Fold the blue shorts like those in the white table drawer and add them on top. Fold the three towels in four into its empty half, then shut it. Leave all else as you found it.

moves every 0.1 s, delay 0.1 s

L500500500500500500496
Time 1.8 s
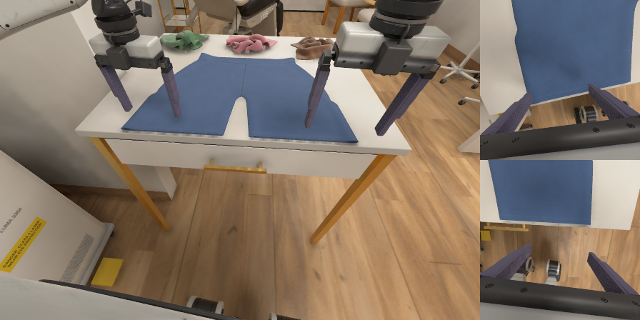C550 R553568328500600500598500482128e603511274 L443581361500600500598500482128e398524302

L502500497500502500500
L506500493501505500487
L511500489501509501500
L515500485501513501491
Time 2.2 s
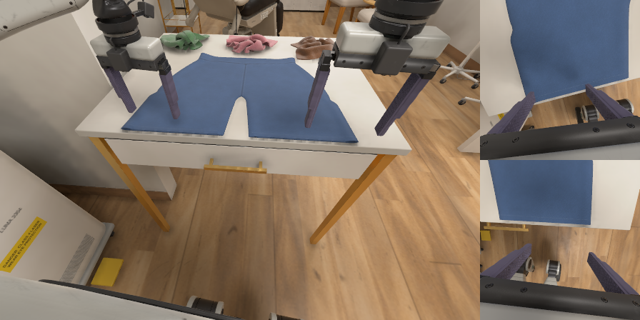C550 R553568328500600500598500482128e604511274 L446581358500600501597501475115e397524301

L518500482501516500500
L518500482501516500491
L518501484501515501500
L519501484501515501491
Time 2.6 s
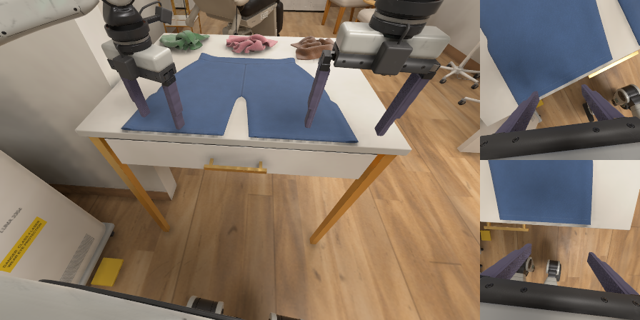C550 R553568328500600500598500482128e603511274 L454581350499600503588503452097e397525301

L519501485501516500500
L519501486501516500491
L519501487501515501500e504496502
L519500487501515501491
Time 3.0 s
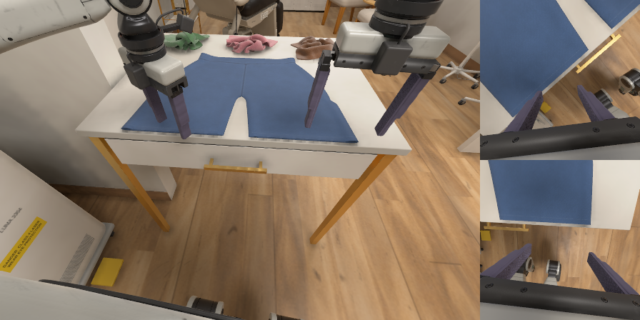C550 R553568328500600500598500482128e603511274 L462582344499600506574505433079e398524302

L518500488501515500500
L519501490501515500491
L519502492501516501500
L519502492501516501491
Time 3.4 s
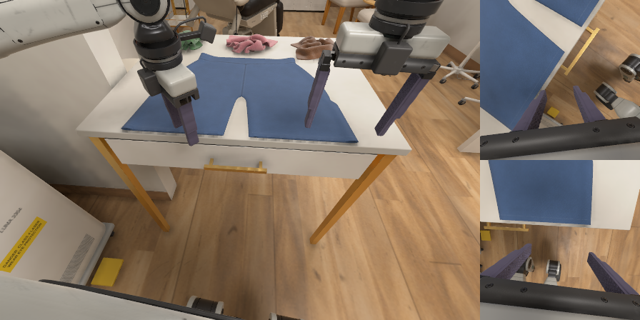C550 R553568328500600500598500482128e603511274 L470582339499600508556507417061e402524304

L519501493501515500500
L519501494502515500494
L519502495502515501500
L520503497501515501494
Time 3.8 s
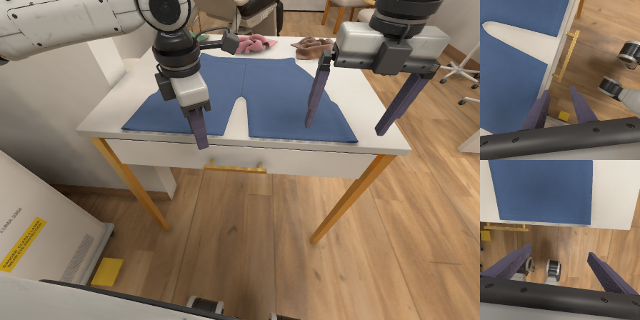C550 R553568328500600500598500482128e603511274 L479583336500599511534510407046e407524307

L521505497501515501500
L522508497501516501494e518499507
L522511497502516502500
L521512498502515501496
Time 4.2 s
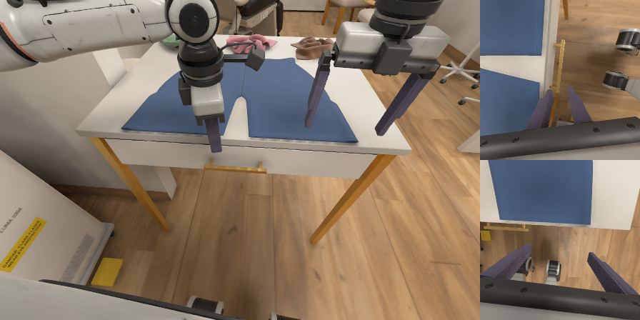C550 R553568328500600500598500482128e603511274 L488586335501599512511512401034e415524310

L517515498501514501500
L513518499501513501500
L511525501501509501500
L508534504
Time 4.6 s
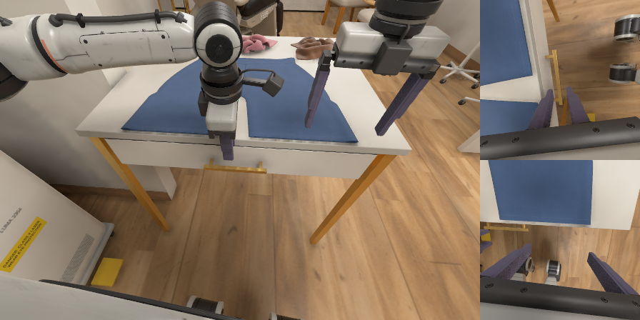C550 R553568328500600500598500482128e603511274 L495595334501599513492514401030e420528312

L506536506500501500500
L503531506
L501520504
hold
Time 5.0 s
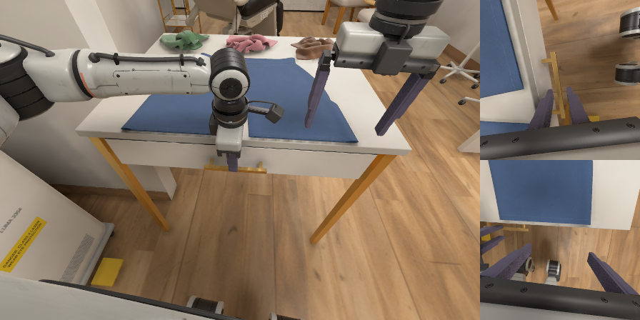C550 R553568328500600500598500482128e603511274 L497608337501599513491513401030e423535313

L500501500
hold
hold
L500501501e501496500
L500504501
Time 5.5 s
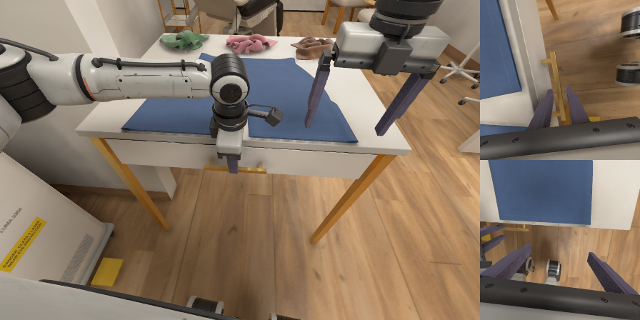C550 R553568328500600500598500482128e604511274 L497608337501599513491513401030e423534313

L500507502
L500511503
L500513503
L500513502
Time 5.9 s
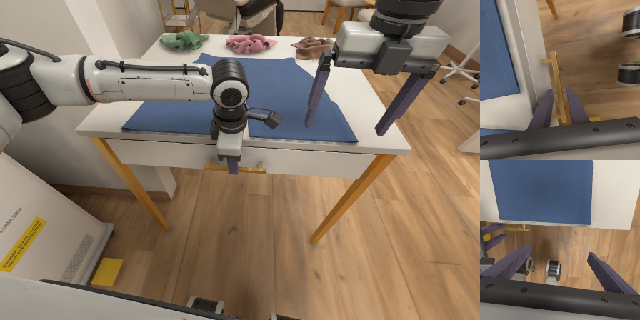C550 R553568328500600500598500482128e603511274 L497612338501599513491513401030e423536313

L500512503
L500512503
L500511503501500500500
L501508502
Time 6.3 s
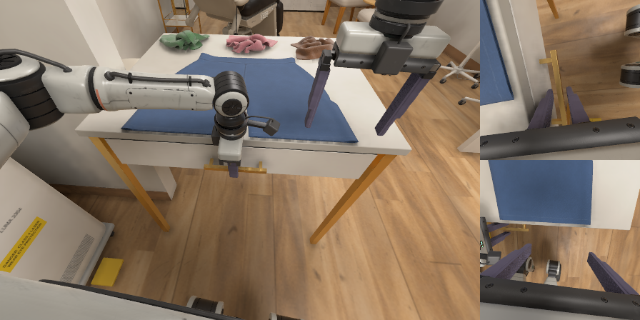C550 R553568328500600500598500482128e603511274 L497618339501599514491514401030e424539313

L501504501
L500502500
hold
hold
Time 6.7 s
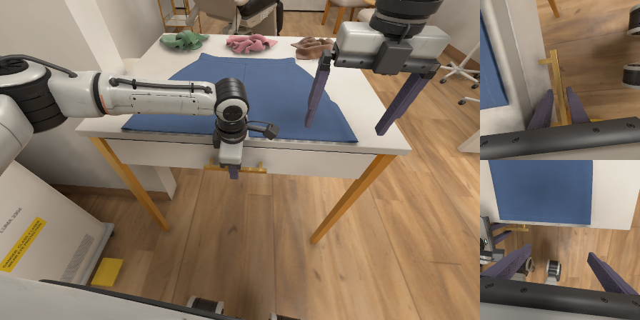C550 R553568328500600500598500482128e603511274 L497619339501599514491514401030e424540313

L500500500500500499470
hold
hold
hold
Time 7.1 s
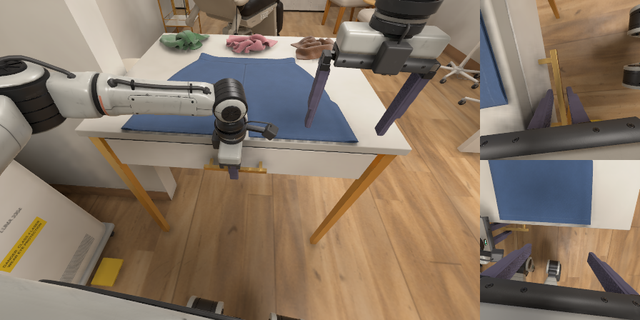C550 R553568328500600500598500482128e603511274 L497620339502599514491514401016e423540313

hold
hold
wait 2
L500499500
L500499497501500501500
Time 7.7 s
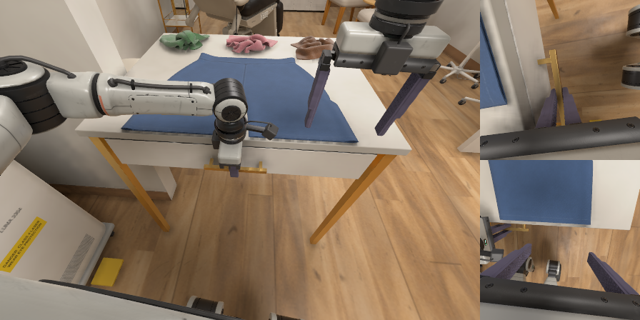C550 R553568328500600500598500482128e603511274 L497620339502599513491514401013e423540313

L500499493
L499499488
L499499484
L499499481
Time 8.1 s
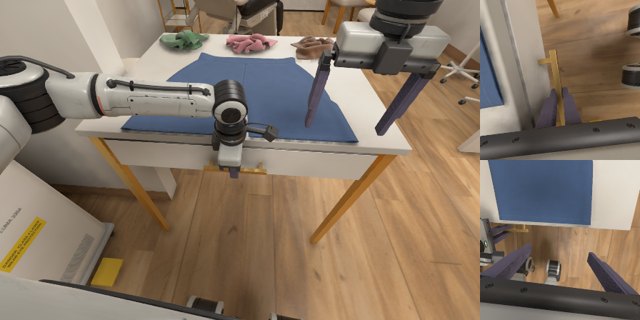C550 R553568328500600500598500482128e603511273 L497619337502599514491515401013e422540313

L499499480
L499499480
L499499479
L499499477e500496500
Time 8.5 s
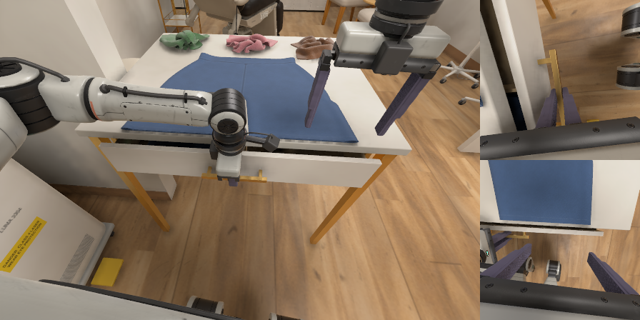C550 R553568328500600500598500482128e603511274 L496620329501599514491515401013e421540312

L498499475
L498499474
L498500473
L498500472
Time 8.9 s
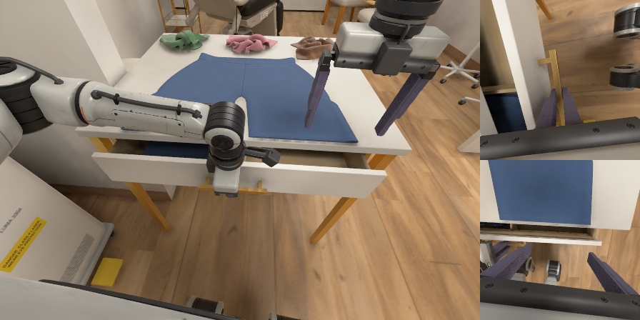C550 R553568328500600500598500482128e603511274 L495620320501599515491515401013e420540312

L498500470
L498500468
L498500466
L498500465
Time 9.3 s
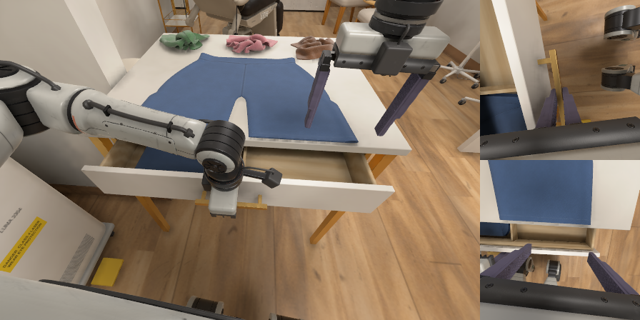C550 R553568328500600500598500482128e604511274 L494620308501599515491515402013e421541312

L498500463
L498500462e513502502
L498500460e515502503
L498500460
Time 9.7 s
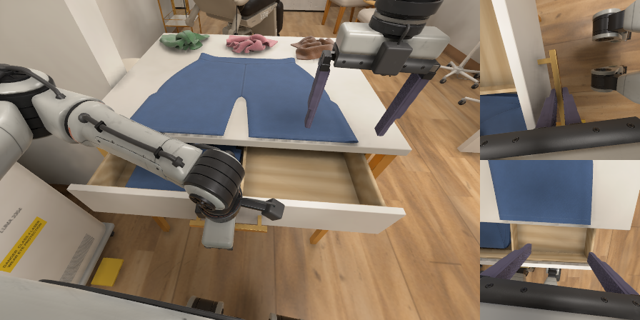C550 R553568328500600500598500482128e604511274 L493620293501599515491515402013e425542313

L498501466
L499501475
L500501486
L500501493
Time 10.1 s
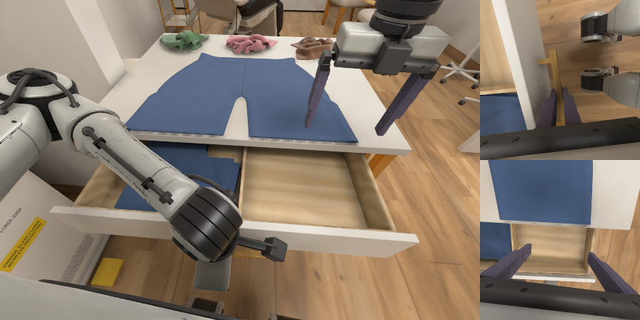C550 R553568328500600500598500482128e604511274 L492620281501599515491515401013e430544314

L501501497500500500500
hold
hold
L501501508
L502501519
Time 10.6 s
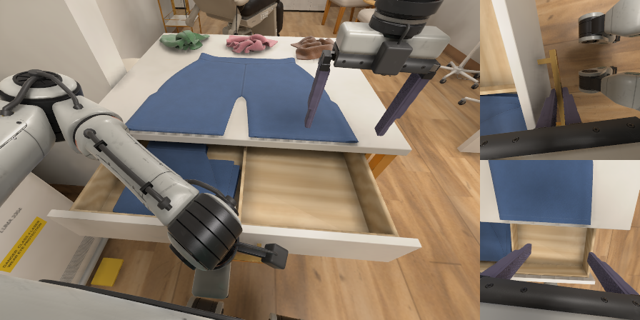C550 R553568328500600500598500482128e604511274 L492620280501599514491514401013e429544314

L504500534
L504500542
L505500545
L505500543
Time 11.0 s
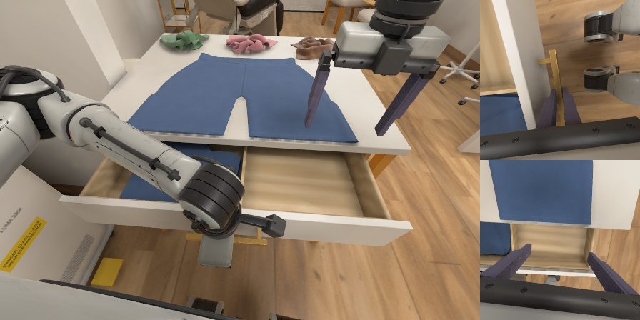C550 R553568328500600500598500482128e604511274 L493620294500599512491512401013e423542313

L504500541
L504500539e496495499
L504500538e498494500
L504500535
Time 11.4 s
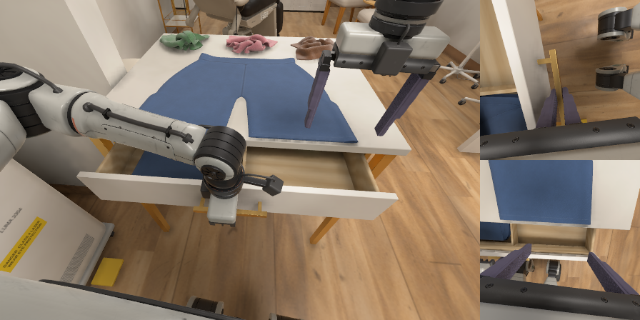C550 R553568328500600500598500482128e604511274 L494620310500599512491512401013e421541312

L504500533502500499500
L504500531
L503500528
L503500525
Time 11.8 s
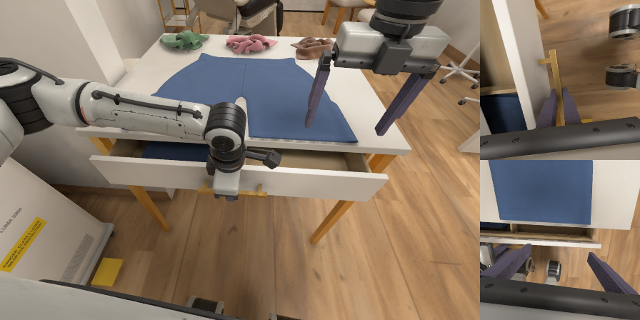C550 R553568328500600500598500482128e604511274 L495620322500599512491512401013e421540313

L503500523
L503500521
L503500518
L502500515
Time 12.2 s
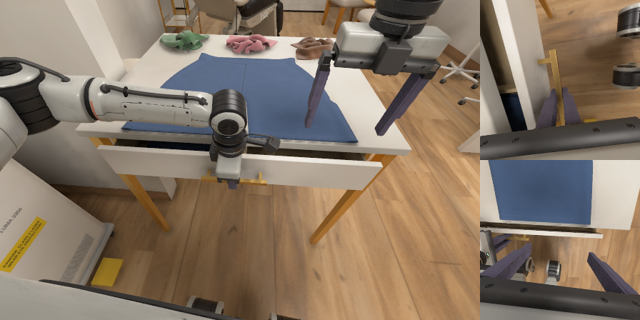C550 R553568328500600500598500482128e604511274 L496620331501599512491512401013e422540313

L502500514
L502500514
L502500513
L502500511
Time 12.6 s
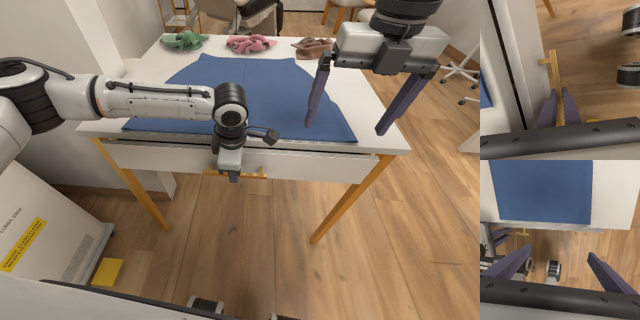C550 R553568328500600500598500482128e603511274 L496620336501599512491512401013e423540313

L502500508
L502500506
L501500503
hold
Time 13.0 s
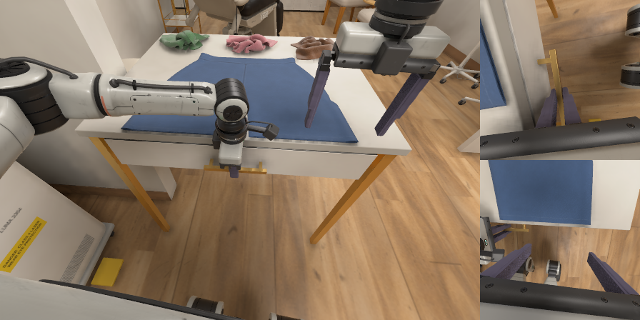C550 R553568328500600500598500482128e604511274 L497620339501599513491513401013e424541313

L501500501
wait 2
L501500501502500499515
hold
L501500502502500499500
L501500502502500499506
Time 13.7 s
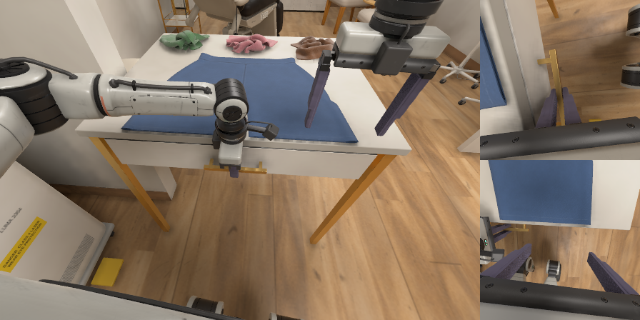C550 R553568328500600500598500482128e604511274 L497620339501599513491513401013e424541313

L501500501
Le499497500
L500498499
L500494499
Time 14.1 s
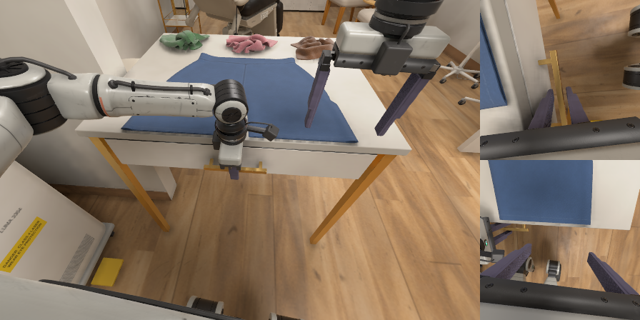C550 R553568328500600500598500482128e603511274 L497620339502599515491515402023e423540313

L499485498500500500509
L499475497500500500510
L499468495500499500500
L498465493499496500515
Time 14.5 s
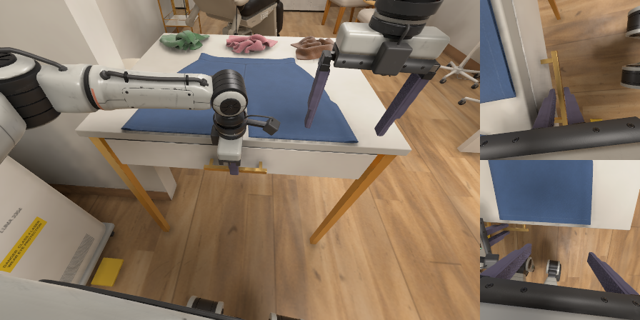C550 R553568328500600500598500482128e604511274 L497611338502599515491515402025e422535313

L494459489498491499500e495479498
L489456485497487499506e491477496
L485459482496485499500e486480494
L483466481496485499503e484484493
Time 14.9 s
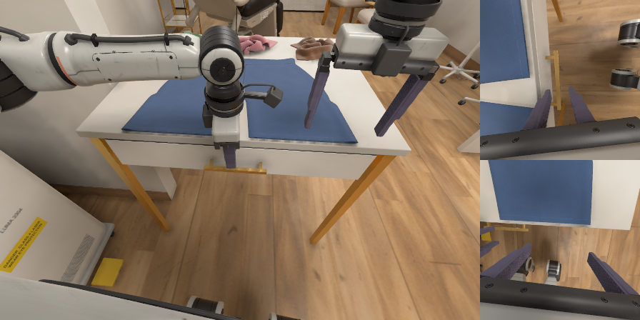C550 R553568328500600500598500482128e604511274 L493593333502599513507513401040e417526311

L482475484497484499500
L481484486498484499504
L481488486498484499500
L480489487498483500503
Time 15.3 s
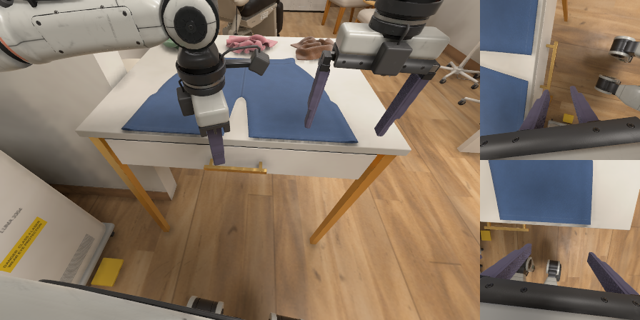C550 R553568328500600500598500482128e604511274 L485583325501600510531509405047e409523307

L480490487498483500500
L479491487498484500504
L478491488498484499500
L477492488498484499503
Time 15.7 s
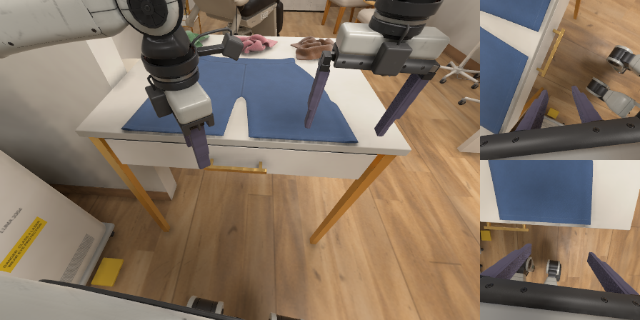C550 R553568328500600500598500482128e604511274 L476579320500600507554506416054e401521303

L476493489498484500500
L475493489498484500504
L474494489498484499500e477497481
L473496490499484499503
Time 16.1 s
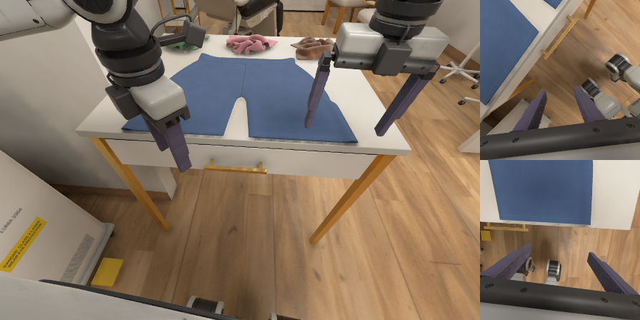C550 R553568328500600500598500482128e603511274 L465575315500600505573503432061e391521296

L472496491499484500500
L471497491498484500504
L470498492498484499500
L469498493498484500500
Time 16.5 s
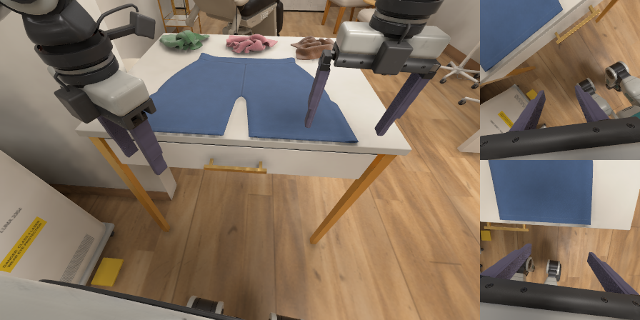C550 R553568328500600500598500482128e603511274 L452574311500600503588501453068e380523286

L475499494498487500500
L483500496499491500500
L491500498
hold
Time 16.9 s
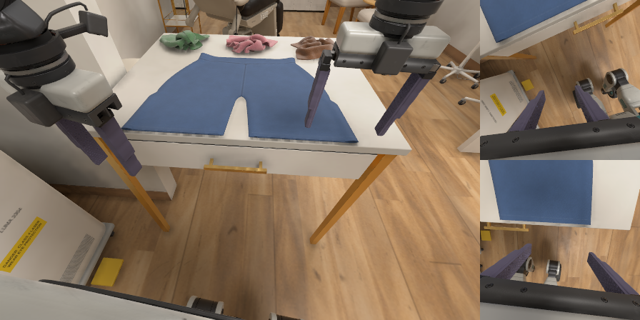C550 R553568328500600500598500482128e604511274 L443573309501600501595500469068e375525279

hold
L500500500
hold
B506500503
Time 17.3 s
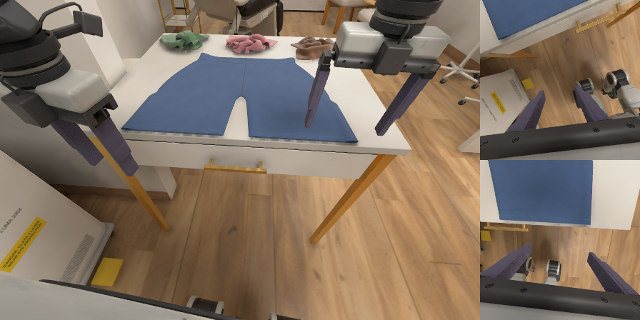C550 R553568328500600500598500482128e603511274 L442573308501600501595500468068e375525279

B518500508
B530500514
B541501519
B550501523
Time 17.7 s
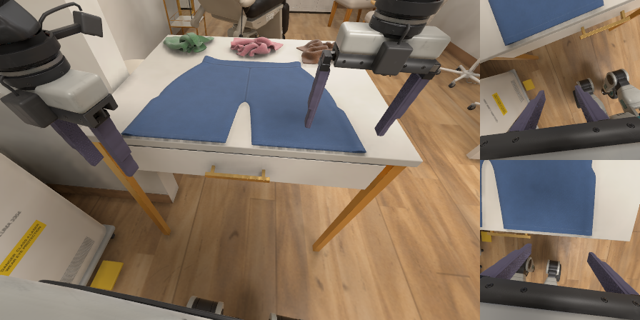C550 R553568328500600500598500482128e603511274 L442573309500600502595500468068e375525279

B557501526
B561502528
L499500500 B563502529
R499500500 B562502529
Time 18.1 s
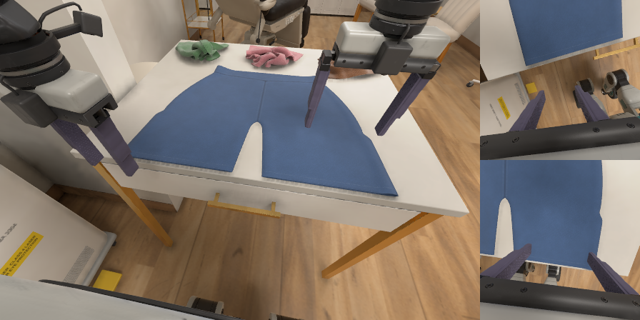C550 R553568328500600500598500482128e603511274 L442573308501600501595500468068e375525279

L500500500 B559501527
B553501525
B545501522
B536501517
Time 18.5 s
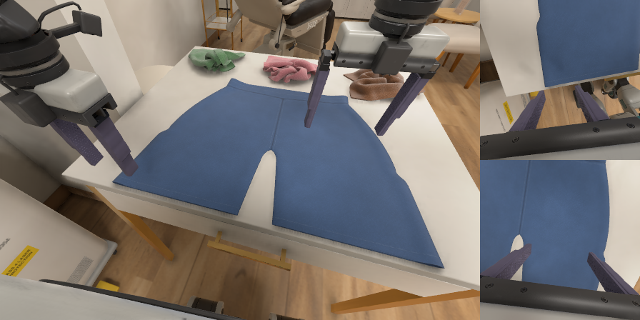C550 R552568328500600500598500482128e603511274 L442573308501600501595500468068e375525279

B525500511
B513500506
hold
R500499499
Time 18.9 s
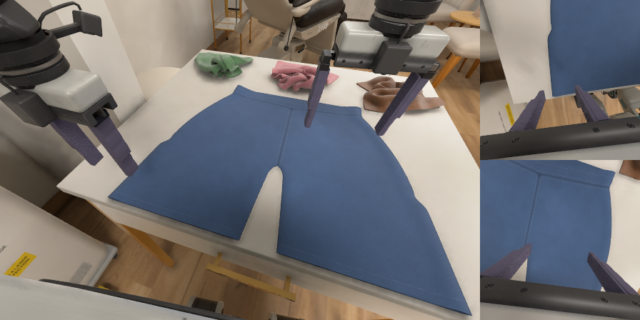C550 R552568328500600500598500482128e603511274 L442573308501600501595500468068e375525279

hold
hold
hold
hold
R492500509502499500496
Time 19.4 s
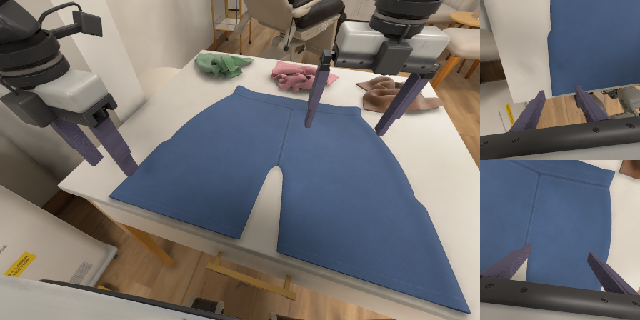C550 R553568328500600500598500482128e603511274 L442573308500600501595500468068e375525279

R482501520505498500488
R472501531507496500500 L499501501
R466502538509495500491 L499501501500500500497
R464503540511495500500 L499502501
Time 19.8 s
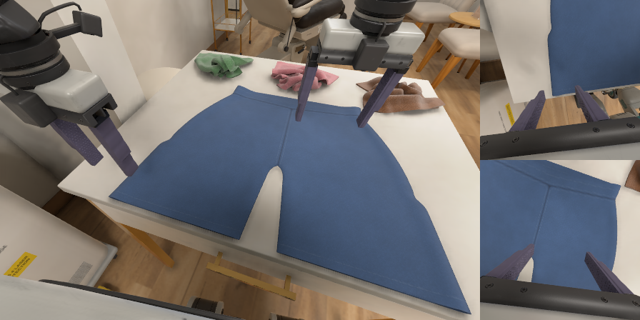C550 R543568338500600508599501487108e593511281 L442573309500600501595500468068e375525279

R465503539511495500492 L500502501
R467503538511495501500 L500502501499500500496
R468504536511495501492 L500503501499500500496
R470505535511495500500 L500504500
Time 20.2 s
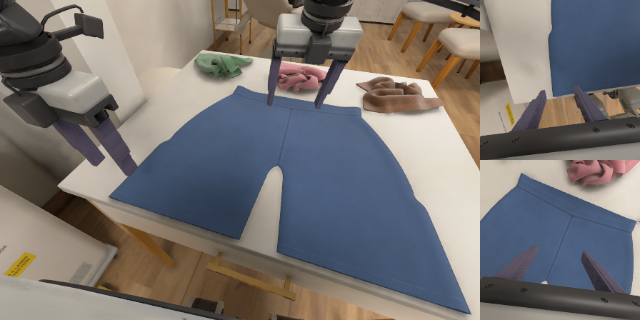C550 R528570355498597523600503494092e580513287 L442574309500600500595500469061e375525279

R471505534511494500492 L499504500
R473505532512494501500 L499504500
R475506530512495501492 L500504501500500500496
R476506528511495500500 L500504501
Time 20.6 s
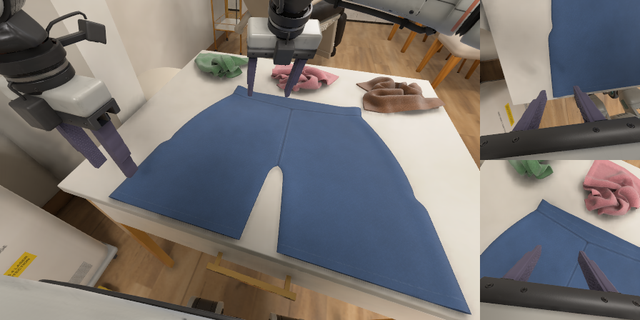C550 R516572370495592538600504503076e570516290 L442576309500600500595500468057e375526279

R477506527511495500492 L499505501
R480507525511495501500 L499505500
R483506523511495501492 L500505500500499500496
R484507521511495500500 L500506500
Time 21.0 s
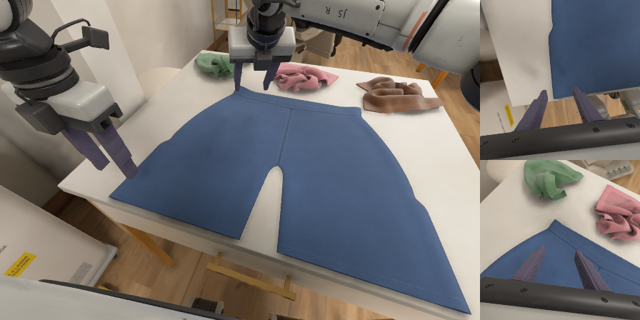C550 R507575381492585551599503511060e563520292 L441578309500600500595500469053e374527279

R485507520511495500492 L500506500500500500500
R487507518510495501500 L500506500
R490507516509495501500 L500506500
R493508513 L500507500
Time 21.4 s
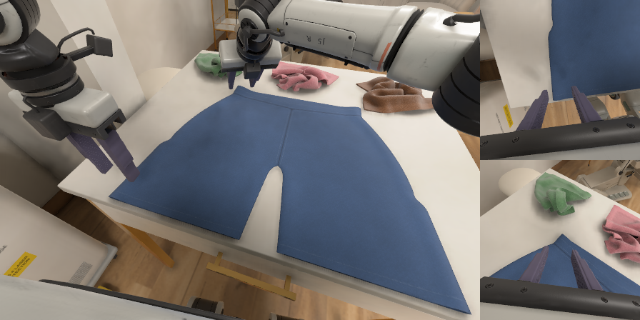C550 R500578390487576563598501519052e561524293 L441581310500600500595500469053e374528278

R493510511502499500500 L500509500
R493512510 L500511500
R494513510 L500512500
R496514508 L500514500
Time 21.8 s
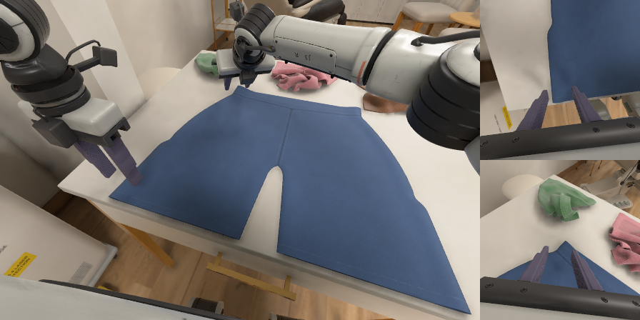C550 R497583395486574565598500521052e554529293 L441585309500600500595500469053e374529278

R496514506 L500514500
R498512505 L500511500
R499509503 L500508500
L500504500
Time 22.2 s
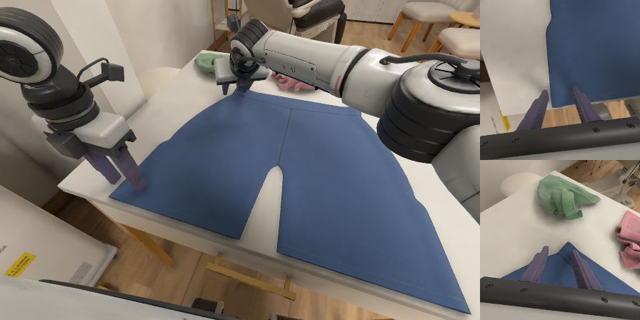C550 R496588397486574565598500521052e550533293 L441591309500600500595500469053e373531278

R500501500
R500500500
hold
L501501500
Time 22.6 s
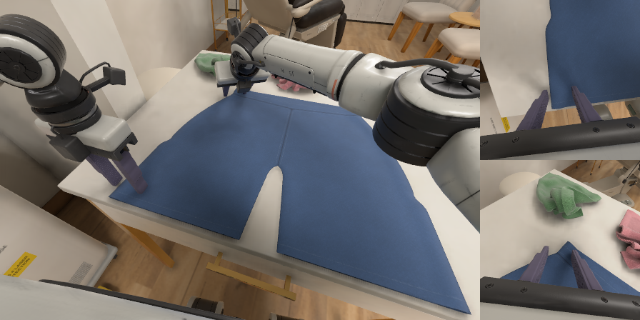C550 R496589398486574565598500521052e550533293 L441591310500600500595500469053e373531278

L506503498
L510505497
L507504498500500500497
L503504499
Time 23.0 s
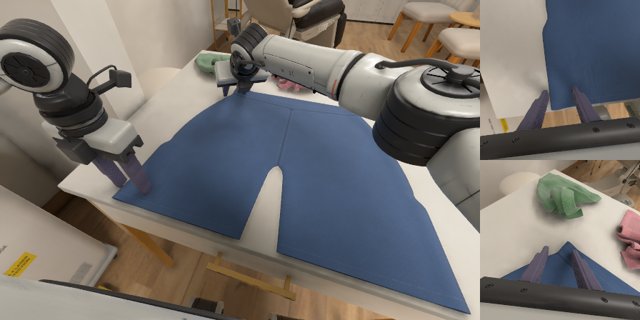C550 R496589398486574565598500521052e550533293 L444592309500600501595500469053e375531280

L501504499
L500503499499500500496
hold
L499502500500500501495
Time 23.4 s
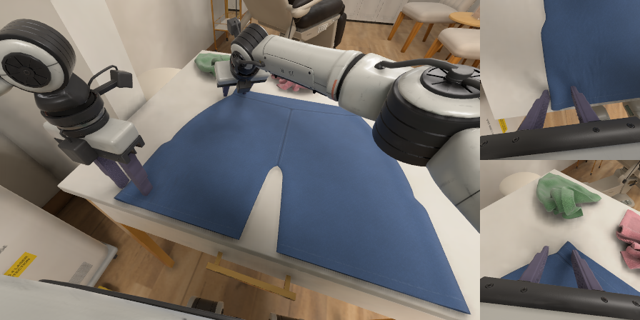C550 R496589398486574565598500521052e550533293 L444592309501600500595499469049e375531280

hold
L499502500500500501492
L500502500
L501502499500500501494
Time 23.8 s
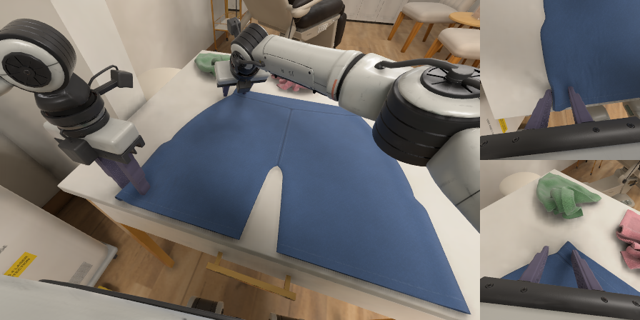C550 R496589398486574565598500521052e550533293 L445592309501600500595499469036e375531280

L503502499
L503503499500500501493
L503502498
L503502498500500500494
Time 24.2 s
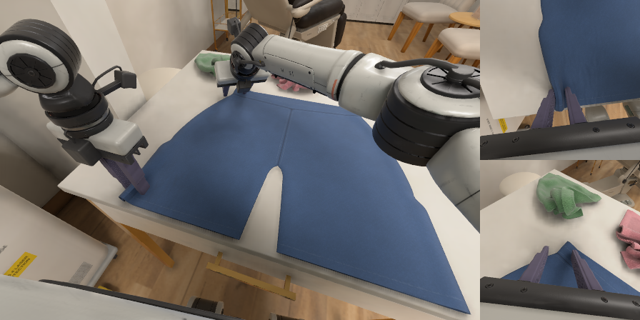C550 R496589398486574565598500521052e550533293 L446592308500600500595500469023e376531281

L504502499
L504502499500500500493
L504502499
L503502498500500500493
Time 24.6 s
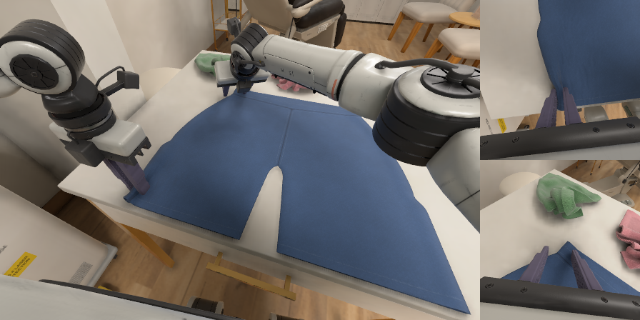C550 R496589398486574565598500521052e550533293 L447592308500600501595500469014e377530283

L504502498499500500493
L504503498499500500494
L504503499500500500494
L504502498500500500494
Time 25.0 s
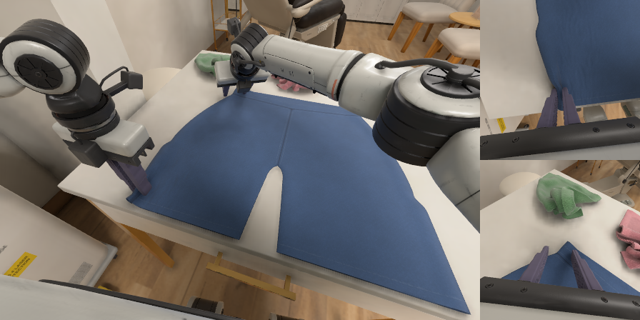C550 R496589398486574565598500521052e550533293 L449592307500600500595500469011e378530284

L503503499
L502503500
hold
hold
hold
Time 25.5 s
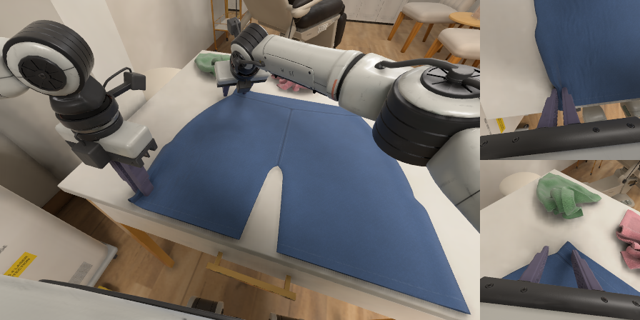C550 R496589398486574565598500521052e550533293 L450592307500600500595500469010e378530285

R502502500
R505505501
R506507502
R504506501
R502507500
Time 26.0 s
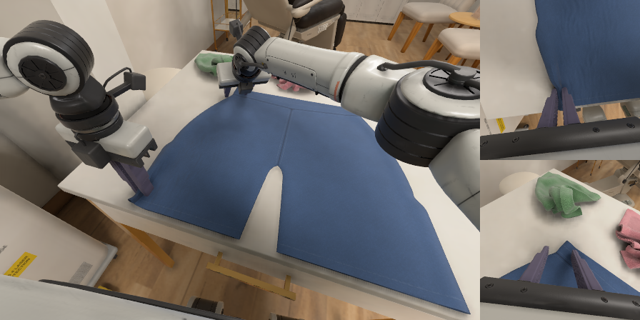C550 R497590398485574566598500521051e552534293 L450592307500600500595500469010e378530285

hold
hold
hold
R502506500499501500492
hold
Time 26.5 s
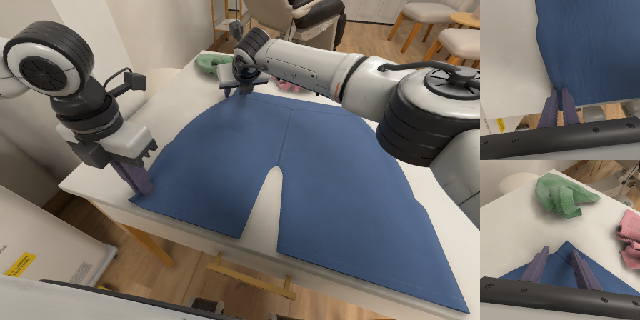C550 R497590398486574566598500521051e552534293 L450592307500600500595500469010e378530285

R502506500498500500491
hold
R500506500499500501503
hold
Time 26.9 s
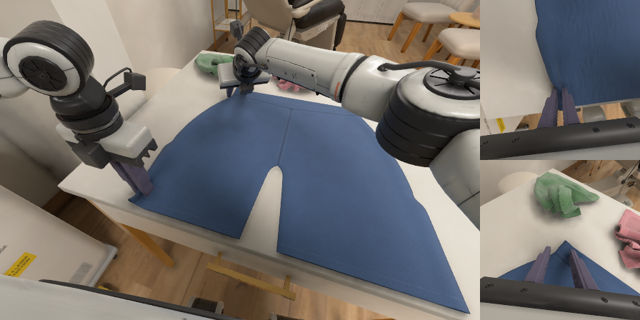C550 R498590398486574566598500521042e552534293 L450592307500600500595500469010e378530285

R501506500499500500495
R502506500
R503505500499500500490
R505505501
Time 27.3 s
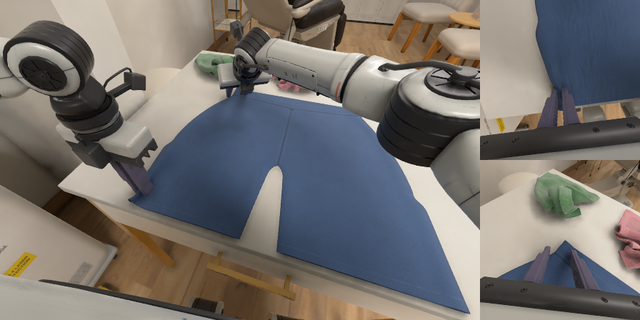C550 R498590398486574566598499521037e552534293 L450592307500600500595500469010e378530285

R503505500498500501490
R505506501498500501490
R504506501499500500494
R505506501
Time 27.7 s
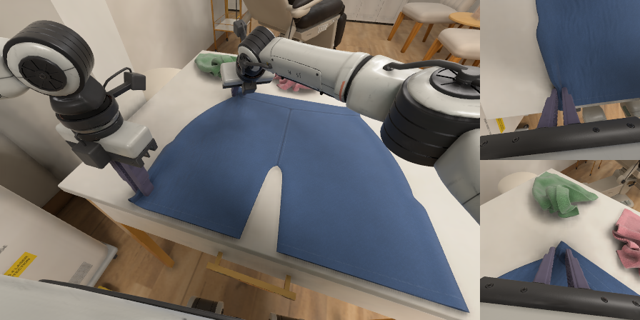C550 R500590399485574566598500521019e553534294 L450592307500600500595500469010e378530285

R505506501499501500492
R506506501
R506506501499500500494
R507507501499500499494
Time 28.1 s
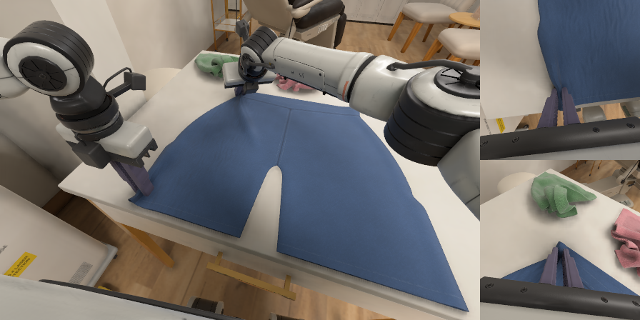C550 R501590399485574566598501521006e555534294 L450592307500600500595500469010e378530285

R507507501
R507507502
R507506502
R505506501499501499490
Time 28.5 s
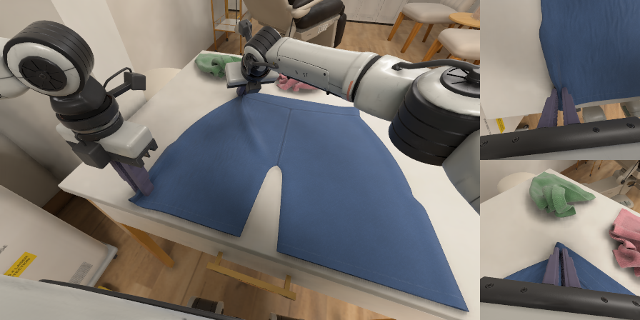C550 R502590399485574566598501522006e556534294 L450592307500600500595500469010e378530285

hold
R504507501
hold
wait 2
R505501501498502500500 L501493500499500499500
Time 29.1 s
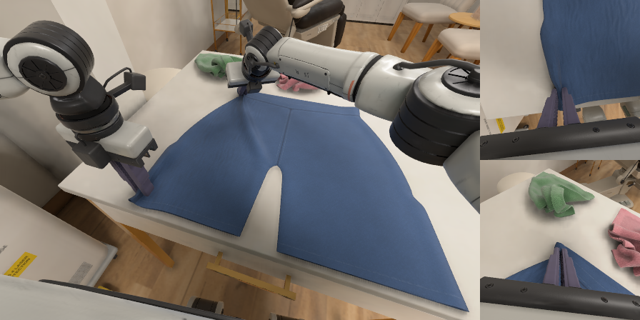C550 R503590399485574566598500521005e556534294 L450592307500600500595500469010e378530285

R506495500498504501500 L502483499499500497500
R506485500498506502500 L505472498499500496500
R507477499497507502500 L509465496498500495500
R509476498497507502500 L513463496498501495500
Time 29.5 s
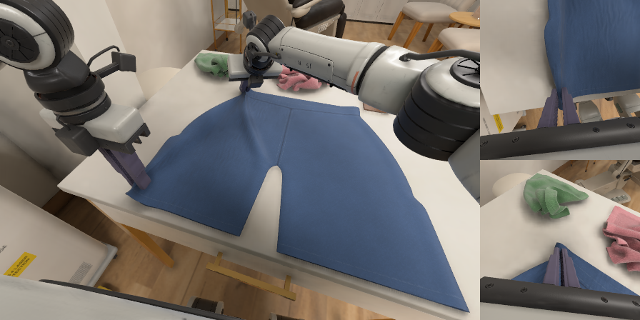C550 R505584399488576564599504513004e555530293 L452580306506600499595494469010e378527284

R511478497498507503500 L515465495498501495500
R514478496498507503500 L519467494498500495500
R516479496498506503500 L523469492498500495500
R517482495498506503500 L527471492498500495500e515483512
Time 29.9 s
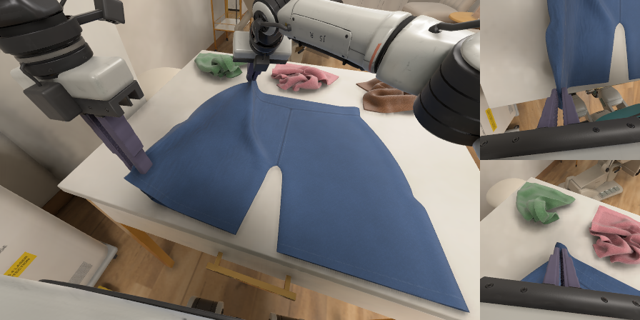C550 R511574397491578563600509503004e559524293 L460565303513599496594486469010e382522288

R520483495498507503500 L530473491498500495500e517483513
R520484494498506503500 L531476490498500496500e519484514
R521486494498505503500 L532478489498500496500e520484513
R522488493498506503500 L534481489498500495500
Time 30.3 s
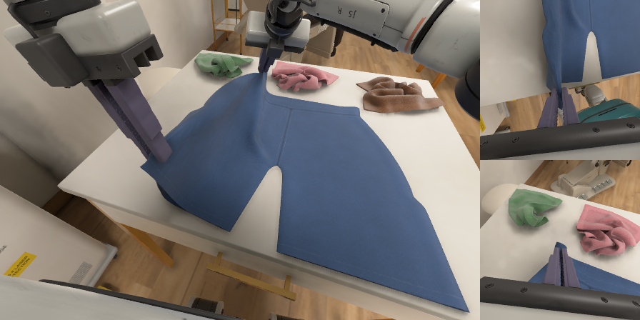C550 R520567394493579561599513494004e567520291 L474554299519598493593480469010e391514294

R523488493498506503500 L536483489499500495500
R524491493498506503500 L536486489499500495500
R525493493498505503500 L537488488499500495500
R524494492498505502500 L537490488498500495500
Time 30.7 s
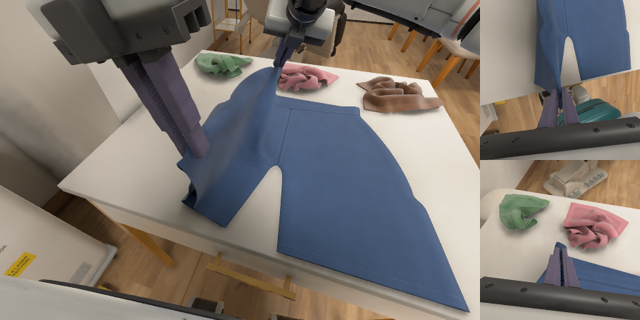C550 R530563391495580559597518485004e576517289 L490548294526596492591473470010e402508299

R524495492498506502500 L537492488498500496500
R525496492498506503500 L538494488499500496500e526488508
R526497492498505503500 L539496488499500495500e526489506
R525499492499505502500 L539498488499500495500
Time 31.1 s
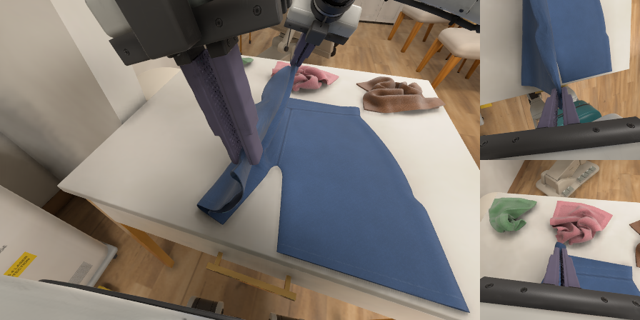C550 R542561387496582558595521477004e585515286 L507545288531594489590467471010e414503303

R524501492498505502500 L538501488499500495500
R525502492498505503500 L538503488498500495500
R525503492498506503500 L538505488498500495500
R525505492498506503500 L538506488499500495500
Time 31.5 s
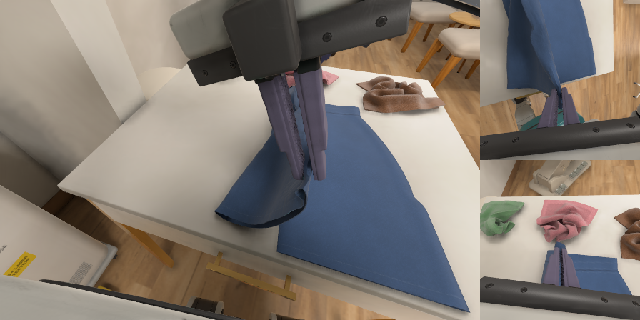C550 R553561383498583556592524468004e593515282 L524546282537592487587460471010e427502306

R524505492498505502500 L537507488499500495500e527497502
R524506492498505502500 L536510488499500495500
R523508493498506503500 L536513488499500495500
R523511493498506503500 L535516489498500495500
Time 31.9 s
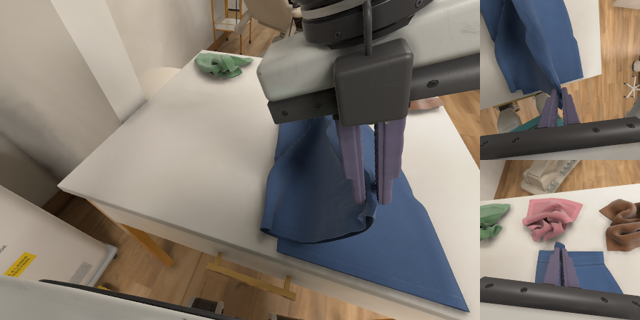C550 R563564380499584554588527460004e600517278 L540550277543589486584454472010e440502307

R522512493498506503500 L534518489498500495500
R521514493498506503500 L532520490499500495500
R519515493498506503500 L529522490499500495500
R519516494498507503500 L527525491498500495500e518510502
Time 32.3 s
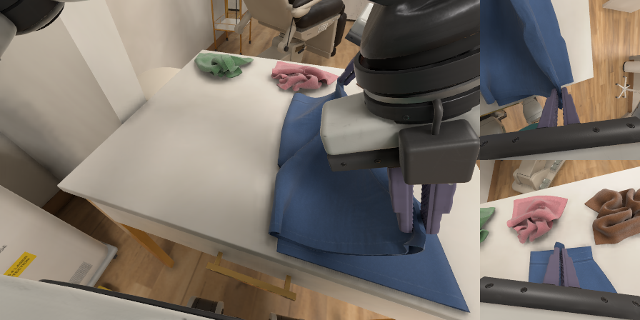C550 R572570377499586551582529452004e606520275 L555559272549585484581448473010e451506308

R517517495498507503500 L525527492498499495500
R513516496498505502500 L519524494499500496500
R509512497499503501500 L513518496500500497500
R504505499500502501500 L506509498500500498500
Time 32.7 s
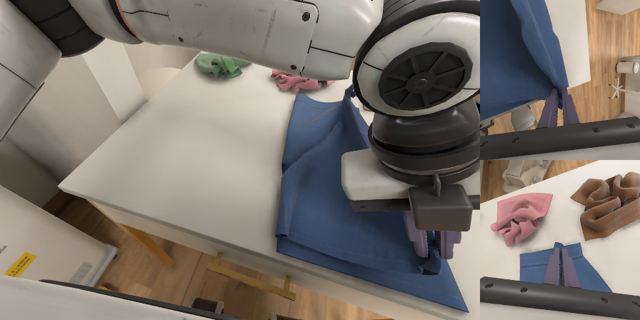C550 R578577375500587549577531445004e609523273 L564570270554582482578443474010e457511309

hold
R500500500
hold
hold
hold
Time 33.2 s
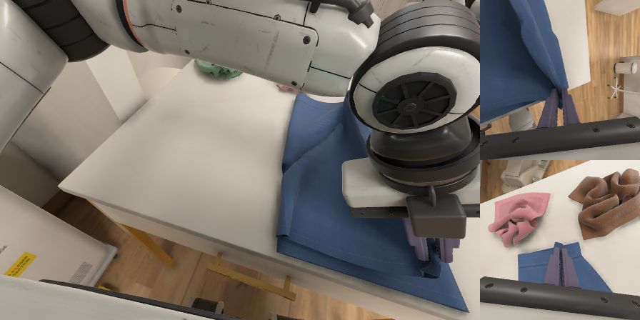C550 R579578374500587549577531444004e609523273 L564571269555582482578442474010e457512309

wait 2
R502500500500502501500 L503503498499500499500
R504501499499503501500 L507507496499500498500
R506503498499504502500 L510511494499500496500
R506504497499506503500 L511515492499500495500
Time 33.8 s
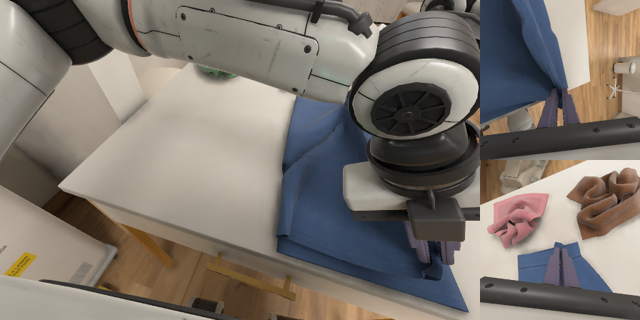C550 R580578374500588548575532442004e610524272 L566573268556580481576441475010e459514309

R505506497499506503500 L509517493498500496500
R504508498499504503500 L507518495499500497500
R504512498 L505519496
R503515498500501500500 L504519496e507505499
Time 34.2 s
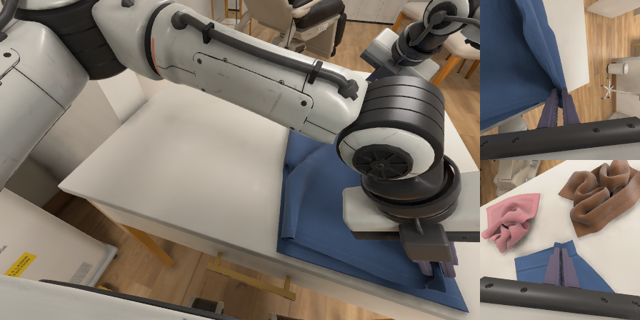C550 R582581373500588547569534436004e611525271 L570580266561577480573436476010e461518310

R502515499 L502516497
R501512499 L501511499
R500506500 L500506499499500500500
L500502499
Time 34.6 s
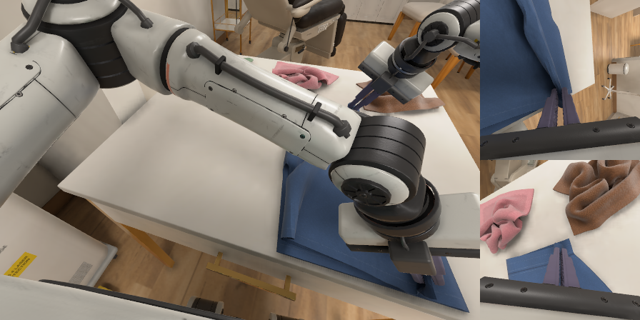C550 R583587372500588547569534436004e612527271 L571586265561577480573436476010e463520310

hold
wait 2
R500500500500500500516 L500500500500500500514
hold
hold
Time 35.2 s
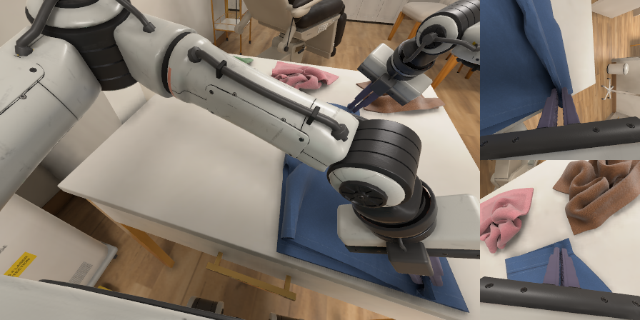C550 R583587372500588547569534436006e612527271 L571587265561577480573436477010e463520310

hold
L500500500
hold
hold
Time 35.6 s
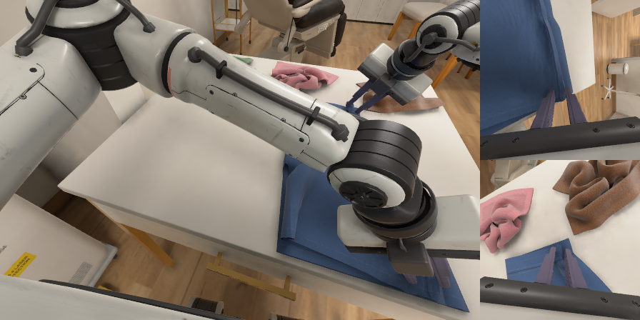C550 R583587372500588547569534436020e612527271 L571587265561577480573436477024e463520310

L501499500
R501500500 L502498500
R503499499500501501500 L503497499
R504499499500501501506 L504497499500500500506
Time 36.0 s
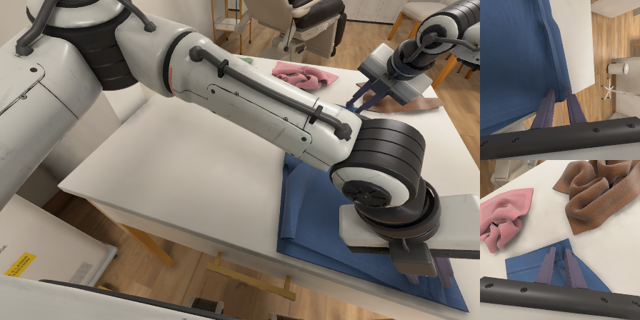C550 R583587372500588547568534436020e612527271 L571586265561577480573436477024e463520309

R505499498 L505497498
R506500498500500500513 L506498498501500500513
R507500497 L509499499
R508501496500500500503 L510499498500500500506
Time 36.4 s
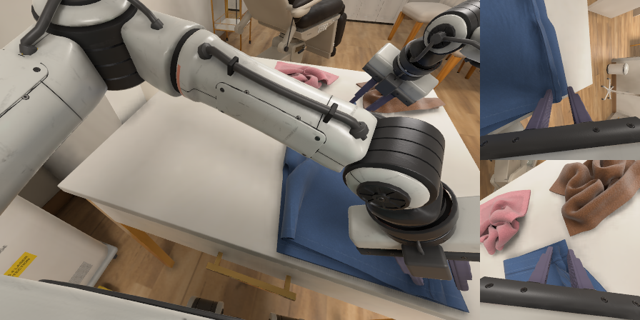C550 R586586371500588547568534435033e614527269 L574585264561577481573436476037e466519308

R509501496 L511500498
R510500495 L514500497
R512499493 L518499495
R514499492 L520499493
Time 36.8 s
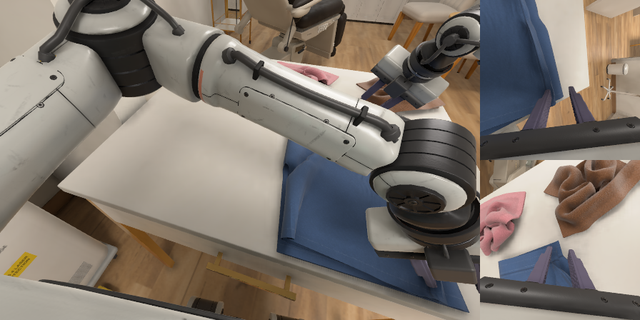C550 R590586368500588547568534436036e617528266 L581585262561577480573436476040e472521306

R514499492 L519499495e516501492
R513498492e507496491 L516499497e513500493
R511491492 L509493499500500499500e506497496
R508483493500500500503 L503484501
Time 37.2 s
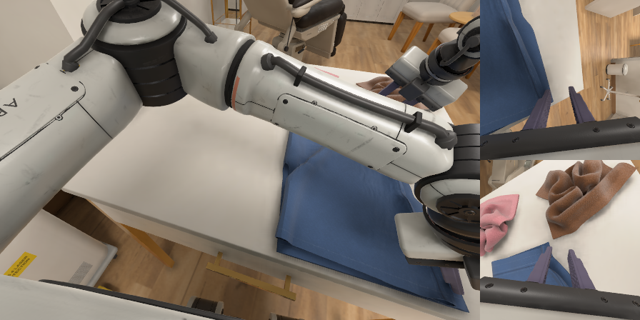C550 R596584365500588547568535436036e620526262 L587583260561577480573436476040e478521303

R507475493 L499474503
R507469493499500500505 L498468503
R507473492498498499500 L495473504502502502500
R507482491497497498500 L492482504503504505500
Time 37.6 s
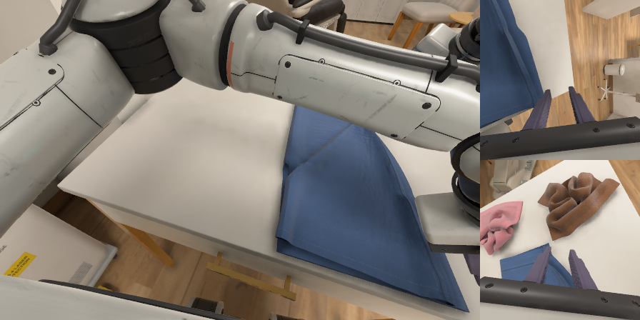C550 R599573362500589546569533436041e621522259 L586571262560577481573437475040e476516303

R508489490496496497500 L484490507505505508500
R509492489495494496503 L475494509507507510500
R508494488494493495500 L466495512507508510500e487486502
R508495487494493495500 L459496515507507510500
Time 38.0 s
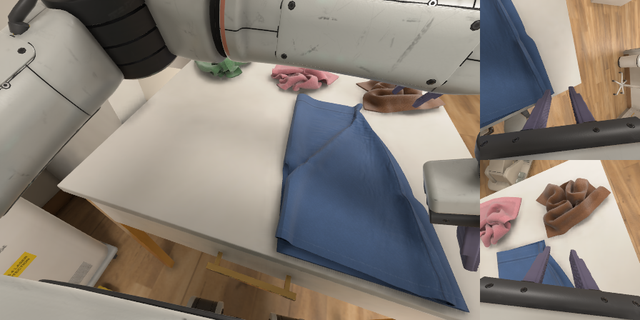C550 R603569357501592539576525440044e621520259 L576568266547586483578450462040e473511303

R508496487494494495500 L453496517507507511500
R509496486494494495504 L449497517507508511500
R508497486494493495500 L447498518507508511500
R508498486494493496500 L446499518507507511500e472489504
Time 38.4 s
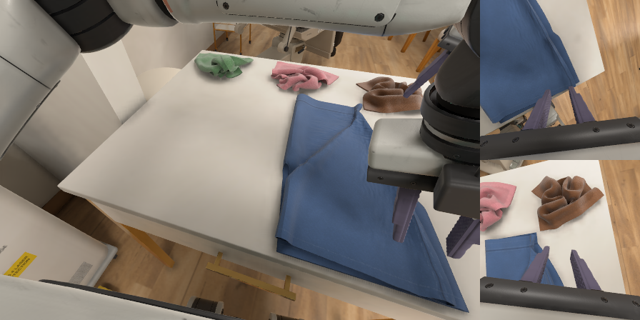C550 R606567351505595532584514447048e621518258 L554566274532594488579467448040e461507306

R507499487494494496500 L448499517507507512500e474488502
R506499487494494495500 L450500516506508511500e476491501
R505500488495495497500 L454501515505508509500
R504500488497496499503 L456502514503508506500
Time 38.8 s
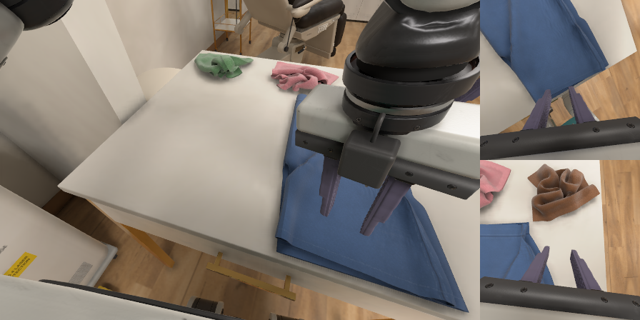C550 R609566345508597524589505454048e621517257 L532566281516598495576484437040e449503307

R504500488498496500500 L457502512502508505500
R503500489498496500500 L457502511502508504500
R503500489497496500500 L457502510502508504500
R502501489497496500500 L456503510502508505500
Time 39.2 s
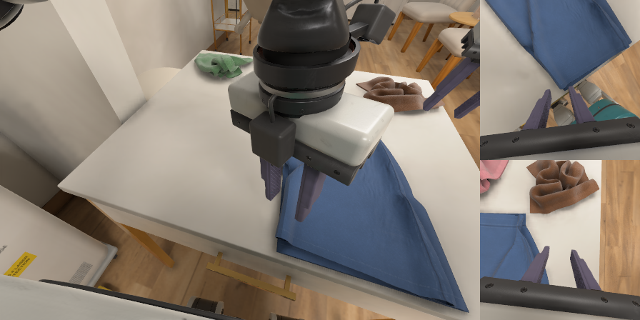C550 R611566340506598521591503459048e623518254 L512567286510599496568490427040e433506309

R502501488498496500500 L455504509502508505500e465504496
R502501488498496499500 L455504509502508504500e463504493
R502500489498496499500 L455504509502508504500
R502500489497496500500 L457505508502508505500
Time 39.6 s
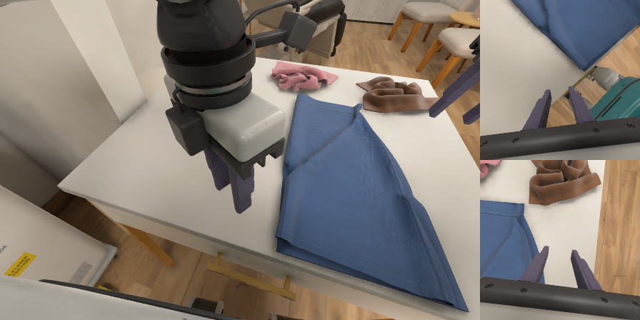C550 R612567335506598519594501465051e625518251 L492568291505600499559496419040e416509306

R501501491498497500500 L465505506501506504500
R500501494499498500500 L475504504501504503500
R500500497499499500500 L486502503
L496500501500501501500
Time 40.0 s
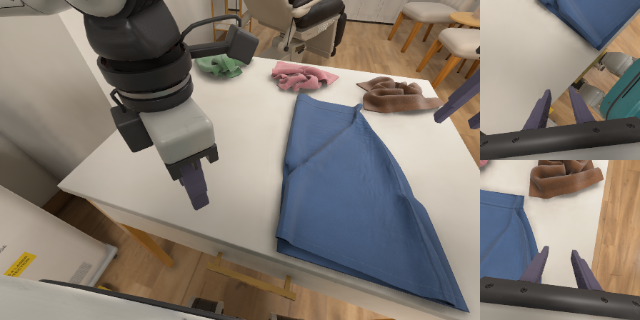C550 R612567332505598517595500469051e626518250 L481570293501600500553500415040e407512304

hold
hold
hold
hold
R497501500500504500500
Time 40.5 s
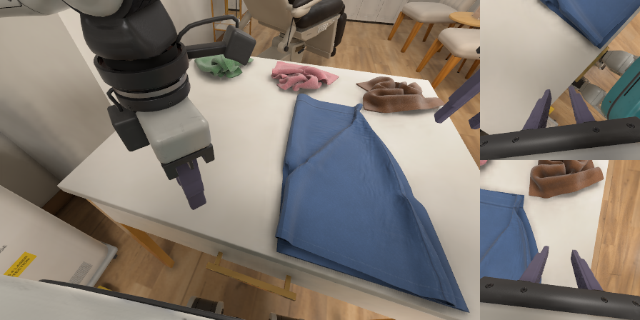C550 R612567332505599516595500469051e626518250 L481570293500600500553500415040e407512304

R494501499499508501500
R490501498499511502500
R487501498499515502503
R486501497499516502500
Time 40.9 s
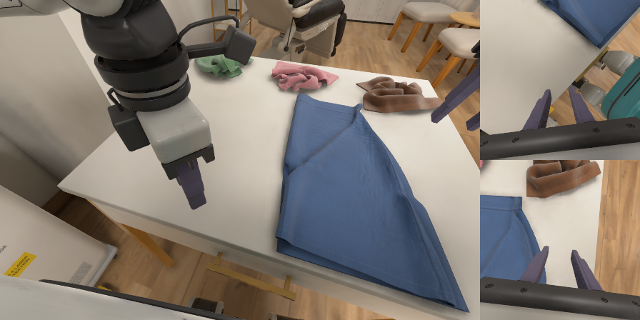C550 R609567331506599515590501456051e625518251 L481570293500600500553500415040e407512304

R486501496499516502500e496493505
R486502495498517502500
R485502495498517502500
R484503495499516502500
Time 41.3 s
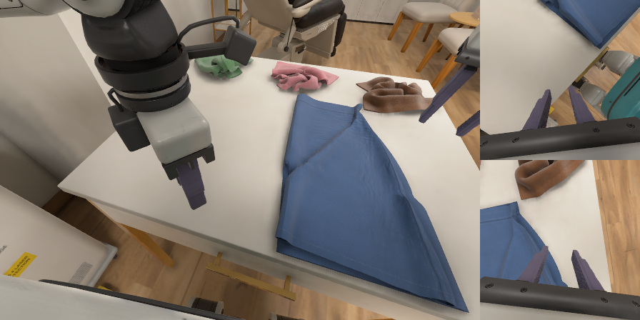C550 R602568329506599511575502434054e623516253 L481570293500600500553500415040e407512304

R485503494499516502500
R485503493499516502500
R485504493499516502500
R484505492498517502500
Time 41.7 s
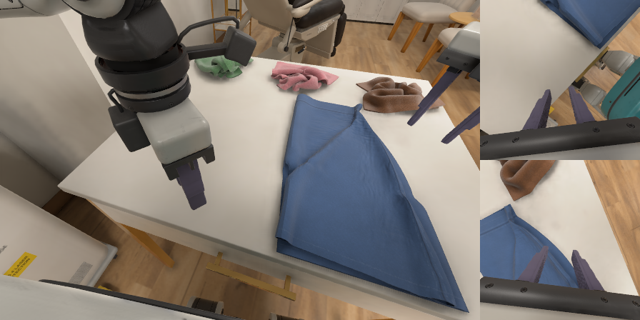C550 R595570327506600508556503417054e623516254 L481570293500600500553500415040e407512304

R484505492498517503500
R484505492499516502500
R484505491499516502500
R483506491498516502500
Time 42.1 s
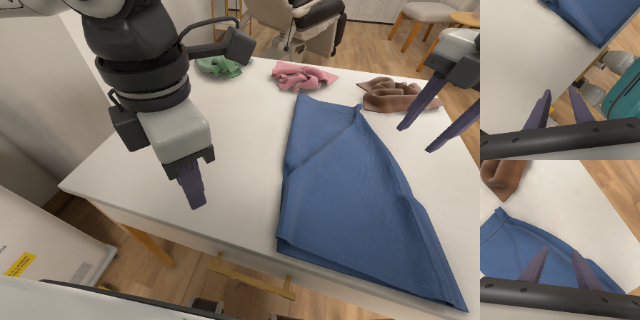C550 R588572323505600504533503406054e622516255 L481570293500600500553500415040e407512304

R483507491498517503500
R484507490499517502500
R484507490499516502503
R483508491499516502500e499499501
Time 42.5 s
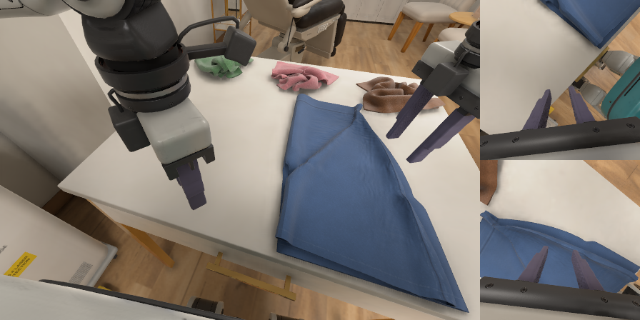C550 R581575319502600502508501400054e622516256 L481570293500600500553500415040e407512304

R482510490499517502500e499499501
R480516487499517501500e500501501
R480522486500516501500e500503501
R484522488500514501500
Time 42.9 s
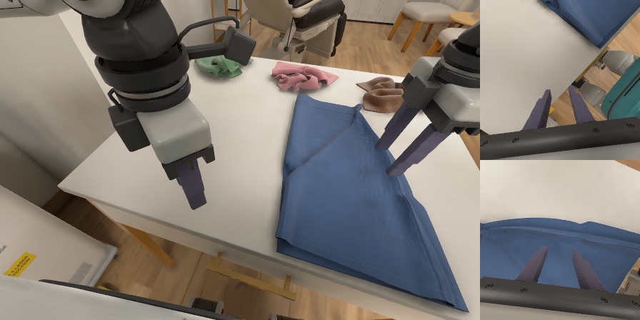C550 R572581314500600500483500402057e621517257 L481570293500600500553500415040e407512304

R491520491500512500500
R497517495500507500500
R500514497
R503509497
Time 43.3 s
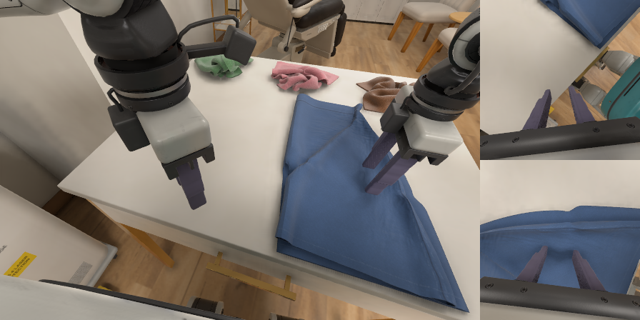C550 R569589310500600500469500405057e622519257 L481570293500600500553500415040e407512304

R504504496
R505502494500500500497
R507501493
R509500492
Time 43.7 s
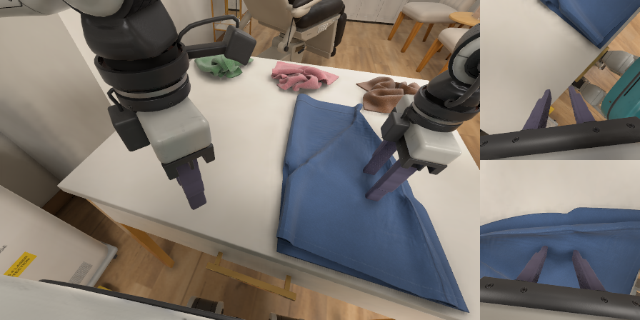C550 R571591308500600500469500405057e624520254 L481570293500600500553500415040e407512304

R510500491500500500496
R511500491500500500508
R512499491500500500503
R513498492
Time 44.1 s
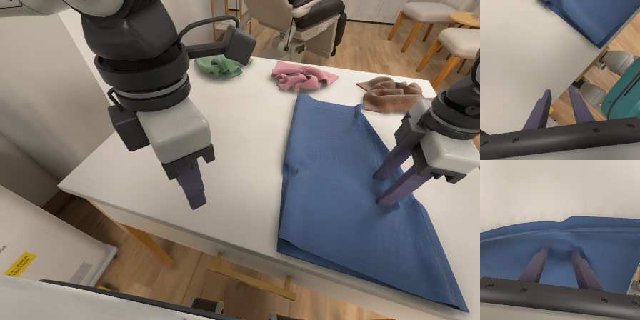C550 R575591304500600501469501405053e627521248 L481570293500600500553500415040e407512304

R515498492
R517499492
R520500492
R521500492
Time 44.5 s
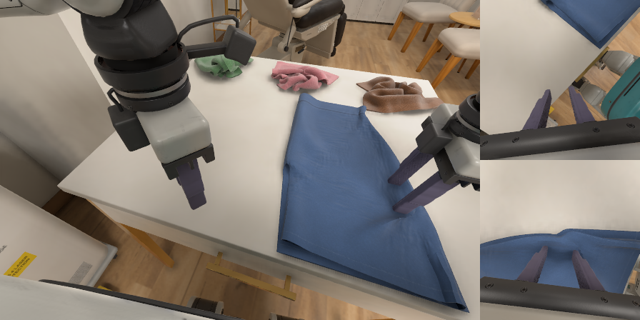C550 R582590301500600501469501405056e631523241 L481570293500600500553500415040e407512304

R521500492
R518499493
R514497495
R511489499
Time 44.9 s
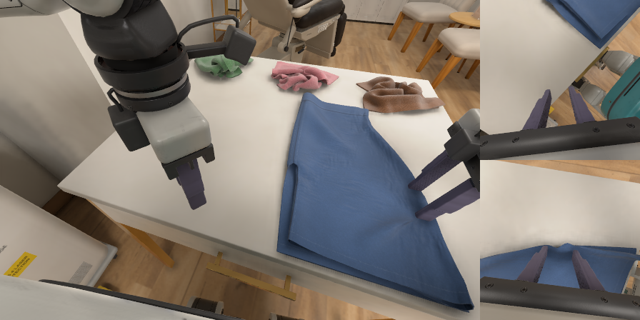C550 R591590298500600501469501405056e633525234 L481570293500600500553500415040e407512304

R510480502e499491498
R507478504e498490501
R504482504
R501490503
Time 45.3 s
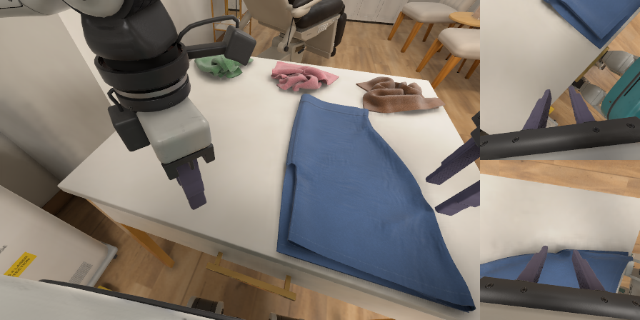C550 R594582298500600501468501405056e633522234 L481570293500600500553500415040e407512304

hold
R500500500
hold
L502500501
L510500503500503500500
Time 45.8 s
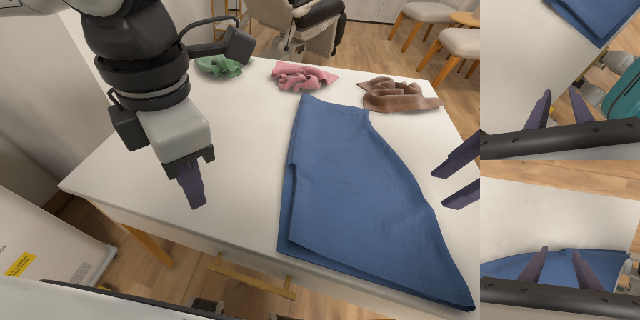C550 R595580299500600501469501405056e632522234 L481570293500600500553500415040e407512304

R499500501 L520500507500507500506
R498500502 L530501512500511500500
R497500503499499500503 L538501515500515500509e537498512
R496500503 L541501516500516500500
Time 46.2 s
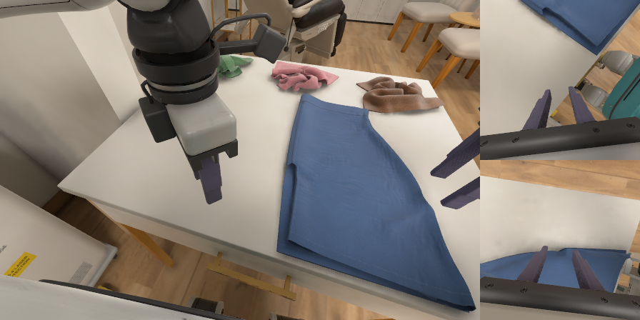C550 R594580299500600500469500405056e632521235 L491570296500600500541500409040e420512309

R496500503500500500500 L540501517501515499513
R496500504 L538502517501515499500
R495500505500500500505 L536502517501516499504
R494500505 L534502518500516499500
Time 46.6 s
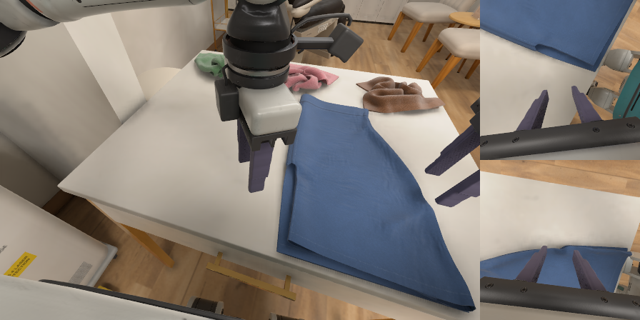C550 R592580301500600500469500405061e631521238 L509571304500600500518500402057e437513312

R494500505 L533502518500516499504
R494500506 L531502519501516499500
R494500506 L530504519501515500500
R492501507 L529507521501514500500e528502496
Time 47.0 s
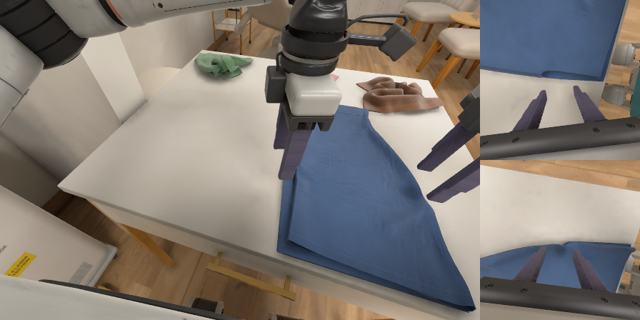C550 R589580304500600500469500405061e630520241 L523572312500600499494499400061e451516312

R491503508500500500503 L529511522501513499500
R490506509 L527517522501511499500
R491509509 L523523521501510499503
R494510506 L514523514501508499500
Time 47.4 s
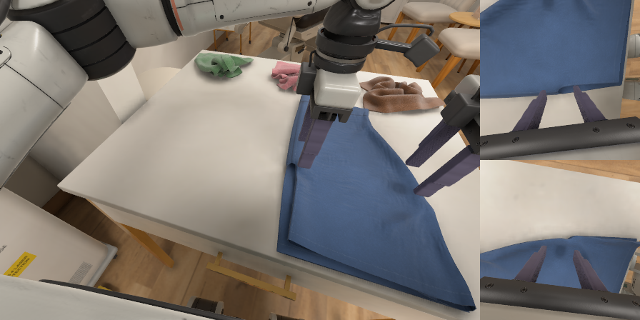C550 R585582307500600499469500405061e628519246 L535578321499600499475499403061e463520310

R497511502 L506520506501505499500
R499512500 L502518502
R501512500 L500516500
R501511500 L500512501
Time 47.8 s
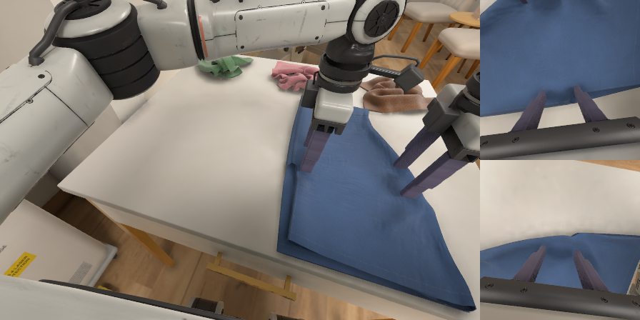C550 R584587308500600499469500405064e628521247 L538587323500600500469500405064e464525310

R500508500 L500507500500500500497
R500504500 L500504500
hold
R500500500500500500497 L499501500500500500509
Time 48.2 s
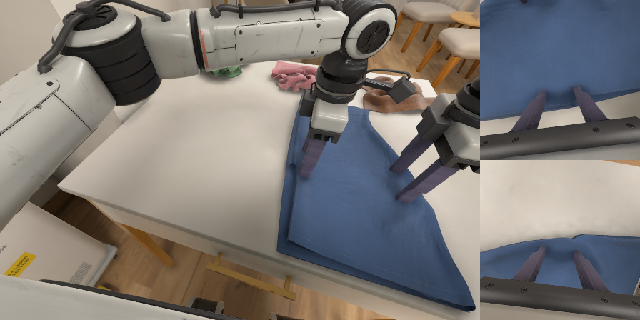C550 R584590308500600500469500405064e628522247 L538590323500600500469500405063e464526310

R500500500500500500509
hold
hold
hold
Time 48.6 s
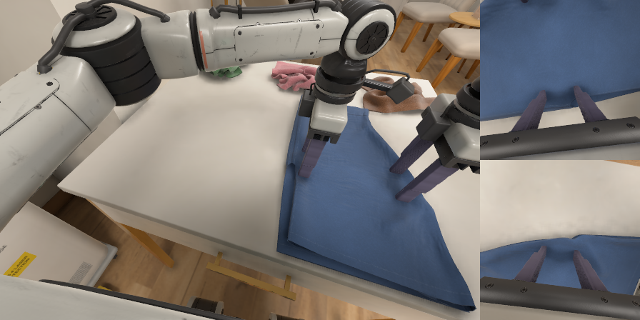C550 R584590308500600500469500405062e628522247 L538590323500600500469500405063e464526310

hold
hold
R500502500 L500502501
R500505500 L500504501
R500506500 L500505500
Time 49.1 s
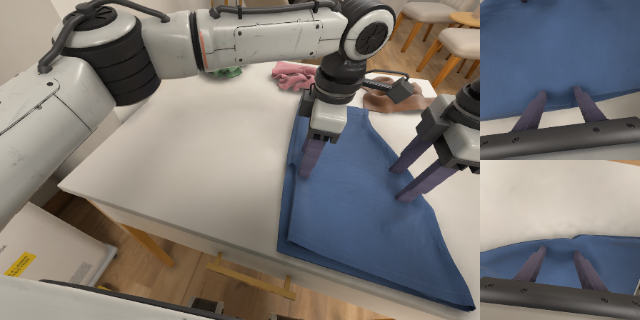C550 R584591308500600500469500405063e628522247 L538590323500600500469500405063e464526310

R500506500 L500504500
R499506500
hold
R500505500 L500504501
hold
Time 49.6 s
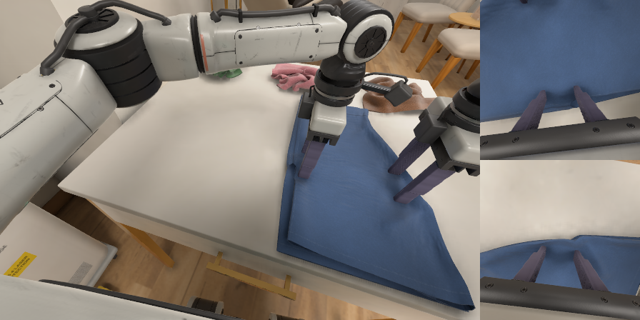C550 R585591308500600500469500405063e628523248 L538591324500600500468501405063e464526311

R500504500500500500490 L500504501500499500490
R500504500500500500490 L500504500500499500490
R499504500500500501490 L500504500499500500490
R500505500
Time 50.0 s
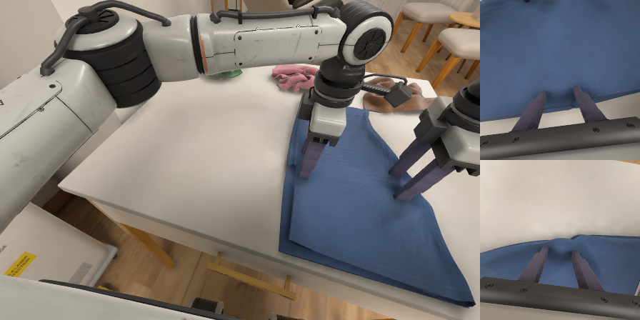C550 R584591308500600500469500405054e628523247 L538591323501600500469501405060e464527311

R500505500499500500503 L500503501500500501496
R500504500 L500504500500500501503
R500504500500500500494 L500504500500500500494
hold
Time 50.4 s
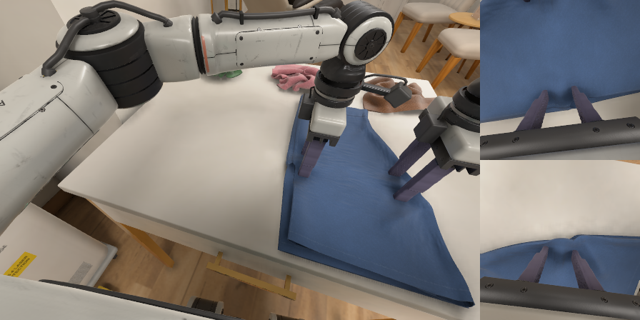C550 R584591308500600500469500405054e628523248 L538591324500600501469501405056e464527311

L500504500499500500490
R500505500499500500490 L500504500499500500490
R500504500499500500490
hold
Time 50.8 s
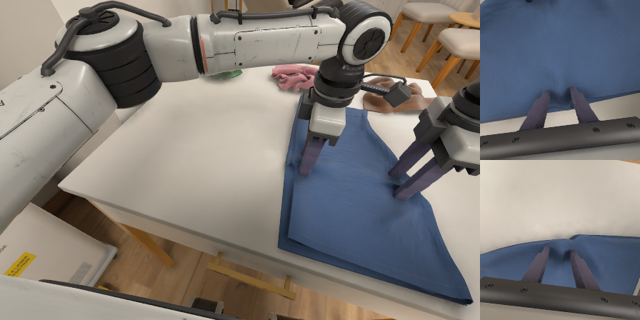C550 R584591309500600500469500405047e628523248 L538591324501600501469501405047e464527311

R500505500500500500493 L500504500500500501493
hold
hold
R501504500 L500504500499500500504
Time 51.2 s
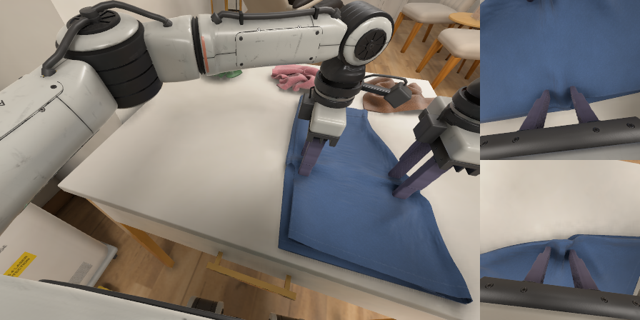C550 R584591309500600500469500405041e628523248 L538591324500600501469501405041e464527311

hold
hold
R500504499500500500492 L499503500499500500491
L500504500499500500490
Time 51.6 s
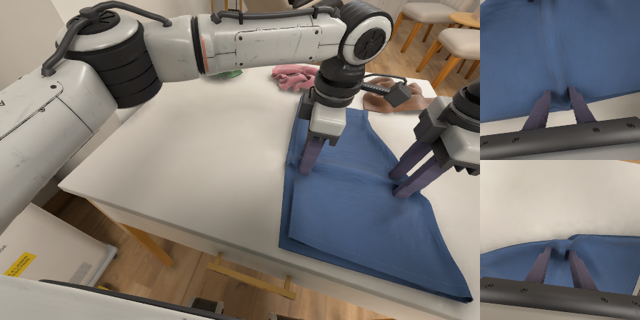C550 R584591308500600500469500405033e628523248 L538591324500600500469500405041e464527311

L500504500500500500490
R501505500
hold
L500504500499500501503
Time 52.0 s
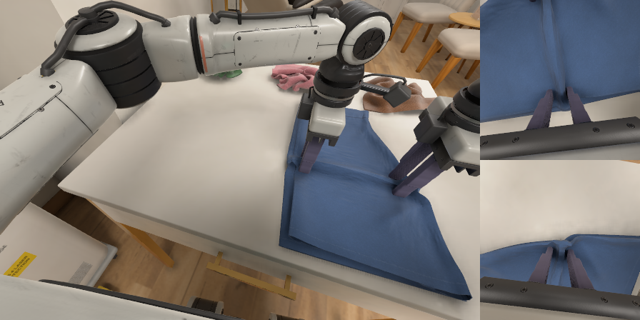C550 R584591309500600500470500405033e628523247 L538591324501600501469501405032e464527311

R501504500499500500492 L500503500499500501493
hold
L500504500
L500504500500499500490
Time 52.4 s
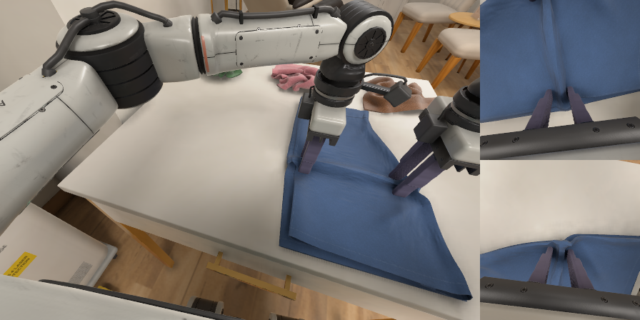C550 R584591309500600500470500405033e628523248 L538591324500600500469500405034e464527311

R500505500 L500503500500499500490
hold
R501505499500500500490 L500504500499500500493
R501505499500500500490
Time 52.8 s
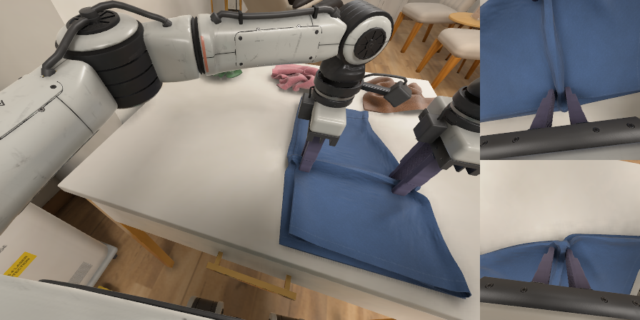C550 R584591309500600501470501405019e628523247 L538591324500600500469501405020e464527311

hold
R501505499
R501505499499500500492 L499504500500500500490
L499505500500500500490
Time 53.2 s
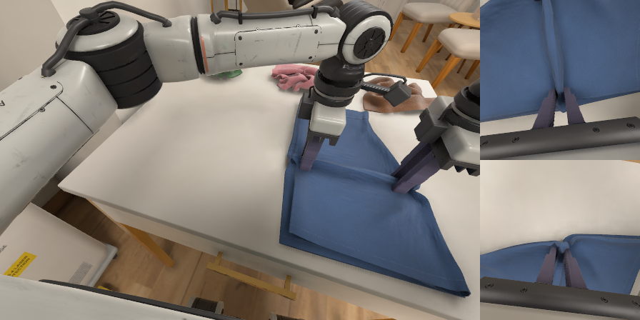C550 R584591309500600501470501405013e628523247 L538591324501600501469501405013e464527311

R501504498498500500493 L499505500
R501505498498500500493 L499504500499500501500
R502505499499500499495 L499504500499500501493
R502505499499500499495 L500504500500500501494
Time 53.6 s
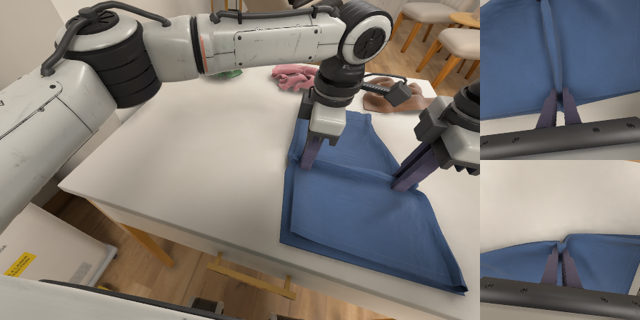C550 R584591309500600500470500405008e628523247 L538591324501600500469501405013e464527311

L499504500500500500494
L499504500499500500495
L499504501499500501495
R502504499 L499504501499499501495
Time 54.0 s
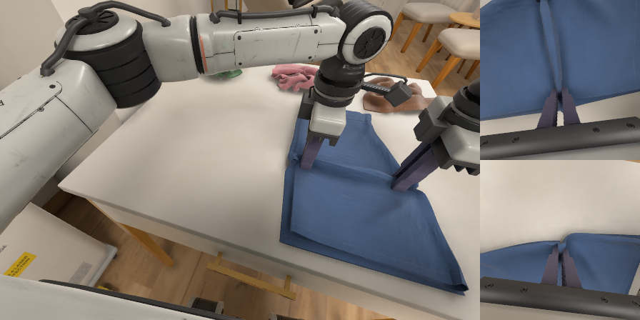C550 R584591309500600500470500405008e628523248 L539591324500600500468500405011e464527311

hold
R502505499 L499505500500500500500
L499504500
hold
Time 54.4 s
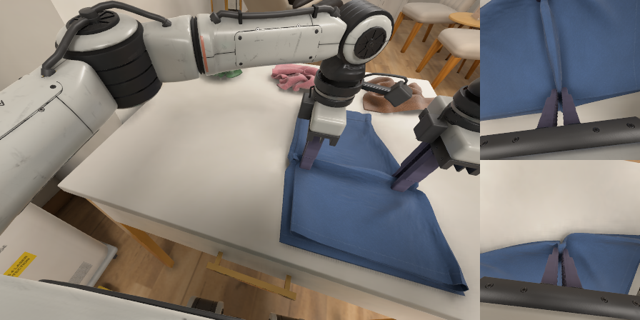C550 R584591309500600500470500405008e628523248 L539591323501600501469501405010e464527311

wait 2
R502503499 L499503501
R502499499e500495500 L499499501e500496500
R502493499e500488500 L499492500e500489500
R501485499e500484500 L499485501e500484500
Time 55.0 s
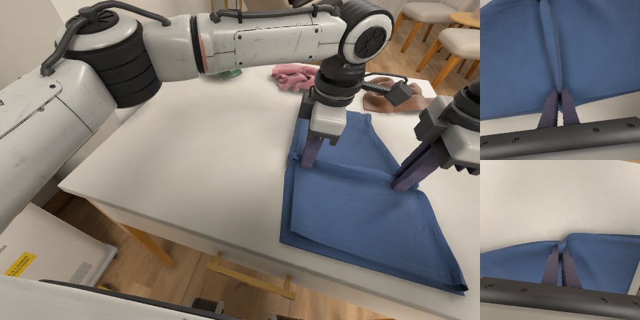C550 R584591308500600500469500405008e628522247 L538591323500600500469500405009e464526310

R501480500e500483500 L499480501e500482500
R501480500e500483500 L499480501e500482500
R501482500e500483500 L500482500e500483500
R501484499e500483500 L500483500e501484500
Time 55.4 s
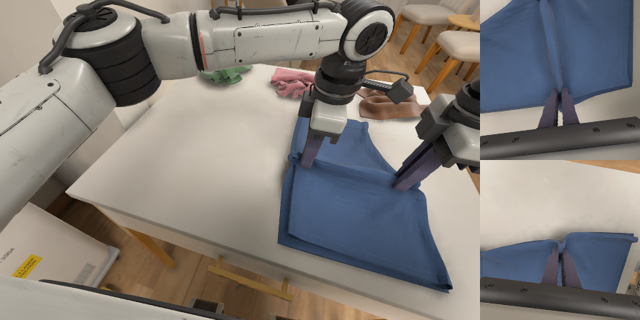C550 R584590308500600500469500405008e628521247 L538590323500600500469500405009e464525310

R501485499e500483500 L500484500e501484500
R501484500e500483500 L499484500e500483500
R501485500e500484500 L499485500e500484500
R500484500e500485500 L499484501e500484500
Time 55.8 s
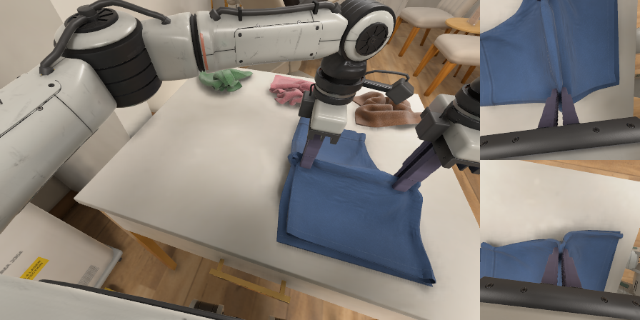C550 R584590308500600499469499405008e628521247 L538590323500600500469500405009e464525310

R500485500e500485500 L500485501e500485500
R501484500e501484500 L500484500e501484500
R501482500500500500500e501482500 L499482499e500482500
R501481499e500480499 L499480500e500480500
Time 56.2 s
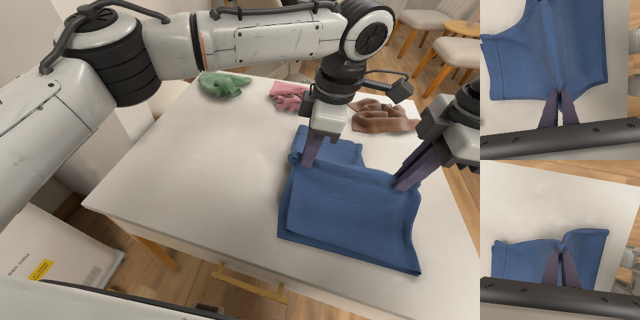C550 R584590308500600499469499405008e628522247 L538590323500600500469500405009e464525310

R500483499e500482500 L499482500e500482500
R500483500e500482501 L500483500e501482500
R501480500e500479501 L500480500e501480500
R501477500e500477500 L499477500e500478500
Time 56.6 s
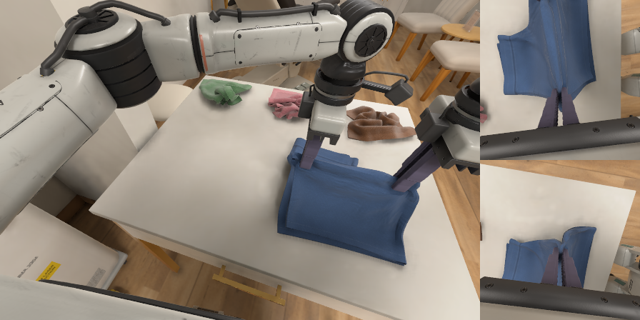C550 R584591308500600499469499405008e628522247 L538591323500600500469500405009e464526310

R500478500e500478500 L499478500e500478500
R500483500e500480500 L499483500e500480500
R501489500e500485501 L500489500e500485500
Re501492499 L500495501
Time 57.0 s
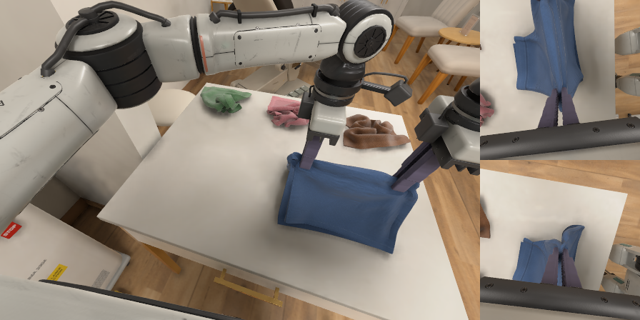C550 R584592308500600500469500405008e628522247 L538591323500600500469500405009e464526310

hold
L499500500
hold
R500498499
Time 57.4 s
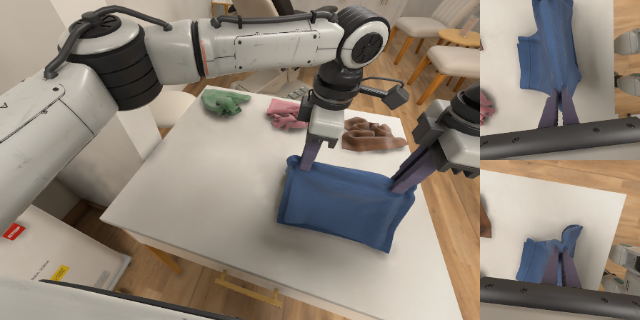C550 R584593308500600500469499405008e628523247 L538592323501600500469500405009e464528310

hold
hold
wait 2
R501490503 L500490503
R501479507 L500480507
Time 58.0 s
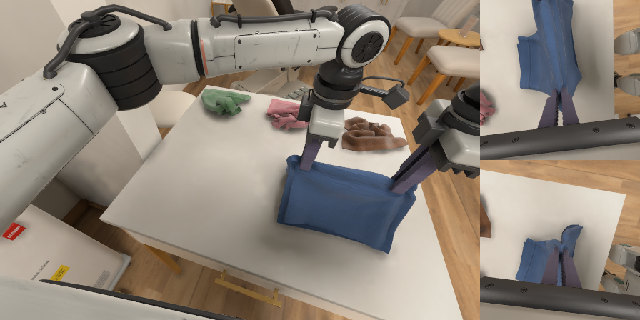C550 R584592308500600499469499405008e628523247 L538592323500600500469500405009e464527310

R499469511500500499500 L499471511
R496465514 L497466514500500501500
R494470516 L494471516
R490480517 L490479517
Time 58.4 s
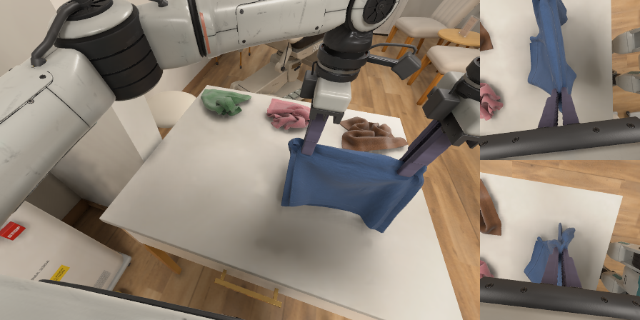C550 R583579314500600500469500405008e624518253 L538579329500600500469500405009e466521309

R483486520 L483486520
R475490522 L475490522
R467492525 L467492525e478494506
R462493527 L461493526e472494506
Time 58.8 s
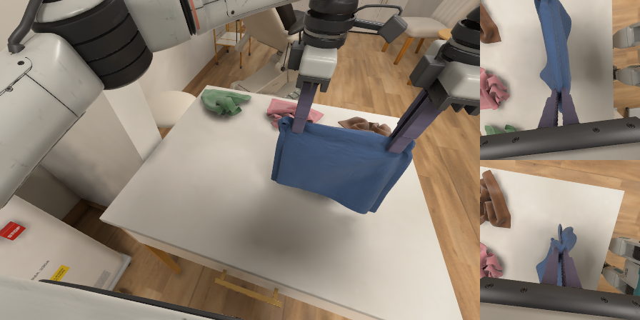C550 R574573323500600499469499405008e615514264 L529573338500600500469500405009e459519311

R458495527 L458494527e471497506
R457496526 L457496526e471500505
R459498525 L459497525e473500503
R462499523 L461498523e476500502
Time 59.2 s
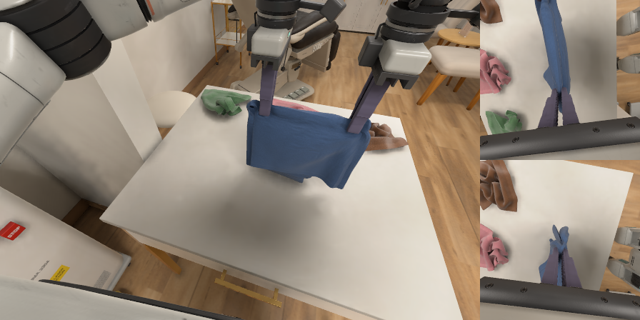C550 R556571335500600499469499405008e599512277 L511571350500600500469500405009e446518313

R462500523 L460499523e476502501
R460500524 L459500523e477501500
R459501524 L459500523
R460501523 L460499522
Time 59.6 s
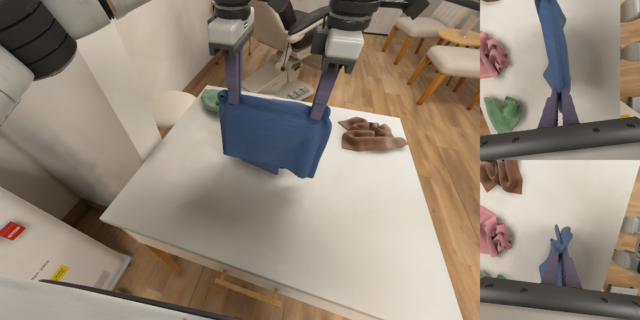C550 R538571345500600499469499405008e580512287 L493571360500600500469500405009e435519313

R464501520 L463500520
R469501518 L467500518
R477501513 L476501512
R484503508 L483502506
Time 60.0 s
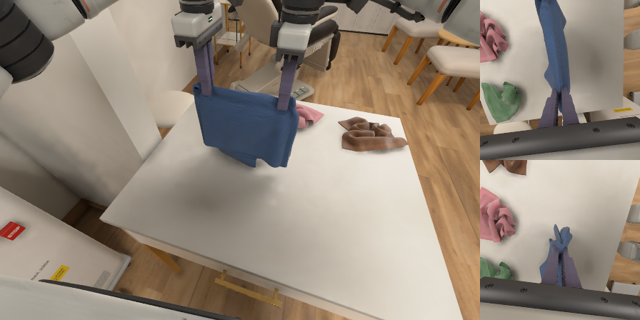C550 R523572353500600499469499405008e560515290 L478571369500600500469500405009e430520313

R490506499 L488505497
R492510489 L491510489
R493514482 L492514483e475504495
R492516479500500500500 L492515479
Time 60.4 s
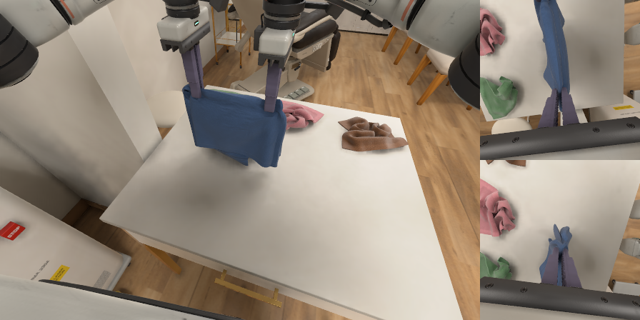C550 R518575351500600500469500405008e563516291 L472575366500600500469500405009e421522311

R493517478 L492516479
R494518479 L493518480
R495518481 L494518480
R495517480e510501499 L494517479
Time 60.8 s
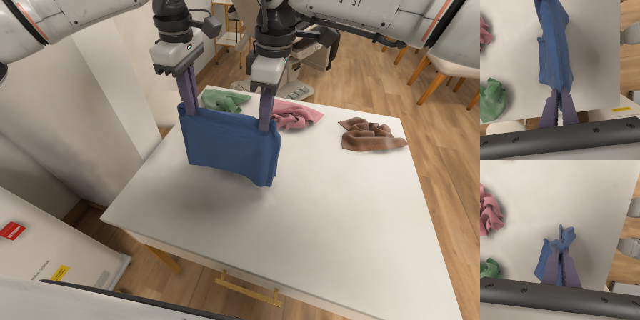C550 R515583342500600500469500405008e570518290 L469583357500600500469500405009e411526309

R494514478 L493514478
R493511476 L492511476
R492509474 L492509474
R492507472 L491507472
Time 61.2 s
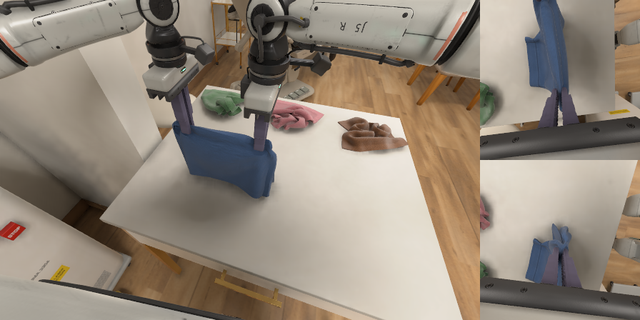C550 R511590332500600500469500405008e574518290 L466589347500600501469501405009e403529305

R491506471 L491506471
R491507471 L491507471e483501489
R492509473 L491509473e484502489
R493511474 L491510474e485503489
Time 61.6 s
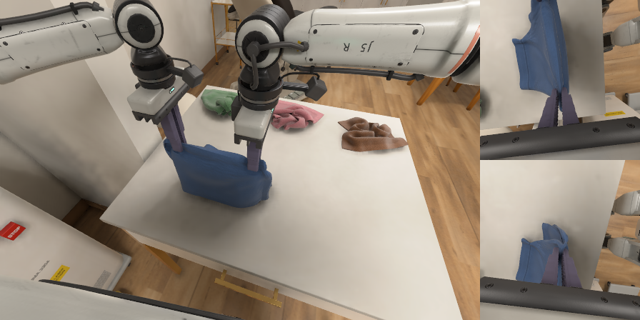C550 R507593320501600500469501405008e576517289 L462592335500600501469501405009e394531300

R493514475 L492513476
R493516477 L492516477
R493519478 L493519477
R493520479 L493520479
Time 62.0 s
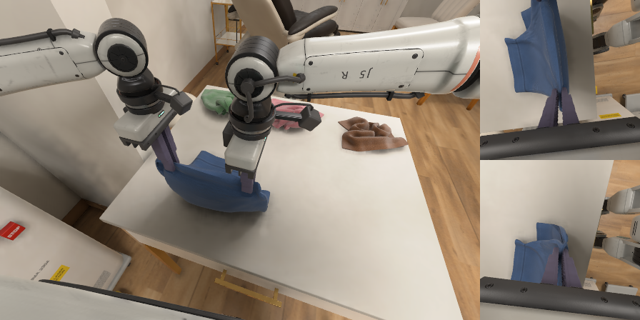C550 R504599309500600500469500405008e575519290 L458599324500600501469500405009e388533295

R495517483 L494517484
R497513488 L496513489
R499507494 L498507494
hold
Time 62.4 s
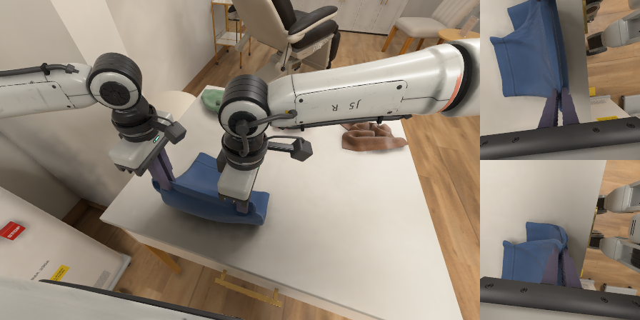C550 R502606303500600500469500405008e574521290 L456606318500600500469500405009e385536293

hold
hold
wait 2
R500504497e498498500 L499504497
R499508494 L498508494
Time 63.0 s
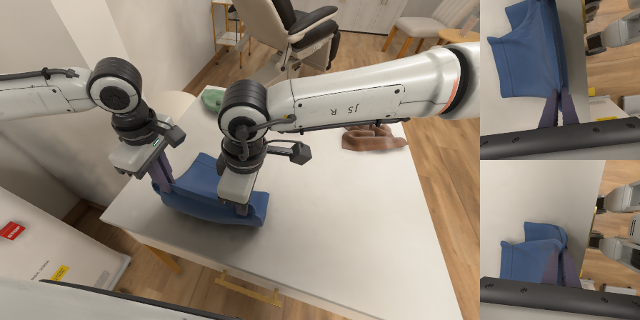C550 R502607302500600500469500405008e574521290 L456606317500600500469500405009e385536293

R498512491 L496513491
R497515489 L495516490
R497516487 L496517488
R497516486 L496516487
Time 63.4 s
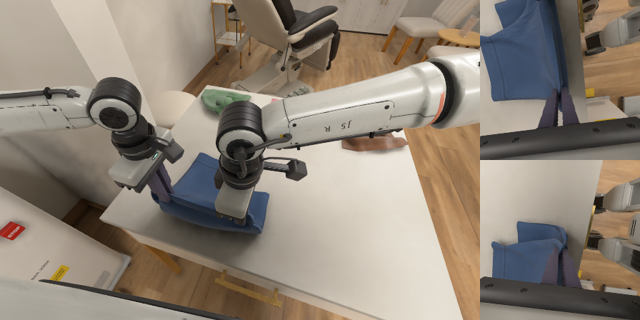C550 R501613298500600500469500405008e572524291 L455613313500600500469500405009e383539290

R496516486500500500500 L495515486
R496515486 L495515486499499500500
R497514485 L495515486
R497514485 L494514486
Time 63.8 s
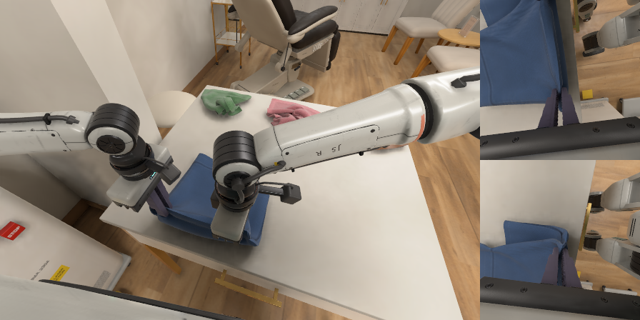C550 R499620292500600500469500405008e569527292 L453620306500600499469499405009e381541288

R496514484 L494513485
R496513483 L494513484e494501493
R496512483 L494512483
R496512483 L494511484
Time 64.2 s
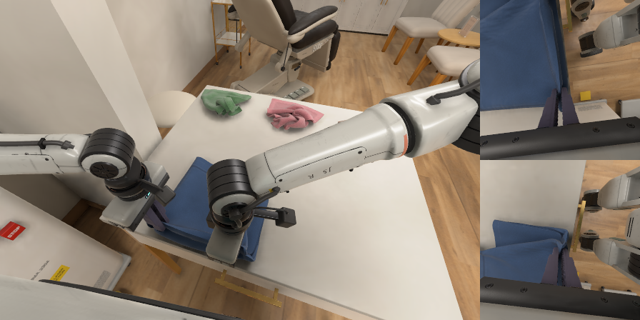C550 R497626285500600500469500405008e566530293 L450626299500600499469499405009e378543284

R497510485 L495509487
R498506489 L496506490
R500503494 L498503495
L499501498
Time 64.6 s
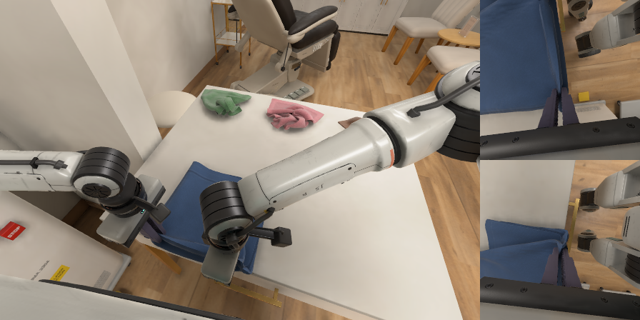C550 R495629280500600500469500405008e563532293 L449629295500600499469500405009e377544282

hold
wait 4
R501500499499500500530
hold
hold
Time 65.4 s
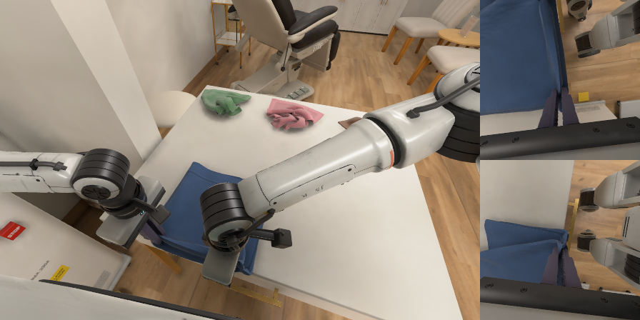C550 R495629280500600500469500405008e564532293 L449629295500600499469499405009e377544282

R501500499500500499500
R500500500
hold
hold
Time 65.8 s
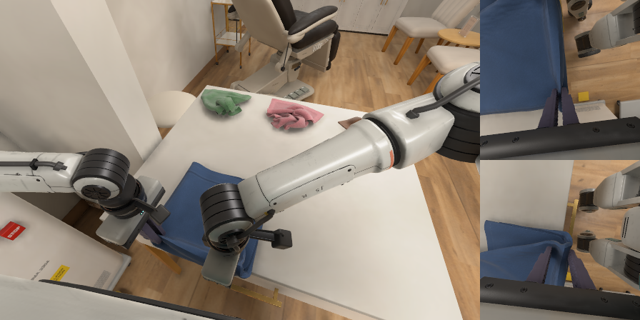C550 R496629280500600500469500405038e563532293 L449629295500600499469499405009e377544282

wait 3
R500499500
R500493500
R500485500
R500478501
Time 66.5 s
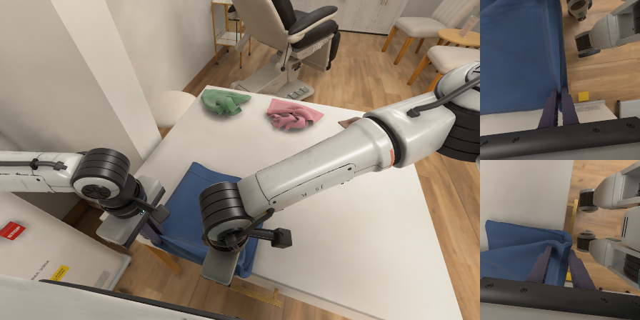C550 R495627280500600500469500405038e564530293 L449629295500600499469499405009e377544282

R500475501500500500503
R500477500
R502482498
R508487492
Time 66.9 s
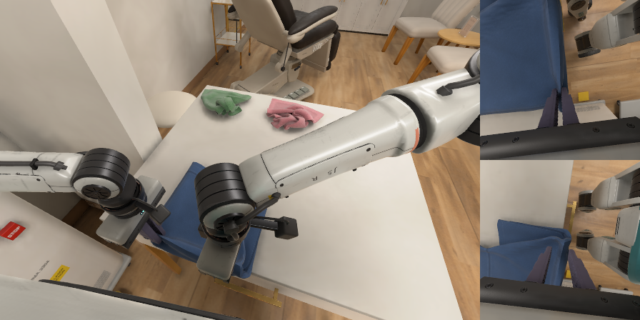C550 R495617280500600500469500405038e566525292 L449629295500600499469499405009e377544282

R517490485499500500496
R526493478e521490495
R530497475500500500490e522490494
R529504477
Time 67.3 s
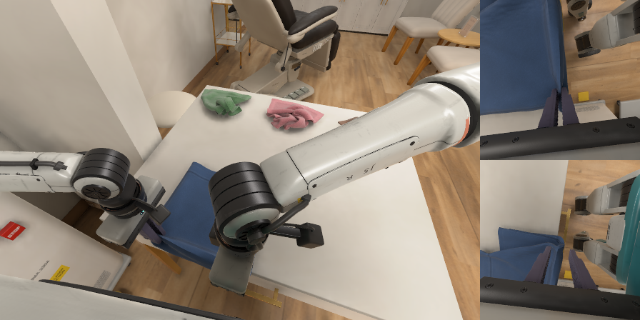C550 R504613272500600500469500405041e574521290 L449629295500600499469499405009e377544282

R525510482500500499492
R520514487499500499500
R514513491
R507508495
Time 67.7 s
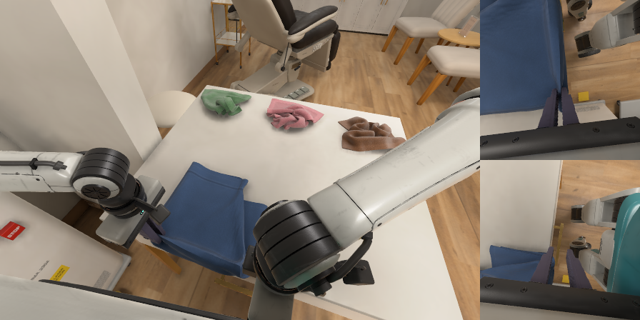C550 R514617265500600500469500405030e580523289 L449628295500600499469499405009e377544282

hold
hold
hold
B499500500
R500500501 L499500501
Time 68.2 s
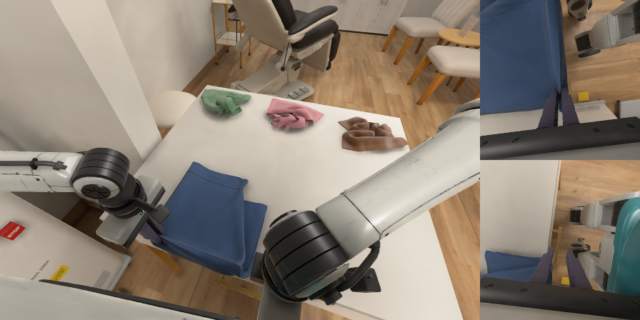C550 R515618264500600499469499405030e581523289 L449628295500600499469499405009e377544282

R500500502 L499500502 B498500500
R500500503 B498500499
R500500503 L501500503 B497500499
R501500504 L501500504 B496500499
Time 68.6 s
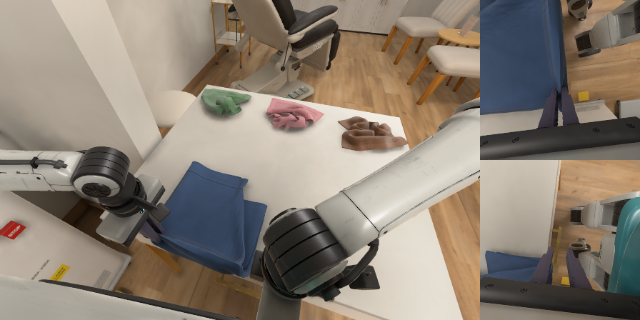C550 R515618265500600499469499405030e581523289 L449628296500600499469499405009e377544282

R501500505 L500500504 B495500499
R500500505 L500500505 B495500499
R500500506 L501501505 B494500499
R501500507 L501501506 B494500498
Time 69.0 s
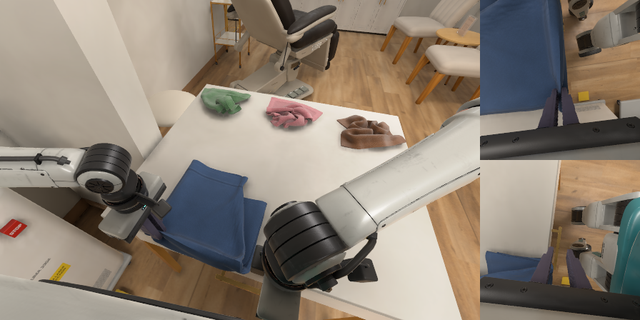C550 R516618267500600499469499405030e582523288 L449628298500600499470499405009e378544283

R501500507 L500500507 B493500498
R501500508 L500500508 B492500498
R501500509500499500500 L501500508501499500500 B491500498
R501500509 L501500508 B490500498
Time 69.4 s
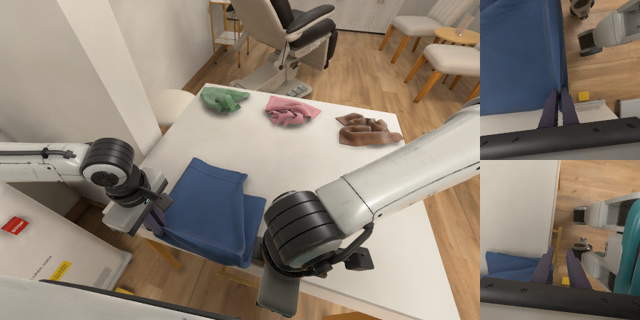C550 R516618271500600499469499405030e584523287 L449629301500600499470499405009e378544284

R501500510 L500500509500499500500 B490500498
R501500511 L500500510 B490500497
R501500512 L501500511 B489500497
R501500512 L501500511 B488500497
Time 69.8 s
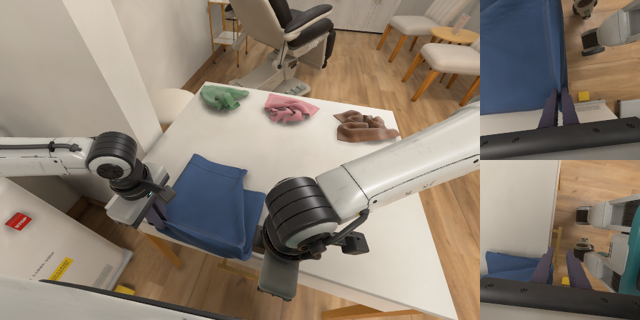C550 R517618275500600499470499405030e585523287 L449629305500600499471499404009e379544285

R501500512501499500500 L501500511 B487500497
R501500513 L500501512500499500500 B487500497
R501500514e501497499 L500501512 B487500497
R501500514e501497499 L501500512 B487500497
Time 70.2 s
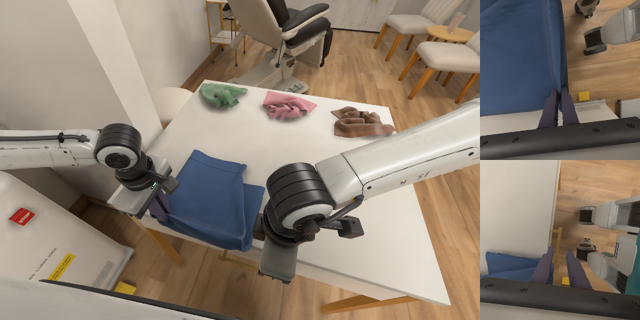C550 R517618281500600500471500404030e586523286 L450629310500600499472499404009e381544287

R501500514500499500500 L501500513500499500500 B486500497
R501500515 L500500514e504497505 B485500496
R501500515 L500500514e504496505 B485500496
R501500515500499500500 L501501514 B485500496
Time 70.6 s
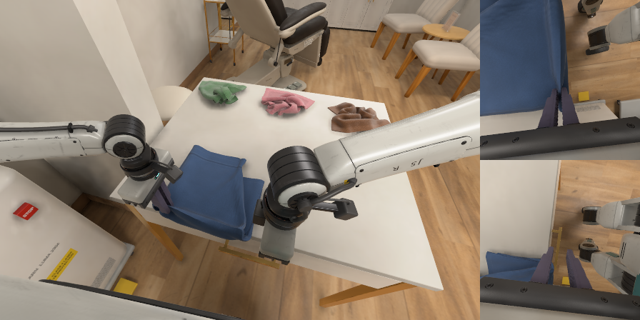C550 R517618288500600500472500404030e587523286 L450629316500600499472499404009e383543289

R501500516 L501501514500499500500 B484500497
R501500516 L500500514 B484500496
R501500516 L500500515501499500500 B484500496
R501500517500499500500 L501500516 B483500496
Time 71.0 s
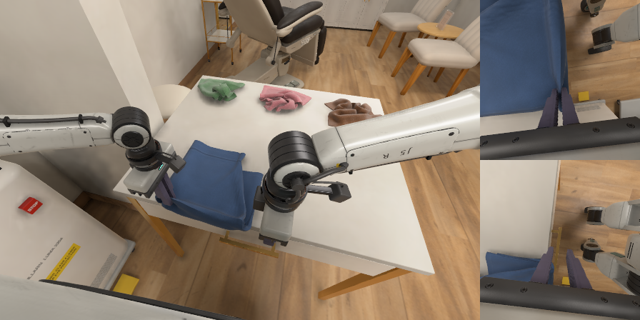C550 R518619294500600499473500404030e587524286 L450629323499600499473499404009e385544291

R501500518 L500500515500499500500 B483500496
R500500517 L500500515 B483500496
R500500517501499500500 L500500516 B483500496
R501500517 L500501515500499500500 B483500496
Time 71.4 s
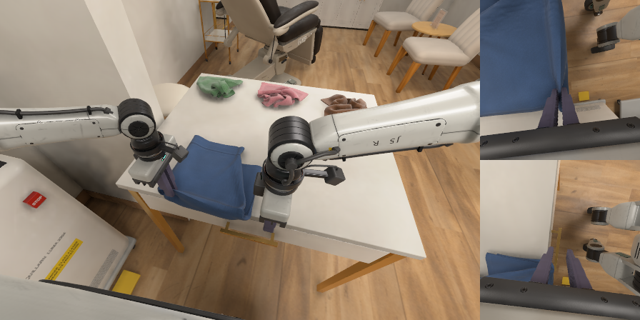C550 R518619302500600499474499404030e587525286 L450629329499600499474499403009e387544293

R501500517500499500500 L500500515 B483500496
R500500517 L500500515 B483500496
R500500518 L500500516500499500500 B483501496
R500500518500499500500 L500501516 B483501496
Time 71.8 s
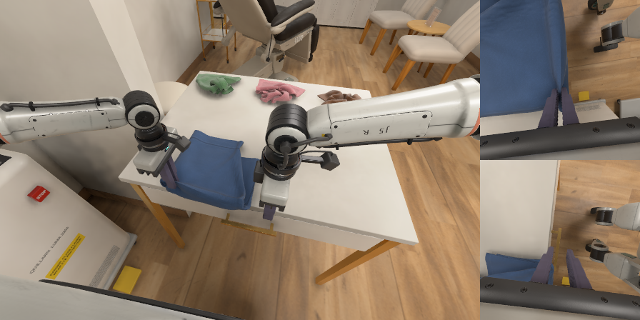C550 R519619310500600499475499403030e585526287 L450629336499600499475499403009e390544296

R500500517 L500501515501499500500 B483500496
R501500517501499500500 L500500515 B483500496
R502500517 L500500515 B483500496
R501500517 L500500515500499499500 B484500496
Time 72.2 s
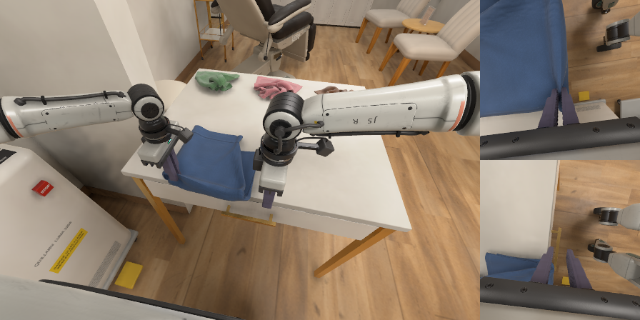C550 R519619318500600500476500403030e583528288 L450629343499600500476500403009e393545298

R500500516500499500500 L500501515e506498505 B484500496
R500500516e494502502 L500501515500499500500 B484500496
R500500516e493499502 L499500514 B484500496
R500500516500499500500 L499500513500499500500 B485500496
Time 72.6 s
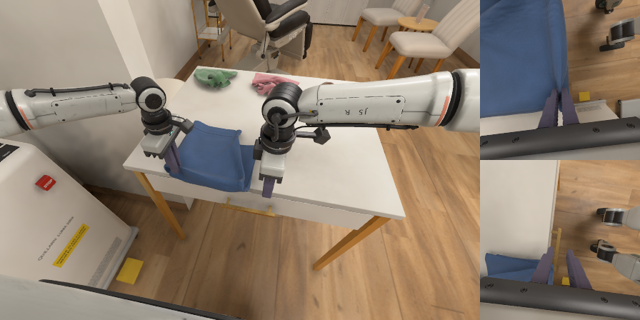C550 R519618325500600499477499403030e581528289 L450628350500600499478499403009e396544301

R500500516 L499501514 B485500497
R499500515 L500500514500499500500 B485500497
R499500514501499500500 L499500513 B485500497
R500500514 L499500512 B486500496
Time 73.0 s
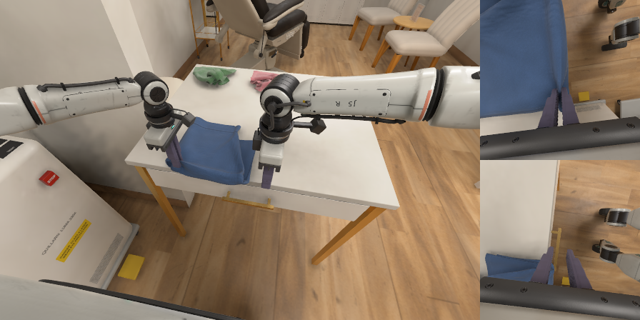C550 R519618331500600499478499402030e577530290 L450628356500600499479499402009e400544303

R500500514 L500501512 B487500496
R500500514 L500501512500499500500 B487500497
R499500513500499500500 L499501511 B488500498
R499500512 L498500510501499500500 B488500497
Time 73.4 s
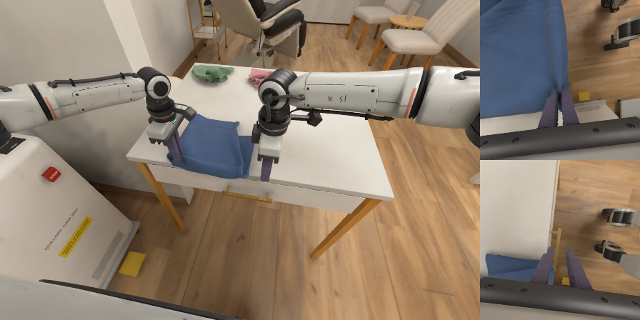C550 R519618338501600499479500402030e574531291 L450629361500600499480499402009e403545305

R499500512 L499500510 B489500497
R500500511 L499500510 B489500497
R500500510 L499501509500499500500 B490500498
R500501509500499500500 L499501508 B490500498
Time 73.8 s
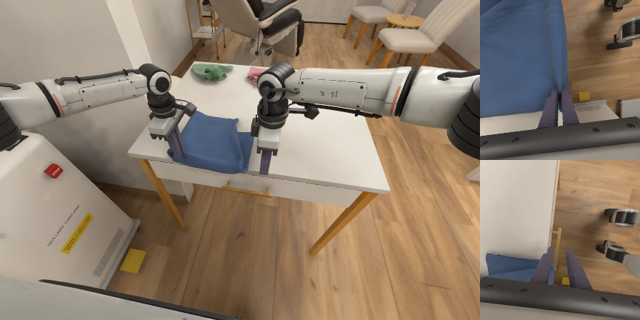C550 R519618343501600499480499402030e570533292 L449628365500600500480500402009e406545306

R499500509 L499500508 B491500498
R499500509 L499500507 B492500498
R499500508 L499500507500499500500 B493500498
R500500507 L499501506 B493500498
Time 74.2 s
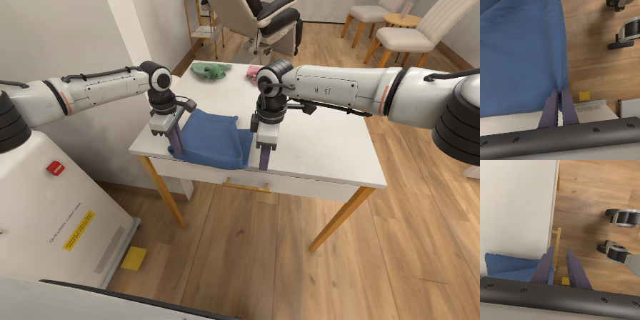C550 R519618346500600499481499402030e567534292 L449628369500600500481500402009e409546307

R499500506 L499500505 B494500499
R499500506501499500500 L499500505 B495500499
R499500505 L499501505 B495500499
R500500504 L500501503 B496500499
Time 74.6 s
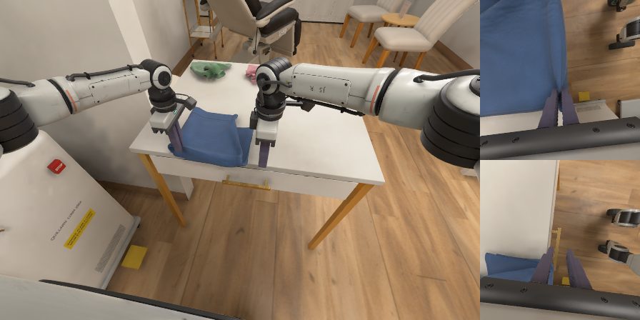C550 R518618349500600500482500402030e565535293 L448629371500600500482500402009e411546308

R500500503 L500500502 B497500499
R500500503 L499500502 B498500499
R499501502 B498500500
R499500501 L499500501500499500500
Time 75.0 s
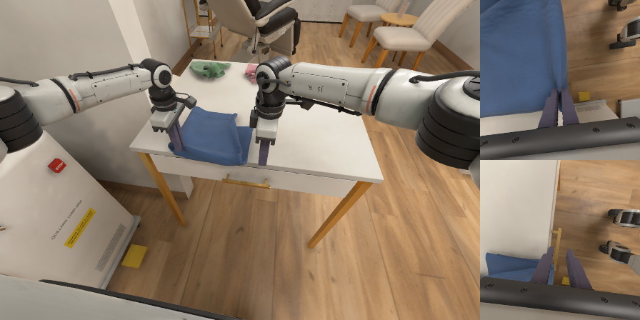C550 R518618350500600500482500402030e564535293 L448629372500600500482500402009e411546308

hold
hold
hold
hold
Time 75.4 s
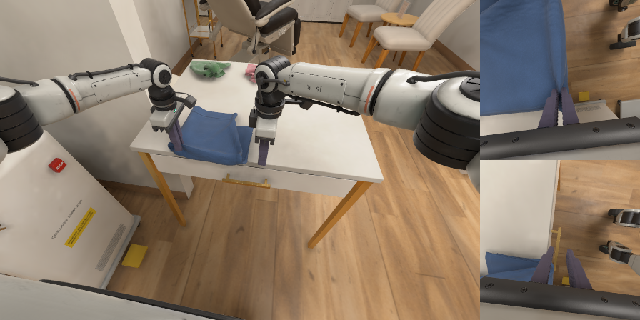C550 R518618350500600500482500402030e564535293 L448628372500600500483500402009e411546309

R499508498501500500500 L500500500
R498518496503500500500
R498528495505499499500
R498534496506499499500
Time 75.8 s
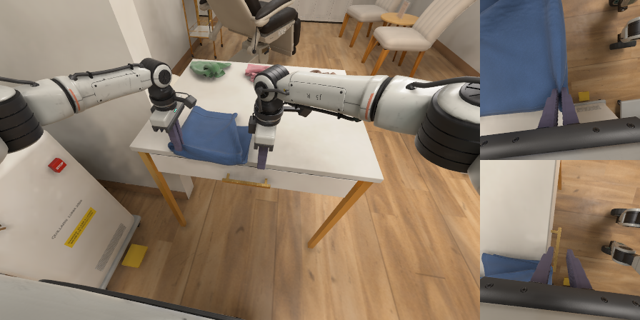C550 R517625349501600504482504402030e566538293 L448628372500600500483500402009e411546309

R497535497507500499500
R499534499506500499500
R500532502504499499500
R500531504502500500500
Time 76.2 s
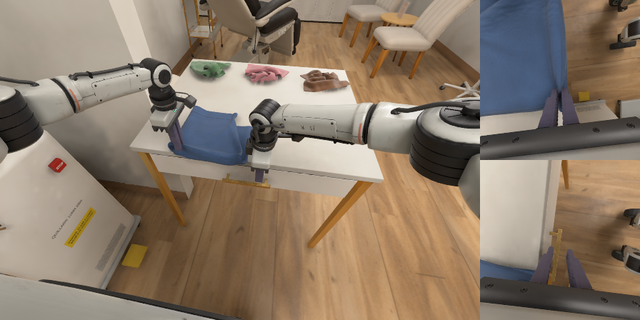C550 R517641349503599512483513402030e565545293 L448628372500600500483500402009e411546309

R501528505
R501525506501500500500
R501522506
R500520504
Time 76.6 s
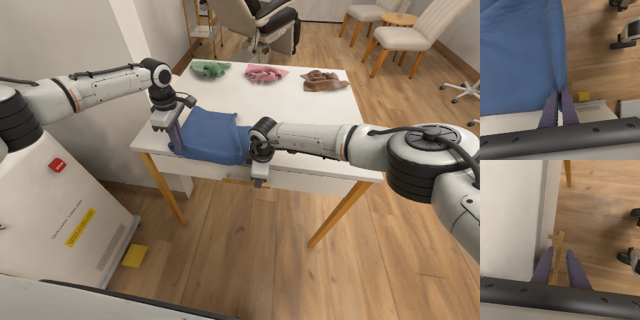C550 R517652351503599513483514402030e560553291 L448628372500600500483500402009e411546309

R501518504
R501516503
R501513503
R500511502
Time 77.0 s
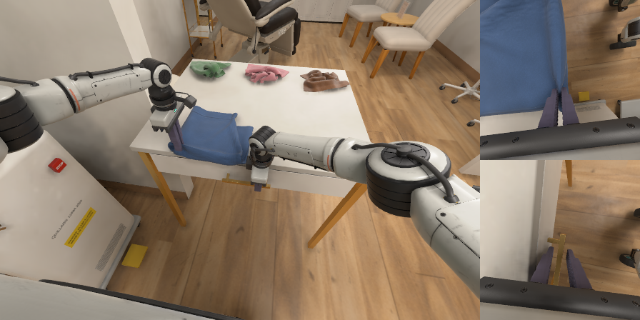C550 R518659353503599514483514402030e556559290 L448628372500600500483500402009e411546309

R500508501
R500504501
R500502501
hold
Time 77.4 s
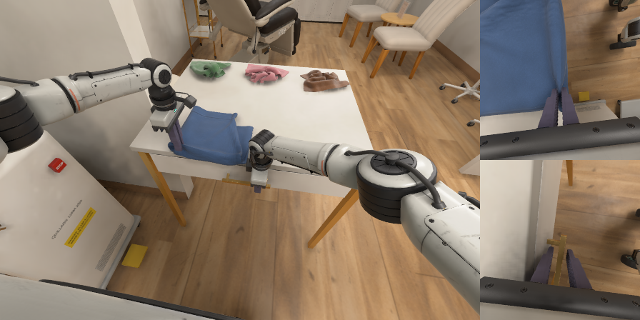C550 R518662353503599514483514403030e554561289 L448628372500600500483500402009e411546309

hold
hold
R500500500500500500470
hold
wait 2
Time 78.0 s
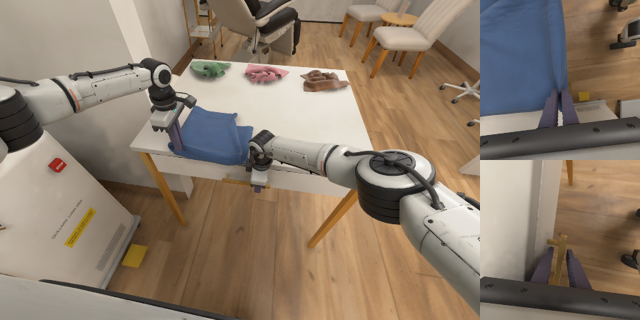C550 R517662353503599513483514402013e554561289 L448628372500600500483500402009e411546309

hold
hold
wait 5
R500499500
R499499498
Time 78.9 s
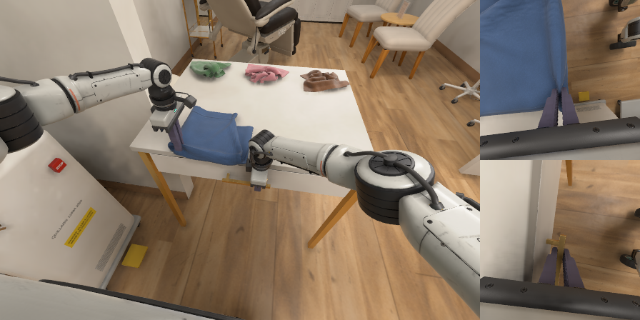C550 R517662353503599513483513402013e554561289 L448628372500600500483500402009e411546309

R499499494
R498499490501500500500
R497499486
R496499482
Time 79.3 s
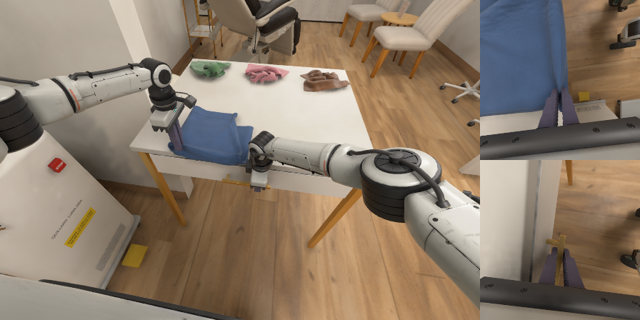C550 R517662351503599514483514403013e558559289 L448629372500600500483500402009e411546308

R496499480
R496499479
R496499479
R496499478
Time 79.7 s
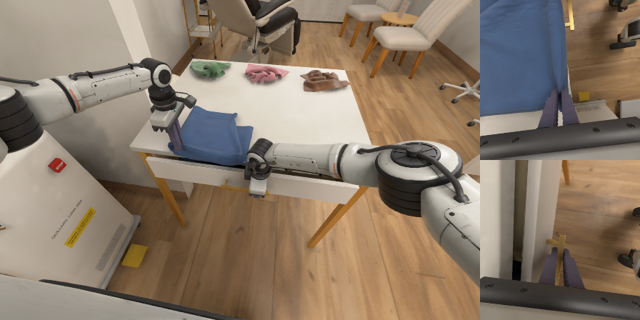C550 R516662343503599514483515403013e563556290 L448628372500600500483500402009e411546309

R495499475
R495500473
R495500472
R494500470e506491501
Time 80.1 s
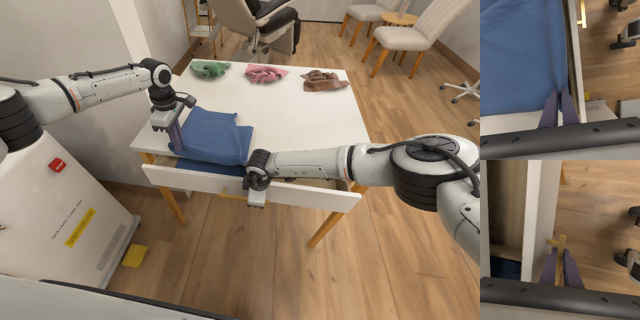C550 R514662334503599515483515403013e566554291 L448628372500600500483500402009e411546309

R494500468e505491501
R494500466e503495501
R493500464e504496500
R493500462e503497500
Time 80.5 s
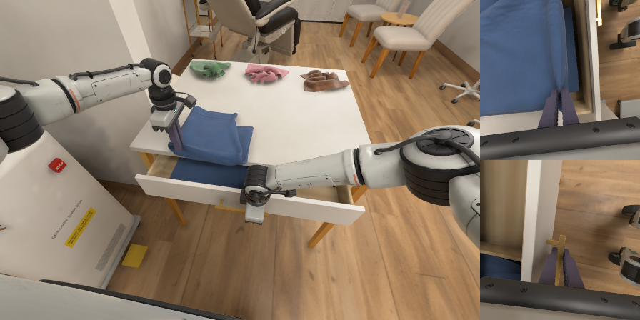C550 R512662321503599515483515403013e568551291 L448629372500600500483500402009e411546309

R493500461e501499500
R492500459e500500500
R492500457e497502500
R492500456e495503500
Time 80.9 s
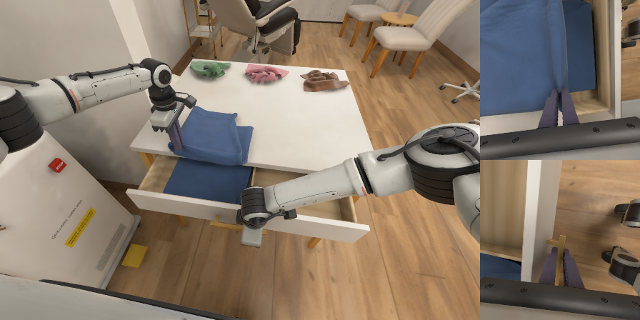C550 R509662306503599515483515403013e568551291 L448629372500600500483500402009e411546309

R493501463e494503500
R494501472
R496501483
hold
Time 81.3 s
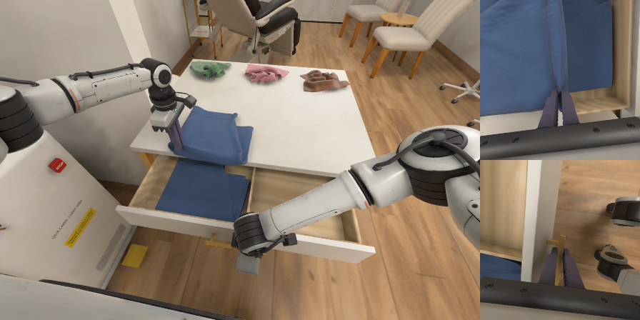C550 R507662293503599515483515403013e566552291 L448629372500600500483500402009e411546309

hold
R499501497500500501500
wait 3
R498501496
R498501494
R498501492
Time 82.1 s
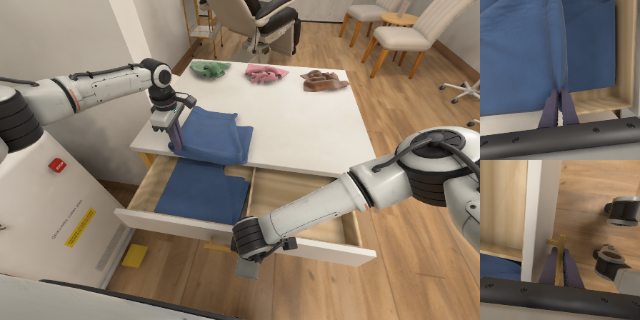C550 R507662292503599514483514403013e566552291 L448629372500600500482500402009e411546309

R497501491
R497501491
R497501490
R497501490
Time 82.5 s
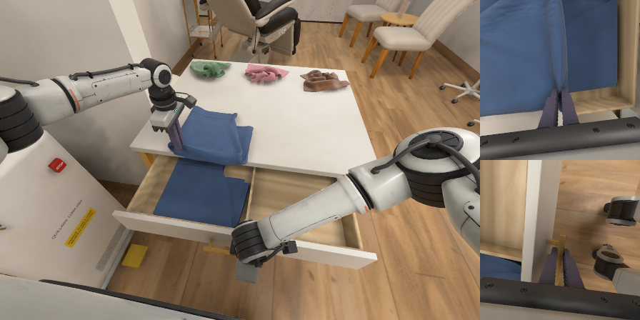C550 R507662290503599514483515403013e566553291 L448629372500600500483500402009e411546309

R497500490
R497500491
R497500491
R497500491
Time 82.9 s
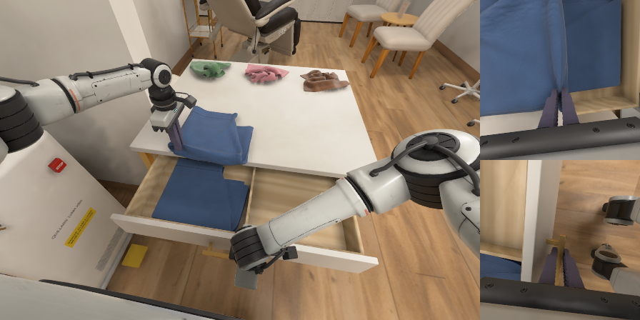C550 R506662288503599515483515403013e566554291 L448629372500600500483500402009e411546309

R497500490
R497500490
R497500490
R497500491
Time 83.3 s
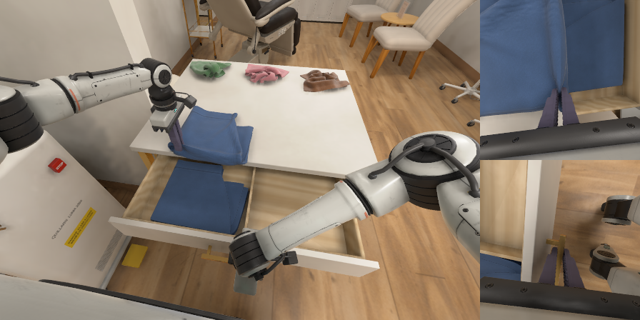C550 R506662285502599515483515403013e565554291 L448629372500600500483500402009e411546309

R497500491
R497500491
R497500490
R497500490
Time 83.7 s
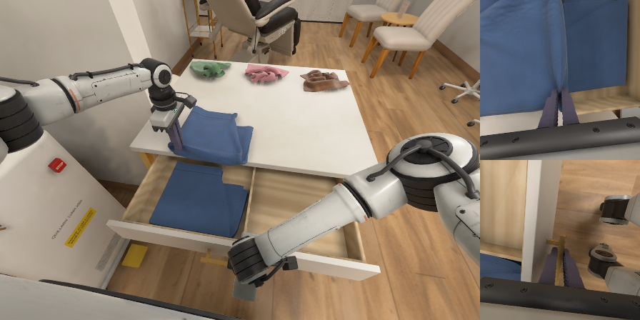C550 R505662283502599515483515403013e565555291 L448629372500600500483500402009e411546309

R497500490
R497500491
R497500491
R496500490
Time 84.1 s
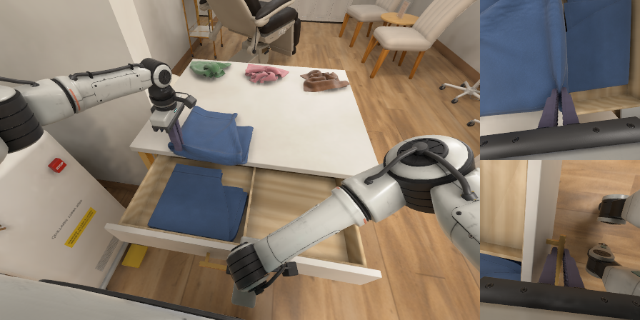C550 R505662280502599515483515403013e564556290 L448629372500600500483500402009e411546309

R496500490
R496500491
R496500491
R496500491
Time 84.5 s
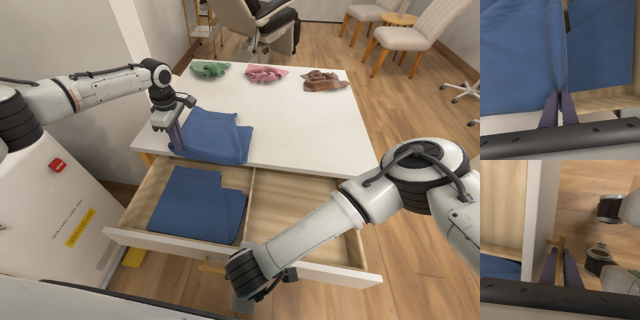C550 R504662278502599515483515403013e563557290 L448629372500600500483500402009e411546309

R496500490e495499501
R496500491e494501500
R496500491
R496501491
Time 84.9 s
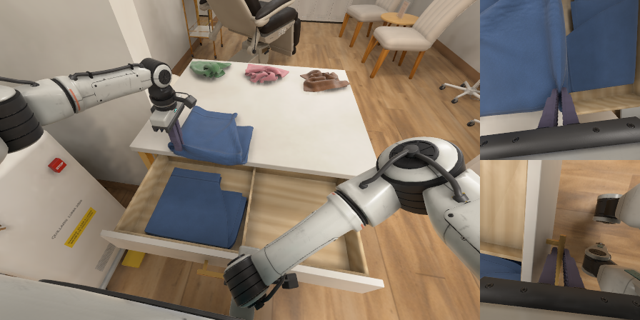C550 R504662275502599515483515403013e562557290 L448628372500600500482500402009e411546309

R496501491
R496501491
R496501491
R496501490499500501500
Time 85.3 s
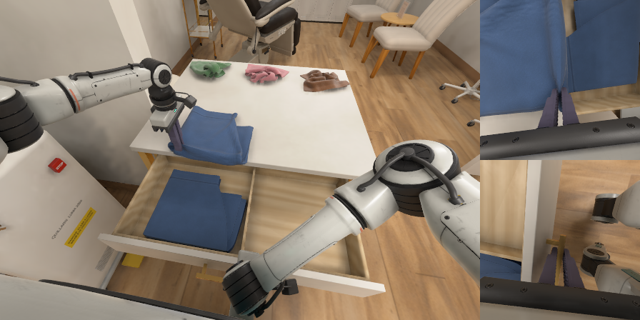C550 R504662273502599515483515403013e561558290 L448628372500600500483500402009e411546309

R496501490
R496501491
R496501492
hold
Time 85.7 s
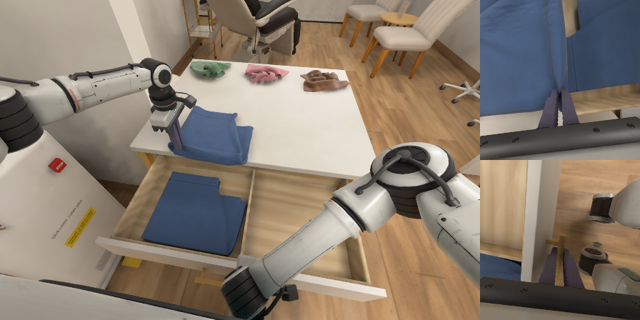C550 R503662270502599514483514403013e560559290 L448628372500600500483500402009e411546309

hold
hold
R500500500500500500500
hold
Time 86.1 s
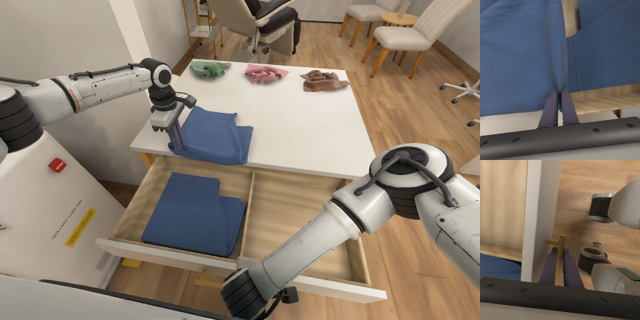C550 R503662270502599514483514402013e560559290 L448628372500600500483500402009e411546309

hold
hold
R500500500501500500515
hold
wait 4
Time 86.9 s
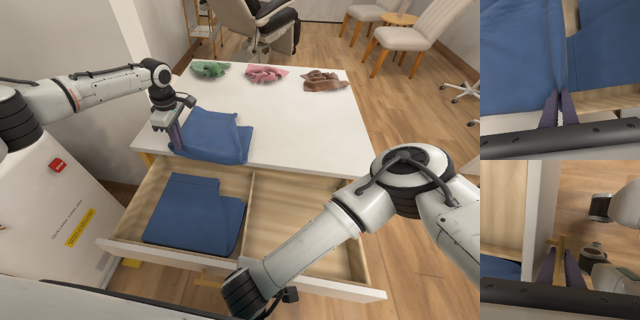C550 R503662270502599514483514402028e561559290 L448628372500600500483500402009e411546309

R500500500500500500500
hold
hold
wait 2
R498496497
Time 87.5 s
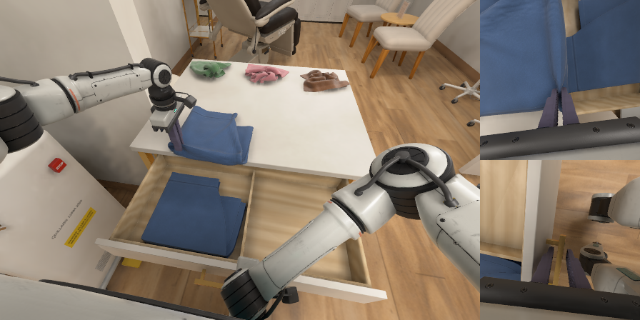C550 R503662270502599514483514403028e561559290 L448628372500600500483500402009e411546309

R497492494
R497485494
R499478496
R500473498
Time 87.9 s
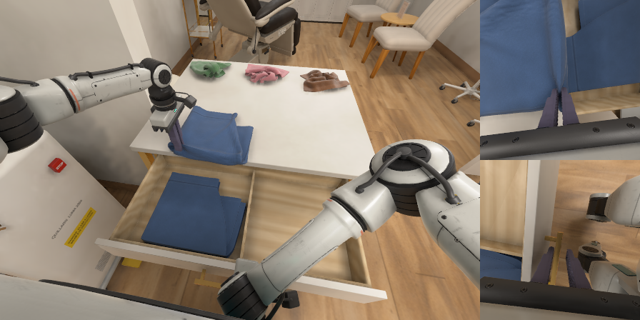C550 R502655267502599514483514403028e560556291 L448628372500600500483500402009e411546309

R500470501500500500504
R499466506
R499469510501500499500
R499484506
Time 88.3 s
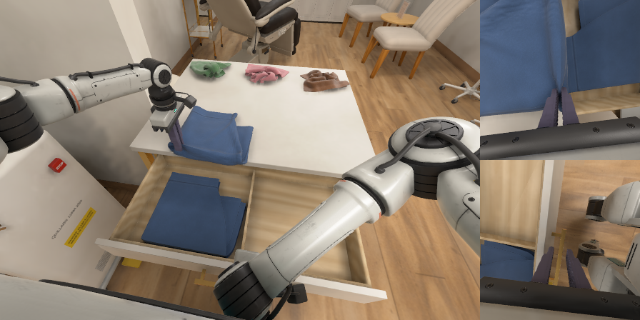C550 R502641270502599515483515403032e562547292 L448628372500600500483500402009e411546309

hold
R500500500
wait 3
R500494505499500501500
R500487510498500501505
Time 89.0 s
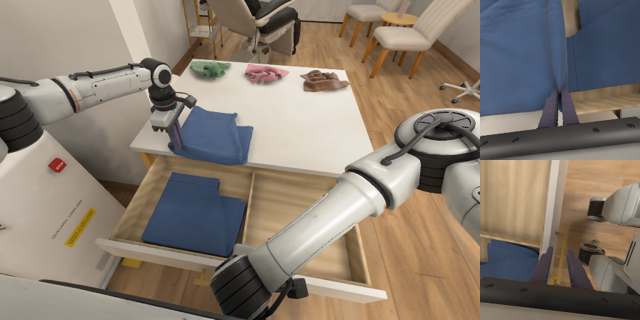C550 R502640270503599515483515403032e563545293 L448628372500600500483500402009e411546309

R500482517497500501500
R499479524497500500511
R497480532502500499500e505479501
R495482538507500499506
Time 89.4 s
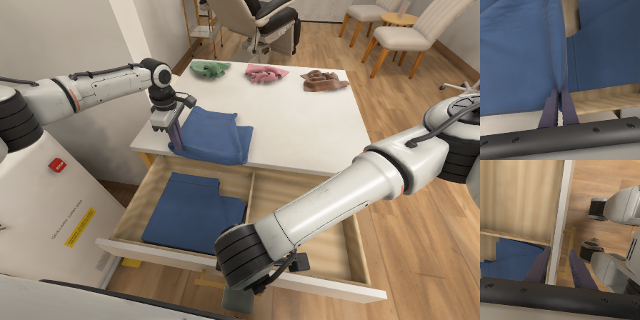C550 R502632279502599512483512402043e568538293 L448628372500600500483500402009e411546309

R493484543510500498500
R492485547511500498506
R491487550512500498500
R491489551512500498505
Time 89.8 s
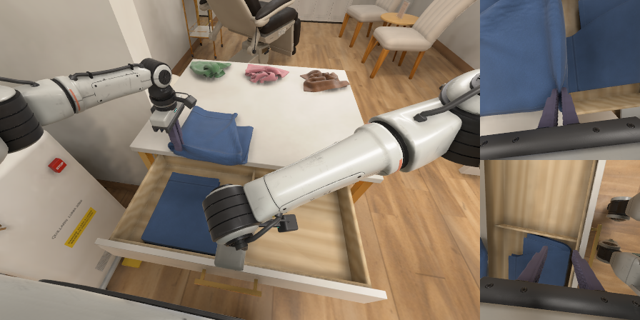C550 R499625299504596526483527405055e564532293 L448629372500600500483500402009e411546309

R492492548511500498500
R493495546512500499500
R494497543513500499500
R496498541513500498504
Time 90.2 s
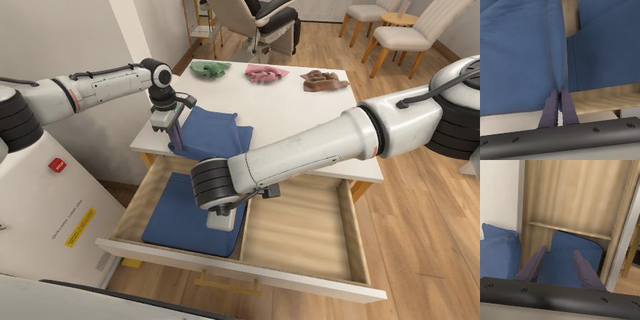C550 R495622320507590543484543411060e559531293 L448629372500600500483500402009e411546309

R497499541512500498500
R497500540512500498500
R497500538513500498500e485502499
R497501537513500498505
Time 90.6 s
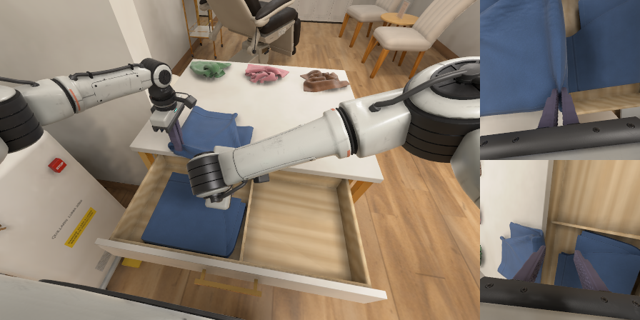C550 R494621338511580558486559421064e552532293 L448628372500600500482500402009e411546309

R498501537513500498500e489512500
R499503534512499499500e495521499 Le500498500
R500504526510499499500e497519499
R500504518507500499500e494514499
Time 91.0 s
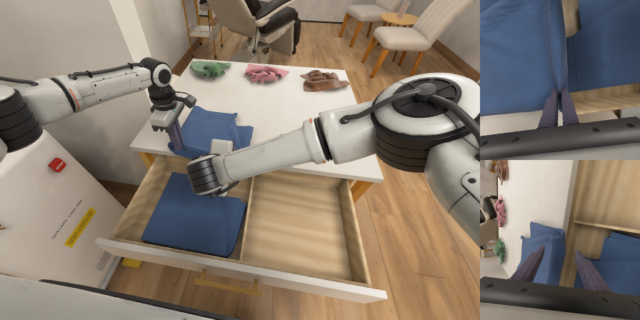C550 R493622354512568572488573433069e549539293 L448628372500600500483500402009e411546309

R500502509
hold
R500499501
hold
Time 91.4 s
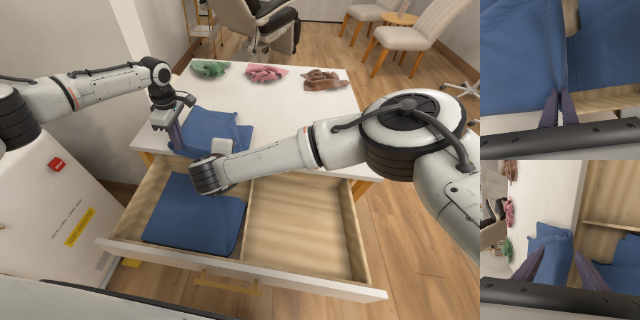C550 R494622357513565575489576436069e548540293 L448628372500600500483500402009e411545309

hold
hold
hold
R500503500500500500503
R501507501501500500506
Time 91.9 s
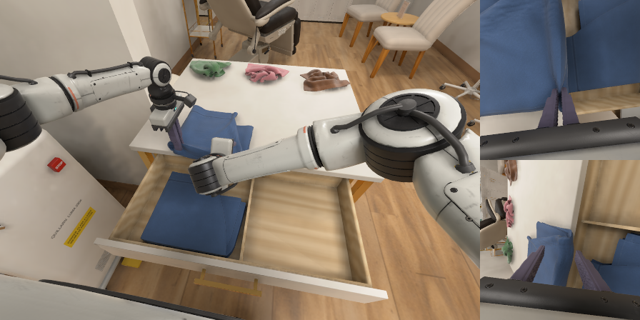C550 R493622357513565575488576436069e548541293 L448628372500600500483500402009e411545309

R501511503
R501512505
R501512507
R501511508
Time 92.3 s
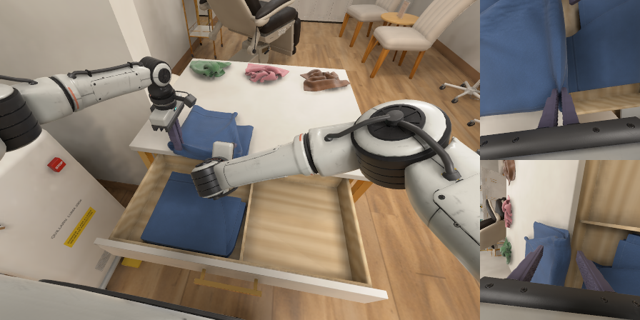C550 R494628360513564576488577437075e547544292 L448628372500600500483500402009e411545309

R501510510e498512498
R501509511e502516497
R502507510e501513498
R502505507e500506499
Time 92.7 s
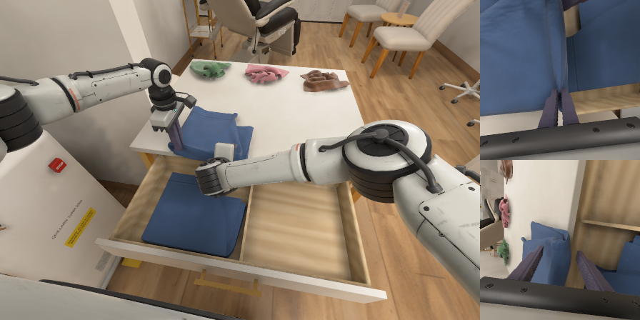C550 R495632364513564576488577437075e546551291 L448629372500600500483500402009e411546309

R501501504e500502500
hold
hold
R500500500500500500485
hold
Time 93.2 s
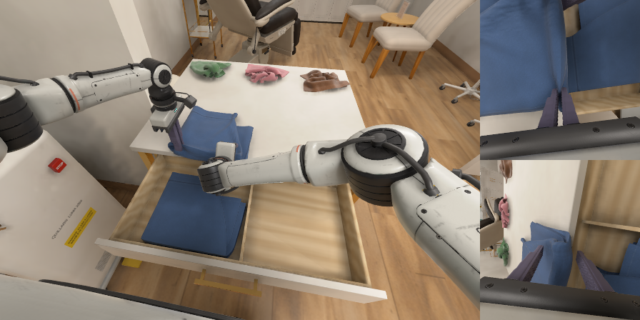C550 R495633365513564576489577437075e547551291 L448628372500600500483500402009e411546309

hold
hold
hold
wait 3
R500501500500500499485
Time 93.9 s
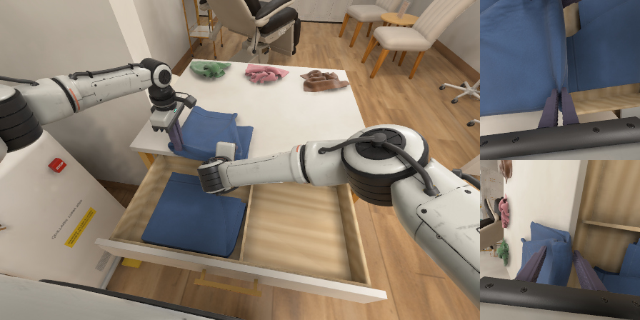C550 R495633365513564576489577437060e547551291 L448628372500600500483500402009e411546309

hold
R500500500500500500500
R500500500500500500485
hold
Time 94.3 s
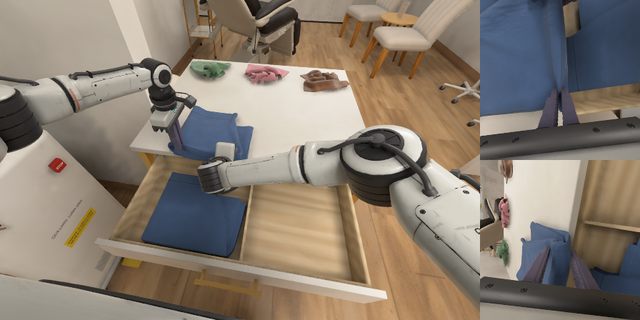C550 R495633365513564576489577437030e546551291 L448628372500600500483500402009e411546309

R500500500500500500490
R500500500500500500490
R500500500500500500490
R500500500500500500490
R500500500500500500490
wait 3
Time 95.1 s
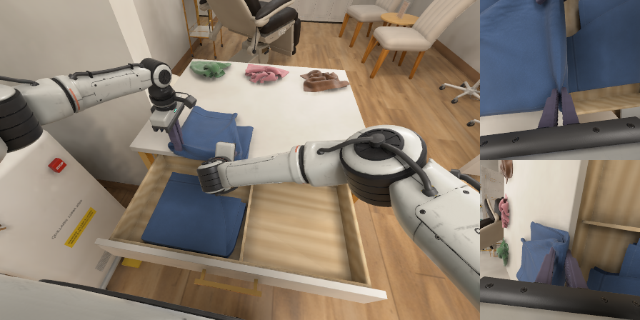C550 R495633365514564576489577437020e546551291 L448628372500600500483500402009e411546309

R500500500500500500493
R500500500500500500494
R500500500500500500494
R500501500500500500495
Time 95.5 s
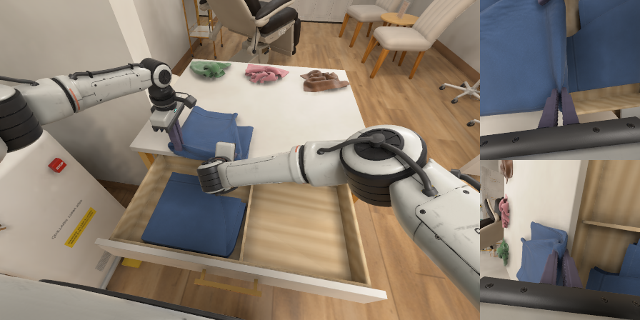C550 R495632365513564576489577437009e546551291 L448628372500600500483500402009e411546309

R500501500500500500495
R500501500500500500495
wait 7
R500498495497500501500 L499500496502500500500
R499496490493500501500 L498500492504500499500
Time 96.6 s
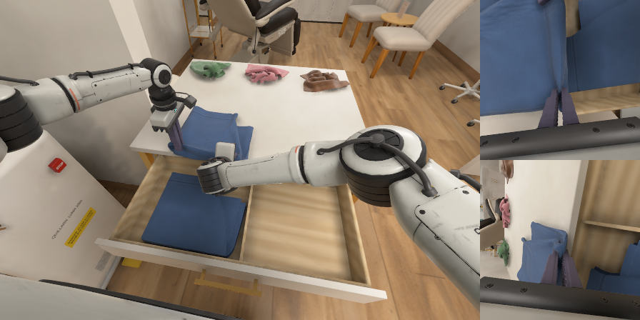C550 R495633365513564576489577437009e547551291 L448628372500600500482500402009e410546308

R498494485490500502500 L496500487505500499500
R497494481489500502500 L495501483506500499500
R497497479490500502500 L496502481505500499500
R497501480491500501500 L497503481502499499500
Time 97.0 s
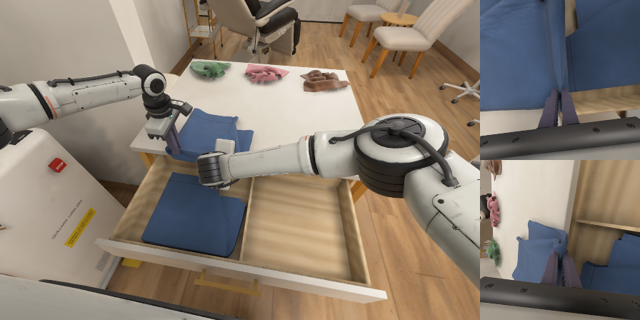C550 R494630358511574566487567427009e551546292 L446629366501600509482509402009e398545302

R497505481492500501500 L497505481501499499500
R497506481493500501500 L496507481501500500500
R497507480493500501500 L496509480501500500500
R497508481492500501500 L497511480501500500500
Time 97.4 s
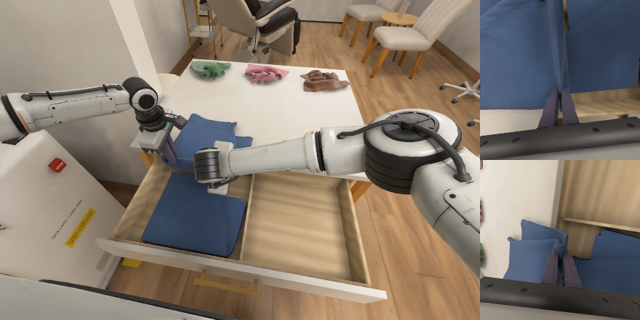C550 R492632349510582557486558419009e552547292 L445631357502599512483512402009e391546297

R497508481492500502500 L496511481501500500500
R497508481493500502500 L496510481501500500500
R497508480493500501500 L497510481
R497507480492500501500 L497509481
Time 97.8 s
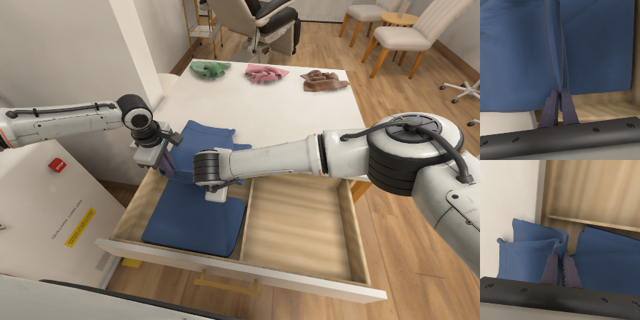C550 R491636340508588547485548414009e553548292 L443636349502599513483513402009e387547293

R497507480492500501500 L496508480
R497508480493500501500 L496508480499500500500
R497509480493500501500 L496509481
R497508480493500501500 L496509481499500500500
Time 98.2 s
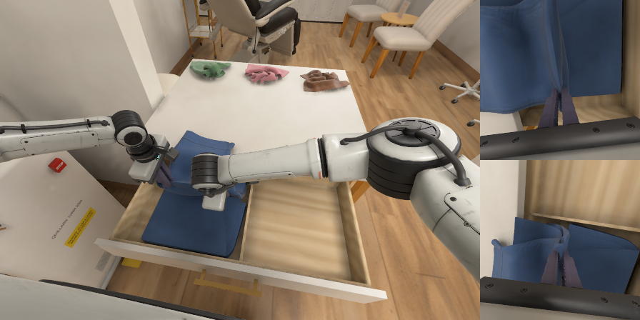C550 R489640331506593537484538409009e553550292 L442640340502599513483513402008e383548289

R497508480493500502500 L496509480
R497508480493500502500 L496508480499500501500
R497508480492500501500 L496508480498500501500e495497495
R497508479492500501500 L496508480e495498494
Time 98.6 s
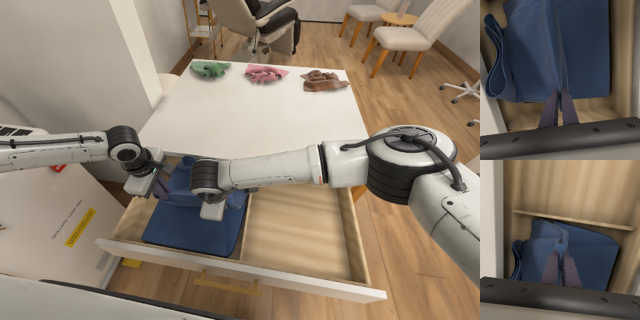C550 R488643323504596527483527405009e554553291 L440643331502599511483511402009e380548285

R497507479493500501500 L497507480498500500500
R497507479494500501500 L496507479
R496507479493500501500 L496507480498500501500
R496507479493500501500 L496508479498500501500
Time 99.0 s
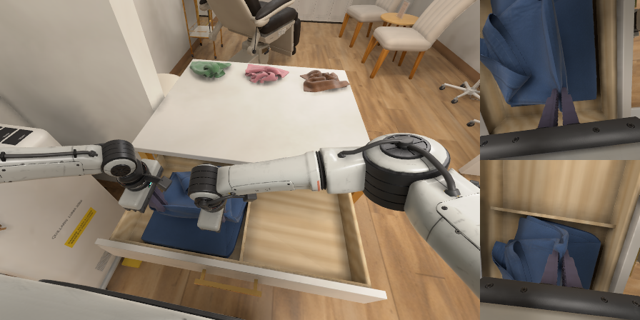C550 R486647314503598517483517403009e554556291 L439647322502600509483509402009e378549282

R497506479493500502500 L496507479498500500500
R497506480493500502500 L497507479498500500500
R497505483494500501500 L497506483
R498504488496499500500 L497504489499500501500
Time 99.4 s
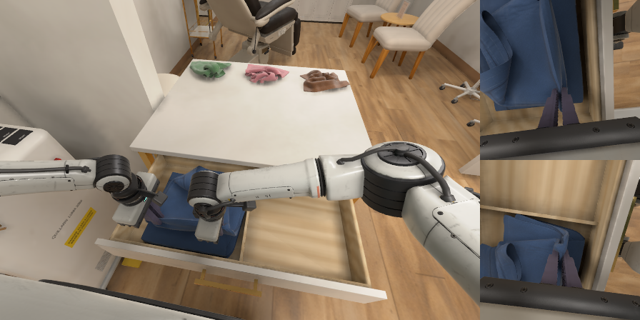C550 R484650305501600507482507402009e554559290 L437650313501600506483506402009e375549279

R499501494 L499502494
R500500498
hold
hold
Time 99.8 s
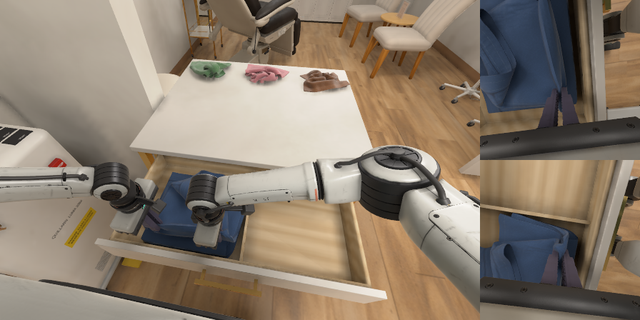C550 R484650302501600505483505402009e554559290 L437651311501600506482506402009e375549279

hold
hold
hold
hold
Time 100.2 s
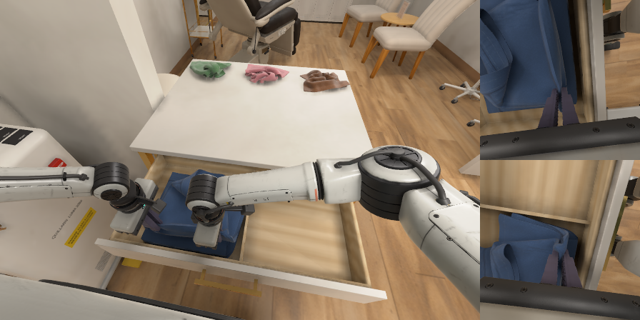C550 R484650302501600505483505402009e554559290 L437651311501600506482506402009e375549279

hold
hold
hold
hold
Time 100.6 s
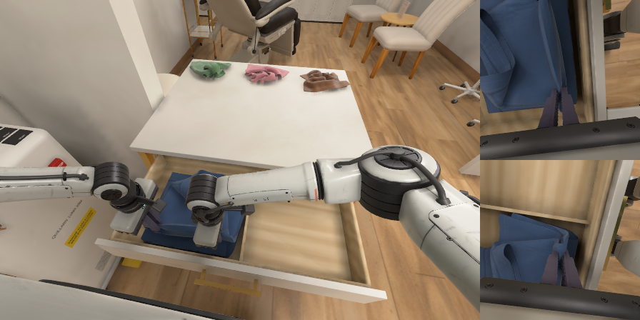C550 R484650302501600505483505402009e554559290 L437651311501600506482506402009e375549279

hold
hold
hold
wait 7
R500494502 L499494502
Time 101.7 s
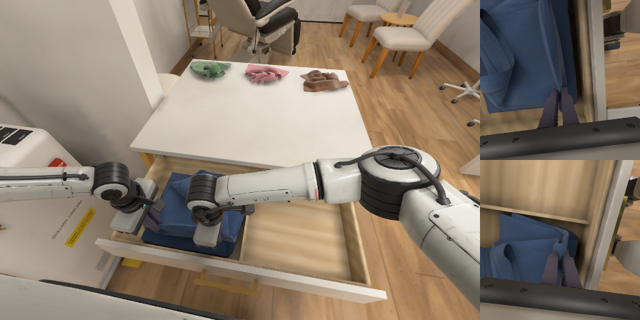C550 R484650302501600505483505402009e554559290 L437651311501600506482506402009e375549279

R501486504 L499486504
R502478507500501500500 L500478507
R502474509501501500500 L500473510
R502472511 L500472512501500500500
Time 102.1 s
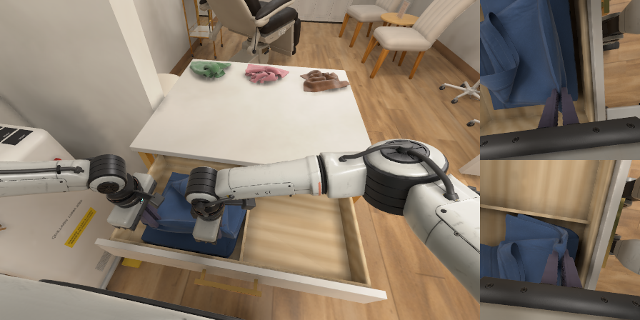C550 R484643305501600505482506402009e555554291 L437643313501600506483506402009e374546278

R503473513501500500500 L501473512
R503474514 L501474514501499500500
R503474514501500500500 L501474515
R503475515 L500475515501500500500
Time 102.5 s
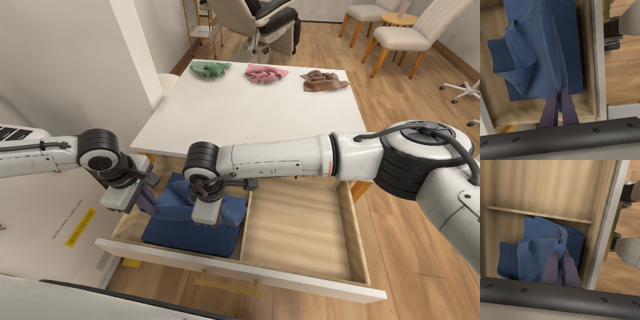C550 R485631311501600507482507402009e557547292 L438631319502600507483507402009e374543278

R503475516501500500500 L501476516e502492505
R503476517502500500500 L501477517501500500500e504492507
R504477518503500499500 L502477519502500500500e504492507
R505477519 L502477520503499501500
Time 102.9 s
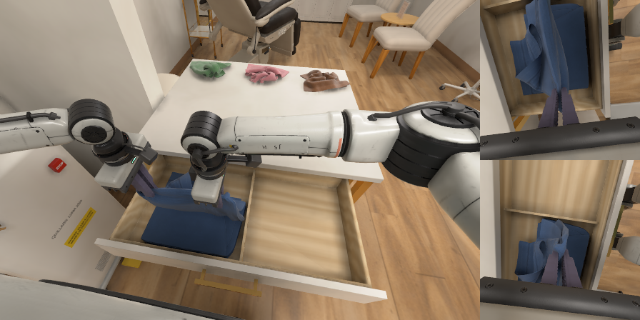C550 R486620318501600509482509402009e558541293 L439620326503600509483509402009e375540280

R505477521502500500500 L502478522503500501500
R505478523503500499500 L503479524503500500500
R505479524503500499500 L503480524503500500500
R505481524503500499500 L502481525503500500500
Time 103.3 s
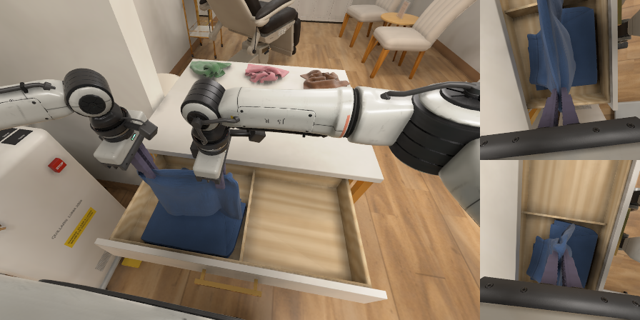C550 R488611327502599513483513402009e557536293 L440611336503599512483513402009e378538284

R506482526504500500500 L503482526503500500500
R506484527504500500500 L503484527504499500500
R506486528504501499500 L503487528505499500500
R506488528504501499500 L503489529505500500500
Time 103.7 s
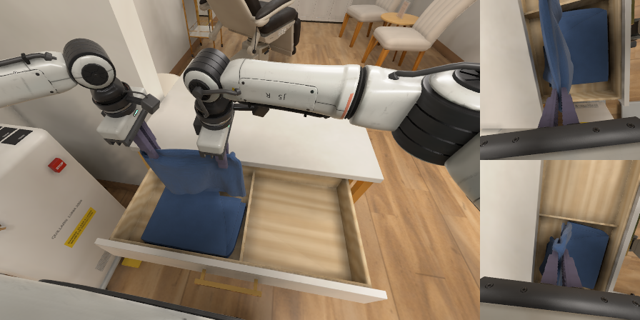C550 R490603338502598517483517403009e555533293 L442603347504598517484517403008e381536289

R506489529505500499500 L503490529505500500500
R506492525504500499500 L503492525504500501500
R505495518503500499500 L501495518503500501500
R503497510 L500498510
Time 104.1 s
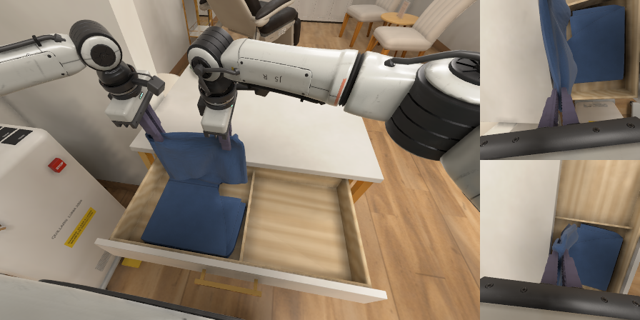C550 R492599349503597522482522404009e553531293 L444599357505597522483522404008e385536293

hold
L498500502
hold
hold
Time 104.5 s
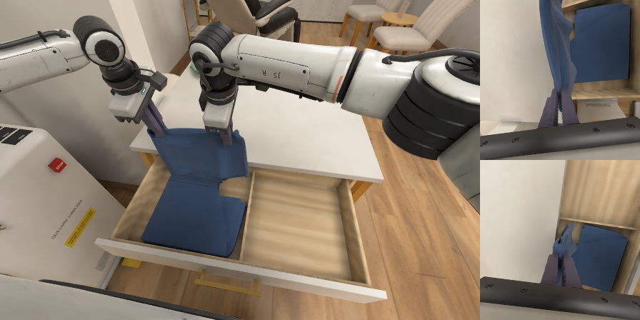C550 R492599350504597523483523404009e552531293 L444599359505597523483523404008e386536293

hold
hold
hold
hold
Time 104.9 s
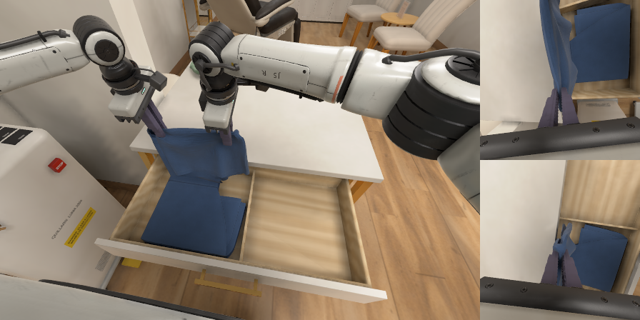C550 R492599350504597523483523404009e552531293 L444599359505597523483523404008e386536293

hold
hold
hold
hold
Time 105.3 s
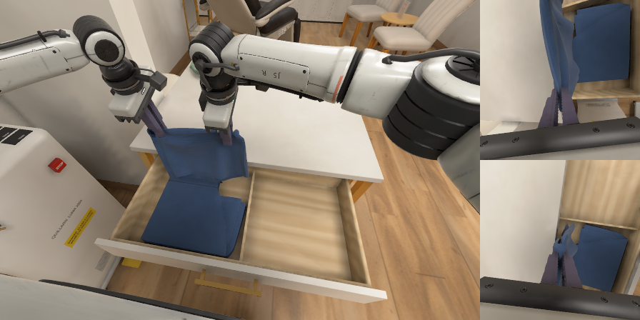C550 R492599350504597523483523404009e552531293 L444599359505597523483523404008e386536293

hold
hold
hold
hold
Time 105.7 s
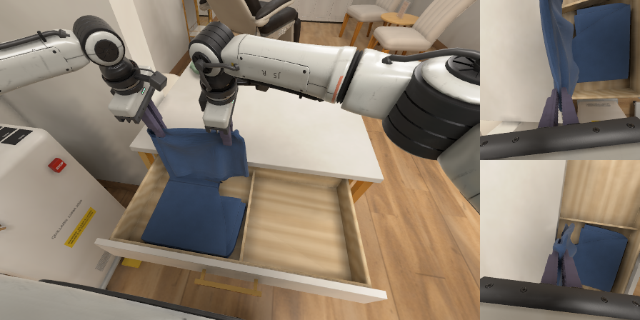C550 R492599350504597523483523404009e552531293 L444599359505597523483523404008e386536293

hold
hold
hold
hold
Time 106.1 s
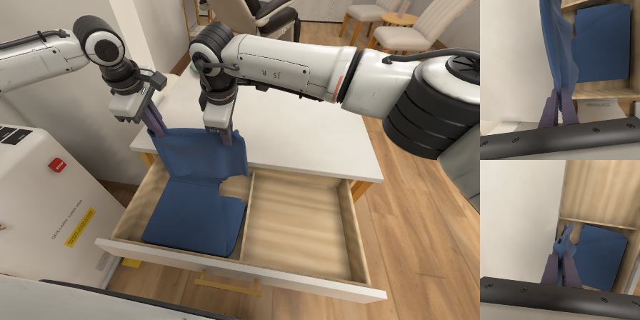C550 R492599350504597523483523404009e552531293 L444599359505597523483523404008e386536293

hold
hold
hold
hold
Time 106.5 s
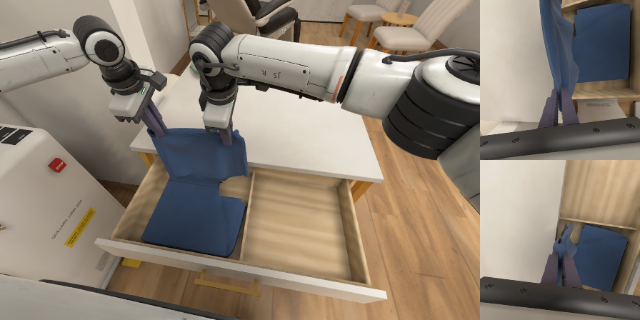C550 R492599350504597523483523404009e552531293 L444599359505597523483523404008e386536293

hold
R502504505503500499500 L499504505504499501500
R502508508506500499500 L499508508506499500500
R502513507506500499500 L499513507506500500500e497502497
R502518504504500499500 L499516504505500501500
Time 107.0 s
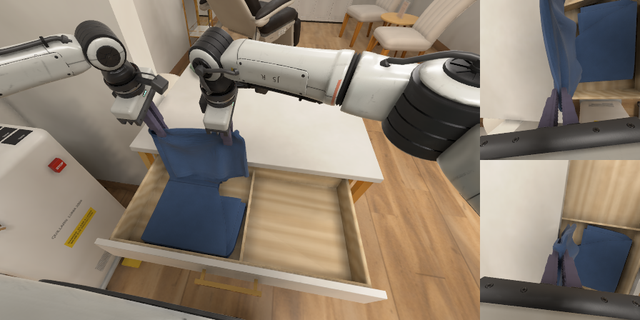C550 R492601352504596528483528406009e553532293 L445601361505596528484528405008e385537292

R502521500502500499500 L498518500
R501523497 L497520497
R500523495 L497519496501499500500
R500522495 L498519495
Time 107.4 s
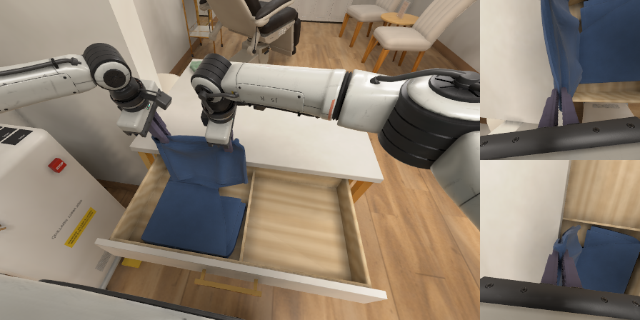C550 R492610352505595530484531406009e553537293 L444608361505595531484531406008e384539291

R500520493 L498517493
R500517490 L497515490499500501500
R499514486499500500500 L496514486
R498513482498500500500 L496514482499500501500
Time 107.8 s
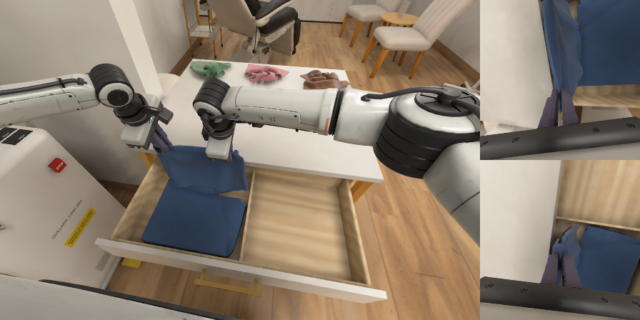C550 R492618348505595530484531406009e554540293 L444615357505595530484531406008e382541289

R498512480498500500500 L495512480498500501500
R498511479498500500500 L495511480498500500500
R498510479497500500500 L496510479498500500500
R498509479497500500500 L496509479497500501500
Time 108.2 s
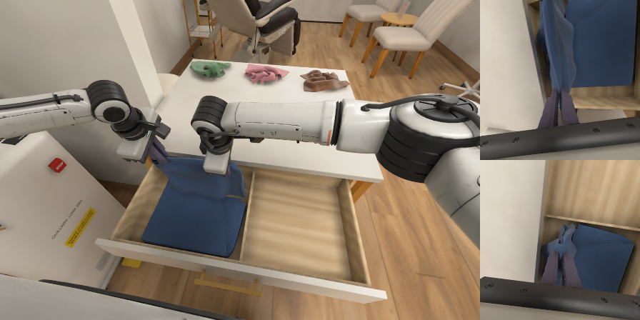C550 R490623340504596528484528405009e555542293 L442620348505596528484528405008e379542285

R498509478497500500500 L495509479497500501500
R498509478497501500500 L495509479497499501500
R497508479497501500500 L495508479497499501500
R498508480497500500500 L496509479498500501500
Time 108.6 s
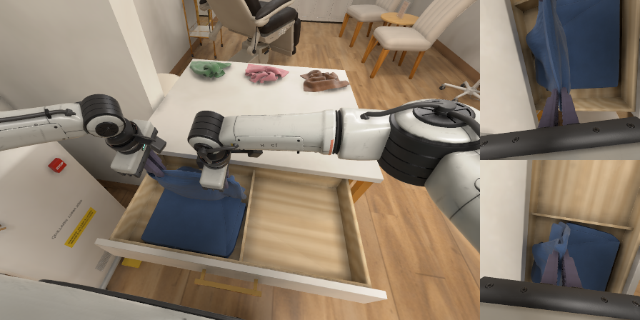C550 R489626331504597524483524404009e556544293 L441623339504597524484524404008e377543282

R498509479497500500500 L496510480497500501500
R498510480497500500500 L496511480497500501500e496497495
R498510481497500500500 L495512480497500501500e497499495
R498510480496500501500 L496513481497500501500e497502495
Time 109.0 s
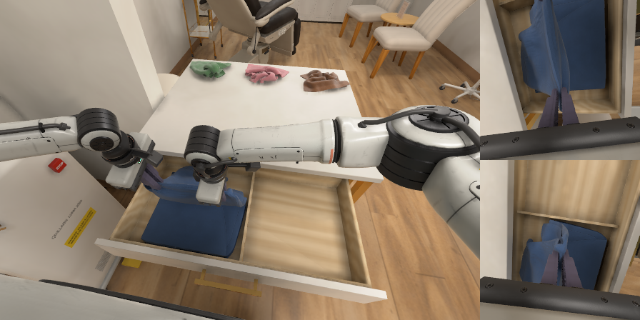C550 R487629322503598520483520403009e556546293 L439627330503598520484520403008e375542279

R498510481496500501500 L496514481496500501500
R498511482496500500500 L496514482496500501500
R497512482496500500500 L496515482496500501500
R498512482496500501500 L495516482497500501500
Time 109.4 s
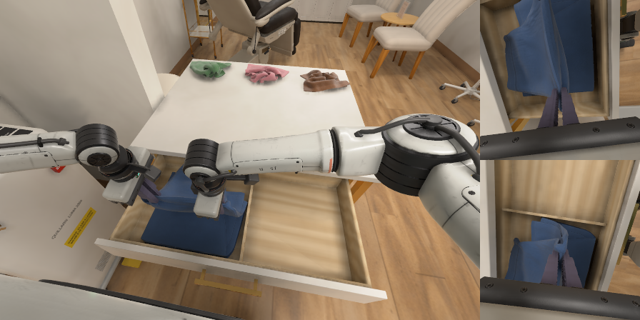C550 R486634314503599514483515403009e556549292 L438633323502599515483515403008e374544278

R498513482497500501500 L496516483497500501500
R498514483497500500500 L496516484496499501500
R498516483496500500500 L496517484496500501500
R498517484496500501500 L496518484497500501500
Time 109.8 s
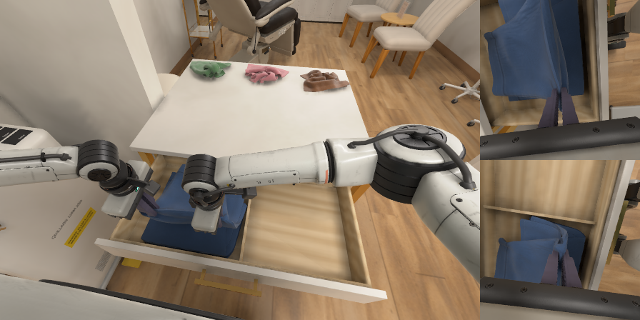C550 R485640307502600510483510402009e555553291 L437639316502600509484510402008e373545277

R498518485497500501500 L496518485497500501500
R499518486497500500500 L497519486497500501500
R499519486496500501500 L497520487497500502500
R499519488496500501500 L496520488496500501500
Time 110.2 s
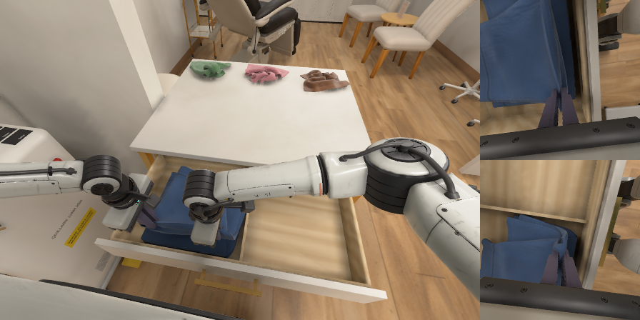C550 R484647301501600505483505402009e554558290 L436647309501600505483505402008e374548277

R499516491497500500500 L497516491497500501500
R499511493498500500500 L497512493498500501500
R500507495 L498507496
R501503498
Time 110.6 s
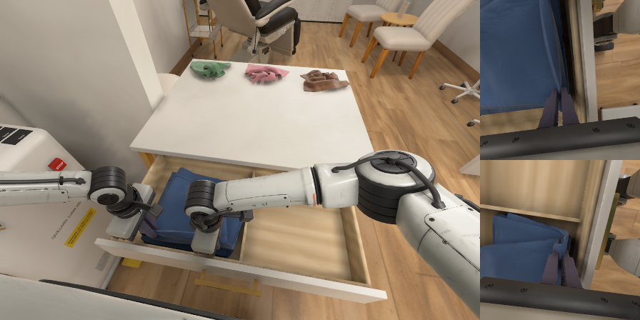C550 R483653298500600501482501402009e553561289 L435653306500600501483501401008e375550277

hold
hold
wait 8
R501502499499500500500 L498504500
R500503500 L498505500499500501500
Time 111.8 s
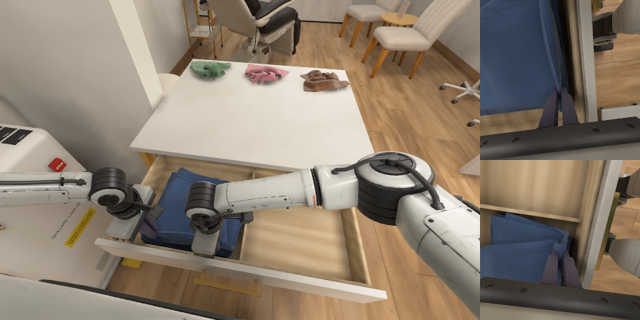C550 R483653298500600501482501402009e554561289 L435653306500600501483501401008e375550278

R500504501 L498506500
R500505501498499500500 L497506501499500501500
L497506500
R500504501 L498505500
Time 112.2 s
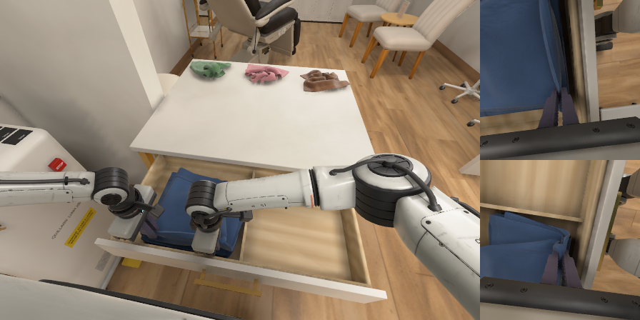C550 R482654298500600499483499401009e553562289 L435654307500600500483500401008e375550278

L498504500
L498504500
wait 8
R500500500 L500500500500500500500
hold
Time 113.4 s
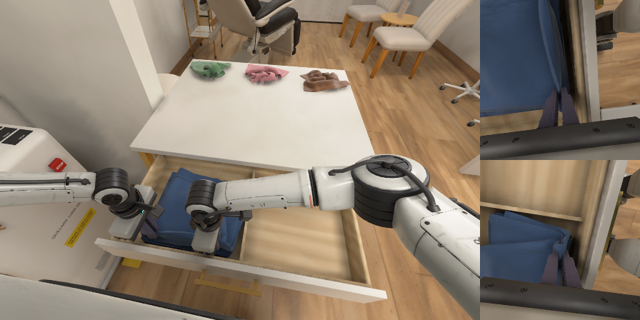C550 R482654298500600499483499401009e553562289 L435655307500600500483500401008e375550278

hold
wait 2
R500500500 L500500500
hold
hold
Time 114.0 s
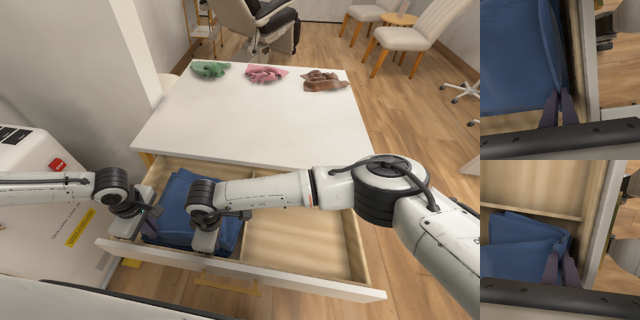C550 R482654298500600499483499401009e552562289 L435654307500600500483500401008e375550278

hold
R500501500500500500519 L500501500500500500520
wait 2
R500500500
hold
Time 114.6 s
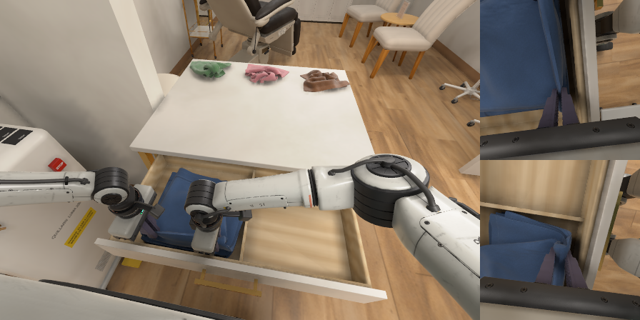C550 R482654298500600500483500401028e552562288 L435654307500600500483500401021e375550278

hold
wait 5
R501499500 L499500500
R501497500 L498499500
R501492500 L498494500499500500500
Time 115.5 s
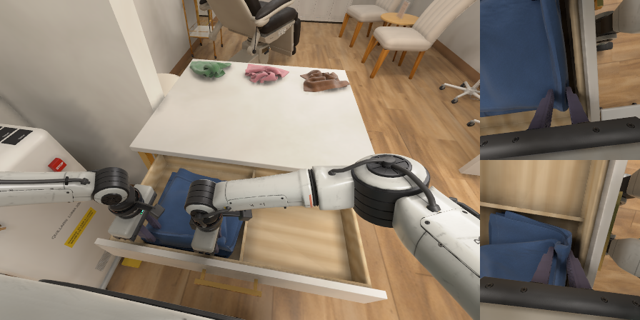C550 R483654298500600499483499401028e553562289 L434654307500600500483500401028e375550278

R501486500500501500500 L499487500
R501482500 L500481500
R500479500 L500477500500500500504
R501474499 L499471502
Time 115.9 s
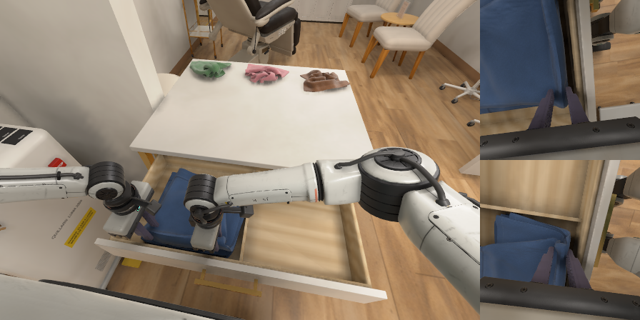C550 R483647298500600499482500402028e555558290 L434648307500600500483500401028e373547276

R502469497500500500503 L498465503500500500508
R504469496 L498463503
R505474495 L498465504500500500503
R505484494500500500500 L497471505499495500500
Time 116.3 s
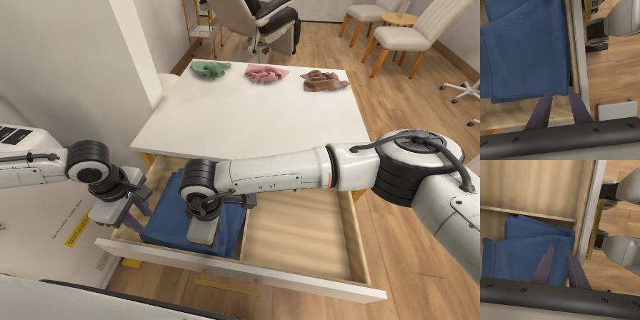C550 R484634297500600500482500402028e558551292 L433632308500600500483500401039e370542272

R507495493 L495477506499489501503
R508500491501500500500 L494481507500485501500
R508501489 L493482507500484500503
R510501487 L492483508500484500500
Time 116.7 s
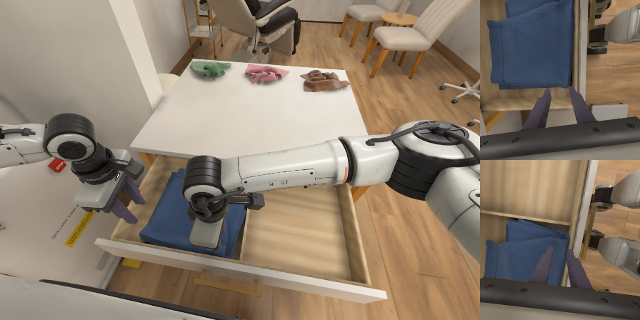C550 R487632293500600501482501402031e562550292 L431622310500600499500499400045e369540270

R511502486501500499500 L490485509500484500503
R512503484 L489486510500485500500
R513504483 L488487510500485500503
R514505481501500500500 L488489511500484500500
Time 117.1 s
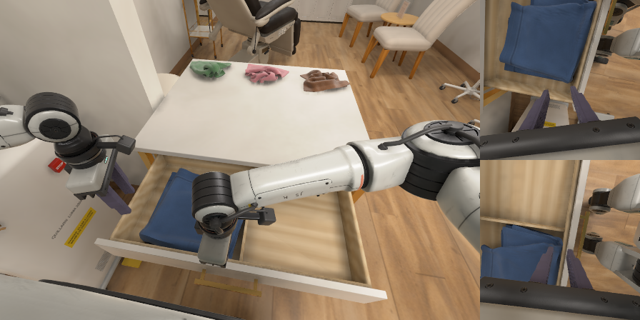C550 R492633287500600503482503402031e566550292 L427615315500600500524500403051e368538268

R515506479 L486491512500484501503
R516508477 L485493513500485501500
R518510477500500499500 L484494513500485500500
R515509479501500499500 L486496511500487500500
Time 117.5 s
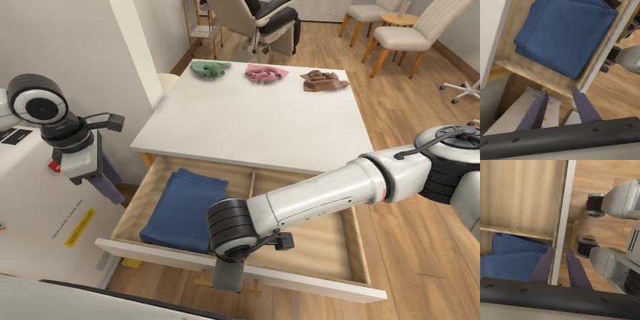C550 R499636277500600504482504402031e571552290 L420611320500600499547500412054e368538267

R512507484 L489499509500490500500
R507504491 L494500506500494500500
L498500502500498501503
R500501499
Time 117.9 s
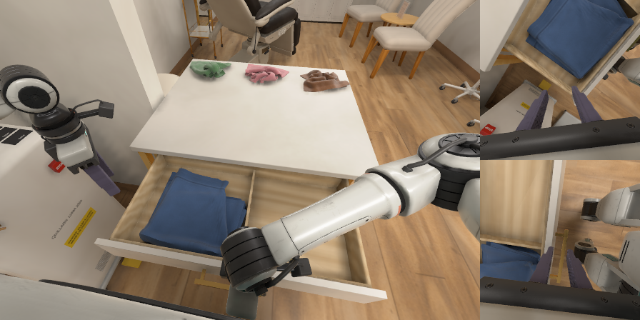C550 R503638271501600505482505402031e573554290 L416611323500600499558499419054e368538267

hold
hold
hold
hold
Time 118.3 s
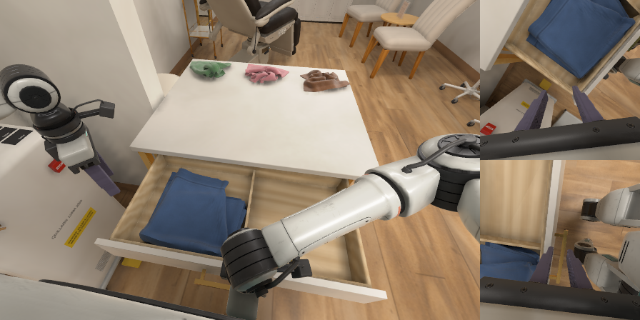C550 R503639271501600505482505402031e573554290 L416611323499600499558500418057e368538267

hold
R500505499
R499512497501500500500
R499519495
R498523495501499500500
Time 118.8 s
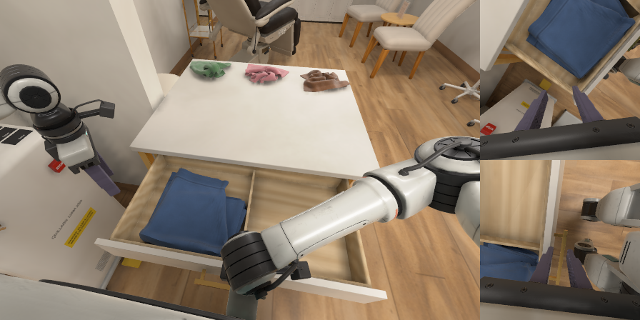C550 R503642270501600505482506402031e571557289 L416611323499600499558500418057e368538267

R499522497502499500500
R499519499502500500500
R500518500502500500500
R500517500502500500500
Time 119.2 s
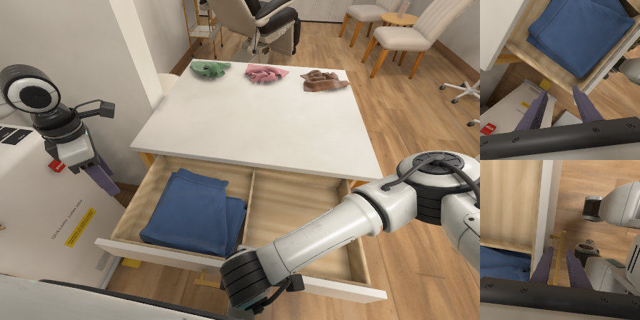C550 R503652269501600508483508402031e569562288 L416611323499600499558500418057e368538267

R500516500502500500500
R500515501502500500500
R500513501503500500500
R501511501
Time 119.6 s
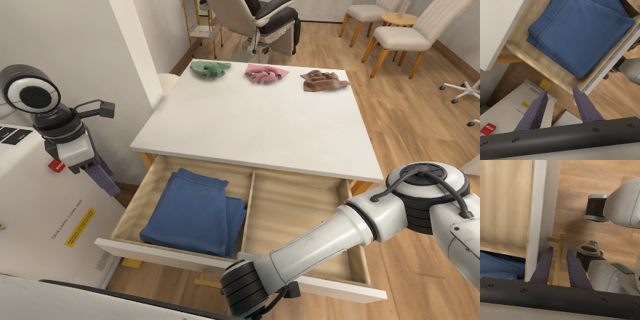C550 R503659269502599511483511402031e568566286 L416611323499600499558500418057e368538267

R500507501502500500500
R500505501
hold
hold
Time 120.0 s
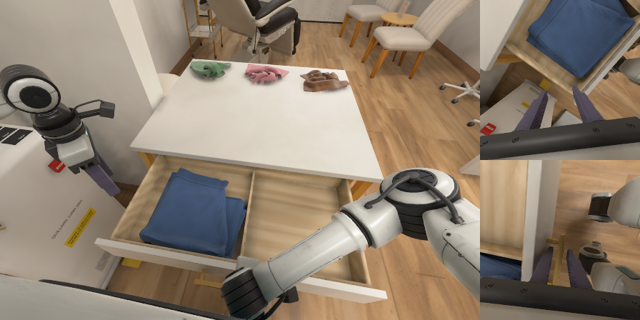C550 R503662270502599514483514402031e567568286 L416611323499600499558500418057e368538267

hold
R500500500500500500469
hold
hold
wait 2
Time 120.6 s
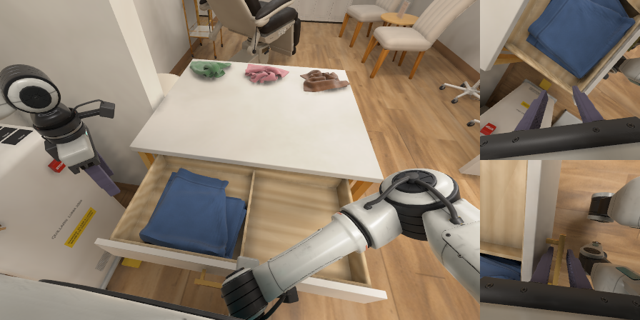C550 R503662270502599514483514402013e567568286 L416611323499600499558500418057e368538267

hold
hold
hold
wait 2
R502500510
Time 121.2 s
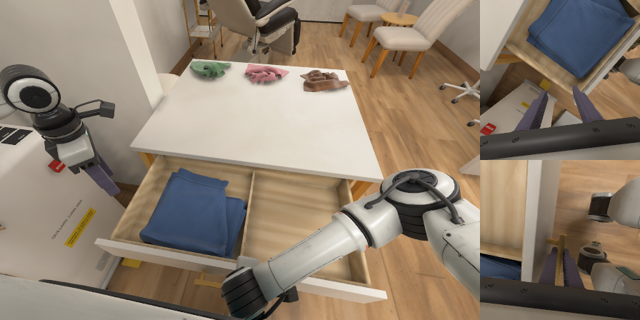C550 R503662270502599513483513402013e567568286 L416611323499600499558500418057e368538267

R504500522
R507499539502500499500
R509499549e508484505
R509499552e506484505
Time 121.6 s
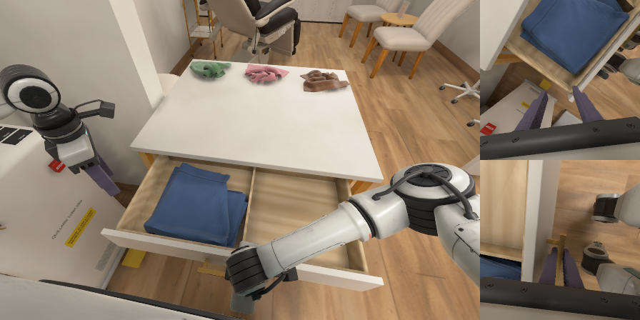C550 R505662282501599511483511402013e571563287 L416611323499600499558500418057e368538267

R509499551
R508499548
R508499547
R508499545
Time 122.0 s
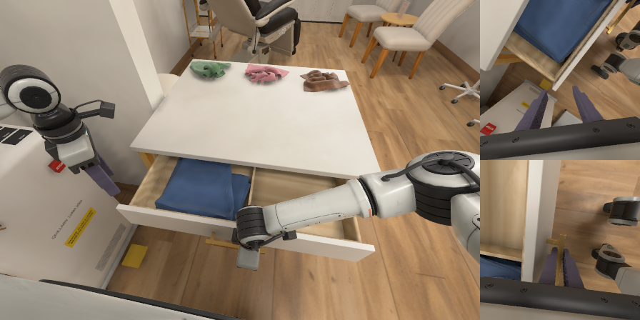C550 R508662300502599511483511402013e573559288 L416611323499600499558500418057e368538267

R508499544
R507499541
R507498540
R507498538
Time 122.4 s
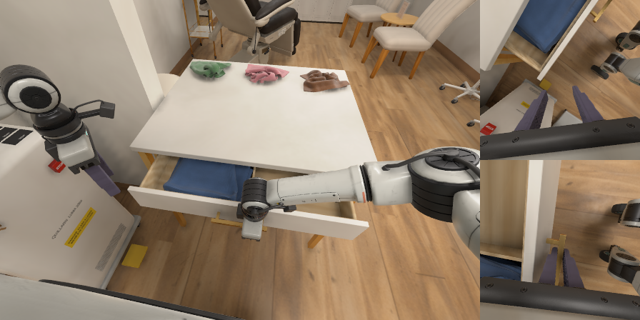C550 R511662316502599511483511402013e572559289 L416611323499600499558500418057e368538267

R507498537504500499500
R506498535
R506498533
R506498531
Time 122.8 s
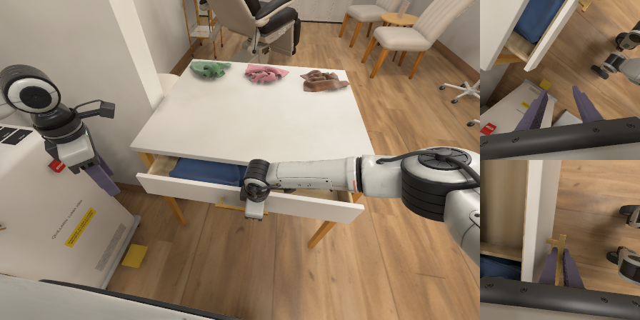C550 R513662329502599512483512402013e569559289 L416611323499600499558500418057e368538267

R505498529
R505498527
R505498525
R505498523
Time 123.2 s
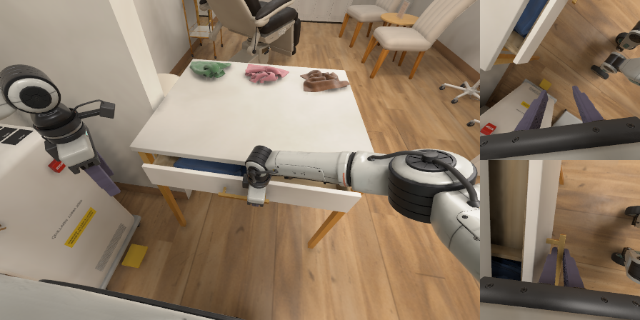C550 R515662339502599512483512402013e565560289 L416611323499600499558500418057e368538267

R504498521
R504498520
R504498518
R504498516
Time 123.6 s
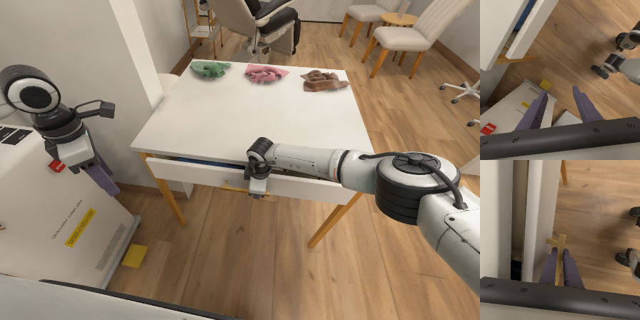C550 R516662346502599512483512402013e561562289 L416611323499600499558500418057e368538267

R503498515
R503498515
R503498513
R503498511
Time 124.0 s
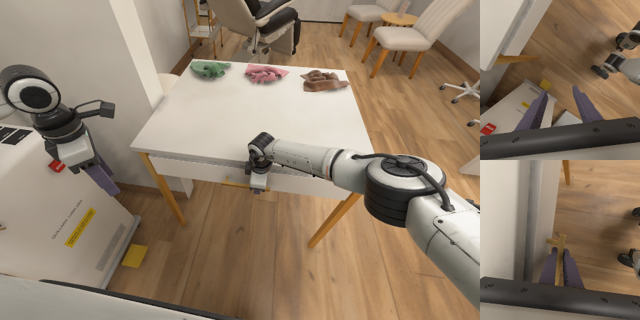C550 R517662351502599513483513402013e557563288 L416611323499600499558500418057e368538267

R502498508
R502498506
hold
R501498503
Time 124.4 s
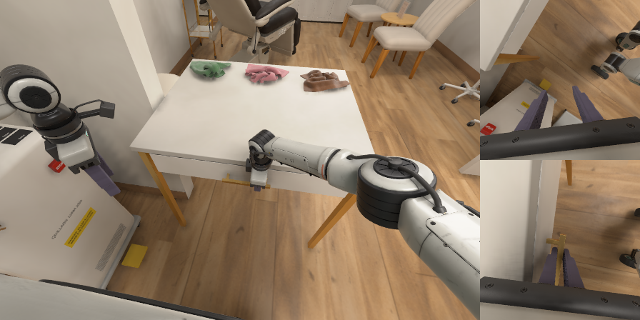C550 R517662353502599513483513402013e555563288 L416611323499600499558500418057e368538267

hold
hold
R500500500500500500500
hold
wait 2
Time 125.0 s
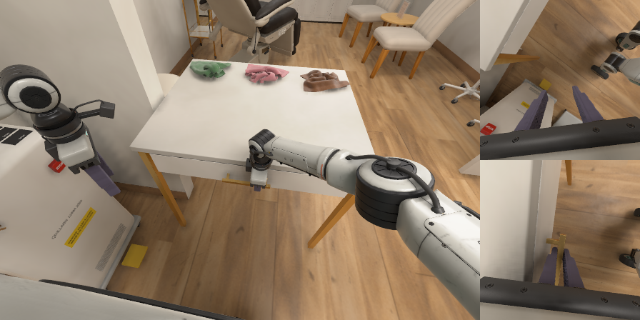C550 R517662353502599512483513402013e555563288 L416611323499600499558500418057e368538267

R500500500501500500515
hold
hold
hold
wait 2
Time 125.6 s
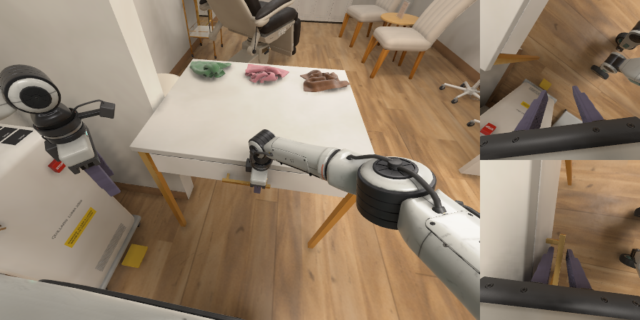C550 R517662353502599513483513402028e555563288 L416611323499600499558500418057e368538267

hold
hold
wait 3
R501495501 L502500501501499499500
R501490502501500499500 L505500502501498499497
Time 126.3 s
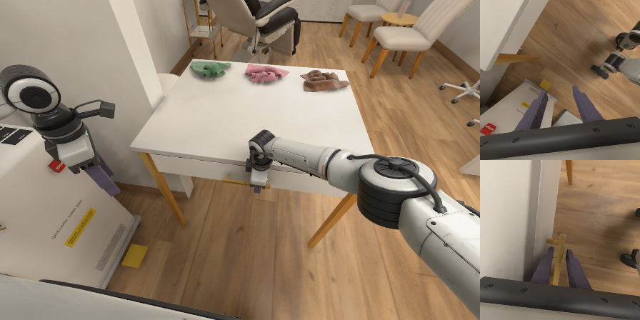C550 R517661353502599513483514402028e556563288 L417611324500600500558500419057e368538267

R500483500 L509500503501497499500
R499478497 L513500505501496499500
R500472496500499500500 L516499506501495499500
R499469494500498500503 L517499506502495498500
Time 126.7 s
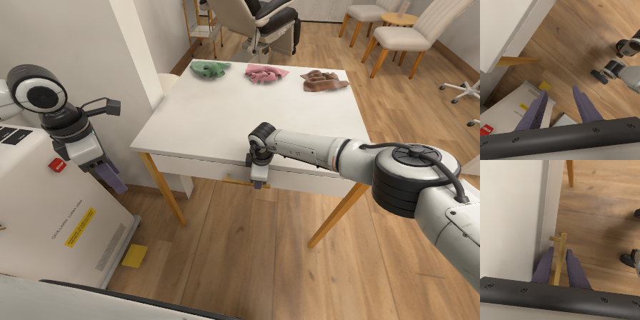C550 R517651352503599515484515402028e562556290 L422611325501600501563500422054e370538271

R502464492499496499500 L518499507502494498500
R506457489498493499505 L521500507502493498500
R511455487498491499500 L522500508503493498500
R514458485497491499507 L522499508503493498500
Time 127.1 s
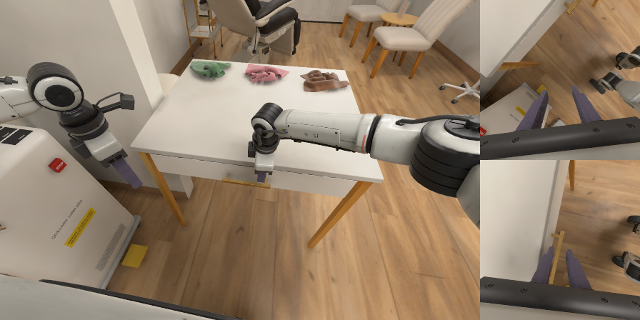C550 R520633347503599514494514401033e573544291 L431610329504600505570501429054e372539275

R516468484497489499500 L519499507502494498500
R517479485498487498500 L516500506501495499500
R519485486499486497500 L514500505501496499500
R521487487500485497504 L513499505501497499500
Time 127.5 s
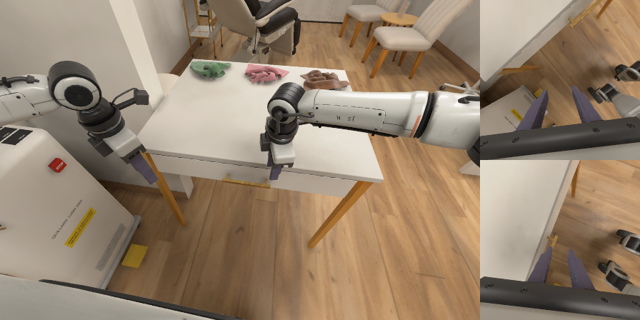C550 R527622341503599513513512402035e584537289 L439610331505600508576501435054e375541281

R523488486500484497500 L513499504501497499500
R525489485499484497500 L513500504501497499500
R527489485499485497500 L513500505501497499500
R529490485499485498504 L512500505501497499500
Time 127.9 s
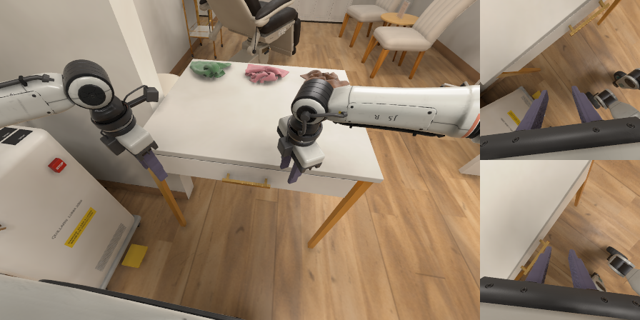C550 R538617334505599514537511408039e596532284 L445610333506599509579501439054e378541285

R531491485500484498500 L511500504502497499500
R532491485500484497500 L511499504502497499500
R534492485500485497500 L511499504501497499500
R537493484499485497504e528492475 L510500504501497499500e504497506
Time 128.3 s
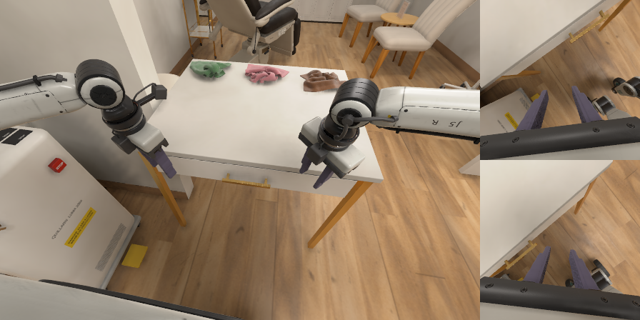C550 R553613327504599516558510419043e609529274 L449610335507599512582501442054e381542288

R539494484499485497500e529492471 L509500503501497499500
R540495484500485497500 L507499503501497499500
R542496484500484497500 L506500502501497499500
R544496483500484497504 L506500502501497499500
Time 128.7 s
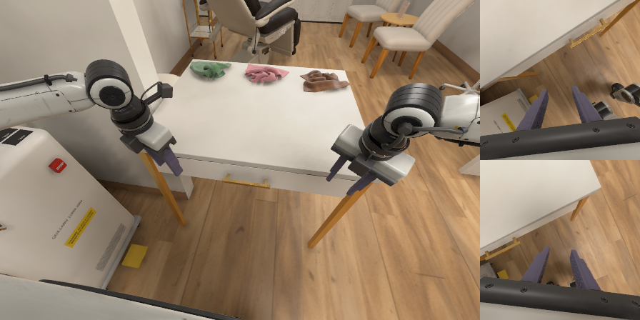C550 R571611320504598517576507436047e622528259 L453610336508599513585500447054e383542290

R547496483500485496500 L505500502501498499500
R548498483500485496500 L503500502501497499500
R540499485499487497500 L502500501
R530500489499490498500 L501500500501498499500
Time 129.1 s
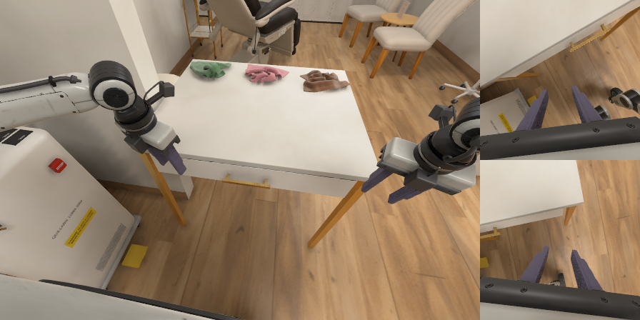C550 R590610313505598518589504454051e631529241 L454610337509598515586500450054e383542290

R517500494 L500500500
R506500498500498499500
hold
R500500500
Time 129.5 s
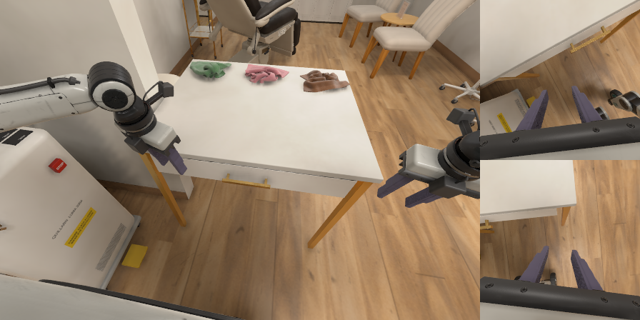C550 R595610311505598518591503459051e633530237 L455610337509598516587500451054e383542290

hold
B504500500
B512500501
B522500503
B533500504
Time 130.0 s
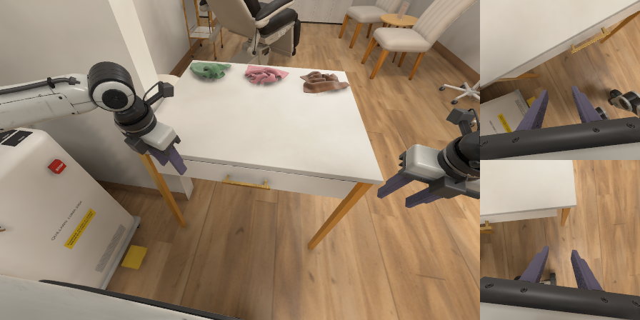C550 R595609311505598519591503459051e633530240 L455610337509598516587500451054e383542292

B542500505
B549500505
B555500506
B560501507
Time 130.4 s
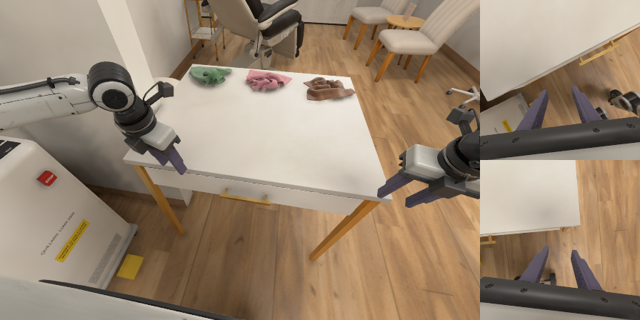C550 R595610311505598518591503459051e633530241 L455610337509598516587500451054e383542293

B564501507
B566500507
B566500508
B565501508
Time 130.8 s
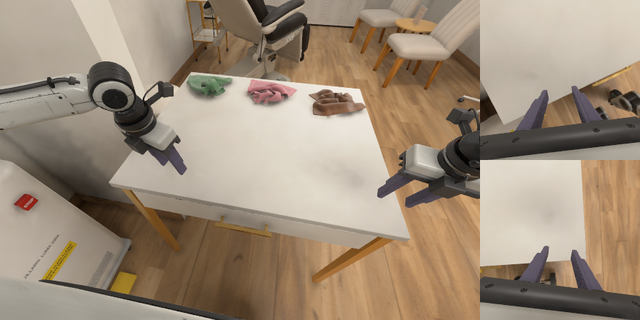C550 R595610311505598518591503459051e633530241 L455610337509598516587500451054e383542293

B563501507
B559500506
B553500506
B546500505
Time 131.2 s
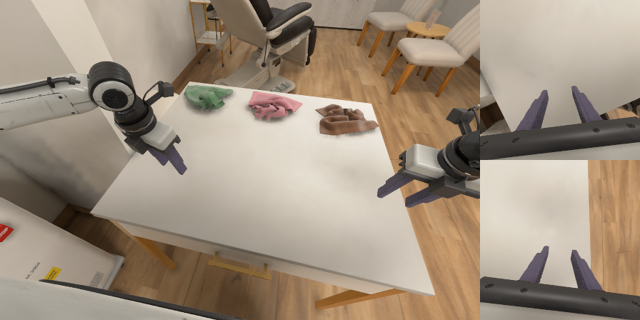C550 R595610311505598518591503459051e633530240 L455610337509598516587500451054e383542292

B538500504
B529500503
B520500503
B510500502
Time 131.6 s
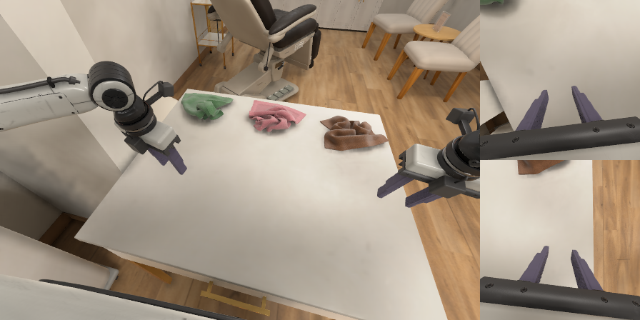C550 R595610311505598518591503459051e633530238 L455610337509598515587500451054e383542290

hold
hold
B501500498
B505500487
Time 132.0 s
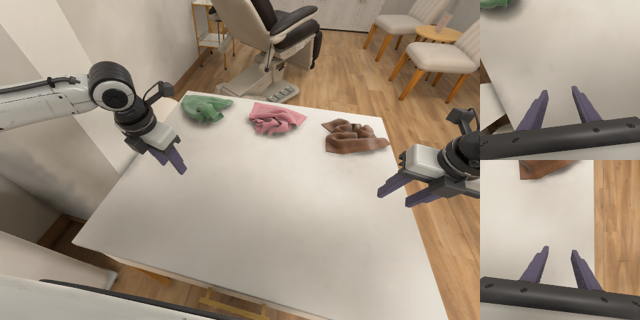C550 R595610311505598518591503459051e633530238 L455610337509598516587500451054e383542290

B510500470
R501501500 B514499455
L502500501 B515499451
R501500499 B512500458
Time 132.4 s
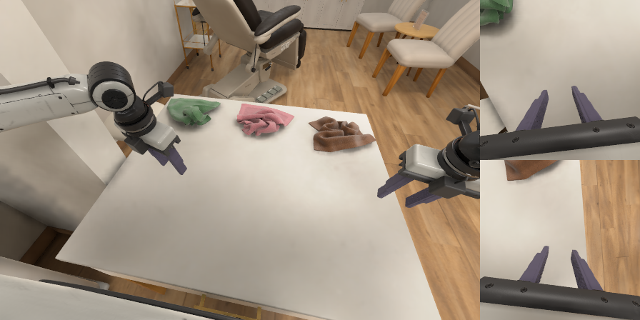C550 R595610311505598518591503459051e633530235 L455610337509598516587500451054e385542293

R500499499 B507500474
R499499500
R499500501 L498500499
hold
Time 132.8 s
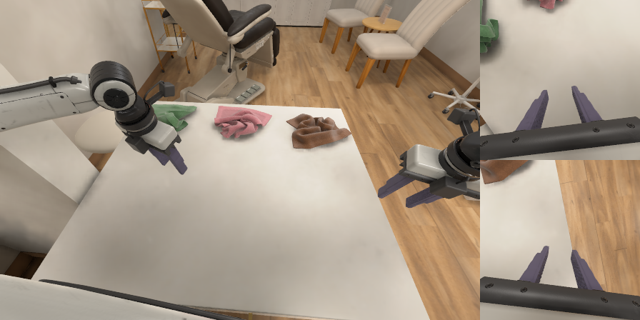C550 R595610311505598518591503459051e633530237 L455610337509598516587500451054e383542290

hold
R500500500
hold
hold
R501500510502499499500 L512500503502501499497
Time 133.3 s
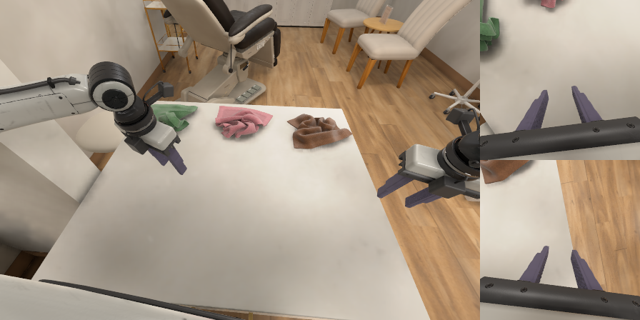C550 R595610311505598518591503459051e633530237 L455610337509598516587500451054e383542290

R502501522504498498500 L526500507504503497500
R502502534506498498500 L539501512505504496500
R503502542507497497500 L548501516507505494500
R503502545508497497500 L551502516508505494500
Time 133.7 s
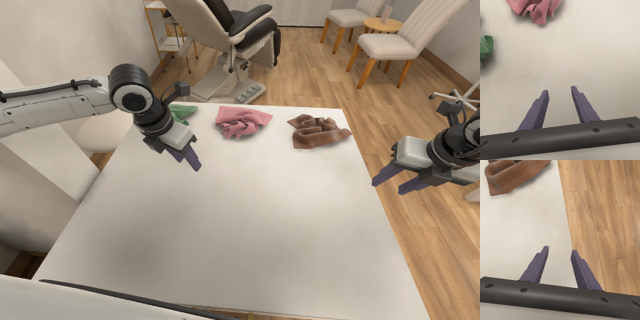C550 R596610325508596526593502463051e630530245 L471610342516596522584499446051e391545297

R503502544509497497497 L551502516509505494500
R503502542509497496500e490500520 L550502516509506493500e525506516
R503502541509497496500 L547502516509506493500
R503502539509497497500 L545502516509505493497
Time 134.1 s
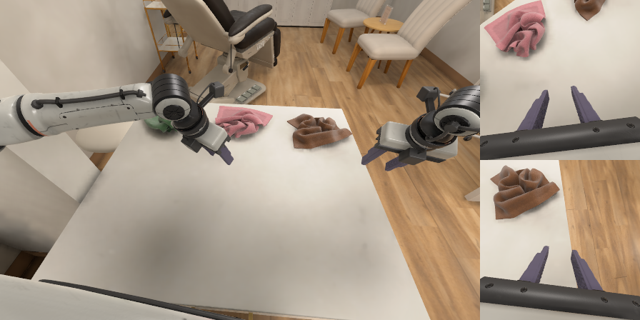C550 R597611344512592538594502467048e625531255 L493611349527591533579499439051e403548304

R503504536509496497500 L543503516508505494500
R503504535509496496500 L541503516508506494500
R503504533509497496500 L539503516508506494500
R502503530508497497500 L536503516508505494500
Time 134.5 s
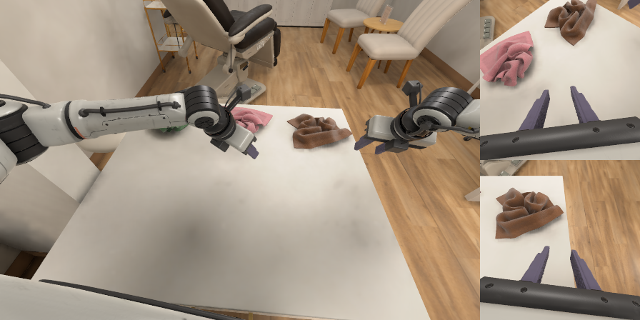C550 R599613360514585550596501472048e621534261 L511613356538583540573499432048e413553308

R502503528507498497497 L535503516507504494500e521508505
R503504527506499498500 L533505515505503495500e523506505
R503506525505500499500 L531506515504502497500
R503506524505500499500 L529507515503502498500
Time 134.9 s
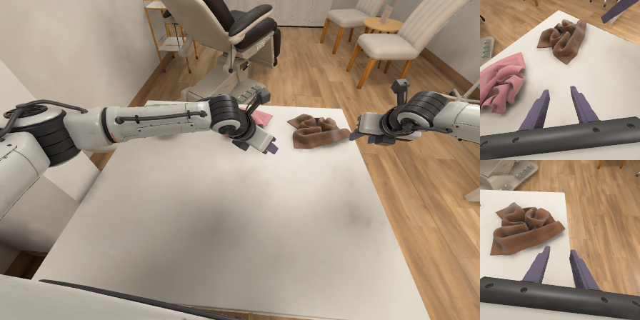C550 R600615372515580558597500474045e617537267 L526615363545577544570500428048e424557310

R502507523505500499500 L529508515502502497500
R503507522505500499500 L528508516502502497500
R503509520504500499500 L526509515502502498500
R503509519504500498500 L525509515503502498500
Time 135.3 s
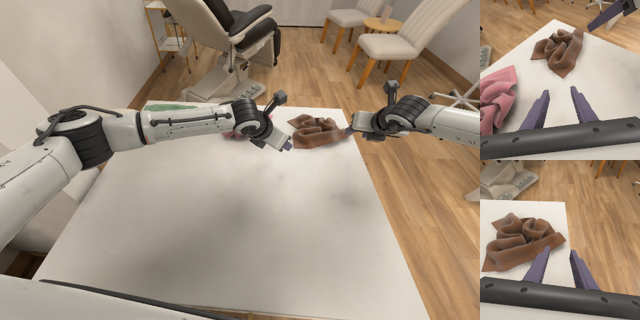C550 R601619381516576563597500474045e612542272 L539619369549574545567500426048e436560311

R503509518505500498500 L524510515503502497500
R503509517505500499500 L522511515502502497500
R503509514504500499500 L519510515502501498500
R502508511503500499500 L515508512502501498500
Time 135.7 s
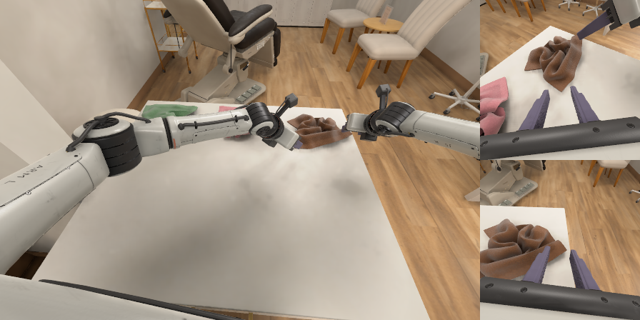C550 R602623389518571568597500474045e607546275 L549624376553571546565500424048e448562310

R502505507503500499500 L510506509502501498500
R501502503 L504503505
R500501501
hold
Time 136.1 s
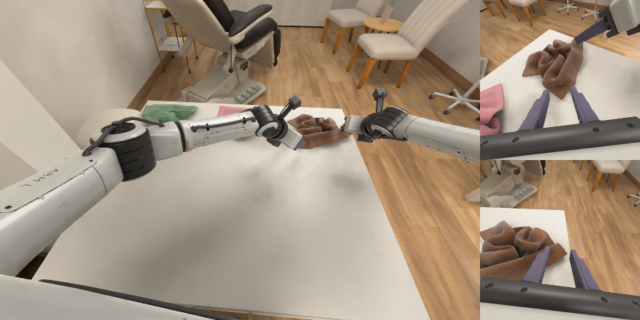C550 R603625391519569569597500474045e605548276 L552625378555569546565500424048e451563309

hold
L507504506
L515507512500500500497
L516510512
L510512509
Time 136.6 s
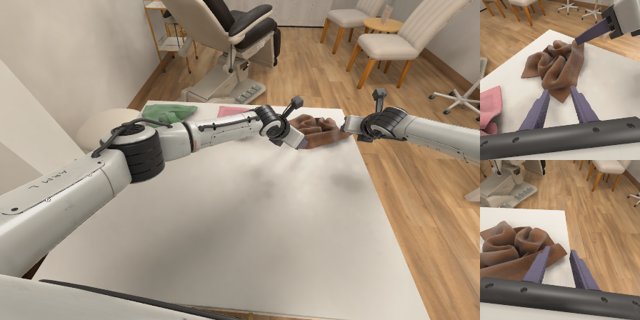C550 R603625391519570569597500474045e605548276 L556627382555569546564500424048e461564306

L505511505
L502508503
L501504501
L500502500
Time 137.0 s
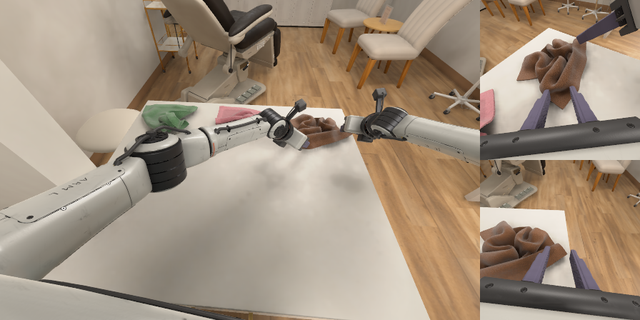C550 R603625391519569569597500474045e605548276 L558632384555569546565500424045e467565304

hold
hold
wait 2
L500501500
L500504500
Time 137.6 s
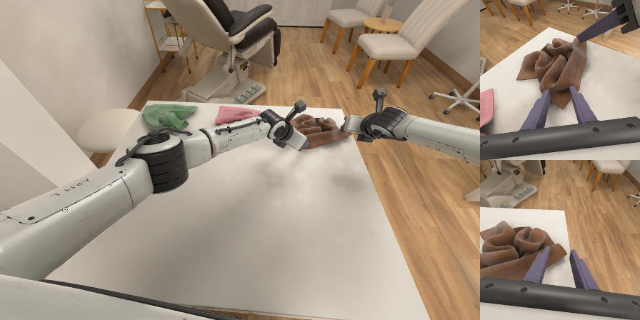C550 R603624391519569569597500474045e605548276 L558632384555569547565500424045e467565304

L500506500
L500506500
L499507499
hold
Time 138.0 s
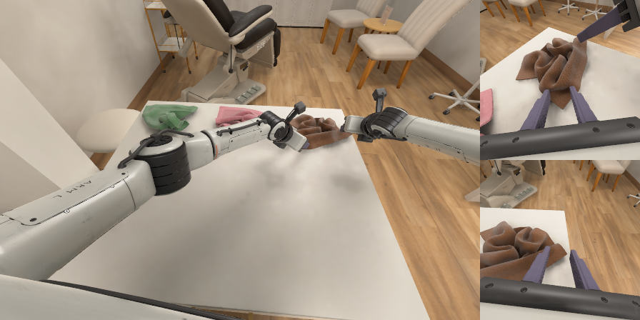C550 R603624391519569570597500474045e605548277 L558633384556569547565500424045e468566303

L499506499499500501492
hold
hold
hold
hold
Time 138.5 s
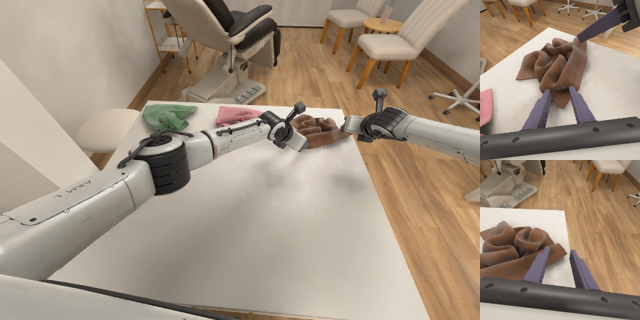C550 R603624391519569570597500474045e605548276 L558633384556569547565500424037e468566303

hold
L499505500499500501493
hold
hold
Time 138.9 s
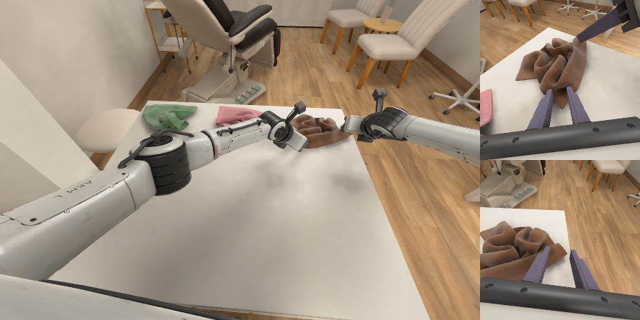C550 R603624391519569570597500474045e605548276 L558633384556569547564500424031e468565303

L498506500
L498506500500500501493
hold
hold
hold
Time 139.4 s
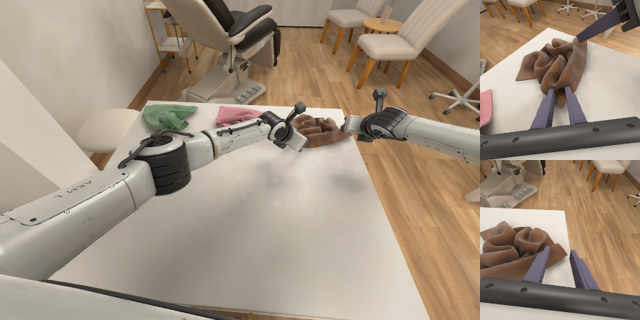C550 R603624391519569570597500474045e605548276 L558633384556569547564500423024e468566303

L498506499499499501493
hold
hold
hold
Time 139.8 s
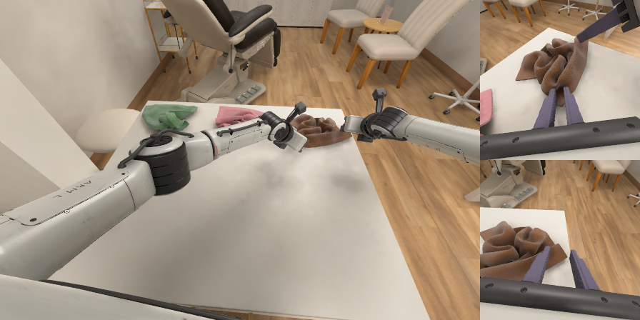C550 R603624391519569570597500474045e605548276 L558633384555569547565500424018e468566303

L498506500499500501493
hold
hold
hold
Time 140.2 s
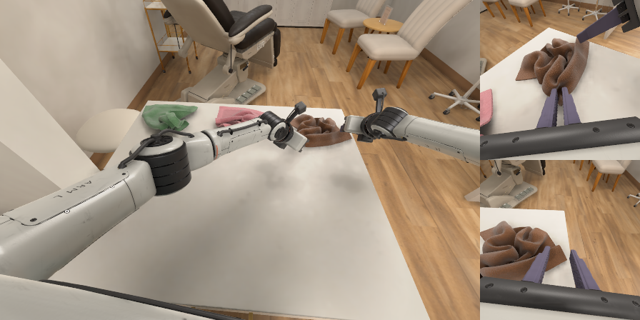C550 R603624391519569570597500474045e605548276 L558633384555569547565500424011e468566303

L498507499499500501494
L498506499499500501494
hold
hold
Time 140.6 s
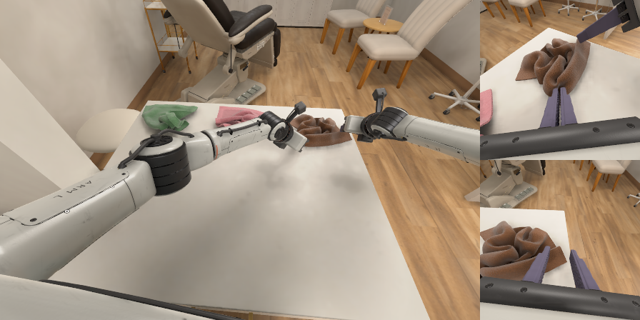C550 R603624391519569570597500474045e605548276 L558633384556569547565500424005e468566303

hold
L498507499499500501490
hold
L498506499
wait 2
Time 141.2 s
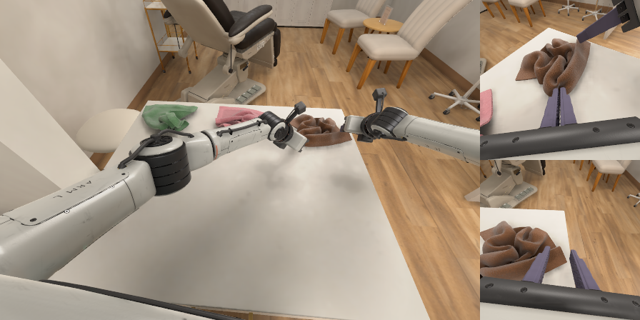C550 R603624391519569570597500474045e605548276 L558633384556568547565500424004e468566303

hold
L498507499
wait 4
R501498496499502503500 L497500498
R502495491498504506504 L495493496
R502490486497506510500 L493482495
R502488481496507512507 L493474493500500501500
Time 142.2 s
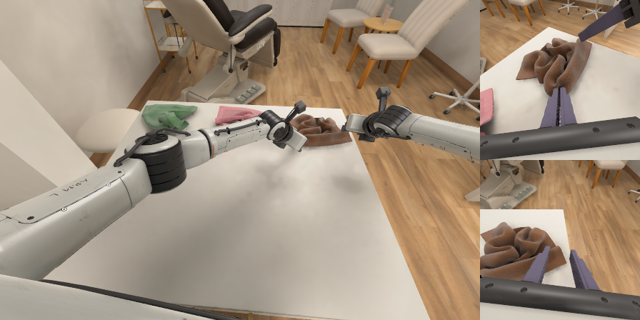C550 R603623388517572567595505470045e609546273 L557630382555569547565500424004e462564306

R502487480495507513500 L493472492
R501489481495508513510 L493472492
R500491482495508513500 L493473492499500500500
R498492482495508513500 L493474491
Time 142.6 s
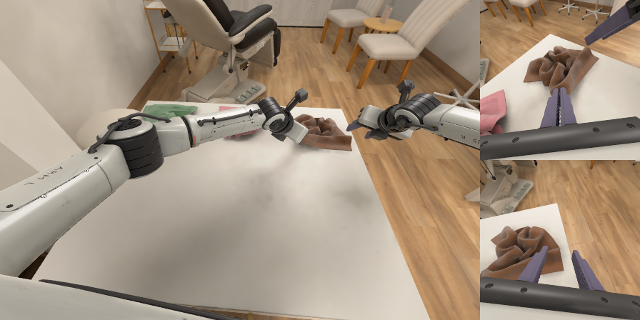C550 R604617379510579561588521458055e615542268 L554618379554570547565501424004e452560310

R498494483495508513500 L493475490499500501500e484486506
R498495485495508513503 L492475490e484484506
R497496486495509512500 L491476489499501501500
R497497486495509512500 L491477488498501501500
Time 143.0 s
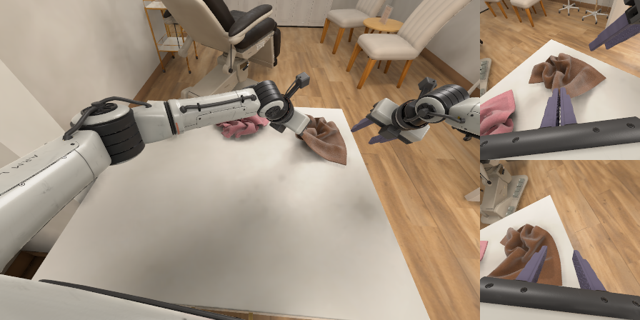C550 R603615372501584554577534446058e619541264 L550607375553571546565501424004e445554312

R496497486495509512500 L491476487498500501500
R496498486495509512503 L491477487
R496497487495509512500 L491478487499500501500
R496498488495509512500e504497495 L491478486
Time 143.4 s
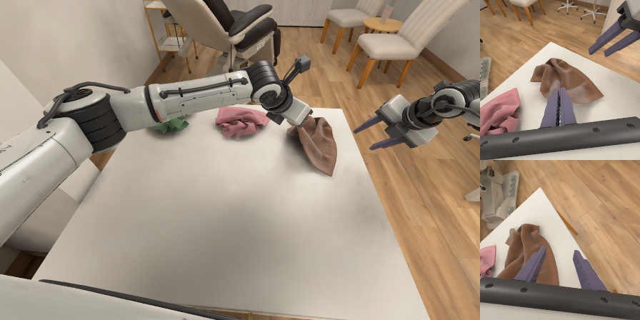C550 R601613366492587548561543433061e621540261 L546596369553572545565500424004e439549314

R496498488495509512500 L490477486499500501500
R496497489496510512503 L490479486499500502500
R496498489495510512500 L491479486
R495497489495509512500 L491479486499500501500
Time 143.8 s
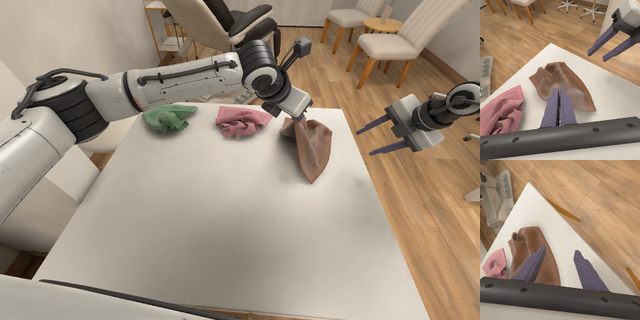C550 R599612361483588544541547422064e623540258 L541586363551574544565501424004e434545314

R495497489495509512500 L491480486
R495497490495509512500 L491481486498501501500
R495497490494508512500 L491481487e492487500
R495498490492507512503 L491481486e493485500
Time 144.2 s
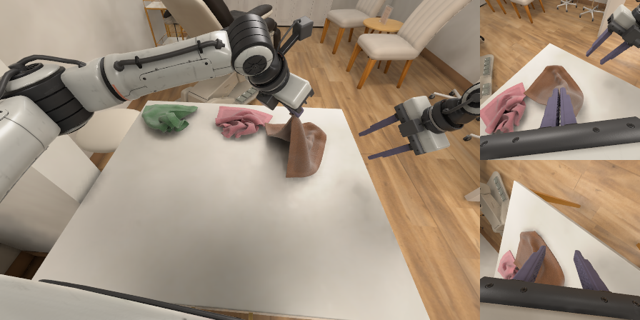C550 R597611356472587540521547414064e625541255 L537577357551575543565500424004e430540314

R495497490491507511500 L491482486499500500500
R494497490490507510500 L492482486498500500500
R494496490490507510500 L492483487498501500500
R494497491490507510500 L492483487498501500500
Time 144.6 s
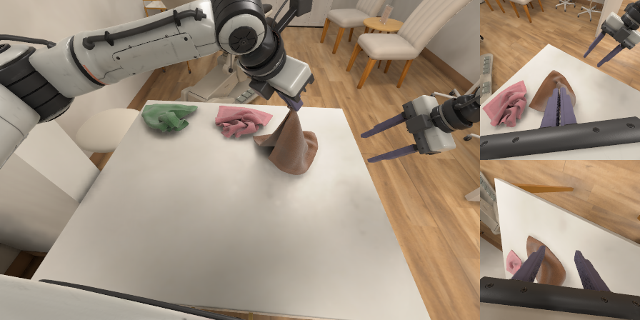C550 R595609352462587532504536407067e625541256 L533569350550576541564499424004e426535314

R494497491490507510500 L492483486
R494496491490506511500 L492484486498500500500
R494496492491506511500 L492484486
R493497492491507510503 L493484487498501500500
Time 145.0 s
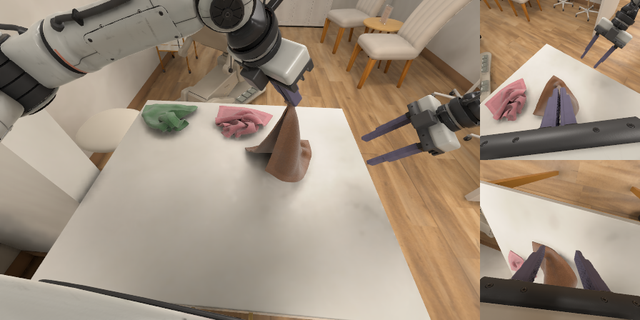C550 R592607348450584523489521403067e623542257 L530561344551577539564497423004e423531313

R493497492490507510500 L493485486
R494496494490507510500 L493486487
R495497495492505508500 L494489490499500500500
R496498496495504506500 L496493492
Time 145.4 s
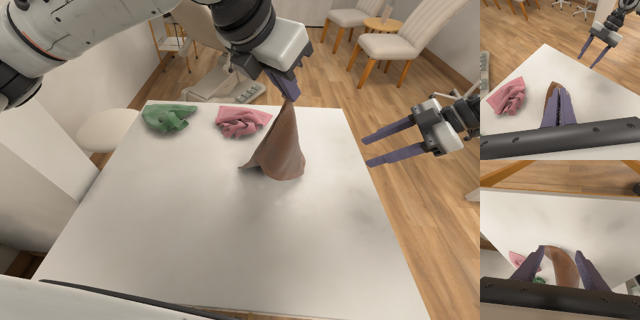C550 R589605345440578518477504403070e622543259 L526555339551577538564496423004e421528312

R498499498497502503500 L498496496499501500500
hold
hold
L500500500
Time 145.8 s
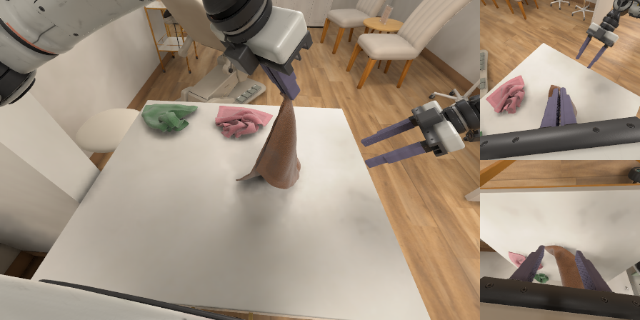C550 R588605344438576516475499403070e622544259 L526553337551578536563495422004e421528312

hold
hold
hold
hold
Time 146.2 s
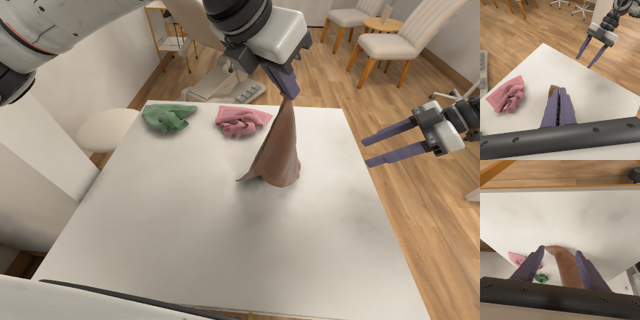C550 R588605344438576516475500403070e622544259 L526553337551578537563495422004e421528312

hold
hold
hold
hold
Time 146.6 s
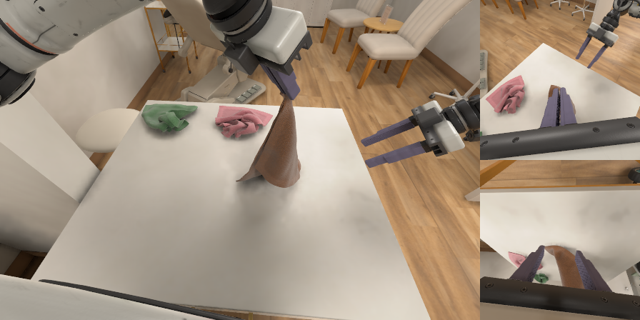C550 R588605344438576516475500403070e622544259 L526553337551578537563495422004e421528312

hold
hold
hold
hold
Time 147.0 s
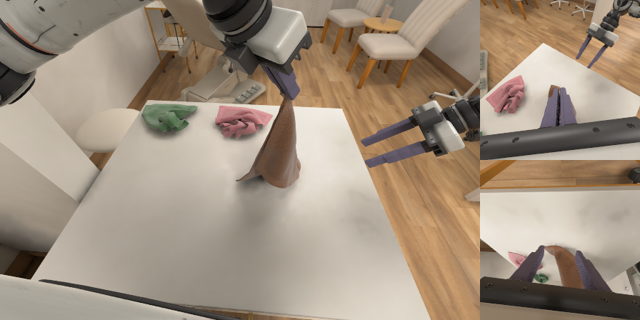C550 R588605344438576516475500403070e622544259 L526553337551578537563495422004e421528312

hold
hold
R498500498500500499500 L494501499499496500500
R497500496500499497497 L486503499498493500500
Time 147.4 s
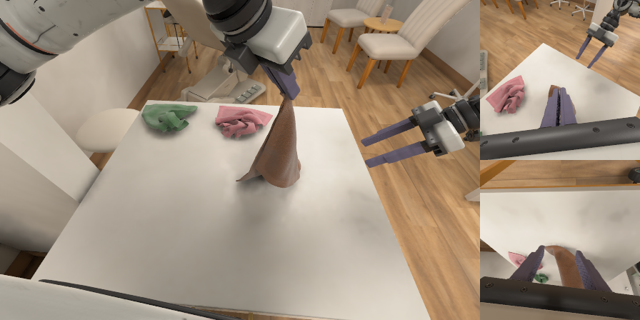C550 R588605344438577516475500403070e622544258 L525553337551578537565494424004e420528312

R495499494500498494500e504490494 L478505498496489501500
R494499492500498493500 L473507497495486501500
R493499491500497493500 L471509497495484501500
R493500491500497492500 L471510497495484502500e486495495
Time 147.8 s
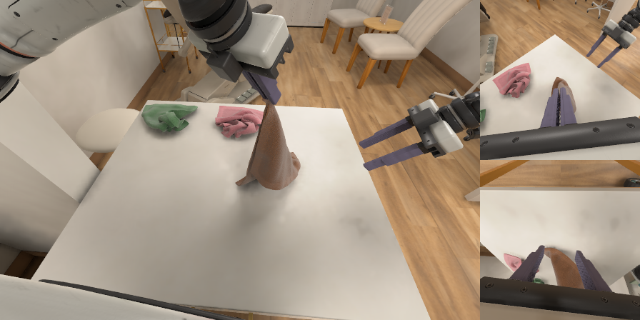C550 R586605340445583514478502402067e624540256 L514556336542581542579491439004e415528310

R493501491500498492495 L470511497494485502500
R493500492500498493493 L470512496494485502500
R493501491500497493500 L471513496495487501500
R494501490500496494500 L471514496495489501500
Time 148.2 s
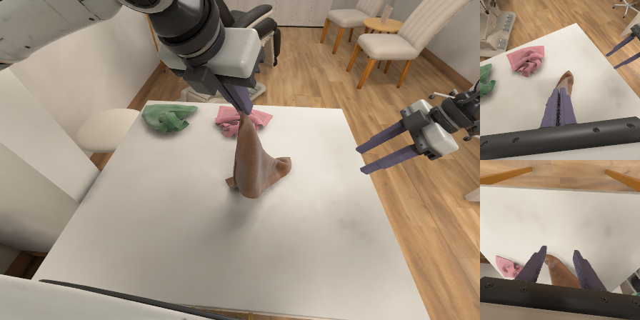C550 R582605337455588513482505402060e625537254 L500562334531585543590488458004e408528308

R493502489500496494500 L470516495495491501500
R493502490500496494497 L470517495495492501500
R493501490500496494500 L470519494495493502500
R493502489500496495500 L470521494495493502500
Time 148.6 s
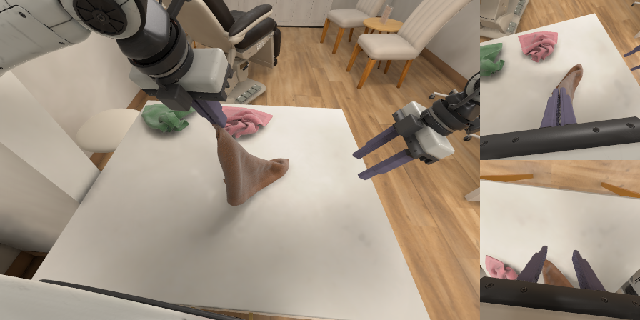C550 R579606332463592510489506401057e626535253 L487570332525588540595487471004e399532303

R493503489500496495500 L471522494496492501500
R493502490500496494496 L471522494496492501500
R492502490499496494500 L470522495495493501500
R492503490499496494500 L471522495495493501500
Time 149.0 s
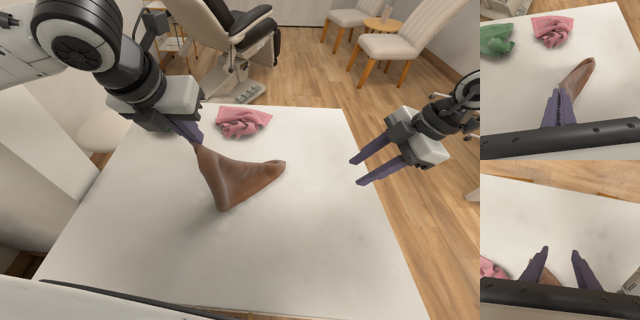C550 R576607327470595508495507400053e626534254 L474579330519591537598487482003e389536296

R492503490500496495500 L472523495495494501500
R492502491500496495497 L473523495495495501500
R492502492499497496500 L473523496496497501500
R491502492499497496500 L474523496496499501500
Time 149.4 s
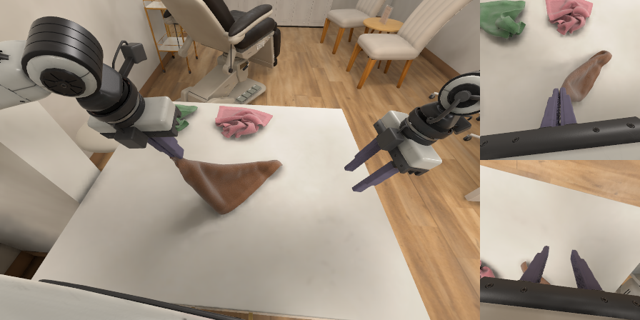C550 R572608323477597506501507400050e625533255 L462590328515594531599487490003e380539287

R491503491500497496500 L474523496496500501500
R491503492500497496497 L474523496496500501500
R491503493499497496500 L475524496495500500500
R491503493499498496500 L476523497495500500500
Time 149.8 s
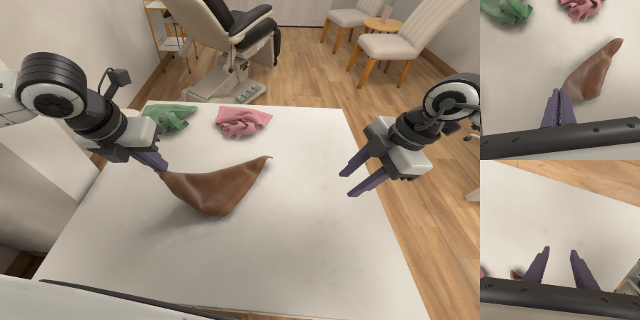C550 R568609320483599505507506400047e624532257 L450600326515596525599487491003e373541276

R493503494499498497500 L480519498497500500500
R495502496500498498500 L486513498498500501500
L493507499
R499500500
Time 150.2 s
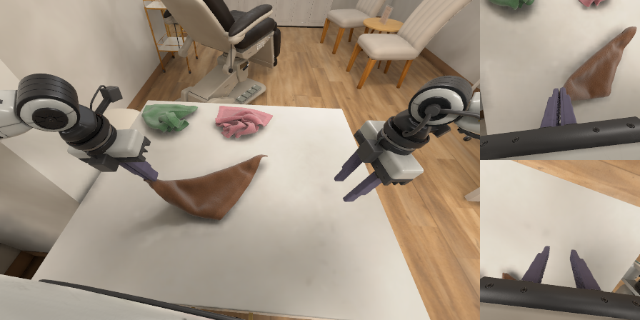C550 R566610318487599504509505401047e623532258 L444606325514597521599487491003e370541271

hold
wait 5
L501499500
R499499500500501502500 L504493501499498498500
R499498500500502505503 L507485502498495497500
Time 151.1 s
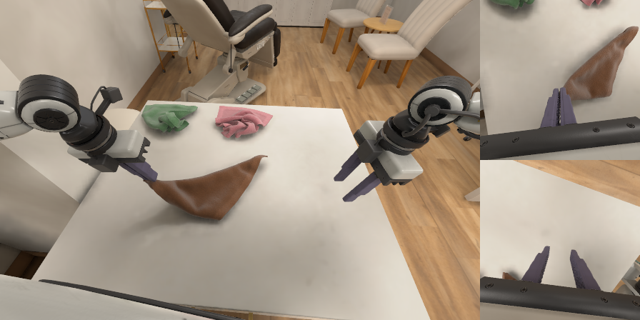C550 R566610318486599504509505401047e623532258 L444606325515597521599487491003e370541272

R498497500500504508500 L512476504496491496500e504494511
R498497499501505509504 L516469505495489494500
R498497499501505510500 L518467506495489494500
R497496500501505511503 L518468505495489494500
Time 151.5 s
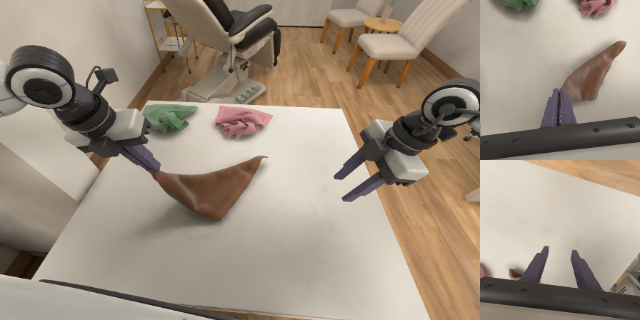C550 R565609318475597506502507400051e626534253 L450595327519597518598479506003e373538278

R497496500501505511500 L518469505495488493500
R497496500501505510500 L518469506495488493500
R497495500501504510500 L519469505495488494500
R497496499501504510504 L519470505494489494500
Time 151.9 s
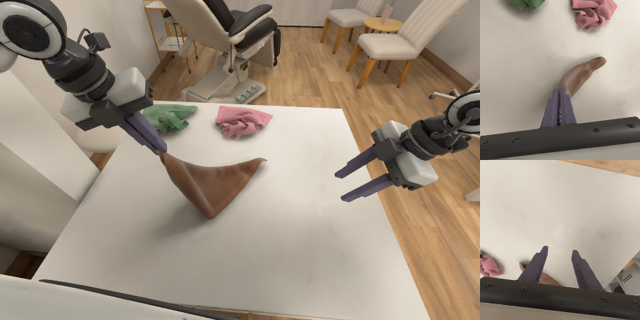C550 R564607318460591510493508401054e630537247 L458581329526596514593472525003e379536285

R498496500501504510500e505502488 L520471505493489494500
R497496500500504510500e504502490 L521471504491489494500
R497496499500504510500e504504489 L521471504490489494500
R496496499500503510504e504504489 L521471504490490494500
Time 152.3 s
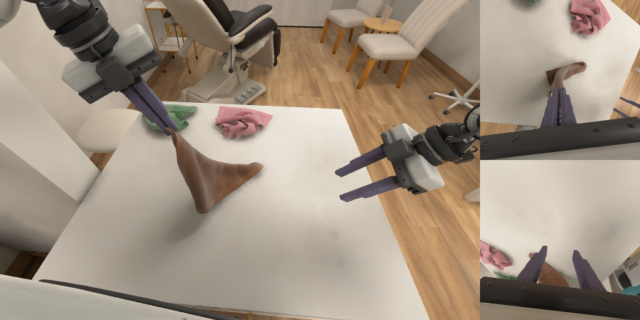C550 R562605318448584514486507401058e632538241 L467567331532594507584468544003e386532293

R496495500501503509500 L522470504491490494500
R496496500501504509500 L523471504491489494500e517487513
R495496499500504510500 L523472504490489494500e516487511
R495496499500503510503 L522474504490489494500
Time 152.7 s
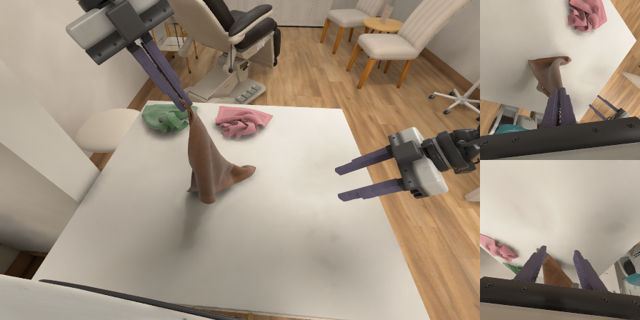C550 R561603317437575518479506402062e633540237 L477554333540592499573469561003e394527300

R496496500501503509500 L520476504490489494500
R496496500501503509500 L519477503490490494500
R495496500500503509500 L518478502489491495500
R495496501501503509503 L517480502488491496500
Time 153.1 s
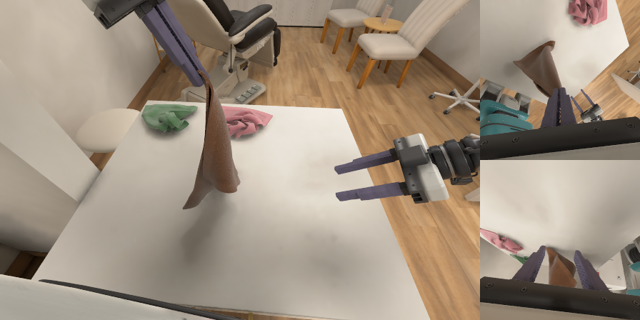C550 R559602317428566521474503403065e633542234 L486544334548587491560475576003e402523304

R495497500501503509500 L516482502488492496500
R495497500501503509500 L515483501487493496500
R494496500502503509500 L514484500486493497500
R495496501502503508500 L513486500487493497500
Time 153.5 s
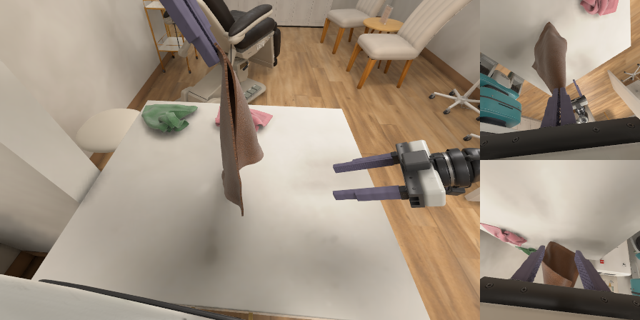C550 R556600318421555526469501405068e634544231 L493536335554582480549488586003e409520307

R496497500501503506500 L510489500490494497500
R497498500501502505503 L507492501493496498500
R498499500 L503496501496498499500
hold
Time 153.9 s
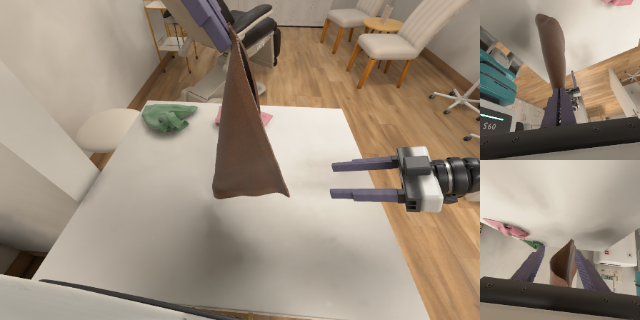C550 R555599318417547530466500406068e634545229 L497531335558577473542499591003e413520308

hold
hold
hold
hold
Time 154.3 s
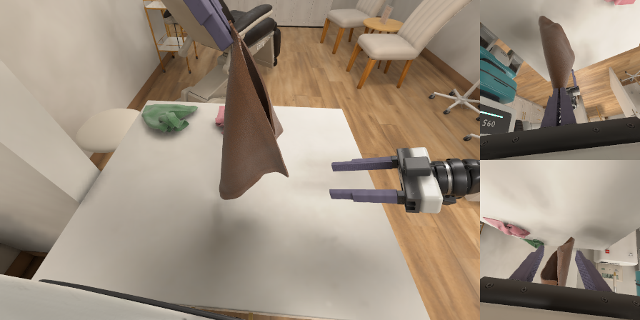C550 R555599318417547530466500406071e634545229 L497531335559576473542500591003e412520308

hold
hold
hold
hold
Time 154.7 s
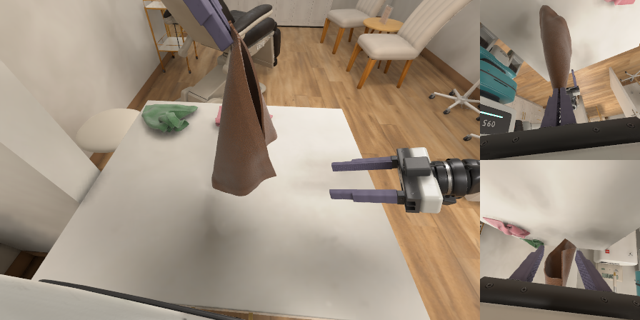C550 R555599318417547530466500406071e634545229 L497531335559576473542500591003e412520308

hold
hold
hold
hold
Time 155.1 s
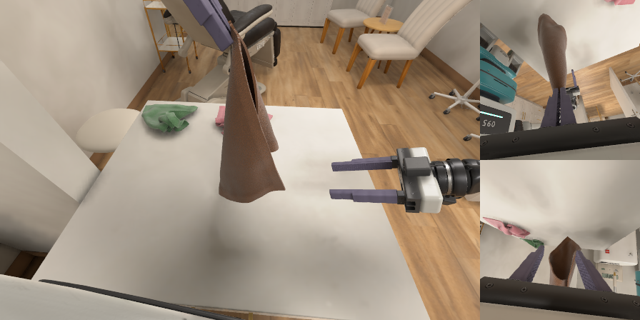C550 R555599318417547530466500406071e634545229 L497531335559576473542500591003e412520308

hold
hold
hold
hold
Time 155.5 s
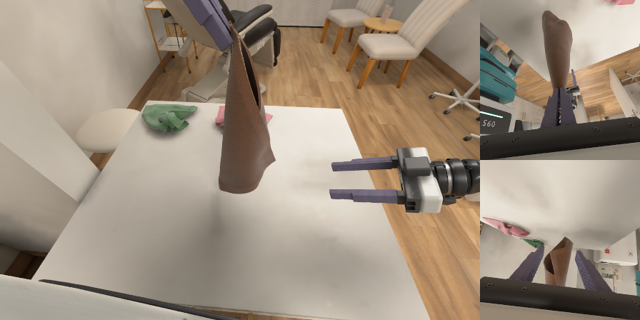C550 R555599318417547530466500406071e634545229 L497531335559576473542500591003e412520308

hold
hold
hold
hold
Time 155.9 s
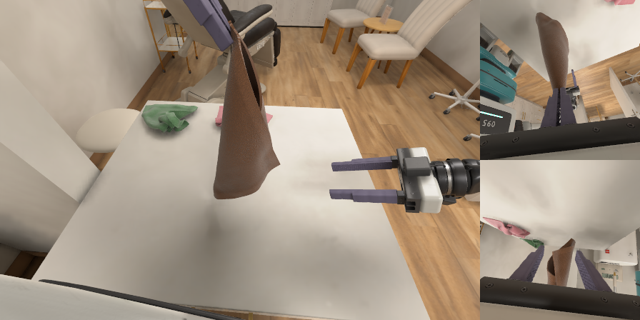C550 R555599318417547530466500406071e634545229 L497531335559576473542500591003e412520308

hold
hold
hold
hold
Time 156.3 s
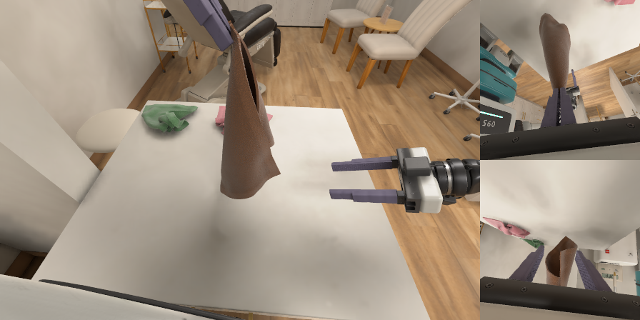C550 R555599318417547530466500406071e634545229 L497531335559576473542500591003e412520308

hold
hold
hold
hold
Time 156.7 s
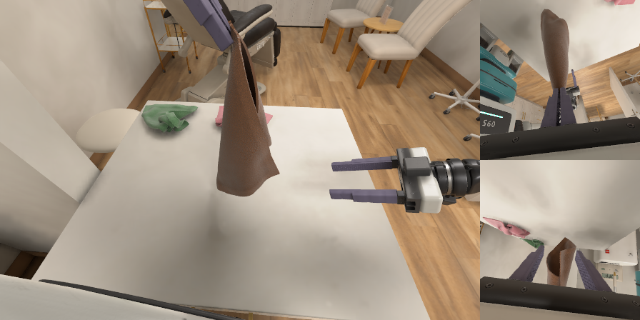C550 R555599318417547530466500406071e634545229 L497531335559576473542500591003e412520308

hold
hold
hold
hold
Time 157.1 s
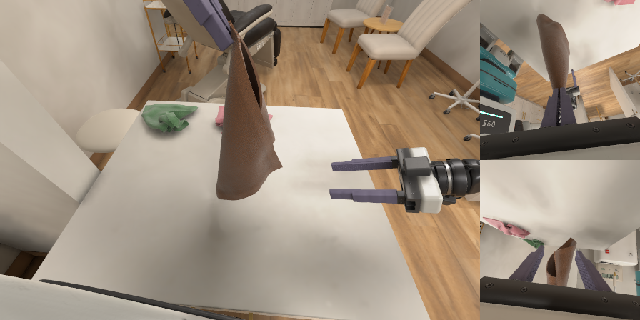C550 R555599318417547530466500406071e634545229 L497531335559576473542500591003e412520308

hold
hold
hold
hold
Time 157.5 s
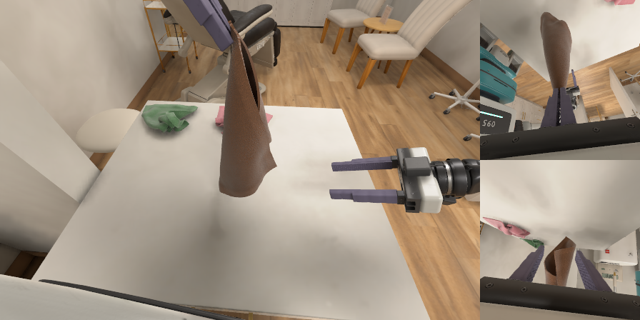C550 R555599318417547530466500406071e634545229 L497531335559576473542500591003e412520308

hold
hold
hold
hold
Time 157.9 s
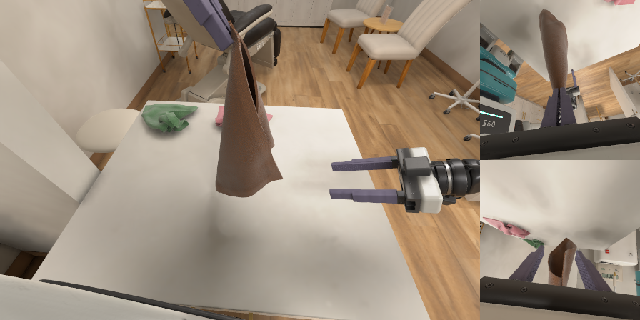C550 R555599318417547530466500406071e634545229 L497531335559576473542500591003e412520308

hold
hold
hold
hold
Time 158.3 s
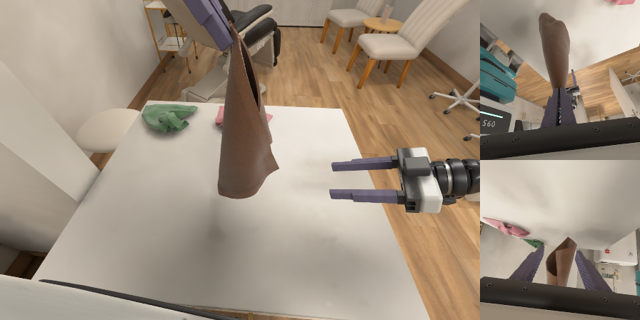C550 R555599318417547530466500406071e634545229 L497531335559576473542500591003e412520308

hold
hold
hold
hold
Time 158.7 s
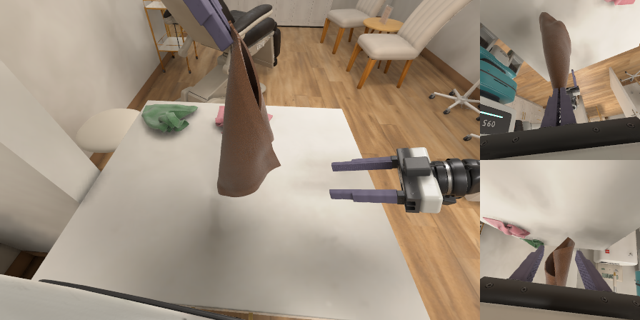C550 R555599318417547530466500406071e634545229 L497531335559576473542500591003e412520308

hold
hold
hold
hold
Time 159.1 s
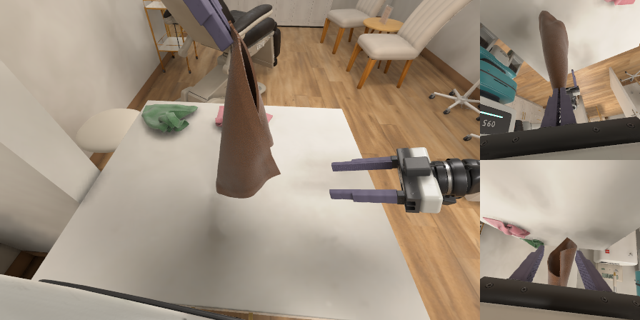C550 R555599318417547530466500406071e634545229 L497531335559576473542500591003e412520308

hold
hold
hold
hold
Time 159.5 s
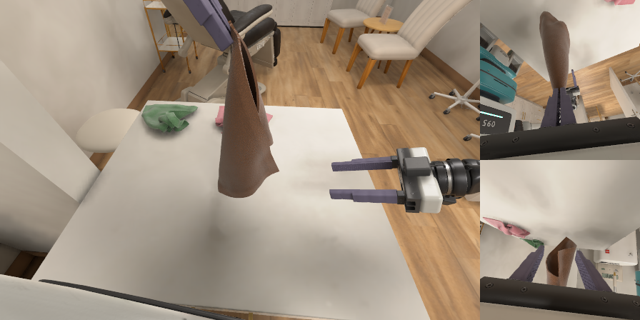C550 R555599318417547530466500406071e634545229 L497531335559576473542500591003e412520308

hold
hold
hold
hold
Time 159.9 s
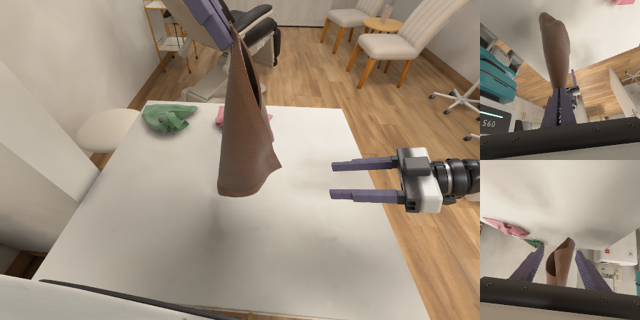C550 R555599318417547530466500406071e634545229 L497531335559576473542500591003e412520308

hold
hold
hold
hold
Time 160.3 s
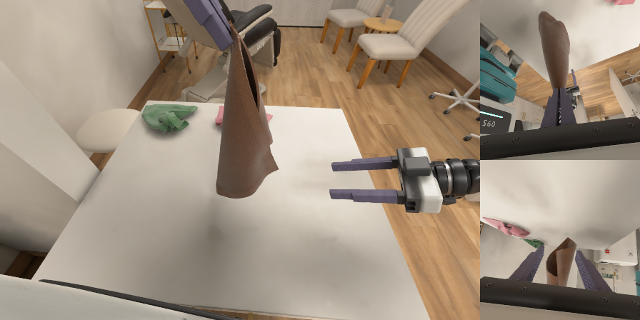C550 R555599318417547530466500406071e634545229 L497531335559576473542500591003e412520308

hold
hold
hold
hold
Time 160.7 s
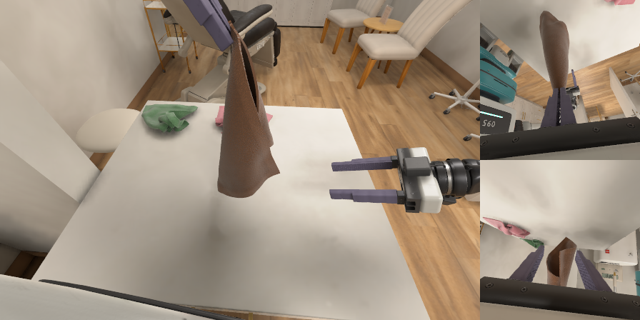C550 R555599318417547530466500406071e634545229 L497531335559576473542500591003e412520308

hold
hold
hold
hold
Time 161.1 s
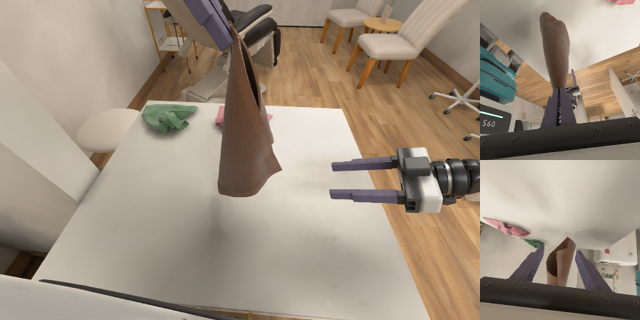C550 R555599318417547530466500406071e634545229 L497531335559576473542500591003e412520308

hold
hold
hold
hold
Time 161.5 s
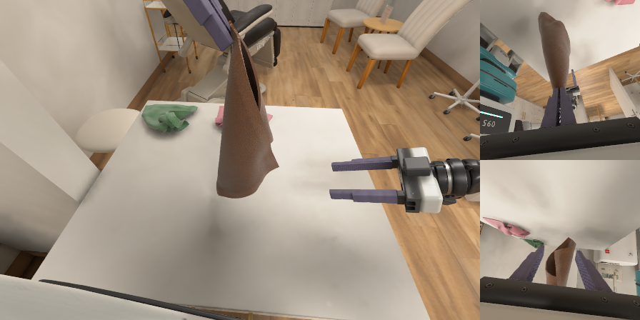C550 R555599318417547530466500406071e634545229 L497531335559576473542500591003e412520308

hold
hold
hold
hold
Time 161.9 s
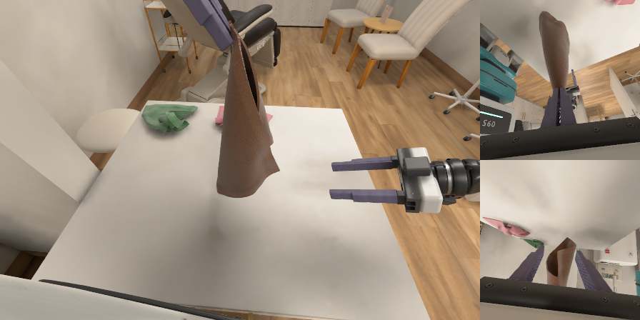C550 R555599318417547530466500406071e634545229 L497531335559576473542500591003e412520308

hold
hold
R493500504500497502496
R486499508500494504489
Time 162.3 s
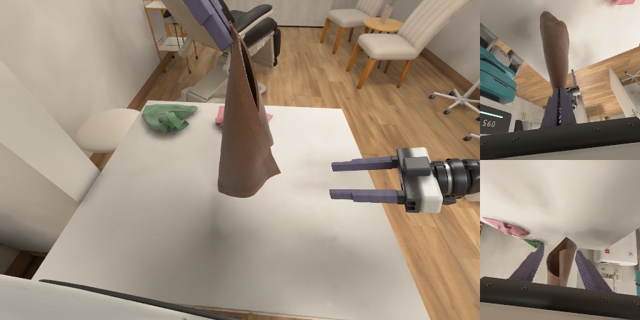C550 R554599318417547530467500406071e634546231 L497531335559576473542500591003e412520308

R480499512501491507500
R476498514502488508487 L500500500
R475498514502487509500
R475499511501488509493
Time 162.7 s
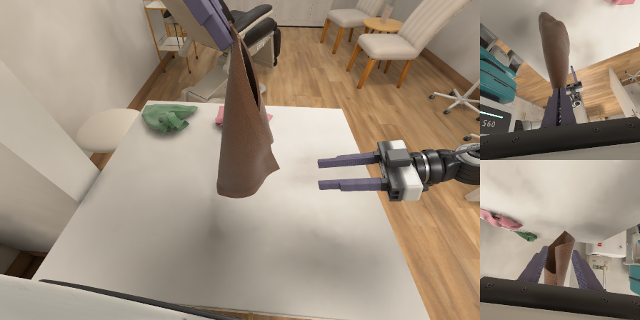C550 R545598323408537516482499402055e628554246 L497531335559576473542500591003e412520308

R475499507501488509500e479514533
R476499504502488508500
R477500503501493505500
R478502501
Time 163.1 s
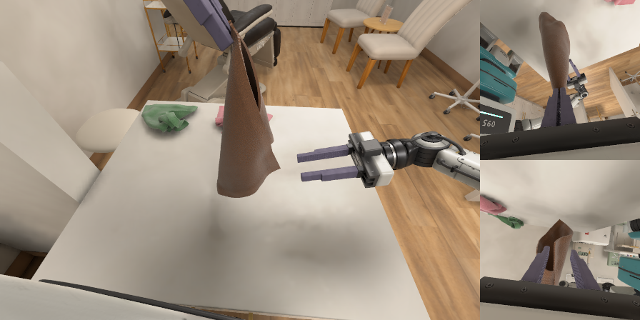C550 R534598326403524500500499400048e619559258 L497531335559576473542500591003e412520308

R479504501
R479505500
R480506500
R482506499500500500497
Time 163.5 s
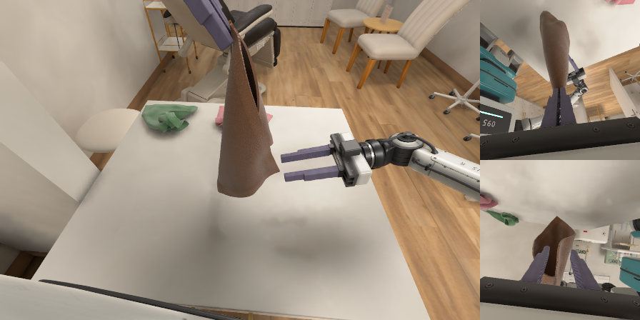C550 R525599327403524499501499400048e616561260 L497531335559576473542500591003e412520308

R485505498501500500497
R490504499
R495502499
hold
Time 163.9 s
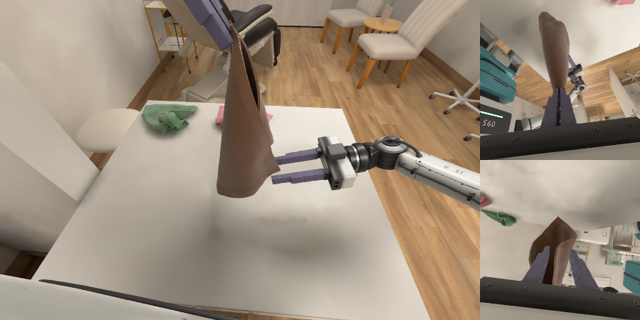C550 R519601326403524500500500400045e615563261 L497531335559576473542500591003e412520308

hold
hold
hold
hold
R498500505500500499489
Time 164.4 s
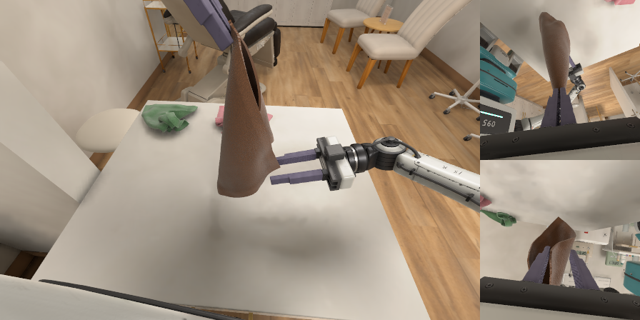C550 R519601326403524500500500400045e615563261 L497531335559576473542500591003e412520308

R497500508500500499475
R497500506
hold
hold
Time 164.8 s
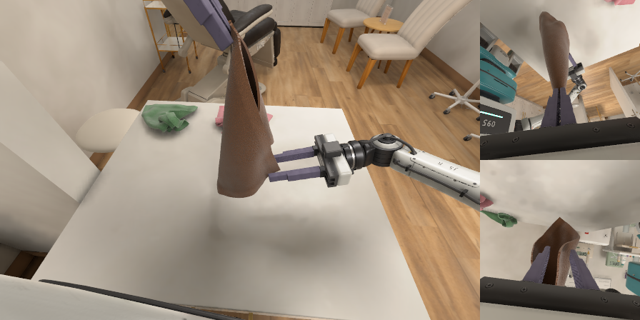C550 R518601328403525499501500400028e613563263 L497531335559576473542500591003e412520308

hold
hold
R500500500500500500480
hold
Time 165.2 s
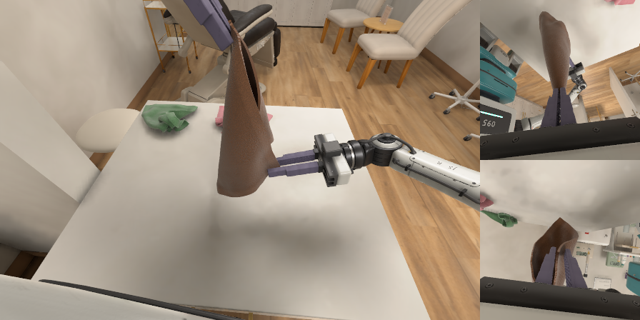C550 R518601328403525500500500400010e613563263 L497531335559576473542500591003e412520308

hold
hold
hold
hold
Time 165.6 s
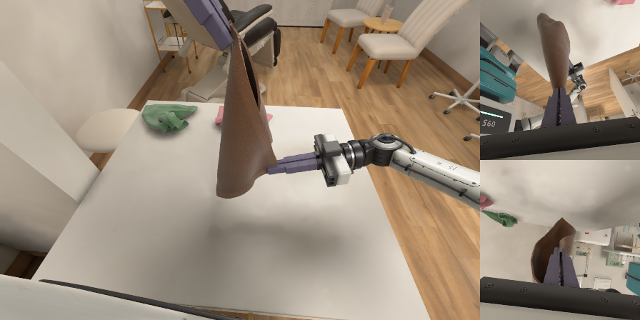C550 R518601328403525500500500400003e613563263 L497531335559576473542500591003e412520308

hold
hold
hold
hold
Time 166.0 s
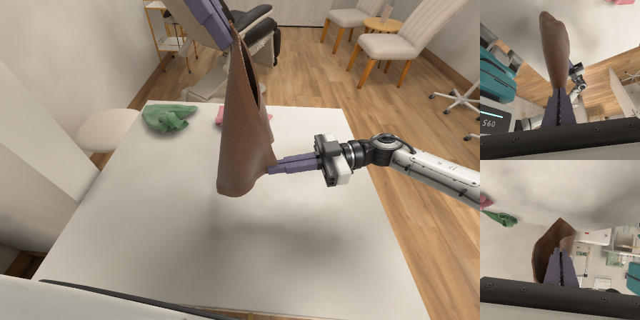C550 R518601328403525500500500400003e613563263 L497531335559576473542500591003e412520308

hold
hold
hold
hold
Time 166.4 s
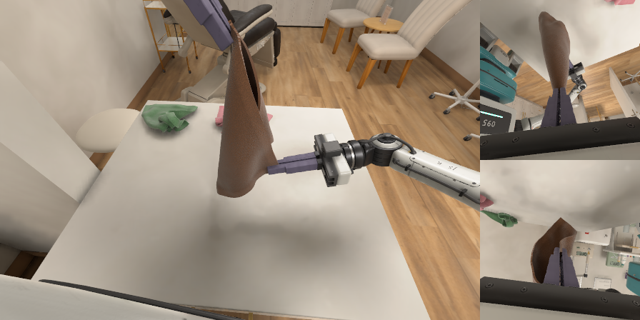C550 R518601328403525500500500400003e613563263 L497531335559576473542500591003e412520308

hold
hold
R507498500499500498500 L501501500500499501500
R514497499499501496500 L501503500500498501500
R520494499500501494500 L501504499500497501500
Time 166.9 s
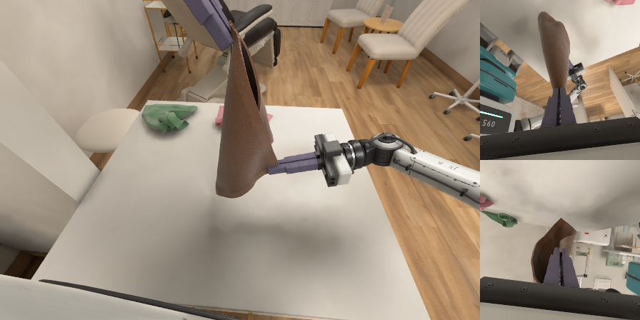C550 R520601328404527500500499400003e615561262 L497531335558577474542500591003e412520308

R525492499500500492500 L500506499500496502500
R527491499500500491500e513476493 L500507500500495502500
R527491499500501491500 L501508500500495502500
R527489499500501491500 L501508499501496502500
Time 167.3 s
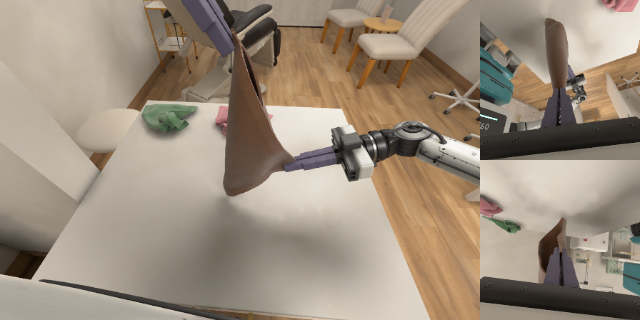C550 R531598328408538501499500400003e621552259 L497534335558578478536500593003e410521307

R526489499500500491500 L501509499501496502500
R525488500500501491500 L500509500500496502500
R525488499499501490500 L501510500500495502500
R525487499499501490500 L501510499501495502500
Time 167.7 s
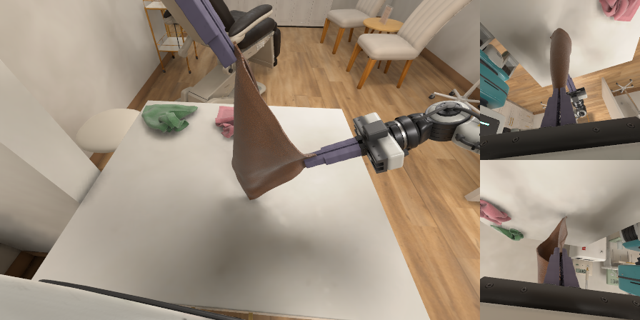C550 R542593327414551502497500400003e625544255 L498538334557580482530501595003e408522307

R526486500500501489500 L501511499501496503500
R526486500500501489500 L501512499500496503500
R525485500499501489500 L501513499500495503500e495498497
R524484500499501489500 L500514499501495502500e494500497
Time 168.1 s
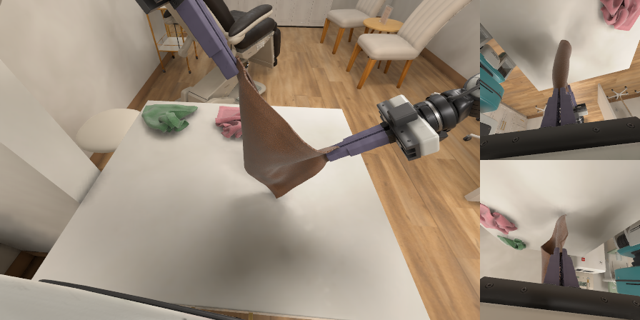C550 R554586327423564503495500400003e626537253 L498544334554583486523501597003e406522306

R524482500499501489500e501480498 L500513499501495502500e495503498
R522481500499501489500 L501515499500495503500e497503499
R519481500500501488500 L501516500501496503500
R517480501499501487500 L500517500501496503500
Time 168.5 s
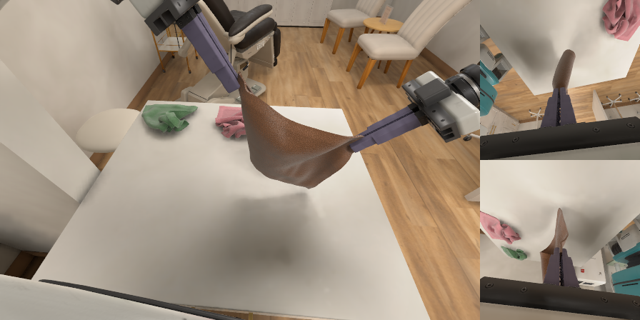C550 R564578327436576504493499400003e627528252 L499550334551585491516500599003e404524305

R515478501499501486500 L499518500500496503500
R514476501499501486500 L499519500500496502500
R512476501499500486500 L500520500500496502500
R509480501499500489500 L500516500500497502500
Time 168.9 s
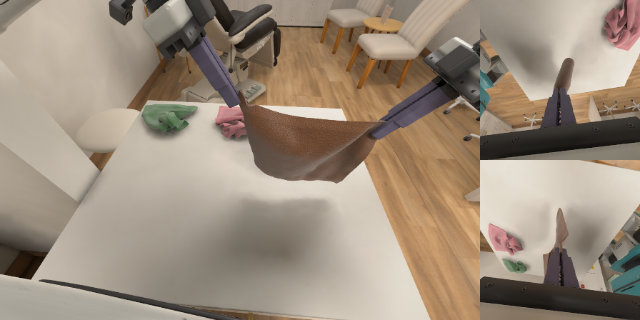C550 R571568327453588503492500400003e624520255 L498558334549587495510500599003e403526305

R506485501499501492500 L500512500500498502500
R504492500 L500506500
R501498500500500499500
hold
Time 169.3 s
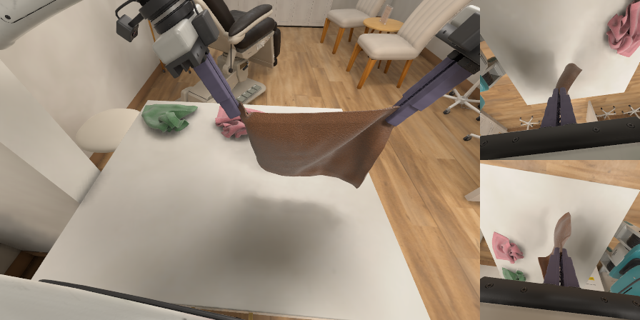C550 R573563328462593503492499400003e622516256 L498563334547588496508500600003e403527305

hold
hold
hold
hold
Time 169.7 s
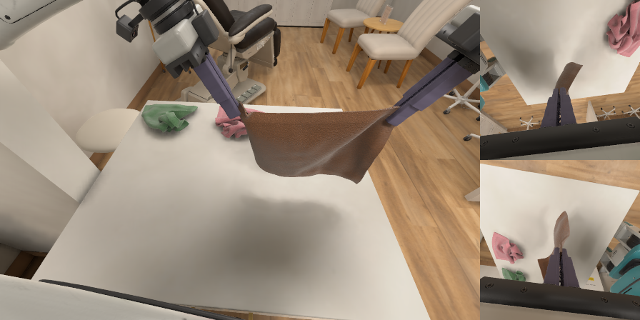C550 R573563328462593503492500400003e622516256 L498563334547588496508500600003e403527305

hold
hold
hold
hold
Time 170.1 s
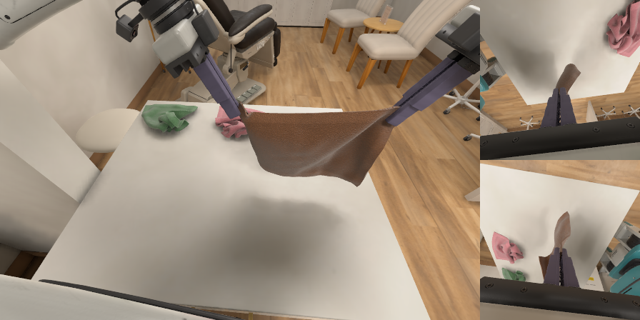C550 R573563328462593503492500400003e622516256 L498563334547588496508500600003e403527305

hold
hold
hold
hold
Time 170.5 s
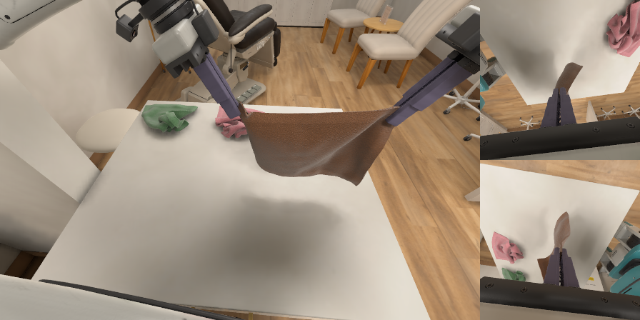C550 R573563328462593503492500400003e622517256 L498563334547588496508500600003e403527305

hold
hold
hold
hold
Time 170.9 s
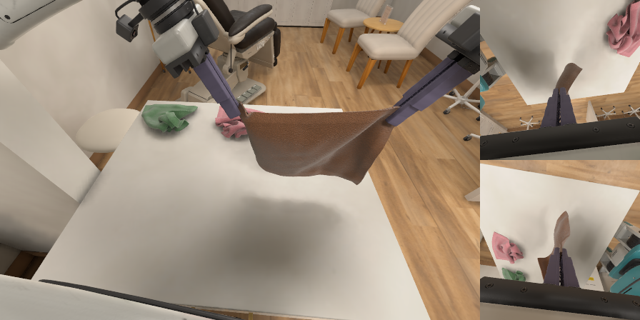C550 R573563328462593503492500400003e622517256 L498563334547588496508500600003e403527305

hold
hold
hold
hold
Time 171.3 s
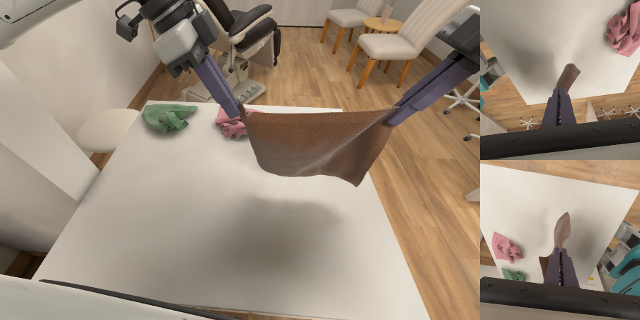C550 R573563328462593503492500400003e622517256 L498563334547588496508500600003e403527305

hold
hold
hold
hold
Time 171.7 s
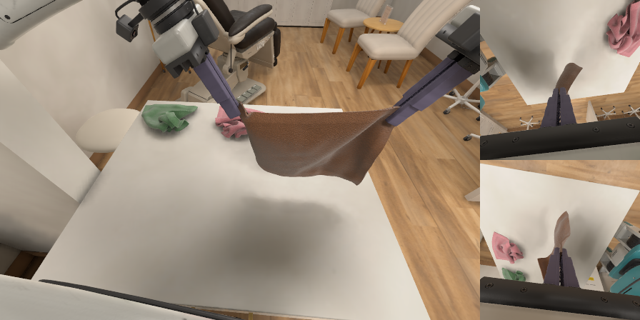C550 R573563328462593503492500400003e622517256 L498563334547588496508500600003e403527305

hold
hold
hold
hold
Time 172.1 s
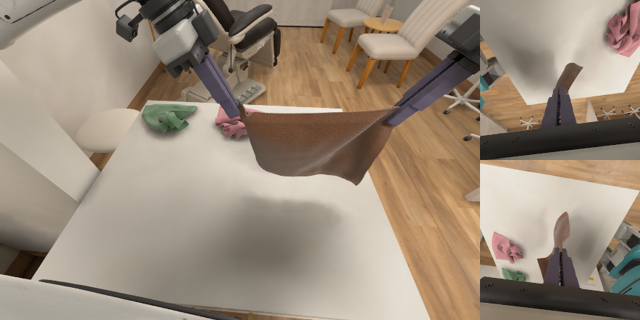C550 R573563328462593503492500400003e622517256 L498563334547588496508500600003e403527305

hold
hold
hold
hold
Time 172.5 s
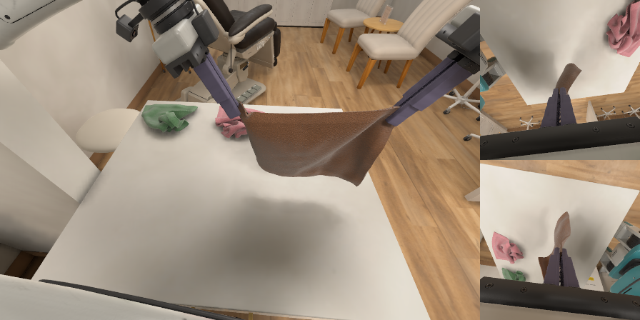C550 R573563328462593503492500400003e622517256 L498563334547588496508500600003e403527305

R497504505 L497505506500500499500
R493509510 L493509511500500497500
R491514514 L489514515500499496500
R490517516 L488517517500499495500
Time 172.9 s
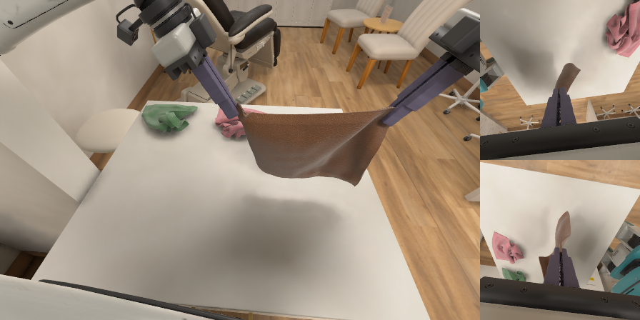C550 R571565331462593502492499400003e620518260 L496565337549587496508500600003e400530304

R492517514501501499500 L490517515500500494500
R494517511e495501507 L493517511500500495500
R497515506 L496515507500499495500
R500514502501500500500 L499514503501500496500
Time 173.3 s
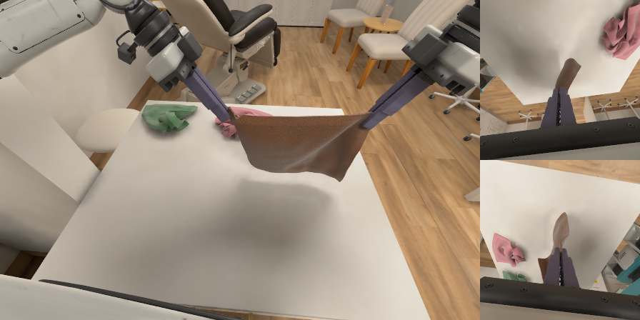C550 R568573336463593503491500400003e617519263 L493573343556583496508500600003e396536301

R503514497502500500500 L503513497502500498500
R507513492502500500500 L507513492502500499500
R511512488502500500500 L511512487502500500500
R513512484503500500500 L513512484502500500500
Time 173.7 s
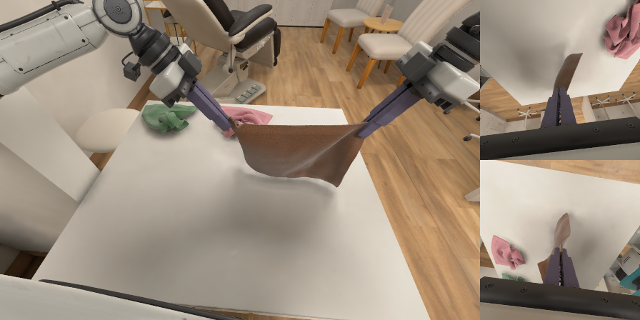C550 R570579334463593505492503400003e621522259 L494579341559581497508497600003e394539300

R516511481503500500500 L516511481503500499500e499501499
R517510479502500500500 L516511479e499501499
R516510478502500500500 L516510478502500500500e500502500
R515511479502500500500 L515510479503500500500e502503501
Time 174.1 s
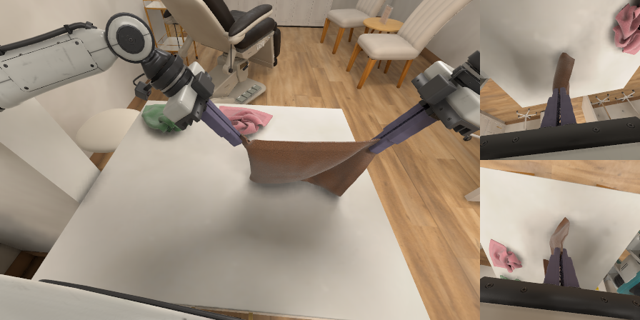C550 R577584326463593509492507401003e628525247 L501584332559581500508494599003e394541300

R514510480502500500500 L514510480e503502502
R513509481 L513510481502500499500
R512509482501500500500 L512509482
R512509481501500500500 L511508481501500500500
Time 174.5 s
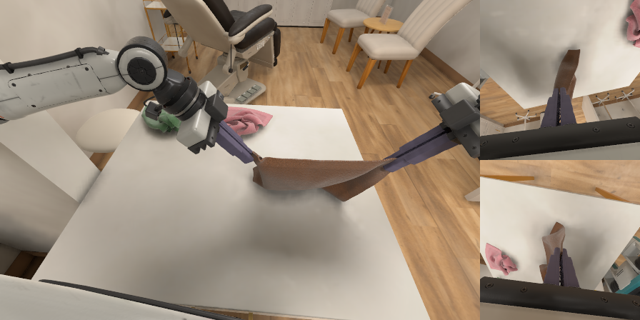C550 R583588317463592512492510401003e633528236 L507588323559580503508490599003e395541301

R512509481502500500500 L512509480501500500500
R511508481 L511508481502500500500
R508506485 L508506486
R505504489500500499500 L505504489
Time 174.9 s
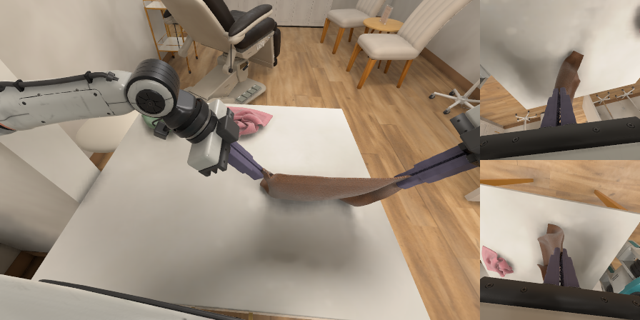C550 R588592308463592514492512401003e635531227 L512592315559580505508488599003e398543302

R504504491 L507504488501501500500e507523501
R504504491501500500500 L506504489e514554496
R505504489 L503505491501499500500e516566489
R506506485501500500500 L503507487e518559486
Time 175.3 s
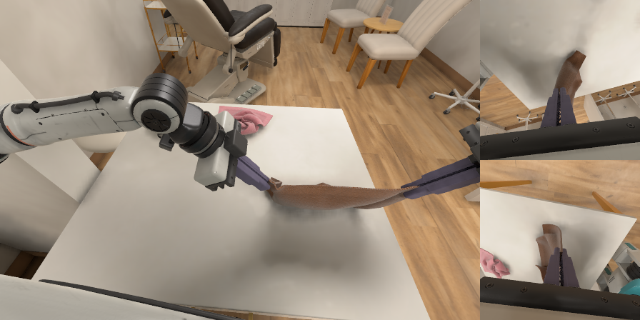C550 R590594304464592515492513401003e636532221 L515594310559580505509487599003e403562300

R506508480 L505508481e521551485
R505508478498500500500 L505509479499500500500e522545483
R504508478496500500500 L504509478497500500500e522539482
R504508478496500500500 L504509477496500500500e521534481
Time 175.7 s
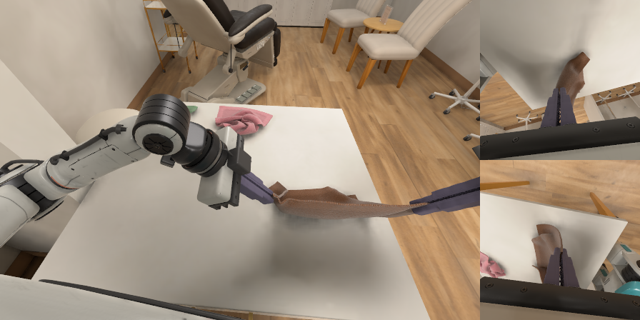C550 R592597295464592513492511401003e636534213 L516597302560580504509488599003e412582293

R504508477496500500500 L504508477496499501500e521530481
R503508476496500501500 L503508477496499501500e520527480
R502508476496500501500 L502508476496500500500e517525478
R501508475496500500500 L501508475496500500500e515523477
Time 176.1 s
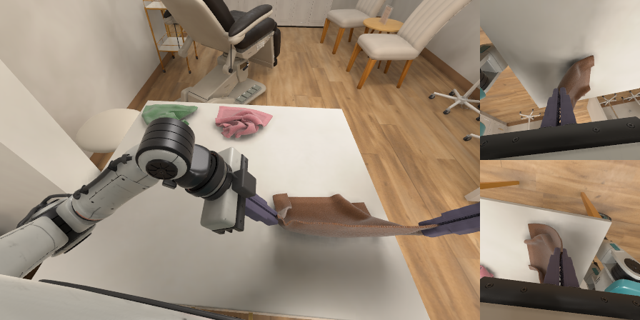C550 R593601285463593508492505400003e635536205 L518601291559581500508495600003e420595283

R501507478496500500500 L501507478497500501500e513518480
R500505483496500500500 L500505483497500501500e510512485
R500503489 L500503489e505508490
R500502495 L500502495
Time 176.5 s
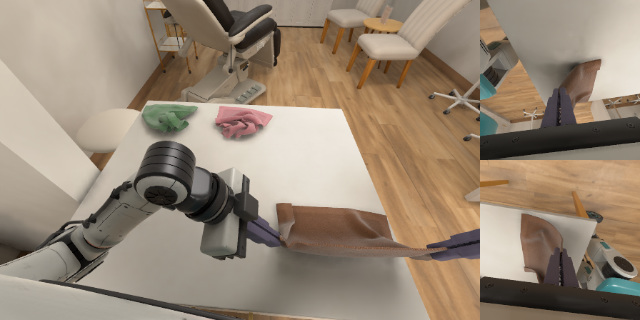C550 R594604276463593503492500400003e634537200 L518604283559581496508499600003e424601276

hold
L500500500499500500500
hold
hold
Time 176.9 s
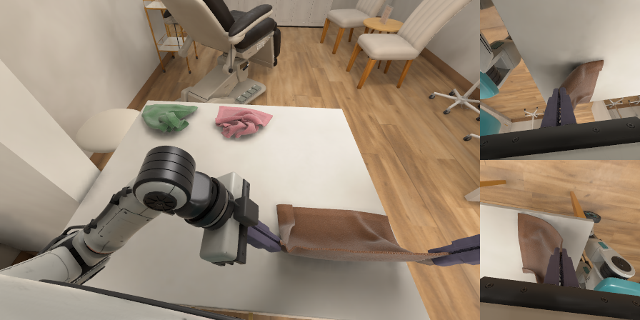C550 R594604275463593503492500400003e634537200 L518604282559581495508500600003e424601276

hold
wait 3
R498494503498500501500 L498495503499501500500
R497488507496500501500 L497489507497503500500
R495483511494500501500 L495484511494505500500
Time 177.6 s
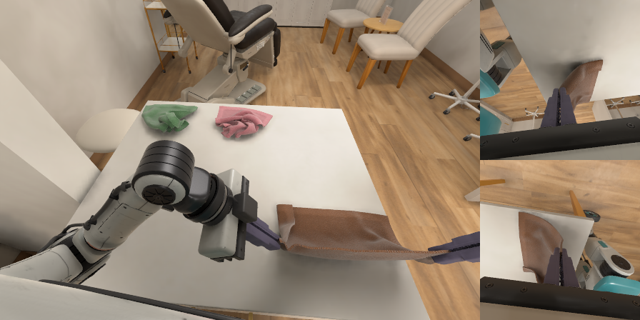C550 R593602277463593501492497400003e635536204 L517602284558581492510502599003e425600278

R492479513493500501500 L492479513493506500500
R490478513493500500500 L490477512492506500500e495481524
R489478512492500500500 L489478511492506500500e485474527
R488479511492500501500 L487479510492506500500e483473524
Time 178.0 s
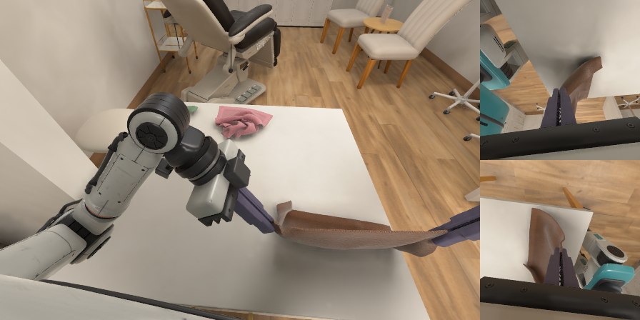C550 R589592283462592490492486401003e636533217 L513592289557579478519513597003e423591288

R486480509493500501500 L486480509492506500500e484476519
R485480507494501501500 L485480508494504500500e483477515
R484479507495500501500 L483480507495502500500e481477512
R482479507495500501500 L481479507495501500500e476475509
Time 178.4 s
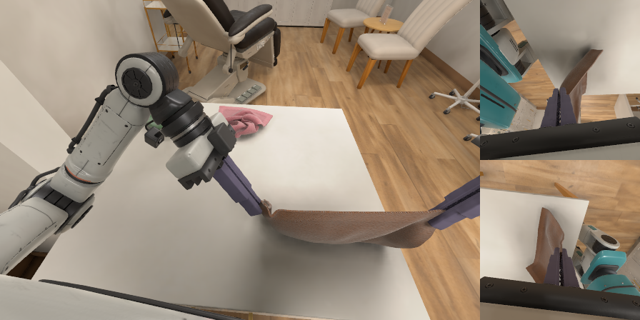C550 R582583286461590482492477403003e635529228 L506583293555577467525522594003e415581296

R479480508495500501500 L479479507495500500500e473471507
R477481507496500501500 L478481506496500501500e471470504
R476482506496500500500 L477483506496500500500e473471501
R476485505496500500500e492488520 L476485505495500500500e474476497
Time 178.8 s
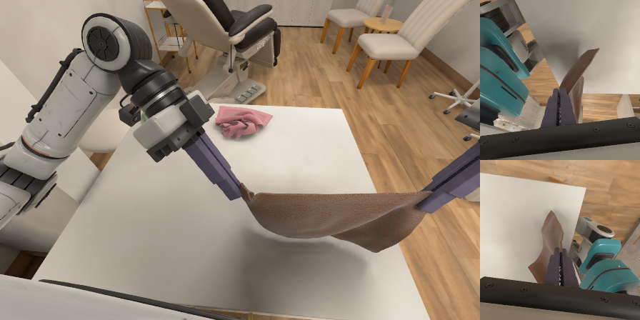C550 R572574289460589476492470405003e632525239 L497575296555575462525528593003e403568298

R476489503496500501500 L475489503495500500500e475480493
R475494501497500501500 L475494501497501500500e475483490
R475498499498500501500 L475498499498500501500e477489487
R474500496 L474500495e479494484
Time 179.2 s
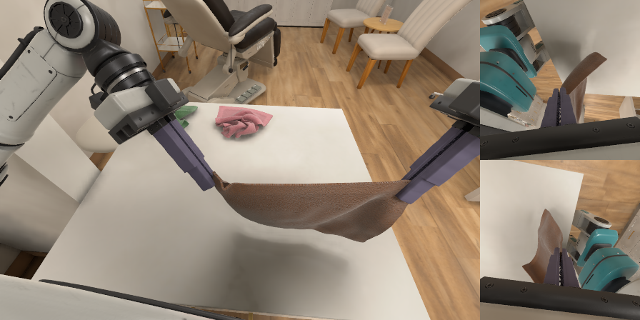C550 R562571290460587472493466406003e628521246 L485571297555573459525533591003e392560293

R474500492 L474501492e478495481
R479501491 L479502491
R485501493 L485501493499501500500
R493501496 L492501496
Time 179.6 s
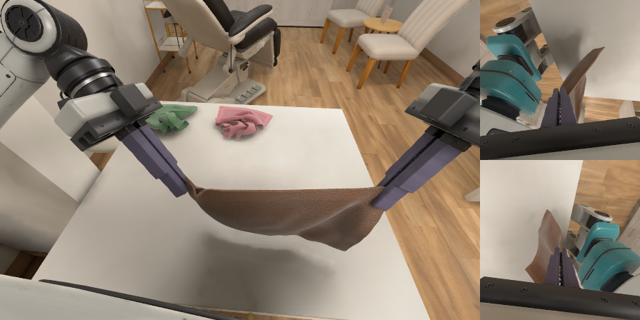C550 R552572287460587472493466406003e627520248 L476572293555573459525533591003e384559286

R498500499
hold
hold
hold
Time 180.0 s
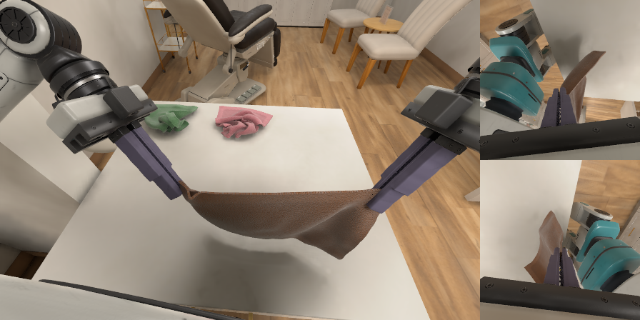C550 R551572287459587472493466406003e627520248 L475572293555572458525534591003e383559285

hold
hold
hold
hold
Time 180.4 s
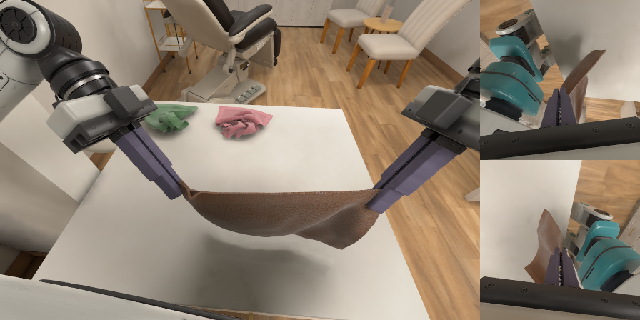C550 R552572287459587472493466406003e627520248 L475572293555572458525534591003e383559285

hold
hold
hold
hold
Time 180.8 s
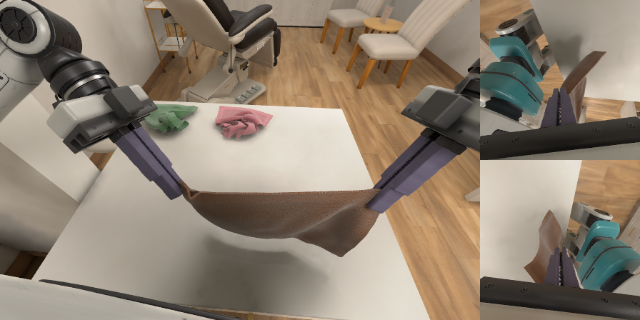C550 R552572287459587472493466406003e627520248 L475572293555572458525534591003e383559285

hold
hold
hold
hold
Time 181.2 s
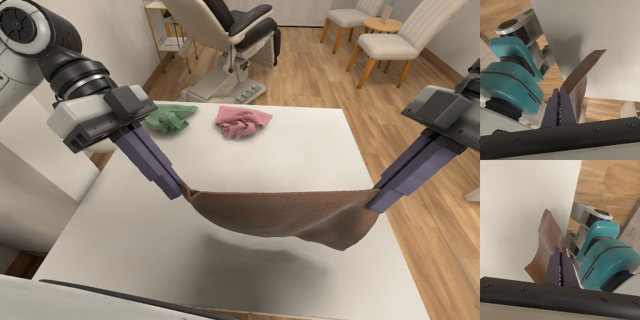C550 R552572287459587472493466406003e627520248 L475572293555572458525534591003e383559285

hold
hold
hold
hold
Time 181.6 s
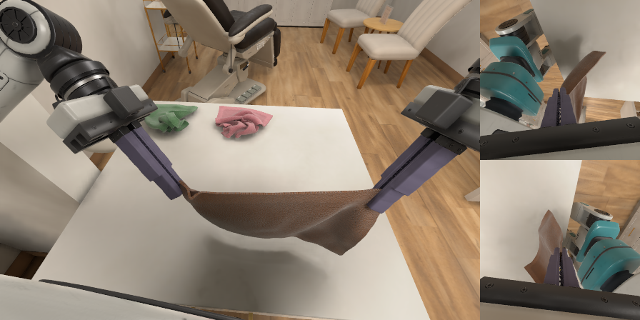C550 R552572287459587472493466406003e627520248 L475572293555572458525534591003e383559285

hold
hold
hold
hold
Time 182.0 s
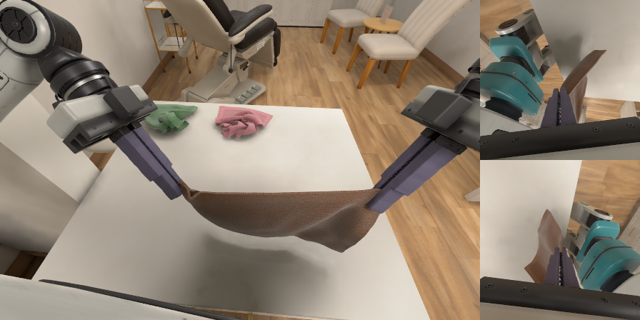C550 R552572287459587472493466406003e627520248 L475572293555572458525534591003e383559285

hold
hold
hold
hold
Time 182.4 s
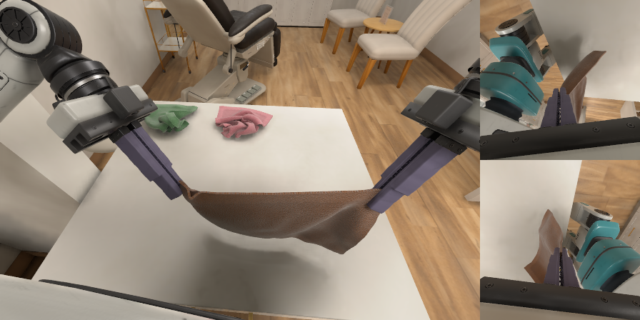C550 R552572287459587472493466406003e627520248 L475572293555572458525534591003e383559285

hold
hold
hold
hold
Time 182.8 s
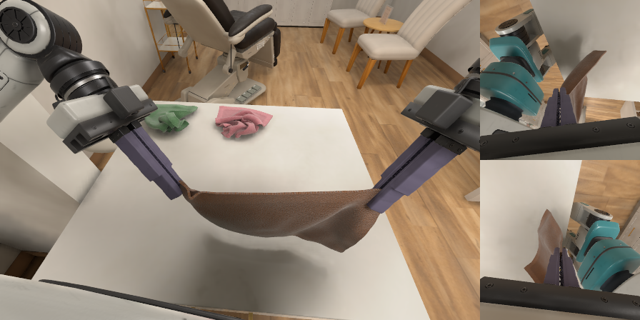C550 R552572287459587472493466406003e627520248 L475572293555572458525534591003e383559285

hold
hold
hold
hold
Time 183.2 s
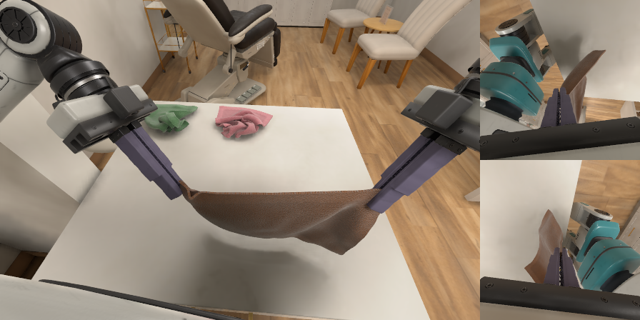C550 R552572287459587472493466406003e627520248 L475572293555572458525534591003e383559285

hold
hold
hold
hold
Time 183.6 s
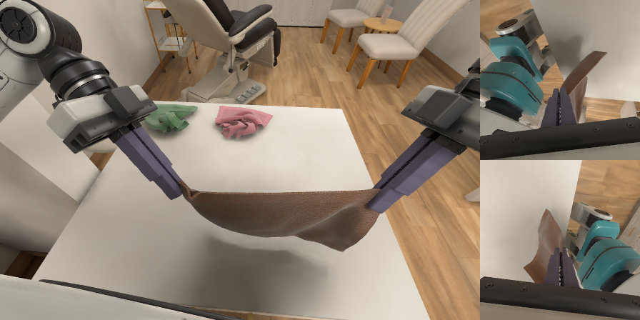C550 R552572287459587472493466406003e627520248 L475572293555572458525534591003e383559285

hold
hold
hold
hold
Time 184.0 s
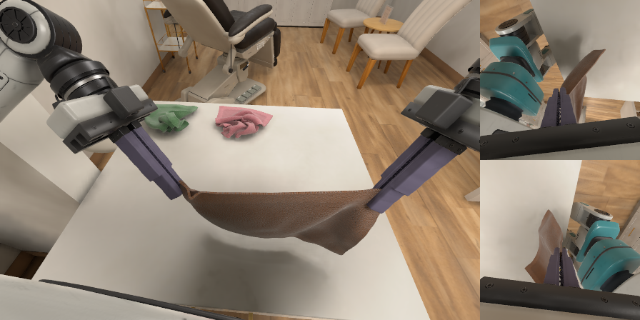C550 R552572287459587472493466406003e627520248 L475572293555572458525534591003e383559285

hold
hold
hold
hold
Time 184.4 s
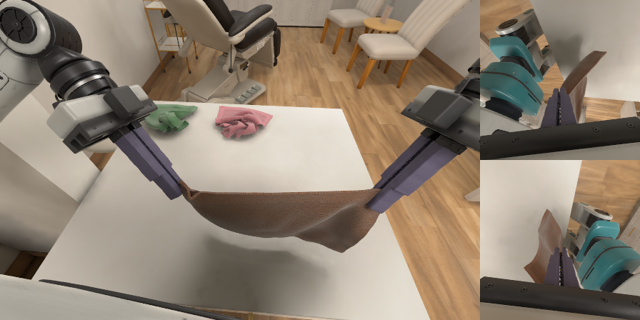C550 R552572287459587472493466406003e627520248 L475572293555572458525534591003e383559285

hold
hold
hold
hold
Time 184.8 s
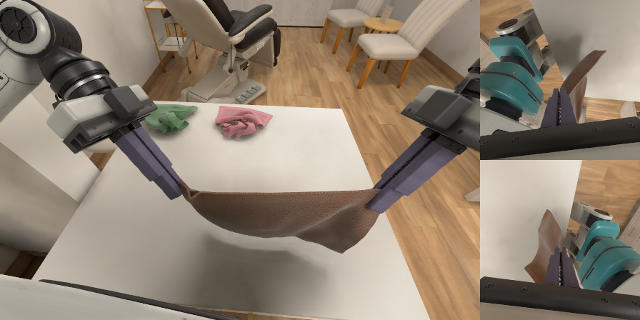C550 R552572287459587472493466406003e627520248 L475572293555572458525534591003e383559285

hold
hold
R503504500 L503504501
R506509501499500499500 L506508501
R509513502 L509512502
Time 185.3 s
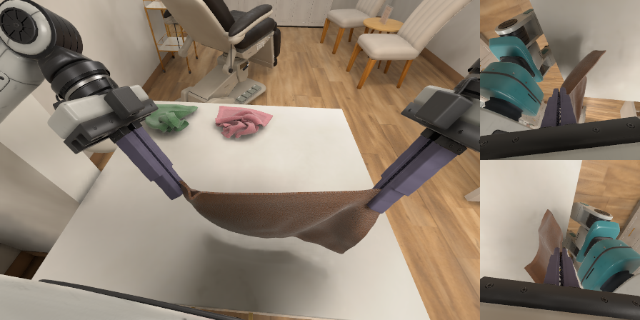C550 R552573287460587472493466406003e627521248 L476573293555572458525534591003e384560286

R512515504 L512514504
R514513505 L514512505
R515510506 L515509506
R516507507500501499500 L516507508
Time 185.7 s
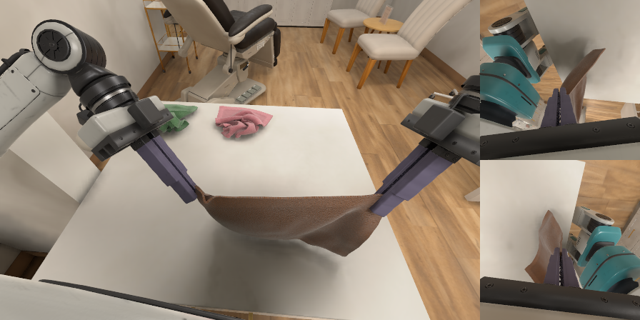C550 R558579289460587471492465407003e628524247 L482579295554572458525534591003e388563289

R517506509 L517506510
R518505511 L518505511
R518505511 L518504511
R518504512 L518504512
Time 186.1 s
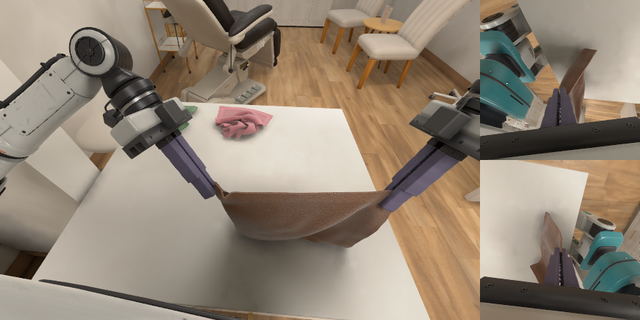C550 R566581293460587471491465407003e629525246 L490581299554572458525534591003e396565294

R518504512 L517504512
R517505512 L517504512
R517505512 L517505512
R517504512e498497503 L517505512
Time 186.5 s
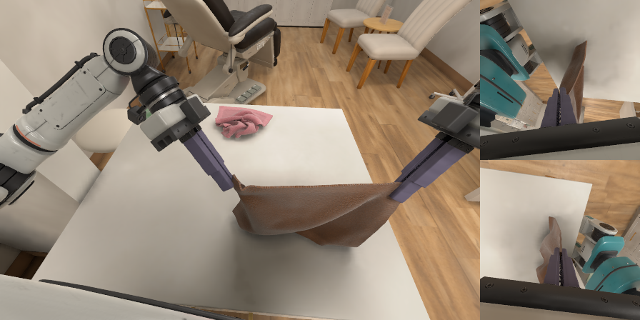C550 R573583298460587471492465407003e628527248 L497583304554572458525534591003e403566299

R517504512 L517504513
R517504513 L517503513
R517504513 L516505513
R516505513 L516505513
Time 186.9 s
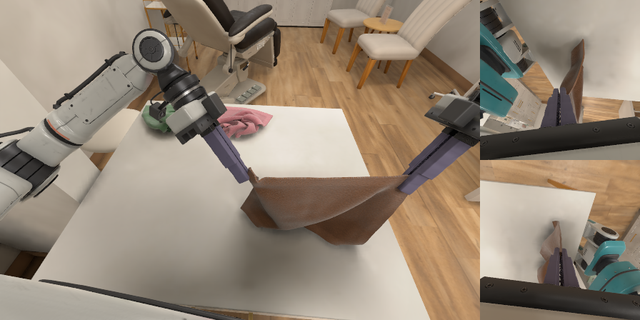C550 R581585304460587471492465407003e627526251 L505585310554572458525534591003e411567302

R515505513 L515505513
R514506513501500500500 L513506513501500500500
R512508514502500500500 L512507514502500500500
R511510515502500499500 L512509515503499500500
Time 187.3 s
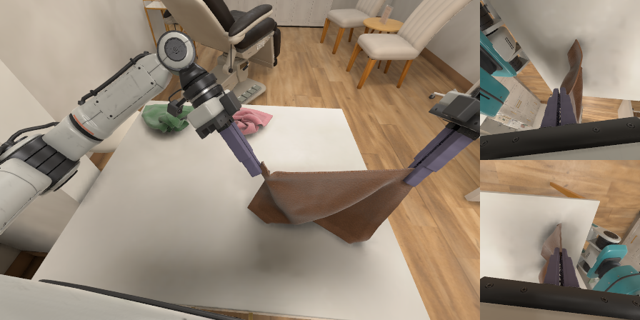C550 R588588309460587472492466406003e625527254 L511588316554573458526533591003e418566305

R511511515503500499500 L511511515503500500500
R510512515503500499500 L509513515503500500500
R509514515503500500500 L508514515503500500500
R506515514504500500500 L506515515504500499500
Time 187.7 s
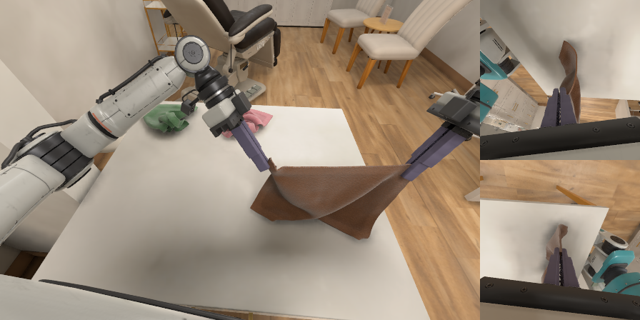C550 R592593316461589475492470405003e623530258 L516593323554575462525529592003e423567306

R504516514505500499500 L504515514505500499500
R503516513506500499500 L502517513506499500500
R502517512507500499500 L502517512506499500500
R502515510506500499500 L502514509505500500500
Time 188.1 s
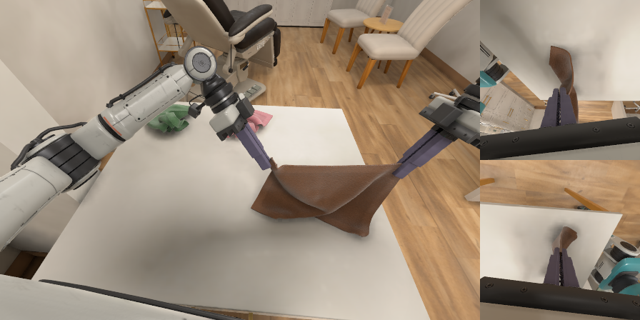C550 R594600322461591482492477403003e623532259 L518600329555577467525522594003e424568306

R502510507504500500500 L501510507504500499500
R501505504 L500506504503500500500
hold
hold
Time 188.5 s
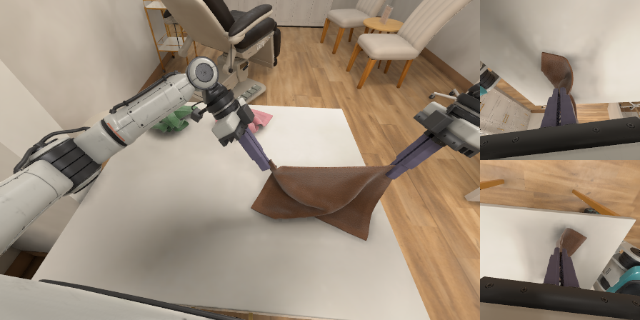C550 R595604325462591486492482402003e623534259 L518604331555578471525517595003e424569305

hold
R500500500
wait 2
R500503504501500499500 L500503503501500499500
R500506508502500497500 L500506508
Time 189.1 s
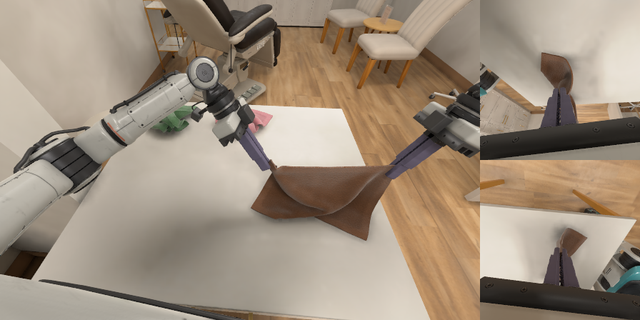C550 R595604325462592487492482402003e622534260 L518604332556578472525516595003e424569305

R500509513503500496500 L500509513502500500500
R501511516503499495500 L501511515503500500500
R501513517504499494500 L502513516504500499500
R501513518504500494500 L501513517504500499500
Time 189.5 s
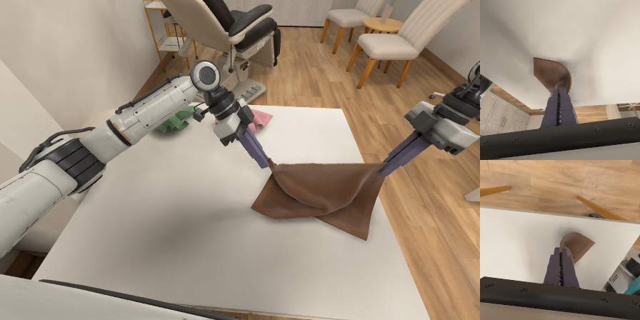C550 R595609332469595490492487401003e619535264 L519609338556579474526513596003e426570306

R502512518504500494500 L501512518504500500500
R502512518504499494500e489499512 L501512518504500500500
R502512518504499495500 L501512517504499499500
R502511518504500496500 L501512517504499499500
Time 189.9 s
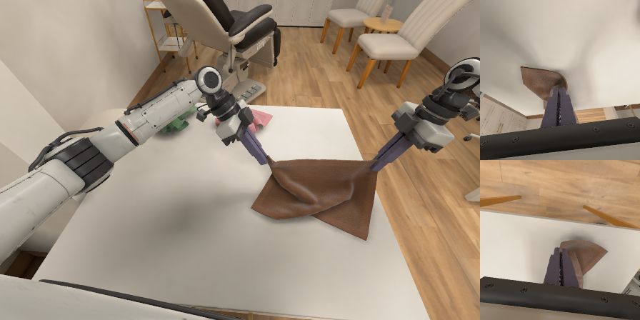C550 R596615340477597495492493401003e615535269 L519615346557579479526508596003e429570306

R502512518505500498500 L502512518505500500500
R502512518506500499500 L502512519506500500500
R502512518506500499500 L502512518506500500500
R501512518506500499500 L501512518506500499500
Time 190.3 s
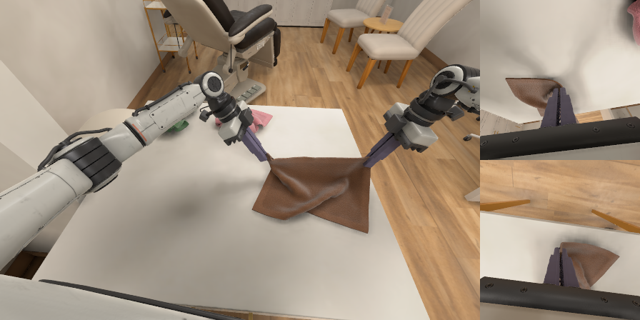C550 R596620348480598502492501400003e611539272 L520620353557581484526500597003e433570307

R501512518506500500500 L501512518506499499500
R502511518505500500500 L501511517505499500500
R502509514504501499500 L501509514504500500500
R500507510504500499500 L501506511504500500500
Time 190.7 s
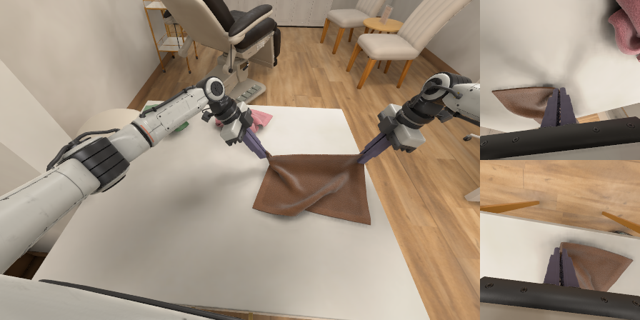C550 R597625355480598509491507401003e607542275 L520625361558581490526493596003e437570307

R500504505 L500503505
L500501502
hold
L500500500
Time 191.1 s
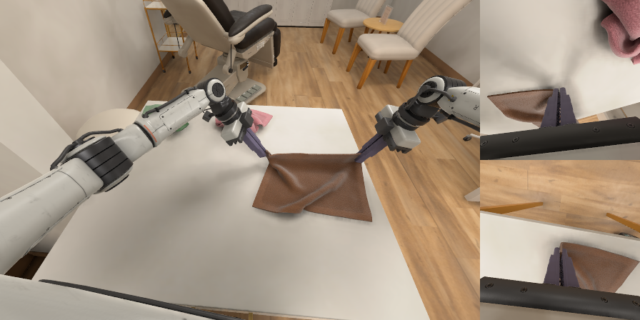C550 R597626356480597511492509401003e607543276 L521626362558581492526491596003e438570307

hold
hold
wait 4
R500495499501500500500 L499495499501500500500
R499489497502500500500 L498489497502501500500
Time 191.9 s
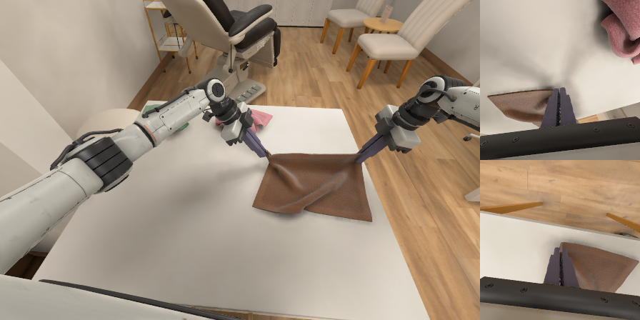C550 R597625356480597511492510401003e608542275 L520625362558581492526491596003e437570307

R497484494503500500500 L497484495503501501500
R496481491504500501500 L496481493503501502500
R496483489504500501500 L495483491503502502500e485494502
R496486487504500500500 L496486489503502502500
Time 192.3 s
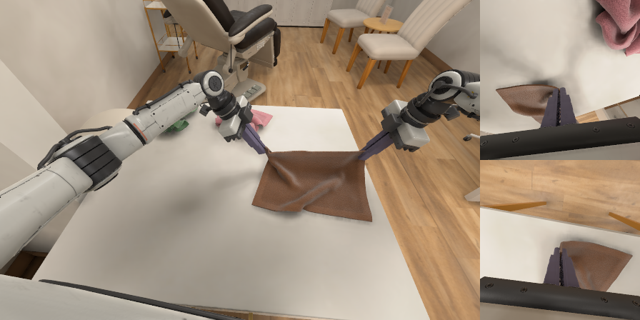C550 R596618352480597517492515402003e616537268 L519618359555583495528487595003e431568307

R495489486505500500500 L496489487504502502500
R496491484506500500500 L495491486505502502500
R496493482505500500500 L495493483505502502500
R495494480505500500500e515493476 L496494481505502502500
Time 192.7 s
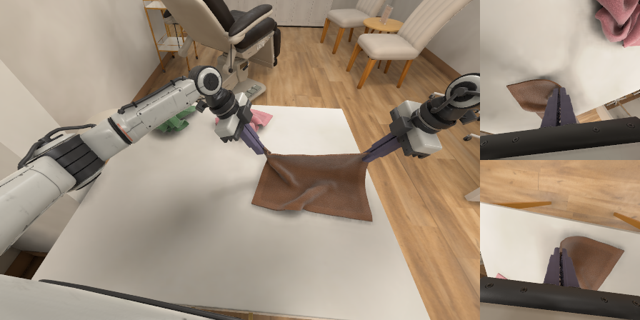C550 R594613345481595524491523403003e624534257 L517613353553585500531481593003e424568306

R495496480505500500500 L496496481505502502500
R496497480506500500500 L496497481505502502500
R496499480506500500500 L496500481505502503500
R496501480506500500500 L497502481505501503500
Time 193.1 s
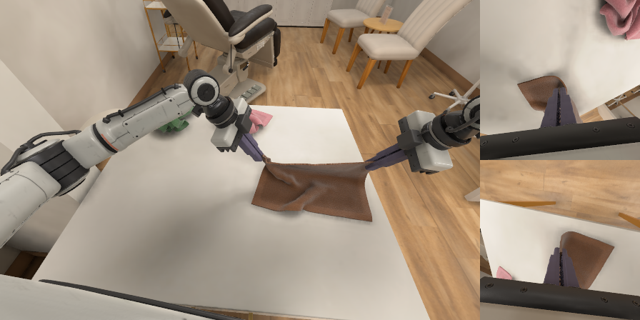C550 R592612336482593533491532406003e630533245 L515612344550587506534475591003e418569304

R497504481506500499500 L497504482506501502500
R497506481507500499500 L497505482506502502500
R496507481507500500500 L497507482506502502500
R497508482507500500500 L497507483506501502500
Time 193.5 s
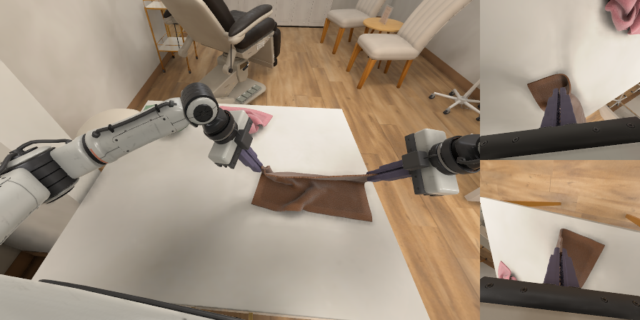C550 R590614328483589542492541409003e634535234 L513614336547587513536468587003e413571301

R498509483507500500500 L497508485507501502500
R498510485508499499500 L498510485507501502500
R498512486509500499500 L498512486507501502500
R498513487510500500500 L498514488508501502500
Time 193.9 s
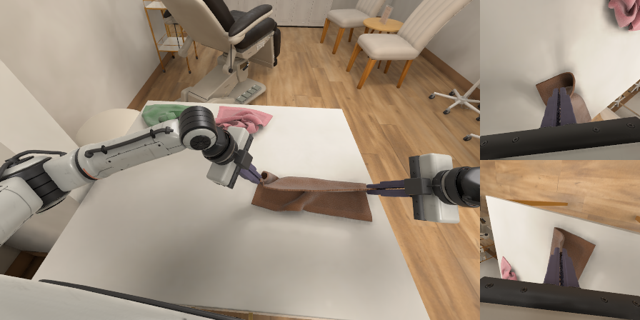C550 R589619321484583553492552415003e635538224 L512619329544587522538460583003e410574298

R498515488510500499500 L499515489509501502500e495507493
R499516489509500499500 L499516489508501501500e496508493
R499516490509500499500 L499517490507500501500e496510491
R499516490508500499500 L499516491507500501500e497510491
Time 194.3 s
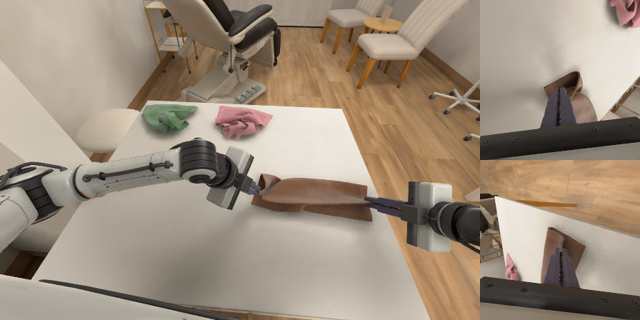C550 R588626316485575564493564423003e636540217 L512626325543585532540451577003e409578294

R498512492506500500500 L500512493505501500500
R499508495504500500500e499510492 L499509495503500500500e498504496
R501505498e499510492 L499506497502500500500e499504496
R502503499501500499500
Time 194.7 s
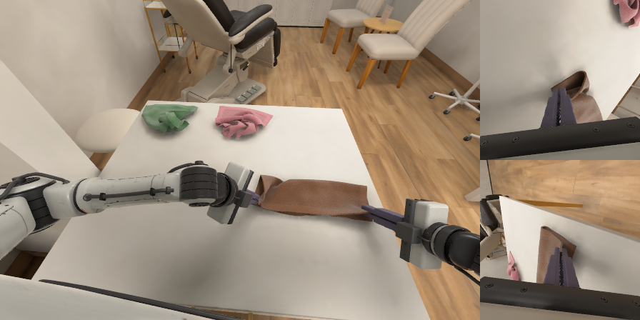C550 R588630313485571568493568427003e635544214 L511630322543583537540446574003e408581292

hold
R500499501501500500500
hold
hold
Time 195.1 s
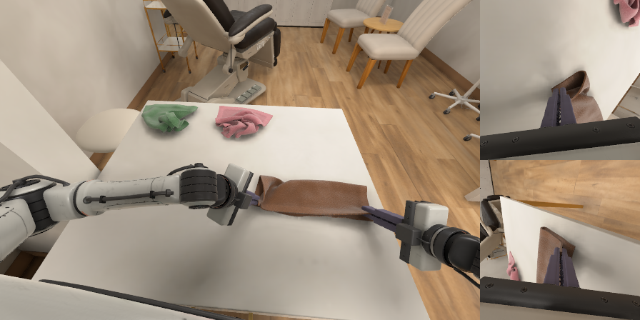C550 R588630313485571569493569428003e635544213 L511630322543583537540446574003e408581292

hold
L499500500
L498501499
R500500500 L496501498
L495501498
L495501499
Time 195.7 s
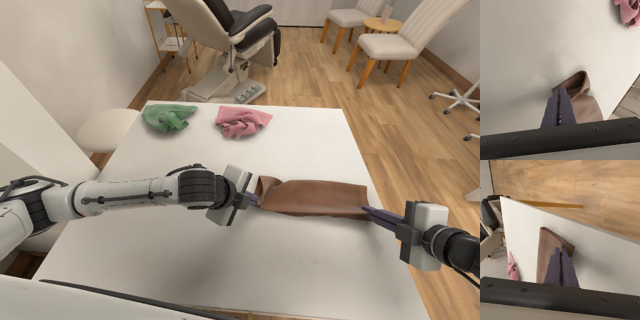C550 R588630313485571569493569428003e635544213 L510630322543582537540446574003e406581291

hold
L498500500
hold
hold
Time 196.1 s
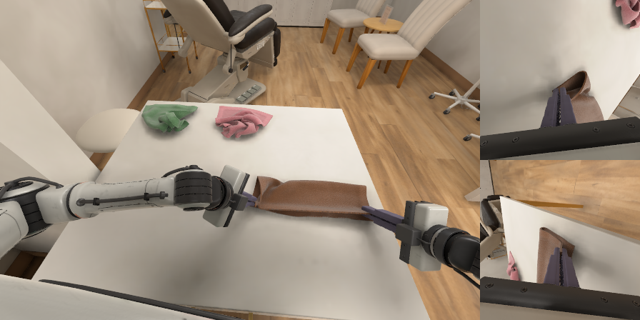C550 R588630313485571569493569428003e635544213 L509631321543582537540446574003e405580290

hold
R501500500500500500515 L500500500500500500519
hold
hold
hold
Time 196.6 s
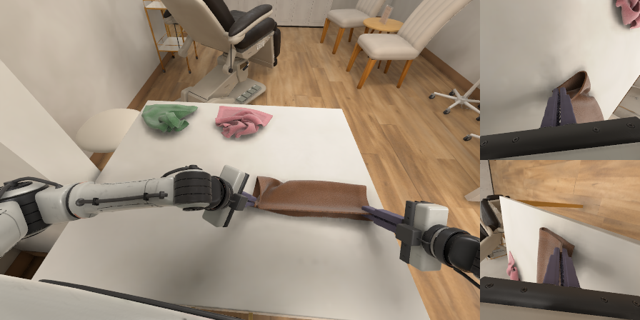C550 R588630313485571569493569428018e635544213 L509631321543583537540446574004e405581290

hold
hold
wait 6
R500498497 L498499499
R501495493 L496496497
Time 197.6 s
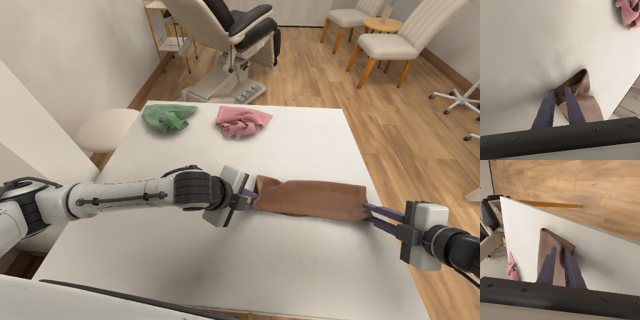C550 R588630313485571569493569428018e635544213 L509631321543582537540446574022e405580290

R502492489500500500503 L493492494500500500503
R503489486 L490489493
R503487485 L488487494
R503486488 L488486496
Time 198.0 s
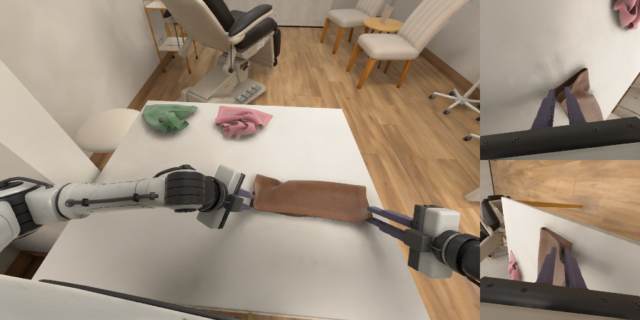C550 R589626307485571569493569428021e635539206 L505627319543582537540446574022e401578289

R503486493498500500503 L488486498501502502505
R501487498495500501500 L487487500502505505500
R500487501492500502504 L486486503504508508503
R500487502490500503500 L485484506505510510500e496480511
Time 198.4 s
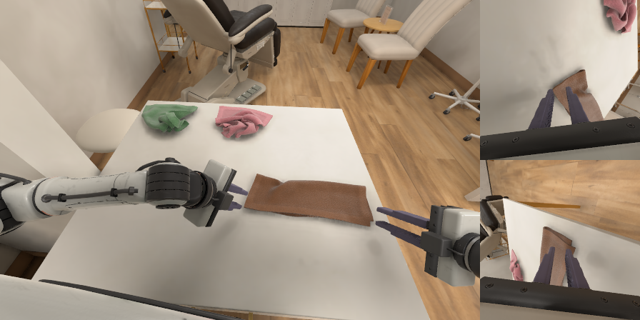C550 R590620305484574565492565425028e635536203 L500621318541584537547446570031e397573290

R500487504490500503503 L484484508505511511504
R499487506489500504500 L485485509505512511500
R498487507489500504503 L486486510505512511503
R498487507489500503500 L487489512505511511500
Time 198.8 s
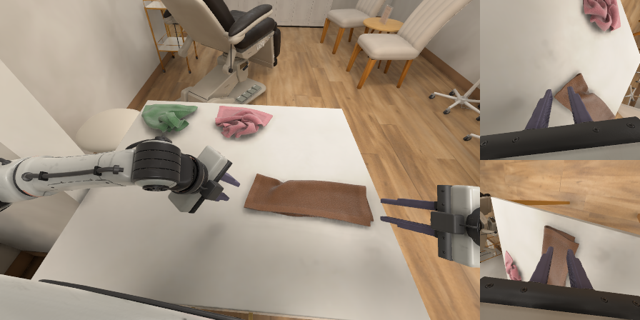C550 R590614307480583553489552415034e635537208 L493613322534587537566450556038e396564294

R498488507490500504503 L489492513505511511503
R498489508491500506500 L492496514505511511500
R497489508493500507503 L495498515506510511500
R495489509495499509500 L496499518507509511500
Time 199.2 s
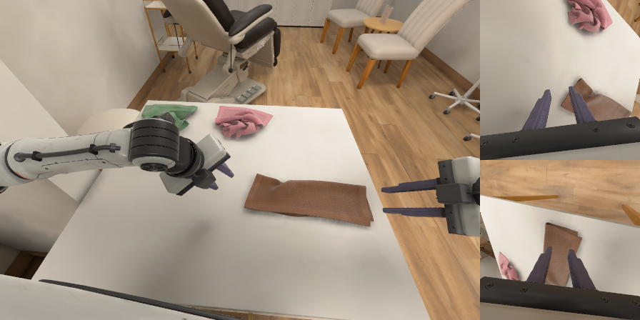C550 R589608310474588540486538408040e636540215 L488610328525588539582459539041e398560298

R494489510496499511500 L496500521507510511504
R493489512496499511500 L497501524506510511500
R492489513496499511505 L497501527506509511500e509492509
R491489513496499511500 L498501530507510511500e510491509
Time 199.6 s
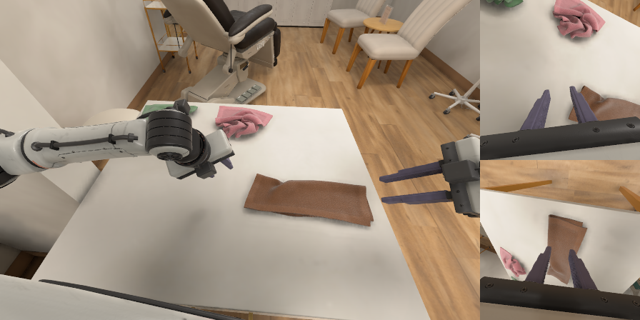C550 R586603315459585534483529406045e635542221 L487610338517588545593471522045e402557301

R490489513497499511503 L499502532507510511504e510493508
R488490514497499511500 L499503534507510511500
R488491515496500511500 L500504537507510511500
R488491516496500511500 L501505538507510510500
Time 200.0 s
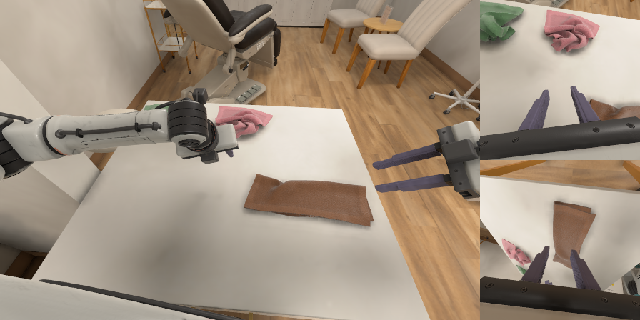C550 R581599321444578528480520404048e634544230 L486612352509585552599486505049e407555305

R489492514497499510504 L501505535506508509503
R491495511498499507500 L500504527505506507500
R495497507498500504500 L500503517504504505500
R498498502499500502500 L500501507502502502500
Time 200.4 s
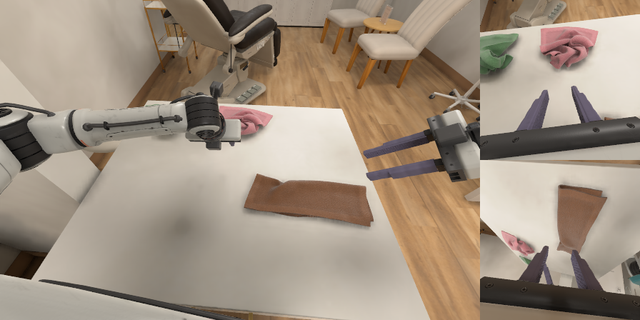C550 R577596327434571524479513403052e632547236 L487614366505581558600499493052e412555307

hold
hold
hold
L499504508500501500500e500497501
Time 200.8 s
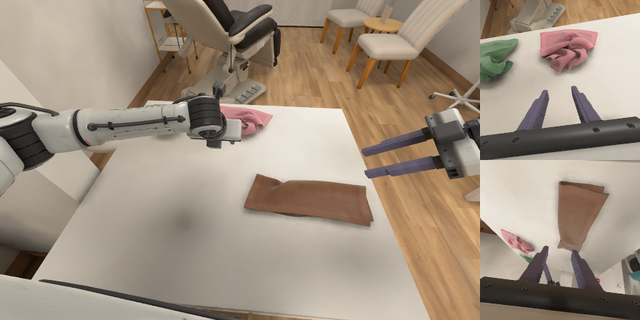C550 R577595327433571524479512403052e632547237 L487614367505581559600500492052e412555307

Re501495499 L498508518501503500500
L498511526501505499500
L498514531501506499500
L498514531501507500500
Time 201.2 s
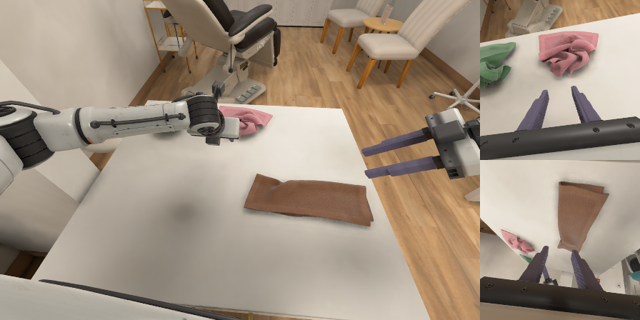C550 R577595327433571524478512403052e632545236 L486618376508580559599500486052e412555307

L500514527502507500497
L500514523502506499500
L500514519502505499500
L502513516501503500500
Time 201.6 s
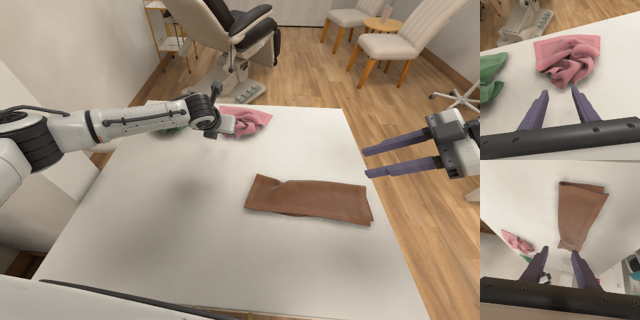C550 R577595327433571524478512403052e632545236 L486624388514579559597500477050e414558307

L502514513
L502513511
L503512509
L502509506e508501502
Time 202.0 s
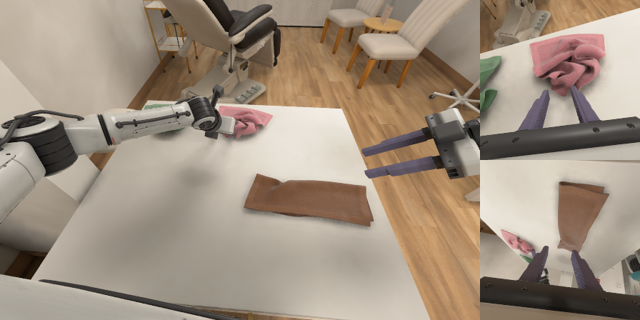C550 R577595327433571524479512403052e632545236 L487630393515579559597500475049e420560308

L502506502
L501502501
hold
hold
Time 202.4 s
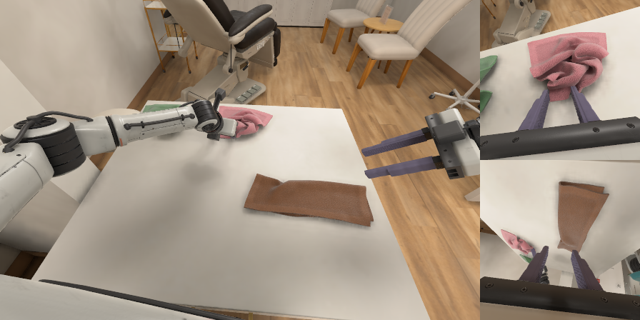C550 R577595327433571524479512403052e632545237 L488632394515579560597500475049e421560308

L500501500500501500490
hold
hold
L500500500
L500500500500500500490
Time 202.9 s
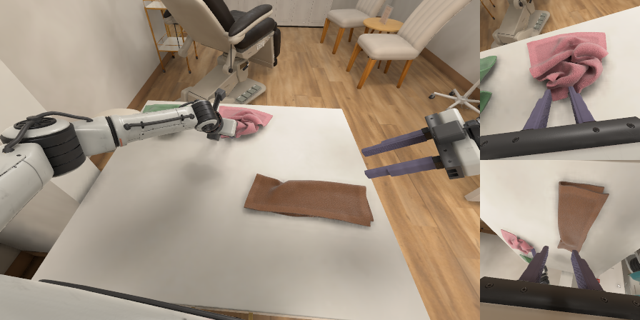C550 R577595327433571524479512403052e632545237 L488633394516579560597500474039e421560308

hold
L500500500500500500497
hold
L500500500500500500490
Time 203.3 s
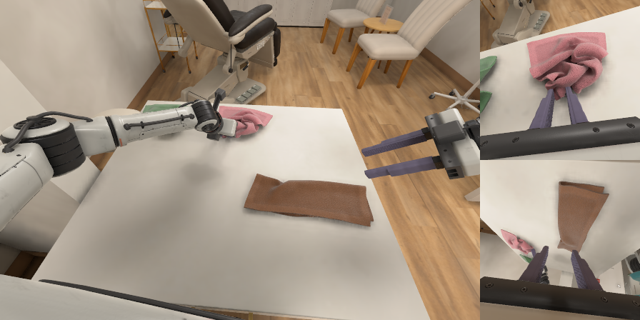C550 R577595327433571524479512403052e632545237 L488633394516579560597500474026e421560308

hold
L500500500500499500497
hold
hold
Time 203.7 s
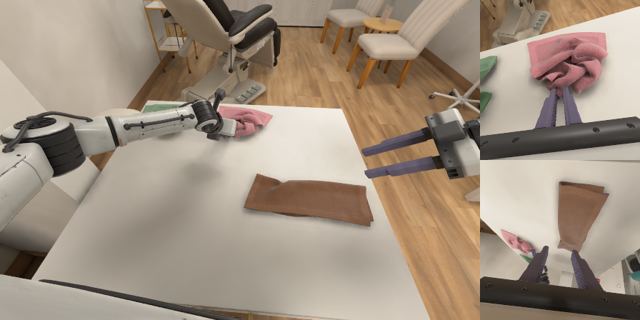C550 R577595327433571524479512403052e632545237 L488632394515579560597500475014e421560308

hold
L500501500500500500493
L500501500500500500493
hold
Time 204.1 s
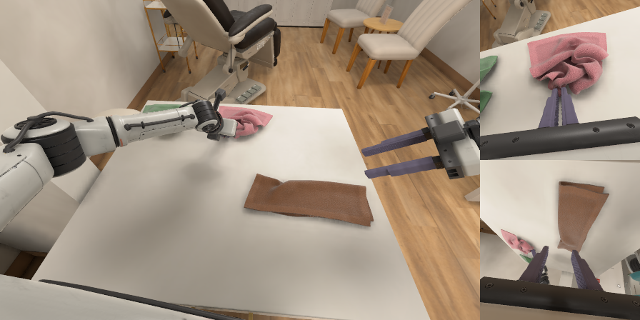C550 R577595327433571524479512403052e632545237 L488633394515579560597500475007e421560308

L500500500
hold
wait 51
R499501501 L499494498
R497501501500500501500 L498487497
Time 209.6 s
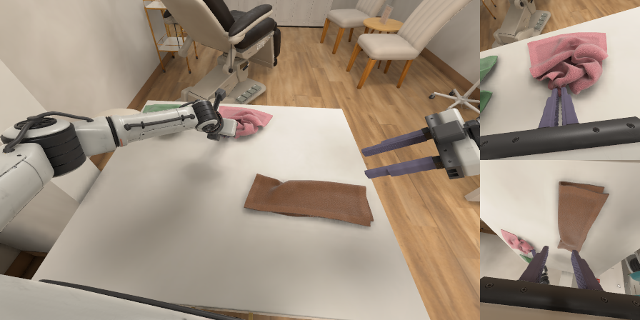C550 R577595327433571524479512403052e632546237 L488632394515579560597500475007e420560308

R495500500500500502500 L497479495500501499500
R494500500500501502500 L495473493
R493500500500501502500 L495469493
R493500499499500502503 L495468493
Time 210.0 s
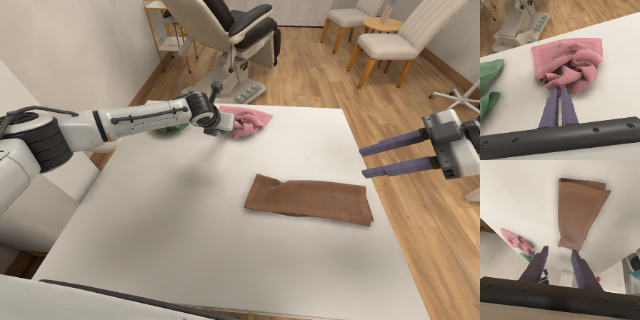C550 R574595327432569524477512403052e632546237 L486622392516578560597499474007e414556308

R493500500499500503500 L495468492499500500500e488482500
R492500500500500503500 L494467492
R492500500500500503500 L494465491498501498500
R491499499499501503504 L494464491496502497500
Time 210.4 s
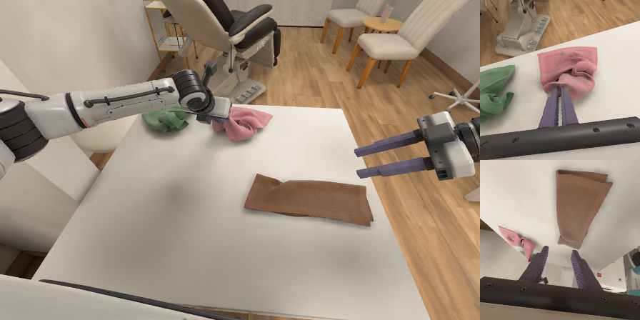C550 R571595327429566524477510403055e632547237 L483607388517579559597499474007e408548307

R491499499499501503500 L493462491496501497500
R491500499500500503500 L493460491496501497500
R491500499500500503500 L493460490496502497500e489482496
R490499498499500503500 L492461490497502497500e488480495
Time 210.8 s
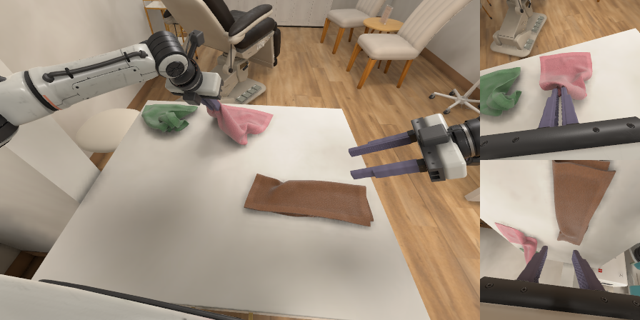C550 R567595327426563524476508403056e632548237 L480590384522581554596492472007e403541305

R489499498499500503500 L493461489497501497500
R489500498500500504503 L493462489496501497500
R490500499500500504500 L493462489496501497500
R490500499499500504500 L493464487496501497500
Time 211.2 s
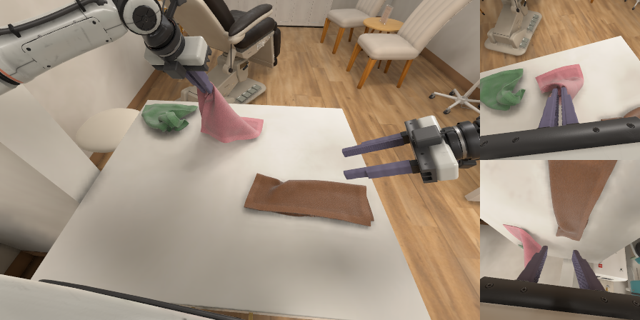C550 R562595326423559523476506403056e631549237 L477572379527583549595486471007e399533303

R489499498499500504500 L493464486495502497500
R489499498500501504504 L492463485495502497500
R488499499500501504500 L492463484495501497500
R488499499499500504500 L492464483495501497500e498484497
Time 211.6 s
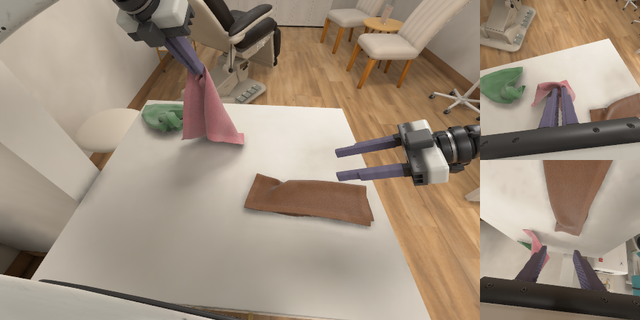C550 R557594325420555523474504403060e631551237 L474556372532585543593480470007e397528302

R488499499499500504500 L493466483495502498500e496484495
R488500498500500504500 L494469482496502498500
R488500498500500504500 L495473481495501497500
R488499499499500504500 L496477481495501497500
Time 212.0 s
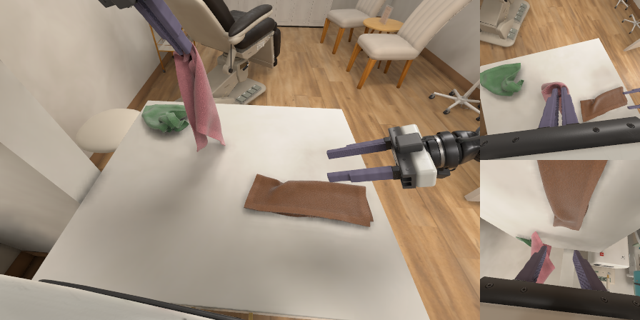C550 R552595325416550523474501403060e631553238 L471542364536586536592474469007e396522300

R487499499500500504500 L498482481495501498500
R486499498501500504503 L499485480494501499500
R486499498501500504500 L499486478493502499500
R485499499501500504500 L499487478493502499500
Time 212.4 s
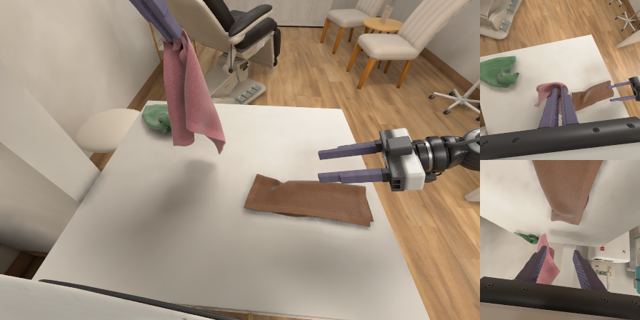C550 R546594324413545523474500403060e630555239 L470534356539588528590469470007e396519299

R484499499501500504500 L499488478493501500500
R484500498501500504500 L499490477493501500500
R484500498501500504500 L500492476494502499500
R484499499501500504500 L500494476494502499500
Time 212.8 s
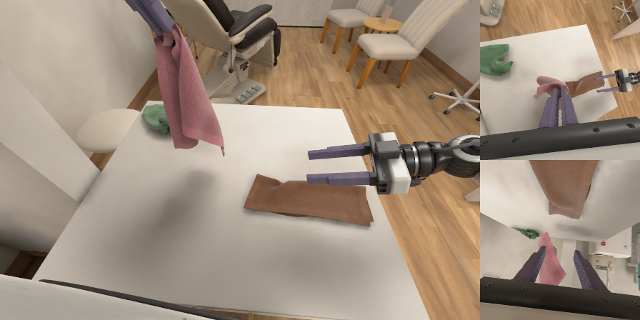C550 R539594324411539524474500403063e629558240 L469529345540590518589466471007e396517299

R487499499501500503500 L500496480494501500500
R491499500501500503500 L500499486496501500500e498497497
L501500493
R498500500
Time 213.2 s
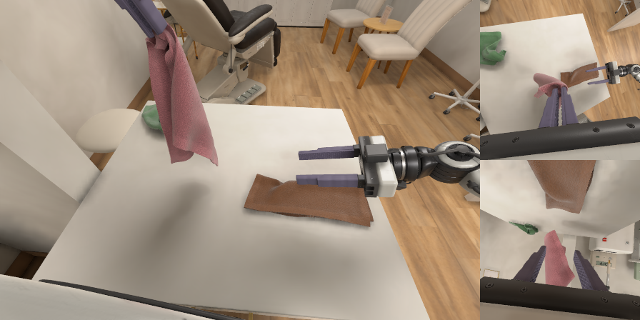C550 R534593323409534524475500403063e628560240 L469527338541591511589464472007e395516298

hold
L500500500499500500500
hold
hold
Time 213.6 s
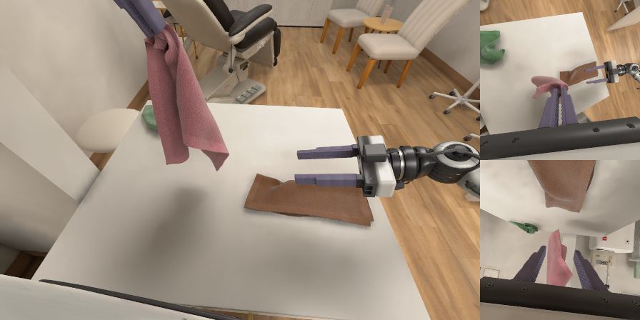C550 R534593323409534524475500403063e628560240 L469527337541591511589463472007e395516298

hold
hold
hold
hold
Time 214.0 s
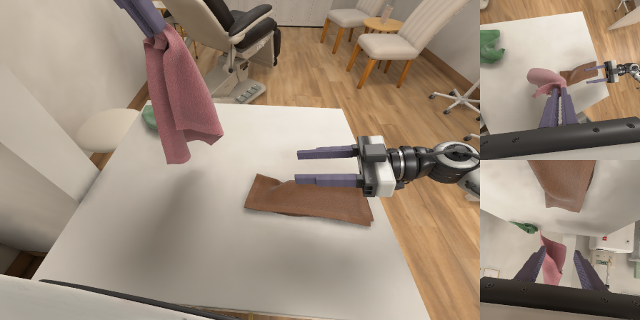C550 R534593323409534524475500403063e628560240 L469527337541591510589463472007e395516298

hold
hold
hold
hold
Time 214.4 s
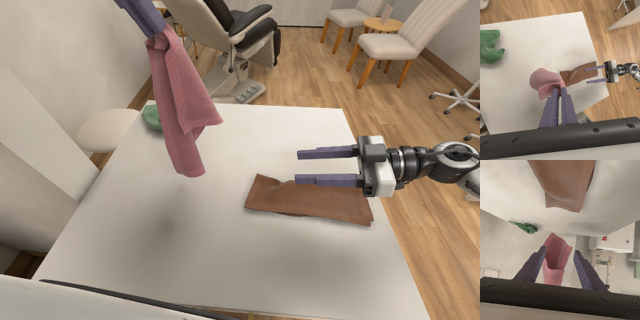C550 R534593323409534524475500403063e628560240 L469527337541591511589463472007e395516298

hold
hold
hold
hold
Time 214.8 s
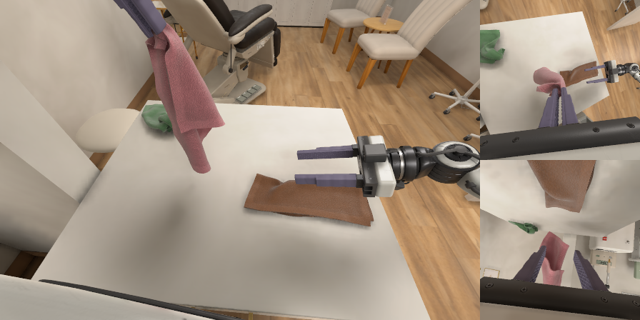C550 R534593323409534524475500403063e628560240 L469527337541591511589463472007e395516298

hold
hold
hold
hold
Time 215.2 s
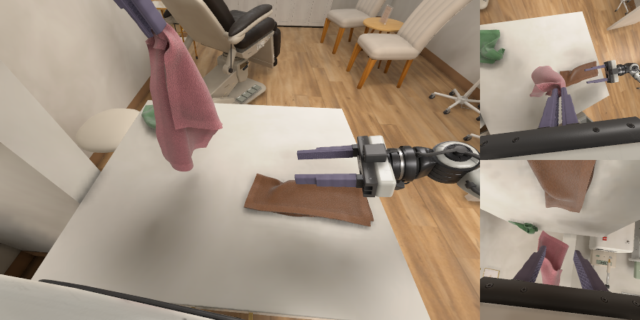C550 R534593323409534524475500403063e628560240 L469527338541591511589463472007e395516298

hold
hold
hold
hold
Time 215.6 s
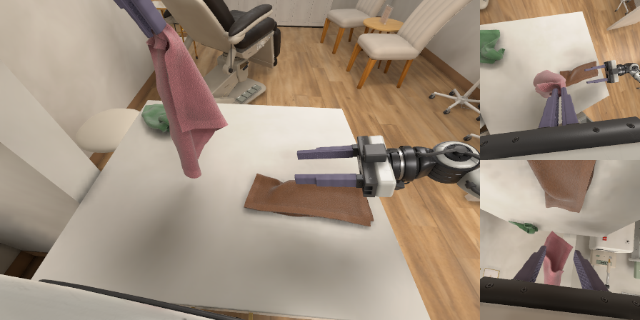C550 R534593323409534524474500403063e628560240 L469527338541591511589463472007e395516298

hold
hold
hold
hold
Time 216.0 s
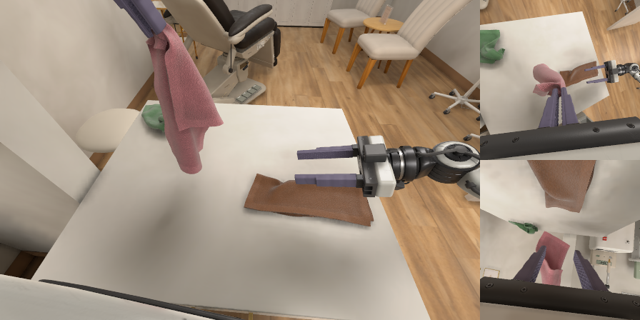C550 R534593323409534524475500403063e628560240 L469527338541591511589463472007e395516298

hold
hold
hold
hold
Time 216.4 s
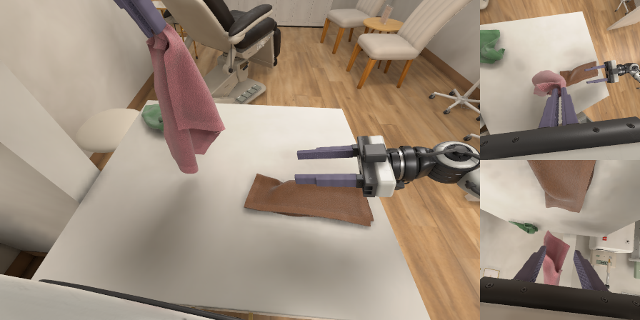C550 R534593323409534524475500403063e628560240 L469527338541591511589463472007e395516298

hold
hold
hold
hold
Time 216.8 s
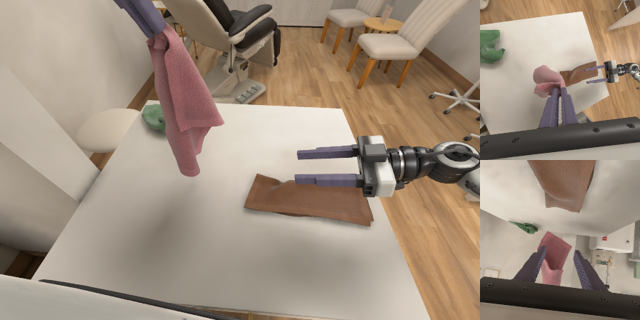C550 R534593323409534524475500403063e628560240 L469527338541591511589463472007e395516298

hold
hold
hold
hold
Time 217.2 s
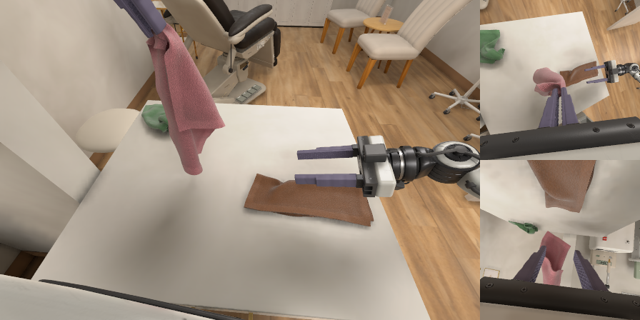C550 R534593323409534524475500403063e628560240 L469527338541591511589463472007e395516298

hold
hold
hold
hold
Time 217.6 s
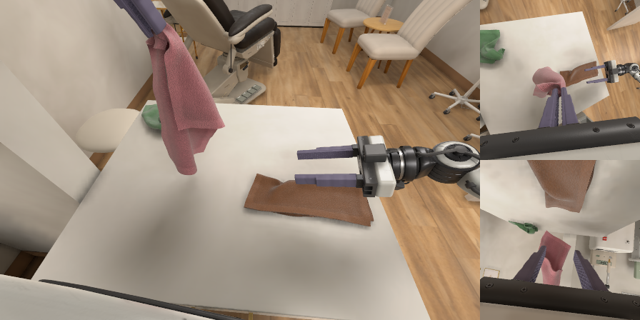C550 R534593323409534524475500403063e628560240 L469527338541591511589463472007e395516298

hold
hold
hold
hold
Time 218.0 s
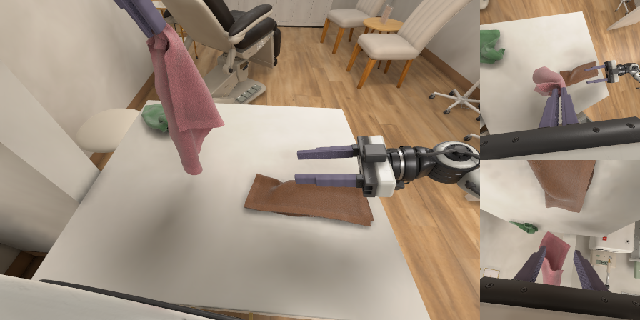C550 R534593323409534524475500403063e628560240 L469527338541591511589463472007e395516298

hold
hold
hold
hold
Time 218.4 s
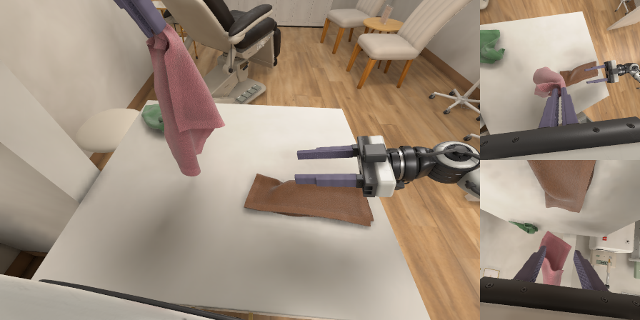C550 R534593323409534524475500403063e628560240 L469527338541591511589463472007e395516298

hold
hold
hold
hold
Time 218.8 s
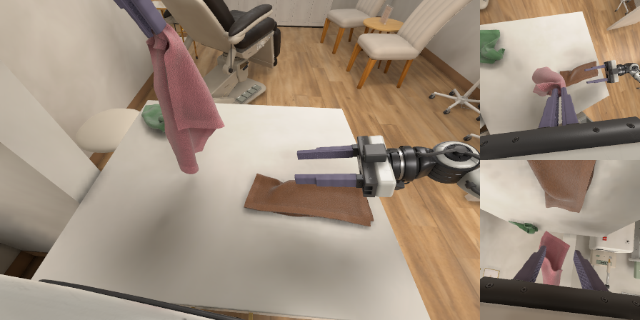C550 R534593323409534524475500403063e628560240 L469527337541591511589463472007e395516298

hold
hold
hold
hold
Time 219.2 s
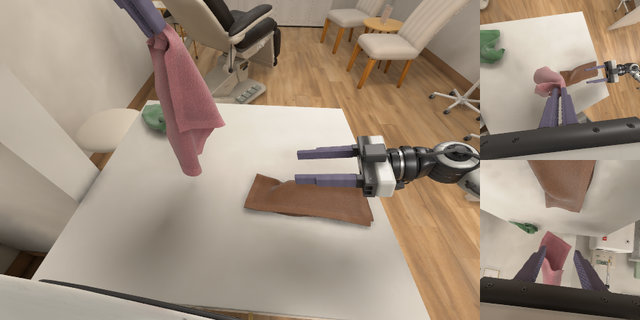C550 R534593323409534524475500403063e628560240 L469527338541591511589463472007e395516298

hold
hold
hold
hold
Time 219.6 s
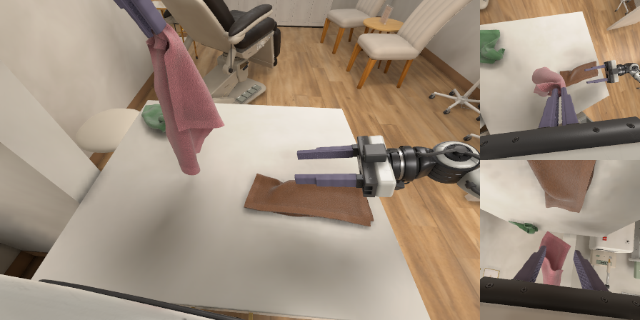C550 R534593323409534524475500403063e628560240 L469527338541591511589463472007e395516298

hold
hold
hold
hold
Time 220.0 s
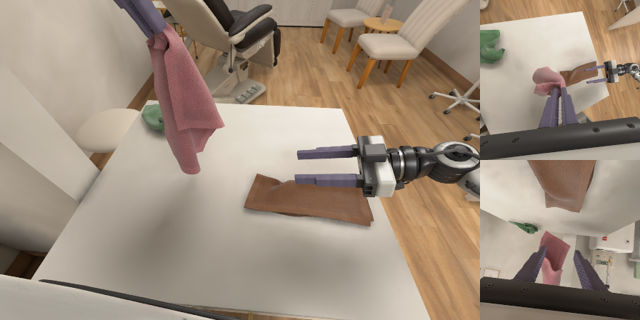C550 R534593323409534524475500403063e628560240 L469527338541591511589463472007e395516298

hold
hold
hold
hold
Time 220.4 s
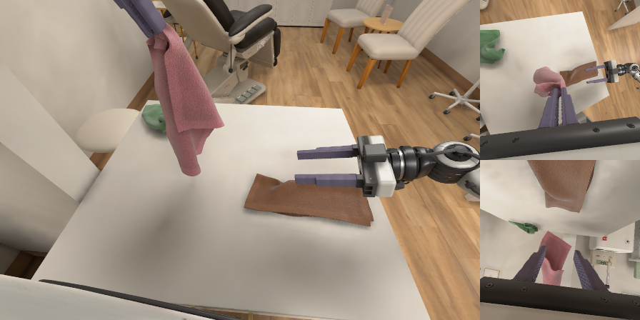C550 R534593323409534524475500403063e628560240 L469527338541591511589463472007e395516298

hold
hold
hold
hold
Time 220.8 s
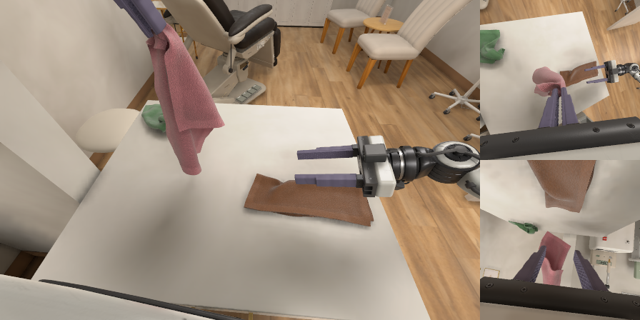C550 R534593323409534524475500403063e628560240 L469527338541591511589463472007e395516298

hold
hold
hold
hold
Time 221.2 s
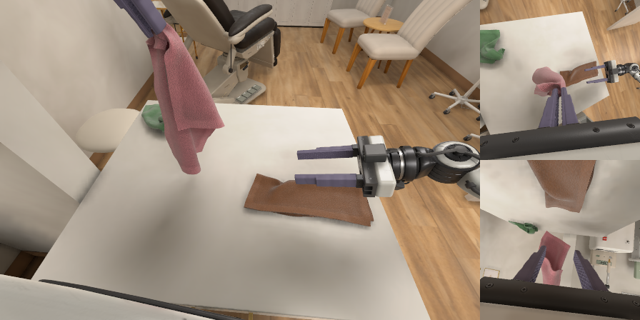C550 R534593323409534524475500403063e628560240 L469527338541591511589463472007e395516298

hold
hold
hold
hold
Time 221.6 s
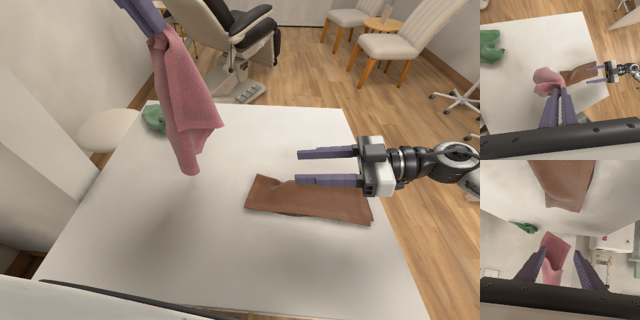C550 R534593323409534524475500403063e628560240 L469527338541591511589463472007e395516298

hold
hold
hold
hold
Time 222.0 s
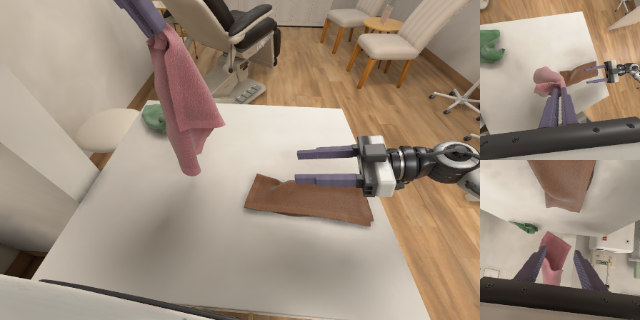C550 R534593323409534524475500403063e628560240 L469527338541591511589463472007e395516298

hold
hold
hold
hold
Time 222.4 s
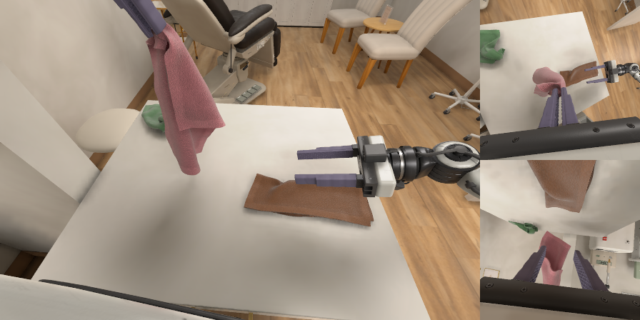C550 R534593323409534524475500403063e628560240 L469527338541591511589463472007e395516298

hold
hold
R498501500 L500499499501503500500
R496501501500499501493 L500498498501506500500
R493502502500498502500 L500498497501509500500
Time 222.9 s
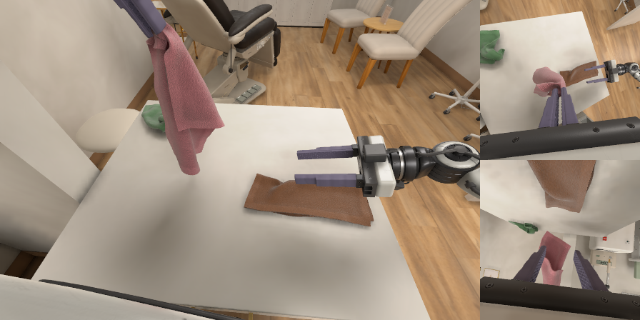C550 R533593323409534524475500403063e627560241 L469527337541591510588464469007e396516298

R491503503500498503488 L500497497501511500500e501497500
R490503503501498503500 L499497496501512500500
R491502504501499503490 L499496495501513500500e501494499
R491502504500499503500 L500497496501513500500e500492497
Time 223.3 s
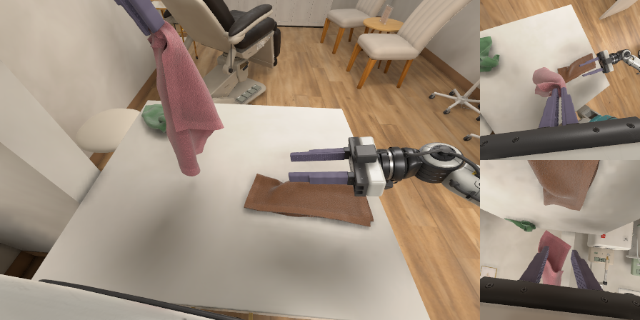C550 R529595325407530521478500402045e625564244 L469526336542591504581464454007e396514298

R490503503500498502495 L500496496501512500500e501490497
R490503503501498502500 L499496496502512501500e503493499
R491502503501498503495 L499497496502513501500e503494500
R491502503500498503500 L500497496501513500500e503495500
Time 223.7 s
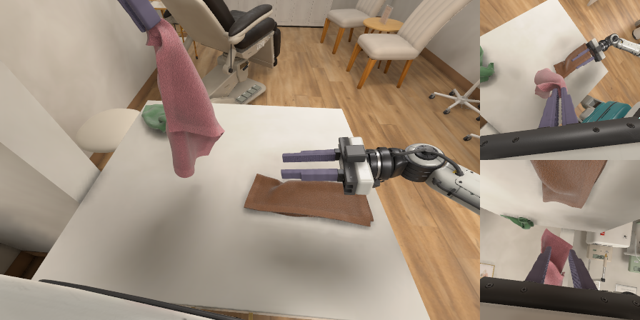C550 R525596326405526519481500402035e622567247 L469524334542591498571466438007e397511297

R490502504500498503494 L499497496501512500500e503494500
R490503504501499503500 L499497496501512500500e503492499
R491503503501499502495 L499496495501513500500e503491498
R491503503500498502500 L499497496502513501500e505493500
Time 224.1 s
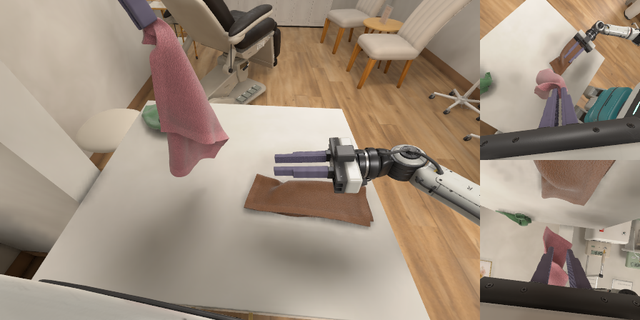C550 R521597328404521516483500401024e618571250 L468523332541591491558467425007e398508297

R490502503500498503495 L499497496502512501500e505493500
R490502503501498503500 L499497496501512500500e504491498
R491503503501498503494 L499496496501512500500e504491498
R491503503500498503500 L499496496501512501500e506493500
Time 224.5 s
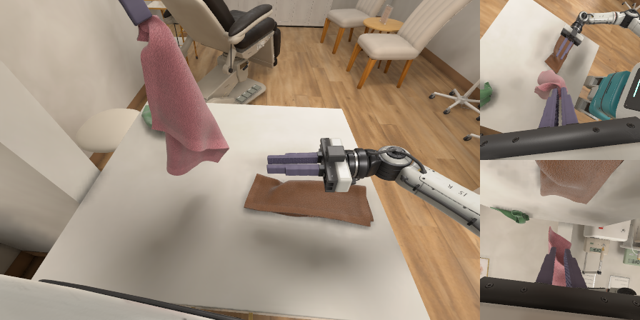C550 R516598329402517513487500401013e614574254 L468521330538591486543469415007e400504297

R491503504500499502496 L499497496501513501500e506493500
R491503503500499502500 L498497497502513500500e505493500
R490502503501498503500 L498497496502512500500e504490497
R490502503501498503500 L498497496501512500500e505487495
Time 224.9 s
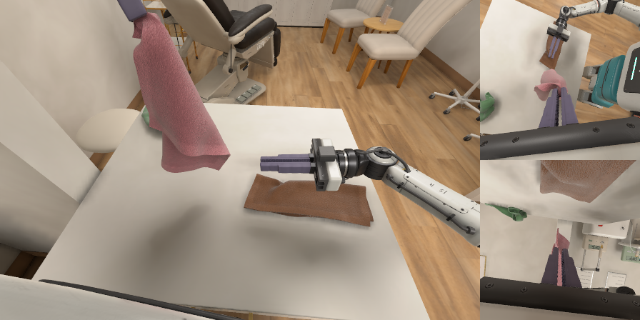C550 R512600331401513511489499401008e609577257 L467520328534592481525471408007e403501296

R491502503500498503492 L499497496501512500500e505485494
R493502503500499502500 L499497497501510500500e505488496
R495502502 L499498498501507500500e503491496
hold
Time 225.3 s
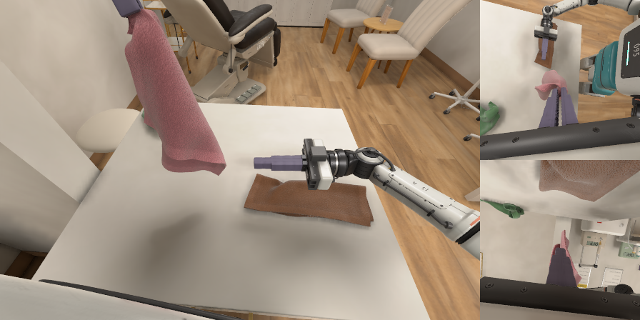C550 R509600332401509508491500400000e606579259 L466519327530592477510473404007e405495294

R499500500500500500500 L500499500500501500500
R500500500
hold
hold
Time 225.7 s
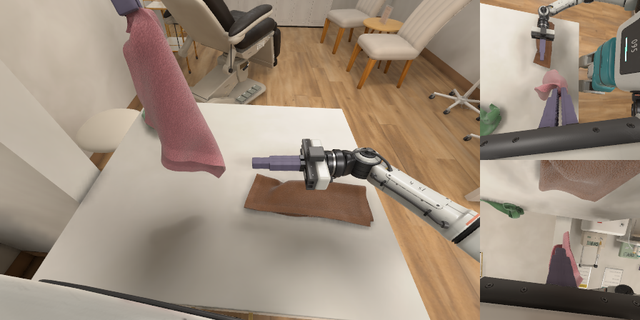C550 R508600332401509508491500400000e606579259 L466519327530593476508473404007e405495294

hold
hold
hold
hold
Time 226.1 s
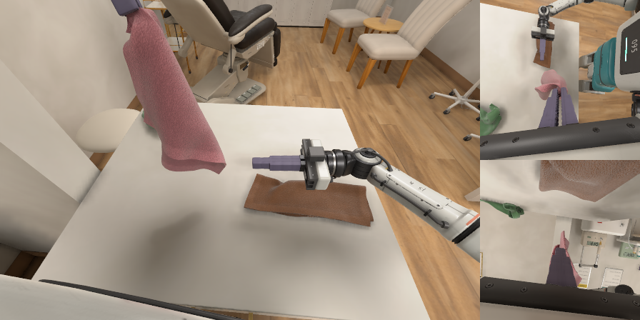C550 R508600332401509509491500400000e606579259 L466519327530593476508473404007e405495294

hold
hold
hold
hold
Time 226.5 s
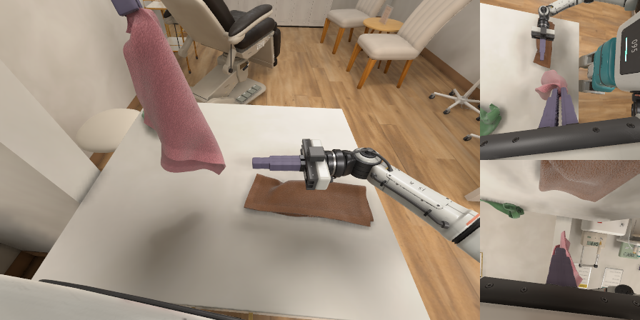C550 R508600332401509509491500400000e606579259 L466519327530593476508473404007e405495294

hold
hold
hold
hold
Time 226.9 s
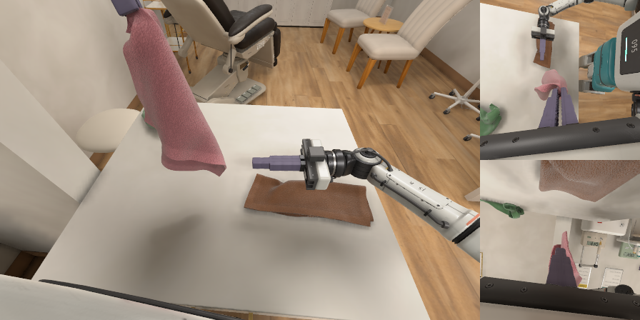C550 R508600332401509509491500400000e606579259 L466519327530593476508473404007e405495294

hold
hold
hold
hold
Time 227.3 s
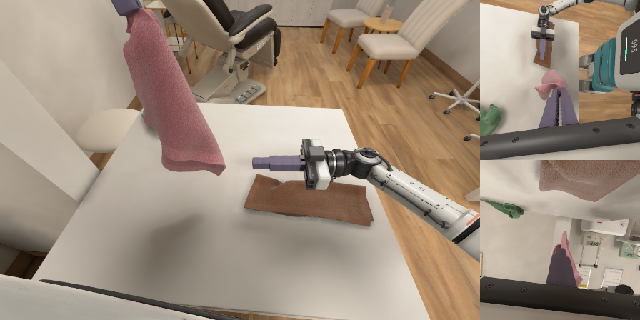C550 R508600332401509509491500400000e606579259 L466519327530593476508473404007e405495294

hold
hold
hold
hold
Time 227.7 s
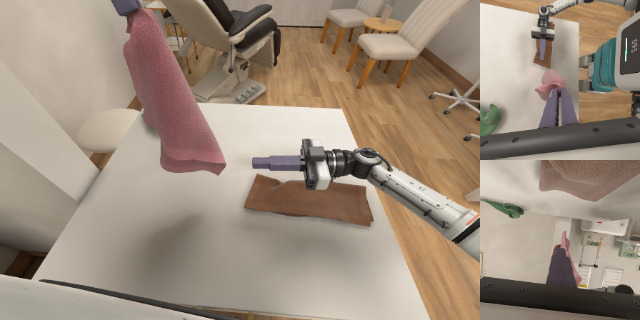C550 R508600332401509509491500400000e606579259 L466519327530593476508473404007e405495294

hold
hold
hold
hold
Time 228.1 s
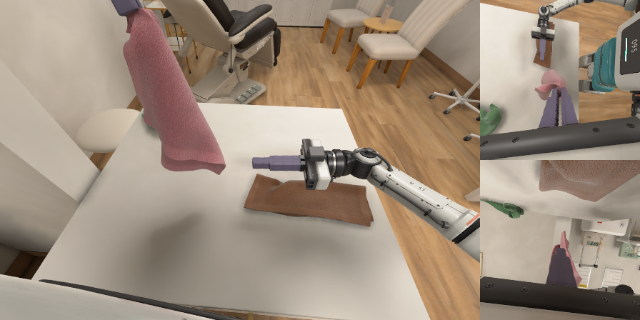C550 R508600332401509509491500400000e606579259 L466519327530593476508473404007e405495294

hold
hold
hold
hold
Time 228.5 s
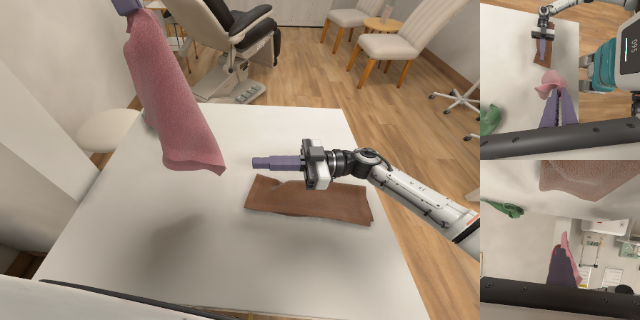C550 R508600332401509509491500400000e606579259 L466519327530593476508473404007e405495294

hold
hold
hold
hold
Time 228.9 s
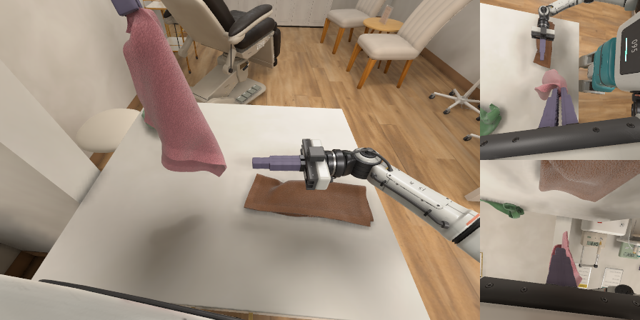C550 R508600332401509509491500400000e606579259 L466519327530593476508473404007e405495294

hold
hold
hold
hold
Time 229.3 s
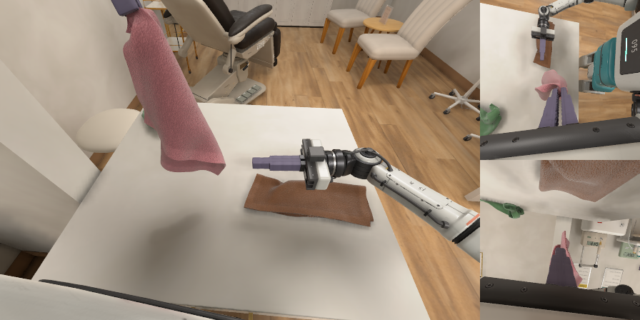C550 R508600332401509509491500400000e606579259 L466519327530593476508473404007e405495294

R499501499500500501510
R497502497500501501514
R494503495501503501500
R493504495501504502523
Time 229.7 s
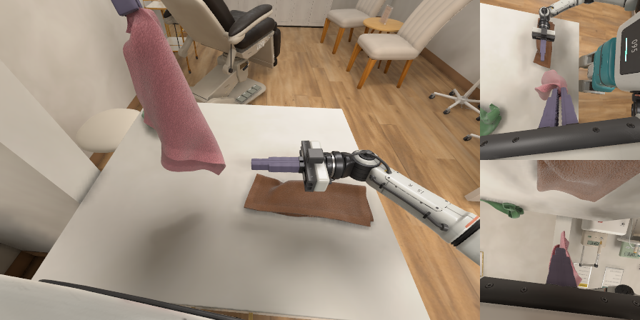C550 R507601331401508511489500401000e606580257 L466519327530593476508473404007e405495294

R491504495500503502500
R490504496500503502514
R489504497500503502500
R489504497500503502509
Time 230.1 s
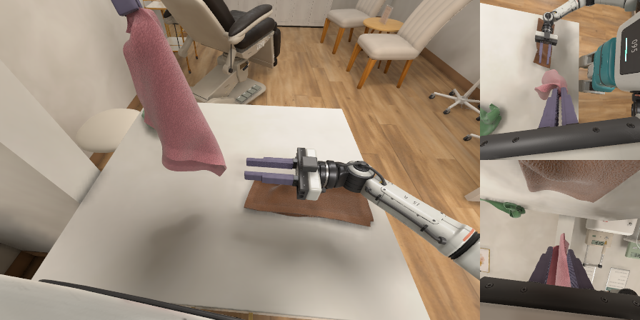C550 R503603329401505515484500401033e605584254 L466519327530593476508473404007e405495294

R488503499501504502500
R487503500501504502506
R487503500500503502500
R486503501500502501500
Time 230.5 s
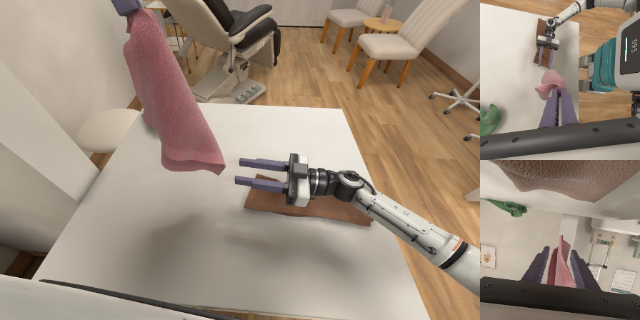C550 R497604329402502521479500402048e602588253 L466519327530593476508473404007e405495294

R485503502500502501500
R484503502500502501500
R483503503
R481503504500501500500
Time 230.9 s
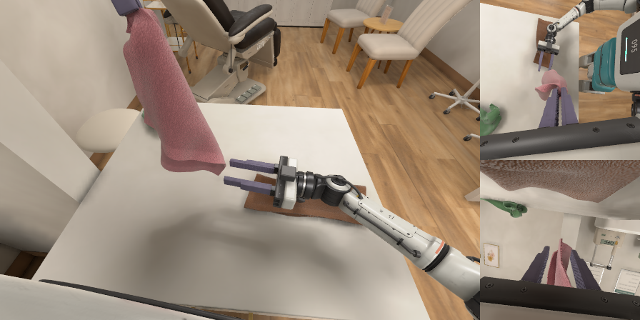C550 R490606330403500523477500403048e598590254 L466519327530593476508473404007e405495294

R480502505e488502509
R480501505500501500500e487502509
R483501505e488503506
R488502504500501501500e491502504
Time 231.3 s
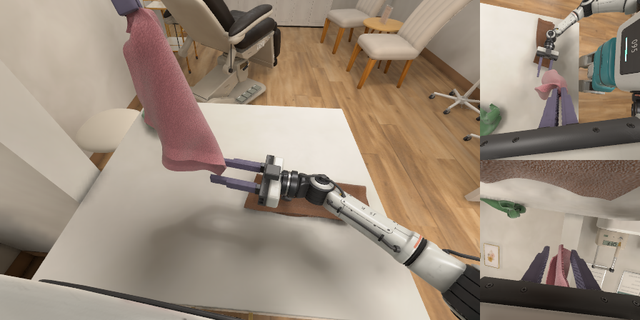C550 R481606332403500524476500403048e592592257 L466519327530593476508473404007e405495294

R494501503e496501502
hold
hold
hold
hold
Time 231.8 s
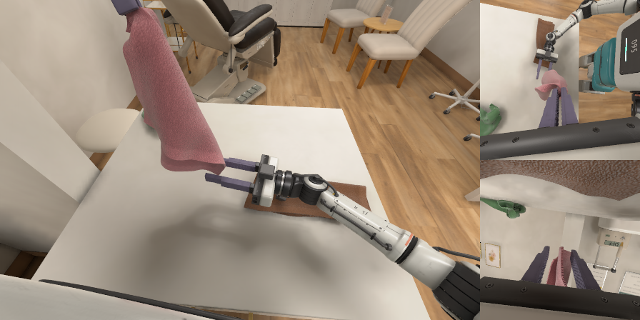C550 R480606333403499525475500403048e591592258 L466519327530593476508473404007e405495294

hold
R500500499500500500460
R500500500500500500460
R500500500500500500460
hold
R500500500500500500460
R500500500500500500475
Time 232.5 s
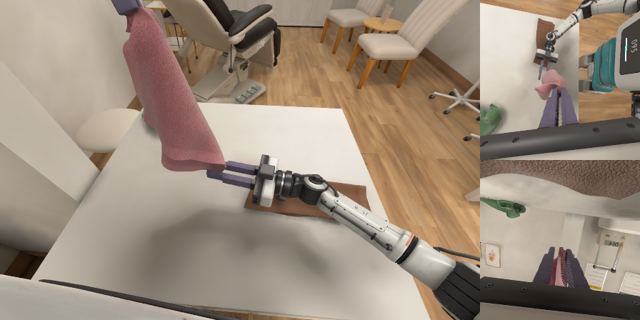C550 R480606333403499525475500403006e591592258 L466519327530593476508473404007e405495294

hold
hold
hold
hold
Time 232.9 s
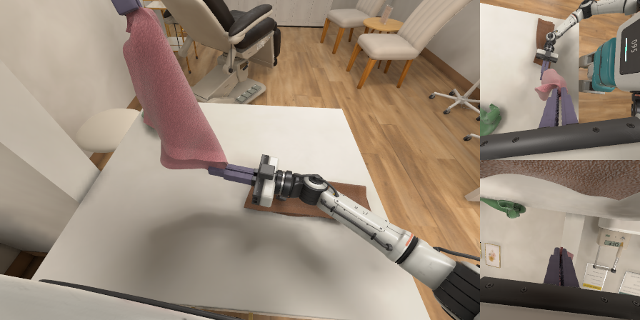C550 R480606333403499525475500403003e591592258 L466519327530593476508473404007e405495294

hold
hold
hold
hold
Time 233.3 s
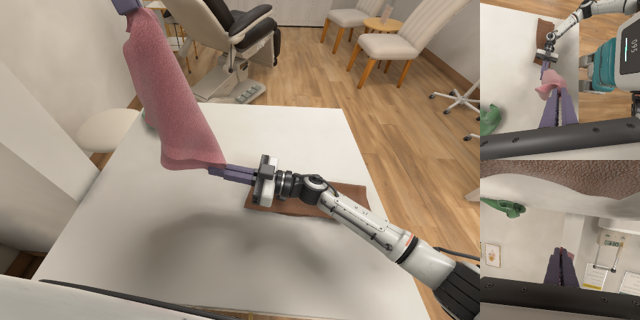C550 R480606333403499525475500403003e591592258 L466519327530593476508473404007e405495294

hold
hold
hold
hold
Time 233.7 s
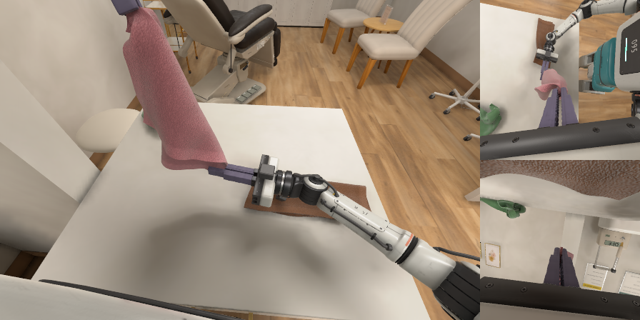C550 R480606333403499525475500403003e591592258 L466519327530593476508473404007e405495294

hold
hold
hold
hold
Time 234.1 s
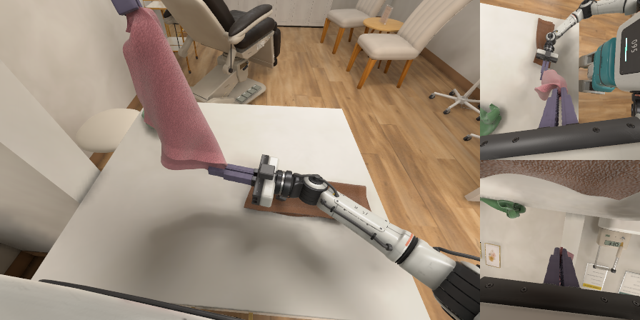C550 R480606333403499525475500403003e591592258 L466519327530593476508473404007e405495294

hold
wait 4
R504495500500500497500 L498503500499498500500
R508488499499500494500 L495506501498495500500
R513481499497499491500 L492509501497491500500
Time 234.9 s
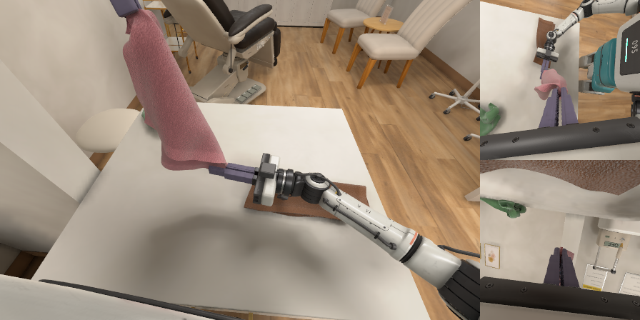C550 R481604333403504525475500403003e595588259 L465520327530592476512471405007e404496294

R516475499497498490500 L491512502497489500500
R518473499497498489500 L493514502496488500500
R518473498497498488500 L495515502496488500500
R517472498497498488500 L496515502496488499500
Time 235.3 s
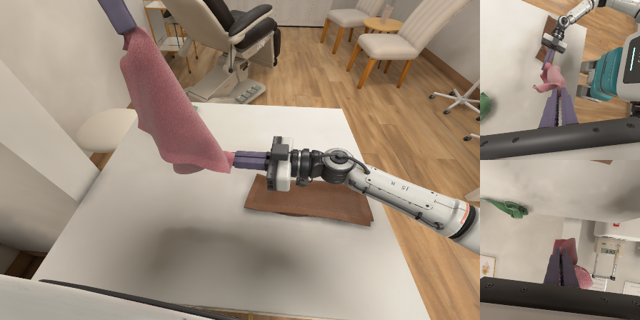C550 R489592332405521523477500403003e608568266 L462526328534591477529466410007e397500292

R517472498496498489500 L496516501496487499500
R517472499496498489500 L498517501496487500500e487506493
R517472499497497488500 L500517502496488500500
R517472498497497488500 L500516502496488500500
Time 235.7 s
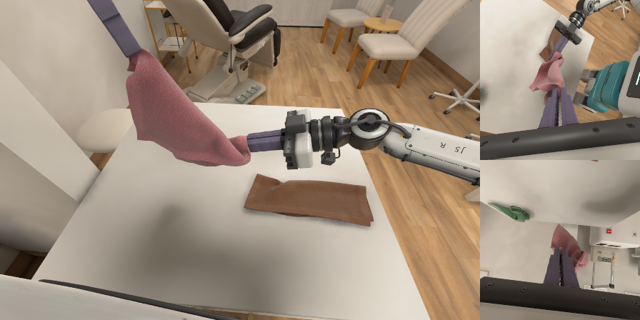C550 R497580331410539518480499402003e613546269 L462534329539589478545461420007e392503290

R516472498496498488500 L500518502496488499500
R515472498497498488500 L502519501496488498500
R516472498498498488500 L503519501495487497500
R516471499498498487500e495461499 L505519501494487497500
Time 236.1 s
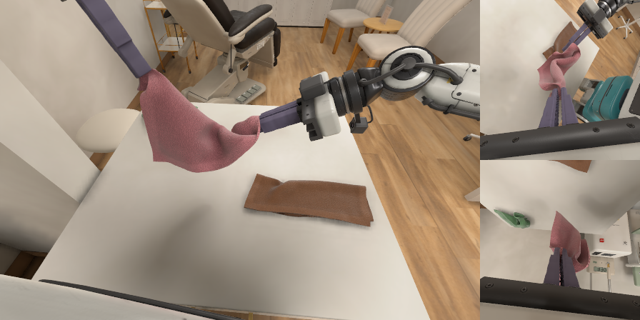C550 R504568330418555514482498402003e614528269 L462542329545587481558454433007e387509287

R516471499499498487500 L508520501494488496500
R516471498499497487500 L511521501494488496500e492509496
R516471499499497487500 L513521501494488496500e493507496
R516470499499498487500 L516522501495488496500
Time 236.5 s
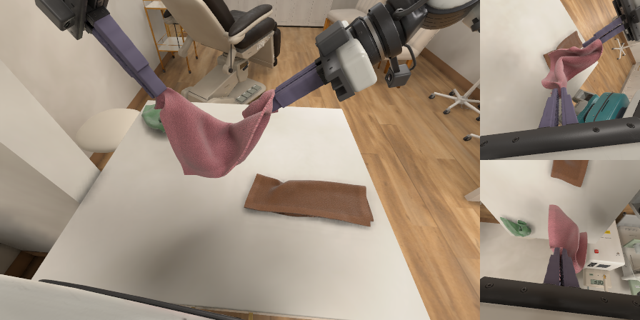C550 R511555330430571510485499401003e610513269 L467551330554582482566445449007e383513286

R516470499499498487500 L518524501495487496500
R515470498498498487500 L520524500494487496500
R515470498498498487500 L521524500494488496500
R516469499499498487500 L523525500494488496500
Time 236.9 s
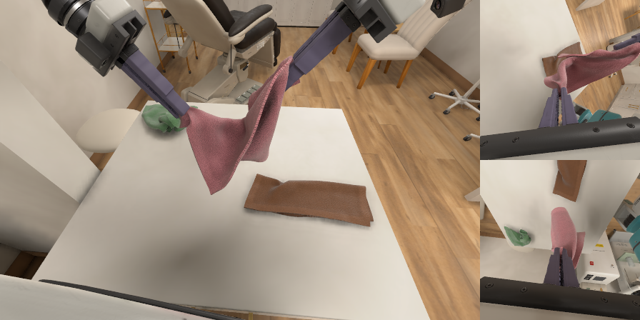C550 R519541329446584507487500401003e603502269 L476562330561578486571438468007e382517286

R516469499499498487500 L525525500494487496500
R515469498499497487500 L526526500495487496500e502505504
R514471499499497487500 L526526500495488496500e503505505
R512476499499498489500 L522521500496490496500e505503506
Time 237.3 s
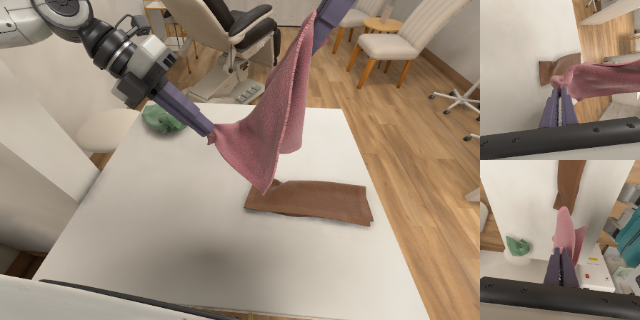C550 R525527329463593504491500400003e593492270 L487574330568573492572432487007e383520288

R509483499499499493500 L516516500497493497500e504503505
R505491500500500496500 L508508500
hold
hold
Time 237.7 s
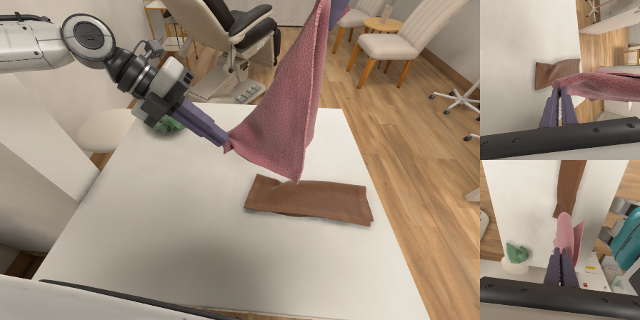C550 R528523328470595503491500400003e588488270 L492578330570571494571429493007e384521289

hold
hold
hold
hold
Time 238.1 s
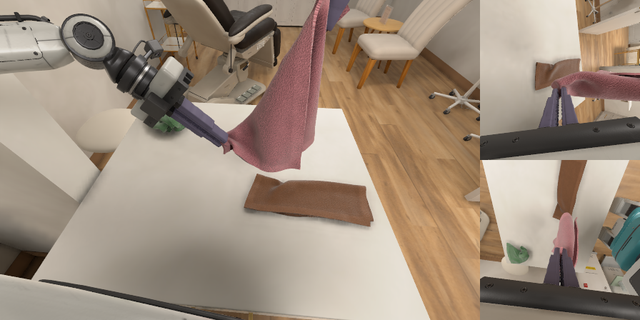C550 R528523328470595503491500400003e588488270 L491578330570571494571429493007e384521289

L500500500500499500539
hold
hold
hold
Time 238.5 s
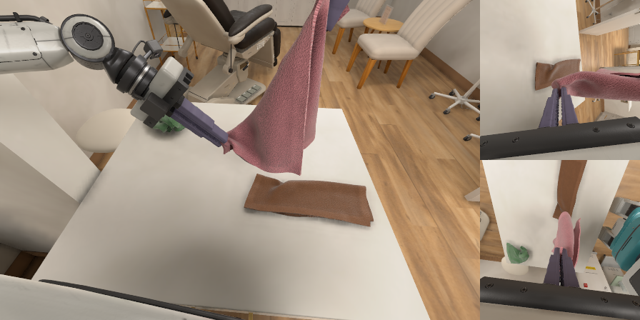C550 R528523328470595503491500400003e588488270 L491578329570571495571430494023e384521289

hold
hold
hold
hold
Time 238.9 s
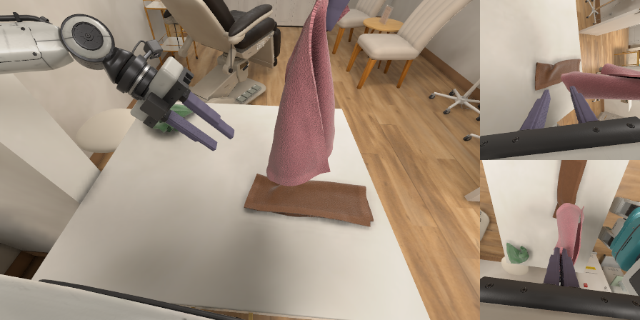C550 R528523329470595503491500400003e588488270 L491578330570571495571429494046e384521289

hold
L497502501498499499500
L493505501496497497500
L488509501494495495500
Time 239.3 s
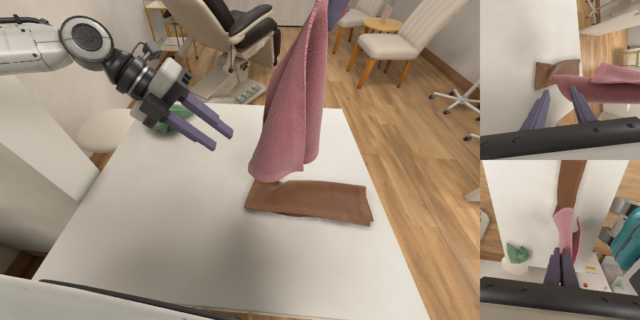C550 R528523329470595503491500400003e588488270 L490579330572569494569428498046e382522288

L484512502493493494500
L484512502492491493500
L485511502491491492500
L488509501490492493500
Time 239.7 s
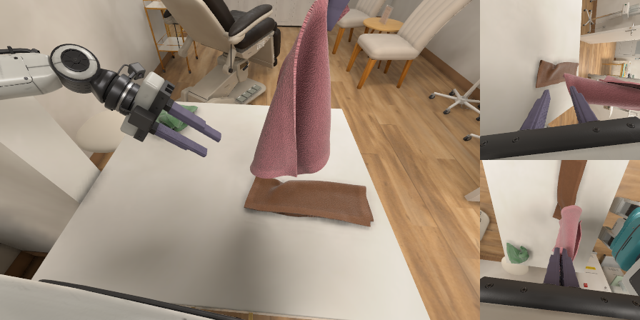C550 R528523328470595503491500400003e588488270 L483584331580560495560422515046e377529282

L491507501489493494500
L493506500487493495500
L494505500486493496500
L494505500486493496500
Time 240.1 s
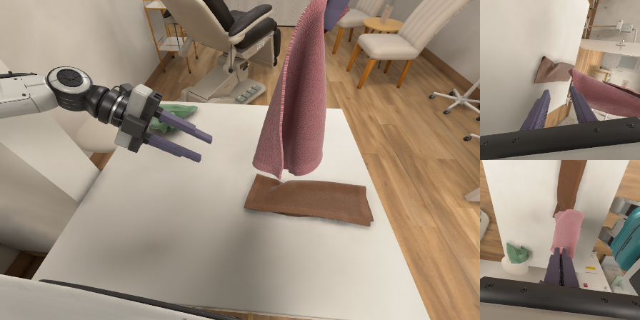C550 R528523329470595503491500400003e588488270 L480587331585553494551422537046e375533280

L494505500486493496500
L494505500486493496500e498509498
Re499498499 L494504500486494496500e498511497
L495504500486494496500e498511496
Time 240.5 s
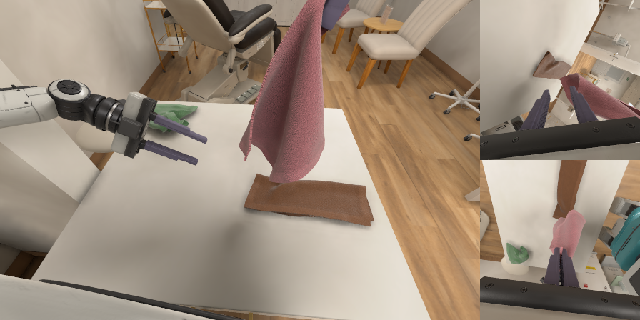C550 R528522329470595503491500400003e588488270 L477589331589546492542430558046e374536279

L495504501486493496500e498509496
L496504501485493496500e499510497
L496503501485493495500e499510497
L496503500486493496500e499509497
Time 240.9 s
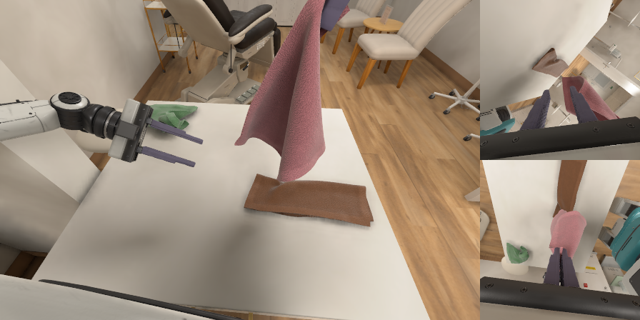C550 R528523328470595503491500400003e588488269 L475591331592538492530443576046e373541277

L497502500486493496500e498509495
L497502500486493496500
L497502501486493496500e498507495
L498501501486493495500
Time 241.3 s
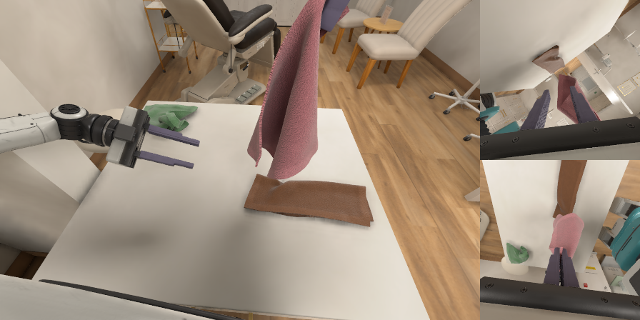C550 R528523329470595503491500400003e588488269 L474592331595531494518460590046e373544275

L498501501486493495500
L498500501486493496500
L499500501486493496500
L500500501488495496500
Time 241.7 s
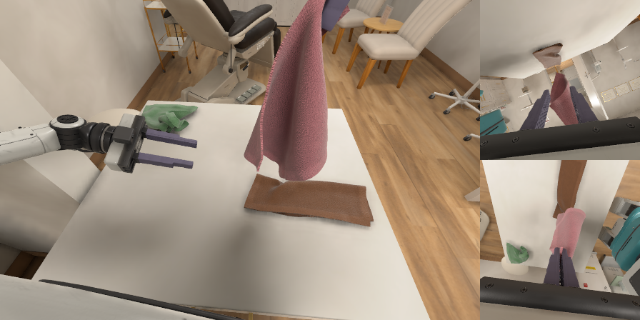C550 R528523328470595503491500400003e588488269 L473592332597524499506480598046e372549272

L500500501491496497500
L500499501495497499500
hold
hold
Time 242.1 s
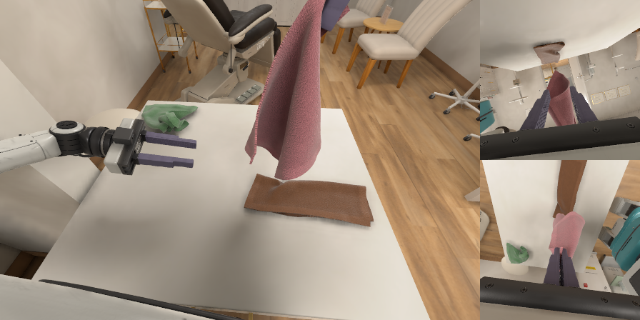C550 R528523329470595503491500400003e588488270 L473591332598521501501488599046e371551271

hold
hold
hold
hold
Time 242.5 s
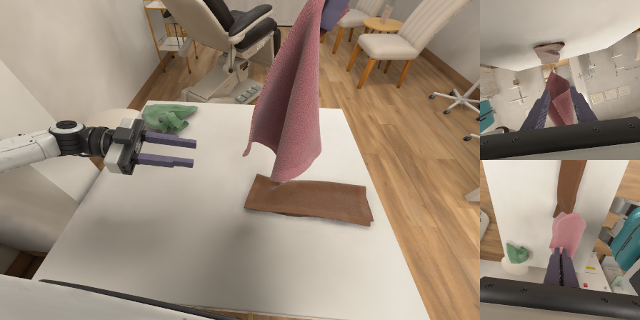C550 R528523328470595503491500400003e588488269 L473591332598521501501488599046e371551271

hold
hold
hold
hold
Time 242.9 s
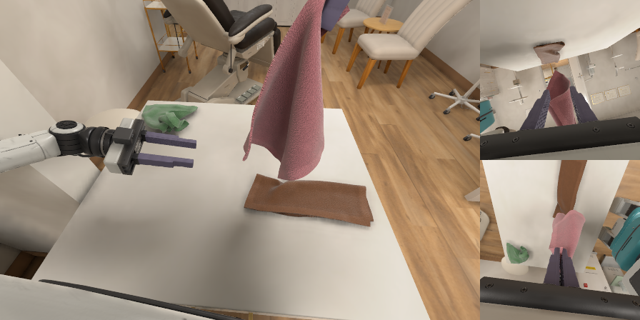C550 R528523328470595503491500400003e588488269 L473591332598521501502488599046e371551271

hold
hold
hold
hold
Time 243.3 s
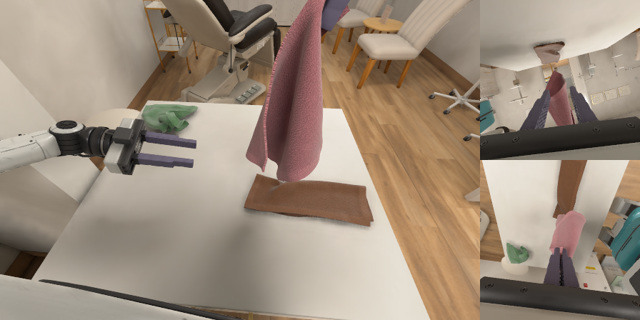C550 R528523328470595503491500400003e588488269 L473591332598521501502488599046e371551271

hold
hold
hold
hold
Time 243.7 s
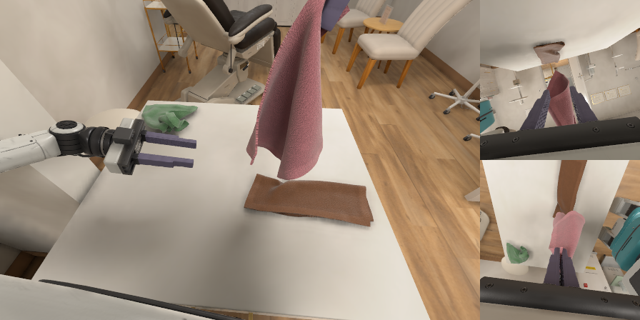C550 R528523328470595503491500400003e588488269 L473591332598521501502488599046e371551271

hold
hold
hold
hold
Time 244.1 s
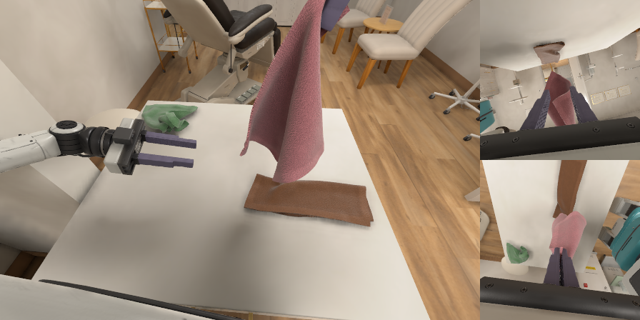C550 R528523328470595503491500400003e588488269 L473591332598521501502488599046e371551271

hold
hold
hold
hold
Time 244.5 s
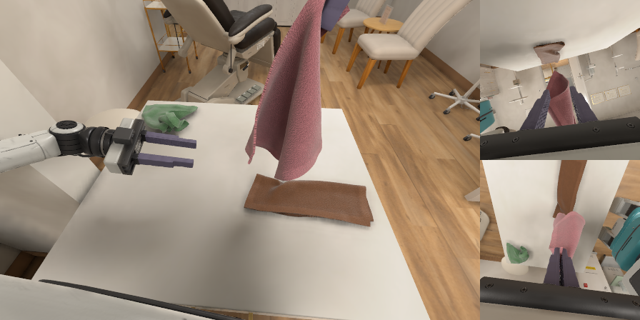C550 R528523328470595503491500400003e588488269 L473591332598521501502488599046e371551271

hold
hold
hold
hold
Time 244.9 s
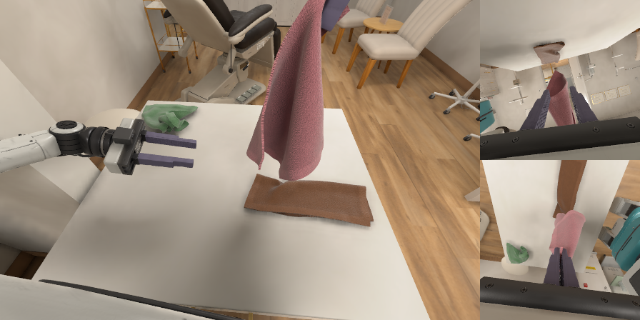C550 R528523328470595503491500400003e588488269 L473591332598521501502488599046e371551271

hold
hold
hold
hold
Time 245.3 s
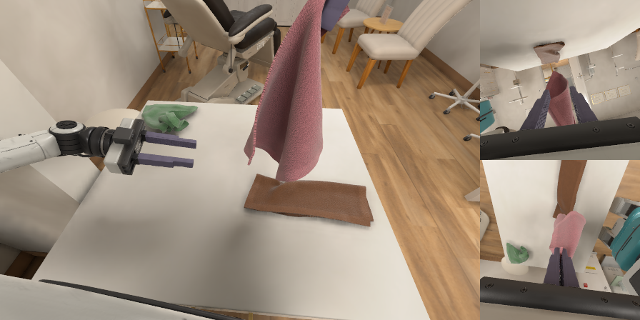C550 R528523328470595503491500400003e588488269 L473591332598521501502488599046e371551271

hold
hold
hold
hold
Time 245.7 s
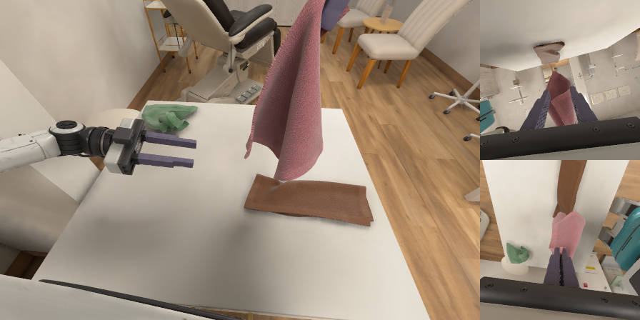C550 R528523328470595503491500400003e588488269 L473591332598521501502488599046e371551271

hold
hold
hold
hold
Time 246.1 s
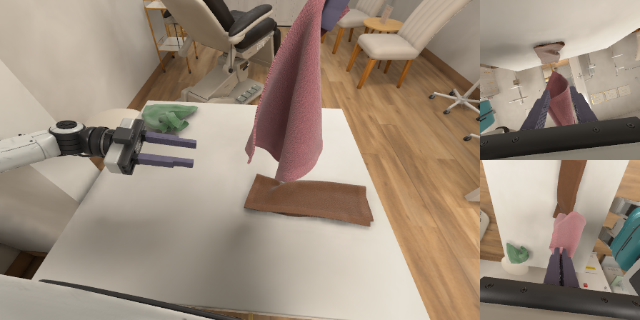C550 R528523328470595503491500400003e588488269 L473591332598521501502488599046e371551271

hold
hold
hold
hold
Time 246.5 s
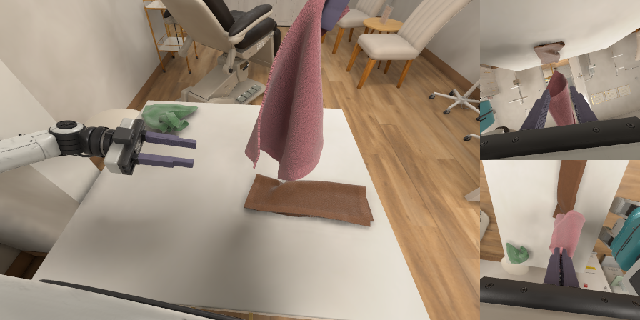C550 R528523328470595503491500400003e588488269 L473591332598521501502488599046e371551271

hold
hold
hold
hold
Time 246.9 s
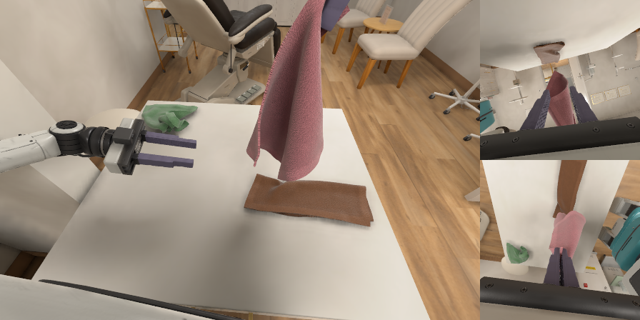C550 R528523328470595503491500400003e588488269 L473591332598521501502488599046e371551271

hold
hold
hold
hold
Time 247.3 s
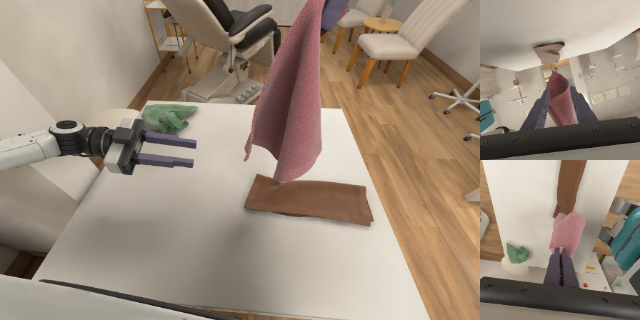C550 R528523328470595503491500400003e588488269 L473591332598521501502488599046e371551271

hold
hold
hold
hold
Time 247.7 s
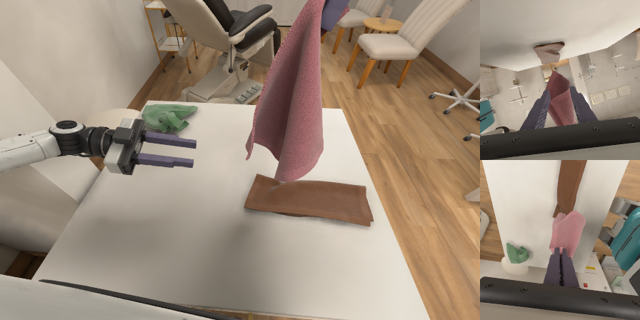C550 R528523328470595503491500400003e588488269 L473591332598521501502488599046e371551271

hold
hold
hold
hold
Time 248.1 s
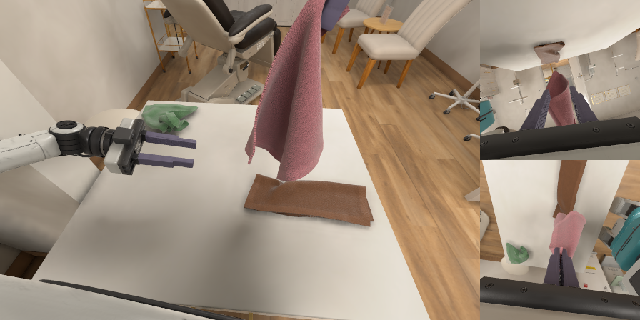C550 R528523328470595503491500400003e588488269 L473591332598521501502488599046e371551271

hold
hold
hold
hold
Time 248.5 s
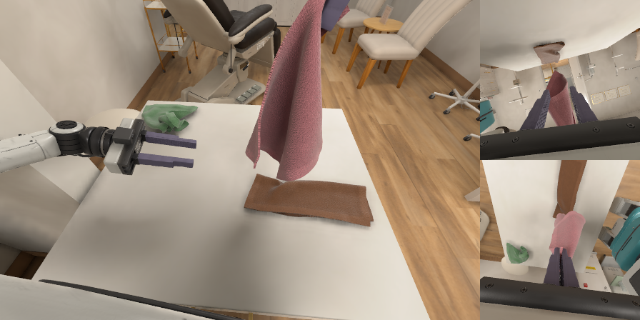C550 R528523328470595503491500400003e588488269 L473591332598521501502488599046e371551271

hold
hold
hold
hold
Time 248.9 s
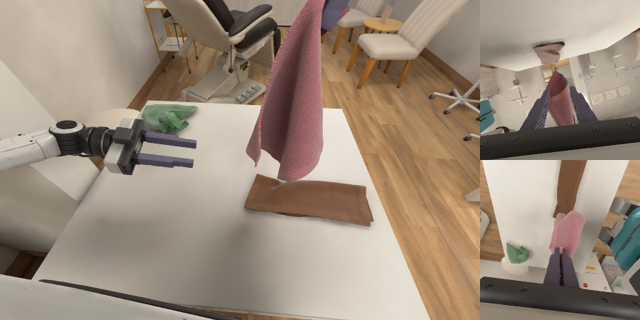C550 R528523328470595503491500400003e588488269 L473591332598521501502488599046e371551271

hold
hold
hold
hold
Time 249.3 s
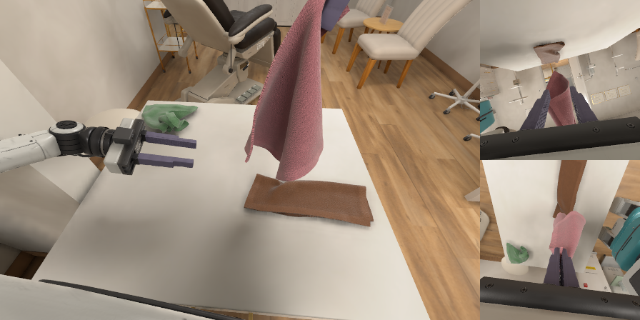C550 R528523328470595503491500400003e588488269 L473591332598521501502488599046e371551271

hold
hold
hold
hold
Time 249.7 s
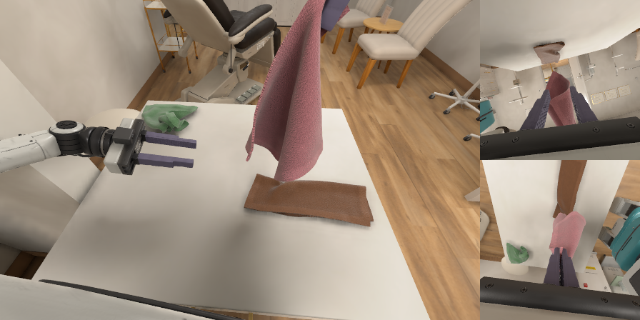C550 R528523328470595503491500400003e588488269 L473591332598521501502488599046e371551271

hold
hold
hold
hold
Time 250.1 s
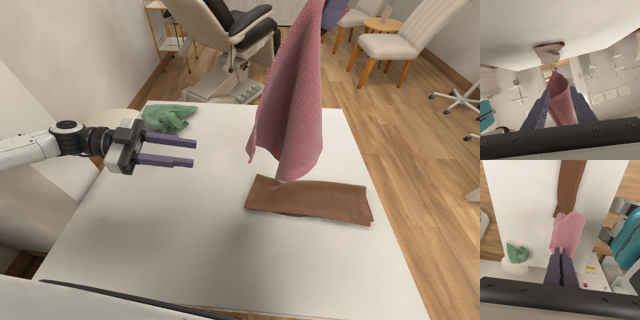C550 R528523328470595503491500400003e588488269 L473591332598521501502488599046e371551271

hold
hold
hold
hold
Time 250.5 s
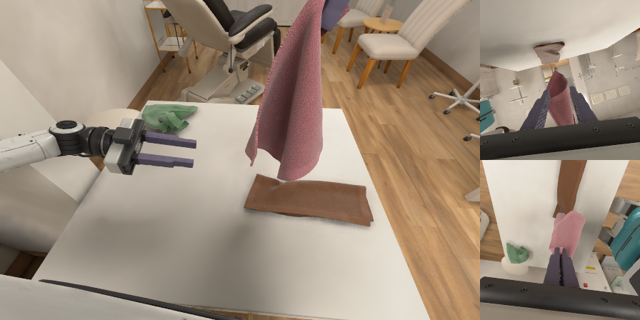C550 R528523328470595503491500400003e588488269 L473591332598521501502488599046e371551271

hold
hold
hold
R500500500500502500500 L502499499500499499500
R500500500500504500500 L503498499499498499500
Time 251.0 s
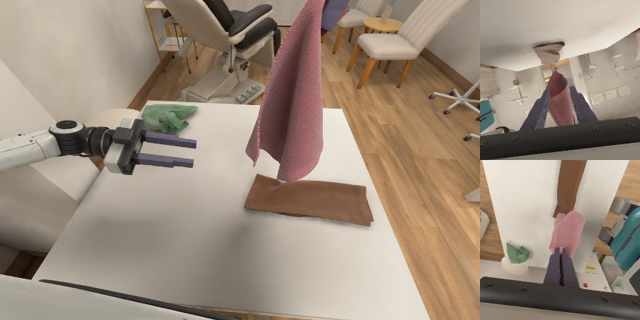C550 R528523328470595503491500400003e588488269 L473591332598521501501488599046e371552270

R500500499500507500500 L504497498499496499500
R500499499500509501500 L505496499499494499500
R500499499500510501500 L505496498499494499500
R500500500500510500500 L505495498499494499500
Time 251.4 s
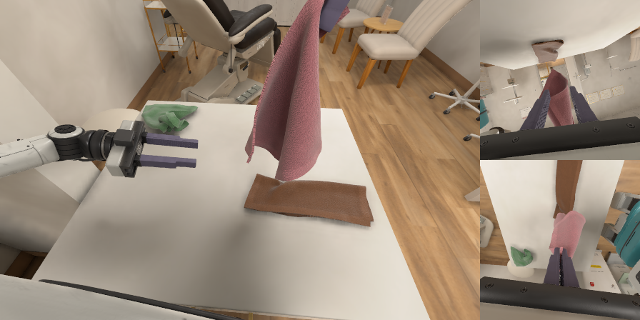C550 R528523328470595507479500402003e590487267 L475590331598520508494490599046e370552267

R499500500500510500500 L506495498499494499500
R499500500500511500500 L505495498499494499500
R501500500500511500500 L505495498499494498500
R501499500500511500500 L505495498499494498500
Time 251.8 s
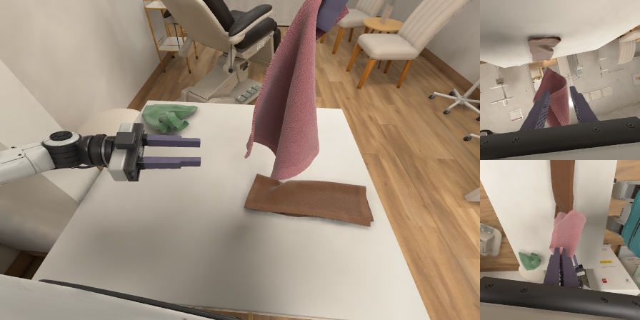C550 R527523328471595511464500407003e591485265 L477588331597518516485492598046e368553262

R500500500500510500500 L506495498499494499500
R500500500500510500500 L505495499499494499500
R500500500500511500500 L505496498499494499500
R500500499500511500500 L505496498499494499500
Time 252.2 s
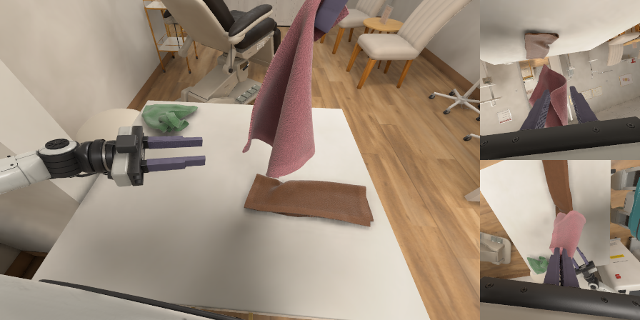C550 R528523328473595516450500414003e591484263 L480586330595517525476494597046e367553259

R500500499500510500500 L505495498499494498500
R500499500500510500500e498493493 L505495498499494498500
R500499500500510500500 L505496498499494499500
R500500499500510500500 L505495498499495499500
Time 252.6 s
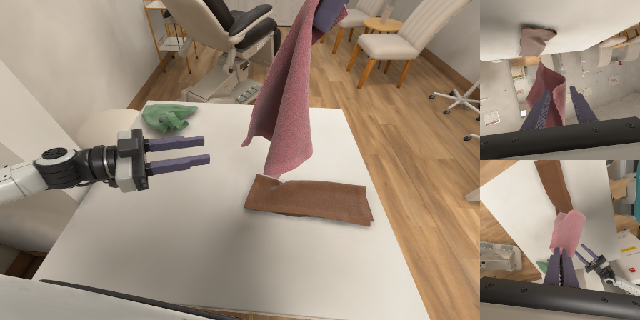C550 R528523328476595520436500423003e591481260 L482584329593516534466496594046e366554256

R500500499500511500500 L505495498499495499500
R500500500500511500500 L505496498499494499500
R500500499500510500500 L505496498499494499500
R500500499500510500500 L505495498499494499500
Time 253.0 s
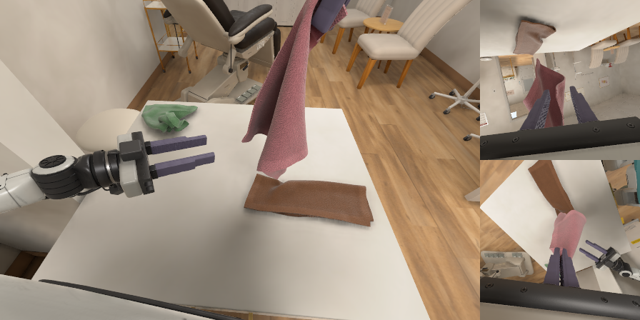C550 R528523328480595523425500434003e590479259 L484582328590515541458498591046e366555254

R501500500500510500500 L505495498499494498500
R500500500500510500500 L504496498500494498500
R500499499500508500500 L503497498500495499500
R500499499500506500500 L502497499499497500500
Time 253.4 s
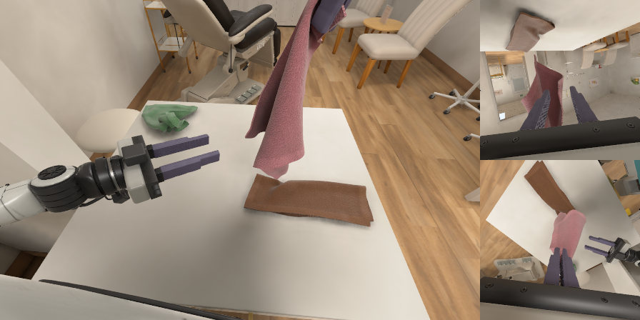C550 R528523327483595526416500446003e589477257 L486580327586513549450500587046e367558252

R501500500
L501500500
hold
L500500500
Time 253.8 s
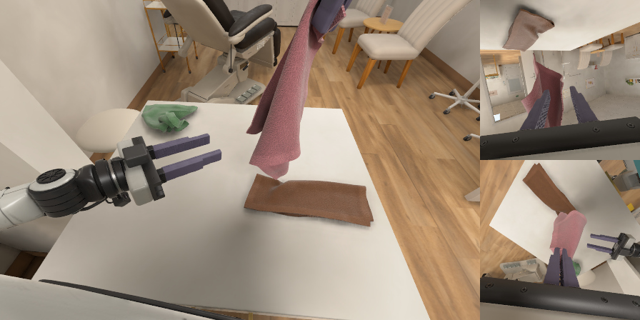C550 R528523327484595526414500449003e589477257 L487579327585514551449500586046e367558253

hold
hold
hold
hold
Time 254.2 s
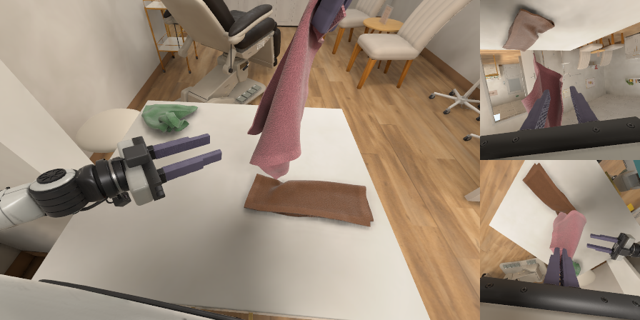C550 R528523327484595526414500449003e589477257 L487579327585514551449500586046e367557253

hold
R500500500500501500500
hold
hold
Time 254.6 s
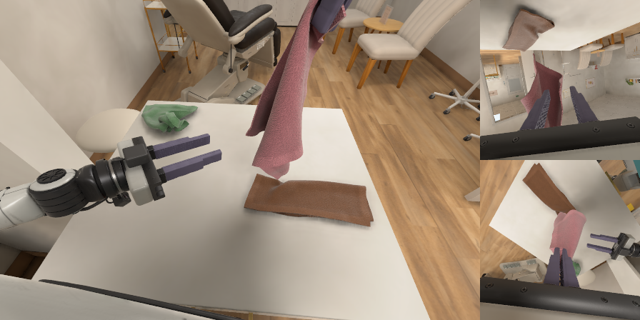C550 R528523327485595526414500449003e589477257 L487579327585514551449500586046e367557253

hold
hold
hold
hold
L505498502
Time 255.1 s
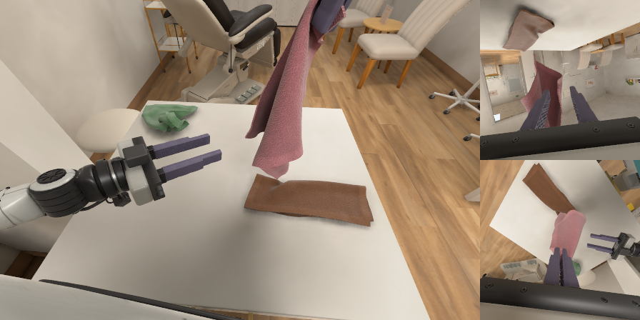C550 R528523327485595526414500449003e589477257 L487579327585514551449500586046e367557253

L511497504
L514497506
L515497507500501501500
L516497508
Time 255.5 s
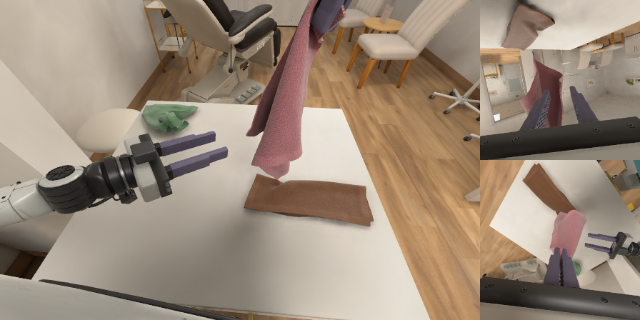C550 R528523327485595527414500449003e589477257 L491578329585514551449500586046e369557261

R500500500500500501500 L517497508499501501500
L518498507499501502500
L516499508500501502500
L515499507500501501500
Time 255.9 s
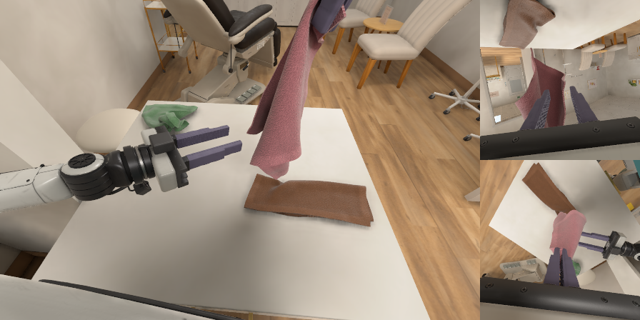C550 R528523327484595527414500449003e589477257 L499577332585516549450500587046e373554273

L515500507
L515500507
L514500507
L512501507
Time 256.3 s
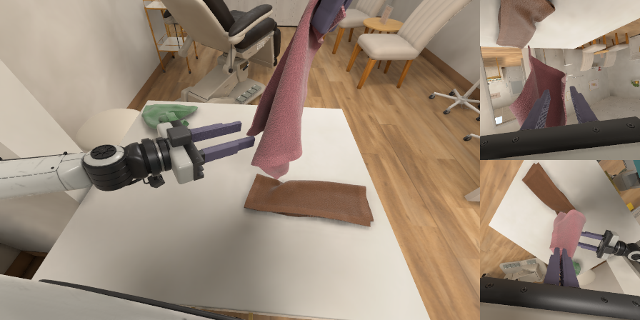C550 R528523327484595526414500449003e589477257 L506577336586516549451500587046e378554281

L511502506e509496514
L509502505
L507502504
L504502502
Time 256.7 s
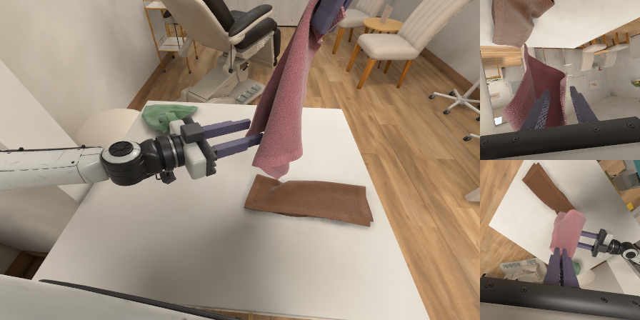C550 R528523327484595526414500449003e589477257 L510578338586516549451499587046e382554285

L502501501
hold
hold
hold
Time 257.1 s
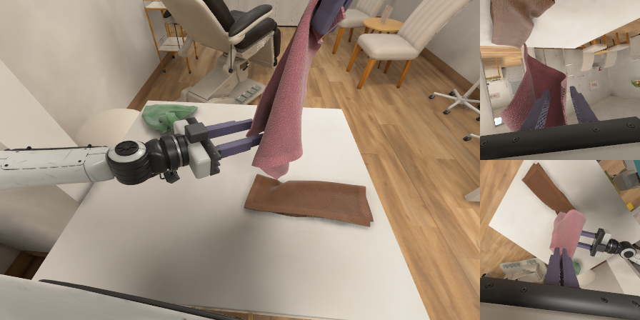C550 R528523327484595526414500449003e589477257 L511578339586517549451499587046e382554286

hold
hold
hold
hold
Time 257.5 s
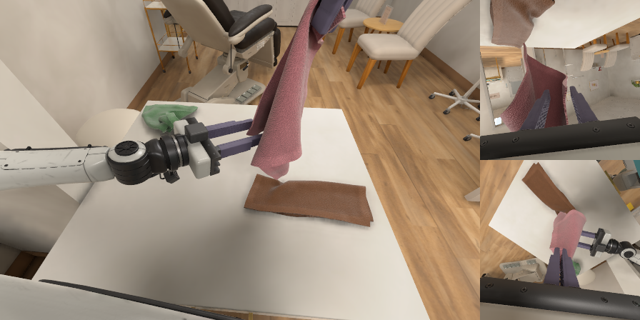C550 R528523327484595526414500449003e589477257 L511578339586517549451499587046e382554286

hold
L500500500499500500460
L500500500499500500460
L500500500500500500460
hold
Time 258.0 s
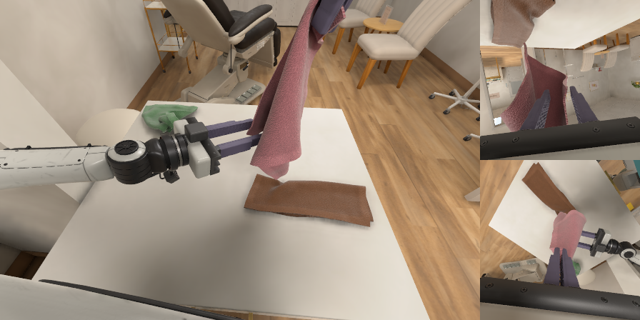C550 R528523327484595526414500449003e589477257 L511578339586517549451500587040e382554286

L500500500500500500471
hold
hold
hold
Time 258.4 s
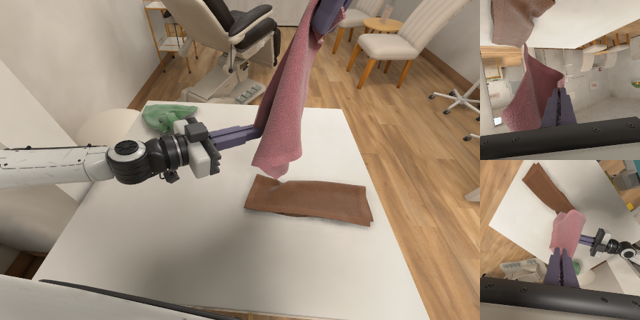C550 R528523327484595526414500449003e589477257 L511578339586517549451500587004e382554286

hold
hold
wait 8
R498501499500498499500 L494496499500502503500e495481501
R496502499499496499500 L488493498499504506500e491462501
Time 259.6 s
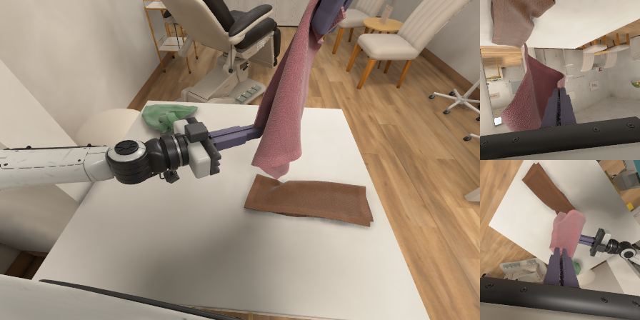C550 R528523327484595526415500448003e589477257 L510577338586518548452499588003e381550286

R495503498499495499500 L485492497499504507500e492454499
R494504498499494499500e500500502 L484492496499504507500e493454496
R494505498499494498500e496502504 L483492496499504508500e495456493
R494505498499494498500 L483492497499504508500e495457490
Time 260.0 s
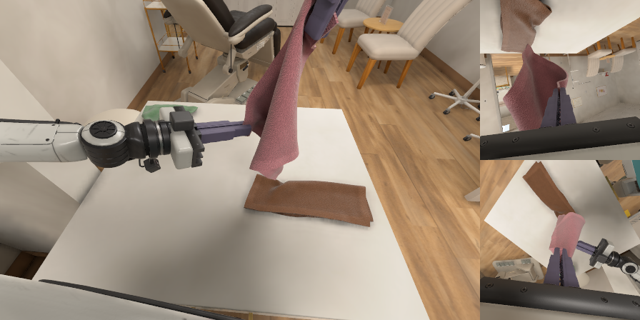C550 R525525326484596523419501441003e587478259 L503574337586528542457496590003e378531284

R493505498499493498500 L481492497499505508500
R493505497499493499500 L481491497499505509500
R493505497499494499500 L483490497499505508500
R494505498500494499500 L485492497499504507500e498481487
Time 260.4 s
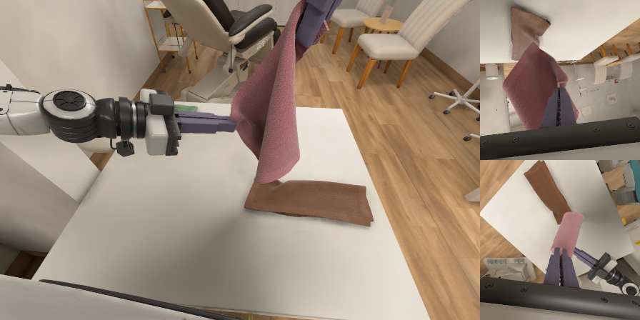C550 R522527325484597520426502433003e586479261 L495570335585539535465493593003e377515278

R495504499500495499500 L486495498499503507500e494497488
R495504499499495499500 L485496499499503507500e493504489
R494504498499495499500 L485495498499503506500e492504488
R492506497499493498500 L480492496499505508500e490508486
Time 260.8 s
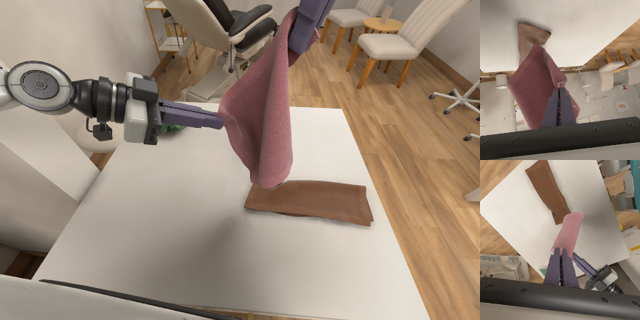C550 R520529325484597518431502428003e585479262 L489568334582548531470491595003e373515272

R490509496499491498500 L473490494498507511500e489512485
R488511496499490498500 L469490494498507513500e491513488
R487511496498489498500 L468491494498507513500e494512492
R487511496498489497500 L468492494498508513500e496507495
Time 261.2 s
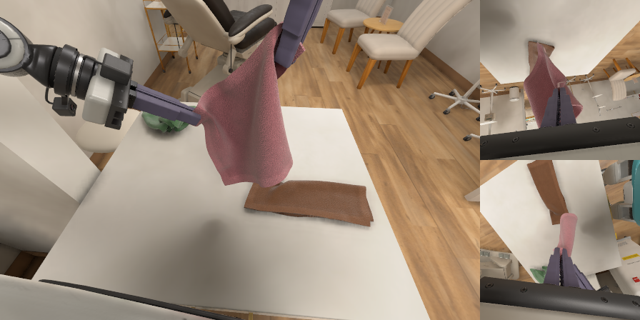C550 R515533323485598514443503418003e581481266 L475563332575563522481489598003e369521267

R486511496499490497500 L468493493498508513500e499504499
R486511496499490498500 L467493493498508513500e500503501
R486512496498490498500 L467493493498508513500
R486513496498490498500 L467494493498507513500
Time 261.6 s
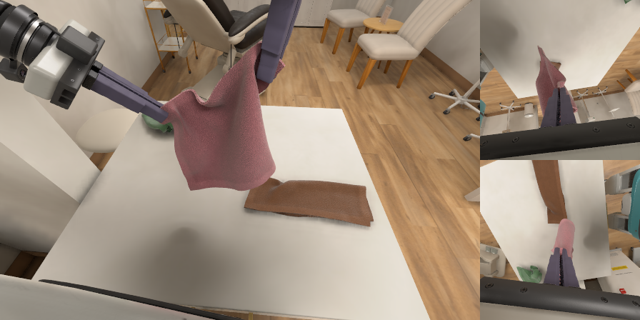C550 R508539321487599509456503410003e576483270 L460560329563577512494489599003e369523266

R485514496499489498500 L467494493498507513500
R484515495499489498500 L467494493498508513500
R484515495499490498500 L466495493498508513500
R483515496499490498500 L465495493497508513500
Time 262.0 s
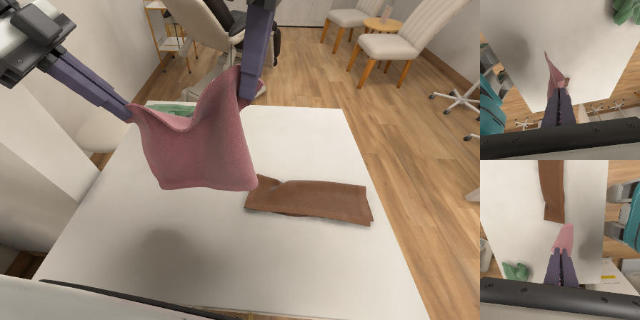C550 R502545319489599505471502404003e571485274 L445558327548588504506492599003e369520266

R482516496498490498500 L465495493497508513500
R482517496498490498500 L465496493498508513500
R483517495499490498500 L465497494498507512500
R486513496499492499500 L471497495498506510500
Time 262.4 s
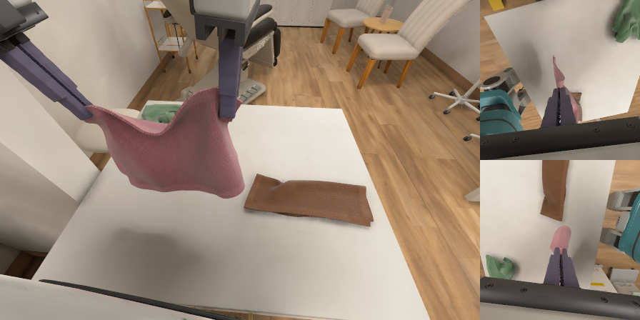C550 R494553317492600502486500401003e563489278 L429556324531595497518497598003e370518267

R489510497499494499500 L479498496499504508500e501494499
R494505499 L489499498500502505500
hold
R500500500
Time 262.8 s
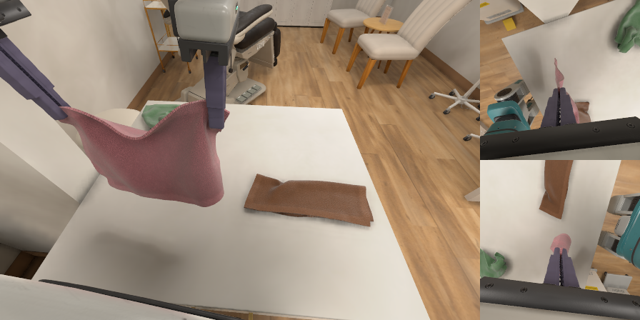C550 R491555317493600500491500400003e560491279 L423555323523597495522499598003e370517267

R500500500500499500500
hold
hold
hold
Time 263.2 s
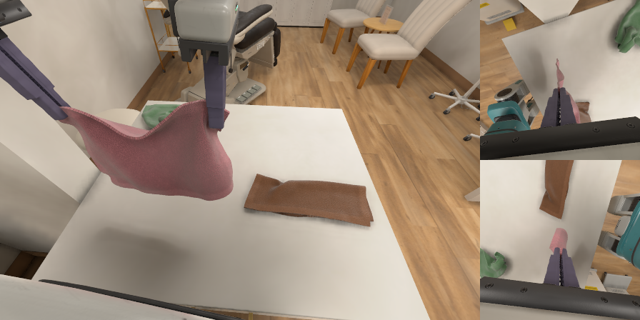C550 R491555317493600500492500400003e560491279 L423555323523597495522499598003e370517267

hold
hold
hold
hold
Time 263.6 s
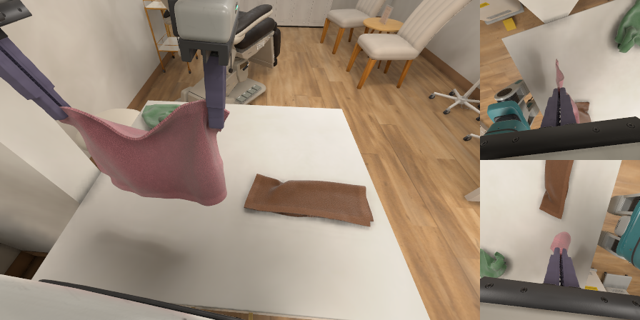C550 R491555317493600500492500400003e560491279 L423555323523597495522499598003e370517267

hold
hold
hold
hold
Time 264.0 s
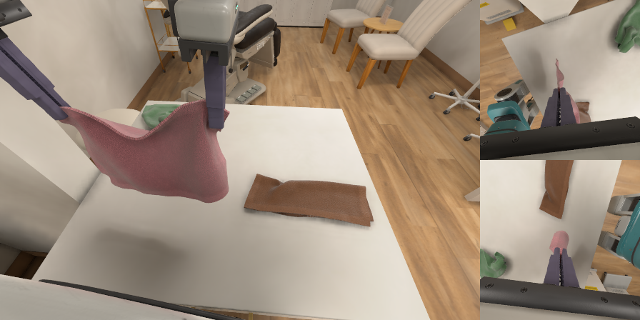C550 R491555317493600500492500400003e560491279 L423555323523597495522499598003e370517267

hold
hold
hold
hold
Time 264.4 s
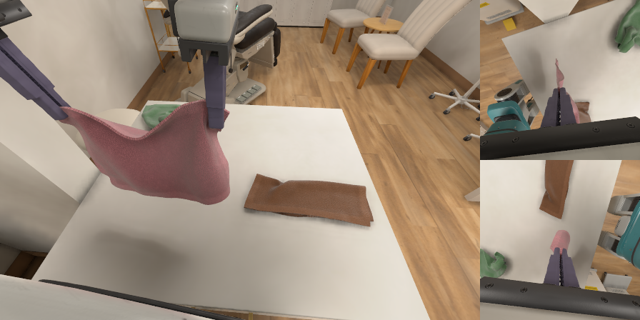C550 R491555317493600500492500400003e560491279 L423555323523597495522499598003e370517267

hold
hold
hold
hold
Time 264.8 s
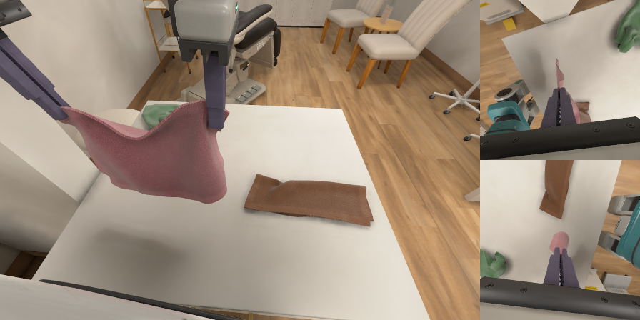C550 R491555317493600500492500400003e560491279 L423555323523597495522499598003e370517267

hold
hold
hold
hold
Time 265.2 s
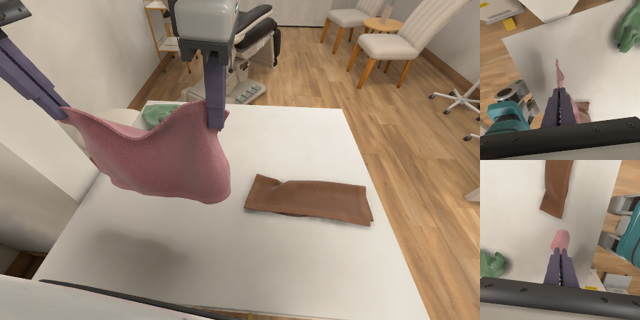C550 R491555317493600500492500400003e560491279 L423555323523597495522499598003e370517267

hold
hold
hold
hold
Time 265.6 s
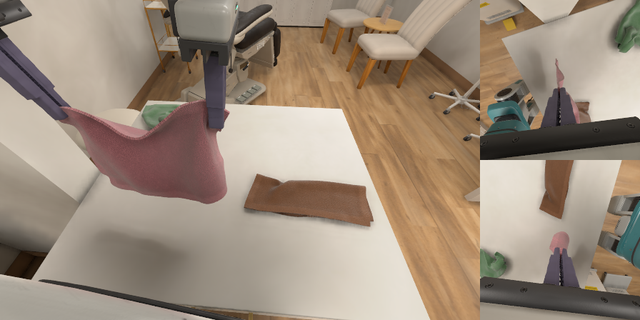C550 R491555317493600500492500400003e560491279 L423555323523597495522499598003e370517267

hold
hold
hold
hold
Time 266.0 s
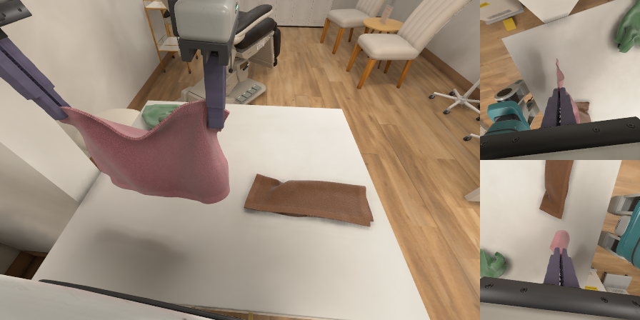C550 R491555317493600500492500400003e560491279 L423555323523597495522499598003e370517267

hold
hold
hold
hold
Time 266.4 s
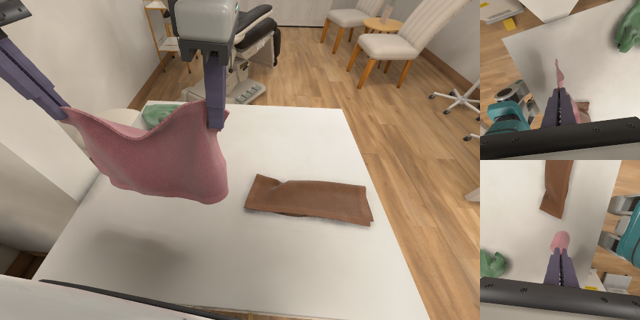C550 R491555317493600500492500400003e560491279 L423555323523597495522499598003e370517267

hold
hold
hold
hold
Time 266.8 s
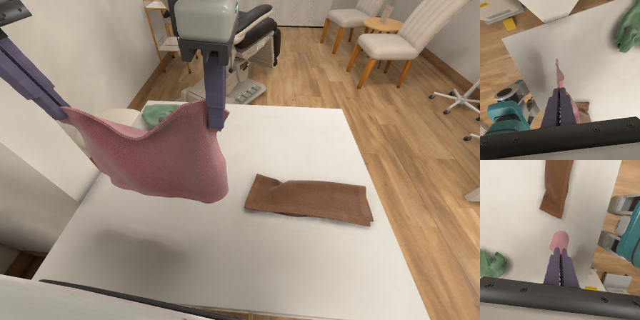C550 R491555317493600500492500400003e560491279 L423555323523597495522499598003e370517267

hold
hold
hold
hold
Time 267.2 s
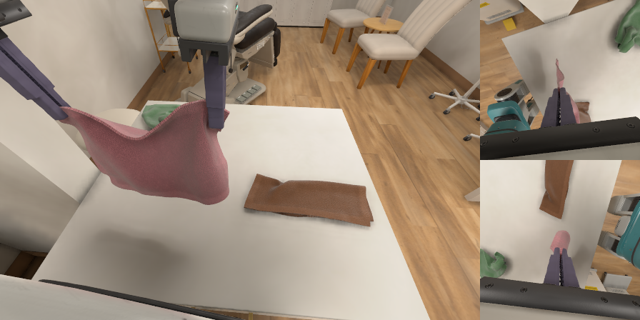C550 R491555317493600500492500400003e560491279 L423555323523597495522499598003e370517267

R501500500500500500500 L501500500500501500500 B500500501
R502500500 L501500501 B500500503
R502500500500501500500 L502500501 B500500505
R503500500 L503500502499501500500 B500500508
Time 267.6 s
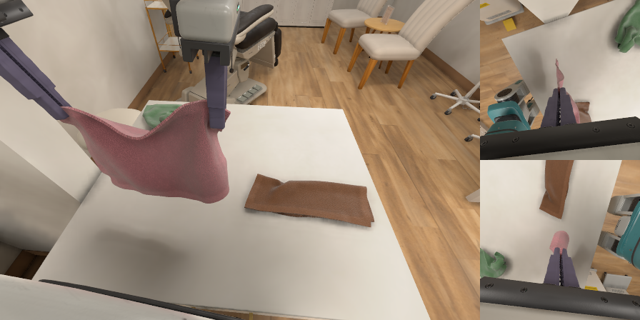C550 R491555317493600500491500400003e561490279 L424555323523597495523499597003e370517267

R504500500500501500500 L504500503 B500500511
R506500501500501500500 L506500504500502500500 B500500513
R507500500500502500500 L507500505 B500500516
R509500500500502500500 L509500506500503500500 B500500518
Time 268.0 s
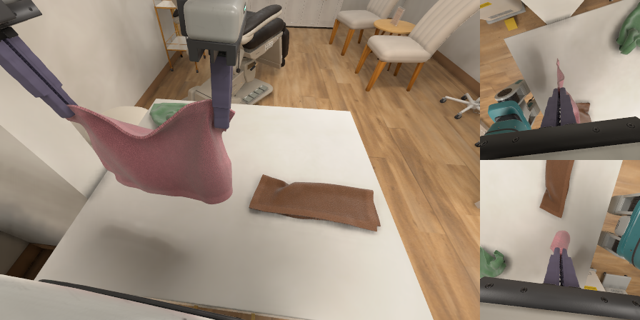C550 R494555317493600501489500401003e563490279 L426555325523597494525500597003e372515269

R510500500500502500500 L511500507500504500500 B500500519
R512500501500503500500 L513500508500503500500 B500500520
R513500500500504500500 L515500508500503500500 B500500521
R514500499500504500500e510495495 L516500508500504500500 B500500522
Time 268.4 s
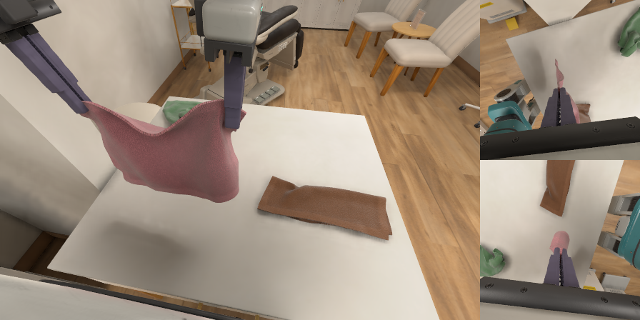C550 R499555317493600501484500401003e568490278 L432555328523597493530500596003e376511274

R514500500500504500500 L516500509500504500500 B500500523
R514499499500504500500 L516500509500504499500 B500500523
R515500499500503500500 L517500509500505499500 B500500522
R516500499500504500500 L517500509500505500500 B500500521
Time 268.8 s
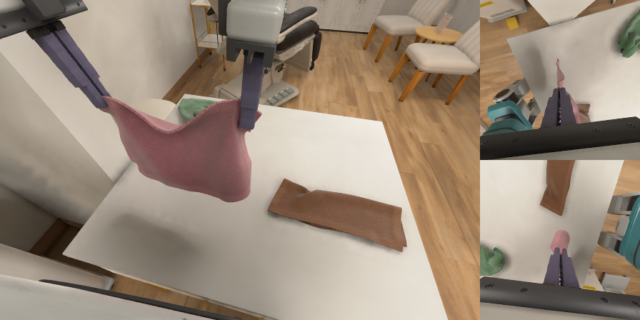C550 R505555317493600502478500402003e573488275 L439555332523597491536500593003e381508279

R516500499499504500500 L518500508500504500500 B500500519
R514500498499504500500 L517499507501504500500e513491510 B500500518
R513500498500504499500 L516500507501504500500e512491509 B500500517
R512499498500503499500 L514500506500503500500 B500500515
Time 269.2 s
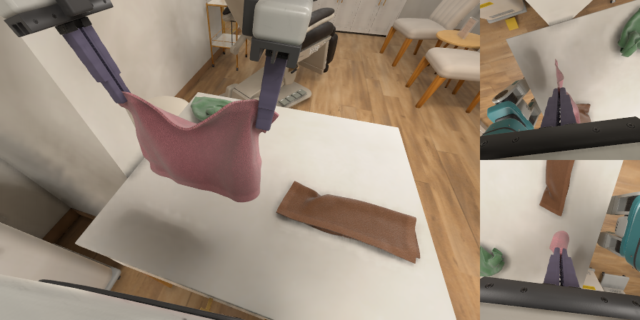C550 R512555316494600502471500404003e579488273 L447555335522597490542500591003e386504284

R511500498500502500500 L513500505500503500500 B500500512
R511500499500503500500 L512500505500503500500 B500500509
R509500498 L511500504500503500500 B500500507
R506500498500501500500 L508500503 B500500504
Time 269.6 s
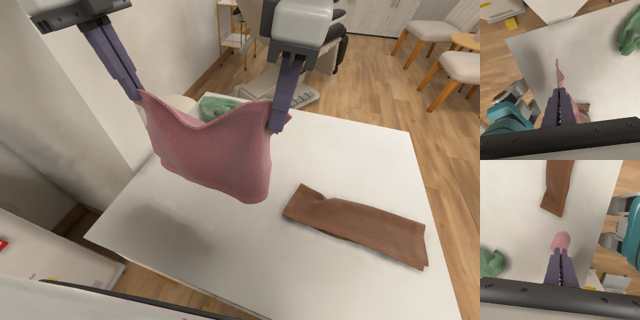C550 R516556315494600502467500405003e583487272 L452556337521597489546500589003e391503288

R505500499500501500500 L506500502500501500500
R504500499500501500500 L505500501500502500500
R503500500500501500500 L504500501
hold
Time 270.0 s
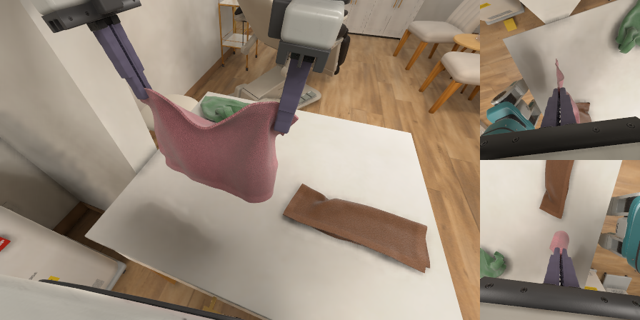C550 R518556315494600502466500406003e584487271 L455555338521597489547500588003e392502289

R501500500 L501500500
hold
hold
L500500500
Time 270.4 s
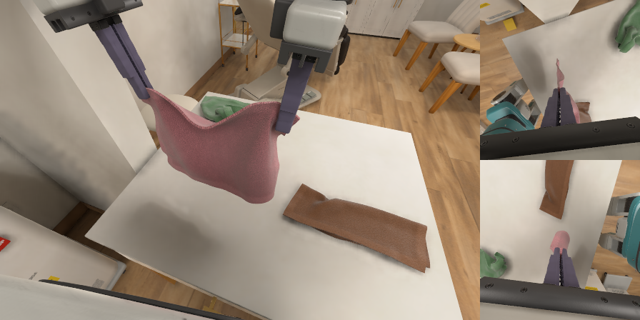C550 R518556315494600502466500406003e584487271 L455555338521597489547500588003e392502289

hold
hold
hold
hold
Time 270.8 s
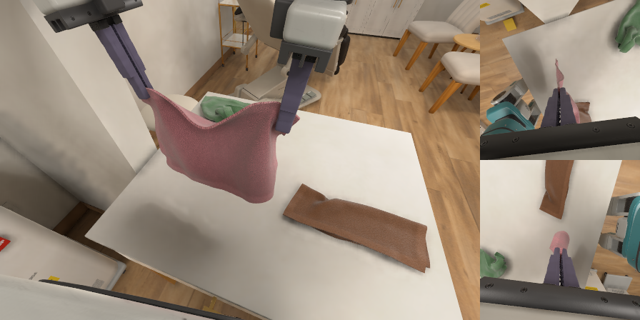C550 R518556315494600502466500406003e584487271 L455555338521597489547500588003e393502289

hold
hold
hold
hold
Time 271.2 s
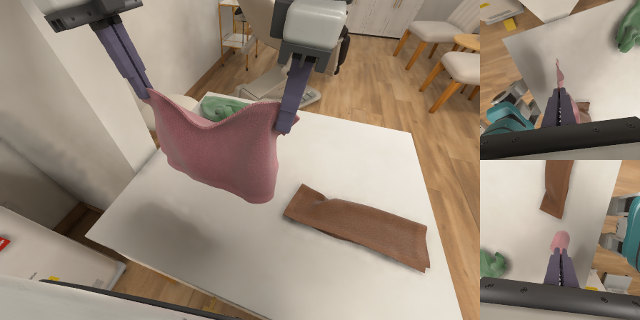C550 R518556315494600502466500406003e584487271 L455555338521597489547500588003e393502289

hold
R500502498499500498500 L499502499
R500505496499500496500 L497504497
R499507494498500494500 L494507495
R499509492497500492500 L493509494
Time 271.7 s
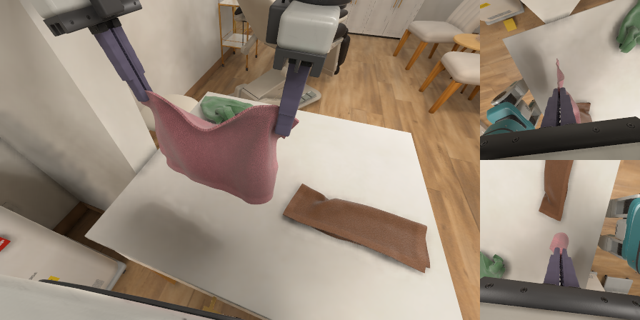C550 R518558313500600500465500406003e581487272 L454557337521597489547500588003e391503288

R499510491497500492500 L493510493
R499510491497500492500 L493510493
R499509491497499492500 L493510493
R498509492497499492500 L493510493
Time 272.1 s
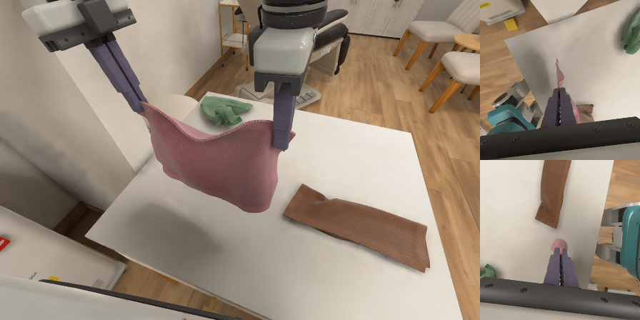C550 R518562309512599496466500406003e574487274 L451562334521597489547500588003e387506286

R498510492497500491500 L493509494
R499510491497500491500 L493509494
R499509491497500492500 L493510493
R499508492497500492500 L493509493
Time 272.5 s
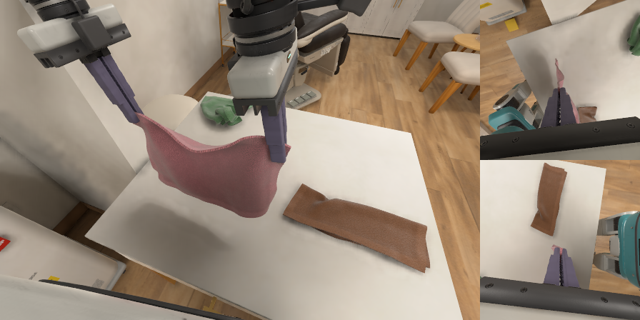C550 R517566305525596491465500406003e565487276 L448566331521597489547500588003e383509283

R499507494498500494500 L495507495
R499506495498500496500 L496505497
R500503498499500498500 L498503498499500500500
hold
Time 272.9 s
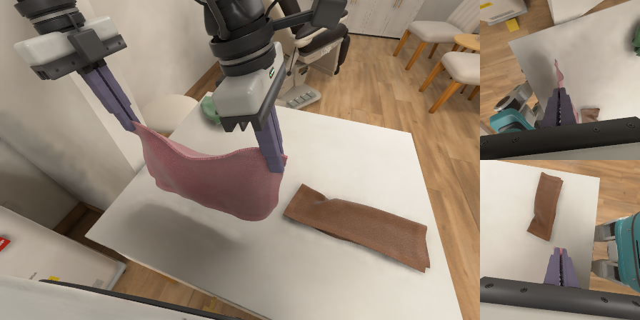C550 R517569303532594488465500406003e560489278 L446569330521597489547500588003e381511282

hold
hold
hold
hold
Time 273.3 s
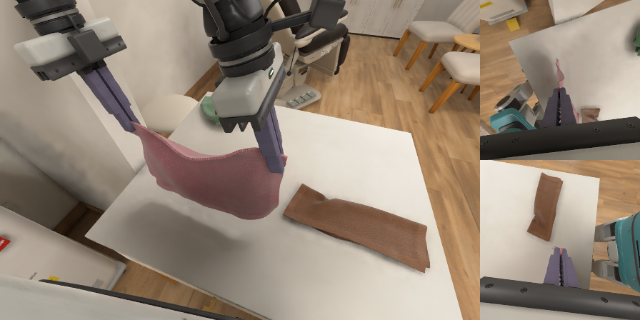C550 R517569303532594488465500406003e560489278 L446569330521597488547500588003e381511282

hold
hold
hold
hold
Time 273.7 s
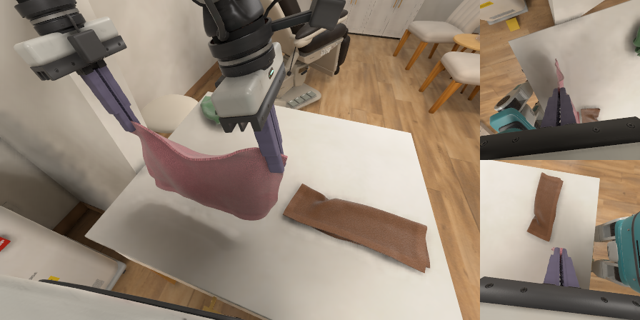C550 R517568303532594488465500406003e560489278 L446569330521597488547500588003e381511282

hold
hold
hold
hold
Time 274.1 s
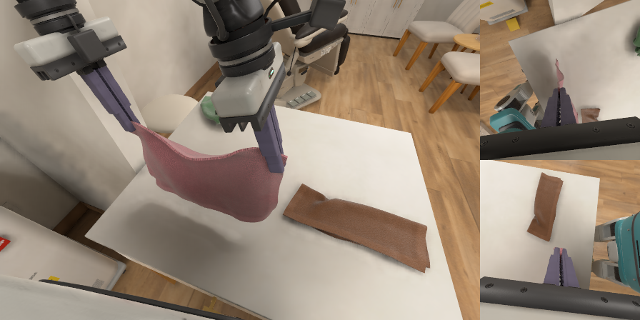C550 R517568303532594488465500406003e560489278 L446569330521597488547500588003e381511282

hold
hold
hold
hold
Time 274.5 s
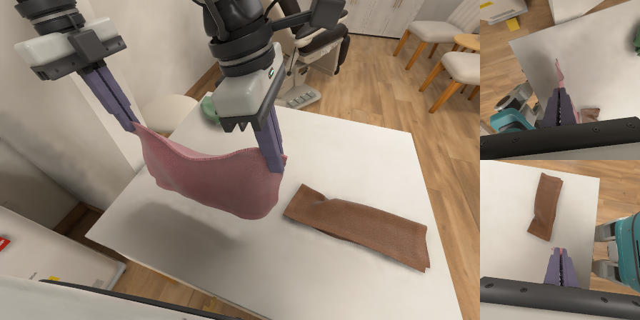C550 R517568303532594488465500406003e560489278 L446569330521597488547500588003e381511282

hold
hold
hold
hold
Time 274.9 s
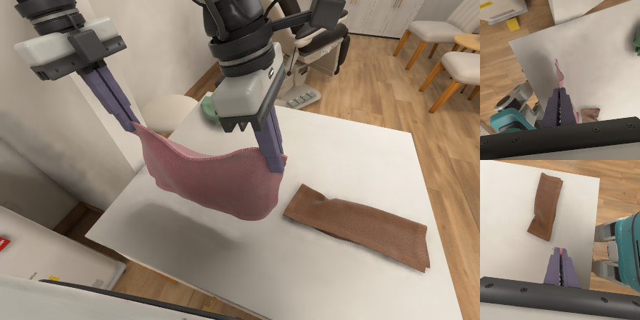C550 R517568303532594488465500406003e560489278 L446569330521597488547500588003e381511282

hold
hold
hold
hold
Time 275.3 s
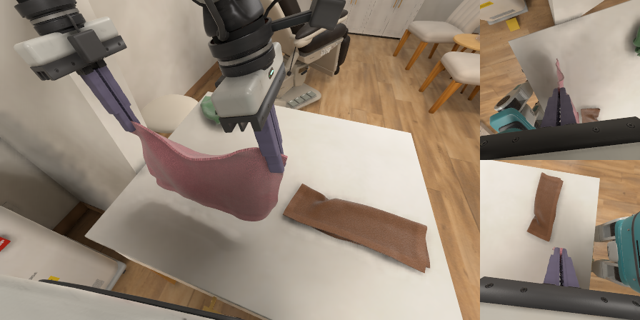C550 R517568303532594488465500406003e560489278 L446569330521597488547500588003e381511282

hold
hold
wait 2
R500502499 L499501500
R501505499 L498502501
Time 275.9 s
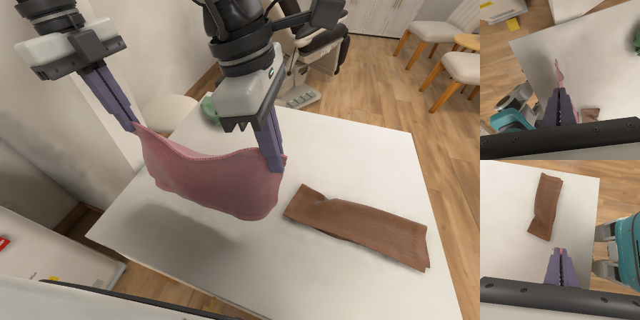C550 R517569303532594488465500406003e560489278 L446569330521597488547500588003e381511282

R502508500 L497504501501500501500
R502510500 L496505502501500502500
R502511499 L496506502501501502500
R501511500 L497506502
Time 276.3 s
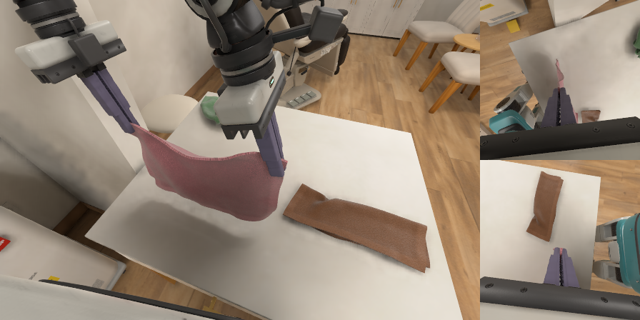C550 R517572303532594488465500406003e561490279 L444570330520597490547500588003e381512282

R501510501499500500500 L498507502500500501500
R501510502e497504503 L499508503499500501500
R502511507498499500500e497505504 L501509507498500501500
R503510512498499501500 L503510512498500501500
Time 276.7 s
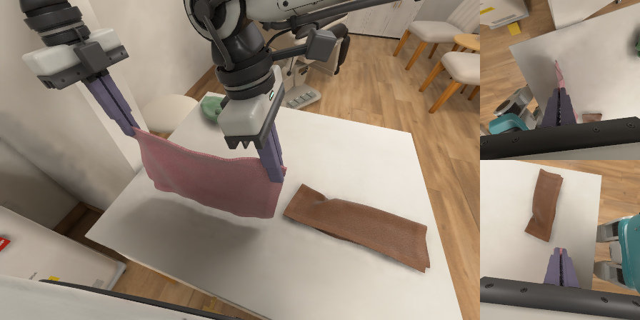C550 R518577304532594487465499406003e560492280 L444574332518598489548501588003e382512284

R505511516498500501500 L505511516498500501500
R505511518498500501500 L506511518498500501500e517496516
R505511518498500501500 L506512518498500501500
R506512518498500501500 L506513517498500501500
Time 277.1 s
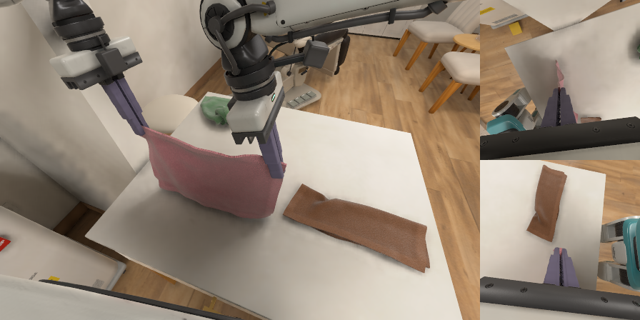C550 R520582311531594483465495406003e560498284 L446579339517597485547505588003e389511291

R506514517 L505515517
R505516517 L505516518
R505517518 L505516518
R505518518 L505517518
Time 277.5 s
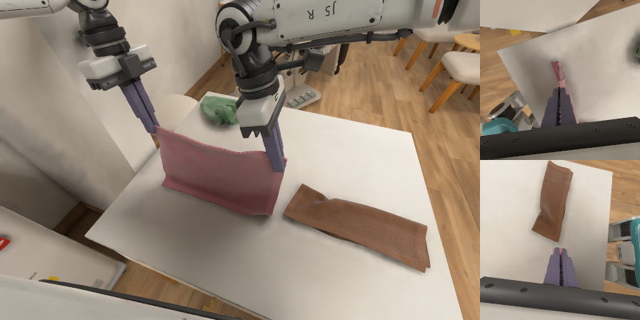C550 R522588319530594482465493407003e559505287 L448585346516597483547507588003e395513297

R506519518 L506519518
R506519518 L506520518
R506519517 L506519517
R505519517 L505518517
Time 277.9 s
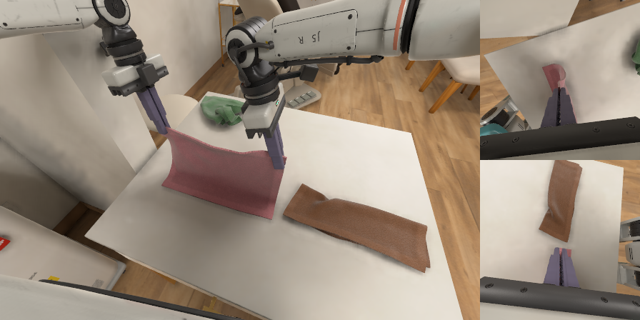C550 R525597327530594482465493407003e557512290 L451594354516597483547507588003e402518303

R505518517501499500500 L505518517501500500500e516508511
R506517517 L506518517502500500500e516506510
R506517517502500499500e496520504 L506517516502500500500
R505517516502500499500e496522504 L506517516502500499500
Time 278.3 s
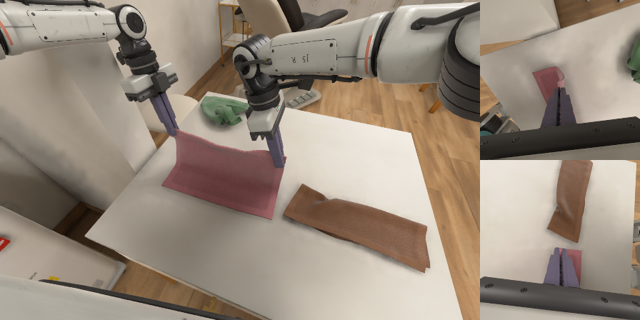C550 R528605334530594483465494406003e554521292 L453602362516598485547506588003e409522307

R505517516502500500500 L505517516
R505517516502500500500 L505516517502500500500
R506517516502499499500e492522502 L506517516502500500500
R506517516502499499500 L506517516502501500500
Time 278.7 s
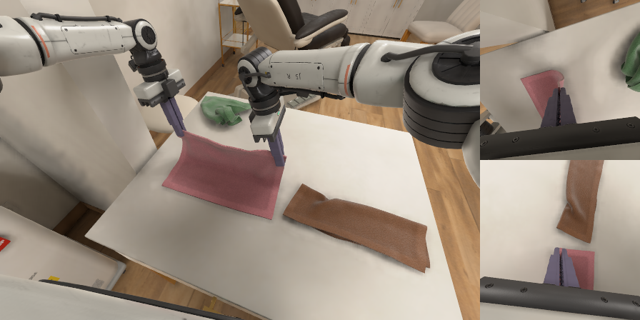C550 R530612341531594485465497406003e551530293 L456609369517598487547503588003e416528311

R506517516 L505517515502500499500
R505516516502500499500 L505516514502500499500
R503513512 L504513512
R503509508502499500500 L503509509501500500500
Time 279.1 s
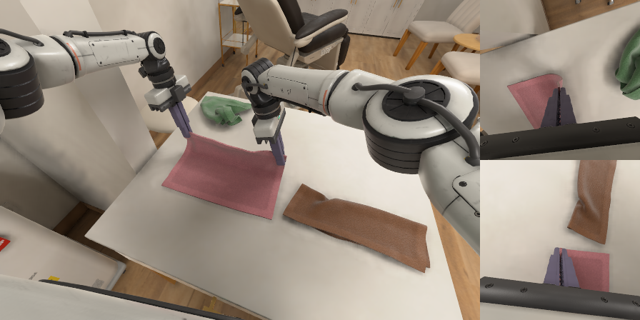C550 R533620348532594487465499406003e544540292 L458617375518598489548501588003e424535313

R502504505 L502504504
R501501502 L501501501501500500500
hold
hold
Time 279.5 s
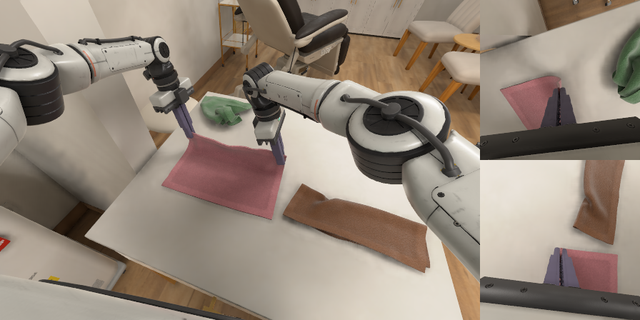C550 R533621350532594489466500406003e544540292 L459618377518598490548500588003e425536314

hold
hold
hold
hold
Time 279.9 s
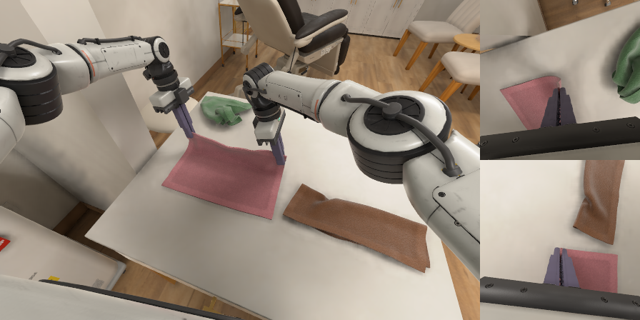C550 R533621350532594489466500406003e544540292 L459618377518598490548500588003e425536314

hold
hold
hold
hold
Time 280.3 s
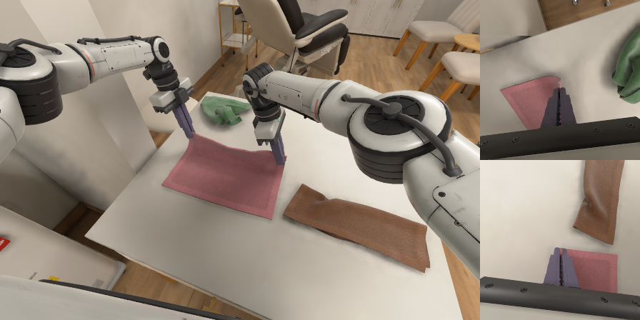C550 R533621350532594489466500406003e544540292 L459618377518598490547500588003e425536314

R499496498501500499500e508495501 L498495498502500500500
R498491495503500498500e520486502 L497490494504500499500
R497486491506500498500 L496486489505500498500
R496484488507500498500 L496485485506500497500
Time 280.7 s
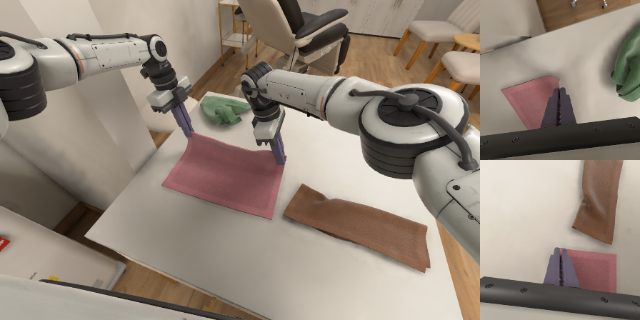C550 R533619348534594492466504406003e552534293 L458616375519598495547496588003e416530311

R496486486507501497500 L495486484507501497500
R496490485507501497500 L495490483507501497500e465484480
R496494485507500497500 L495495482508500497500
R496498484508500497500 L495499481508500496500
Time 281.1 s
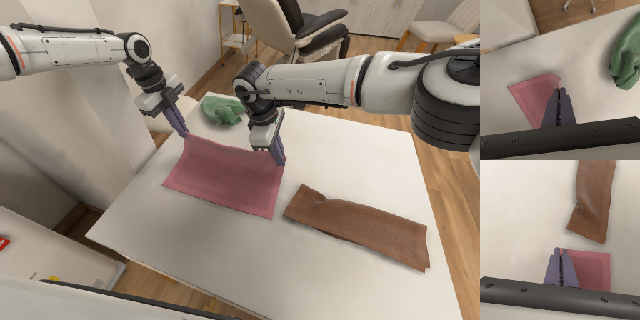C550 R531613342538592503465517408003e558525293 L456610368523597506547484587003e399523303

R494500483509500497500 L494501480509500496500
R495501483509500497500 L494502480509500496500
R495501484509500497500 L495502480509501497500e471507475
R496502485509500496500 L494502481509501497500e473512475
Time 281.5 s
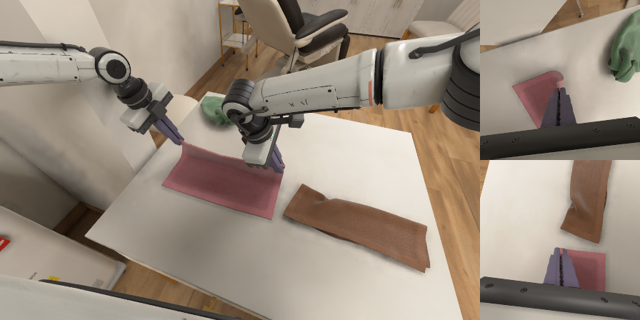C550 R529613335542589515467531411003e559519292 L453611360529594519546469583003e385524292

R495503485508500496500 L494505482508500497500
R494505485507500497500 L494507482506500497500
R495508485506500498500 L495510483506500497500e482515478
R496509486506500498500e495511502 L495511484507500497500
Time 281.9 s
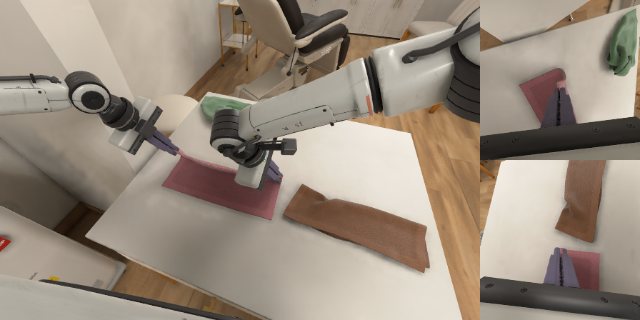C550 R526616328546585526469543415003e555518291 L451613352533590530544458579003e376530281

R495510487507500497500e497518503 L494512486507500497500
R496511489507501497500e496520503 L496512487506500498500
R497510491506500498500e494515502 L497511489505500498500
R497510492505500498500e495513501 L497511490505500498500
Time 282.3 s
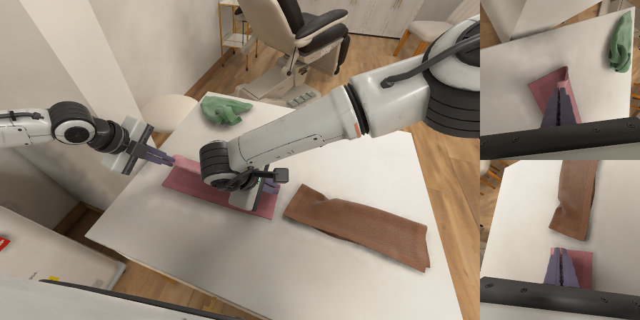C550 R524620323550580534470552420003e553525292 L449618346536585539543448574003e371534273

R497510492504500498500e494515501 L496511491504501498500
R497510492504500498500e495515501 L496512491504500498500
R498509493504500499500e496515501 L497511493504500499500
R498510494504500499500e497517501 L498511493504500499500
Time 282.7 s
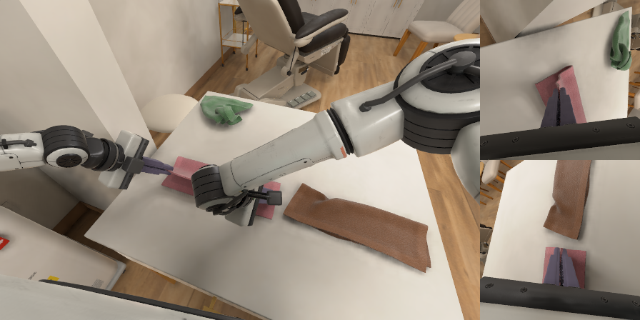C550 R523624319552576539472558424003e551531293 L447623342538581544541442571003e368536268

R498511495504500498500e495516500 L498512494504500499500e498501497
R498510496504500498500 L498512496504500499500
R499508497503500499500e496511499 L498509498503500499500e499507494
R500506498502500500500 L499507498502500499500
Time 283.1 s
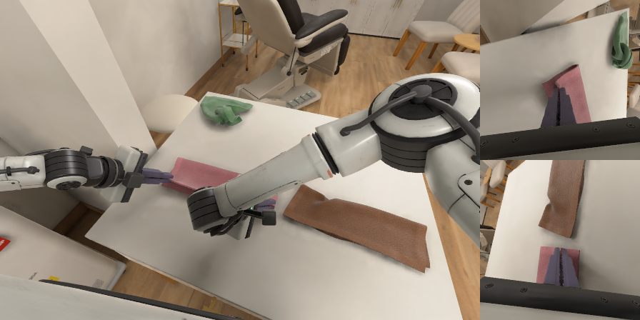C550 R522628317553573543473563427003e548538293 L446628339540578548540438567003e368538267

hold
hold
hold
hold
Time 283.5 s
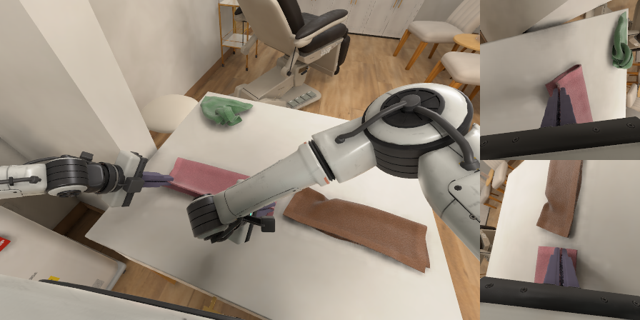C550 R522630317553572544473564428003e548539293 L446630339540577549540437566003e368539266

hold
hold
R500500500500500499519 L500500500500500500519
hold
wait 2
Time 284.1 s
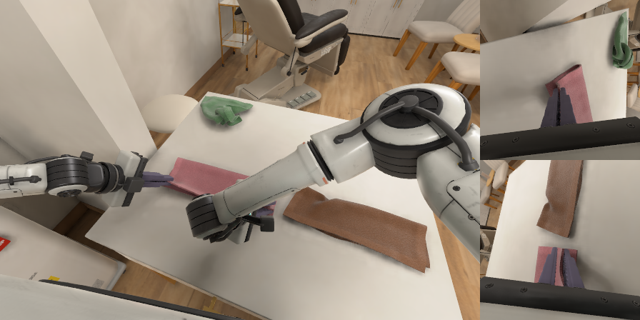C550 R522630317554572544473564428022e548539293 L446630339540577549540437566021e368539266

hold
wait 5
R499499500 L499499499
R497497498 L498497498
R495493496 L497495497
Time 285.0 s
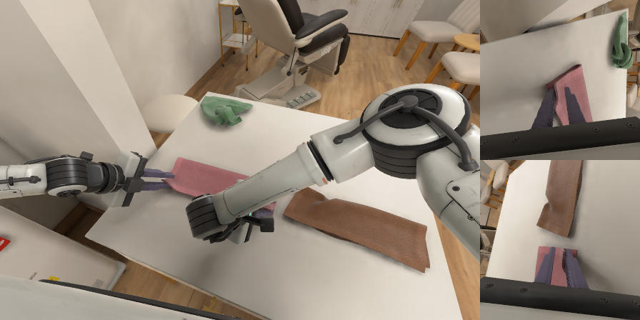C550 R522629317554572544473564428022e548539293 L446629339540577549540437566022e367539265

R494491495 L496493495
R493490494 L496491494
R492490493 L496490495
R492490493 L495491495
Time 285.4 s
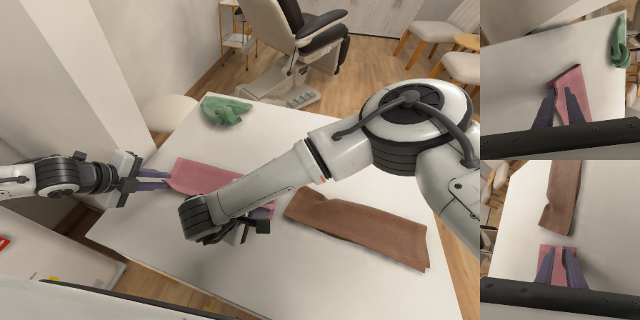C550 R519625314554572544473564428022e546537292 L444626337540577549540437566022e366538261

R492489494 L495491494
R493490495 L496492495
R495493495 L497494496
R497496497 L498497497
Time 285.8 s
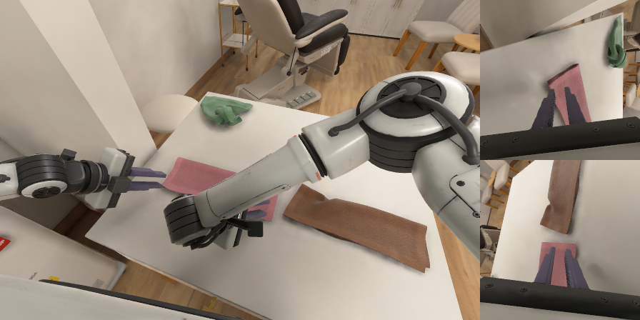C550 R516621311554572544473564428022e544535292 L442622334540577549540437566022e364538255

hold
hold
hold
R504496500501499503500 L502494502502502502503
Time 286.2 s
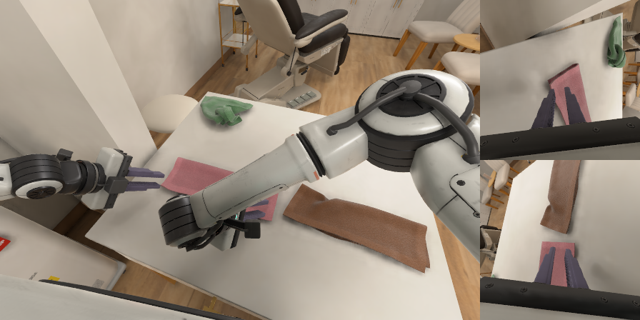C550 R515620311554572544473564428022e544535292 L442622334540577549540437566022e364538255

R508492500501498506505 L505487504503505504510
R514488501500497510500 L509480507505507507500
R517485501499496512508 L511476510506509510516
R518483501500495513500 L512475512506510511500
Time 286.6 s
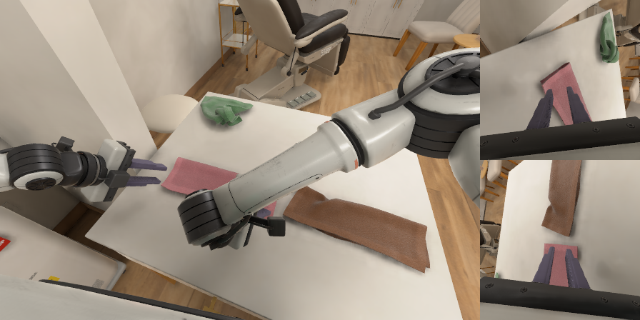C550 R521615311541578547468560427030e559528293 L445614337537578551553437557038e365537257

R517484500500495513503 L512477513506510510507
R517485499500495513500 L512479514507510510500
R518486499500496513503 L512481516507510510506
R518487499500496512500 L513484517506510510500
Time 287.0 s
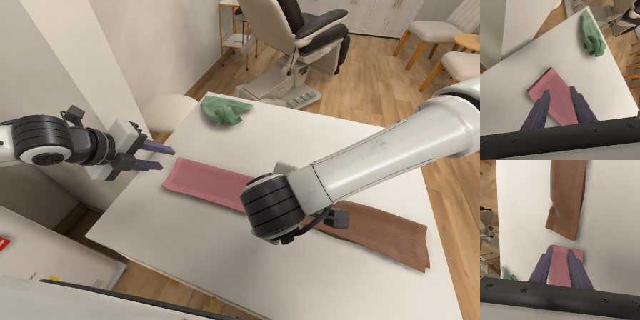C550 R529608311520584549462553424036e583521288 L451604343533578553570442541051e367536266

R518487500500495512503 L513487518506509510507
R518489499500495513500 L513490518507509510500
R518490498500496513500 L513493519507510511506e513490524
R517491498500496513500 L514496520506510511500e517489527
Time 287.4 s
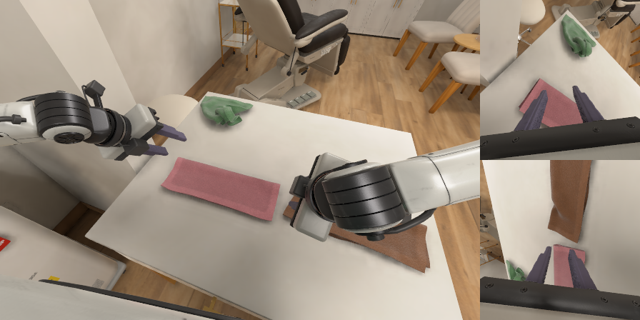C550 R536603310500586551458546422039e607519274 L456599351529578556584451524064e373532277

R517491498500495514503 L514499522506509510505e516492525
R518492497500494514500 L515500523506509509500e516495523
R518492497500495514500 L515501523506510509505e519495523
R518493497500495515500 L515502525506509510500
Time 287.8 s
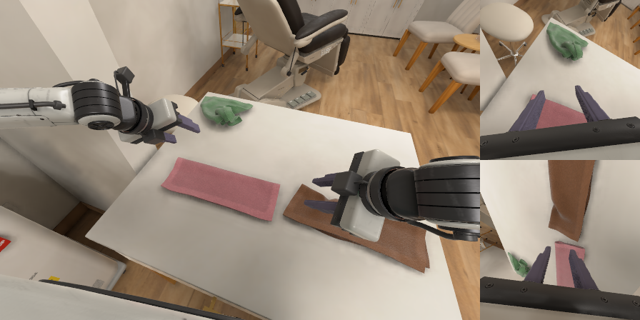C550 R544599309477584550456536418042e627524249 L463600361526576559593463507074e381529288

R518492497500494515503 L516503528507509510505
R518492497500494515500 L517505529507509510500
R518492497501495515500 L516506530506509510505
R518493497501495514500 L517507532506509509500e527499521
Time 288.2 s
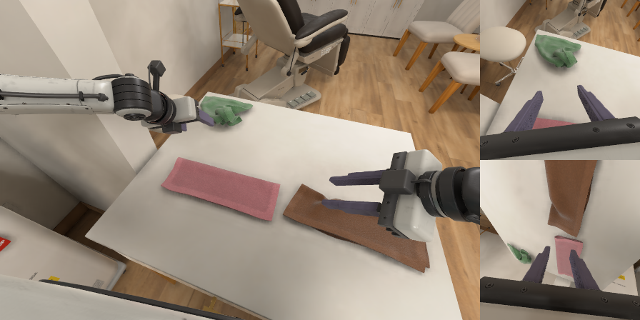C550 R552596307454575548455526415045e635531223 L470602374523574563597478491084e392529298

R518494496500494514500 L518509533506510509505e529498520
R518494496500494515500 L518511534506510510500
R518494495500494514503 L518512534506509509503
R514496496501495511500 L514512528505507507500
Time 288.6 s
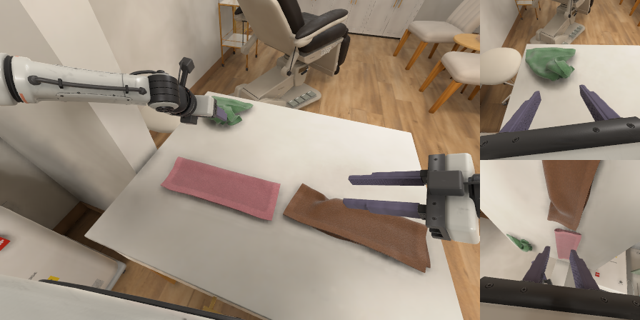C550 R560593306435563543457517411045e636536210 L479606389522572566597494475092e405529307

R509497497501497508500 L510510520504505505500
R504498498500498505500 L505505510
L501501503501500501500
hold
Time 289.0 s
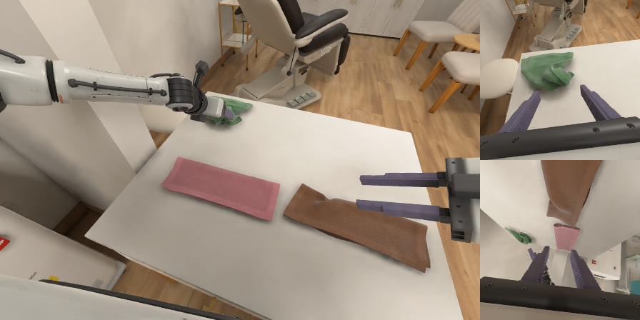C550 R563592305429557542459514410048e635536208 L482608395521570568595500470092e411531309

hold
hold
hold
L501505505
L503511510
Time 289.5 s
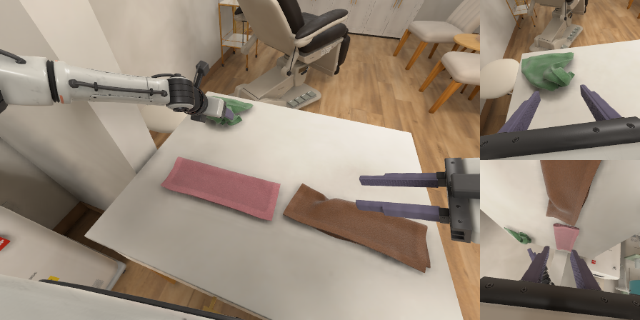C550 R563592305429557541459514410048e636536208 L482609395521570568596500471092e411532310

L506516515e516508506
L507519518e520509508
L507520518
L506519516
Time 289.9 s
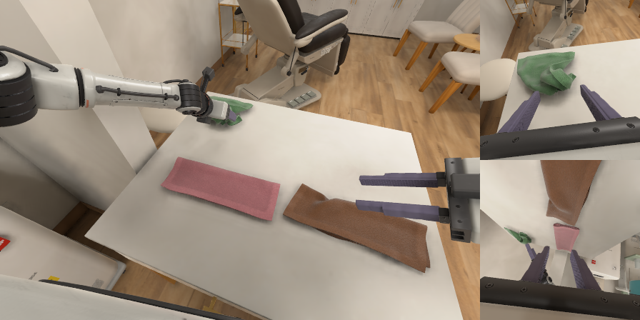C550 R563592305429557541459514410048e635536208 L484618403521571568596500471092e420537312

L505516514500501500500
L505514513
L504513511500500500500
L504512509
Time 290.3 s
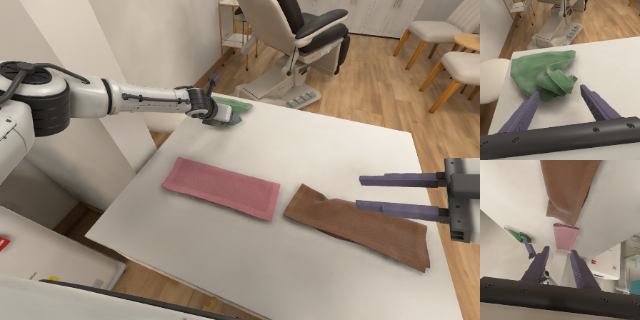C550 R563592305429557541459514410048e635536208 L487624408521571567595500470092e427542314

L503511509
L503510509
L502509507
L502508505
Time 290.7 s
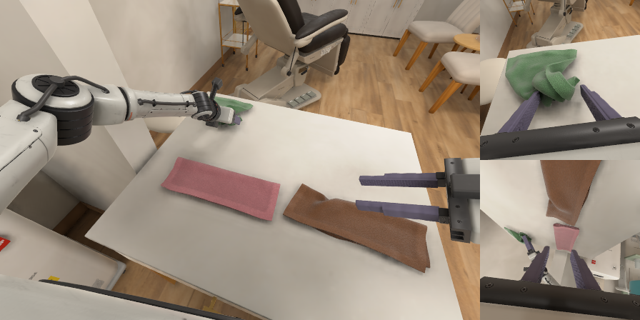C550 R563592305429557541459514410048e635536208 L488629412521571567595500470092e433547314

L501506503
L502503502
L501502501
hold
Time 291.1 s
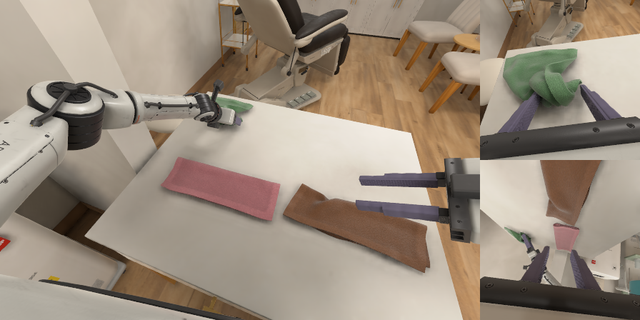C550 R563592305429557541459514410048e635536208 L488630413521571568595500470092e434549314

hold
hold
L500501500500500500490
L500501500500500500490
L500501500499500499490
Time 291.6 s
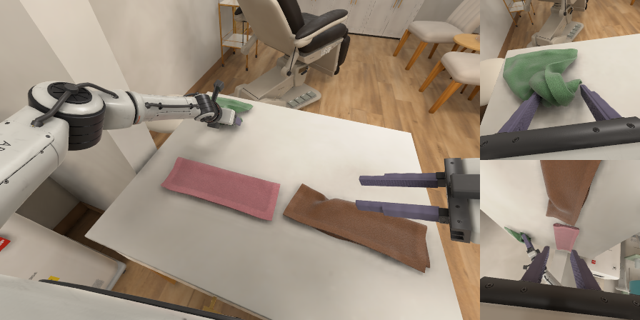C550 R563592305429557541459514410048e635536208 L488630413521570568595500470092e435549314

hold
L501501500500500500490
L501501500500500500490
L501501500500500500494
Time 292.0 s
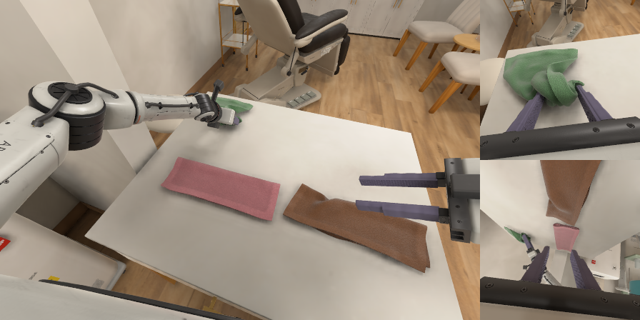C550 R563592305429557541459514410048e635536208 L488631413521571568595500470072e435549314

L500501500
hold
hold
hold
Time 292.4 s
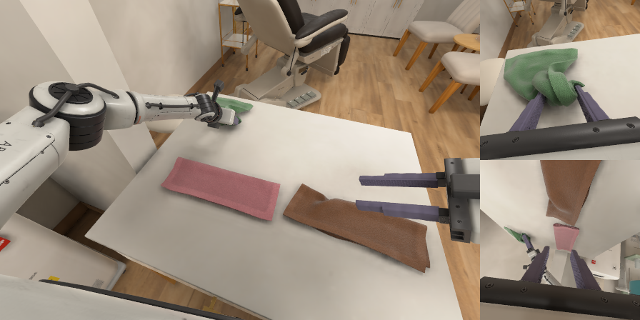C550 R563592305429557541459514410048e635536208 L488631413521571568595501470068e435549314

hold
L500501500499500499490
L500501500499500499490
L501501500500500500490
hold
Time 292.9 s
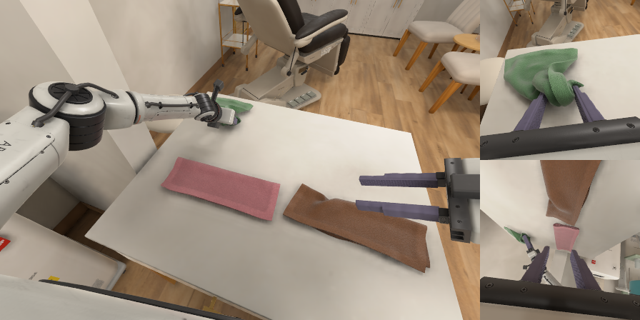C550 R563592305429557541459514410048e635536208 L488630413521571567596500470059e435549314

hold
hold
L500501499500500499497
hold
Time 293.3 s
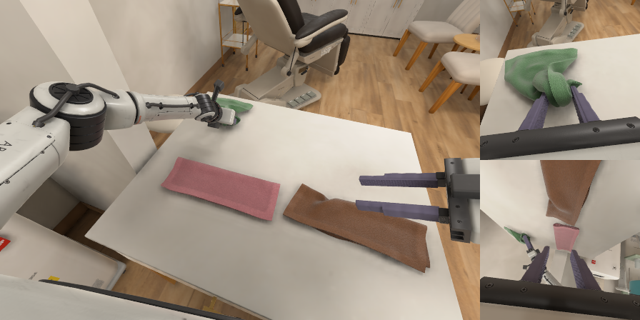C550 R563592305429557541459514410048e635536208 L489631413521571568596500470047e435549314

L500501500
hold
L500501500499501500490
L500501500499501500490
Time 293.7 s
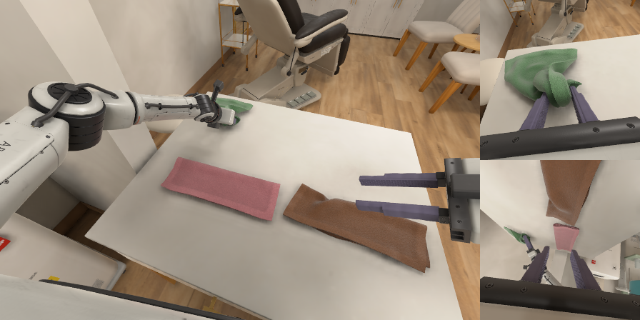C550 R563592305429557541459514410048e635536208 L488631413521570568595500470038e434549314

L500501500500500500490
hold
hold
hold
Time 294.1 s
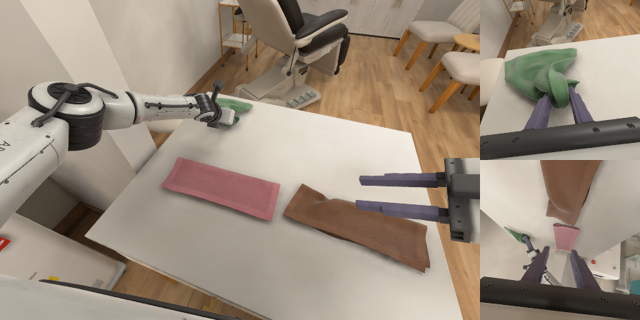C550 R563592305429557541459514410048e635536208 L488630413521570568595500470029e434549314

L500501500500500500496
hold
L500501499499500500490
L500501499499500500490
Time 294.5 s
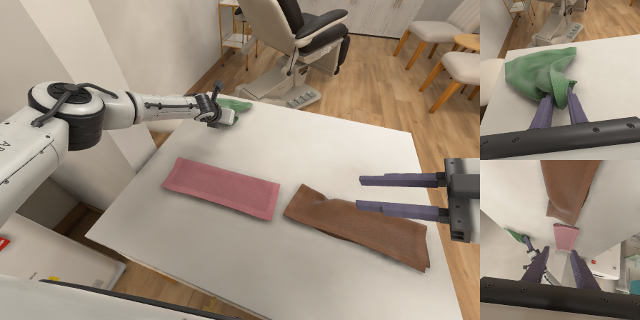C550 R563592305429557541459514410048e635536208 L488630413521570568595500470021e434549314

L500502500500500500490
L500502500500500500490
L500502500499500500490
L500502500499500500491
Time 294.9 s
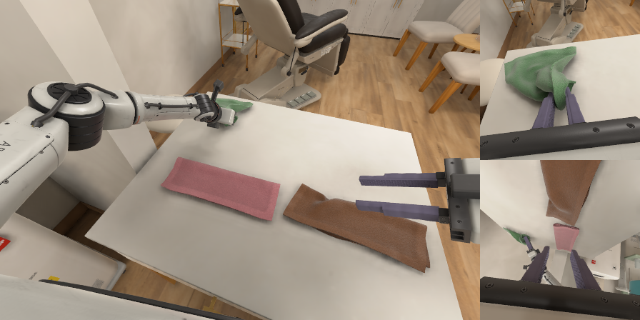C550 R563592305429557541459514410048e635536208 L488630413522570568595500470018e435549314

hold
L500502499500500500491
hold
L500502500
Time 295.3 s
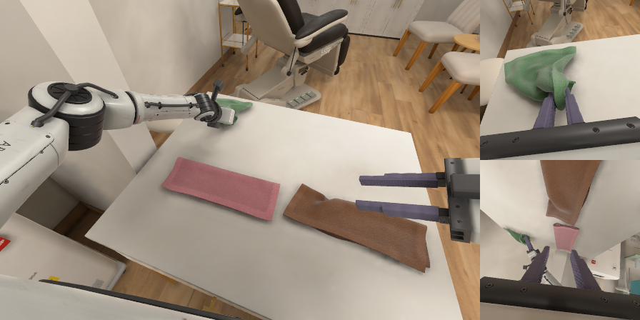C550 R563592305429557541459514410048e635536208 L488630413522570568595500470018e434549314

hold
hold
hold
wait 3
L501496500
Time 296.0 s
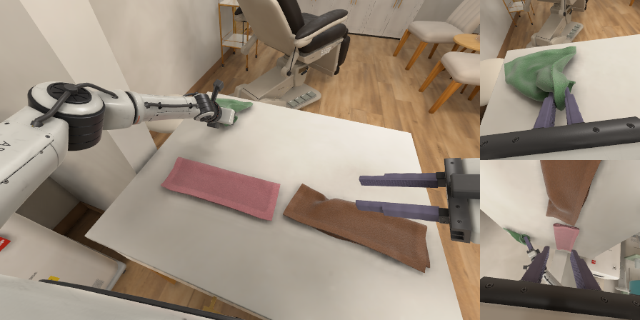C550 R563592305429557541459514410048e635536208 L488630413522570568595500470018e434549314

L501488499
L501479499e495484503
L501472499e493479502
L501470498e493479502
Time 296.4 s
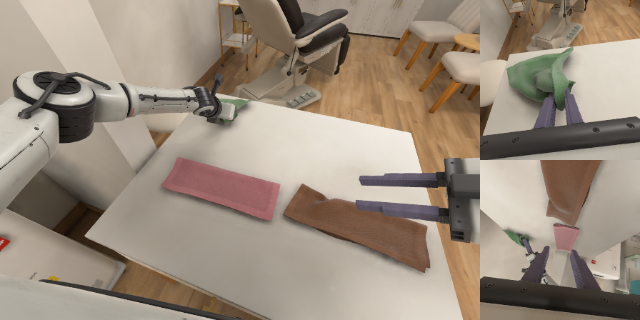C550 R563592305429557541459514410048e635536208 L489622412522571567595500470017e432543314

L502470498
L502471497
L502470496
L503469496
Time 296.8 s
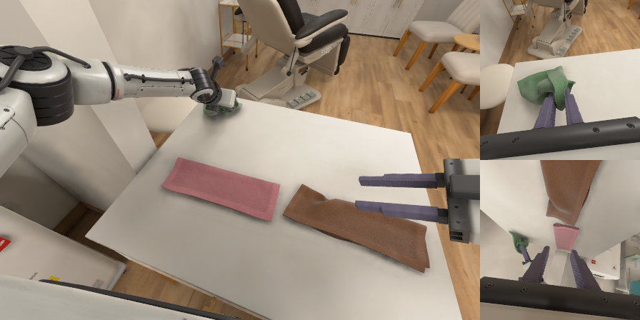C550 R563592305429557541459514410048e635536208 L490609411522571567595500470017e428535314

L503469496
L503469495499499500500e498480499
L503468494e498479498
L503467492e496480497
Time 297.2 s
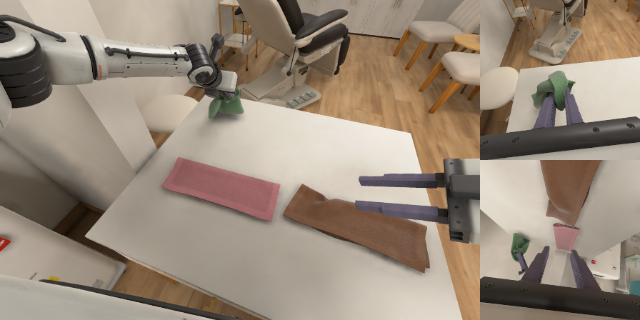C550 R563592305429557541459514410048e635536208 L491595409521571567596500471017e426526313

L503466491499500500500
L503464489498499500500
L502463486
L502464484499499500500
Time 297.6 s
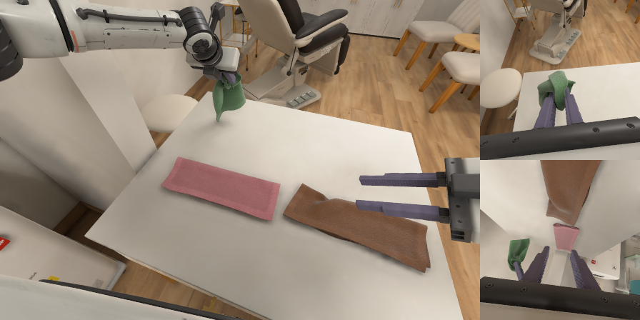C550 R563592305429557541459514410048e635536208 L492579404521572566596499471017e422517311

L502464484e495478493
L502465483498499500500e495479492
L502467481e495481492
L502470481e494483492
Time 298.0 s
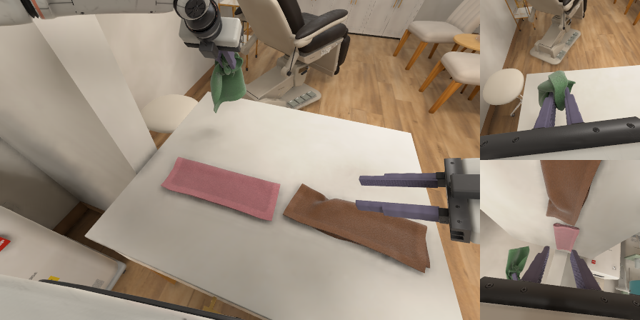C550 R563592305429557541459514410048e635536208 L493564396520573565596498472017e420508307

L501472481499499500500e494484491
L500475480497499499500e495486492
L501478479497499499500
L500481477496500498500
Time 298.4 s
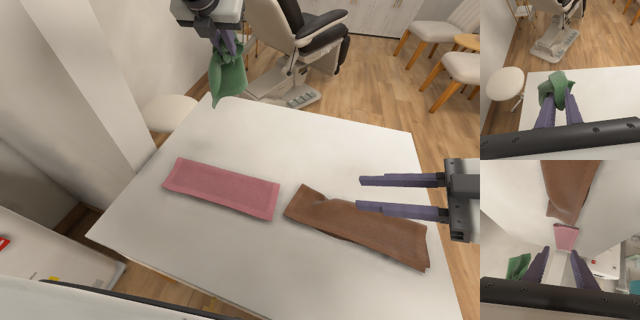C550 R563592305429557541459514410048e635536208 L494552387520575563596497473017e417502303

L499483475495499498500
L498482473495499498500
L498483471494499498500
L497485470494499497500e489490489
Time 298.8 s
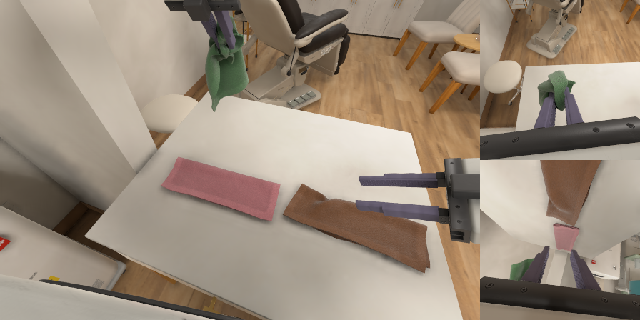C550 R563592305429557541459514410048e635536208 L493544375522579557596492474017e412498300

L497486468494499497500e489490488
L496487466494499498500e487493489
L496488465495499498500e487494489
L495490464495499497500e486495488
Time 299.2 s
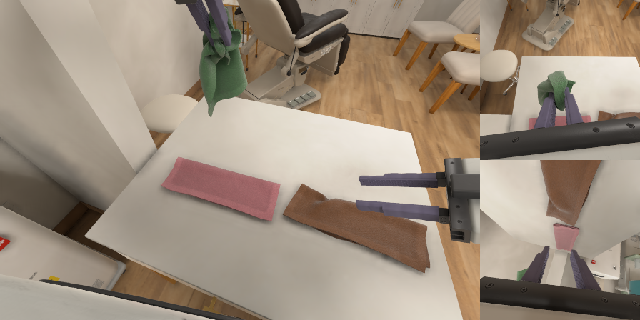C550 R563592305429557541459514410048e635536208 L491539360524582552596487476017e407495295

L495492464494500497500e486496488
L495494470495500498500
L496497479496499499500
L498499489
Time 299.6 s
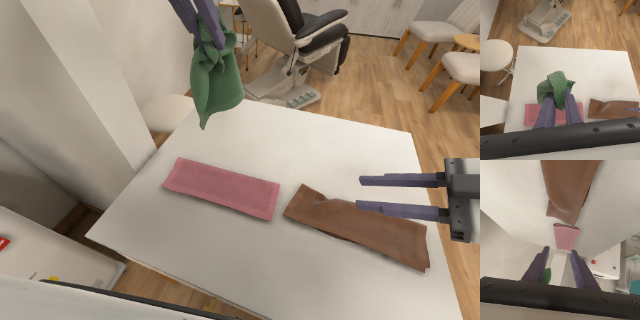C550 R563592305429557541459514410048e636536208 L489536347526585546596483478017e402493290

L500499497499500499500
hold
hold
hold
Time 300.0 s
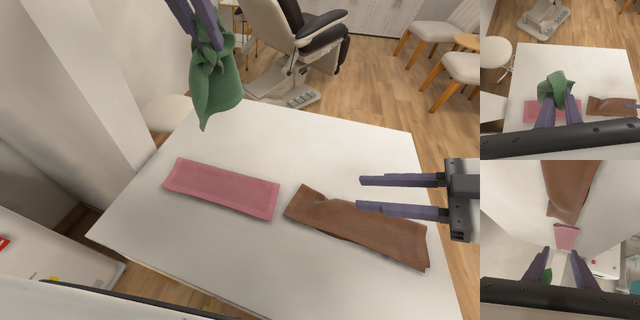C550 R563592305429557541459514410048e635536208 L489536346526585545596482478017e402493290

hold
hold
hold
hold
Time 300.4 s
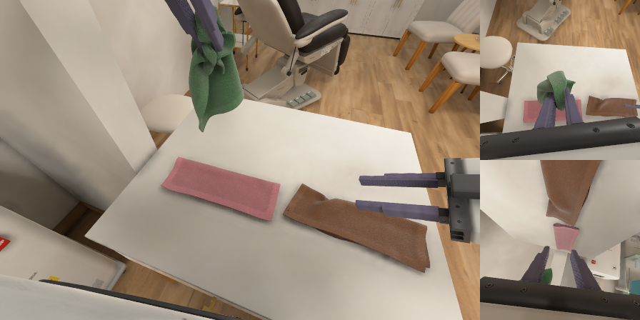C550 R563592305429557541459514410048e635536208 L489536346526585546596482478017e401493290

hold
hold
hold
hold
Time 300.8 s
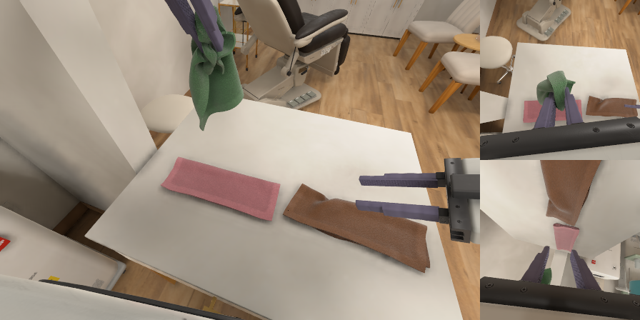C550 R563592305429557541459514410048e635536208 L489536346526585546596482478017e401493290

hold
hold
hold
hold
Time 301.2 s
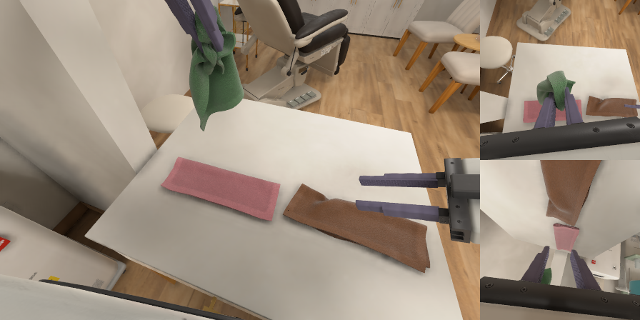C550 R563592305429557541459514410048e635536208 L489536346526585546596482478017e402493290

hold
hold
hold
hold
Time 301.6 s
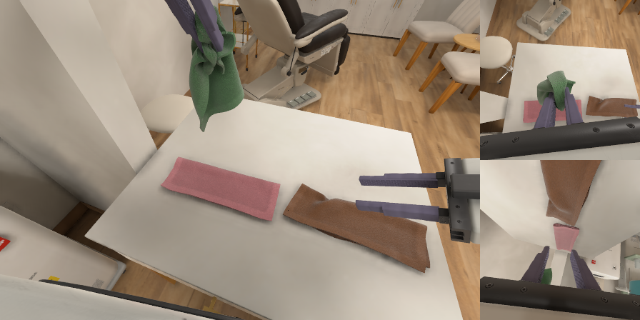C550 R563592305429557541459514410048e635536208 L489536346526585546596482478017e402493290

hold
hold
hold
hold
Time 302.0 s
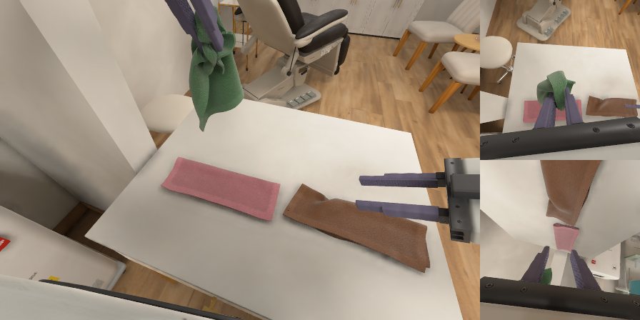C550 R563592305429557541459514410048e635536208 L489536346526585546596482478017e402493290

hold
B497500502
B486500507
B471500515
B458499522
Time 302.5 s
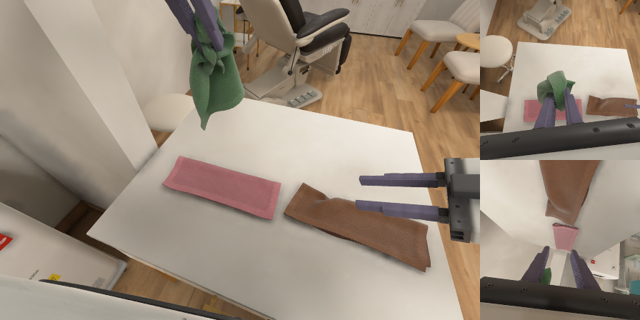C551 R563592305429557541459514410048e635536206 L489536346526585545596482478017e400493286

B449499526
L499499499500499499500 B446499528
R500500500 B448499527
B455499523
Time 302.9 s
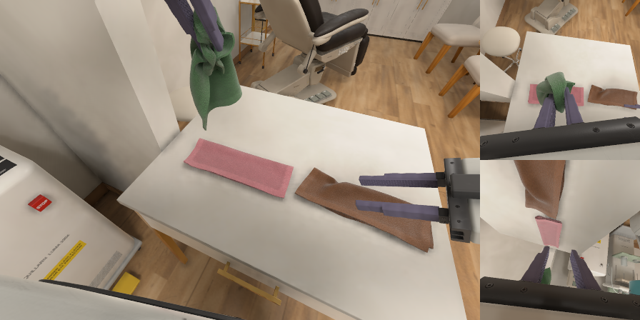C550 R563592305429557541459514410048e635536207 L488536346527585546596482478017e400494287

L501501501 B467499517
L502502502 B483499509
L502502503 B493500498
B488500483
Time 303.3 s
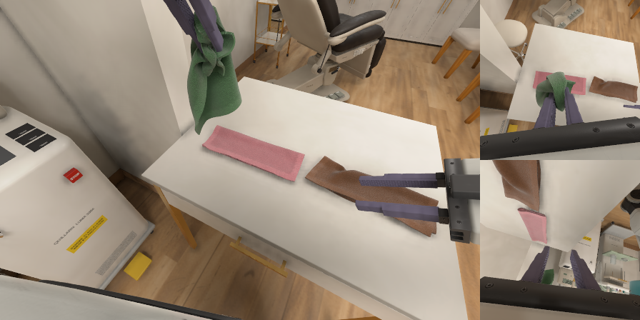C550 R563592305429557542459514410048e636537208 L489536346527585546596481477017e401494291

B473501465
R501498496 L501497495 B459502450
B451503441
R501500499 B449503438
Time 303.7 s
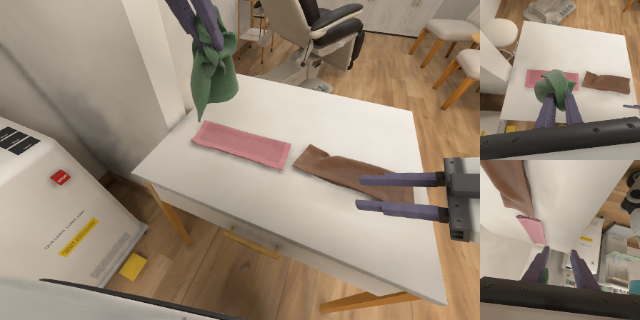C550 R563592305429557541459514410048e635536202 L489536346527585545596481478016e403493290

L500501501500501500500 B452502441
B460502451
L500500501 B472501465
B486500483
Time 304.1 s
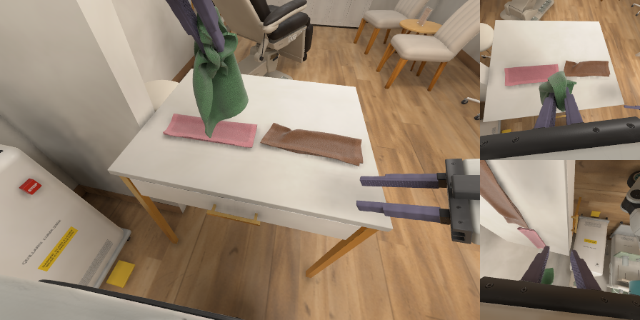C550 R563592305429557542459514410048e635537206 L489536346526585546596482478016e402493291

R499501503 L498501503
R499501503
R499500501
hold
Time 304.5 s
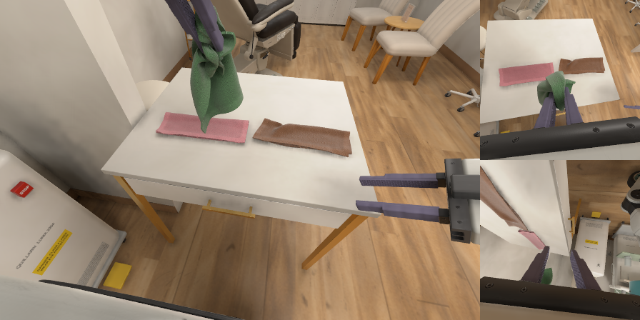C550 R563592305429557541459514410048e636536208 L489536346527585545596482478016e402493290

hold
hold
hold
hold
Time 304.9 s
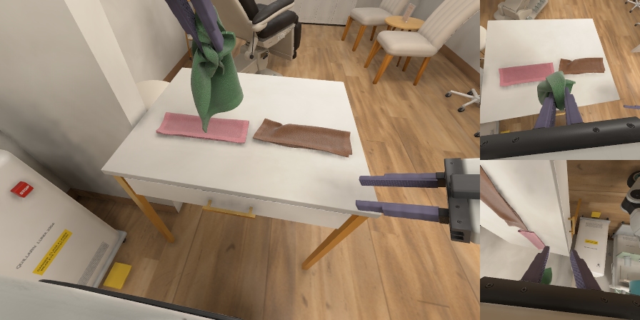C550 R563592305429557541459514410048e635536208 L489536346527585545596482478016e402493290

hold
hold
hold
hold
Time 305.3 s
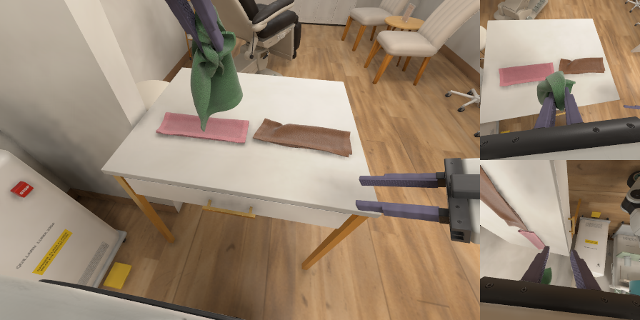C550 R563592305429557541459514410048e635536208 L489536346527585545596482478016e402493290

hold
hold
hold
hold
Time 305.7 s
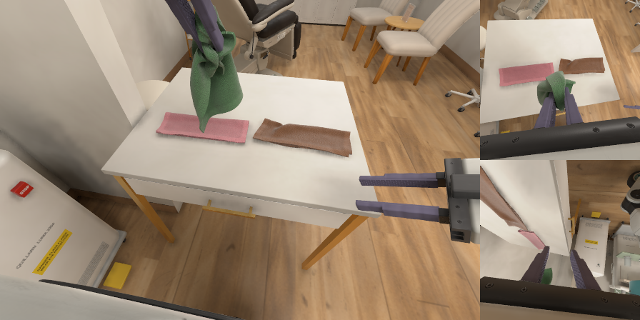C550 R563592305429557541459514410048e635536208 L489536346527585545596482478016e402493290

hold
hold
hold
hold
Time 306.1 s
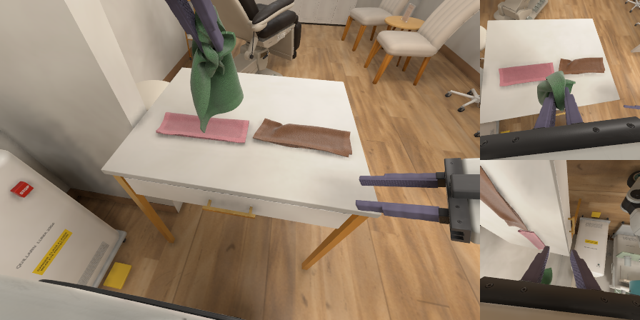C550 R563592305429557541459514410048e635536208 L489536346527585545596482478016e402493290

hold
hold
hold
hold
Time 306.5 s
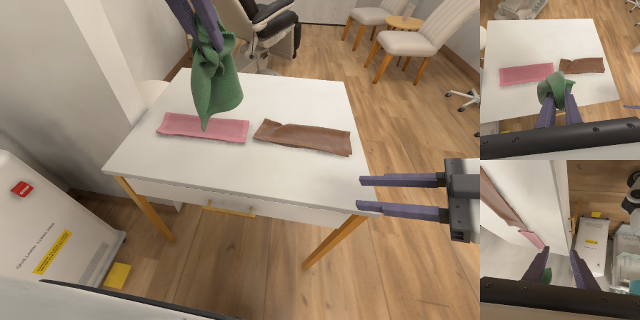C550 R563592305429557541459514410048e635536208 L489536346527585545596482478016e402493290

hold
hold
hold
hold
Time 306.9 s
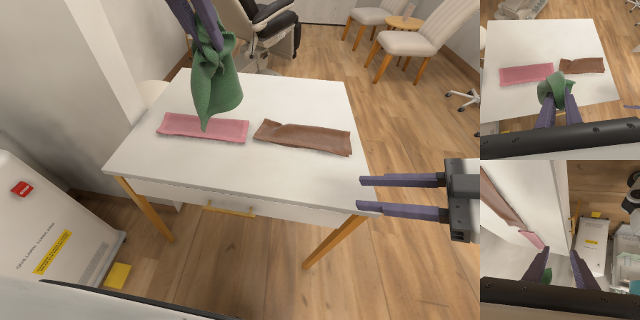C550 R563592305429557541459514410048e635536208 L489536346527585545596482478016e402493290

R493499505500499502500
R484498510500498504500
R476498516500497507500
R470497519501496509500
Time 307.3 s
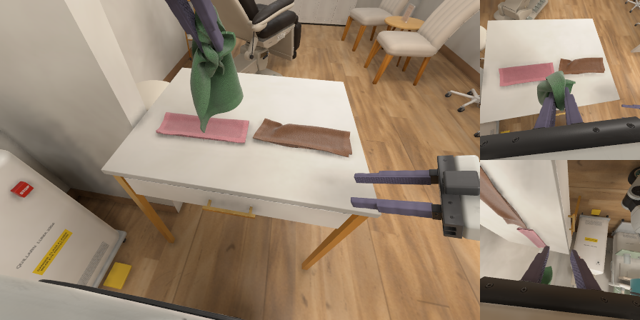C550 R558591308426554540460512409048e636535216 L489536346527585545596482478016e402493290

R468496521501496510500
R467496522501496510500
R467496522501496509500
R468495521501496509500
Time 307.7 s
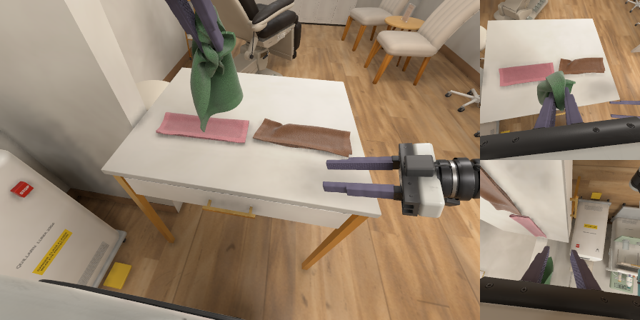C550 R544590317416542535465508407048e634537234 L489536346527585545596482478016e402493290

R468495521501496510500e489514534
R468496521501496510500e486514535
R468496521501496510500
R468496521501496510500
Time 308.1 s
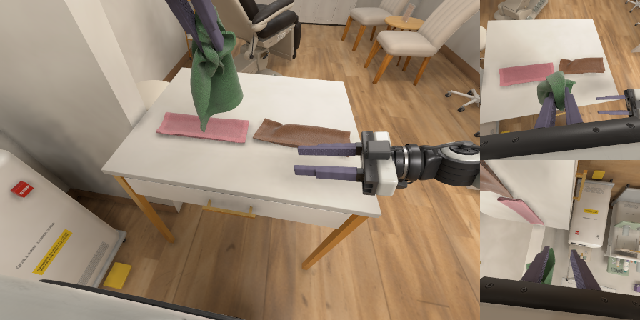C550 R529588327409528529471504404048e628544250 L489536346527585545596482478016e402493290

R468496521501497509500
R468496521501497509500
R469496521501496510500
R470496520501496510500
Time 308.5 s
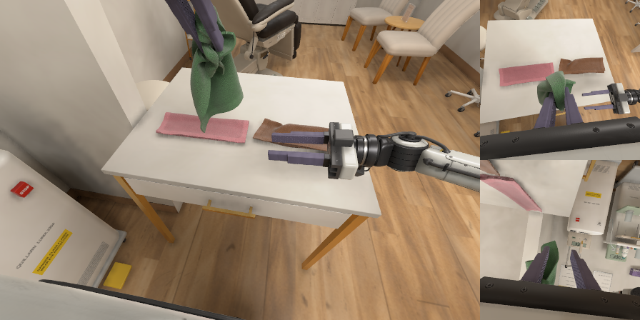C550 R515586337404514523477501403048e617554263 L489536346527585545596482478016e402493290

R476496516501497507500
R483497511500498505500
R491499506
hold
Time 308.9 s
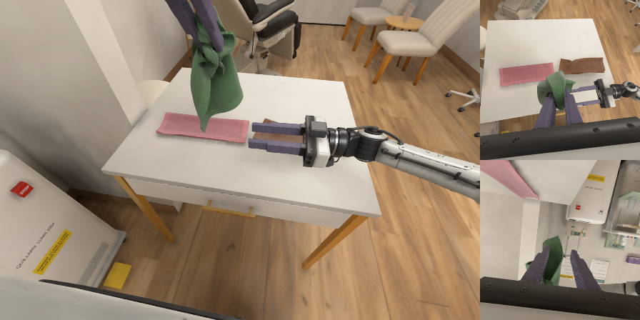C550 R505585343402504518482500402048e609559269 L489536346527585545596482478016e402493290

hold
hold
hold
R500500499501501501500 L500500501500498499500
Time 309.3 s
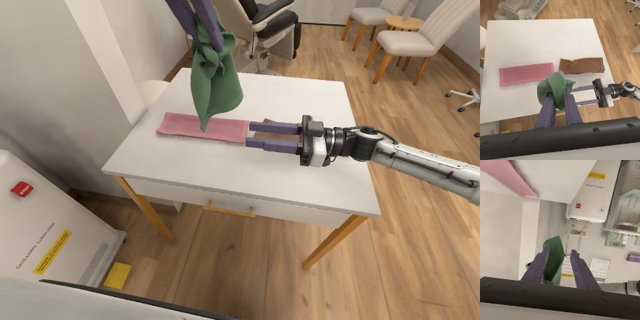C550 R505585343402504519481500402048e609559269 L489536346527585545596482478016e402494290

R500500498501502502500e502503497 L501499501500495499500
R500501497501503502500e504503495 L503498501500493499500
R500501496501504503500 L503498502499491498500
R499501496502504503500 L503499502499489497500
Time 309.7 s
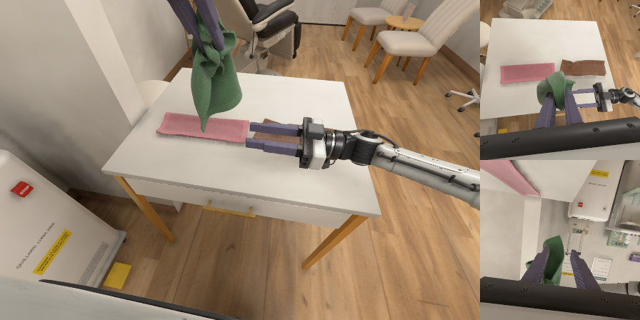C550 R505585342403501523477501403048e611561267 L489535346524585547597480487016e404492291

R499500497502504503500 L503498502499488497500
R499500496502504504500 L503498502499488498500
R499501496502504504500 L503499502499488498500
R499501496501504504500 L502499502500488497500
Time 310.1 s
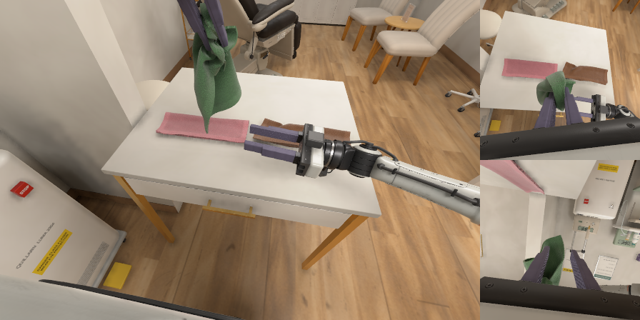C550 R505585340404495528471502404048e612566263 L491535347519585549597476504016e408489291

R500501496501504503500 L502499502500488497500
R499501495502504503500 L502499501499488498500
R500501496502505503500 L503498501499488498500e512491499
R500501496501504504500 L503498502499488497500
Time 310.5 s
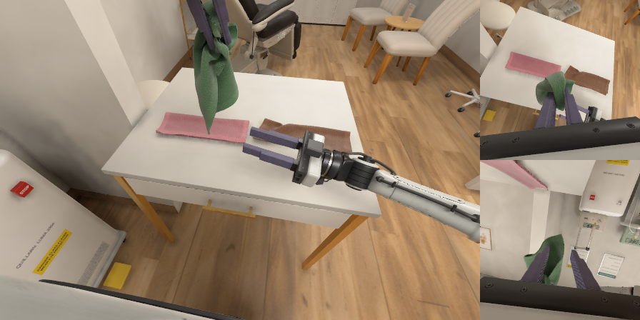C550 R504586338407489534465503406048e612572258 L492534348513585551594473521016e413486291

R499500496501504504500 L502498502499488497500
R499500496502504503500 L502499502499488498500
R500501496502504503500 L503499501499488498500
R500501495502504504500 L503499501499488498500
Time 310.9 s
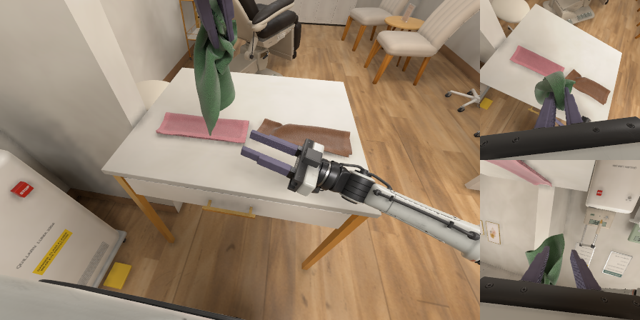C550 R504586337410484540459503409048e612578253 L493534349507585552588470538016e418484291

R499501495501504504500 L502499501500488498500
R499501496501504503500 L503499501500488497500
R499501496502504503500 L503499501499488497500e513494498
R500501496502504504500 L502499501499488498500
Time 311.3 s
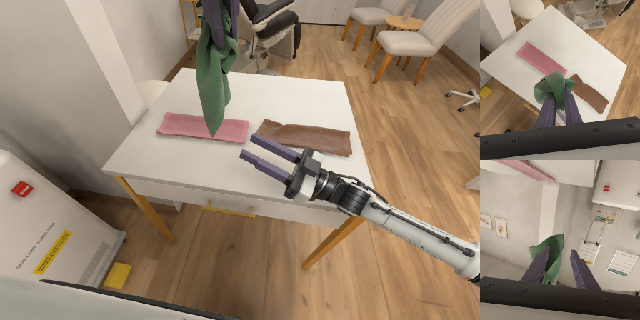C550 R504586335414478545453503412048e610584248 L494533349501586552578467553016e423482291

R500500496502504504500 L502498502499488498500
R500500495502504503500 L503498501499488497500
R499501495501505503500 L503499501499488497500
R499501496501505503500 L503499501500489498500
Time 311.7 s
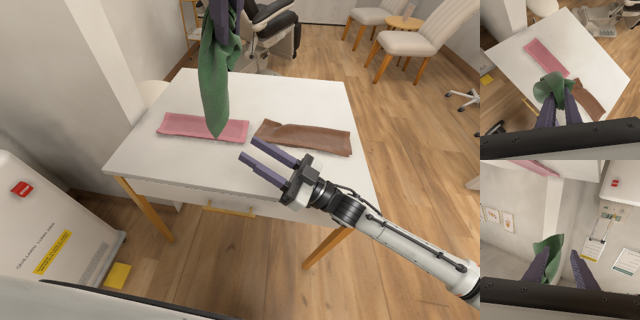C550 R504587333418473550447503415048e607590242 L496533350495587550567466566016e429481291

R500501496502504503500 L502499501500489498500
R500501496502504504500 L502499501499488498500
R500501496501504504500e488515485 L503499501499488497500
R500501495501504503500e488515484 L503499501499488497500
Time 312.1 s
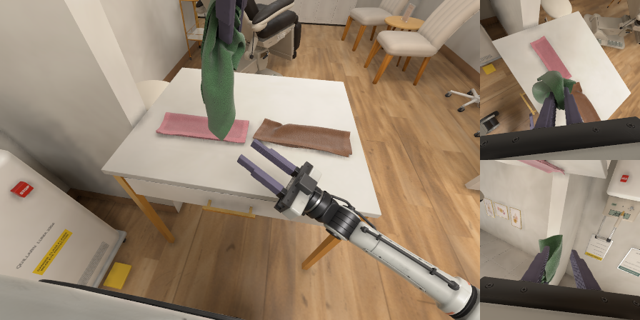C550 R504587331423467555442501419048e603596237 L497532350489587548553465577016e435480291

R500501495502504503500e488513485 L503499500499489498500
R500501497502503503500e489511488 L502499500500491498500
R500501498501502502500 L501499501500493499500
L500499501
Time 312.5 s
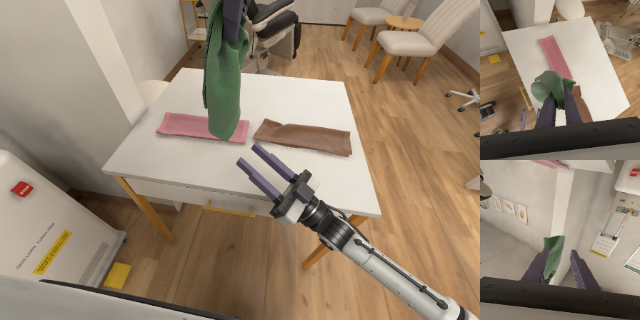C550 R504587329427463558437501422048e598600231 L498532351485588545541464584016e439480291

hold
L500501500500499499500
L500500500
hold
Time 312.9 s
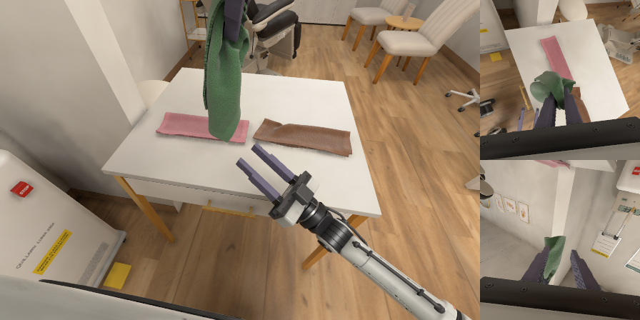C550 R504587329428462558437501422048e598600231 L498532351485588545539464585016e439480292

hold
R500500500500501500500
hold
hold
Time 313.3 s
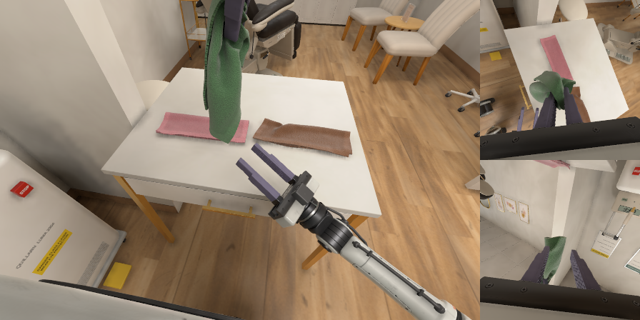C550 R504587329428462559436501423048e598601231 L498532351485588545539464585016e439480292

hold
hold
hold
hold
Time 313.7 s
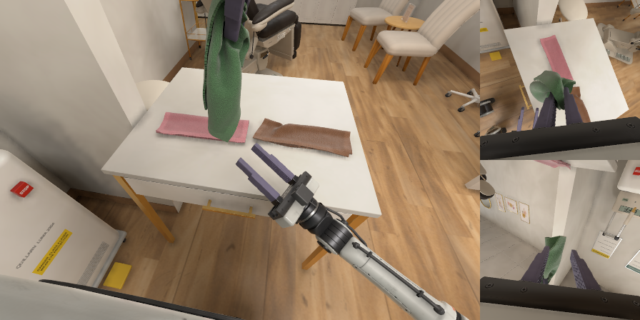C550 R504587329428462559436501423048e598601231 L498532351485588545539464585016e439480292

hold
hold
hold
hold
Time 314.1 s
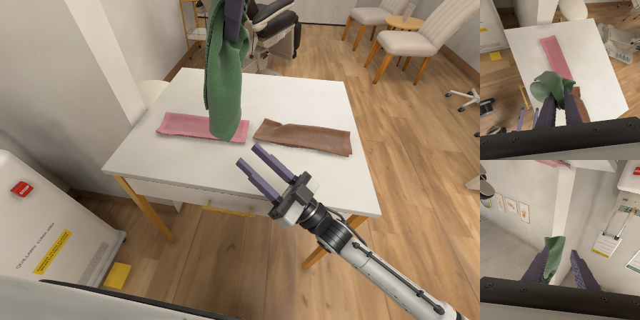C550 R504587329428462559436501423048e598601231 L498532351485588545539464585016e439480292

hold
hold
R500499503499496500500
R499499507499493499500
R498499511499489498500
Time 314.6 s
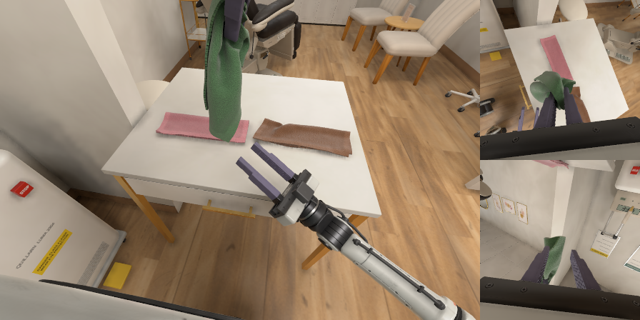C550 R504587331425463555441500420048e600598235 L498532351485588545539464585016e439480292

R497498513499486497500
R496497513498485497500
R494498510498486497500
R493497507498488498500
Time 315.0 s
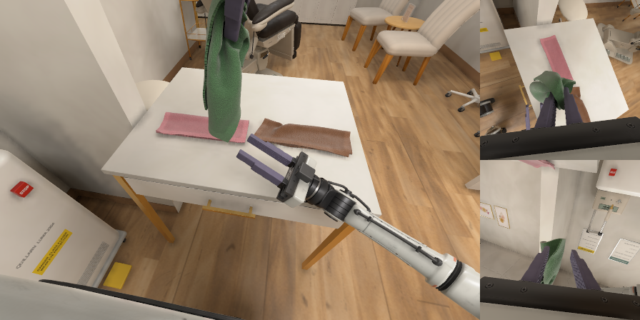C550 R502586336414467538459500409048e602589251 L498532351485588545539464585016e439480291

R492496505499491498500
R491496505
R490496505500499500500
R488496505
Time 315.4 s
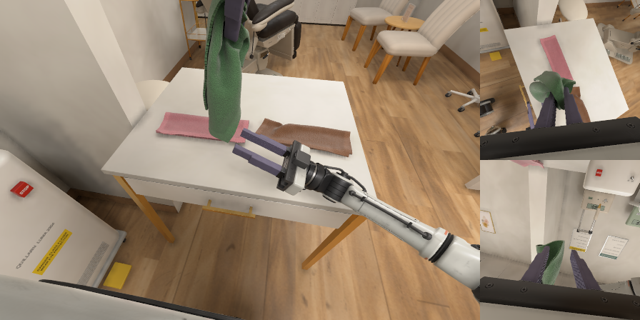C550 R498584338410469531467500405048e600586258 L498532351485588545539464585016e439480292

R487495505
R485495505
R484495505
R486496503
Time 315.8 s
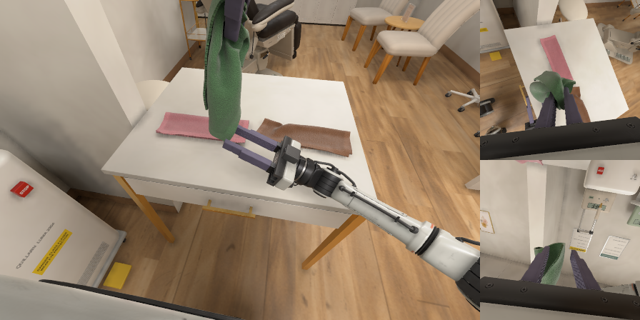C550 R491582340410469531467500405048e596586261 L498532351485588545539464585016e439480292

R490497502
hold
hold
R500500500
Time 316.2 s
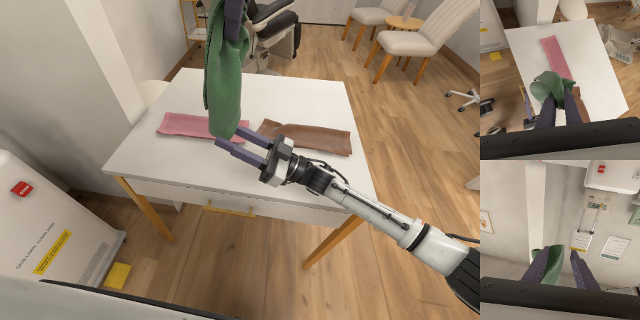C550 R489581341410469531467500406048e594587262 L498532351485588545539464585016e439480292

hold
R500500500500500500460
R500500500500500500460
R500500500500500500460
hold
R500500500500500500460
R500500500500500500479
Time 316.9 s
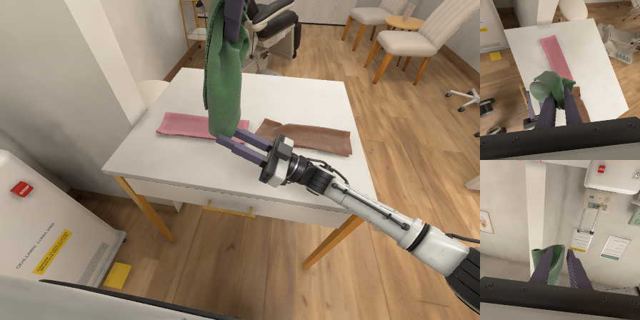C550 R489581341410469531467500406010e594587262 L498532351485588545539464585016e439480292

hold
hold
hold
hold
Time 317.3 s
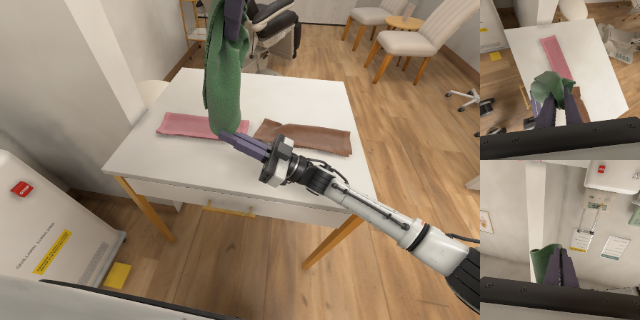C550 R489581341410469531467500406003e594587262 L498532351485588545539464585016e439480292

hold
hold
hold
hold
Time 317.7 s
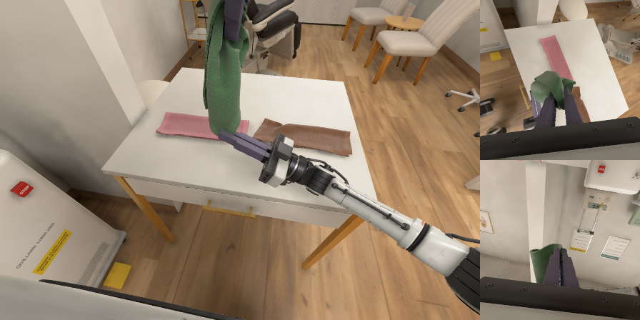C550 R489581341410469531467500406003e594587262 L498532351485588545539464585016e439480292

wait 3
R506498500499500496500 L496501500499499498500
R512495499498499492500 L492503500498499495500
R518490498496499489500 L489505501498500491500e473502500
R523487498495499486500 L487506501498500489500
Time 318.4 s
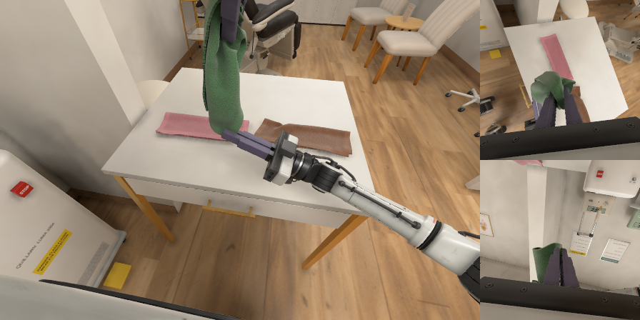C550 R492580341408477531468500405003e603579262 L496533351490590543537463585016e432481292

R525486497496498484500 L487506500497500488500
R524486497496498484500 L490507501496500488500
R523485498495498485500e525441503 L492508501497500488500
R523484498495498485500 L494507500497500488500
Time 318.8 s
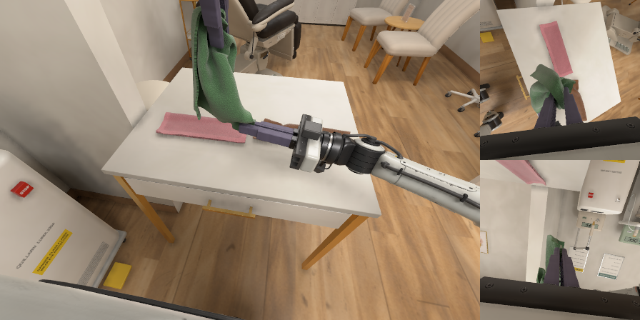C550 R503574339405501531469501405003e617556263 L491536351506592539531461587016e418486292

R523482498495498484500 L495507500497500488500
R522481498495499484500 L496508500497500488500
R520481499495499484500 L498509500497500488500
R519481499495498484500 L499509500497500488500
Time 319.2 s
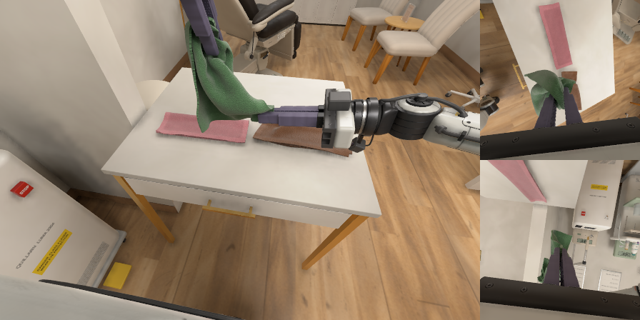C550 R513566339408526528471500404003e621531261 L489539351523591535525460588016e407492293

R519480499495498484500 L501509499497500488500
R518479499496498484500 L502509499497501488500e482514498
R518478499496499484500 L504509498494501489500
R517477499496498484500 L505511497491502489500
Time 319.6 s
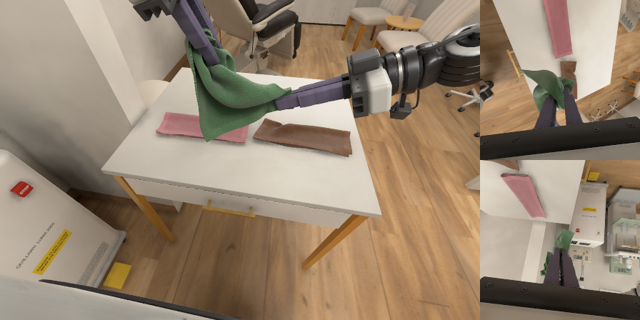C550 R522557338416549524473500404003e618511259 L489543351540587530519461590016e399499293

R516476499496498484500 L508512497489502490500
R516476499496498484500e480465499 L510512497489502490500
R516475499497498484500e478468500 L513512496489502490500
R515473499497497484500e476472502 L515513495489502490500
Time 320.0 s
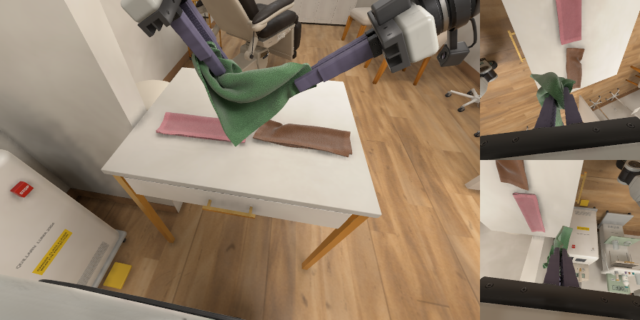C550 R529546338430569518475500403003e610496258 L493549350553583514517473595016e398507296

R514472499496497484500e473474504 L517514495489503490500
R514471500496498485500e471476506 L518514495489503490500
R514471500496498485500 L520514494489502490500
R513471500497498485500 L521514494490502490500
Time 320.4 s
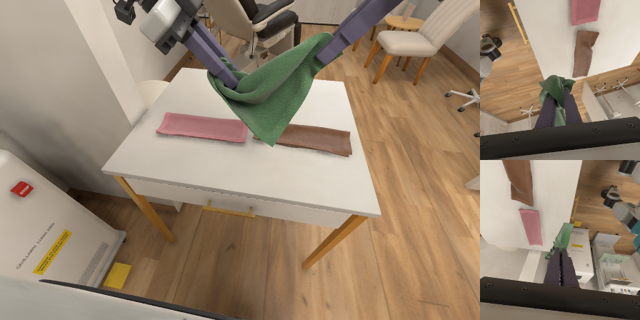C550 R536534337448585512479500402003e597486261 L501555347566575499518486597015e400514300

R509475499497498487500 L518512496492502492500
R506482499498499491500 L513509497493502495500
R503491500499499495500 L507504498496501497500
hold
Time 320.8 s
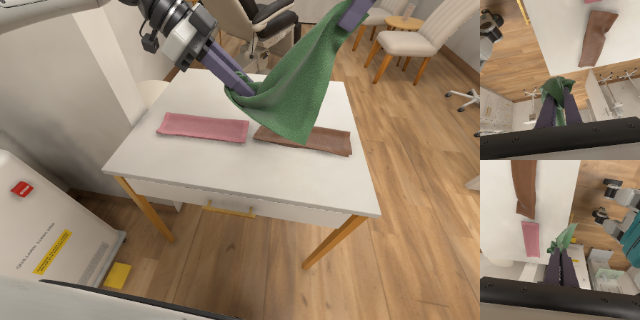C550 R539524337463593507481500402003e587482264 L508559346573567489519495598015e402520303

L500501499
L500501500
hold
hold
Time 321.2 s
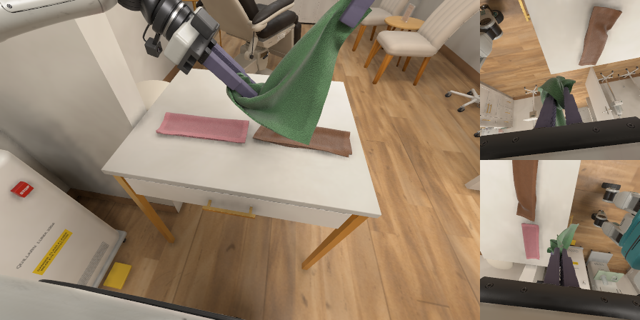C550 R539524337464593507481500402003e587482264 L508559346574566489519495598015e402520304

hold
L499501499500501501535
hold
L500500500
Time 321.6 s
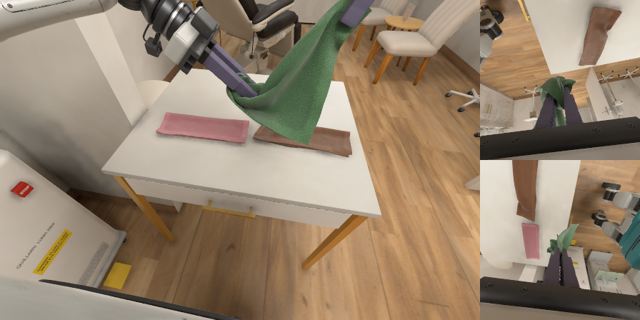C550 R539524337464593507481500402003e587482264 L508559345574567489520494598015e402520304

hold
hold
hold
hold
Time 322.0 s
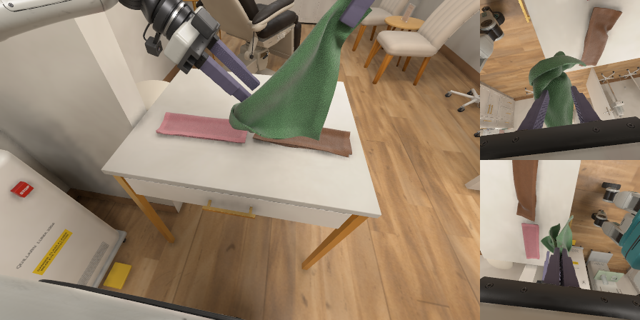C550 R539524337464593507481500402003e587482264 L508559345573567488520495598050e403520304

hold
hold
L497501500499500499500
L492502501499499498500
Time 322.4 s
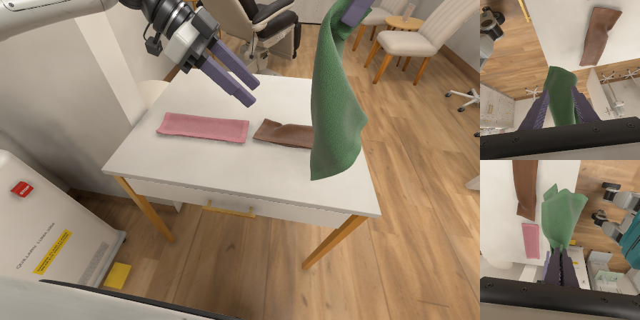C550 R539524337464593507481500402003e587482264 L508559345573567488520495598050e402520304

R500500500 L486504502499499497500
L483506502498500496500
L482508502498500495500
L483510502498499495500
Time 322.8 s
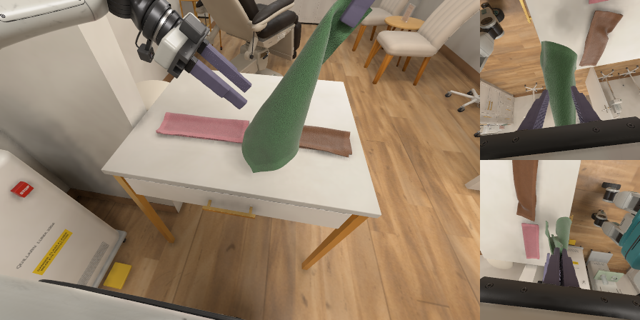C550 R540524337464593507481500402003e587482264 L502562346577563487519497598050e397525301

L484510501498499494500e485510490
L486510501499498492500
L487512501500498491500
L488512502501497490497e484525489
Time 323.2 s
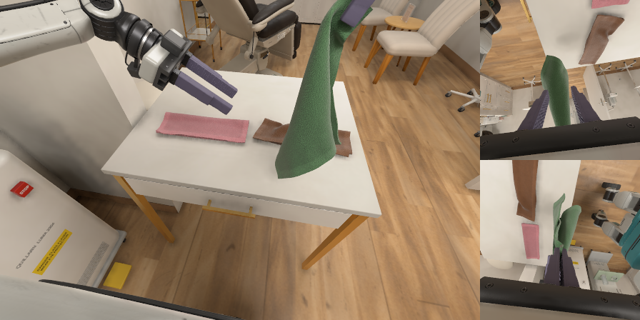C550 R540524337464593507481500402003e587482264 L495566347583554488516496599050e390531297

L488513501500497490500e486529487
L488515500500497490500e488527488
L489516499500497490500e489524487
L491517499500497490500e491525487
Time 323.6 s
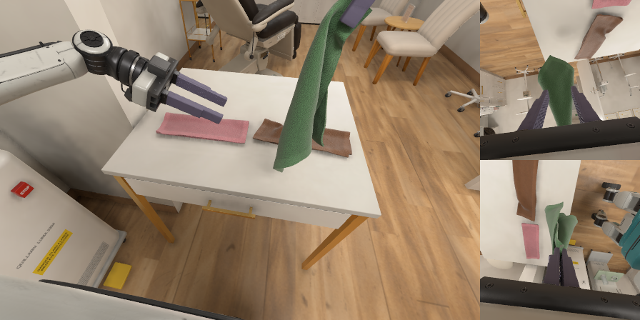C550 R540524337464593507481500402003e587482264 L490572347591540492511494599048e384543291

L491517499501497490500e493525487
L492519498501497490500e495524488
L494517498500498492500e498521491
L496513499500498494500e498517491
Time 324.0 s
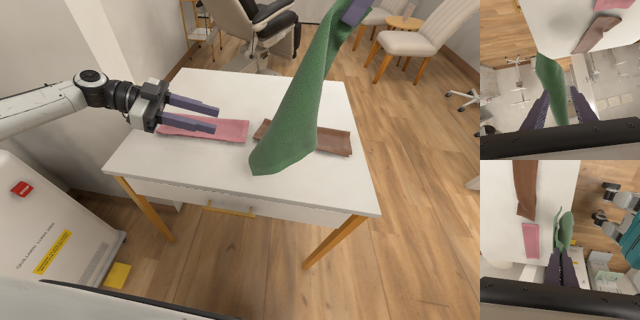C550 R540524337464593507481500402003e587482264 L486580347596526497506492600047e381553285

L498507499500499496500
hold
hold
hold
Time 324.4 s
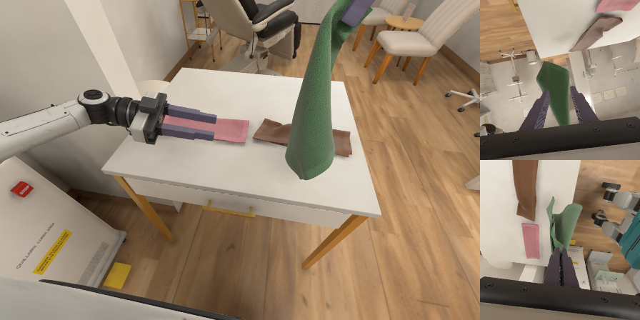C550 R540524337464593507481500402003e587482264 L485583346598522498504492600047e381556284

L500501500
hold
hold
hold
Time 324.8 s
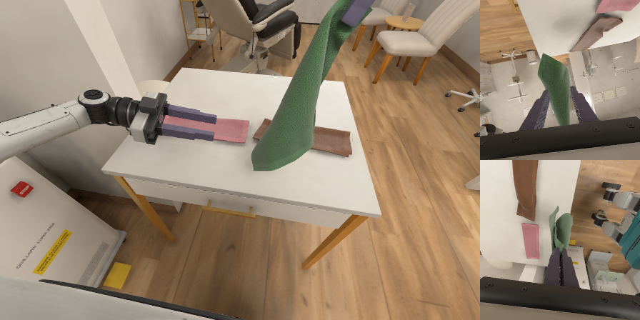C550 R540524337464593507481500402003e587482264 L485583346598522498504492600047e381556284

hold
hold
hold
hold
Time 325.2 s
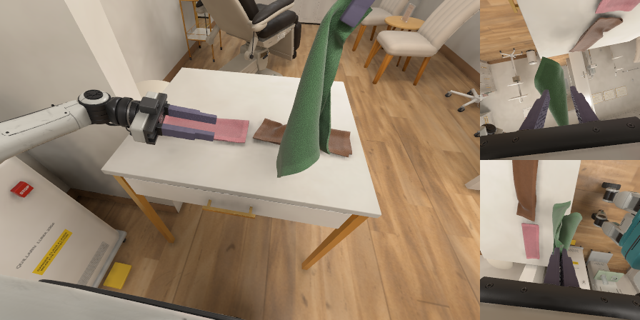C550 R540524337464593507481500402003e587482264 L485583346598522498504492600047e381556284

hold
hold
hold
hold
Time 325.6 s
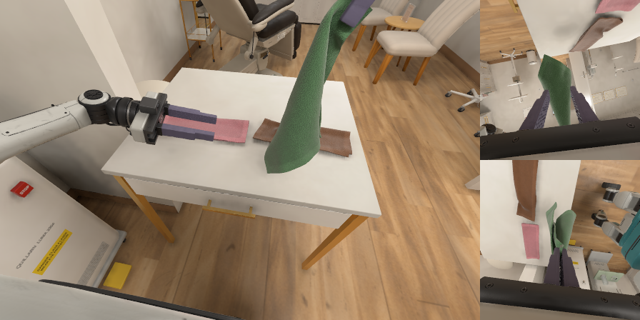C550 R540524337464593507481500402003e587482264 L485583346598522498504492600047e381556284

hold
hold
hold
hold
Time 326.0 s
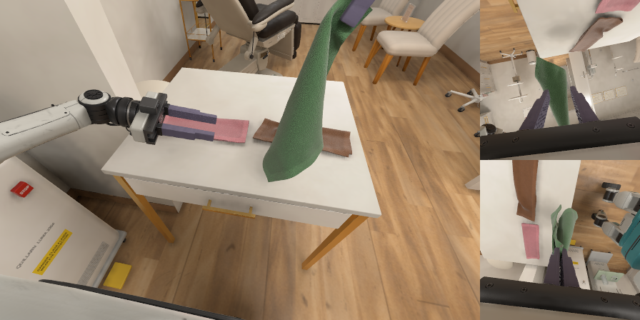C550 R540524337464593507481500402003e587482264 L485583346598522498504492600047e381556284

hold
hold
hold
hold
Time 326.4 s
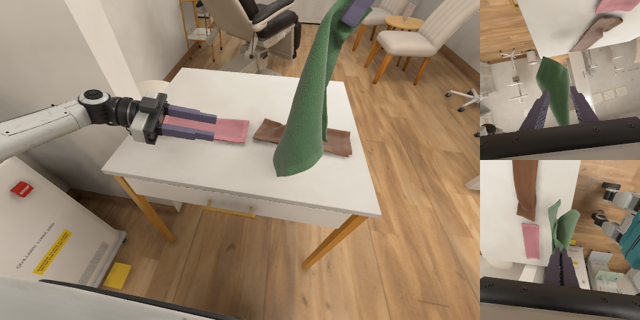C550 R540524337464593507481500402003e587482264 L485583346598522498504492600047e381556284

hold
hold
hold
hold
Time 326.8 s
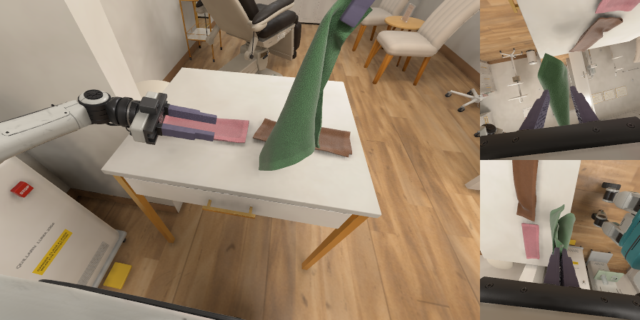C550 R540524337464593507481500402003e587482264 L485583346598522498504492600047e381556284

hold
hold
hold
hold
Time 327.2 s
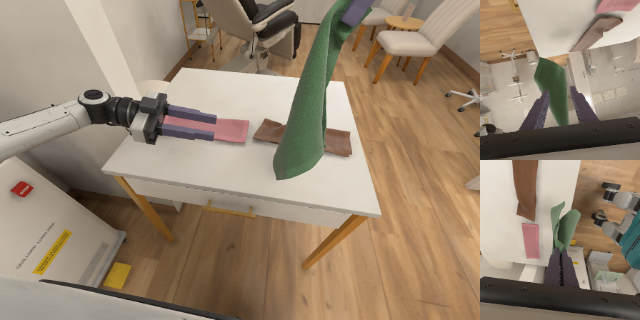C550 R540524337464593507481500402003e587482264 L485583346598522498504492600047e381556284

hold
hold
hold
hold
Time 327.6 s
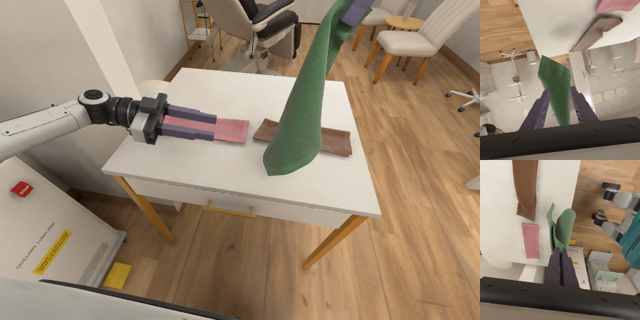C550 R540524337464593507481500402003e587482264 L485583346598522498504492600047e381556284

hold
hold
hold
hold
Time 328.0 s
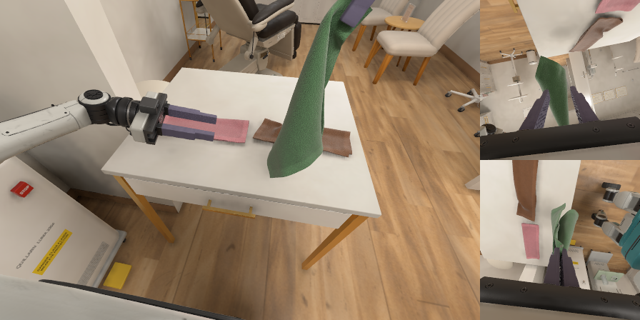C550 R540524337464593507481500402003e587482264 L485583346598522498504492600047e381556284

hold
hold
hold
hold
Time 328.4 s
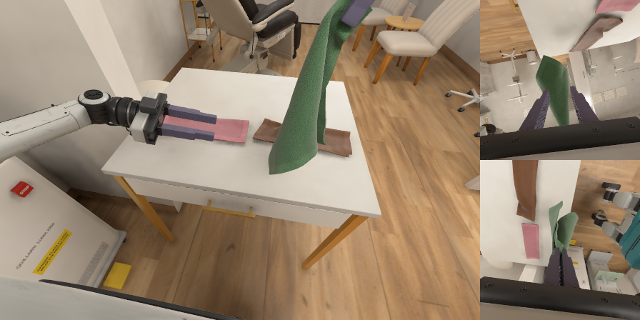C550 R540524337464593507481500402003e587482264 L485583346598522498504492600047e381556284

hold
hold
hold
hold
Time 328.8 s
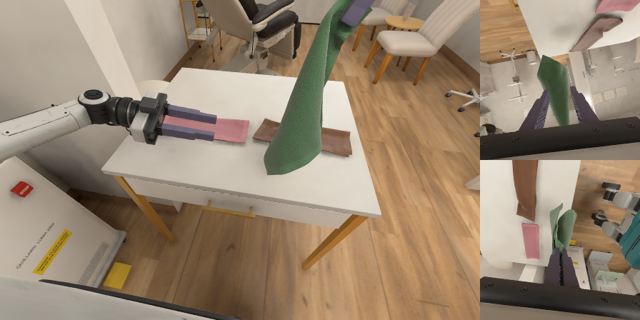C550 R540524337464593507481500402003e587482264 L485583346598522498504492600047e381556284

hold
hold
hold
hold
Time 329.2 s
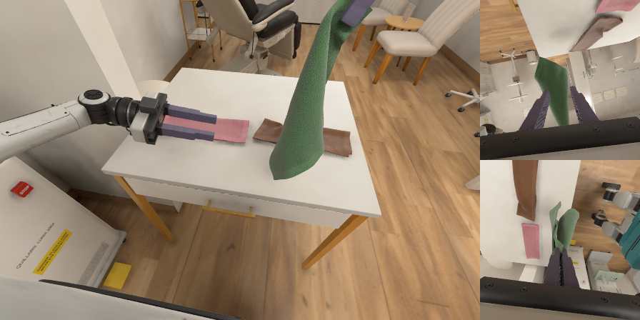C550 R540524337464593507481500402003e587482264 L485583346598522498504492600047e381556284

hold
hold
hold
hold
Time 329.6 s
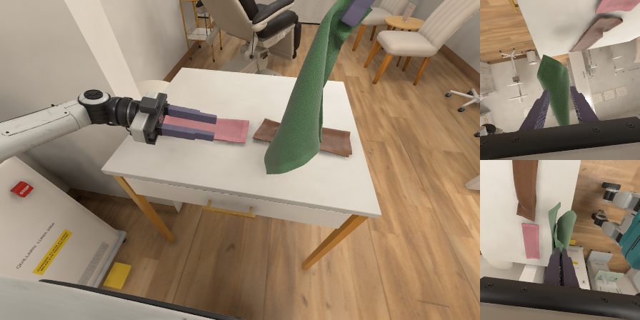C550 R540524337464593507481500402003e587482264 L485583346598522498504492600047e381556284

hold
hold
hold
hold
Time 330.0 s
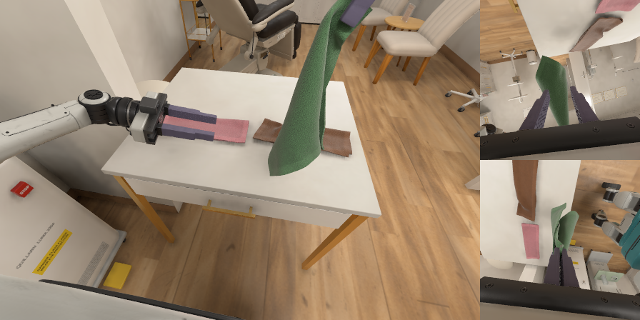C550 R540524337464593507481500402003e587482264 L485583346598522498504492600047e381556284

hold
hold
hold
hold
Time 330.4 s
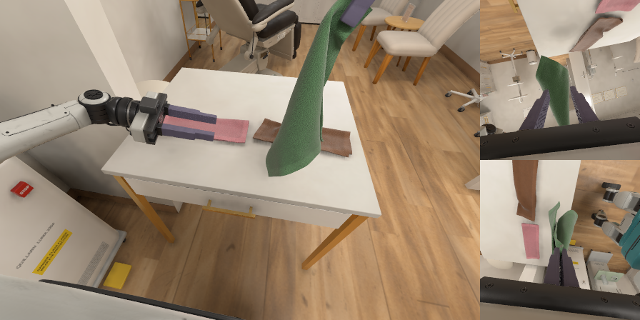C550 R540524337464593507481500402003e587482264 L485583346598522498504492600047e381556284

hold
hold
hold
hold
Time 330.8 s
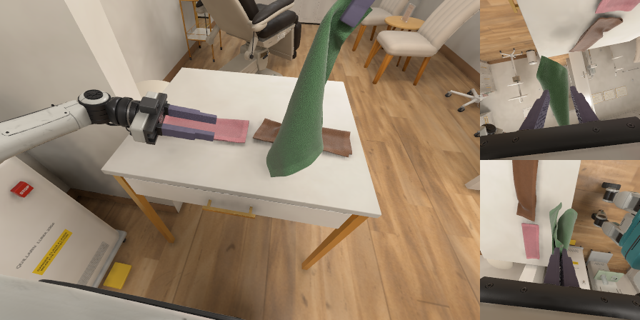C550 R540524337464593507481500402003e587482264 L485583346598522498504492600047e381556284

hold
hold
hold
hold
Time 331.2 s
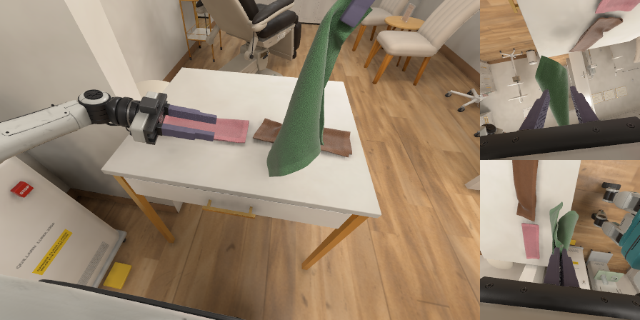C550 R540524337464593507481500402003e587482264 L485583346598522498504492600047e381556284

hold
hold
hold
hold
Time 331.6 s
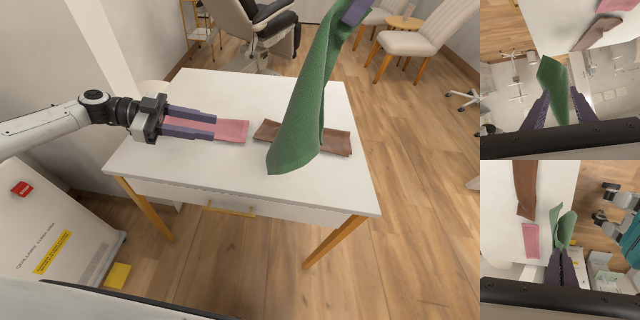C550 R540524337464593507481500402003e587482264 L485583346598522498504492600047e381556284

hold
hold
hold
hold
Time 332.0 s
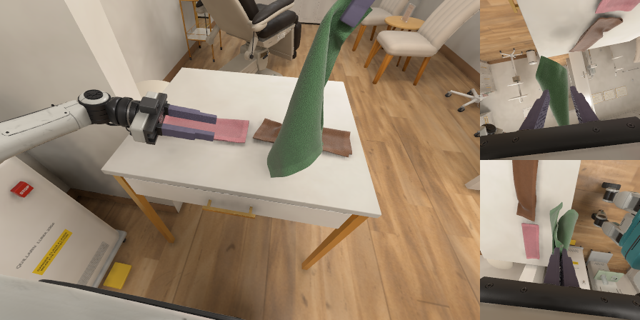C550 R540524337464593507481500402003e587482264 L485583346598522498504492600047e381556284

hold
hold
hold
hold
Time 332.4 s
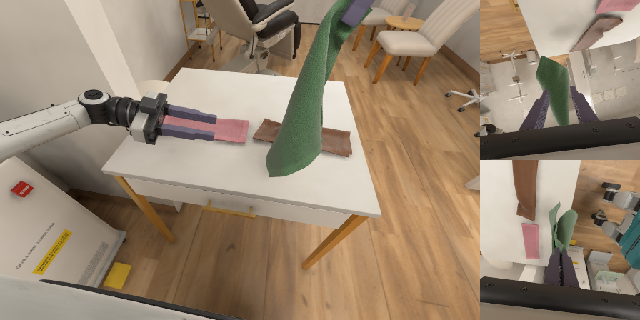C550 R540524337464593507481500402003e587482264 L485583346598522498504492600047e381556284

hold
hold
hold
hold
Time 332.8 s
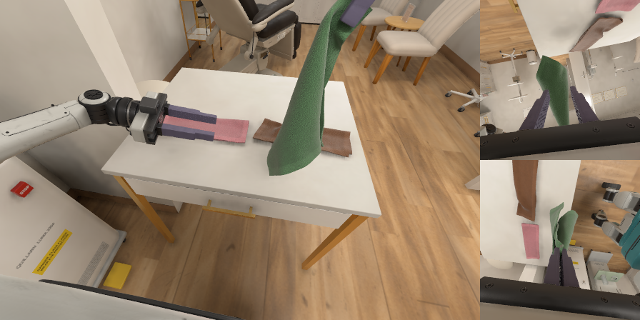C550 R540524337464593507481500402003e587482264 L485583346598522498504492600047e381556284

hold
hold
hold
hold
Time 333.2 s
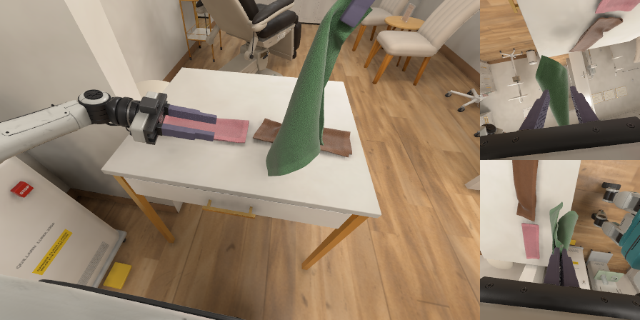C550 R540524337464593507481500402003e587482264 L485583346598522498504492600047e381556284

hold
hold
hold
hold
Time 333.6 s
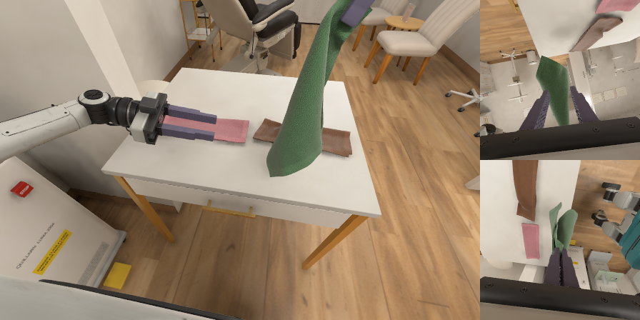C550 R540524337464593507481500402003e587482264 L485583346598522498504492600047e381556284

hold
R502501499500501498500
R503501498500502494500
R504502497499503491500
R506503497499504489500
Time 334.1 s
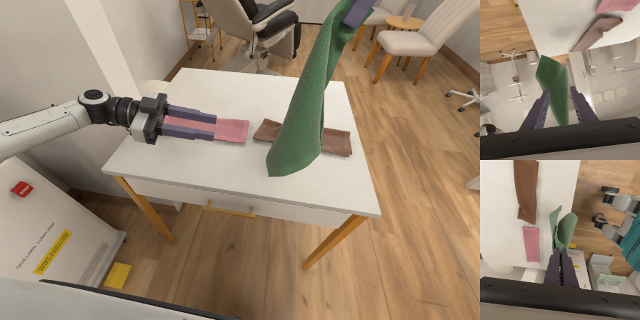C550 R541525336471596507478501402003e585480263 L485583346598522498504492600047e381556284

R507503497499504488500
R507502496498504487500
R507502495498504487500e486496502
R507503496499504487500e488497501
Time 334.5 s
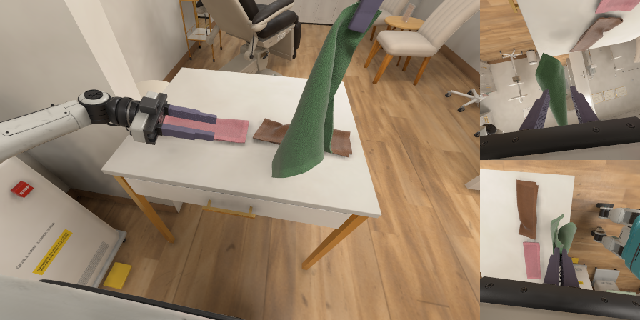C550 R544526335491599506473503404003e579478263 L485583346598522498504492600047e381556284

R507503496499505487500
R507502496499505487500
R507501496499504488500
R506501495499504488500
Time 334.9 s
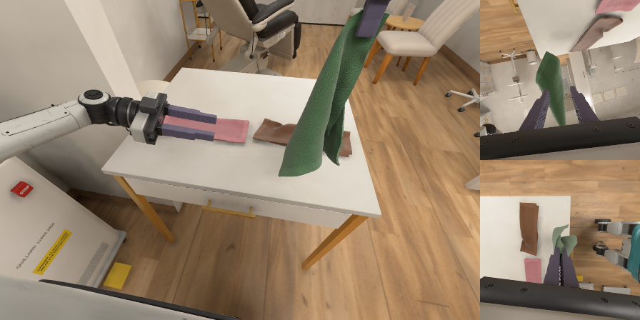C550 R547527333510599504467507406003e572476264 L485583346598522498504492600047e381556284

R506501496499505487500
R507501496499505487500
R507501496499504488500
R507501495498504488500
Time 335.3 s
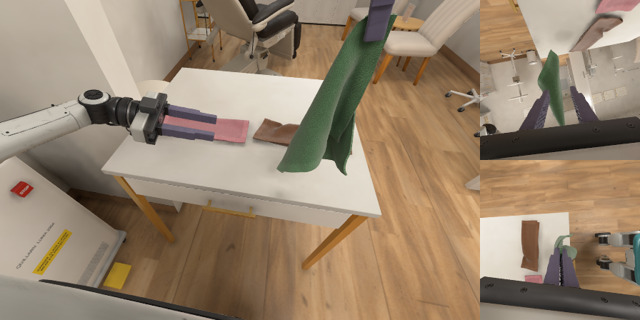C550 R550527331529596501463512408003e565475264 L485583346598522498504492600047e381556284

R506501495499505488500
R506501496499505487500
R506500495499504487500
R506500495499504487500
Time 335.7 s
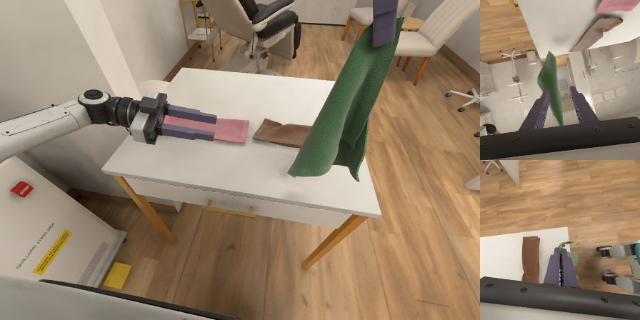C550 R553528329547588496459518410003e557476266 L485583346598522498504492600047e381556284

R506500495499504488500
R506500496499504488500e489506506
R505500496499504490500
R503500498499503493500
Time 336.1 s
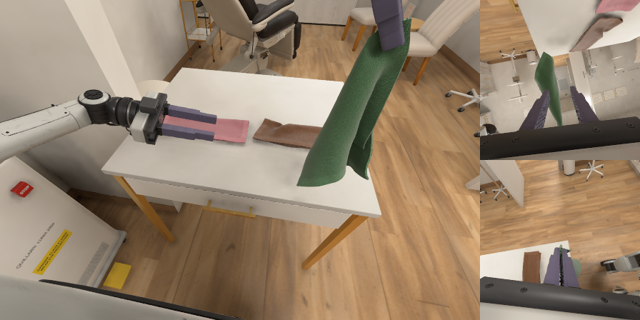C550 R555528327561579491458523413003e552478268 L485583346598522498504492600047e381556284

hold
R500500499
hold
hold
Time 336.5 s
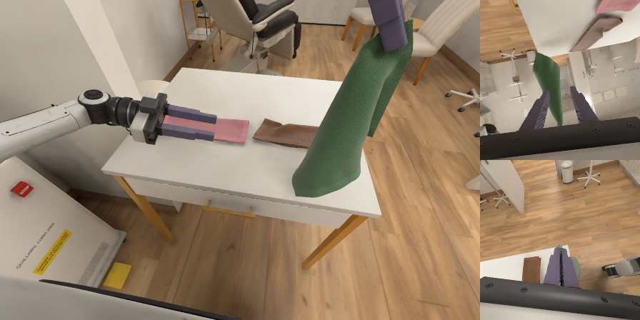C550 R555528326563577490457524413003e551479268 L485583346598522498504492600047e381556284

hold
hold
hold
hold
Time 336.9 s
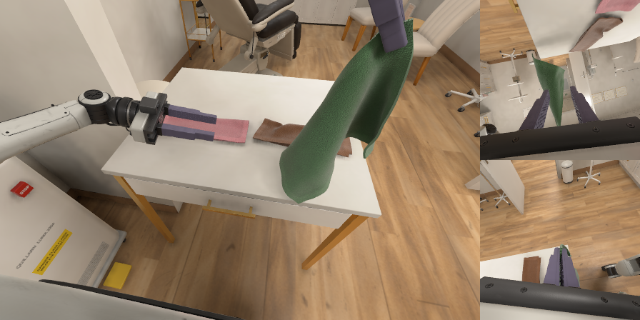C550 R555528326563577490457524413003e551478268 L485583346598522498504492600047e381556284

hold
hold
hold
hold
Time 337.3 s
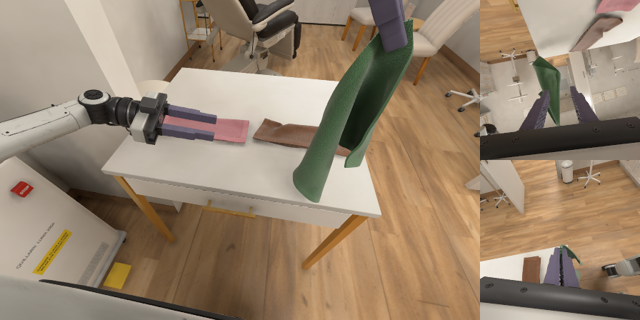C550 R555528326563577490457524413003e551478268 L485583346598522498504492600047e381556284

hold
hold
hold
hold
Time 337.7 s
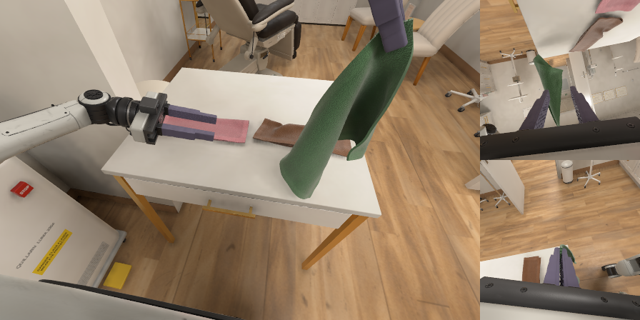C550 R555528326563577490457524413003e551478268 L485583346598522498504492600047e381556284

hold
hold
hold
hold
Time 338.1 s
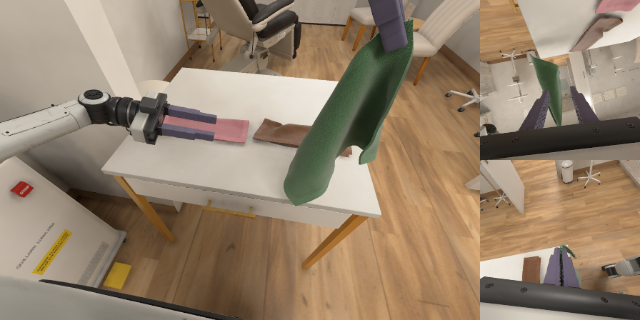C550 R555528326563577490457524413003e551478268 L485583346598522498504492600047e381556284

hold
hold
hold
hold
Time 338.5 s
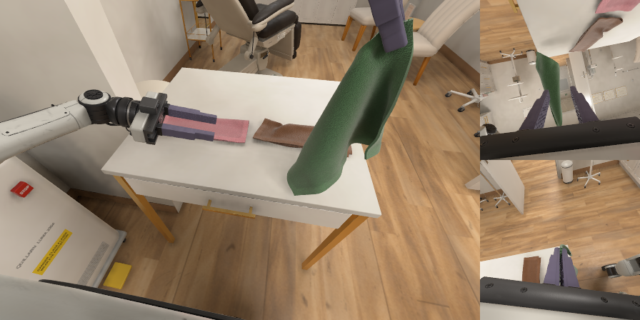C550 R555528326563577490457524413003e551478268 L485583346598522498504492600047e381556284

hold
hold
hold
hold
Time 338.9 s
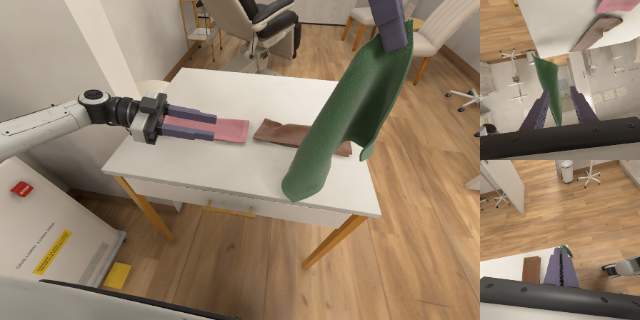C550 R555528326563577490457524413003e551478268 L485583346598522498504492600047e381556284

hold
hold
hold
hold
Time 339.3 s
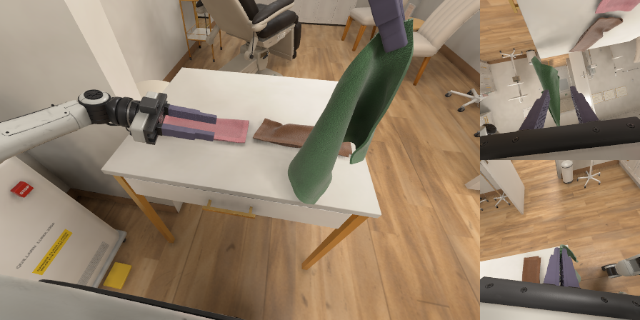C550 R555528326563577490457524413003e551478268 L485583346598522498504492600047e381556284

hold
hold
hold
hold
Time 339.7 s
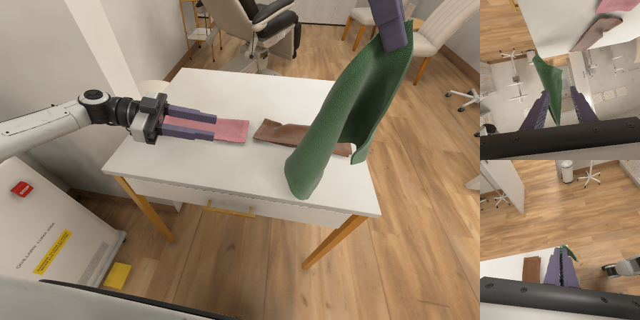C550 R555528326563577490457524413003e551478268 L485583346598522498504492600047e381556284

hold
hold
hold
hold
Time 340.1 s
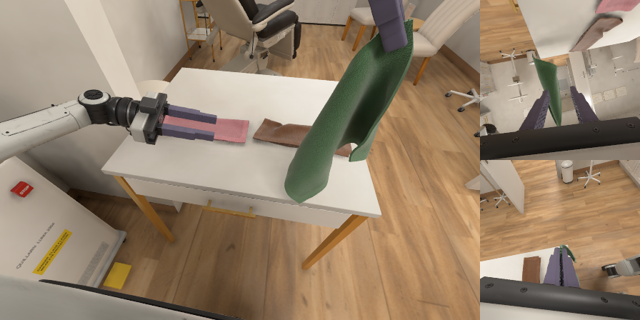C550 R555528326563577490457524413003e551478268 L485583346598522498504492600047e381556284

hold
hold
hold
hold
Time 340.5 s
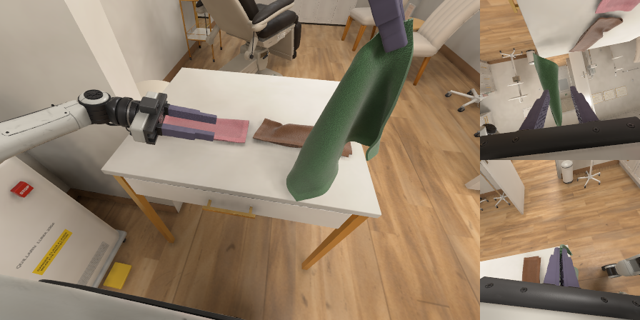C550 R555528326563577490457524413003e551478268 L485583346598522498504492600047e381556284

hold
hold
hold
hold
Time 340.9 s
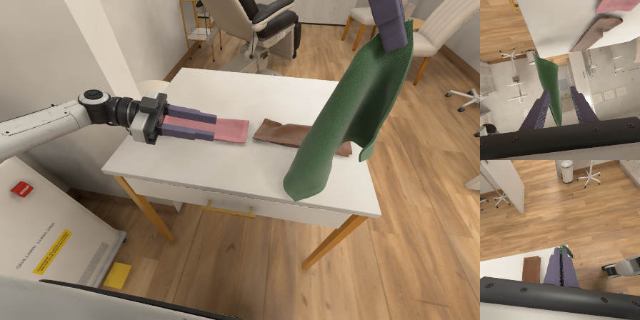C550 R555528326563577490457524413003e551478268 L485583346598522498504492600047e381556284

hold
hold
hold
hold
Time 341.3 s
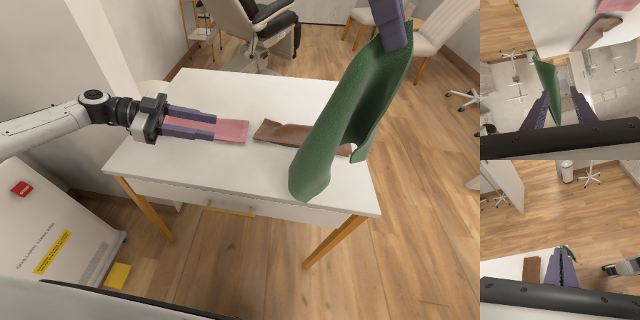C550 R555528326563577490457524413003e551478268 L485583346598522498504492600047e381556284

hold
hold
hold
hold
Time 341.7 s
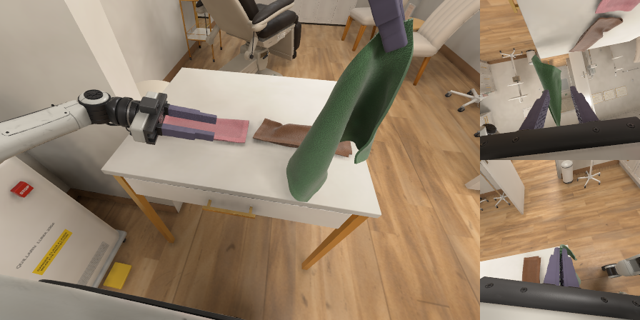C550 R555528326563577490457524413003e551478268 L485583346598522498504492600047e381556284

hold
hold
hold
hold
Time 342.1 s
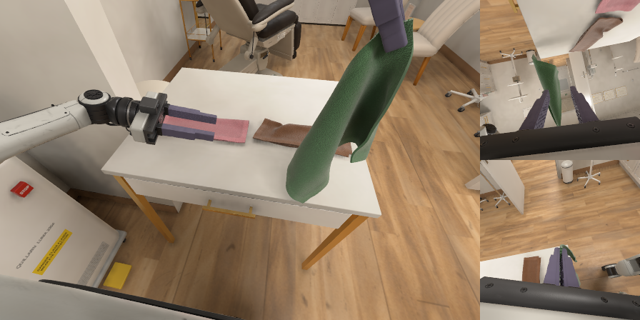C550 R555528326563577490457524413003e551478268 L485583346598522498504492600047e381556284

hold
hold
hold
hold
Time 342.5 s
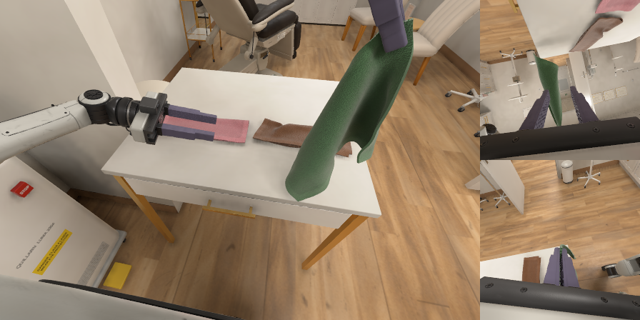C550 R555528326563577490457524413003e551478268 L485583346598522498504492600047e381556284

hold
hold
hold
hold
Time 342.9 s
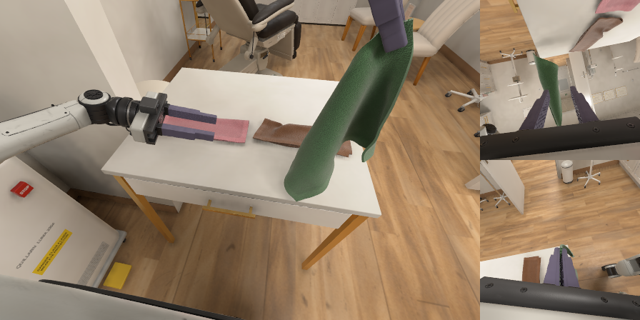C550 R555528326563577490457524413003e551478268 L485583346598522498504492600047e381556284

hold
hold
hold
hold
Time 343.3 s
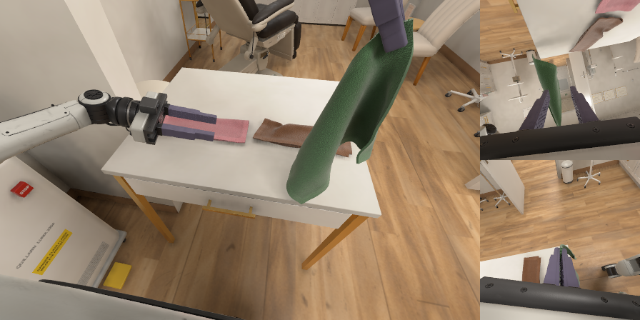C550 R555528326563577490457524413003e551478268 L485583346598522498504492600047e381556284

hold
hold
hold
hold
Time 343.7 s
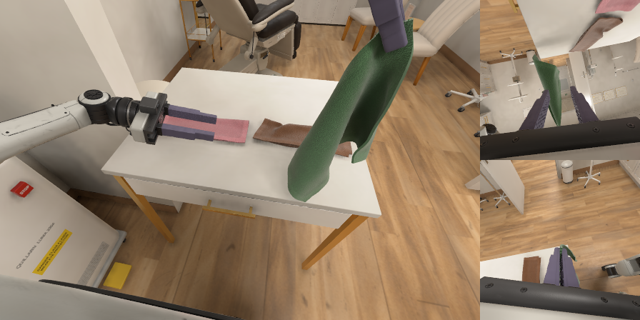C550 R555528326563577490457524413003e551478268 L485583346598522498504492600047e381556284

hold
hold
hold
hold
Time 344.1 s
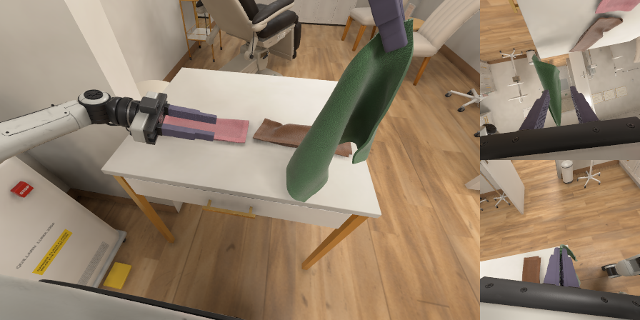C550 R555528326563577490457524413003e551478268 L485583346598522498504492600047e381556284

hold
hold
hold
hold
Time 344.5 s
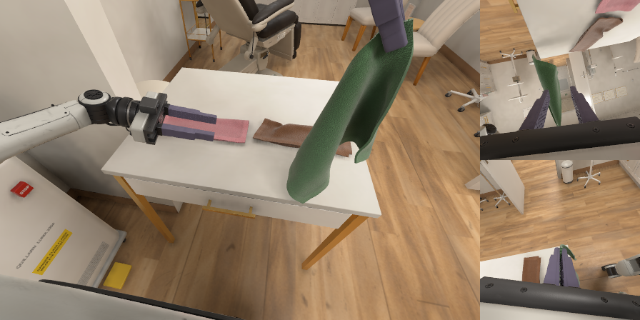C550 R555528326563577490457524413003e551478268 L485583346598522498504492600047e381556284

hold
hold
hold
hold
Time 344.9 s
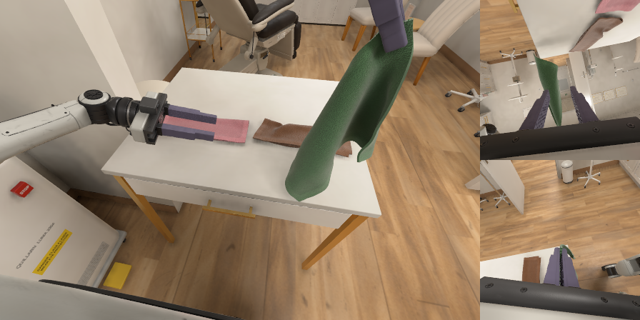C550 R555528326563577490457524413003e551478268 L485583346598522498504492600047e381556284

hold
hold
hold
hold
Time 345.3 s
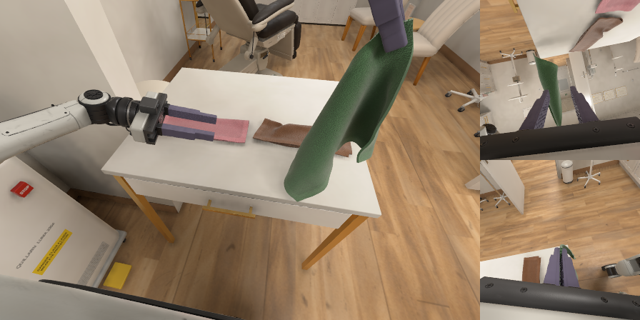C550 R555528326563577490457524413003e551478268 L485583346598522498504492600047e381556284

hold
hold
hold
hold
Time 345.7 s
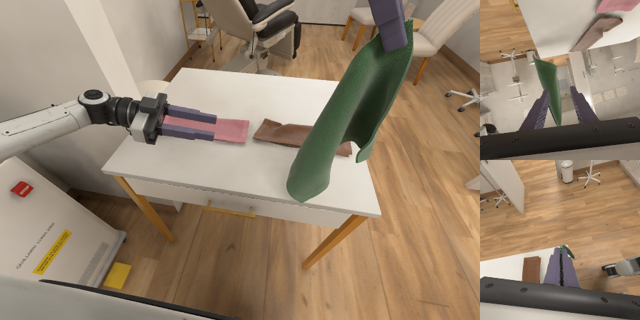C550 R555528326563577490457524413003e551478268 L485583346598522498504492600047e381556284

hold
hold
hold
hold
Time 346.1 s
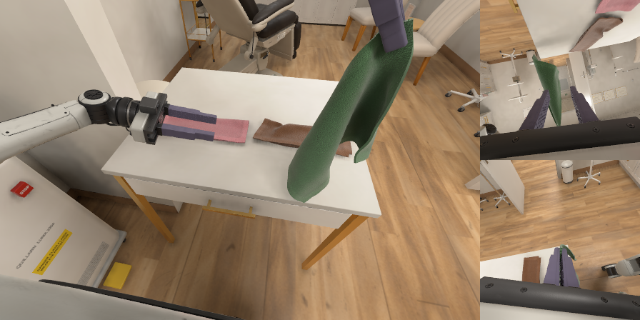C550 R555528326563577490457524413003e551478268 L485583346598522498504492600047e381556284

hold
hold
hold
hold
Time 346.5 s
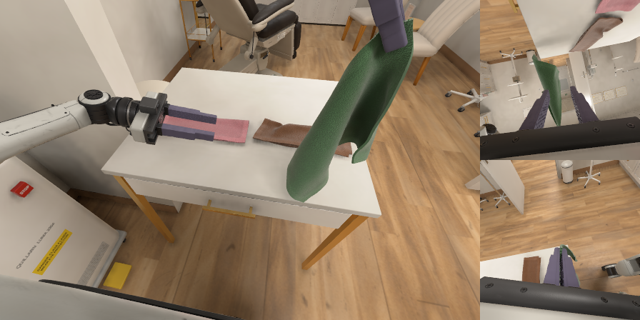C550 R555528326563577490457524413003e551478268 L485583346598522498504492600047e381556284

hold
hold
hold
hold
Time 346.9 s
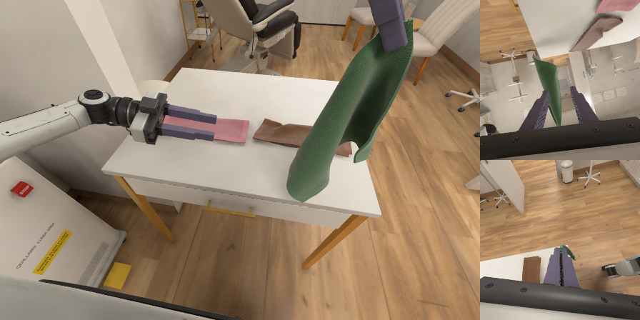C550 R555528326563577490457524413003e551478268 L485583346598522498504492600047e381556284

hold
hold
hold
hold
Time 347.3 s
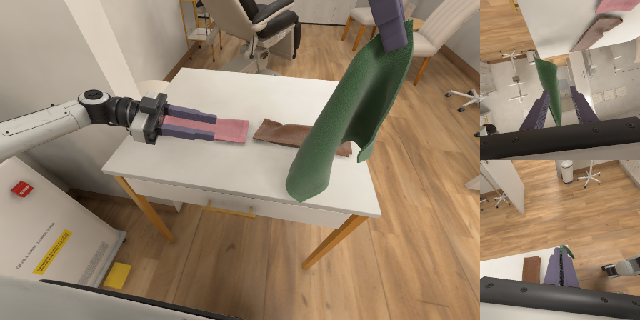C550 R555528326563577490457524413003e551478268 L485583346598522498504492600047e381556284

hold
hold
R500500500500497500500
R499500500500494500500
R497499500500490500500
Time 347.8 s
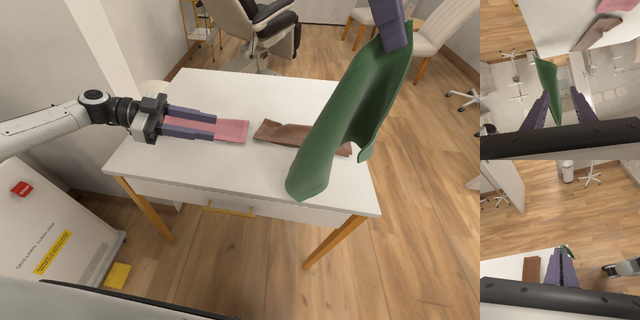C550 R555528326563577492460524411003e552477267 L485583346598522498504492600047e381556284

R496499500500487500500
R497499500501486500500
R497499499500486500500
R496499500500486500500
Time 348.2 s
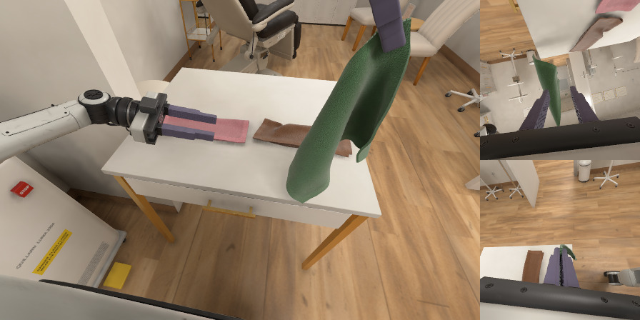C550 R554528326564577505478524406003e556473261 L485583346598522498504492600047e381556284

R495499500500486500500
R496499500500486500500
R497499500500486500500
R497499500500486500500
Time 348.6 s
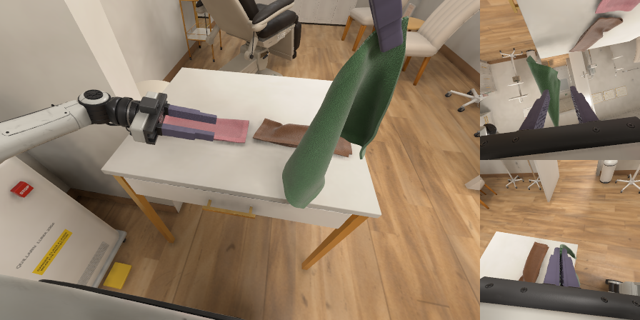C550 R552527326562577519499524403003e561469256 L485583346598522498504492600047e381556284

R496499500500486500500
R495499500499486500500
R496499500499486500500e519500496
R496499501500486500500e520501497
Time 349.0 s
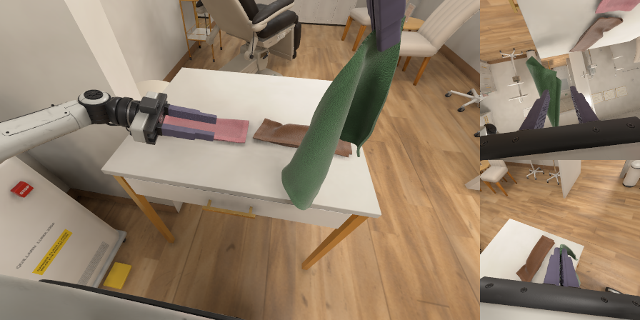C550 R550527326556577531520524405003e567468253 L485583346598522498504492600047e381556284

R496500501500486500500
R496499500500487500500
R496499500500486500500
R496499501500486500500
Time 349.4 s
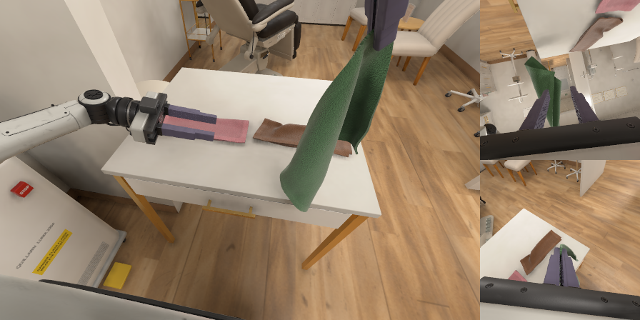C550 R549526326549576542539524411003e575468250 L485583346598522498504492600047e381556284

R496500501500486501500e520504498
R496500501500486500500e524508502
R496500500500486500500e522508500
R496499500500486500500
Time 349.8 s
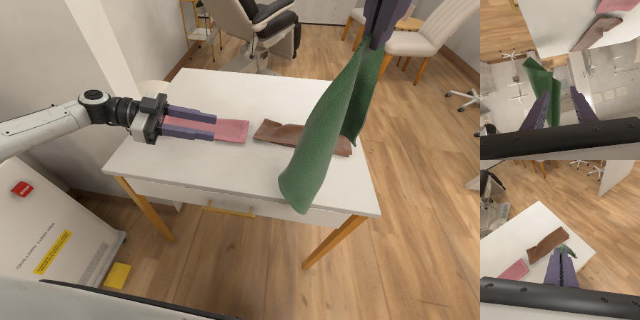C550 R547527327538576552558524422003e584470249 L485583346598522498504492600047e381556284

R496499500500486500500
R496499500499486500500
R495499501500486500500
R496500501500486500500
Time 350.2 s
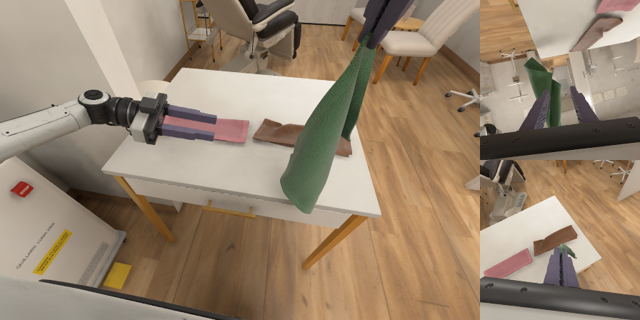C550 R545526327526577559573524436003e592473247 L485583346598522498504492600047e381556284

R496500500500486500500
R495499500500486500500
R496499499500486500500
R496500499500486500500
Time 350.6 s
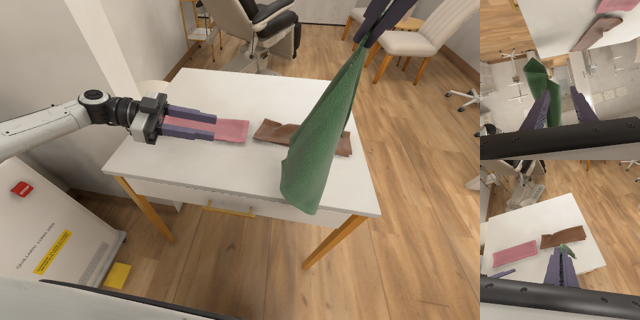C550 R543526327513576563585524453003e600477246 L485583346598522498504492600047e381556284

R496500500500486500500
R496499500500486500500
R496499500500487501500e513509496
R497500500500489500500
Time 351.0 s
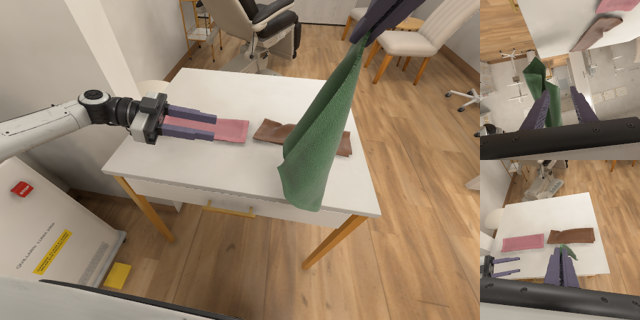C550 R541526327500576565593524472003e607482244 L485583346598522498504492600047e381556284

R498500500500492500500
R498500500500496500500
hold
hold
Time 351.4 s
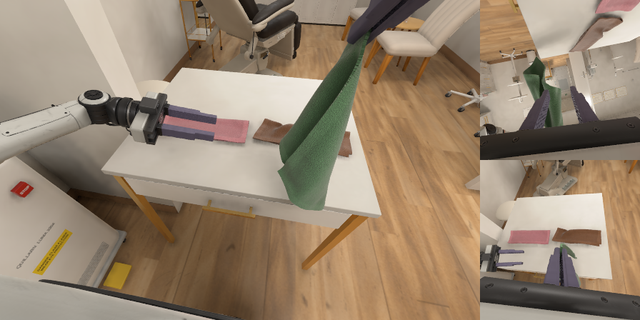C550 R540526327493576564595524481003e608484244 L485583346598522498504492600047e381556284

hold
hold
hold
hold
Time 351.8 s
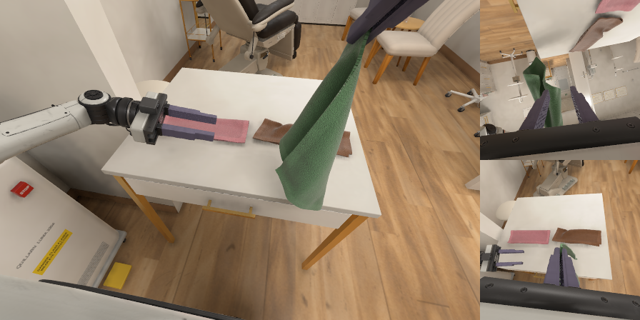C550 R540526327493576564595524481003e608484244 L485583346598522498504492600047e381556284

hold
hold
hold
hold
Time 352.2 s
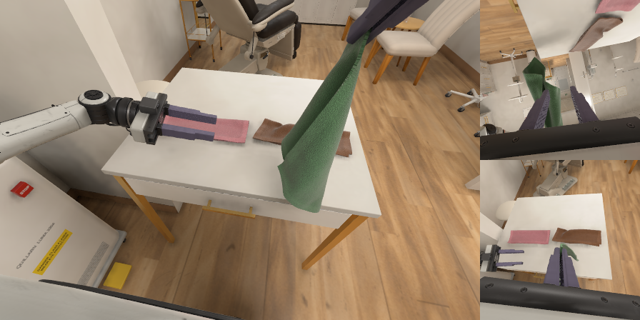C550 R540526327493576564595524481003e608483244 L485583346598522498504492600047e381556284

hold
hold
hold
hold
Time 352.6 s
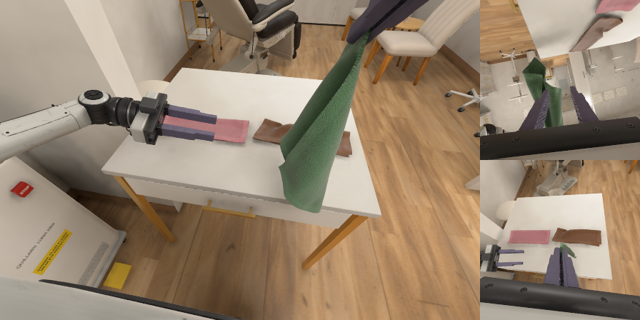C550 R540526327493576564595524481003e608483244 L485583346598522498504492600047e381556284

hold
hold
hold
hold
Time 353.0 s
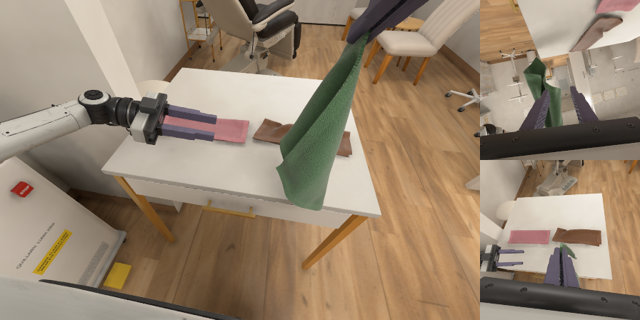C550 R540526327493576564595524481003e608483244 L485583346598522498504492600047e381556284

hold
hold
hold
hold
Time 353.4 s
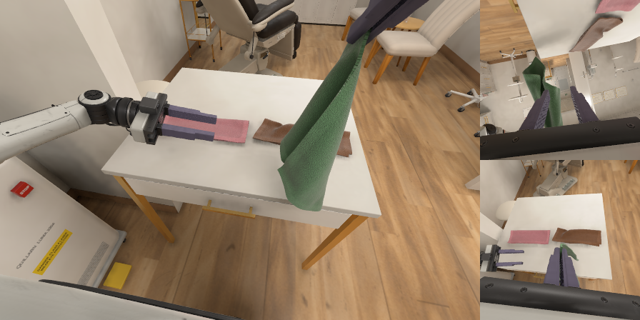C550 R540526327493576564595524481003e608483244 L485583346598522498504492600047e381556284

hold
hold
hold
hold
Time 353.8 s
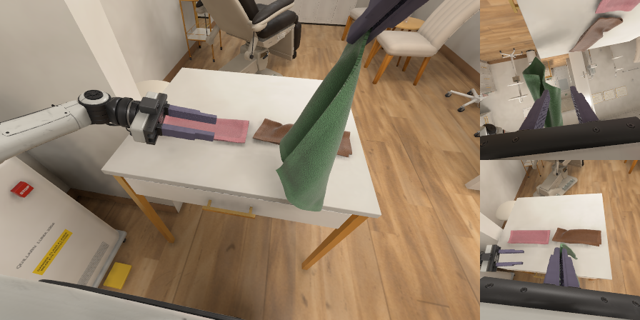C550 R540526327493576564595524481003e608483244 L485583346598522498504492600047e381556284

hold
hold
hold
hold
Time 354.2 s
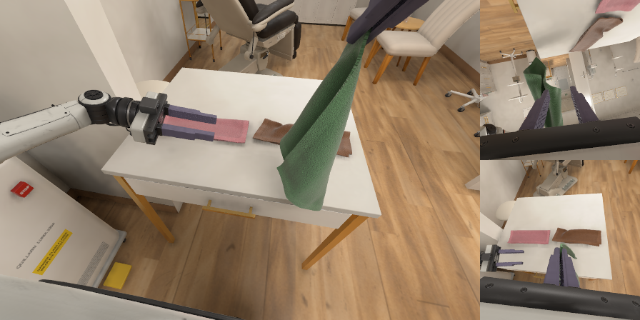C550 R540526327493576564595524481003e608483244 L485583346598522498504492600047e381556284

hold
hold
hold
hold
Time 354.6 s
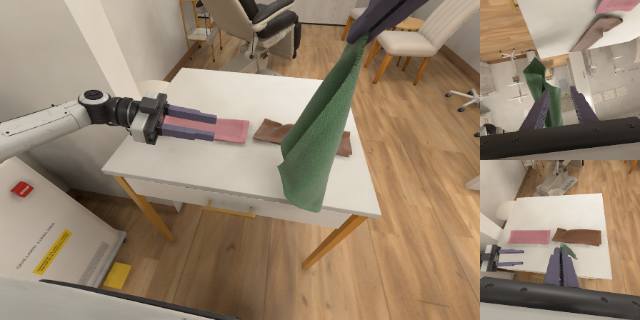C550 R540526327493576564595524481003e608483244 L485583346598522498504492600047e381556284

hold
R499499500500497500500 L502500498500502500497
R497499500500495500500 L505501495499504500500e505505504
R496499500500493500500 L508502493499507500500e510511507
R495499500500491500500 L509503491499508499500e513514509
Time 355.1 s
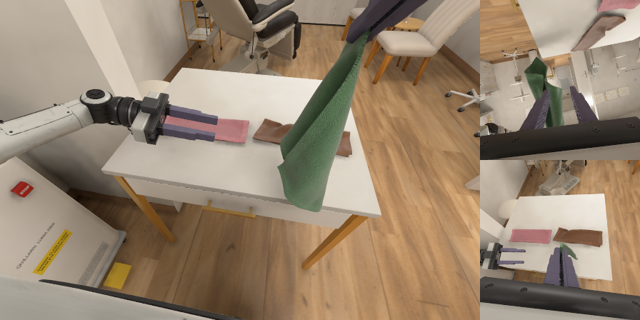C550 R540525327490576564596524486003e610485244 L487583345597522493509493599044e384558286

R494499500500490500500 L510503491498509499500e514514508
R494499500500489500500 L510504490498509499500e516514510
R494498500500489501500 L510503490498509499500e516513509
R494498500500490501500 L510503490499509500497e517512509
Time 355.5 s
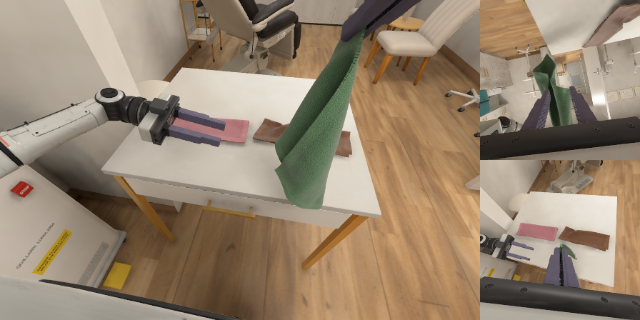C550 R537525327481577561597524501003e612488245 L491585340596520479522495597044e390564290

R494499500500490500500 L509503490499510500500
R494499500500490500500 L509503490498509499500
R495499500500490500500 L509503491498509499500
R494498500500490500500 L509503491499509499497
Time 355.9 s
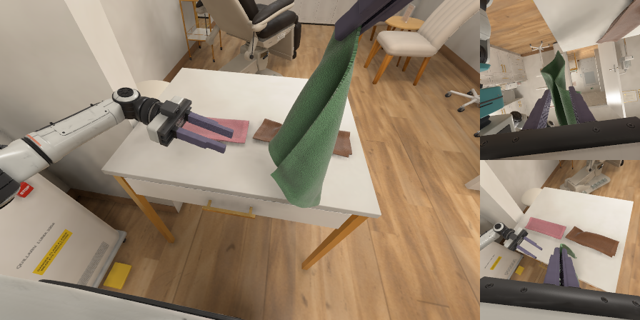C550 R535524327471577558596524516003e614491247 L495586336592518465536497593041e398567294

R494498500500490500500 L510503490499509499500
R494499499500490500500 L509503490499509500500
R494499499500489500500 L509503491499509500500
R494498499500489500500 L509503491498509499500
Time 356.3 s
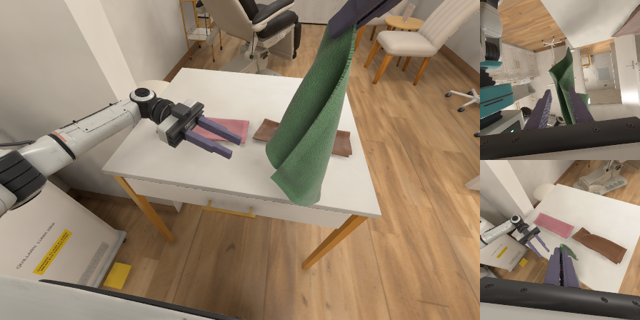C550 R532524326463577552592524530003e615494249 L499588332586517453548498588038e406569299

R495499500500490500500 L509503491498510499500
R495499500500491500500 L508502491499509500497
R496499499500492501500 L507502492499507500500
R497499499500494501500 L505502495499505500497
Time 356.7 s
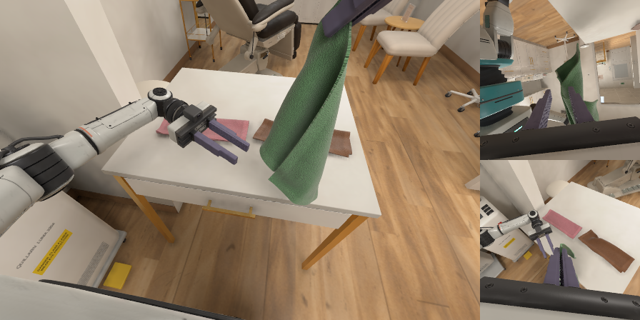C550 R529523326455577546587524544003e615497251 L503589328579515441560500580038e415569303

R498499500500497500500 L502501498500503500497
R499500500 L500500499500501500497
hold
hold
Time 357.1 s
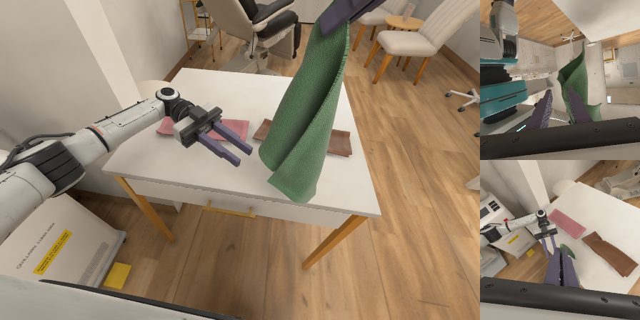C550 R529523326453577544585524547003e615497252 L504589327577514437563500577035e417569303

hold
hold
hold
hold
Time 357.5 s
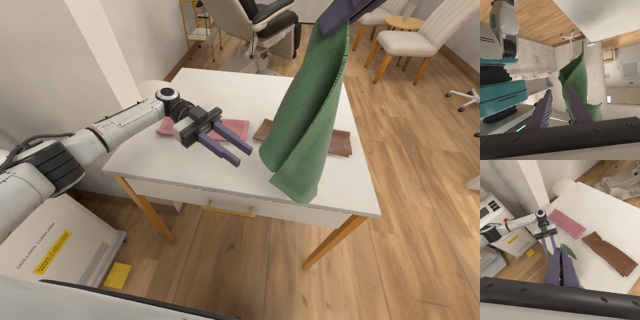C550 R529523326454577544585524547003e615497252 L503589327577514438563500578035e417569303

hold
hold
hold
hold
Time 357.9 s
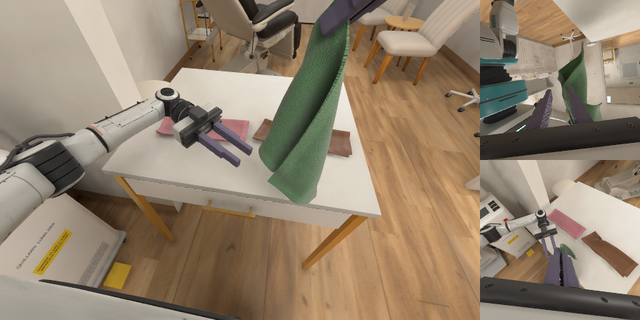C550 R529523326454577544585524547003e615497252 L503589327577514438563500578035e417569303

hold
hold
hold
hold
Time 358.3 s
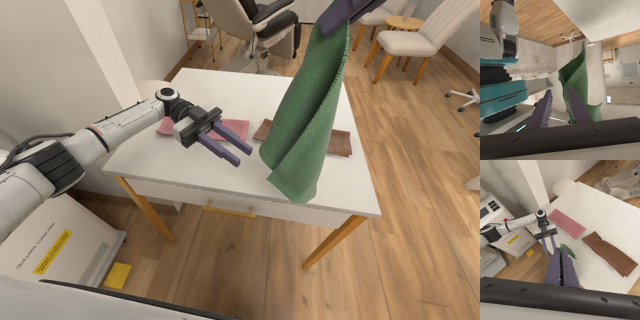C550 R529523326454577544585524547003e615497252 L503589327577514438563500578035e417569303

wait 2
L501500500
L503502498501499500500
L506503495501499501497
L509504492501499502500
L512505490502499503500
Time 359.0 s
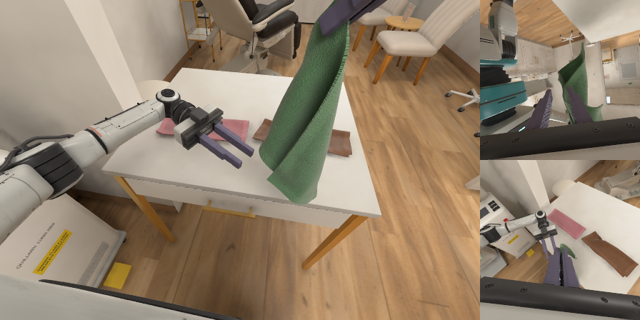C550 R529523326454577544585524547003e615497252 L505590325577516438562500578035e415570302

L513505489502498503500
L512505490502498503496
L511505491502499502500
L511504491502499501500
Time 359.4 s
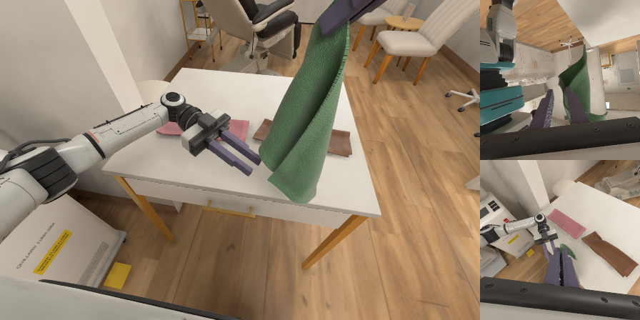C550 R529523326454577544585524547003e615497252 L511592321578521441560500580028e413571301

L511503491
L511503492e500500500
L511503492
L510502492
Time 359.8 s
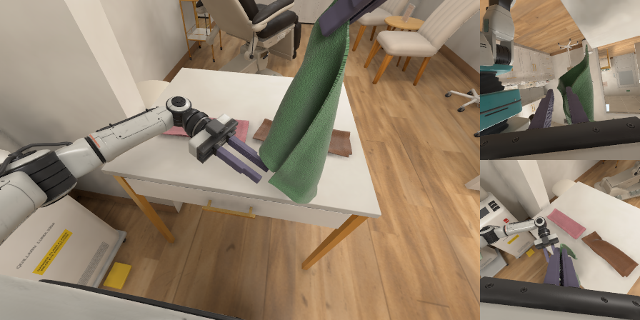C550 R529523326454577544585524547003e615497252 L516594317578522442560500580028e413571301

L510502492
L510502493
L510502494
L509502494
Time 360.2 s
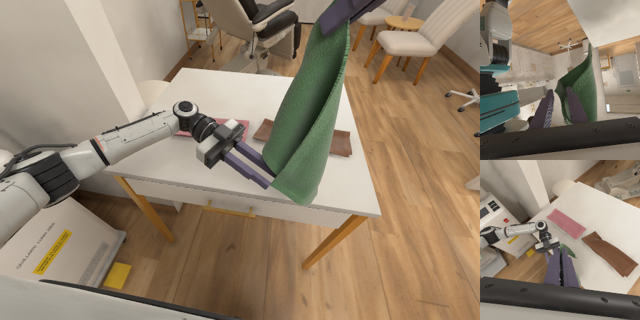C550 R529523326454577544585524547003e615497252 L520595314578522442560500580028e414573300

L507502496
L505501497
hold
hold
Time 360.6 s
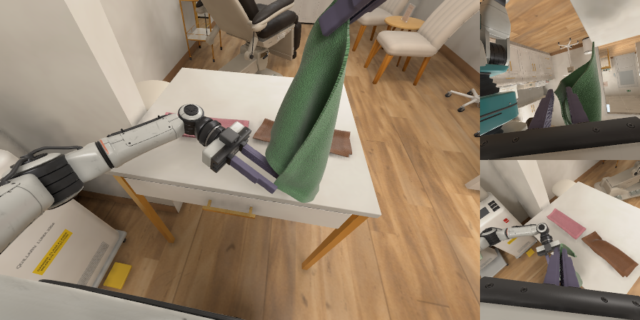C550 R529523326454577544585524547003e615497252 L523595312578522442560499580028e415574300

hold
hold
hold
hold
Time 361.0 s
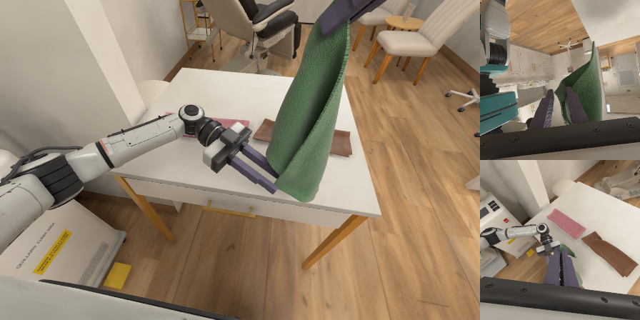C550 R529523326454577544585524547003e615497252 L523595312578522442560499580028e415574300

hold
hold
hold
hold
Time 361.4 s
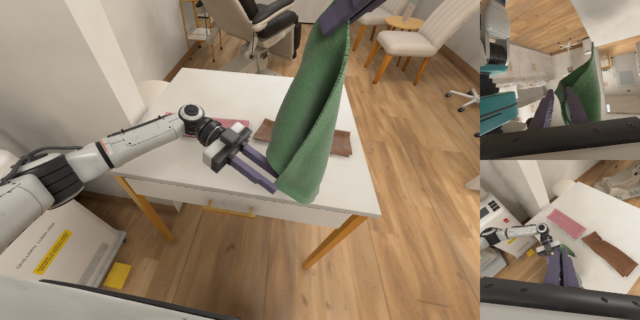C550 R529523326454577544585524547003e615497252 L523595312578522442560499580028e415574300

hold
L500500499500500500490
L501500497500500500490
L503501496500500500490
L504501496500500500490
L504501496
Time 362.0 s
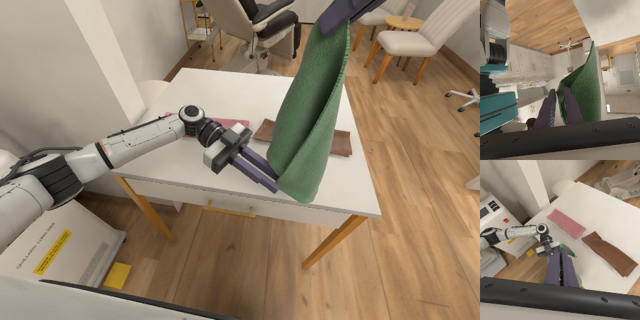C550 R529523326454577544585524547003e615497252 L524596311578522442560499580018e415574300

L504501496
hold
L501500499500500500504
L500500500500500500504
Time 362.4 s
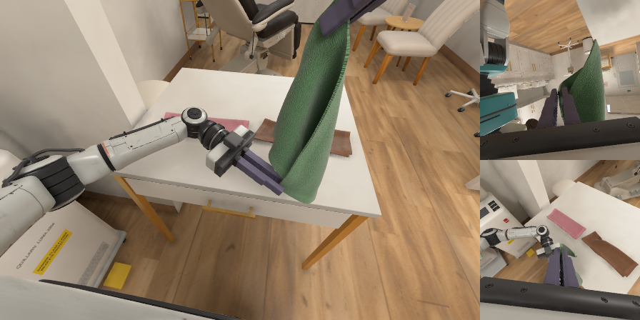C550 R529523326454577544585524547003e615497252 L525596309578522442560499580010e416574300

L500500500500500500495
L500500500500500500495
L500499500500500500493
L500499500500500500493
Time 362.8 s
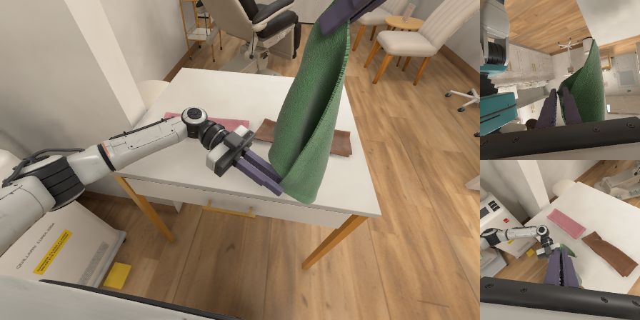C550 R529523326454577544585524547003e615497252 L525596309578522442560500580013e416574300

L500500501500500500495
hold
L500500500
hold
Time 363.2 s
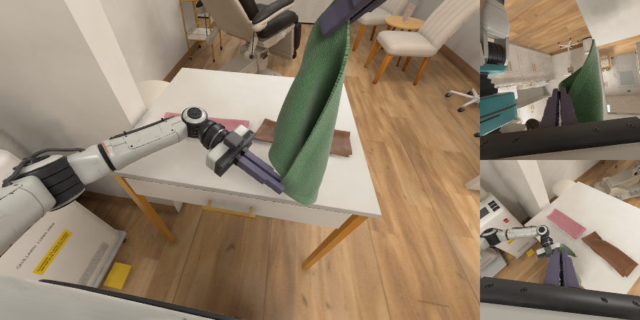C550 R529523326454577544585524547003e615497252 L525596310578522442560500580005e416574300

hold
hold
hold
hold
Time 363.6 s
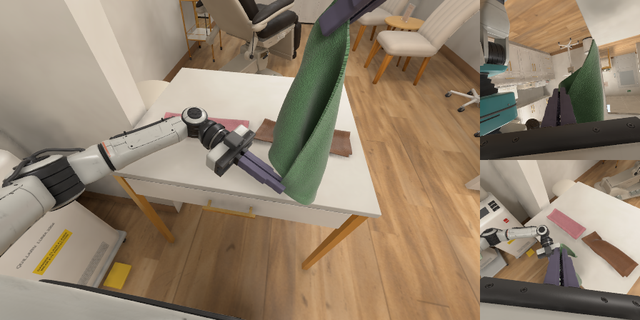C550 R529523326454577544585524547003e615497252 L525596310578522442560500580003e416574300

hold
hold
hold
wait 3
R502501500499503500500e499495496 L496498502501499502500
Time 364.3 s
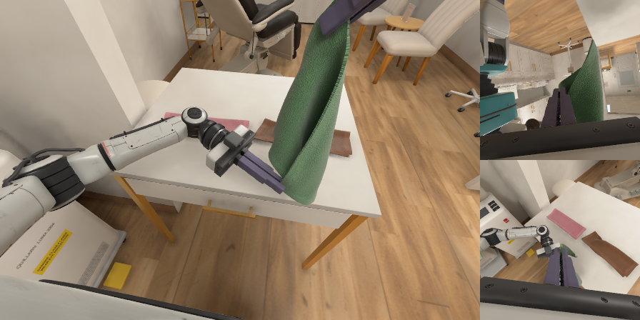C550 R529523326454577544585524547003e615497252 L525596310578522442560500580003e416574300

R504502500498507500500 L491495504502499504500
R506503500497511500500 L486493506503499505500
R508505501496514500500 L483492507503498507500
R509506502495515501500 L481491508503498508500
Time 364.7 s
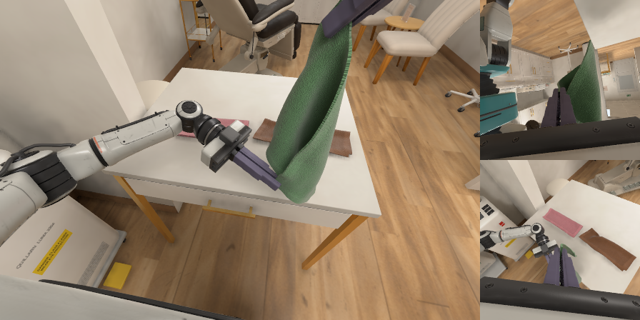C550 R531524327459578547590526534003e614494250 L521593312578529444558501581003e410569301

R509507501495515500500 L481490509504498507500
R509507501495515500500 L483490509504498507500
R509507501495516500500 L483490509503498507500
R509507501495516500500 L483491509503498508500
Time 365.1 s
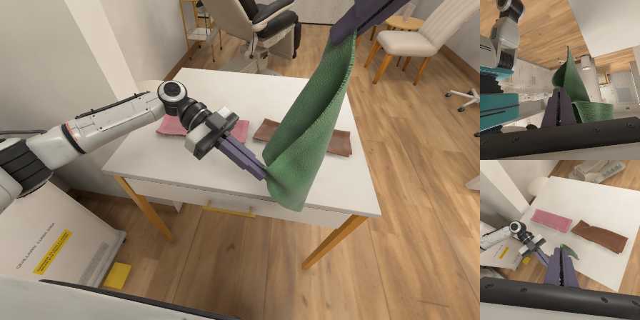C550 R535527327470582549595528511003e612491249 L513589315575541449556502583003e404562301

R509507501495516500500e493490498 L484491508504498508500
R509508501495516501500e493490498 L485491508504498507500
R509508500495515501500e493492499 L485492509503498507500
R508508500495515500500 L485492509503498508500
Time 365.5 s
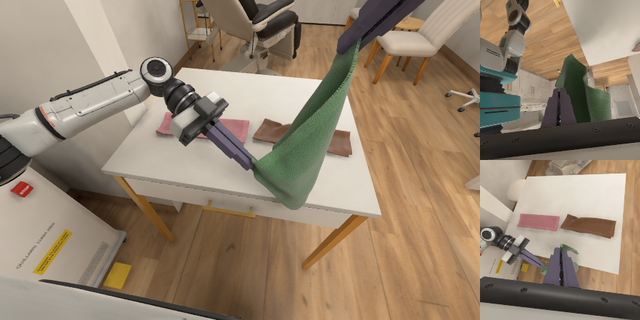C550 R539531327481585549594529485003e609487249 L505585319572552454553504585003e401556301

R508508501495516500500 L486491508504498508500e495483502
R508509501495516500500 L488491508504498507500e495483501
R508508500496515500500 L488492508504498507500
R508509500496515500500 L489492508504498508500
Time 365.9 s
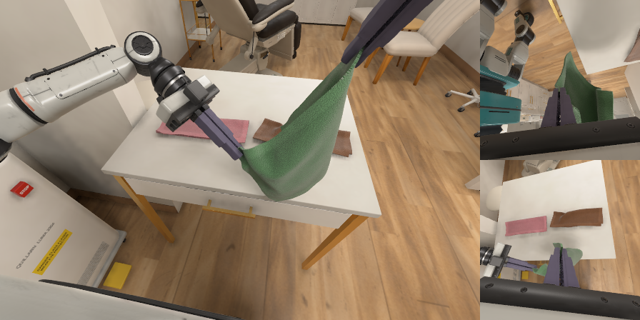C550 R543535328492589545588527461003e605484250 L499581323566563459549504587003e399549302

R508509500495515501500 L490492508504498508500
R508509500495515501500 L491491508504498508500
R507510500495516501500 L492491508503498507500
R507510500495516501500 L492492508503498507500
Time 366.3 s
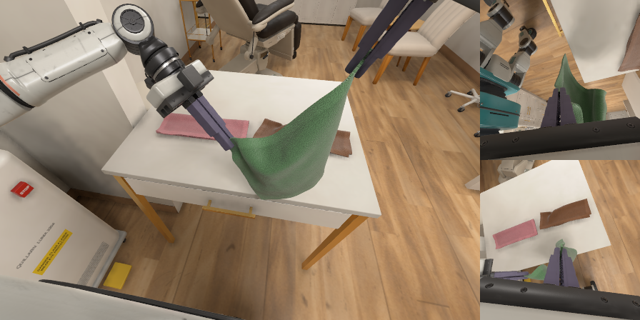C550 R546539328501592540576525440003e602483253 L495577327559573465546505589003e399543303

R507510500495515501500 L492492508504498507500
R506510501496515502500 L492492508504497507500
R507511500496515502500e492498504 L492492507504497507500
R507512500495515502500e492498504 L493492508504498507500
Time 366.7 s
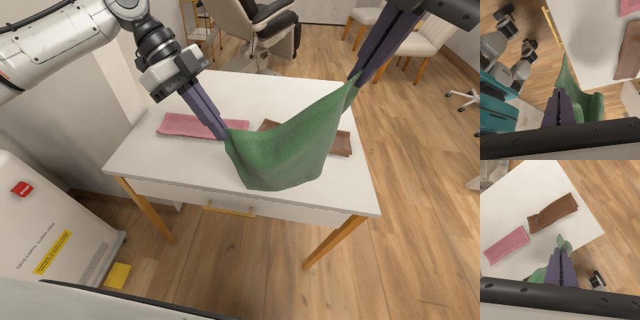C550 R549543328508594532559522422003e598482255 L491574330552580472542504590003e400538304

R506511500495515502500 L493492508503498507500
R506512500495516502500 L493492509503498508500
R506513500495516502500 L493492508504498508500
R506512501496515501500 L493492508504498507500
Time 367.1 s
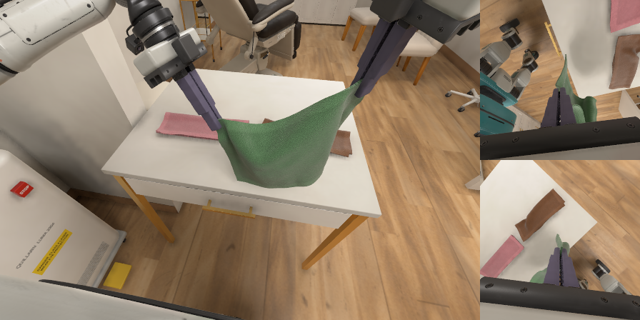C550 R552548328511597522538516409003e596482258 L488570334543587477540504592003e403533305

R505512500496515501500 L494492508504498507500
R505513500495515502500 L494493508504498507500
R506514501495515502500 L495492508504498507500
R505514501496515502500 L496492508504498507500
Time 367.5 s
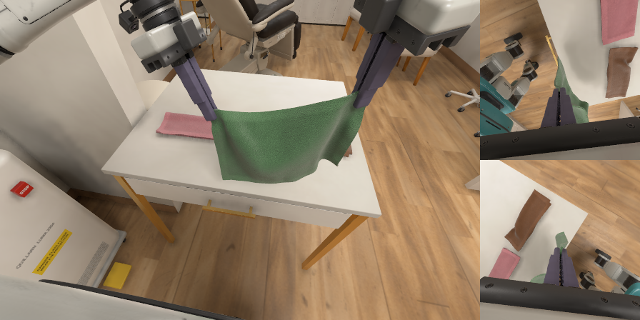C550 R554554328513598512516510402003e594484262 L485567338534593484536502593003e405528307

R504514500496516502500 L496492508504498507500
R505514500495516502500e495504508 L496492508503498507500
R505513501495515502500 L497493507503498507500
R503511501497512501500 L499494506503498506500
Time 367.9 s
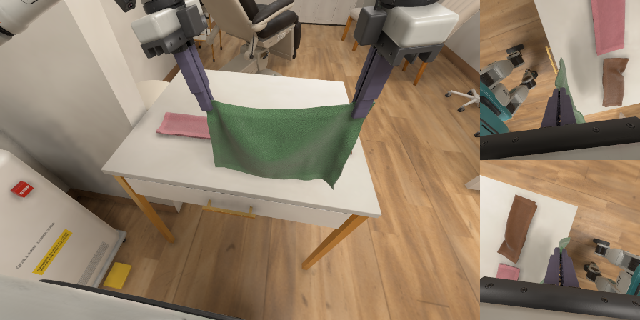C550 R557560328512599502492503400003e592487266 L484563341524596490534501594003e410523308

R502508500498508501500 L499496504503498504500
R501504501499504500500 L499497502
hold
R500500500
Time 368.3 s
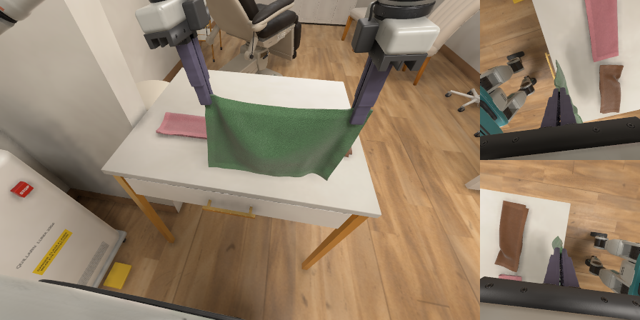C550 R557563329511599498481500402003e591488268 L483562343520598494532500595003e411521308

hold
hold
hold
hold
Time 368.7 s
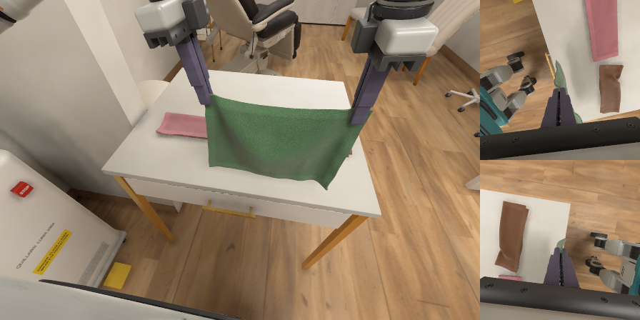C550 R557563328511599498482500402003e591488267 L483562343520598494532500595003e411522308

hold
hold
hold
hold
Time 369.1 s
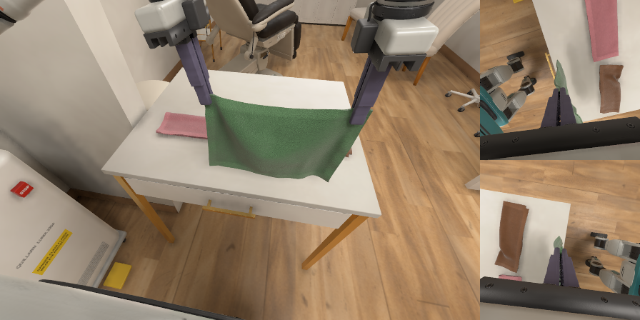C550 R557563328511599498482500402003e591488267 L483562343520598494532500595003e411522308

hold
hold
hold
hold
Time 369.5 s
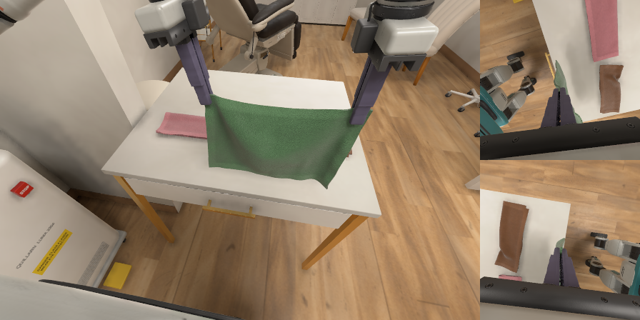C550 R557563328511599498482500402003e591488267 L483562343520598494532500595003e411522308

hold
hold
hold
hold
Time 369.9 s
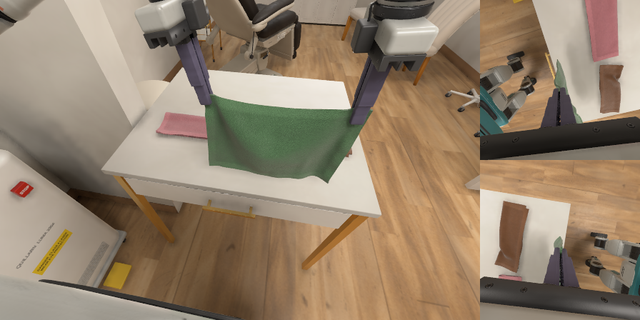C550 R557563328511599498482500402003e591488267 L483562343520598494532500595003e411522308

hold
hold
hold
hold
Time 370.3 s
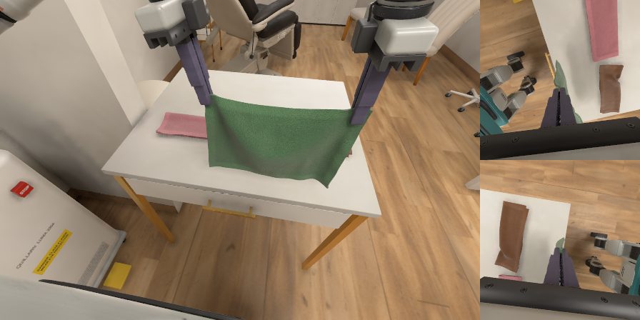C550 R557563328511599498482500402003e591488267 L483562343520598494532500595003e411522308

hold
hold
hold
hold
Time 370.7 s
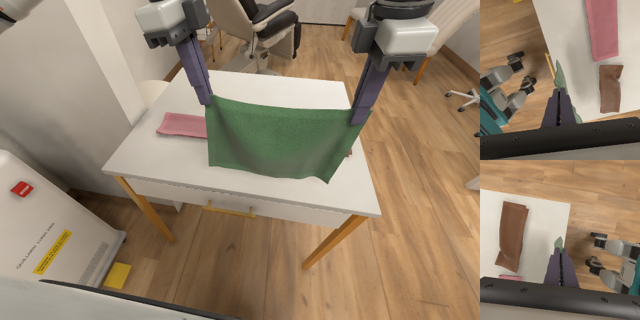C550 R557563328511599498482500402003e591488267 L483562343520598494532500595003e411522308

hold
hold
hold
hold
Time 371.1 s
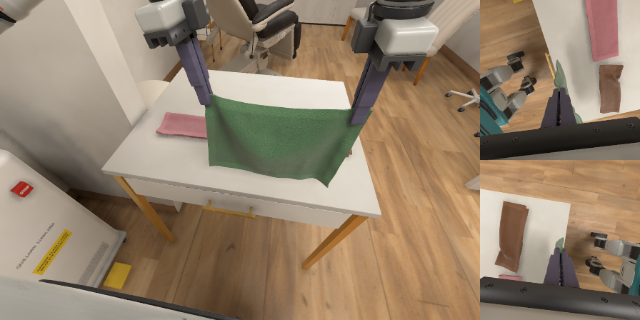C550 R557563328511599498482500402003e591488267 L483562343520598494532500595003e411522308

hold
hold
hold
hold
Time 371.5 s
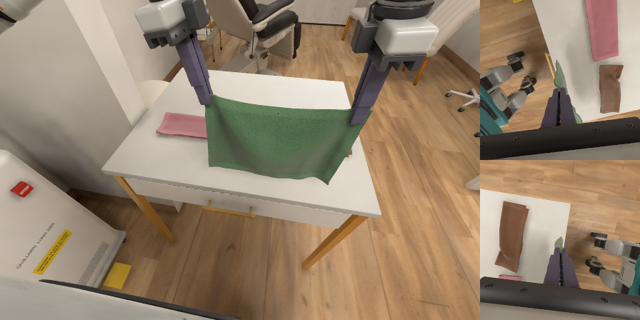C550 R557563328511599498482500402003e591488267 L483562343520598494532500595003e411522308

hold
hold
hold
hold
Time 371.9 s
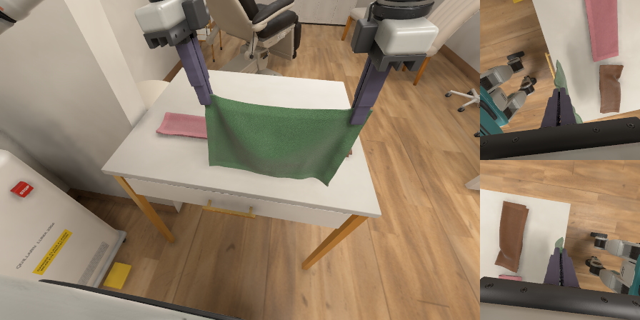C550 R557563328511599498482500402003e591488267 L483562343520598494532500595003e411522308

R501503499 L499503500
R502506498500501501500 L498507500
R502509497 L497510499
R503511497 L497512499500500500500e494503498
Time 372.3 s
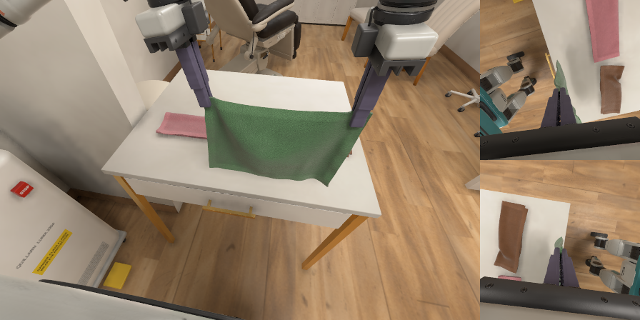C550 R558566328510599498481500402003e593489267 L483564342520598494532500595003e410523308

R503513498499500500500 L497513499e496502499
R502513499 L497512500
R502512499 L497513500499500500500
R502512499 L498513500
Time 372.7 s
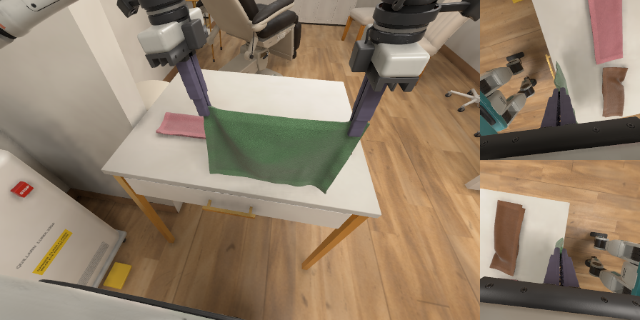C550 R559571327510599498481499402003e594491268 L481570342520598493532501595003e408525307

R501512502e505511505 L500512502
R501512505499501501500e504515509 L501512505499500501500
R502512511498501501500 L502512511498500501500
R503512516498500501500 L503512516498500500500
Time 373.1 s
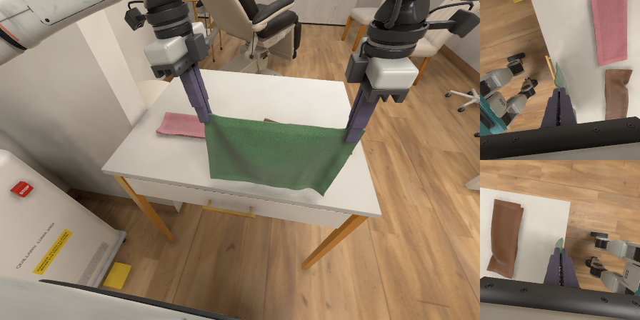C550 R560577330509600496480498402003e595496271 L482575345519598491533503595003e410527308

R503512518498500500500 L503512518498500500500
R504513518498500500500 L504513519
R504514518 L504515519
R504516519501500500500 L503516518
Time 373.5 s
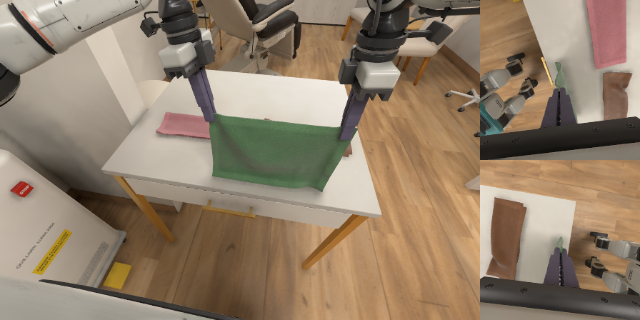C550 R561582337509599493481495402003e591502277 L483581353519598488533505594003e416530311

R503518519502500499500 L503517518501500500500
R503519519502500499500 L504519519502500500500
R503520519502500500500 L504521519
R504521519502500500500 L503521519502499500500
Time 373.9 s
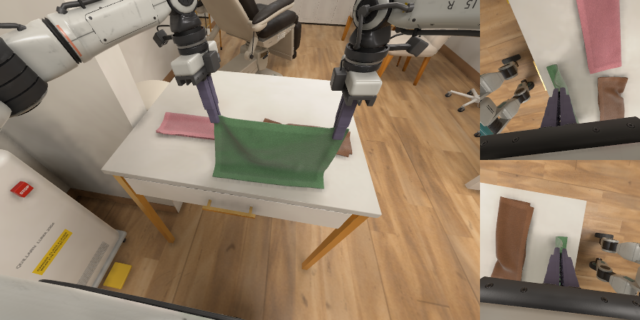C550 R563591346509599495481497402003e588508282 L485590361518598490533504594003e422533313

R504521518502500499500 L503520518503499499500
R503520517503500499500 L503520517503500499500
R502519517504500500500 L503519517504500499500e508504502
R503518516505501499500 L503518517505500500500
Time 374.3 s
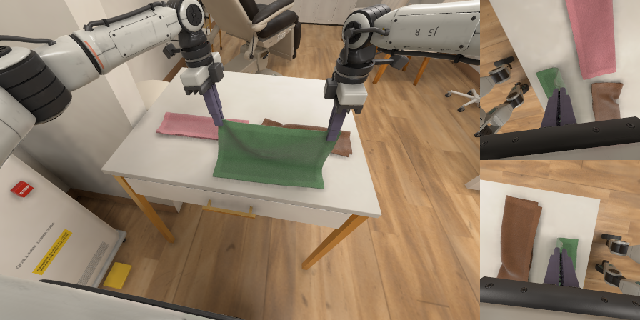C550 R564600354510599499481501402003e584516286 L486599369520598494533499594003e427537314

R503518516505500499500e499514503 L504517516506500499500
R503517516505500499500e500516503 L503518515506499499500
R503517515506501499500e499511503 L502517516505499499500
R502516514506500499500 L503516514505500499500
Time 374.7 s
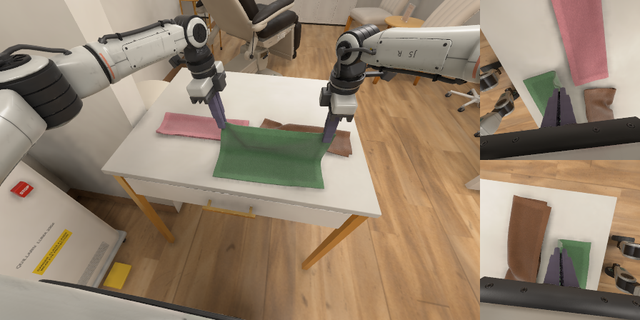C550 R566608361512599507481509402003e583522288 L488607376521598501532492594003e429540314

R502513511504500499500 L502513511505500499500
R502509508503500500500 L501509508504500499500
R500504504502500500500
L500501501
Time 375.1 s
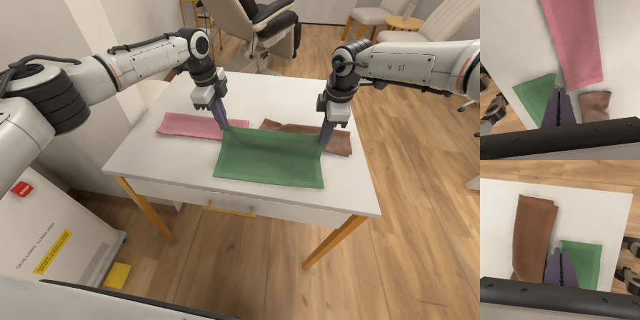C550 R566612364512599511481513403003e582525289 L488611379522597506533487594003e430542314

hold
R500500500
hold
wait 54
R500500497503500499500 L499500497502500500500
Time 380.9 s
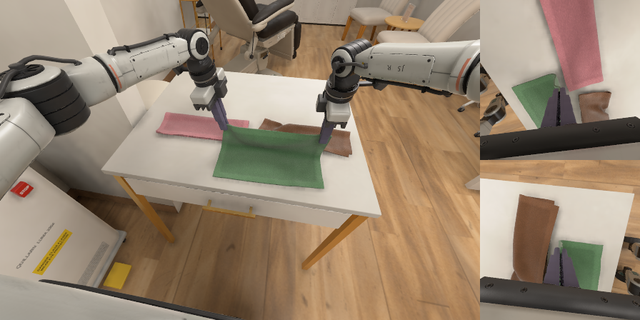C550 R566612364512599511481513403003e582524289 L488611379522597506533487594003e430542314

R500500494506500499500e516491494 L499500493505500499500
R499499490508500498500e522489489 L498499487508500498500
R498499488510500498500e523489488 L497498483510500497500
R498500486511500498500e522489487 L496499482511500497500
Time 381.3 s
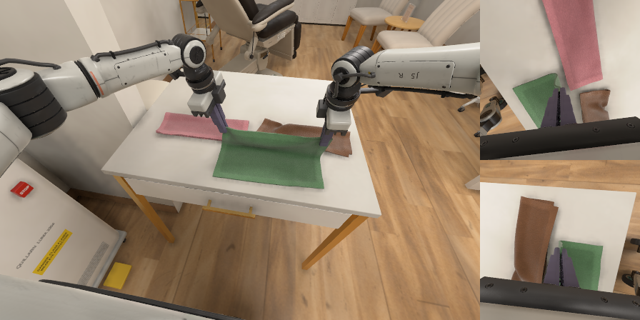C550 R566612360515596523482525405003e591520284 L487611374524595518532475591003e416542311

R498499486511500498500e520492488 L497499483510500498500
R497500487509500499500e516495490 L498500483509500498500
R497503487508500499500e514498491 L498502482508500498500
R498506486507500498500e513505493 L497506482507500498500
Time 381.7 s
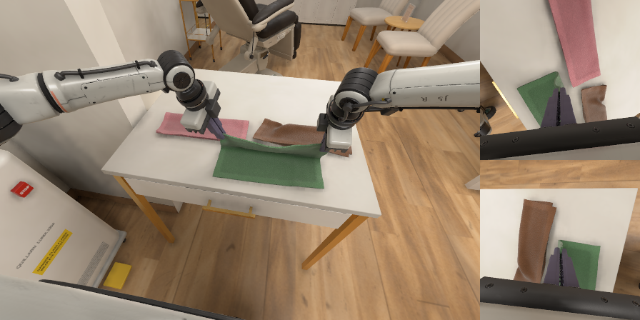C550 R565612354517591537483540410003e598517280 L486611366527591532531461587003e404543306

R498508486507500498500e510505495 L497508483507500499500
R497510487507500499500e507506497 L497510483506500499500
R497512488506500499500e509512497 L497512484506501499500
R498512489506500499500e510518497 L497513486506501499500
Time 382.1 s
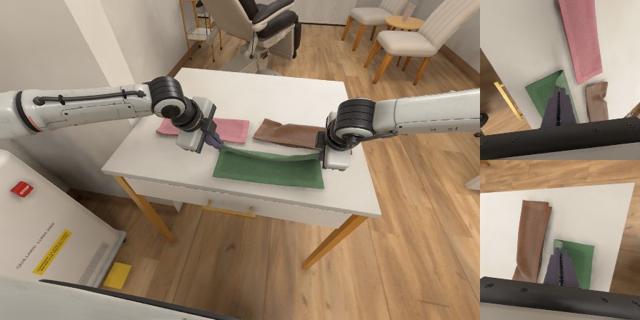C550 R563617348519587546484549414003e603521278 L484615359529587540530452582003e397546302

R498510490506500499500 L498512489506500499500
R498510491505500499500 L498511489505500499500
R499510492504500499500 L498511490504500499500
R499511493504500499500 L498511491504500499500
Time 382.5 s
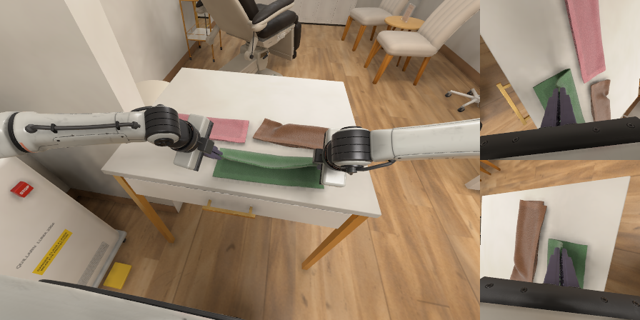C550 R563621344520583553484556418003e605526277 L484620354530583547529445578003e394549298

R499511493504500499500 L498511491504500499500
R499510493504500499500 L499511492504500499500
R499510494504500499500 L499511493504500499500
R499511495504500499500 L498511494504500499500
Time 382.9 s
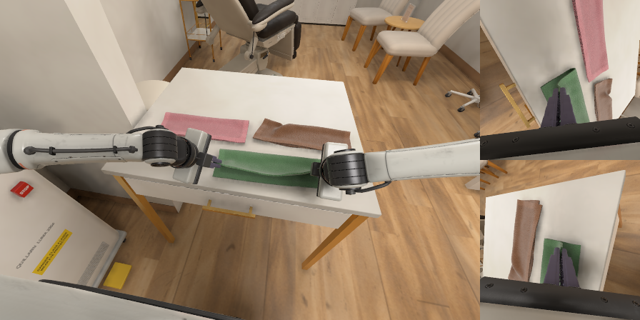C550 R562626341522579557485561422003e605530278 L483625350531580552529440575003e392553296

R499510496504500500500 L498511496504500500500
R499508498503500500500 L499510497503500500500e499511495
R500506499502500500500 L500507498502500499500e500511495
R500503499 Le499507496
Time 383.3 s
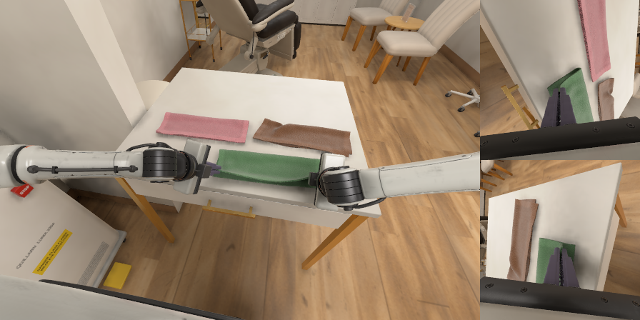C550 R562630340522576561485564425003e604534278 L482629349532577555528437572003e391558293

hold
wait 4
R500500501
hold
hold
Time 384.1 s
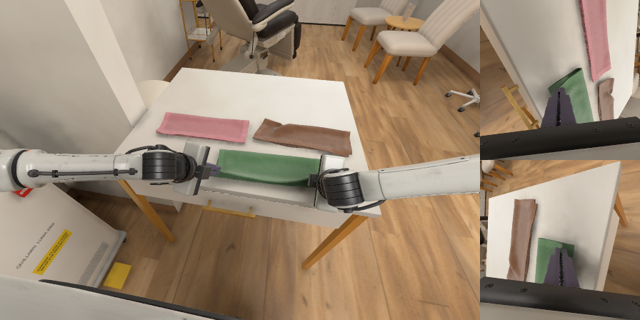C550 R562630340522576561485564425003e604534278 L482629349532577555528437572003e390559293

hold
R500500500500500499519 L500500500500500500519
hold
hold
hold
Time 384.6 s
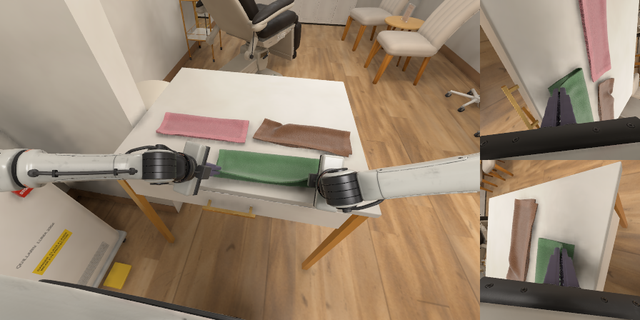C550 R562630340522576561486564425003e604534278 L482630349532577555528437572003e391558293

hold
hold
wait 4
R500499499 L500499499
R499496497 L499497497
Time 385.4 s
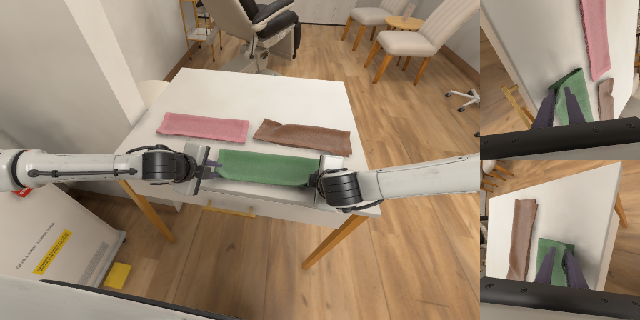C550 R562630340522576561486564425022e604534278 L482629349532577555528437572022e390558293

R498492494 L497493495e495503494
R497489491 L495489493e493503492
R497487490 L494489491
R496487490e501489499 L495488491
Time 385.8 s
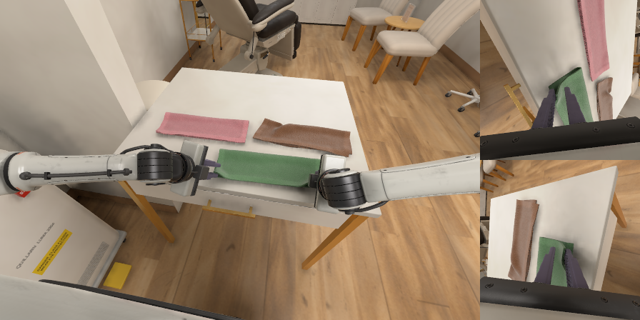C550 R561626337522576561486564425022e605532277 L481626346532577555528436572022e388559290

R496489491 L496489493
R497491493 L497492494
R499495495 L498496497
R500498498 L499498499
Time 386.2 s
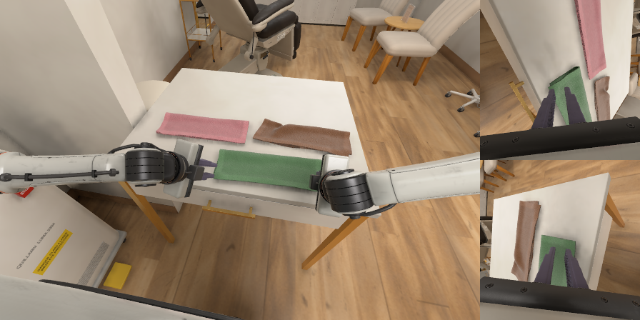C550 R559622333522576561486564425022e605529277 L479622343532577555528437572022e386557289

hold
hold
hold
R496498497499500501500 L497497501500503502500
R491495494497500502503 L494493501501506505504
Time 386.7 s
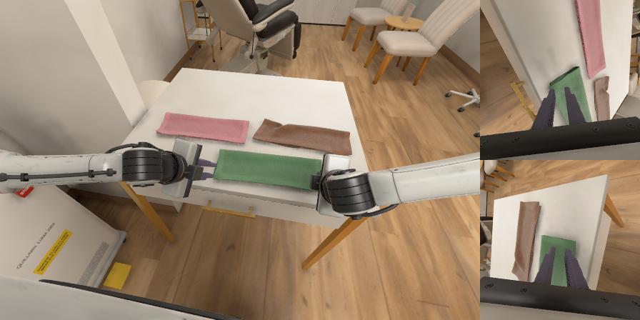C550 R559621333522576561486564425022e605529277 L479622343532577555529437572022e385556288

R486492492495500502500 L491489502501509507500
R483492490494499502500 L489487503500511508506
R482493490493499502500 L488486504500512509500
R481494490493499503500 L489487505501512510500
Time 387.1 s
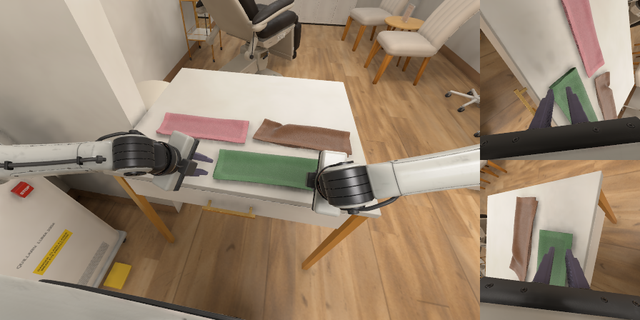C550 R553618329519581555484558420025e603526278 L475617344531580551545440566028e382550288

R481495491493500503500 L489488506501512510500
R480496491493500503503 L490489507501512509505
R480497492493499503500 L490489508501512509500
R480498492493499503500e490495505 L490490508501512509500
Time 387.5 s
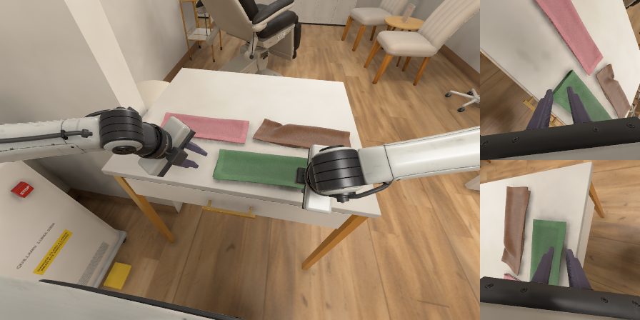C550 R544616325515588546482548414028e600524280 L470611347529583547565447554033e381545288

R479500493493500503500 L491491508501513509500
R479500494493500502500 L491493508500513510504
R479500495494499502500 L491494509501512510500
R479501496495499502503 L492495509501512509500
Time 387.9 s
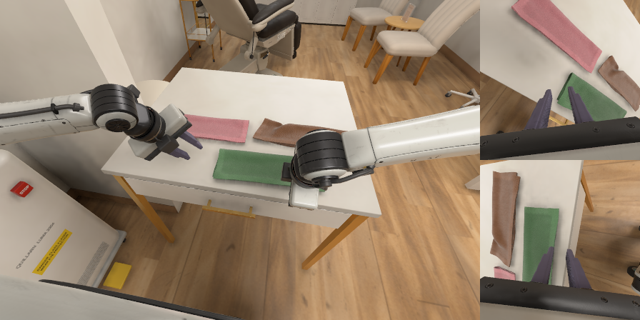C550 R535615322512592536481538409028e594523284 L466607351525587543581457540037e382542289

R479503496495500502500 L493495510501512509500e505492506
R478505497495500502500 L493496512501512510500e505490507
R478507498495499502500 L493496513501512510500e507493508
R477509498496499502500 L493496514501512509504
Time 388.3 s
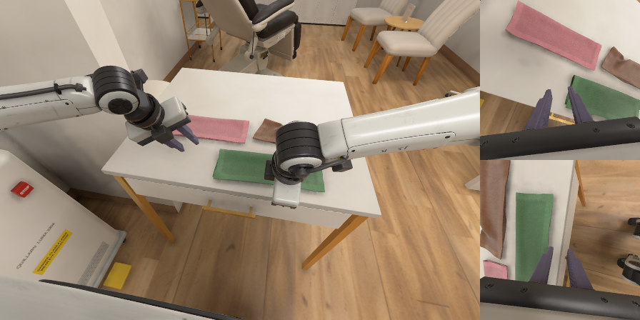C550 R525617321509595529481530407031e587526287 L462605356520589540593470522037e384539292

R477511498496500502500 L494496515501512509500
R476512498495500502500 L494497517501512509505
R476514499495499502500 L495498518501512510500
R475515500496499502500 L495498519501512510500
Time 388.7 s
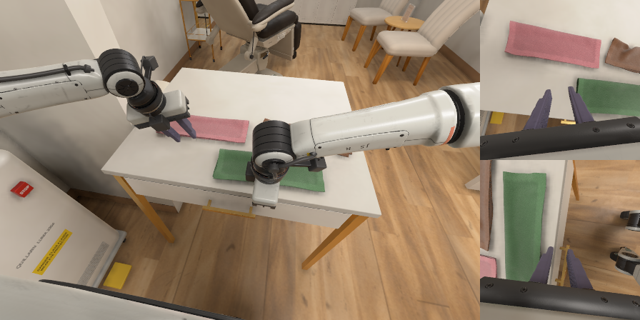C550 R514622320506597522481523404031e578531291 L460604363514591538598483504042e389537296

R475517500496500502500 L496498519501512509500
R476517500496500502500 L496498519501512509500
R480514501497499502500 L497499516501510507500
R485511501498499501500 L498500512501507505500
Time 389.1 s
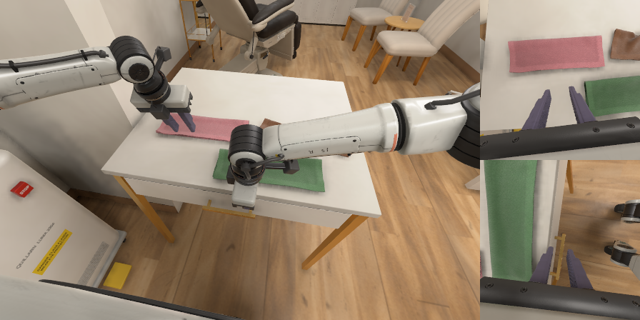C550 R504629320503599515481516403031e569537292 L458603371509593537599497485042e394536300

R492506500499500501500 L499500506
L500499502500501501500
hold
hold
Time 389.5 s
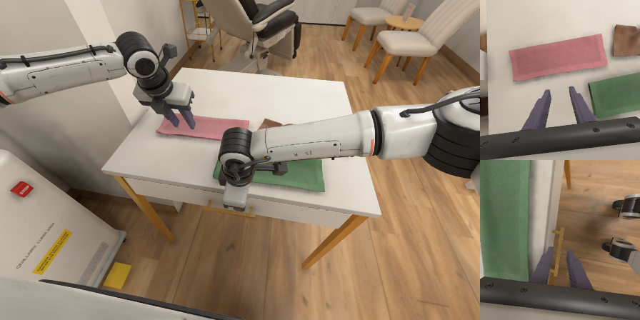C550 R501631320502599514481514403031e568539293 L458603373507593537598500481042e395536301

R501507501
R501515502
R501523502
R500527503
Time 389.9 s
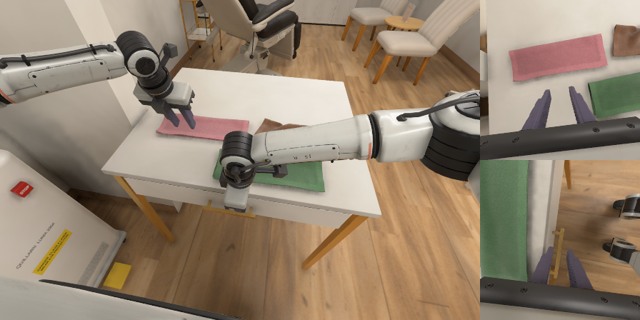C550 R501636321502599514481514403031e567542293 L458603373507593537598500481042e395536301

R501528503
R501526503
R501523503500499499500
R500521502
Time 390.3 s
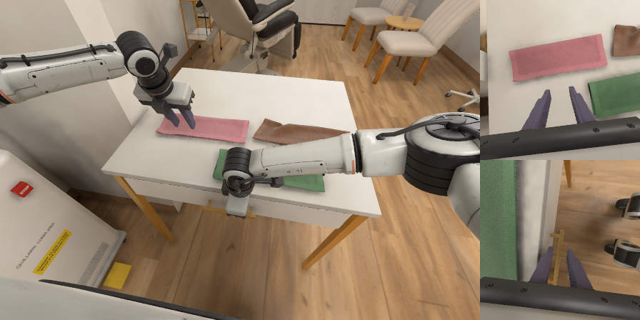C550 R502648322503599514481514403031e564550292 L458603373507593537598500481042e395536301

R500519502500500500500
R501517503
R501515503
R501514503
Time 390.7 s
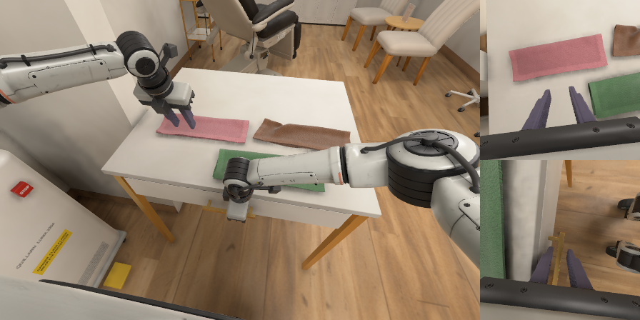C550 R502656323503599513481514403031e562555291 L458603373507593537598500481042e395536301

R500513502
R500511502
R501508502
R501504501
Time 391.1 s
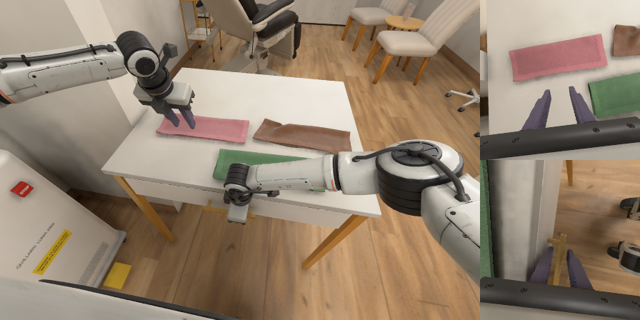C550 R502662324503599513481514403031e561558290 L458603373507593537598500481042e395536301

R500501501
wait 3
R500500500500500500469
hold
hold
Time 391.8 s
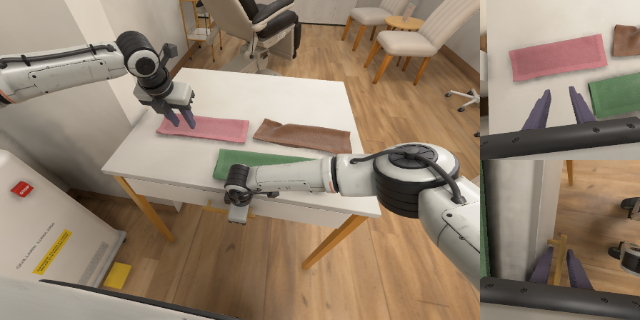C550 R502662324503599514481514403031e560558290 L458603373507593537598500481042e395536301

hold
hold
hold
hold
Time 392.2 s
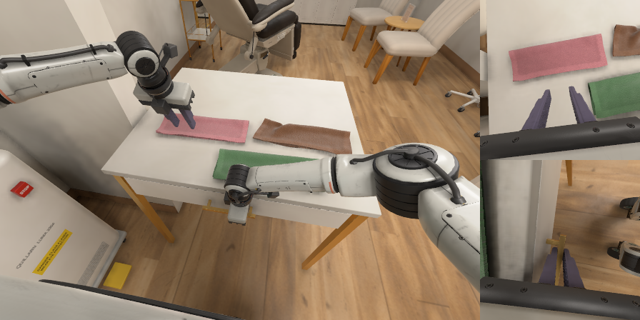C550 R502662324503599513481513403013e560558290 L458603373507593537598500481042e395536301

hold
R500500500
R499500498
R499500494
R498500489502500500500e502495501
R497500484e502495501
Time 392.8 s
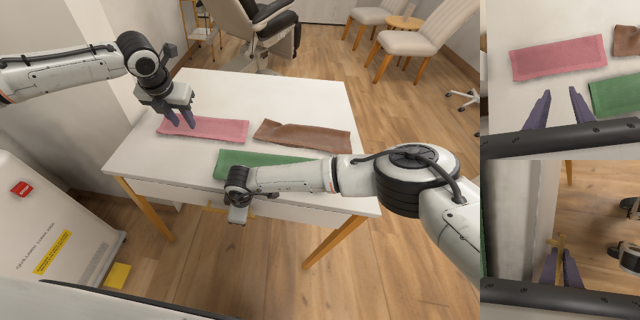C550 R502662323503599514481515403013e561558290 L458603373507593537598500481042e395536301

R496500479e501497501
R495500476
R495500476
R495500475
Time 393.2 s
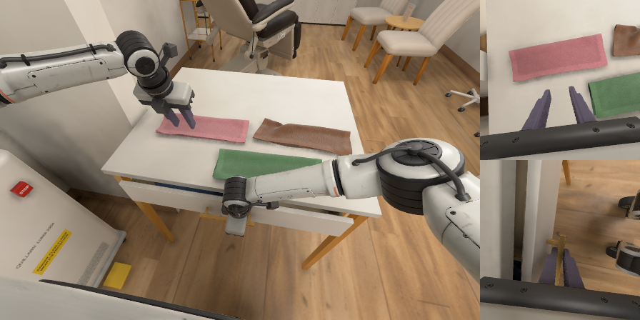C550 R500662315503599515481515403013e561556290 L458603373507593537598500481042e395536301

R495501473
R494501470
R494501467
R493501465
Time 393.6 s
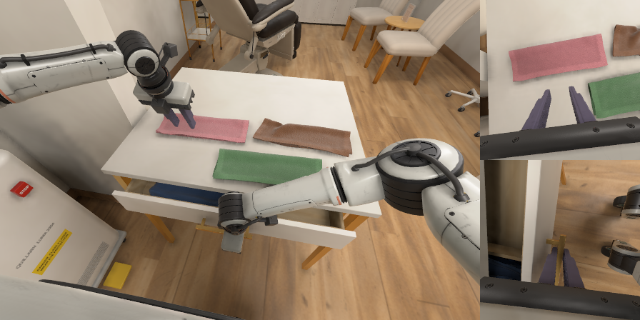C550 R498662304503599515481516403013e561557290 L458603373507593537598500481042e395536301

R493501463
R492501460
R492501457
R491502455
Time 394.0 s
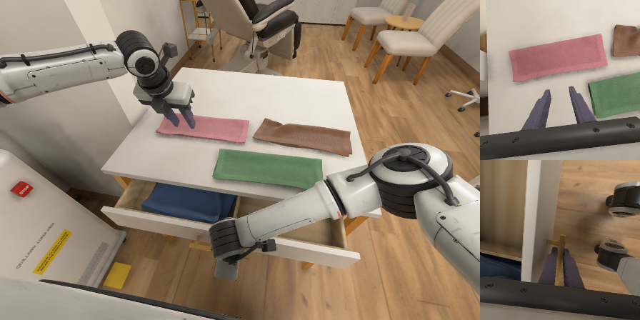C550 R495662288503599515481516403013e558559289 L458603373507593537598500481042e395536301

R491502455
R492502461e491515494
R494502470e496519492
R497502483e499513494
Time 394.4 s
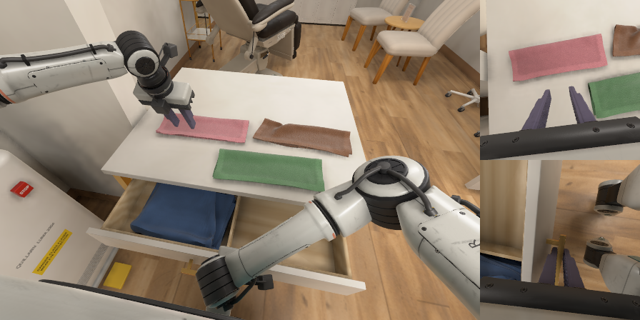C550 R492662274503599515481515403013e555565287 L458603373507593537598500481042e395536301

hold
hold
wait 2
R500500500
hold
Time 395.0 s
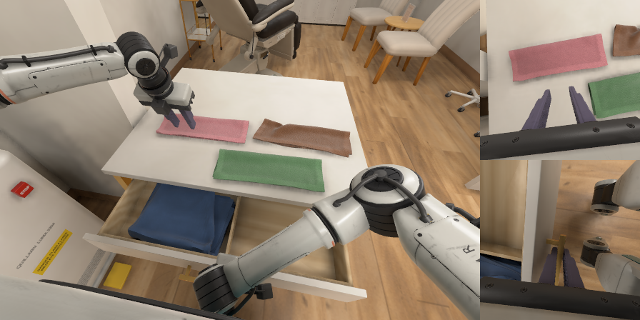C550 R492663272503599514481515403013e555567287 L458603373507593537598500481042e395536301

hold
hold
R500500500500500500515
hold
hold
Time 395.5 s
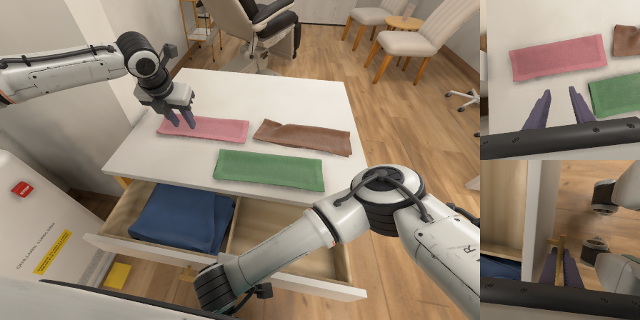C550 R492663272503599514481514403013e555566287 L458603373507593537598500481042e395536301

hold
hold
hold
hold
hold
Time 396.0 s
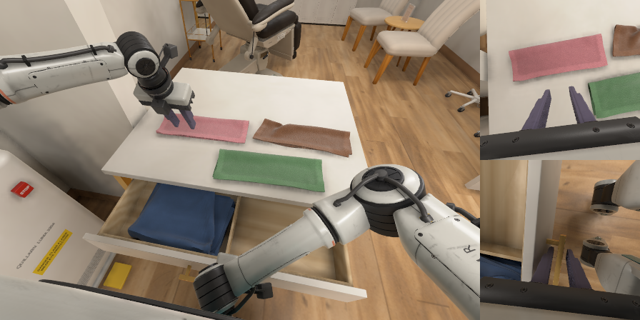C550 R492663272503599514481514403028e555567287 L458603373507593537598500481042e395536301

R500498500
R499494499
R499489499499500500500
R500482499497500501500
R500477499497500501500
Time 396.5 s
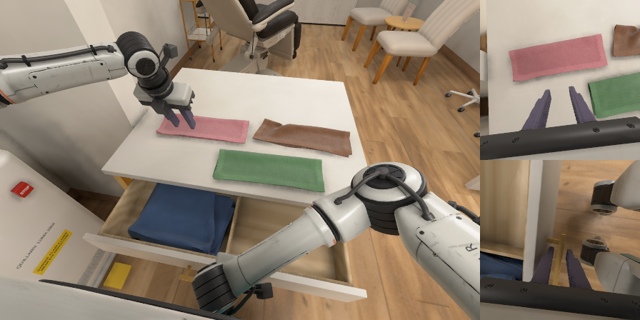C550 R492659271502599513481513403028e556564288 L458603373507593537598500481042e395536301

R500476500497500500500
R500476499497500500500
R500476499497500501500
R500478499497500501500
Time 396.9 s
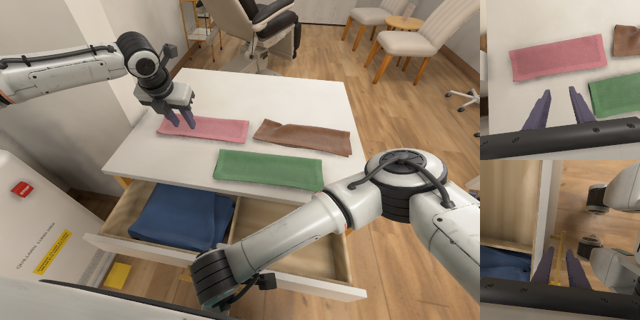C550 R492648271501600508481508402028e559558290 L458603373507593537598500481042e395536301

R500482499497500500500
R500488500
R500495500
hold
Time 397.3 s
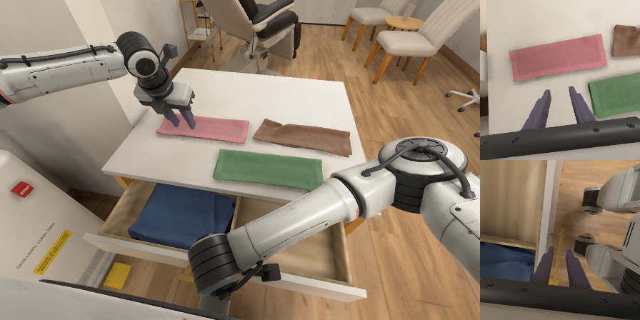C550 R492641271501600505481505402028e561556291 L458603373507593537598500481042e395536301

hold
hold
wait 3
R503495505500496500500
R506489512500492500503
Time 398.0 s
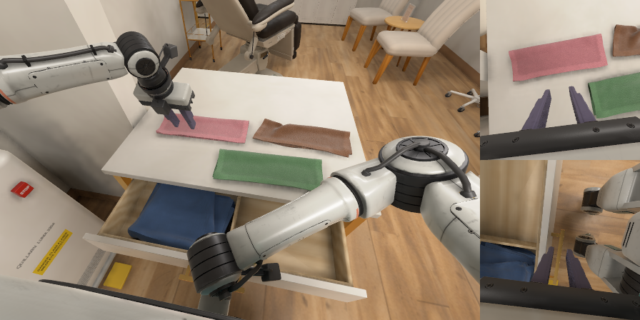C550 R492640272501600505484505402028e561555291 L458603373507593537598500481042e395536301

R510482520500489499500
R512477525500486498500
R513475527501484499500
R513477527501484499500
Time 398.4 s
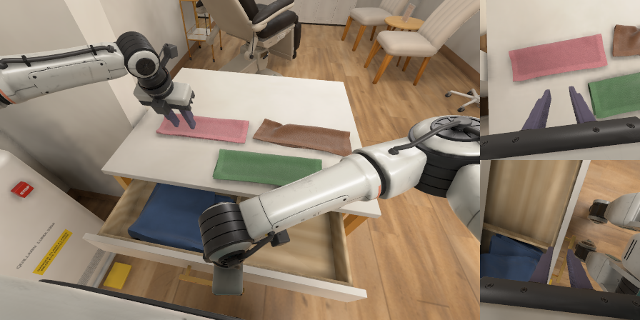C550 R498631282501600506504506400031e568545292 L458603373507593537598500481042e395536301

R513479527501484498500
R512482527501484498504
R512486527501484499500
R512489527501484499500
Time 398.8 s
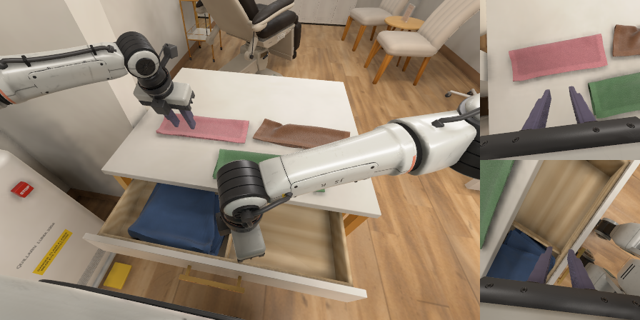C550 R503623294501600508528507404035e575538291 L458603373507593537598500481042e395536301

R511493526500484498500
R510496526501484498500
R510498525501484498500
R511499525501484498503
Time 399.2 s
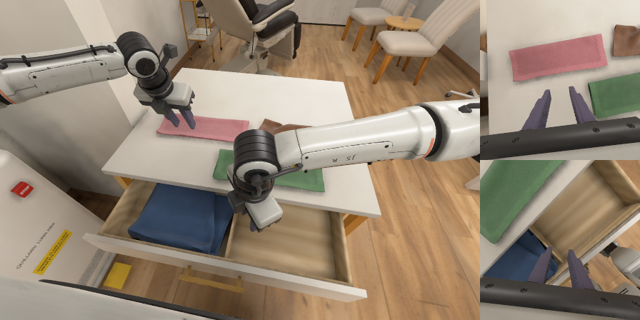C550 R508621305502600509551507414035e579535291 L458603373507593537598500481042e395536301

R510499524501484498500
R510499524501484498504
R510499524501484497500
R509500523501485497500
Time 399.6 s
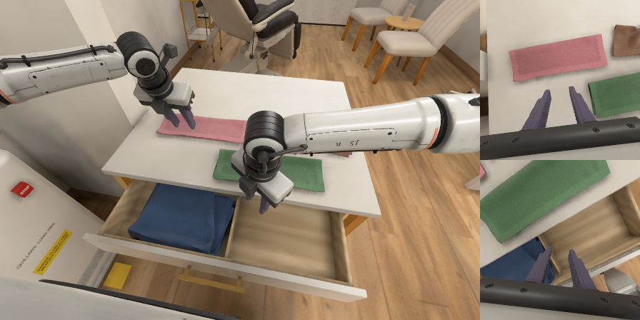C550 R512620316503599510571505429039e581534290 L458603373507593537598500481042e395536301

R508500523501485498500
R509499524501484498500
R509499524501484498500
R509500524501484498503
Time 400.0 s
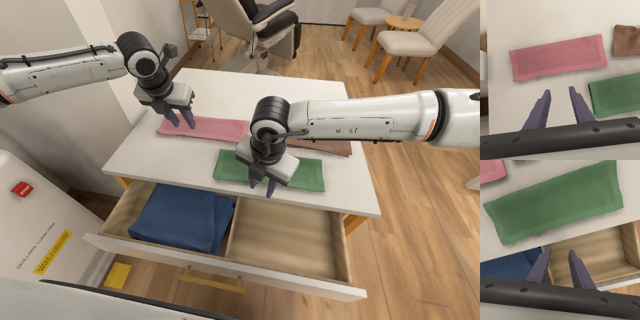C550 R516620327503599512586504448039e581534290 L458603373507593537598500481042e395536301

R508500525501484498500
R508500526501484498504
R507500526501484498500
R507500527501485498500
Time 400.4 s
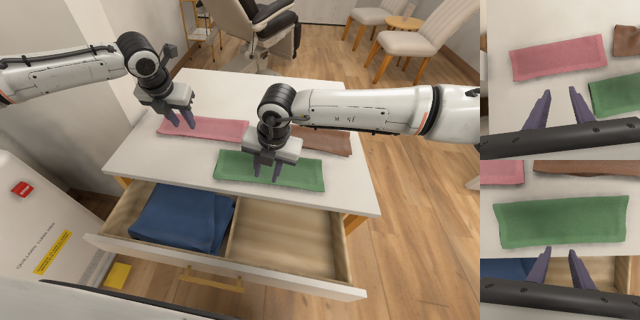C550 R520620338503599514596501471043e580535290 L458603373507593537598500481042e395536301

R508502530501487498500
R508507532501490498500
R507517530501495499500
R505524524
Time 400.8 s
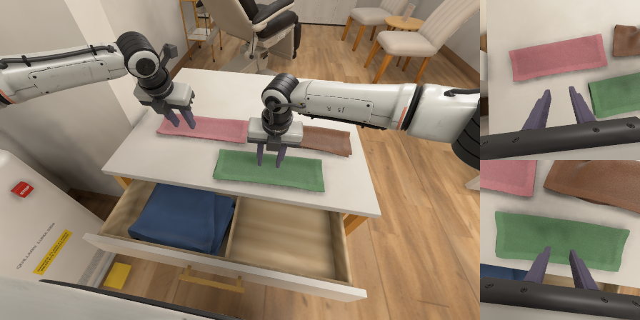C550 R523624351503599515599499485043e575539292 L458603373507593537598500481042e395536301

R503524514
R501519504
R500513500
R500508500
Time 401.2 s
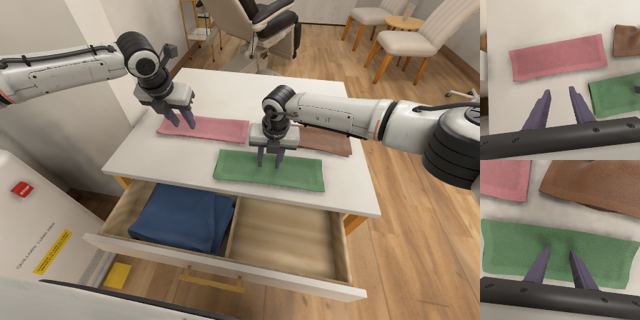C550 R524632355503599515599499485043e571544292 L458603373507593537598500481042e395536301

R499504500
hold
hold
R500501500
R500503500
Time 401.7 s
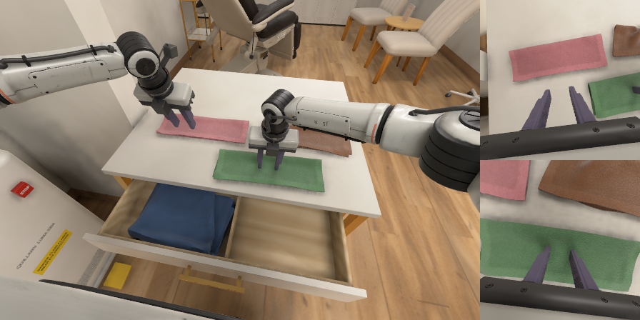C550 R524633355503599515599499485043e571545292 L458603373507593537598500481042e395536301

R500504500
R500503500
R500503500
hold
R500503500500500500492
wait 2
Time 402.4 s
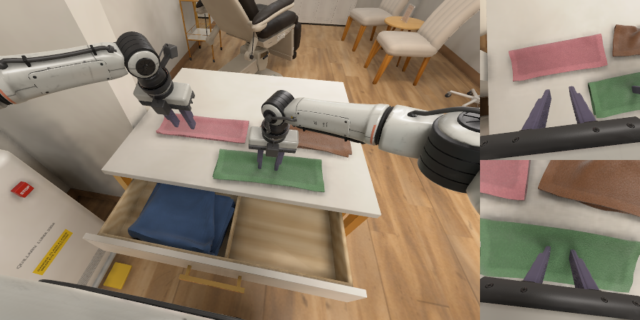C550 R524634355503599516599499485043e571545292 L458603373507593537598500481042e395536301

R500504500
hold
hold
R501503499499500500494
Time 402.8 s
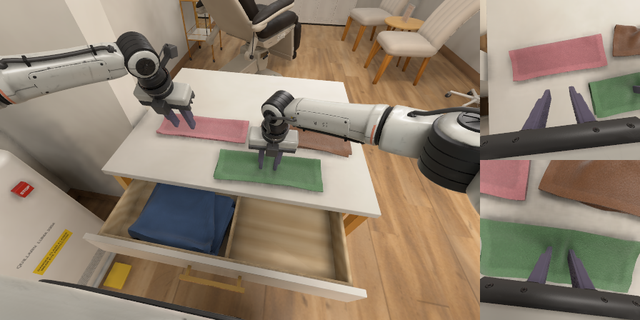C550 R524634355503599516599499485036e571545292 L458603373507593537598500481042e395536301

hold
R501504500500500500493
hold
R501504499500500500493
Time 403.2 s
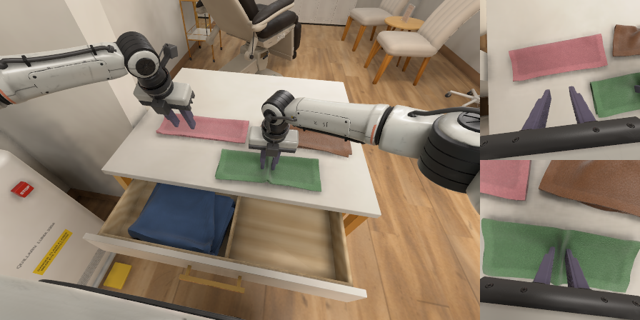C550 R524634355502599516599500486024e571545292 L458603373507593537598500481042e395536301

hold
R501504499499500499493
hold
R501504499500500500494
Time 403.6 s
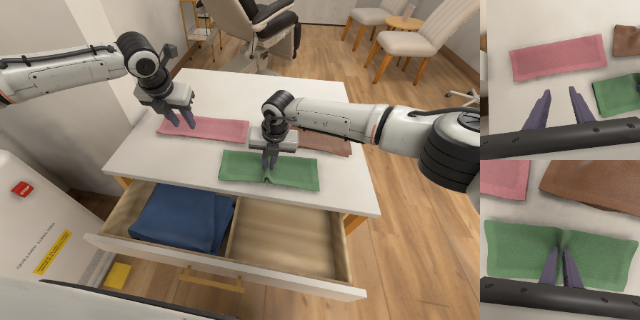C550 R524634355503599515599499486013e571545292 L458603373507593537598500481042e395536301

R501503499500500500494
R501504499499500500495
R501504499499500500495
R501504499500500499495
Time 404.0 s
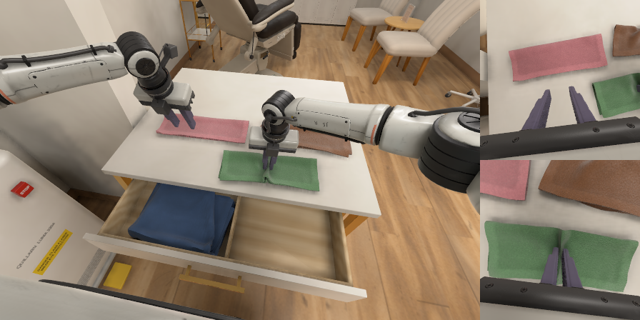C550 R524634355502599515599500485009e571545292 L458603373507593537598500481042e395536301

hold
hold
hold
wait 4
R500498500
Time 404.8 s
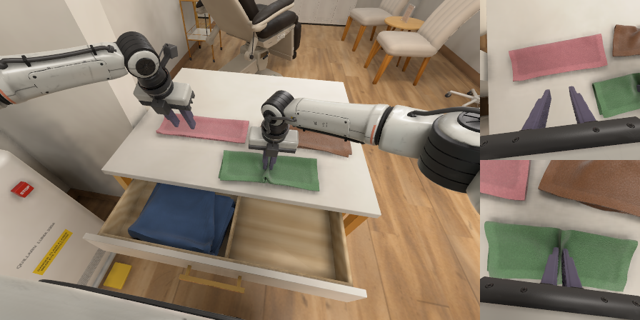C550 R524634355503599516599499485009e571545292 L458603373507593537598500481042e395536301

R501495499
R501490499
R501484500
R500481500
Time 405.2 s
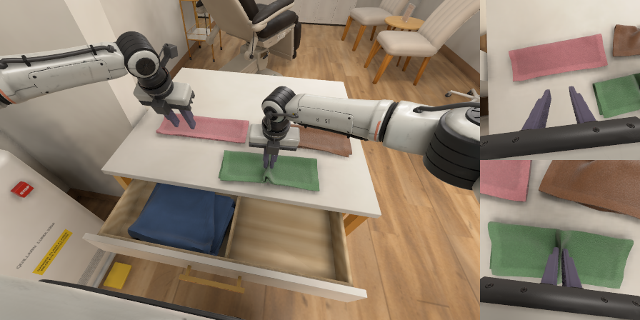C550 R524629355503599516599499485008e572543292 L458603373507593537598500481042e395536301

R500481499
R500481499
R500481499499500500500
R500480499
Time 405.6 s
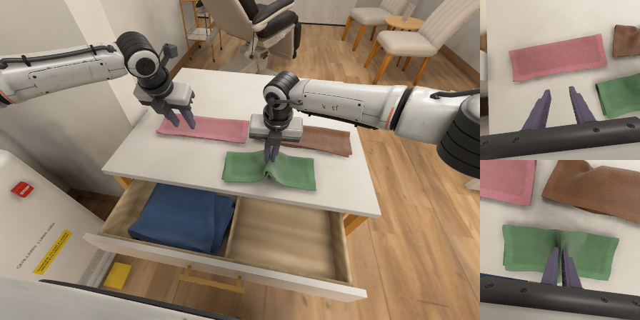C550 R524621354503599515599499485008e574538292 L458603373507593537598500481042e395536301

R500480500
R500479500
R500479499
R500477498
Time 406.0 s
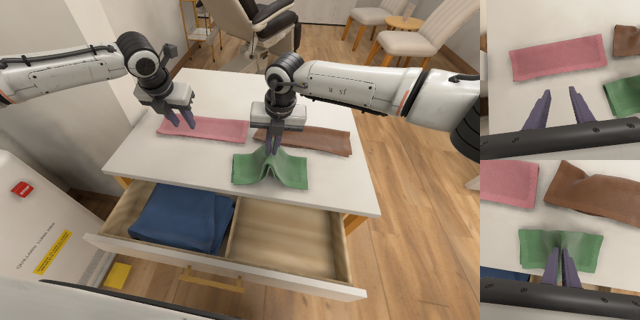C550 R524611354503599515599499485008e575533292 L458603373507593537598500481042e395536301

R499475497
R499472496
R499472496
R499473495
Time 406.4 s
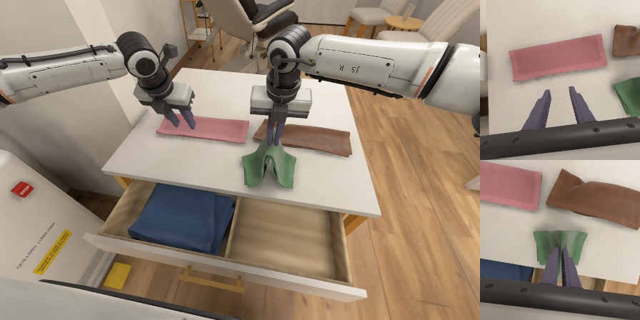C550 R524599353503599515599499485008e576527291 L458603373507593537598500481042e395536301

R499476494
R498481493
R498486492
R497492488
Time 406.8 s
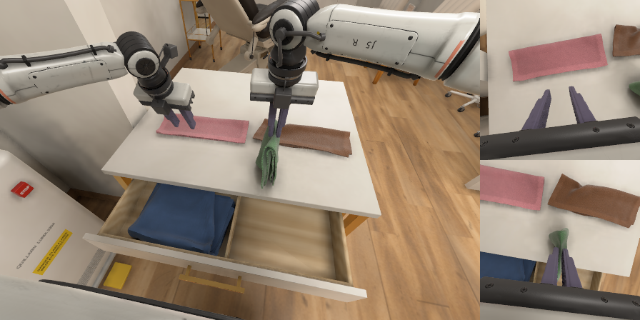C550 R523591349503599515599499485008e578522290 L458603373507593537598500481042e395536301

R497495485500501501500
R495496480
R493497475499501500500
R493497472499501500500
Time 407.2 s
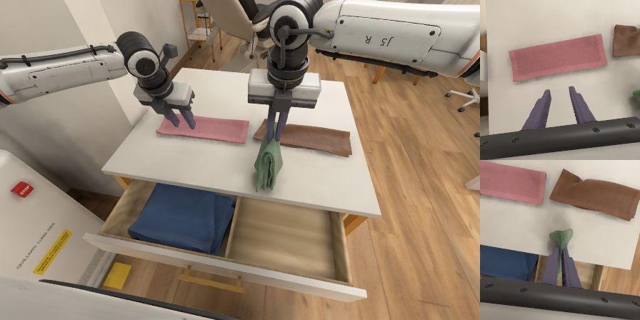C550 R521589341503599515599499484008e581520288 L458603373507593537598500481042e395536301

R492497471
R492498471500501500500
R492499472
R493500474499501500500
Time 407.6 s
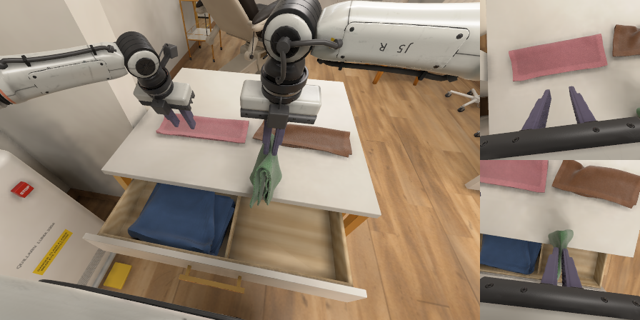C550 R517588328503599515598500483008e584518287 L458603373507593537598500481042e395536301

R494501475e502494498
R494504476
R493508476
R493512476
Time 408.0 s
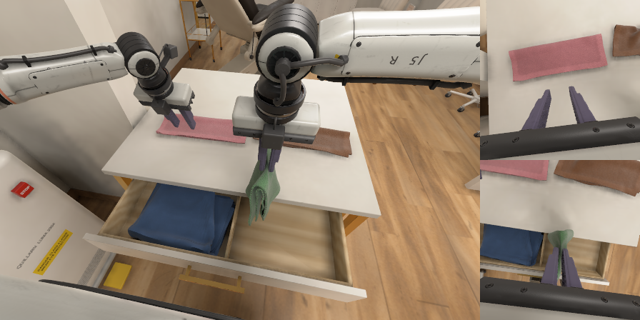C550 R514590317503599515598500482008e584517286 L458603373507593537598500481042e395536301

R493515478
R494516481
R495516485
R497517490
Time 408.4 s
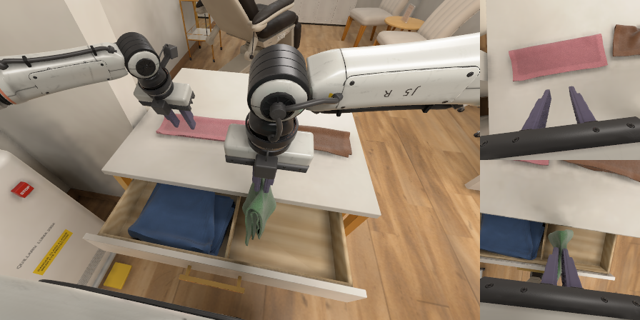C550 R512597309503599515598499482008e583519287 L458603373507593537598500481042e395536301

R498517495500501501500
R498516498
R499517499500500500500
R499518499
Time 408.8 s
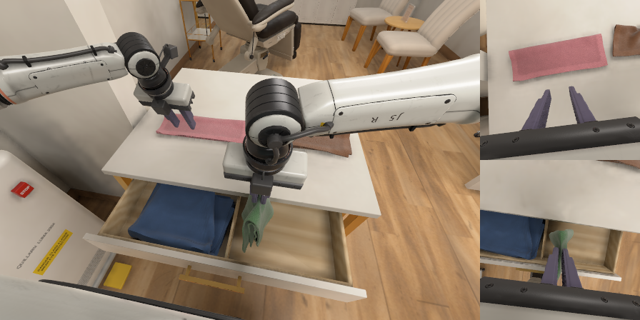C550 R511605307503599515598500481008e582523288 L458603373507593537598500481042e395536301

R499519499
R499520499
R499520500
R499517500
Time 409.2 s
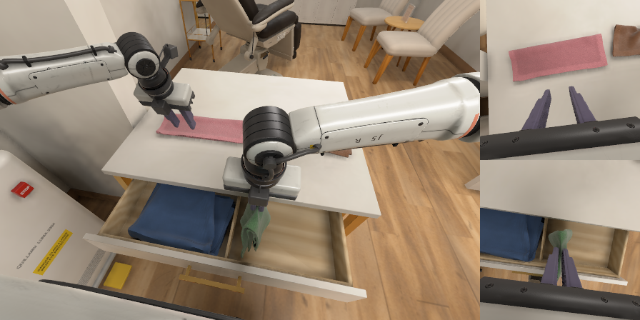C550 R511613307503599515598500481008e581528290 L458603373507593537598500481042e395536301

R500512500
hold
R500501500
hold
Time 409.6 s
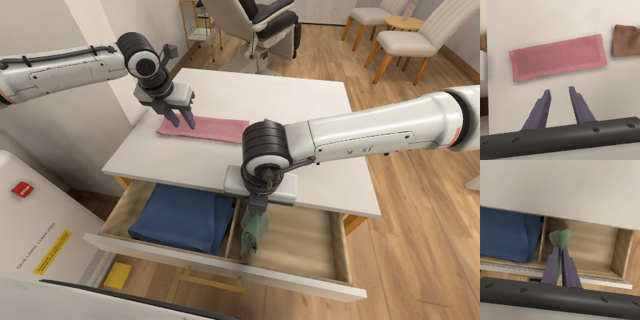C550 R511617307503599515598500481008e581530290 L458603373507593537598500481042e395536301

hold
hold
hold
hold
hold
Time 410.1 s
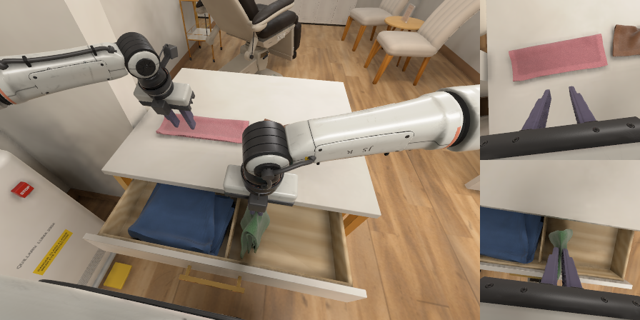C550 R511617307503599515598500481008e581530290 L458603373507593537598500481042e395536301

hold
hold
hold
R500503500
R499507501
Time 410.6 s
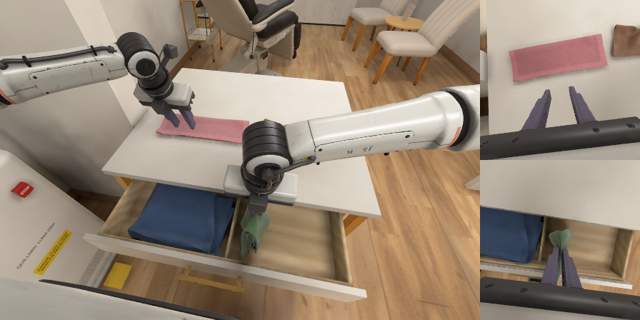C550 R511617307503599515598500481008e581530290 L458603373507593537598500481042e395536301

R499511501
R500513502501501500500
R501514501
R502513500501500501500
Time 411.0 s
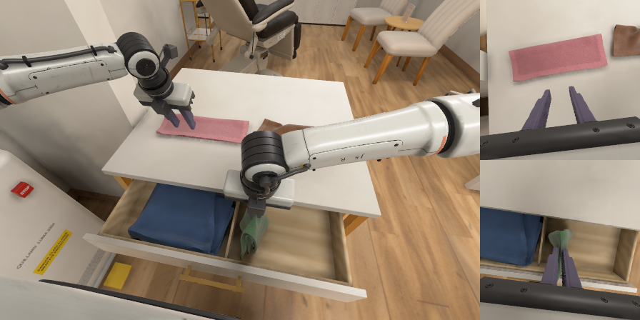C550 R511623307503599515598500481008e580533290 L458603373507593537598500481042e395536301

R505511500501500503500
R509511499501500504500
R513510498500500504500
R515509497500500503500e519501493
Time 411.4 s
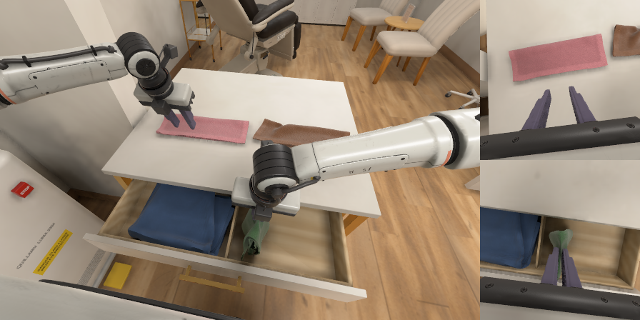C550 R514627307498599516598505481008e586536288 L458603373507593537598500481042e395536301

R516510497501500503500
R515511498501500504500
R515512497500500504500
R515512497501500504500
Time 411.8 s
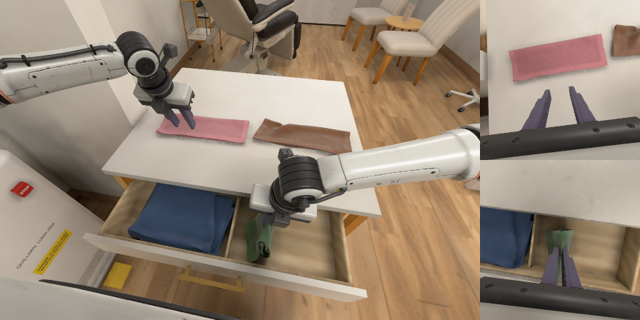C550 R521632306493598517598510481008e595538284 L458603373507593537598500481042e395536301

R515513497501500504500
R515514497501500504500
R515514497501500504500
R515514497501500505500
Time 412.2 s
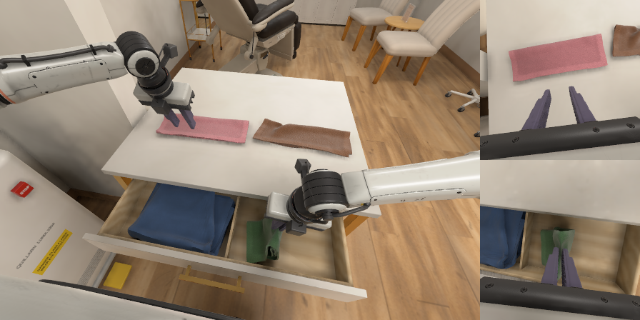C550 R528638304487597519597516481008e604542278 L458603373507593537598500481042e395536301

R515514498501500505500
R516514497500500504500
R515513497500500504500
R514513498501500504500
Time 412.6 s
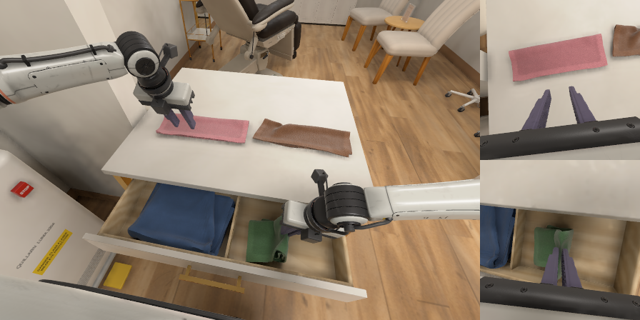C550 R535644303481596519596523482008e612545271 L458603373507593537598500481042e395536301

R514514498501500504500
R514514497501500503500
R514513497501500503500
R514513497501501503500
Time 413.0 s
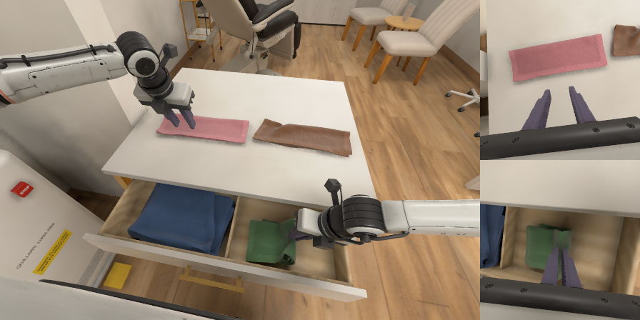C550 R541650302476595521594528482008e617548265 L458603373507593537598500481042e395536301

R514513498501500504500
R513513498500500504500
R512512497500500503500
R511511498501500503500
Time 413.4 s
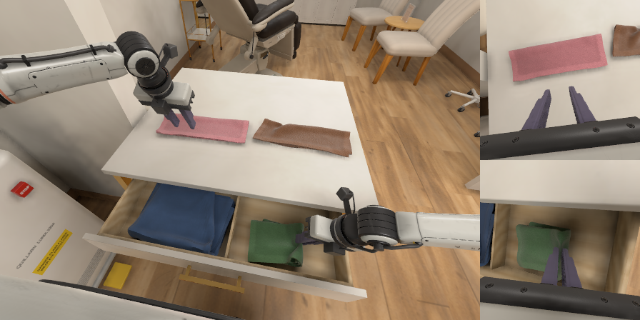C550 R547656301471593521593533482008e621550259 L458603373507593537598500481042e395536301

R510510499501500503500
R510509498
R510508498500500502500e504505491
R509508498e505505490
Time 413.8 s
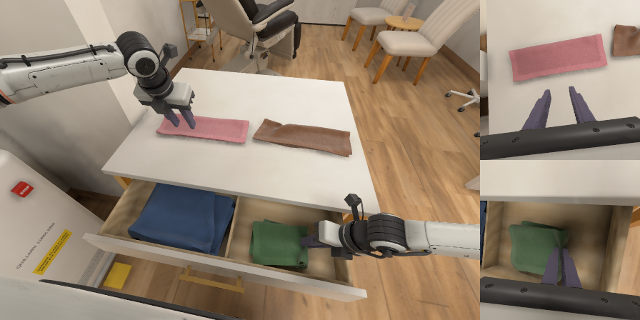C550 R551660300468592522592536482008e623551255 L458603373507593537598500481042e395536301

R507506499
R504504500501500501500
R502502499
hold
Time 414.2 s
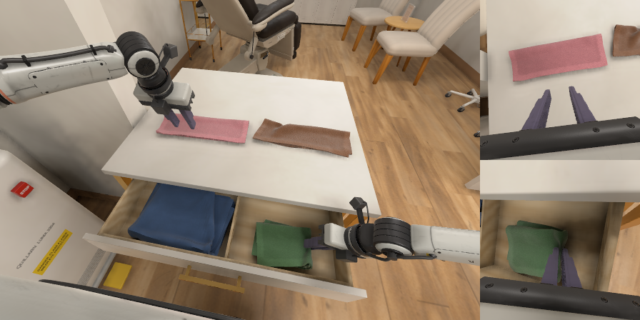C550 R553662300467591523591537483008e624552253 L458603373507593537598500481042e395536301

hold
R499501500
hold
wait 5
R500501500499500500522
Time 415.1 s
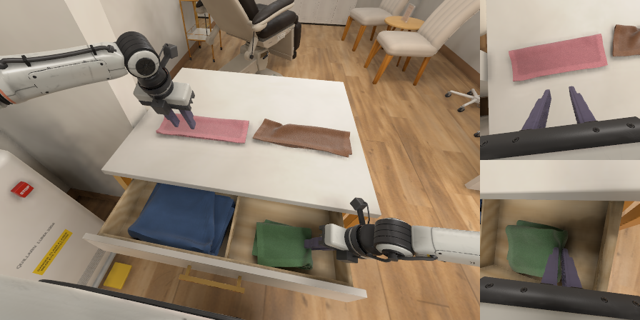C550 R553662300467591523591537483008e624552253 L458603373507593537598500481042e395536301

hold
R500501500500500500500
hold
hold
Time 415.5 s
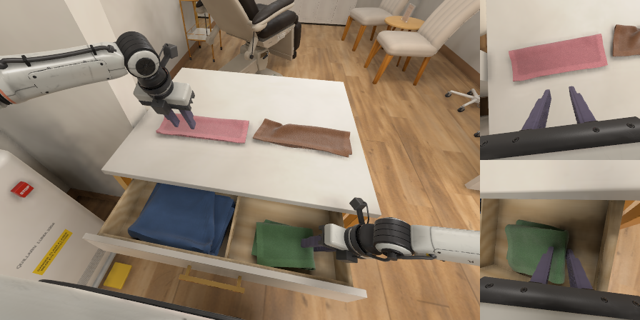C550 R553662299467592522591537482030e624552253 L458603373507593537598500481042e395536301

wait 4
R503498499
R506496497
R507493496
R508490496
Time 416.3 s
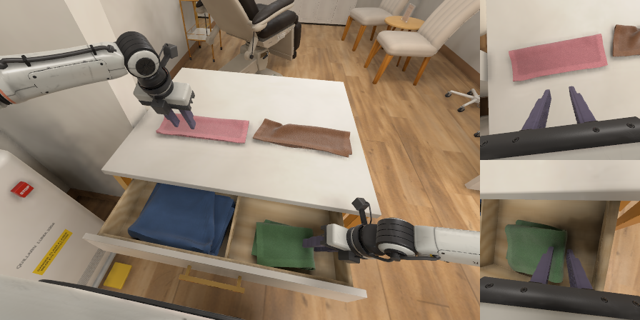C550 R555661299467592522591537482030e626550251 L458603373507593537598500481042e395536301

R507488497e507495488
R504486498500500500504e506497488
R502484499499500498500e504495493
R501482501499500496508
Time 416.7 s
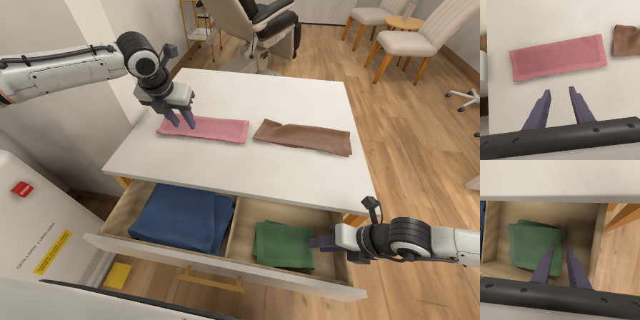C550 R558655297467592522591537482030e628548247 L458603373507593537598500481042e395536301

R499480502499500495500
R497477503499500495512
R495473504498500495500
R493472504498500495500
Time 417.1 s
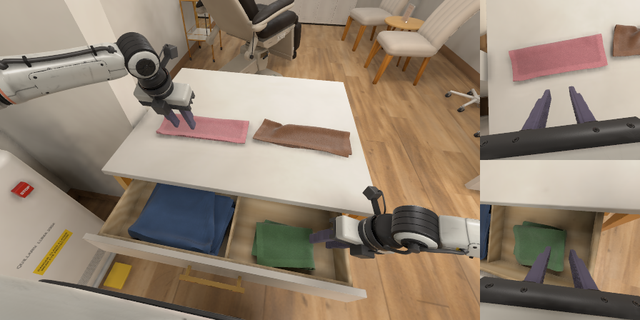C550 R557646298474594521594530482042e628544248 L458603373507593537598500481042e395536301

R493477504499500496500
R494483504500500497500
R496491502
R499497501500500500503
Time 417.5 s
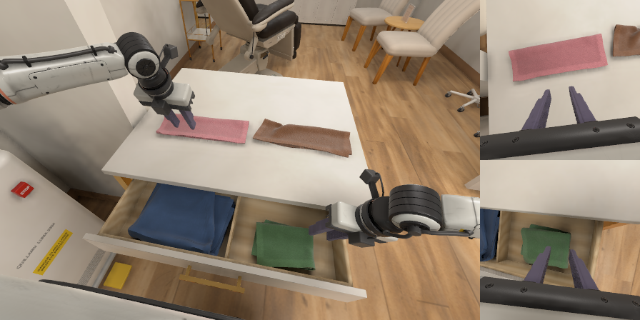C550 R554636300480596520595524481042e627541252 L458603373507593537598500481042e395536301

hold
hold
hold
hold
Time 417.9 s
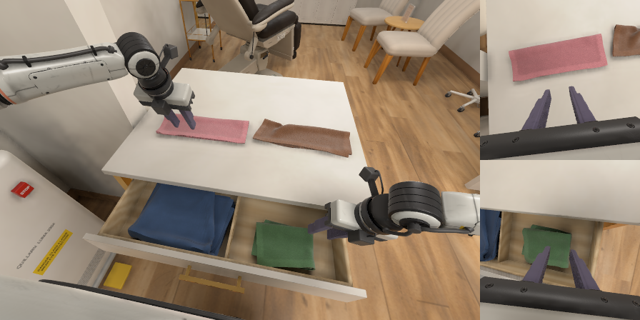C550 R554636300479596520595524481045e627541252 L458603373507593537598500481042e395536301

hold
R492500497498499499497
R482501495497499498494e488499521
R473501493496499497500
R468501491494499496496
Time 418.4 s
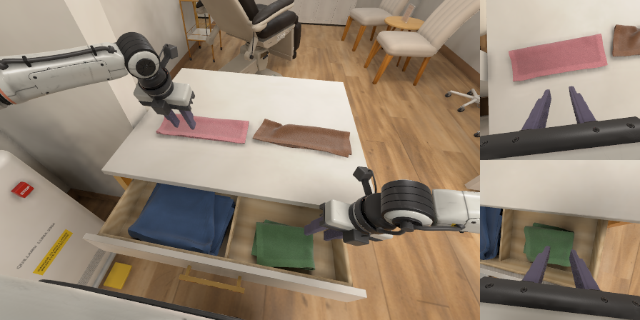C550 R549636299481597517596522481039e622541259 L458603373507593537598500481042e395536301

R468502489493499495500
R470503490494499496497
R472504490494499496500
R474504490494499496500
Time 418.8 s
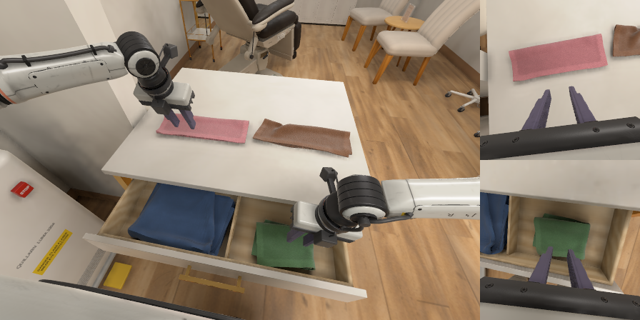C550 R535637294488599507597513481033e609543274 L458603373507593537598500481042e395536301

R477506491496499496500
R479509492497500496500
R480514492498500496500
R481519492499500496500
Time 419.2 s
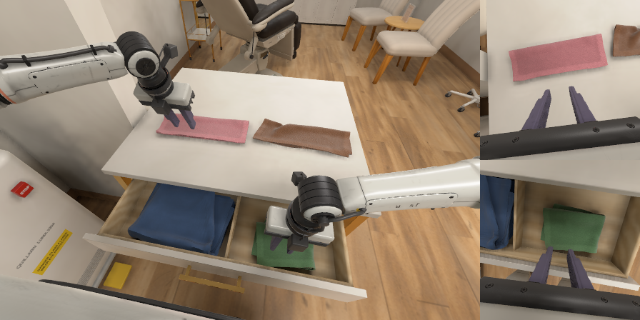C550 R525641290494600500598506481033e597547282 L458603373507593537598500481042e395536301

R486522493500500496500
R492521495500500497500
R496520497
R499519498
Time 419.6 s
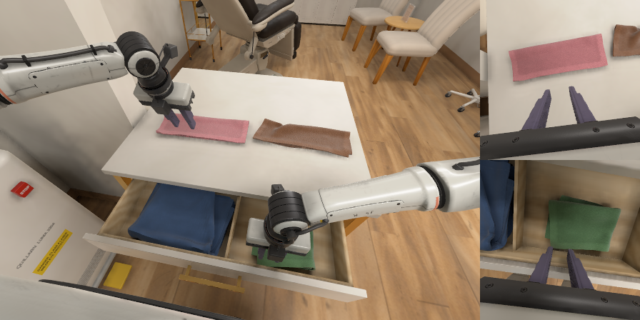C550 R519650288500600499598500481033e588554285 L458603373507593537598500481042e395536301

R500518499500500500500e495507500
R500517499
R500517500
R500516500
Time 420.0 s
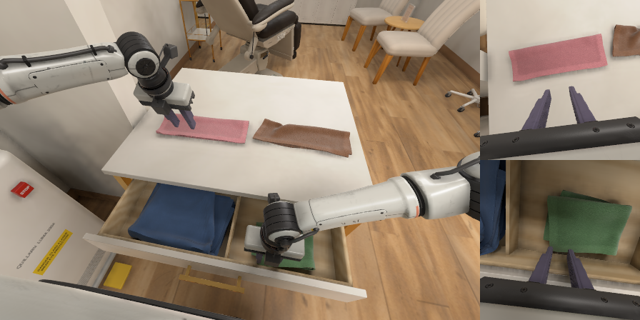C550 R519658287500600499598500481033e586558285 L458603373507593537598500481042e395536301

R500513500
R500509500
R500504500500500500497
R500501500500500500509
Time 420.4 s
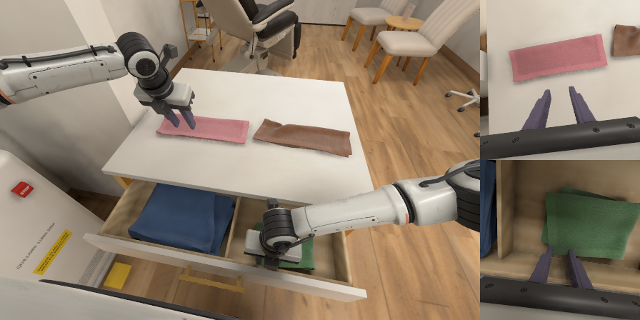C550 R519663287500600499598500481033e585560284 L458603373507593537598500481042e395536301

hold
hold
hold
hold
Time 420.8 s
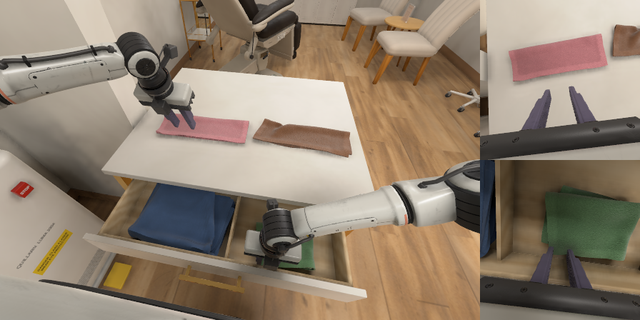C550 R519663287500600499598500481032e585560284 L458603373507593537598500481042e395536301

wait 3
R500501500
R500502500
R500502500
R500502500
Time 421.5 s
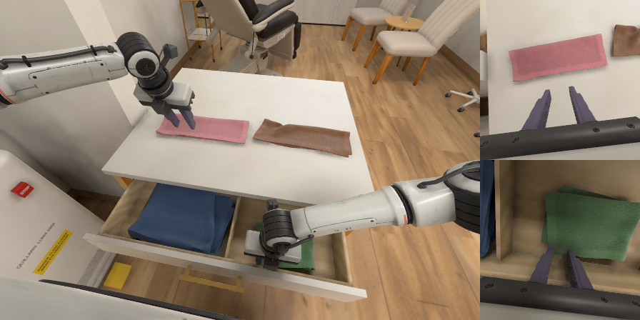C550 R519664287500600499598500481032e585560284 L458603373507593537598500481042e395536301

R500502500
R500502500500500500493
R500502500
R500502500
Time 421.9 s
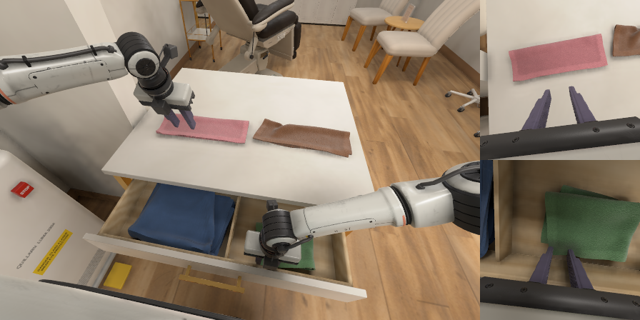C550 R519665287500600499598500481032e585561284 L458603373507593537598500481042e395536301

R500502500500500500504
hold
hold
R500501499500500500496
hold
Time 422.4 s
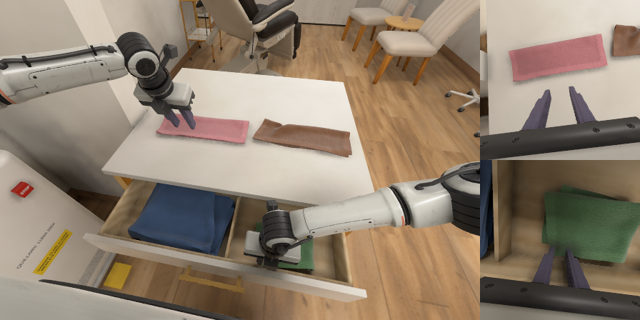C550 R519665287500600499598500481025e585561284 L458603373507593537598500481042e395536301

R500501500
R500502500
hold
hold
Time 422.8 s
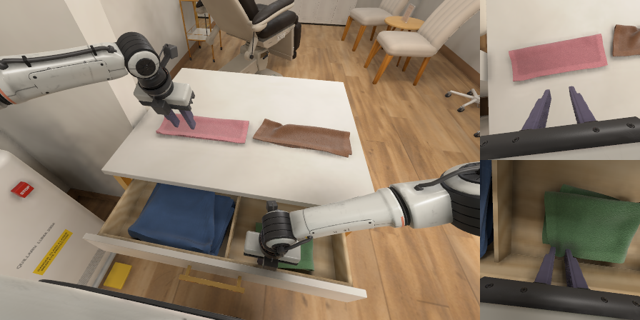C550 R519666287500600499598500481021e585561284 L458603373507593537598500481042e395536301

R500501500500500500495
hold
hold
R500502500
R500502500500500500495
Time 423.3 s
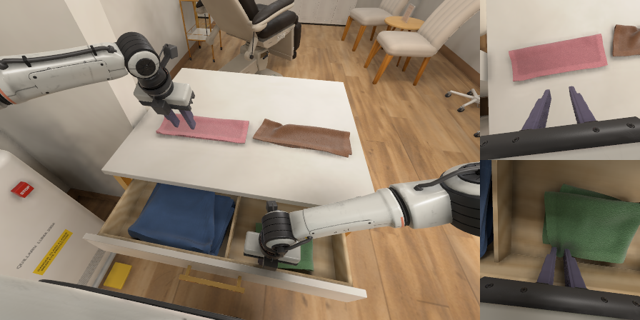C550 R519666287500600500598500481017e585561284 L458603373507593537598500481042e395536301

hold
hold
hold
R501502500500500500494
R501502500500500500494
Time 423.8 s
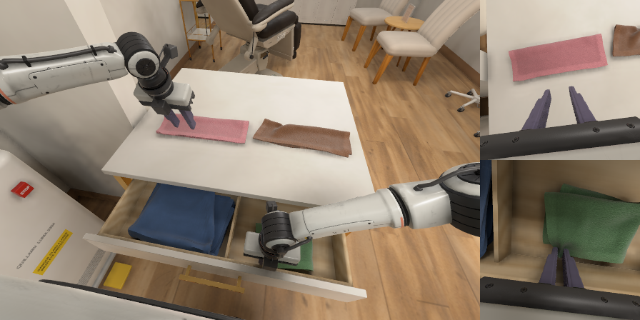C550 R519666287500600500598500481005e585562284 L458603373507593537598500481042e395536301

hold
hold
hold
hold
hold
hold
hold
hold
hold
hold
R501502501
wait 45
R500499500
R501496501
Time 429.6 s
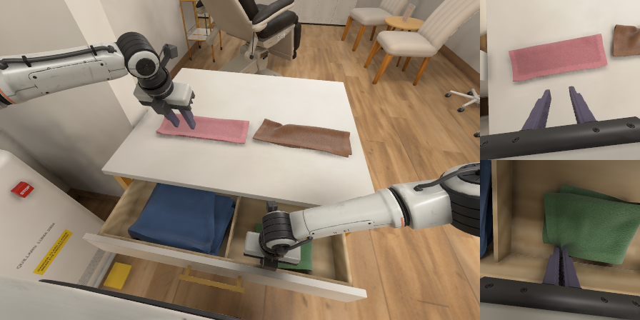C550 R519665287500600500598500481005e585561284 L458603373507593537598500481042e395536301

R501494502
R500491502
R500490503500501500500
R500491505501502500500
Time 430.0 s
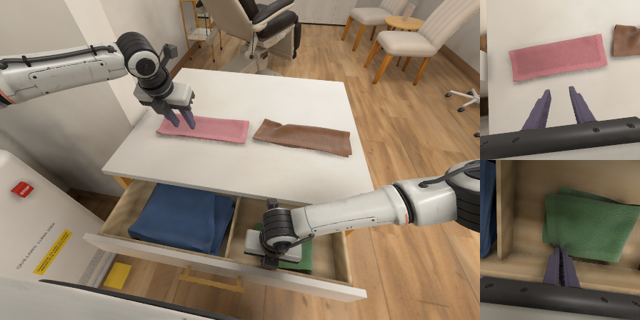C550 R519662288500600500598500481005e586559284 L458603373507593537598500481042e395536301

R500492507500504500500
R500493508500505500500
R500495509500506500500
R500497510500506500500
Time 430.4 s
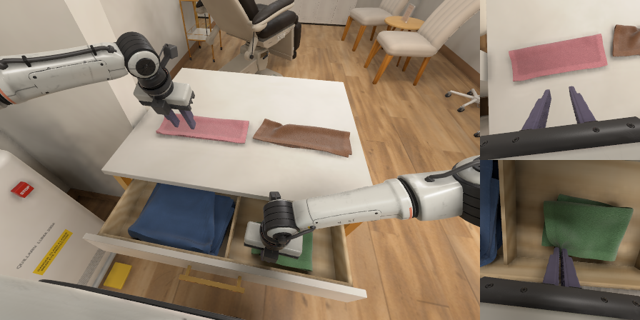C550 R519659291500600500596500474005e586558285 L458603373507593537598500481042e395536301

R500501509500506500500
R500505507500505500500
R499507505500504500500
R499507503500503500500
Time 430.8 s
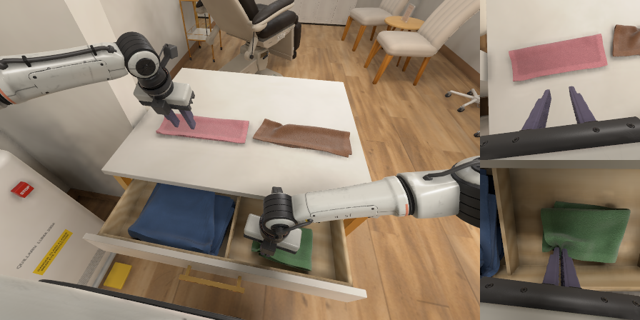C550 R519660295500600500594500466005e586559285 L458603373507593537598500481042e395536301

R500505501
hold
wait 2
R500501500500501500500
R499503500
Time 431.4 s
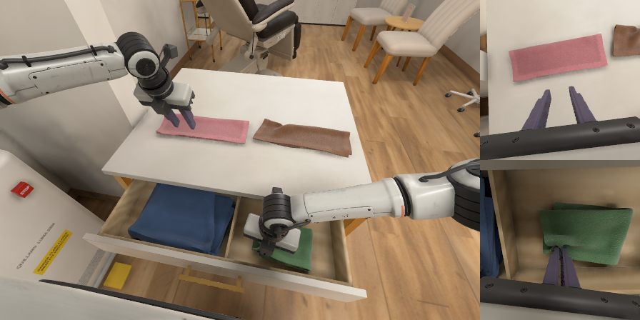C550 R519661295500600500594500465005e585560284 L458603373507593537598500481042e395536301

R498505499
R498505499
R498504499
R499504499501501500500
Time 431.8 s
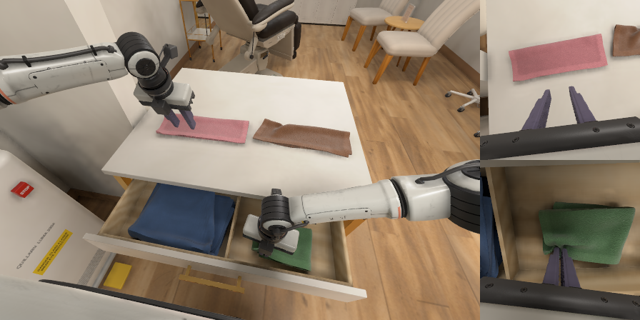C550 R519663295500600500593500464005e584561284 L458603373507593537598500481042e395536301

hold
R499502499
hold
hold
R500500500500500500500
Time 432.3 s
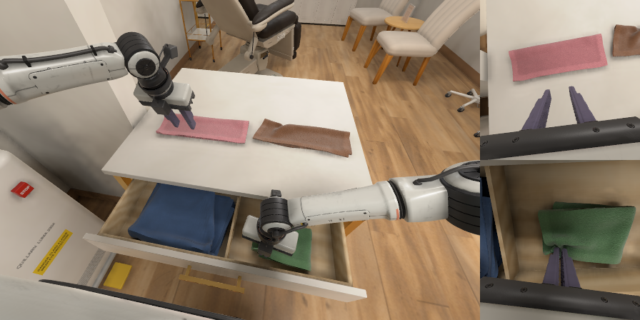C550 R519663295501600501593500463005e584561284 L458603373507593537598500481042e395536301

hold
hold
hold
R500500500
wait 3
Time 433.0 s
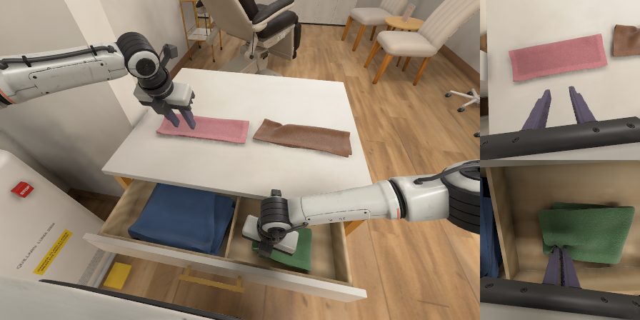C550 R519663295501600501593500463005e584561285 L458603373507593537598500481042e395536301

R500501500500500500525
hold
hold
hold
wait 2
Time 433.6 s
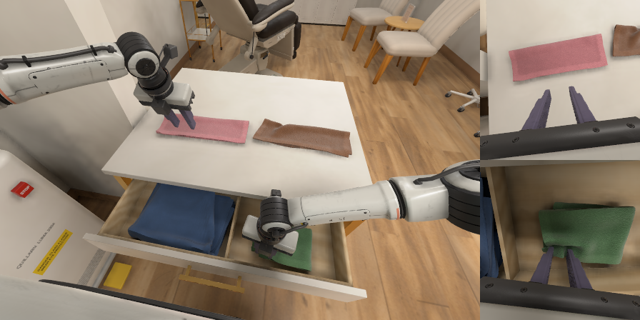C550 R519663295501600501593500463030e584561284 L458603373507593537598500481042e395536301

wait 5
R500500499499500500500
R499499498499499501500
R499495499499499501500
R499491500499499501503
R500487501501499501500
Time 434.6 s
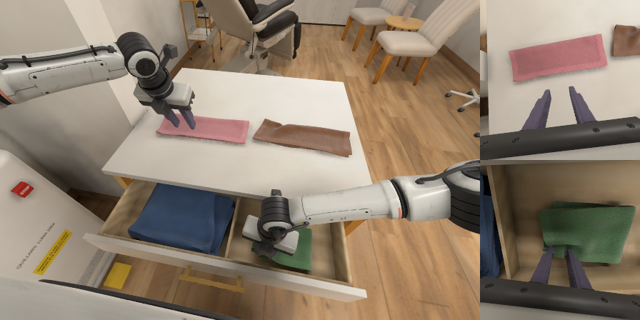C550 R518661294500600500593500464030e585559285 L458603373507593537598500481042e395536301

R502484502502499502500
R505482502502498503500
R508481503503498503500
R511478503503498502500
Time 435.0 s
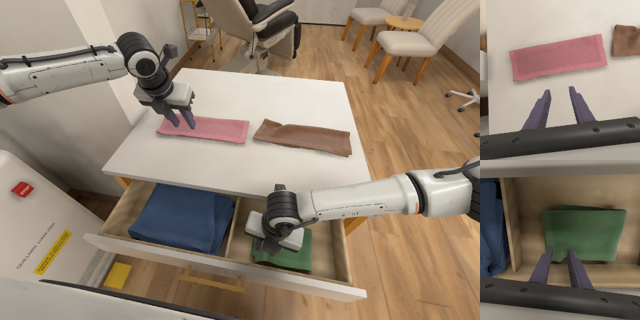C550 R520654295496600503594505467033e591554283 L458603373507593537598500481042e395536301

R513476504503498502504
R516474505503498503500
R519471506503498503500
R522469506503498503500
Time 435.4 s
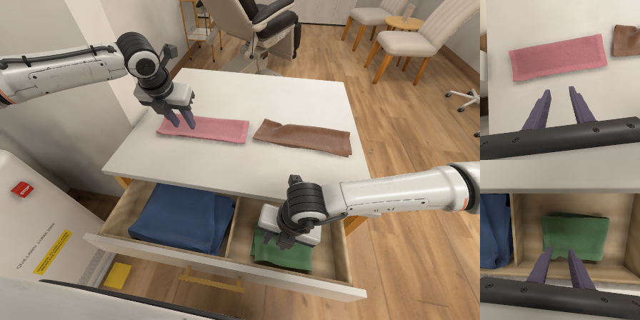C550 R526643297492599508595510470037e602546279 L458603373507593537598500481042e395536301

R522469505503498502503
R518474505502499502500
R513481504501499501500
R507491502
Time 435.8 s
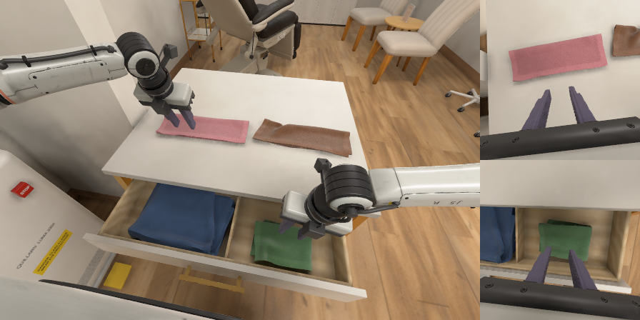C550 R535630299488599512595515473040e612539272 L458603373507593537598500481042e395536301

R502498500500500500500
hold
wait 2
R501499501
R503491507502500498500
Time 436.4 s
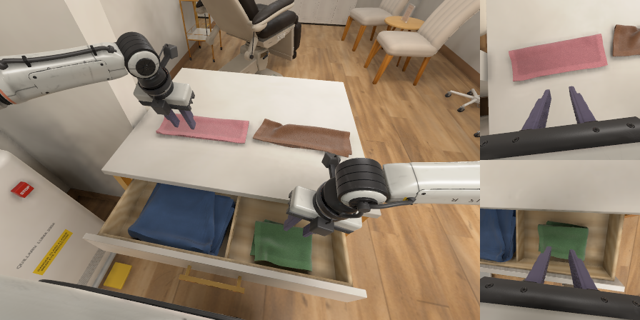C550 R536629299488599512595515473040e613538271 L458603373507593537598500481042e395536301

R506481514504500496500
R509470521505501494500e495479504
R512465528507501492500e493474505
R513469533508501491500e491476506
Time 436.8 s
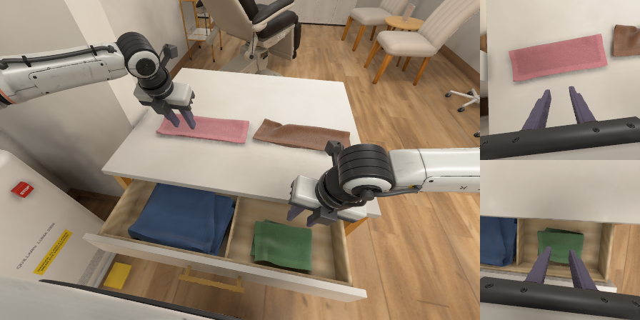C550 R539619307495598519596510473040e611530272 L458603373507593537598500481042e395536301

R512478535507501491500e489484508
R511489537506501494500
R510497539506500496500
R510501541506500497500
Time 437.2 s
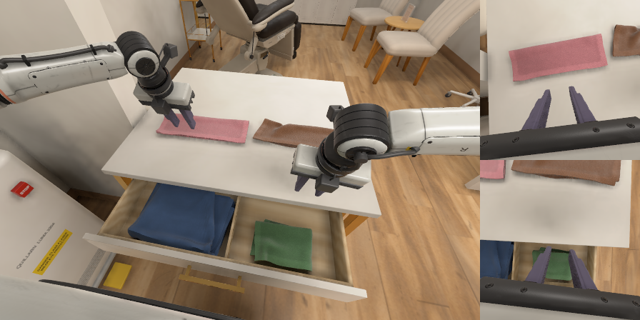C550 R545611323506596528596502473040e607526275 L458603373507593537598500481042e395536301

R509502543505501498500
R510503545505501498500
R510503547505501498500
R510504547505501498500
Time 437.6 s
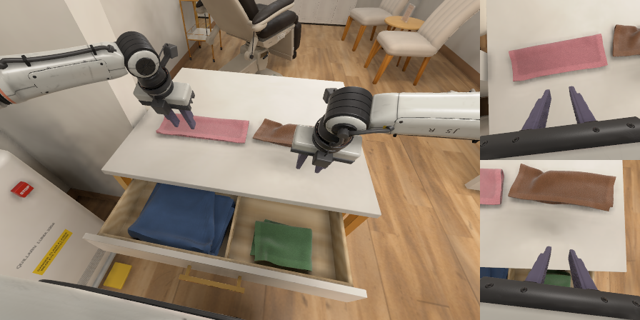C550 R549612342510593535596501472040e602528279 L458603373507593537598500481042e395536301

R509505547506500498500
R510506546506500498500
R510507546505501499500
R509507546505501499500
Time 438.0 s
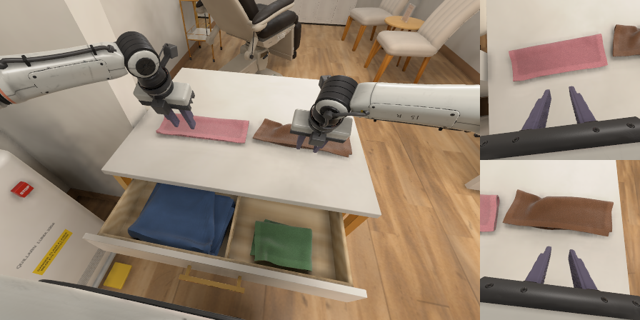C550 R554614363513590541596500471040e595533284 L458603373507593537598500481042e395536301

R509509544504500499500
R510513543
R510517542
R508519535
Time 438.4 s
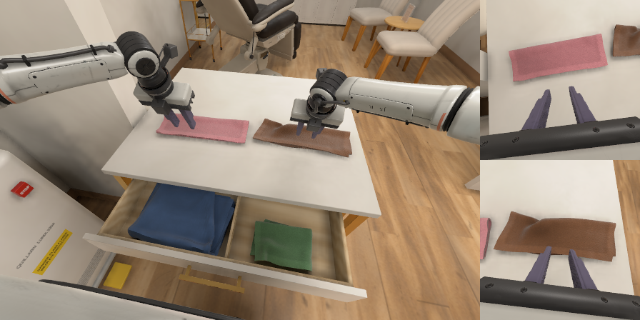C550 R559619382514589544595500470040e582541290 L458603373507593537598500481042e395536301

R506520527
R504520518
R502519509
R501515504
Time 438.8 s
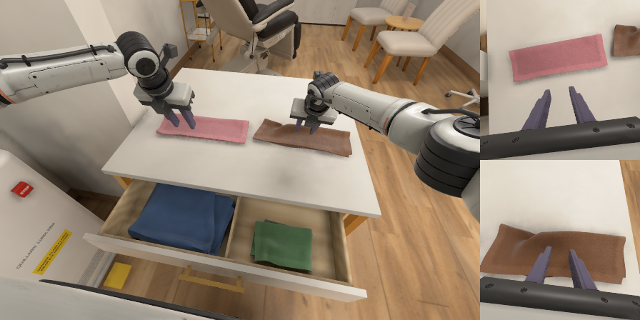C550 R561628392514589544596500470040e567550291 L458603373507593537598500481042e395536301

R500511502
R500507501
hold
hold
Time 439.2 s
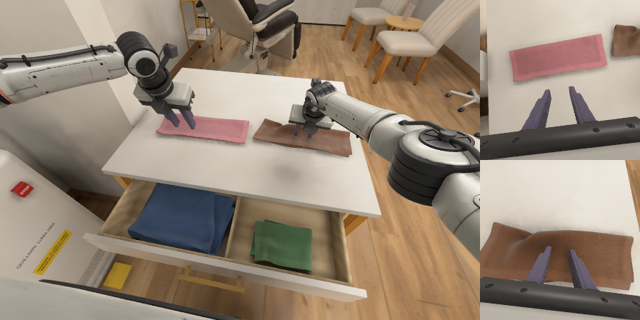C550 R561632393514588545596500470040e564553291 L458603373507593537598500481042e395536301

hold
R500502500
R500505500
R500506500
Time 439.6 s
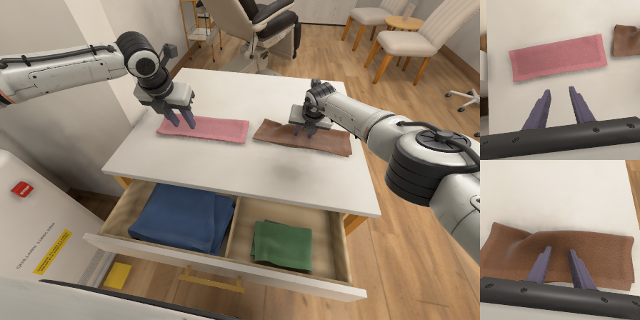C550 R561633393514588545596500470040e563553291 L458603373507593537598500481042e395536301

R500506500
hold
R500505499500500500493
R500504499
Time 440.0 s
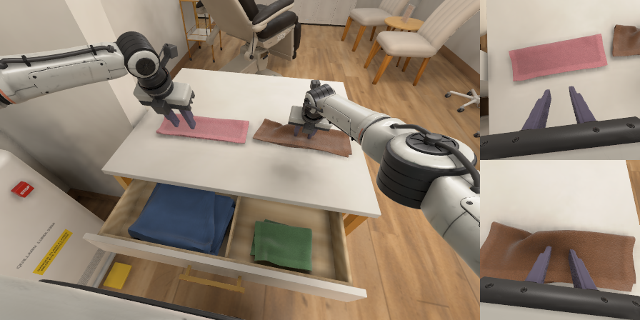C550 R561633394514588546596500470040e562554291 L458603373507593537598500481042e395536301

R500504499499500500493
hold
hold
hold
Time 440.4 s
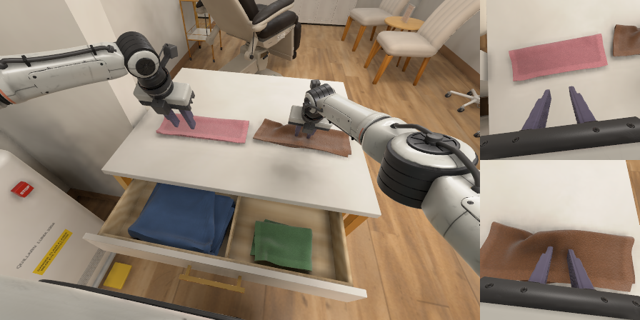C550 R561633394514588545596500470033e561554291 L458603373507593537598500481042e395536301

R500505499500500500494
hold
R500504498499500500494
hold
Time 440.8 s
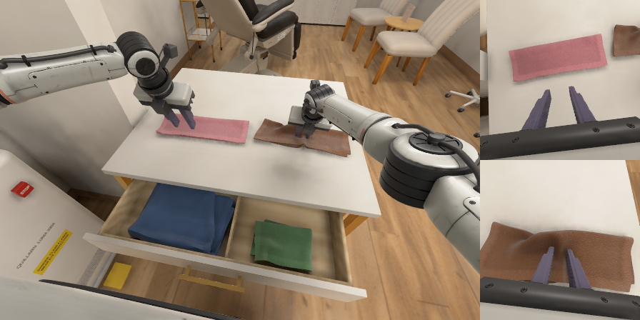C550 R561633394514588546596500471023e562554291 L458603373507593537598500481042e395536301

R500505499499501500494
hold
R500505498500500500493
hold
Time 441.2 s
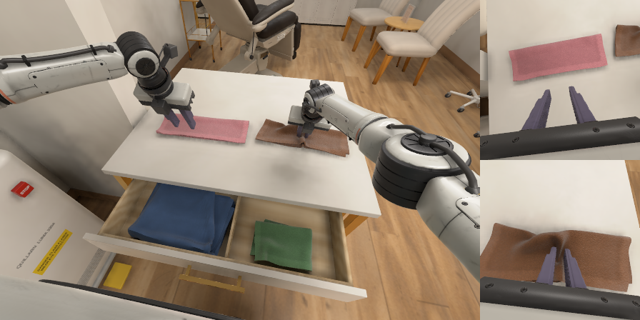C550 R561633394515588546595500470013e562554291 L458603373507593537598500481042e395536301

R501505498499500500494
R501505498499500500494
R500505498499500500495
R500505498499500501495
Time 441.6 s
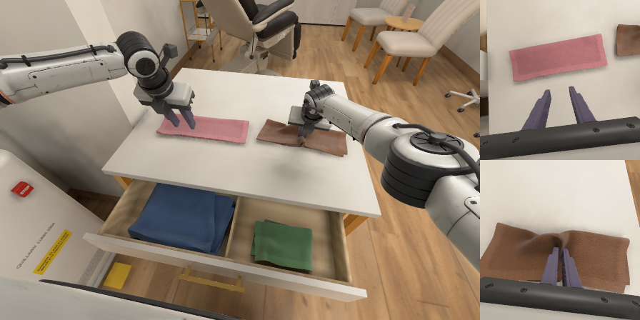C550 R561633394514588546596500471008e562554291 L458603373507593537598500481042e395536301

hold
hold
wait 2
R500506498
hold
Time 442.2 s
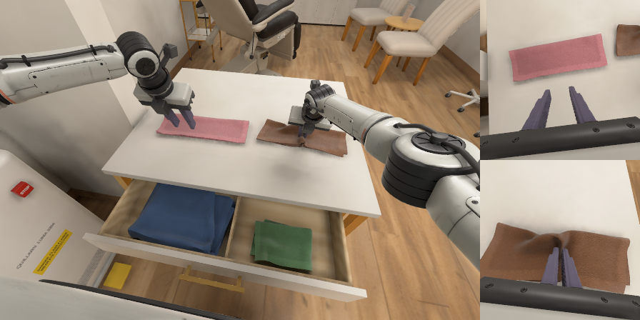C550 R561633394514588546596500471008e562554291 L458603373507593537598500481042e395536301

hold
R500500499
R500498498
R501494498499501500500
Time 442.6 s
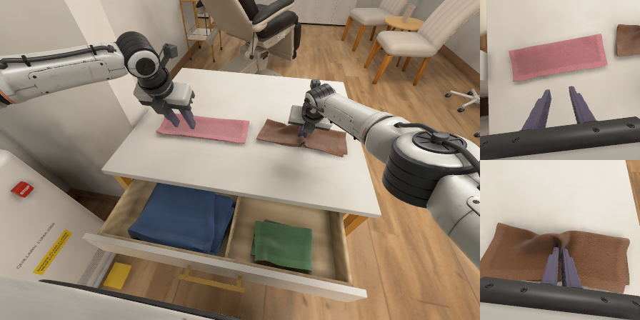C550 R561632393514588545596500471008e564553291 L458603373507593537598500481042e395536301

R501487499
R499483500
R500483499
R500484499
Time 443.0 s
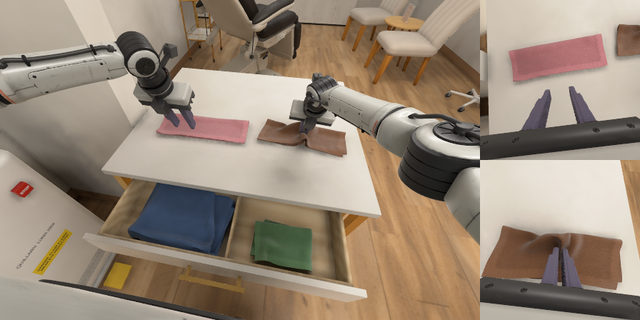C550 R561626393514588545595500470008e568549292 L458603373507593537598500481042e395536301

R500483499499500500500
R499483500
R500482500
R500482499500501500500
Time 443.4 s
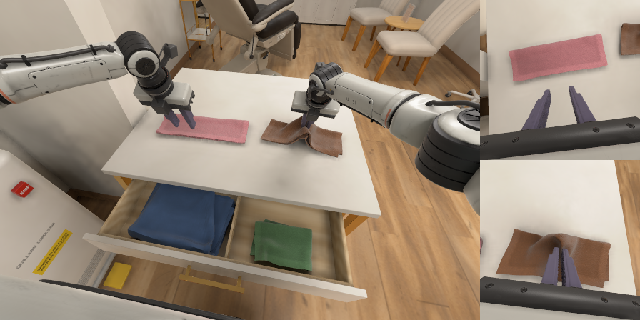C550 R561618393514589544595500470008e571544292 L458603373507593537598500481042e395536301

R500482499
R499483498
R499482498499500500500
R500481498
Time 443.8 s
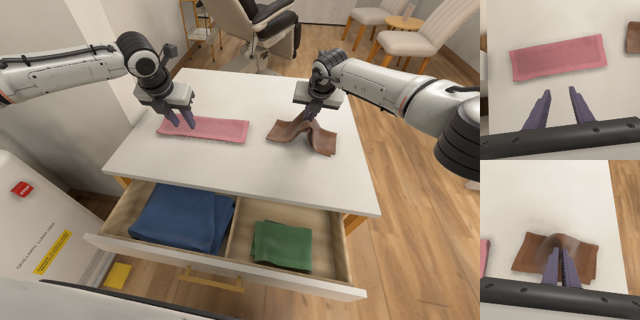C550 R561610392514589544595500470008e574539292 L458603373507593537598500481042e395536301

R499480498
R498481496
R497480496
R497480495
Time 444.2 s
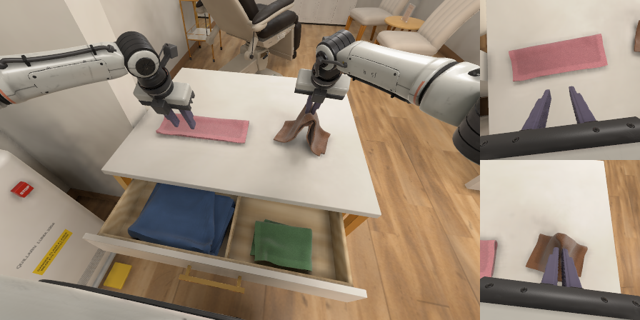C550 R560602391514589544595499470008e576534291 L458603373507593537598500481042e395536301

R497479495
R497479494
R497480494
R497483495
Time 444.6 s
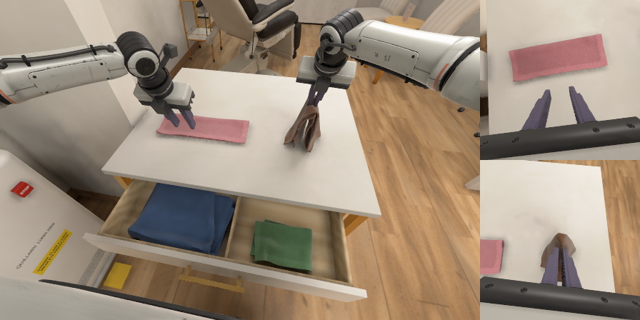C550 R559592388514589544595499470008e579528290 L458603373507593537598500481042e395536301

R497488497
R499494498
hold
R500500500
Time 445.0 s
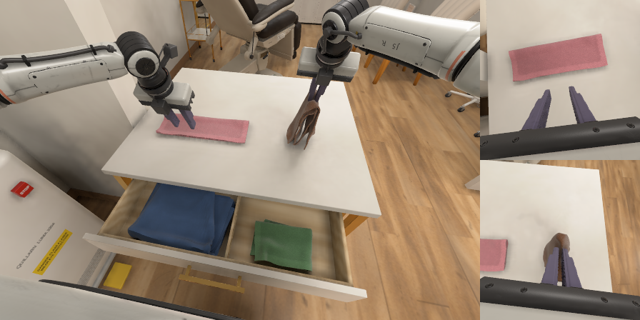C550 R558589387514589544595499470008e580526290 L458603373507593537598500481042e395536301

hold
hold
hold
hold
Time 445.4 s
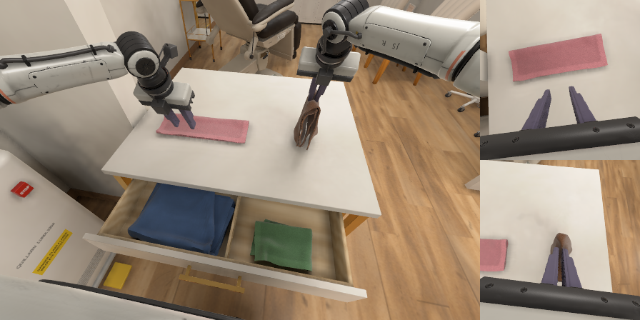C550 R558589387514589544595499470008e580526290 L458603373507593537598500481042e395536301

hold
hold
hold
hold
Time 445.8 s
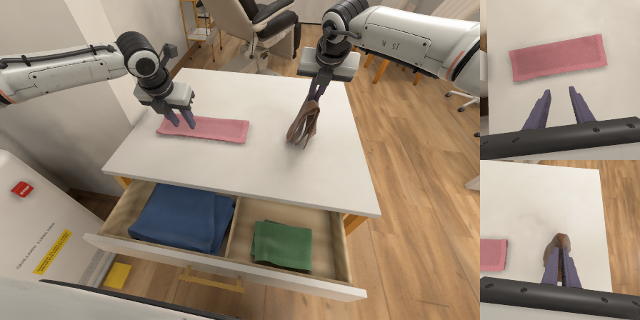C550 R558589387514589544595499470008e580526290 L458603373507593537598500481042e395536301

hold
hold
hold
hold
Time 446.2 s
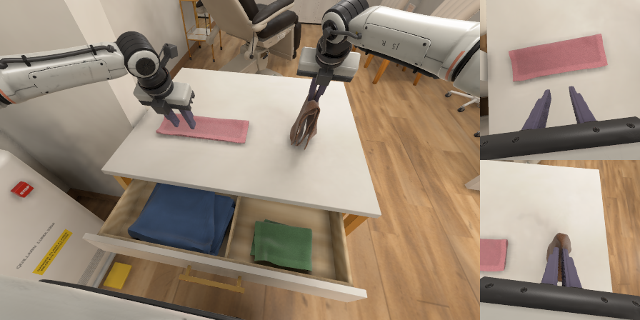C550 R558589387514589544595499470008e580526290 L458603373507593537598500481042e395536301

hold
hold
hold
hold
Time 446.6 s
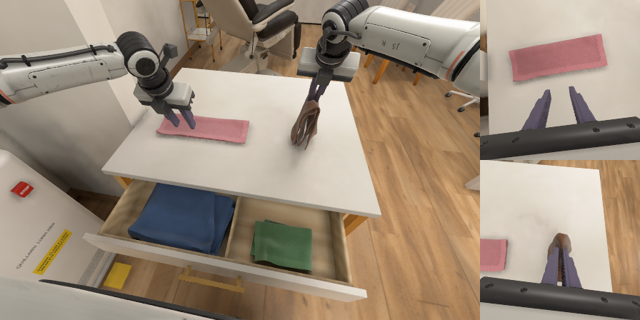C550 R558589387514589544595499470008e580526290 L458603373507593537598500481042e395536301

hold
hold
hold
hold
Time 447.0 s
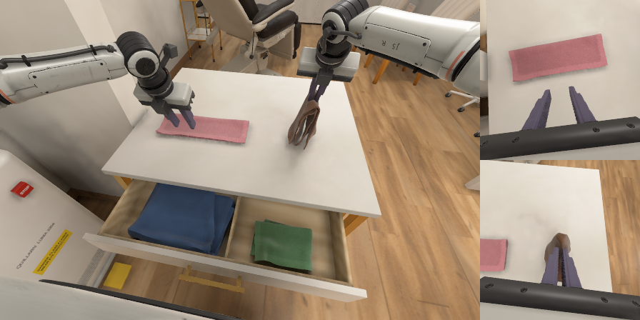C550 R558589387514589544595499470008e580526290 L458603373507593537598500481042e395536301

hold
hold
hold
hold
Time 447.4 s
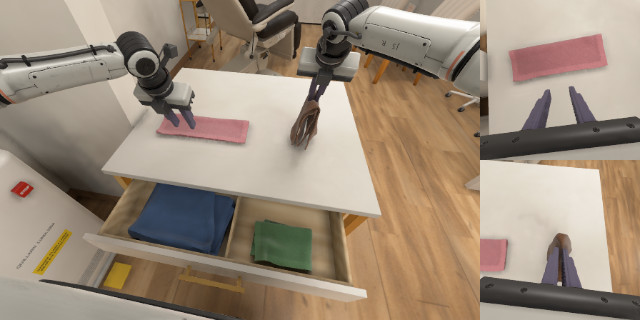C550 R558589387514589544595499470008e580526290 L458603373507593537598500481042e395536301

hold
hold
hold
hold
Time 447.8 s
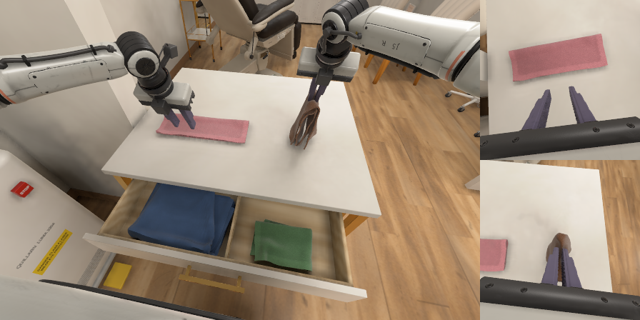C550 R558589387514589544595499470008e580526290 L458603373507593537598500481042e395536301

hold
hold
hold
hold
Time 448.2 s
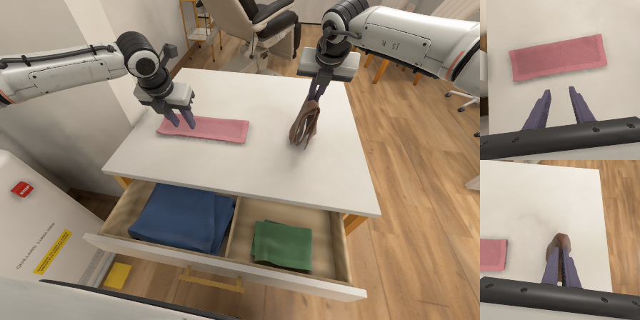C550 R558589387514589544595499470008e580526290 L458603373507593537598500481042e395536301

hold
R497499495
R492497488
R488495481501499500500
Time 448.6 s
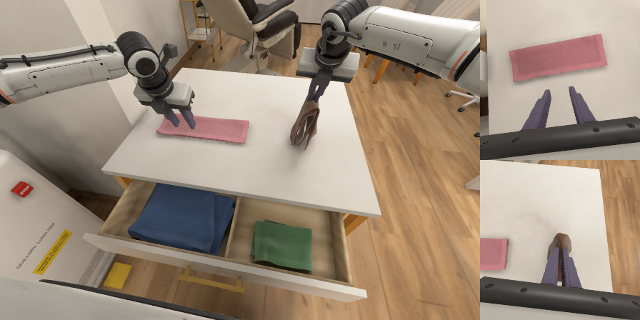C550 R556589385514589544595499470008e582525289 L458603373507593537598500481042e395536301

R485494477
R484495474500499500500
R483495474499498500500
R483496474
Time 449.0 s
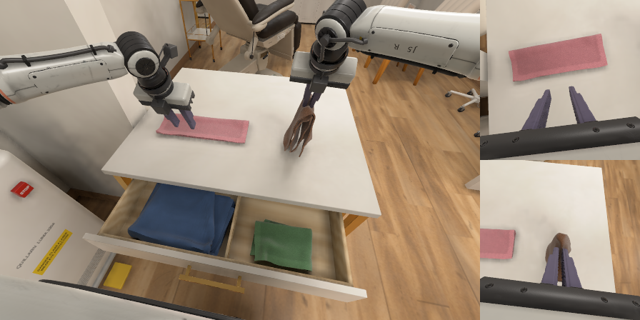C550 R549586374513588545596500472008e588521286 L458603373507593537598500481042e395536301

R483496474500499500500
R483497474500498500500
R484498474
R484498474
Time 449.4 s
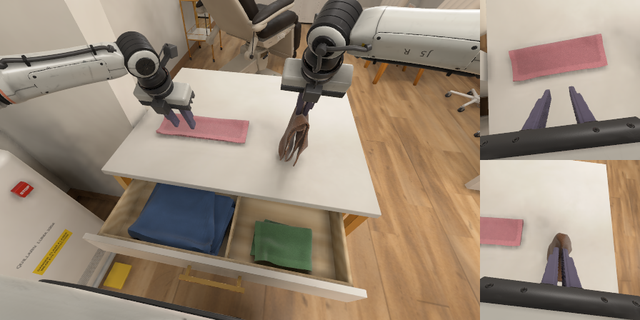C550 R542585362512588546597500474008e591518284 L458603373507593537598500481042e395536301

R483499474500498500500
R483500473
R483500472
R483500472499499500500
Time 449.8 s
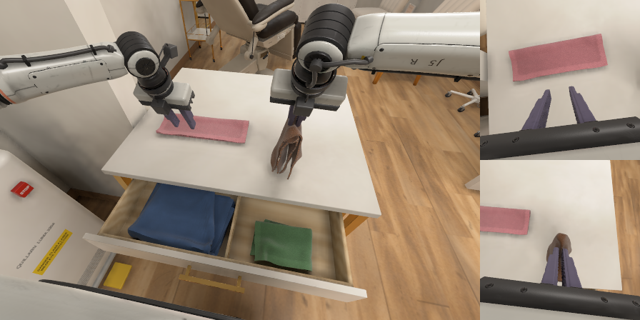C550 R534585350512588546597500476008e592516283 L458603373507593537598500481042e395536301

R483500471499498500500
R483500471
R483501471500499500500
R483501471e493493501
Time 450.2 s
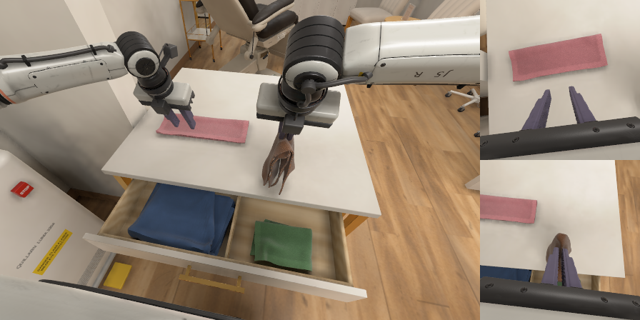C550 R526585338511588546597500477008e590514283 L458603373507593537598500481042e395536301

R483500472499498500500e492492501
R484500473
R485500474
R486500476500499500500
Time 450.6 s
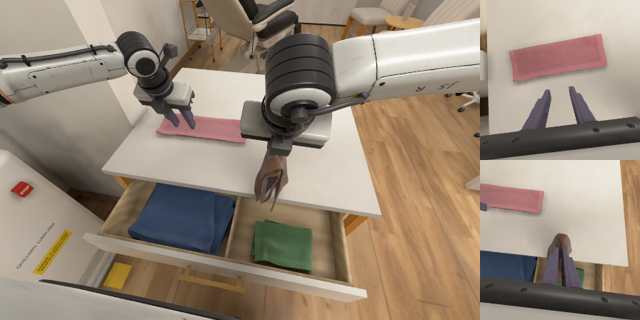C550 R519585325510588546598500479008e586511284 L458603373507593537598500481042e395536301

R488500478500498500500
R489502479
R490505480
R490509480
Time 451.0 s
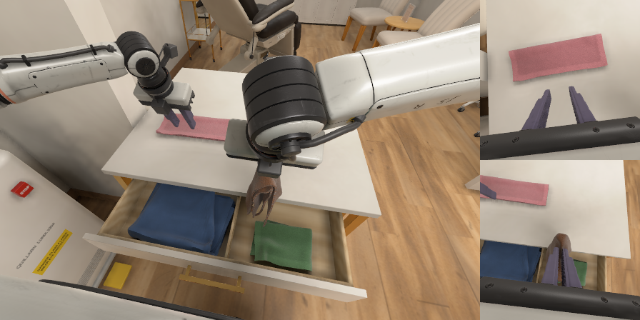C550 R514586316509588547598500480008e581510286 L458603373507593537598500481042e395536301

R490513481
R492516484
R494518487
R496518491
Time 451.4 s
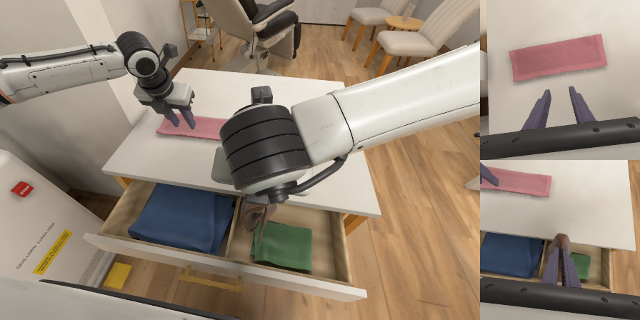C550 R511592309510588546598500480008e576513288 L458603373507593537598500481042e395536301

R498517495
R500516498
R500516499
R500516499500499500500
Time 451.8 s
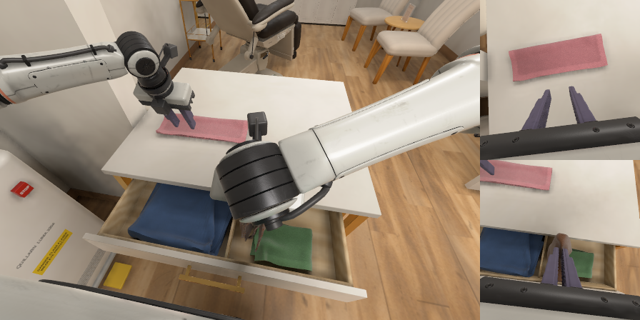C550 R510600307510588546598500480008e574517289 L458603373507593537598500481042e395536301

R499517500
R499518500
R500518499
R500518499
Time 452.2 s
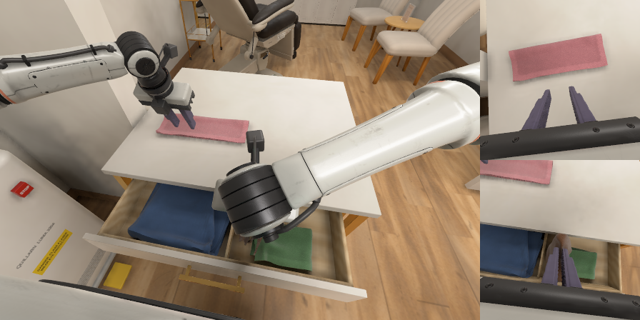C550 R510608307509588546598500481008e573522291 L458603373507593537598500481042e395536301

R500517500
R500515500
R500511500
R500505500
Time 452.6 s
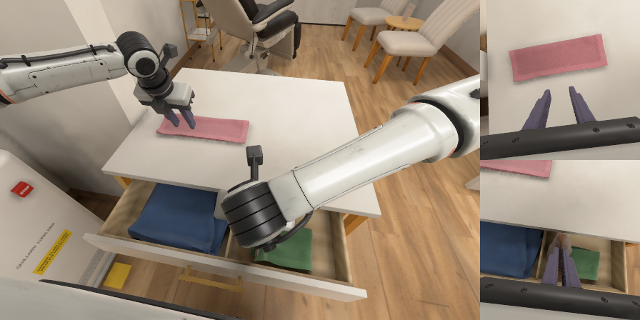C550 R510614307509588546598500481008e571526292 L458603373507593537598500481042e395536301

hold
hold
hold
hold
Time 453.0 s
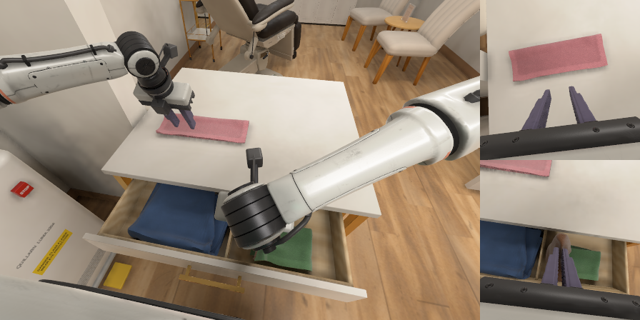C550 R510615307509588546598500481008e571526292 L458603373507593537598500481042e395536301

R500500500
hold
hold
hold
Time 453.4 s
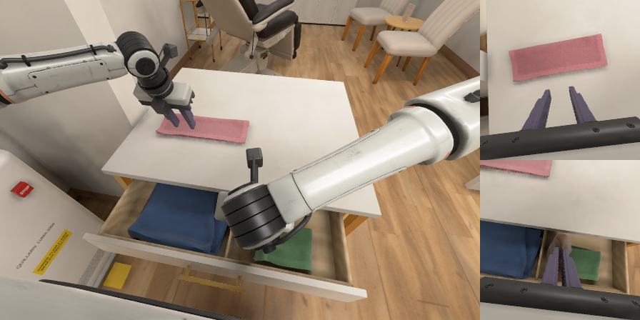C550 R510615307509588546598500481008e571526292 L458603373507593537598500481042e395536301

hold
hold
hold
hold
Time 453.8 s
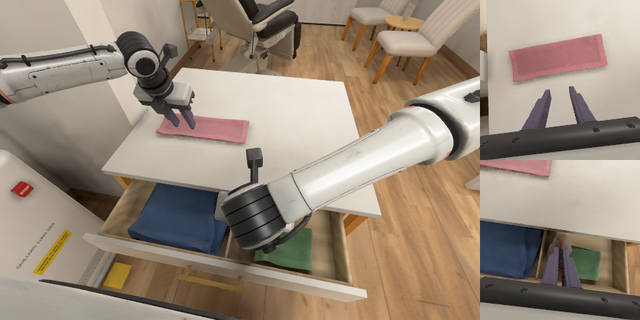C550 R510615307509588546598500481008e571526292 L458603373507593537598500481042e395536301

hold
hold
hold
hold
R500502500
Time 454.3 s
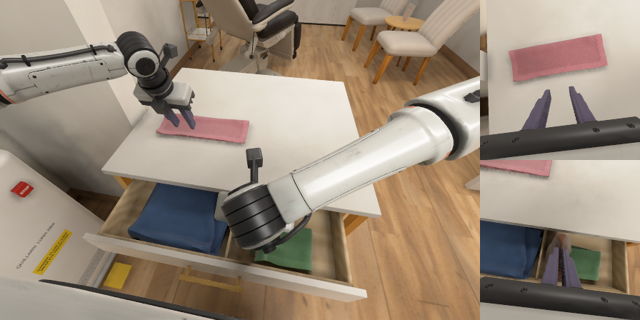C550 R510615307509588546598500481008e571526292 L458603373507593537598500481042e395536301

R501506499
R504509498
R505510498
R507510498
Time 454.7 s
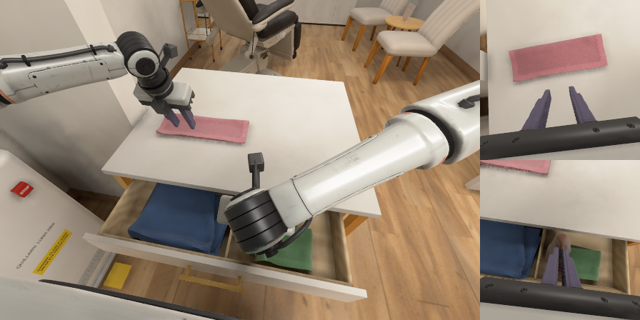C550 R511618306509588546598500481008e572528292 L458603373507593537598500481042e395536301

R509510498
R511509498
R513507498
R515507497
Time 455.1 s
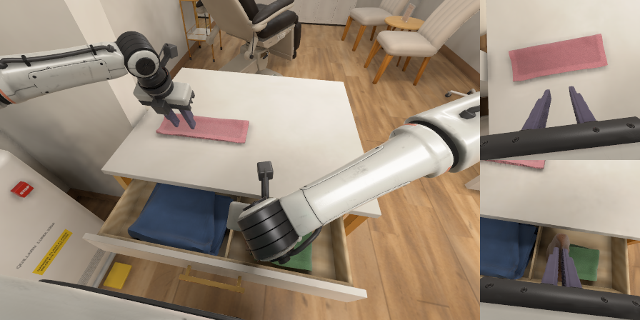C550 R516622306509588546598500481008e576530291 L458603373507593537598500481042e395536301

R517507497
R517507497
R517508497
R516510497499500502500
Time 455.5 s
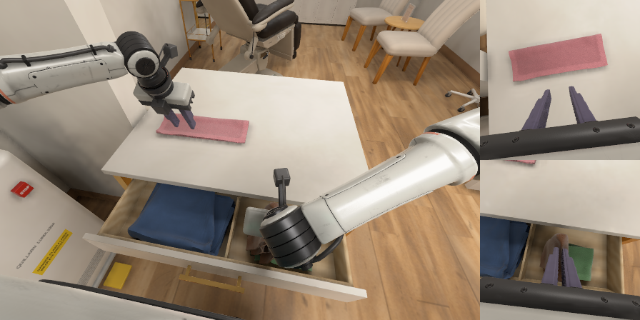C550 R524625304509588546598500481008e582531289 L458603373507593537598500481042e395536301

R516511497499500503500
R515512497500500504500
R515513497500500504500
R516514497500500504500
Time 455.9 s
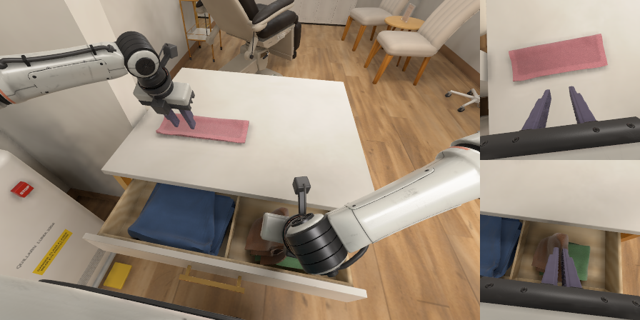C550 R531631303504589546598505481008e592534286 L458603373507593537598500481042e395536301

R515515497500499504500
R515515497500499504500
R515515497500500505500e525511484
R514515497499500505500e529517479
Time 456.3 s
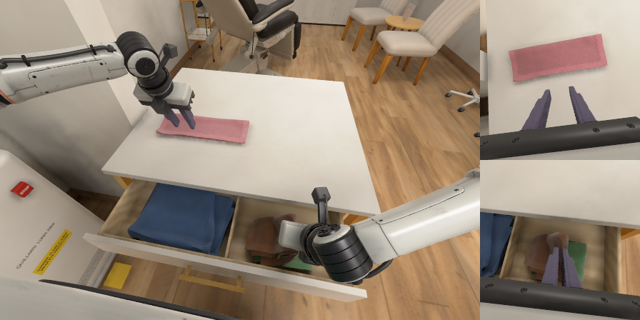C550 R538638301498589546597512481007e602538280 L458603373507593537598500481042e395536301

R514514498499500504500e528519477
R514514498499500504500e525518476
R514514498499499504500e524517474
R514514498499499504500e523515473
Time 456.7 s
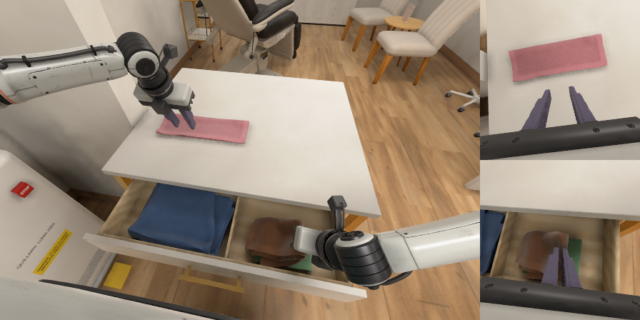C550 R544644300493590544597517481007e614546269 L458603373507593537598500481042e395536301

R513514497499500504500e520514474
R512513498499500504500e517513475
R512513498499500504500e516511475
R512512498499499504500e514508476
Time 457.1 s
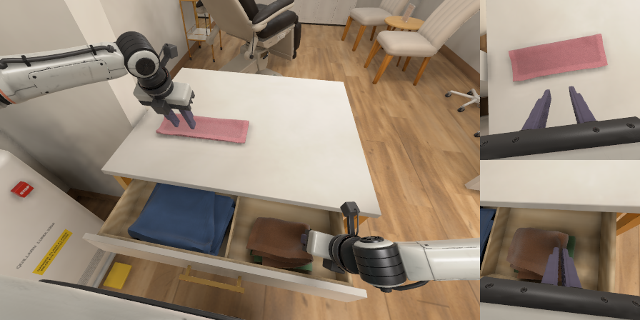C550 R549650299487590542596522481007e621551258 L458603373507593537598500481042e395536301

R511511498499499504500e512508477
R510509498499500504500e510508478
R510509498499500504500e508507480
R509509498499499503500e507505483
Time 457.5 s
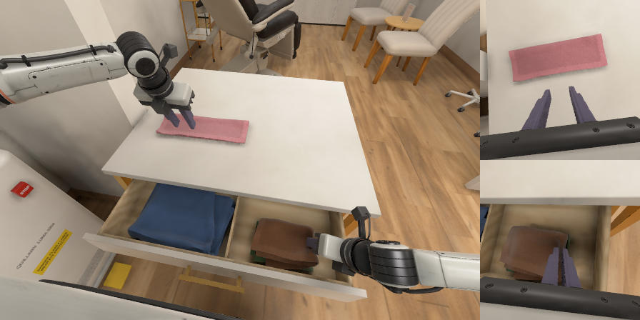C550 R554655299482590541594528482007e626555248 L458603373507593537598500481042e395536301

R509508498499499503500e506502486
R507505499499500503500e503501491
R505504499
R502502499500500501500
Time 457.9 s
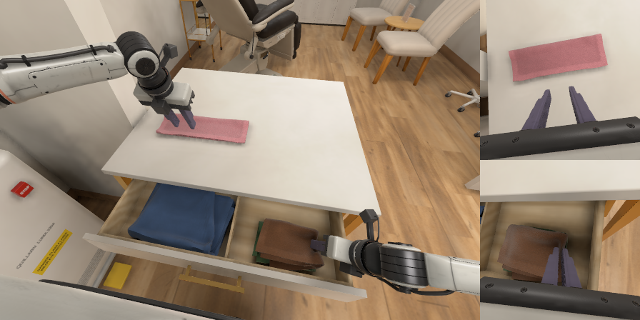C550 R557657298478589539593531482007e628555244 L458603373507593537598500481042e395536301

hold
hold
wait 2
R498497500500500499500
R495493501500500498500
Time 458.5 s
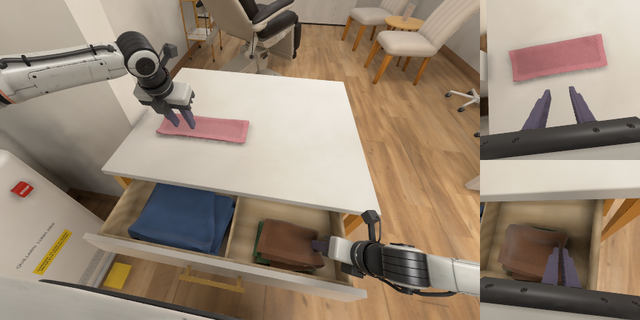C550 R557657298478589540593531482007e628555244 L458603373507593537598500481042e395536301

R492488502500500496500
R490485503501501495500
R488483503502501495500
R488483502501500495500
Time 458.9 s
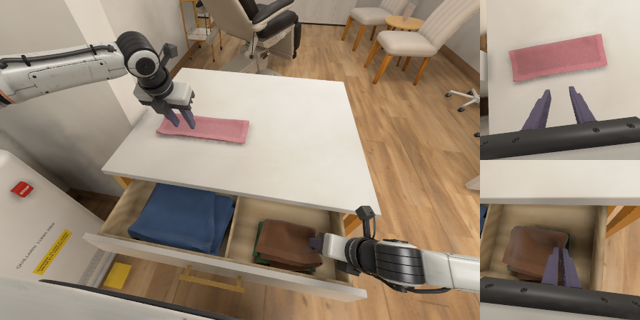C550 R554652299484590541595525481007e626555249 L458603373507593537598500481042e395536301

R489483502501500495500
R489483503501501495500
R488483503501501495500
R487483503501500495500
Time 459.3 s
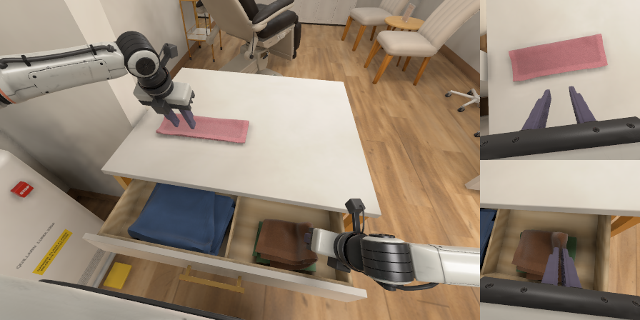C550 R548644300491590542596518481007e622555256 L458603373507593537598500481042e395536301

R486482503500500496500
R484481504500500496500
R484481504500500495500
R485482503500500495500e479493525
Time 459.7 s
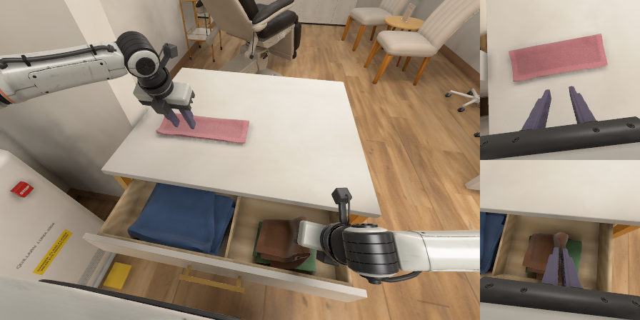C550 R542636301497590543597512481007e615554266 L458603373507593537598500481042e395536301

R486482503500500496500
R489481503501500496500
R493481502501500495500
R497480501500500495500
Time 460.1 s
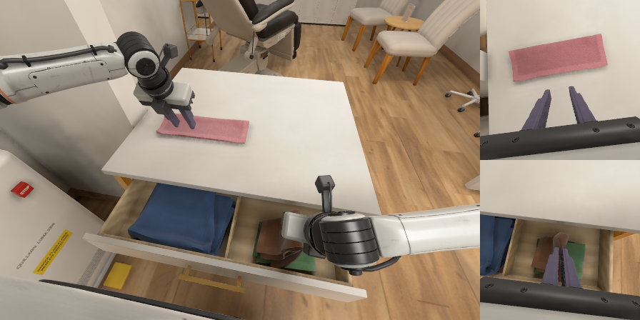C550 R536627302503590543598506481007e607551274 L458603373507593537598500481042e395536301

R499478501499500494500
R501477501499500493500
R502479501499500493500
R503483501498500493500
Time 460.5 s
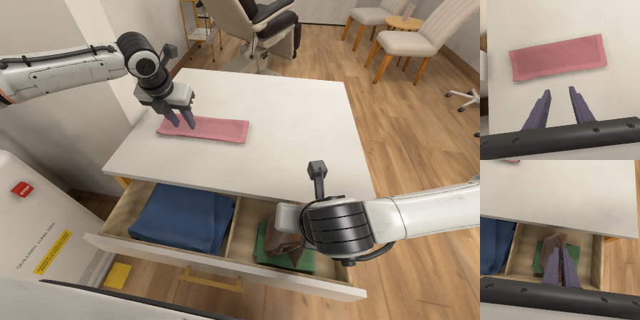C550 R536618303512590542598496481007e602545279 L458603373507593537598500481042e395536301

R503489501499500495500
R503496500500500497500
R506499499
R509500499
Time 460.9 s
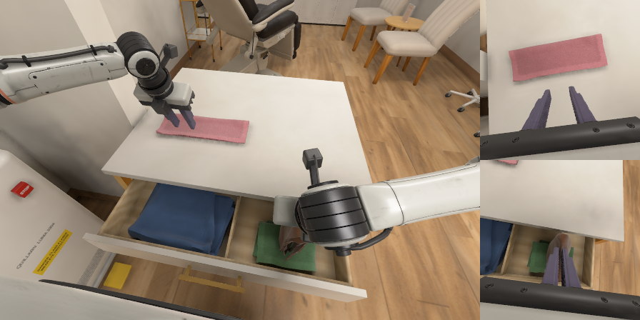C550 R538614303517590541598490481007e601543280 L458603373507593537598500481042e395536301

R513500498
R515500498
R518500497
R520500497
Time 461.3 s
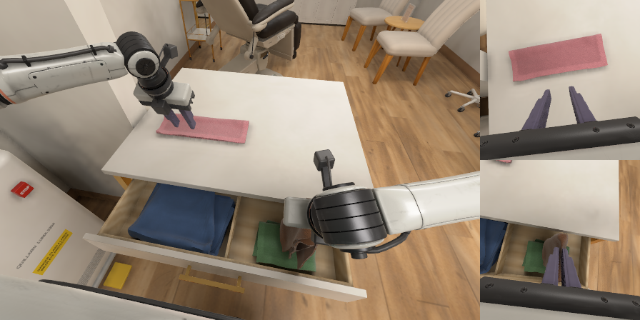C550 R544614302517590541598490481007e607542275 L458603373507593537598500481042e395536301

R522500496
R523500496499500499500
R520500497
R514500497
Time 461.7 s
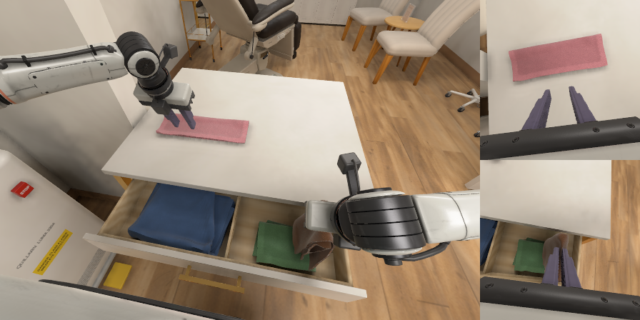C550 R553614300517590541598489481007e616540267 L458603373507593537598500481042e395536301

R508500498
hold
hold
hold
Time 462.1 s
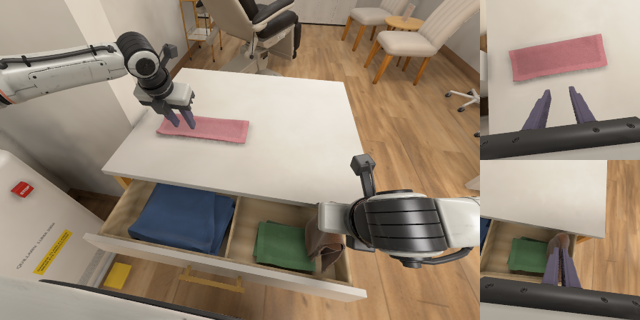C550 R556614300518590540598489481007e618540265 L458603373507593537598500481042e395536301

hold
hold
hold
hold
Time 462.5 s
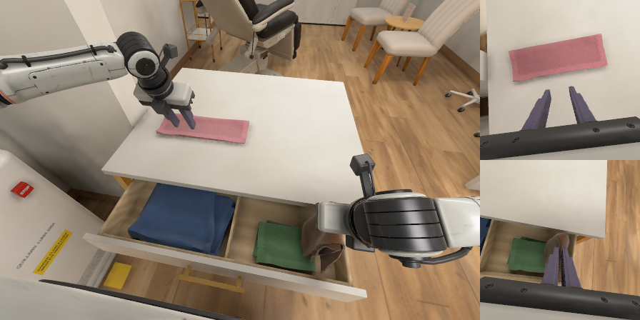C550 R556614300518590540598489481007e618540265 L458603373507593537598500481042e395536301

hold
hold
hold
hold
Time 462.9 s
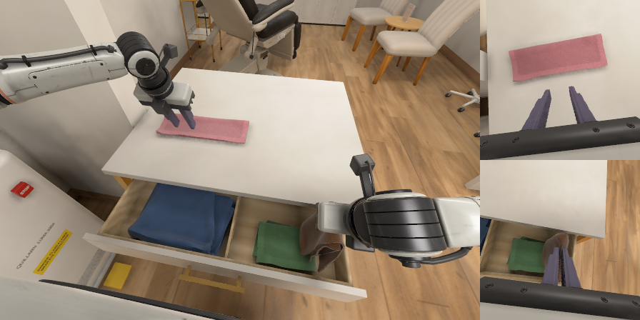C550 R556614300518590540598489481007e618540265 L458603373507593537598500481042e395536301

hold
hold
hold
hold
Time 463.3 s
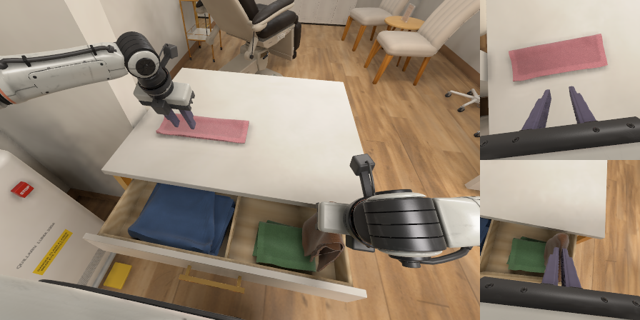C550 R556614300518590540598489481007e618540265 L458603373507593537598500481042e395536301

hold
hold
hold
hold
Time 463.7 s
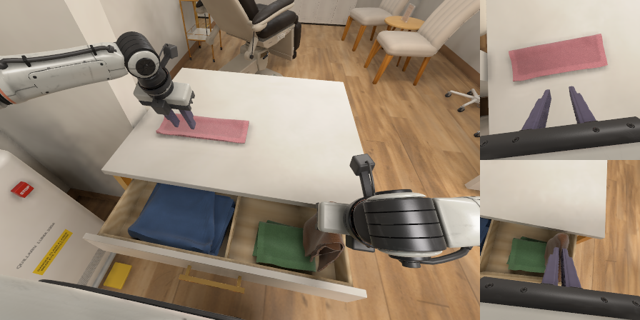C550 R556614300518590540598489481007e618540265 L458603373507593537598500481042e395536301

hold
hold
hold
hold
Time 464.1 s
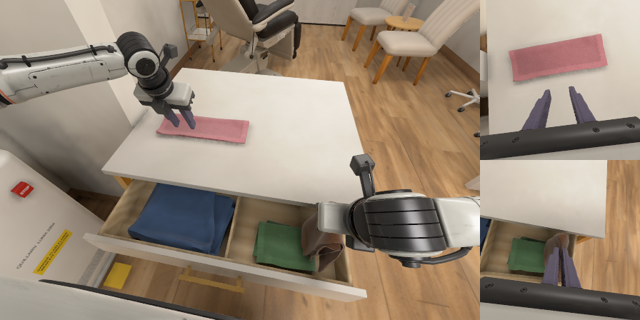C550 R556614300518590540598489481007e618540265 L458603373507593537598500481042e395536301

hold
R500503500
R500506500501500500500
R498510500
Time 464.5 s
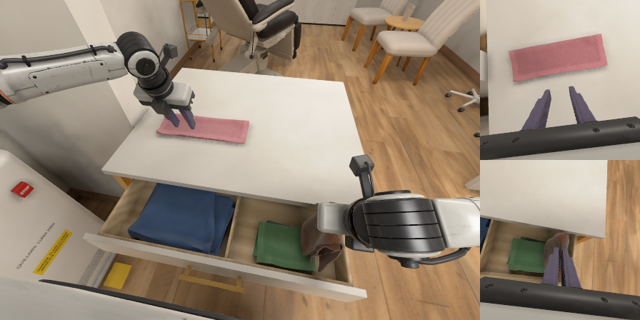C550 R556615300518590541598489481007e618541265 L458603373507593537598500481042e395536301

R496512500
R495512501
R495510501
R493508502
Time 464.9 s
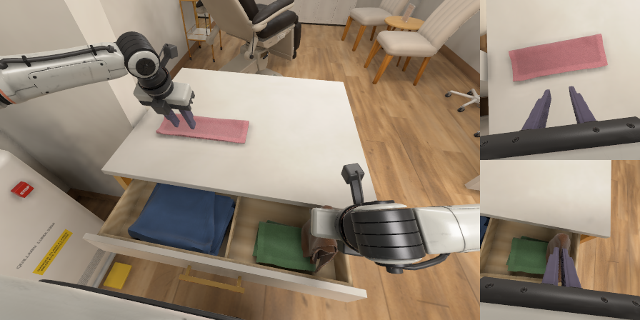C550 R554620300518589541598489481007e616544267 L458603373507593537598500481042e395536301

R489507502
R486506502
R484505503
R483505504
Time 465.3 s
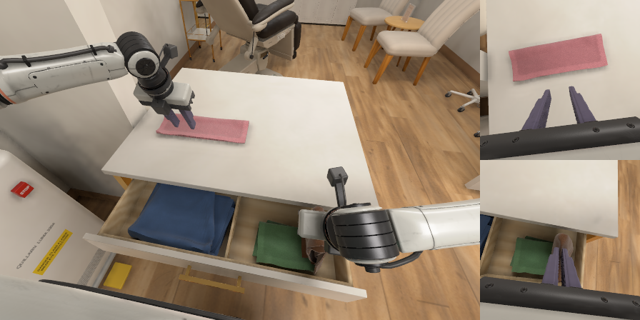C550 R548623301518589541598489481007e610547273 L458603373507593537598500481042e395536301

R481505503
R481506503
R482506504
R483508503500500499500
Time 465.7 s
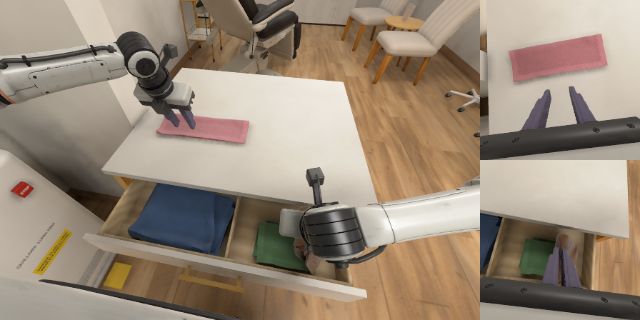C550 R540626303518589541598489481007e602550278 L458603373507593537598500481042e395536301

R484510503500500497500
R485512503499500496500
R485514503498500496500
R485516502499500496500
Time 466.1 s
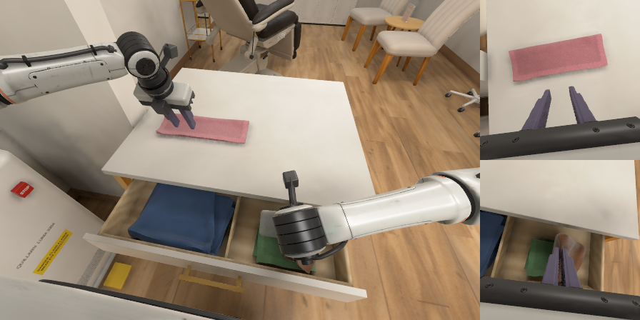C550 R533631304523589540597484481007e591555284 L458603373507593537598500481042e395536301

R485516502499500496500
R486516502499500495500
R486515503499500495500
R487515503498500496500
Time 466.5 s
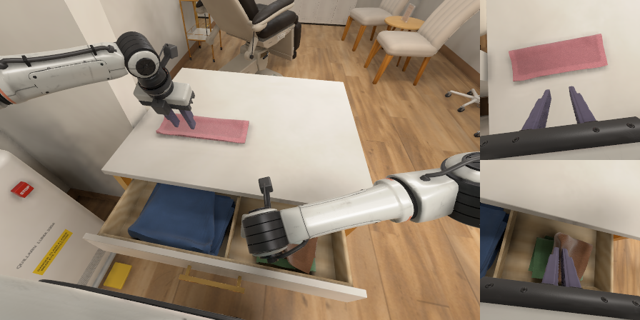C550 R527638305529588538595476481006e579559287 L458603373507593537598500481042e395536301

R487515502498500497500
R487515502498500497500
R488515502498500496500
R489515502498500496500
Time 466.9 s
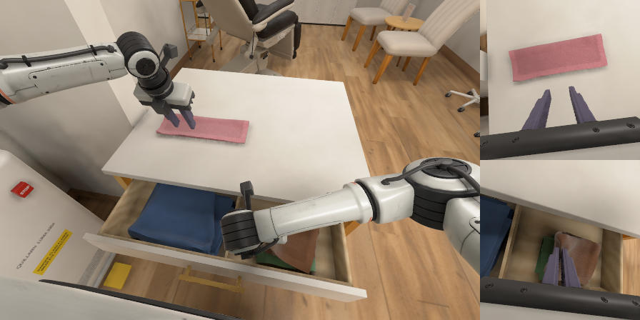C550 R521645307534587535594470482006e569563287 L458603373507593537598500481042e395536301

R489515502498500496500
R489514503499500496500
R490512502499500497500
R491511501498501497500
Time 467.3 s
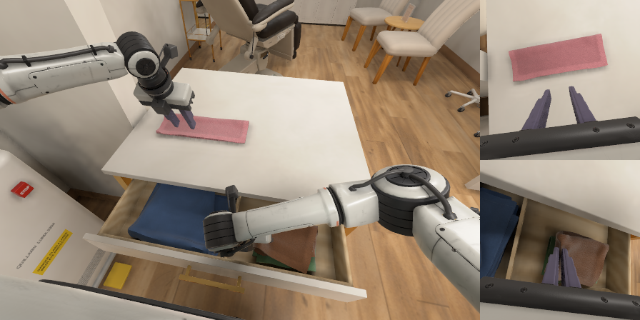C550 R516651307539586533592465482006e560567287 L458603373507593537598500481042e395536301

R491511501497501497500
R492510501498501497500
R493509502498500497500
R494507501498500498500
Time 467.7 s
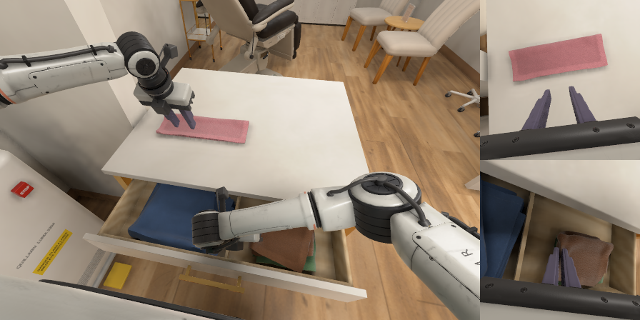C550 R513656308544585529590459482006e552570285 L458603373507593537598500481042e395536301

R496504501499500499500
R498502500500500499500
hold
R500500500
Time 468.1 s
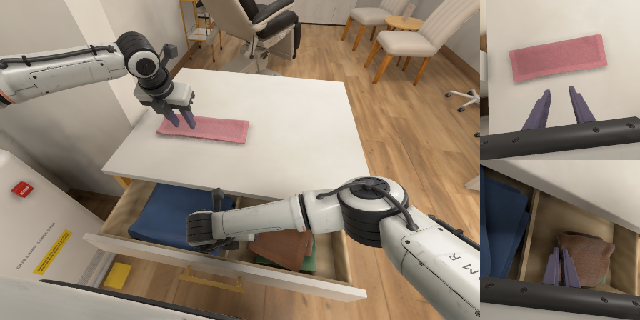C550 R512657308546584528589458483006e550571285 L458603373507593537598500481042e395536301

hold
R500499500
R502496500500500501500
R505493499501500503500
R508489499502500504500
R510486498502499504500
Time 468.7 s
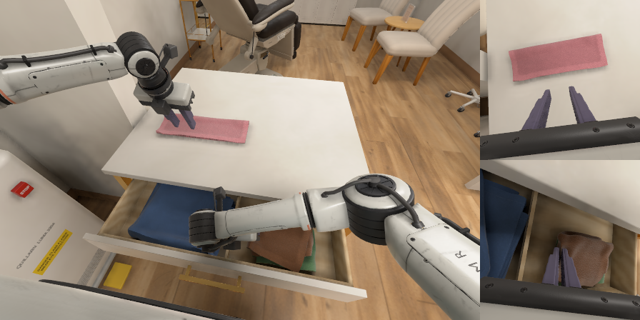C550 R513655308543586529590461482006e555568286 L458603373507593537598500481042e395536301

R511484498502499505500
R512484498502500505500
R512483498502500505500e526493501
R511483498502500505500
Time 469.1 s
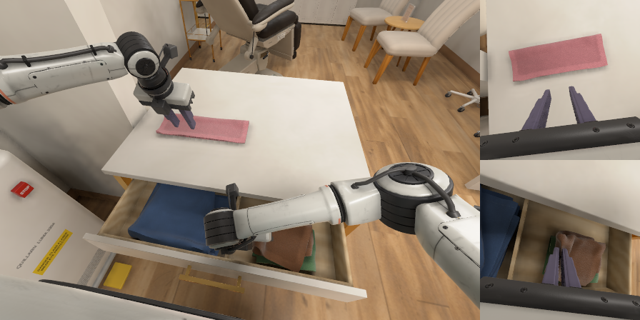C550 R518648307535588533593469482006e567564287 L458603373507593537598500481042e395536301

R511483498502500505500
R512483498503500505500
R513483497502500505500
R514482497502500504500
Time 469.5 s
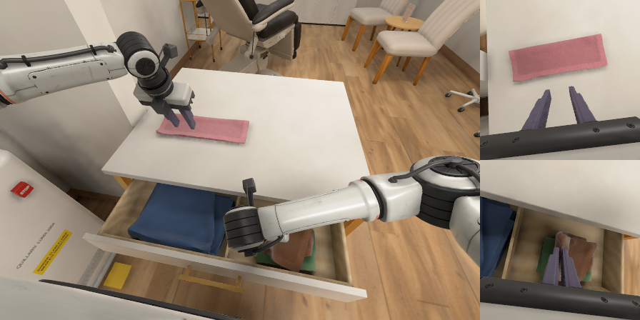C550 R523640306528589537596477481006e578560287 L458603373507593537598500481042e395536301

R514482497502500504500
R513482498502500505500
R512481498502500505500
R511480498501500504500
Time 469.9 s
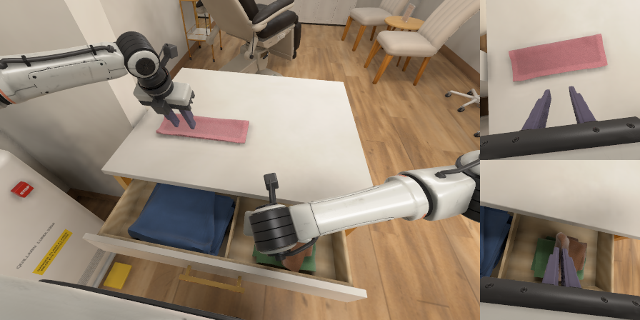C550 R529632305521589539597485481006e589554284 L458603373507593537598500481042e395536301

R509480498501500504500
R507480498502500504500
R505479499502500504500
R503478499501500504500
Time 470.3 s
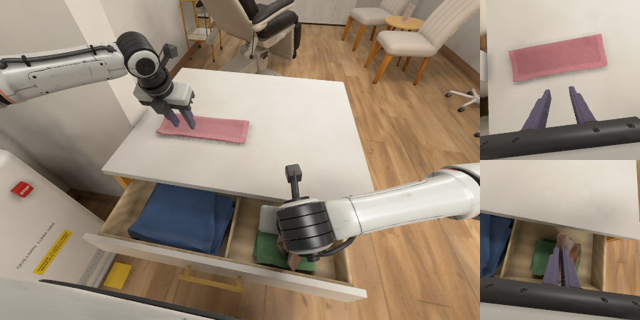C550 R533623304515590542598492481006e597549281 L458603373507593537598500481042e395536301

R503478499500500504500
R502478500500500504500
R501477500501501503500
R500476500501502503500
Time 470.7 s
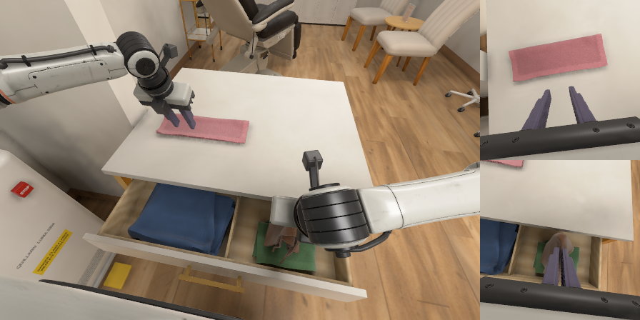C550 R534613303510590542598498481006e602544279 L458603373507593537598500481042e395536301

R501476501500503502500
R501476501500504500500
R500475502500505500500
R499475502500505500500
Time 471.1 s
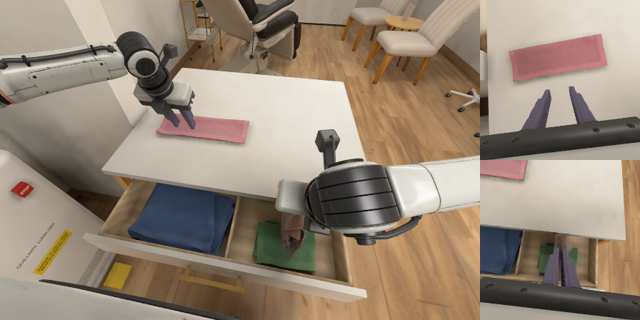C550 R534602304510590542597500476006e602538280 L458603373507593537598500481042e395536301

R499475503500505500500e494481504 Le500500501
R499475503500505500500e493474503
R499480503500504500500e496475501
R499486502500503500500e497480500
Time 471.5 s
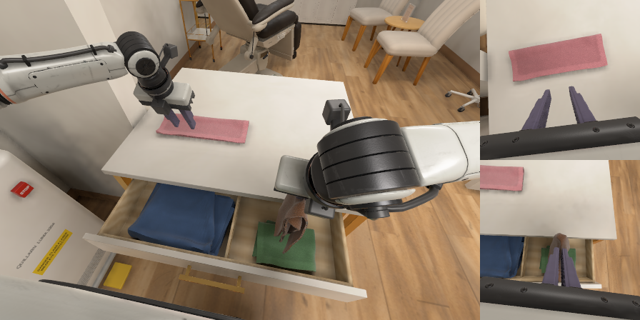C550 R534591305513590541595500469006e600528281 L458603373507593537598500481042e395536301

R500493501
hold
hold
R500500500
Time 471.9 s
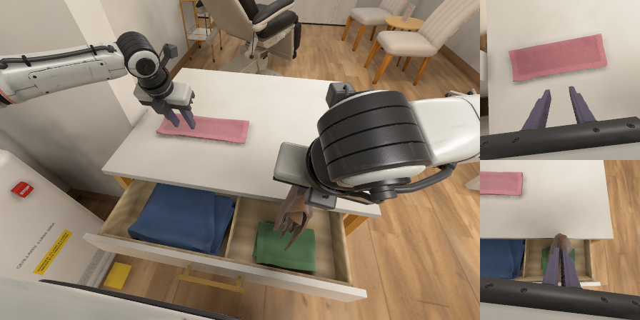C550 R534588305514590541595500468006e599525281 L458603373507593537598500481042e395536301

hold
hold
hold
hold
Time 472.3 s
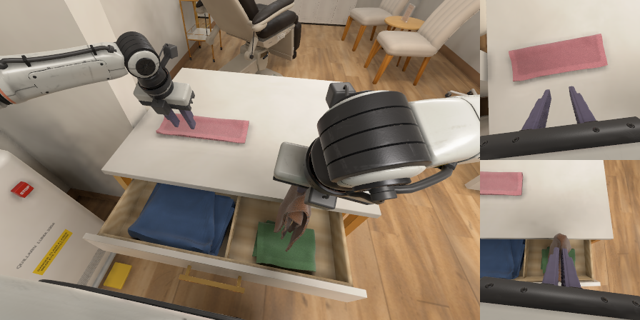C550 R534588305514590541595500468006e599525281 L458603373507593537598500481042e395536301

hold
hold
hold
R500497501500502500500 L500498496498498498500
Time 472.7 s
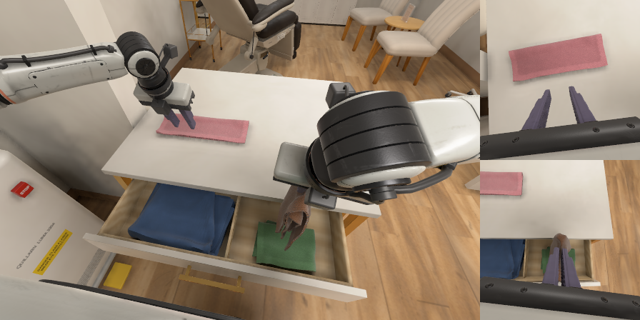C550 R534588305514590541595500468006e599525281 L458603373507593537598500481042e395536301

R500495502500503500500 L501496493496496496500
R499493503500504500500 L502494490493493493500
R499491503500506500500e496487501 L502493487491492491500
R500490503500506500500e495484500 L503492485490491490500
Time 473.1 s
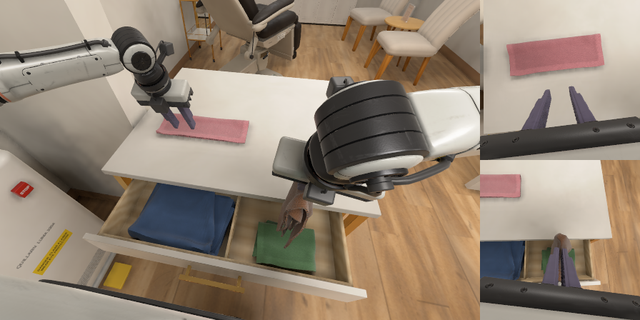C550 R533586306516590540593500463006e597522281 L458601370512595530599491489042e393536300

R500490503500506500500e495486500 L504492485490491490500
R500490504500506500500e496484499 L505492486490491490500
R500491504500506500500e495485499 L504493486490491490500
R500491504500506500500e495486499 L504493485490492490500
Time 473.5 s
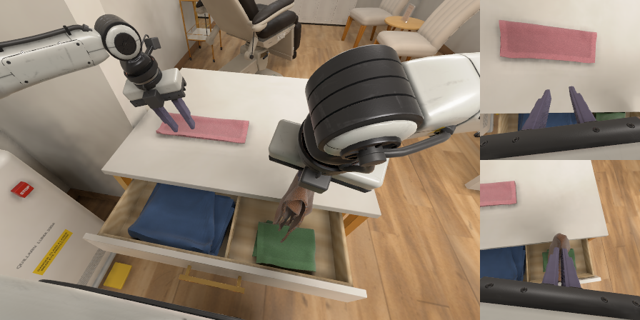C550 R533581308519590539589500455006e595516281 L460597363523596518597476505042e391536298

R500491504500506500500e495487499 L506493485490492490500
R500491504500506500500e495490499 L506493485490491491500
R500491504500506500500e495493500 L506493486490491491500
R500491505500506500500e495492500 L507493485490491490500
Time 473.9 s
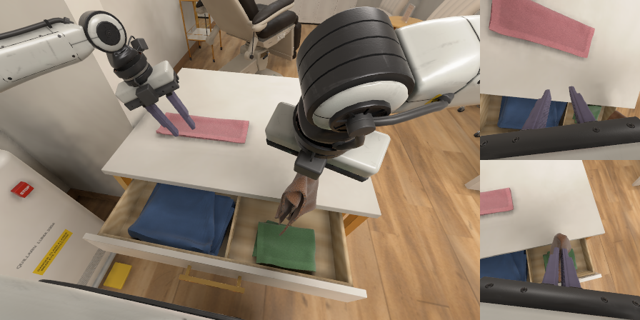C550 R534577310523590537585500447006e593511281 L462594357535593507590464523042e388537295

R500491504500506500500e495490499 L507494486490491490500
R500492504500506500500e495488498 L507495486490492490500
R500492505500506500500e494486497 L507495486490492490500
R500492505500506500500 L508495486490491490500
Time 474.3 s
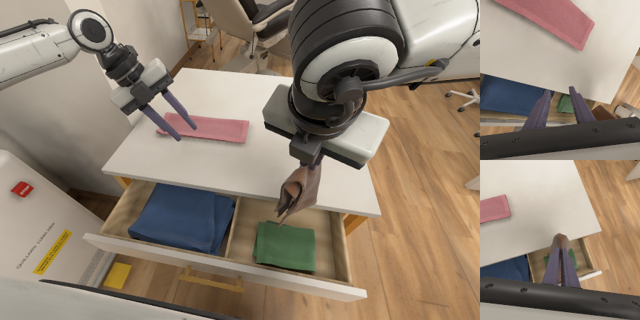C550 R534574312526590534580500440006e590506280 L465592350549587499580456540042e385538292

R500491504500506500500 L508496486490491490500
R500492504500506500500 L508497486490492490500
R500492504500506500500 L508497486490492490500
R499492505500506501500e495493499 L508497487490491490500
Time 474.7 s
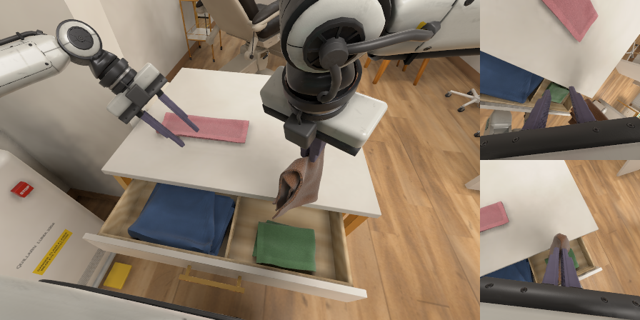C550 R534570313529590531574500433006e588504280 L469590344562578494566452558042e381541288

R500492505500506501500e494491498 L508498487490491490500
R500493505500507500500e494489497 L509498486490491490500
R500493505500507500500e492489497 L509498486490491490500
R500493505500507500500 L510498487490491490500
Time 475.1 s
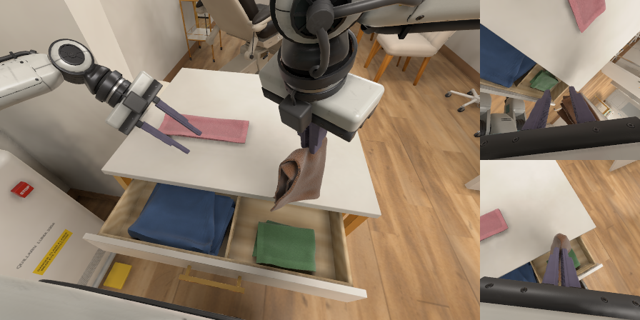C550 R533567316531591528567500426006e585500279 L473589338574567492550454573042e377543283

R500493505500507500500 L511497487490492490500
R500493505500506500500e494494499 L511497487490492490500
R500493505500506500500e493491497 L511498487490491491500
R500493505500507500500e493490497 L512498486491491491500
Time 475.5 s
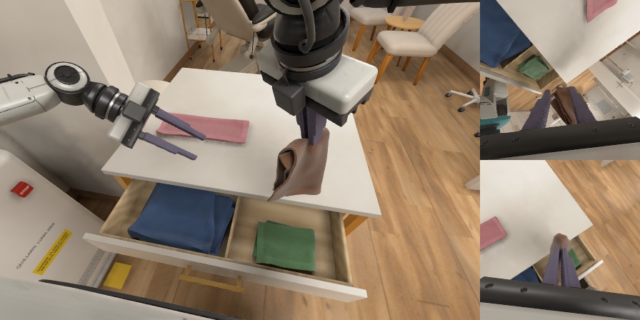C550 R533564318533591525560500420006e582497279 L478588332584554493532460586042e374544277

R500493505500507500500e492491498 L512498486491491490500
R500493505500507500500e493494499 L512498487490491490500
R500494506500507500500e494497500 L513498488490492490500
R501494506500507500500e493496499 L514497487490492490500
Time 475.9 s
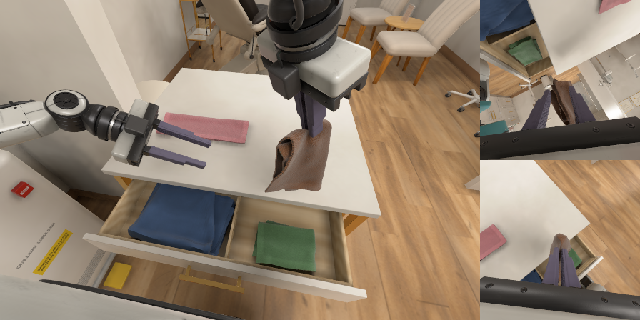C550 R534561320536591521551500414006e579494278 L483587326591540499515470594042e371545272

R501494506500507500500e492494498 L513497487490491490500
R500493505500507500500e492493497 L513498487491491490500
R500494505500506500500e492493498 L513498488491492490500
R500495505500506500500e493496499 L512498489491492491500e498511492
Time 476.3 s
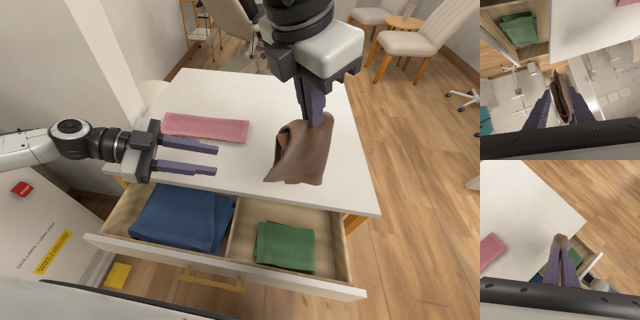C550 R534558323538591517542500409006e575491278 L489586320596526506498484599042e370547269

R500495506501506500500e494498500 L512499490492493492500e499517490
R500496504500505500500 L511500490493494493500e500520489
R500497503500504500500 L509499492494495494500e500518489
R500498503500503500500 L505500495496496496500e500513491
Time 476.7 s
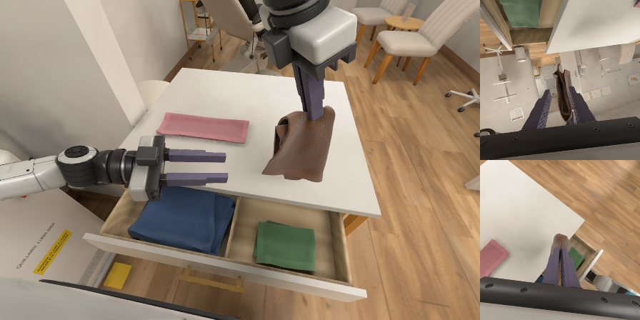C550 R534556325539591514534500406006e573491278 L494585316598516514486497599042e369555264

L502500498498498498500
hold
hold
hold
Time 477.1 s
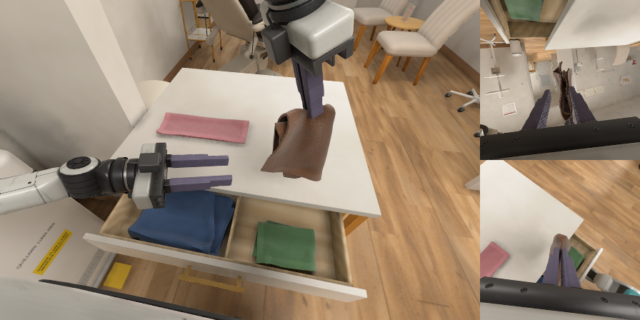C550 R534556325539591513533500405006e572491278 L495585315598514516484500599042e369556263

hold
hold
L500500499
hold
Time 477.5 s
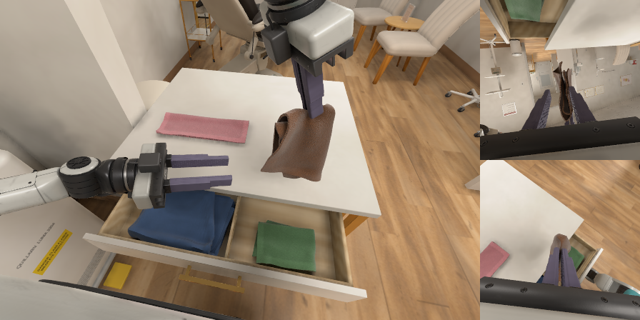C550 R534556325539591514533500405006e572491278 L495585315598514516484500599042e369556263

hold
hold
hold
hold
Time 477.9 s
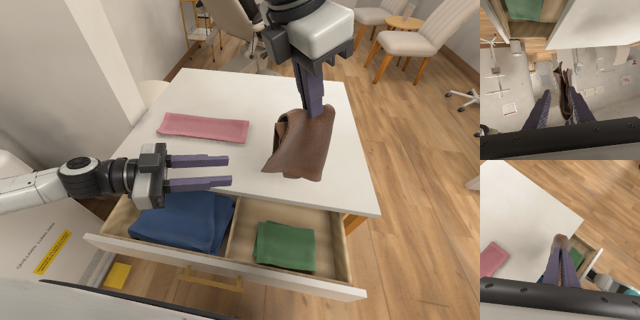C550 R534556325539591514533500405006e572491278 L495585315598514516484500599042e369556263

hold
hold
hold
L504502502500502499500
L507503504500505498494
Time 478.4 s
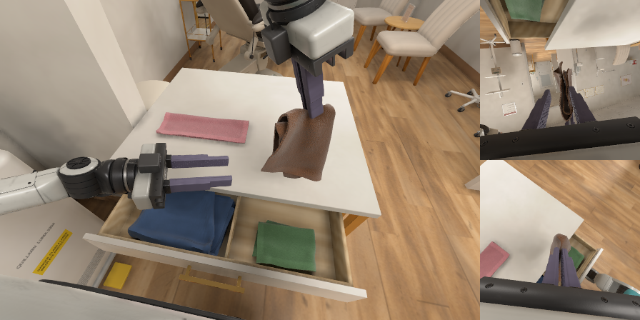C550 R534556325539591514533500405006e572491278 L495585315598514516484500599042e370557264

L511504506500507497500e513523512
L514506507500509496489e517529513
L515506506500510496500e521529515
L515504505501510497491e522527514
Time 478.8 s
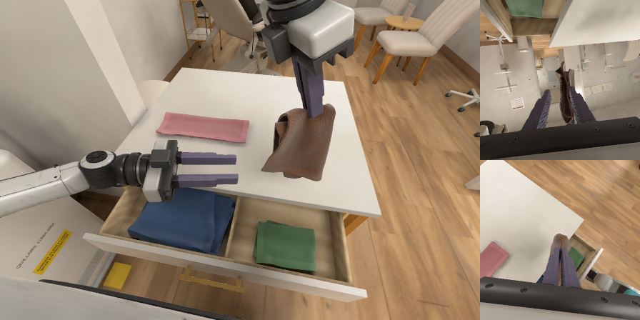C550 R534555325539591514533500405006e572491278 L500587318600509504496500600031e377569269

L514503503501509497500e522525512
L513502501500508496500e521522511
L513501500500505498500e517517508
L513501500500502500500e512511504
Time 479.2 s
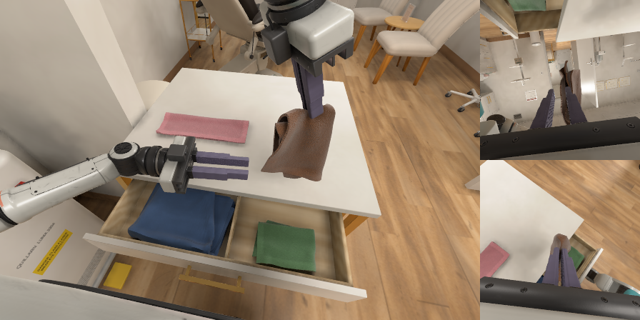C550 R534556325539591514533500405006e572491278 L507589319599503490510500600025e386578274

L513501499e509508503
L513501499e508508502
L513500499
L512500499
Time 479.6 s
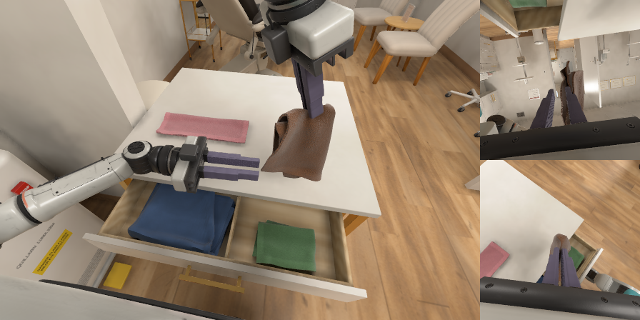C550 R534556325539591514533500405006e572491278 L512589318599504489511500599025e390582275

L513500499
L512500499
L510501499
L507501499
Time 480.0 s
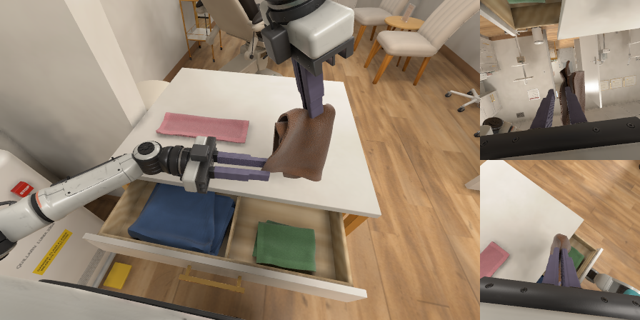C550 R534556325539591514533500405006e572491278 L518589318599504489511500599025e393583277

L503500499
hold
hold
hold
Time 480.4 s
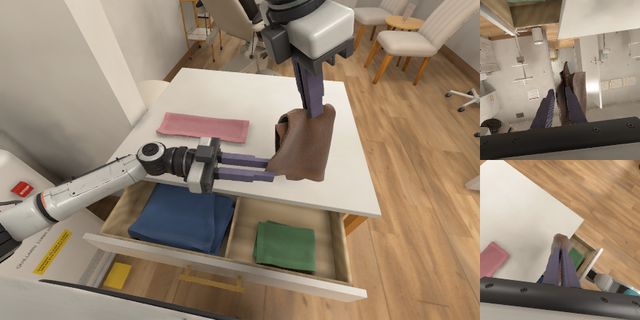C550 R534556325539591514533500405006e572491278 L519589317599504490510500599025e394583277

hold
hold
hold
hold
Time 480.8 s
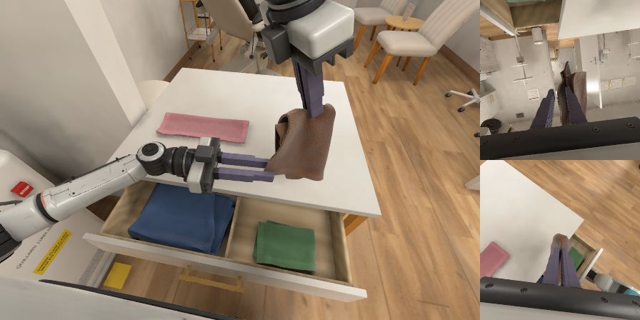C550 R534556325539591514533500405006e572491278 L519589317599504490510500599025e394583277

hold
hold
hold
hold
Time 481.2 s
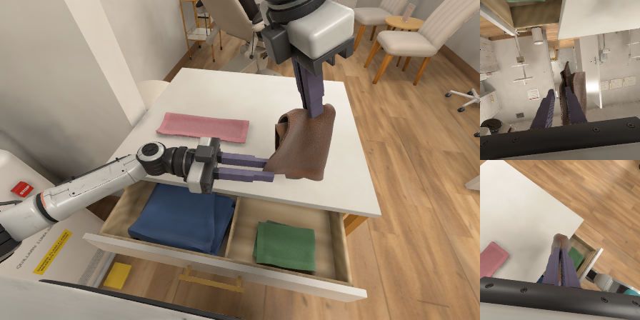C550 R534556325539591514533500405006e572491278 L519589317599504490510500599025e393583277

hold
hold
L500500500500500499475
hold
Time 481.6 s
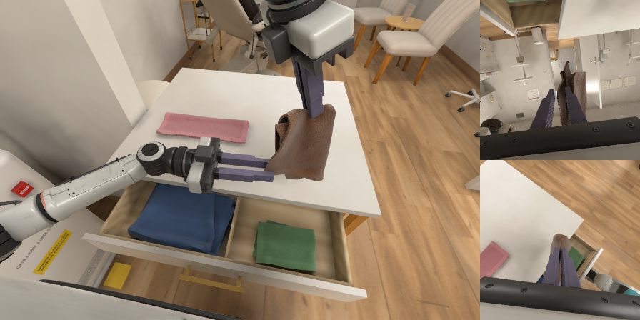C550 R534556325539591514533500405006e572491278 L519589317599504490510500599025e394584277

hold
hold
hold
hold
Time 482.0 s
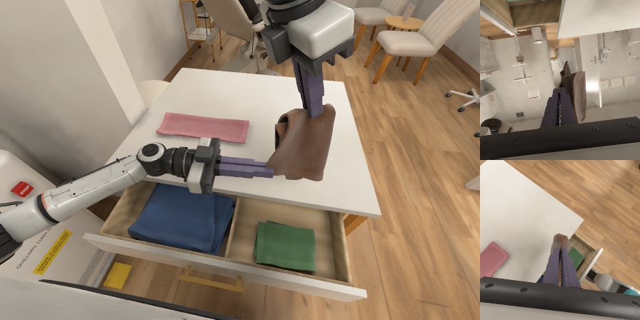C550 R534556325539591514533500405006e572491278 L519589317599503490510500599003e394584277

hold
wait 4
R502499501500501503500 L500495503500500502500
R504498503499502505500 L499489506500500503500
R506496505499503507500 L499483509501500504500
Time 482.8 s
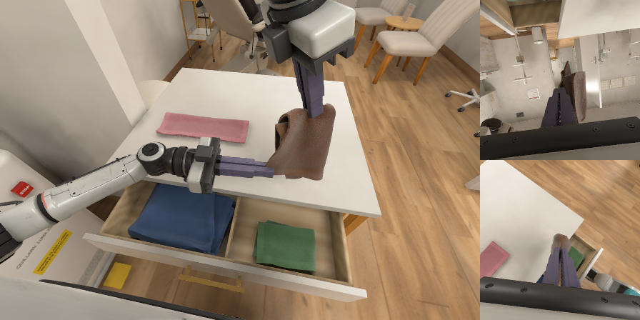C550 R534555326536592513532501405006e575492278 L519587318599504489511500599003e393582279

R507495507499504508500 L498480511501500505500
R508495507499504509500 L497477512500501506500
R508495507500504510500 L497477513500501506500
R508495507500504510500 L498477513501500506500
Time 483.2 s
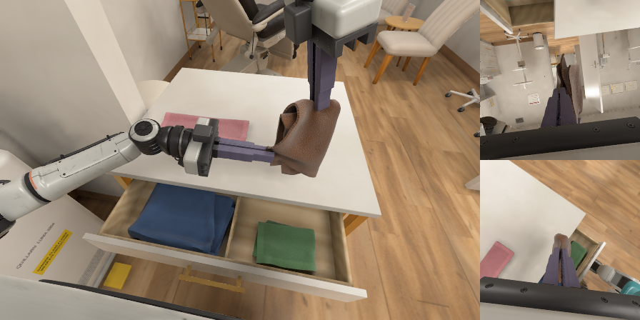C550 R537553329525596510527503404006e582493276 L518578323599513489511500599003e392573286

R508495507499504509500 L498477512501500506500
R508495508499505509500 L497477512500501505500
R508495508499504509500 L497477512500501505500
R508494507499504509500 L498477512501500506500e503477514
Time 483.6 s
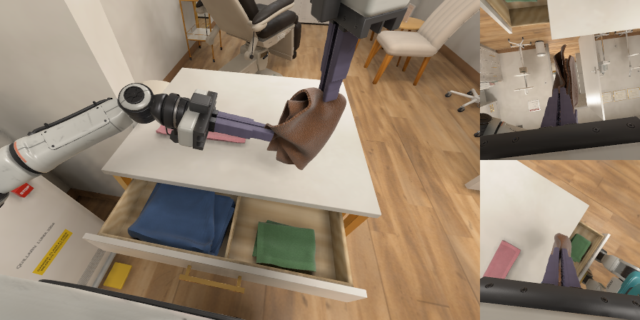C550 R541551332511599508520506402006e588496275 L517568329597521488512500599003e393564292

R508494507500504510500 L498477512501500506500e504477514
R507494507500504510500 L497477512501501505500e506480513
R507494508499504509500 L498477512501501505500
R508494508499504509500 L498477512500500506500
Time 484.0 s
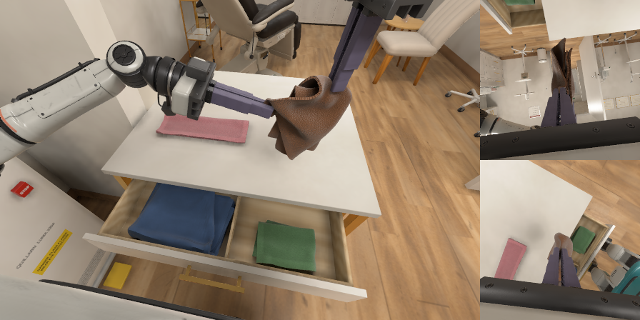C550 R544548335497600507513507401006e594498274 L516558334595530487513500599003e395555298

R508495507499504509500 L497478512500500506500
R507495506500503507500 L498482510501500504500
R504496504500502505500 L499487507501500503500
R501498502500502503500 L499493503
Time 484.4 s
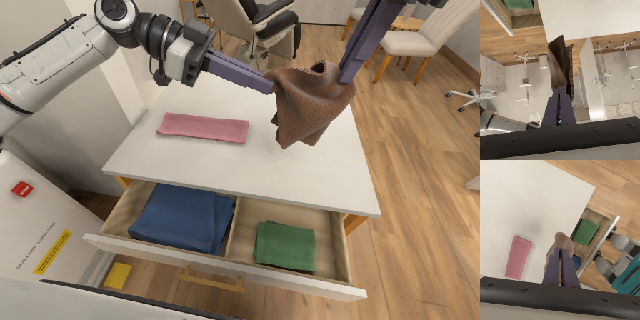C550 R547546338485599507507508401006e597501273 L515549339592537488513500599003e398548302

hold
hold
hold
hold
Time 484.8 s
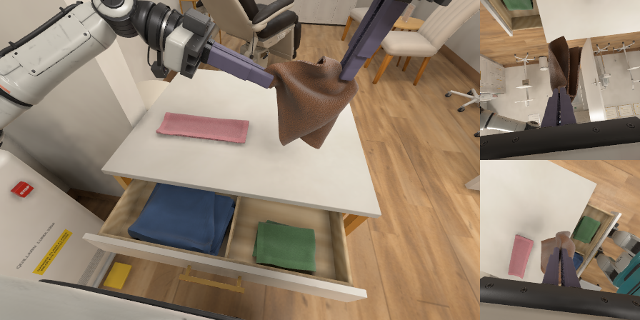C550 R548546339483598507506508400006e598501273 L515548339592538488513500599003e399548302

hold
hold
hold
hold
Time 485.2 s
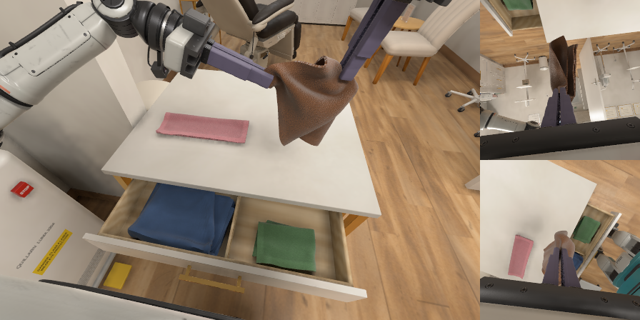C550 R548546339483598507506508400006e597501273 L515548339592538488513500599003e399548302

hold
hold
hold
hold
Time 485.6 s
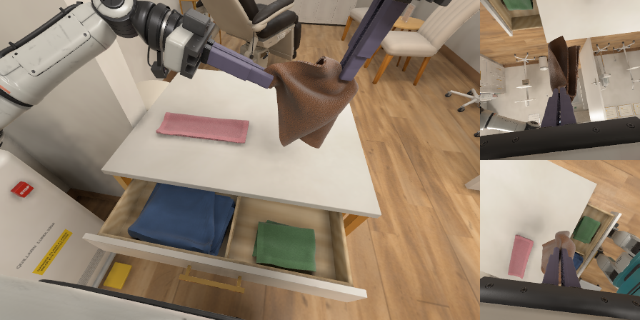C550 R548546339483598507506508400006e597501273 L515548339592538488513500599003e399548302

hold
hold
hold
hold
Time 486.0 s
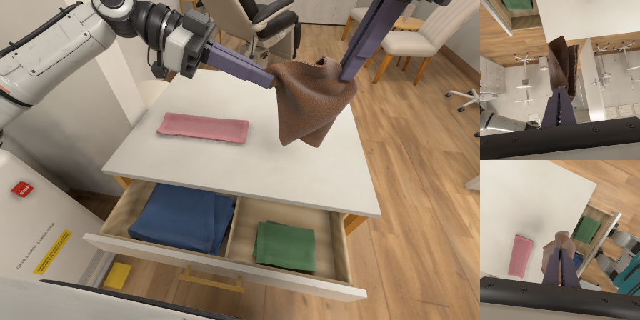C550 R548546339483598507506508400006e597501273 L515548339592538488513500599003e399548302

hold
hold
hold
hold
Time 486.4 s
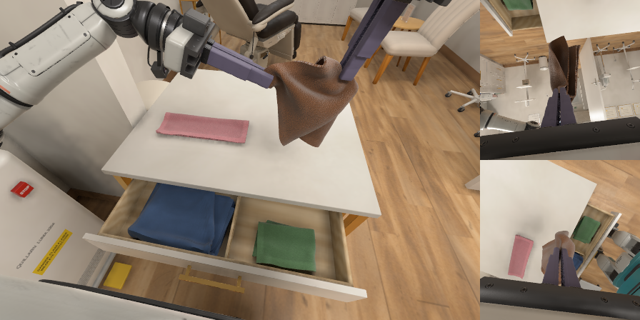C550 R548546339483598507506508400006e597501273 L515548339592538488513500599003e399548302

hold
hold
hold
hold
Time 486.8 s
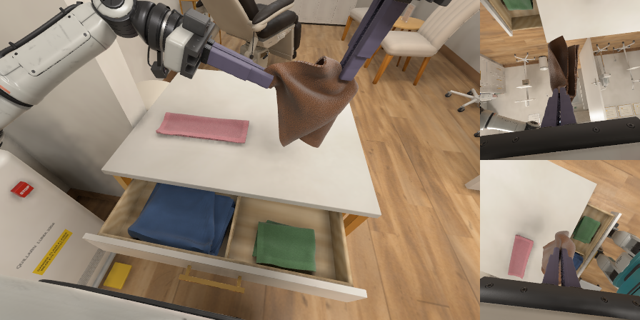C550 R548546339483598507506508400006e597501273 L515548339592538488513500599003e399548302

hold
hold
R501500500499500500534
hold
R500500500500500500500
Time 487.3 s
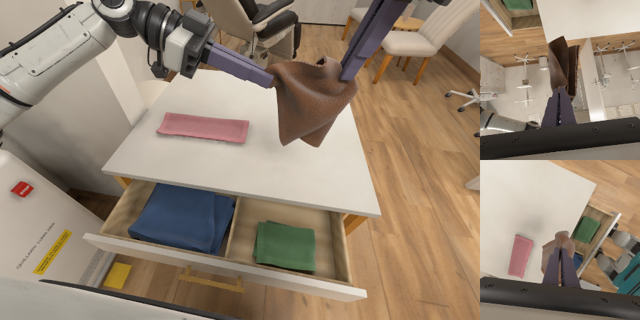C550 R548546339483598506506507400006e597501273 L515548339592538488513500599003e399548302

hold
hold
hold
hold
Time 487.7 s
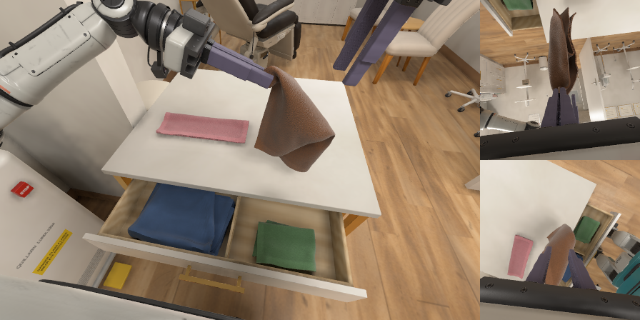C550 R548546339483598506506507400040e597501273 L515548339592538488513500599003e399548302

hold
hold
R502499499500500501500 L498497501500501501500
R504496499500501502500 L496493503500501503500
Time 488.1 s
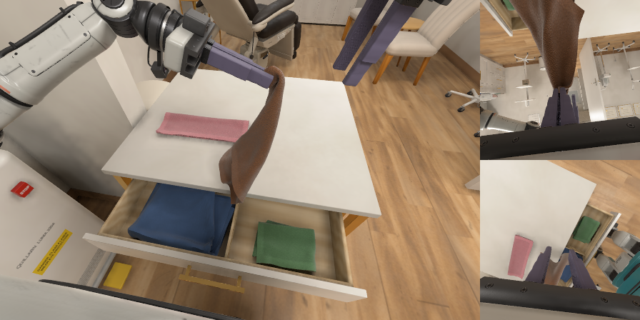C550 R548546338483598506506507400040e598501273 L515548339592538488513500599003e399547302

R507493499500502504500 L495487504501501505500
R511491498501502506500 L493483504501501507500
R512492497501502508500 L491482505501501508500
R512494497500502508500 L491482505501502508500
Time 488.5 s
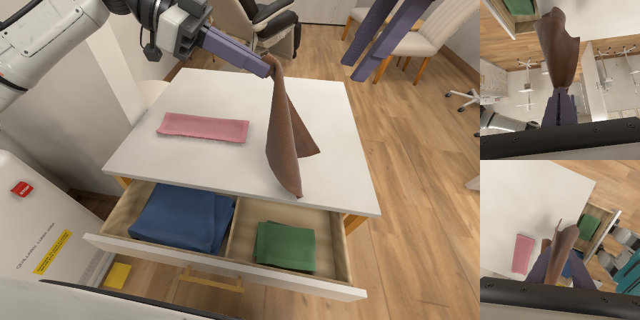C550 R552542338476597508503509400040e603502270 L512542341588546487515500599003e402540305

R510496498500503507500 L492483505501502508500
R508497499500503507500 L492486504501501509500
R506498499501503509500 L493488503501501508500
R505500499501502512500 L494490502501501505500
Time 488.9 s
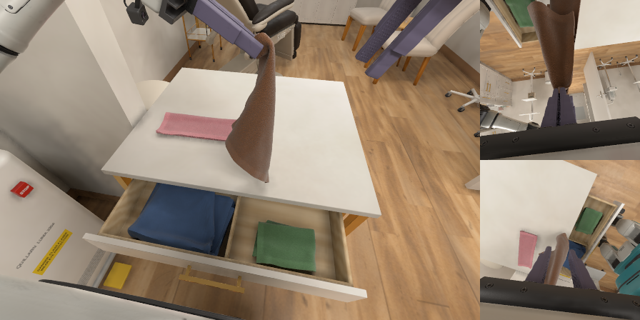C550 R556541337465593509498509400040e609506266 L508535343581557486517501599003e407531307

R504503499501502513500e518513488 L494492502501501504500
R502505499501502514503e519515486 L494492503501500503500
R502508498502502515500 L494491502501500503500
R502511498502503516500 L495492502501501503500
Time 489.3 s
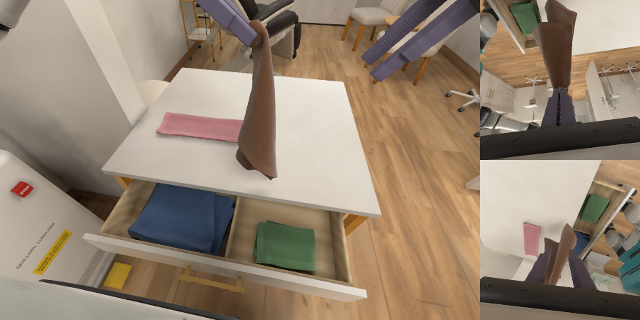C550 R557542336447584513492510401040e618513260 L506531344577562486518500598003e408527308

R502515498501502516500 L495492502500501503500
R502517498501502516500 L495493502500500504500
R501520498501502515500 L495493502501500503500
R501523497502502515500 L495494501501501503500
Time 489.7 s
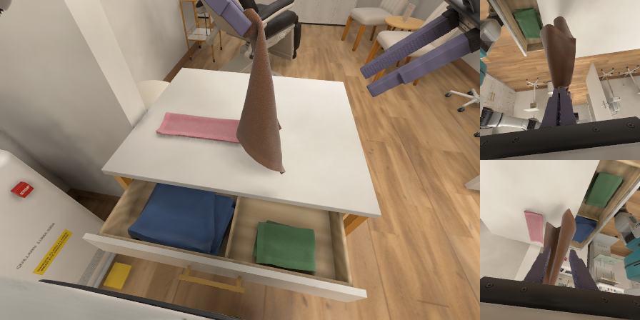C550 R558549335429569517486510401043e625524253 L503528345574566486518500598003e410523308

R501526497502502515500 L495495501501501503500
R501529497501502516503 L496495502501500503500
R501531497501502516500 L496496502500500504500
R501533496502503515500 L496497501500500504500
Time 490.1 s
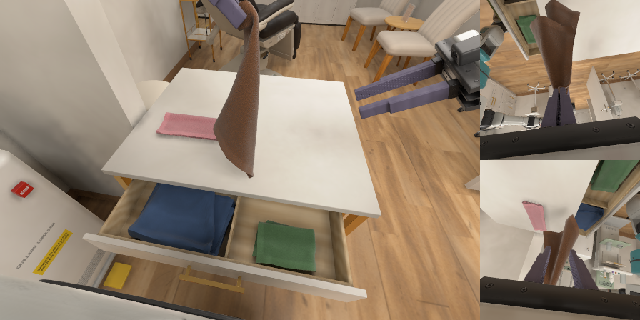C550 R558561334416549521481508402043e630537246 L501525346571570487519500598003e413520308

R500536496502503515500 L497498500501501503500
R499538496501502515500e500525494 L497497500501501503500
R499534497501502513500e498522498 L498499501
R499527498501501510500e497518500 L499500501500500502500
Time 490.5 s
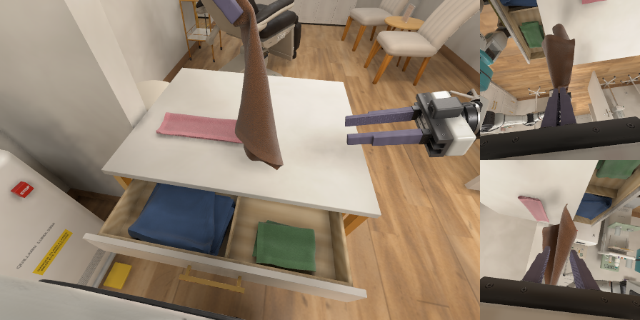C550 R558577333408529525475506403046e630548242 L500525346567573487519500598003e414517308

R500517499501501506500
R500507499
hold
hold
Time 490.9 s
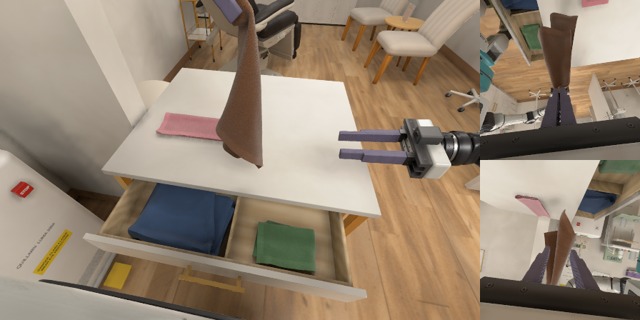C550 R558583332406521527474505404046e630551242 L500525346566574487519500598003e415517308

hold
hold
hold
hold
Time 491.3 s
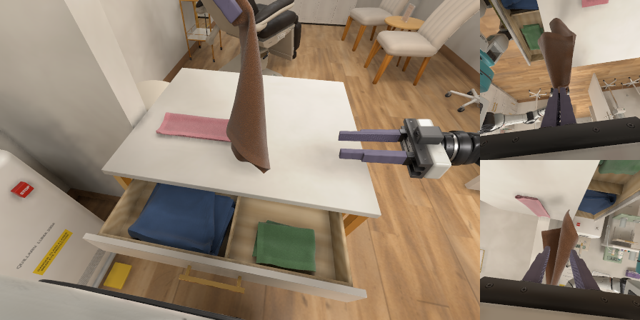C550 R558583332406521527474505404046e630551242 L500525346566574487519500598003e415517308

hold
hold
hold
hold
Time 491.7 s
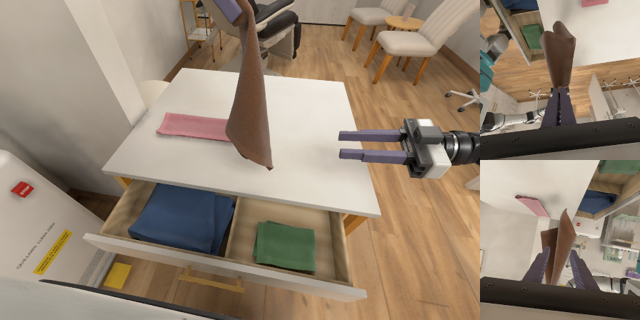C550 R558583332406521527474505404046e630551242 L500525346566574487519500598003e415517308

hold
hold
hold
hold
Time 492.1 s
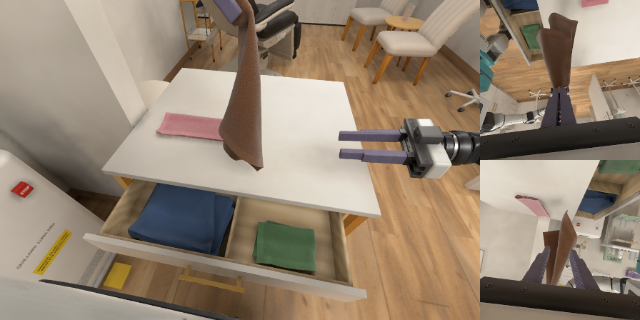C550 R558583332406521527474505404046e630551242 L500525346566574487519500598003e415517308

hold
hold
hold
hold
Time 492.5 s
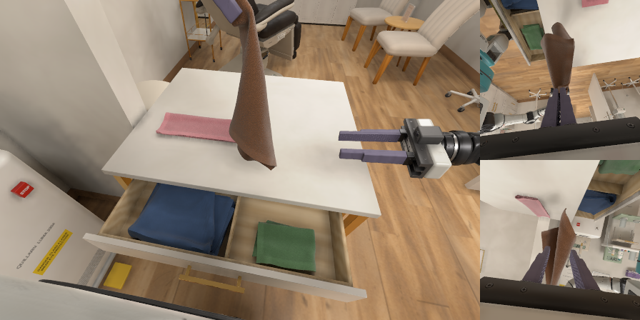C550 R558583332406521527474505404046e630551242 L500525346566574487519500598003e415517308

hold
hold
hold
hold
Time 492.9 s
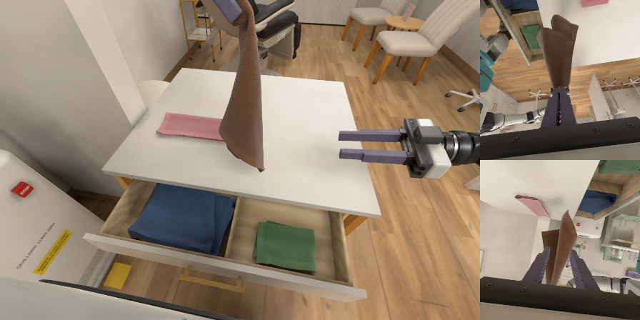C550 R558583332406521527474505404046e630551242 L500525346566574487519500598003e415517308

hold
hold
hold
hold
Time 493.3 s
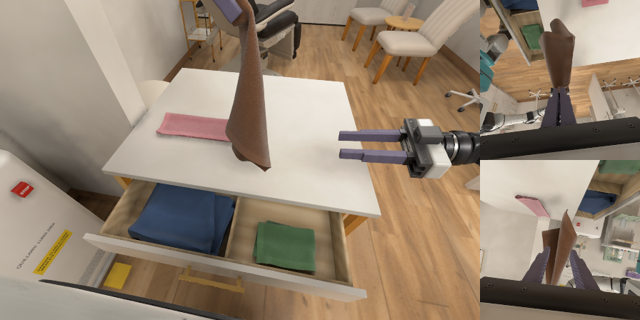C550 R558583332406521527474505404046e630551242 L500525346566574487519500598003e415517308

hold
hold
hold
hold
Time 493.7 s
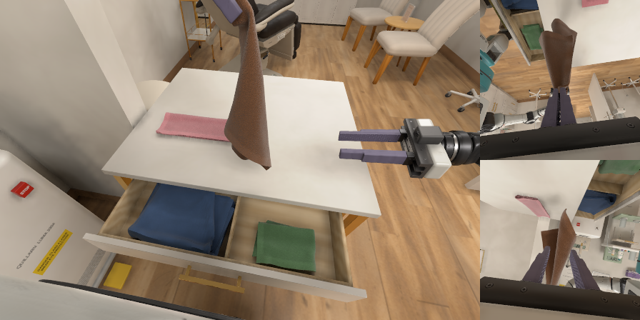C550 R558583332406521527474505404046e630551242 L500525346566574487519500598003e415517308

hold
hold
hold
hold
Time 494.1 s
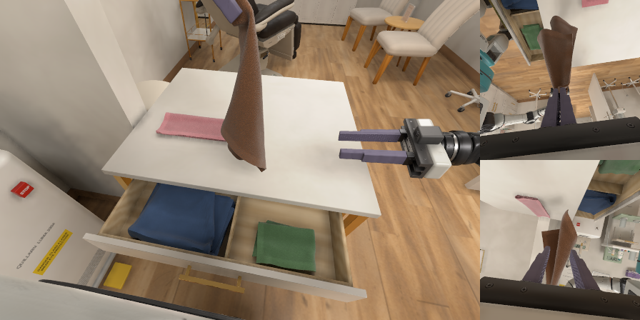C550 R558583332406521527474505404046e630551242 L500525346566574487519500598003e415517308

hold
hold
hold
hold
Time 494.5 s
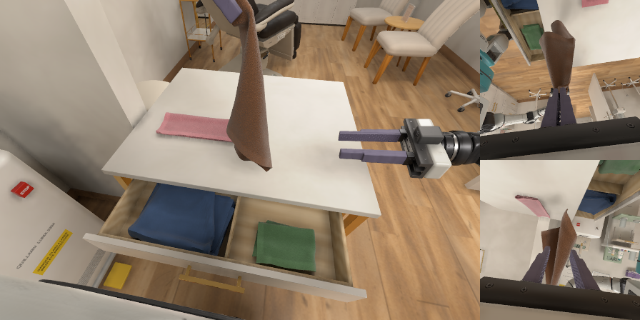C550 R558583332406521527474505404046e630551242 L500525346566574487519500598003e415517308

hold
hold
hold
hold
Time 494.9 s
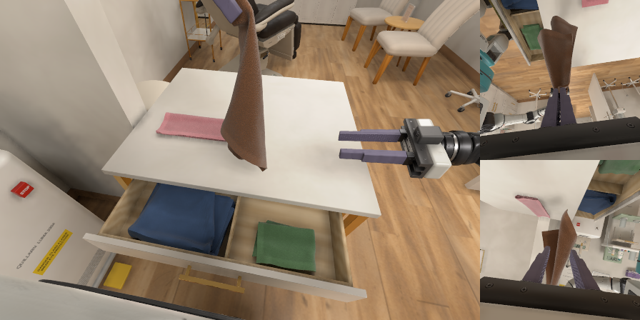C550 R558583332406521527474505404046e630551242 L500525346566574487519500598003e415517308

hold
hold
hold
hold
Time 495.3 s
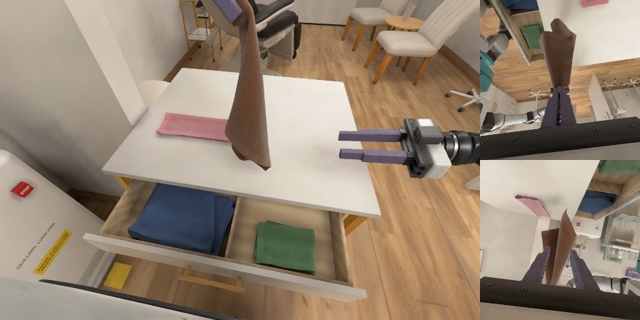C550 R558583332406521527474505404046e630551242 L500525346566574487519500598003e415517308

hold
hold
hold
hold
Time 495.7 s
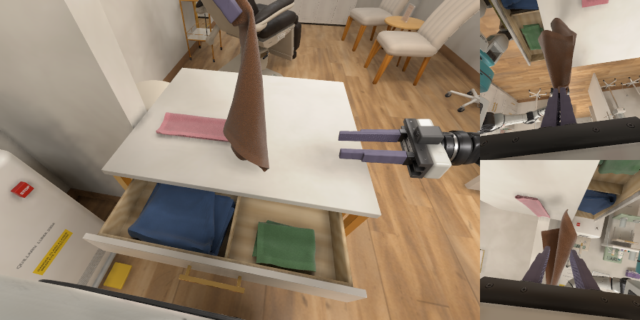C550 R558583332406521527474505404046e630551242 L500525346566574487519500598003e415517308

hold
hold
hold
hold
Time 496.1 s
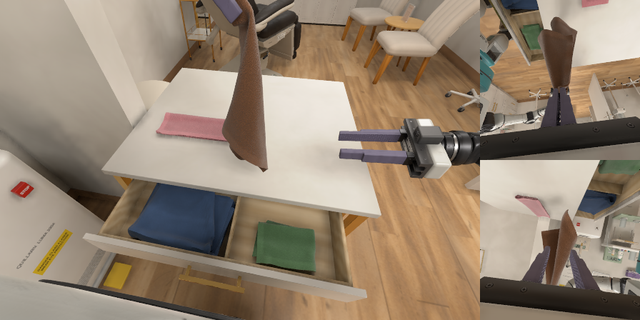C550 R558583332406521527474505404046e630551242 L500525346566574487519500598003e415517308

hold
hold
hold
hold
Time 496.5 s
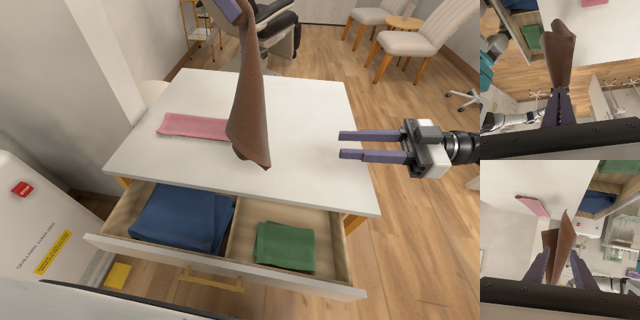C550 R558583332406521527474505404046e630551242 L500525346566574487519500598003e415517308

hold
hold
hold
hold
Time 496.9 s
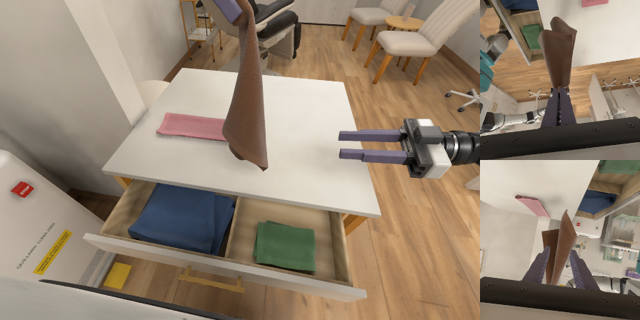C550 R558583332406521527474505404046e630551242 L500525346566574487519500598003e415517308

hold
hold
hold
hold
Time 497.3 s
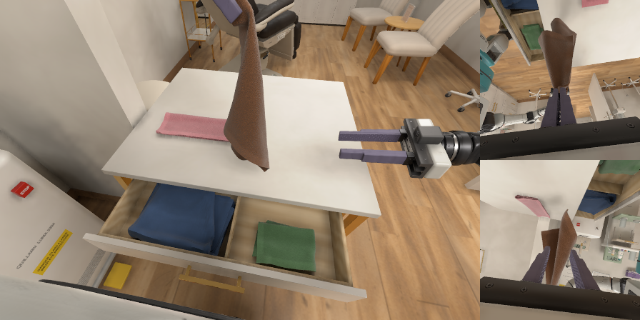C550 R558583332406521527474505404046e630551242 L500525346566574487519500598003e415517308

hold
hold
hold
hold
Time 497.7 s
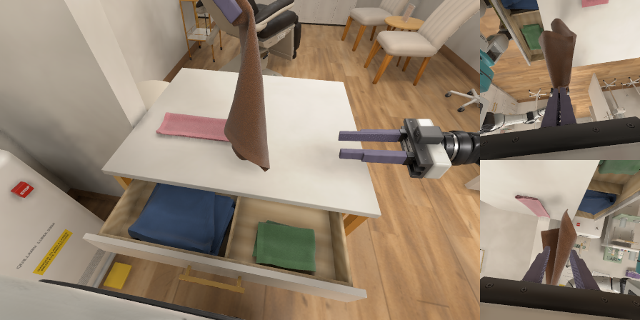C550 R558583332406521527474505404046e630551242 L500525346566574487519500598003e415517308

hold
hold
hold
L499500500500501500500
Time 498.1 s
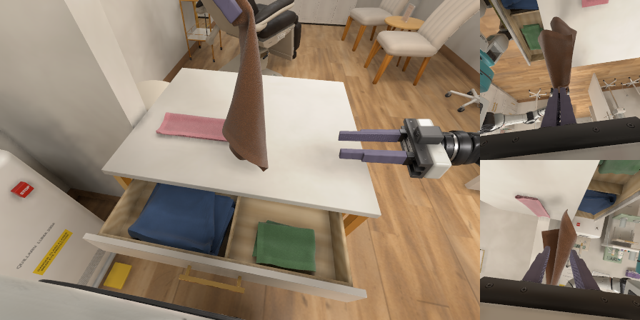C550 R558583332406521527474505404046e630551242 L500525346566574487519500598003e415517308

L499500499501503501500
L500500499502505503500
L499501498504508505500
L499502497505511506500
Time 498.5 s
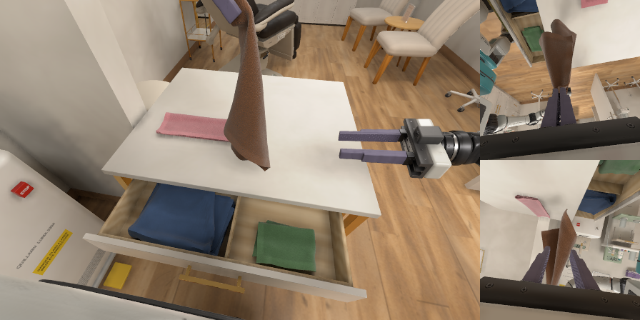C550 R558583332406521527474505404046e630551242 L499525346563576485525499597003e418515309

L498501498504512506500
L498501498504513506500
L498502498505513506500
L498501498505512506500
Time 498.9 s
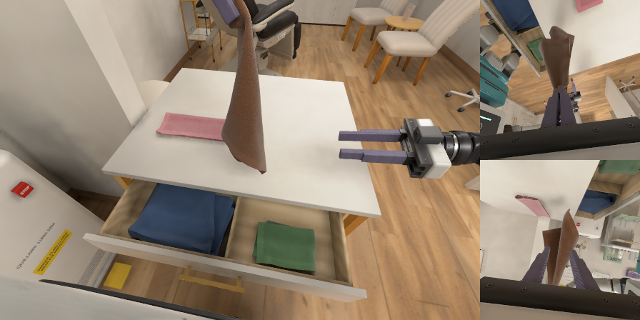C550 R558583332406521527474505404046e630551242 L498526345552583479543495590003e426511310

L498501498505512506500
L498501498505512506500
L498501498505512506500e514487496
L498501498505512506500
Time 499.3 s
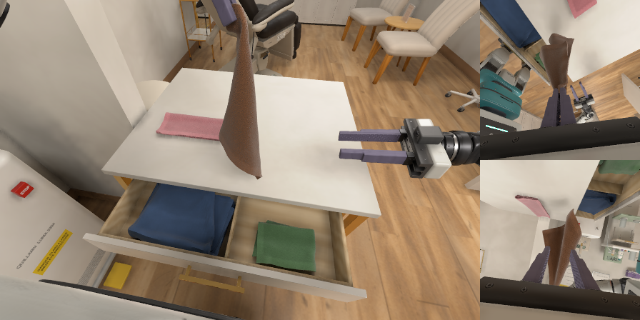C550 R558583332406521527474505404046e630551242 L497526344540589477559493580003e433506309

L498501499505512506500e513484494
L498501499505512506500e512481492
L498501499505512506500e512481491
L498501499505512506500e513483491
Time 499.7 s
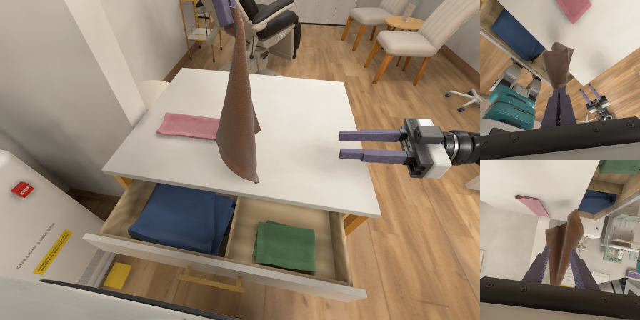C550 R558583332406521527474505404046e630551242 L496526343528594478574494567003e439499306

L498500499505512505500e512485492
L498500499504512505500e513486491
L498501500504512506500
L498501500505512506500e512490493
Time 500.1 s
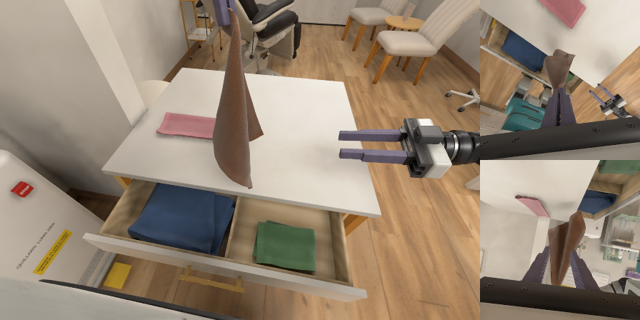C550 R558583332406521527474505404046e630551242 L496527343516597481585497552003e445493302

L498501499504510505500
L498500499503506503500
L499500500501503502500
hold
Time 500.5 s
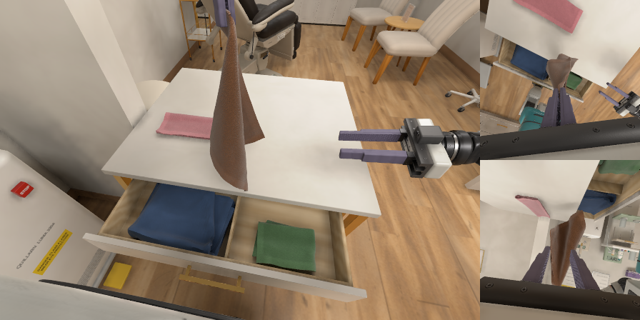C550 R558583332406521527474505404046e630551242 L495527343507599485591500541003e447491300

hold
hold
hold
hold
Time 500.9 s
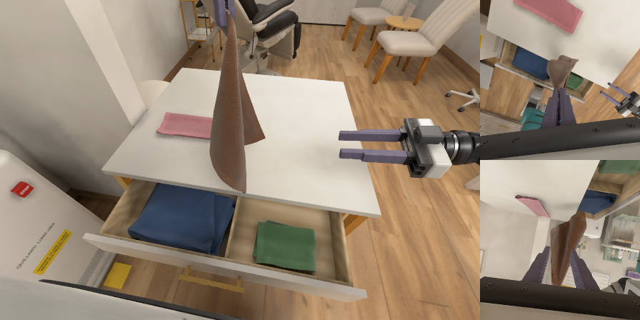C550 R558583332406521527474505404046e630551242 L495527343507599484591500541003e447491300

hold
hold
hold
hold
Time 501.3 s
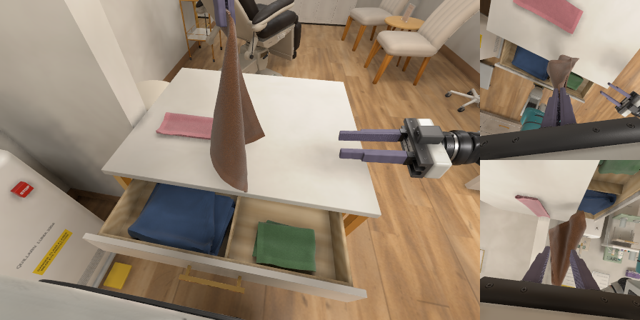C550 R558583332406521527474505404046e630551242 L495527343507599484591500541003e447491300

hold
hold
hold
hold
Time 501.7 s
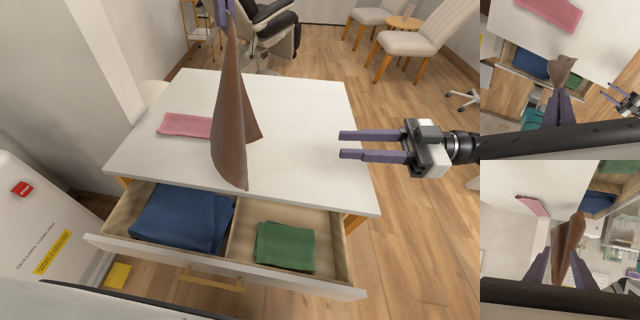C550 R558583332406521527474505404046e630551242 L495527343507599484591500541003e447491300

hold
hold
hold
hold
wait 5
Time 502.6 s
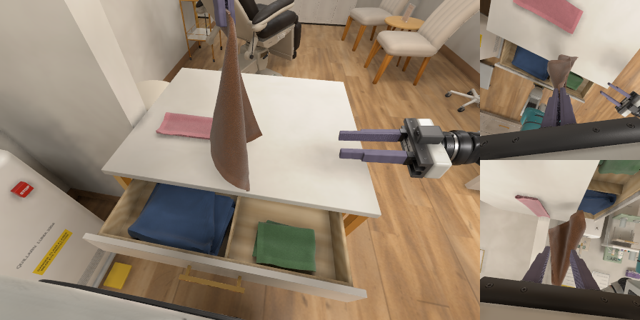C550 R558583332406521527474505404046e630551242 L495527343507599484591500541003e447491300

hold
hold
hold
hold
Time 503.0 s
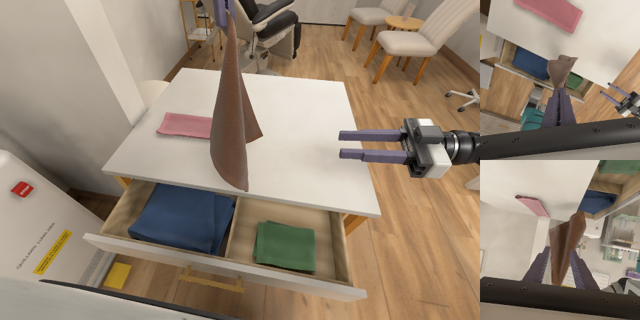C550 R558583332406521527474505404046e630551242 L495527343507599484591500541003e447491300

hold
hold
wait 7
R493501506500498499500
R486502512499497498500
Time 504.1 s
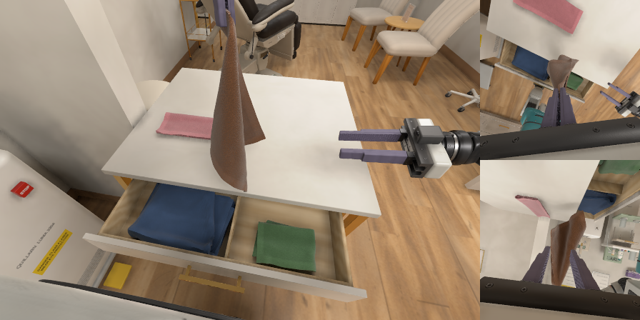C550 R558583332406521526474505404046e629551243 L495527343507599484591500541003e447491301

R478504518498495497500
R474505522499493497500 L500500500
R472505523499493496500
R473505522498493496500
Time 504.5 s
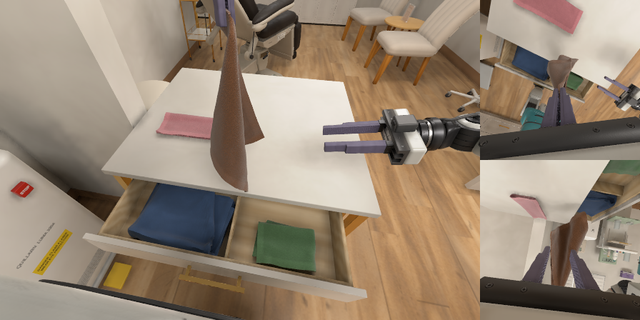C550 R548585341405526517483504401046e621553258 L495527343507599484591500541003e447491300

R474505520498493496500
R475506518499494495500
R477505515499494495500
R479506512499493496500
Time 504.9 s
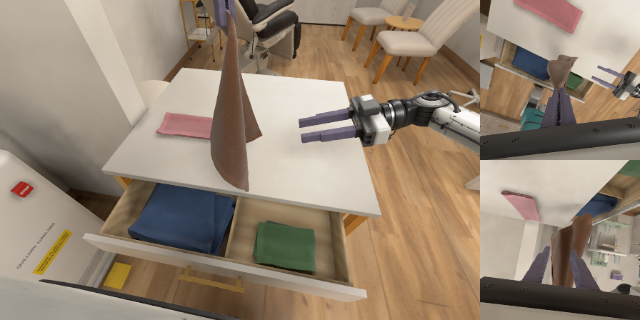C550 R537587349406532506494502400046e608552273 L495527343507599484591500541003e447491300

R480505509499493496500
R481506506498494496500
R482505505499496497500
R483505504
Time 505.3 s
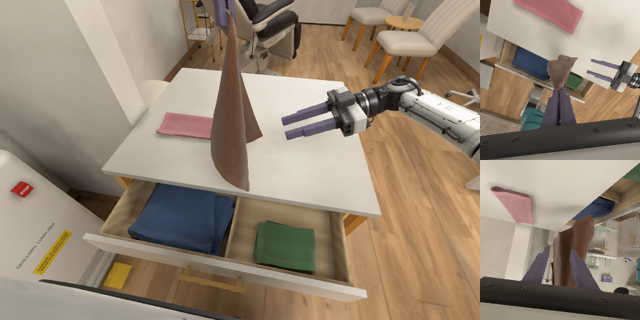C550 R528590353407537495505499400046e594551283 L495527343507599484591500541003e447491300

R484505503
R485506502
R484506501e494501503
R485505501500500500497e493499504
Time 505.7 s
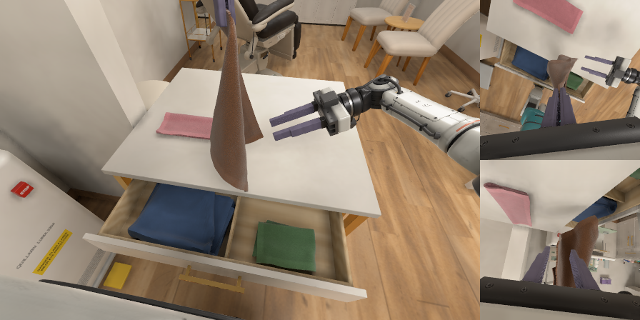C550 R521592354408538495505500400046e591552284 L495527343507599484591500541003e447491300

R487505500
R488506499
R489506497
R490505496
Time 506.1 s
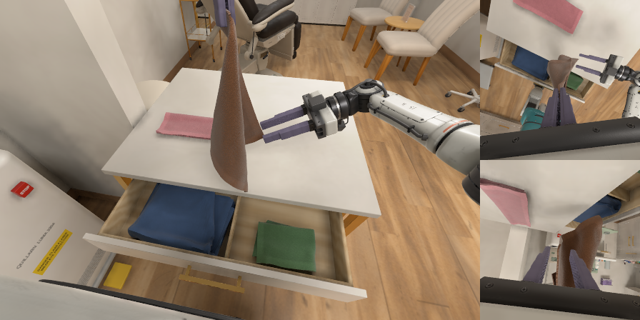C550 R515595354408538495505500400043e589553285 L495527343507599484591500541003e447491300

R493505496
R495504496
hold
hold
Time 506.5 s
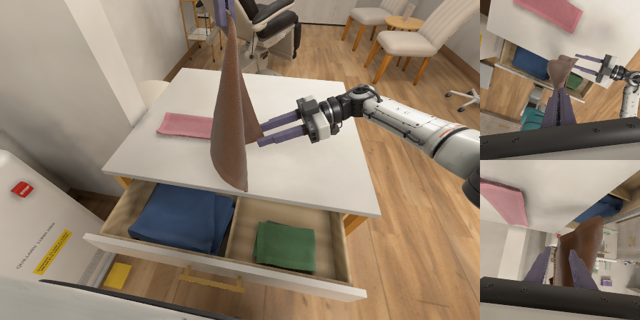C550 R512597352408538495505500400043e590554284 L495527343507599484591500541003e447491300

hold
R500500500500500500460
R500500500500500500460
R500500500500500500460
R500500500500500500460
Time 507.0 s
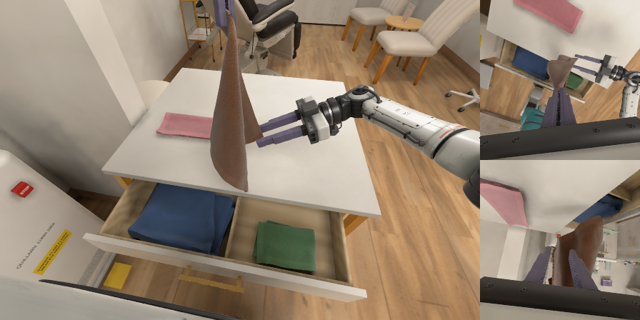C550 R512597352408538495505500400019e590554284 L495527343507599484591500541003e447491300

hold
hold
hold
hold
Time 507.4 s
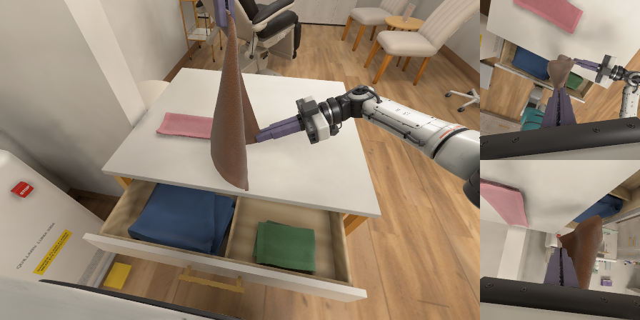C550 R512597352408538495505500400003e590554284 L495527343507599484591500541003e447491300

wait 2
R504495498500500498500 L500500500500499500500
R509491497500501495500 L499500500501497500500
R515486495499502492500 L498500500501495500500e493495497
R519483493499501489500 L498501500501493500500
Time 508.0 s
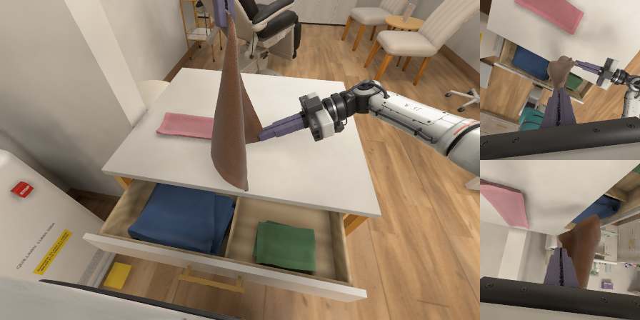C550 R515593351411545496504499400003e596549282 L494527343507599486589500545003e445490300

R520481493499501488500 L498503500501492501500
R520482492499502489500 L497503500501492501500
R519483492499502489500 L497503500501492501500
R519483492499501488500 L497504500501492500500
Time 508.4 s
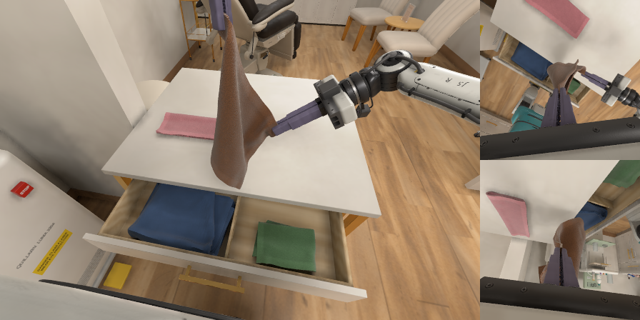C550 R524585347420560498500497400003e604537278 L493528343508599488583500556003e441489299

R518484492499501488500 L497505501501492500500
R518485493499502489500 L497505501500492501500
R518486493499502489500 L497506500500492501500
R517486492499502488500 L497507500501492501500
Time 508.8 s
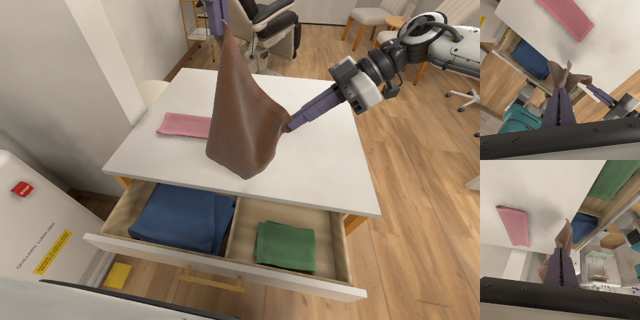C550 R532578344431573499497496400003e607527275 L492531343508599490576500565003e437489299

R516487492499502488500e501474494 L496506500501492501500
R516488492499502488500 L496506500501492500500
R515489492499502488500 L496507500501492500500
R515490493499502488500 L496508500501492501500
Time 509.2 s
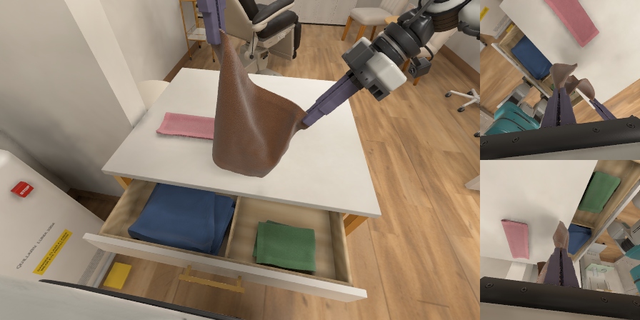C550 R539573340446584500493496400003e608516272 L490534343508599493567500574003e433489299

R515490492499502487500 L496510500501491501500
R514490492499502486500 L496512500501490501500e492497497
R514491492499502485500 L495515500501490502500
R514491491499502485500 L495517500501489502500
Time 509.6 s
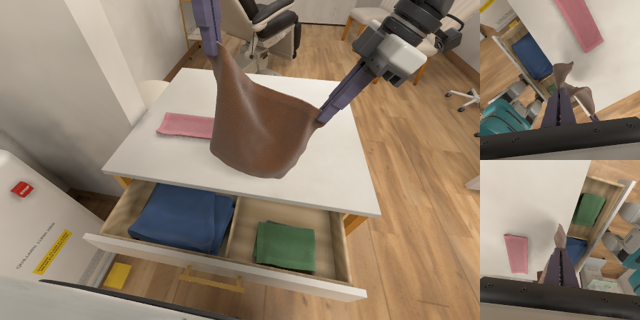C550 R546568337465594501489497401003e606507271 L489539343507600495556500583003e429488298

R513492491499502486500 L495520500501489501500
R513492492499502486500 L495522499500490501500
R513492491499503486500 L495523499500490501500
R512493491499503486500 L495524499501490501500
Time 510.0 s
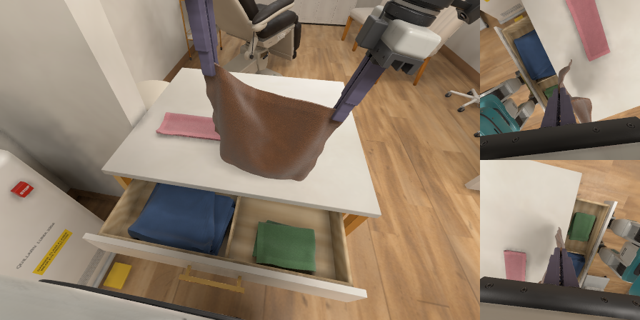C550 R552565333486599500485498401003e602500269 L486549343506600497542500591003e425490298

R512494491499502485500 L495526499501490501500e492502500
R511494491498502486500 L495526499501490501500e494502500
R509495493499502489500 L495522500500492501500e495503501
R506497495500502492500 L496516500500494501500
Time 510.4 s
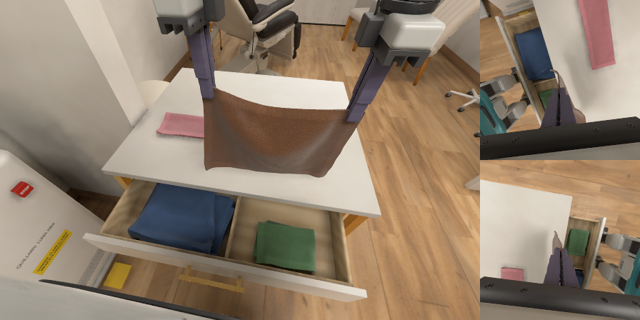C550 R557562329506600499482500402003e597495269 L484560343504600499529500596003e422491298

R503498497500501495500
L500502500
hold
hold
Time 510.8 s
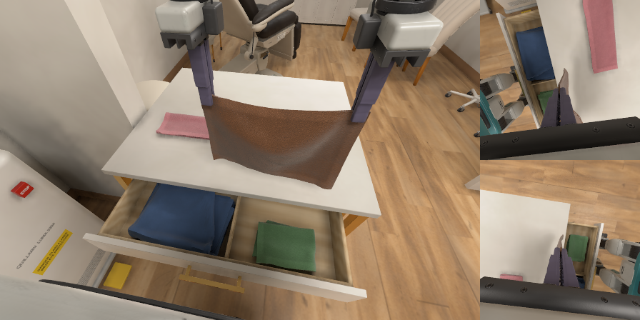C550 R557562328511599498481500402003e595493269 L484562343504600499526500596003e421492299

hold
hold
hold
hold
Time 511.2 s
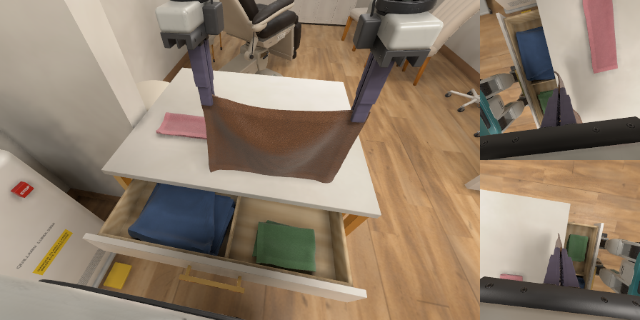C550 R557562328510599498481500402003e595493269 L484562343504600499526500596003e421492299

hold
hold
hold
hold
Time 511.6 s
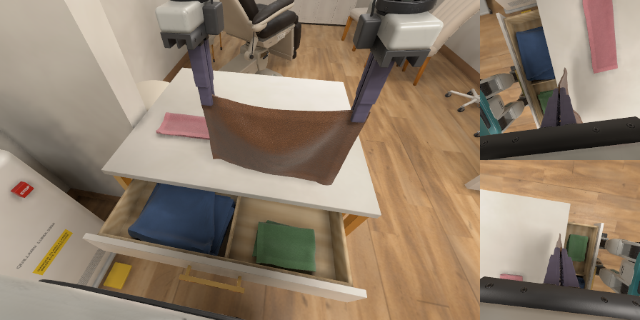C550 R557562328510599498481500402003e595493269 L484562343504600499526500596003e421492299

hold
hold
hold
hold
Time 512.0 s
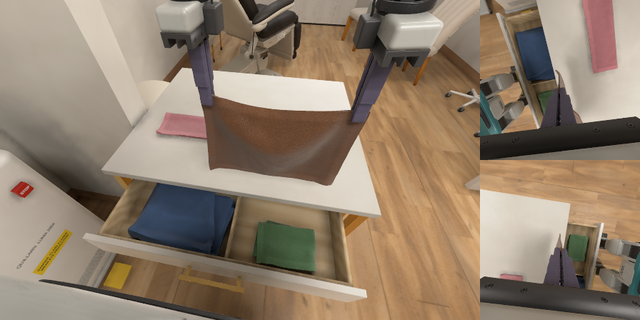C550 R557562328510599498481500402003e595493269 L484562343504600499526500596003e421492299

hold
hold
hold
hold
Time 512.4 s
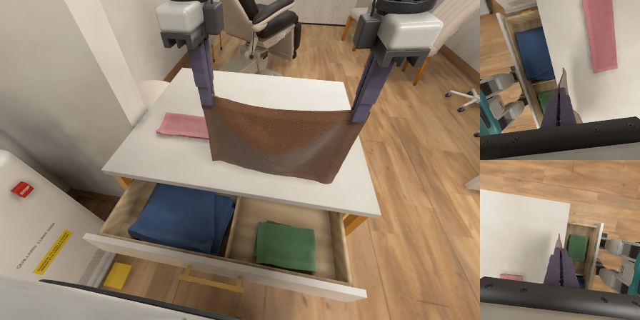C550 R557562328510599498481500402003e595493269 L484562343504600499526500596003e421492299

hold
hold
hold
hold
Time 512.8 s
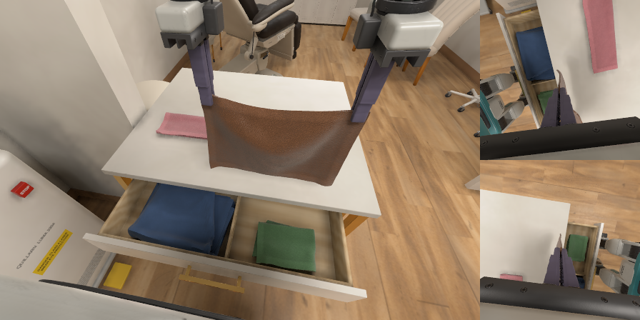C550 R557562328510599498481500402003e595493269 L484562343504600499526500596003e421492299

hold
hold
hold
hold
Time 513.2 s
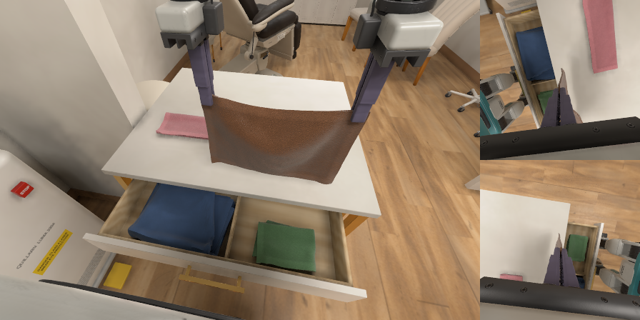C550 R557562328510599498481500402003e595493269 L484562343504600499526500596003e421492299

hold
hold
hold
hold
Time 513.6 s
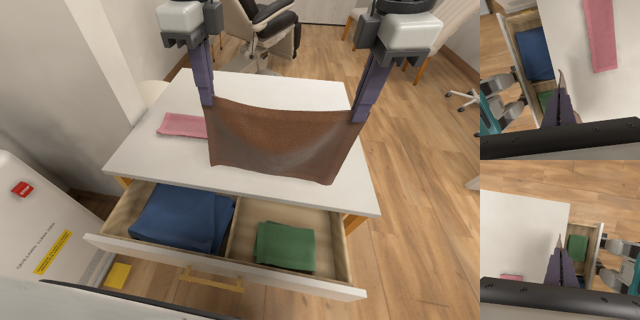C550 R557562328510599498481500402003e595493269 L484562343504600499526500596003e421492299

hold
hold
hold
hold
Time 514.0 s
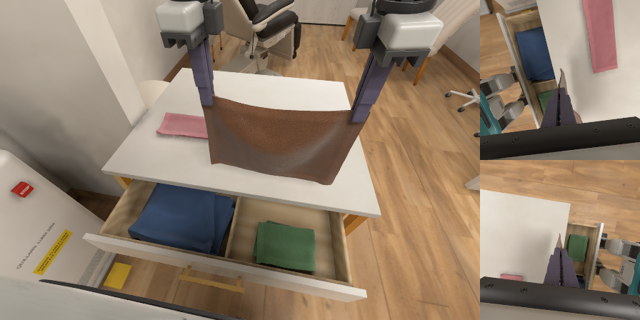C550 R557562328510599498481500402003e595493269 L484562343504600499526500596003e421492299

hold
hold
hold
hold
hold
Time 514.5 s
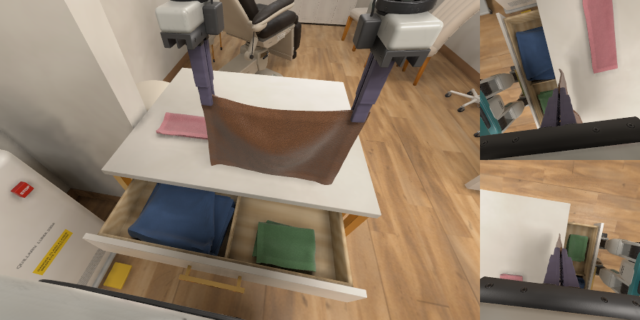C550 R557562328510599498481500402003e595493269 L484562343504600499526500596003e421492299

hold
R501502499 L499502499
R501505498 L498504498
R502508498e502500498 L497507498
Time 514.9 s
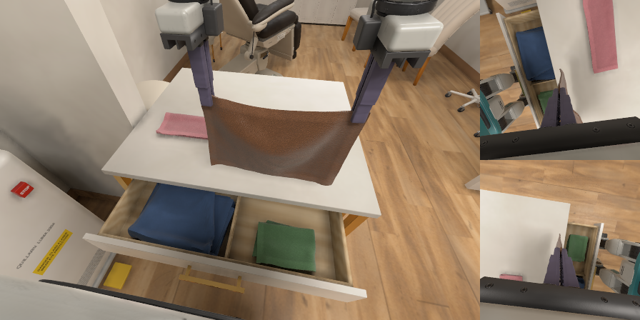C550 R558563328510599498481500402003e596494269 L483563342504600499526500596003e421492298

R503509498e503501498 L496509499
R503509498500500501500e504503499 L496510500
R503511498e504503500 L496510500
R502511499 L497510500
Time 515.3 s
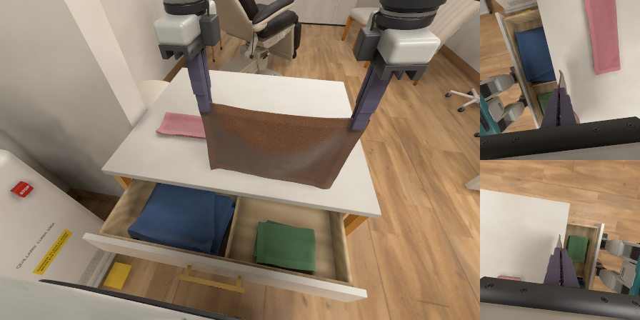C550 R559567327510600498481500402003e598494269 L482567342503600499526500596003e419493299

R501510500499501500500 L498510500500499500500
R501511500 L499511500
R501512501 L499511501
R501511505499500500500 L500511505499500500500
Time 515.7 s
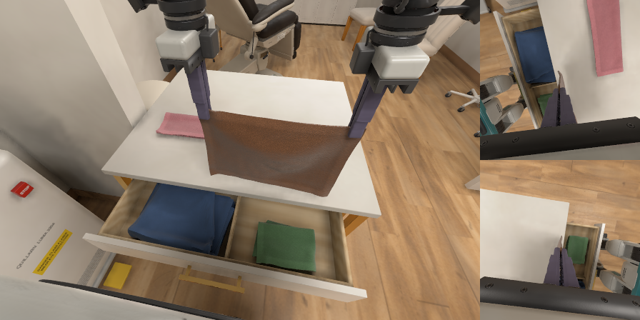C550 R559572327510599497481499402003e598496270 L481572342503600499526500597003e418495300

R502511509498500500500 L502511510498500501500
R503512514498500500500 L503512514498500501500
R503512517498500501500 L504512517
R503513518 L503512518499500500500
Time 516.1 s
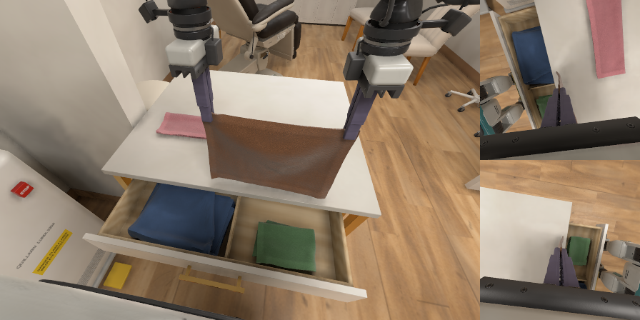C550 R560577333509599494481496402003e595501275 L482577348503600496526503597003e423499304

R503514518499500500500 L503513518498500500500
R504515518 L503515518e515510508
R504516517502500500500 L504517518502499500500
R503518517 L504518518
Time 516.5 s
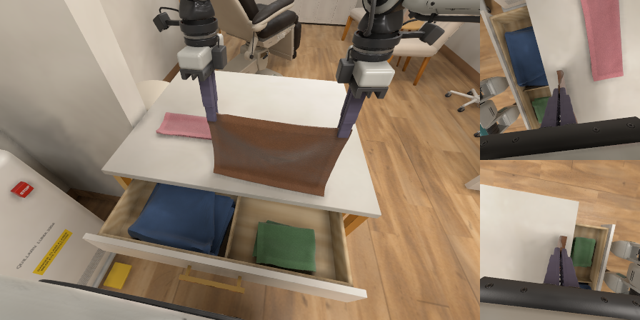C550 R562584341509599494481495402003e592507279 L484584356503600495526504597003e429504307

R503520518502500499500 L503519518502500500500
R503521519502500499500 L503520519502500499500
R503520518502501499500 L503521518502500499500
R503519518503501500500 L504519517503500500500
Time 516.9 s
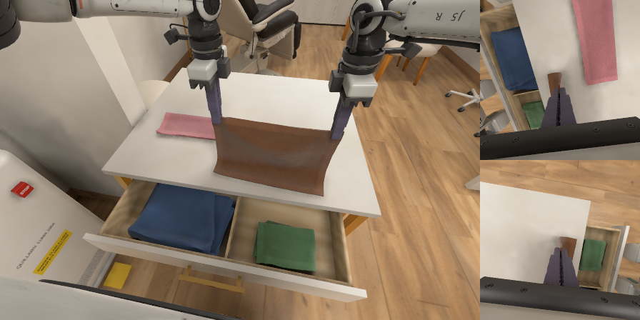C550 R563593349510599496481498402003e588513284 L485593364503600497526502597003e434512311

R503519517503500500500 L503518517504500500500
R504518516504500499500 L503518517504500499500
R503517516505500499500 L503518516504499499500
R503516516505500499500 L503517516505499499500
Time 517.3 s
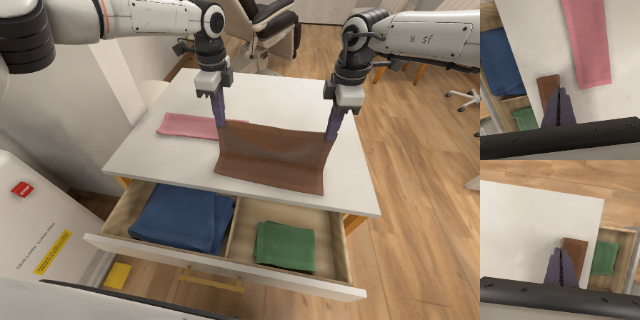C550 R565601356510599501481503402003e585519287 L487601371504600503526497597003e437518313

R503517515505500499500 L503516515506500499500
R502516515506500499500 L503516515506500499500
R502516514506500499500 L503515514505500499500
R502512511504500499500 L502512511504500499500
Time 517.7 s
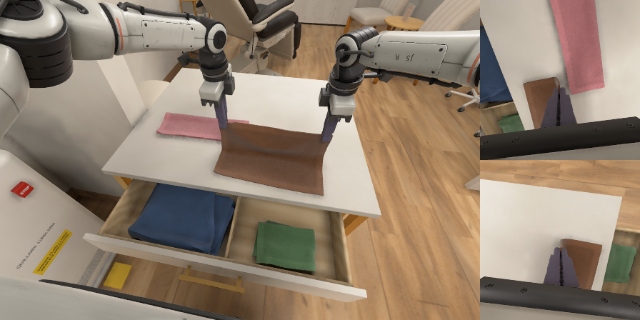C550 R566609363512599509481511402003e583524288 L488608378505599510526489596003e439523314

R501509508503500499500 L501508508503500500500
L500504504502500500500
R500501501
hold
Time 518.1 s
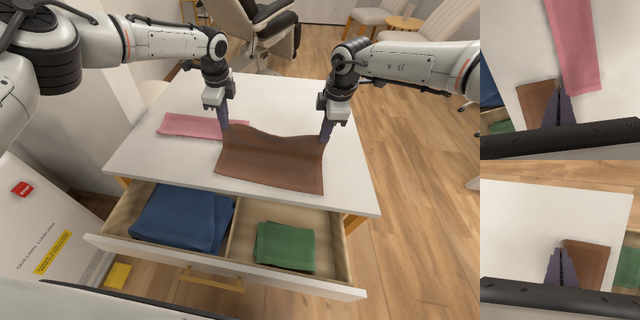C550 R566611365513599511481513403003e582525289 L488611380506599513526486596003e440524314

hold
hold
hold
hold
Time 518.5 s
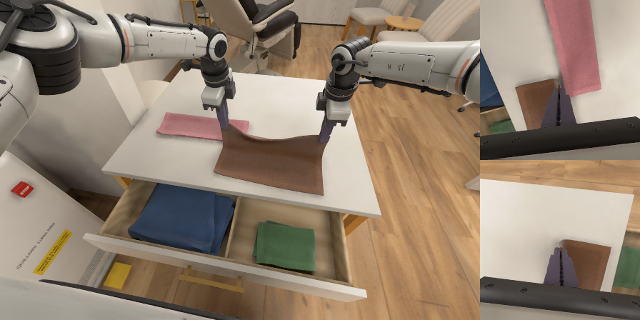C550 R566611365513599511481513403003e582525289 L488610380506599513526486596003e440524314

hold
hold
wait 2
R500500497503501500500 L499500497503500500500
R500500492506501500500 L498500493505500499500
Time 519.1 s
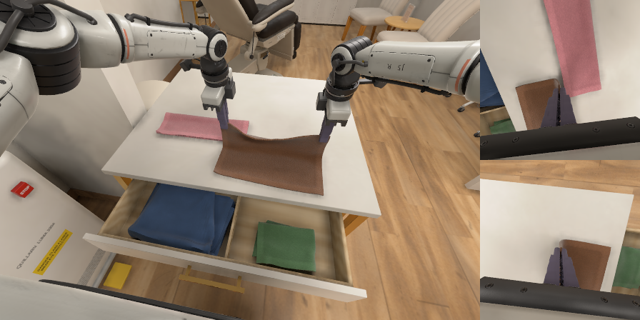C550 R566611364513598513481515403003e584524288 L488611379506599515526484595003e438523314

R500499486508502500500 L497500489507499498500e473491496
R498499482510502500500e526484485 L497500486510500498500e468492495
R498499481511502499500e527489484 L497501485511500498500e470493494
R497499482511502499500e524494485 L498500485510500498500e474495494
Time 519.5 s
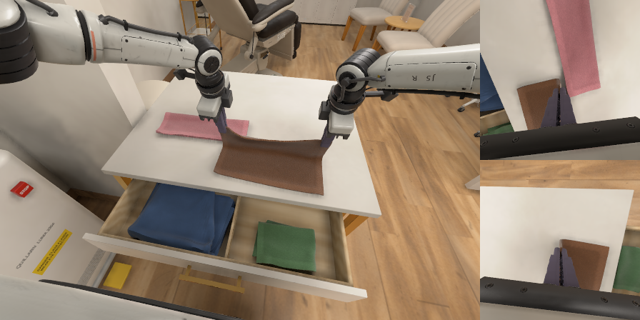C550 R566611357514595527479530407003e595517282 L487610374509595529525470592003e426519312

R497501483510502500500 L498502485509500498500e477501495
R497503482508501499500 L497503485508500498500e478504495
R496505482507501499500e512501492 L497507485507500498500e483509497
R497509482506501499500e513510494 L498509485506500499500e484513497
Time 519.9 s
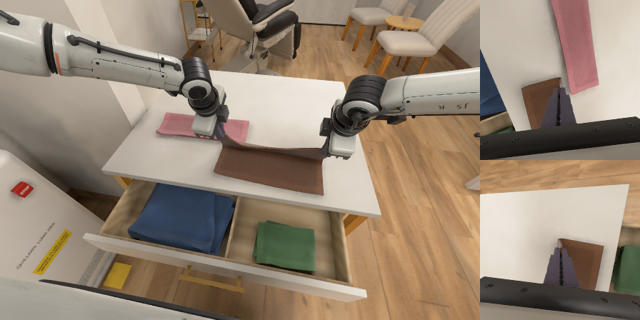C550 R564612349516590540477542412003e602516277 L486612367512591540524458588003e416520310

R498512483506500499500e510510496 L498511485506500499500e485516497
R497513484507500498500e507509497 L497512487507500499500e486519498
R497512485506500498500e507514498 L497513488507500499500e487522498
R498512487505500499500e508519498 L498512490506500499500e488524497
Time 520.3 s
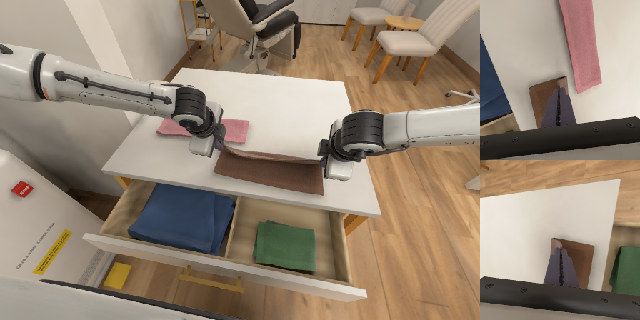C550 R563617342518586548478551417003e606521275 L485617361513586549523449583003e410529309

R498511489505500499500e505516499 L499511491505500499500e489526497
R498511490505500499500e501507501 L499511490504500499500e488530495
R498511490504500499500e501510500 L498511491504500499500e488533492
R497511490504500500500 L498511492504500499500e490531492
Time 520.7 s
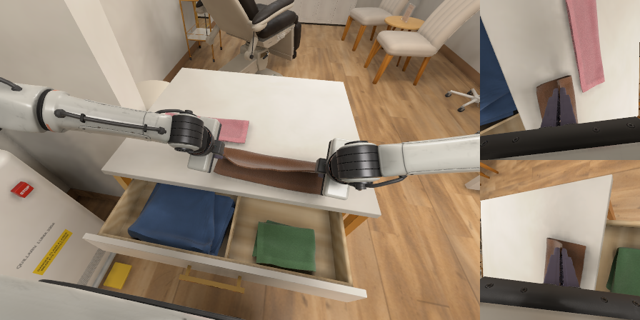C550 R562622337519582554479557420003e608527275 L484622357514583555522444580003e405541306

R499512491504500500500 L499512492504500500500e492529492
R499512492504500499500 L499511494504500500500e494529491
R499511494504500499500 L499512494504500499500e494527490
R499511495503500499500 L499511495504500499500e495522491
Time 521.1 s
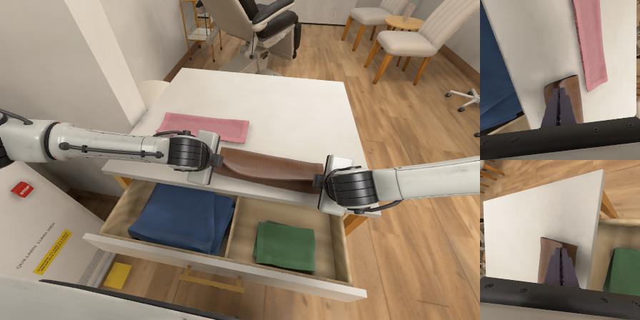C550 R561627334520579559479562424003e608532275 L483627354515579559522439576003e402554302

R500510496503500499500 L499509497504500499500e497517493
R500506498 L499507498e498513494
R499503499501500500500 L500503499501500500500
L500501499501500500500
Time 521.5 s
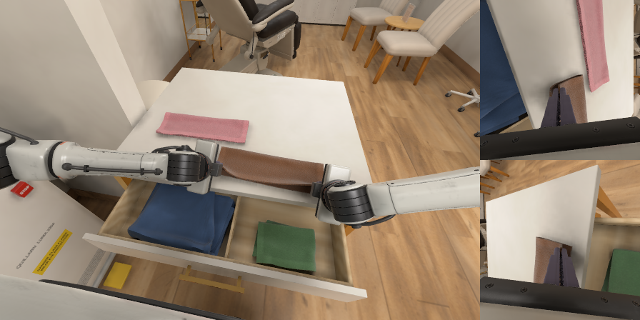C550 R561630333520577561480564426003e607535276 L483630353515577562521436574003e401559300

hold
hold
R500500500500500500519 L500500500500500500519
hold
hold
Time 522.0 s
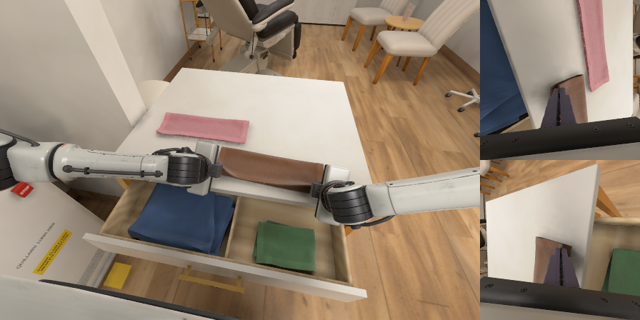C550 R561630333520577561480564426003e607535276 L483630352515577562521436574003e401560300

hold
hold
hold
hold
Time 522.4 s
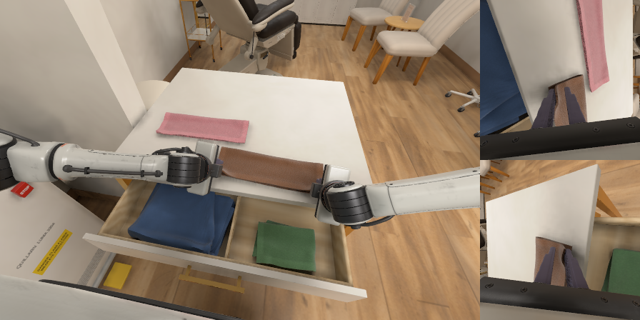C550 R561630333520577561480564426022e607535276 L483630353515577562521436574022e401560300

hold
R500499499 L500499499
R499496496 L499496496
R498491493 L498492493e495502496
R497486490 L497487489e493505493
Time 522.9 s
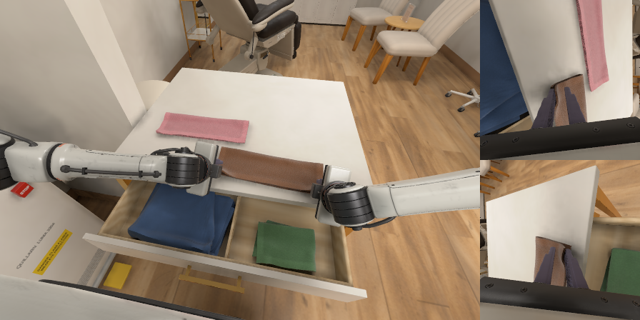C550 R560628331520577561480564426022e608534276 L483628351516577562521436574022e400560299

R496484487 L496484487e492506492
R496486488 L497485488e494504494
R497489492500499499500 L498489491500501501500e496502496
R498492495497494498500 L499493496498506503500e495501496
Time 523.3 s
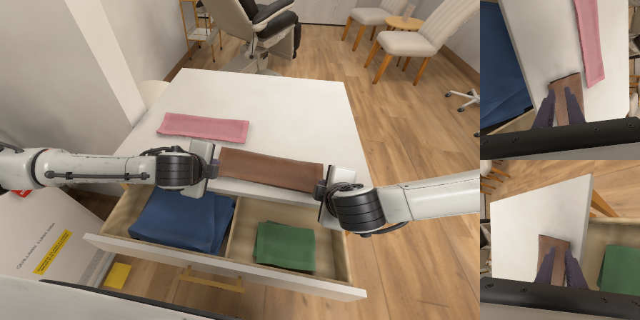C550 R559622326520577561481564426022e609531275 L481622346516577562522436574022e397562296

R498495498494488497503 L501495498496512505503e494499496
R498497499493485497500e511489489 L502496498496515506500
R498497500493484497500e511495488 L502497499496515507500
R498497500493484496500 L502498499496515507500
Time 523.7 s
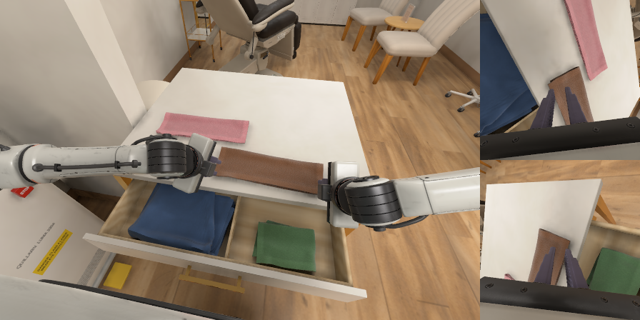C550 R558620326511582557500557418025e613527271 L482620345520582554542443571025e395559296

R498498500493484496500e508494491 L501498499496516506500
R498499500492484496500e510499490 L501498499496516506500
R499498500492484496500e508501491 L502497500496515507503
R499498501493484496500 L502498500495515507500
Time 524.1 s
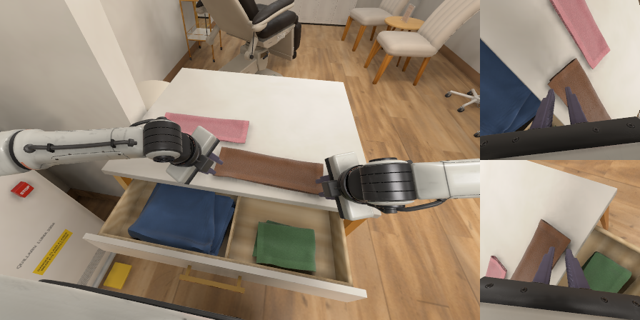C550 R557619325503587549524546415025e616525267 L483619345523587543564453561028e394554297

R499498502493485496504 L501498500495515507500
R499498502493484496500e501494498 L502498501496515507500
R500499503493484497505e502500498 L502499503496516507500
R501500503493484497500 L502499503496516507500
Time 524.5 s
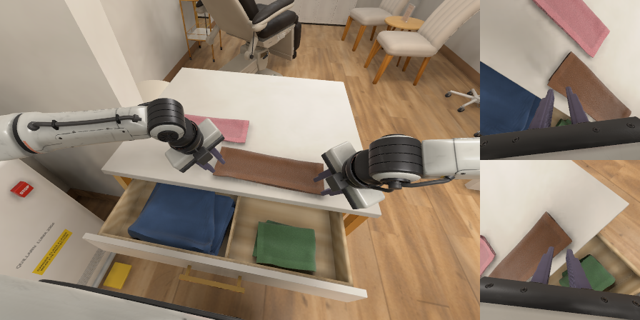C550 R557618326498592539546536419030e616523266 L483619345523592532581464546028e397550300

R500499504493484496500 L502499504496515507503
R500499506493484496500 L502499505496515507500
R501499507493484496500 L503499506496515506504
R502499508493484496500 L503499507496515506500
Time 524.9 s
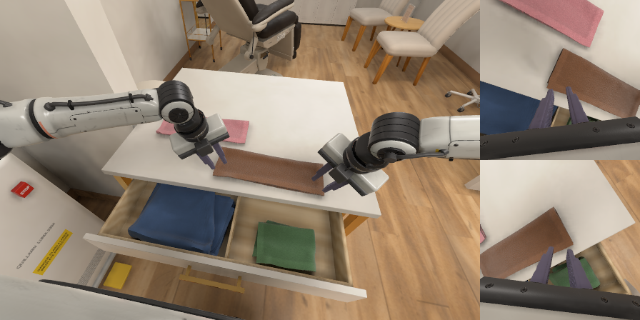C550 R557618329495596528567524430030e614521268 L485618347519596521593476528032e403548304

R502499509493484496503 L503499509496516507500
R502499510493484496500 L503500510496516507500
R503499512493484496504 L503500512496515507500
R503500513493484496500 L503499513496515507500
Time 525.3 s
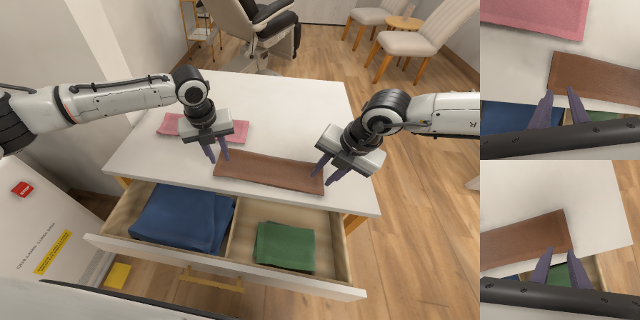C550 R558618333495599516583513446034e609522273 L486618352513599510599487506032e412547309

R504500514493484496500 L504499514496515507504
R505500517493484496500 L505500517496515507500
R505500518493484496500 L505500518497515507500
R504500516495487497500 L504500515497512505500
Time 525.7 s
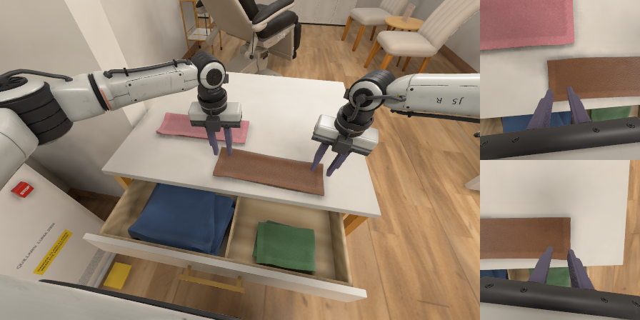C550 R560618341498600503594503467034e601525280 L488618359503600502599497483033e425545313

R503500511497491498500 L503500511498509504500
R501500506 L501499506
R500500502500499499500
L500500500
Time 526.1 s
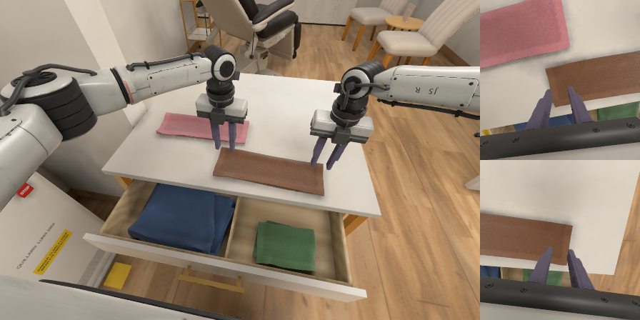C550 R561618344500600500597500475034e597527282 L489618362500600500597500475036e431545314

hold
hold
hold
hold
R500504500500500500503 L500504500
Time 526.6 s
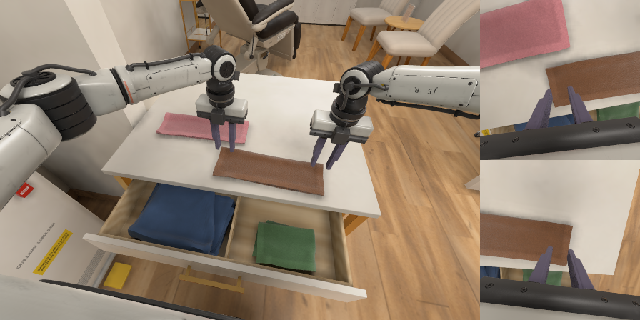C550 R561618344500600500597500475034e597527282 L489618362500600500597500475036e431545314

R500508500 L500509500e502500501
R500513500500499500500 L500513500
R499516500 L500515499
R499518500 L500518498
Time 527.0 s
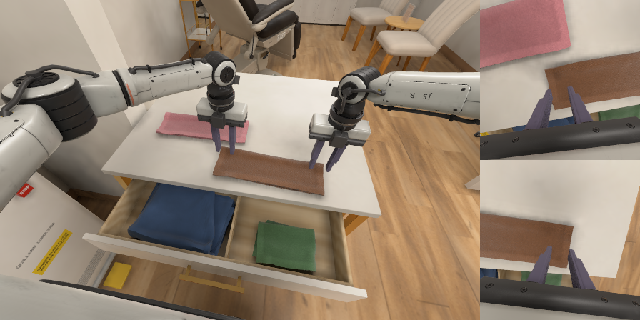C550 R561623344500600500597500476037e597529283 L489623361500600500597500475036e431546314

R499518500500499501500 L500518499500499500500
R500518500 L500518499
R500517500e495507504 L500517500500500500503
R499514500 L500514500
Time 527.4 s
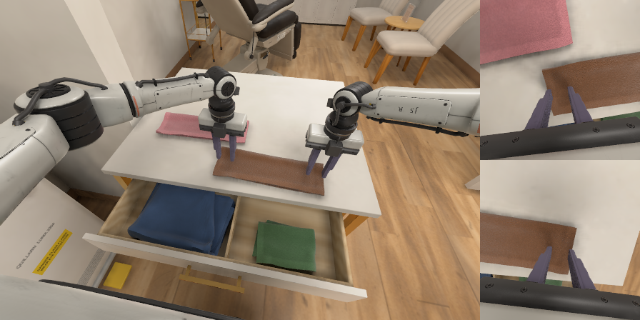C550 R560631344499600500597500476037e595534284 L489631361500600500597500476036e433550313

R499509501 L500510499
R500505500 L500505499500499500500
hold
L500500500500500500497
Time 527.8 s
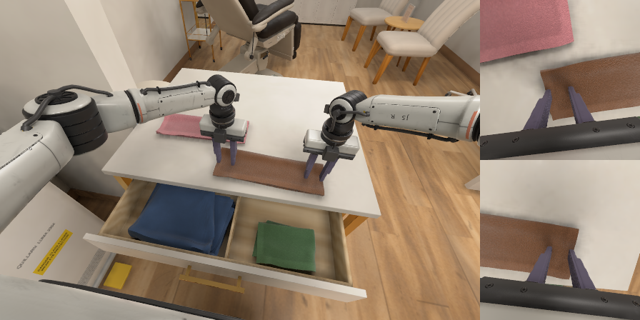C550 R560634344499600500597501476037e595535284 L489634361500600500597500477039e433552313

hold
hold
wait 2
R500502500 L500502500
R500504500 L500504500
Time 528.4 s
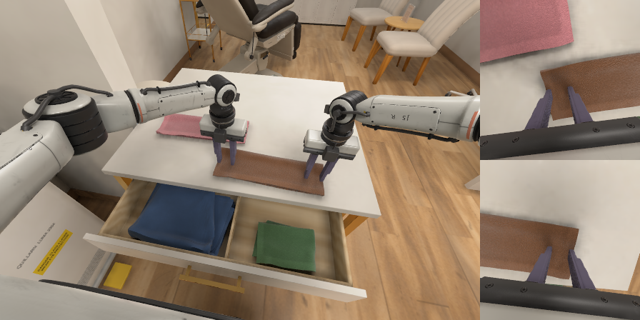C550 R560634344499600500597501476037e595535284 L489634361500600500597500476036e433552313

L500504500500500500503
R500503500
L500503500
hold
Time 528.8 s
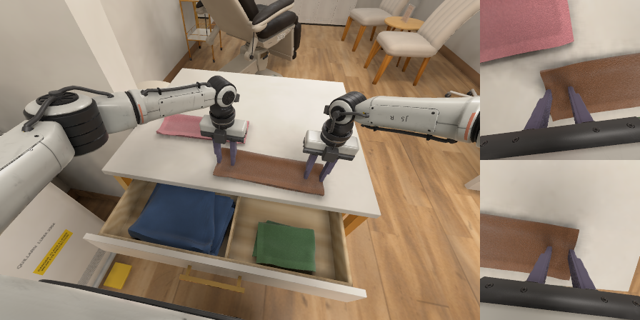C550 R560634344499600500597501476037e595536285 L489634361500600500597500477038e433552313

R500503500499499500494 L500504500500500500492
hold
R500503500500500500500
hold
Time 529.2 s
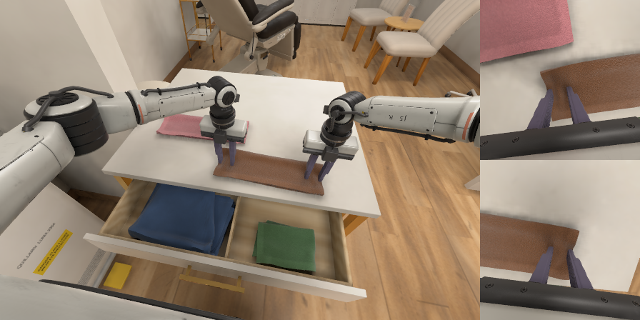C550 R560634344499600500597501477031e594536285 L489634361500600500597500476031e433552313

R500503500500500500495 L500503500500500500496
R499504500 L501504500
R498504500500500500494 L501504500500500500493
R497503500 L502503499
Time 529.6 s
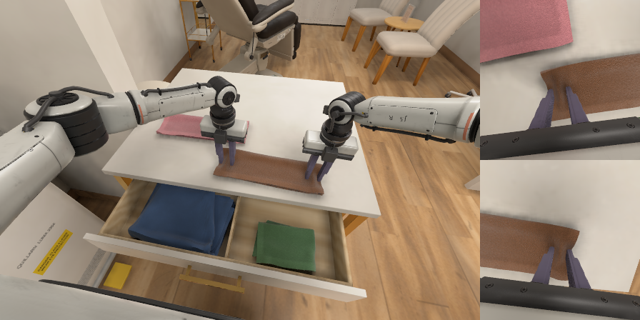C550 R559634344499600501597501477022e594536285 L490634361501600501597500476022e433552313

R497503500499500500495 L502504499499500501495
R496504501 L503504499
R497504501500500500494 L503504499500500500494
R496504501500500500500 L504504499
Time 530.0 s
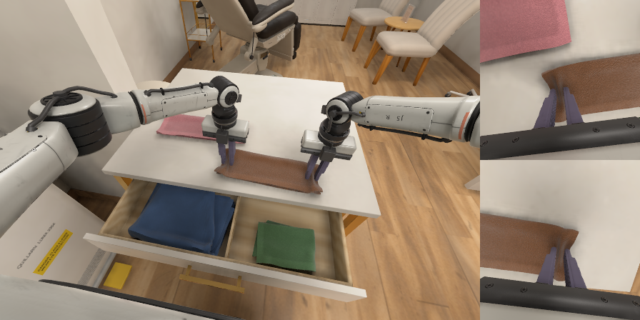C550 R558634345500600500597501477013e593536285 L491634361500600500597500477013e435552313

R497504500499500500494 L503504499500500500494
R496504500499500500494 L504504499499500500494
R496504501500500500495 L504503499499500500495
R495504501 L505504499500500500495
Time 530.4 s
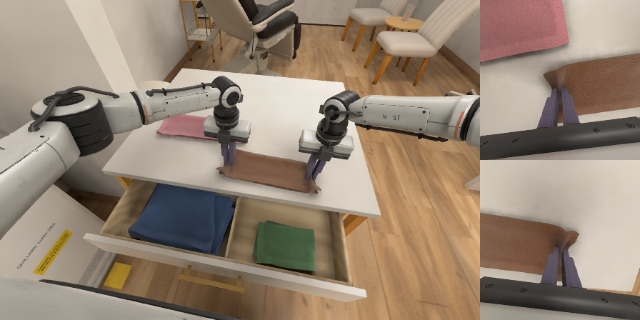C550 R557634345500600500597500477008e592536286 L492634361500600500597500477009e436552313

R495504501 L504504499
hold
R498504500
hold
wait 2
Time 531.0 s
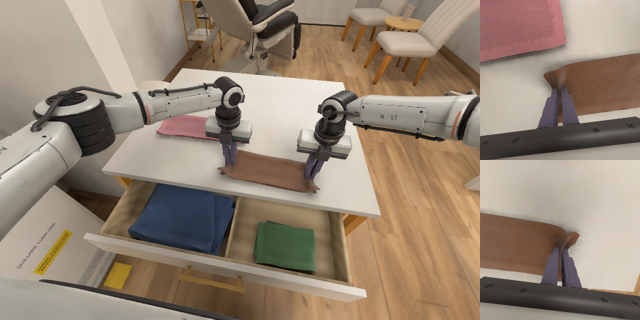C550 R556634345500600500597500477008e592536286 L492634361499600501597501477009e436552313

R498499500 L502498499499500499500
R498492499500500502500 L502492498499500498500
R499485499 L502485498499500498500
R500479498500500502500 L503478497499500497500
R500478497500499503500 L503478496499500497500
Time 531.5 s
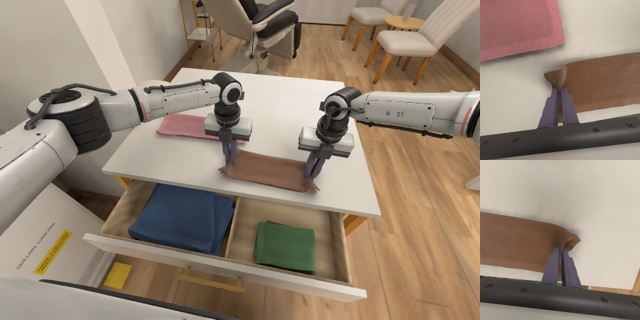C550 R556630344498600500597502476008e594533284 L493629359502600499597498477009e433550313

R501480496500499503500 L504480494499500497500
R500483494500500503500 L505483493
R500485493 L504486492499500498500
R501488492500500502500 L505488490499500497500
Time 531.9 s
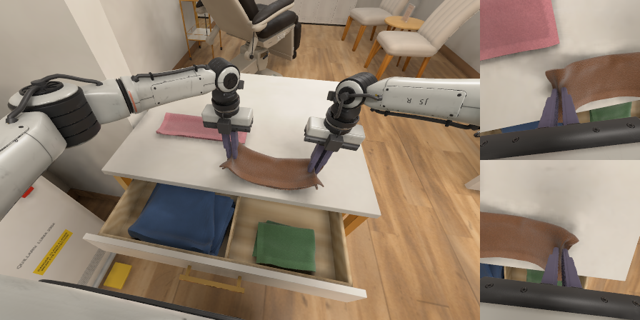C550 R556621342494600501597506477008e599529281 L495621357505600499597494477009e430547313

R502490490501499503500 L506490488499499497500
R504492484501499504500 L507492482499499498500
R506492478500499504500 L507494475499499498500
R508493473500498503500 L508494470499498497500e486498498
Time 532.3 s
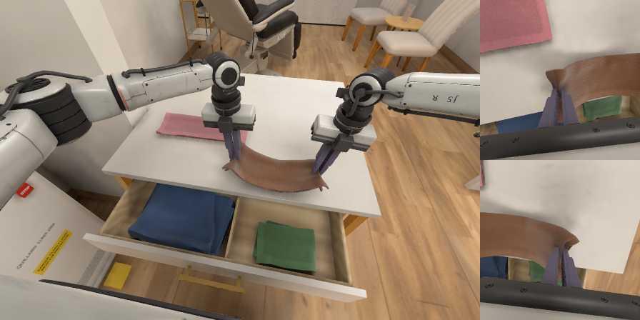C550 R557617336490599502597510478008e607526275 L498617350509600498597491478009e426547313

R509494469500498503500 L509495467e488497498
R510495467500499503500 L509495466499499498500
R510496467500499503500e524494472 L510496465499499498500
R509498469500498504500 L509498467499499498500
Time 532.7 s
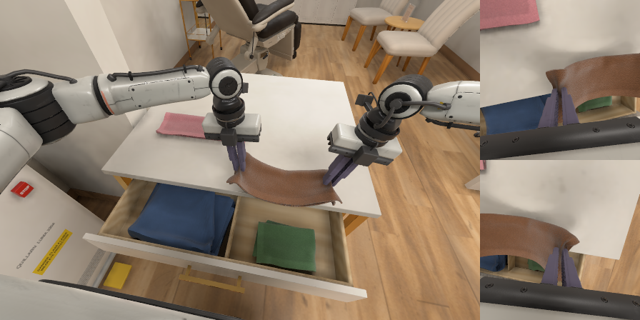C550 R561614322486599503597515480008e618524264 L502614335513599498597487480009e422546312

R508499471500499503500 L509500470498499498500
R509500471500499503500 L509503470498499498500
R509500471 L508506469
R509501470500500502500 L507509469500500499500
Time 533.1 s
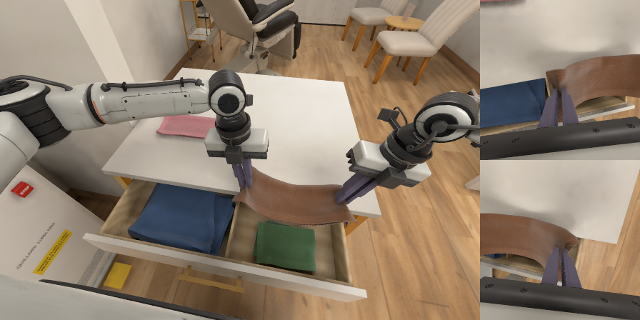C550 R565613309481598504596519482008e626525251 L505615321515599496597485481008e421548312

R509501471500500503500 L508512470500500498500
R508501474500500503500 L508513473499500498500
R506502479500500502500 L509514477e505507500
R504502486500500502500 L509515484499500499500
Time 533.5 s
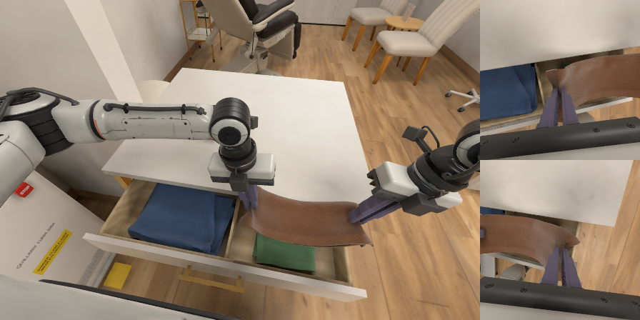C550 R569614297478597504596523482008e632528239 L509620309517598496597483481008e423552311

R502501492 L510516491
L510518495500500499500
R499501499500500501500 L511520497
R499501500 L512523498
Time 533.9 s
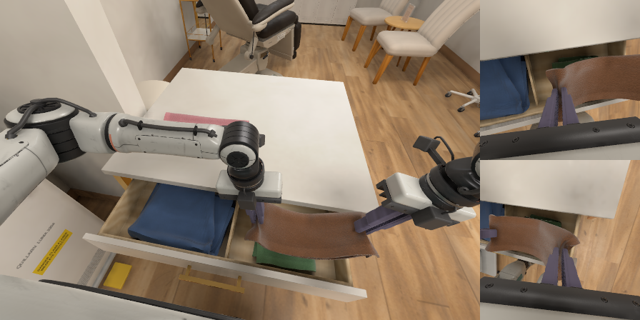C550 R570614294476597504595524482008e633528236 L513627304518598496597482481008e427557311

R499501500500500501500 L512526497
L511527498
R498500500 L510528498
R498500500500500501500 L511528497e512512497
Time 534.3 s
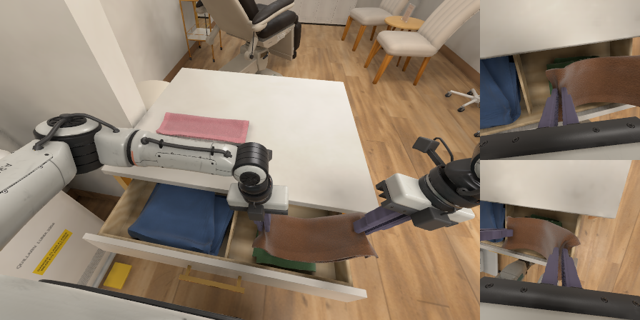C550 R569614294475597504595525482008e633529236 L518639303518598495597482481008e433563309

R498501500e498497503 L510527498
R498501501 L509525499
R497500501 L508524498
R497501500 L507522498
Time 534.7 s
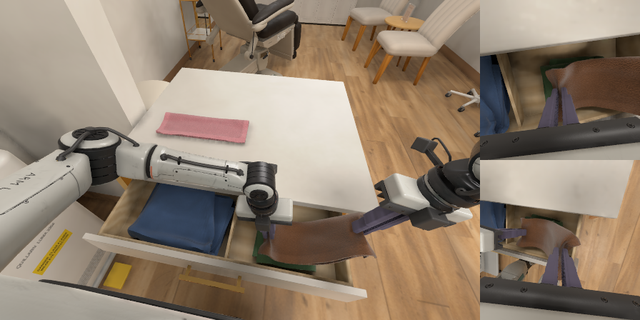C550 R568615294475597504595526482008e632527237 L522651302517598496597482481008e438569307

R497502500 L506518499
R497502500 L503513500
R497502500 L502509499
R496504501 L500506500
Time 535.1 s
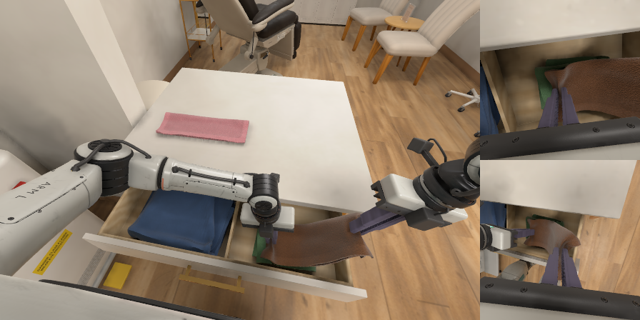C550 R567615294475597504595526482008e632527238 L525658302518598496596482481008e440572306

R496507501500500499500 L500505500
R495511501 L500504500
R494514501500500499500 L500503500
R494516501500500498500 L500503500
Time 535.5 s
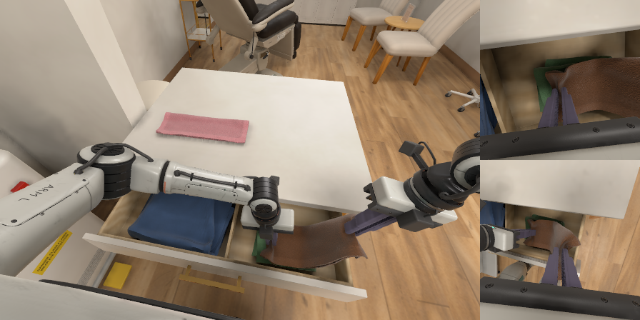C550 R565619294476597504595524482008e631528242 L525660302518598496596482481008e441573305

R493517501 L500503500
R494515501500500499500
R496510500
R498505500
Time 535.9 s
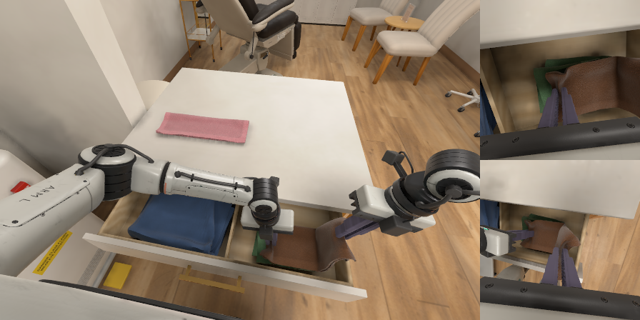C550 R562626295479598504596522482008e629530248 L525661302518598496596482481008e441573305

hold
hold
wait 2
L500501500500500500510
L500501500500500500506
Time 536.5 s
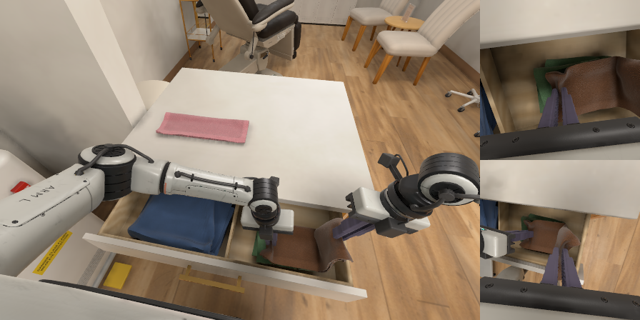C550 R562627295479598504596522482008e629530248 L525661302518598496596482481008e441573305

hold
hold
hold
L500500500500500500497
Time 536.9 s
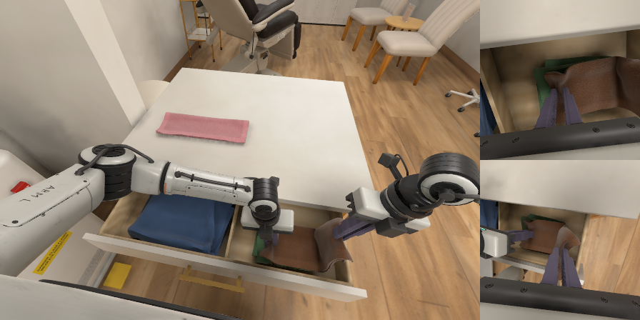C550 R562627295479598504596522482008e629530248 L525661302518598496596482481015e441573305

hold
hold
L499501500500500500511
L498501500
L496502500500500500521
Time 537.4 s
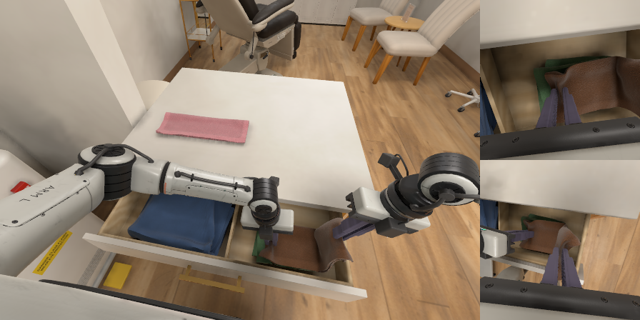C550 R562627295479598504596522482008e629530248 L525661302518598496596482481013e440573305

L495502501
L495502501500500500519
L496501501
L496499501
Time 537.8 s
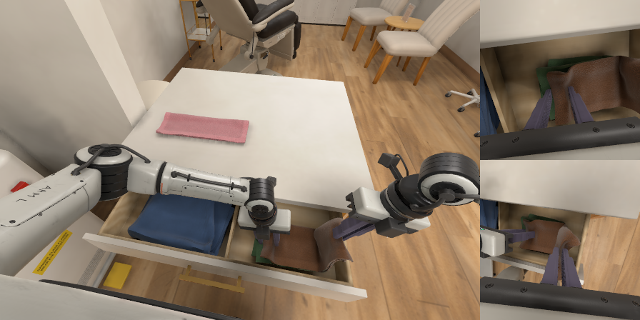C550 R562627295479598504596522482008e629530248 L523661302518598496596481481038e438573305

L498496501
L499490501
L498484501
L497481500e496488506
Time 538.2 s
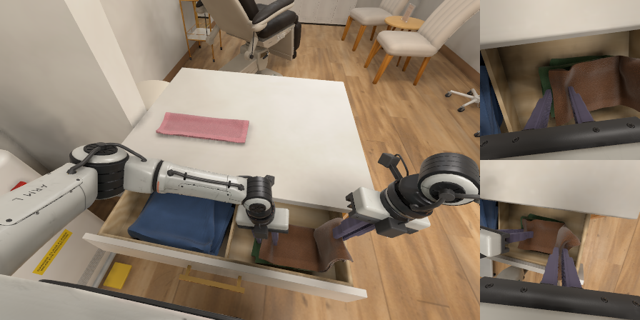C550 R562627295479598504596522482008e629530248 L522658303518598496596481481038e436571306

L496479501500500501500
L495478501
L494477501
L494476502501499500500
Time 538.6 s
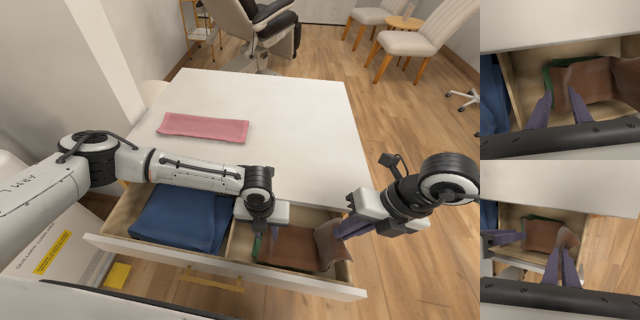C550 R562627295478598504596522482008e629530248 L519649303517598496597482481038e434566308

L493475502
L492472503501500502500
L491468506503500504500
L489464510504500506500e502474508
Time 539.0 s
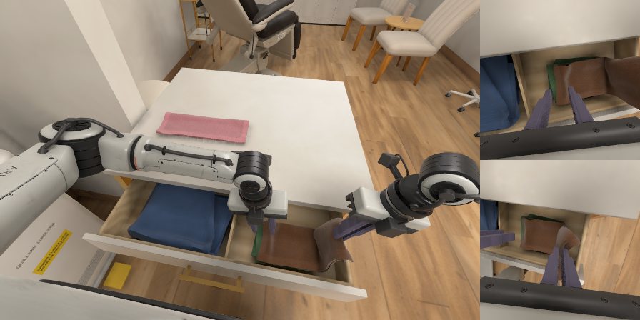C550 R562627295479598504596522482008e629530248 L516636304516599499597484481038e431559311

L488461515505500507500e503471508
L487463518506500507500e503474506
L487471520506499507500e503477505
L488481523506499505500
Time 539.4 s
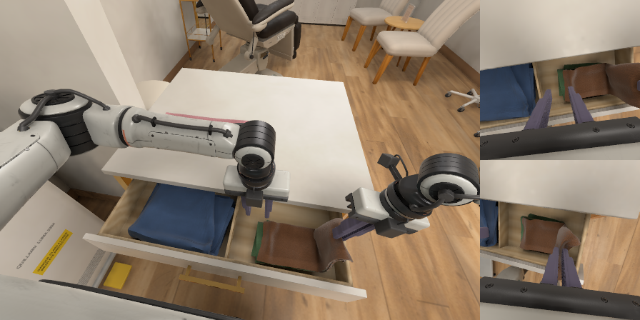C550 R562627295479598504596522482008e629530248 L511621311506600507598495481038e432548314

L490492524505500503500
L491498526506500500500
L491500528506500499500
L492500530506499499500
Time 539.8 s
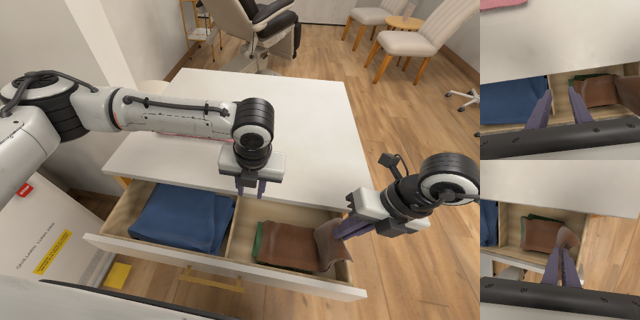C550 R562627295479598504596522482008e629530248 L506617322503599516598500481038e428545313

L493500532506499499500
L493500534506500499500
L493500536506500499500e493497499
L494501539506499499500e497496500
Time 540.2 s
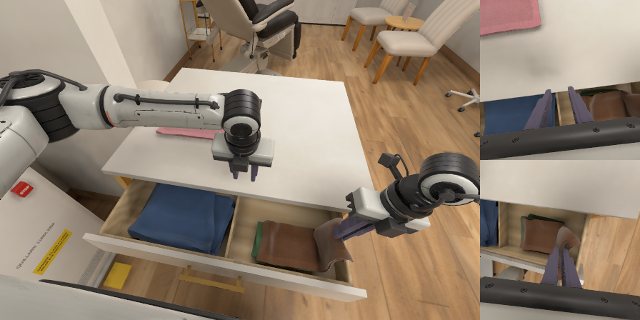C550 R562627295479598504596522482008e629530248 L503617337505597524598500482038e425544313

L495501541506499499500
L495501543506500498500
L495500545506500498500
L496501548507500499500
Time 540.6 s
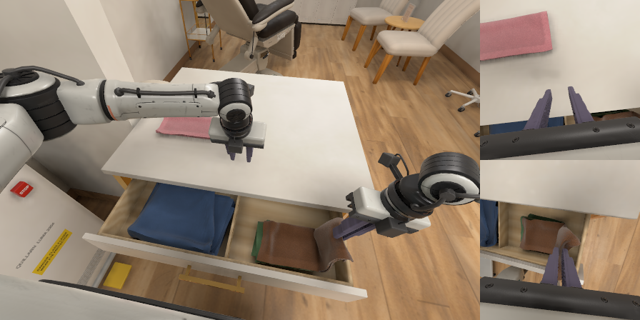C550 R562627295479598504596522482008e629530248 L501617356507594533598499483038e425544313

L497502549507500499500e508502501
L497502551506499499500e511501501
L498502554506499498500e517502502
L498502549506500499500
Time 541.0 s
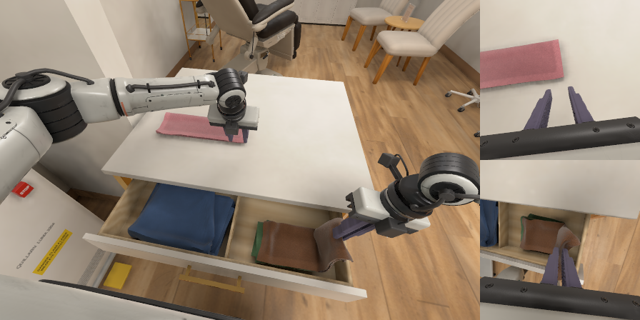C550 R562627295479598504596522482008e629530248 L499618378508591541599499483038e431546314

L499501538505500499500
L500501524
L500501510502500499500
hold
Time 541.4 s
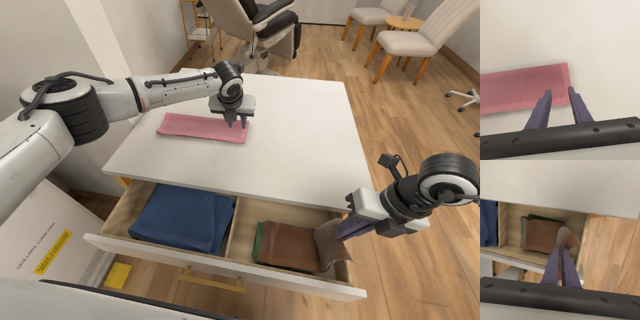C550 R562627295479598504596522482008e629530248 L499619393509589545599499484038e436547314

hold
hold
L501500500
R499500501500500499500
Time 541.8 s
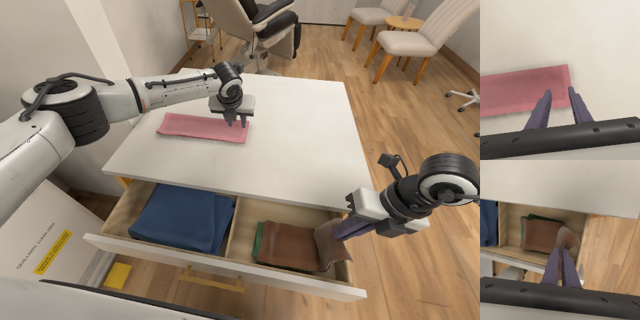C550 R562627295479598504596522482008e629530248 L499619393509588546599499483038e436547314

R496500501499500497500
R492500502498500494500
R487501503498500490500
R483502503498500487500
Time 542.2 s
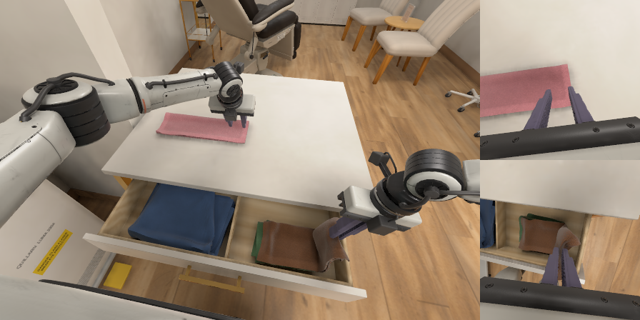C550 R558627296488599502597513481008e624529257 L499619393509588546599499483038e436547314

R482502503498500486500
R483502503498500486500
R483503503498499487500e460495537
R482505503498499488500e459497533
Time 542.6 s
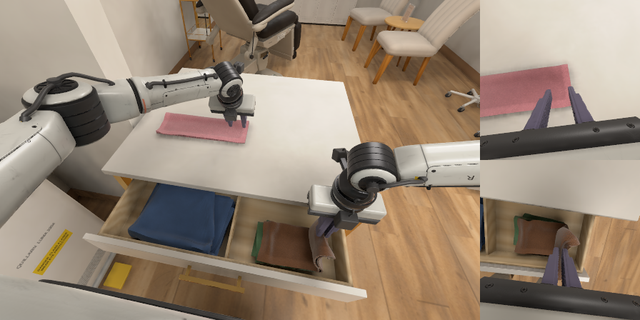C550 R551628297508600498598491482007e607526275 L499619393509588546599499483038e436547314

R482508504498500489500e458502529
R482511504498500490500
R482514503498500490500
R483515503498500490500
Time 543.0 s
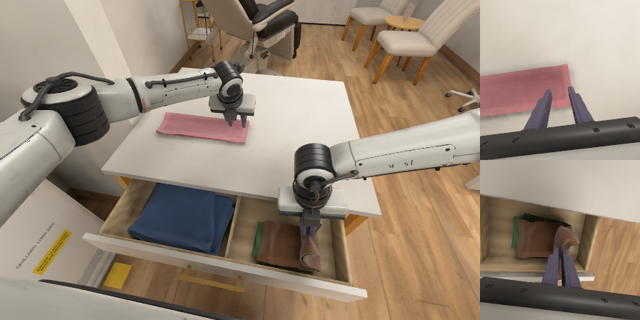C550 R542633299524597495595475482007e589529287 L499618393509588546599499483038e436547314

R484514502498500490500
R486514502499500491500
R487514503499500492500
R488514503499500492500
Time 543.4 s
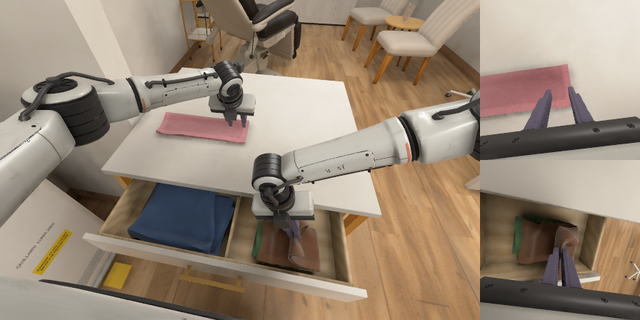C550 R536639300538592492591461483007e572536292 L499618393509588546599499483038e436547314

R488514502499500492500
R489515502499500492500
R491514502499499492500
R492513501499499492500e474522497
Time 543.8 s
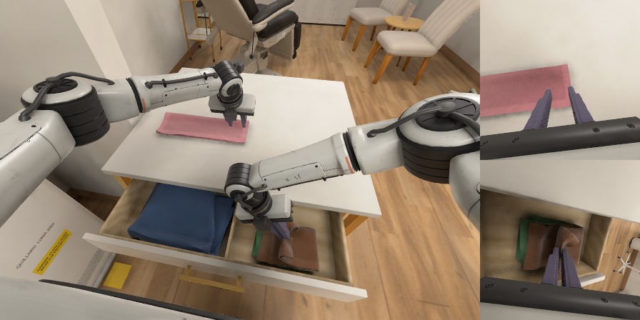C550 R531646301549587490585450484007e558544293 L499618393509588546599499483038e436547314

R492512501499500494500e482527495
R492512502500500495500e486525494
R494511502500500495500e484520494 L500500500
R495510501499500495500e485518493
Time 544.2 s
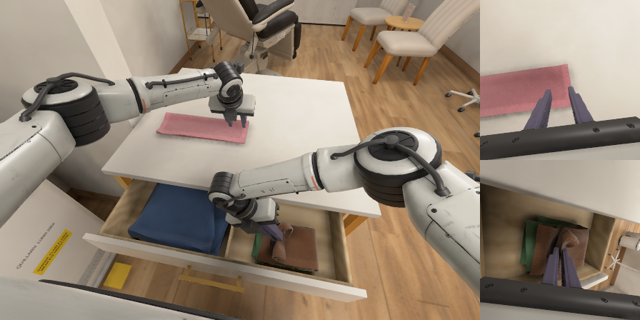C550 R528651302556582489580443484007e550555291 L499619393509588546599499483038e436547314

R496507501e489515495
R497505500500500498500e493510496
R499503500e498508497
Re499503499
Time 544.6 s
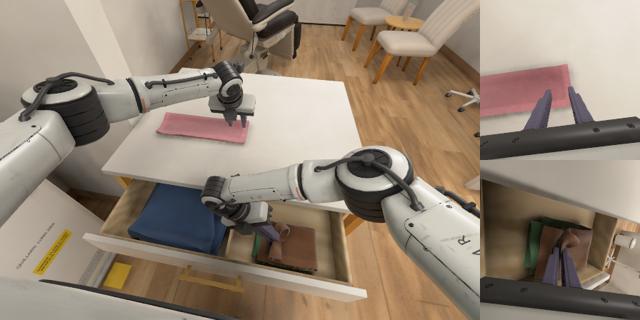C550 R527654302559580488578440485007e547560289 L499619393509588546599498483038e436547314

hold
hold
R500499500500500499510
R500499500500500499509
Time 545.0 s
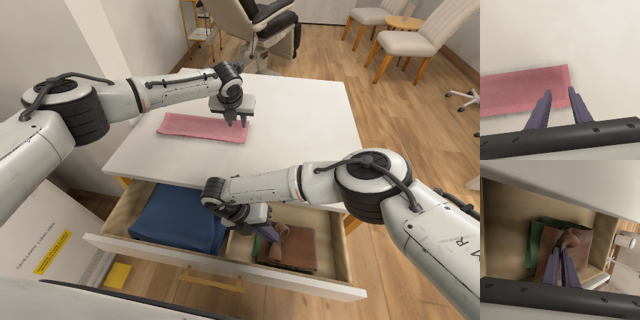C550 R527654302560580489578439485007e546560289 L499619393509588546599499483038e436547314

hold
hold
hold
hold
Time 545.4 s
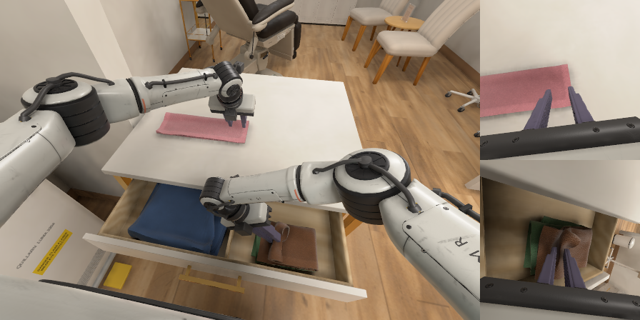C550 R527654302560579488578439485016e546560289 L499619393509588546599499483038e436547314

R501500500500500500512
hold
R502499500500500500524
R504497500
R505496499500500500506
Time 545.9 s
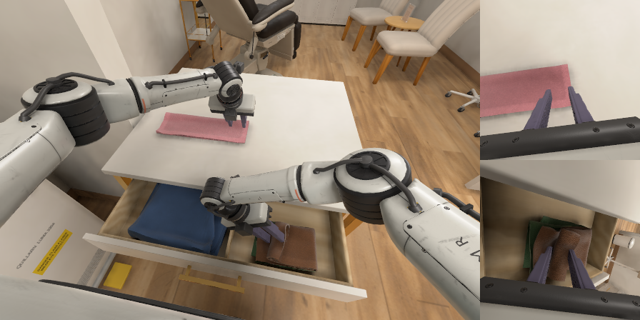C550 R527653302560579488578439485040e547559289 L499619393509588546599499483038e436547314

R504497499
R504497499
R504497499
R503498500
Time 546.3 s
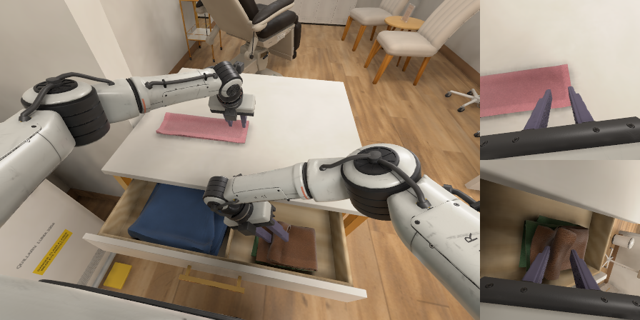C550 R529652301560579489578439485046e550558290 L499619393509588546599498483038e436547314

R500498500
R497497500
R494496501
R492494501
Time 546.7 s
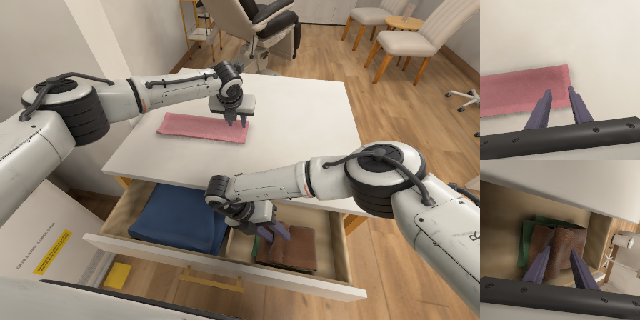C550 R529650301560579489578439485046e549557290 L499619393509588546599499483038e436547314

R492492501
R492491502
R492490502500500501500
R492489501
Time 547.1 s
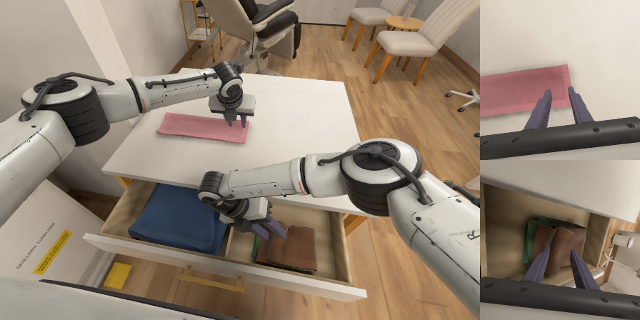C550 R525647302560579488578439485046e547555290 L499619393509588546599499483038e436547314

R491488502500500503500
R490487502501500505500
R490485502501500506500
R490484502501500506500
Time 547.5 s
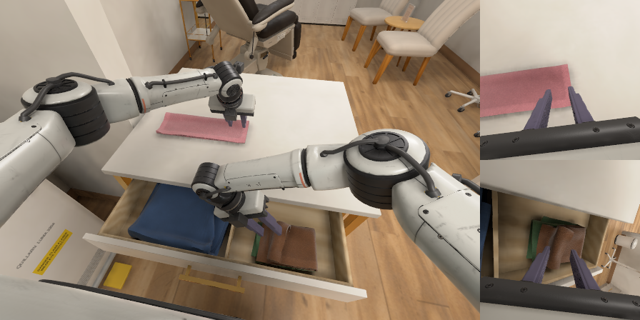C550 R521641303555583489581444485046e549551291 L499619393509588546599499483038e436547314

R492486501501500505500
R495490501501500503500
R497495501
hold
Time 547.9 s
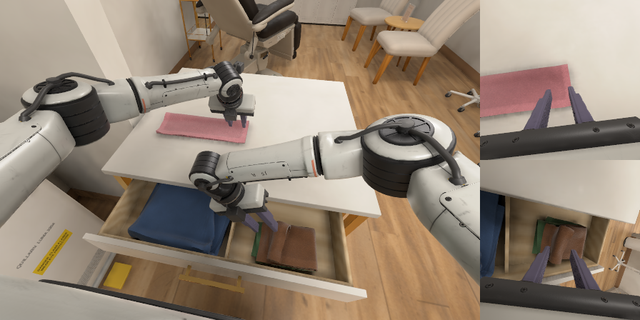C550 R518636303550586491585450484046e551547292 L499619393509588546599499483038e436547314

hold
hold
hold
R507501498500500504493
R514502497501500508483
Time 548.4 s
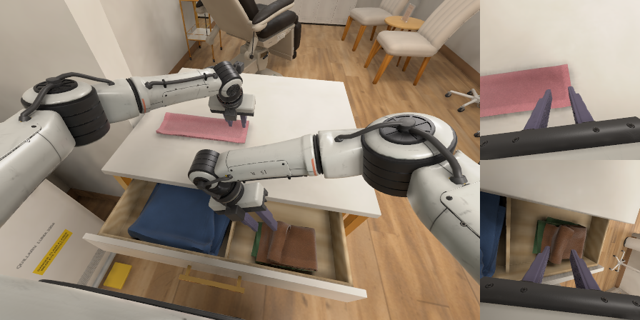C550 R519636303548587491586451484046e554547292 L499619393509588546599498483038e436547314

R521504497502500512500
R524505495502500515474
R524506495503501516500
R521507495503501516483
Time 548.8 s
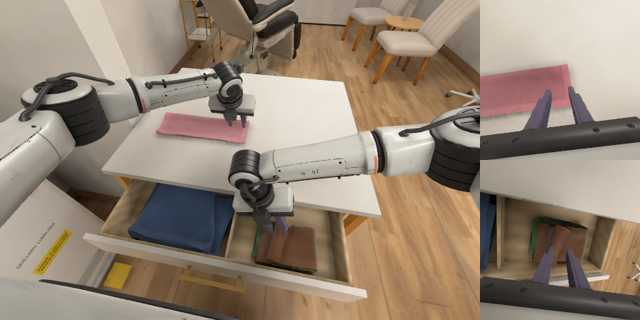C550 R529638301528596495594471482020e578544290 L499619393509588546599498483038e436547314

R518508496502500516500
R515509497502500515500
R514511497502500513500
R513513497502500511496
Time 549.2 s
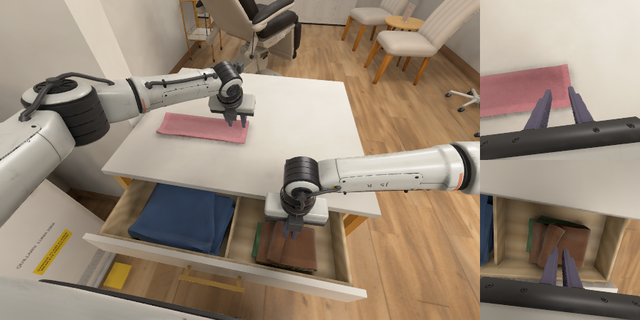C550 R536642300506600499598494481010e599545281 L499619393509588546599498483038e436547314

R511515497502500510500
R509517498502500510495
R506517499501500509500
R503516499501500508500
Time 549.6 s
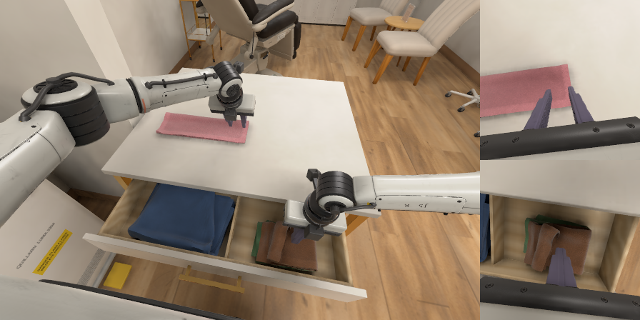C550 R540649299490600501598510481000e609550272 L499619393509588546599498483038e436547314

R499514500501500506500
R497512501501500504500
R495509501
R494505501500501502500
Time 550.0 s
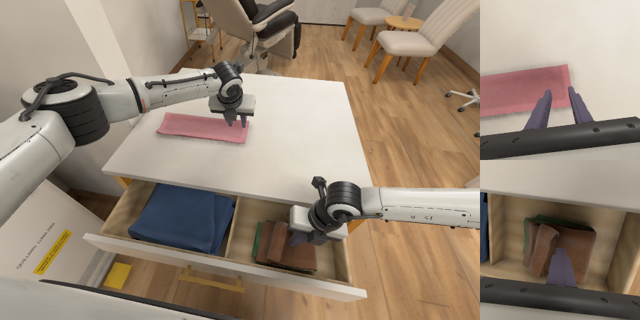C550 R539654299484599503597516482000e611553270 L499619393509588546599499483038e436547314

R490502502
R488500502
R487499503
R487499503
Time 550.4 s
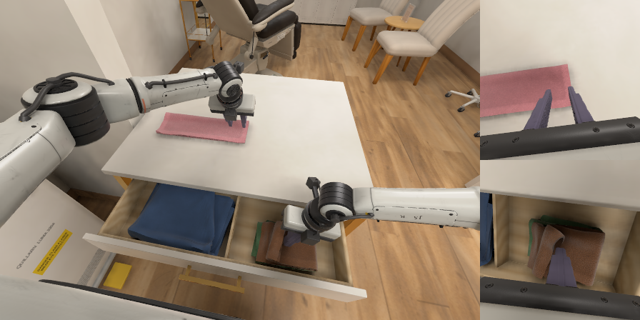C550 R534655300482598502597518481000e608555272 L499619393509588546599499483038e436547314

R486499502500500499500
R486498502
R487498503500500498500
R488498503500500497500
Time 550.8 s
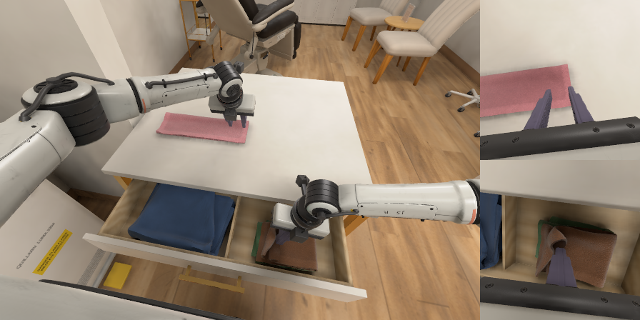C550 R528654301484599502597516481000e603555276 L499619393509588546599499483038e436547314

R489498503500500497500
R489498502500500497500
R489499502499500496500
R488500503499499496500
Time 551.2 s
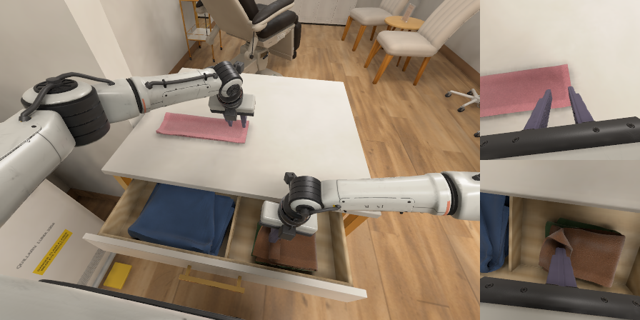C550 R523654302490599502598510481000e596556281 L499619393509588546599499483038e436547314

R488501502499500497500
R488501502499500497500
R488502502500500496500
R487502502500500496500
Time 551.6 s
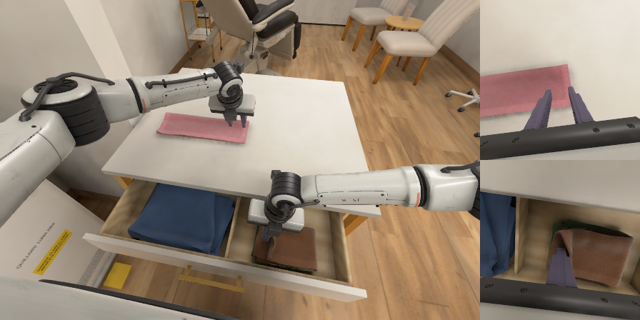C550 R518654303495600500598505481000e587557284 L499619393509588546599499483038e436547314

R489501502499500496500
R489499502499500497500
R489495502500500497500
R489490502500500498500
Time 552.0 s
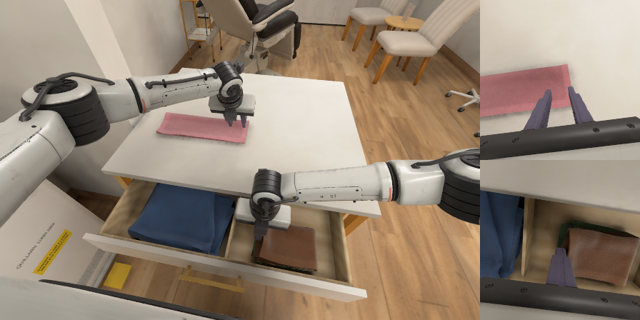C550 R513653304501600499598499481000e579557287 L499619393509588546599499483038e436547314

R492484502500500498500
R495481501
R499479500
R502477500500500501500
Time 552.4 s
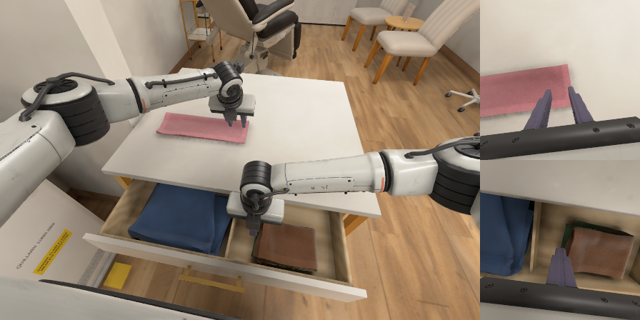C550 R510645304502600499598497481000e578553289 L499619393509588546599499483038e436547314

R505475499500500502500
R508473499
R509476499500500501500
R508483498
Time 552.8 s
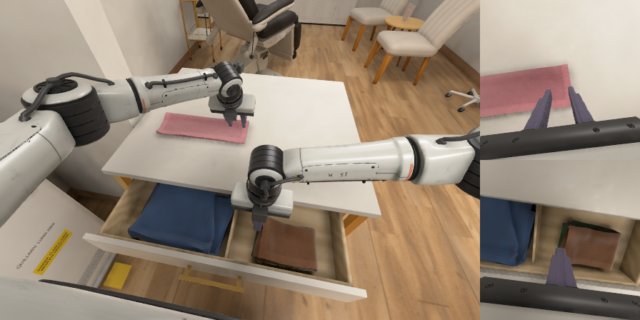C550 R513634304500600500598500481000e584546288 L499619393509588546599498483038e436547314

R504491499
hold
R500500500
hold
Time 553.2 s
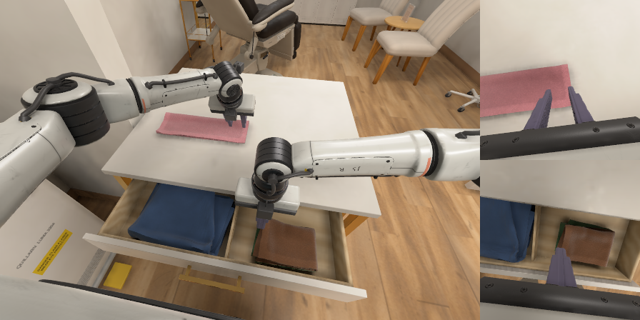C550 R514632304500600500598500481000e585545288 L499619393509588546599499483038e436547314

hold
hold
R506496500500500500510 L501501501
R512491500500501501513 L501503503500500501500
R518486501 L502505504
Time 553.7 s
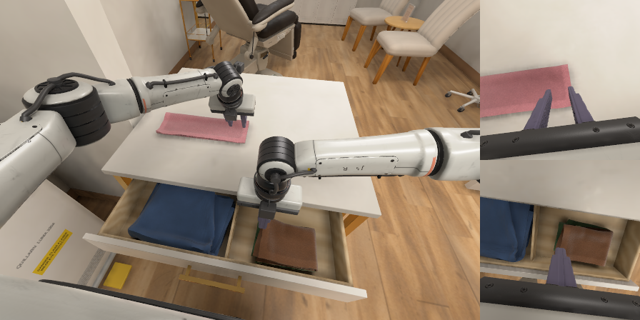C550 R517630304500600500598500480000e588544287 L499619393509588546599499483038e437548314

R523483501500501500521 L502507505
R525482501500502499500 L501507506
R526484501500502500509 L501507506
R527487502500502500500 L501507506500501501500
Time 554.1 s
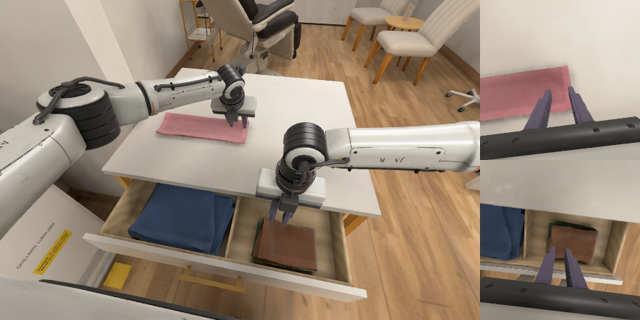C550 R528622304499600500598501478030e599539282 L500622396508588546599499483038e440549314

R527490503 L501508505
R527492503499502499500 L502508504
R527493503499503500504e518493487 L500507505
R528494504500503500500e518492485 L501507505
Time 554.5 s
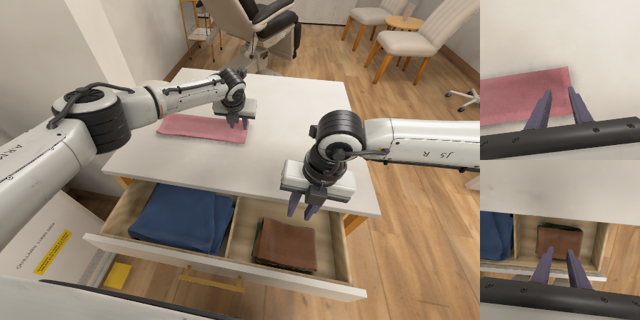C550 R540618305499600500597501475034e608536276 L500626398508588546598500483038e444551313

R529496505500502500500 L501508504
R529496506500502500500 L501508504
R529496507500503499503 L501507504
R530497507500503499500 L500508504
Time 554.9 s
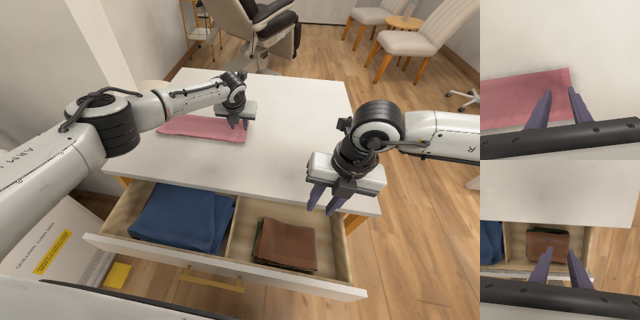C550 R553616308499600500596501471037e615534268 L501629400508588546598500483038e448553312

R529498507500503500500 L500508504
R524499506 L501506503
R518500505500501499500 L501504502
R509500503500501499500
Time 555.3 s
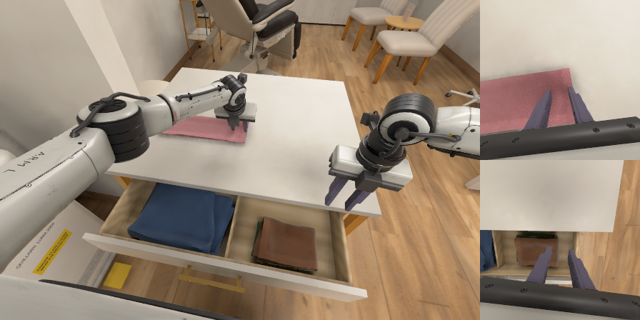C550 R563615311499600500595501468037e620534263 L501631401508588546598500483038e451555312

hold
hold
L499501501
L499503501
L500504500
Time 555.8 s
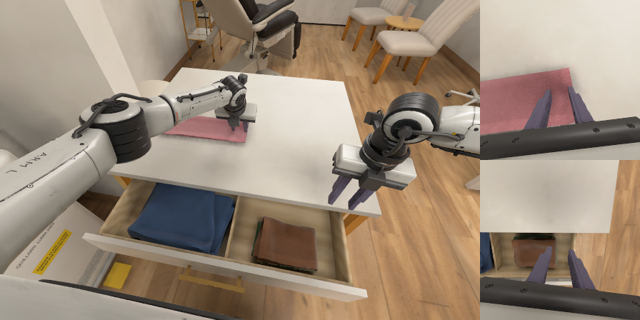C550 R564615311500600500595500468037e620534263 L501632401508588546598500483038e452555311

hold
L500502500
L500503500
L500503500500500500493
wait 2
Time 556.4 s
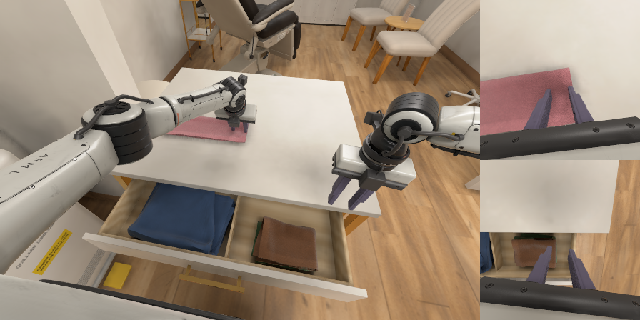C550 R564615311500600500595500468037e620534263 L501632401508588546598500483038e452555311

L500503500500500500504
hold
hold
L499504500499500500496
L498504500
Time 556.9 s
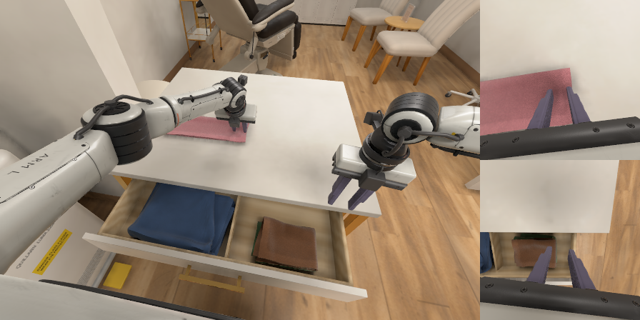C550 R564615311500600500595500468037e620534263 L501632402508588546598500482032e452555311

L497503500500499500490
L496504500500499501490
L496504500500500501494
L495504500
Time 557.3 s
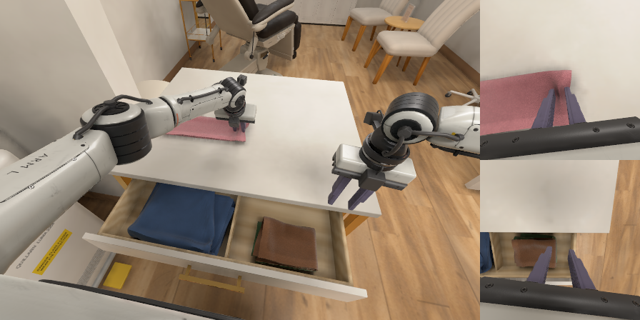C550 R564615311500600500595500468037e620534263 L500632402508588547599500483017e451555312

L495504500499500500494
L495504500
L496505500499500500494
L495505499499500501494
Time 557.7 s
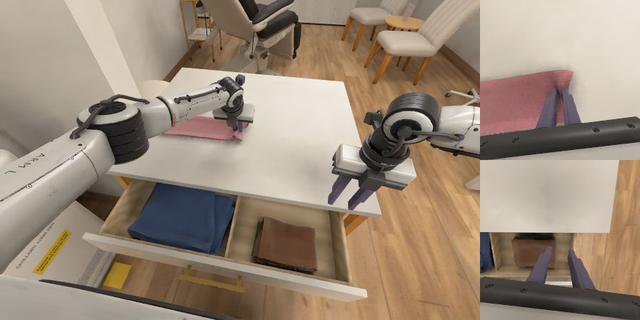C550 R564615311500600500595500468037e620534263 L499632402509588547598500482009e450555312

L495505499499499501495
L494505500
L493505500
L494505500
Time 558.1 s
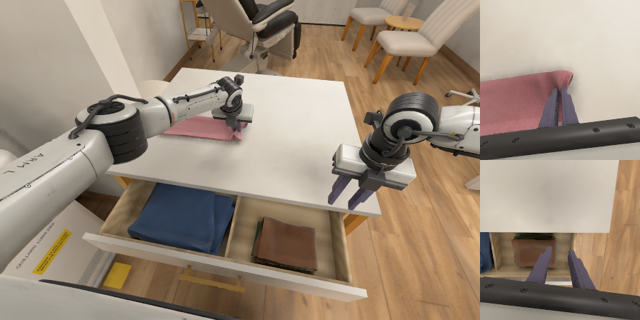C550 R564615311500600500595500468037e620534263 L498632402508588547599500483008e449555312

hold
hold
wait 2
R502500500 L497505497500501501500
R504500500 L498504494500503501500
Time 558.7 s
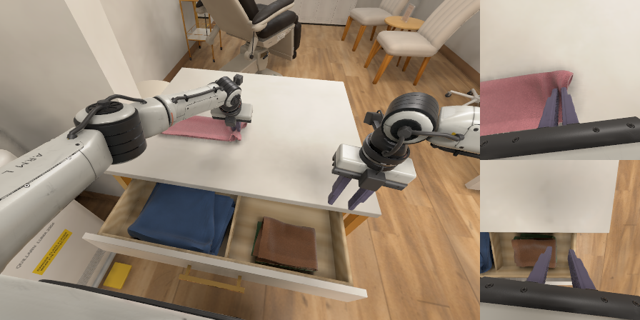C550 R564615311500600500595500468037e620534262 L498632402508588547598500483008e448555312

R506499500500501500500 L500503489499505500500
R508499499 L502503486498506500500
R510499499500501500500 L504502484499506500500
R510500500500501500500 L506501483499506500500
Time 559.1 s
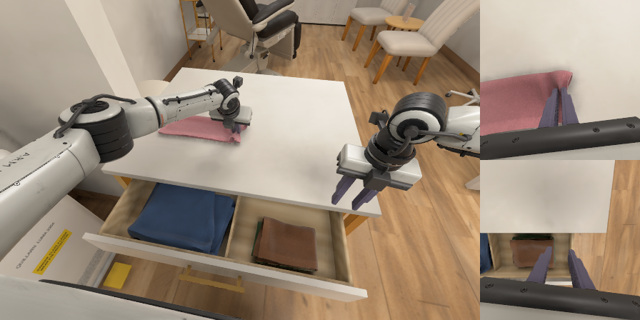C550 R567615310500600500594500467037e622534260 L498632398511588546597500475008e440555312

R510500500500501500500 L507501484499507500500
R511499500500502500500 L508501484499507501500
R511499500 L509500483499507501500
R511499501500501500500 L509500483499507500500
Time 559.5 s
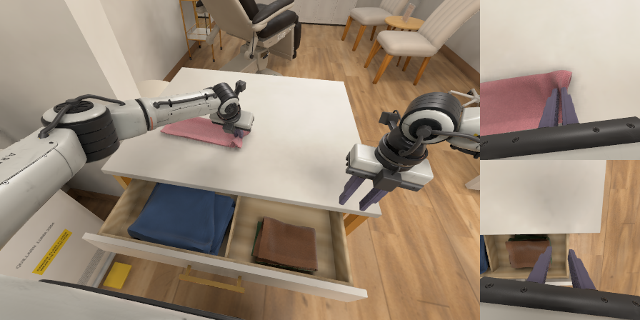C550 R572615310500600500593501464037e624534257 L501632391515588545594501466008e436555312

R512500501499502500500 L509500483499506500500
R513500501 L510500482499506500500e495497500
R513500502500501499500 L512500482499506500500e498496501
R514500502501502499500 L514500481499506500500
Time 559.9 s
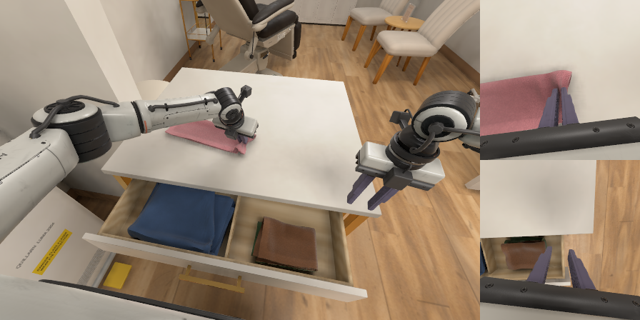C550 R577615311500600499593500463037e626534254 L505632383519589542591501458008e433555312

R514500502500502500500 L515501481499506500500
R513499503500502500500 L515500482499506500500
R512499503 L515500482499505500500
R512499503500501500500 L515501483499504500500
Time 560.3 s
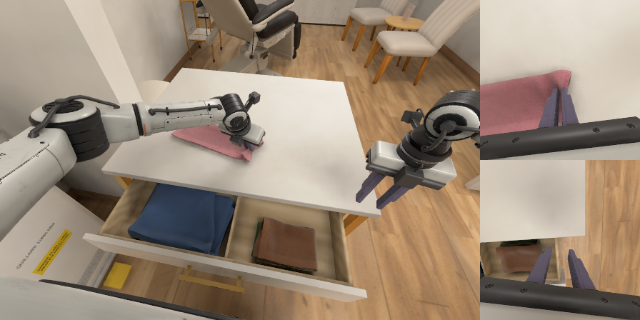C550 R583615312500600500592500460037e627534252 L512632375522589540587501450007e433555312

R512500503500502500500 L516501483499503500500
R511500503 L518500483499502500500
R511500503500501500500 L518500484500502500500
R511500503500502500500 L518501484500502501500
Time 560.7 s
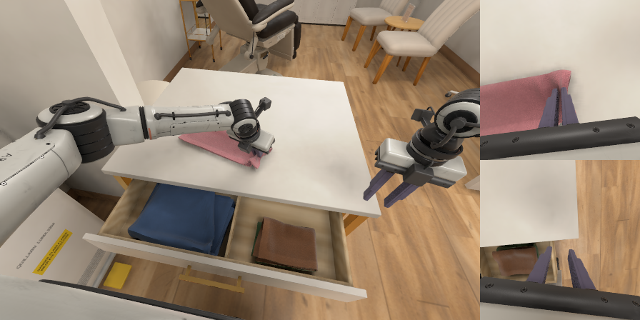C550 R588615313500600500591500458037e628534250 L519632367523590538585500447007e436556312

R510500503500502500500 L519501485499502501500
R510500504500502500500 L520501486499502500500e515497501
R509500504 L520501487e514498500
R508500504500501500500 L520501488
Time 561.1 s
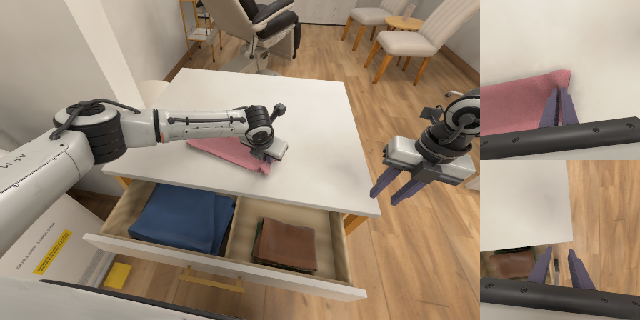C550 R593615314500600500590500455037e628534249 L527632361524590537584501445007e443556312

R507500505500501500500 L519501489499500500500
R507500505500501500500 L519501490499499500500
R507500505500501499500 L519502491
R507500505500501499500 L520502491500499500500
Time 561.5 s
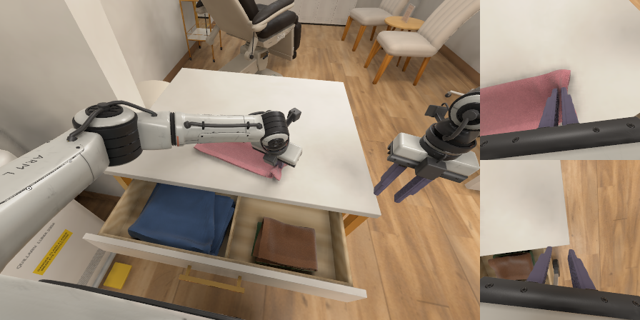C550 R596615316500600499589500454037e628534250 L536633356523590536584500446007e450557311

R506500505500501500500 L520503491499498500500
R505501505 L520503491499498500500
R506501505500501500500 L520504492
R505500505 L519504494499499501500
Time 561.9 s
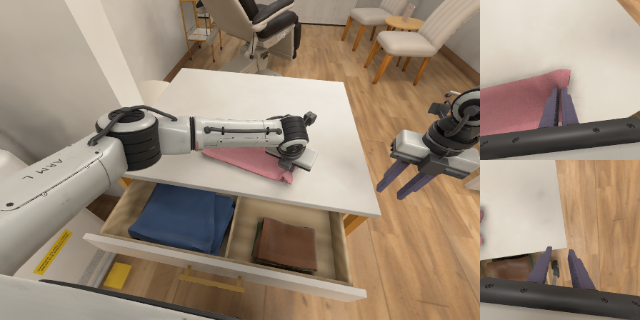C550 R599615319500600499588500453037e628535251 L545633352522590537586500448007e460558309

R504500505500501500500 L516505495
L512505496499499500500
R501501502 L506505498
hold
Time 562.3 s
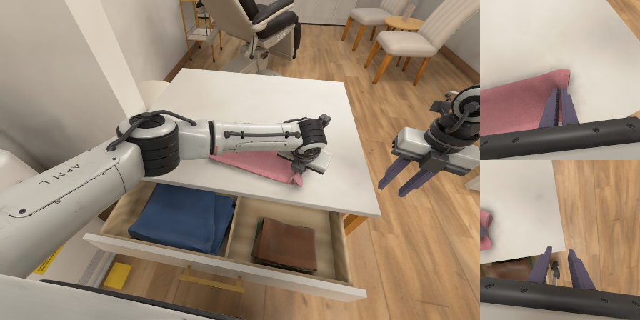C550 R600615320500600499588500452037e627535252 L551633351520591537587501450007e466558307

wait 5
R501501500
hold
hold
hold
L500501500500500500500
hold
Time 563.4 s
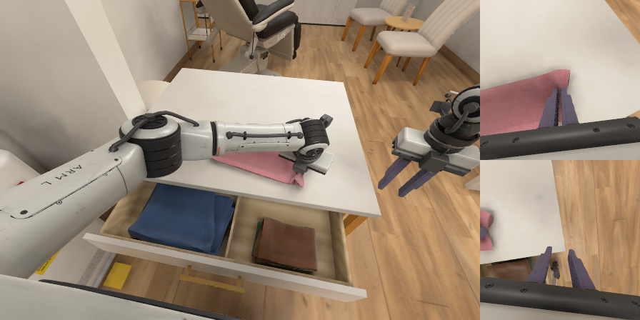C550 R601615320500600499588500452037e627535252 L551633351520591537587501450007e466558307

hold
L500501501
L500500500
hold
hold
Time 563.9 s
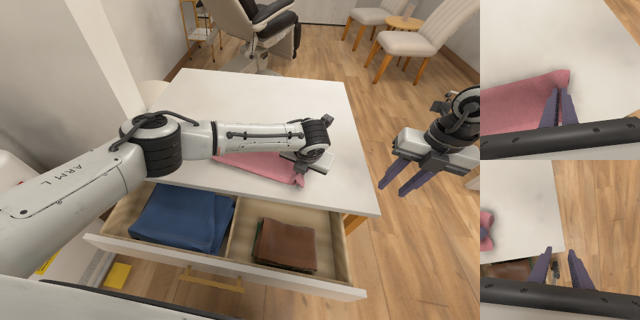C550 R600615320500600499588500452037e627535252 L551633350520591537587501450007e466558307

hold
hold
L499501501500500500510
L499501501500500500507
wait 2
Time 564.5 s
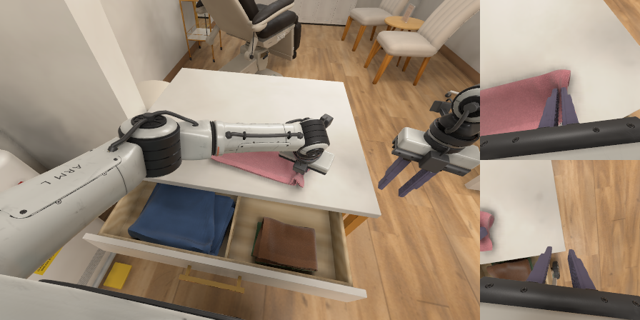C550 R600615320500600499588500452037e627535252 L551633350521591537587501450017e465558307

L500501500500500500495
hold
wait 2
L501502500500500500511
L502504499
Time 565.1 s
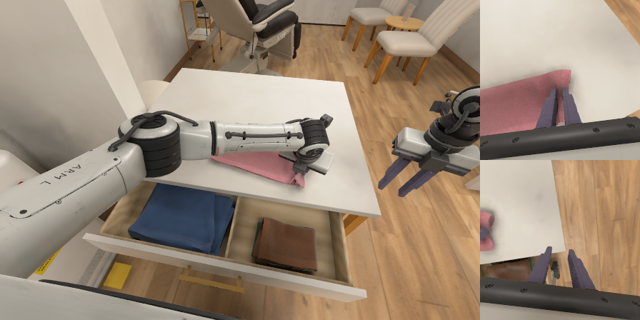C550 R600615320500600499588500452037e627535252 L551633350521591537587501450013e466558307

L503505498499500500521
L504505498
L505504497500500500510
L506504496
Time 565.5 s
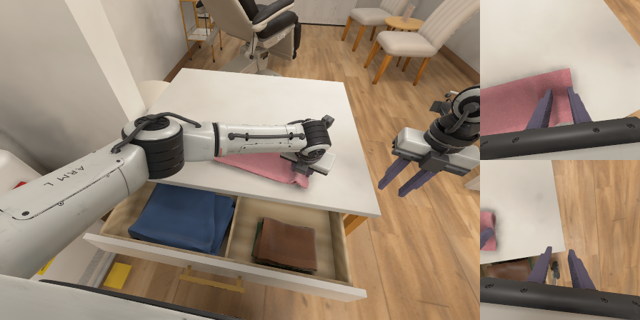C550 R601615320500600499588500452037e627535252 L552633350521591537587501450043e467558306

L506504496499500500503
L506504496
L505504496
L504504497
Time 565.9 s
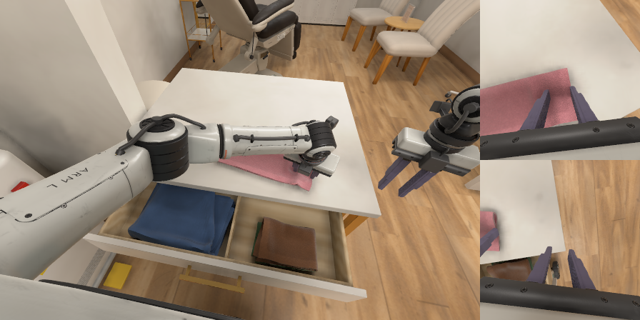C550 R600615320500600499588500452037e627535252 L554633349520591537587501450046e469558305

L503501497
L502497498
L501491499500500500497
L500483500
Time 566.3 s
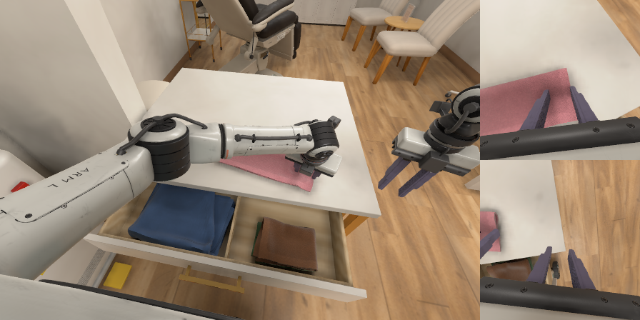C550 R600615320500600499588500452037e627535251 L555631348520591536587501450046e469558305

L500480500
L500484500
L500489500499500500500
R499500501 L498493500498500501500
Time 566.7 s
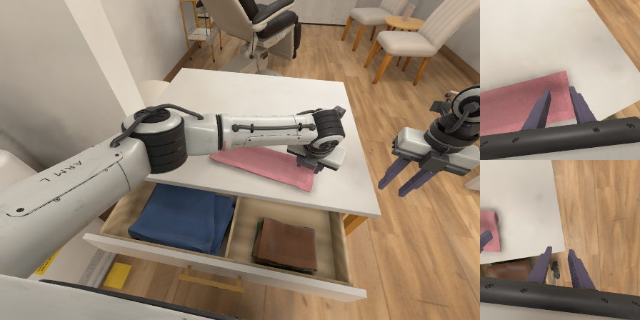C550 R600615320500600499588500452037e627535251 L555624348520591536587500450043e468554307

R497500502501499500500 L496495501498499501500
R495501503 L493496503498499501500
R493501504500499500500 L489497504497498501500
R491501506 L486498505497498501500
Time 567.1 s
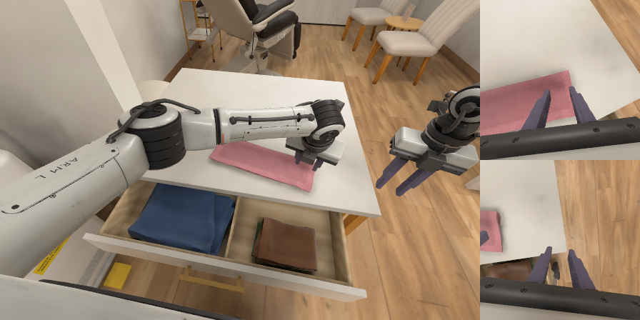C550 R598615322500600500588500453037e626535253 L551622349518593533588500452043e467553308

R489501507500499500500 L484498506498499501500e488496505
R487501507500498500500 L481497507498499501500e486495506
R485501509 L478497508497499501500e485496506
R483501510500499500500 L475498509497498501500
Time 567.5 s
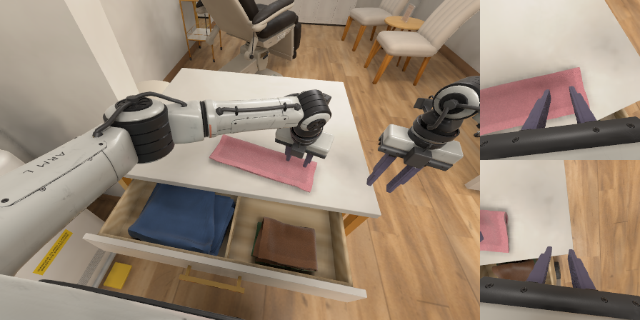C550 R593616325500600500589500455037e623535258 L543621352516594530588499453043e460552310

R482502511500499500500 L472499511497498502497
R480502512 L471499512497499502500
R478502513501499500500 L468499513498499501500
R476502514501498500500 L465499513497498501500
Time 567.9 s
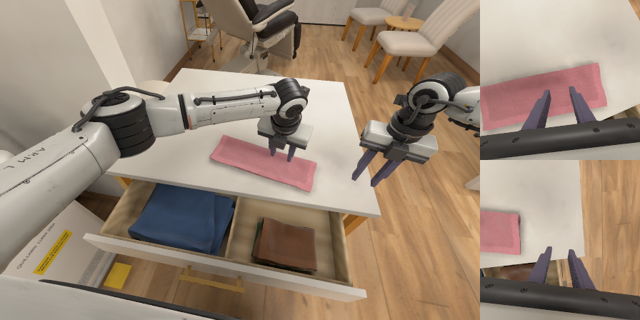C550 R584617330500600500590500456037e618536265 L530621358514595527589500455043e451552312

R475502515 L463499514497498501500
R474502516500499500500 L461500516497499502500e474496502
R472502517500499500500 L459500516497499502500e473495501
R471502518 L457499517498498501500e474497501
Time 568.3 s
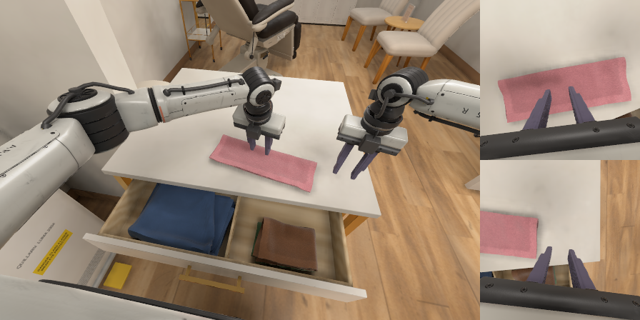C550 R572617337500600500591500458037e610537274 L513620364511597523590499457040e439550313

R470503518501499500500 L455499518498498501500e473498499
R468503519501498500500 L453500519497499501500e475498498
R471503517 L457500518498499501500e479498498
R477502513 L466501513498499501500e485499498
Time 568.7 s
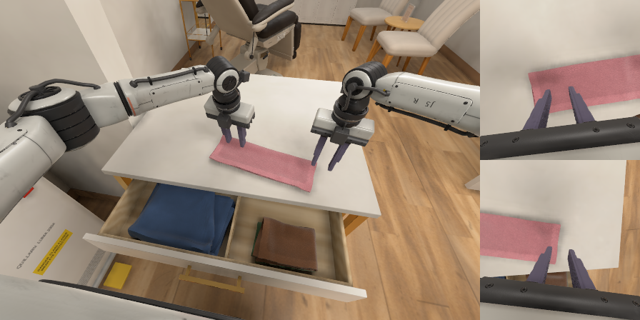C550 R559619345500600500591500460037e598539282 L493620372510598519591499459040e428550313

R486501508 L479500508e493499500
R494500504 L491500503
L498500501
hold
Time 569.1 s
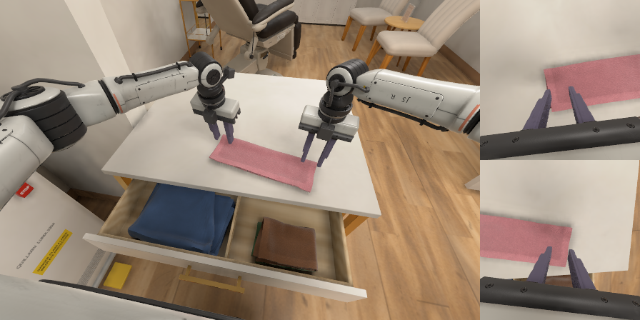C550 R555619348500600500591500460037e594539285 L487620375509598518592499460040e425549312

hold
hold
R500504500 L500503500500500501500
R499508500 L500507501499500501500
R498512500 L500511502498500501500
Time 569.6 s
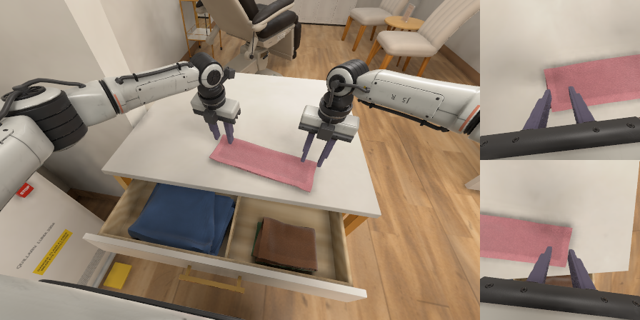C550 R555620348500600500591500460037e594540285 L487621375508598518592500460040e426550312

R498515500500499500500 L500513502498500501500
R498517499 L499514502
R498517499 L499515502499499501500
R498516499 L500515502498499501500
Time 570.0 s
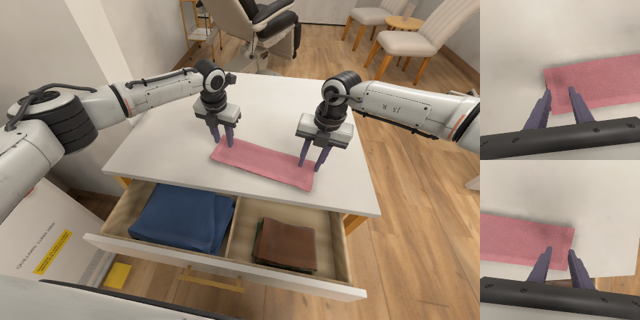C550 R554627348500600500592500460037e593543285 L487627376507599516592500460040e430552312

R498516499499500500500 L500514502498500501500
R498513500 L500511501499500501500
R498509500 L499508501499500501500
R499504500
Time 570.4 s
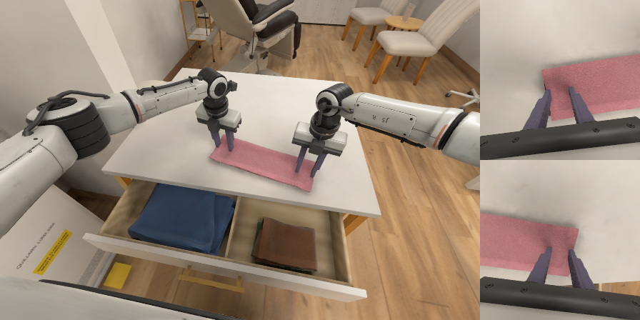C550 R553633347500600499592500460037e591547285 L487633376505599513592500461040e434555312

R500501500 L500501500500500500497
hold
hold
hold
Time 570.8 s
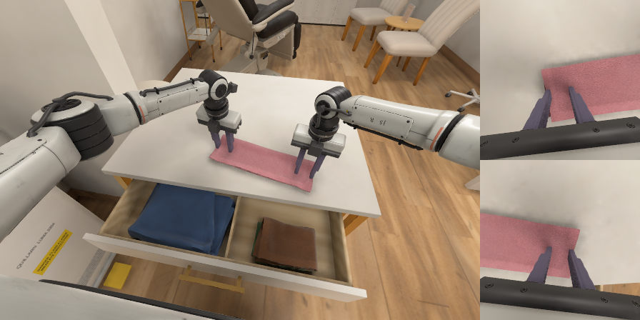C550 R553633347500600500592500460037e591547285 L487633376505599513592500460037e434555312

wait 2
R500502500 L500501501
R500503500 L500504501
R500504500 L501506500
L501506501
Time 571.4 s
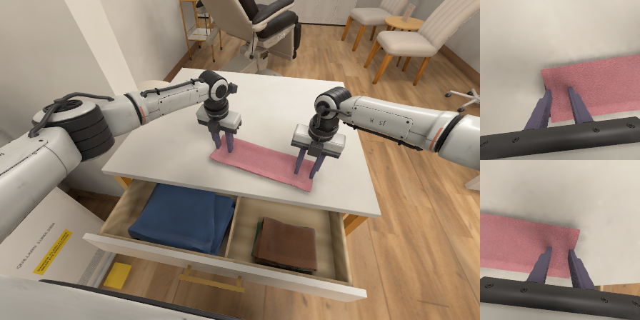C550 R553634348500600500592500460037e591547286 L487634377505599513592500460037e435555312

L500506501
hold
R500503500500500500494 L500505500500500500494
R500504500
L500504500
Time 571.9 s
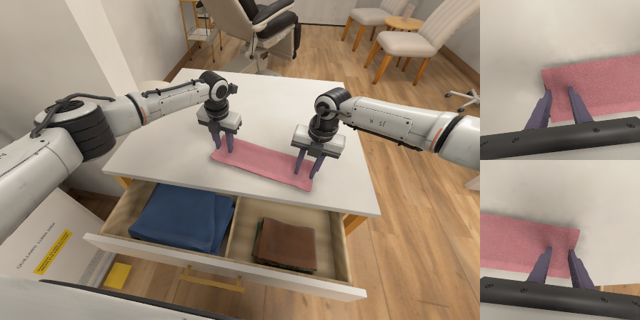C550 R553634348500600500592500460032e591547286 L487634377505599513592500460032e435555313

hold
R500503500499500500495 L500505500500500500495
R499503500 L501505499
R498504501500500500494 L502504499500500501494
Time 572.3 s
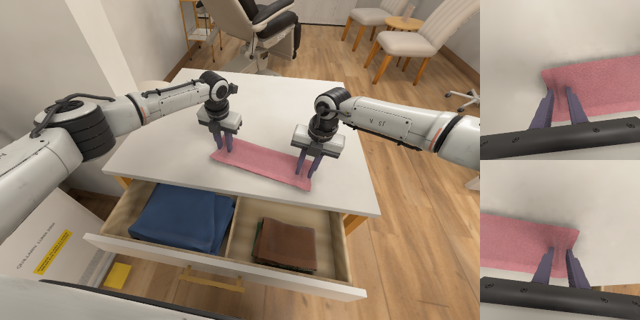C550 R553634348500600500592500460027e590547286 L487634377505599513592500460027e435555312

R497504501 L502505499
R498504501500500500495 L503505499499500500494
R497504501 L504505498
R497504501499500500494 L504505498500500500493
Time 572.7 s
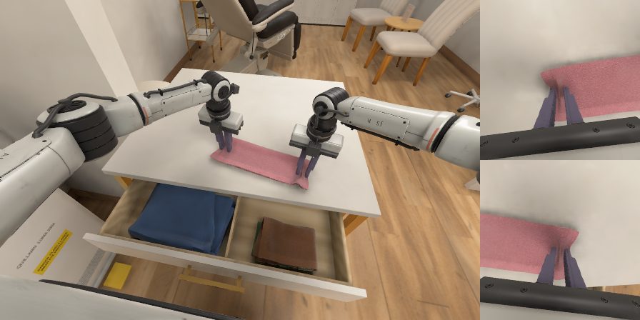C550 R552634348500600500592500460017e590547286 L488634377505599513592501461018e436555313

R497504501 L504505498
R497505501500500500494 L503505498499500500494
R496505501500500500494 L504505497499500499494
R496504501 L504506497
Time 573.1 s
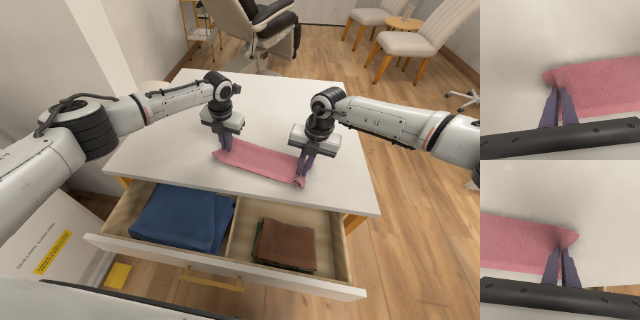C550 R551634349500600500592500460008e588547287 L489634376505599514592501461008e436555313

R495505502 L505506497
R496505502 L505505497
L503505497
hold
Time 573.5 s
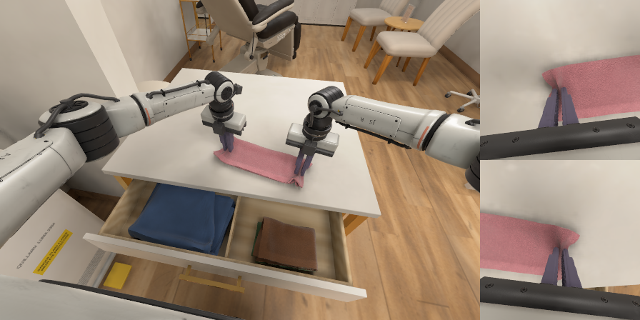C550 R550634349500600500592500460008e587548287 L491634376505599514592501461008e436555313

R498504500
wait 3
R499499500500499501500 L502501498
R499493499 L502495497498500499500
R500486499500499502500 L502487496498500498500
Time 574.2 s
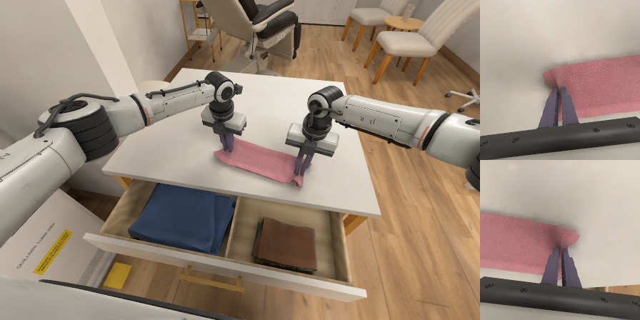C550 R549633349500600500592500461008e588547287 L491633375505599513592500461008e436555312

R500479498501499502500 L503480495499499498500
R501478497501499502500 L504478494499499498500
R502481496501500502500 L503481492498499498500
R502483495501500503500 L504484491498499497500
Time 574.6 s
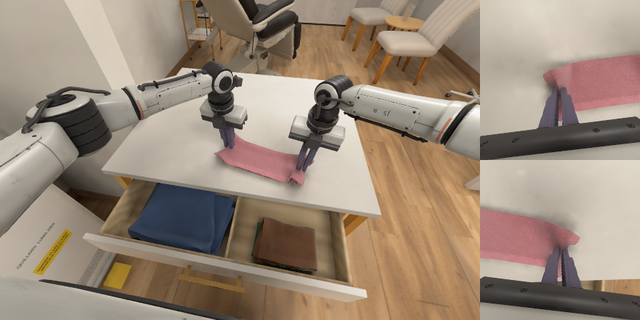C550 R550625348497600501592503462008e593542285 L492625373508599511592497462008e432552313

R502485494500499503500 L505485490
R502488493500498502500 L505488488499499498500
R502491491500498502500 L505492486498499498500
R504492488501498503500 L505494482498498498500
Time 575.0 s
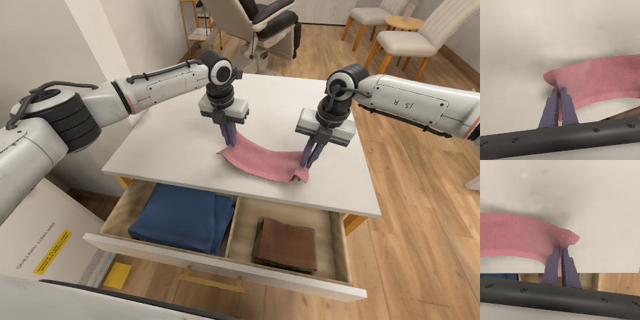C550 R550619345493600502593507464008e598540282 L494619368511599510593493463008e429551313

R507493484501498503500 L507493478499497498500
R509494479500497502500 L507493473499497498500e488496499
R509494475500497502500 L508495470e488497498
R510495473501498503500 L508495468498498499500
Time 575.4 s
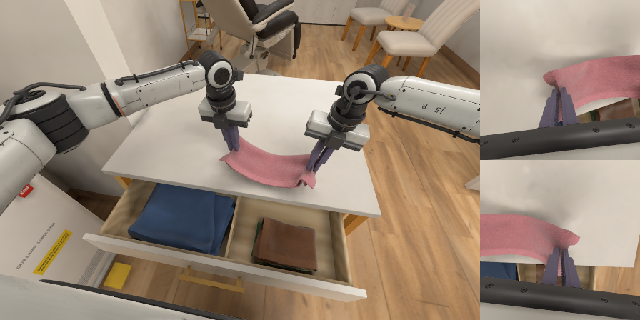C550 R554616337490599503594511467008e608539275 L497616357514599509594490467008e423550312

R511495472501498503500 L509496466498497499500
R511496471500497503500 L509496466499497498500
R511497472500497503500 L509498466498498498500
R510497473500497502500 L508498468498498499500
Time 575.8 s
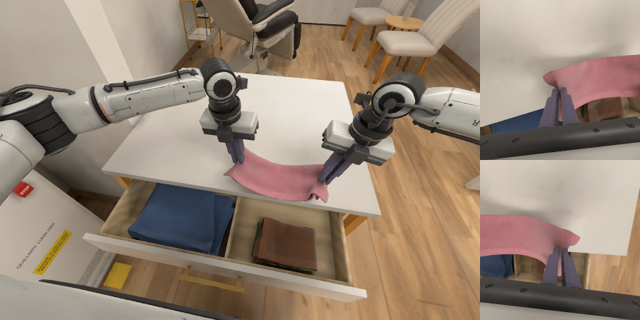C550 R558613324485599505594516471008e619538264 L501614342515598508595488470008e420551311

R509497474500497502500 L508499469498497499500
R509498475500497502500 L508501469499497498500
R510499474500498502500 L507503468499498499500
R511498473500498502500 L507504467499498499500e502501500
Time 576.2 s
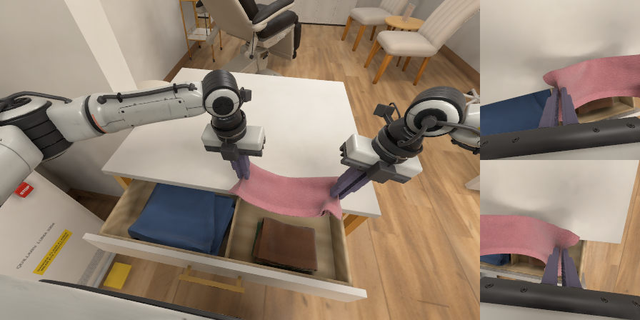C550 R562612313482598505595519475008e626538253 L504614328517598507595485474007e419554310

R511498473500497502500 L507505466499498499500e503502500
R509499474500497502500 L506507468499498499500
R508499475499498502500 L507508470498498499500
R508499479499498502500 L508509474498498499500
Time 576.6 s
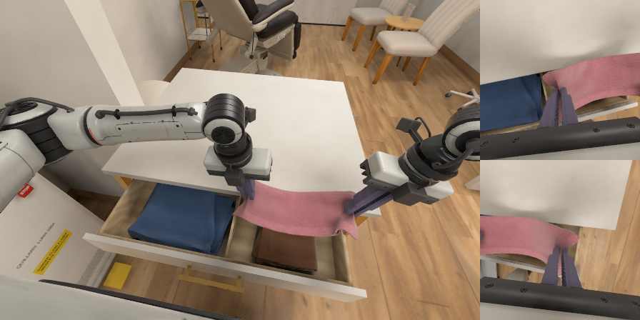C550 R567612301479598505595522478008e632538241 L507617313518598507596484477007e420556310

R506499483500497502500 L508510479499497499500
R503500489 L509510486
R502500494500498501500 L509511492499499500500
R501500498500499501500 L510515495
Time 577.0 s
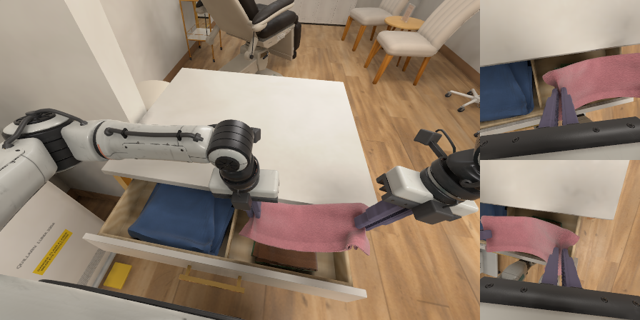C550 R569611294476597504595524481008e634538234 L511621306519598506597483480007e424560309

R499500500500500501500 L511518496
R498500500 L511521498500500501500
R498500500500500501500 L511524497
R498500500 L512526497500499501500
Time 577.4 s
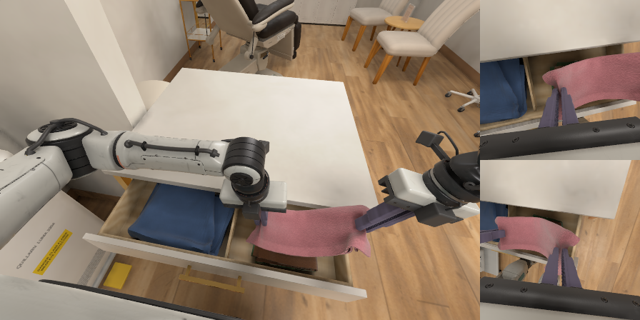C550 R569611294475597504595525482008e634538234 L516630304517598505597484481007e430565308

R498500500 L511527497500499501500
R498500500500500501500 L510527498500500501500
R497500500 L510527498e513510496
R497500501501500501500 L509526498500500501500e512509496
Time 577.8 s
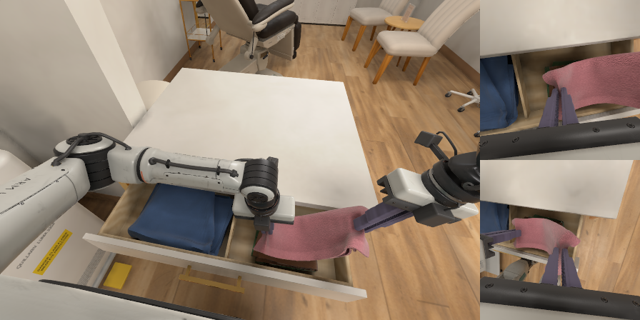C550 R568611294474596504595526482008e634538234 L520642303515599505597486481007e436570306

R497501501 L507524498e511509495
R498501500 L506520499
R497501500500500501500 L504517499500500501500
R497501500 L502512499
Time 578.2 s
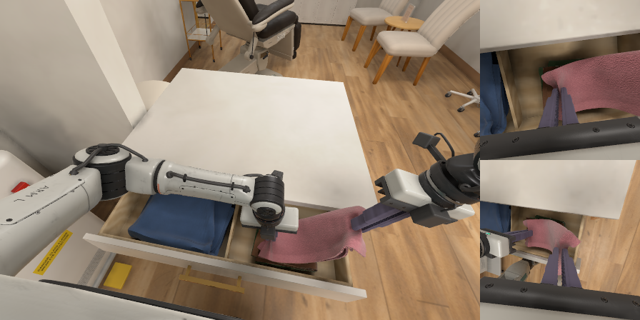C550 R567612294473596505595527482008e634539234 L523652302514599505597487481007e440574304

R497502501 L501509499500500501500
R496505501500499499500 L500508499
R496509501 L500507500500500501500
R496511501500500499500 L500506500499500501500
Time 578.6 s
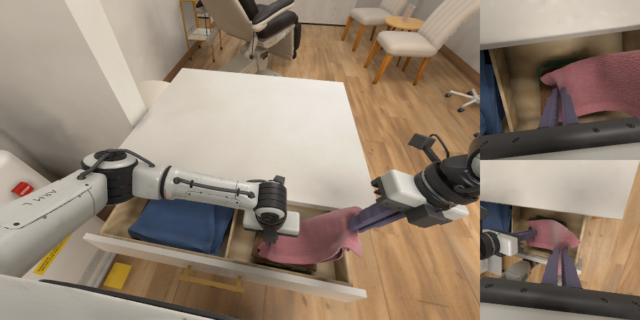C550 R565614295474596505595527482008e633539237 L524656302513599505597488481007e442576304

R495513501e498501507 L500506499499500501500
R495515501500500499500 L500505499499500501500
R495514501 L499505499500500502500
R496512501500500499500
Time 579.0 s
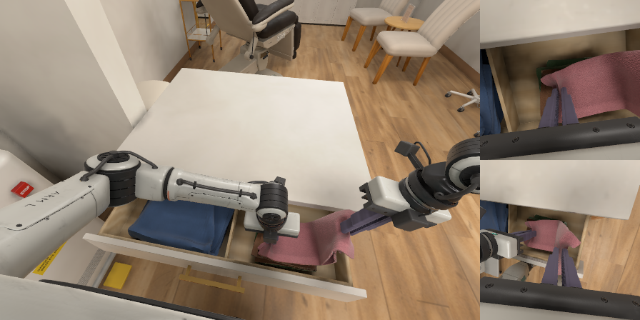C550 R563619295475597504595525482008e632540240 L524657302511599504598490481007e443576303

R496509501 L500503499499500501500
R498505500
hold
R500500500
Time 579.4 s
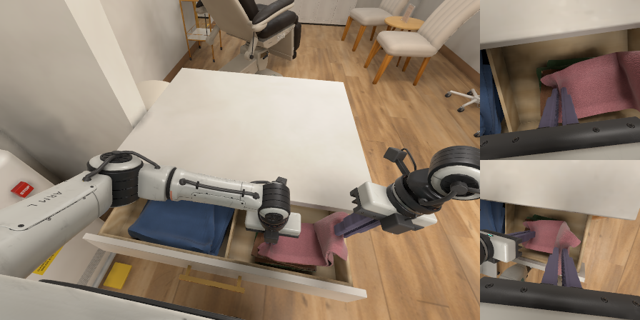C550 R562623295476597505595525482008e631541242 L524657302510599504598491481007e444576303

hold
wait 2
L499503500500500500507
L499503501501500500517
L498503501501499501500
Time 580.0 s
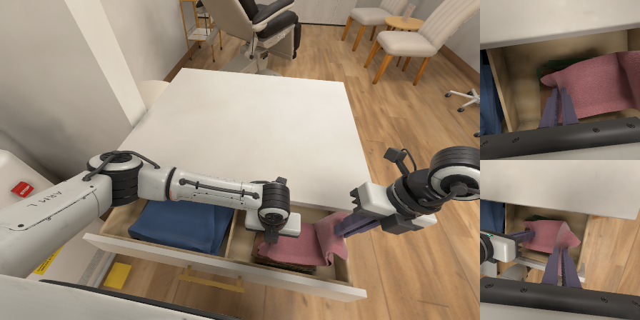C550 R561623295476597505595525482008e631541242 L524657302510599505598491481019e444576303

L496503501500499502515
L494502501500500503500
L494501501500500503510
L493502501500500503500
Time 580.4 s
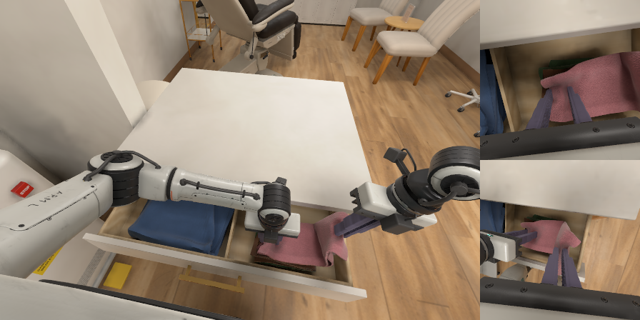C550 R561623295476597505595525482008e631541242 L522658302507600505598494481044e444576304

L494501502501500502500
L493501502501500503500
L493501502
L494501502500500502500
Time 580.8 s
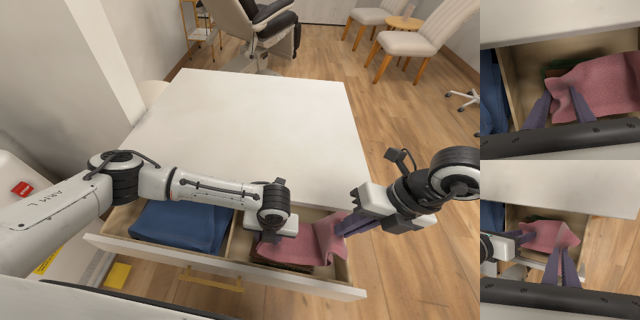C550 R561623295476597505595525482008e631541242 L520658303504600506598497481044e444575304

L495500501500500501503
L496496501
L498491501500500500500
L499485501500500498500
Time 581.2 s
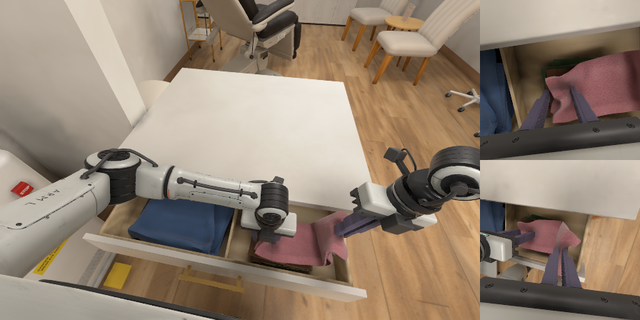C550 R561623295476597505595525482008e631541242 L519656303504600506598497481047e443575304

L498479501500500497500e490489506
L497476501499500497500
L496475501499500497500
L496474501499500497500
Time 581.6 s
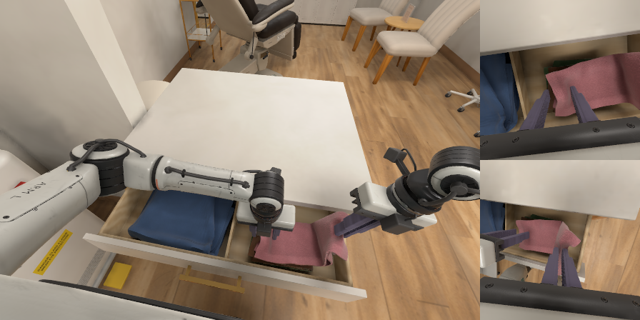C550 R561623295476597505595525482008e631542242 L518646303509599505598492481047e437570307

L495473502
L490471504501500501500
L485468508502500503500
L478465512501500504500e487477508
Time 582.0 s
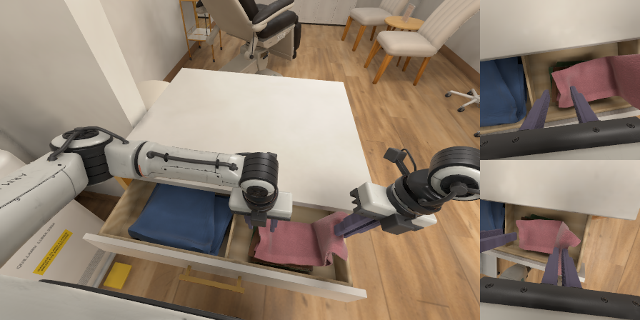C550 R561623295476597505595525482008e631542242 L513632305509599507598492481047e433564309

L474464515501500504500e483475507
L470468517502500504500e480477504
L468473519502500504500
L468481519502500503500
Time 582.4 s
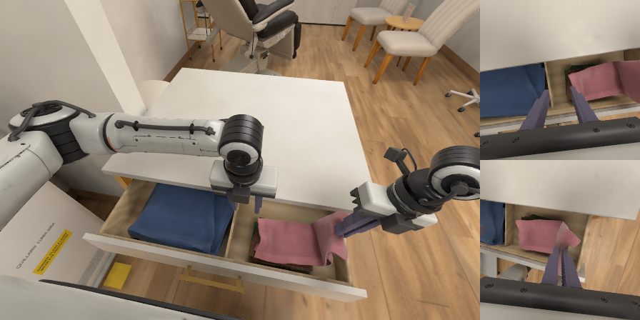C550 R561622295476597505595525482008e631541242 L501618313504599509598498481047e423554311

L469487518
L467490518501500501500
L466491519502500501500
L464492520
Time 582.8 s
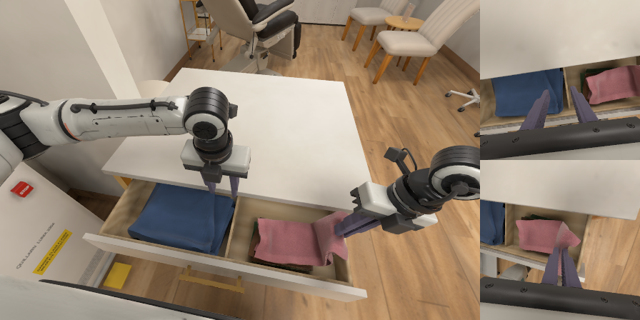C550 R561622295476597505595525482008e631541241 L486612321502599512598500481047e410550307

L462492521501500500500
L461493521
L459494522502499500500e468489481
L457495523
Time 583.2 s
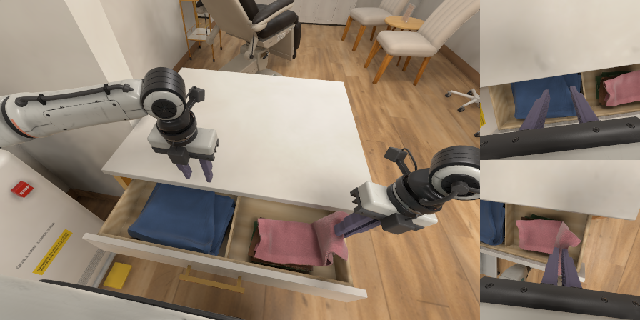C550 R561623295476597505595525482008e631541241 L469609331503599514598500481047e395546300

L455496523502500500500
L453497524
L454497525501500500500
L462499520501500500500
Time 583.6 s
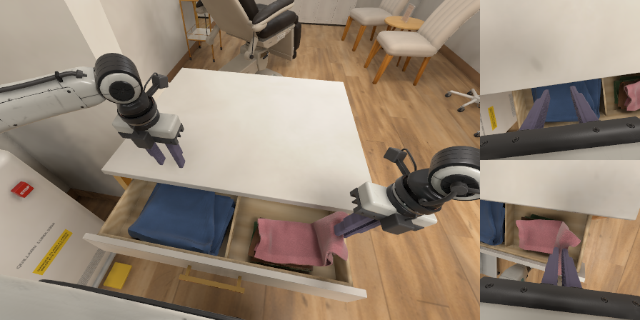C550 R561623295476597505595525482008e631541242 L448608342503599516598500481047e383544290

L473500514
L485500508
hold
hold
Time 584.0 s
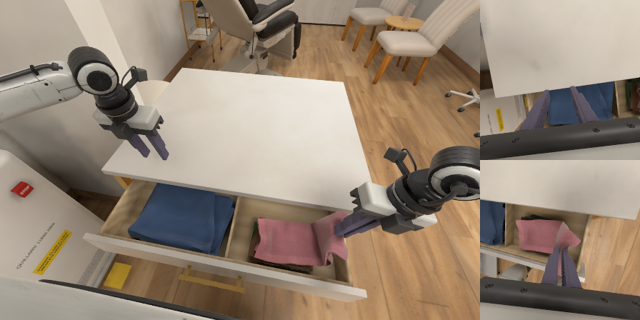C550 R561623295476597505595525482008e631541242 L441608346504599516598499481047e380543287

hold
L500500500501500500500
R499500500500500499500
R496500500499500497500
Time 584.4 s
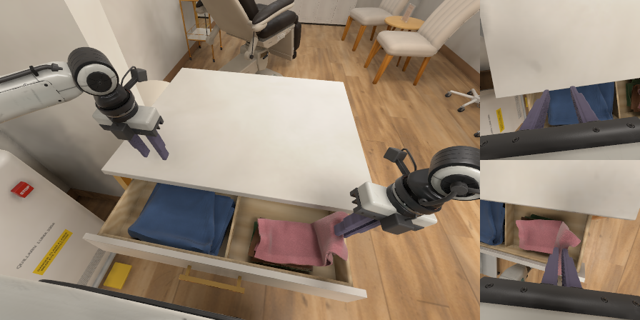C550 R561623295476597505595524482008e631541242 L441608346503598517598500481047e380543287

R493500501499499494500
R488501503498499491500
R485502503498499489500
R484501503498498487500
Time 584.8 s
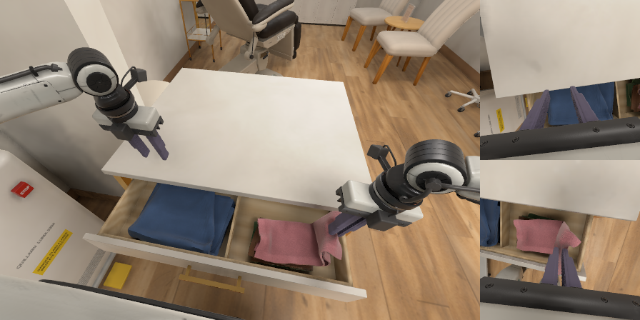C550 R556623296489599502598511483007e625542254 L441608346503598517598500481047e380543287

R484500503498498487500
R484501503498499487500
R484503502499499488500
R483505502499499489500
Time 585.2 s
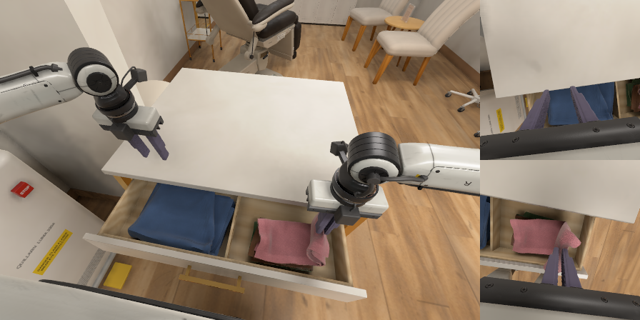C550 R549624297508600499598491485007e612541271 L441608346503598517598500481047e380543287

R482507503499499490500
R482510503499498491500e463503526
R482513502498498491500
R483513502499499491500
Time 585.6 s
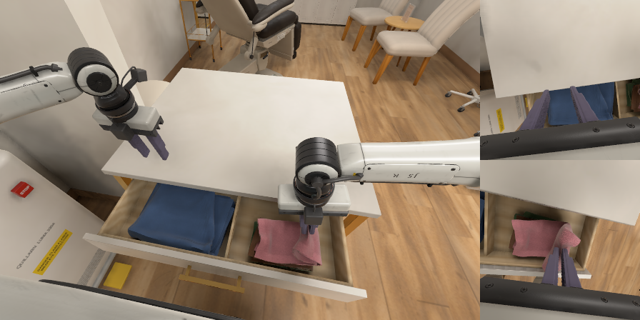C550 R541628299523597497596476487007e596543283 L441608346503598517598500481047e380543287

R485513501499499491500
R486513502499498492500
R487513502499499493500
R487513501500499493500
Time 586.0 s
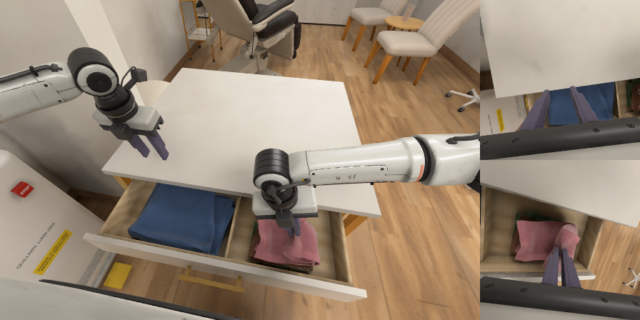C550 R535634299536593495593464489007e581548289 L441608346503598517598500481047e380543287

R488513501500499493500
R489513502499499494500
R490513502499499494500
R491513501500499494500
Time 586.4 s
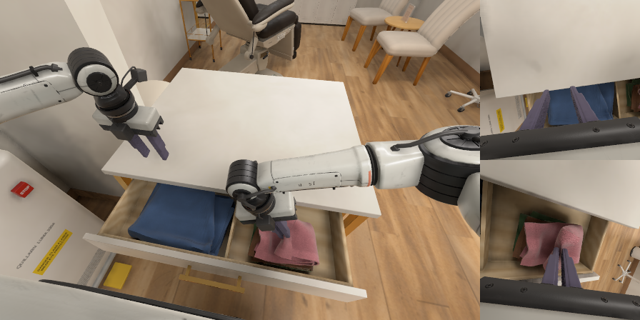C550 R530640300545589494588454491007e568552291 L441608346503598517598500481047e380543287

R492512501500500494500
R493511501500500494500
R493511500500500495500
R494510501500500496500
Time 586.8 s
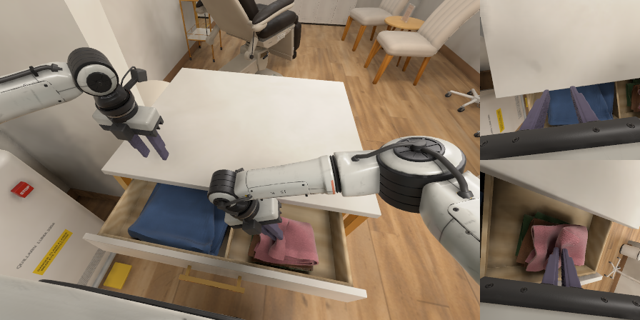C550 R527645300553584494584447491007e558557290 L441608346503598517598500481047e380543287

R495509501499499497500
R496506500499499497500
R497504500500500498500
hold
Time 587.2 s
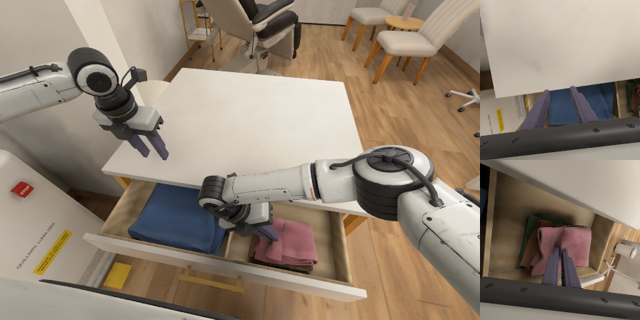C550 R525648301557582493581443492007e552559289 L441608346503598517598500481047e380543287

R499501500
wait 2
R500500500500500499509
hold
R500500500500500500500
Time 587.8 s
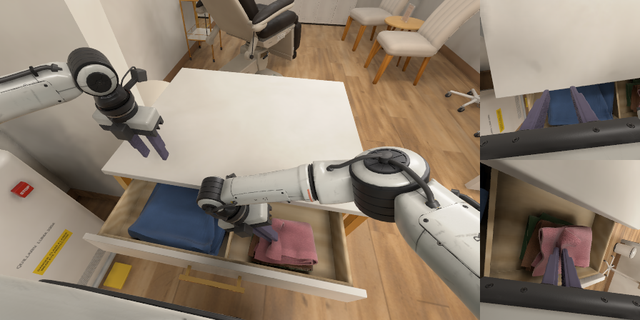C550 R525648301557582494581442492007e551560289 L441608346504598517598500481047e380543287

hold
R500500500500500500512
R501499500
R503498499500500500512
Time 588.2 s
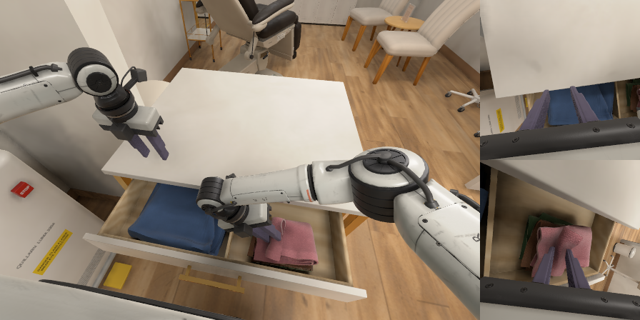C550 R525648301557582494581442492028e552560289 L441608346504598517598500481047e380543287

R504498500
R504497500500500500506
R504497499
R504497499
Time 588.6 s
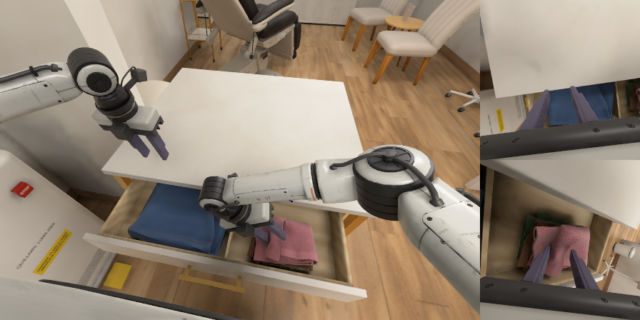C550 R526647300557582494581442492046e554558290 L441608346504598517598500481047e380543287

R504498500
R503498500
R498497500
R494496501
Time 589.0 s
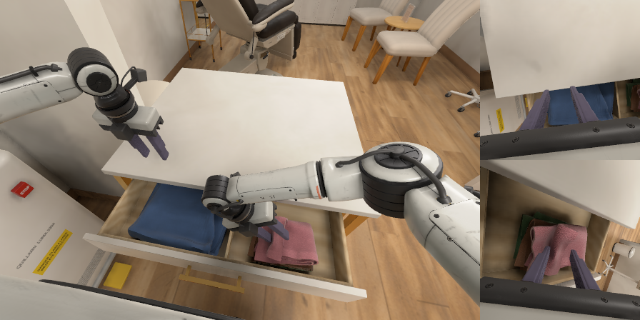C550 R528646300557582494581442492046e555558290 L441608346504598517598500481047e380543287

R491494501
R491492501
R493490501
R495488500500500501500
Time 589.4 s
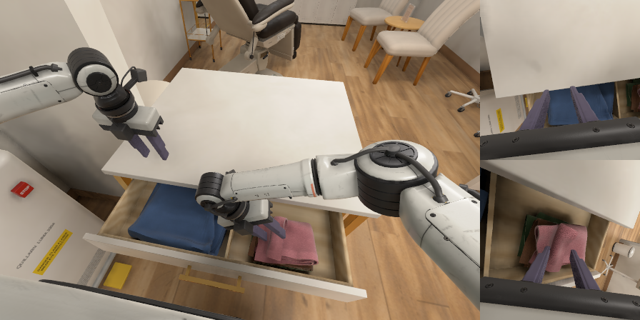C550 R524643301558582494581442492046e552556290 L441608346503598517598500481047e380543287

R497488500500500505500
R500487500501500509500
R503485500501500512500
R506484499501500514500
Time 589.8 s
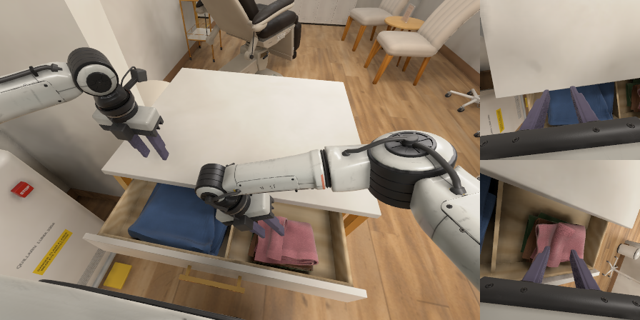C550 R523637301549587495586450491046e562551292 L441608346504598517598500481047e380543287

R507486499501500512500
R506489500501500508500
R503494500500500504500 L500500500
R501498500
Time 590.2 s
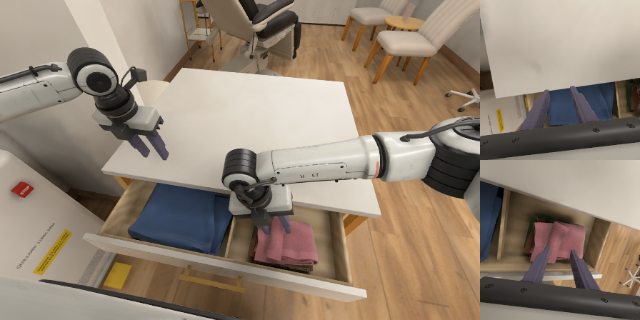C550 R526631301535594497593465491046e574547291 L441608346504598517598500481047e380543287

hold
hold
R504503499501501503492
R510506498501501507479
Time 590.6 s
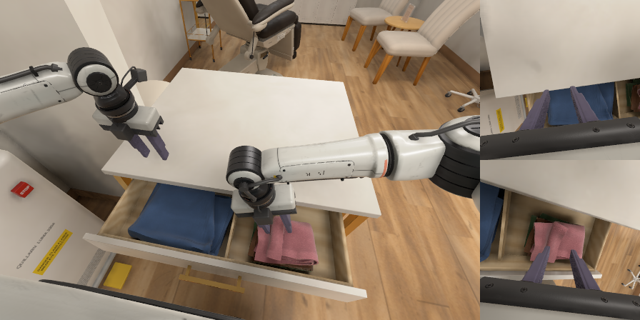C550 R526631300534594497594466491046e576547290 L441608346504598517598500481047e380543287

R515510498501501512500
R516512498501501515466
R516513497501501516500
R514513498502501516481
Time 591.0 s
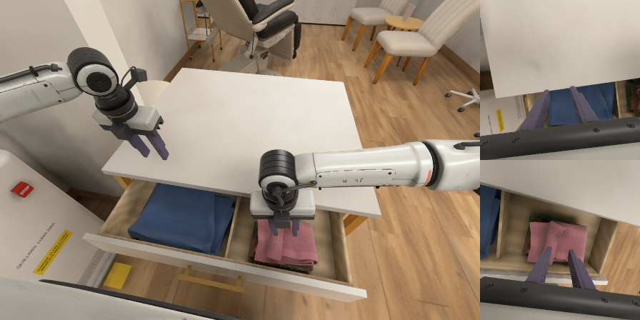C550 R532636299515599498598484489016e595549283 L441608346504598517598500481047e380543287

R511513499502501514500
R510513499501500512494
R509514499501500511500
R507515499501500510500
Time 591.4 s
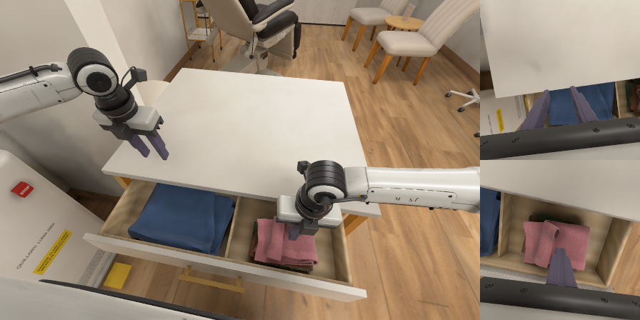C550 R537642299494600501599506488000e610553271 L441608346504598517598500481047e380543287

R504514499501500509500
R500513500501500507500
R497512501501500505500
R495510501501500503500
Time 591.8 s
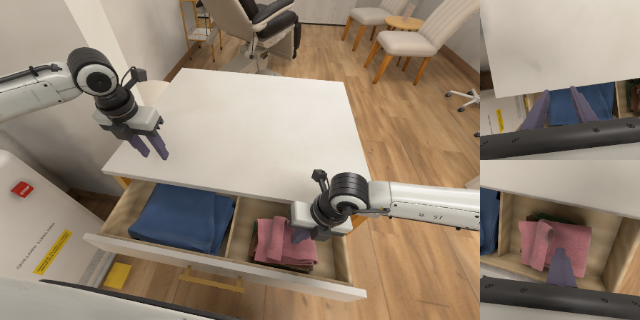C550 R538648299482598502598518488000e614556266 L441608346504598517598500481047e380543287

R493506501500500502500
R491502502
R489499502
R487499502
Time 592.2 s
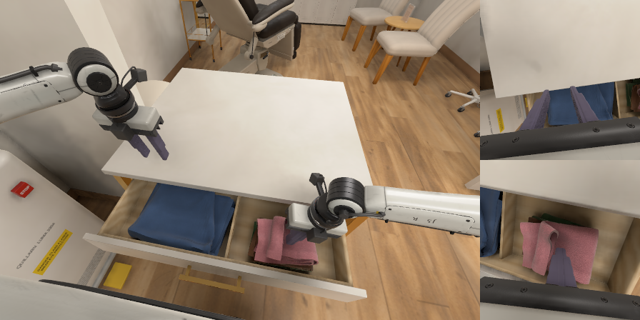C550 R535650299479598502597521488000e612558267 L441608346503598517598500481047e380543287

R486499502
R486499502
R487498502500500498500
R488498502500500497500
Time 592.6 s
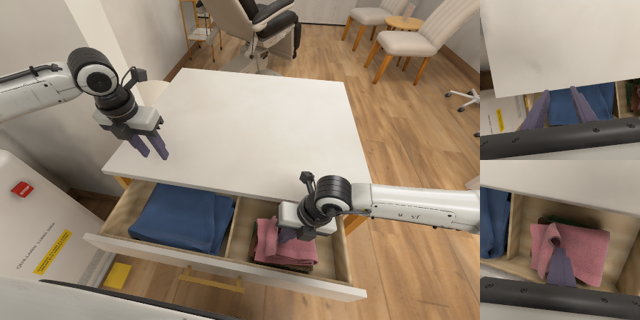C550 R529650300480598502597520488000e607559271 L441608346503598517598500481047e380543287

R488498502500500497500
R488497502500500497500
R488497502500500497500
R489499502500500497500
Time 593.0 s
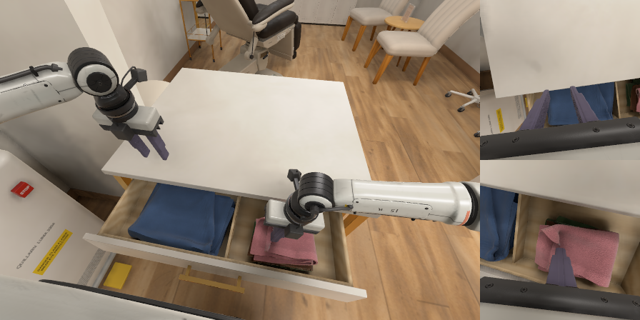C550 R524648301485599502598515488000e601559276 L441608346503598517598500481047e380543287

R488500502499500497500
R488500502499500496500
R487499502500500496500
R488500502500500496500
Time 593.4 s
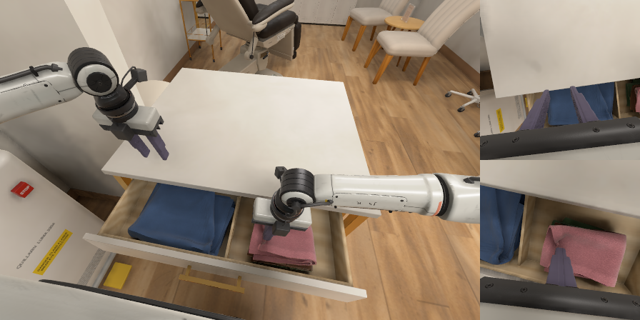C550 R518648302490600501599510488000e593559281 L441608346503598517598500481047e380543287

R489500502500500496500
R489499501500500496500
R489496501499501497500
R490493502499501497500
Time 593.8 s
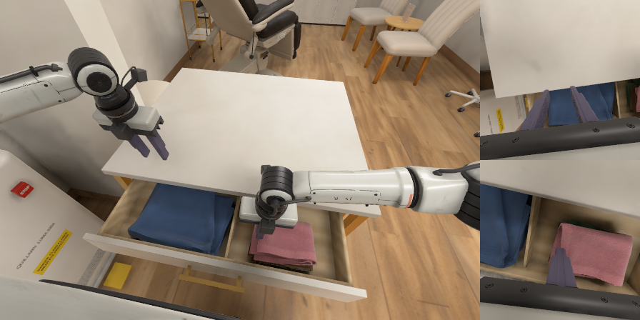C550 R513648303496600501599504488000e585559285 L441608346503598517598500481047e380543287

R491488502500501498500
R493483502500501498500
R497479501500502498500
R500478500500503499500
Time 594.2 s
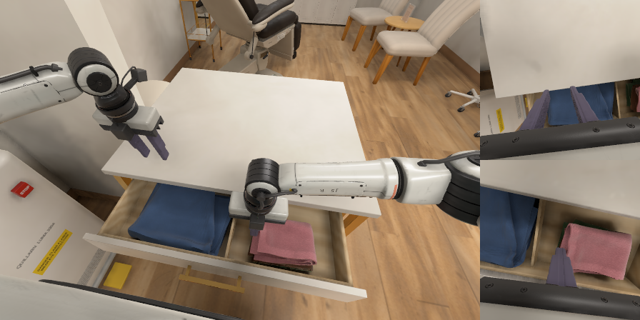C550 R510642304500600500599500486000e581556287 L441608346503598517598500481047e380543287

R504475499500503500500
R506473498
R506476499500502500500
R506483499
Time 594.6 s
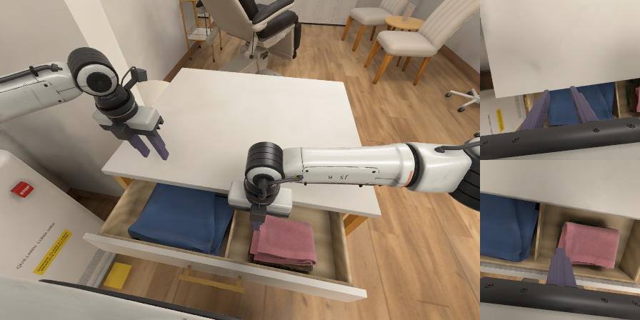C550 R511630303500600500598500482000e584550287 L441608346504598517598500481047e380543287

R504491499
hold
hold
hold
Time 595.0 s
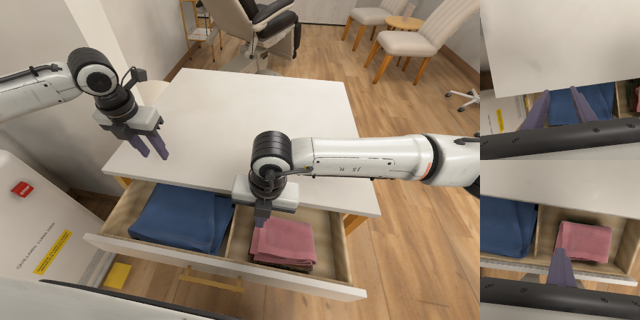C550 R513627303500600500598500481000e585549287 L441608346504598517598500481047e380543287

R504504504500500500510
R510507508500500500514
R515511511
R517515513500501501524
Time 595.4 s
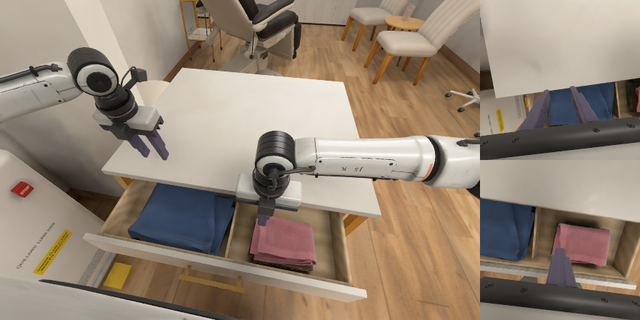C550 R517630306501600500598499481014e588550286 L441608346504598517598500481047e380543287

R516516513
R515516512500500500509
R511515510
R508516507
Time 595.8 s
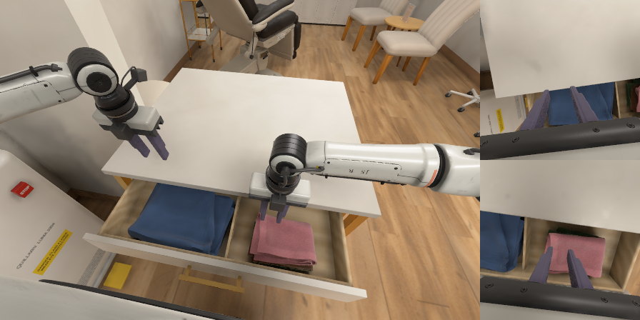C550 R523637311500600500598500481033e591553284 L441608346504598517598500481047e380543287

R505516505
R503516504500500500500
R502516503
R501516502
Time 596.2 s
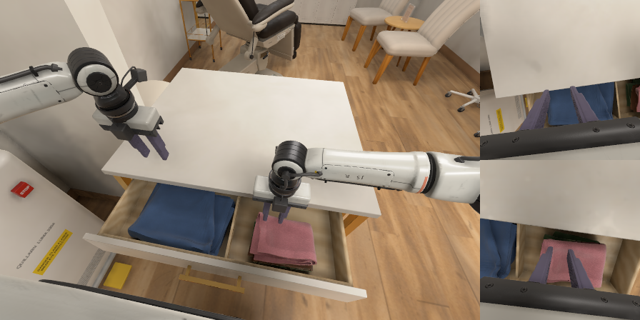C550 R525644313500600500598500481033e591556283 L441608346504598517598500481047e380543287

R501515502
R500513501
R500512500
R500511500
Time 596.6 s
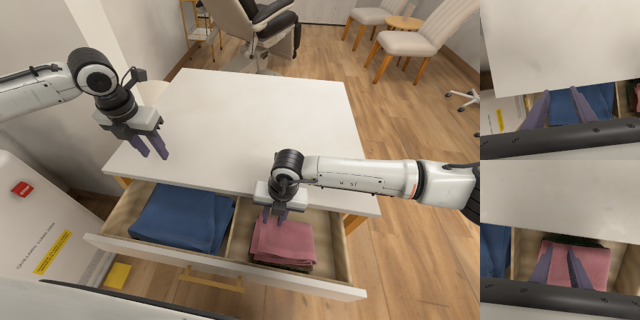C550 R525650313500600500598500481033e590559283 L441608346504598517598500481047e380543287

R500510500
R500509500
R500507500
R500505500
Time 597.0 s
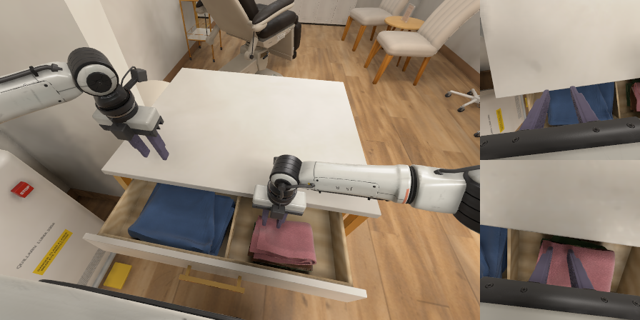C550 R525654313500600500598500481033e589561282 L441608346504598517598500481047e380543287

hold
hold
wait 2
R501499499
R501496499
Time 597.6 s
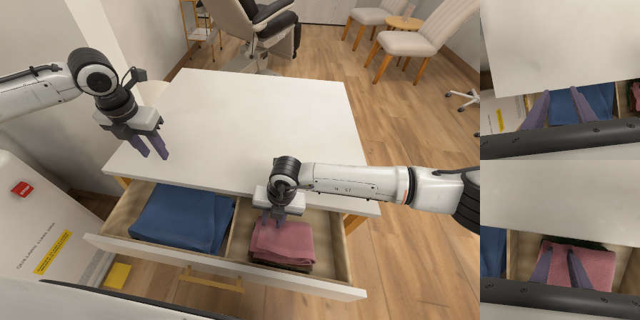C550 R525654313500600500598500481033e589561282 L441608346504598517598500481047e380543287

R500492500
R500488500
R500485500
R500484500
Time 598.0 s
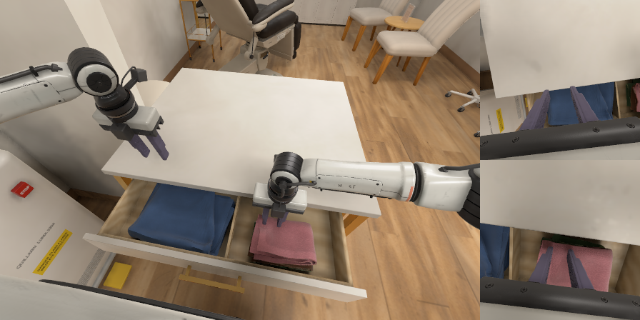C550 R525649313500600500598500481033e590559283 L441608346504598517598500481047e380543287

R500483499
R500481499500502500500
R498480496500506500500
R496479493500509500500
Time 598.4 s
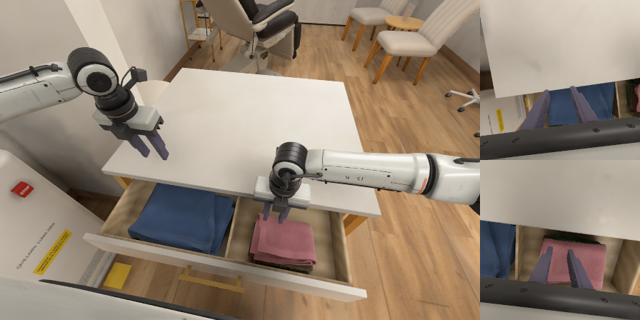C550 R525641312500600500597500476033e592555283 L441608346504598517598500481047e380543287

R494478490500510500500
R493477488499510500500
R493481488499508500500
R494486490500505500500
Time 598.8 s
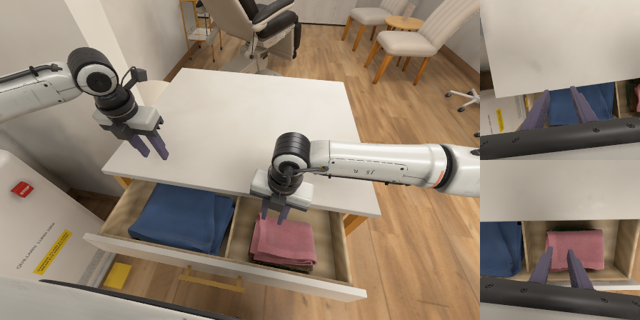C550 R522632308500600500593500463033e592551284 L441608346504598517598500481047e380543287

R497492495
R499498499500501500500
hold
hold
R498500497500503500500
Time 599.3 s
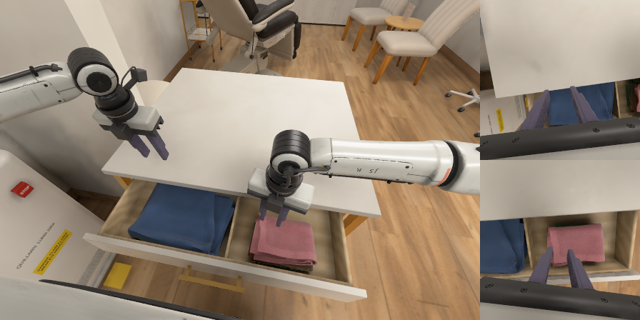C550 R521630306500600500592500461033e592550284 L441608346504598517598500481047e380543287

R495500495500508500500
R491500492500512500500
R488500489500515500500
R488500487501516500500
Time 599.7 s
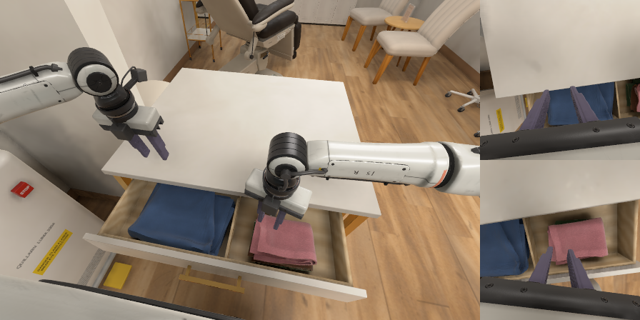C550 R518630303500600500586500448033e590552285 L441608346503598517598500481047e380543287

R488500487501516500497
R488500487501517500500
R487500487500517500500
R487500486500517500500
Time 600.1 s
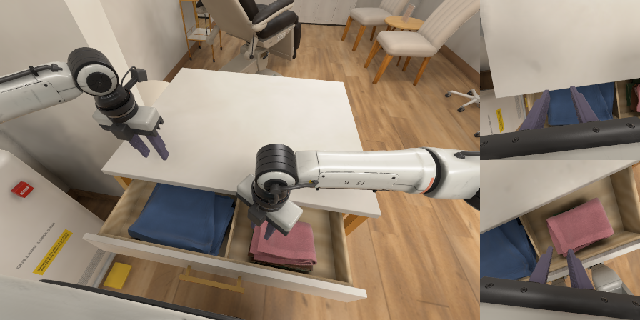C550 R513630298500600502569501428030e586554286 L441608346503598517598500481047e380543287

R488500486501517500500
R488500485501516500500
R488500485501516501500
R487501485501517501500
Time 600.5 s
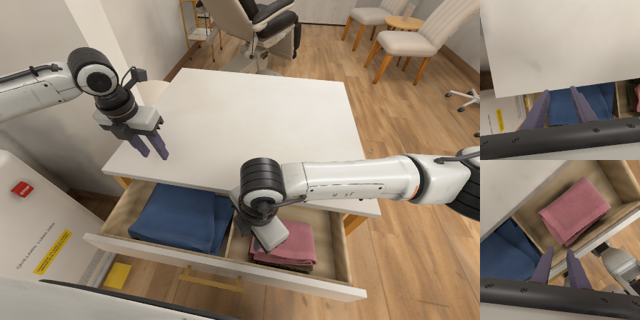C550 R507630291501600503549502413030e581557287 L441608346503598517598500481047e380543287

R486502483500517500500
R485504481500516500500
R484506478500516501500
R484508477501517501500
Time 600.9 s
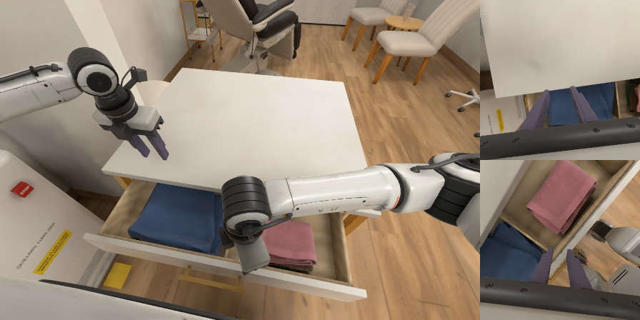C550 R501631283501600503525503403030e574562287 L441608346503598517598500481047e380543287

R485510478501517501500
R486511480500517500500
R488512483500517500500
R491513487501516501500
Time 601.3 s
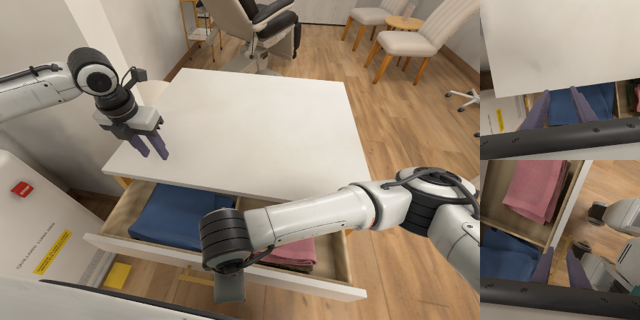C550 R494635274501600504499504400030e566569285 L441608346503598517598500481047e380543287

R495514492501515501500
R497516496501509501500
R499519499501503500500
R500522500502500500500
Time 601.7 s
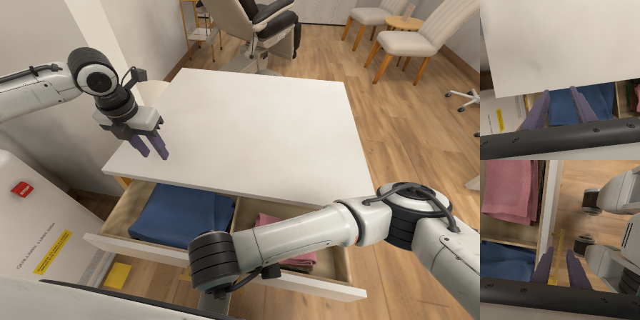C550 R492642271501600505481505402030e564574283 L441608346504598517598500481047e380543287

R500524501502500500500
R501523501
R500521500502500500500
R500518501503500500500
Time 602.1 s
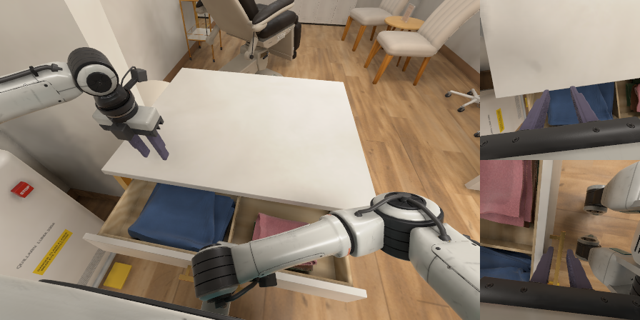C550 R492652271502600508481508402030e564578281 L441608346504598517598500481047e380543287

R500517500
R500516500502500499500
R500514501503500499500
R500510500
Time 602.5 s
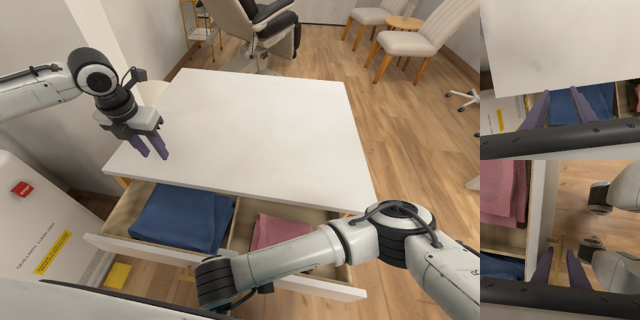C550 R492660271503599511481512402030e562581279 L441608346503598517598500481047e380543287

R500507500
R500504500501499500500
hold
hold
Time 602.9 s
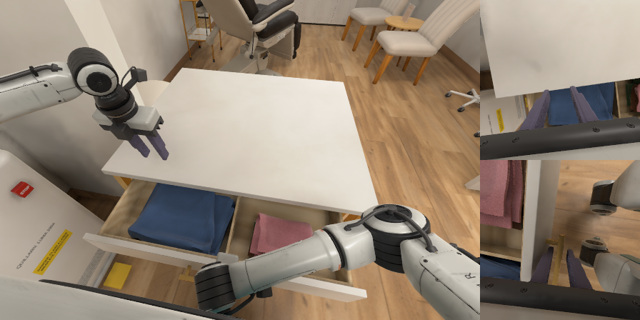C550 R492663271503599513482513403030e562581278 L441608346504598517598500481047e380543287

hold
hold
R500500500500501500470
hold
hold
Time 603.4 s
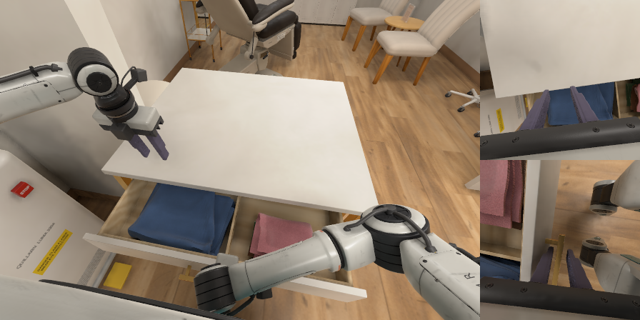C550 R492663271503599513481514403030e562581278 L441608346504598517598500481047e380543287

hold
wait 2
R500500499
hold
hold
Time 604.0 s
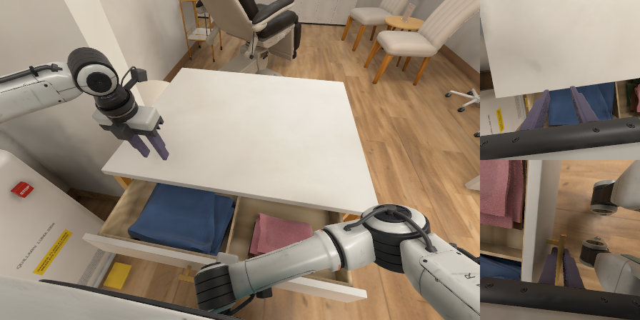C550 R492663272503599513481513403013e562581278 L441608346504598517598500481047e380543287

R501500504
R502500511
R504500522
R505500530
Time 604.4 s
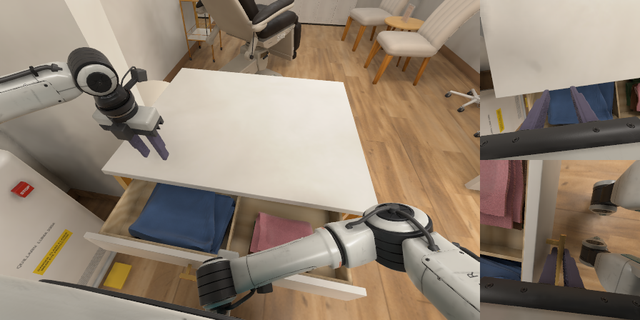C550 R493663275503599511481512402013e563580279 L441608346504598517598500481047e380543287

R506500532502500500500
R506500531
R505500531
R505500532
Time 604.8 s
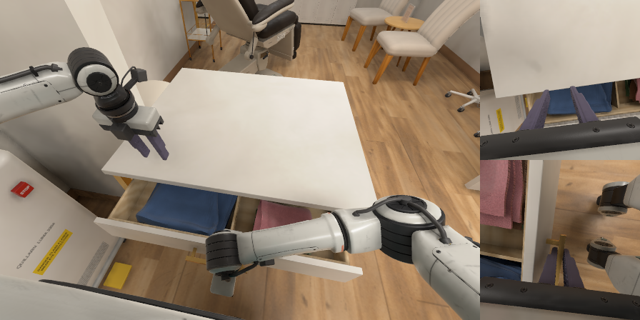C550 R495663287503599511481511402013e566577281 L441608346503598517598500481047e380543287

R505500532
R505500531
R504500526
R503500520
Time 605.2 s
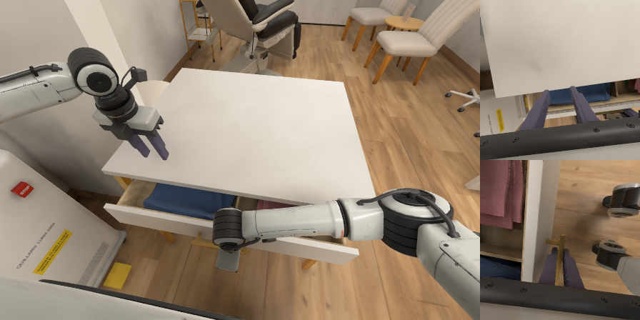C550 R497663298503599511481511402013e567574282 L441608346503598517598500481047e380543287

R502500512
R501500507503500500500
R500500504
hold
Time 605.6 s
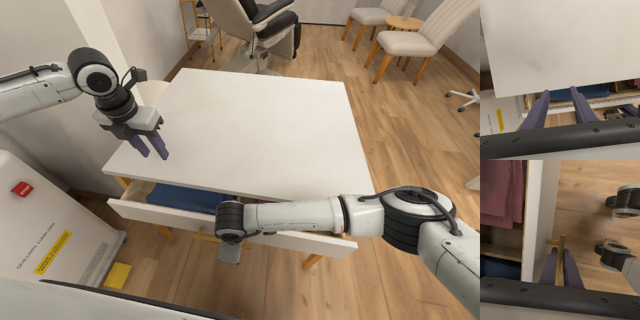C550 R497663300503599511481512402013e567574283 L441608346504598517598500481047e380543287

R500500505
R501500510
R502500518503500500500
R504500526
R505500531
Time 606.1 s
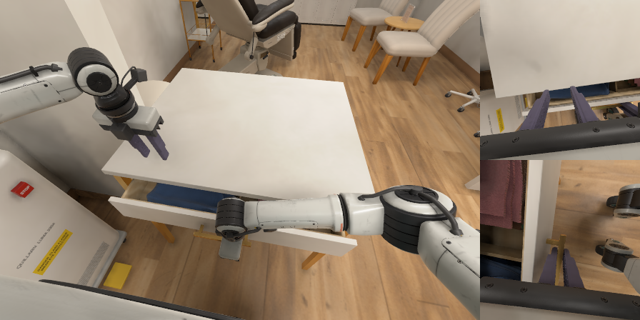C550 R498663304503599512481512403013e567573283 L441608346503598517598500481047e380543287

R505499532504499500500
R504499529
R503499525
R503499522
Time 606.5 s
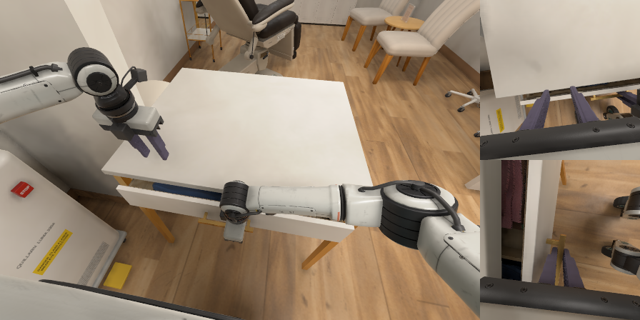C550 R500663315503599513481513403013e566571284 L441608346503598517598500481047e380543287

R502499519
R502499516
R501499514
R501499513503499500500
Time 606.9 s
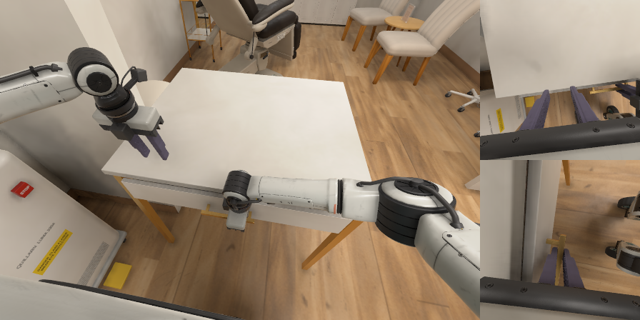C550 R501663321503599513481513403013e565571285 L441608346503598517598500481047e380543287

R501499511
R500499507
hold
R500499505
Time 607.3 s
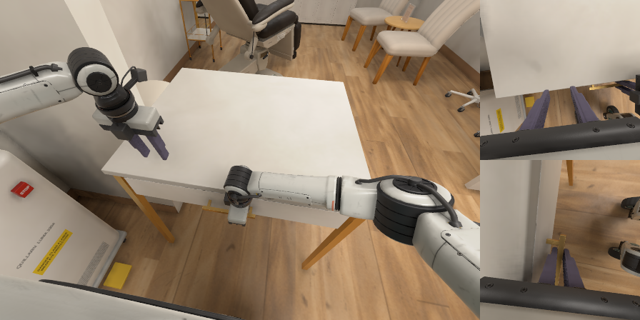C550 R502663324503599514481514403013e564570285 L441608346503598517598500481047e380543287

hold
hold
R500500500500500500500
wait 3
R500500501501500500515
hold
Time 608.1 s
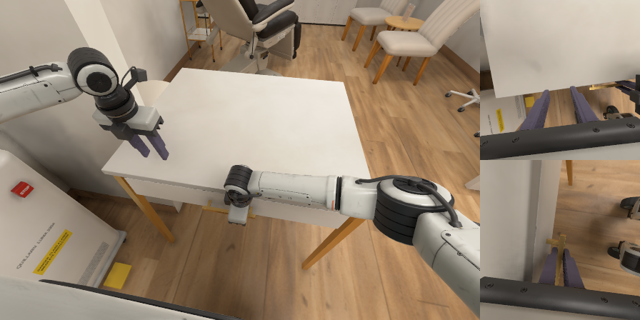C550 R502663324503599513481514403013e564570285 L441608346504598517598500481047e380543287

hold
hold
hold
hold
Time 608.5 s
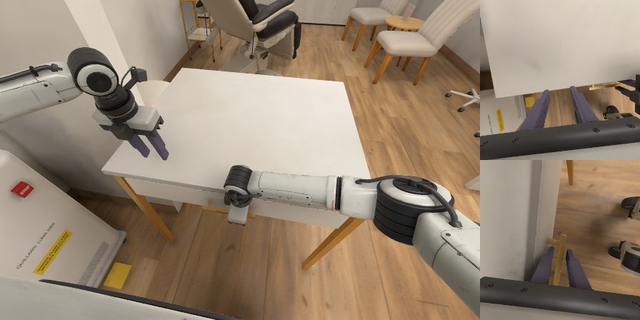C550 R502663324503599514481515403028e564570285 L441608346504598517598500481047e380543287

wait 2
R500499500
R500496502501500500500
R500492503
R499488501501499500500
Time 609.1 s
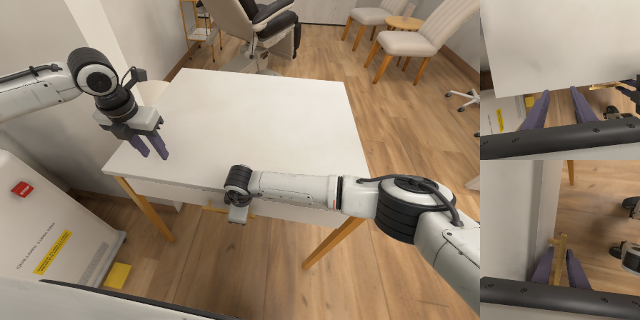C550 R502661325503599515481515403028e565570285 L441608346504598517598500481047e380543287

R499486499
R499484497500500500500
R499482496
R499481495
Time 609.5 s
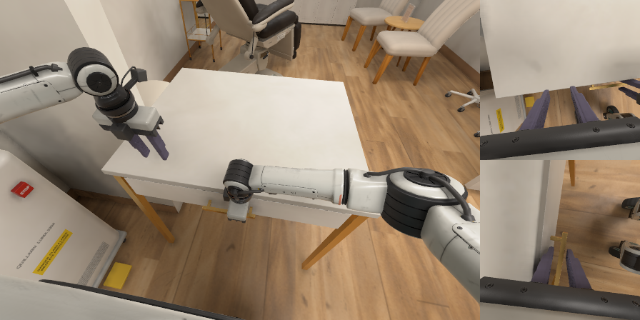C550 R501654324502599516482516403028e567566286 L441608346504598517598500481047e380543287

R500480494
R499477493
R498475491500500500503
R499475491
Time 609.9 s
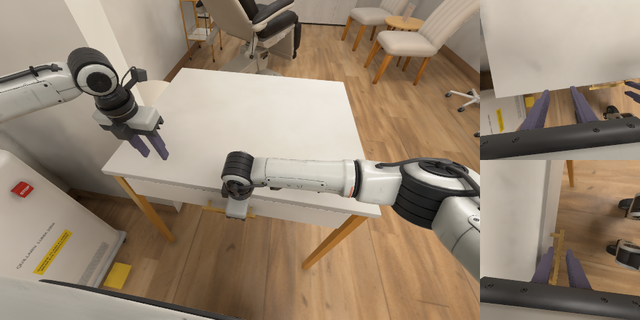C550 R501643321502599516482516403028e570562288 L441608346504598517598500481047e380543287

R500478490499498500504
R502479490499496499500
R506481489499494498503
R511481488500493499500
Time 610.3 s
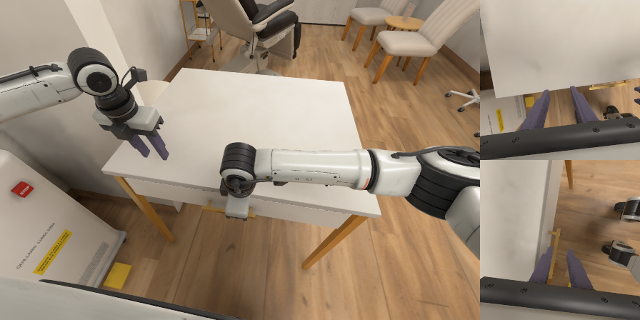C550 R502634316502599516488516402035e573557289 L441608346504598517598500481047e380543287

R517482486500493499500
R521482486499494499500
R525483485499494499505
R529484484499493499500
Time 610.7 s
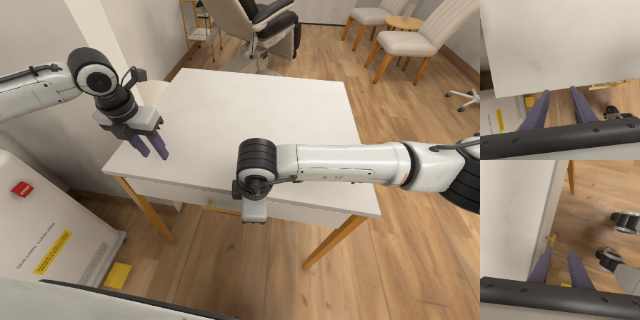C550 R511626310502599516498516401040e584552287 L441608346504598517598500481047e380543287

R534486483499493498500
R538486483500494498500
R540487481499494499505
R543488481499493499500
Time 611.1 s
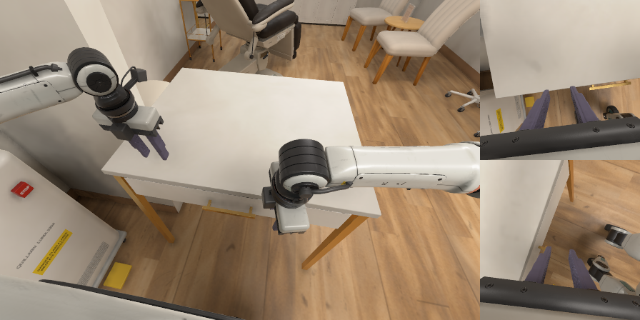C550 R527619302502599516508516402045e601547280 L441608346504598517598500481047e380543287

R542490482499494498500
R535493485499495498500
R523496490500497499500
R511498495
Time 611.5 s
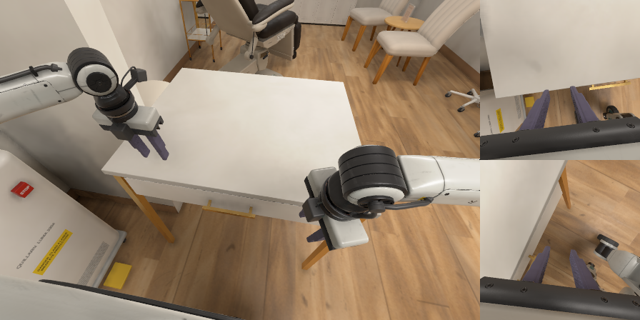C550 R542616295502599516516516403045e615544269 L441608346504598517598500481047e380543287

hold
hold
hold
hold
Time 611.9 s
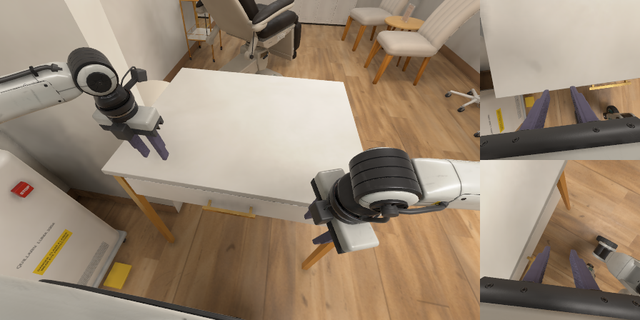C550 R543616295502599516516515403045e615543268 L441608346504598517598500481047e380543287

hold
hold
hold
hold
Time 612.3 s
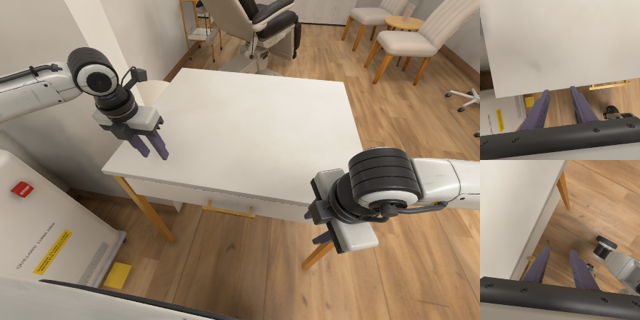C550 R543616295502599516516515403045e615543268 L441608346504598517598500481047e380543287

hold
hold
hold
hold
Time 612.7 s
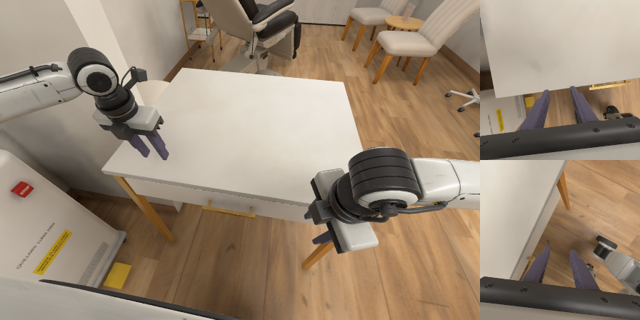C550 R543616295502599516516515403045e615543268 L441608346504598517598500481047e380543287

done
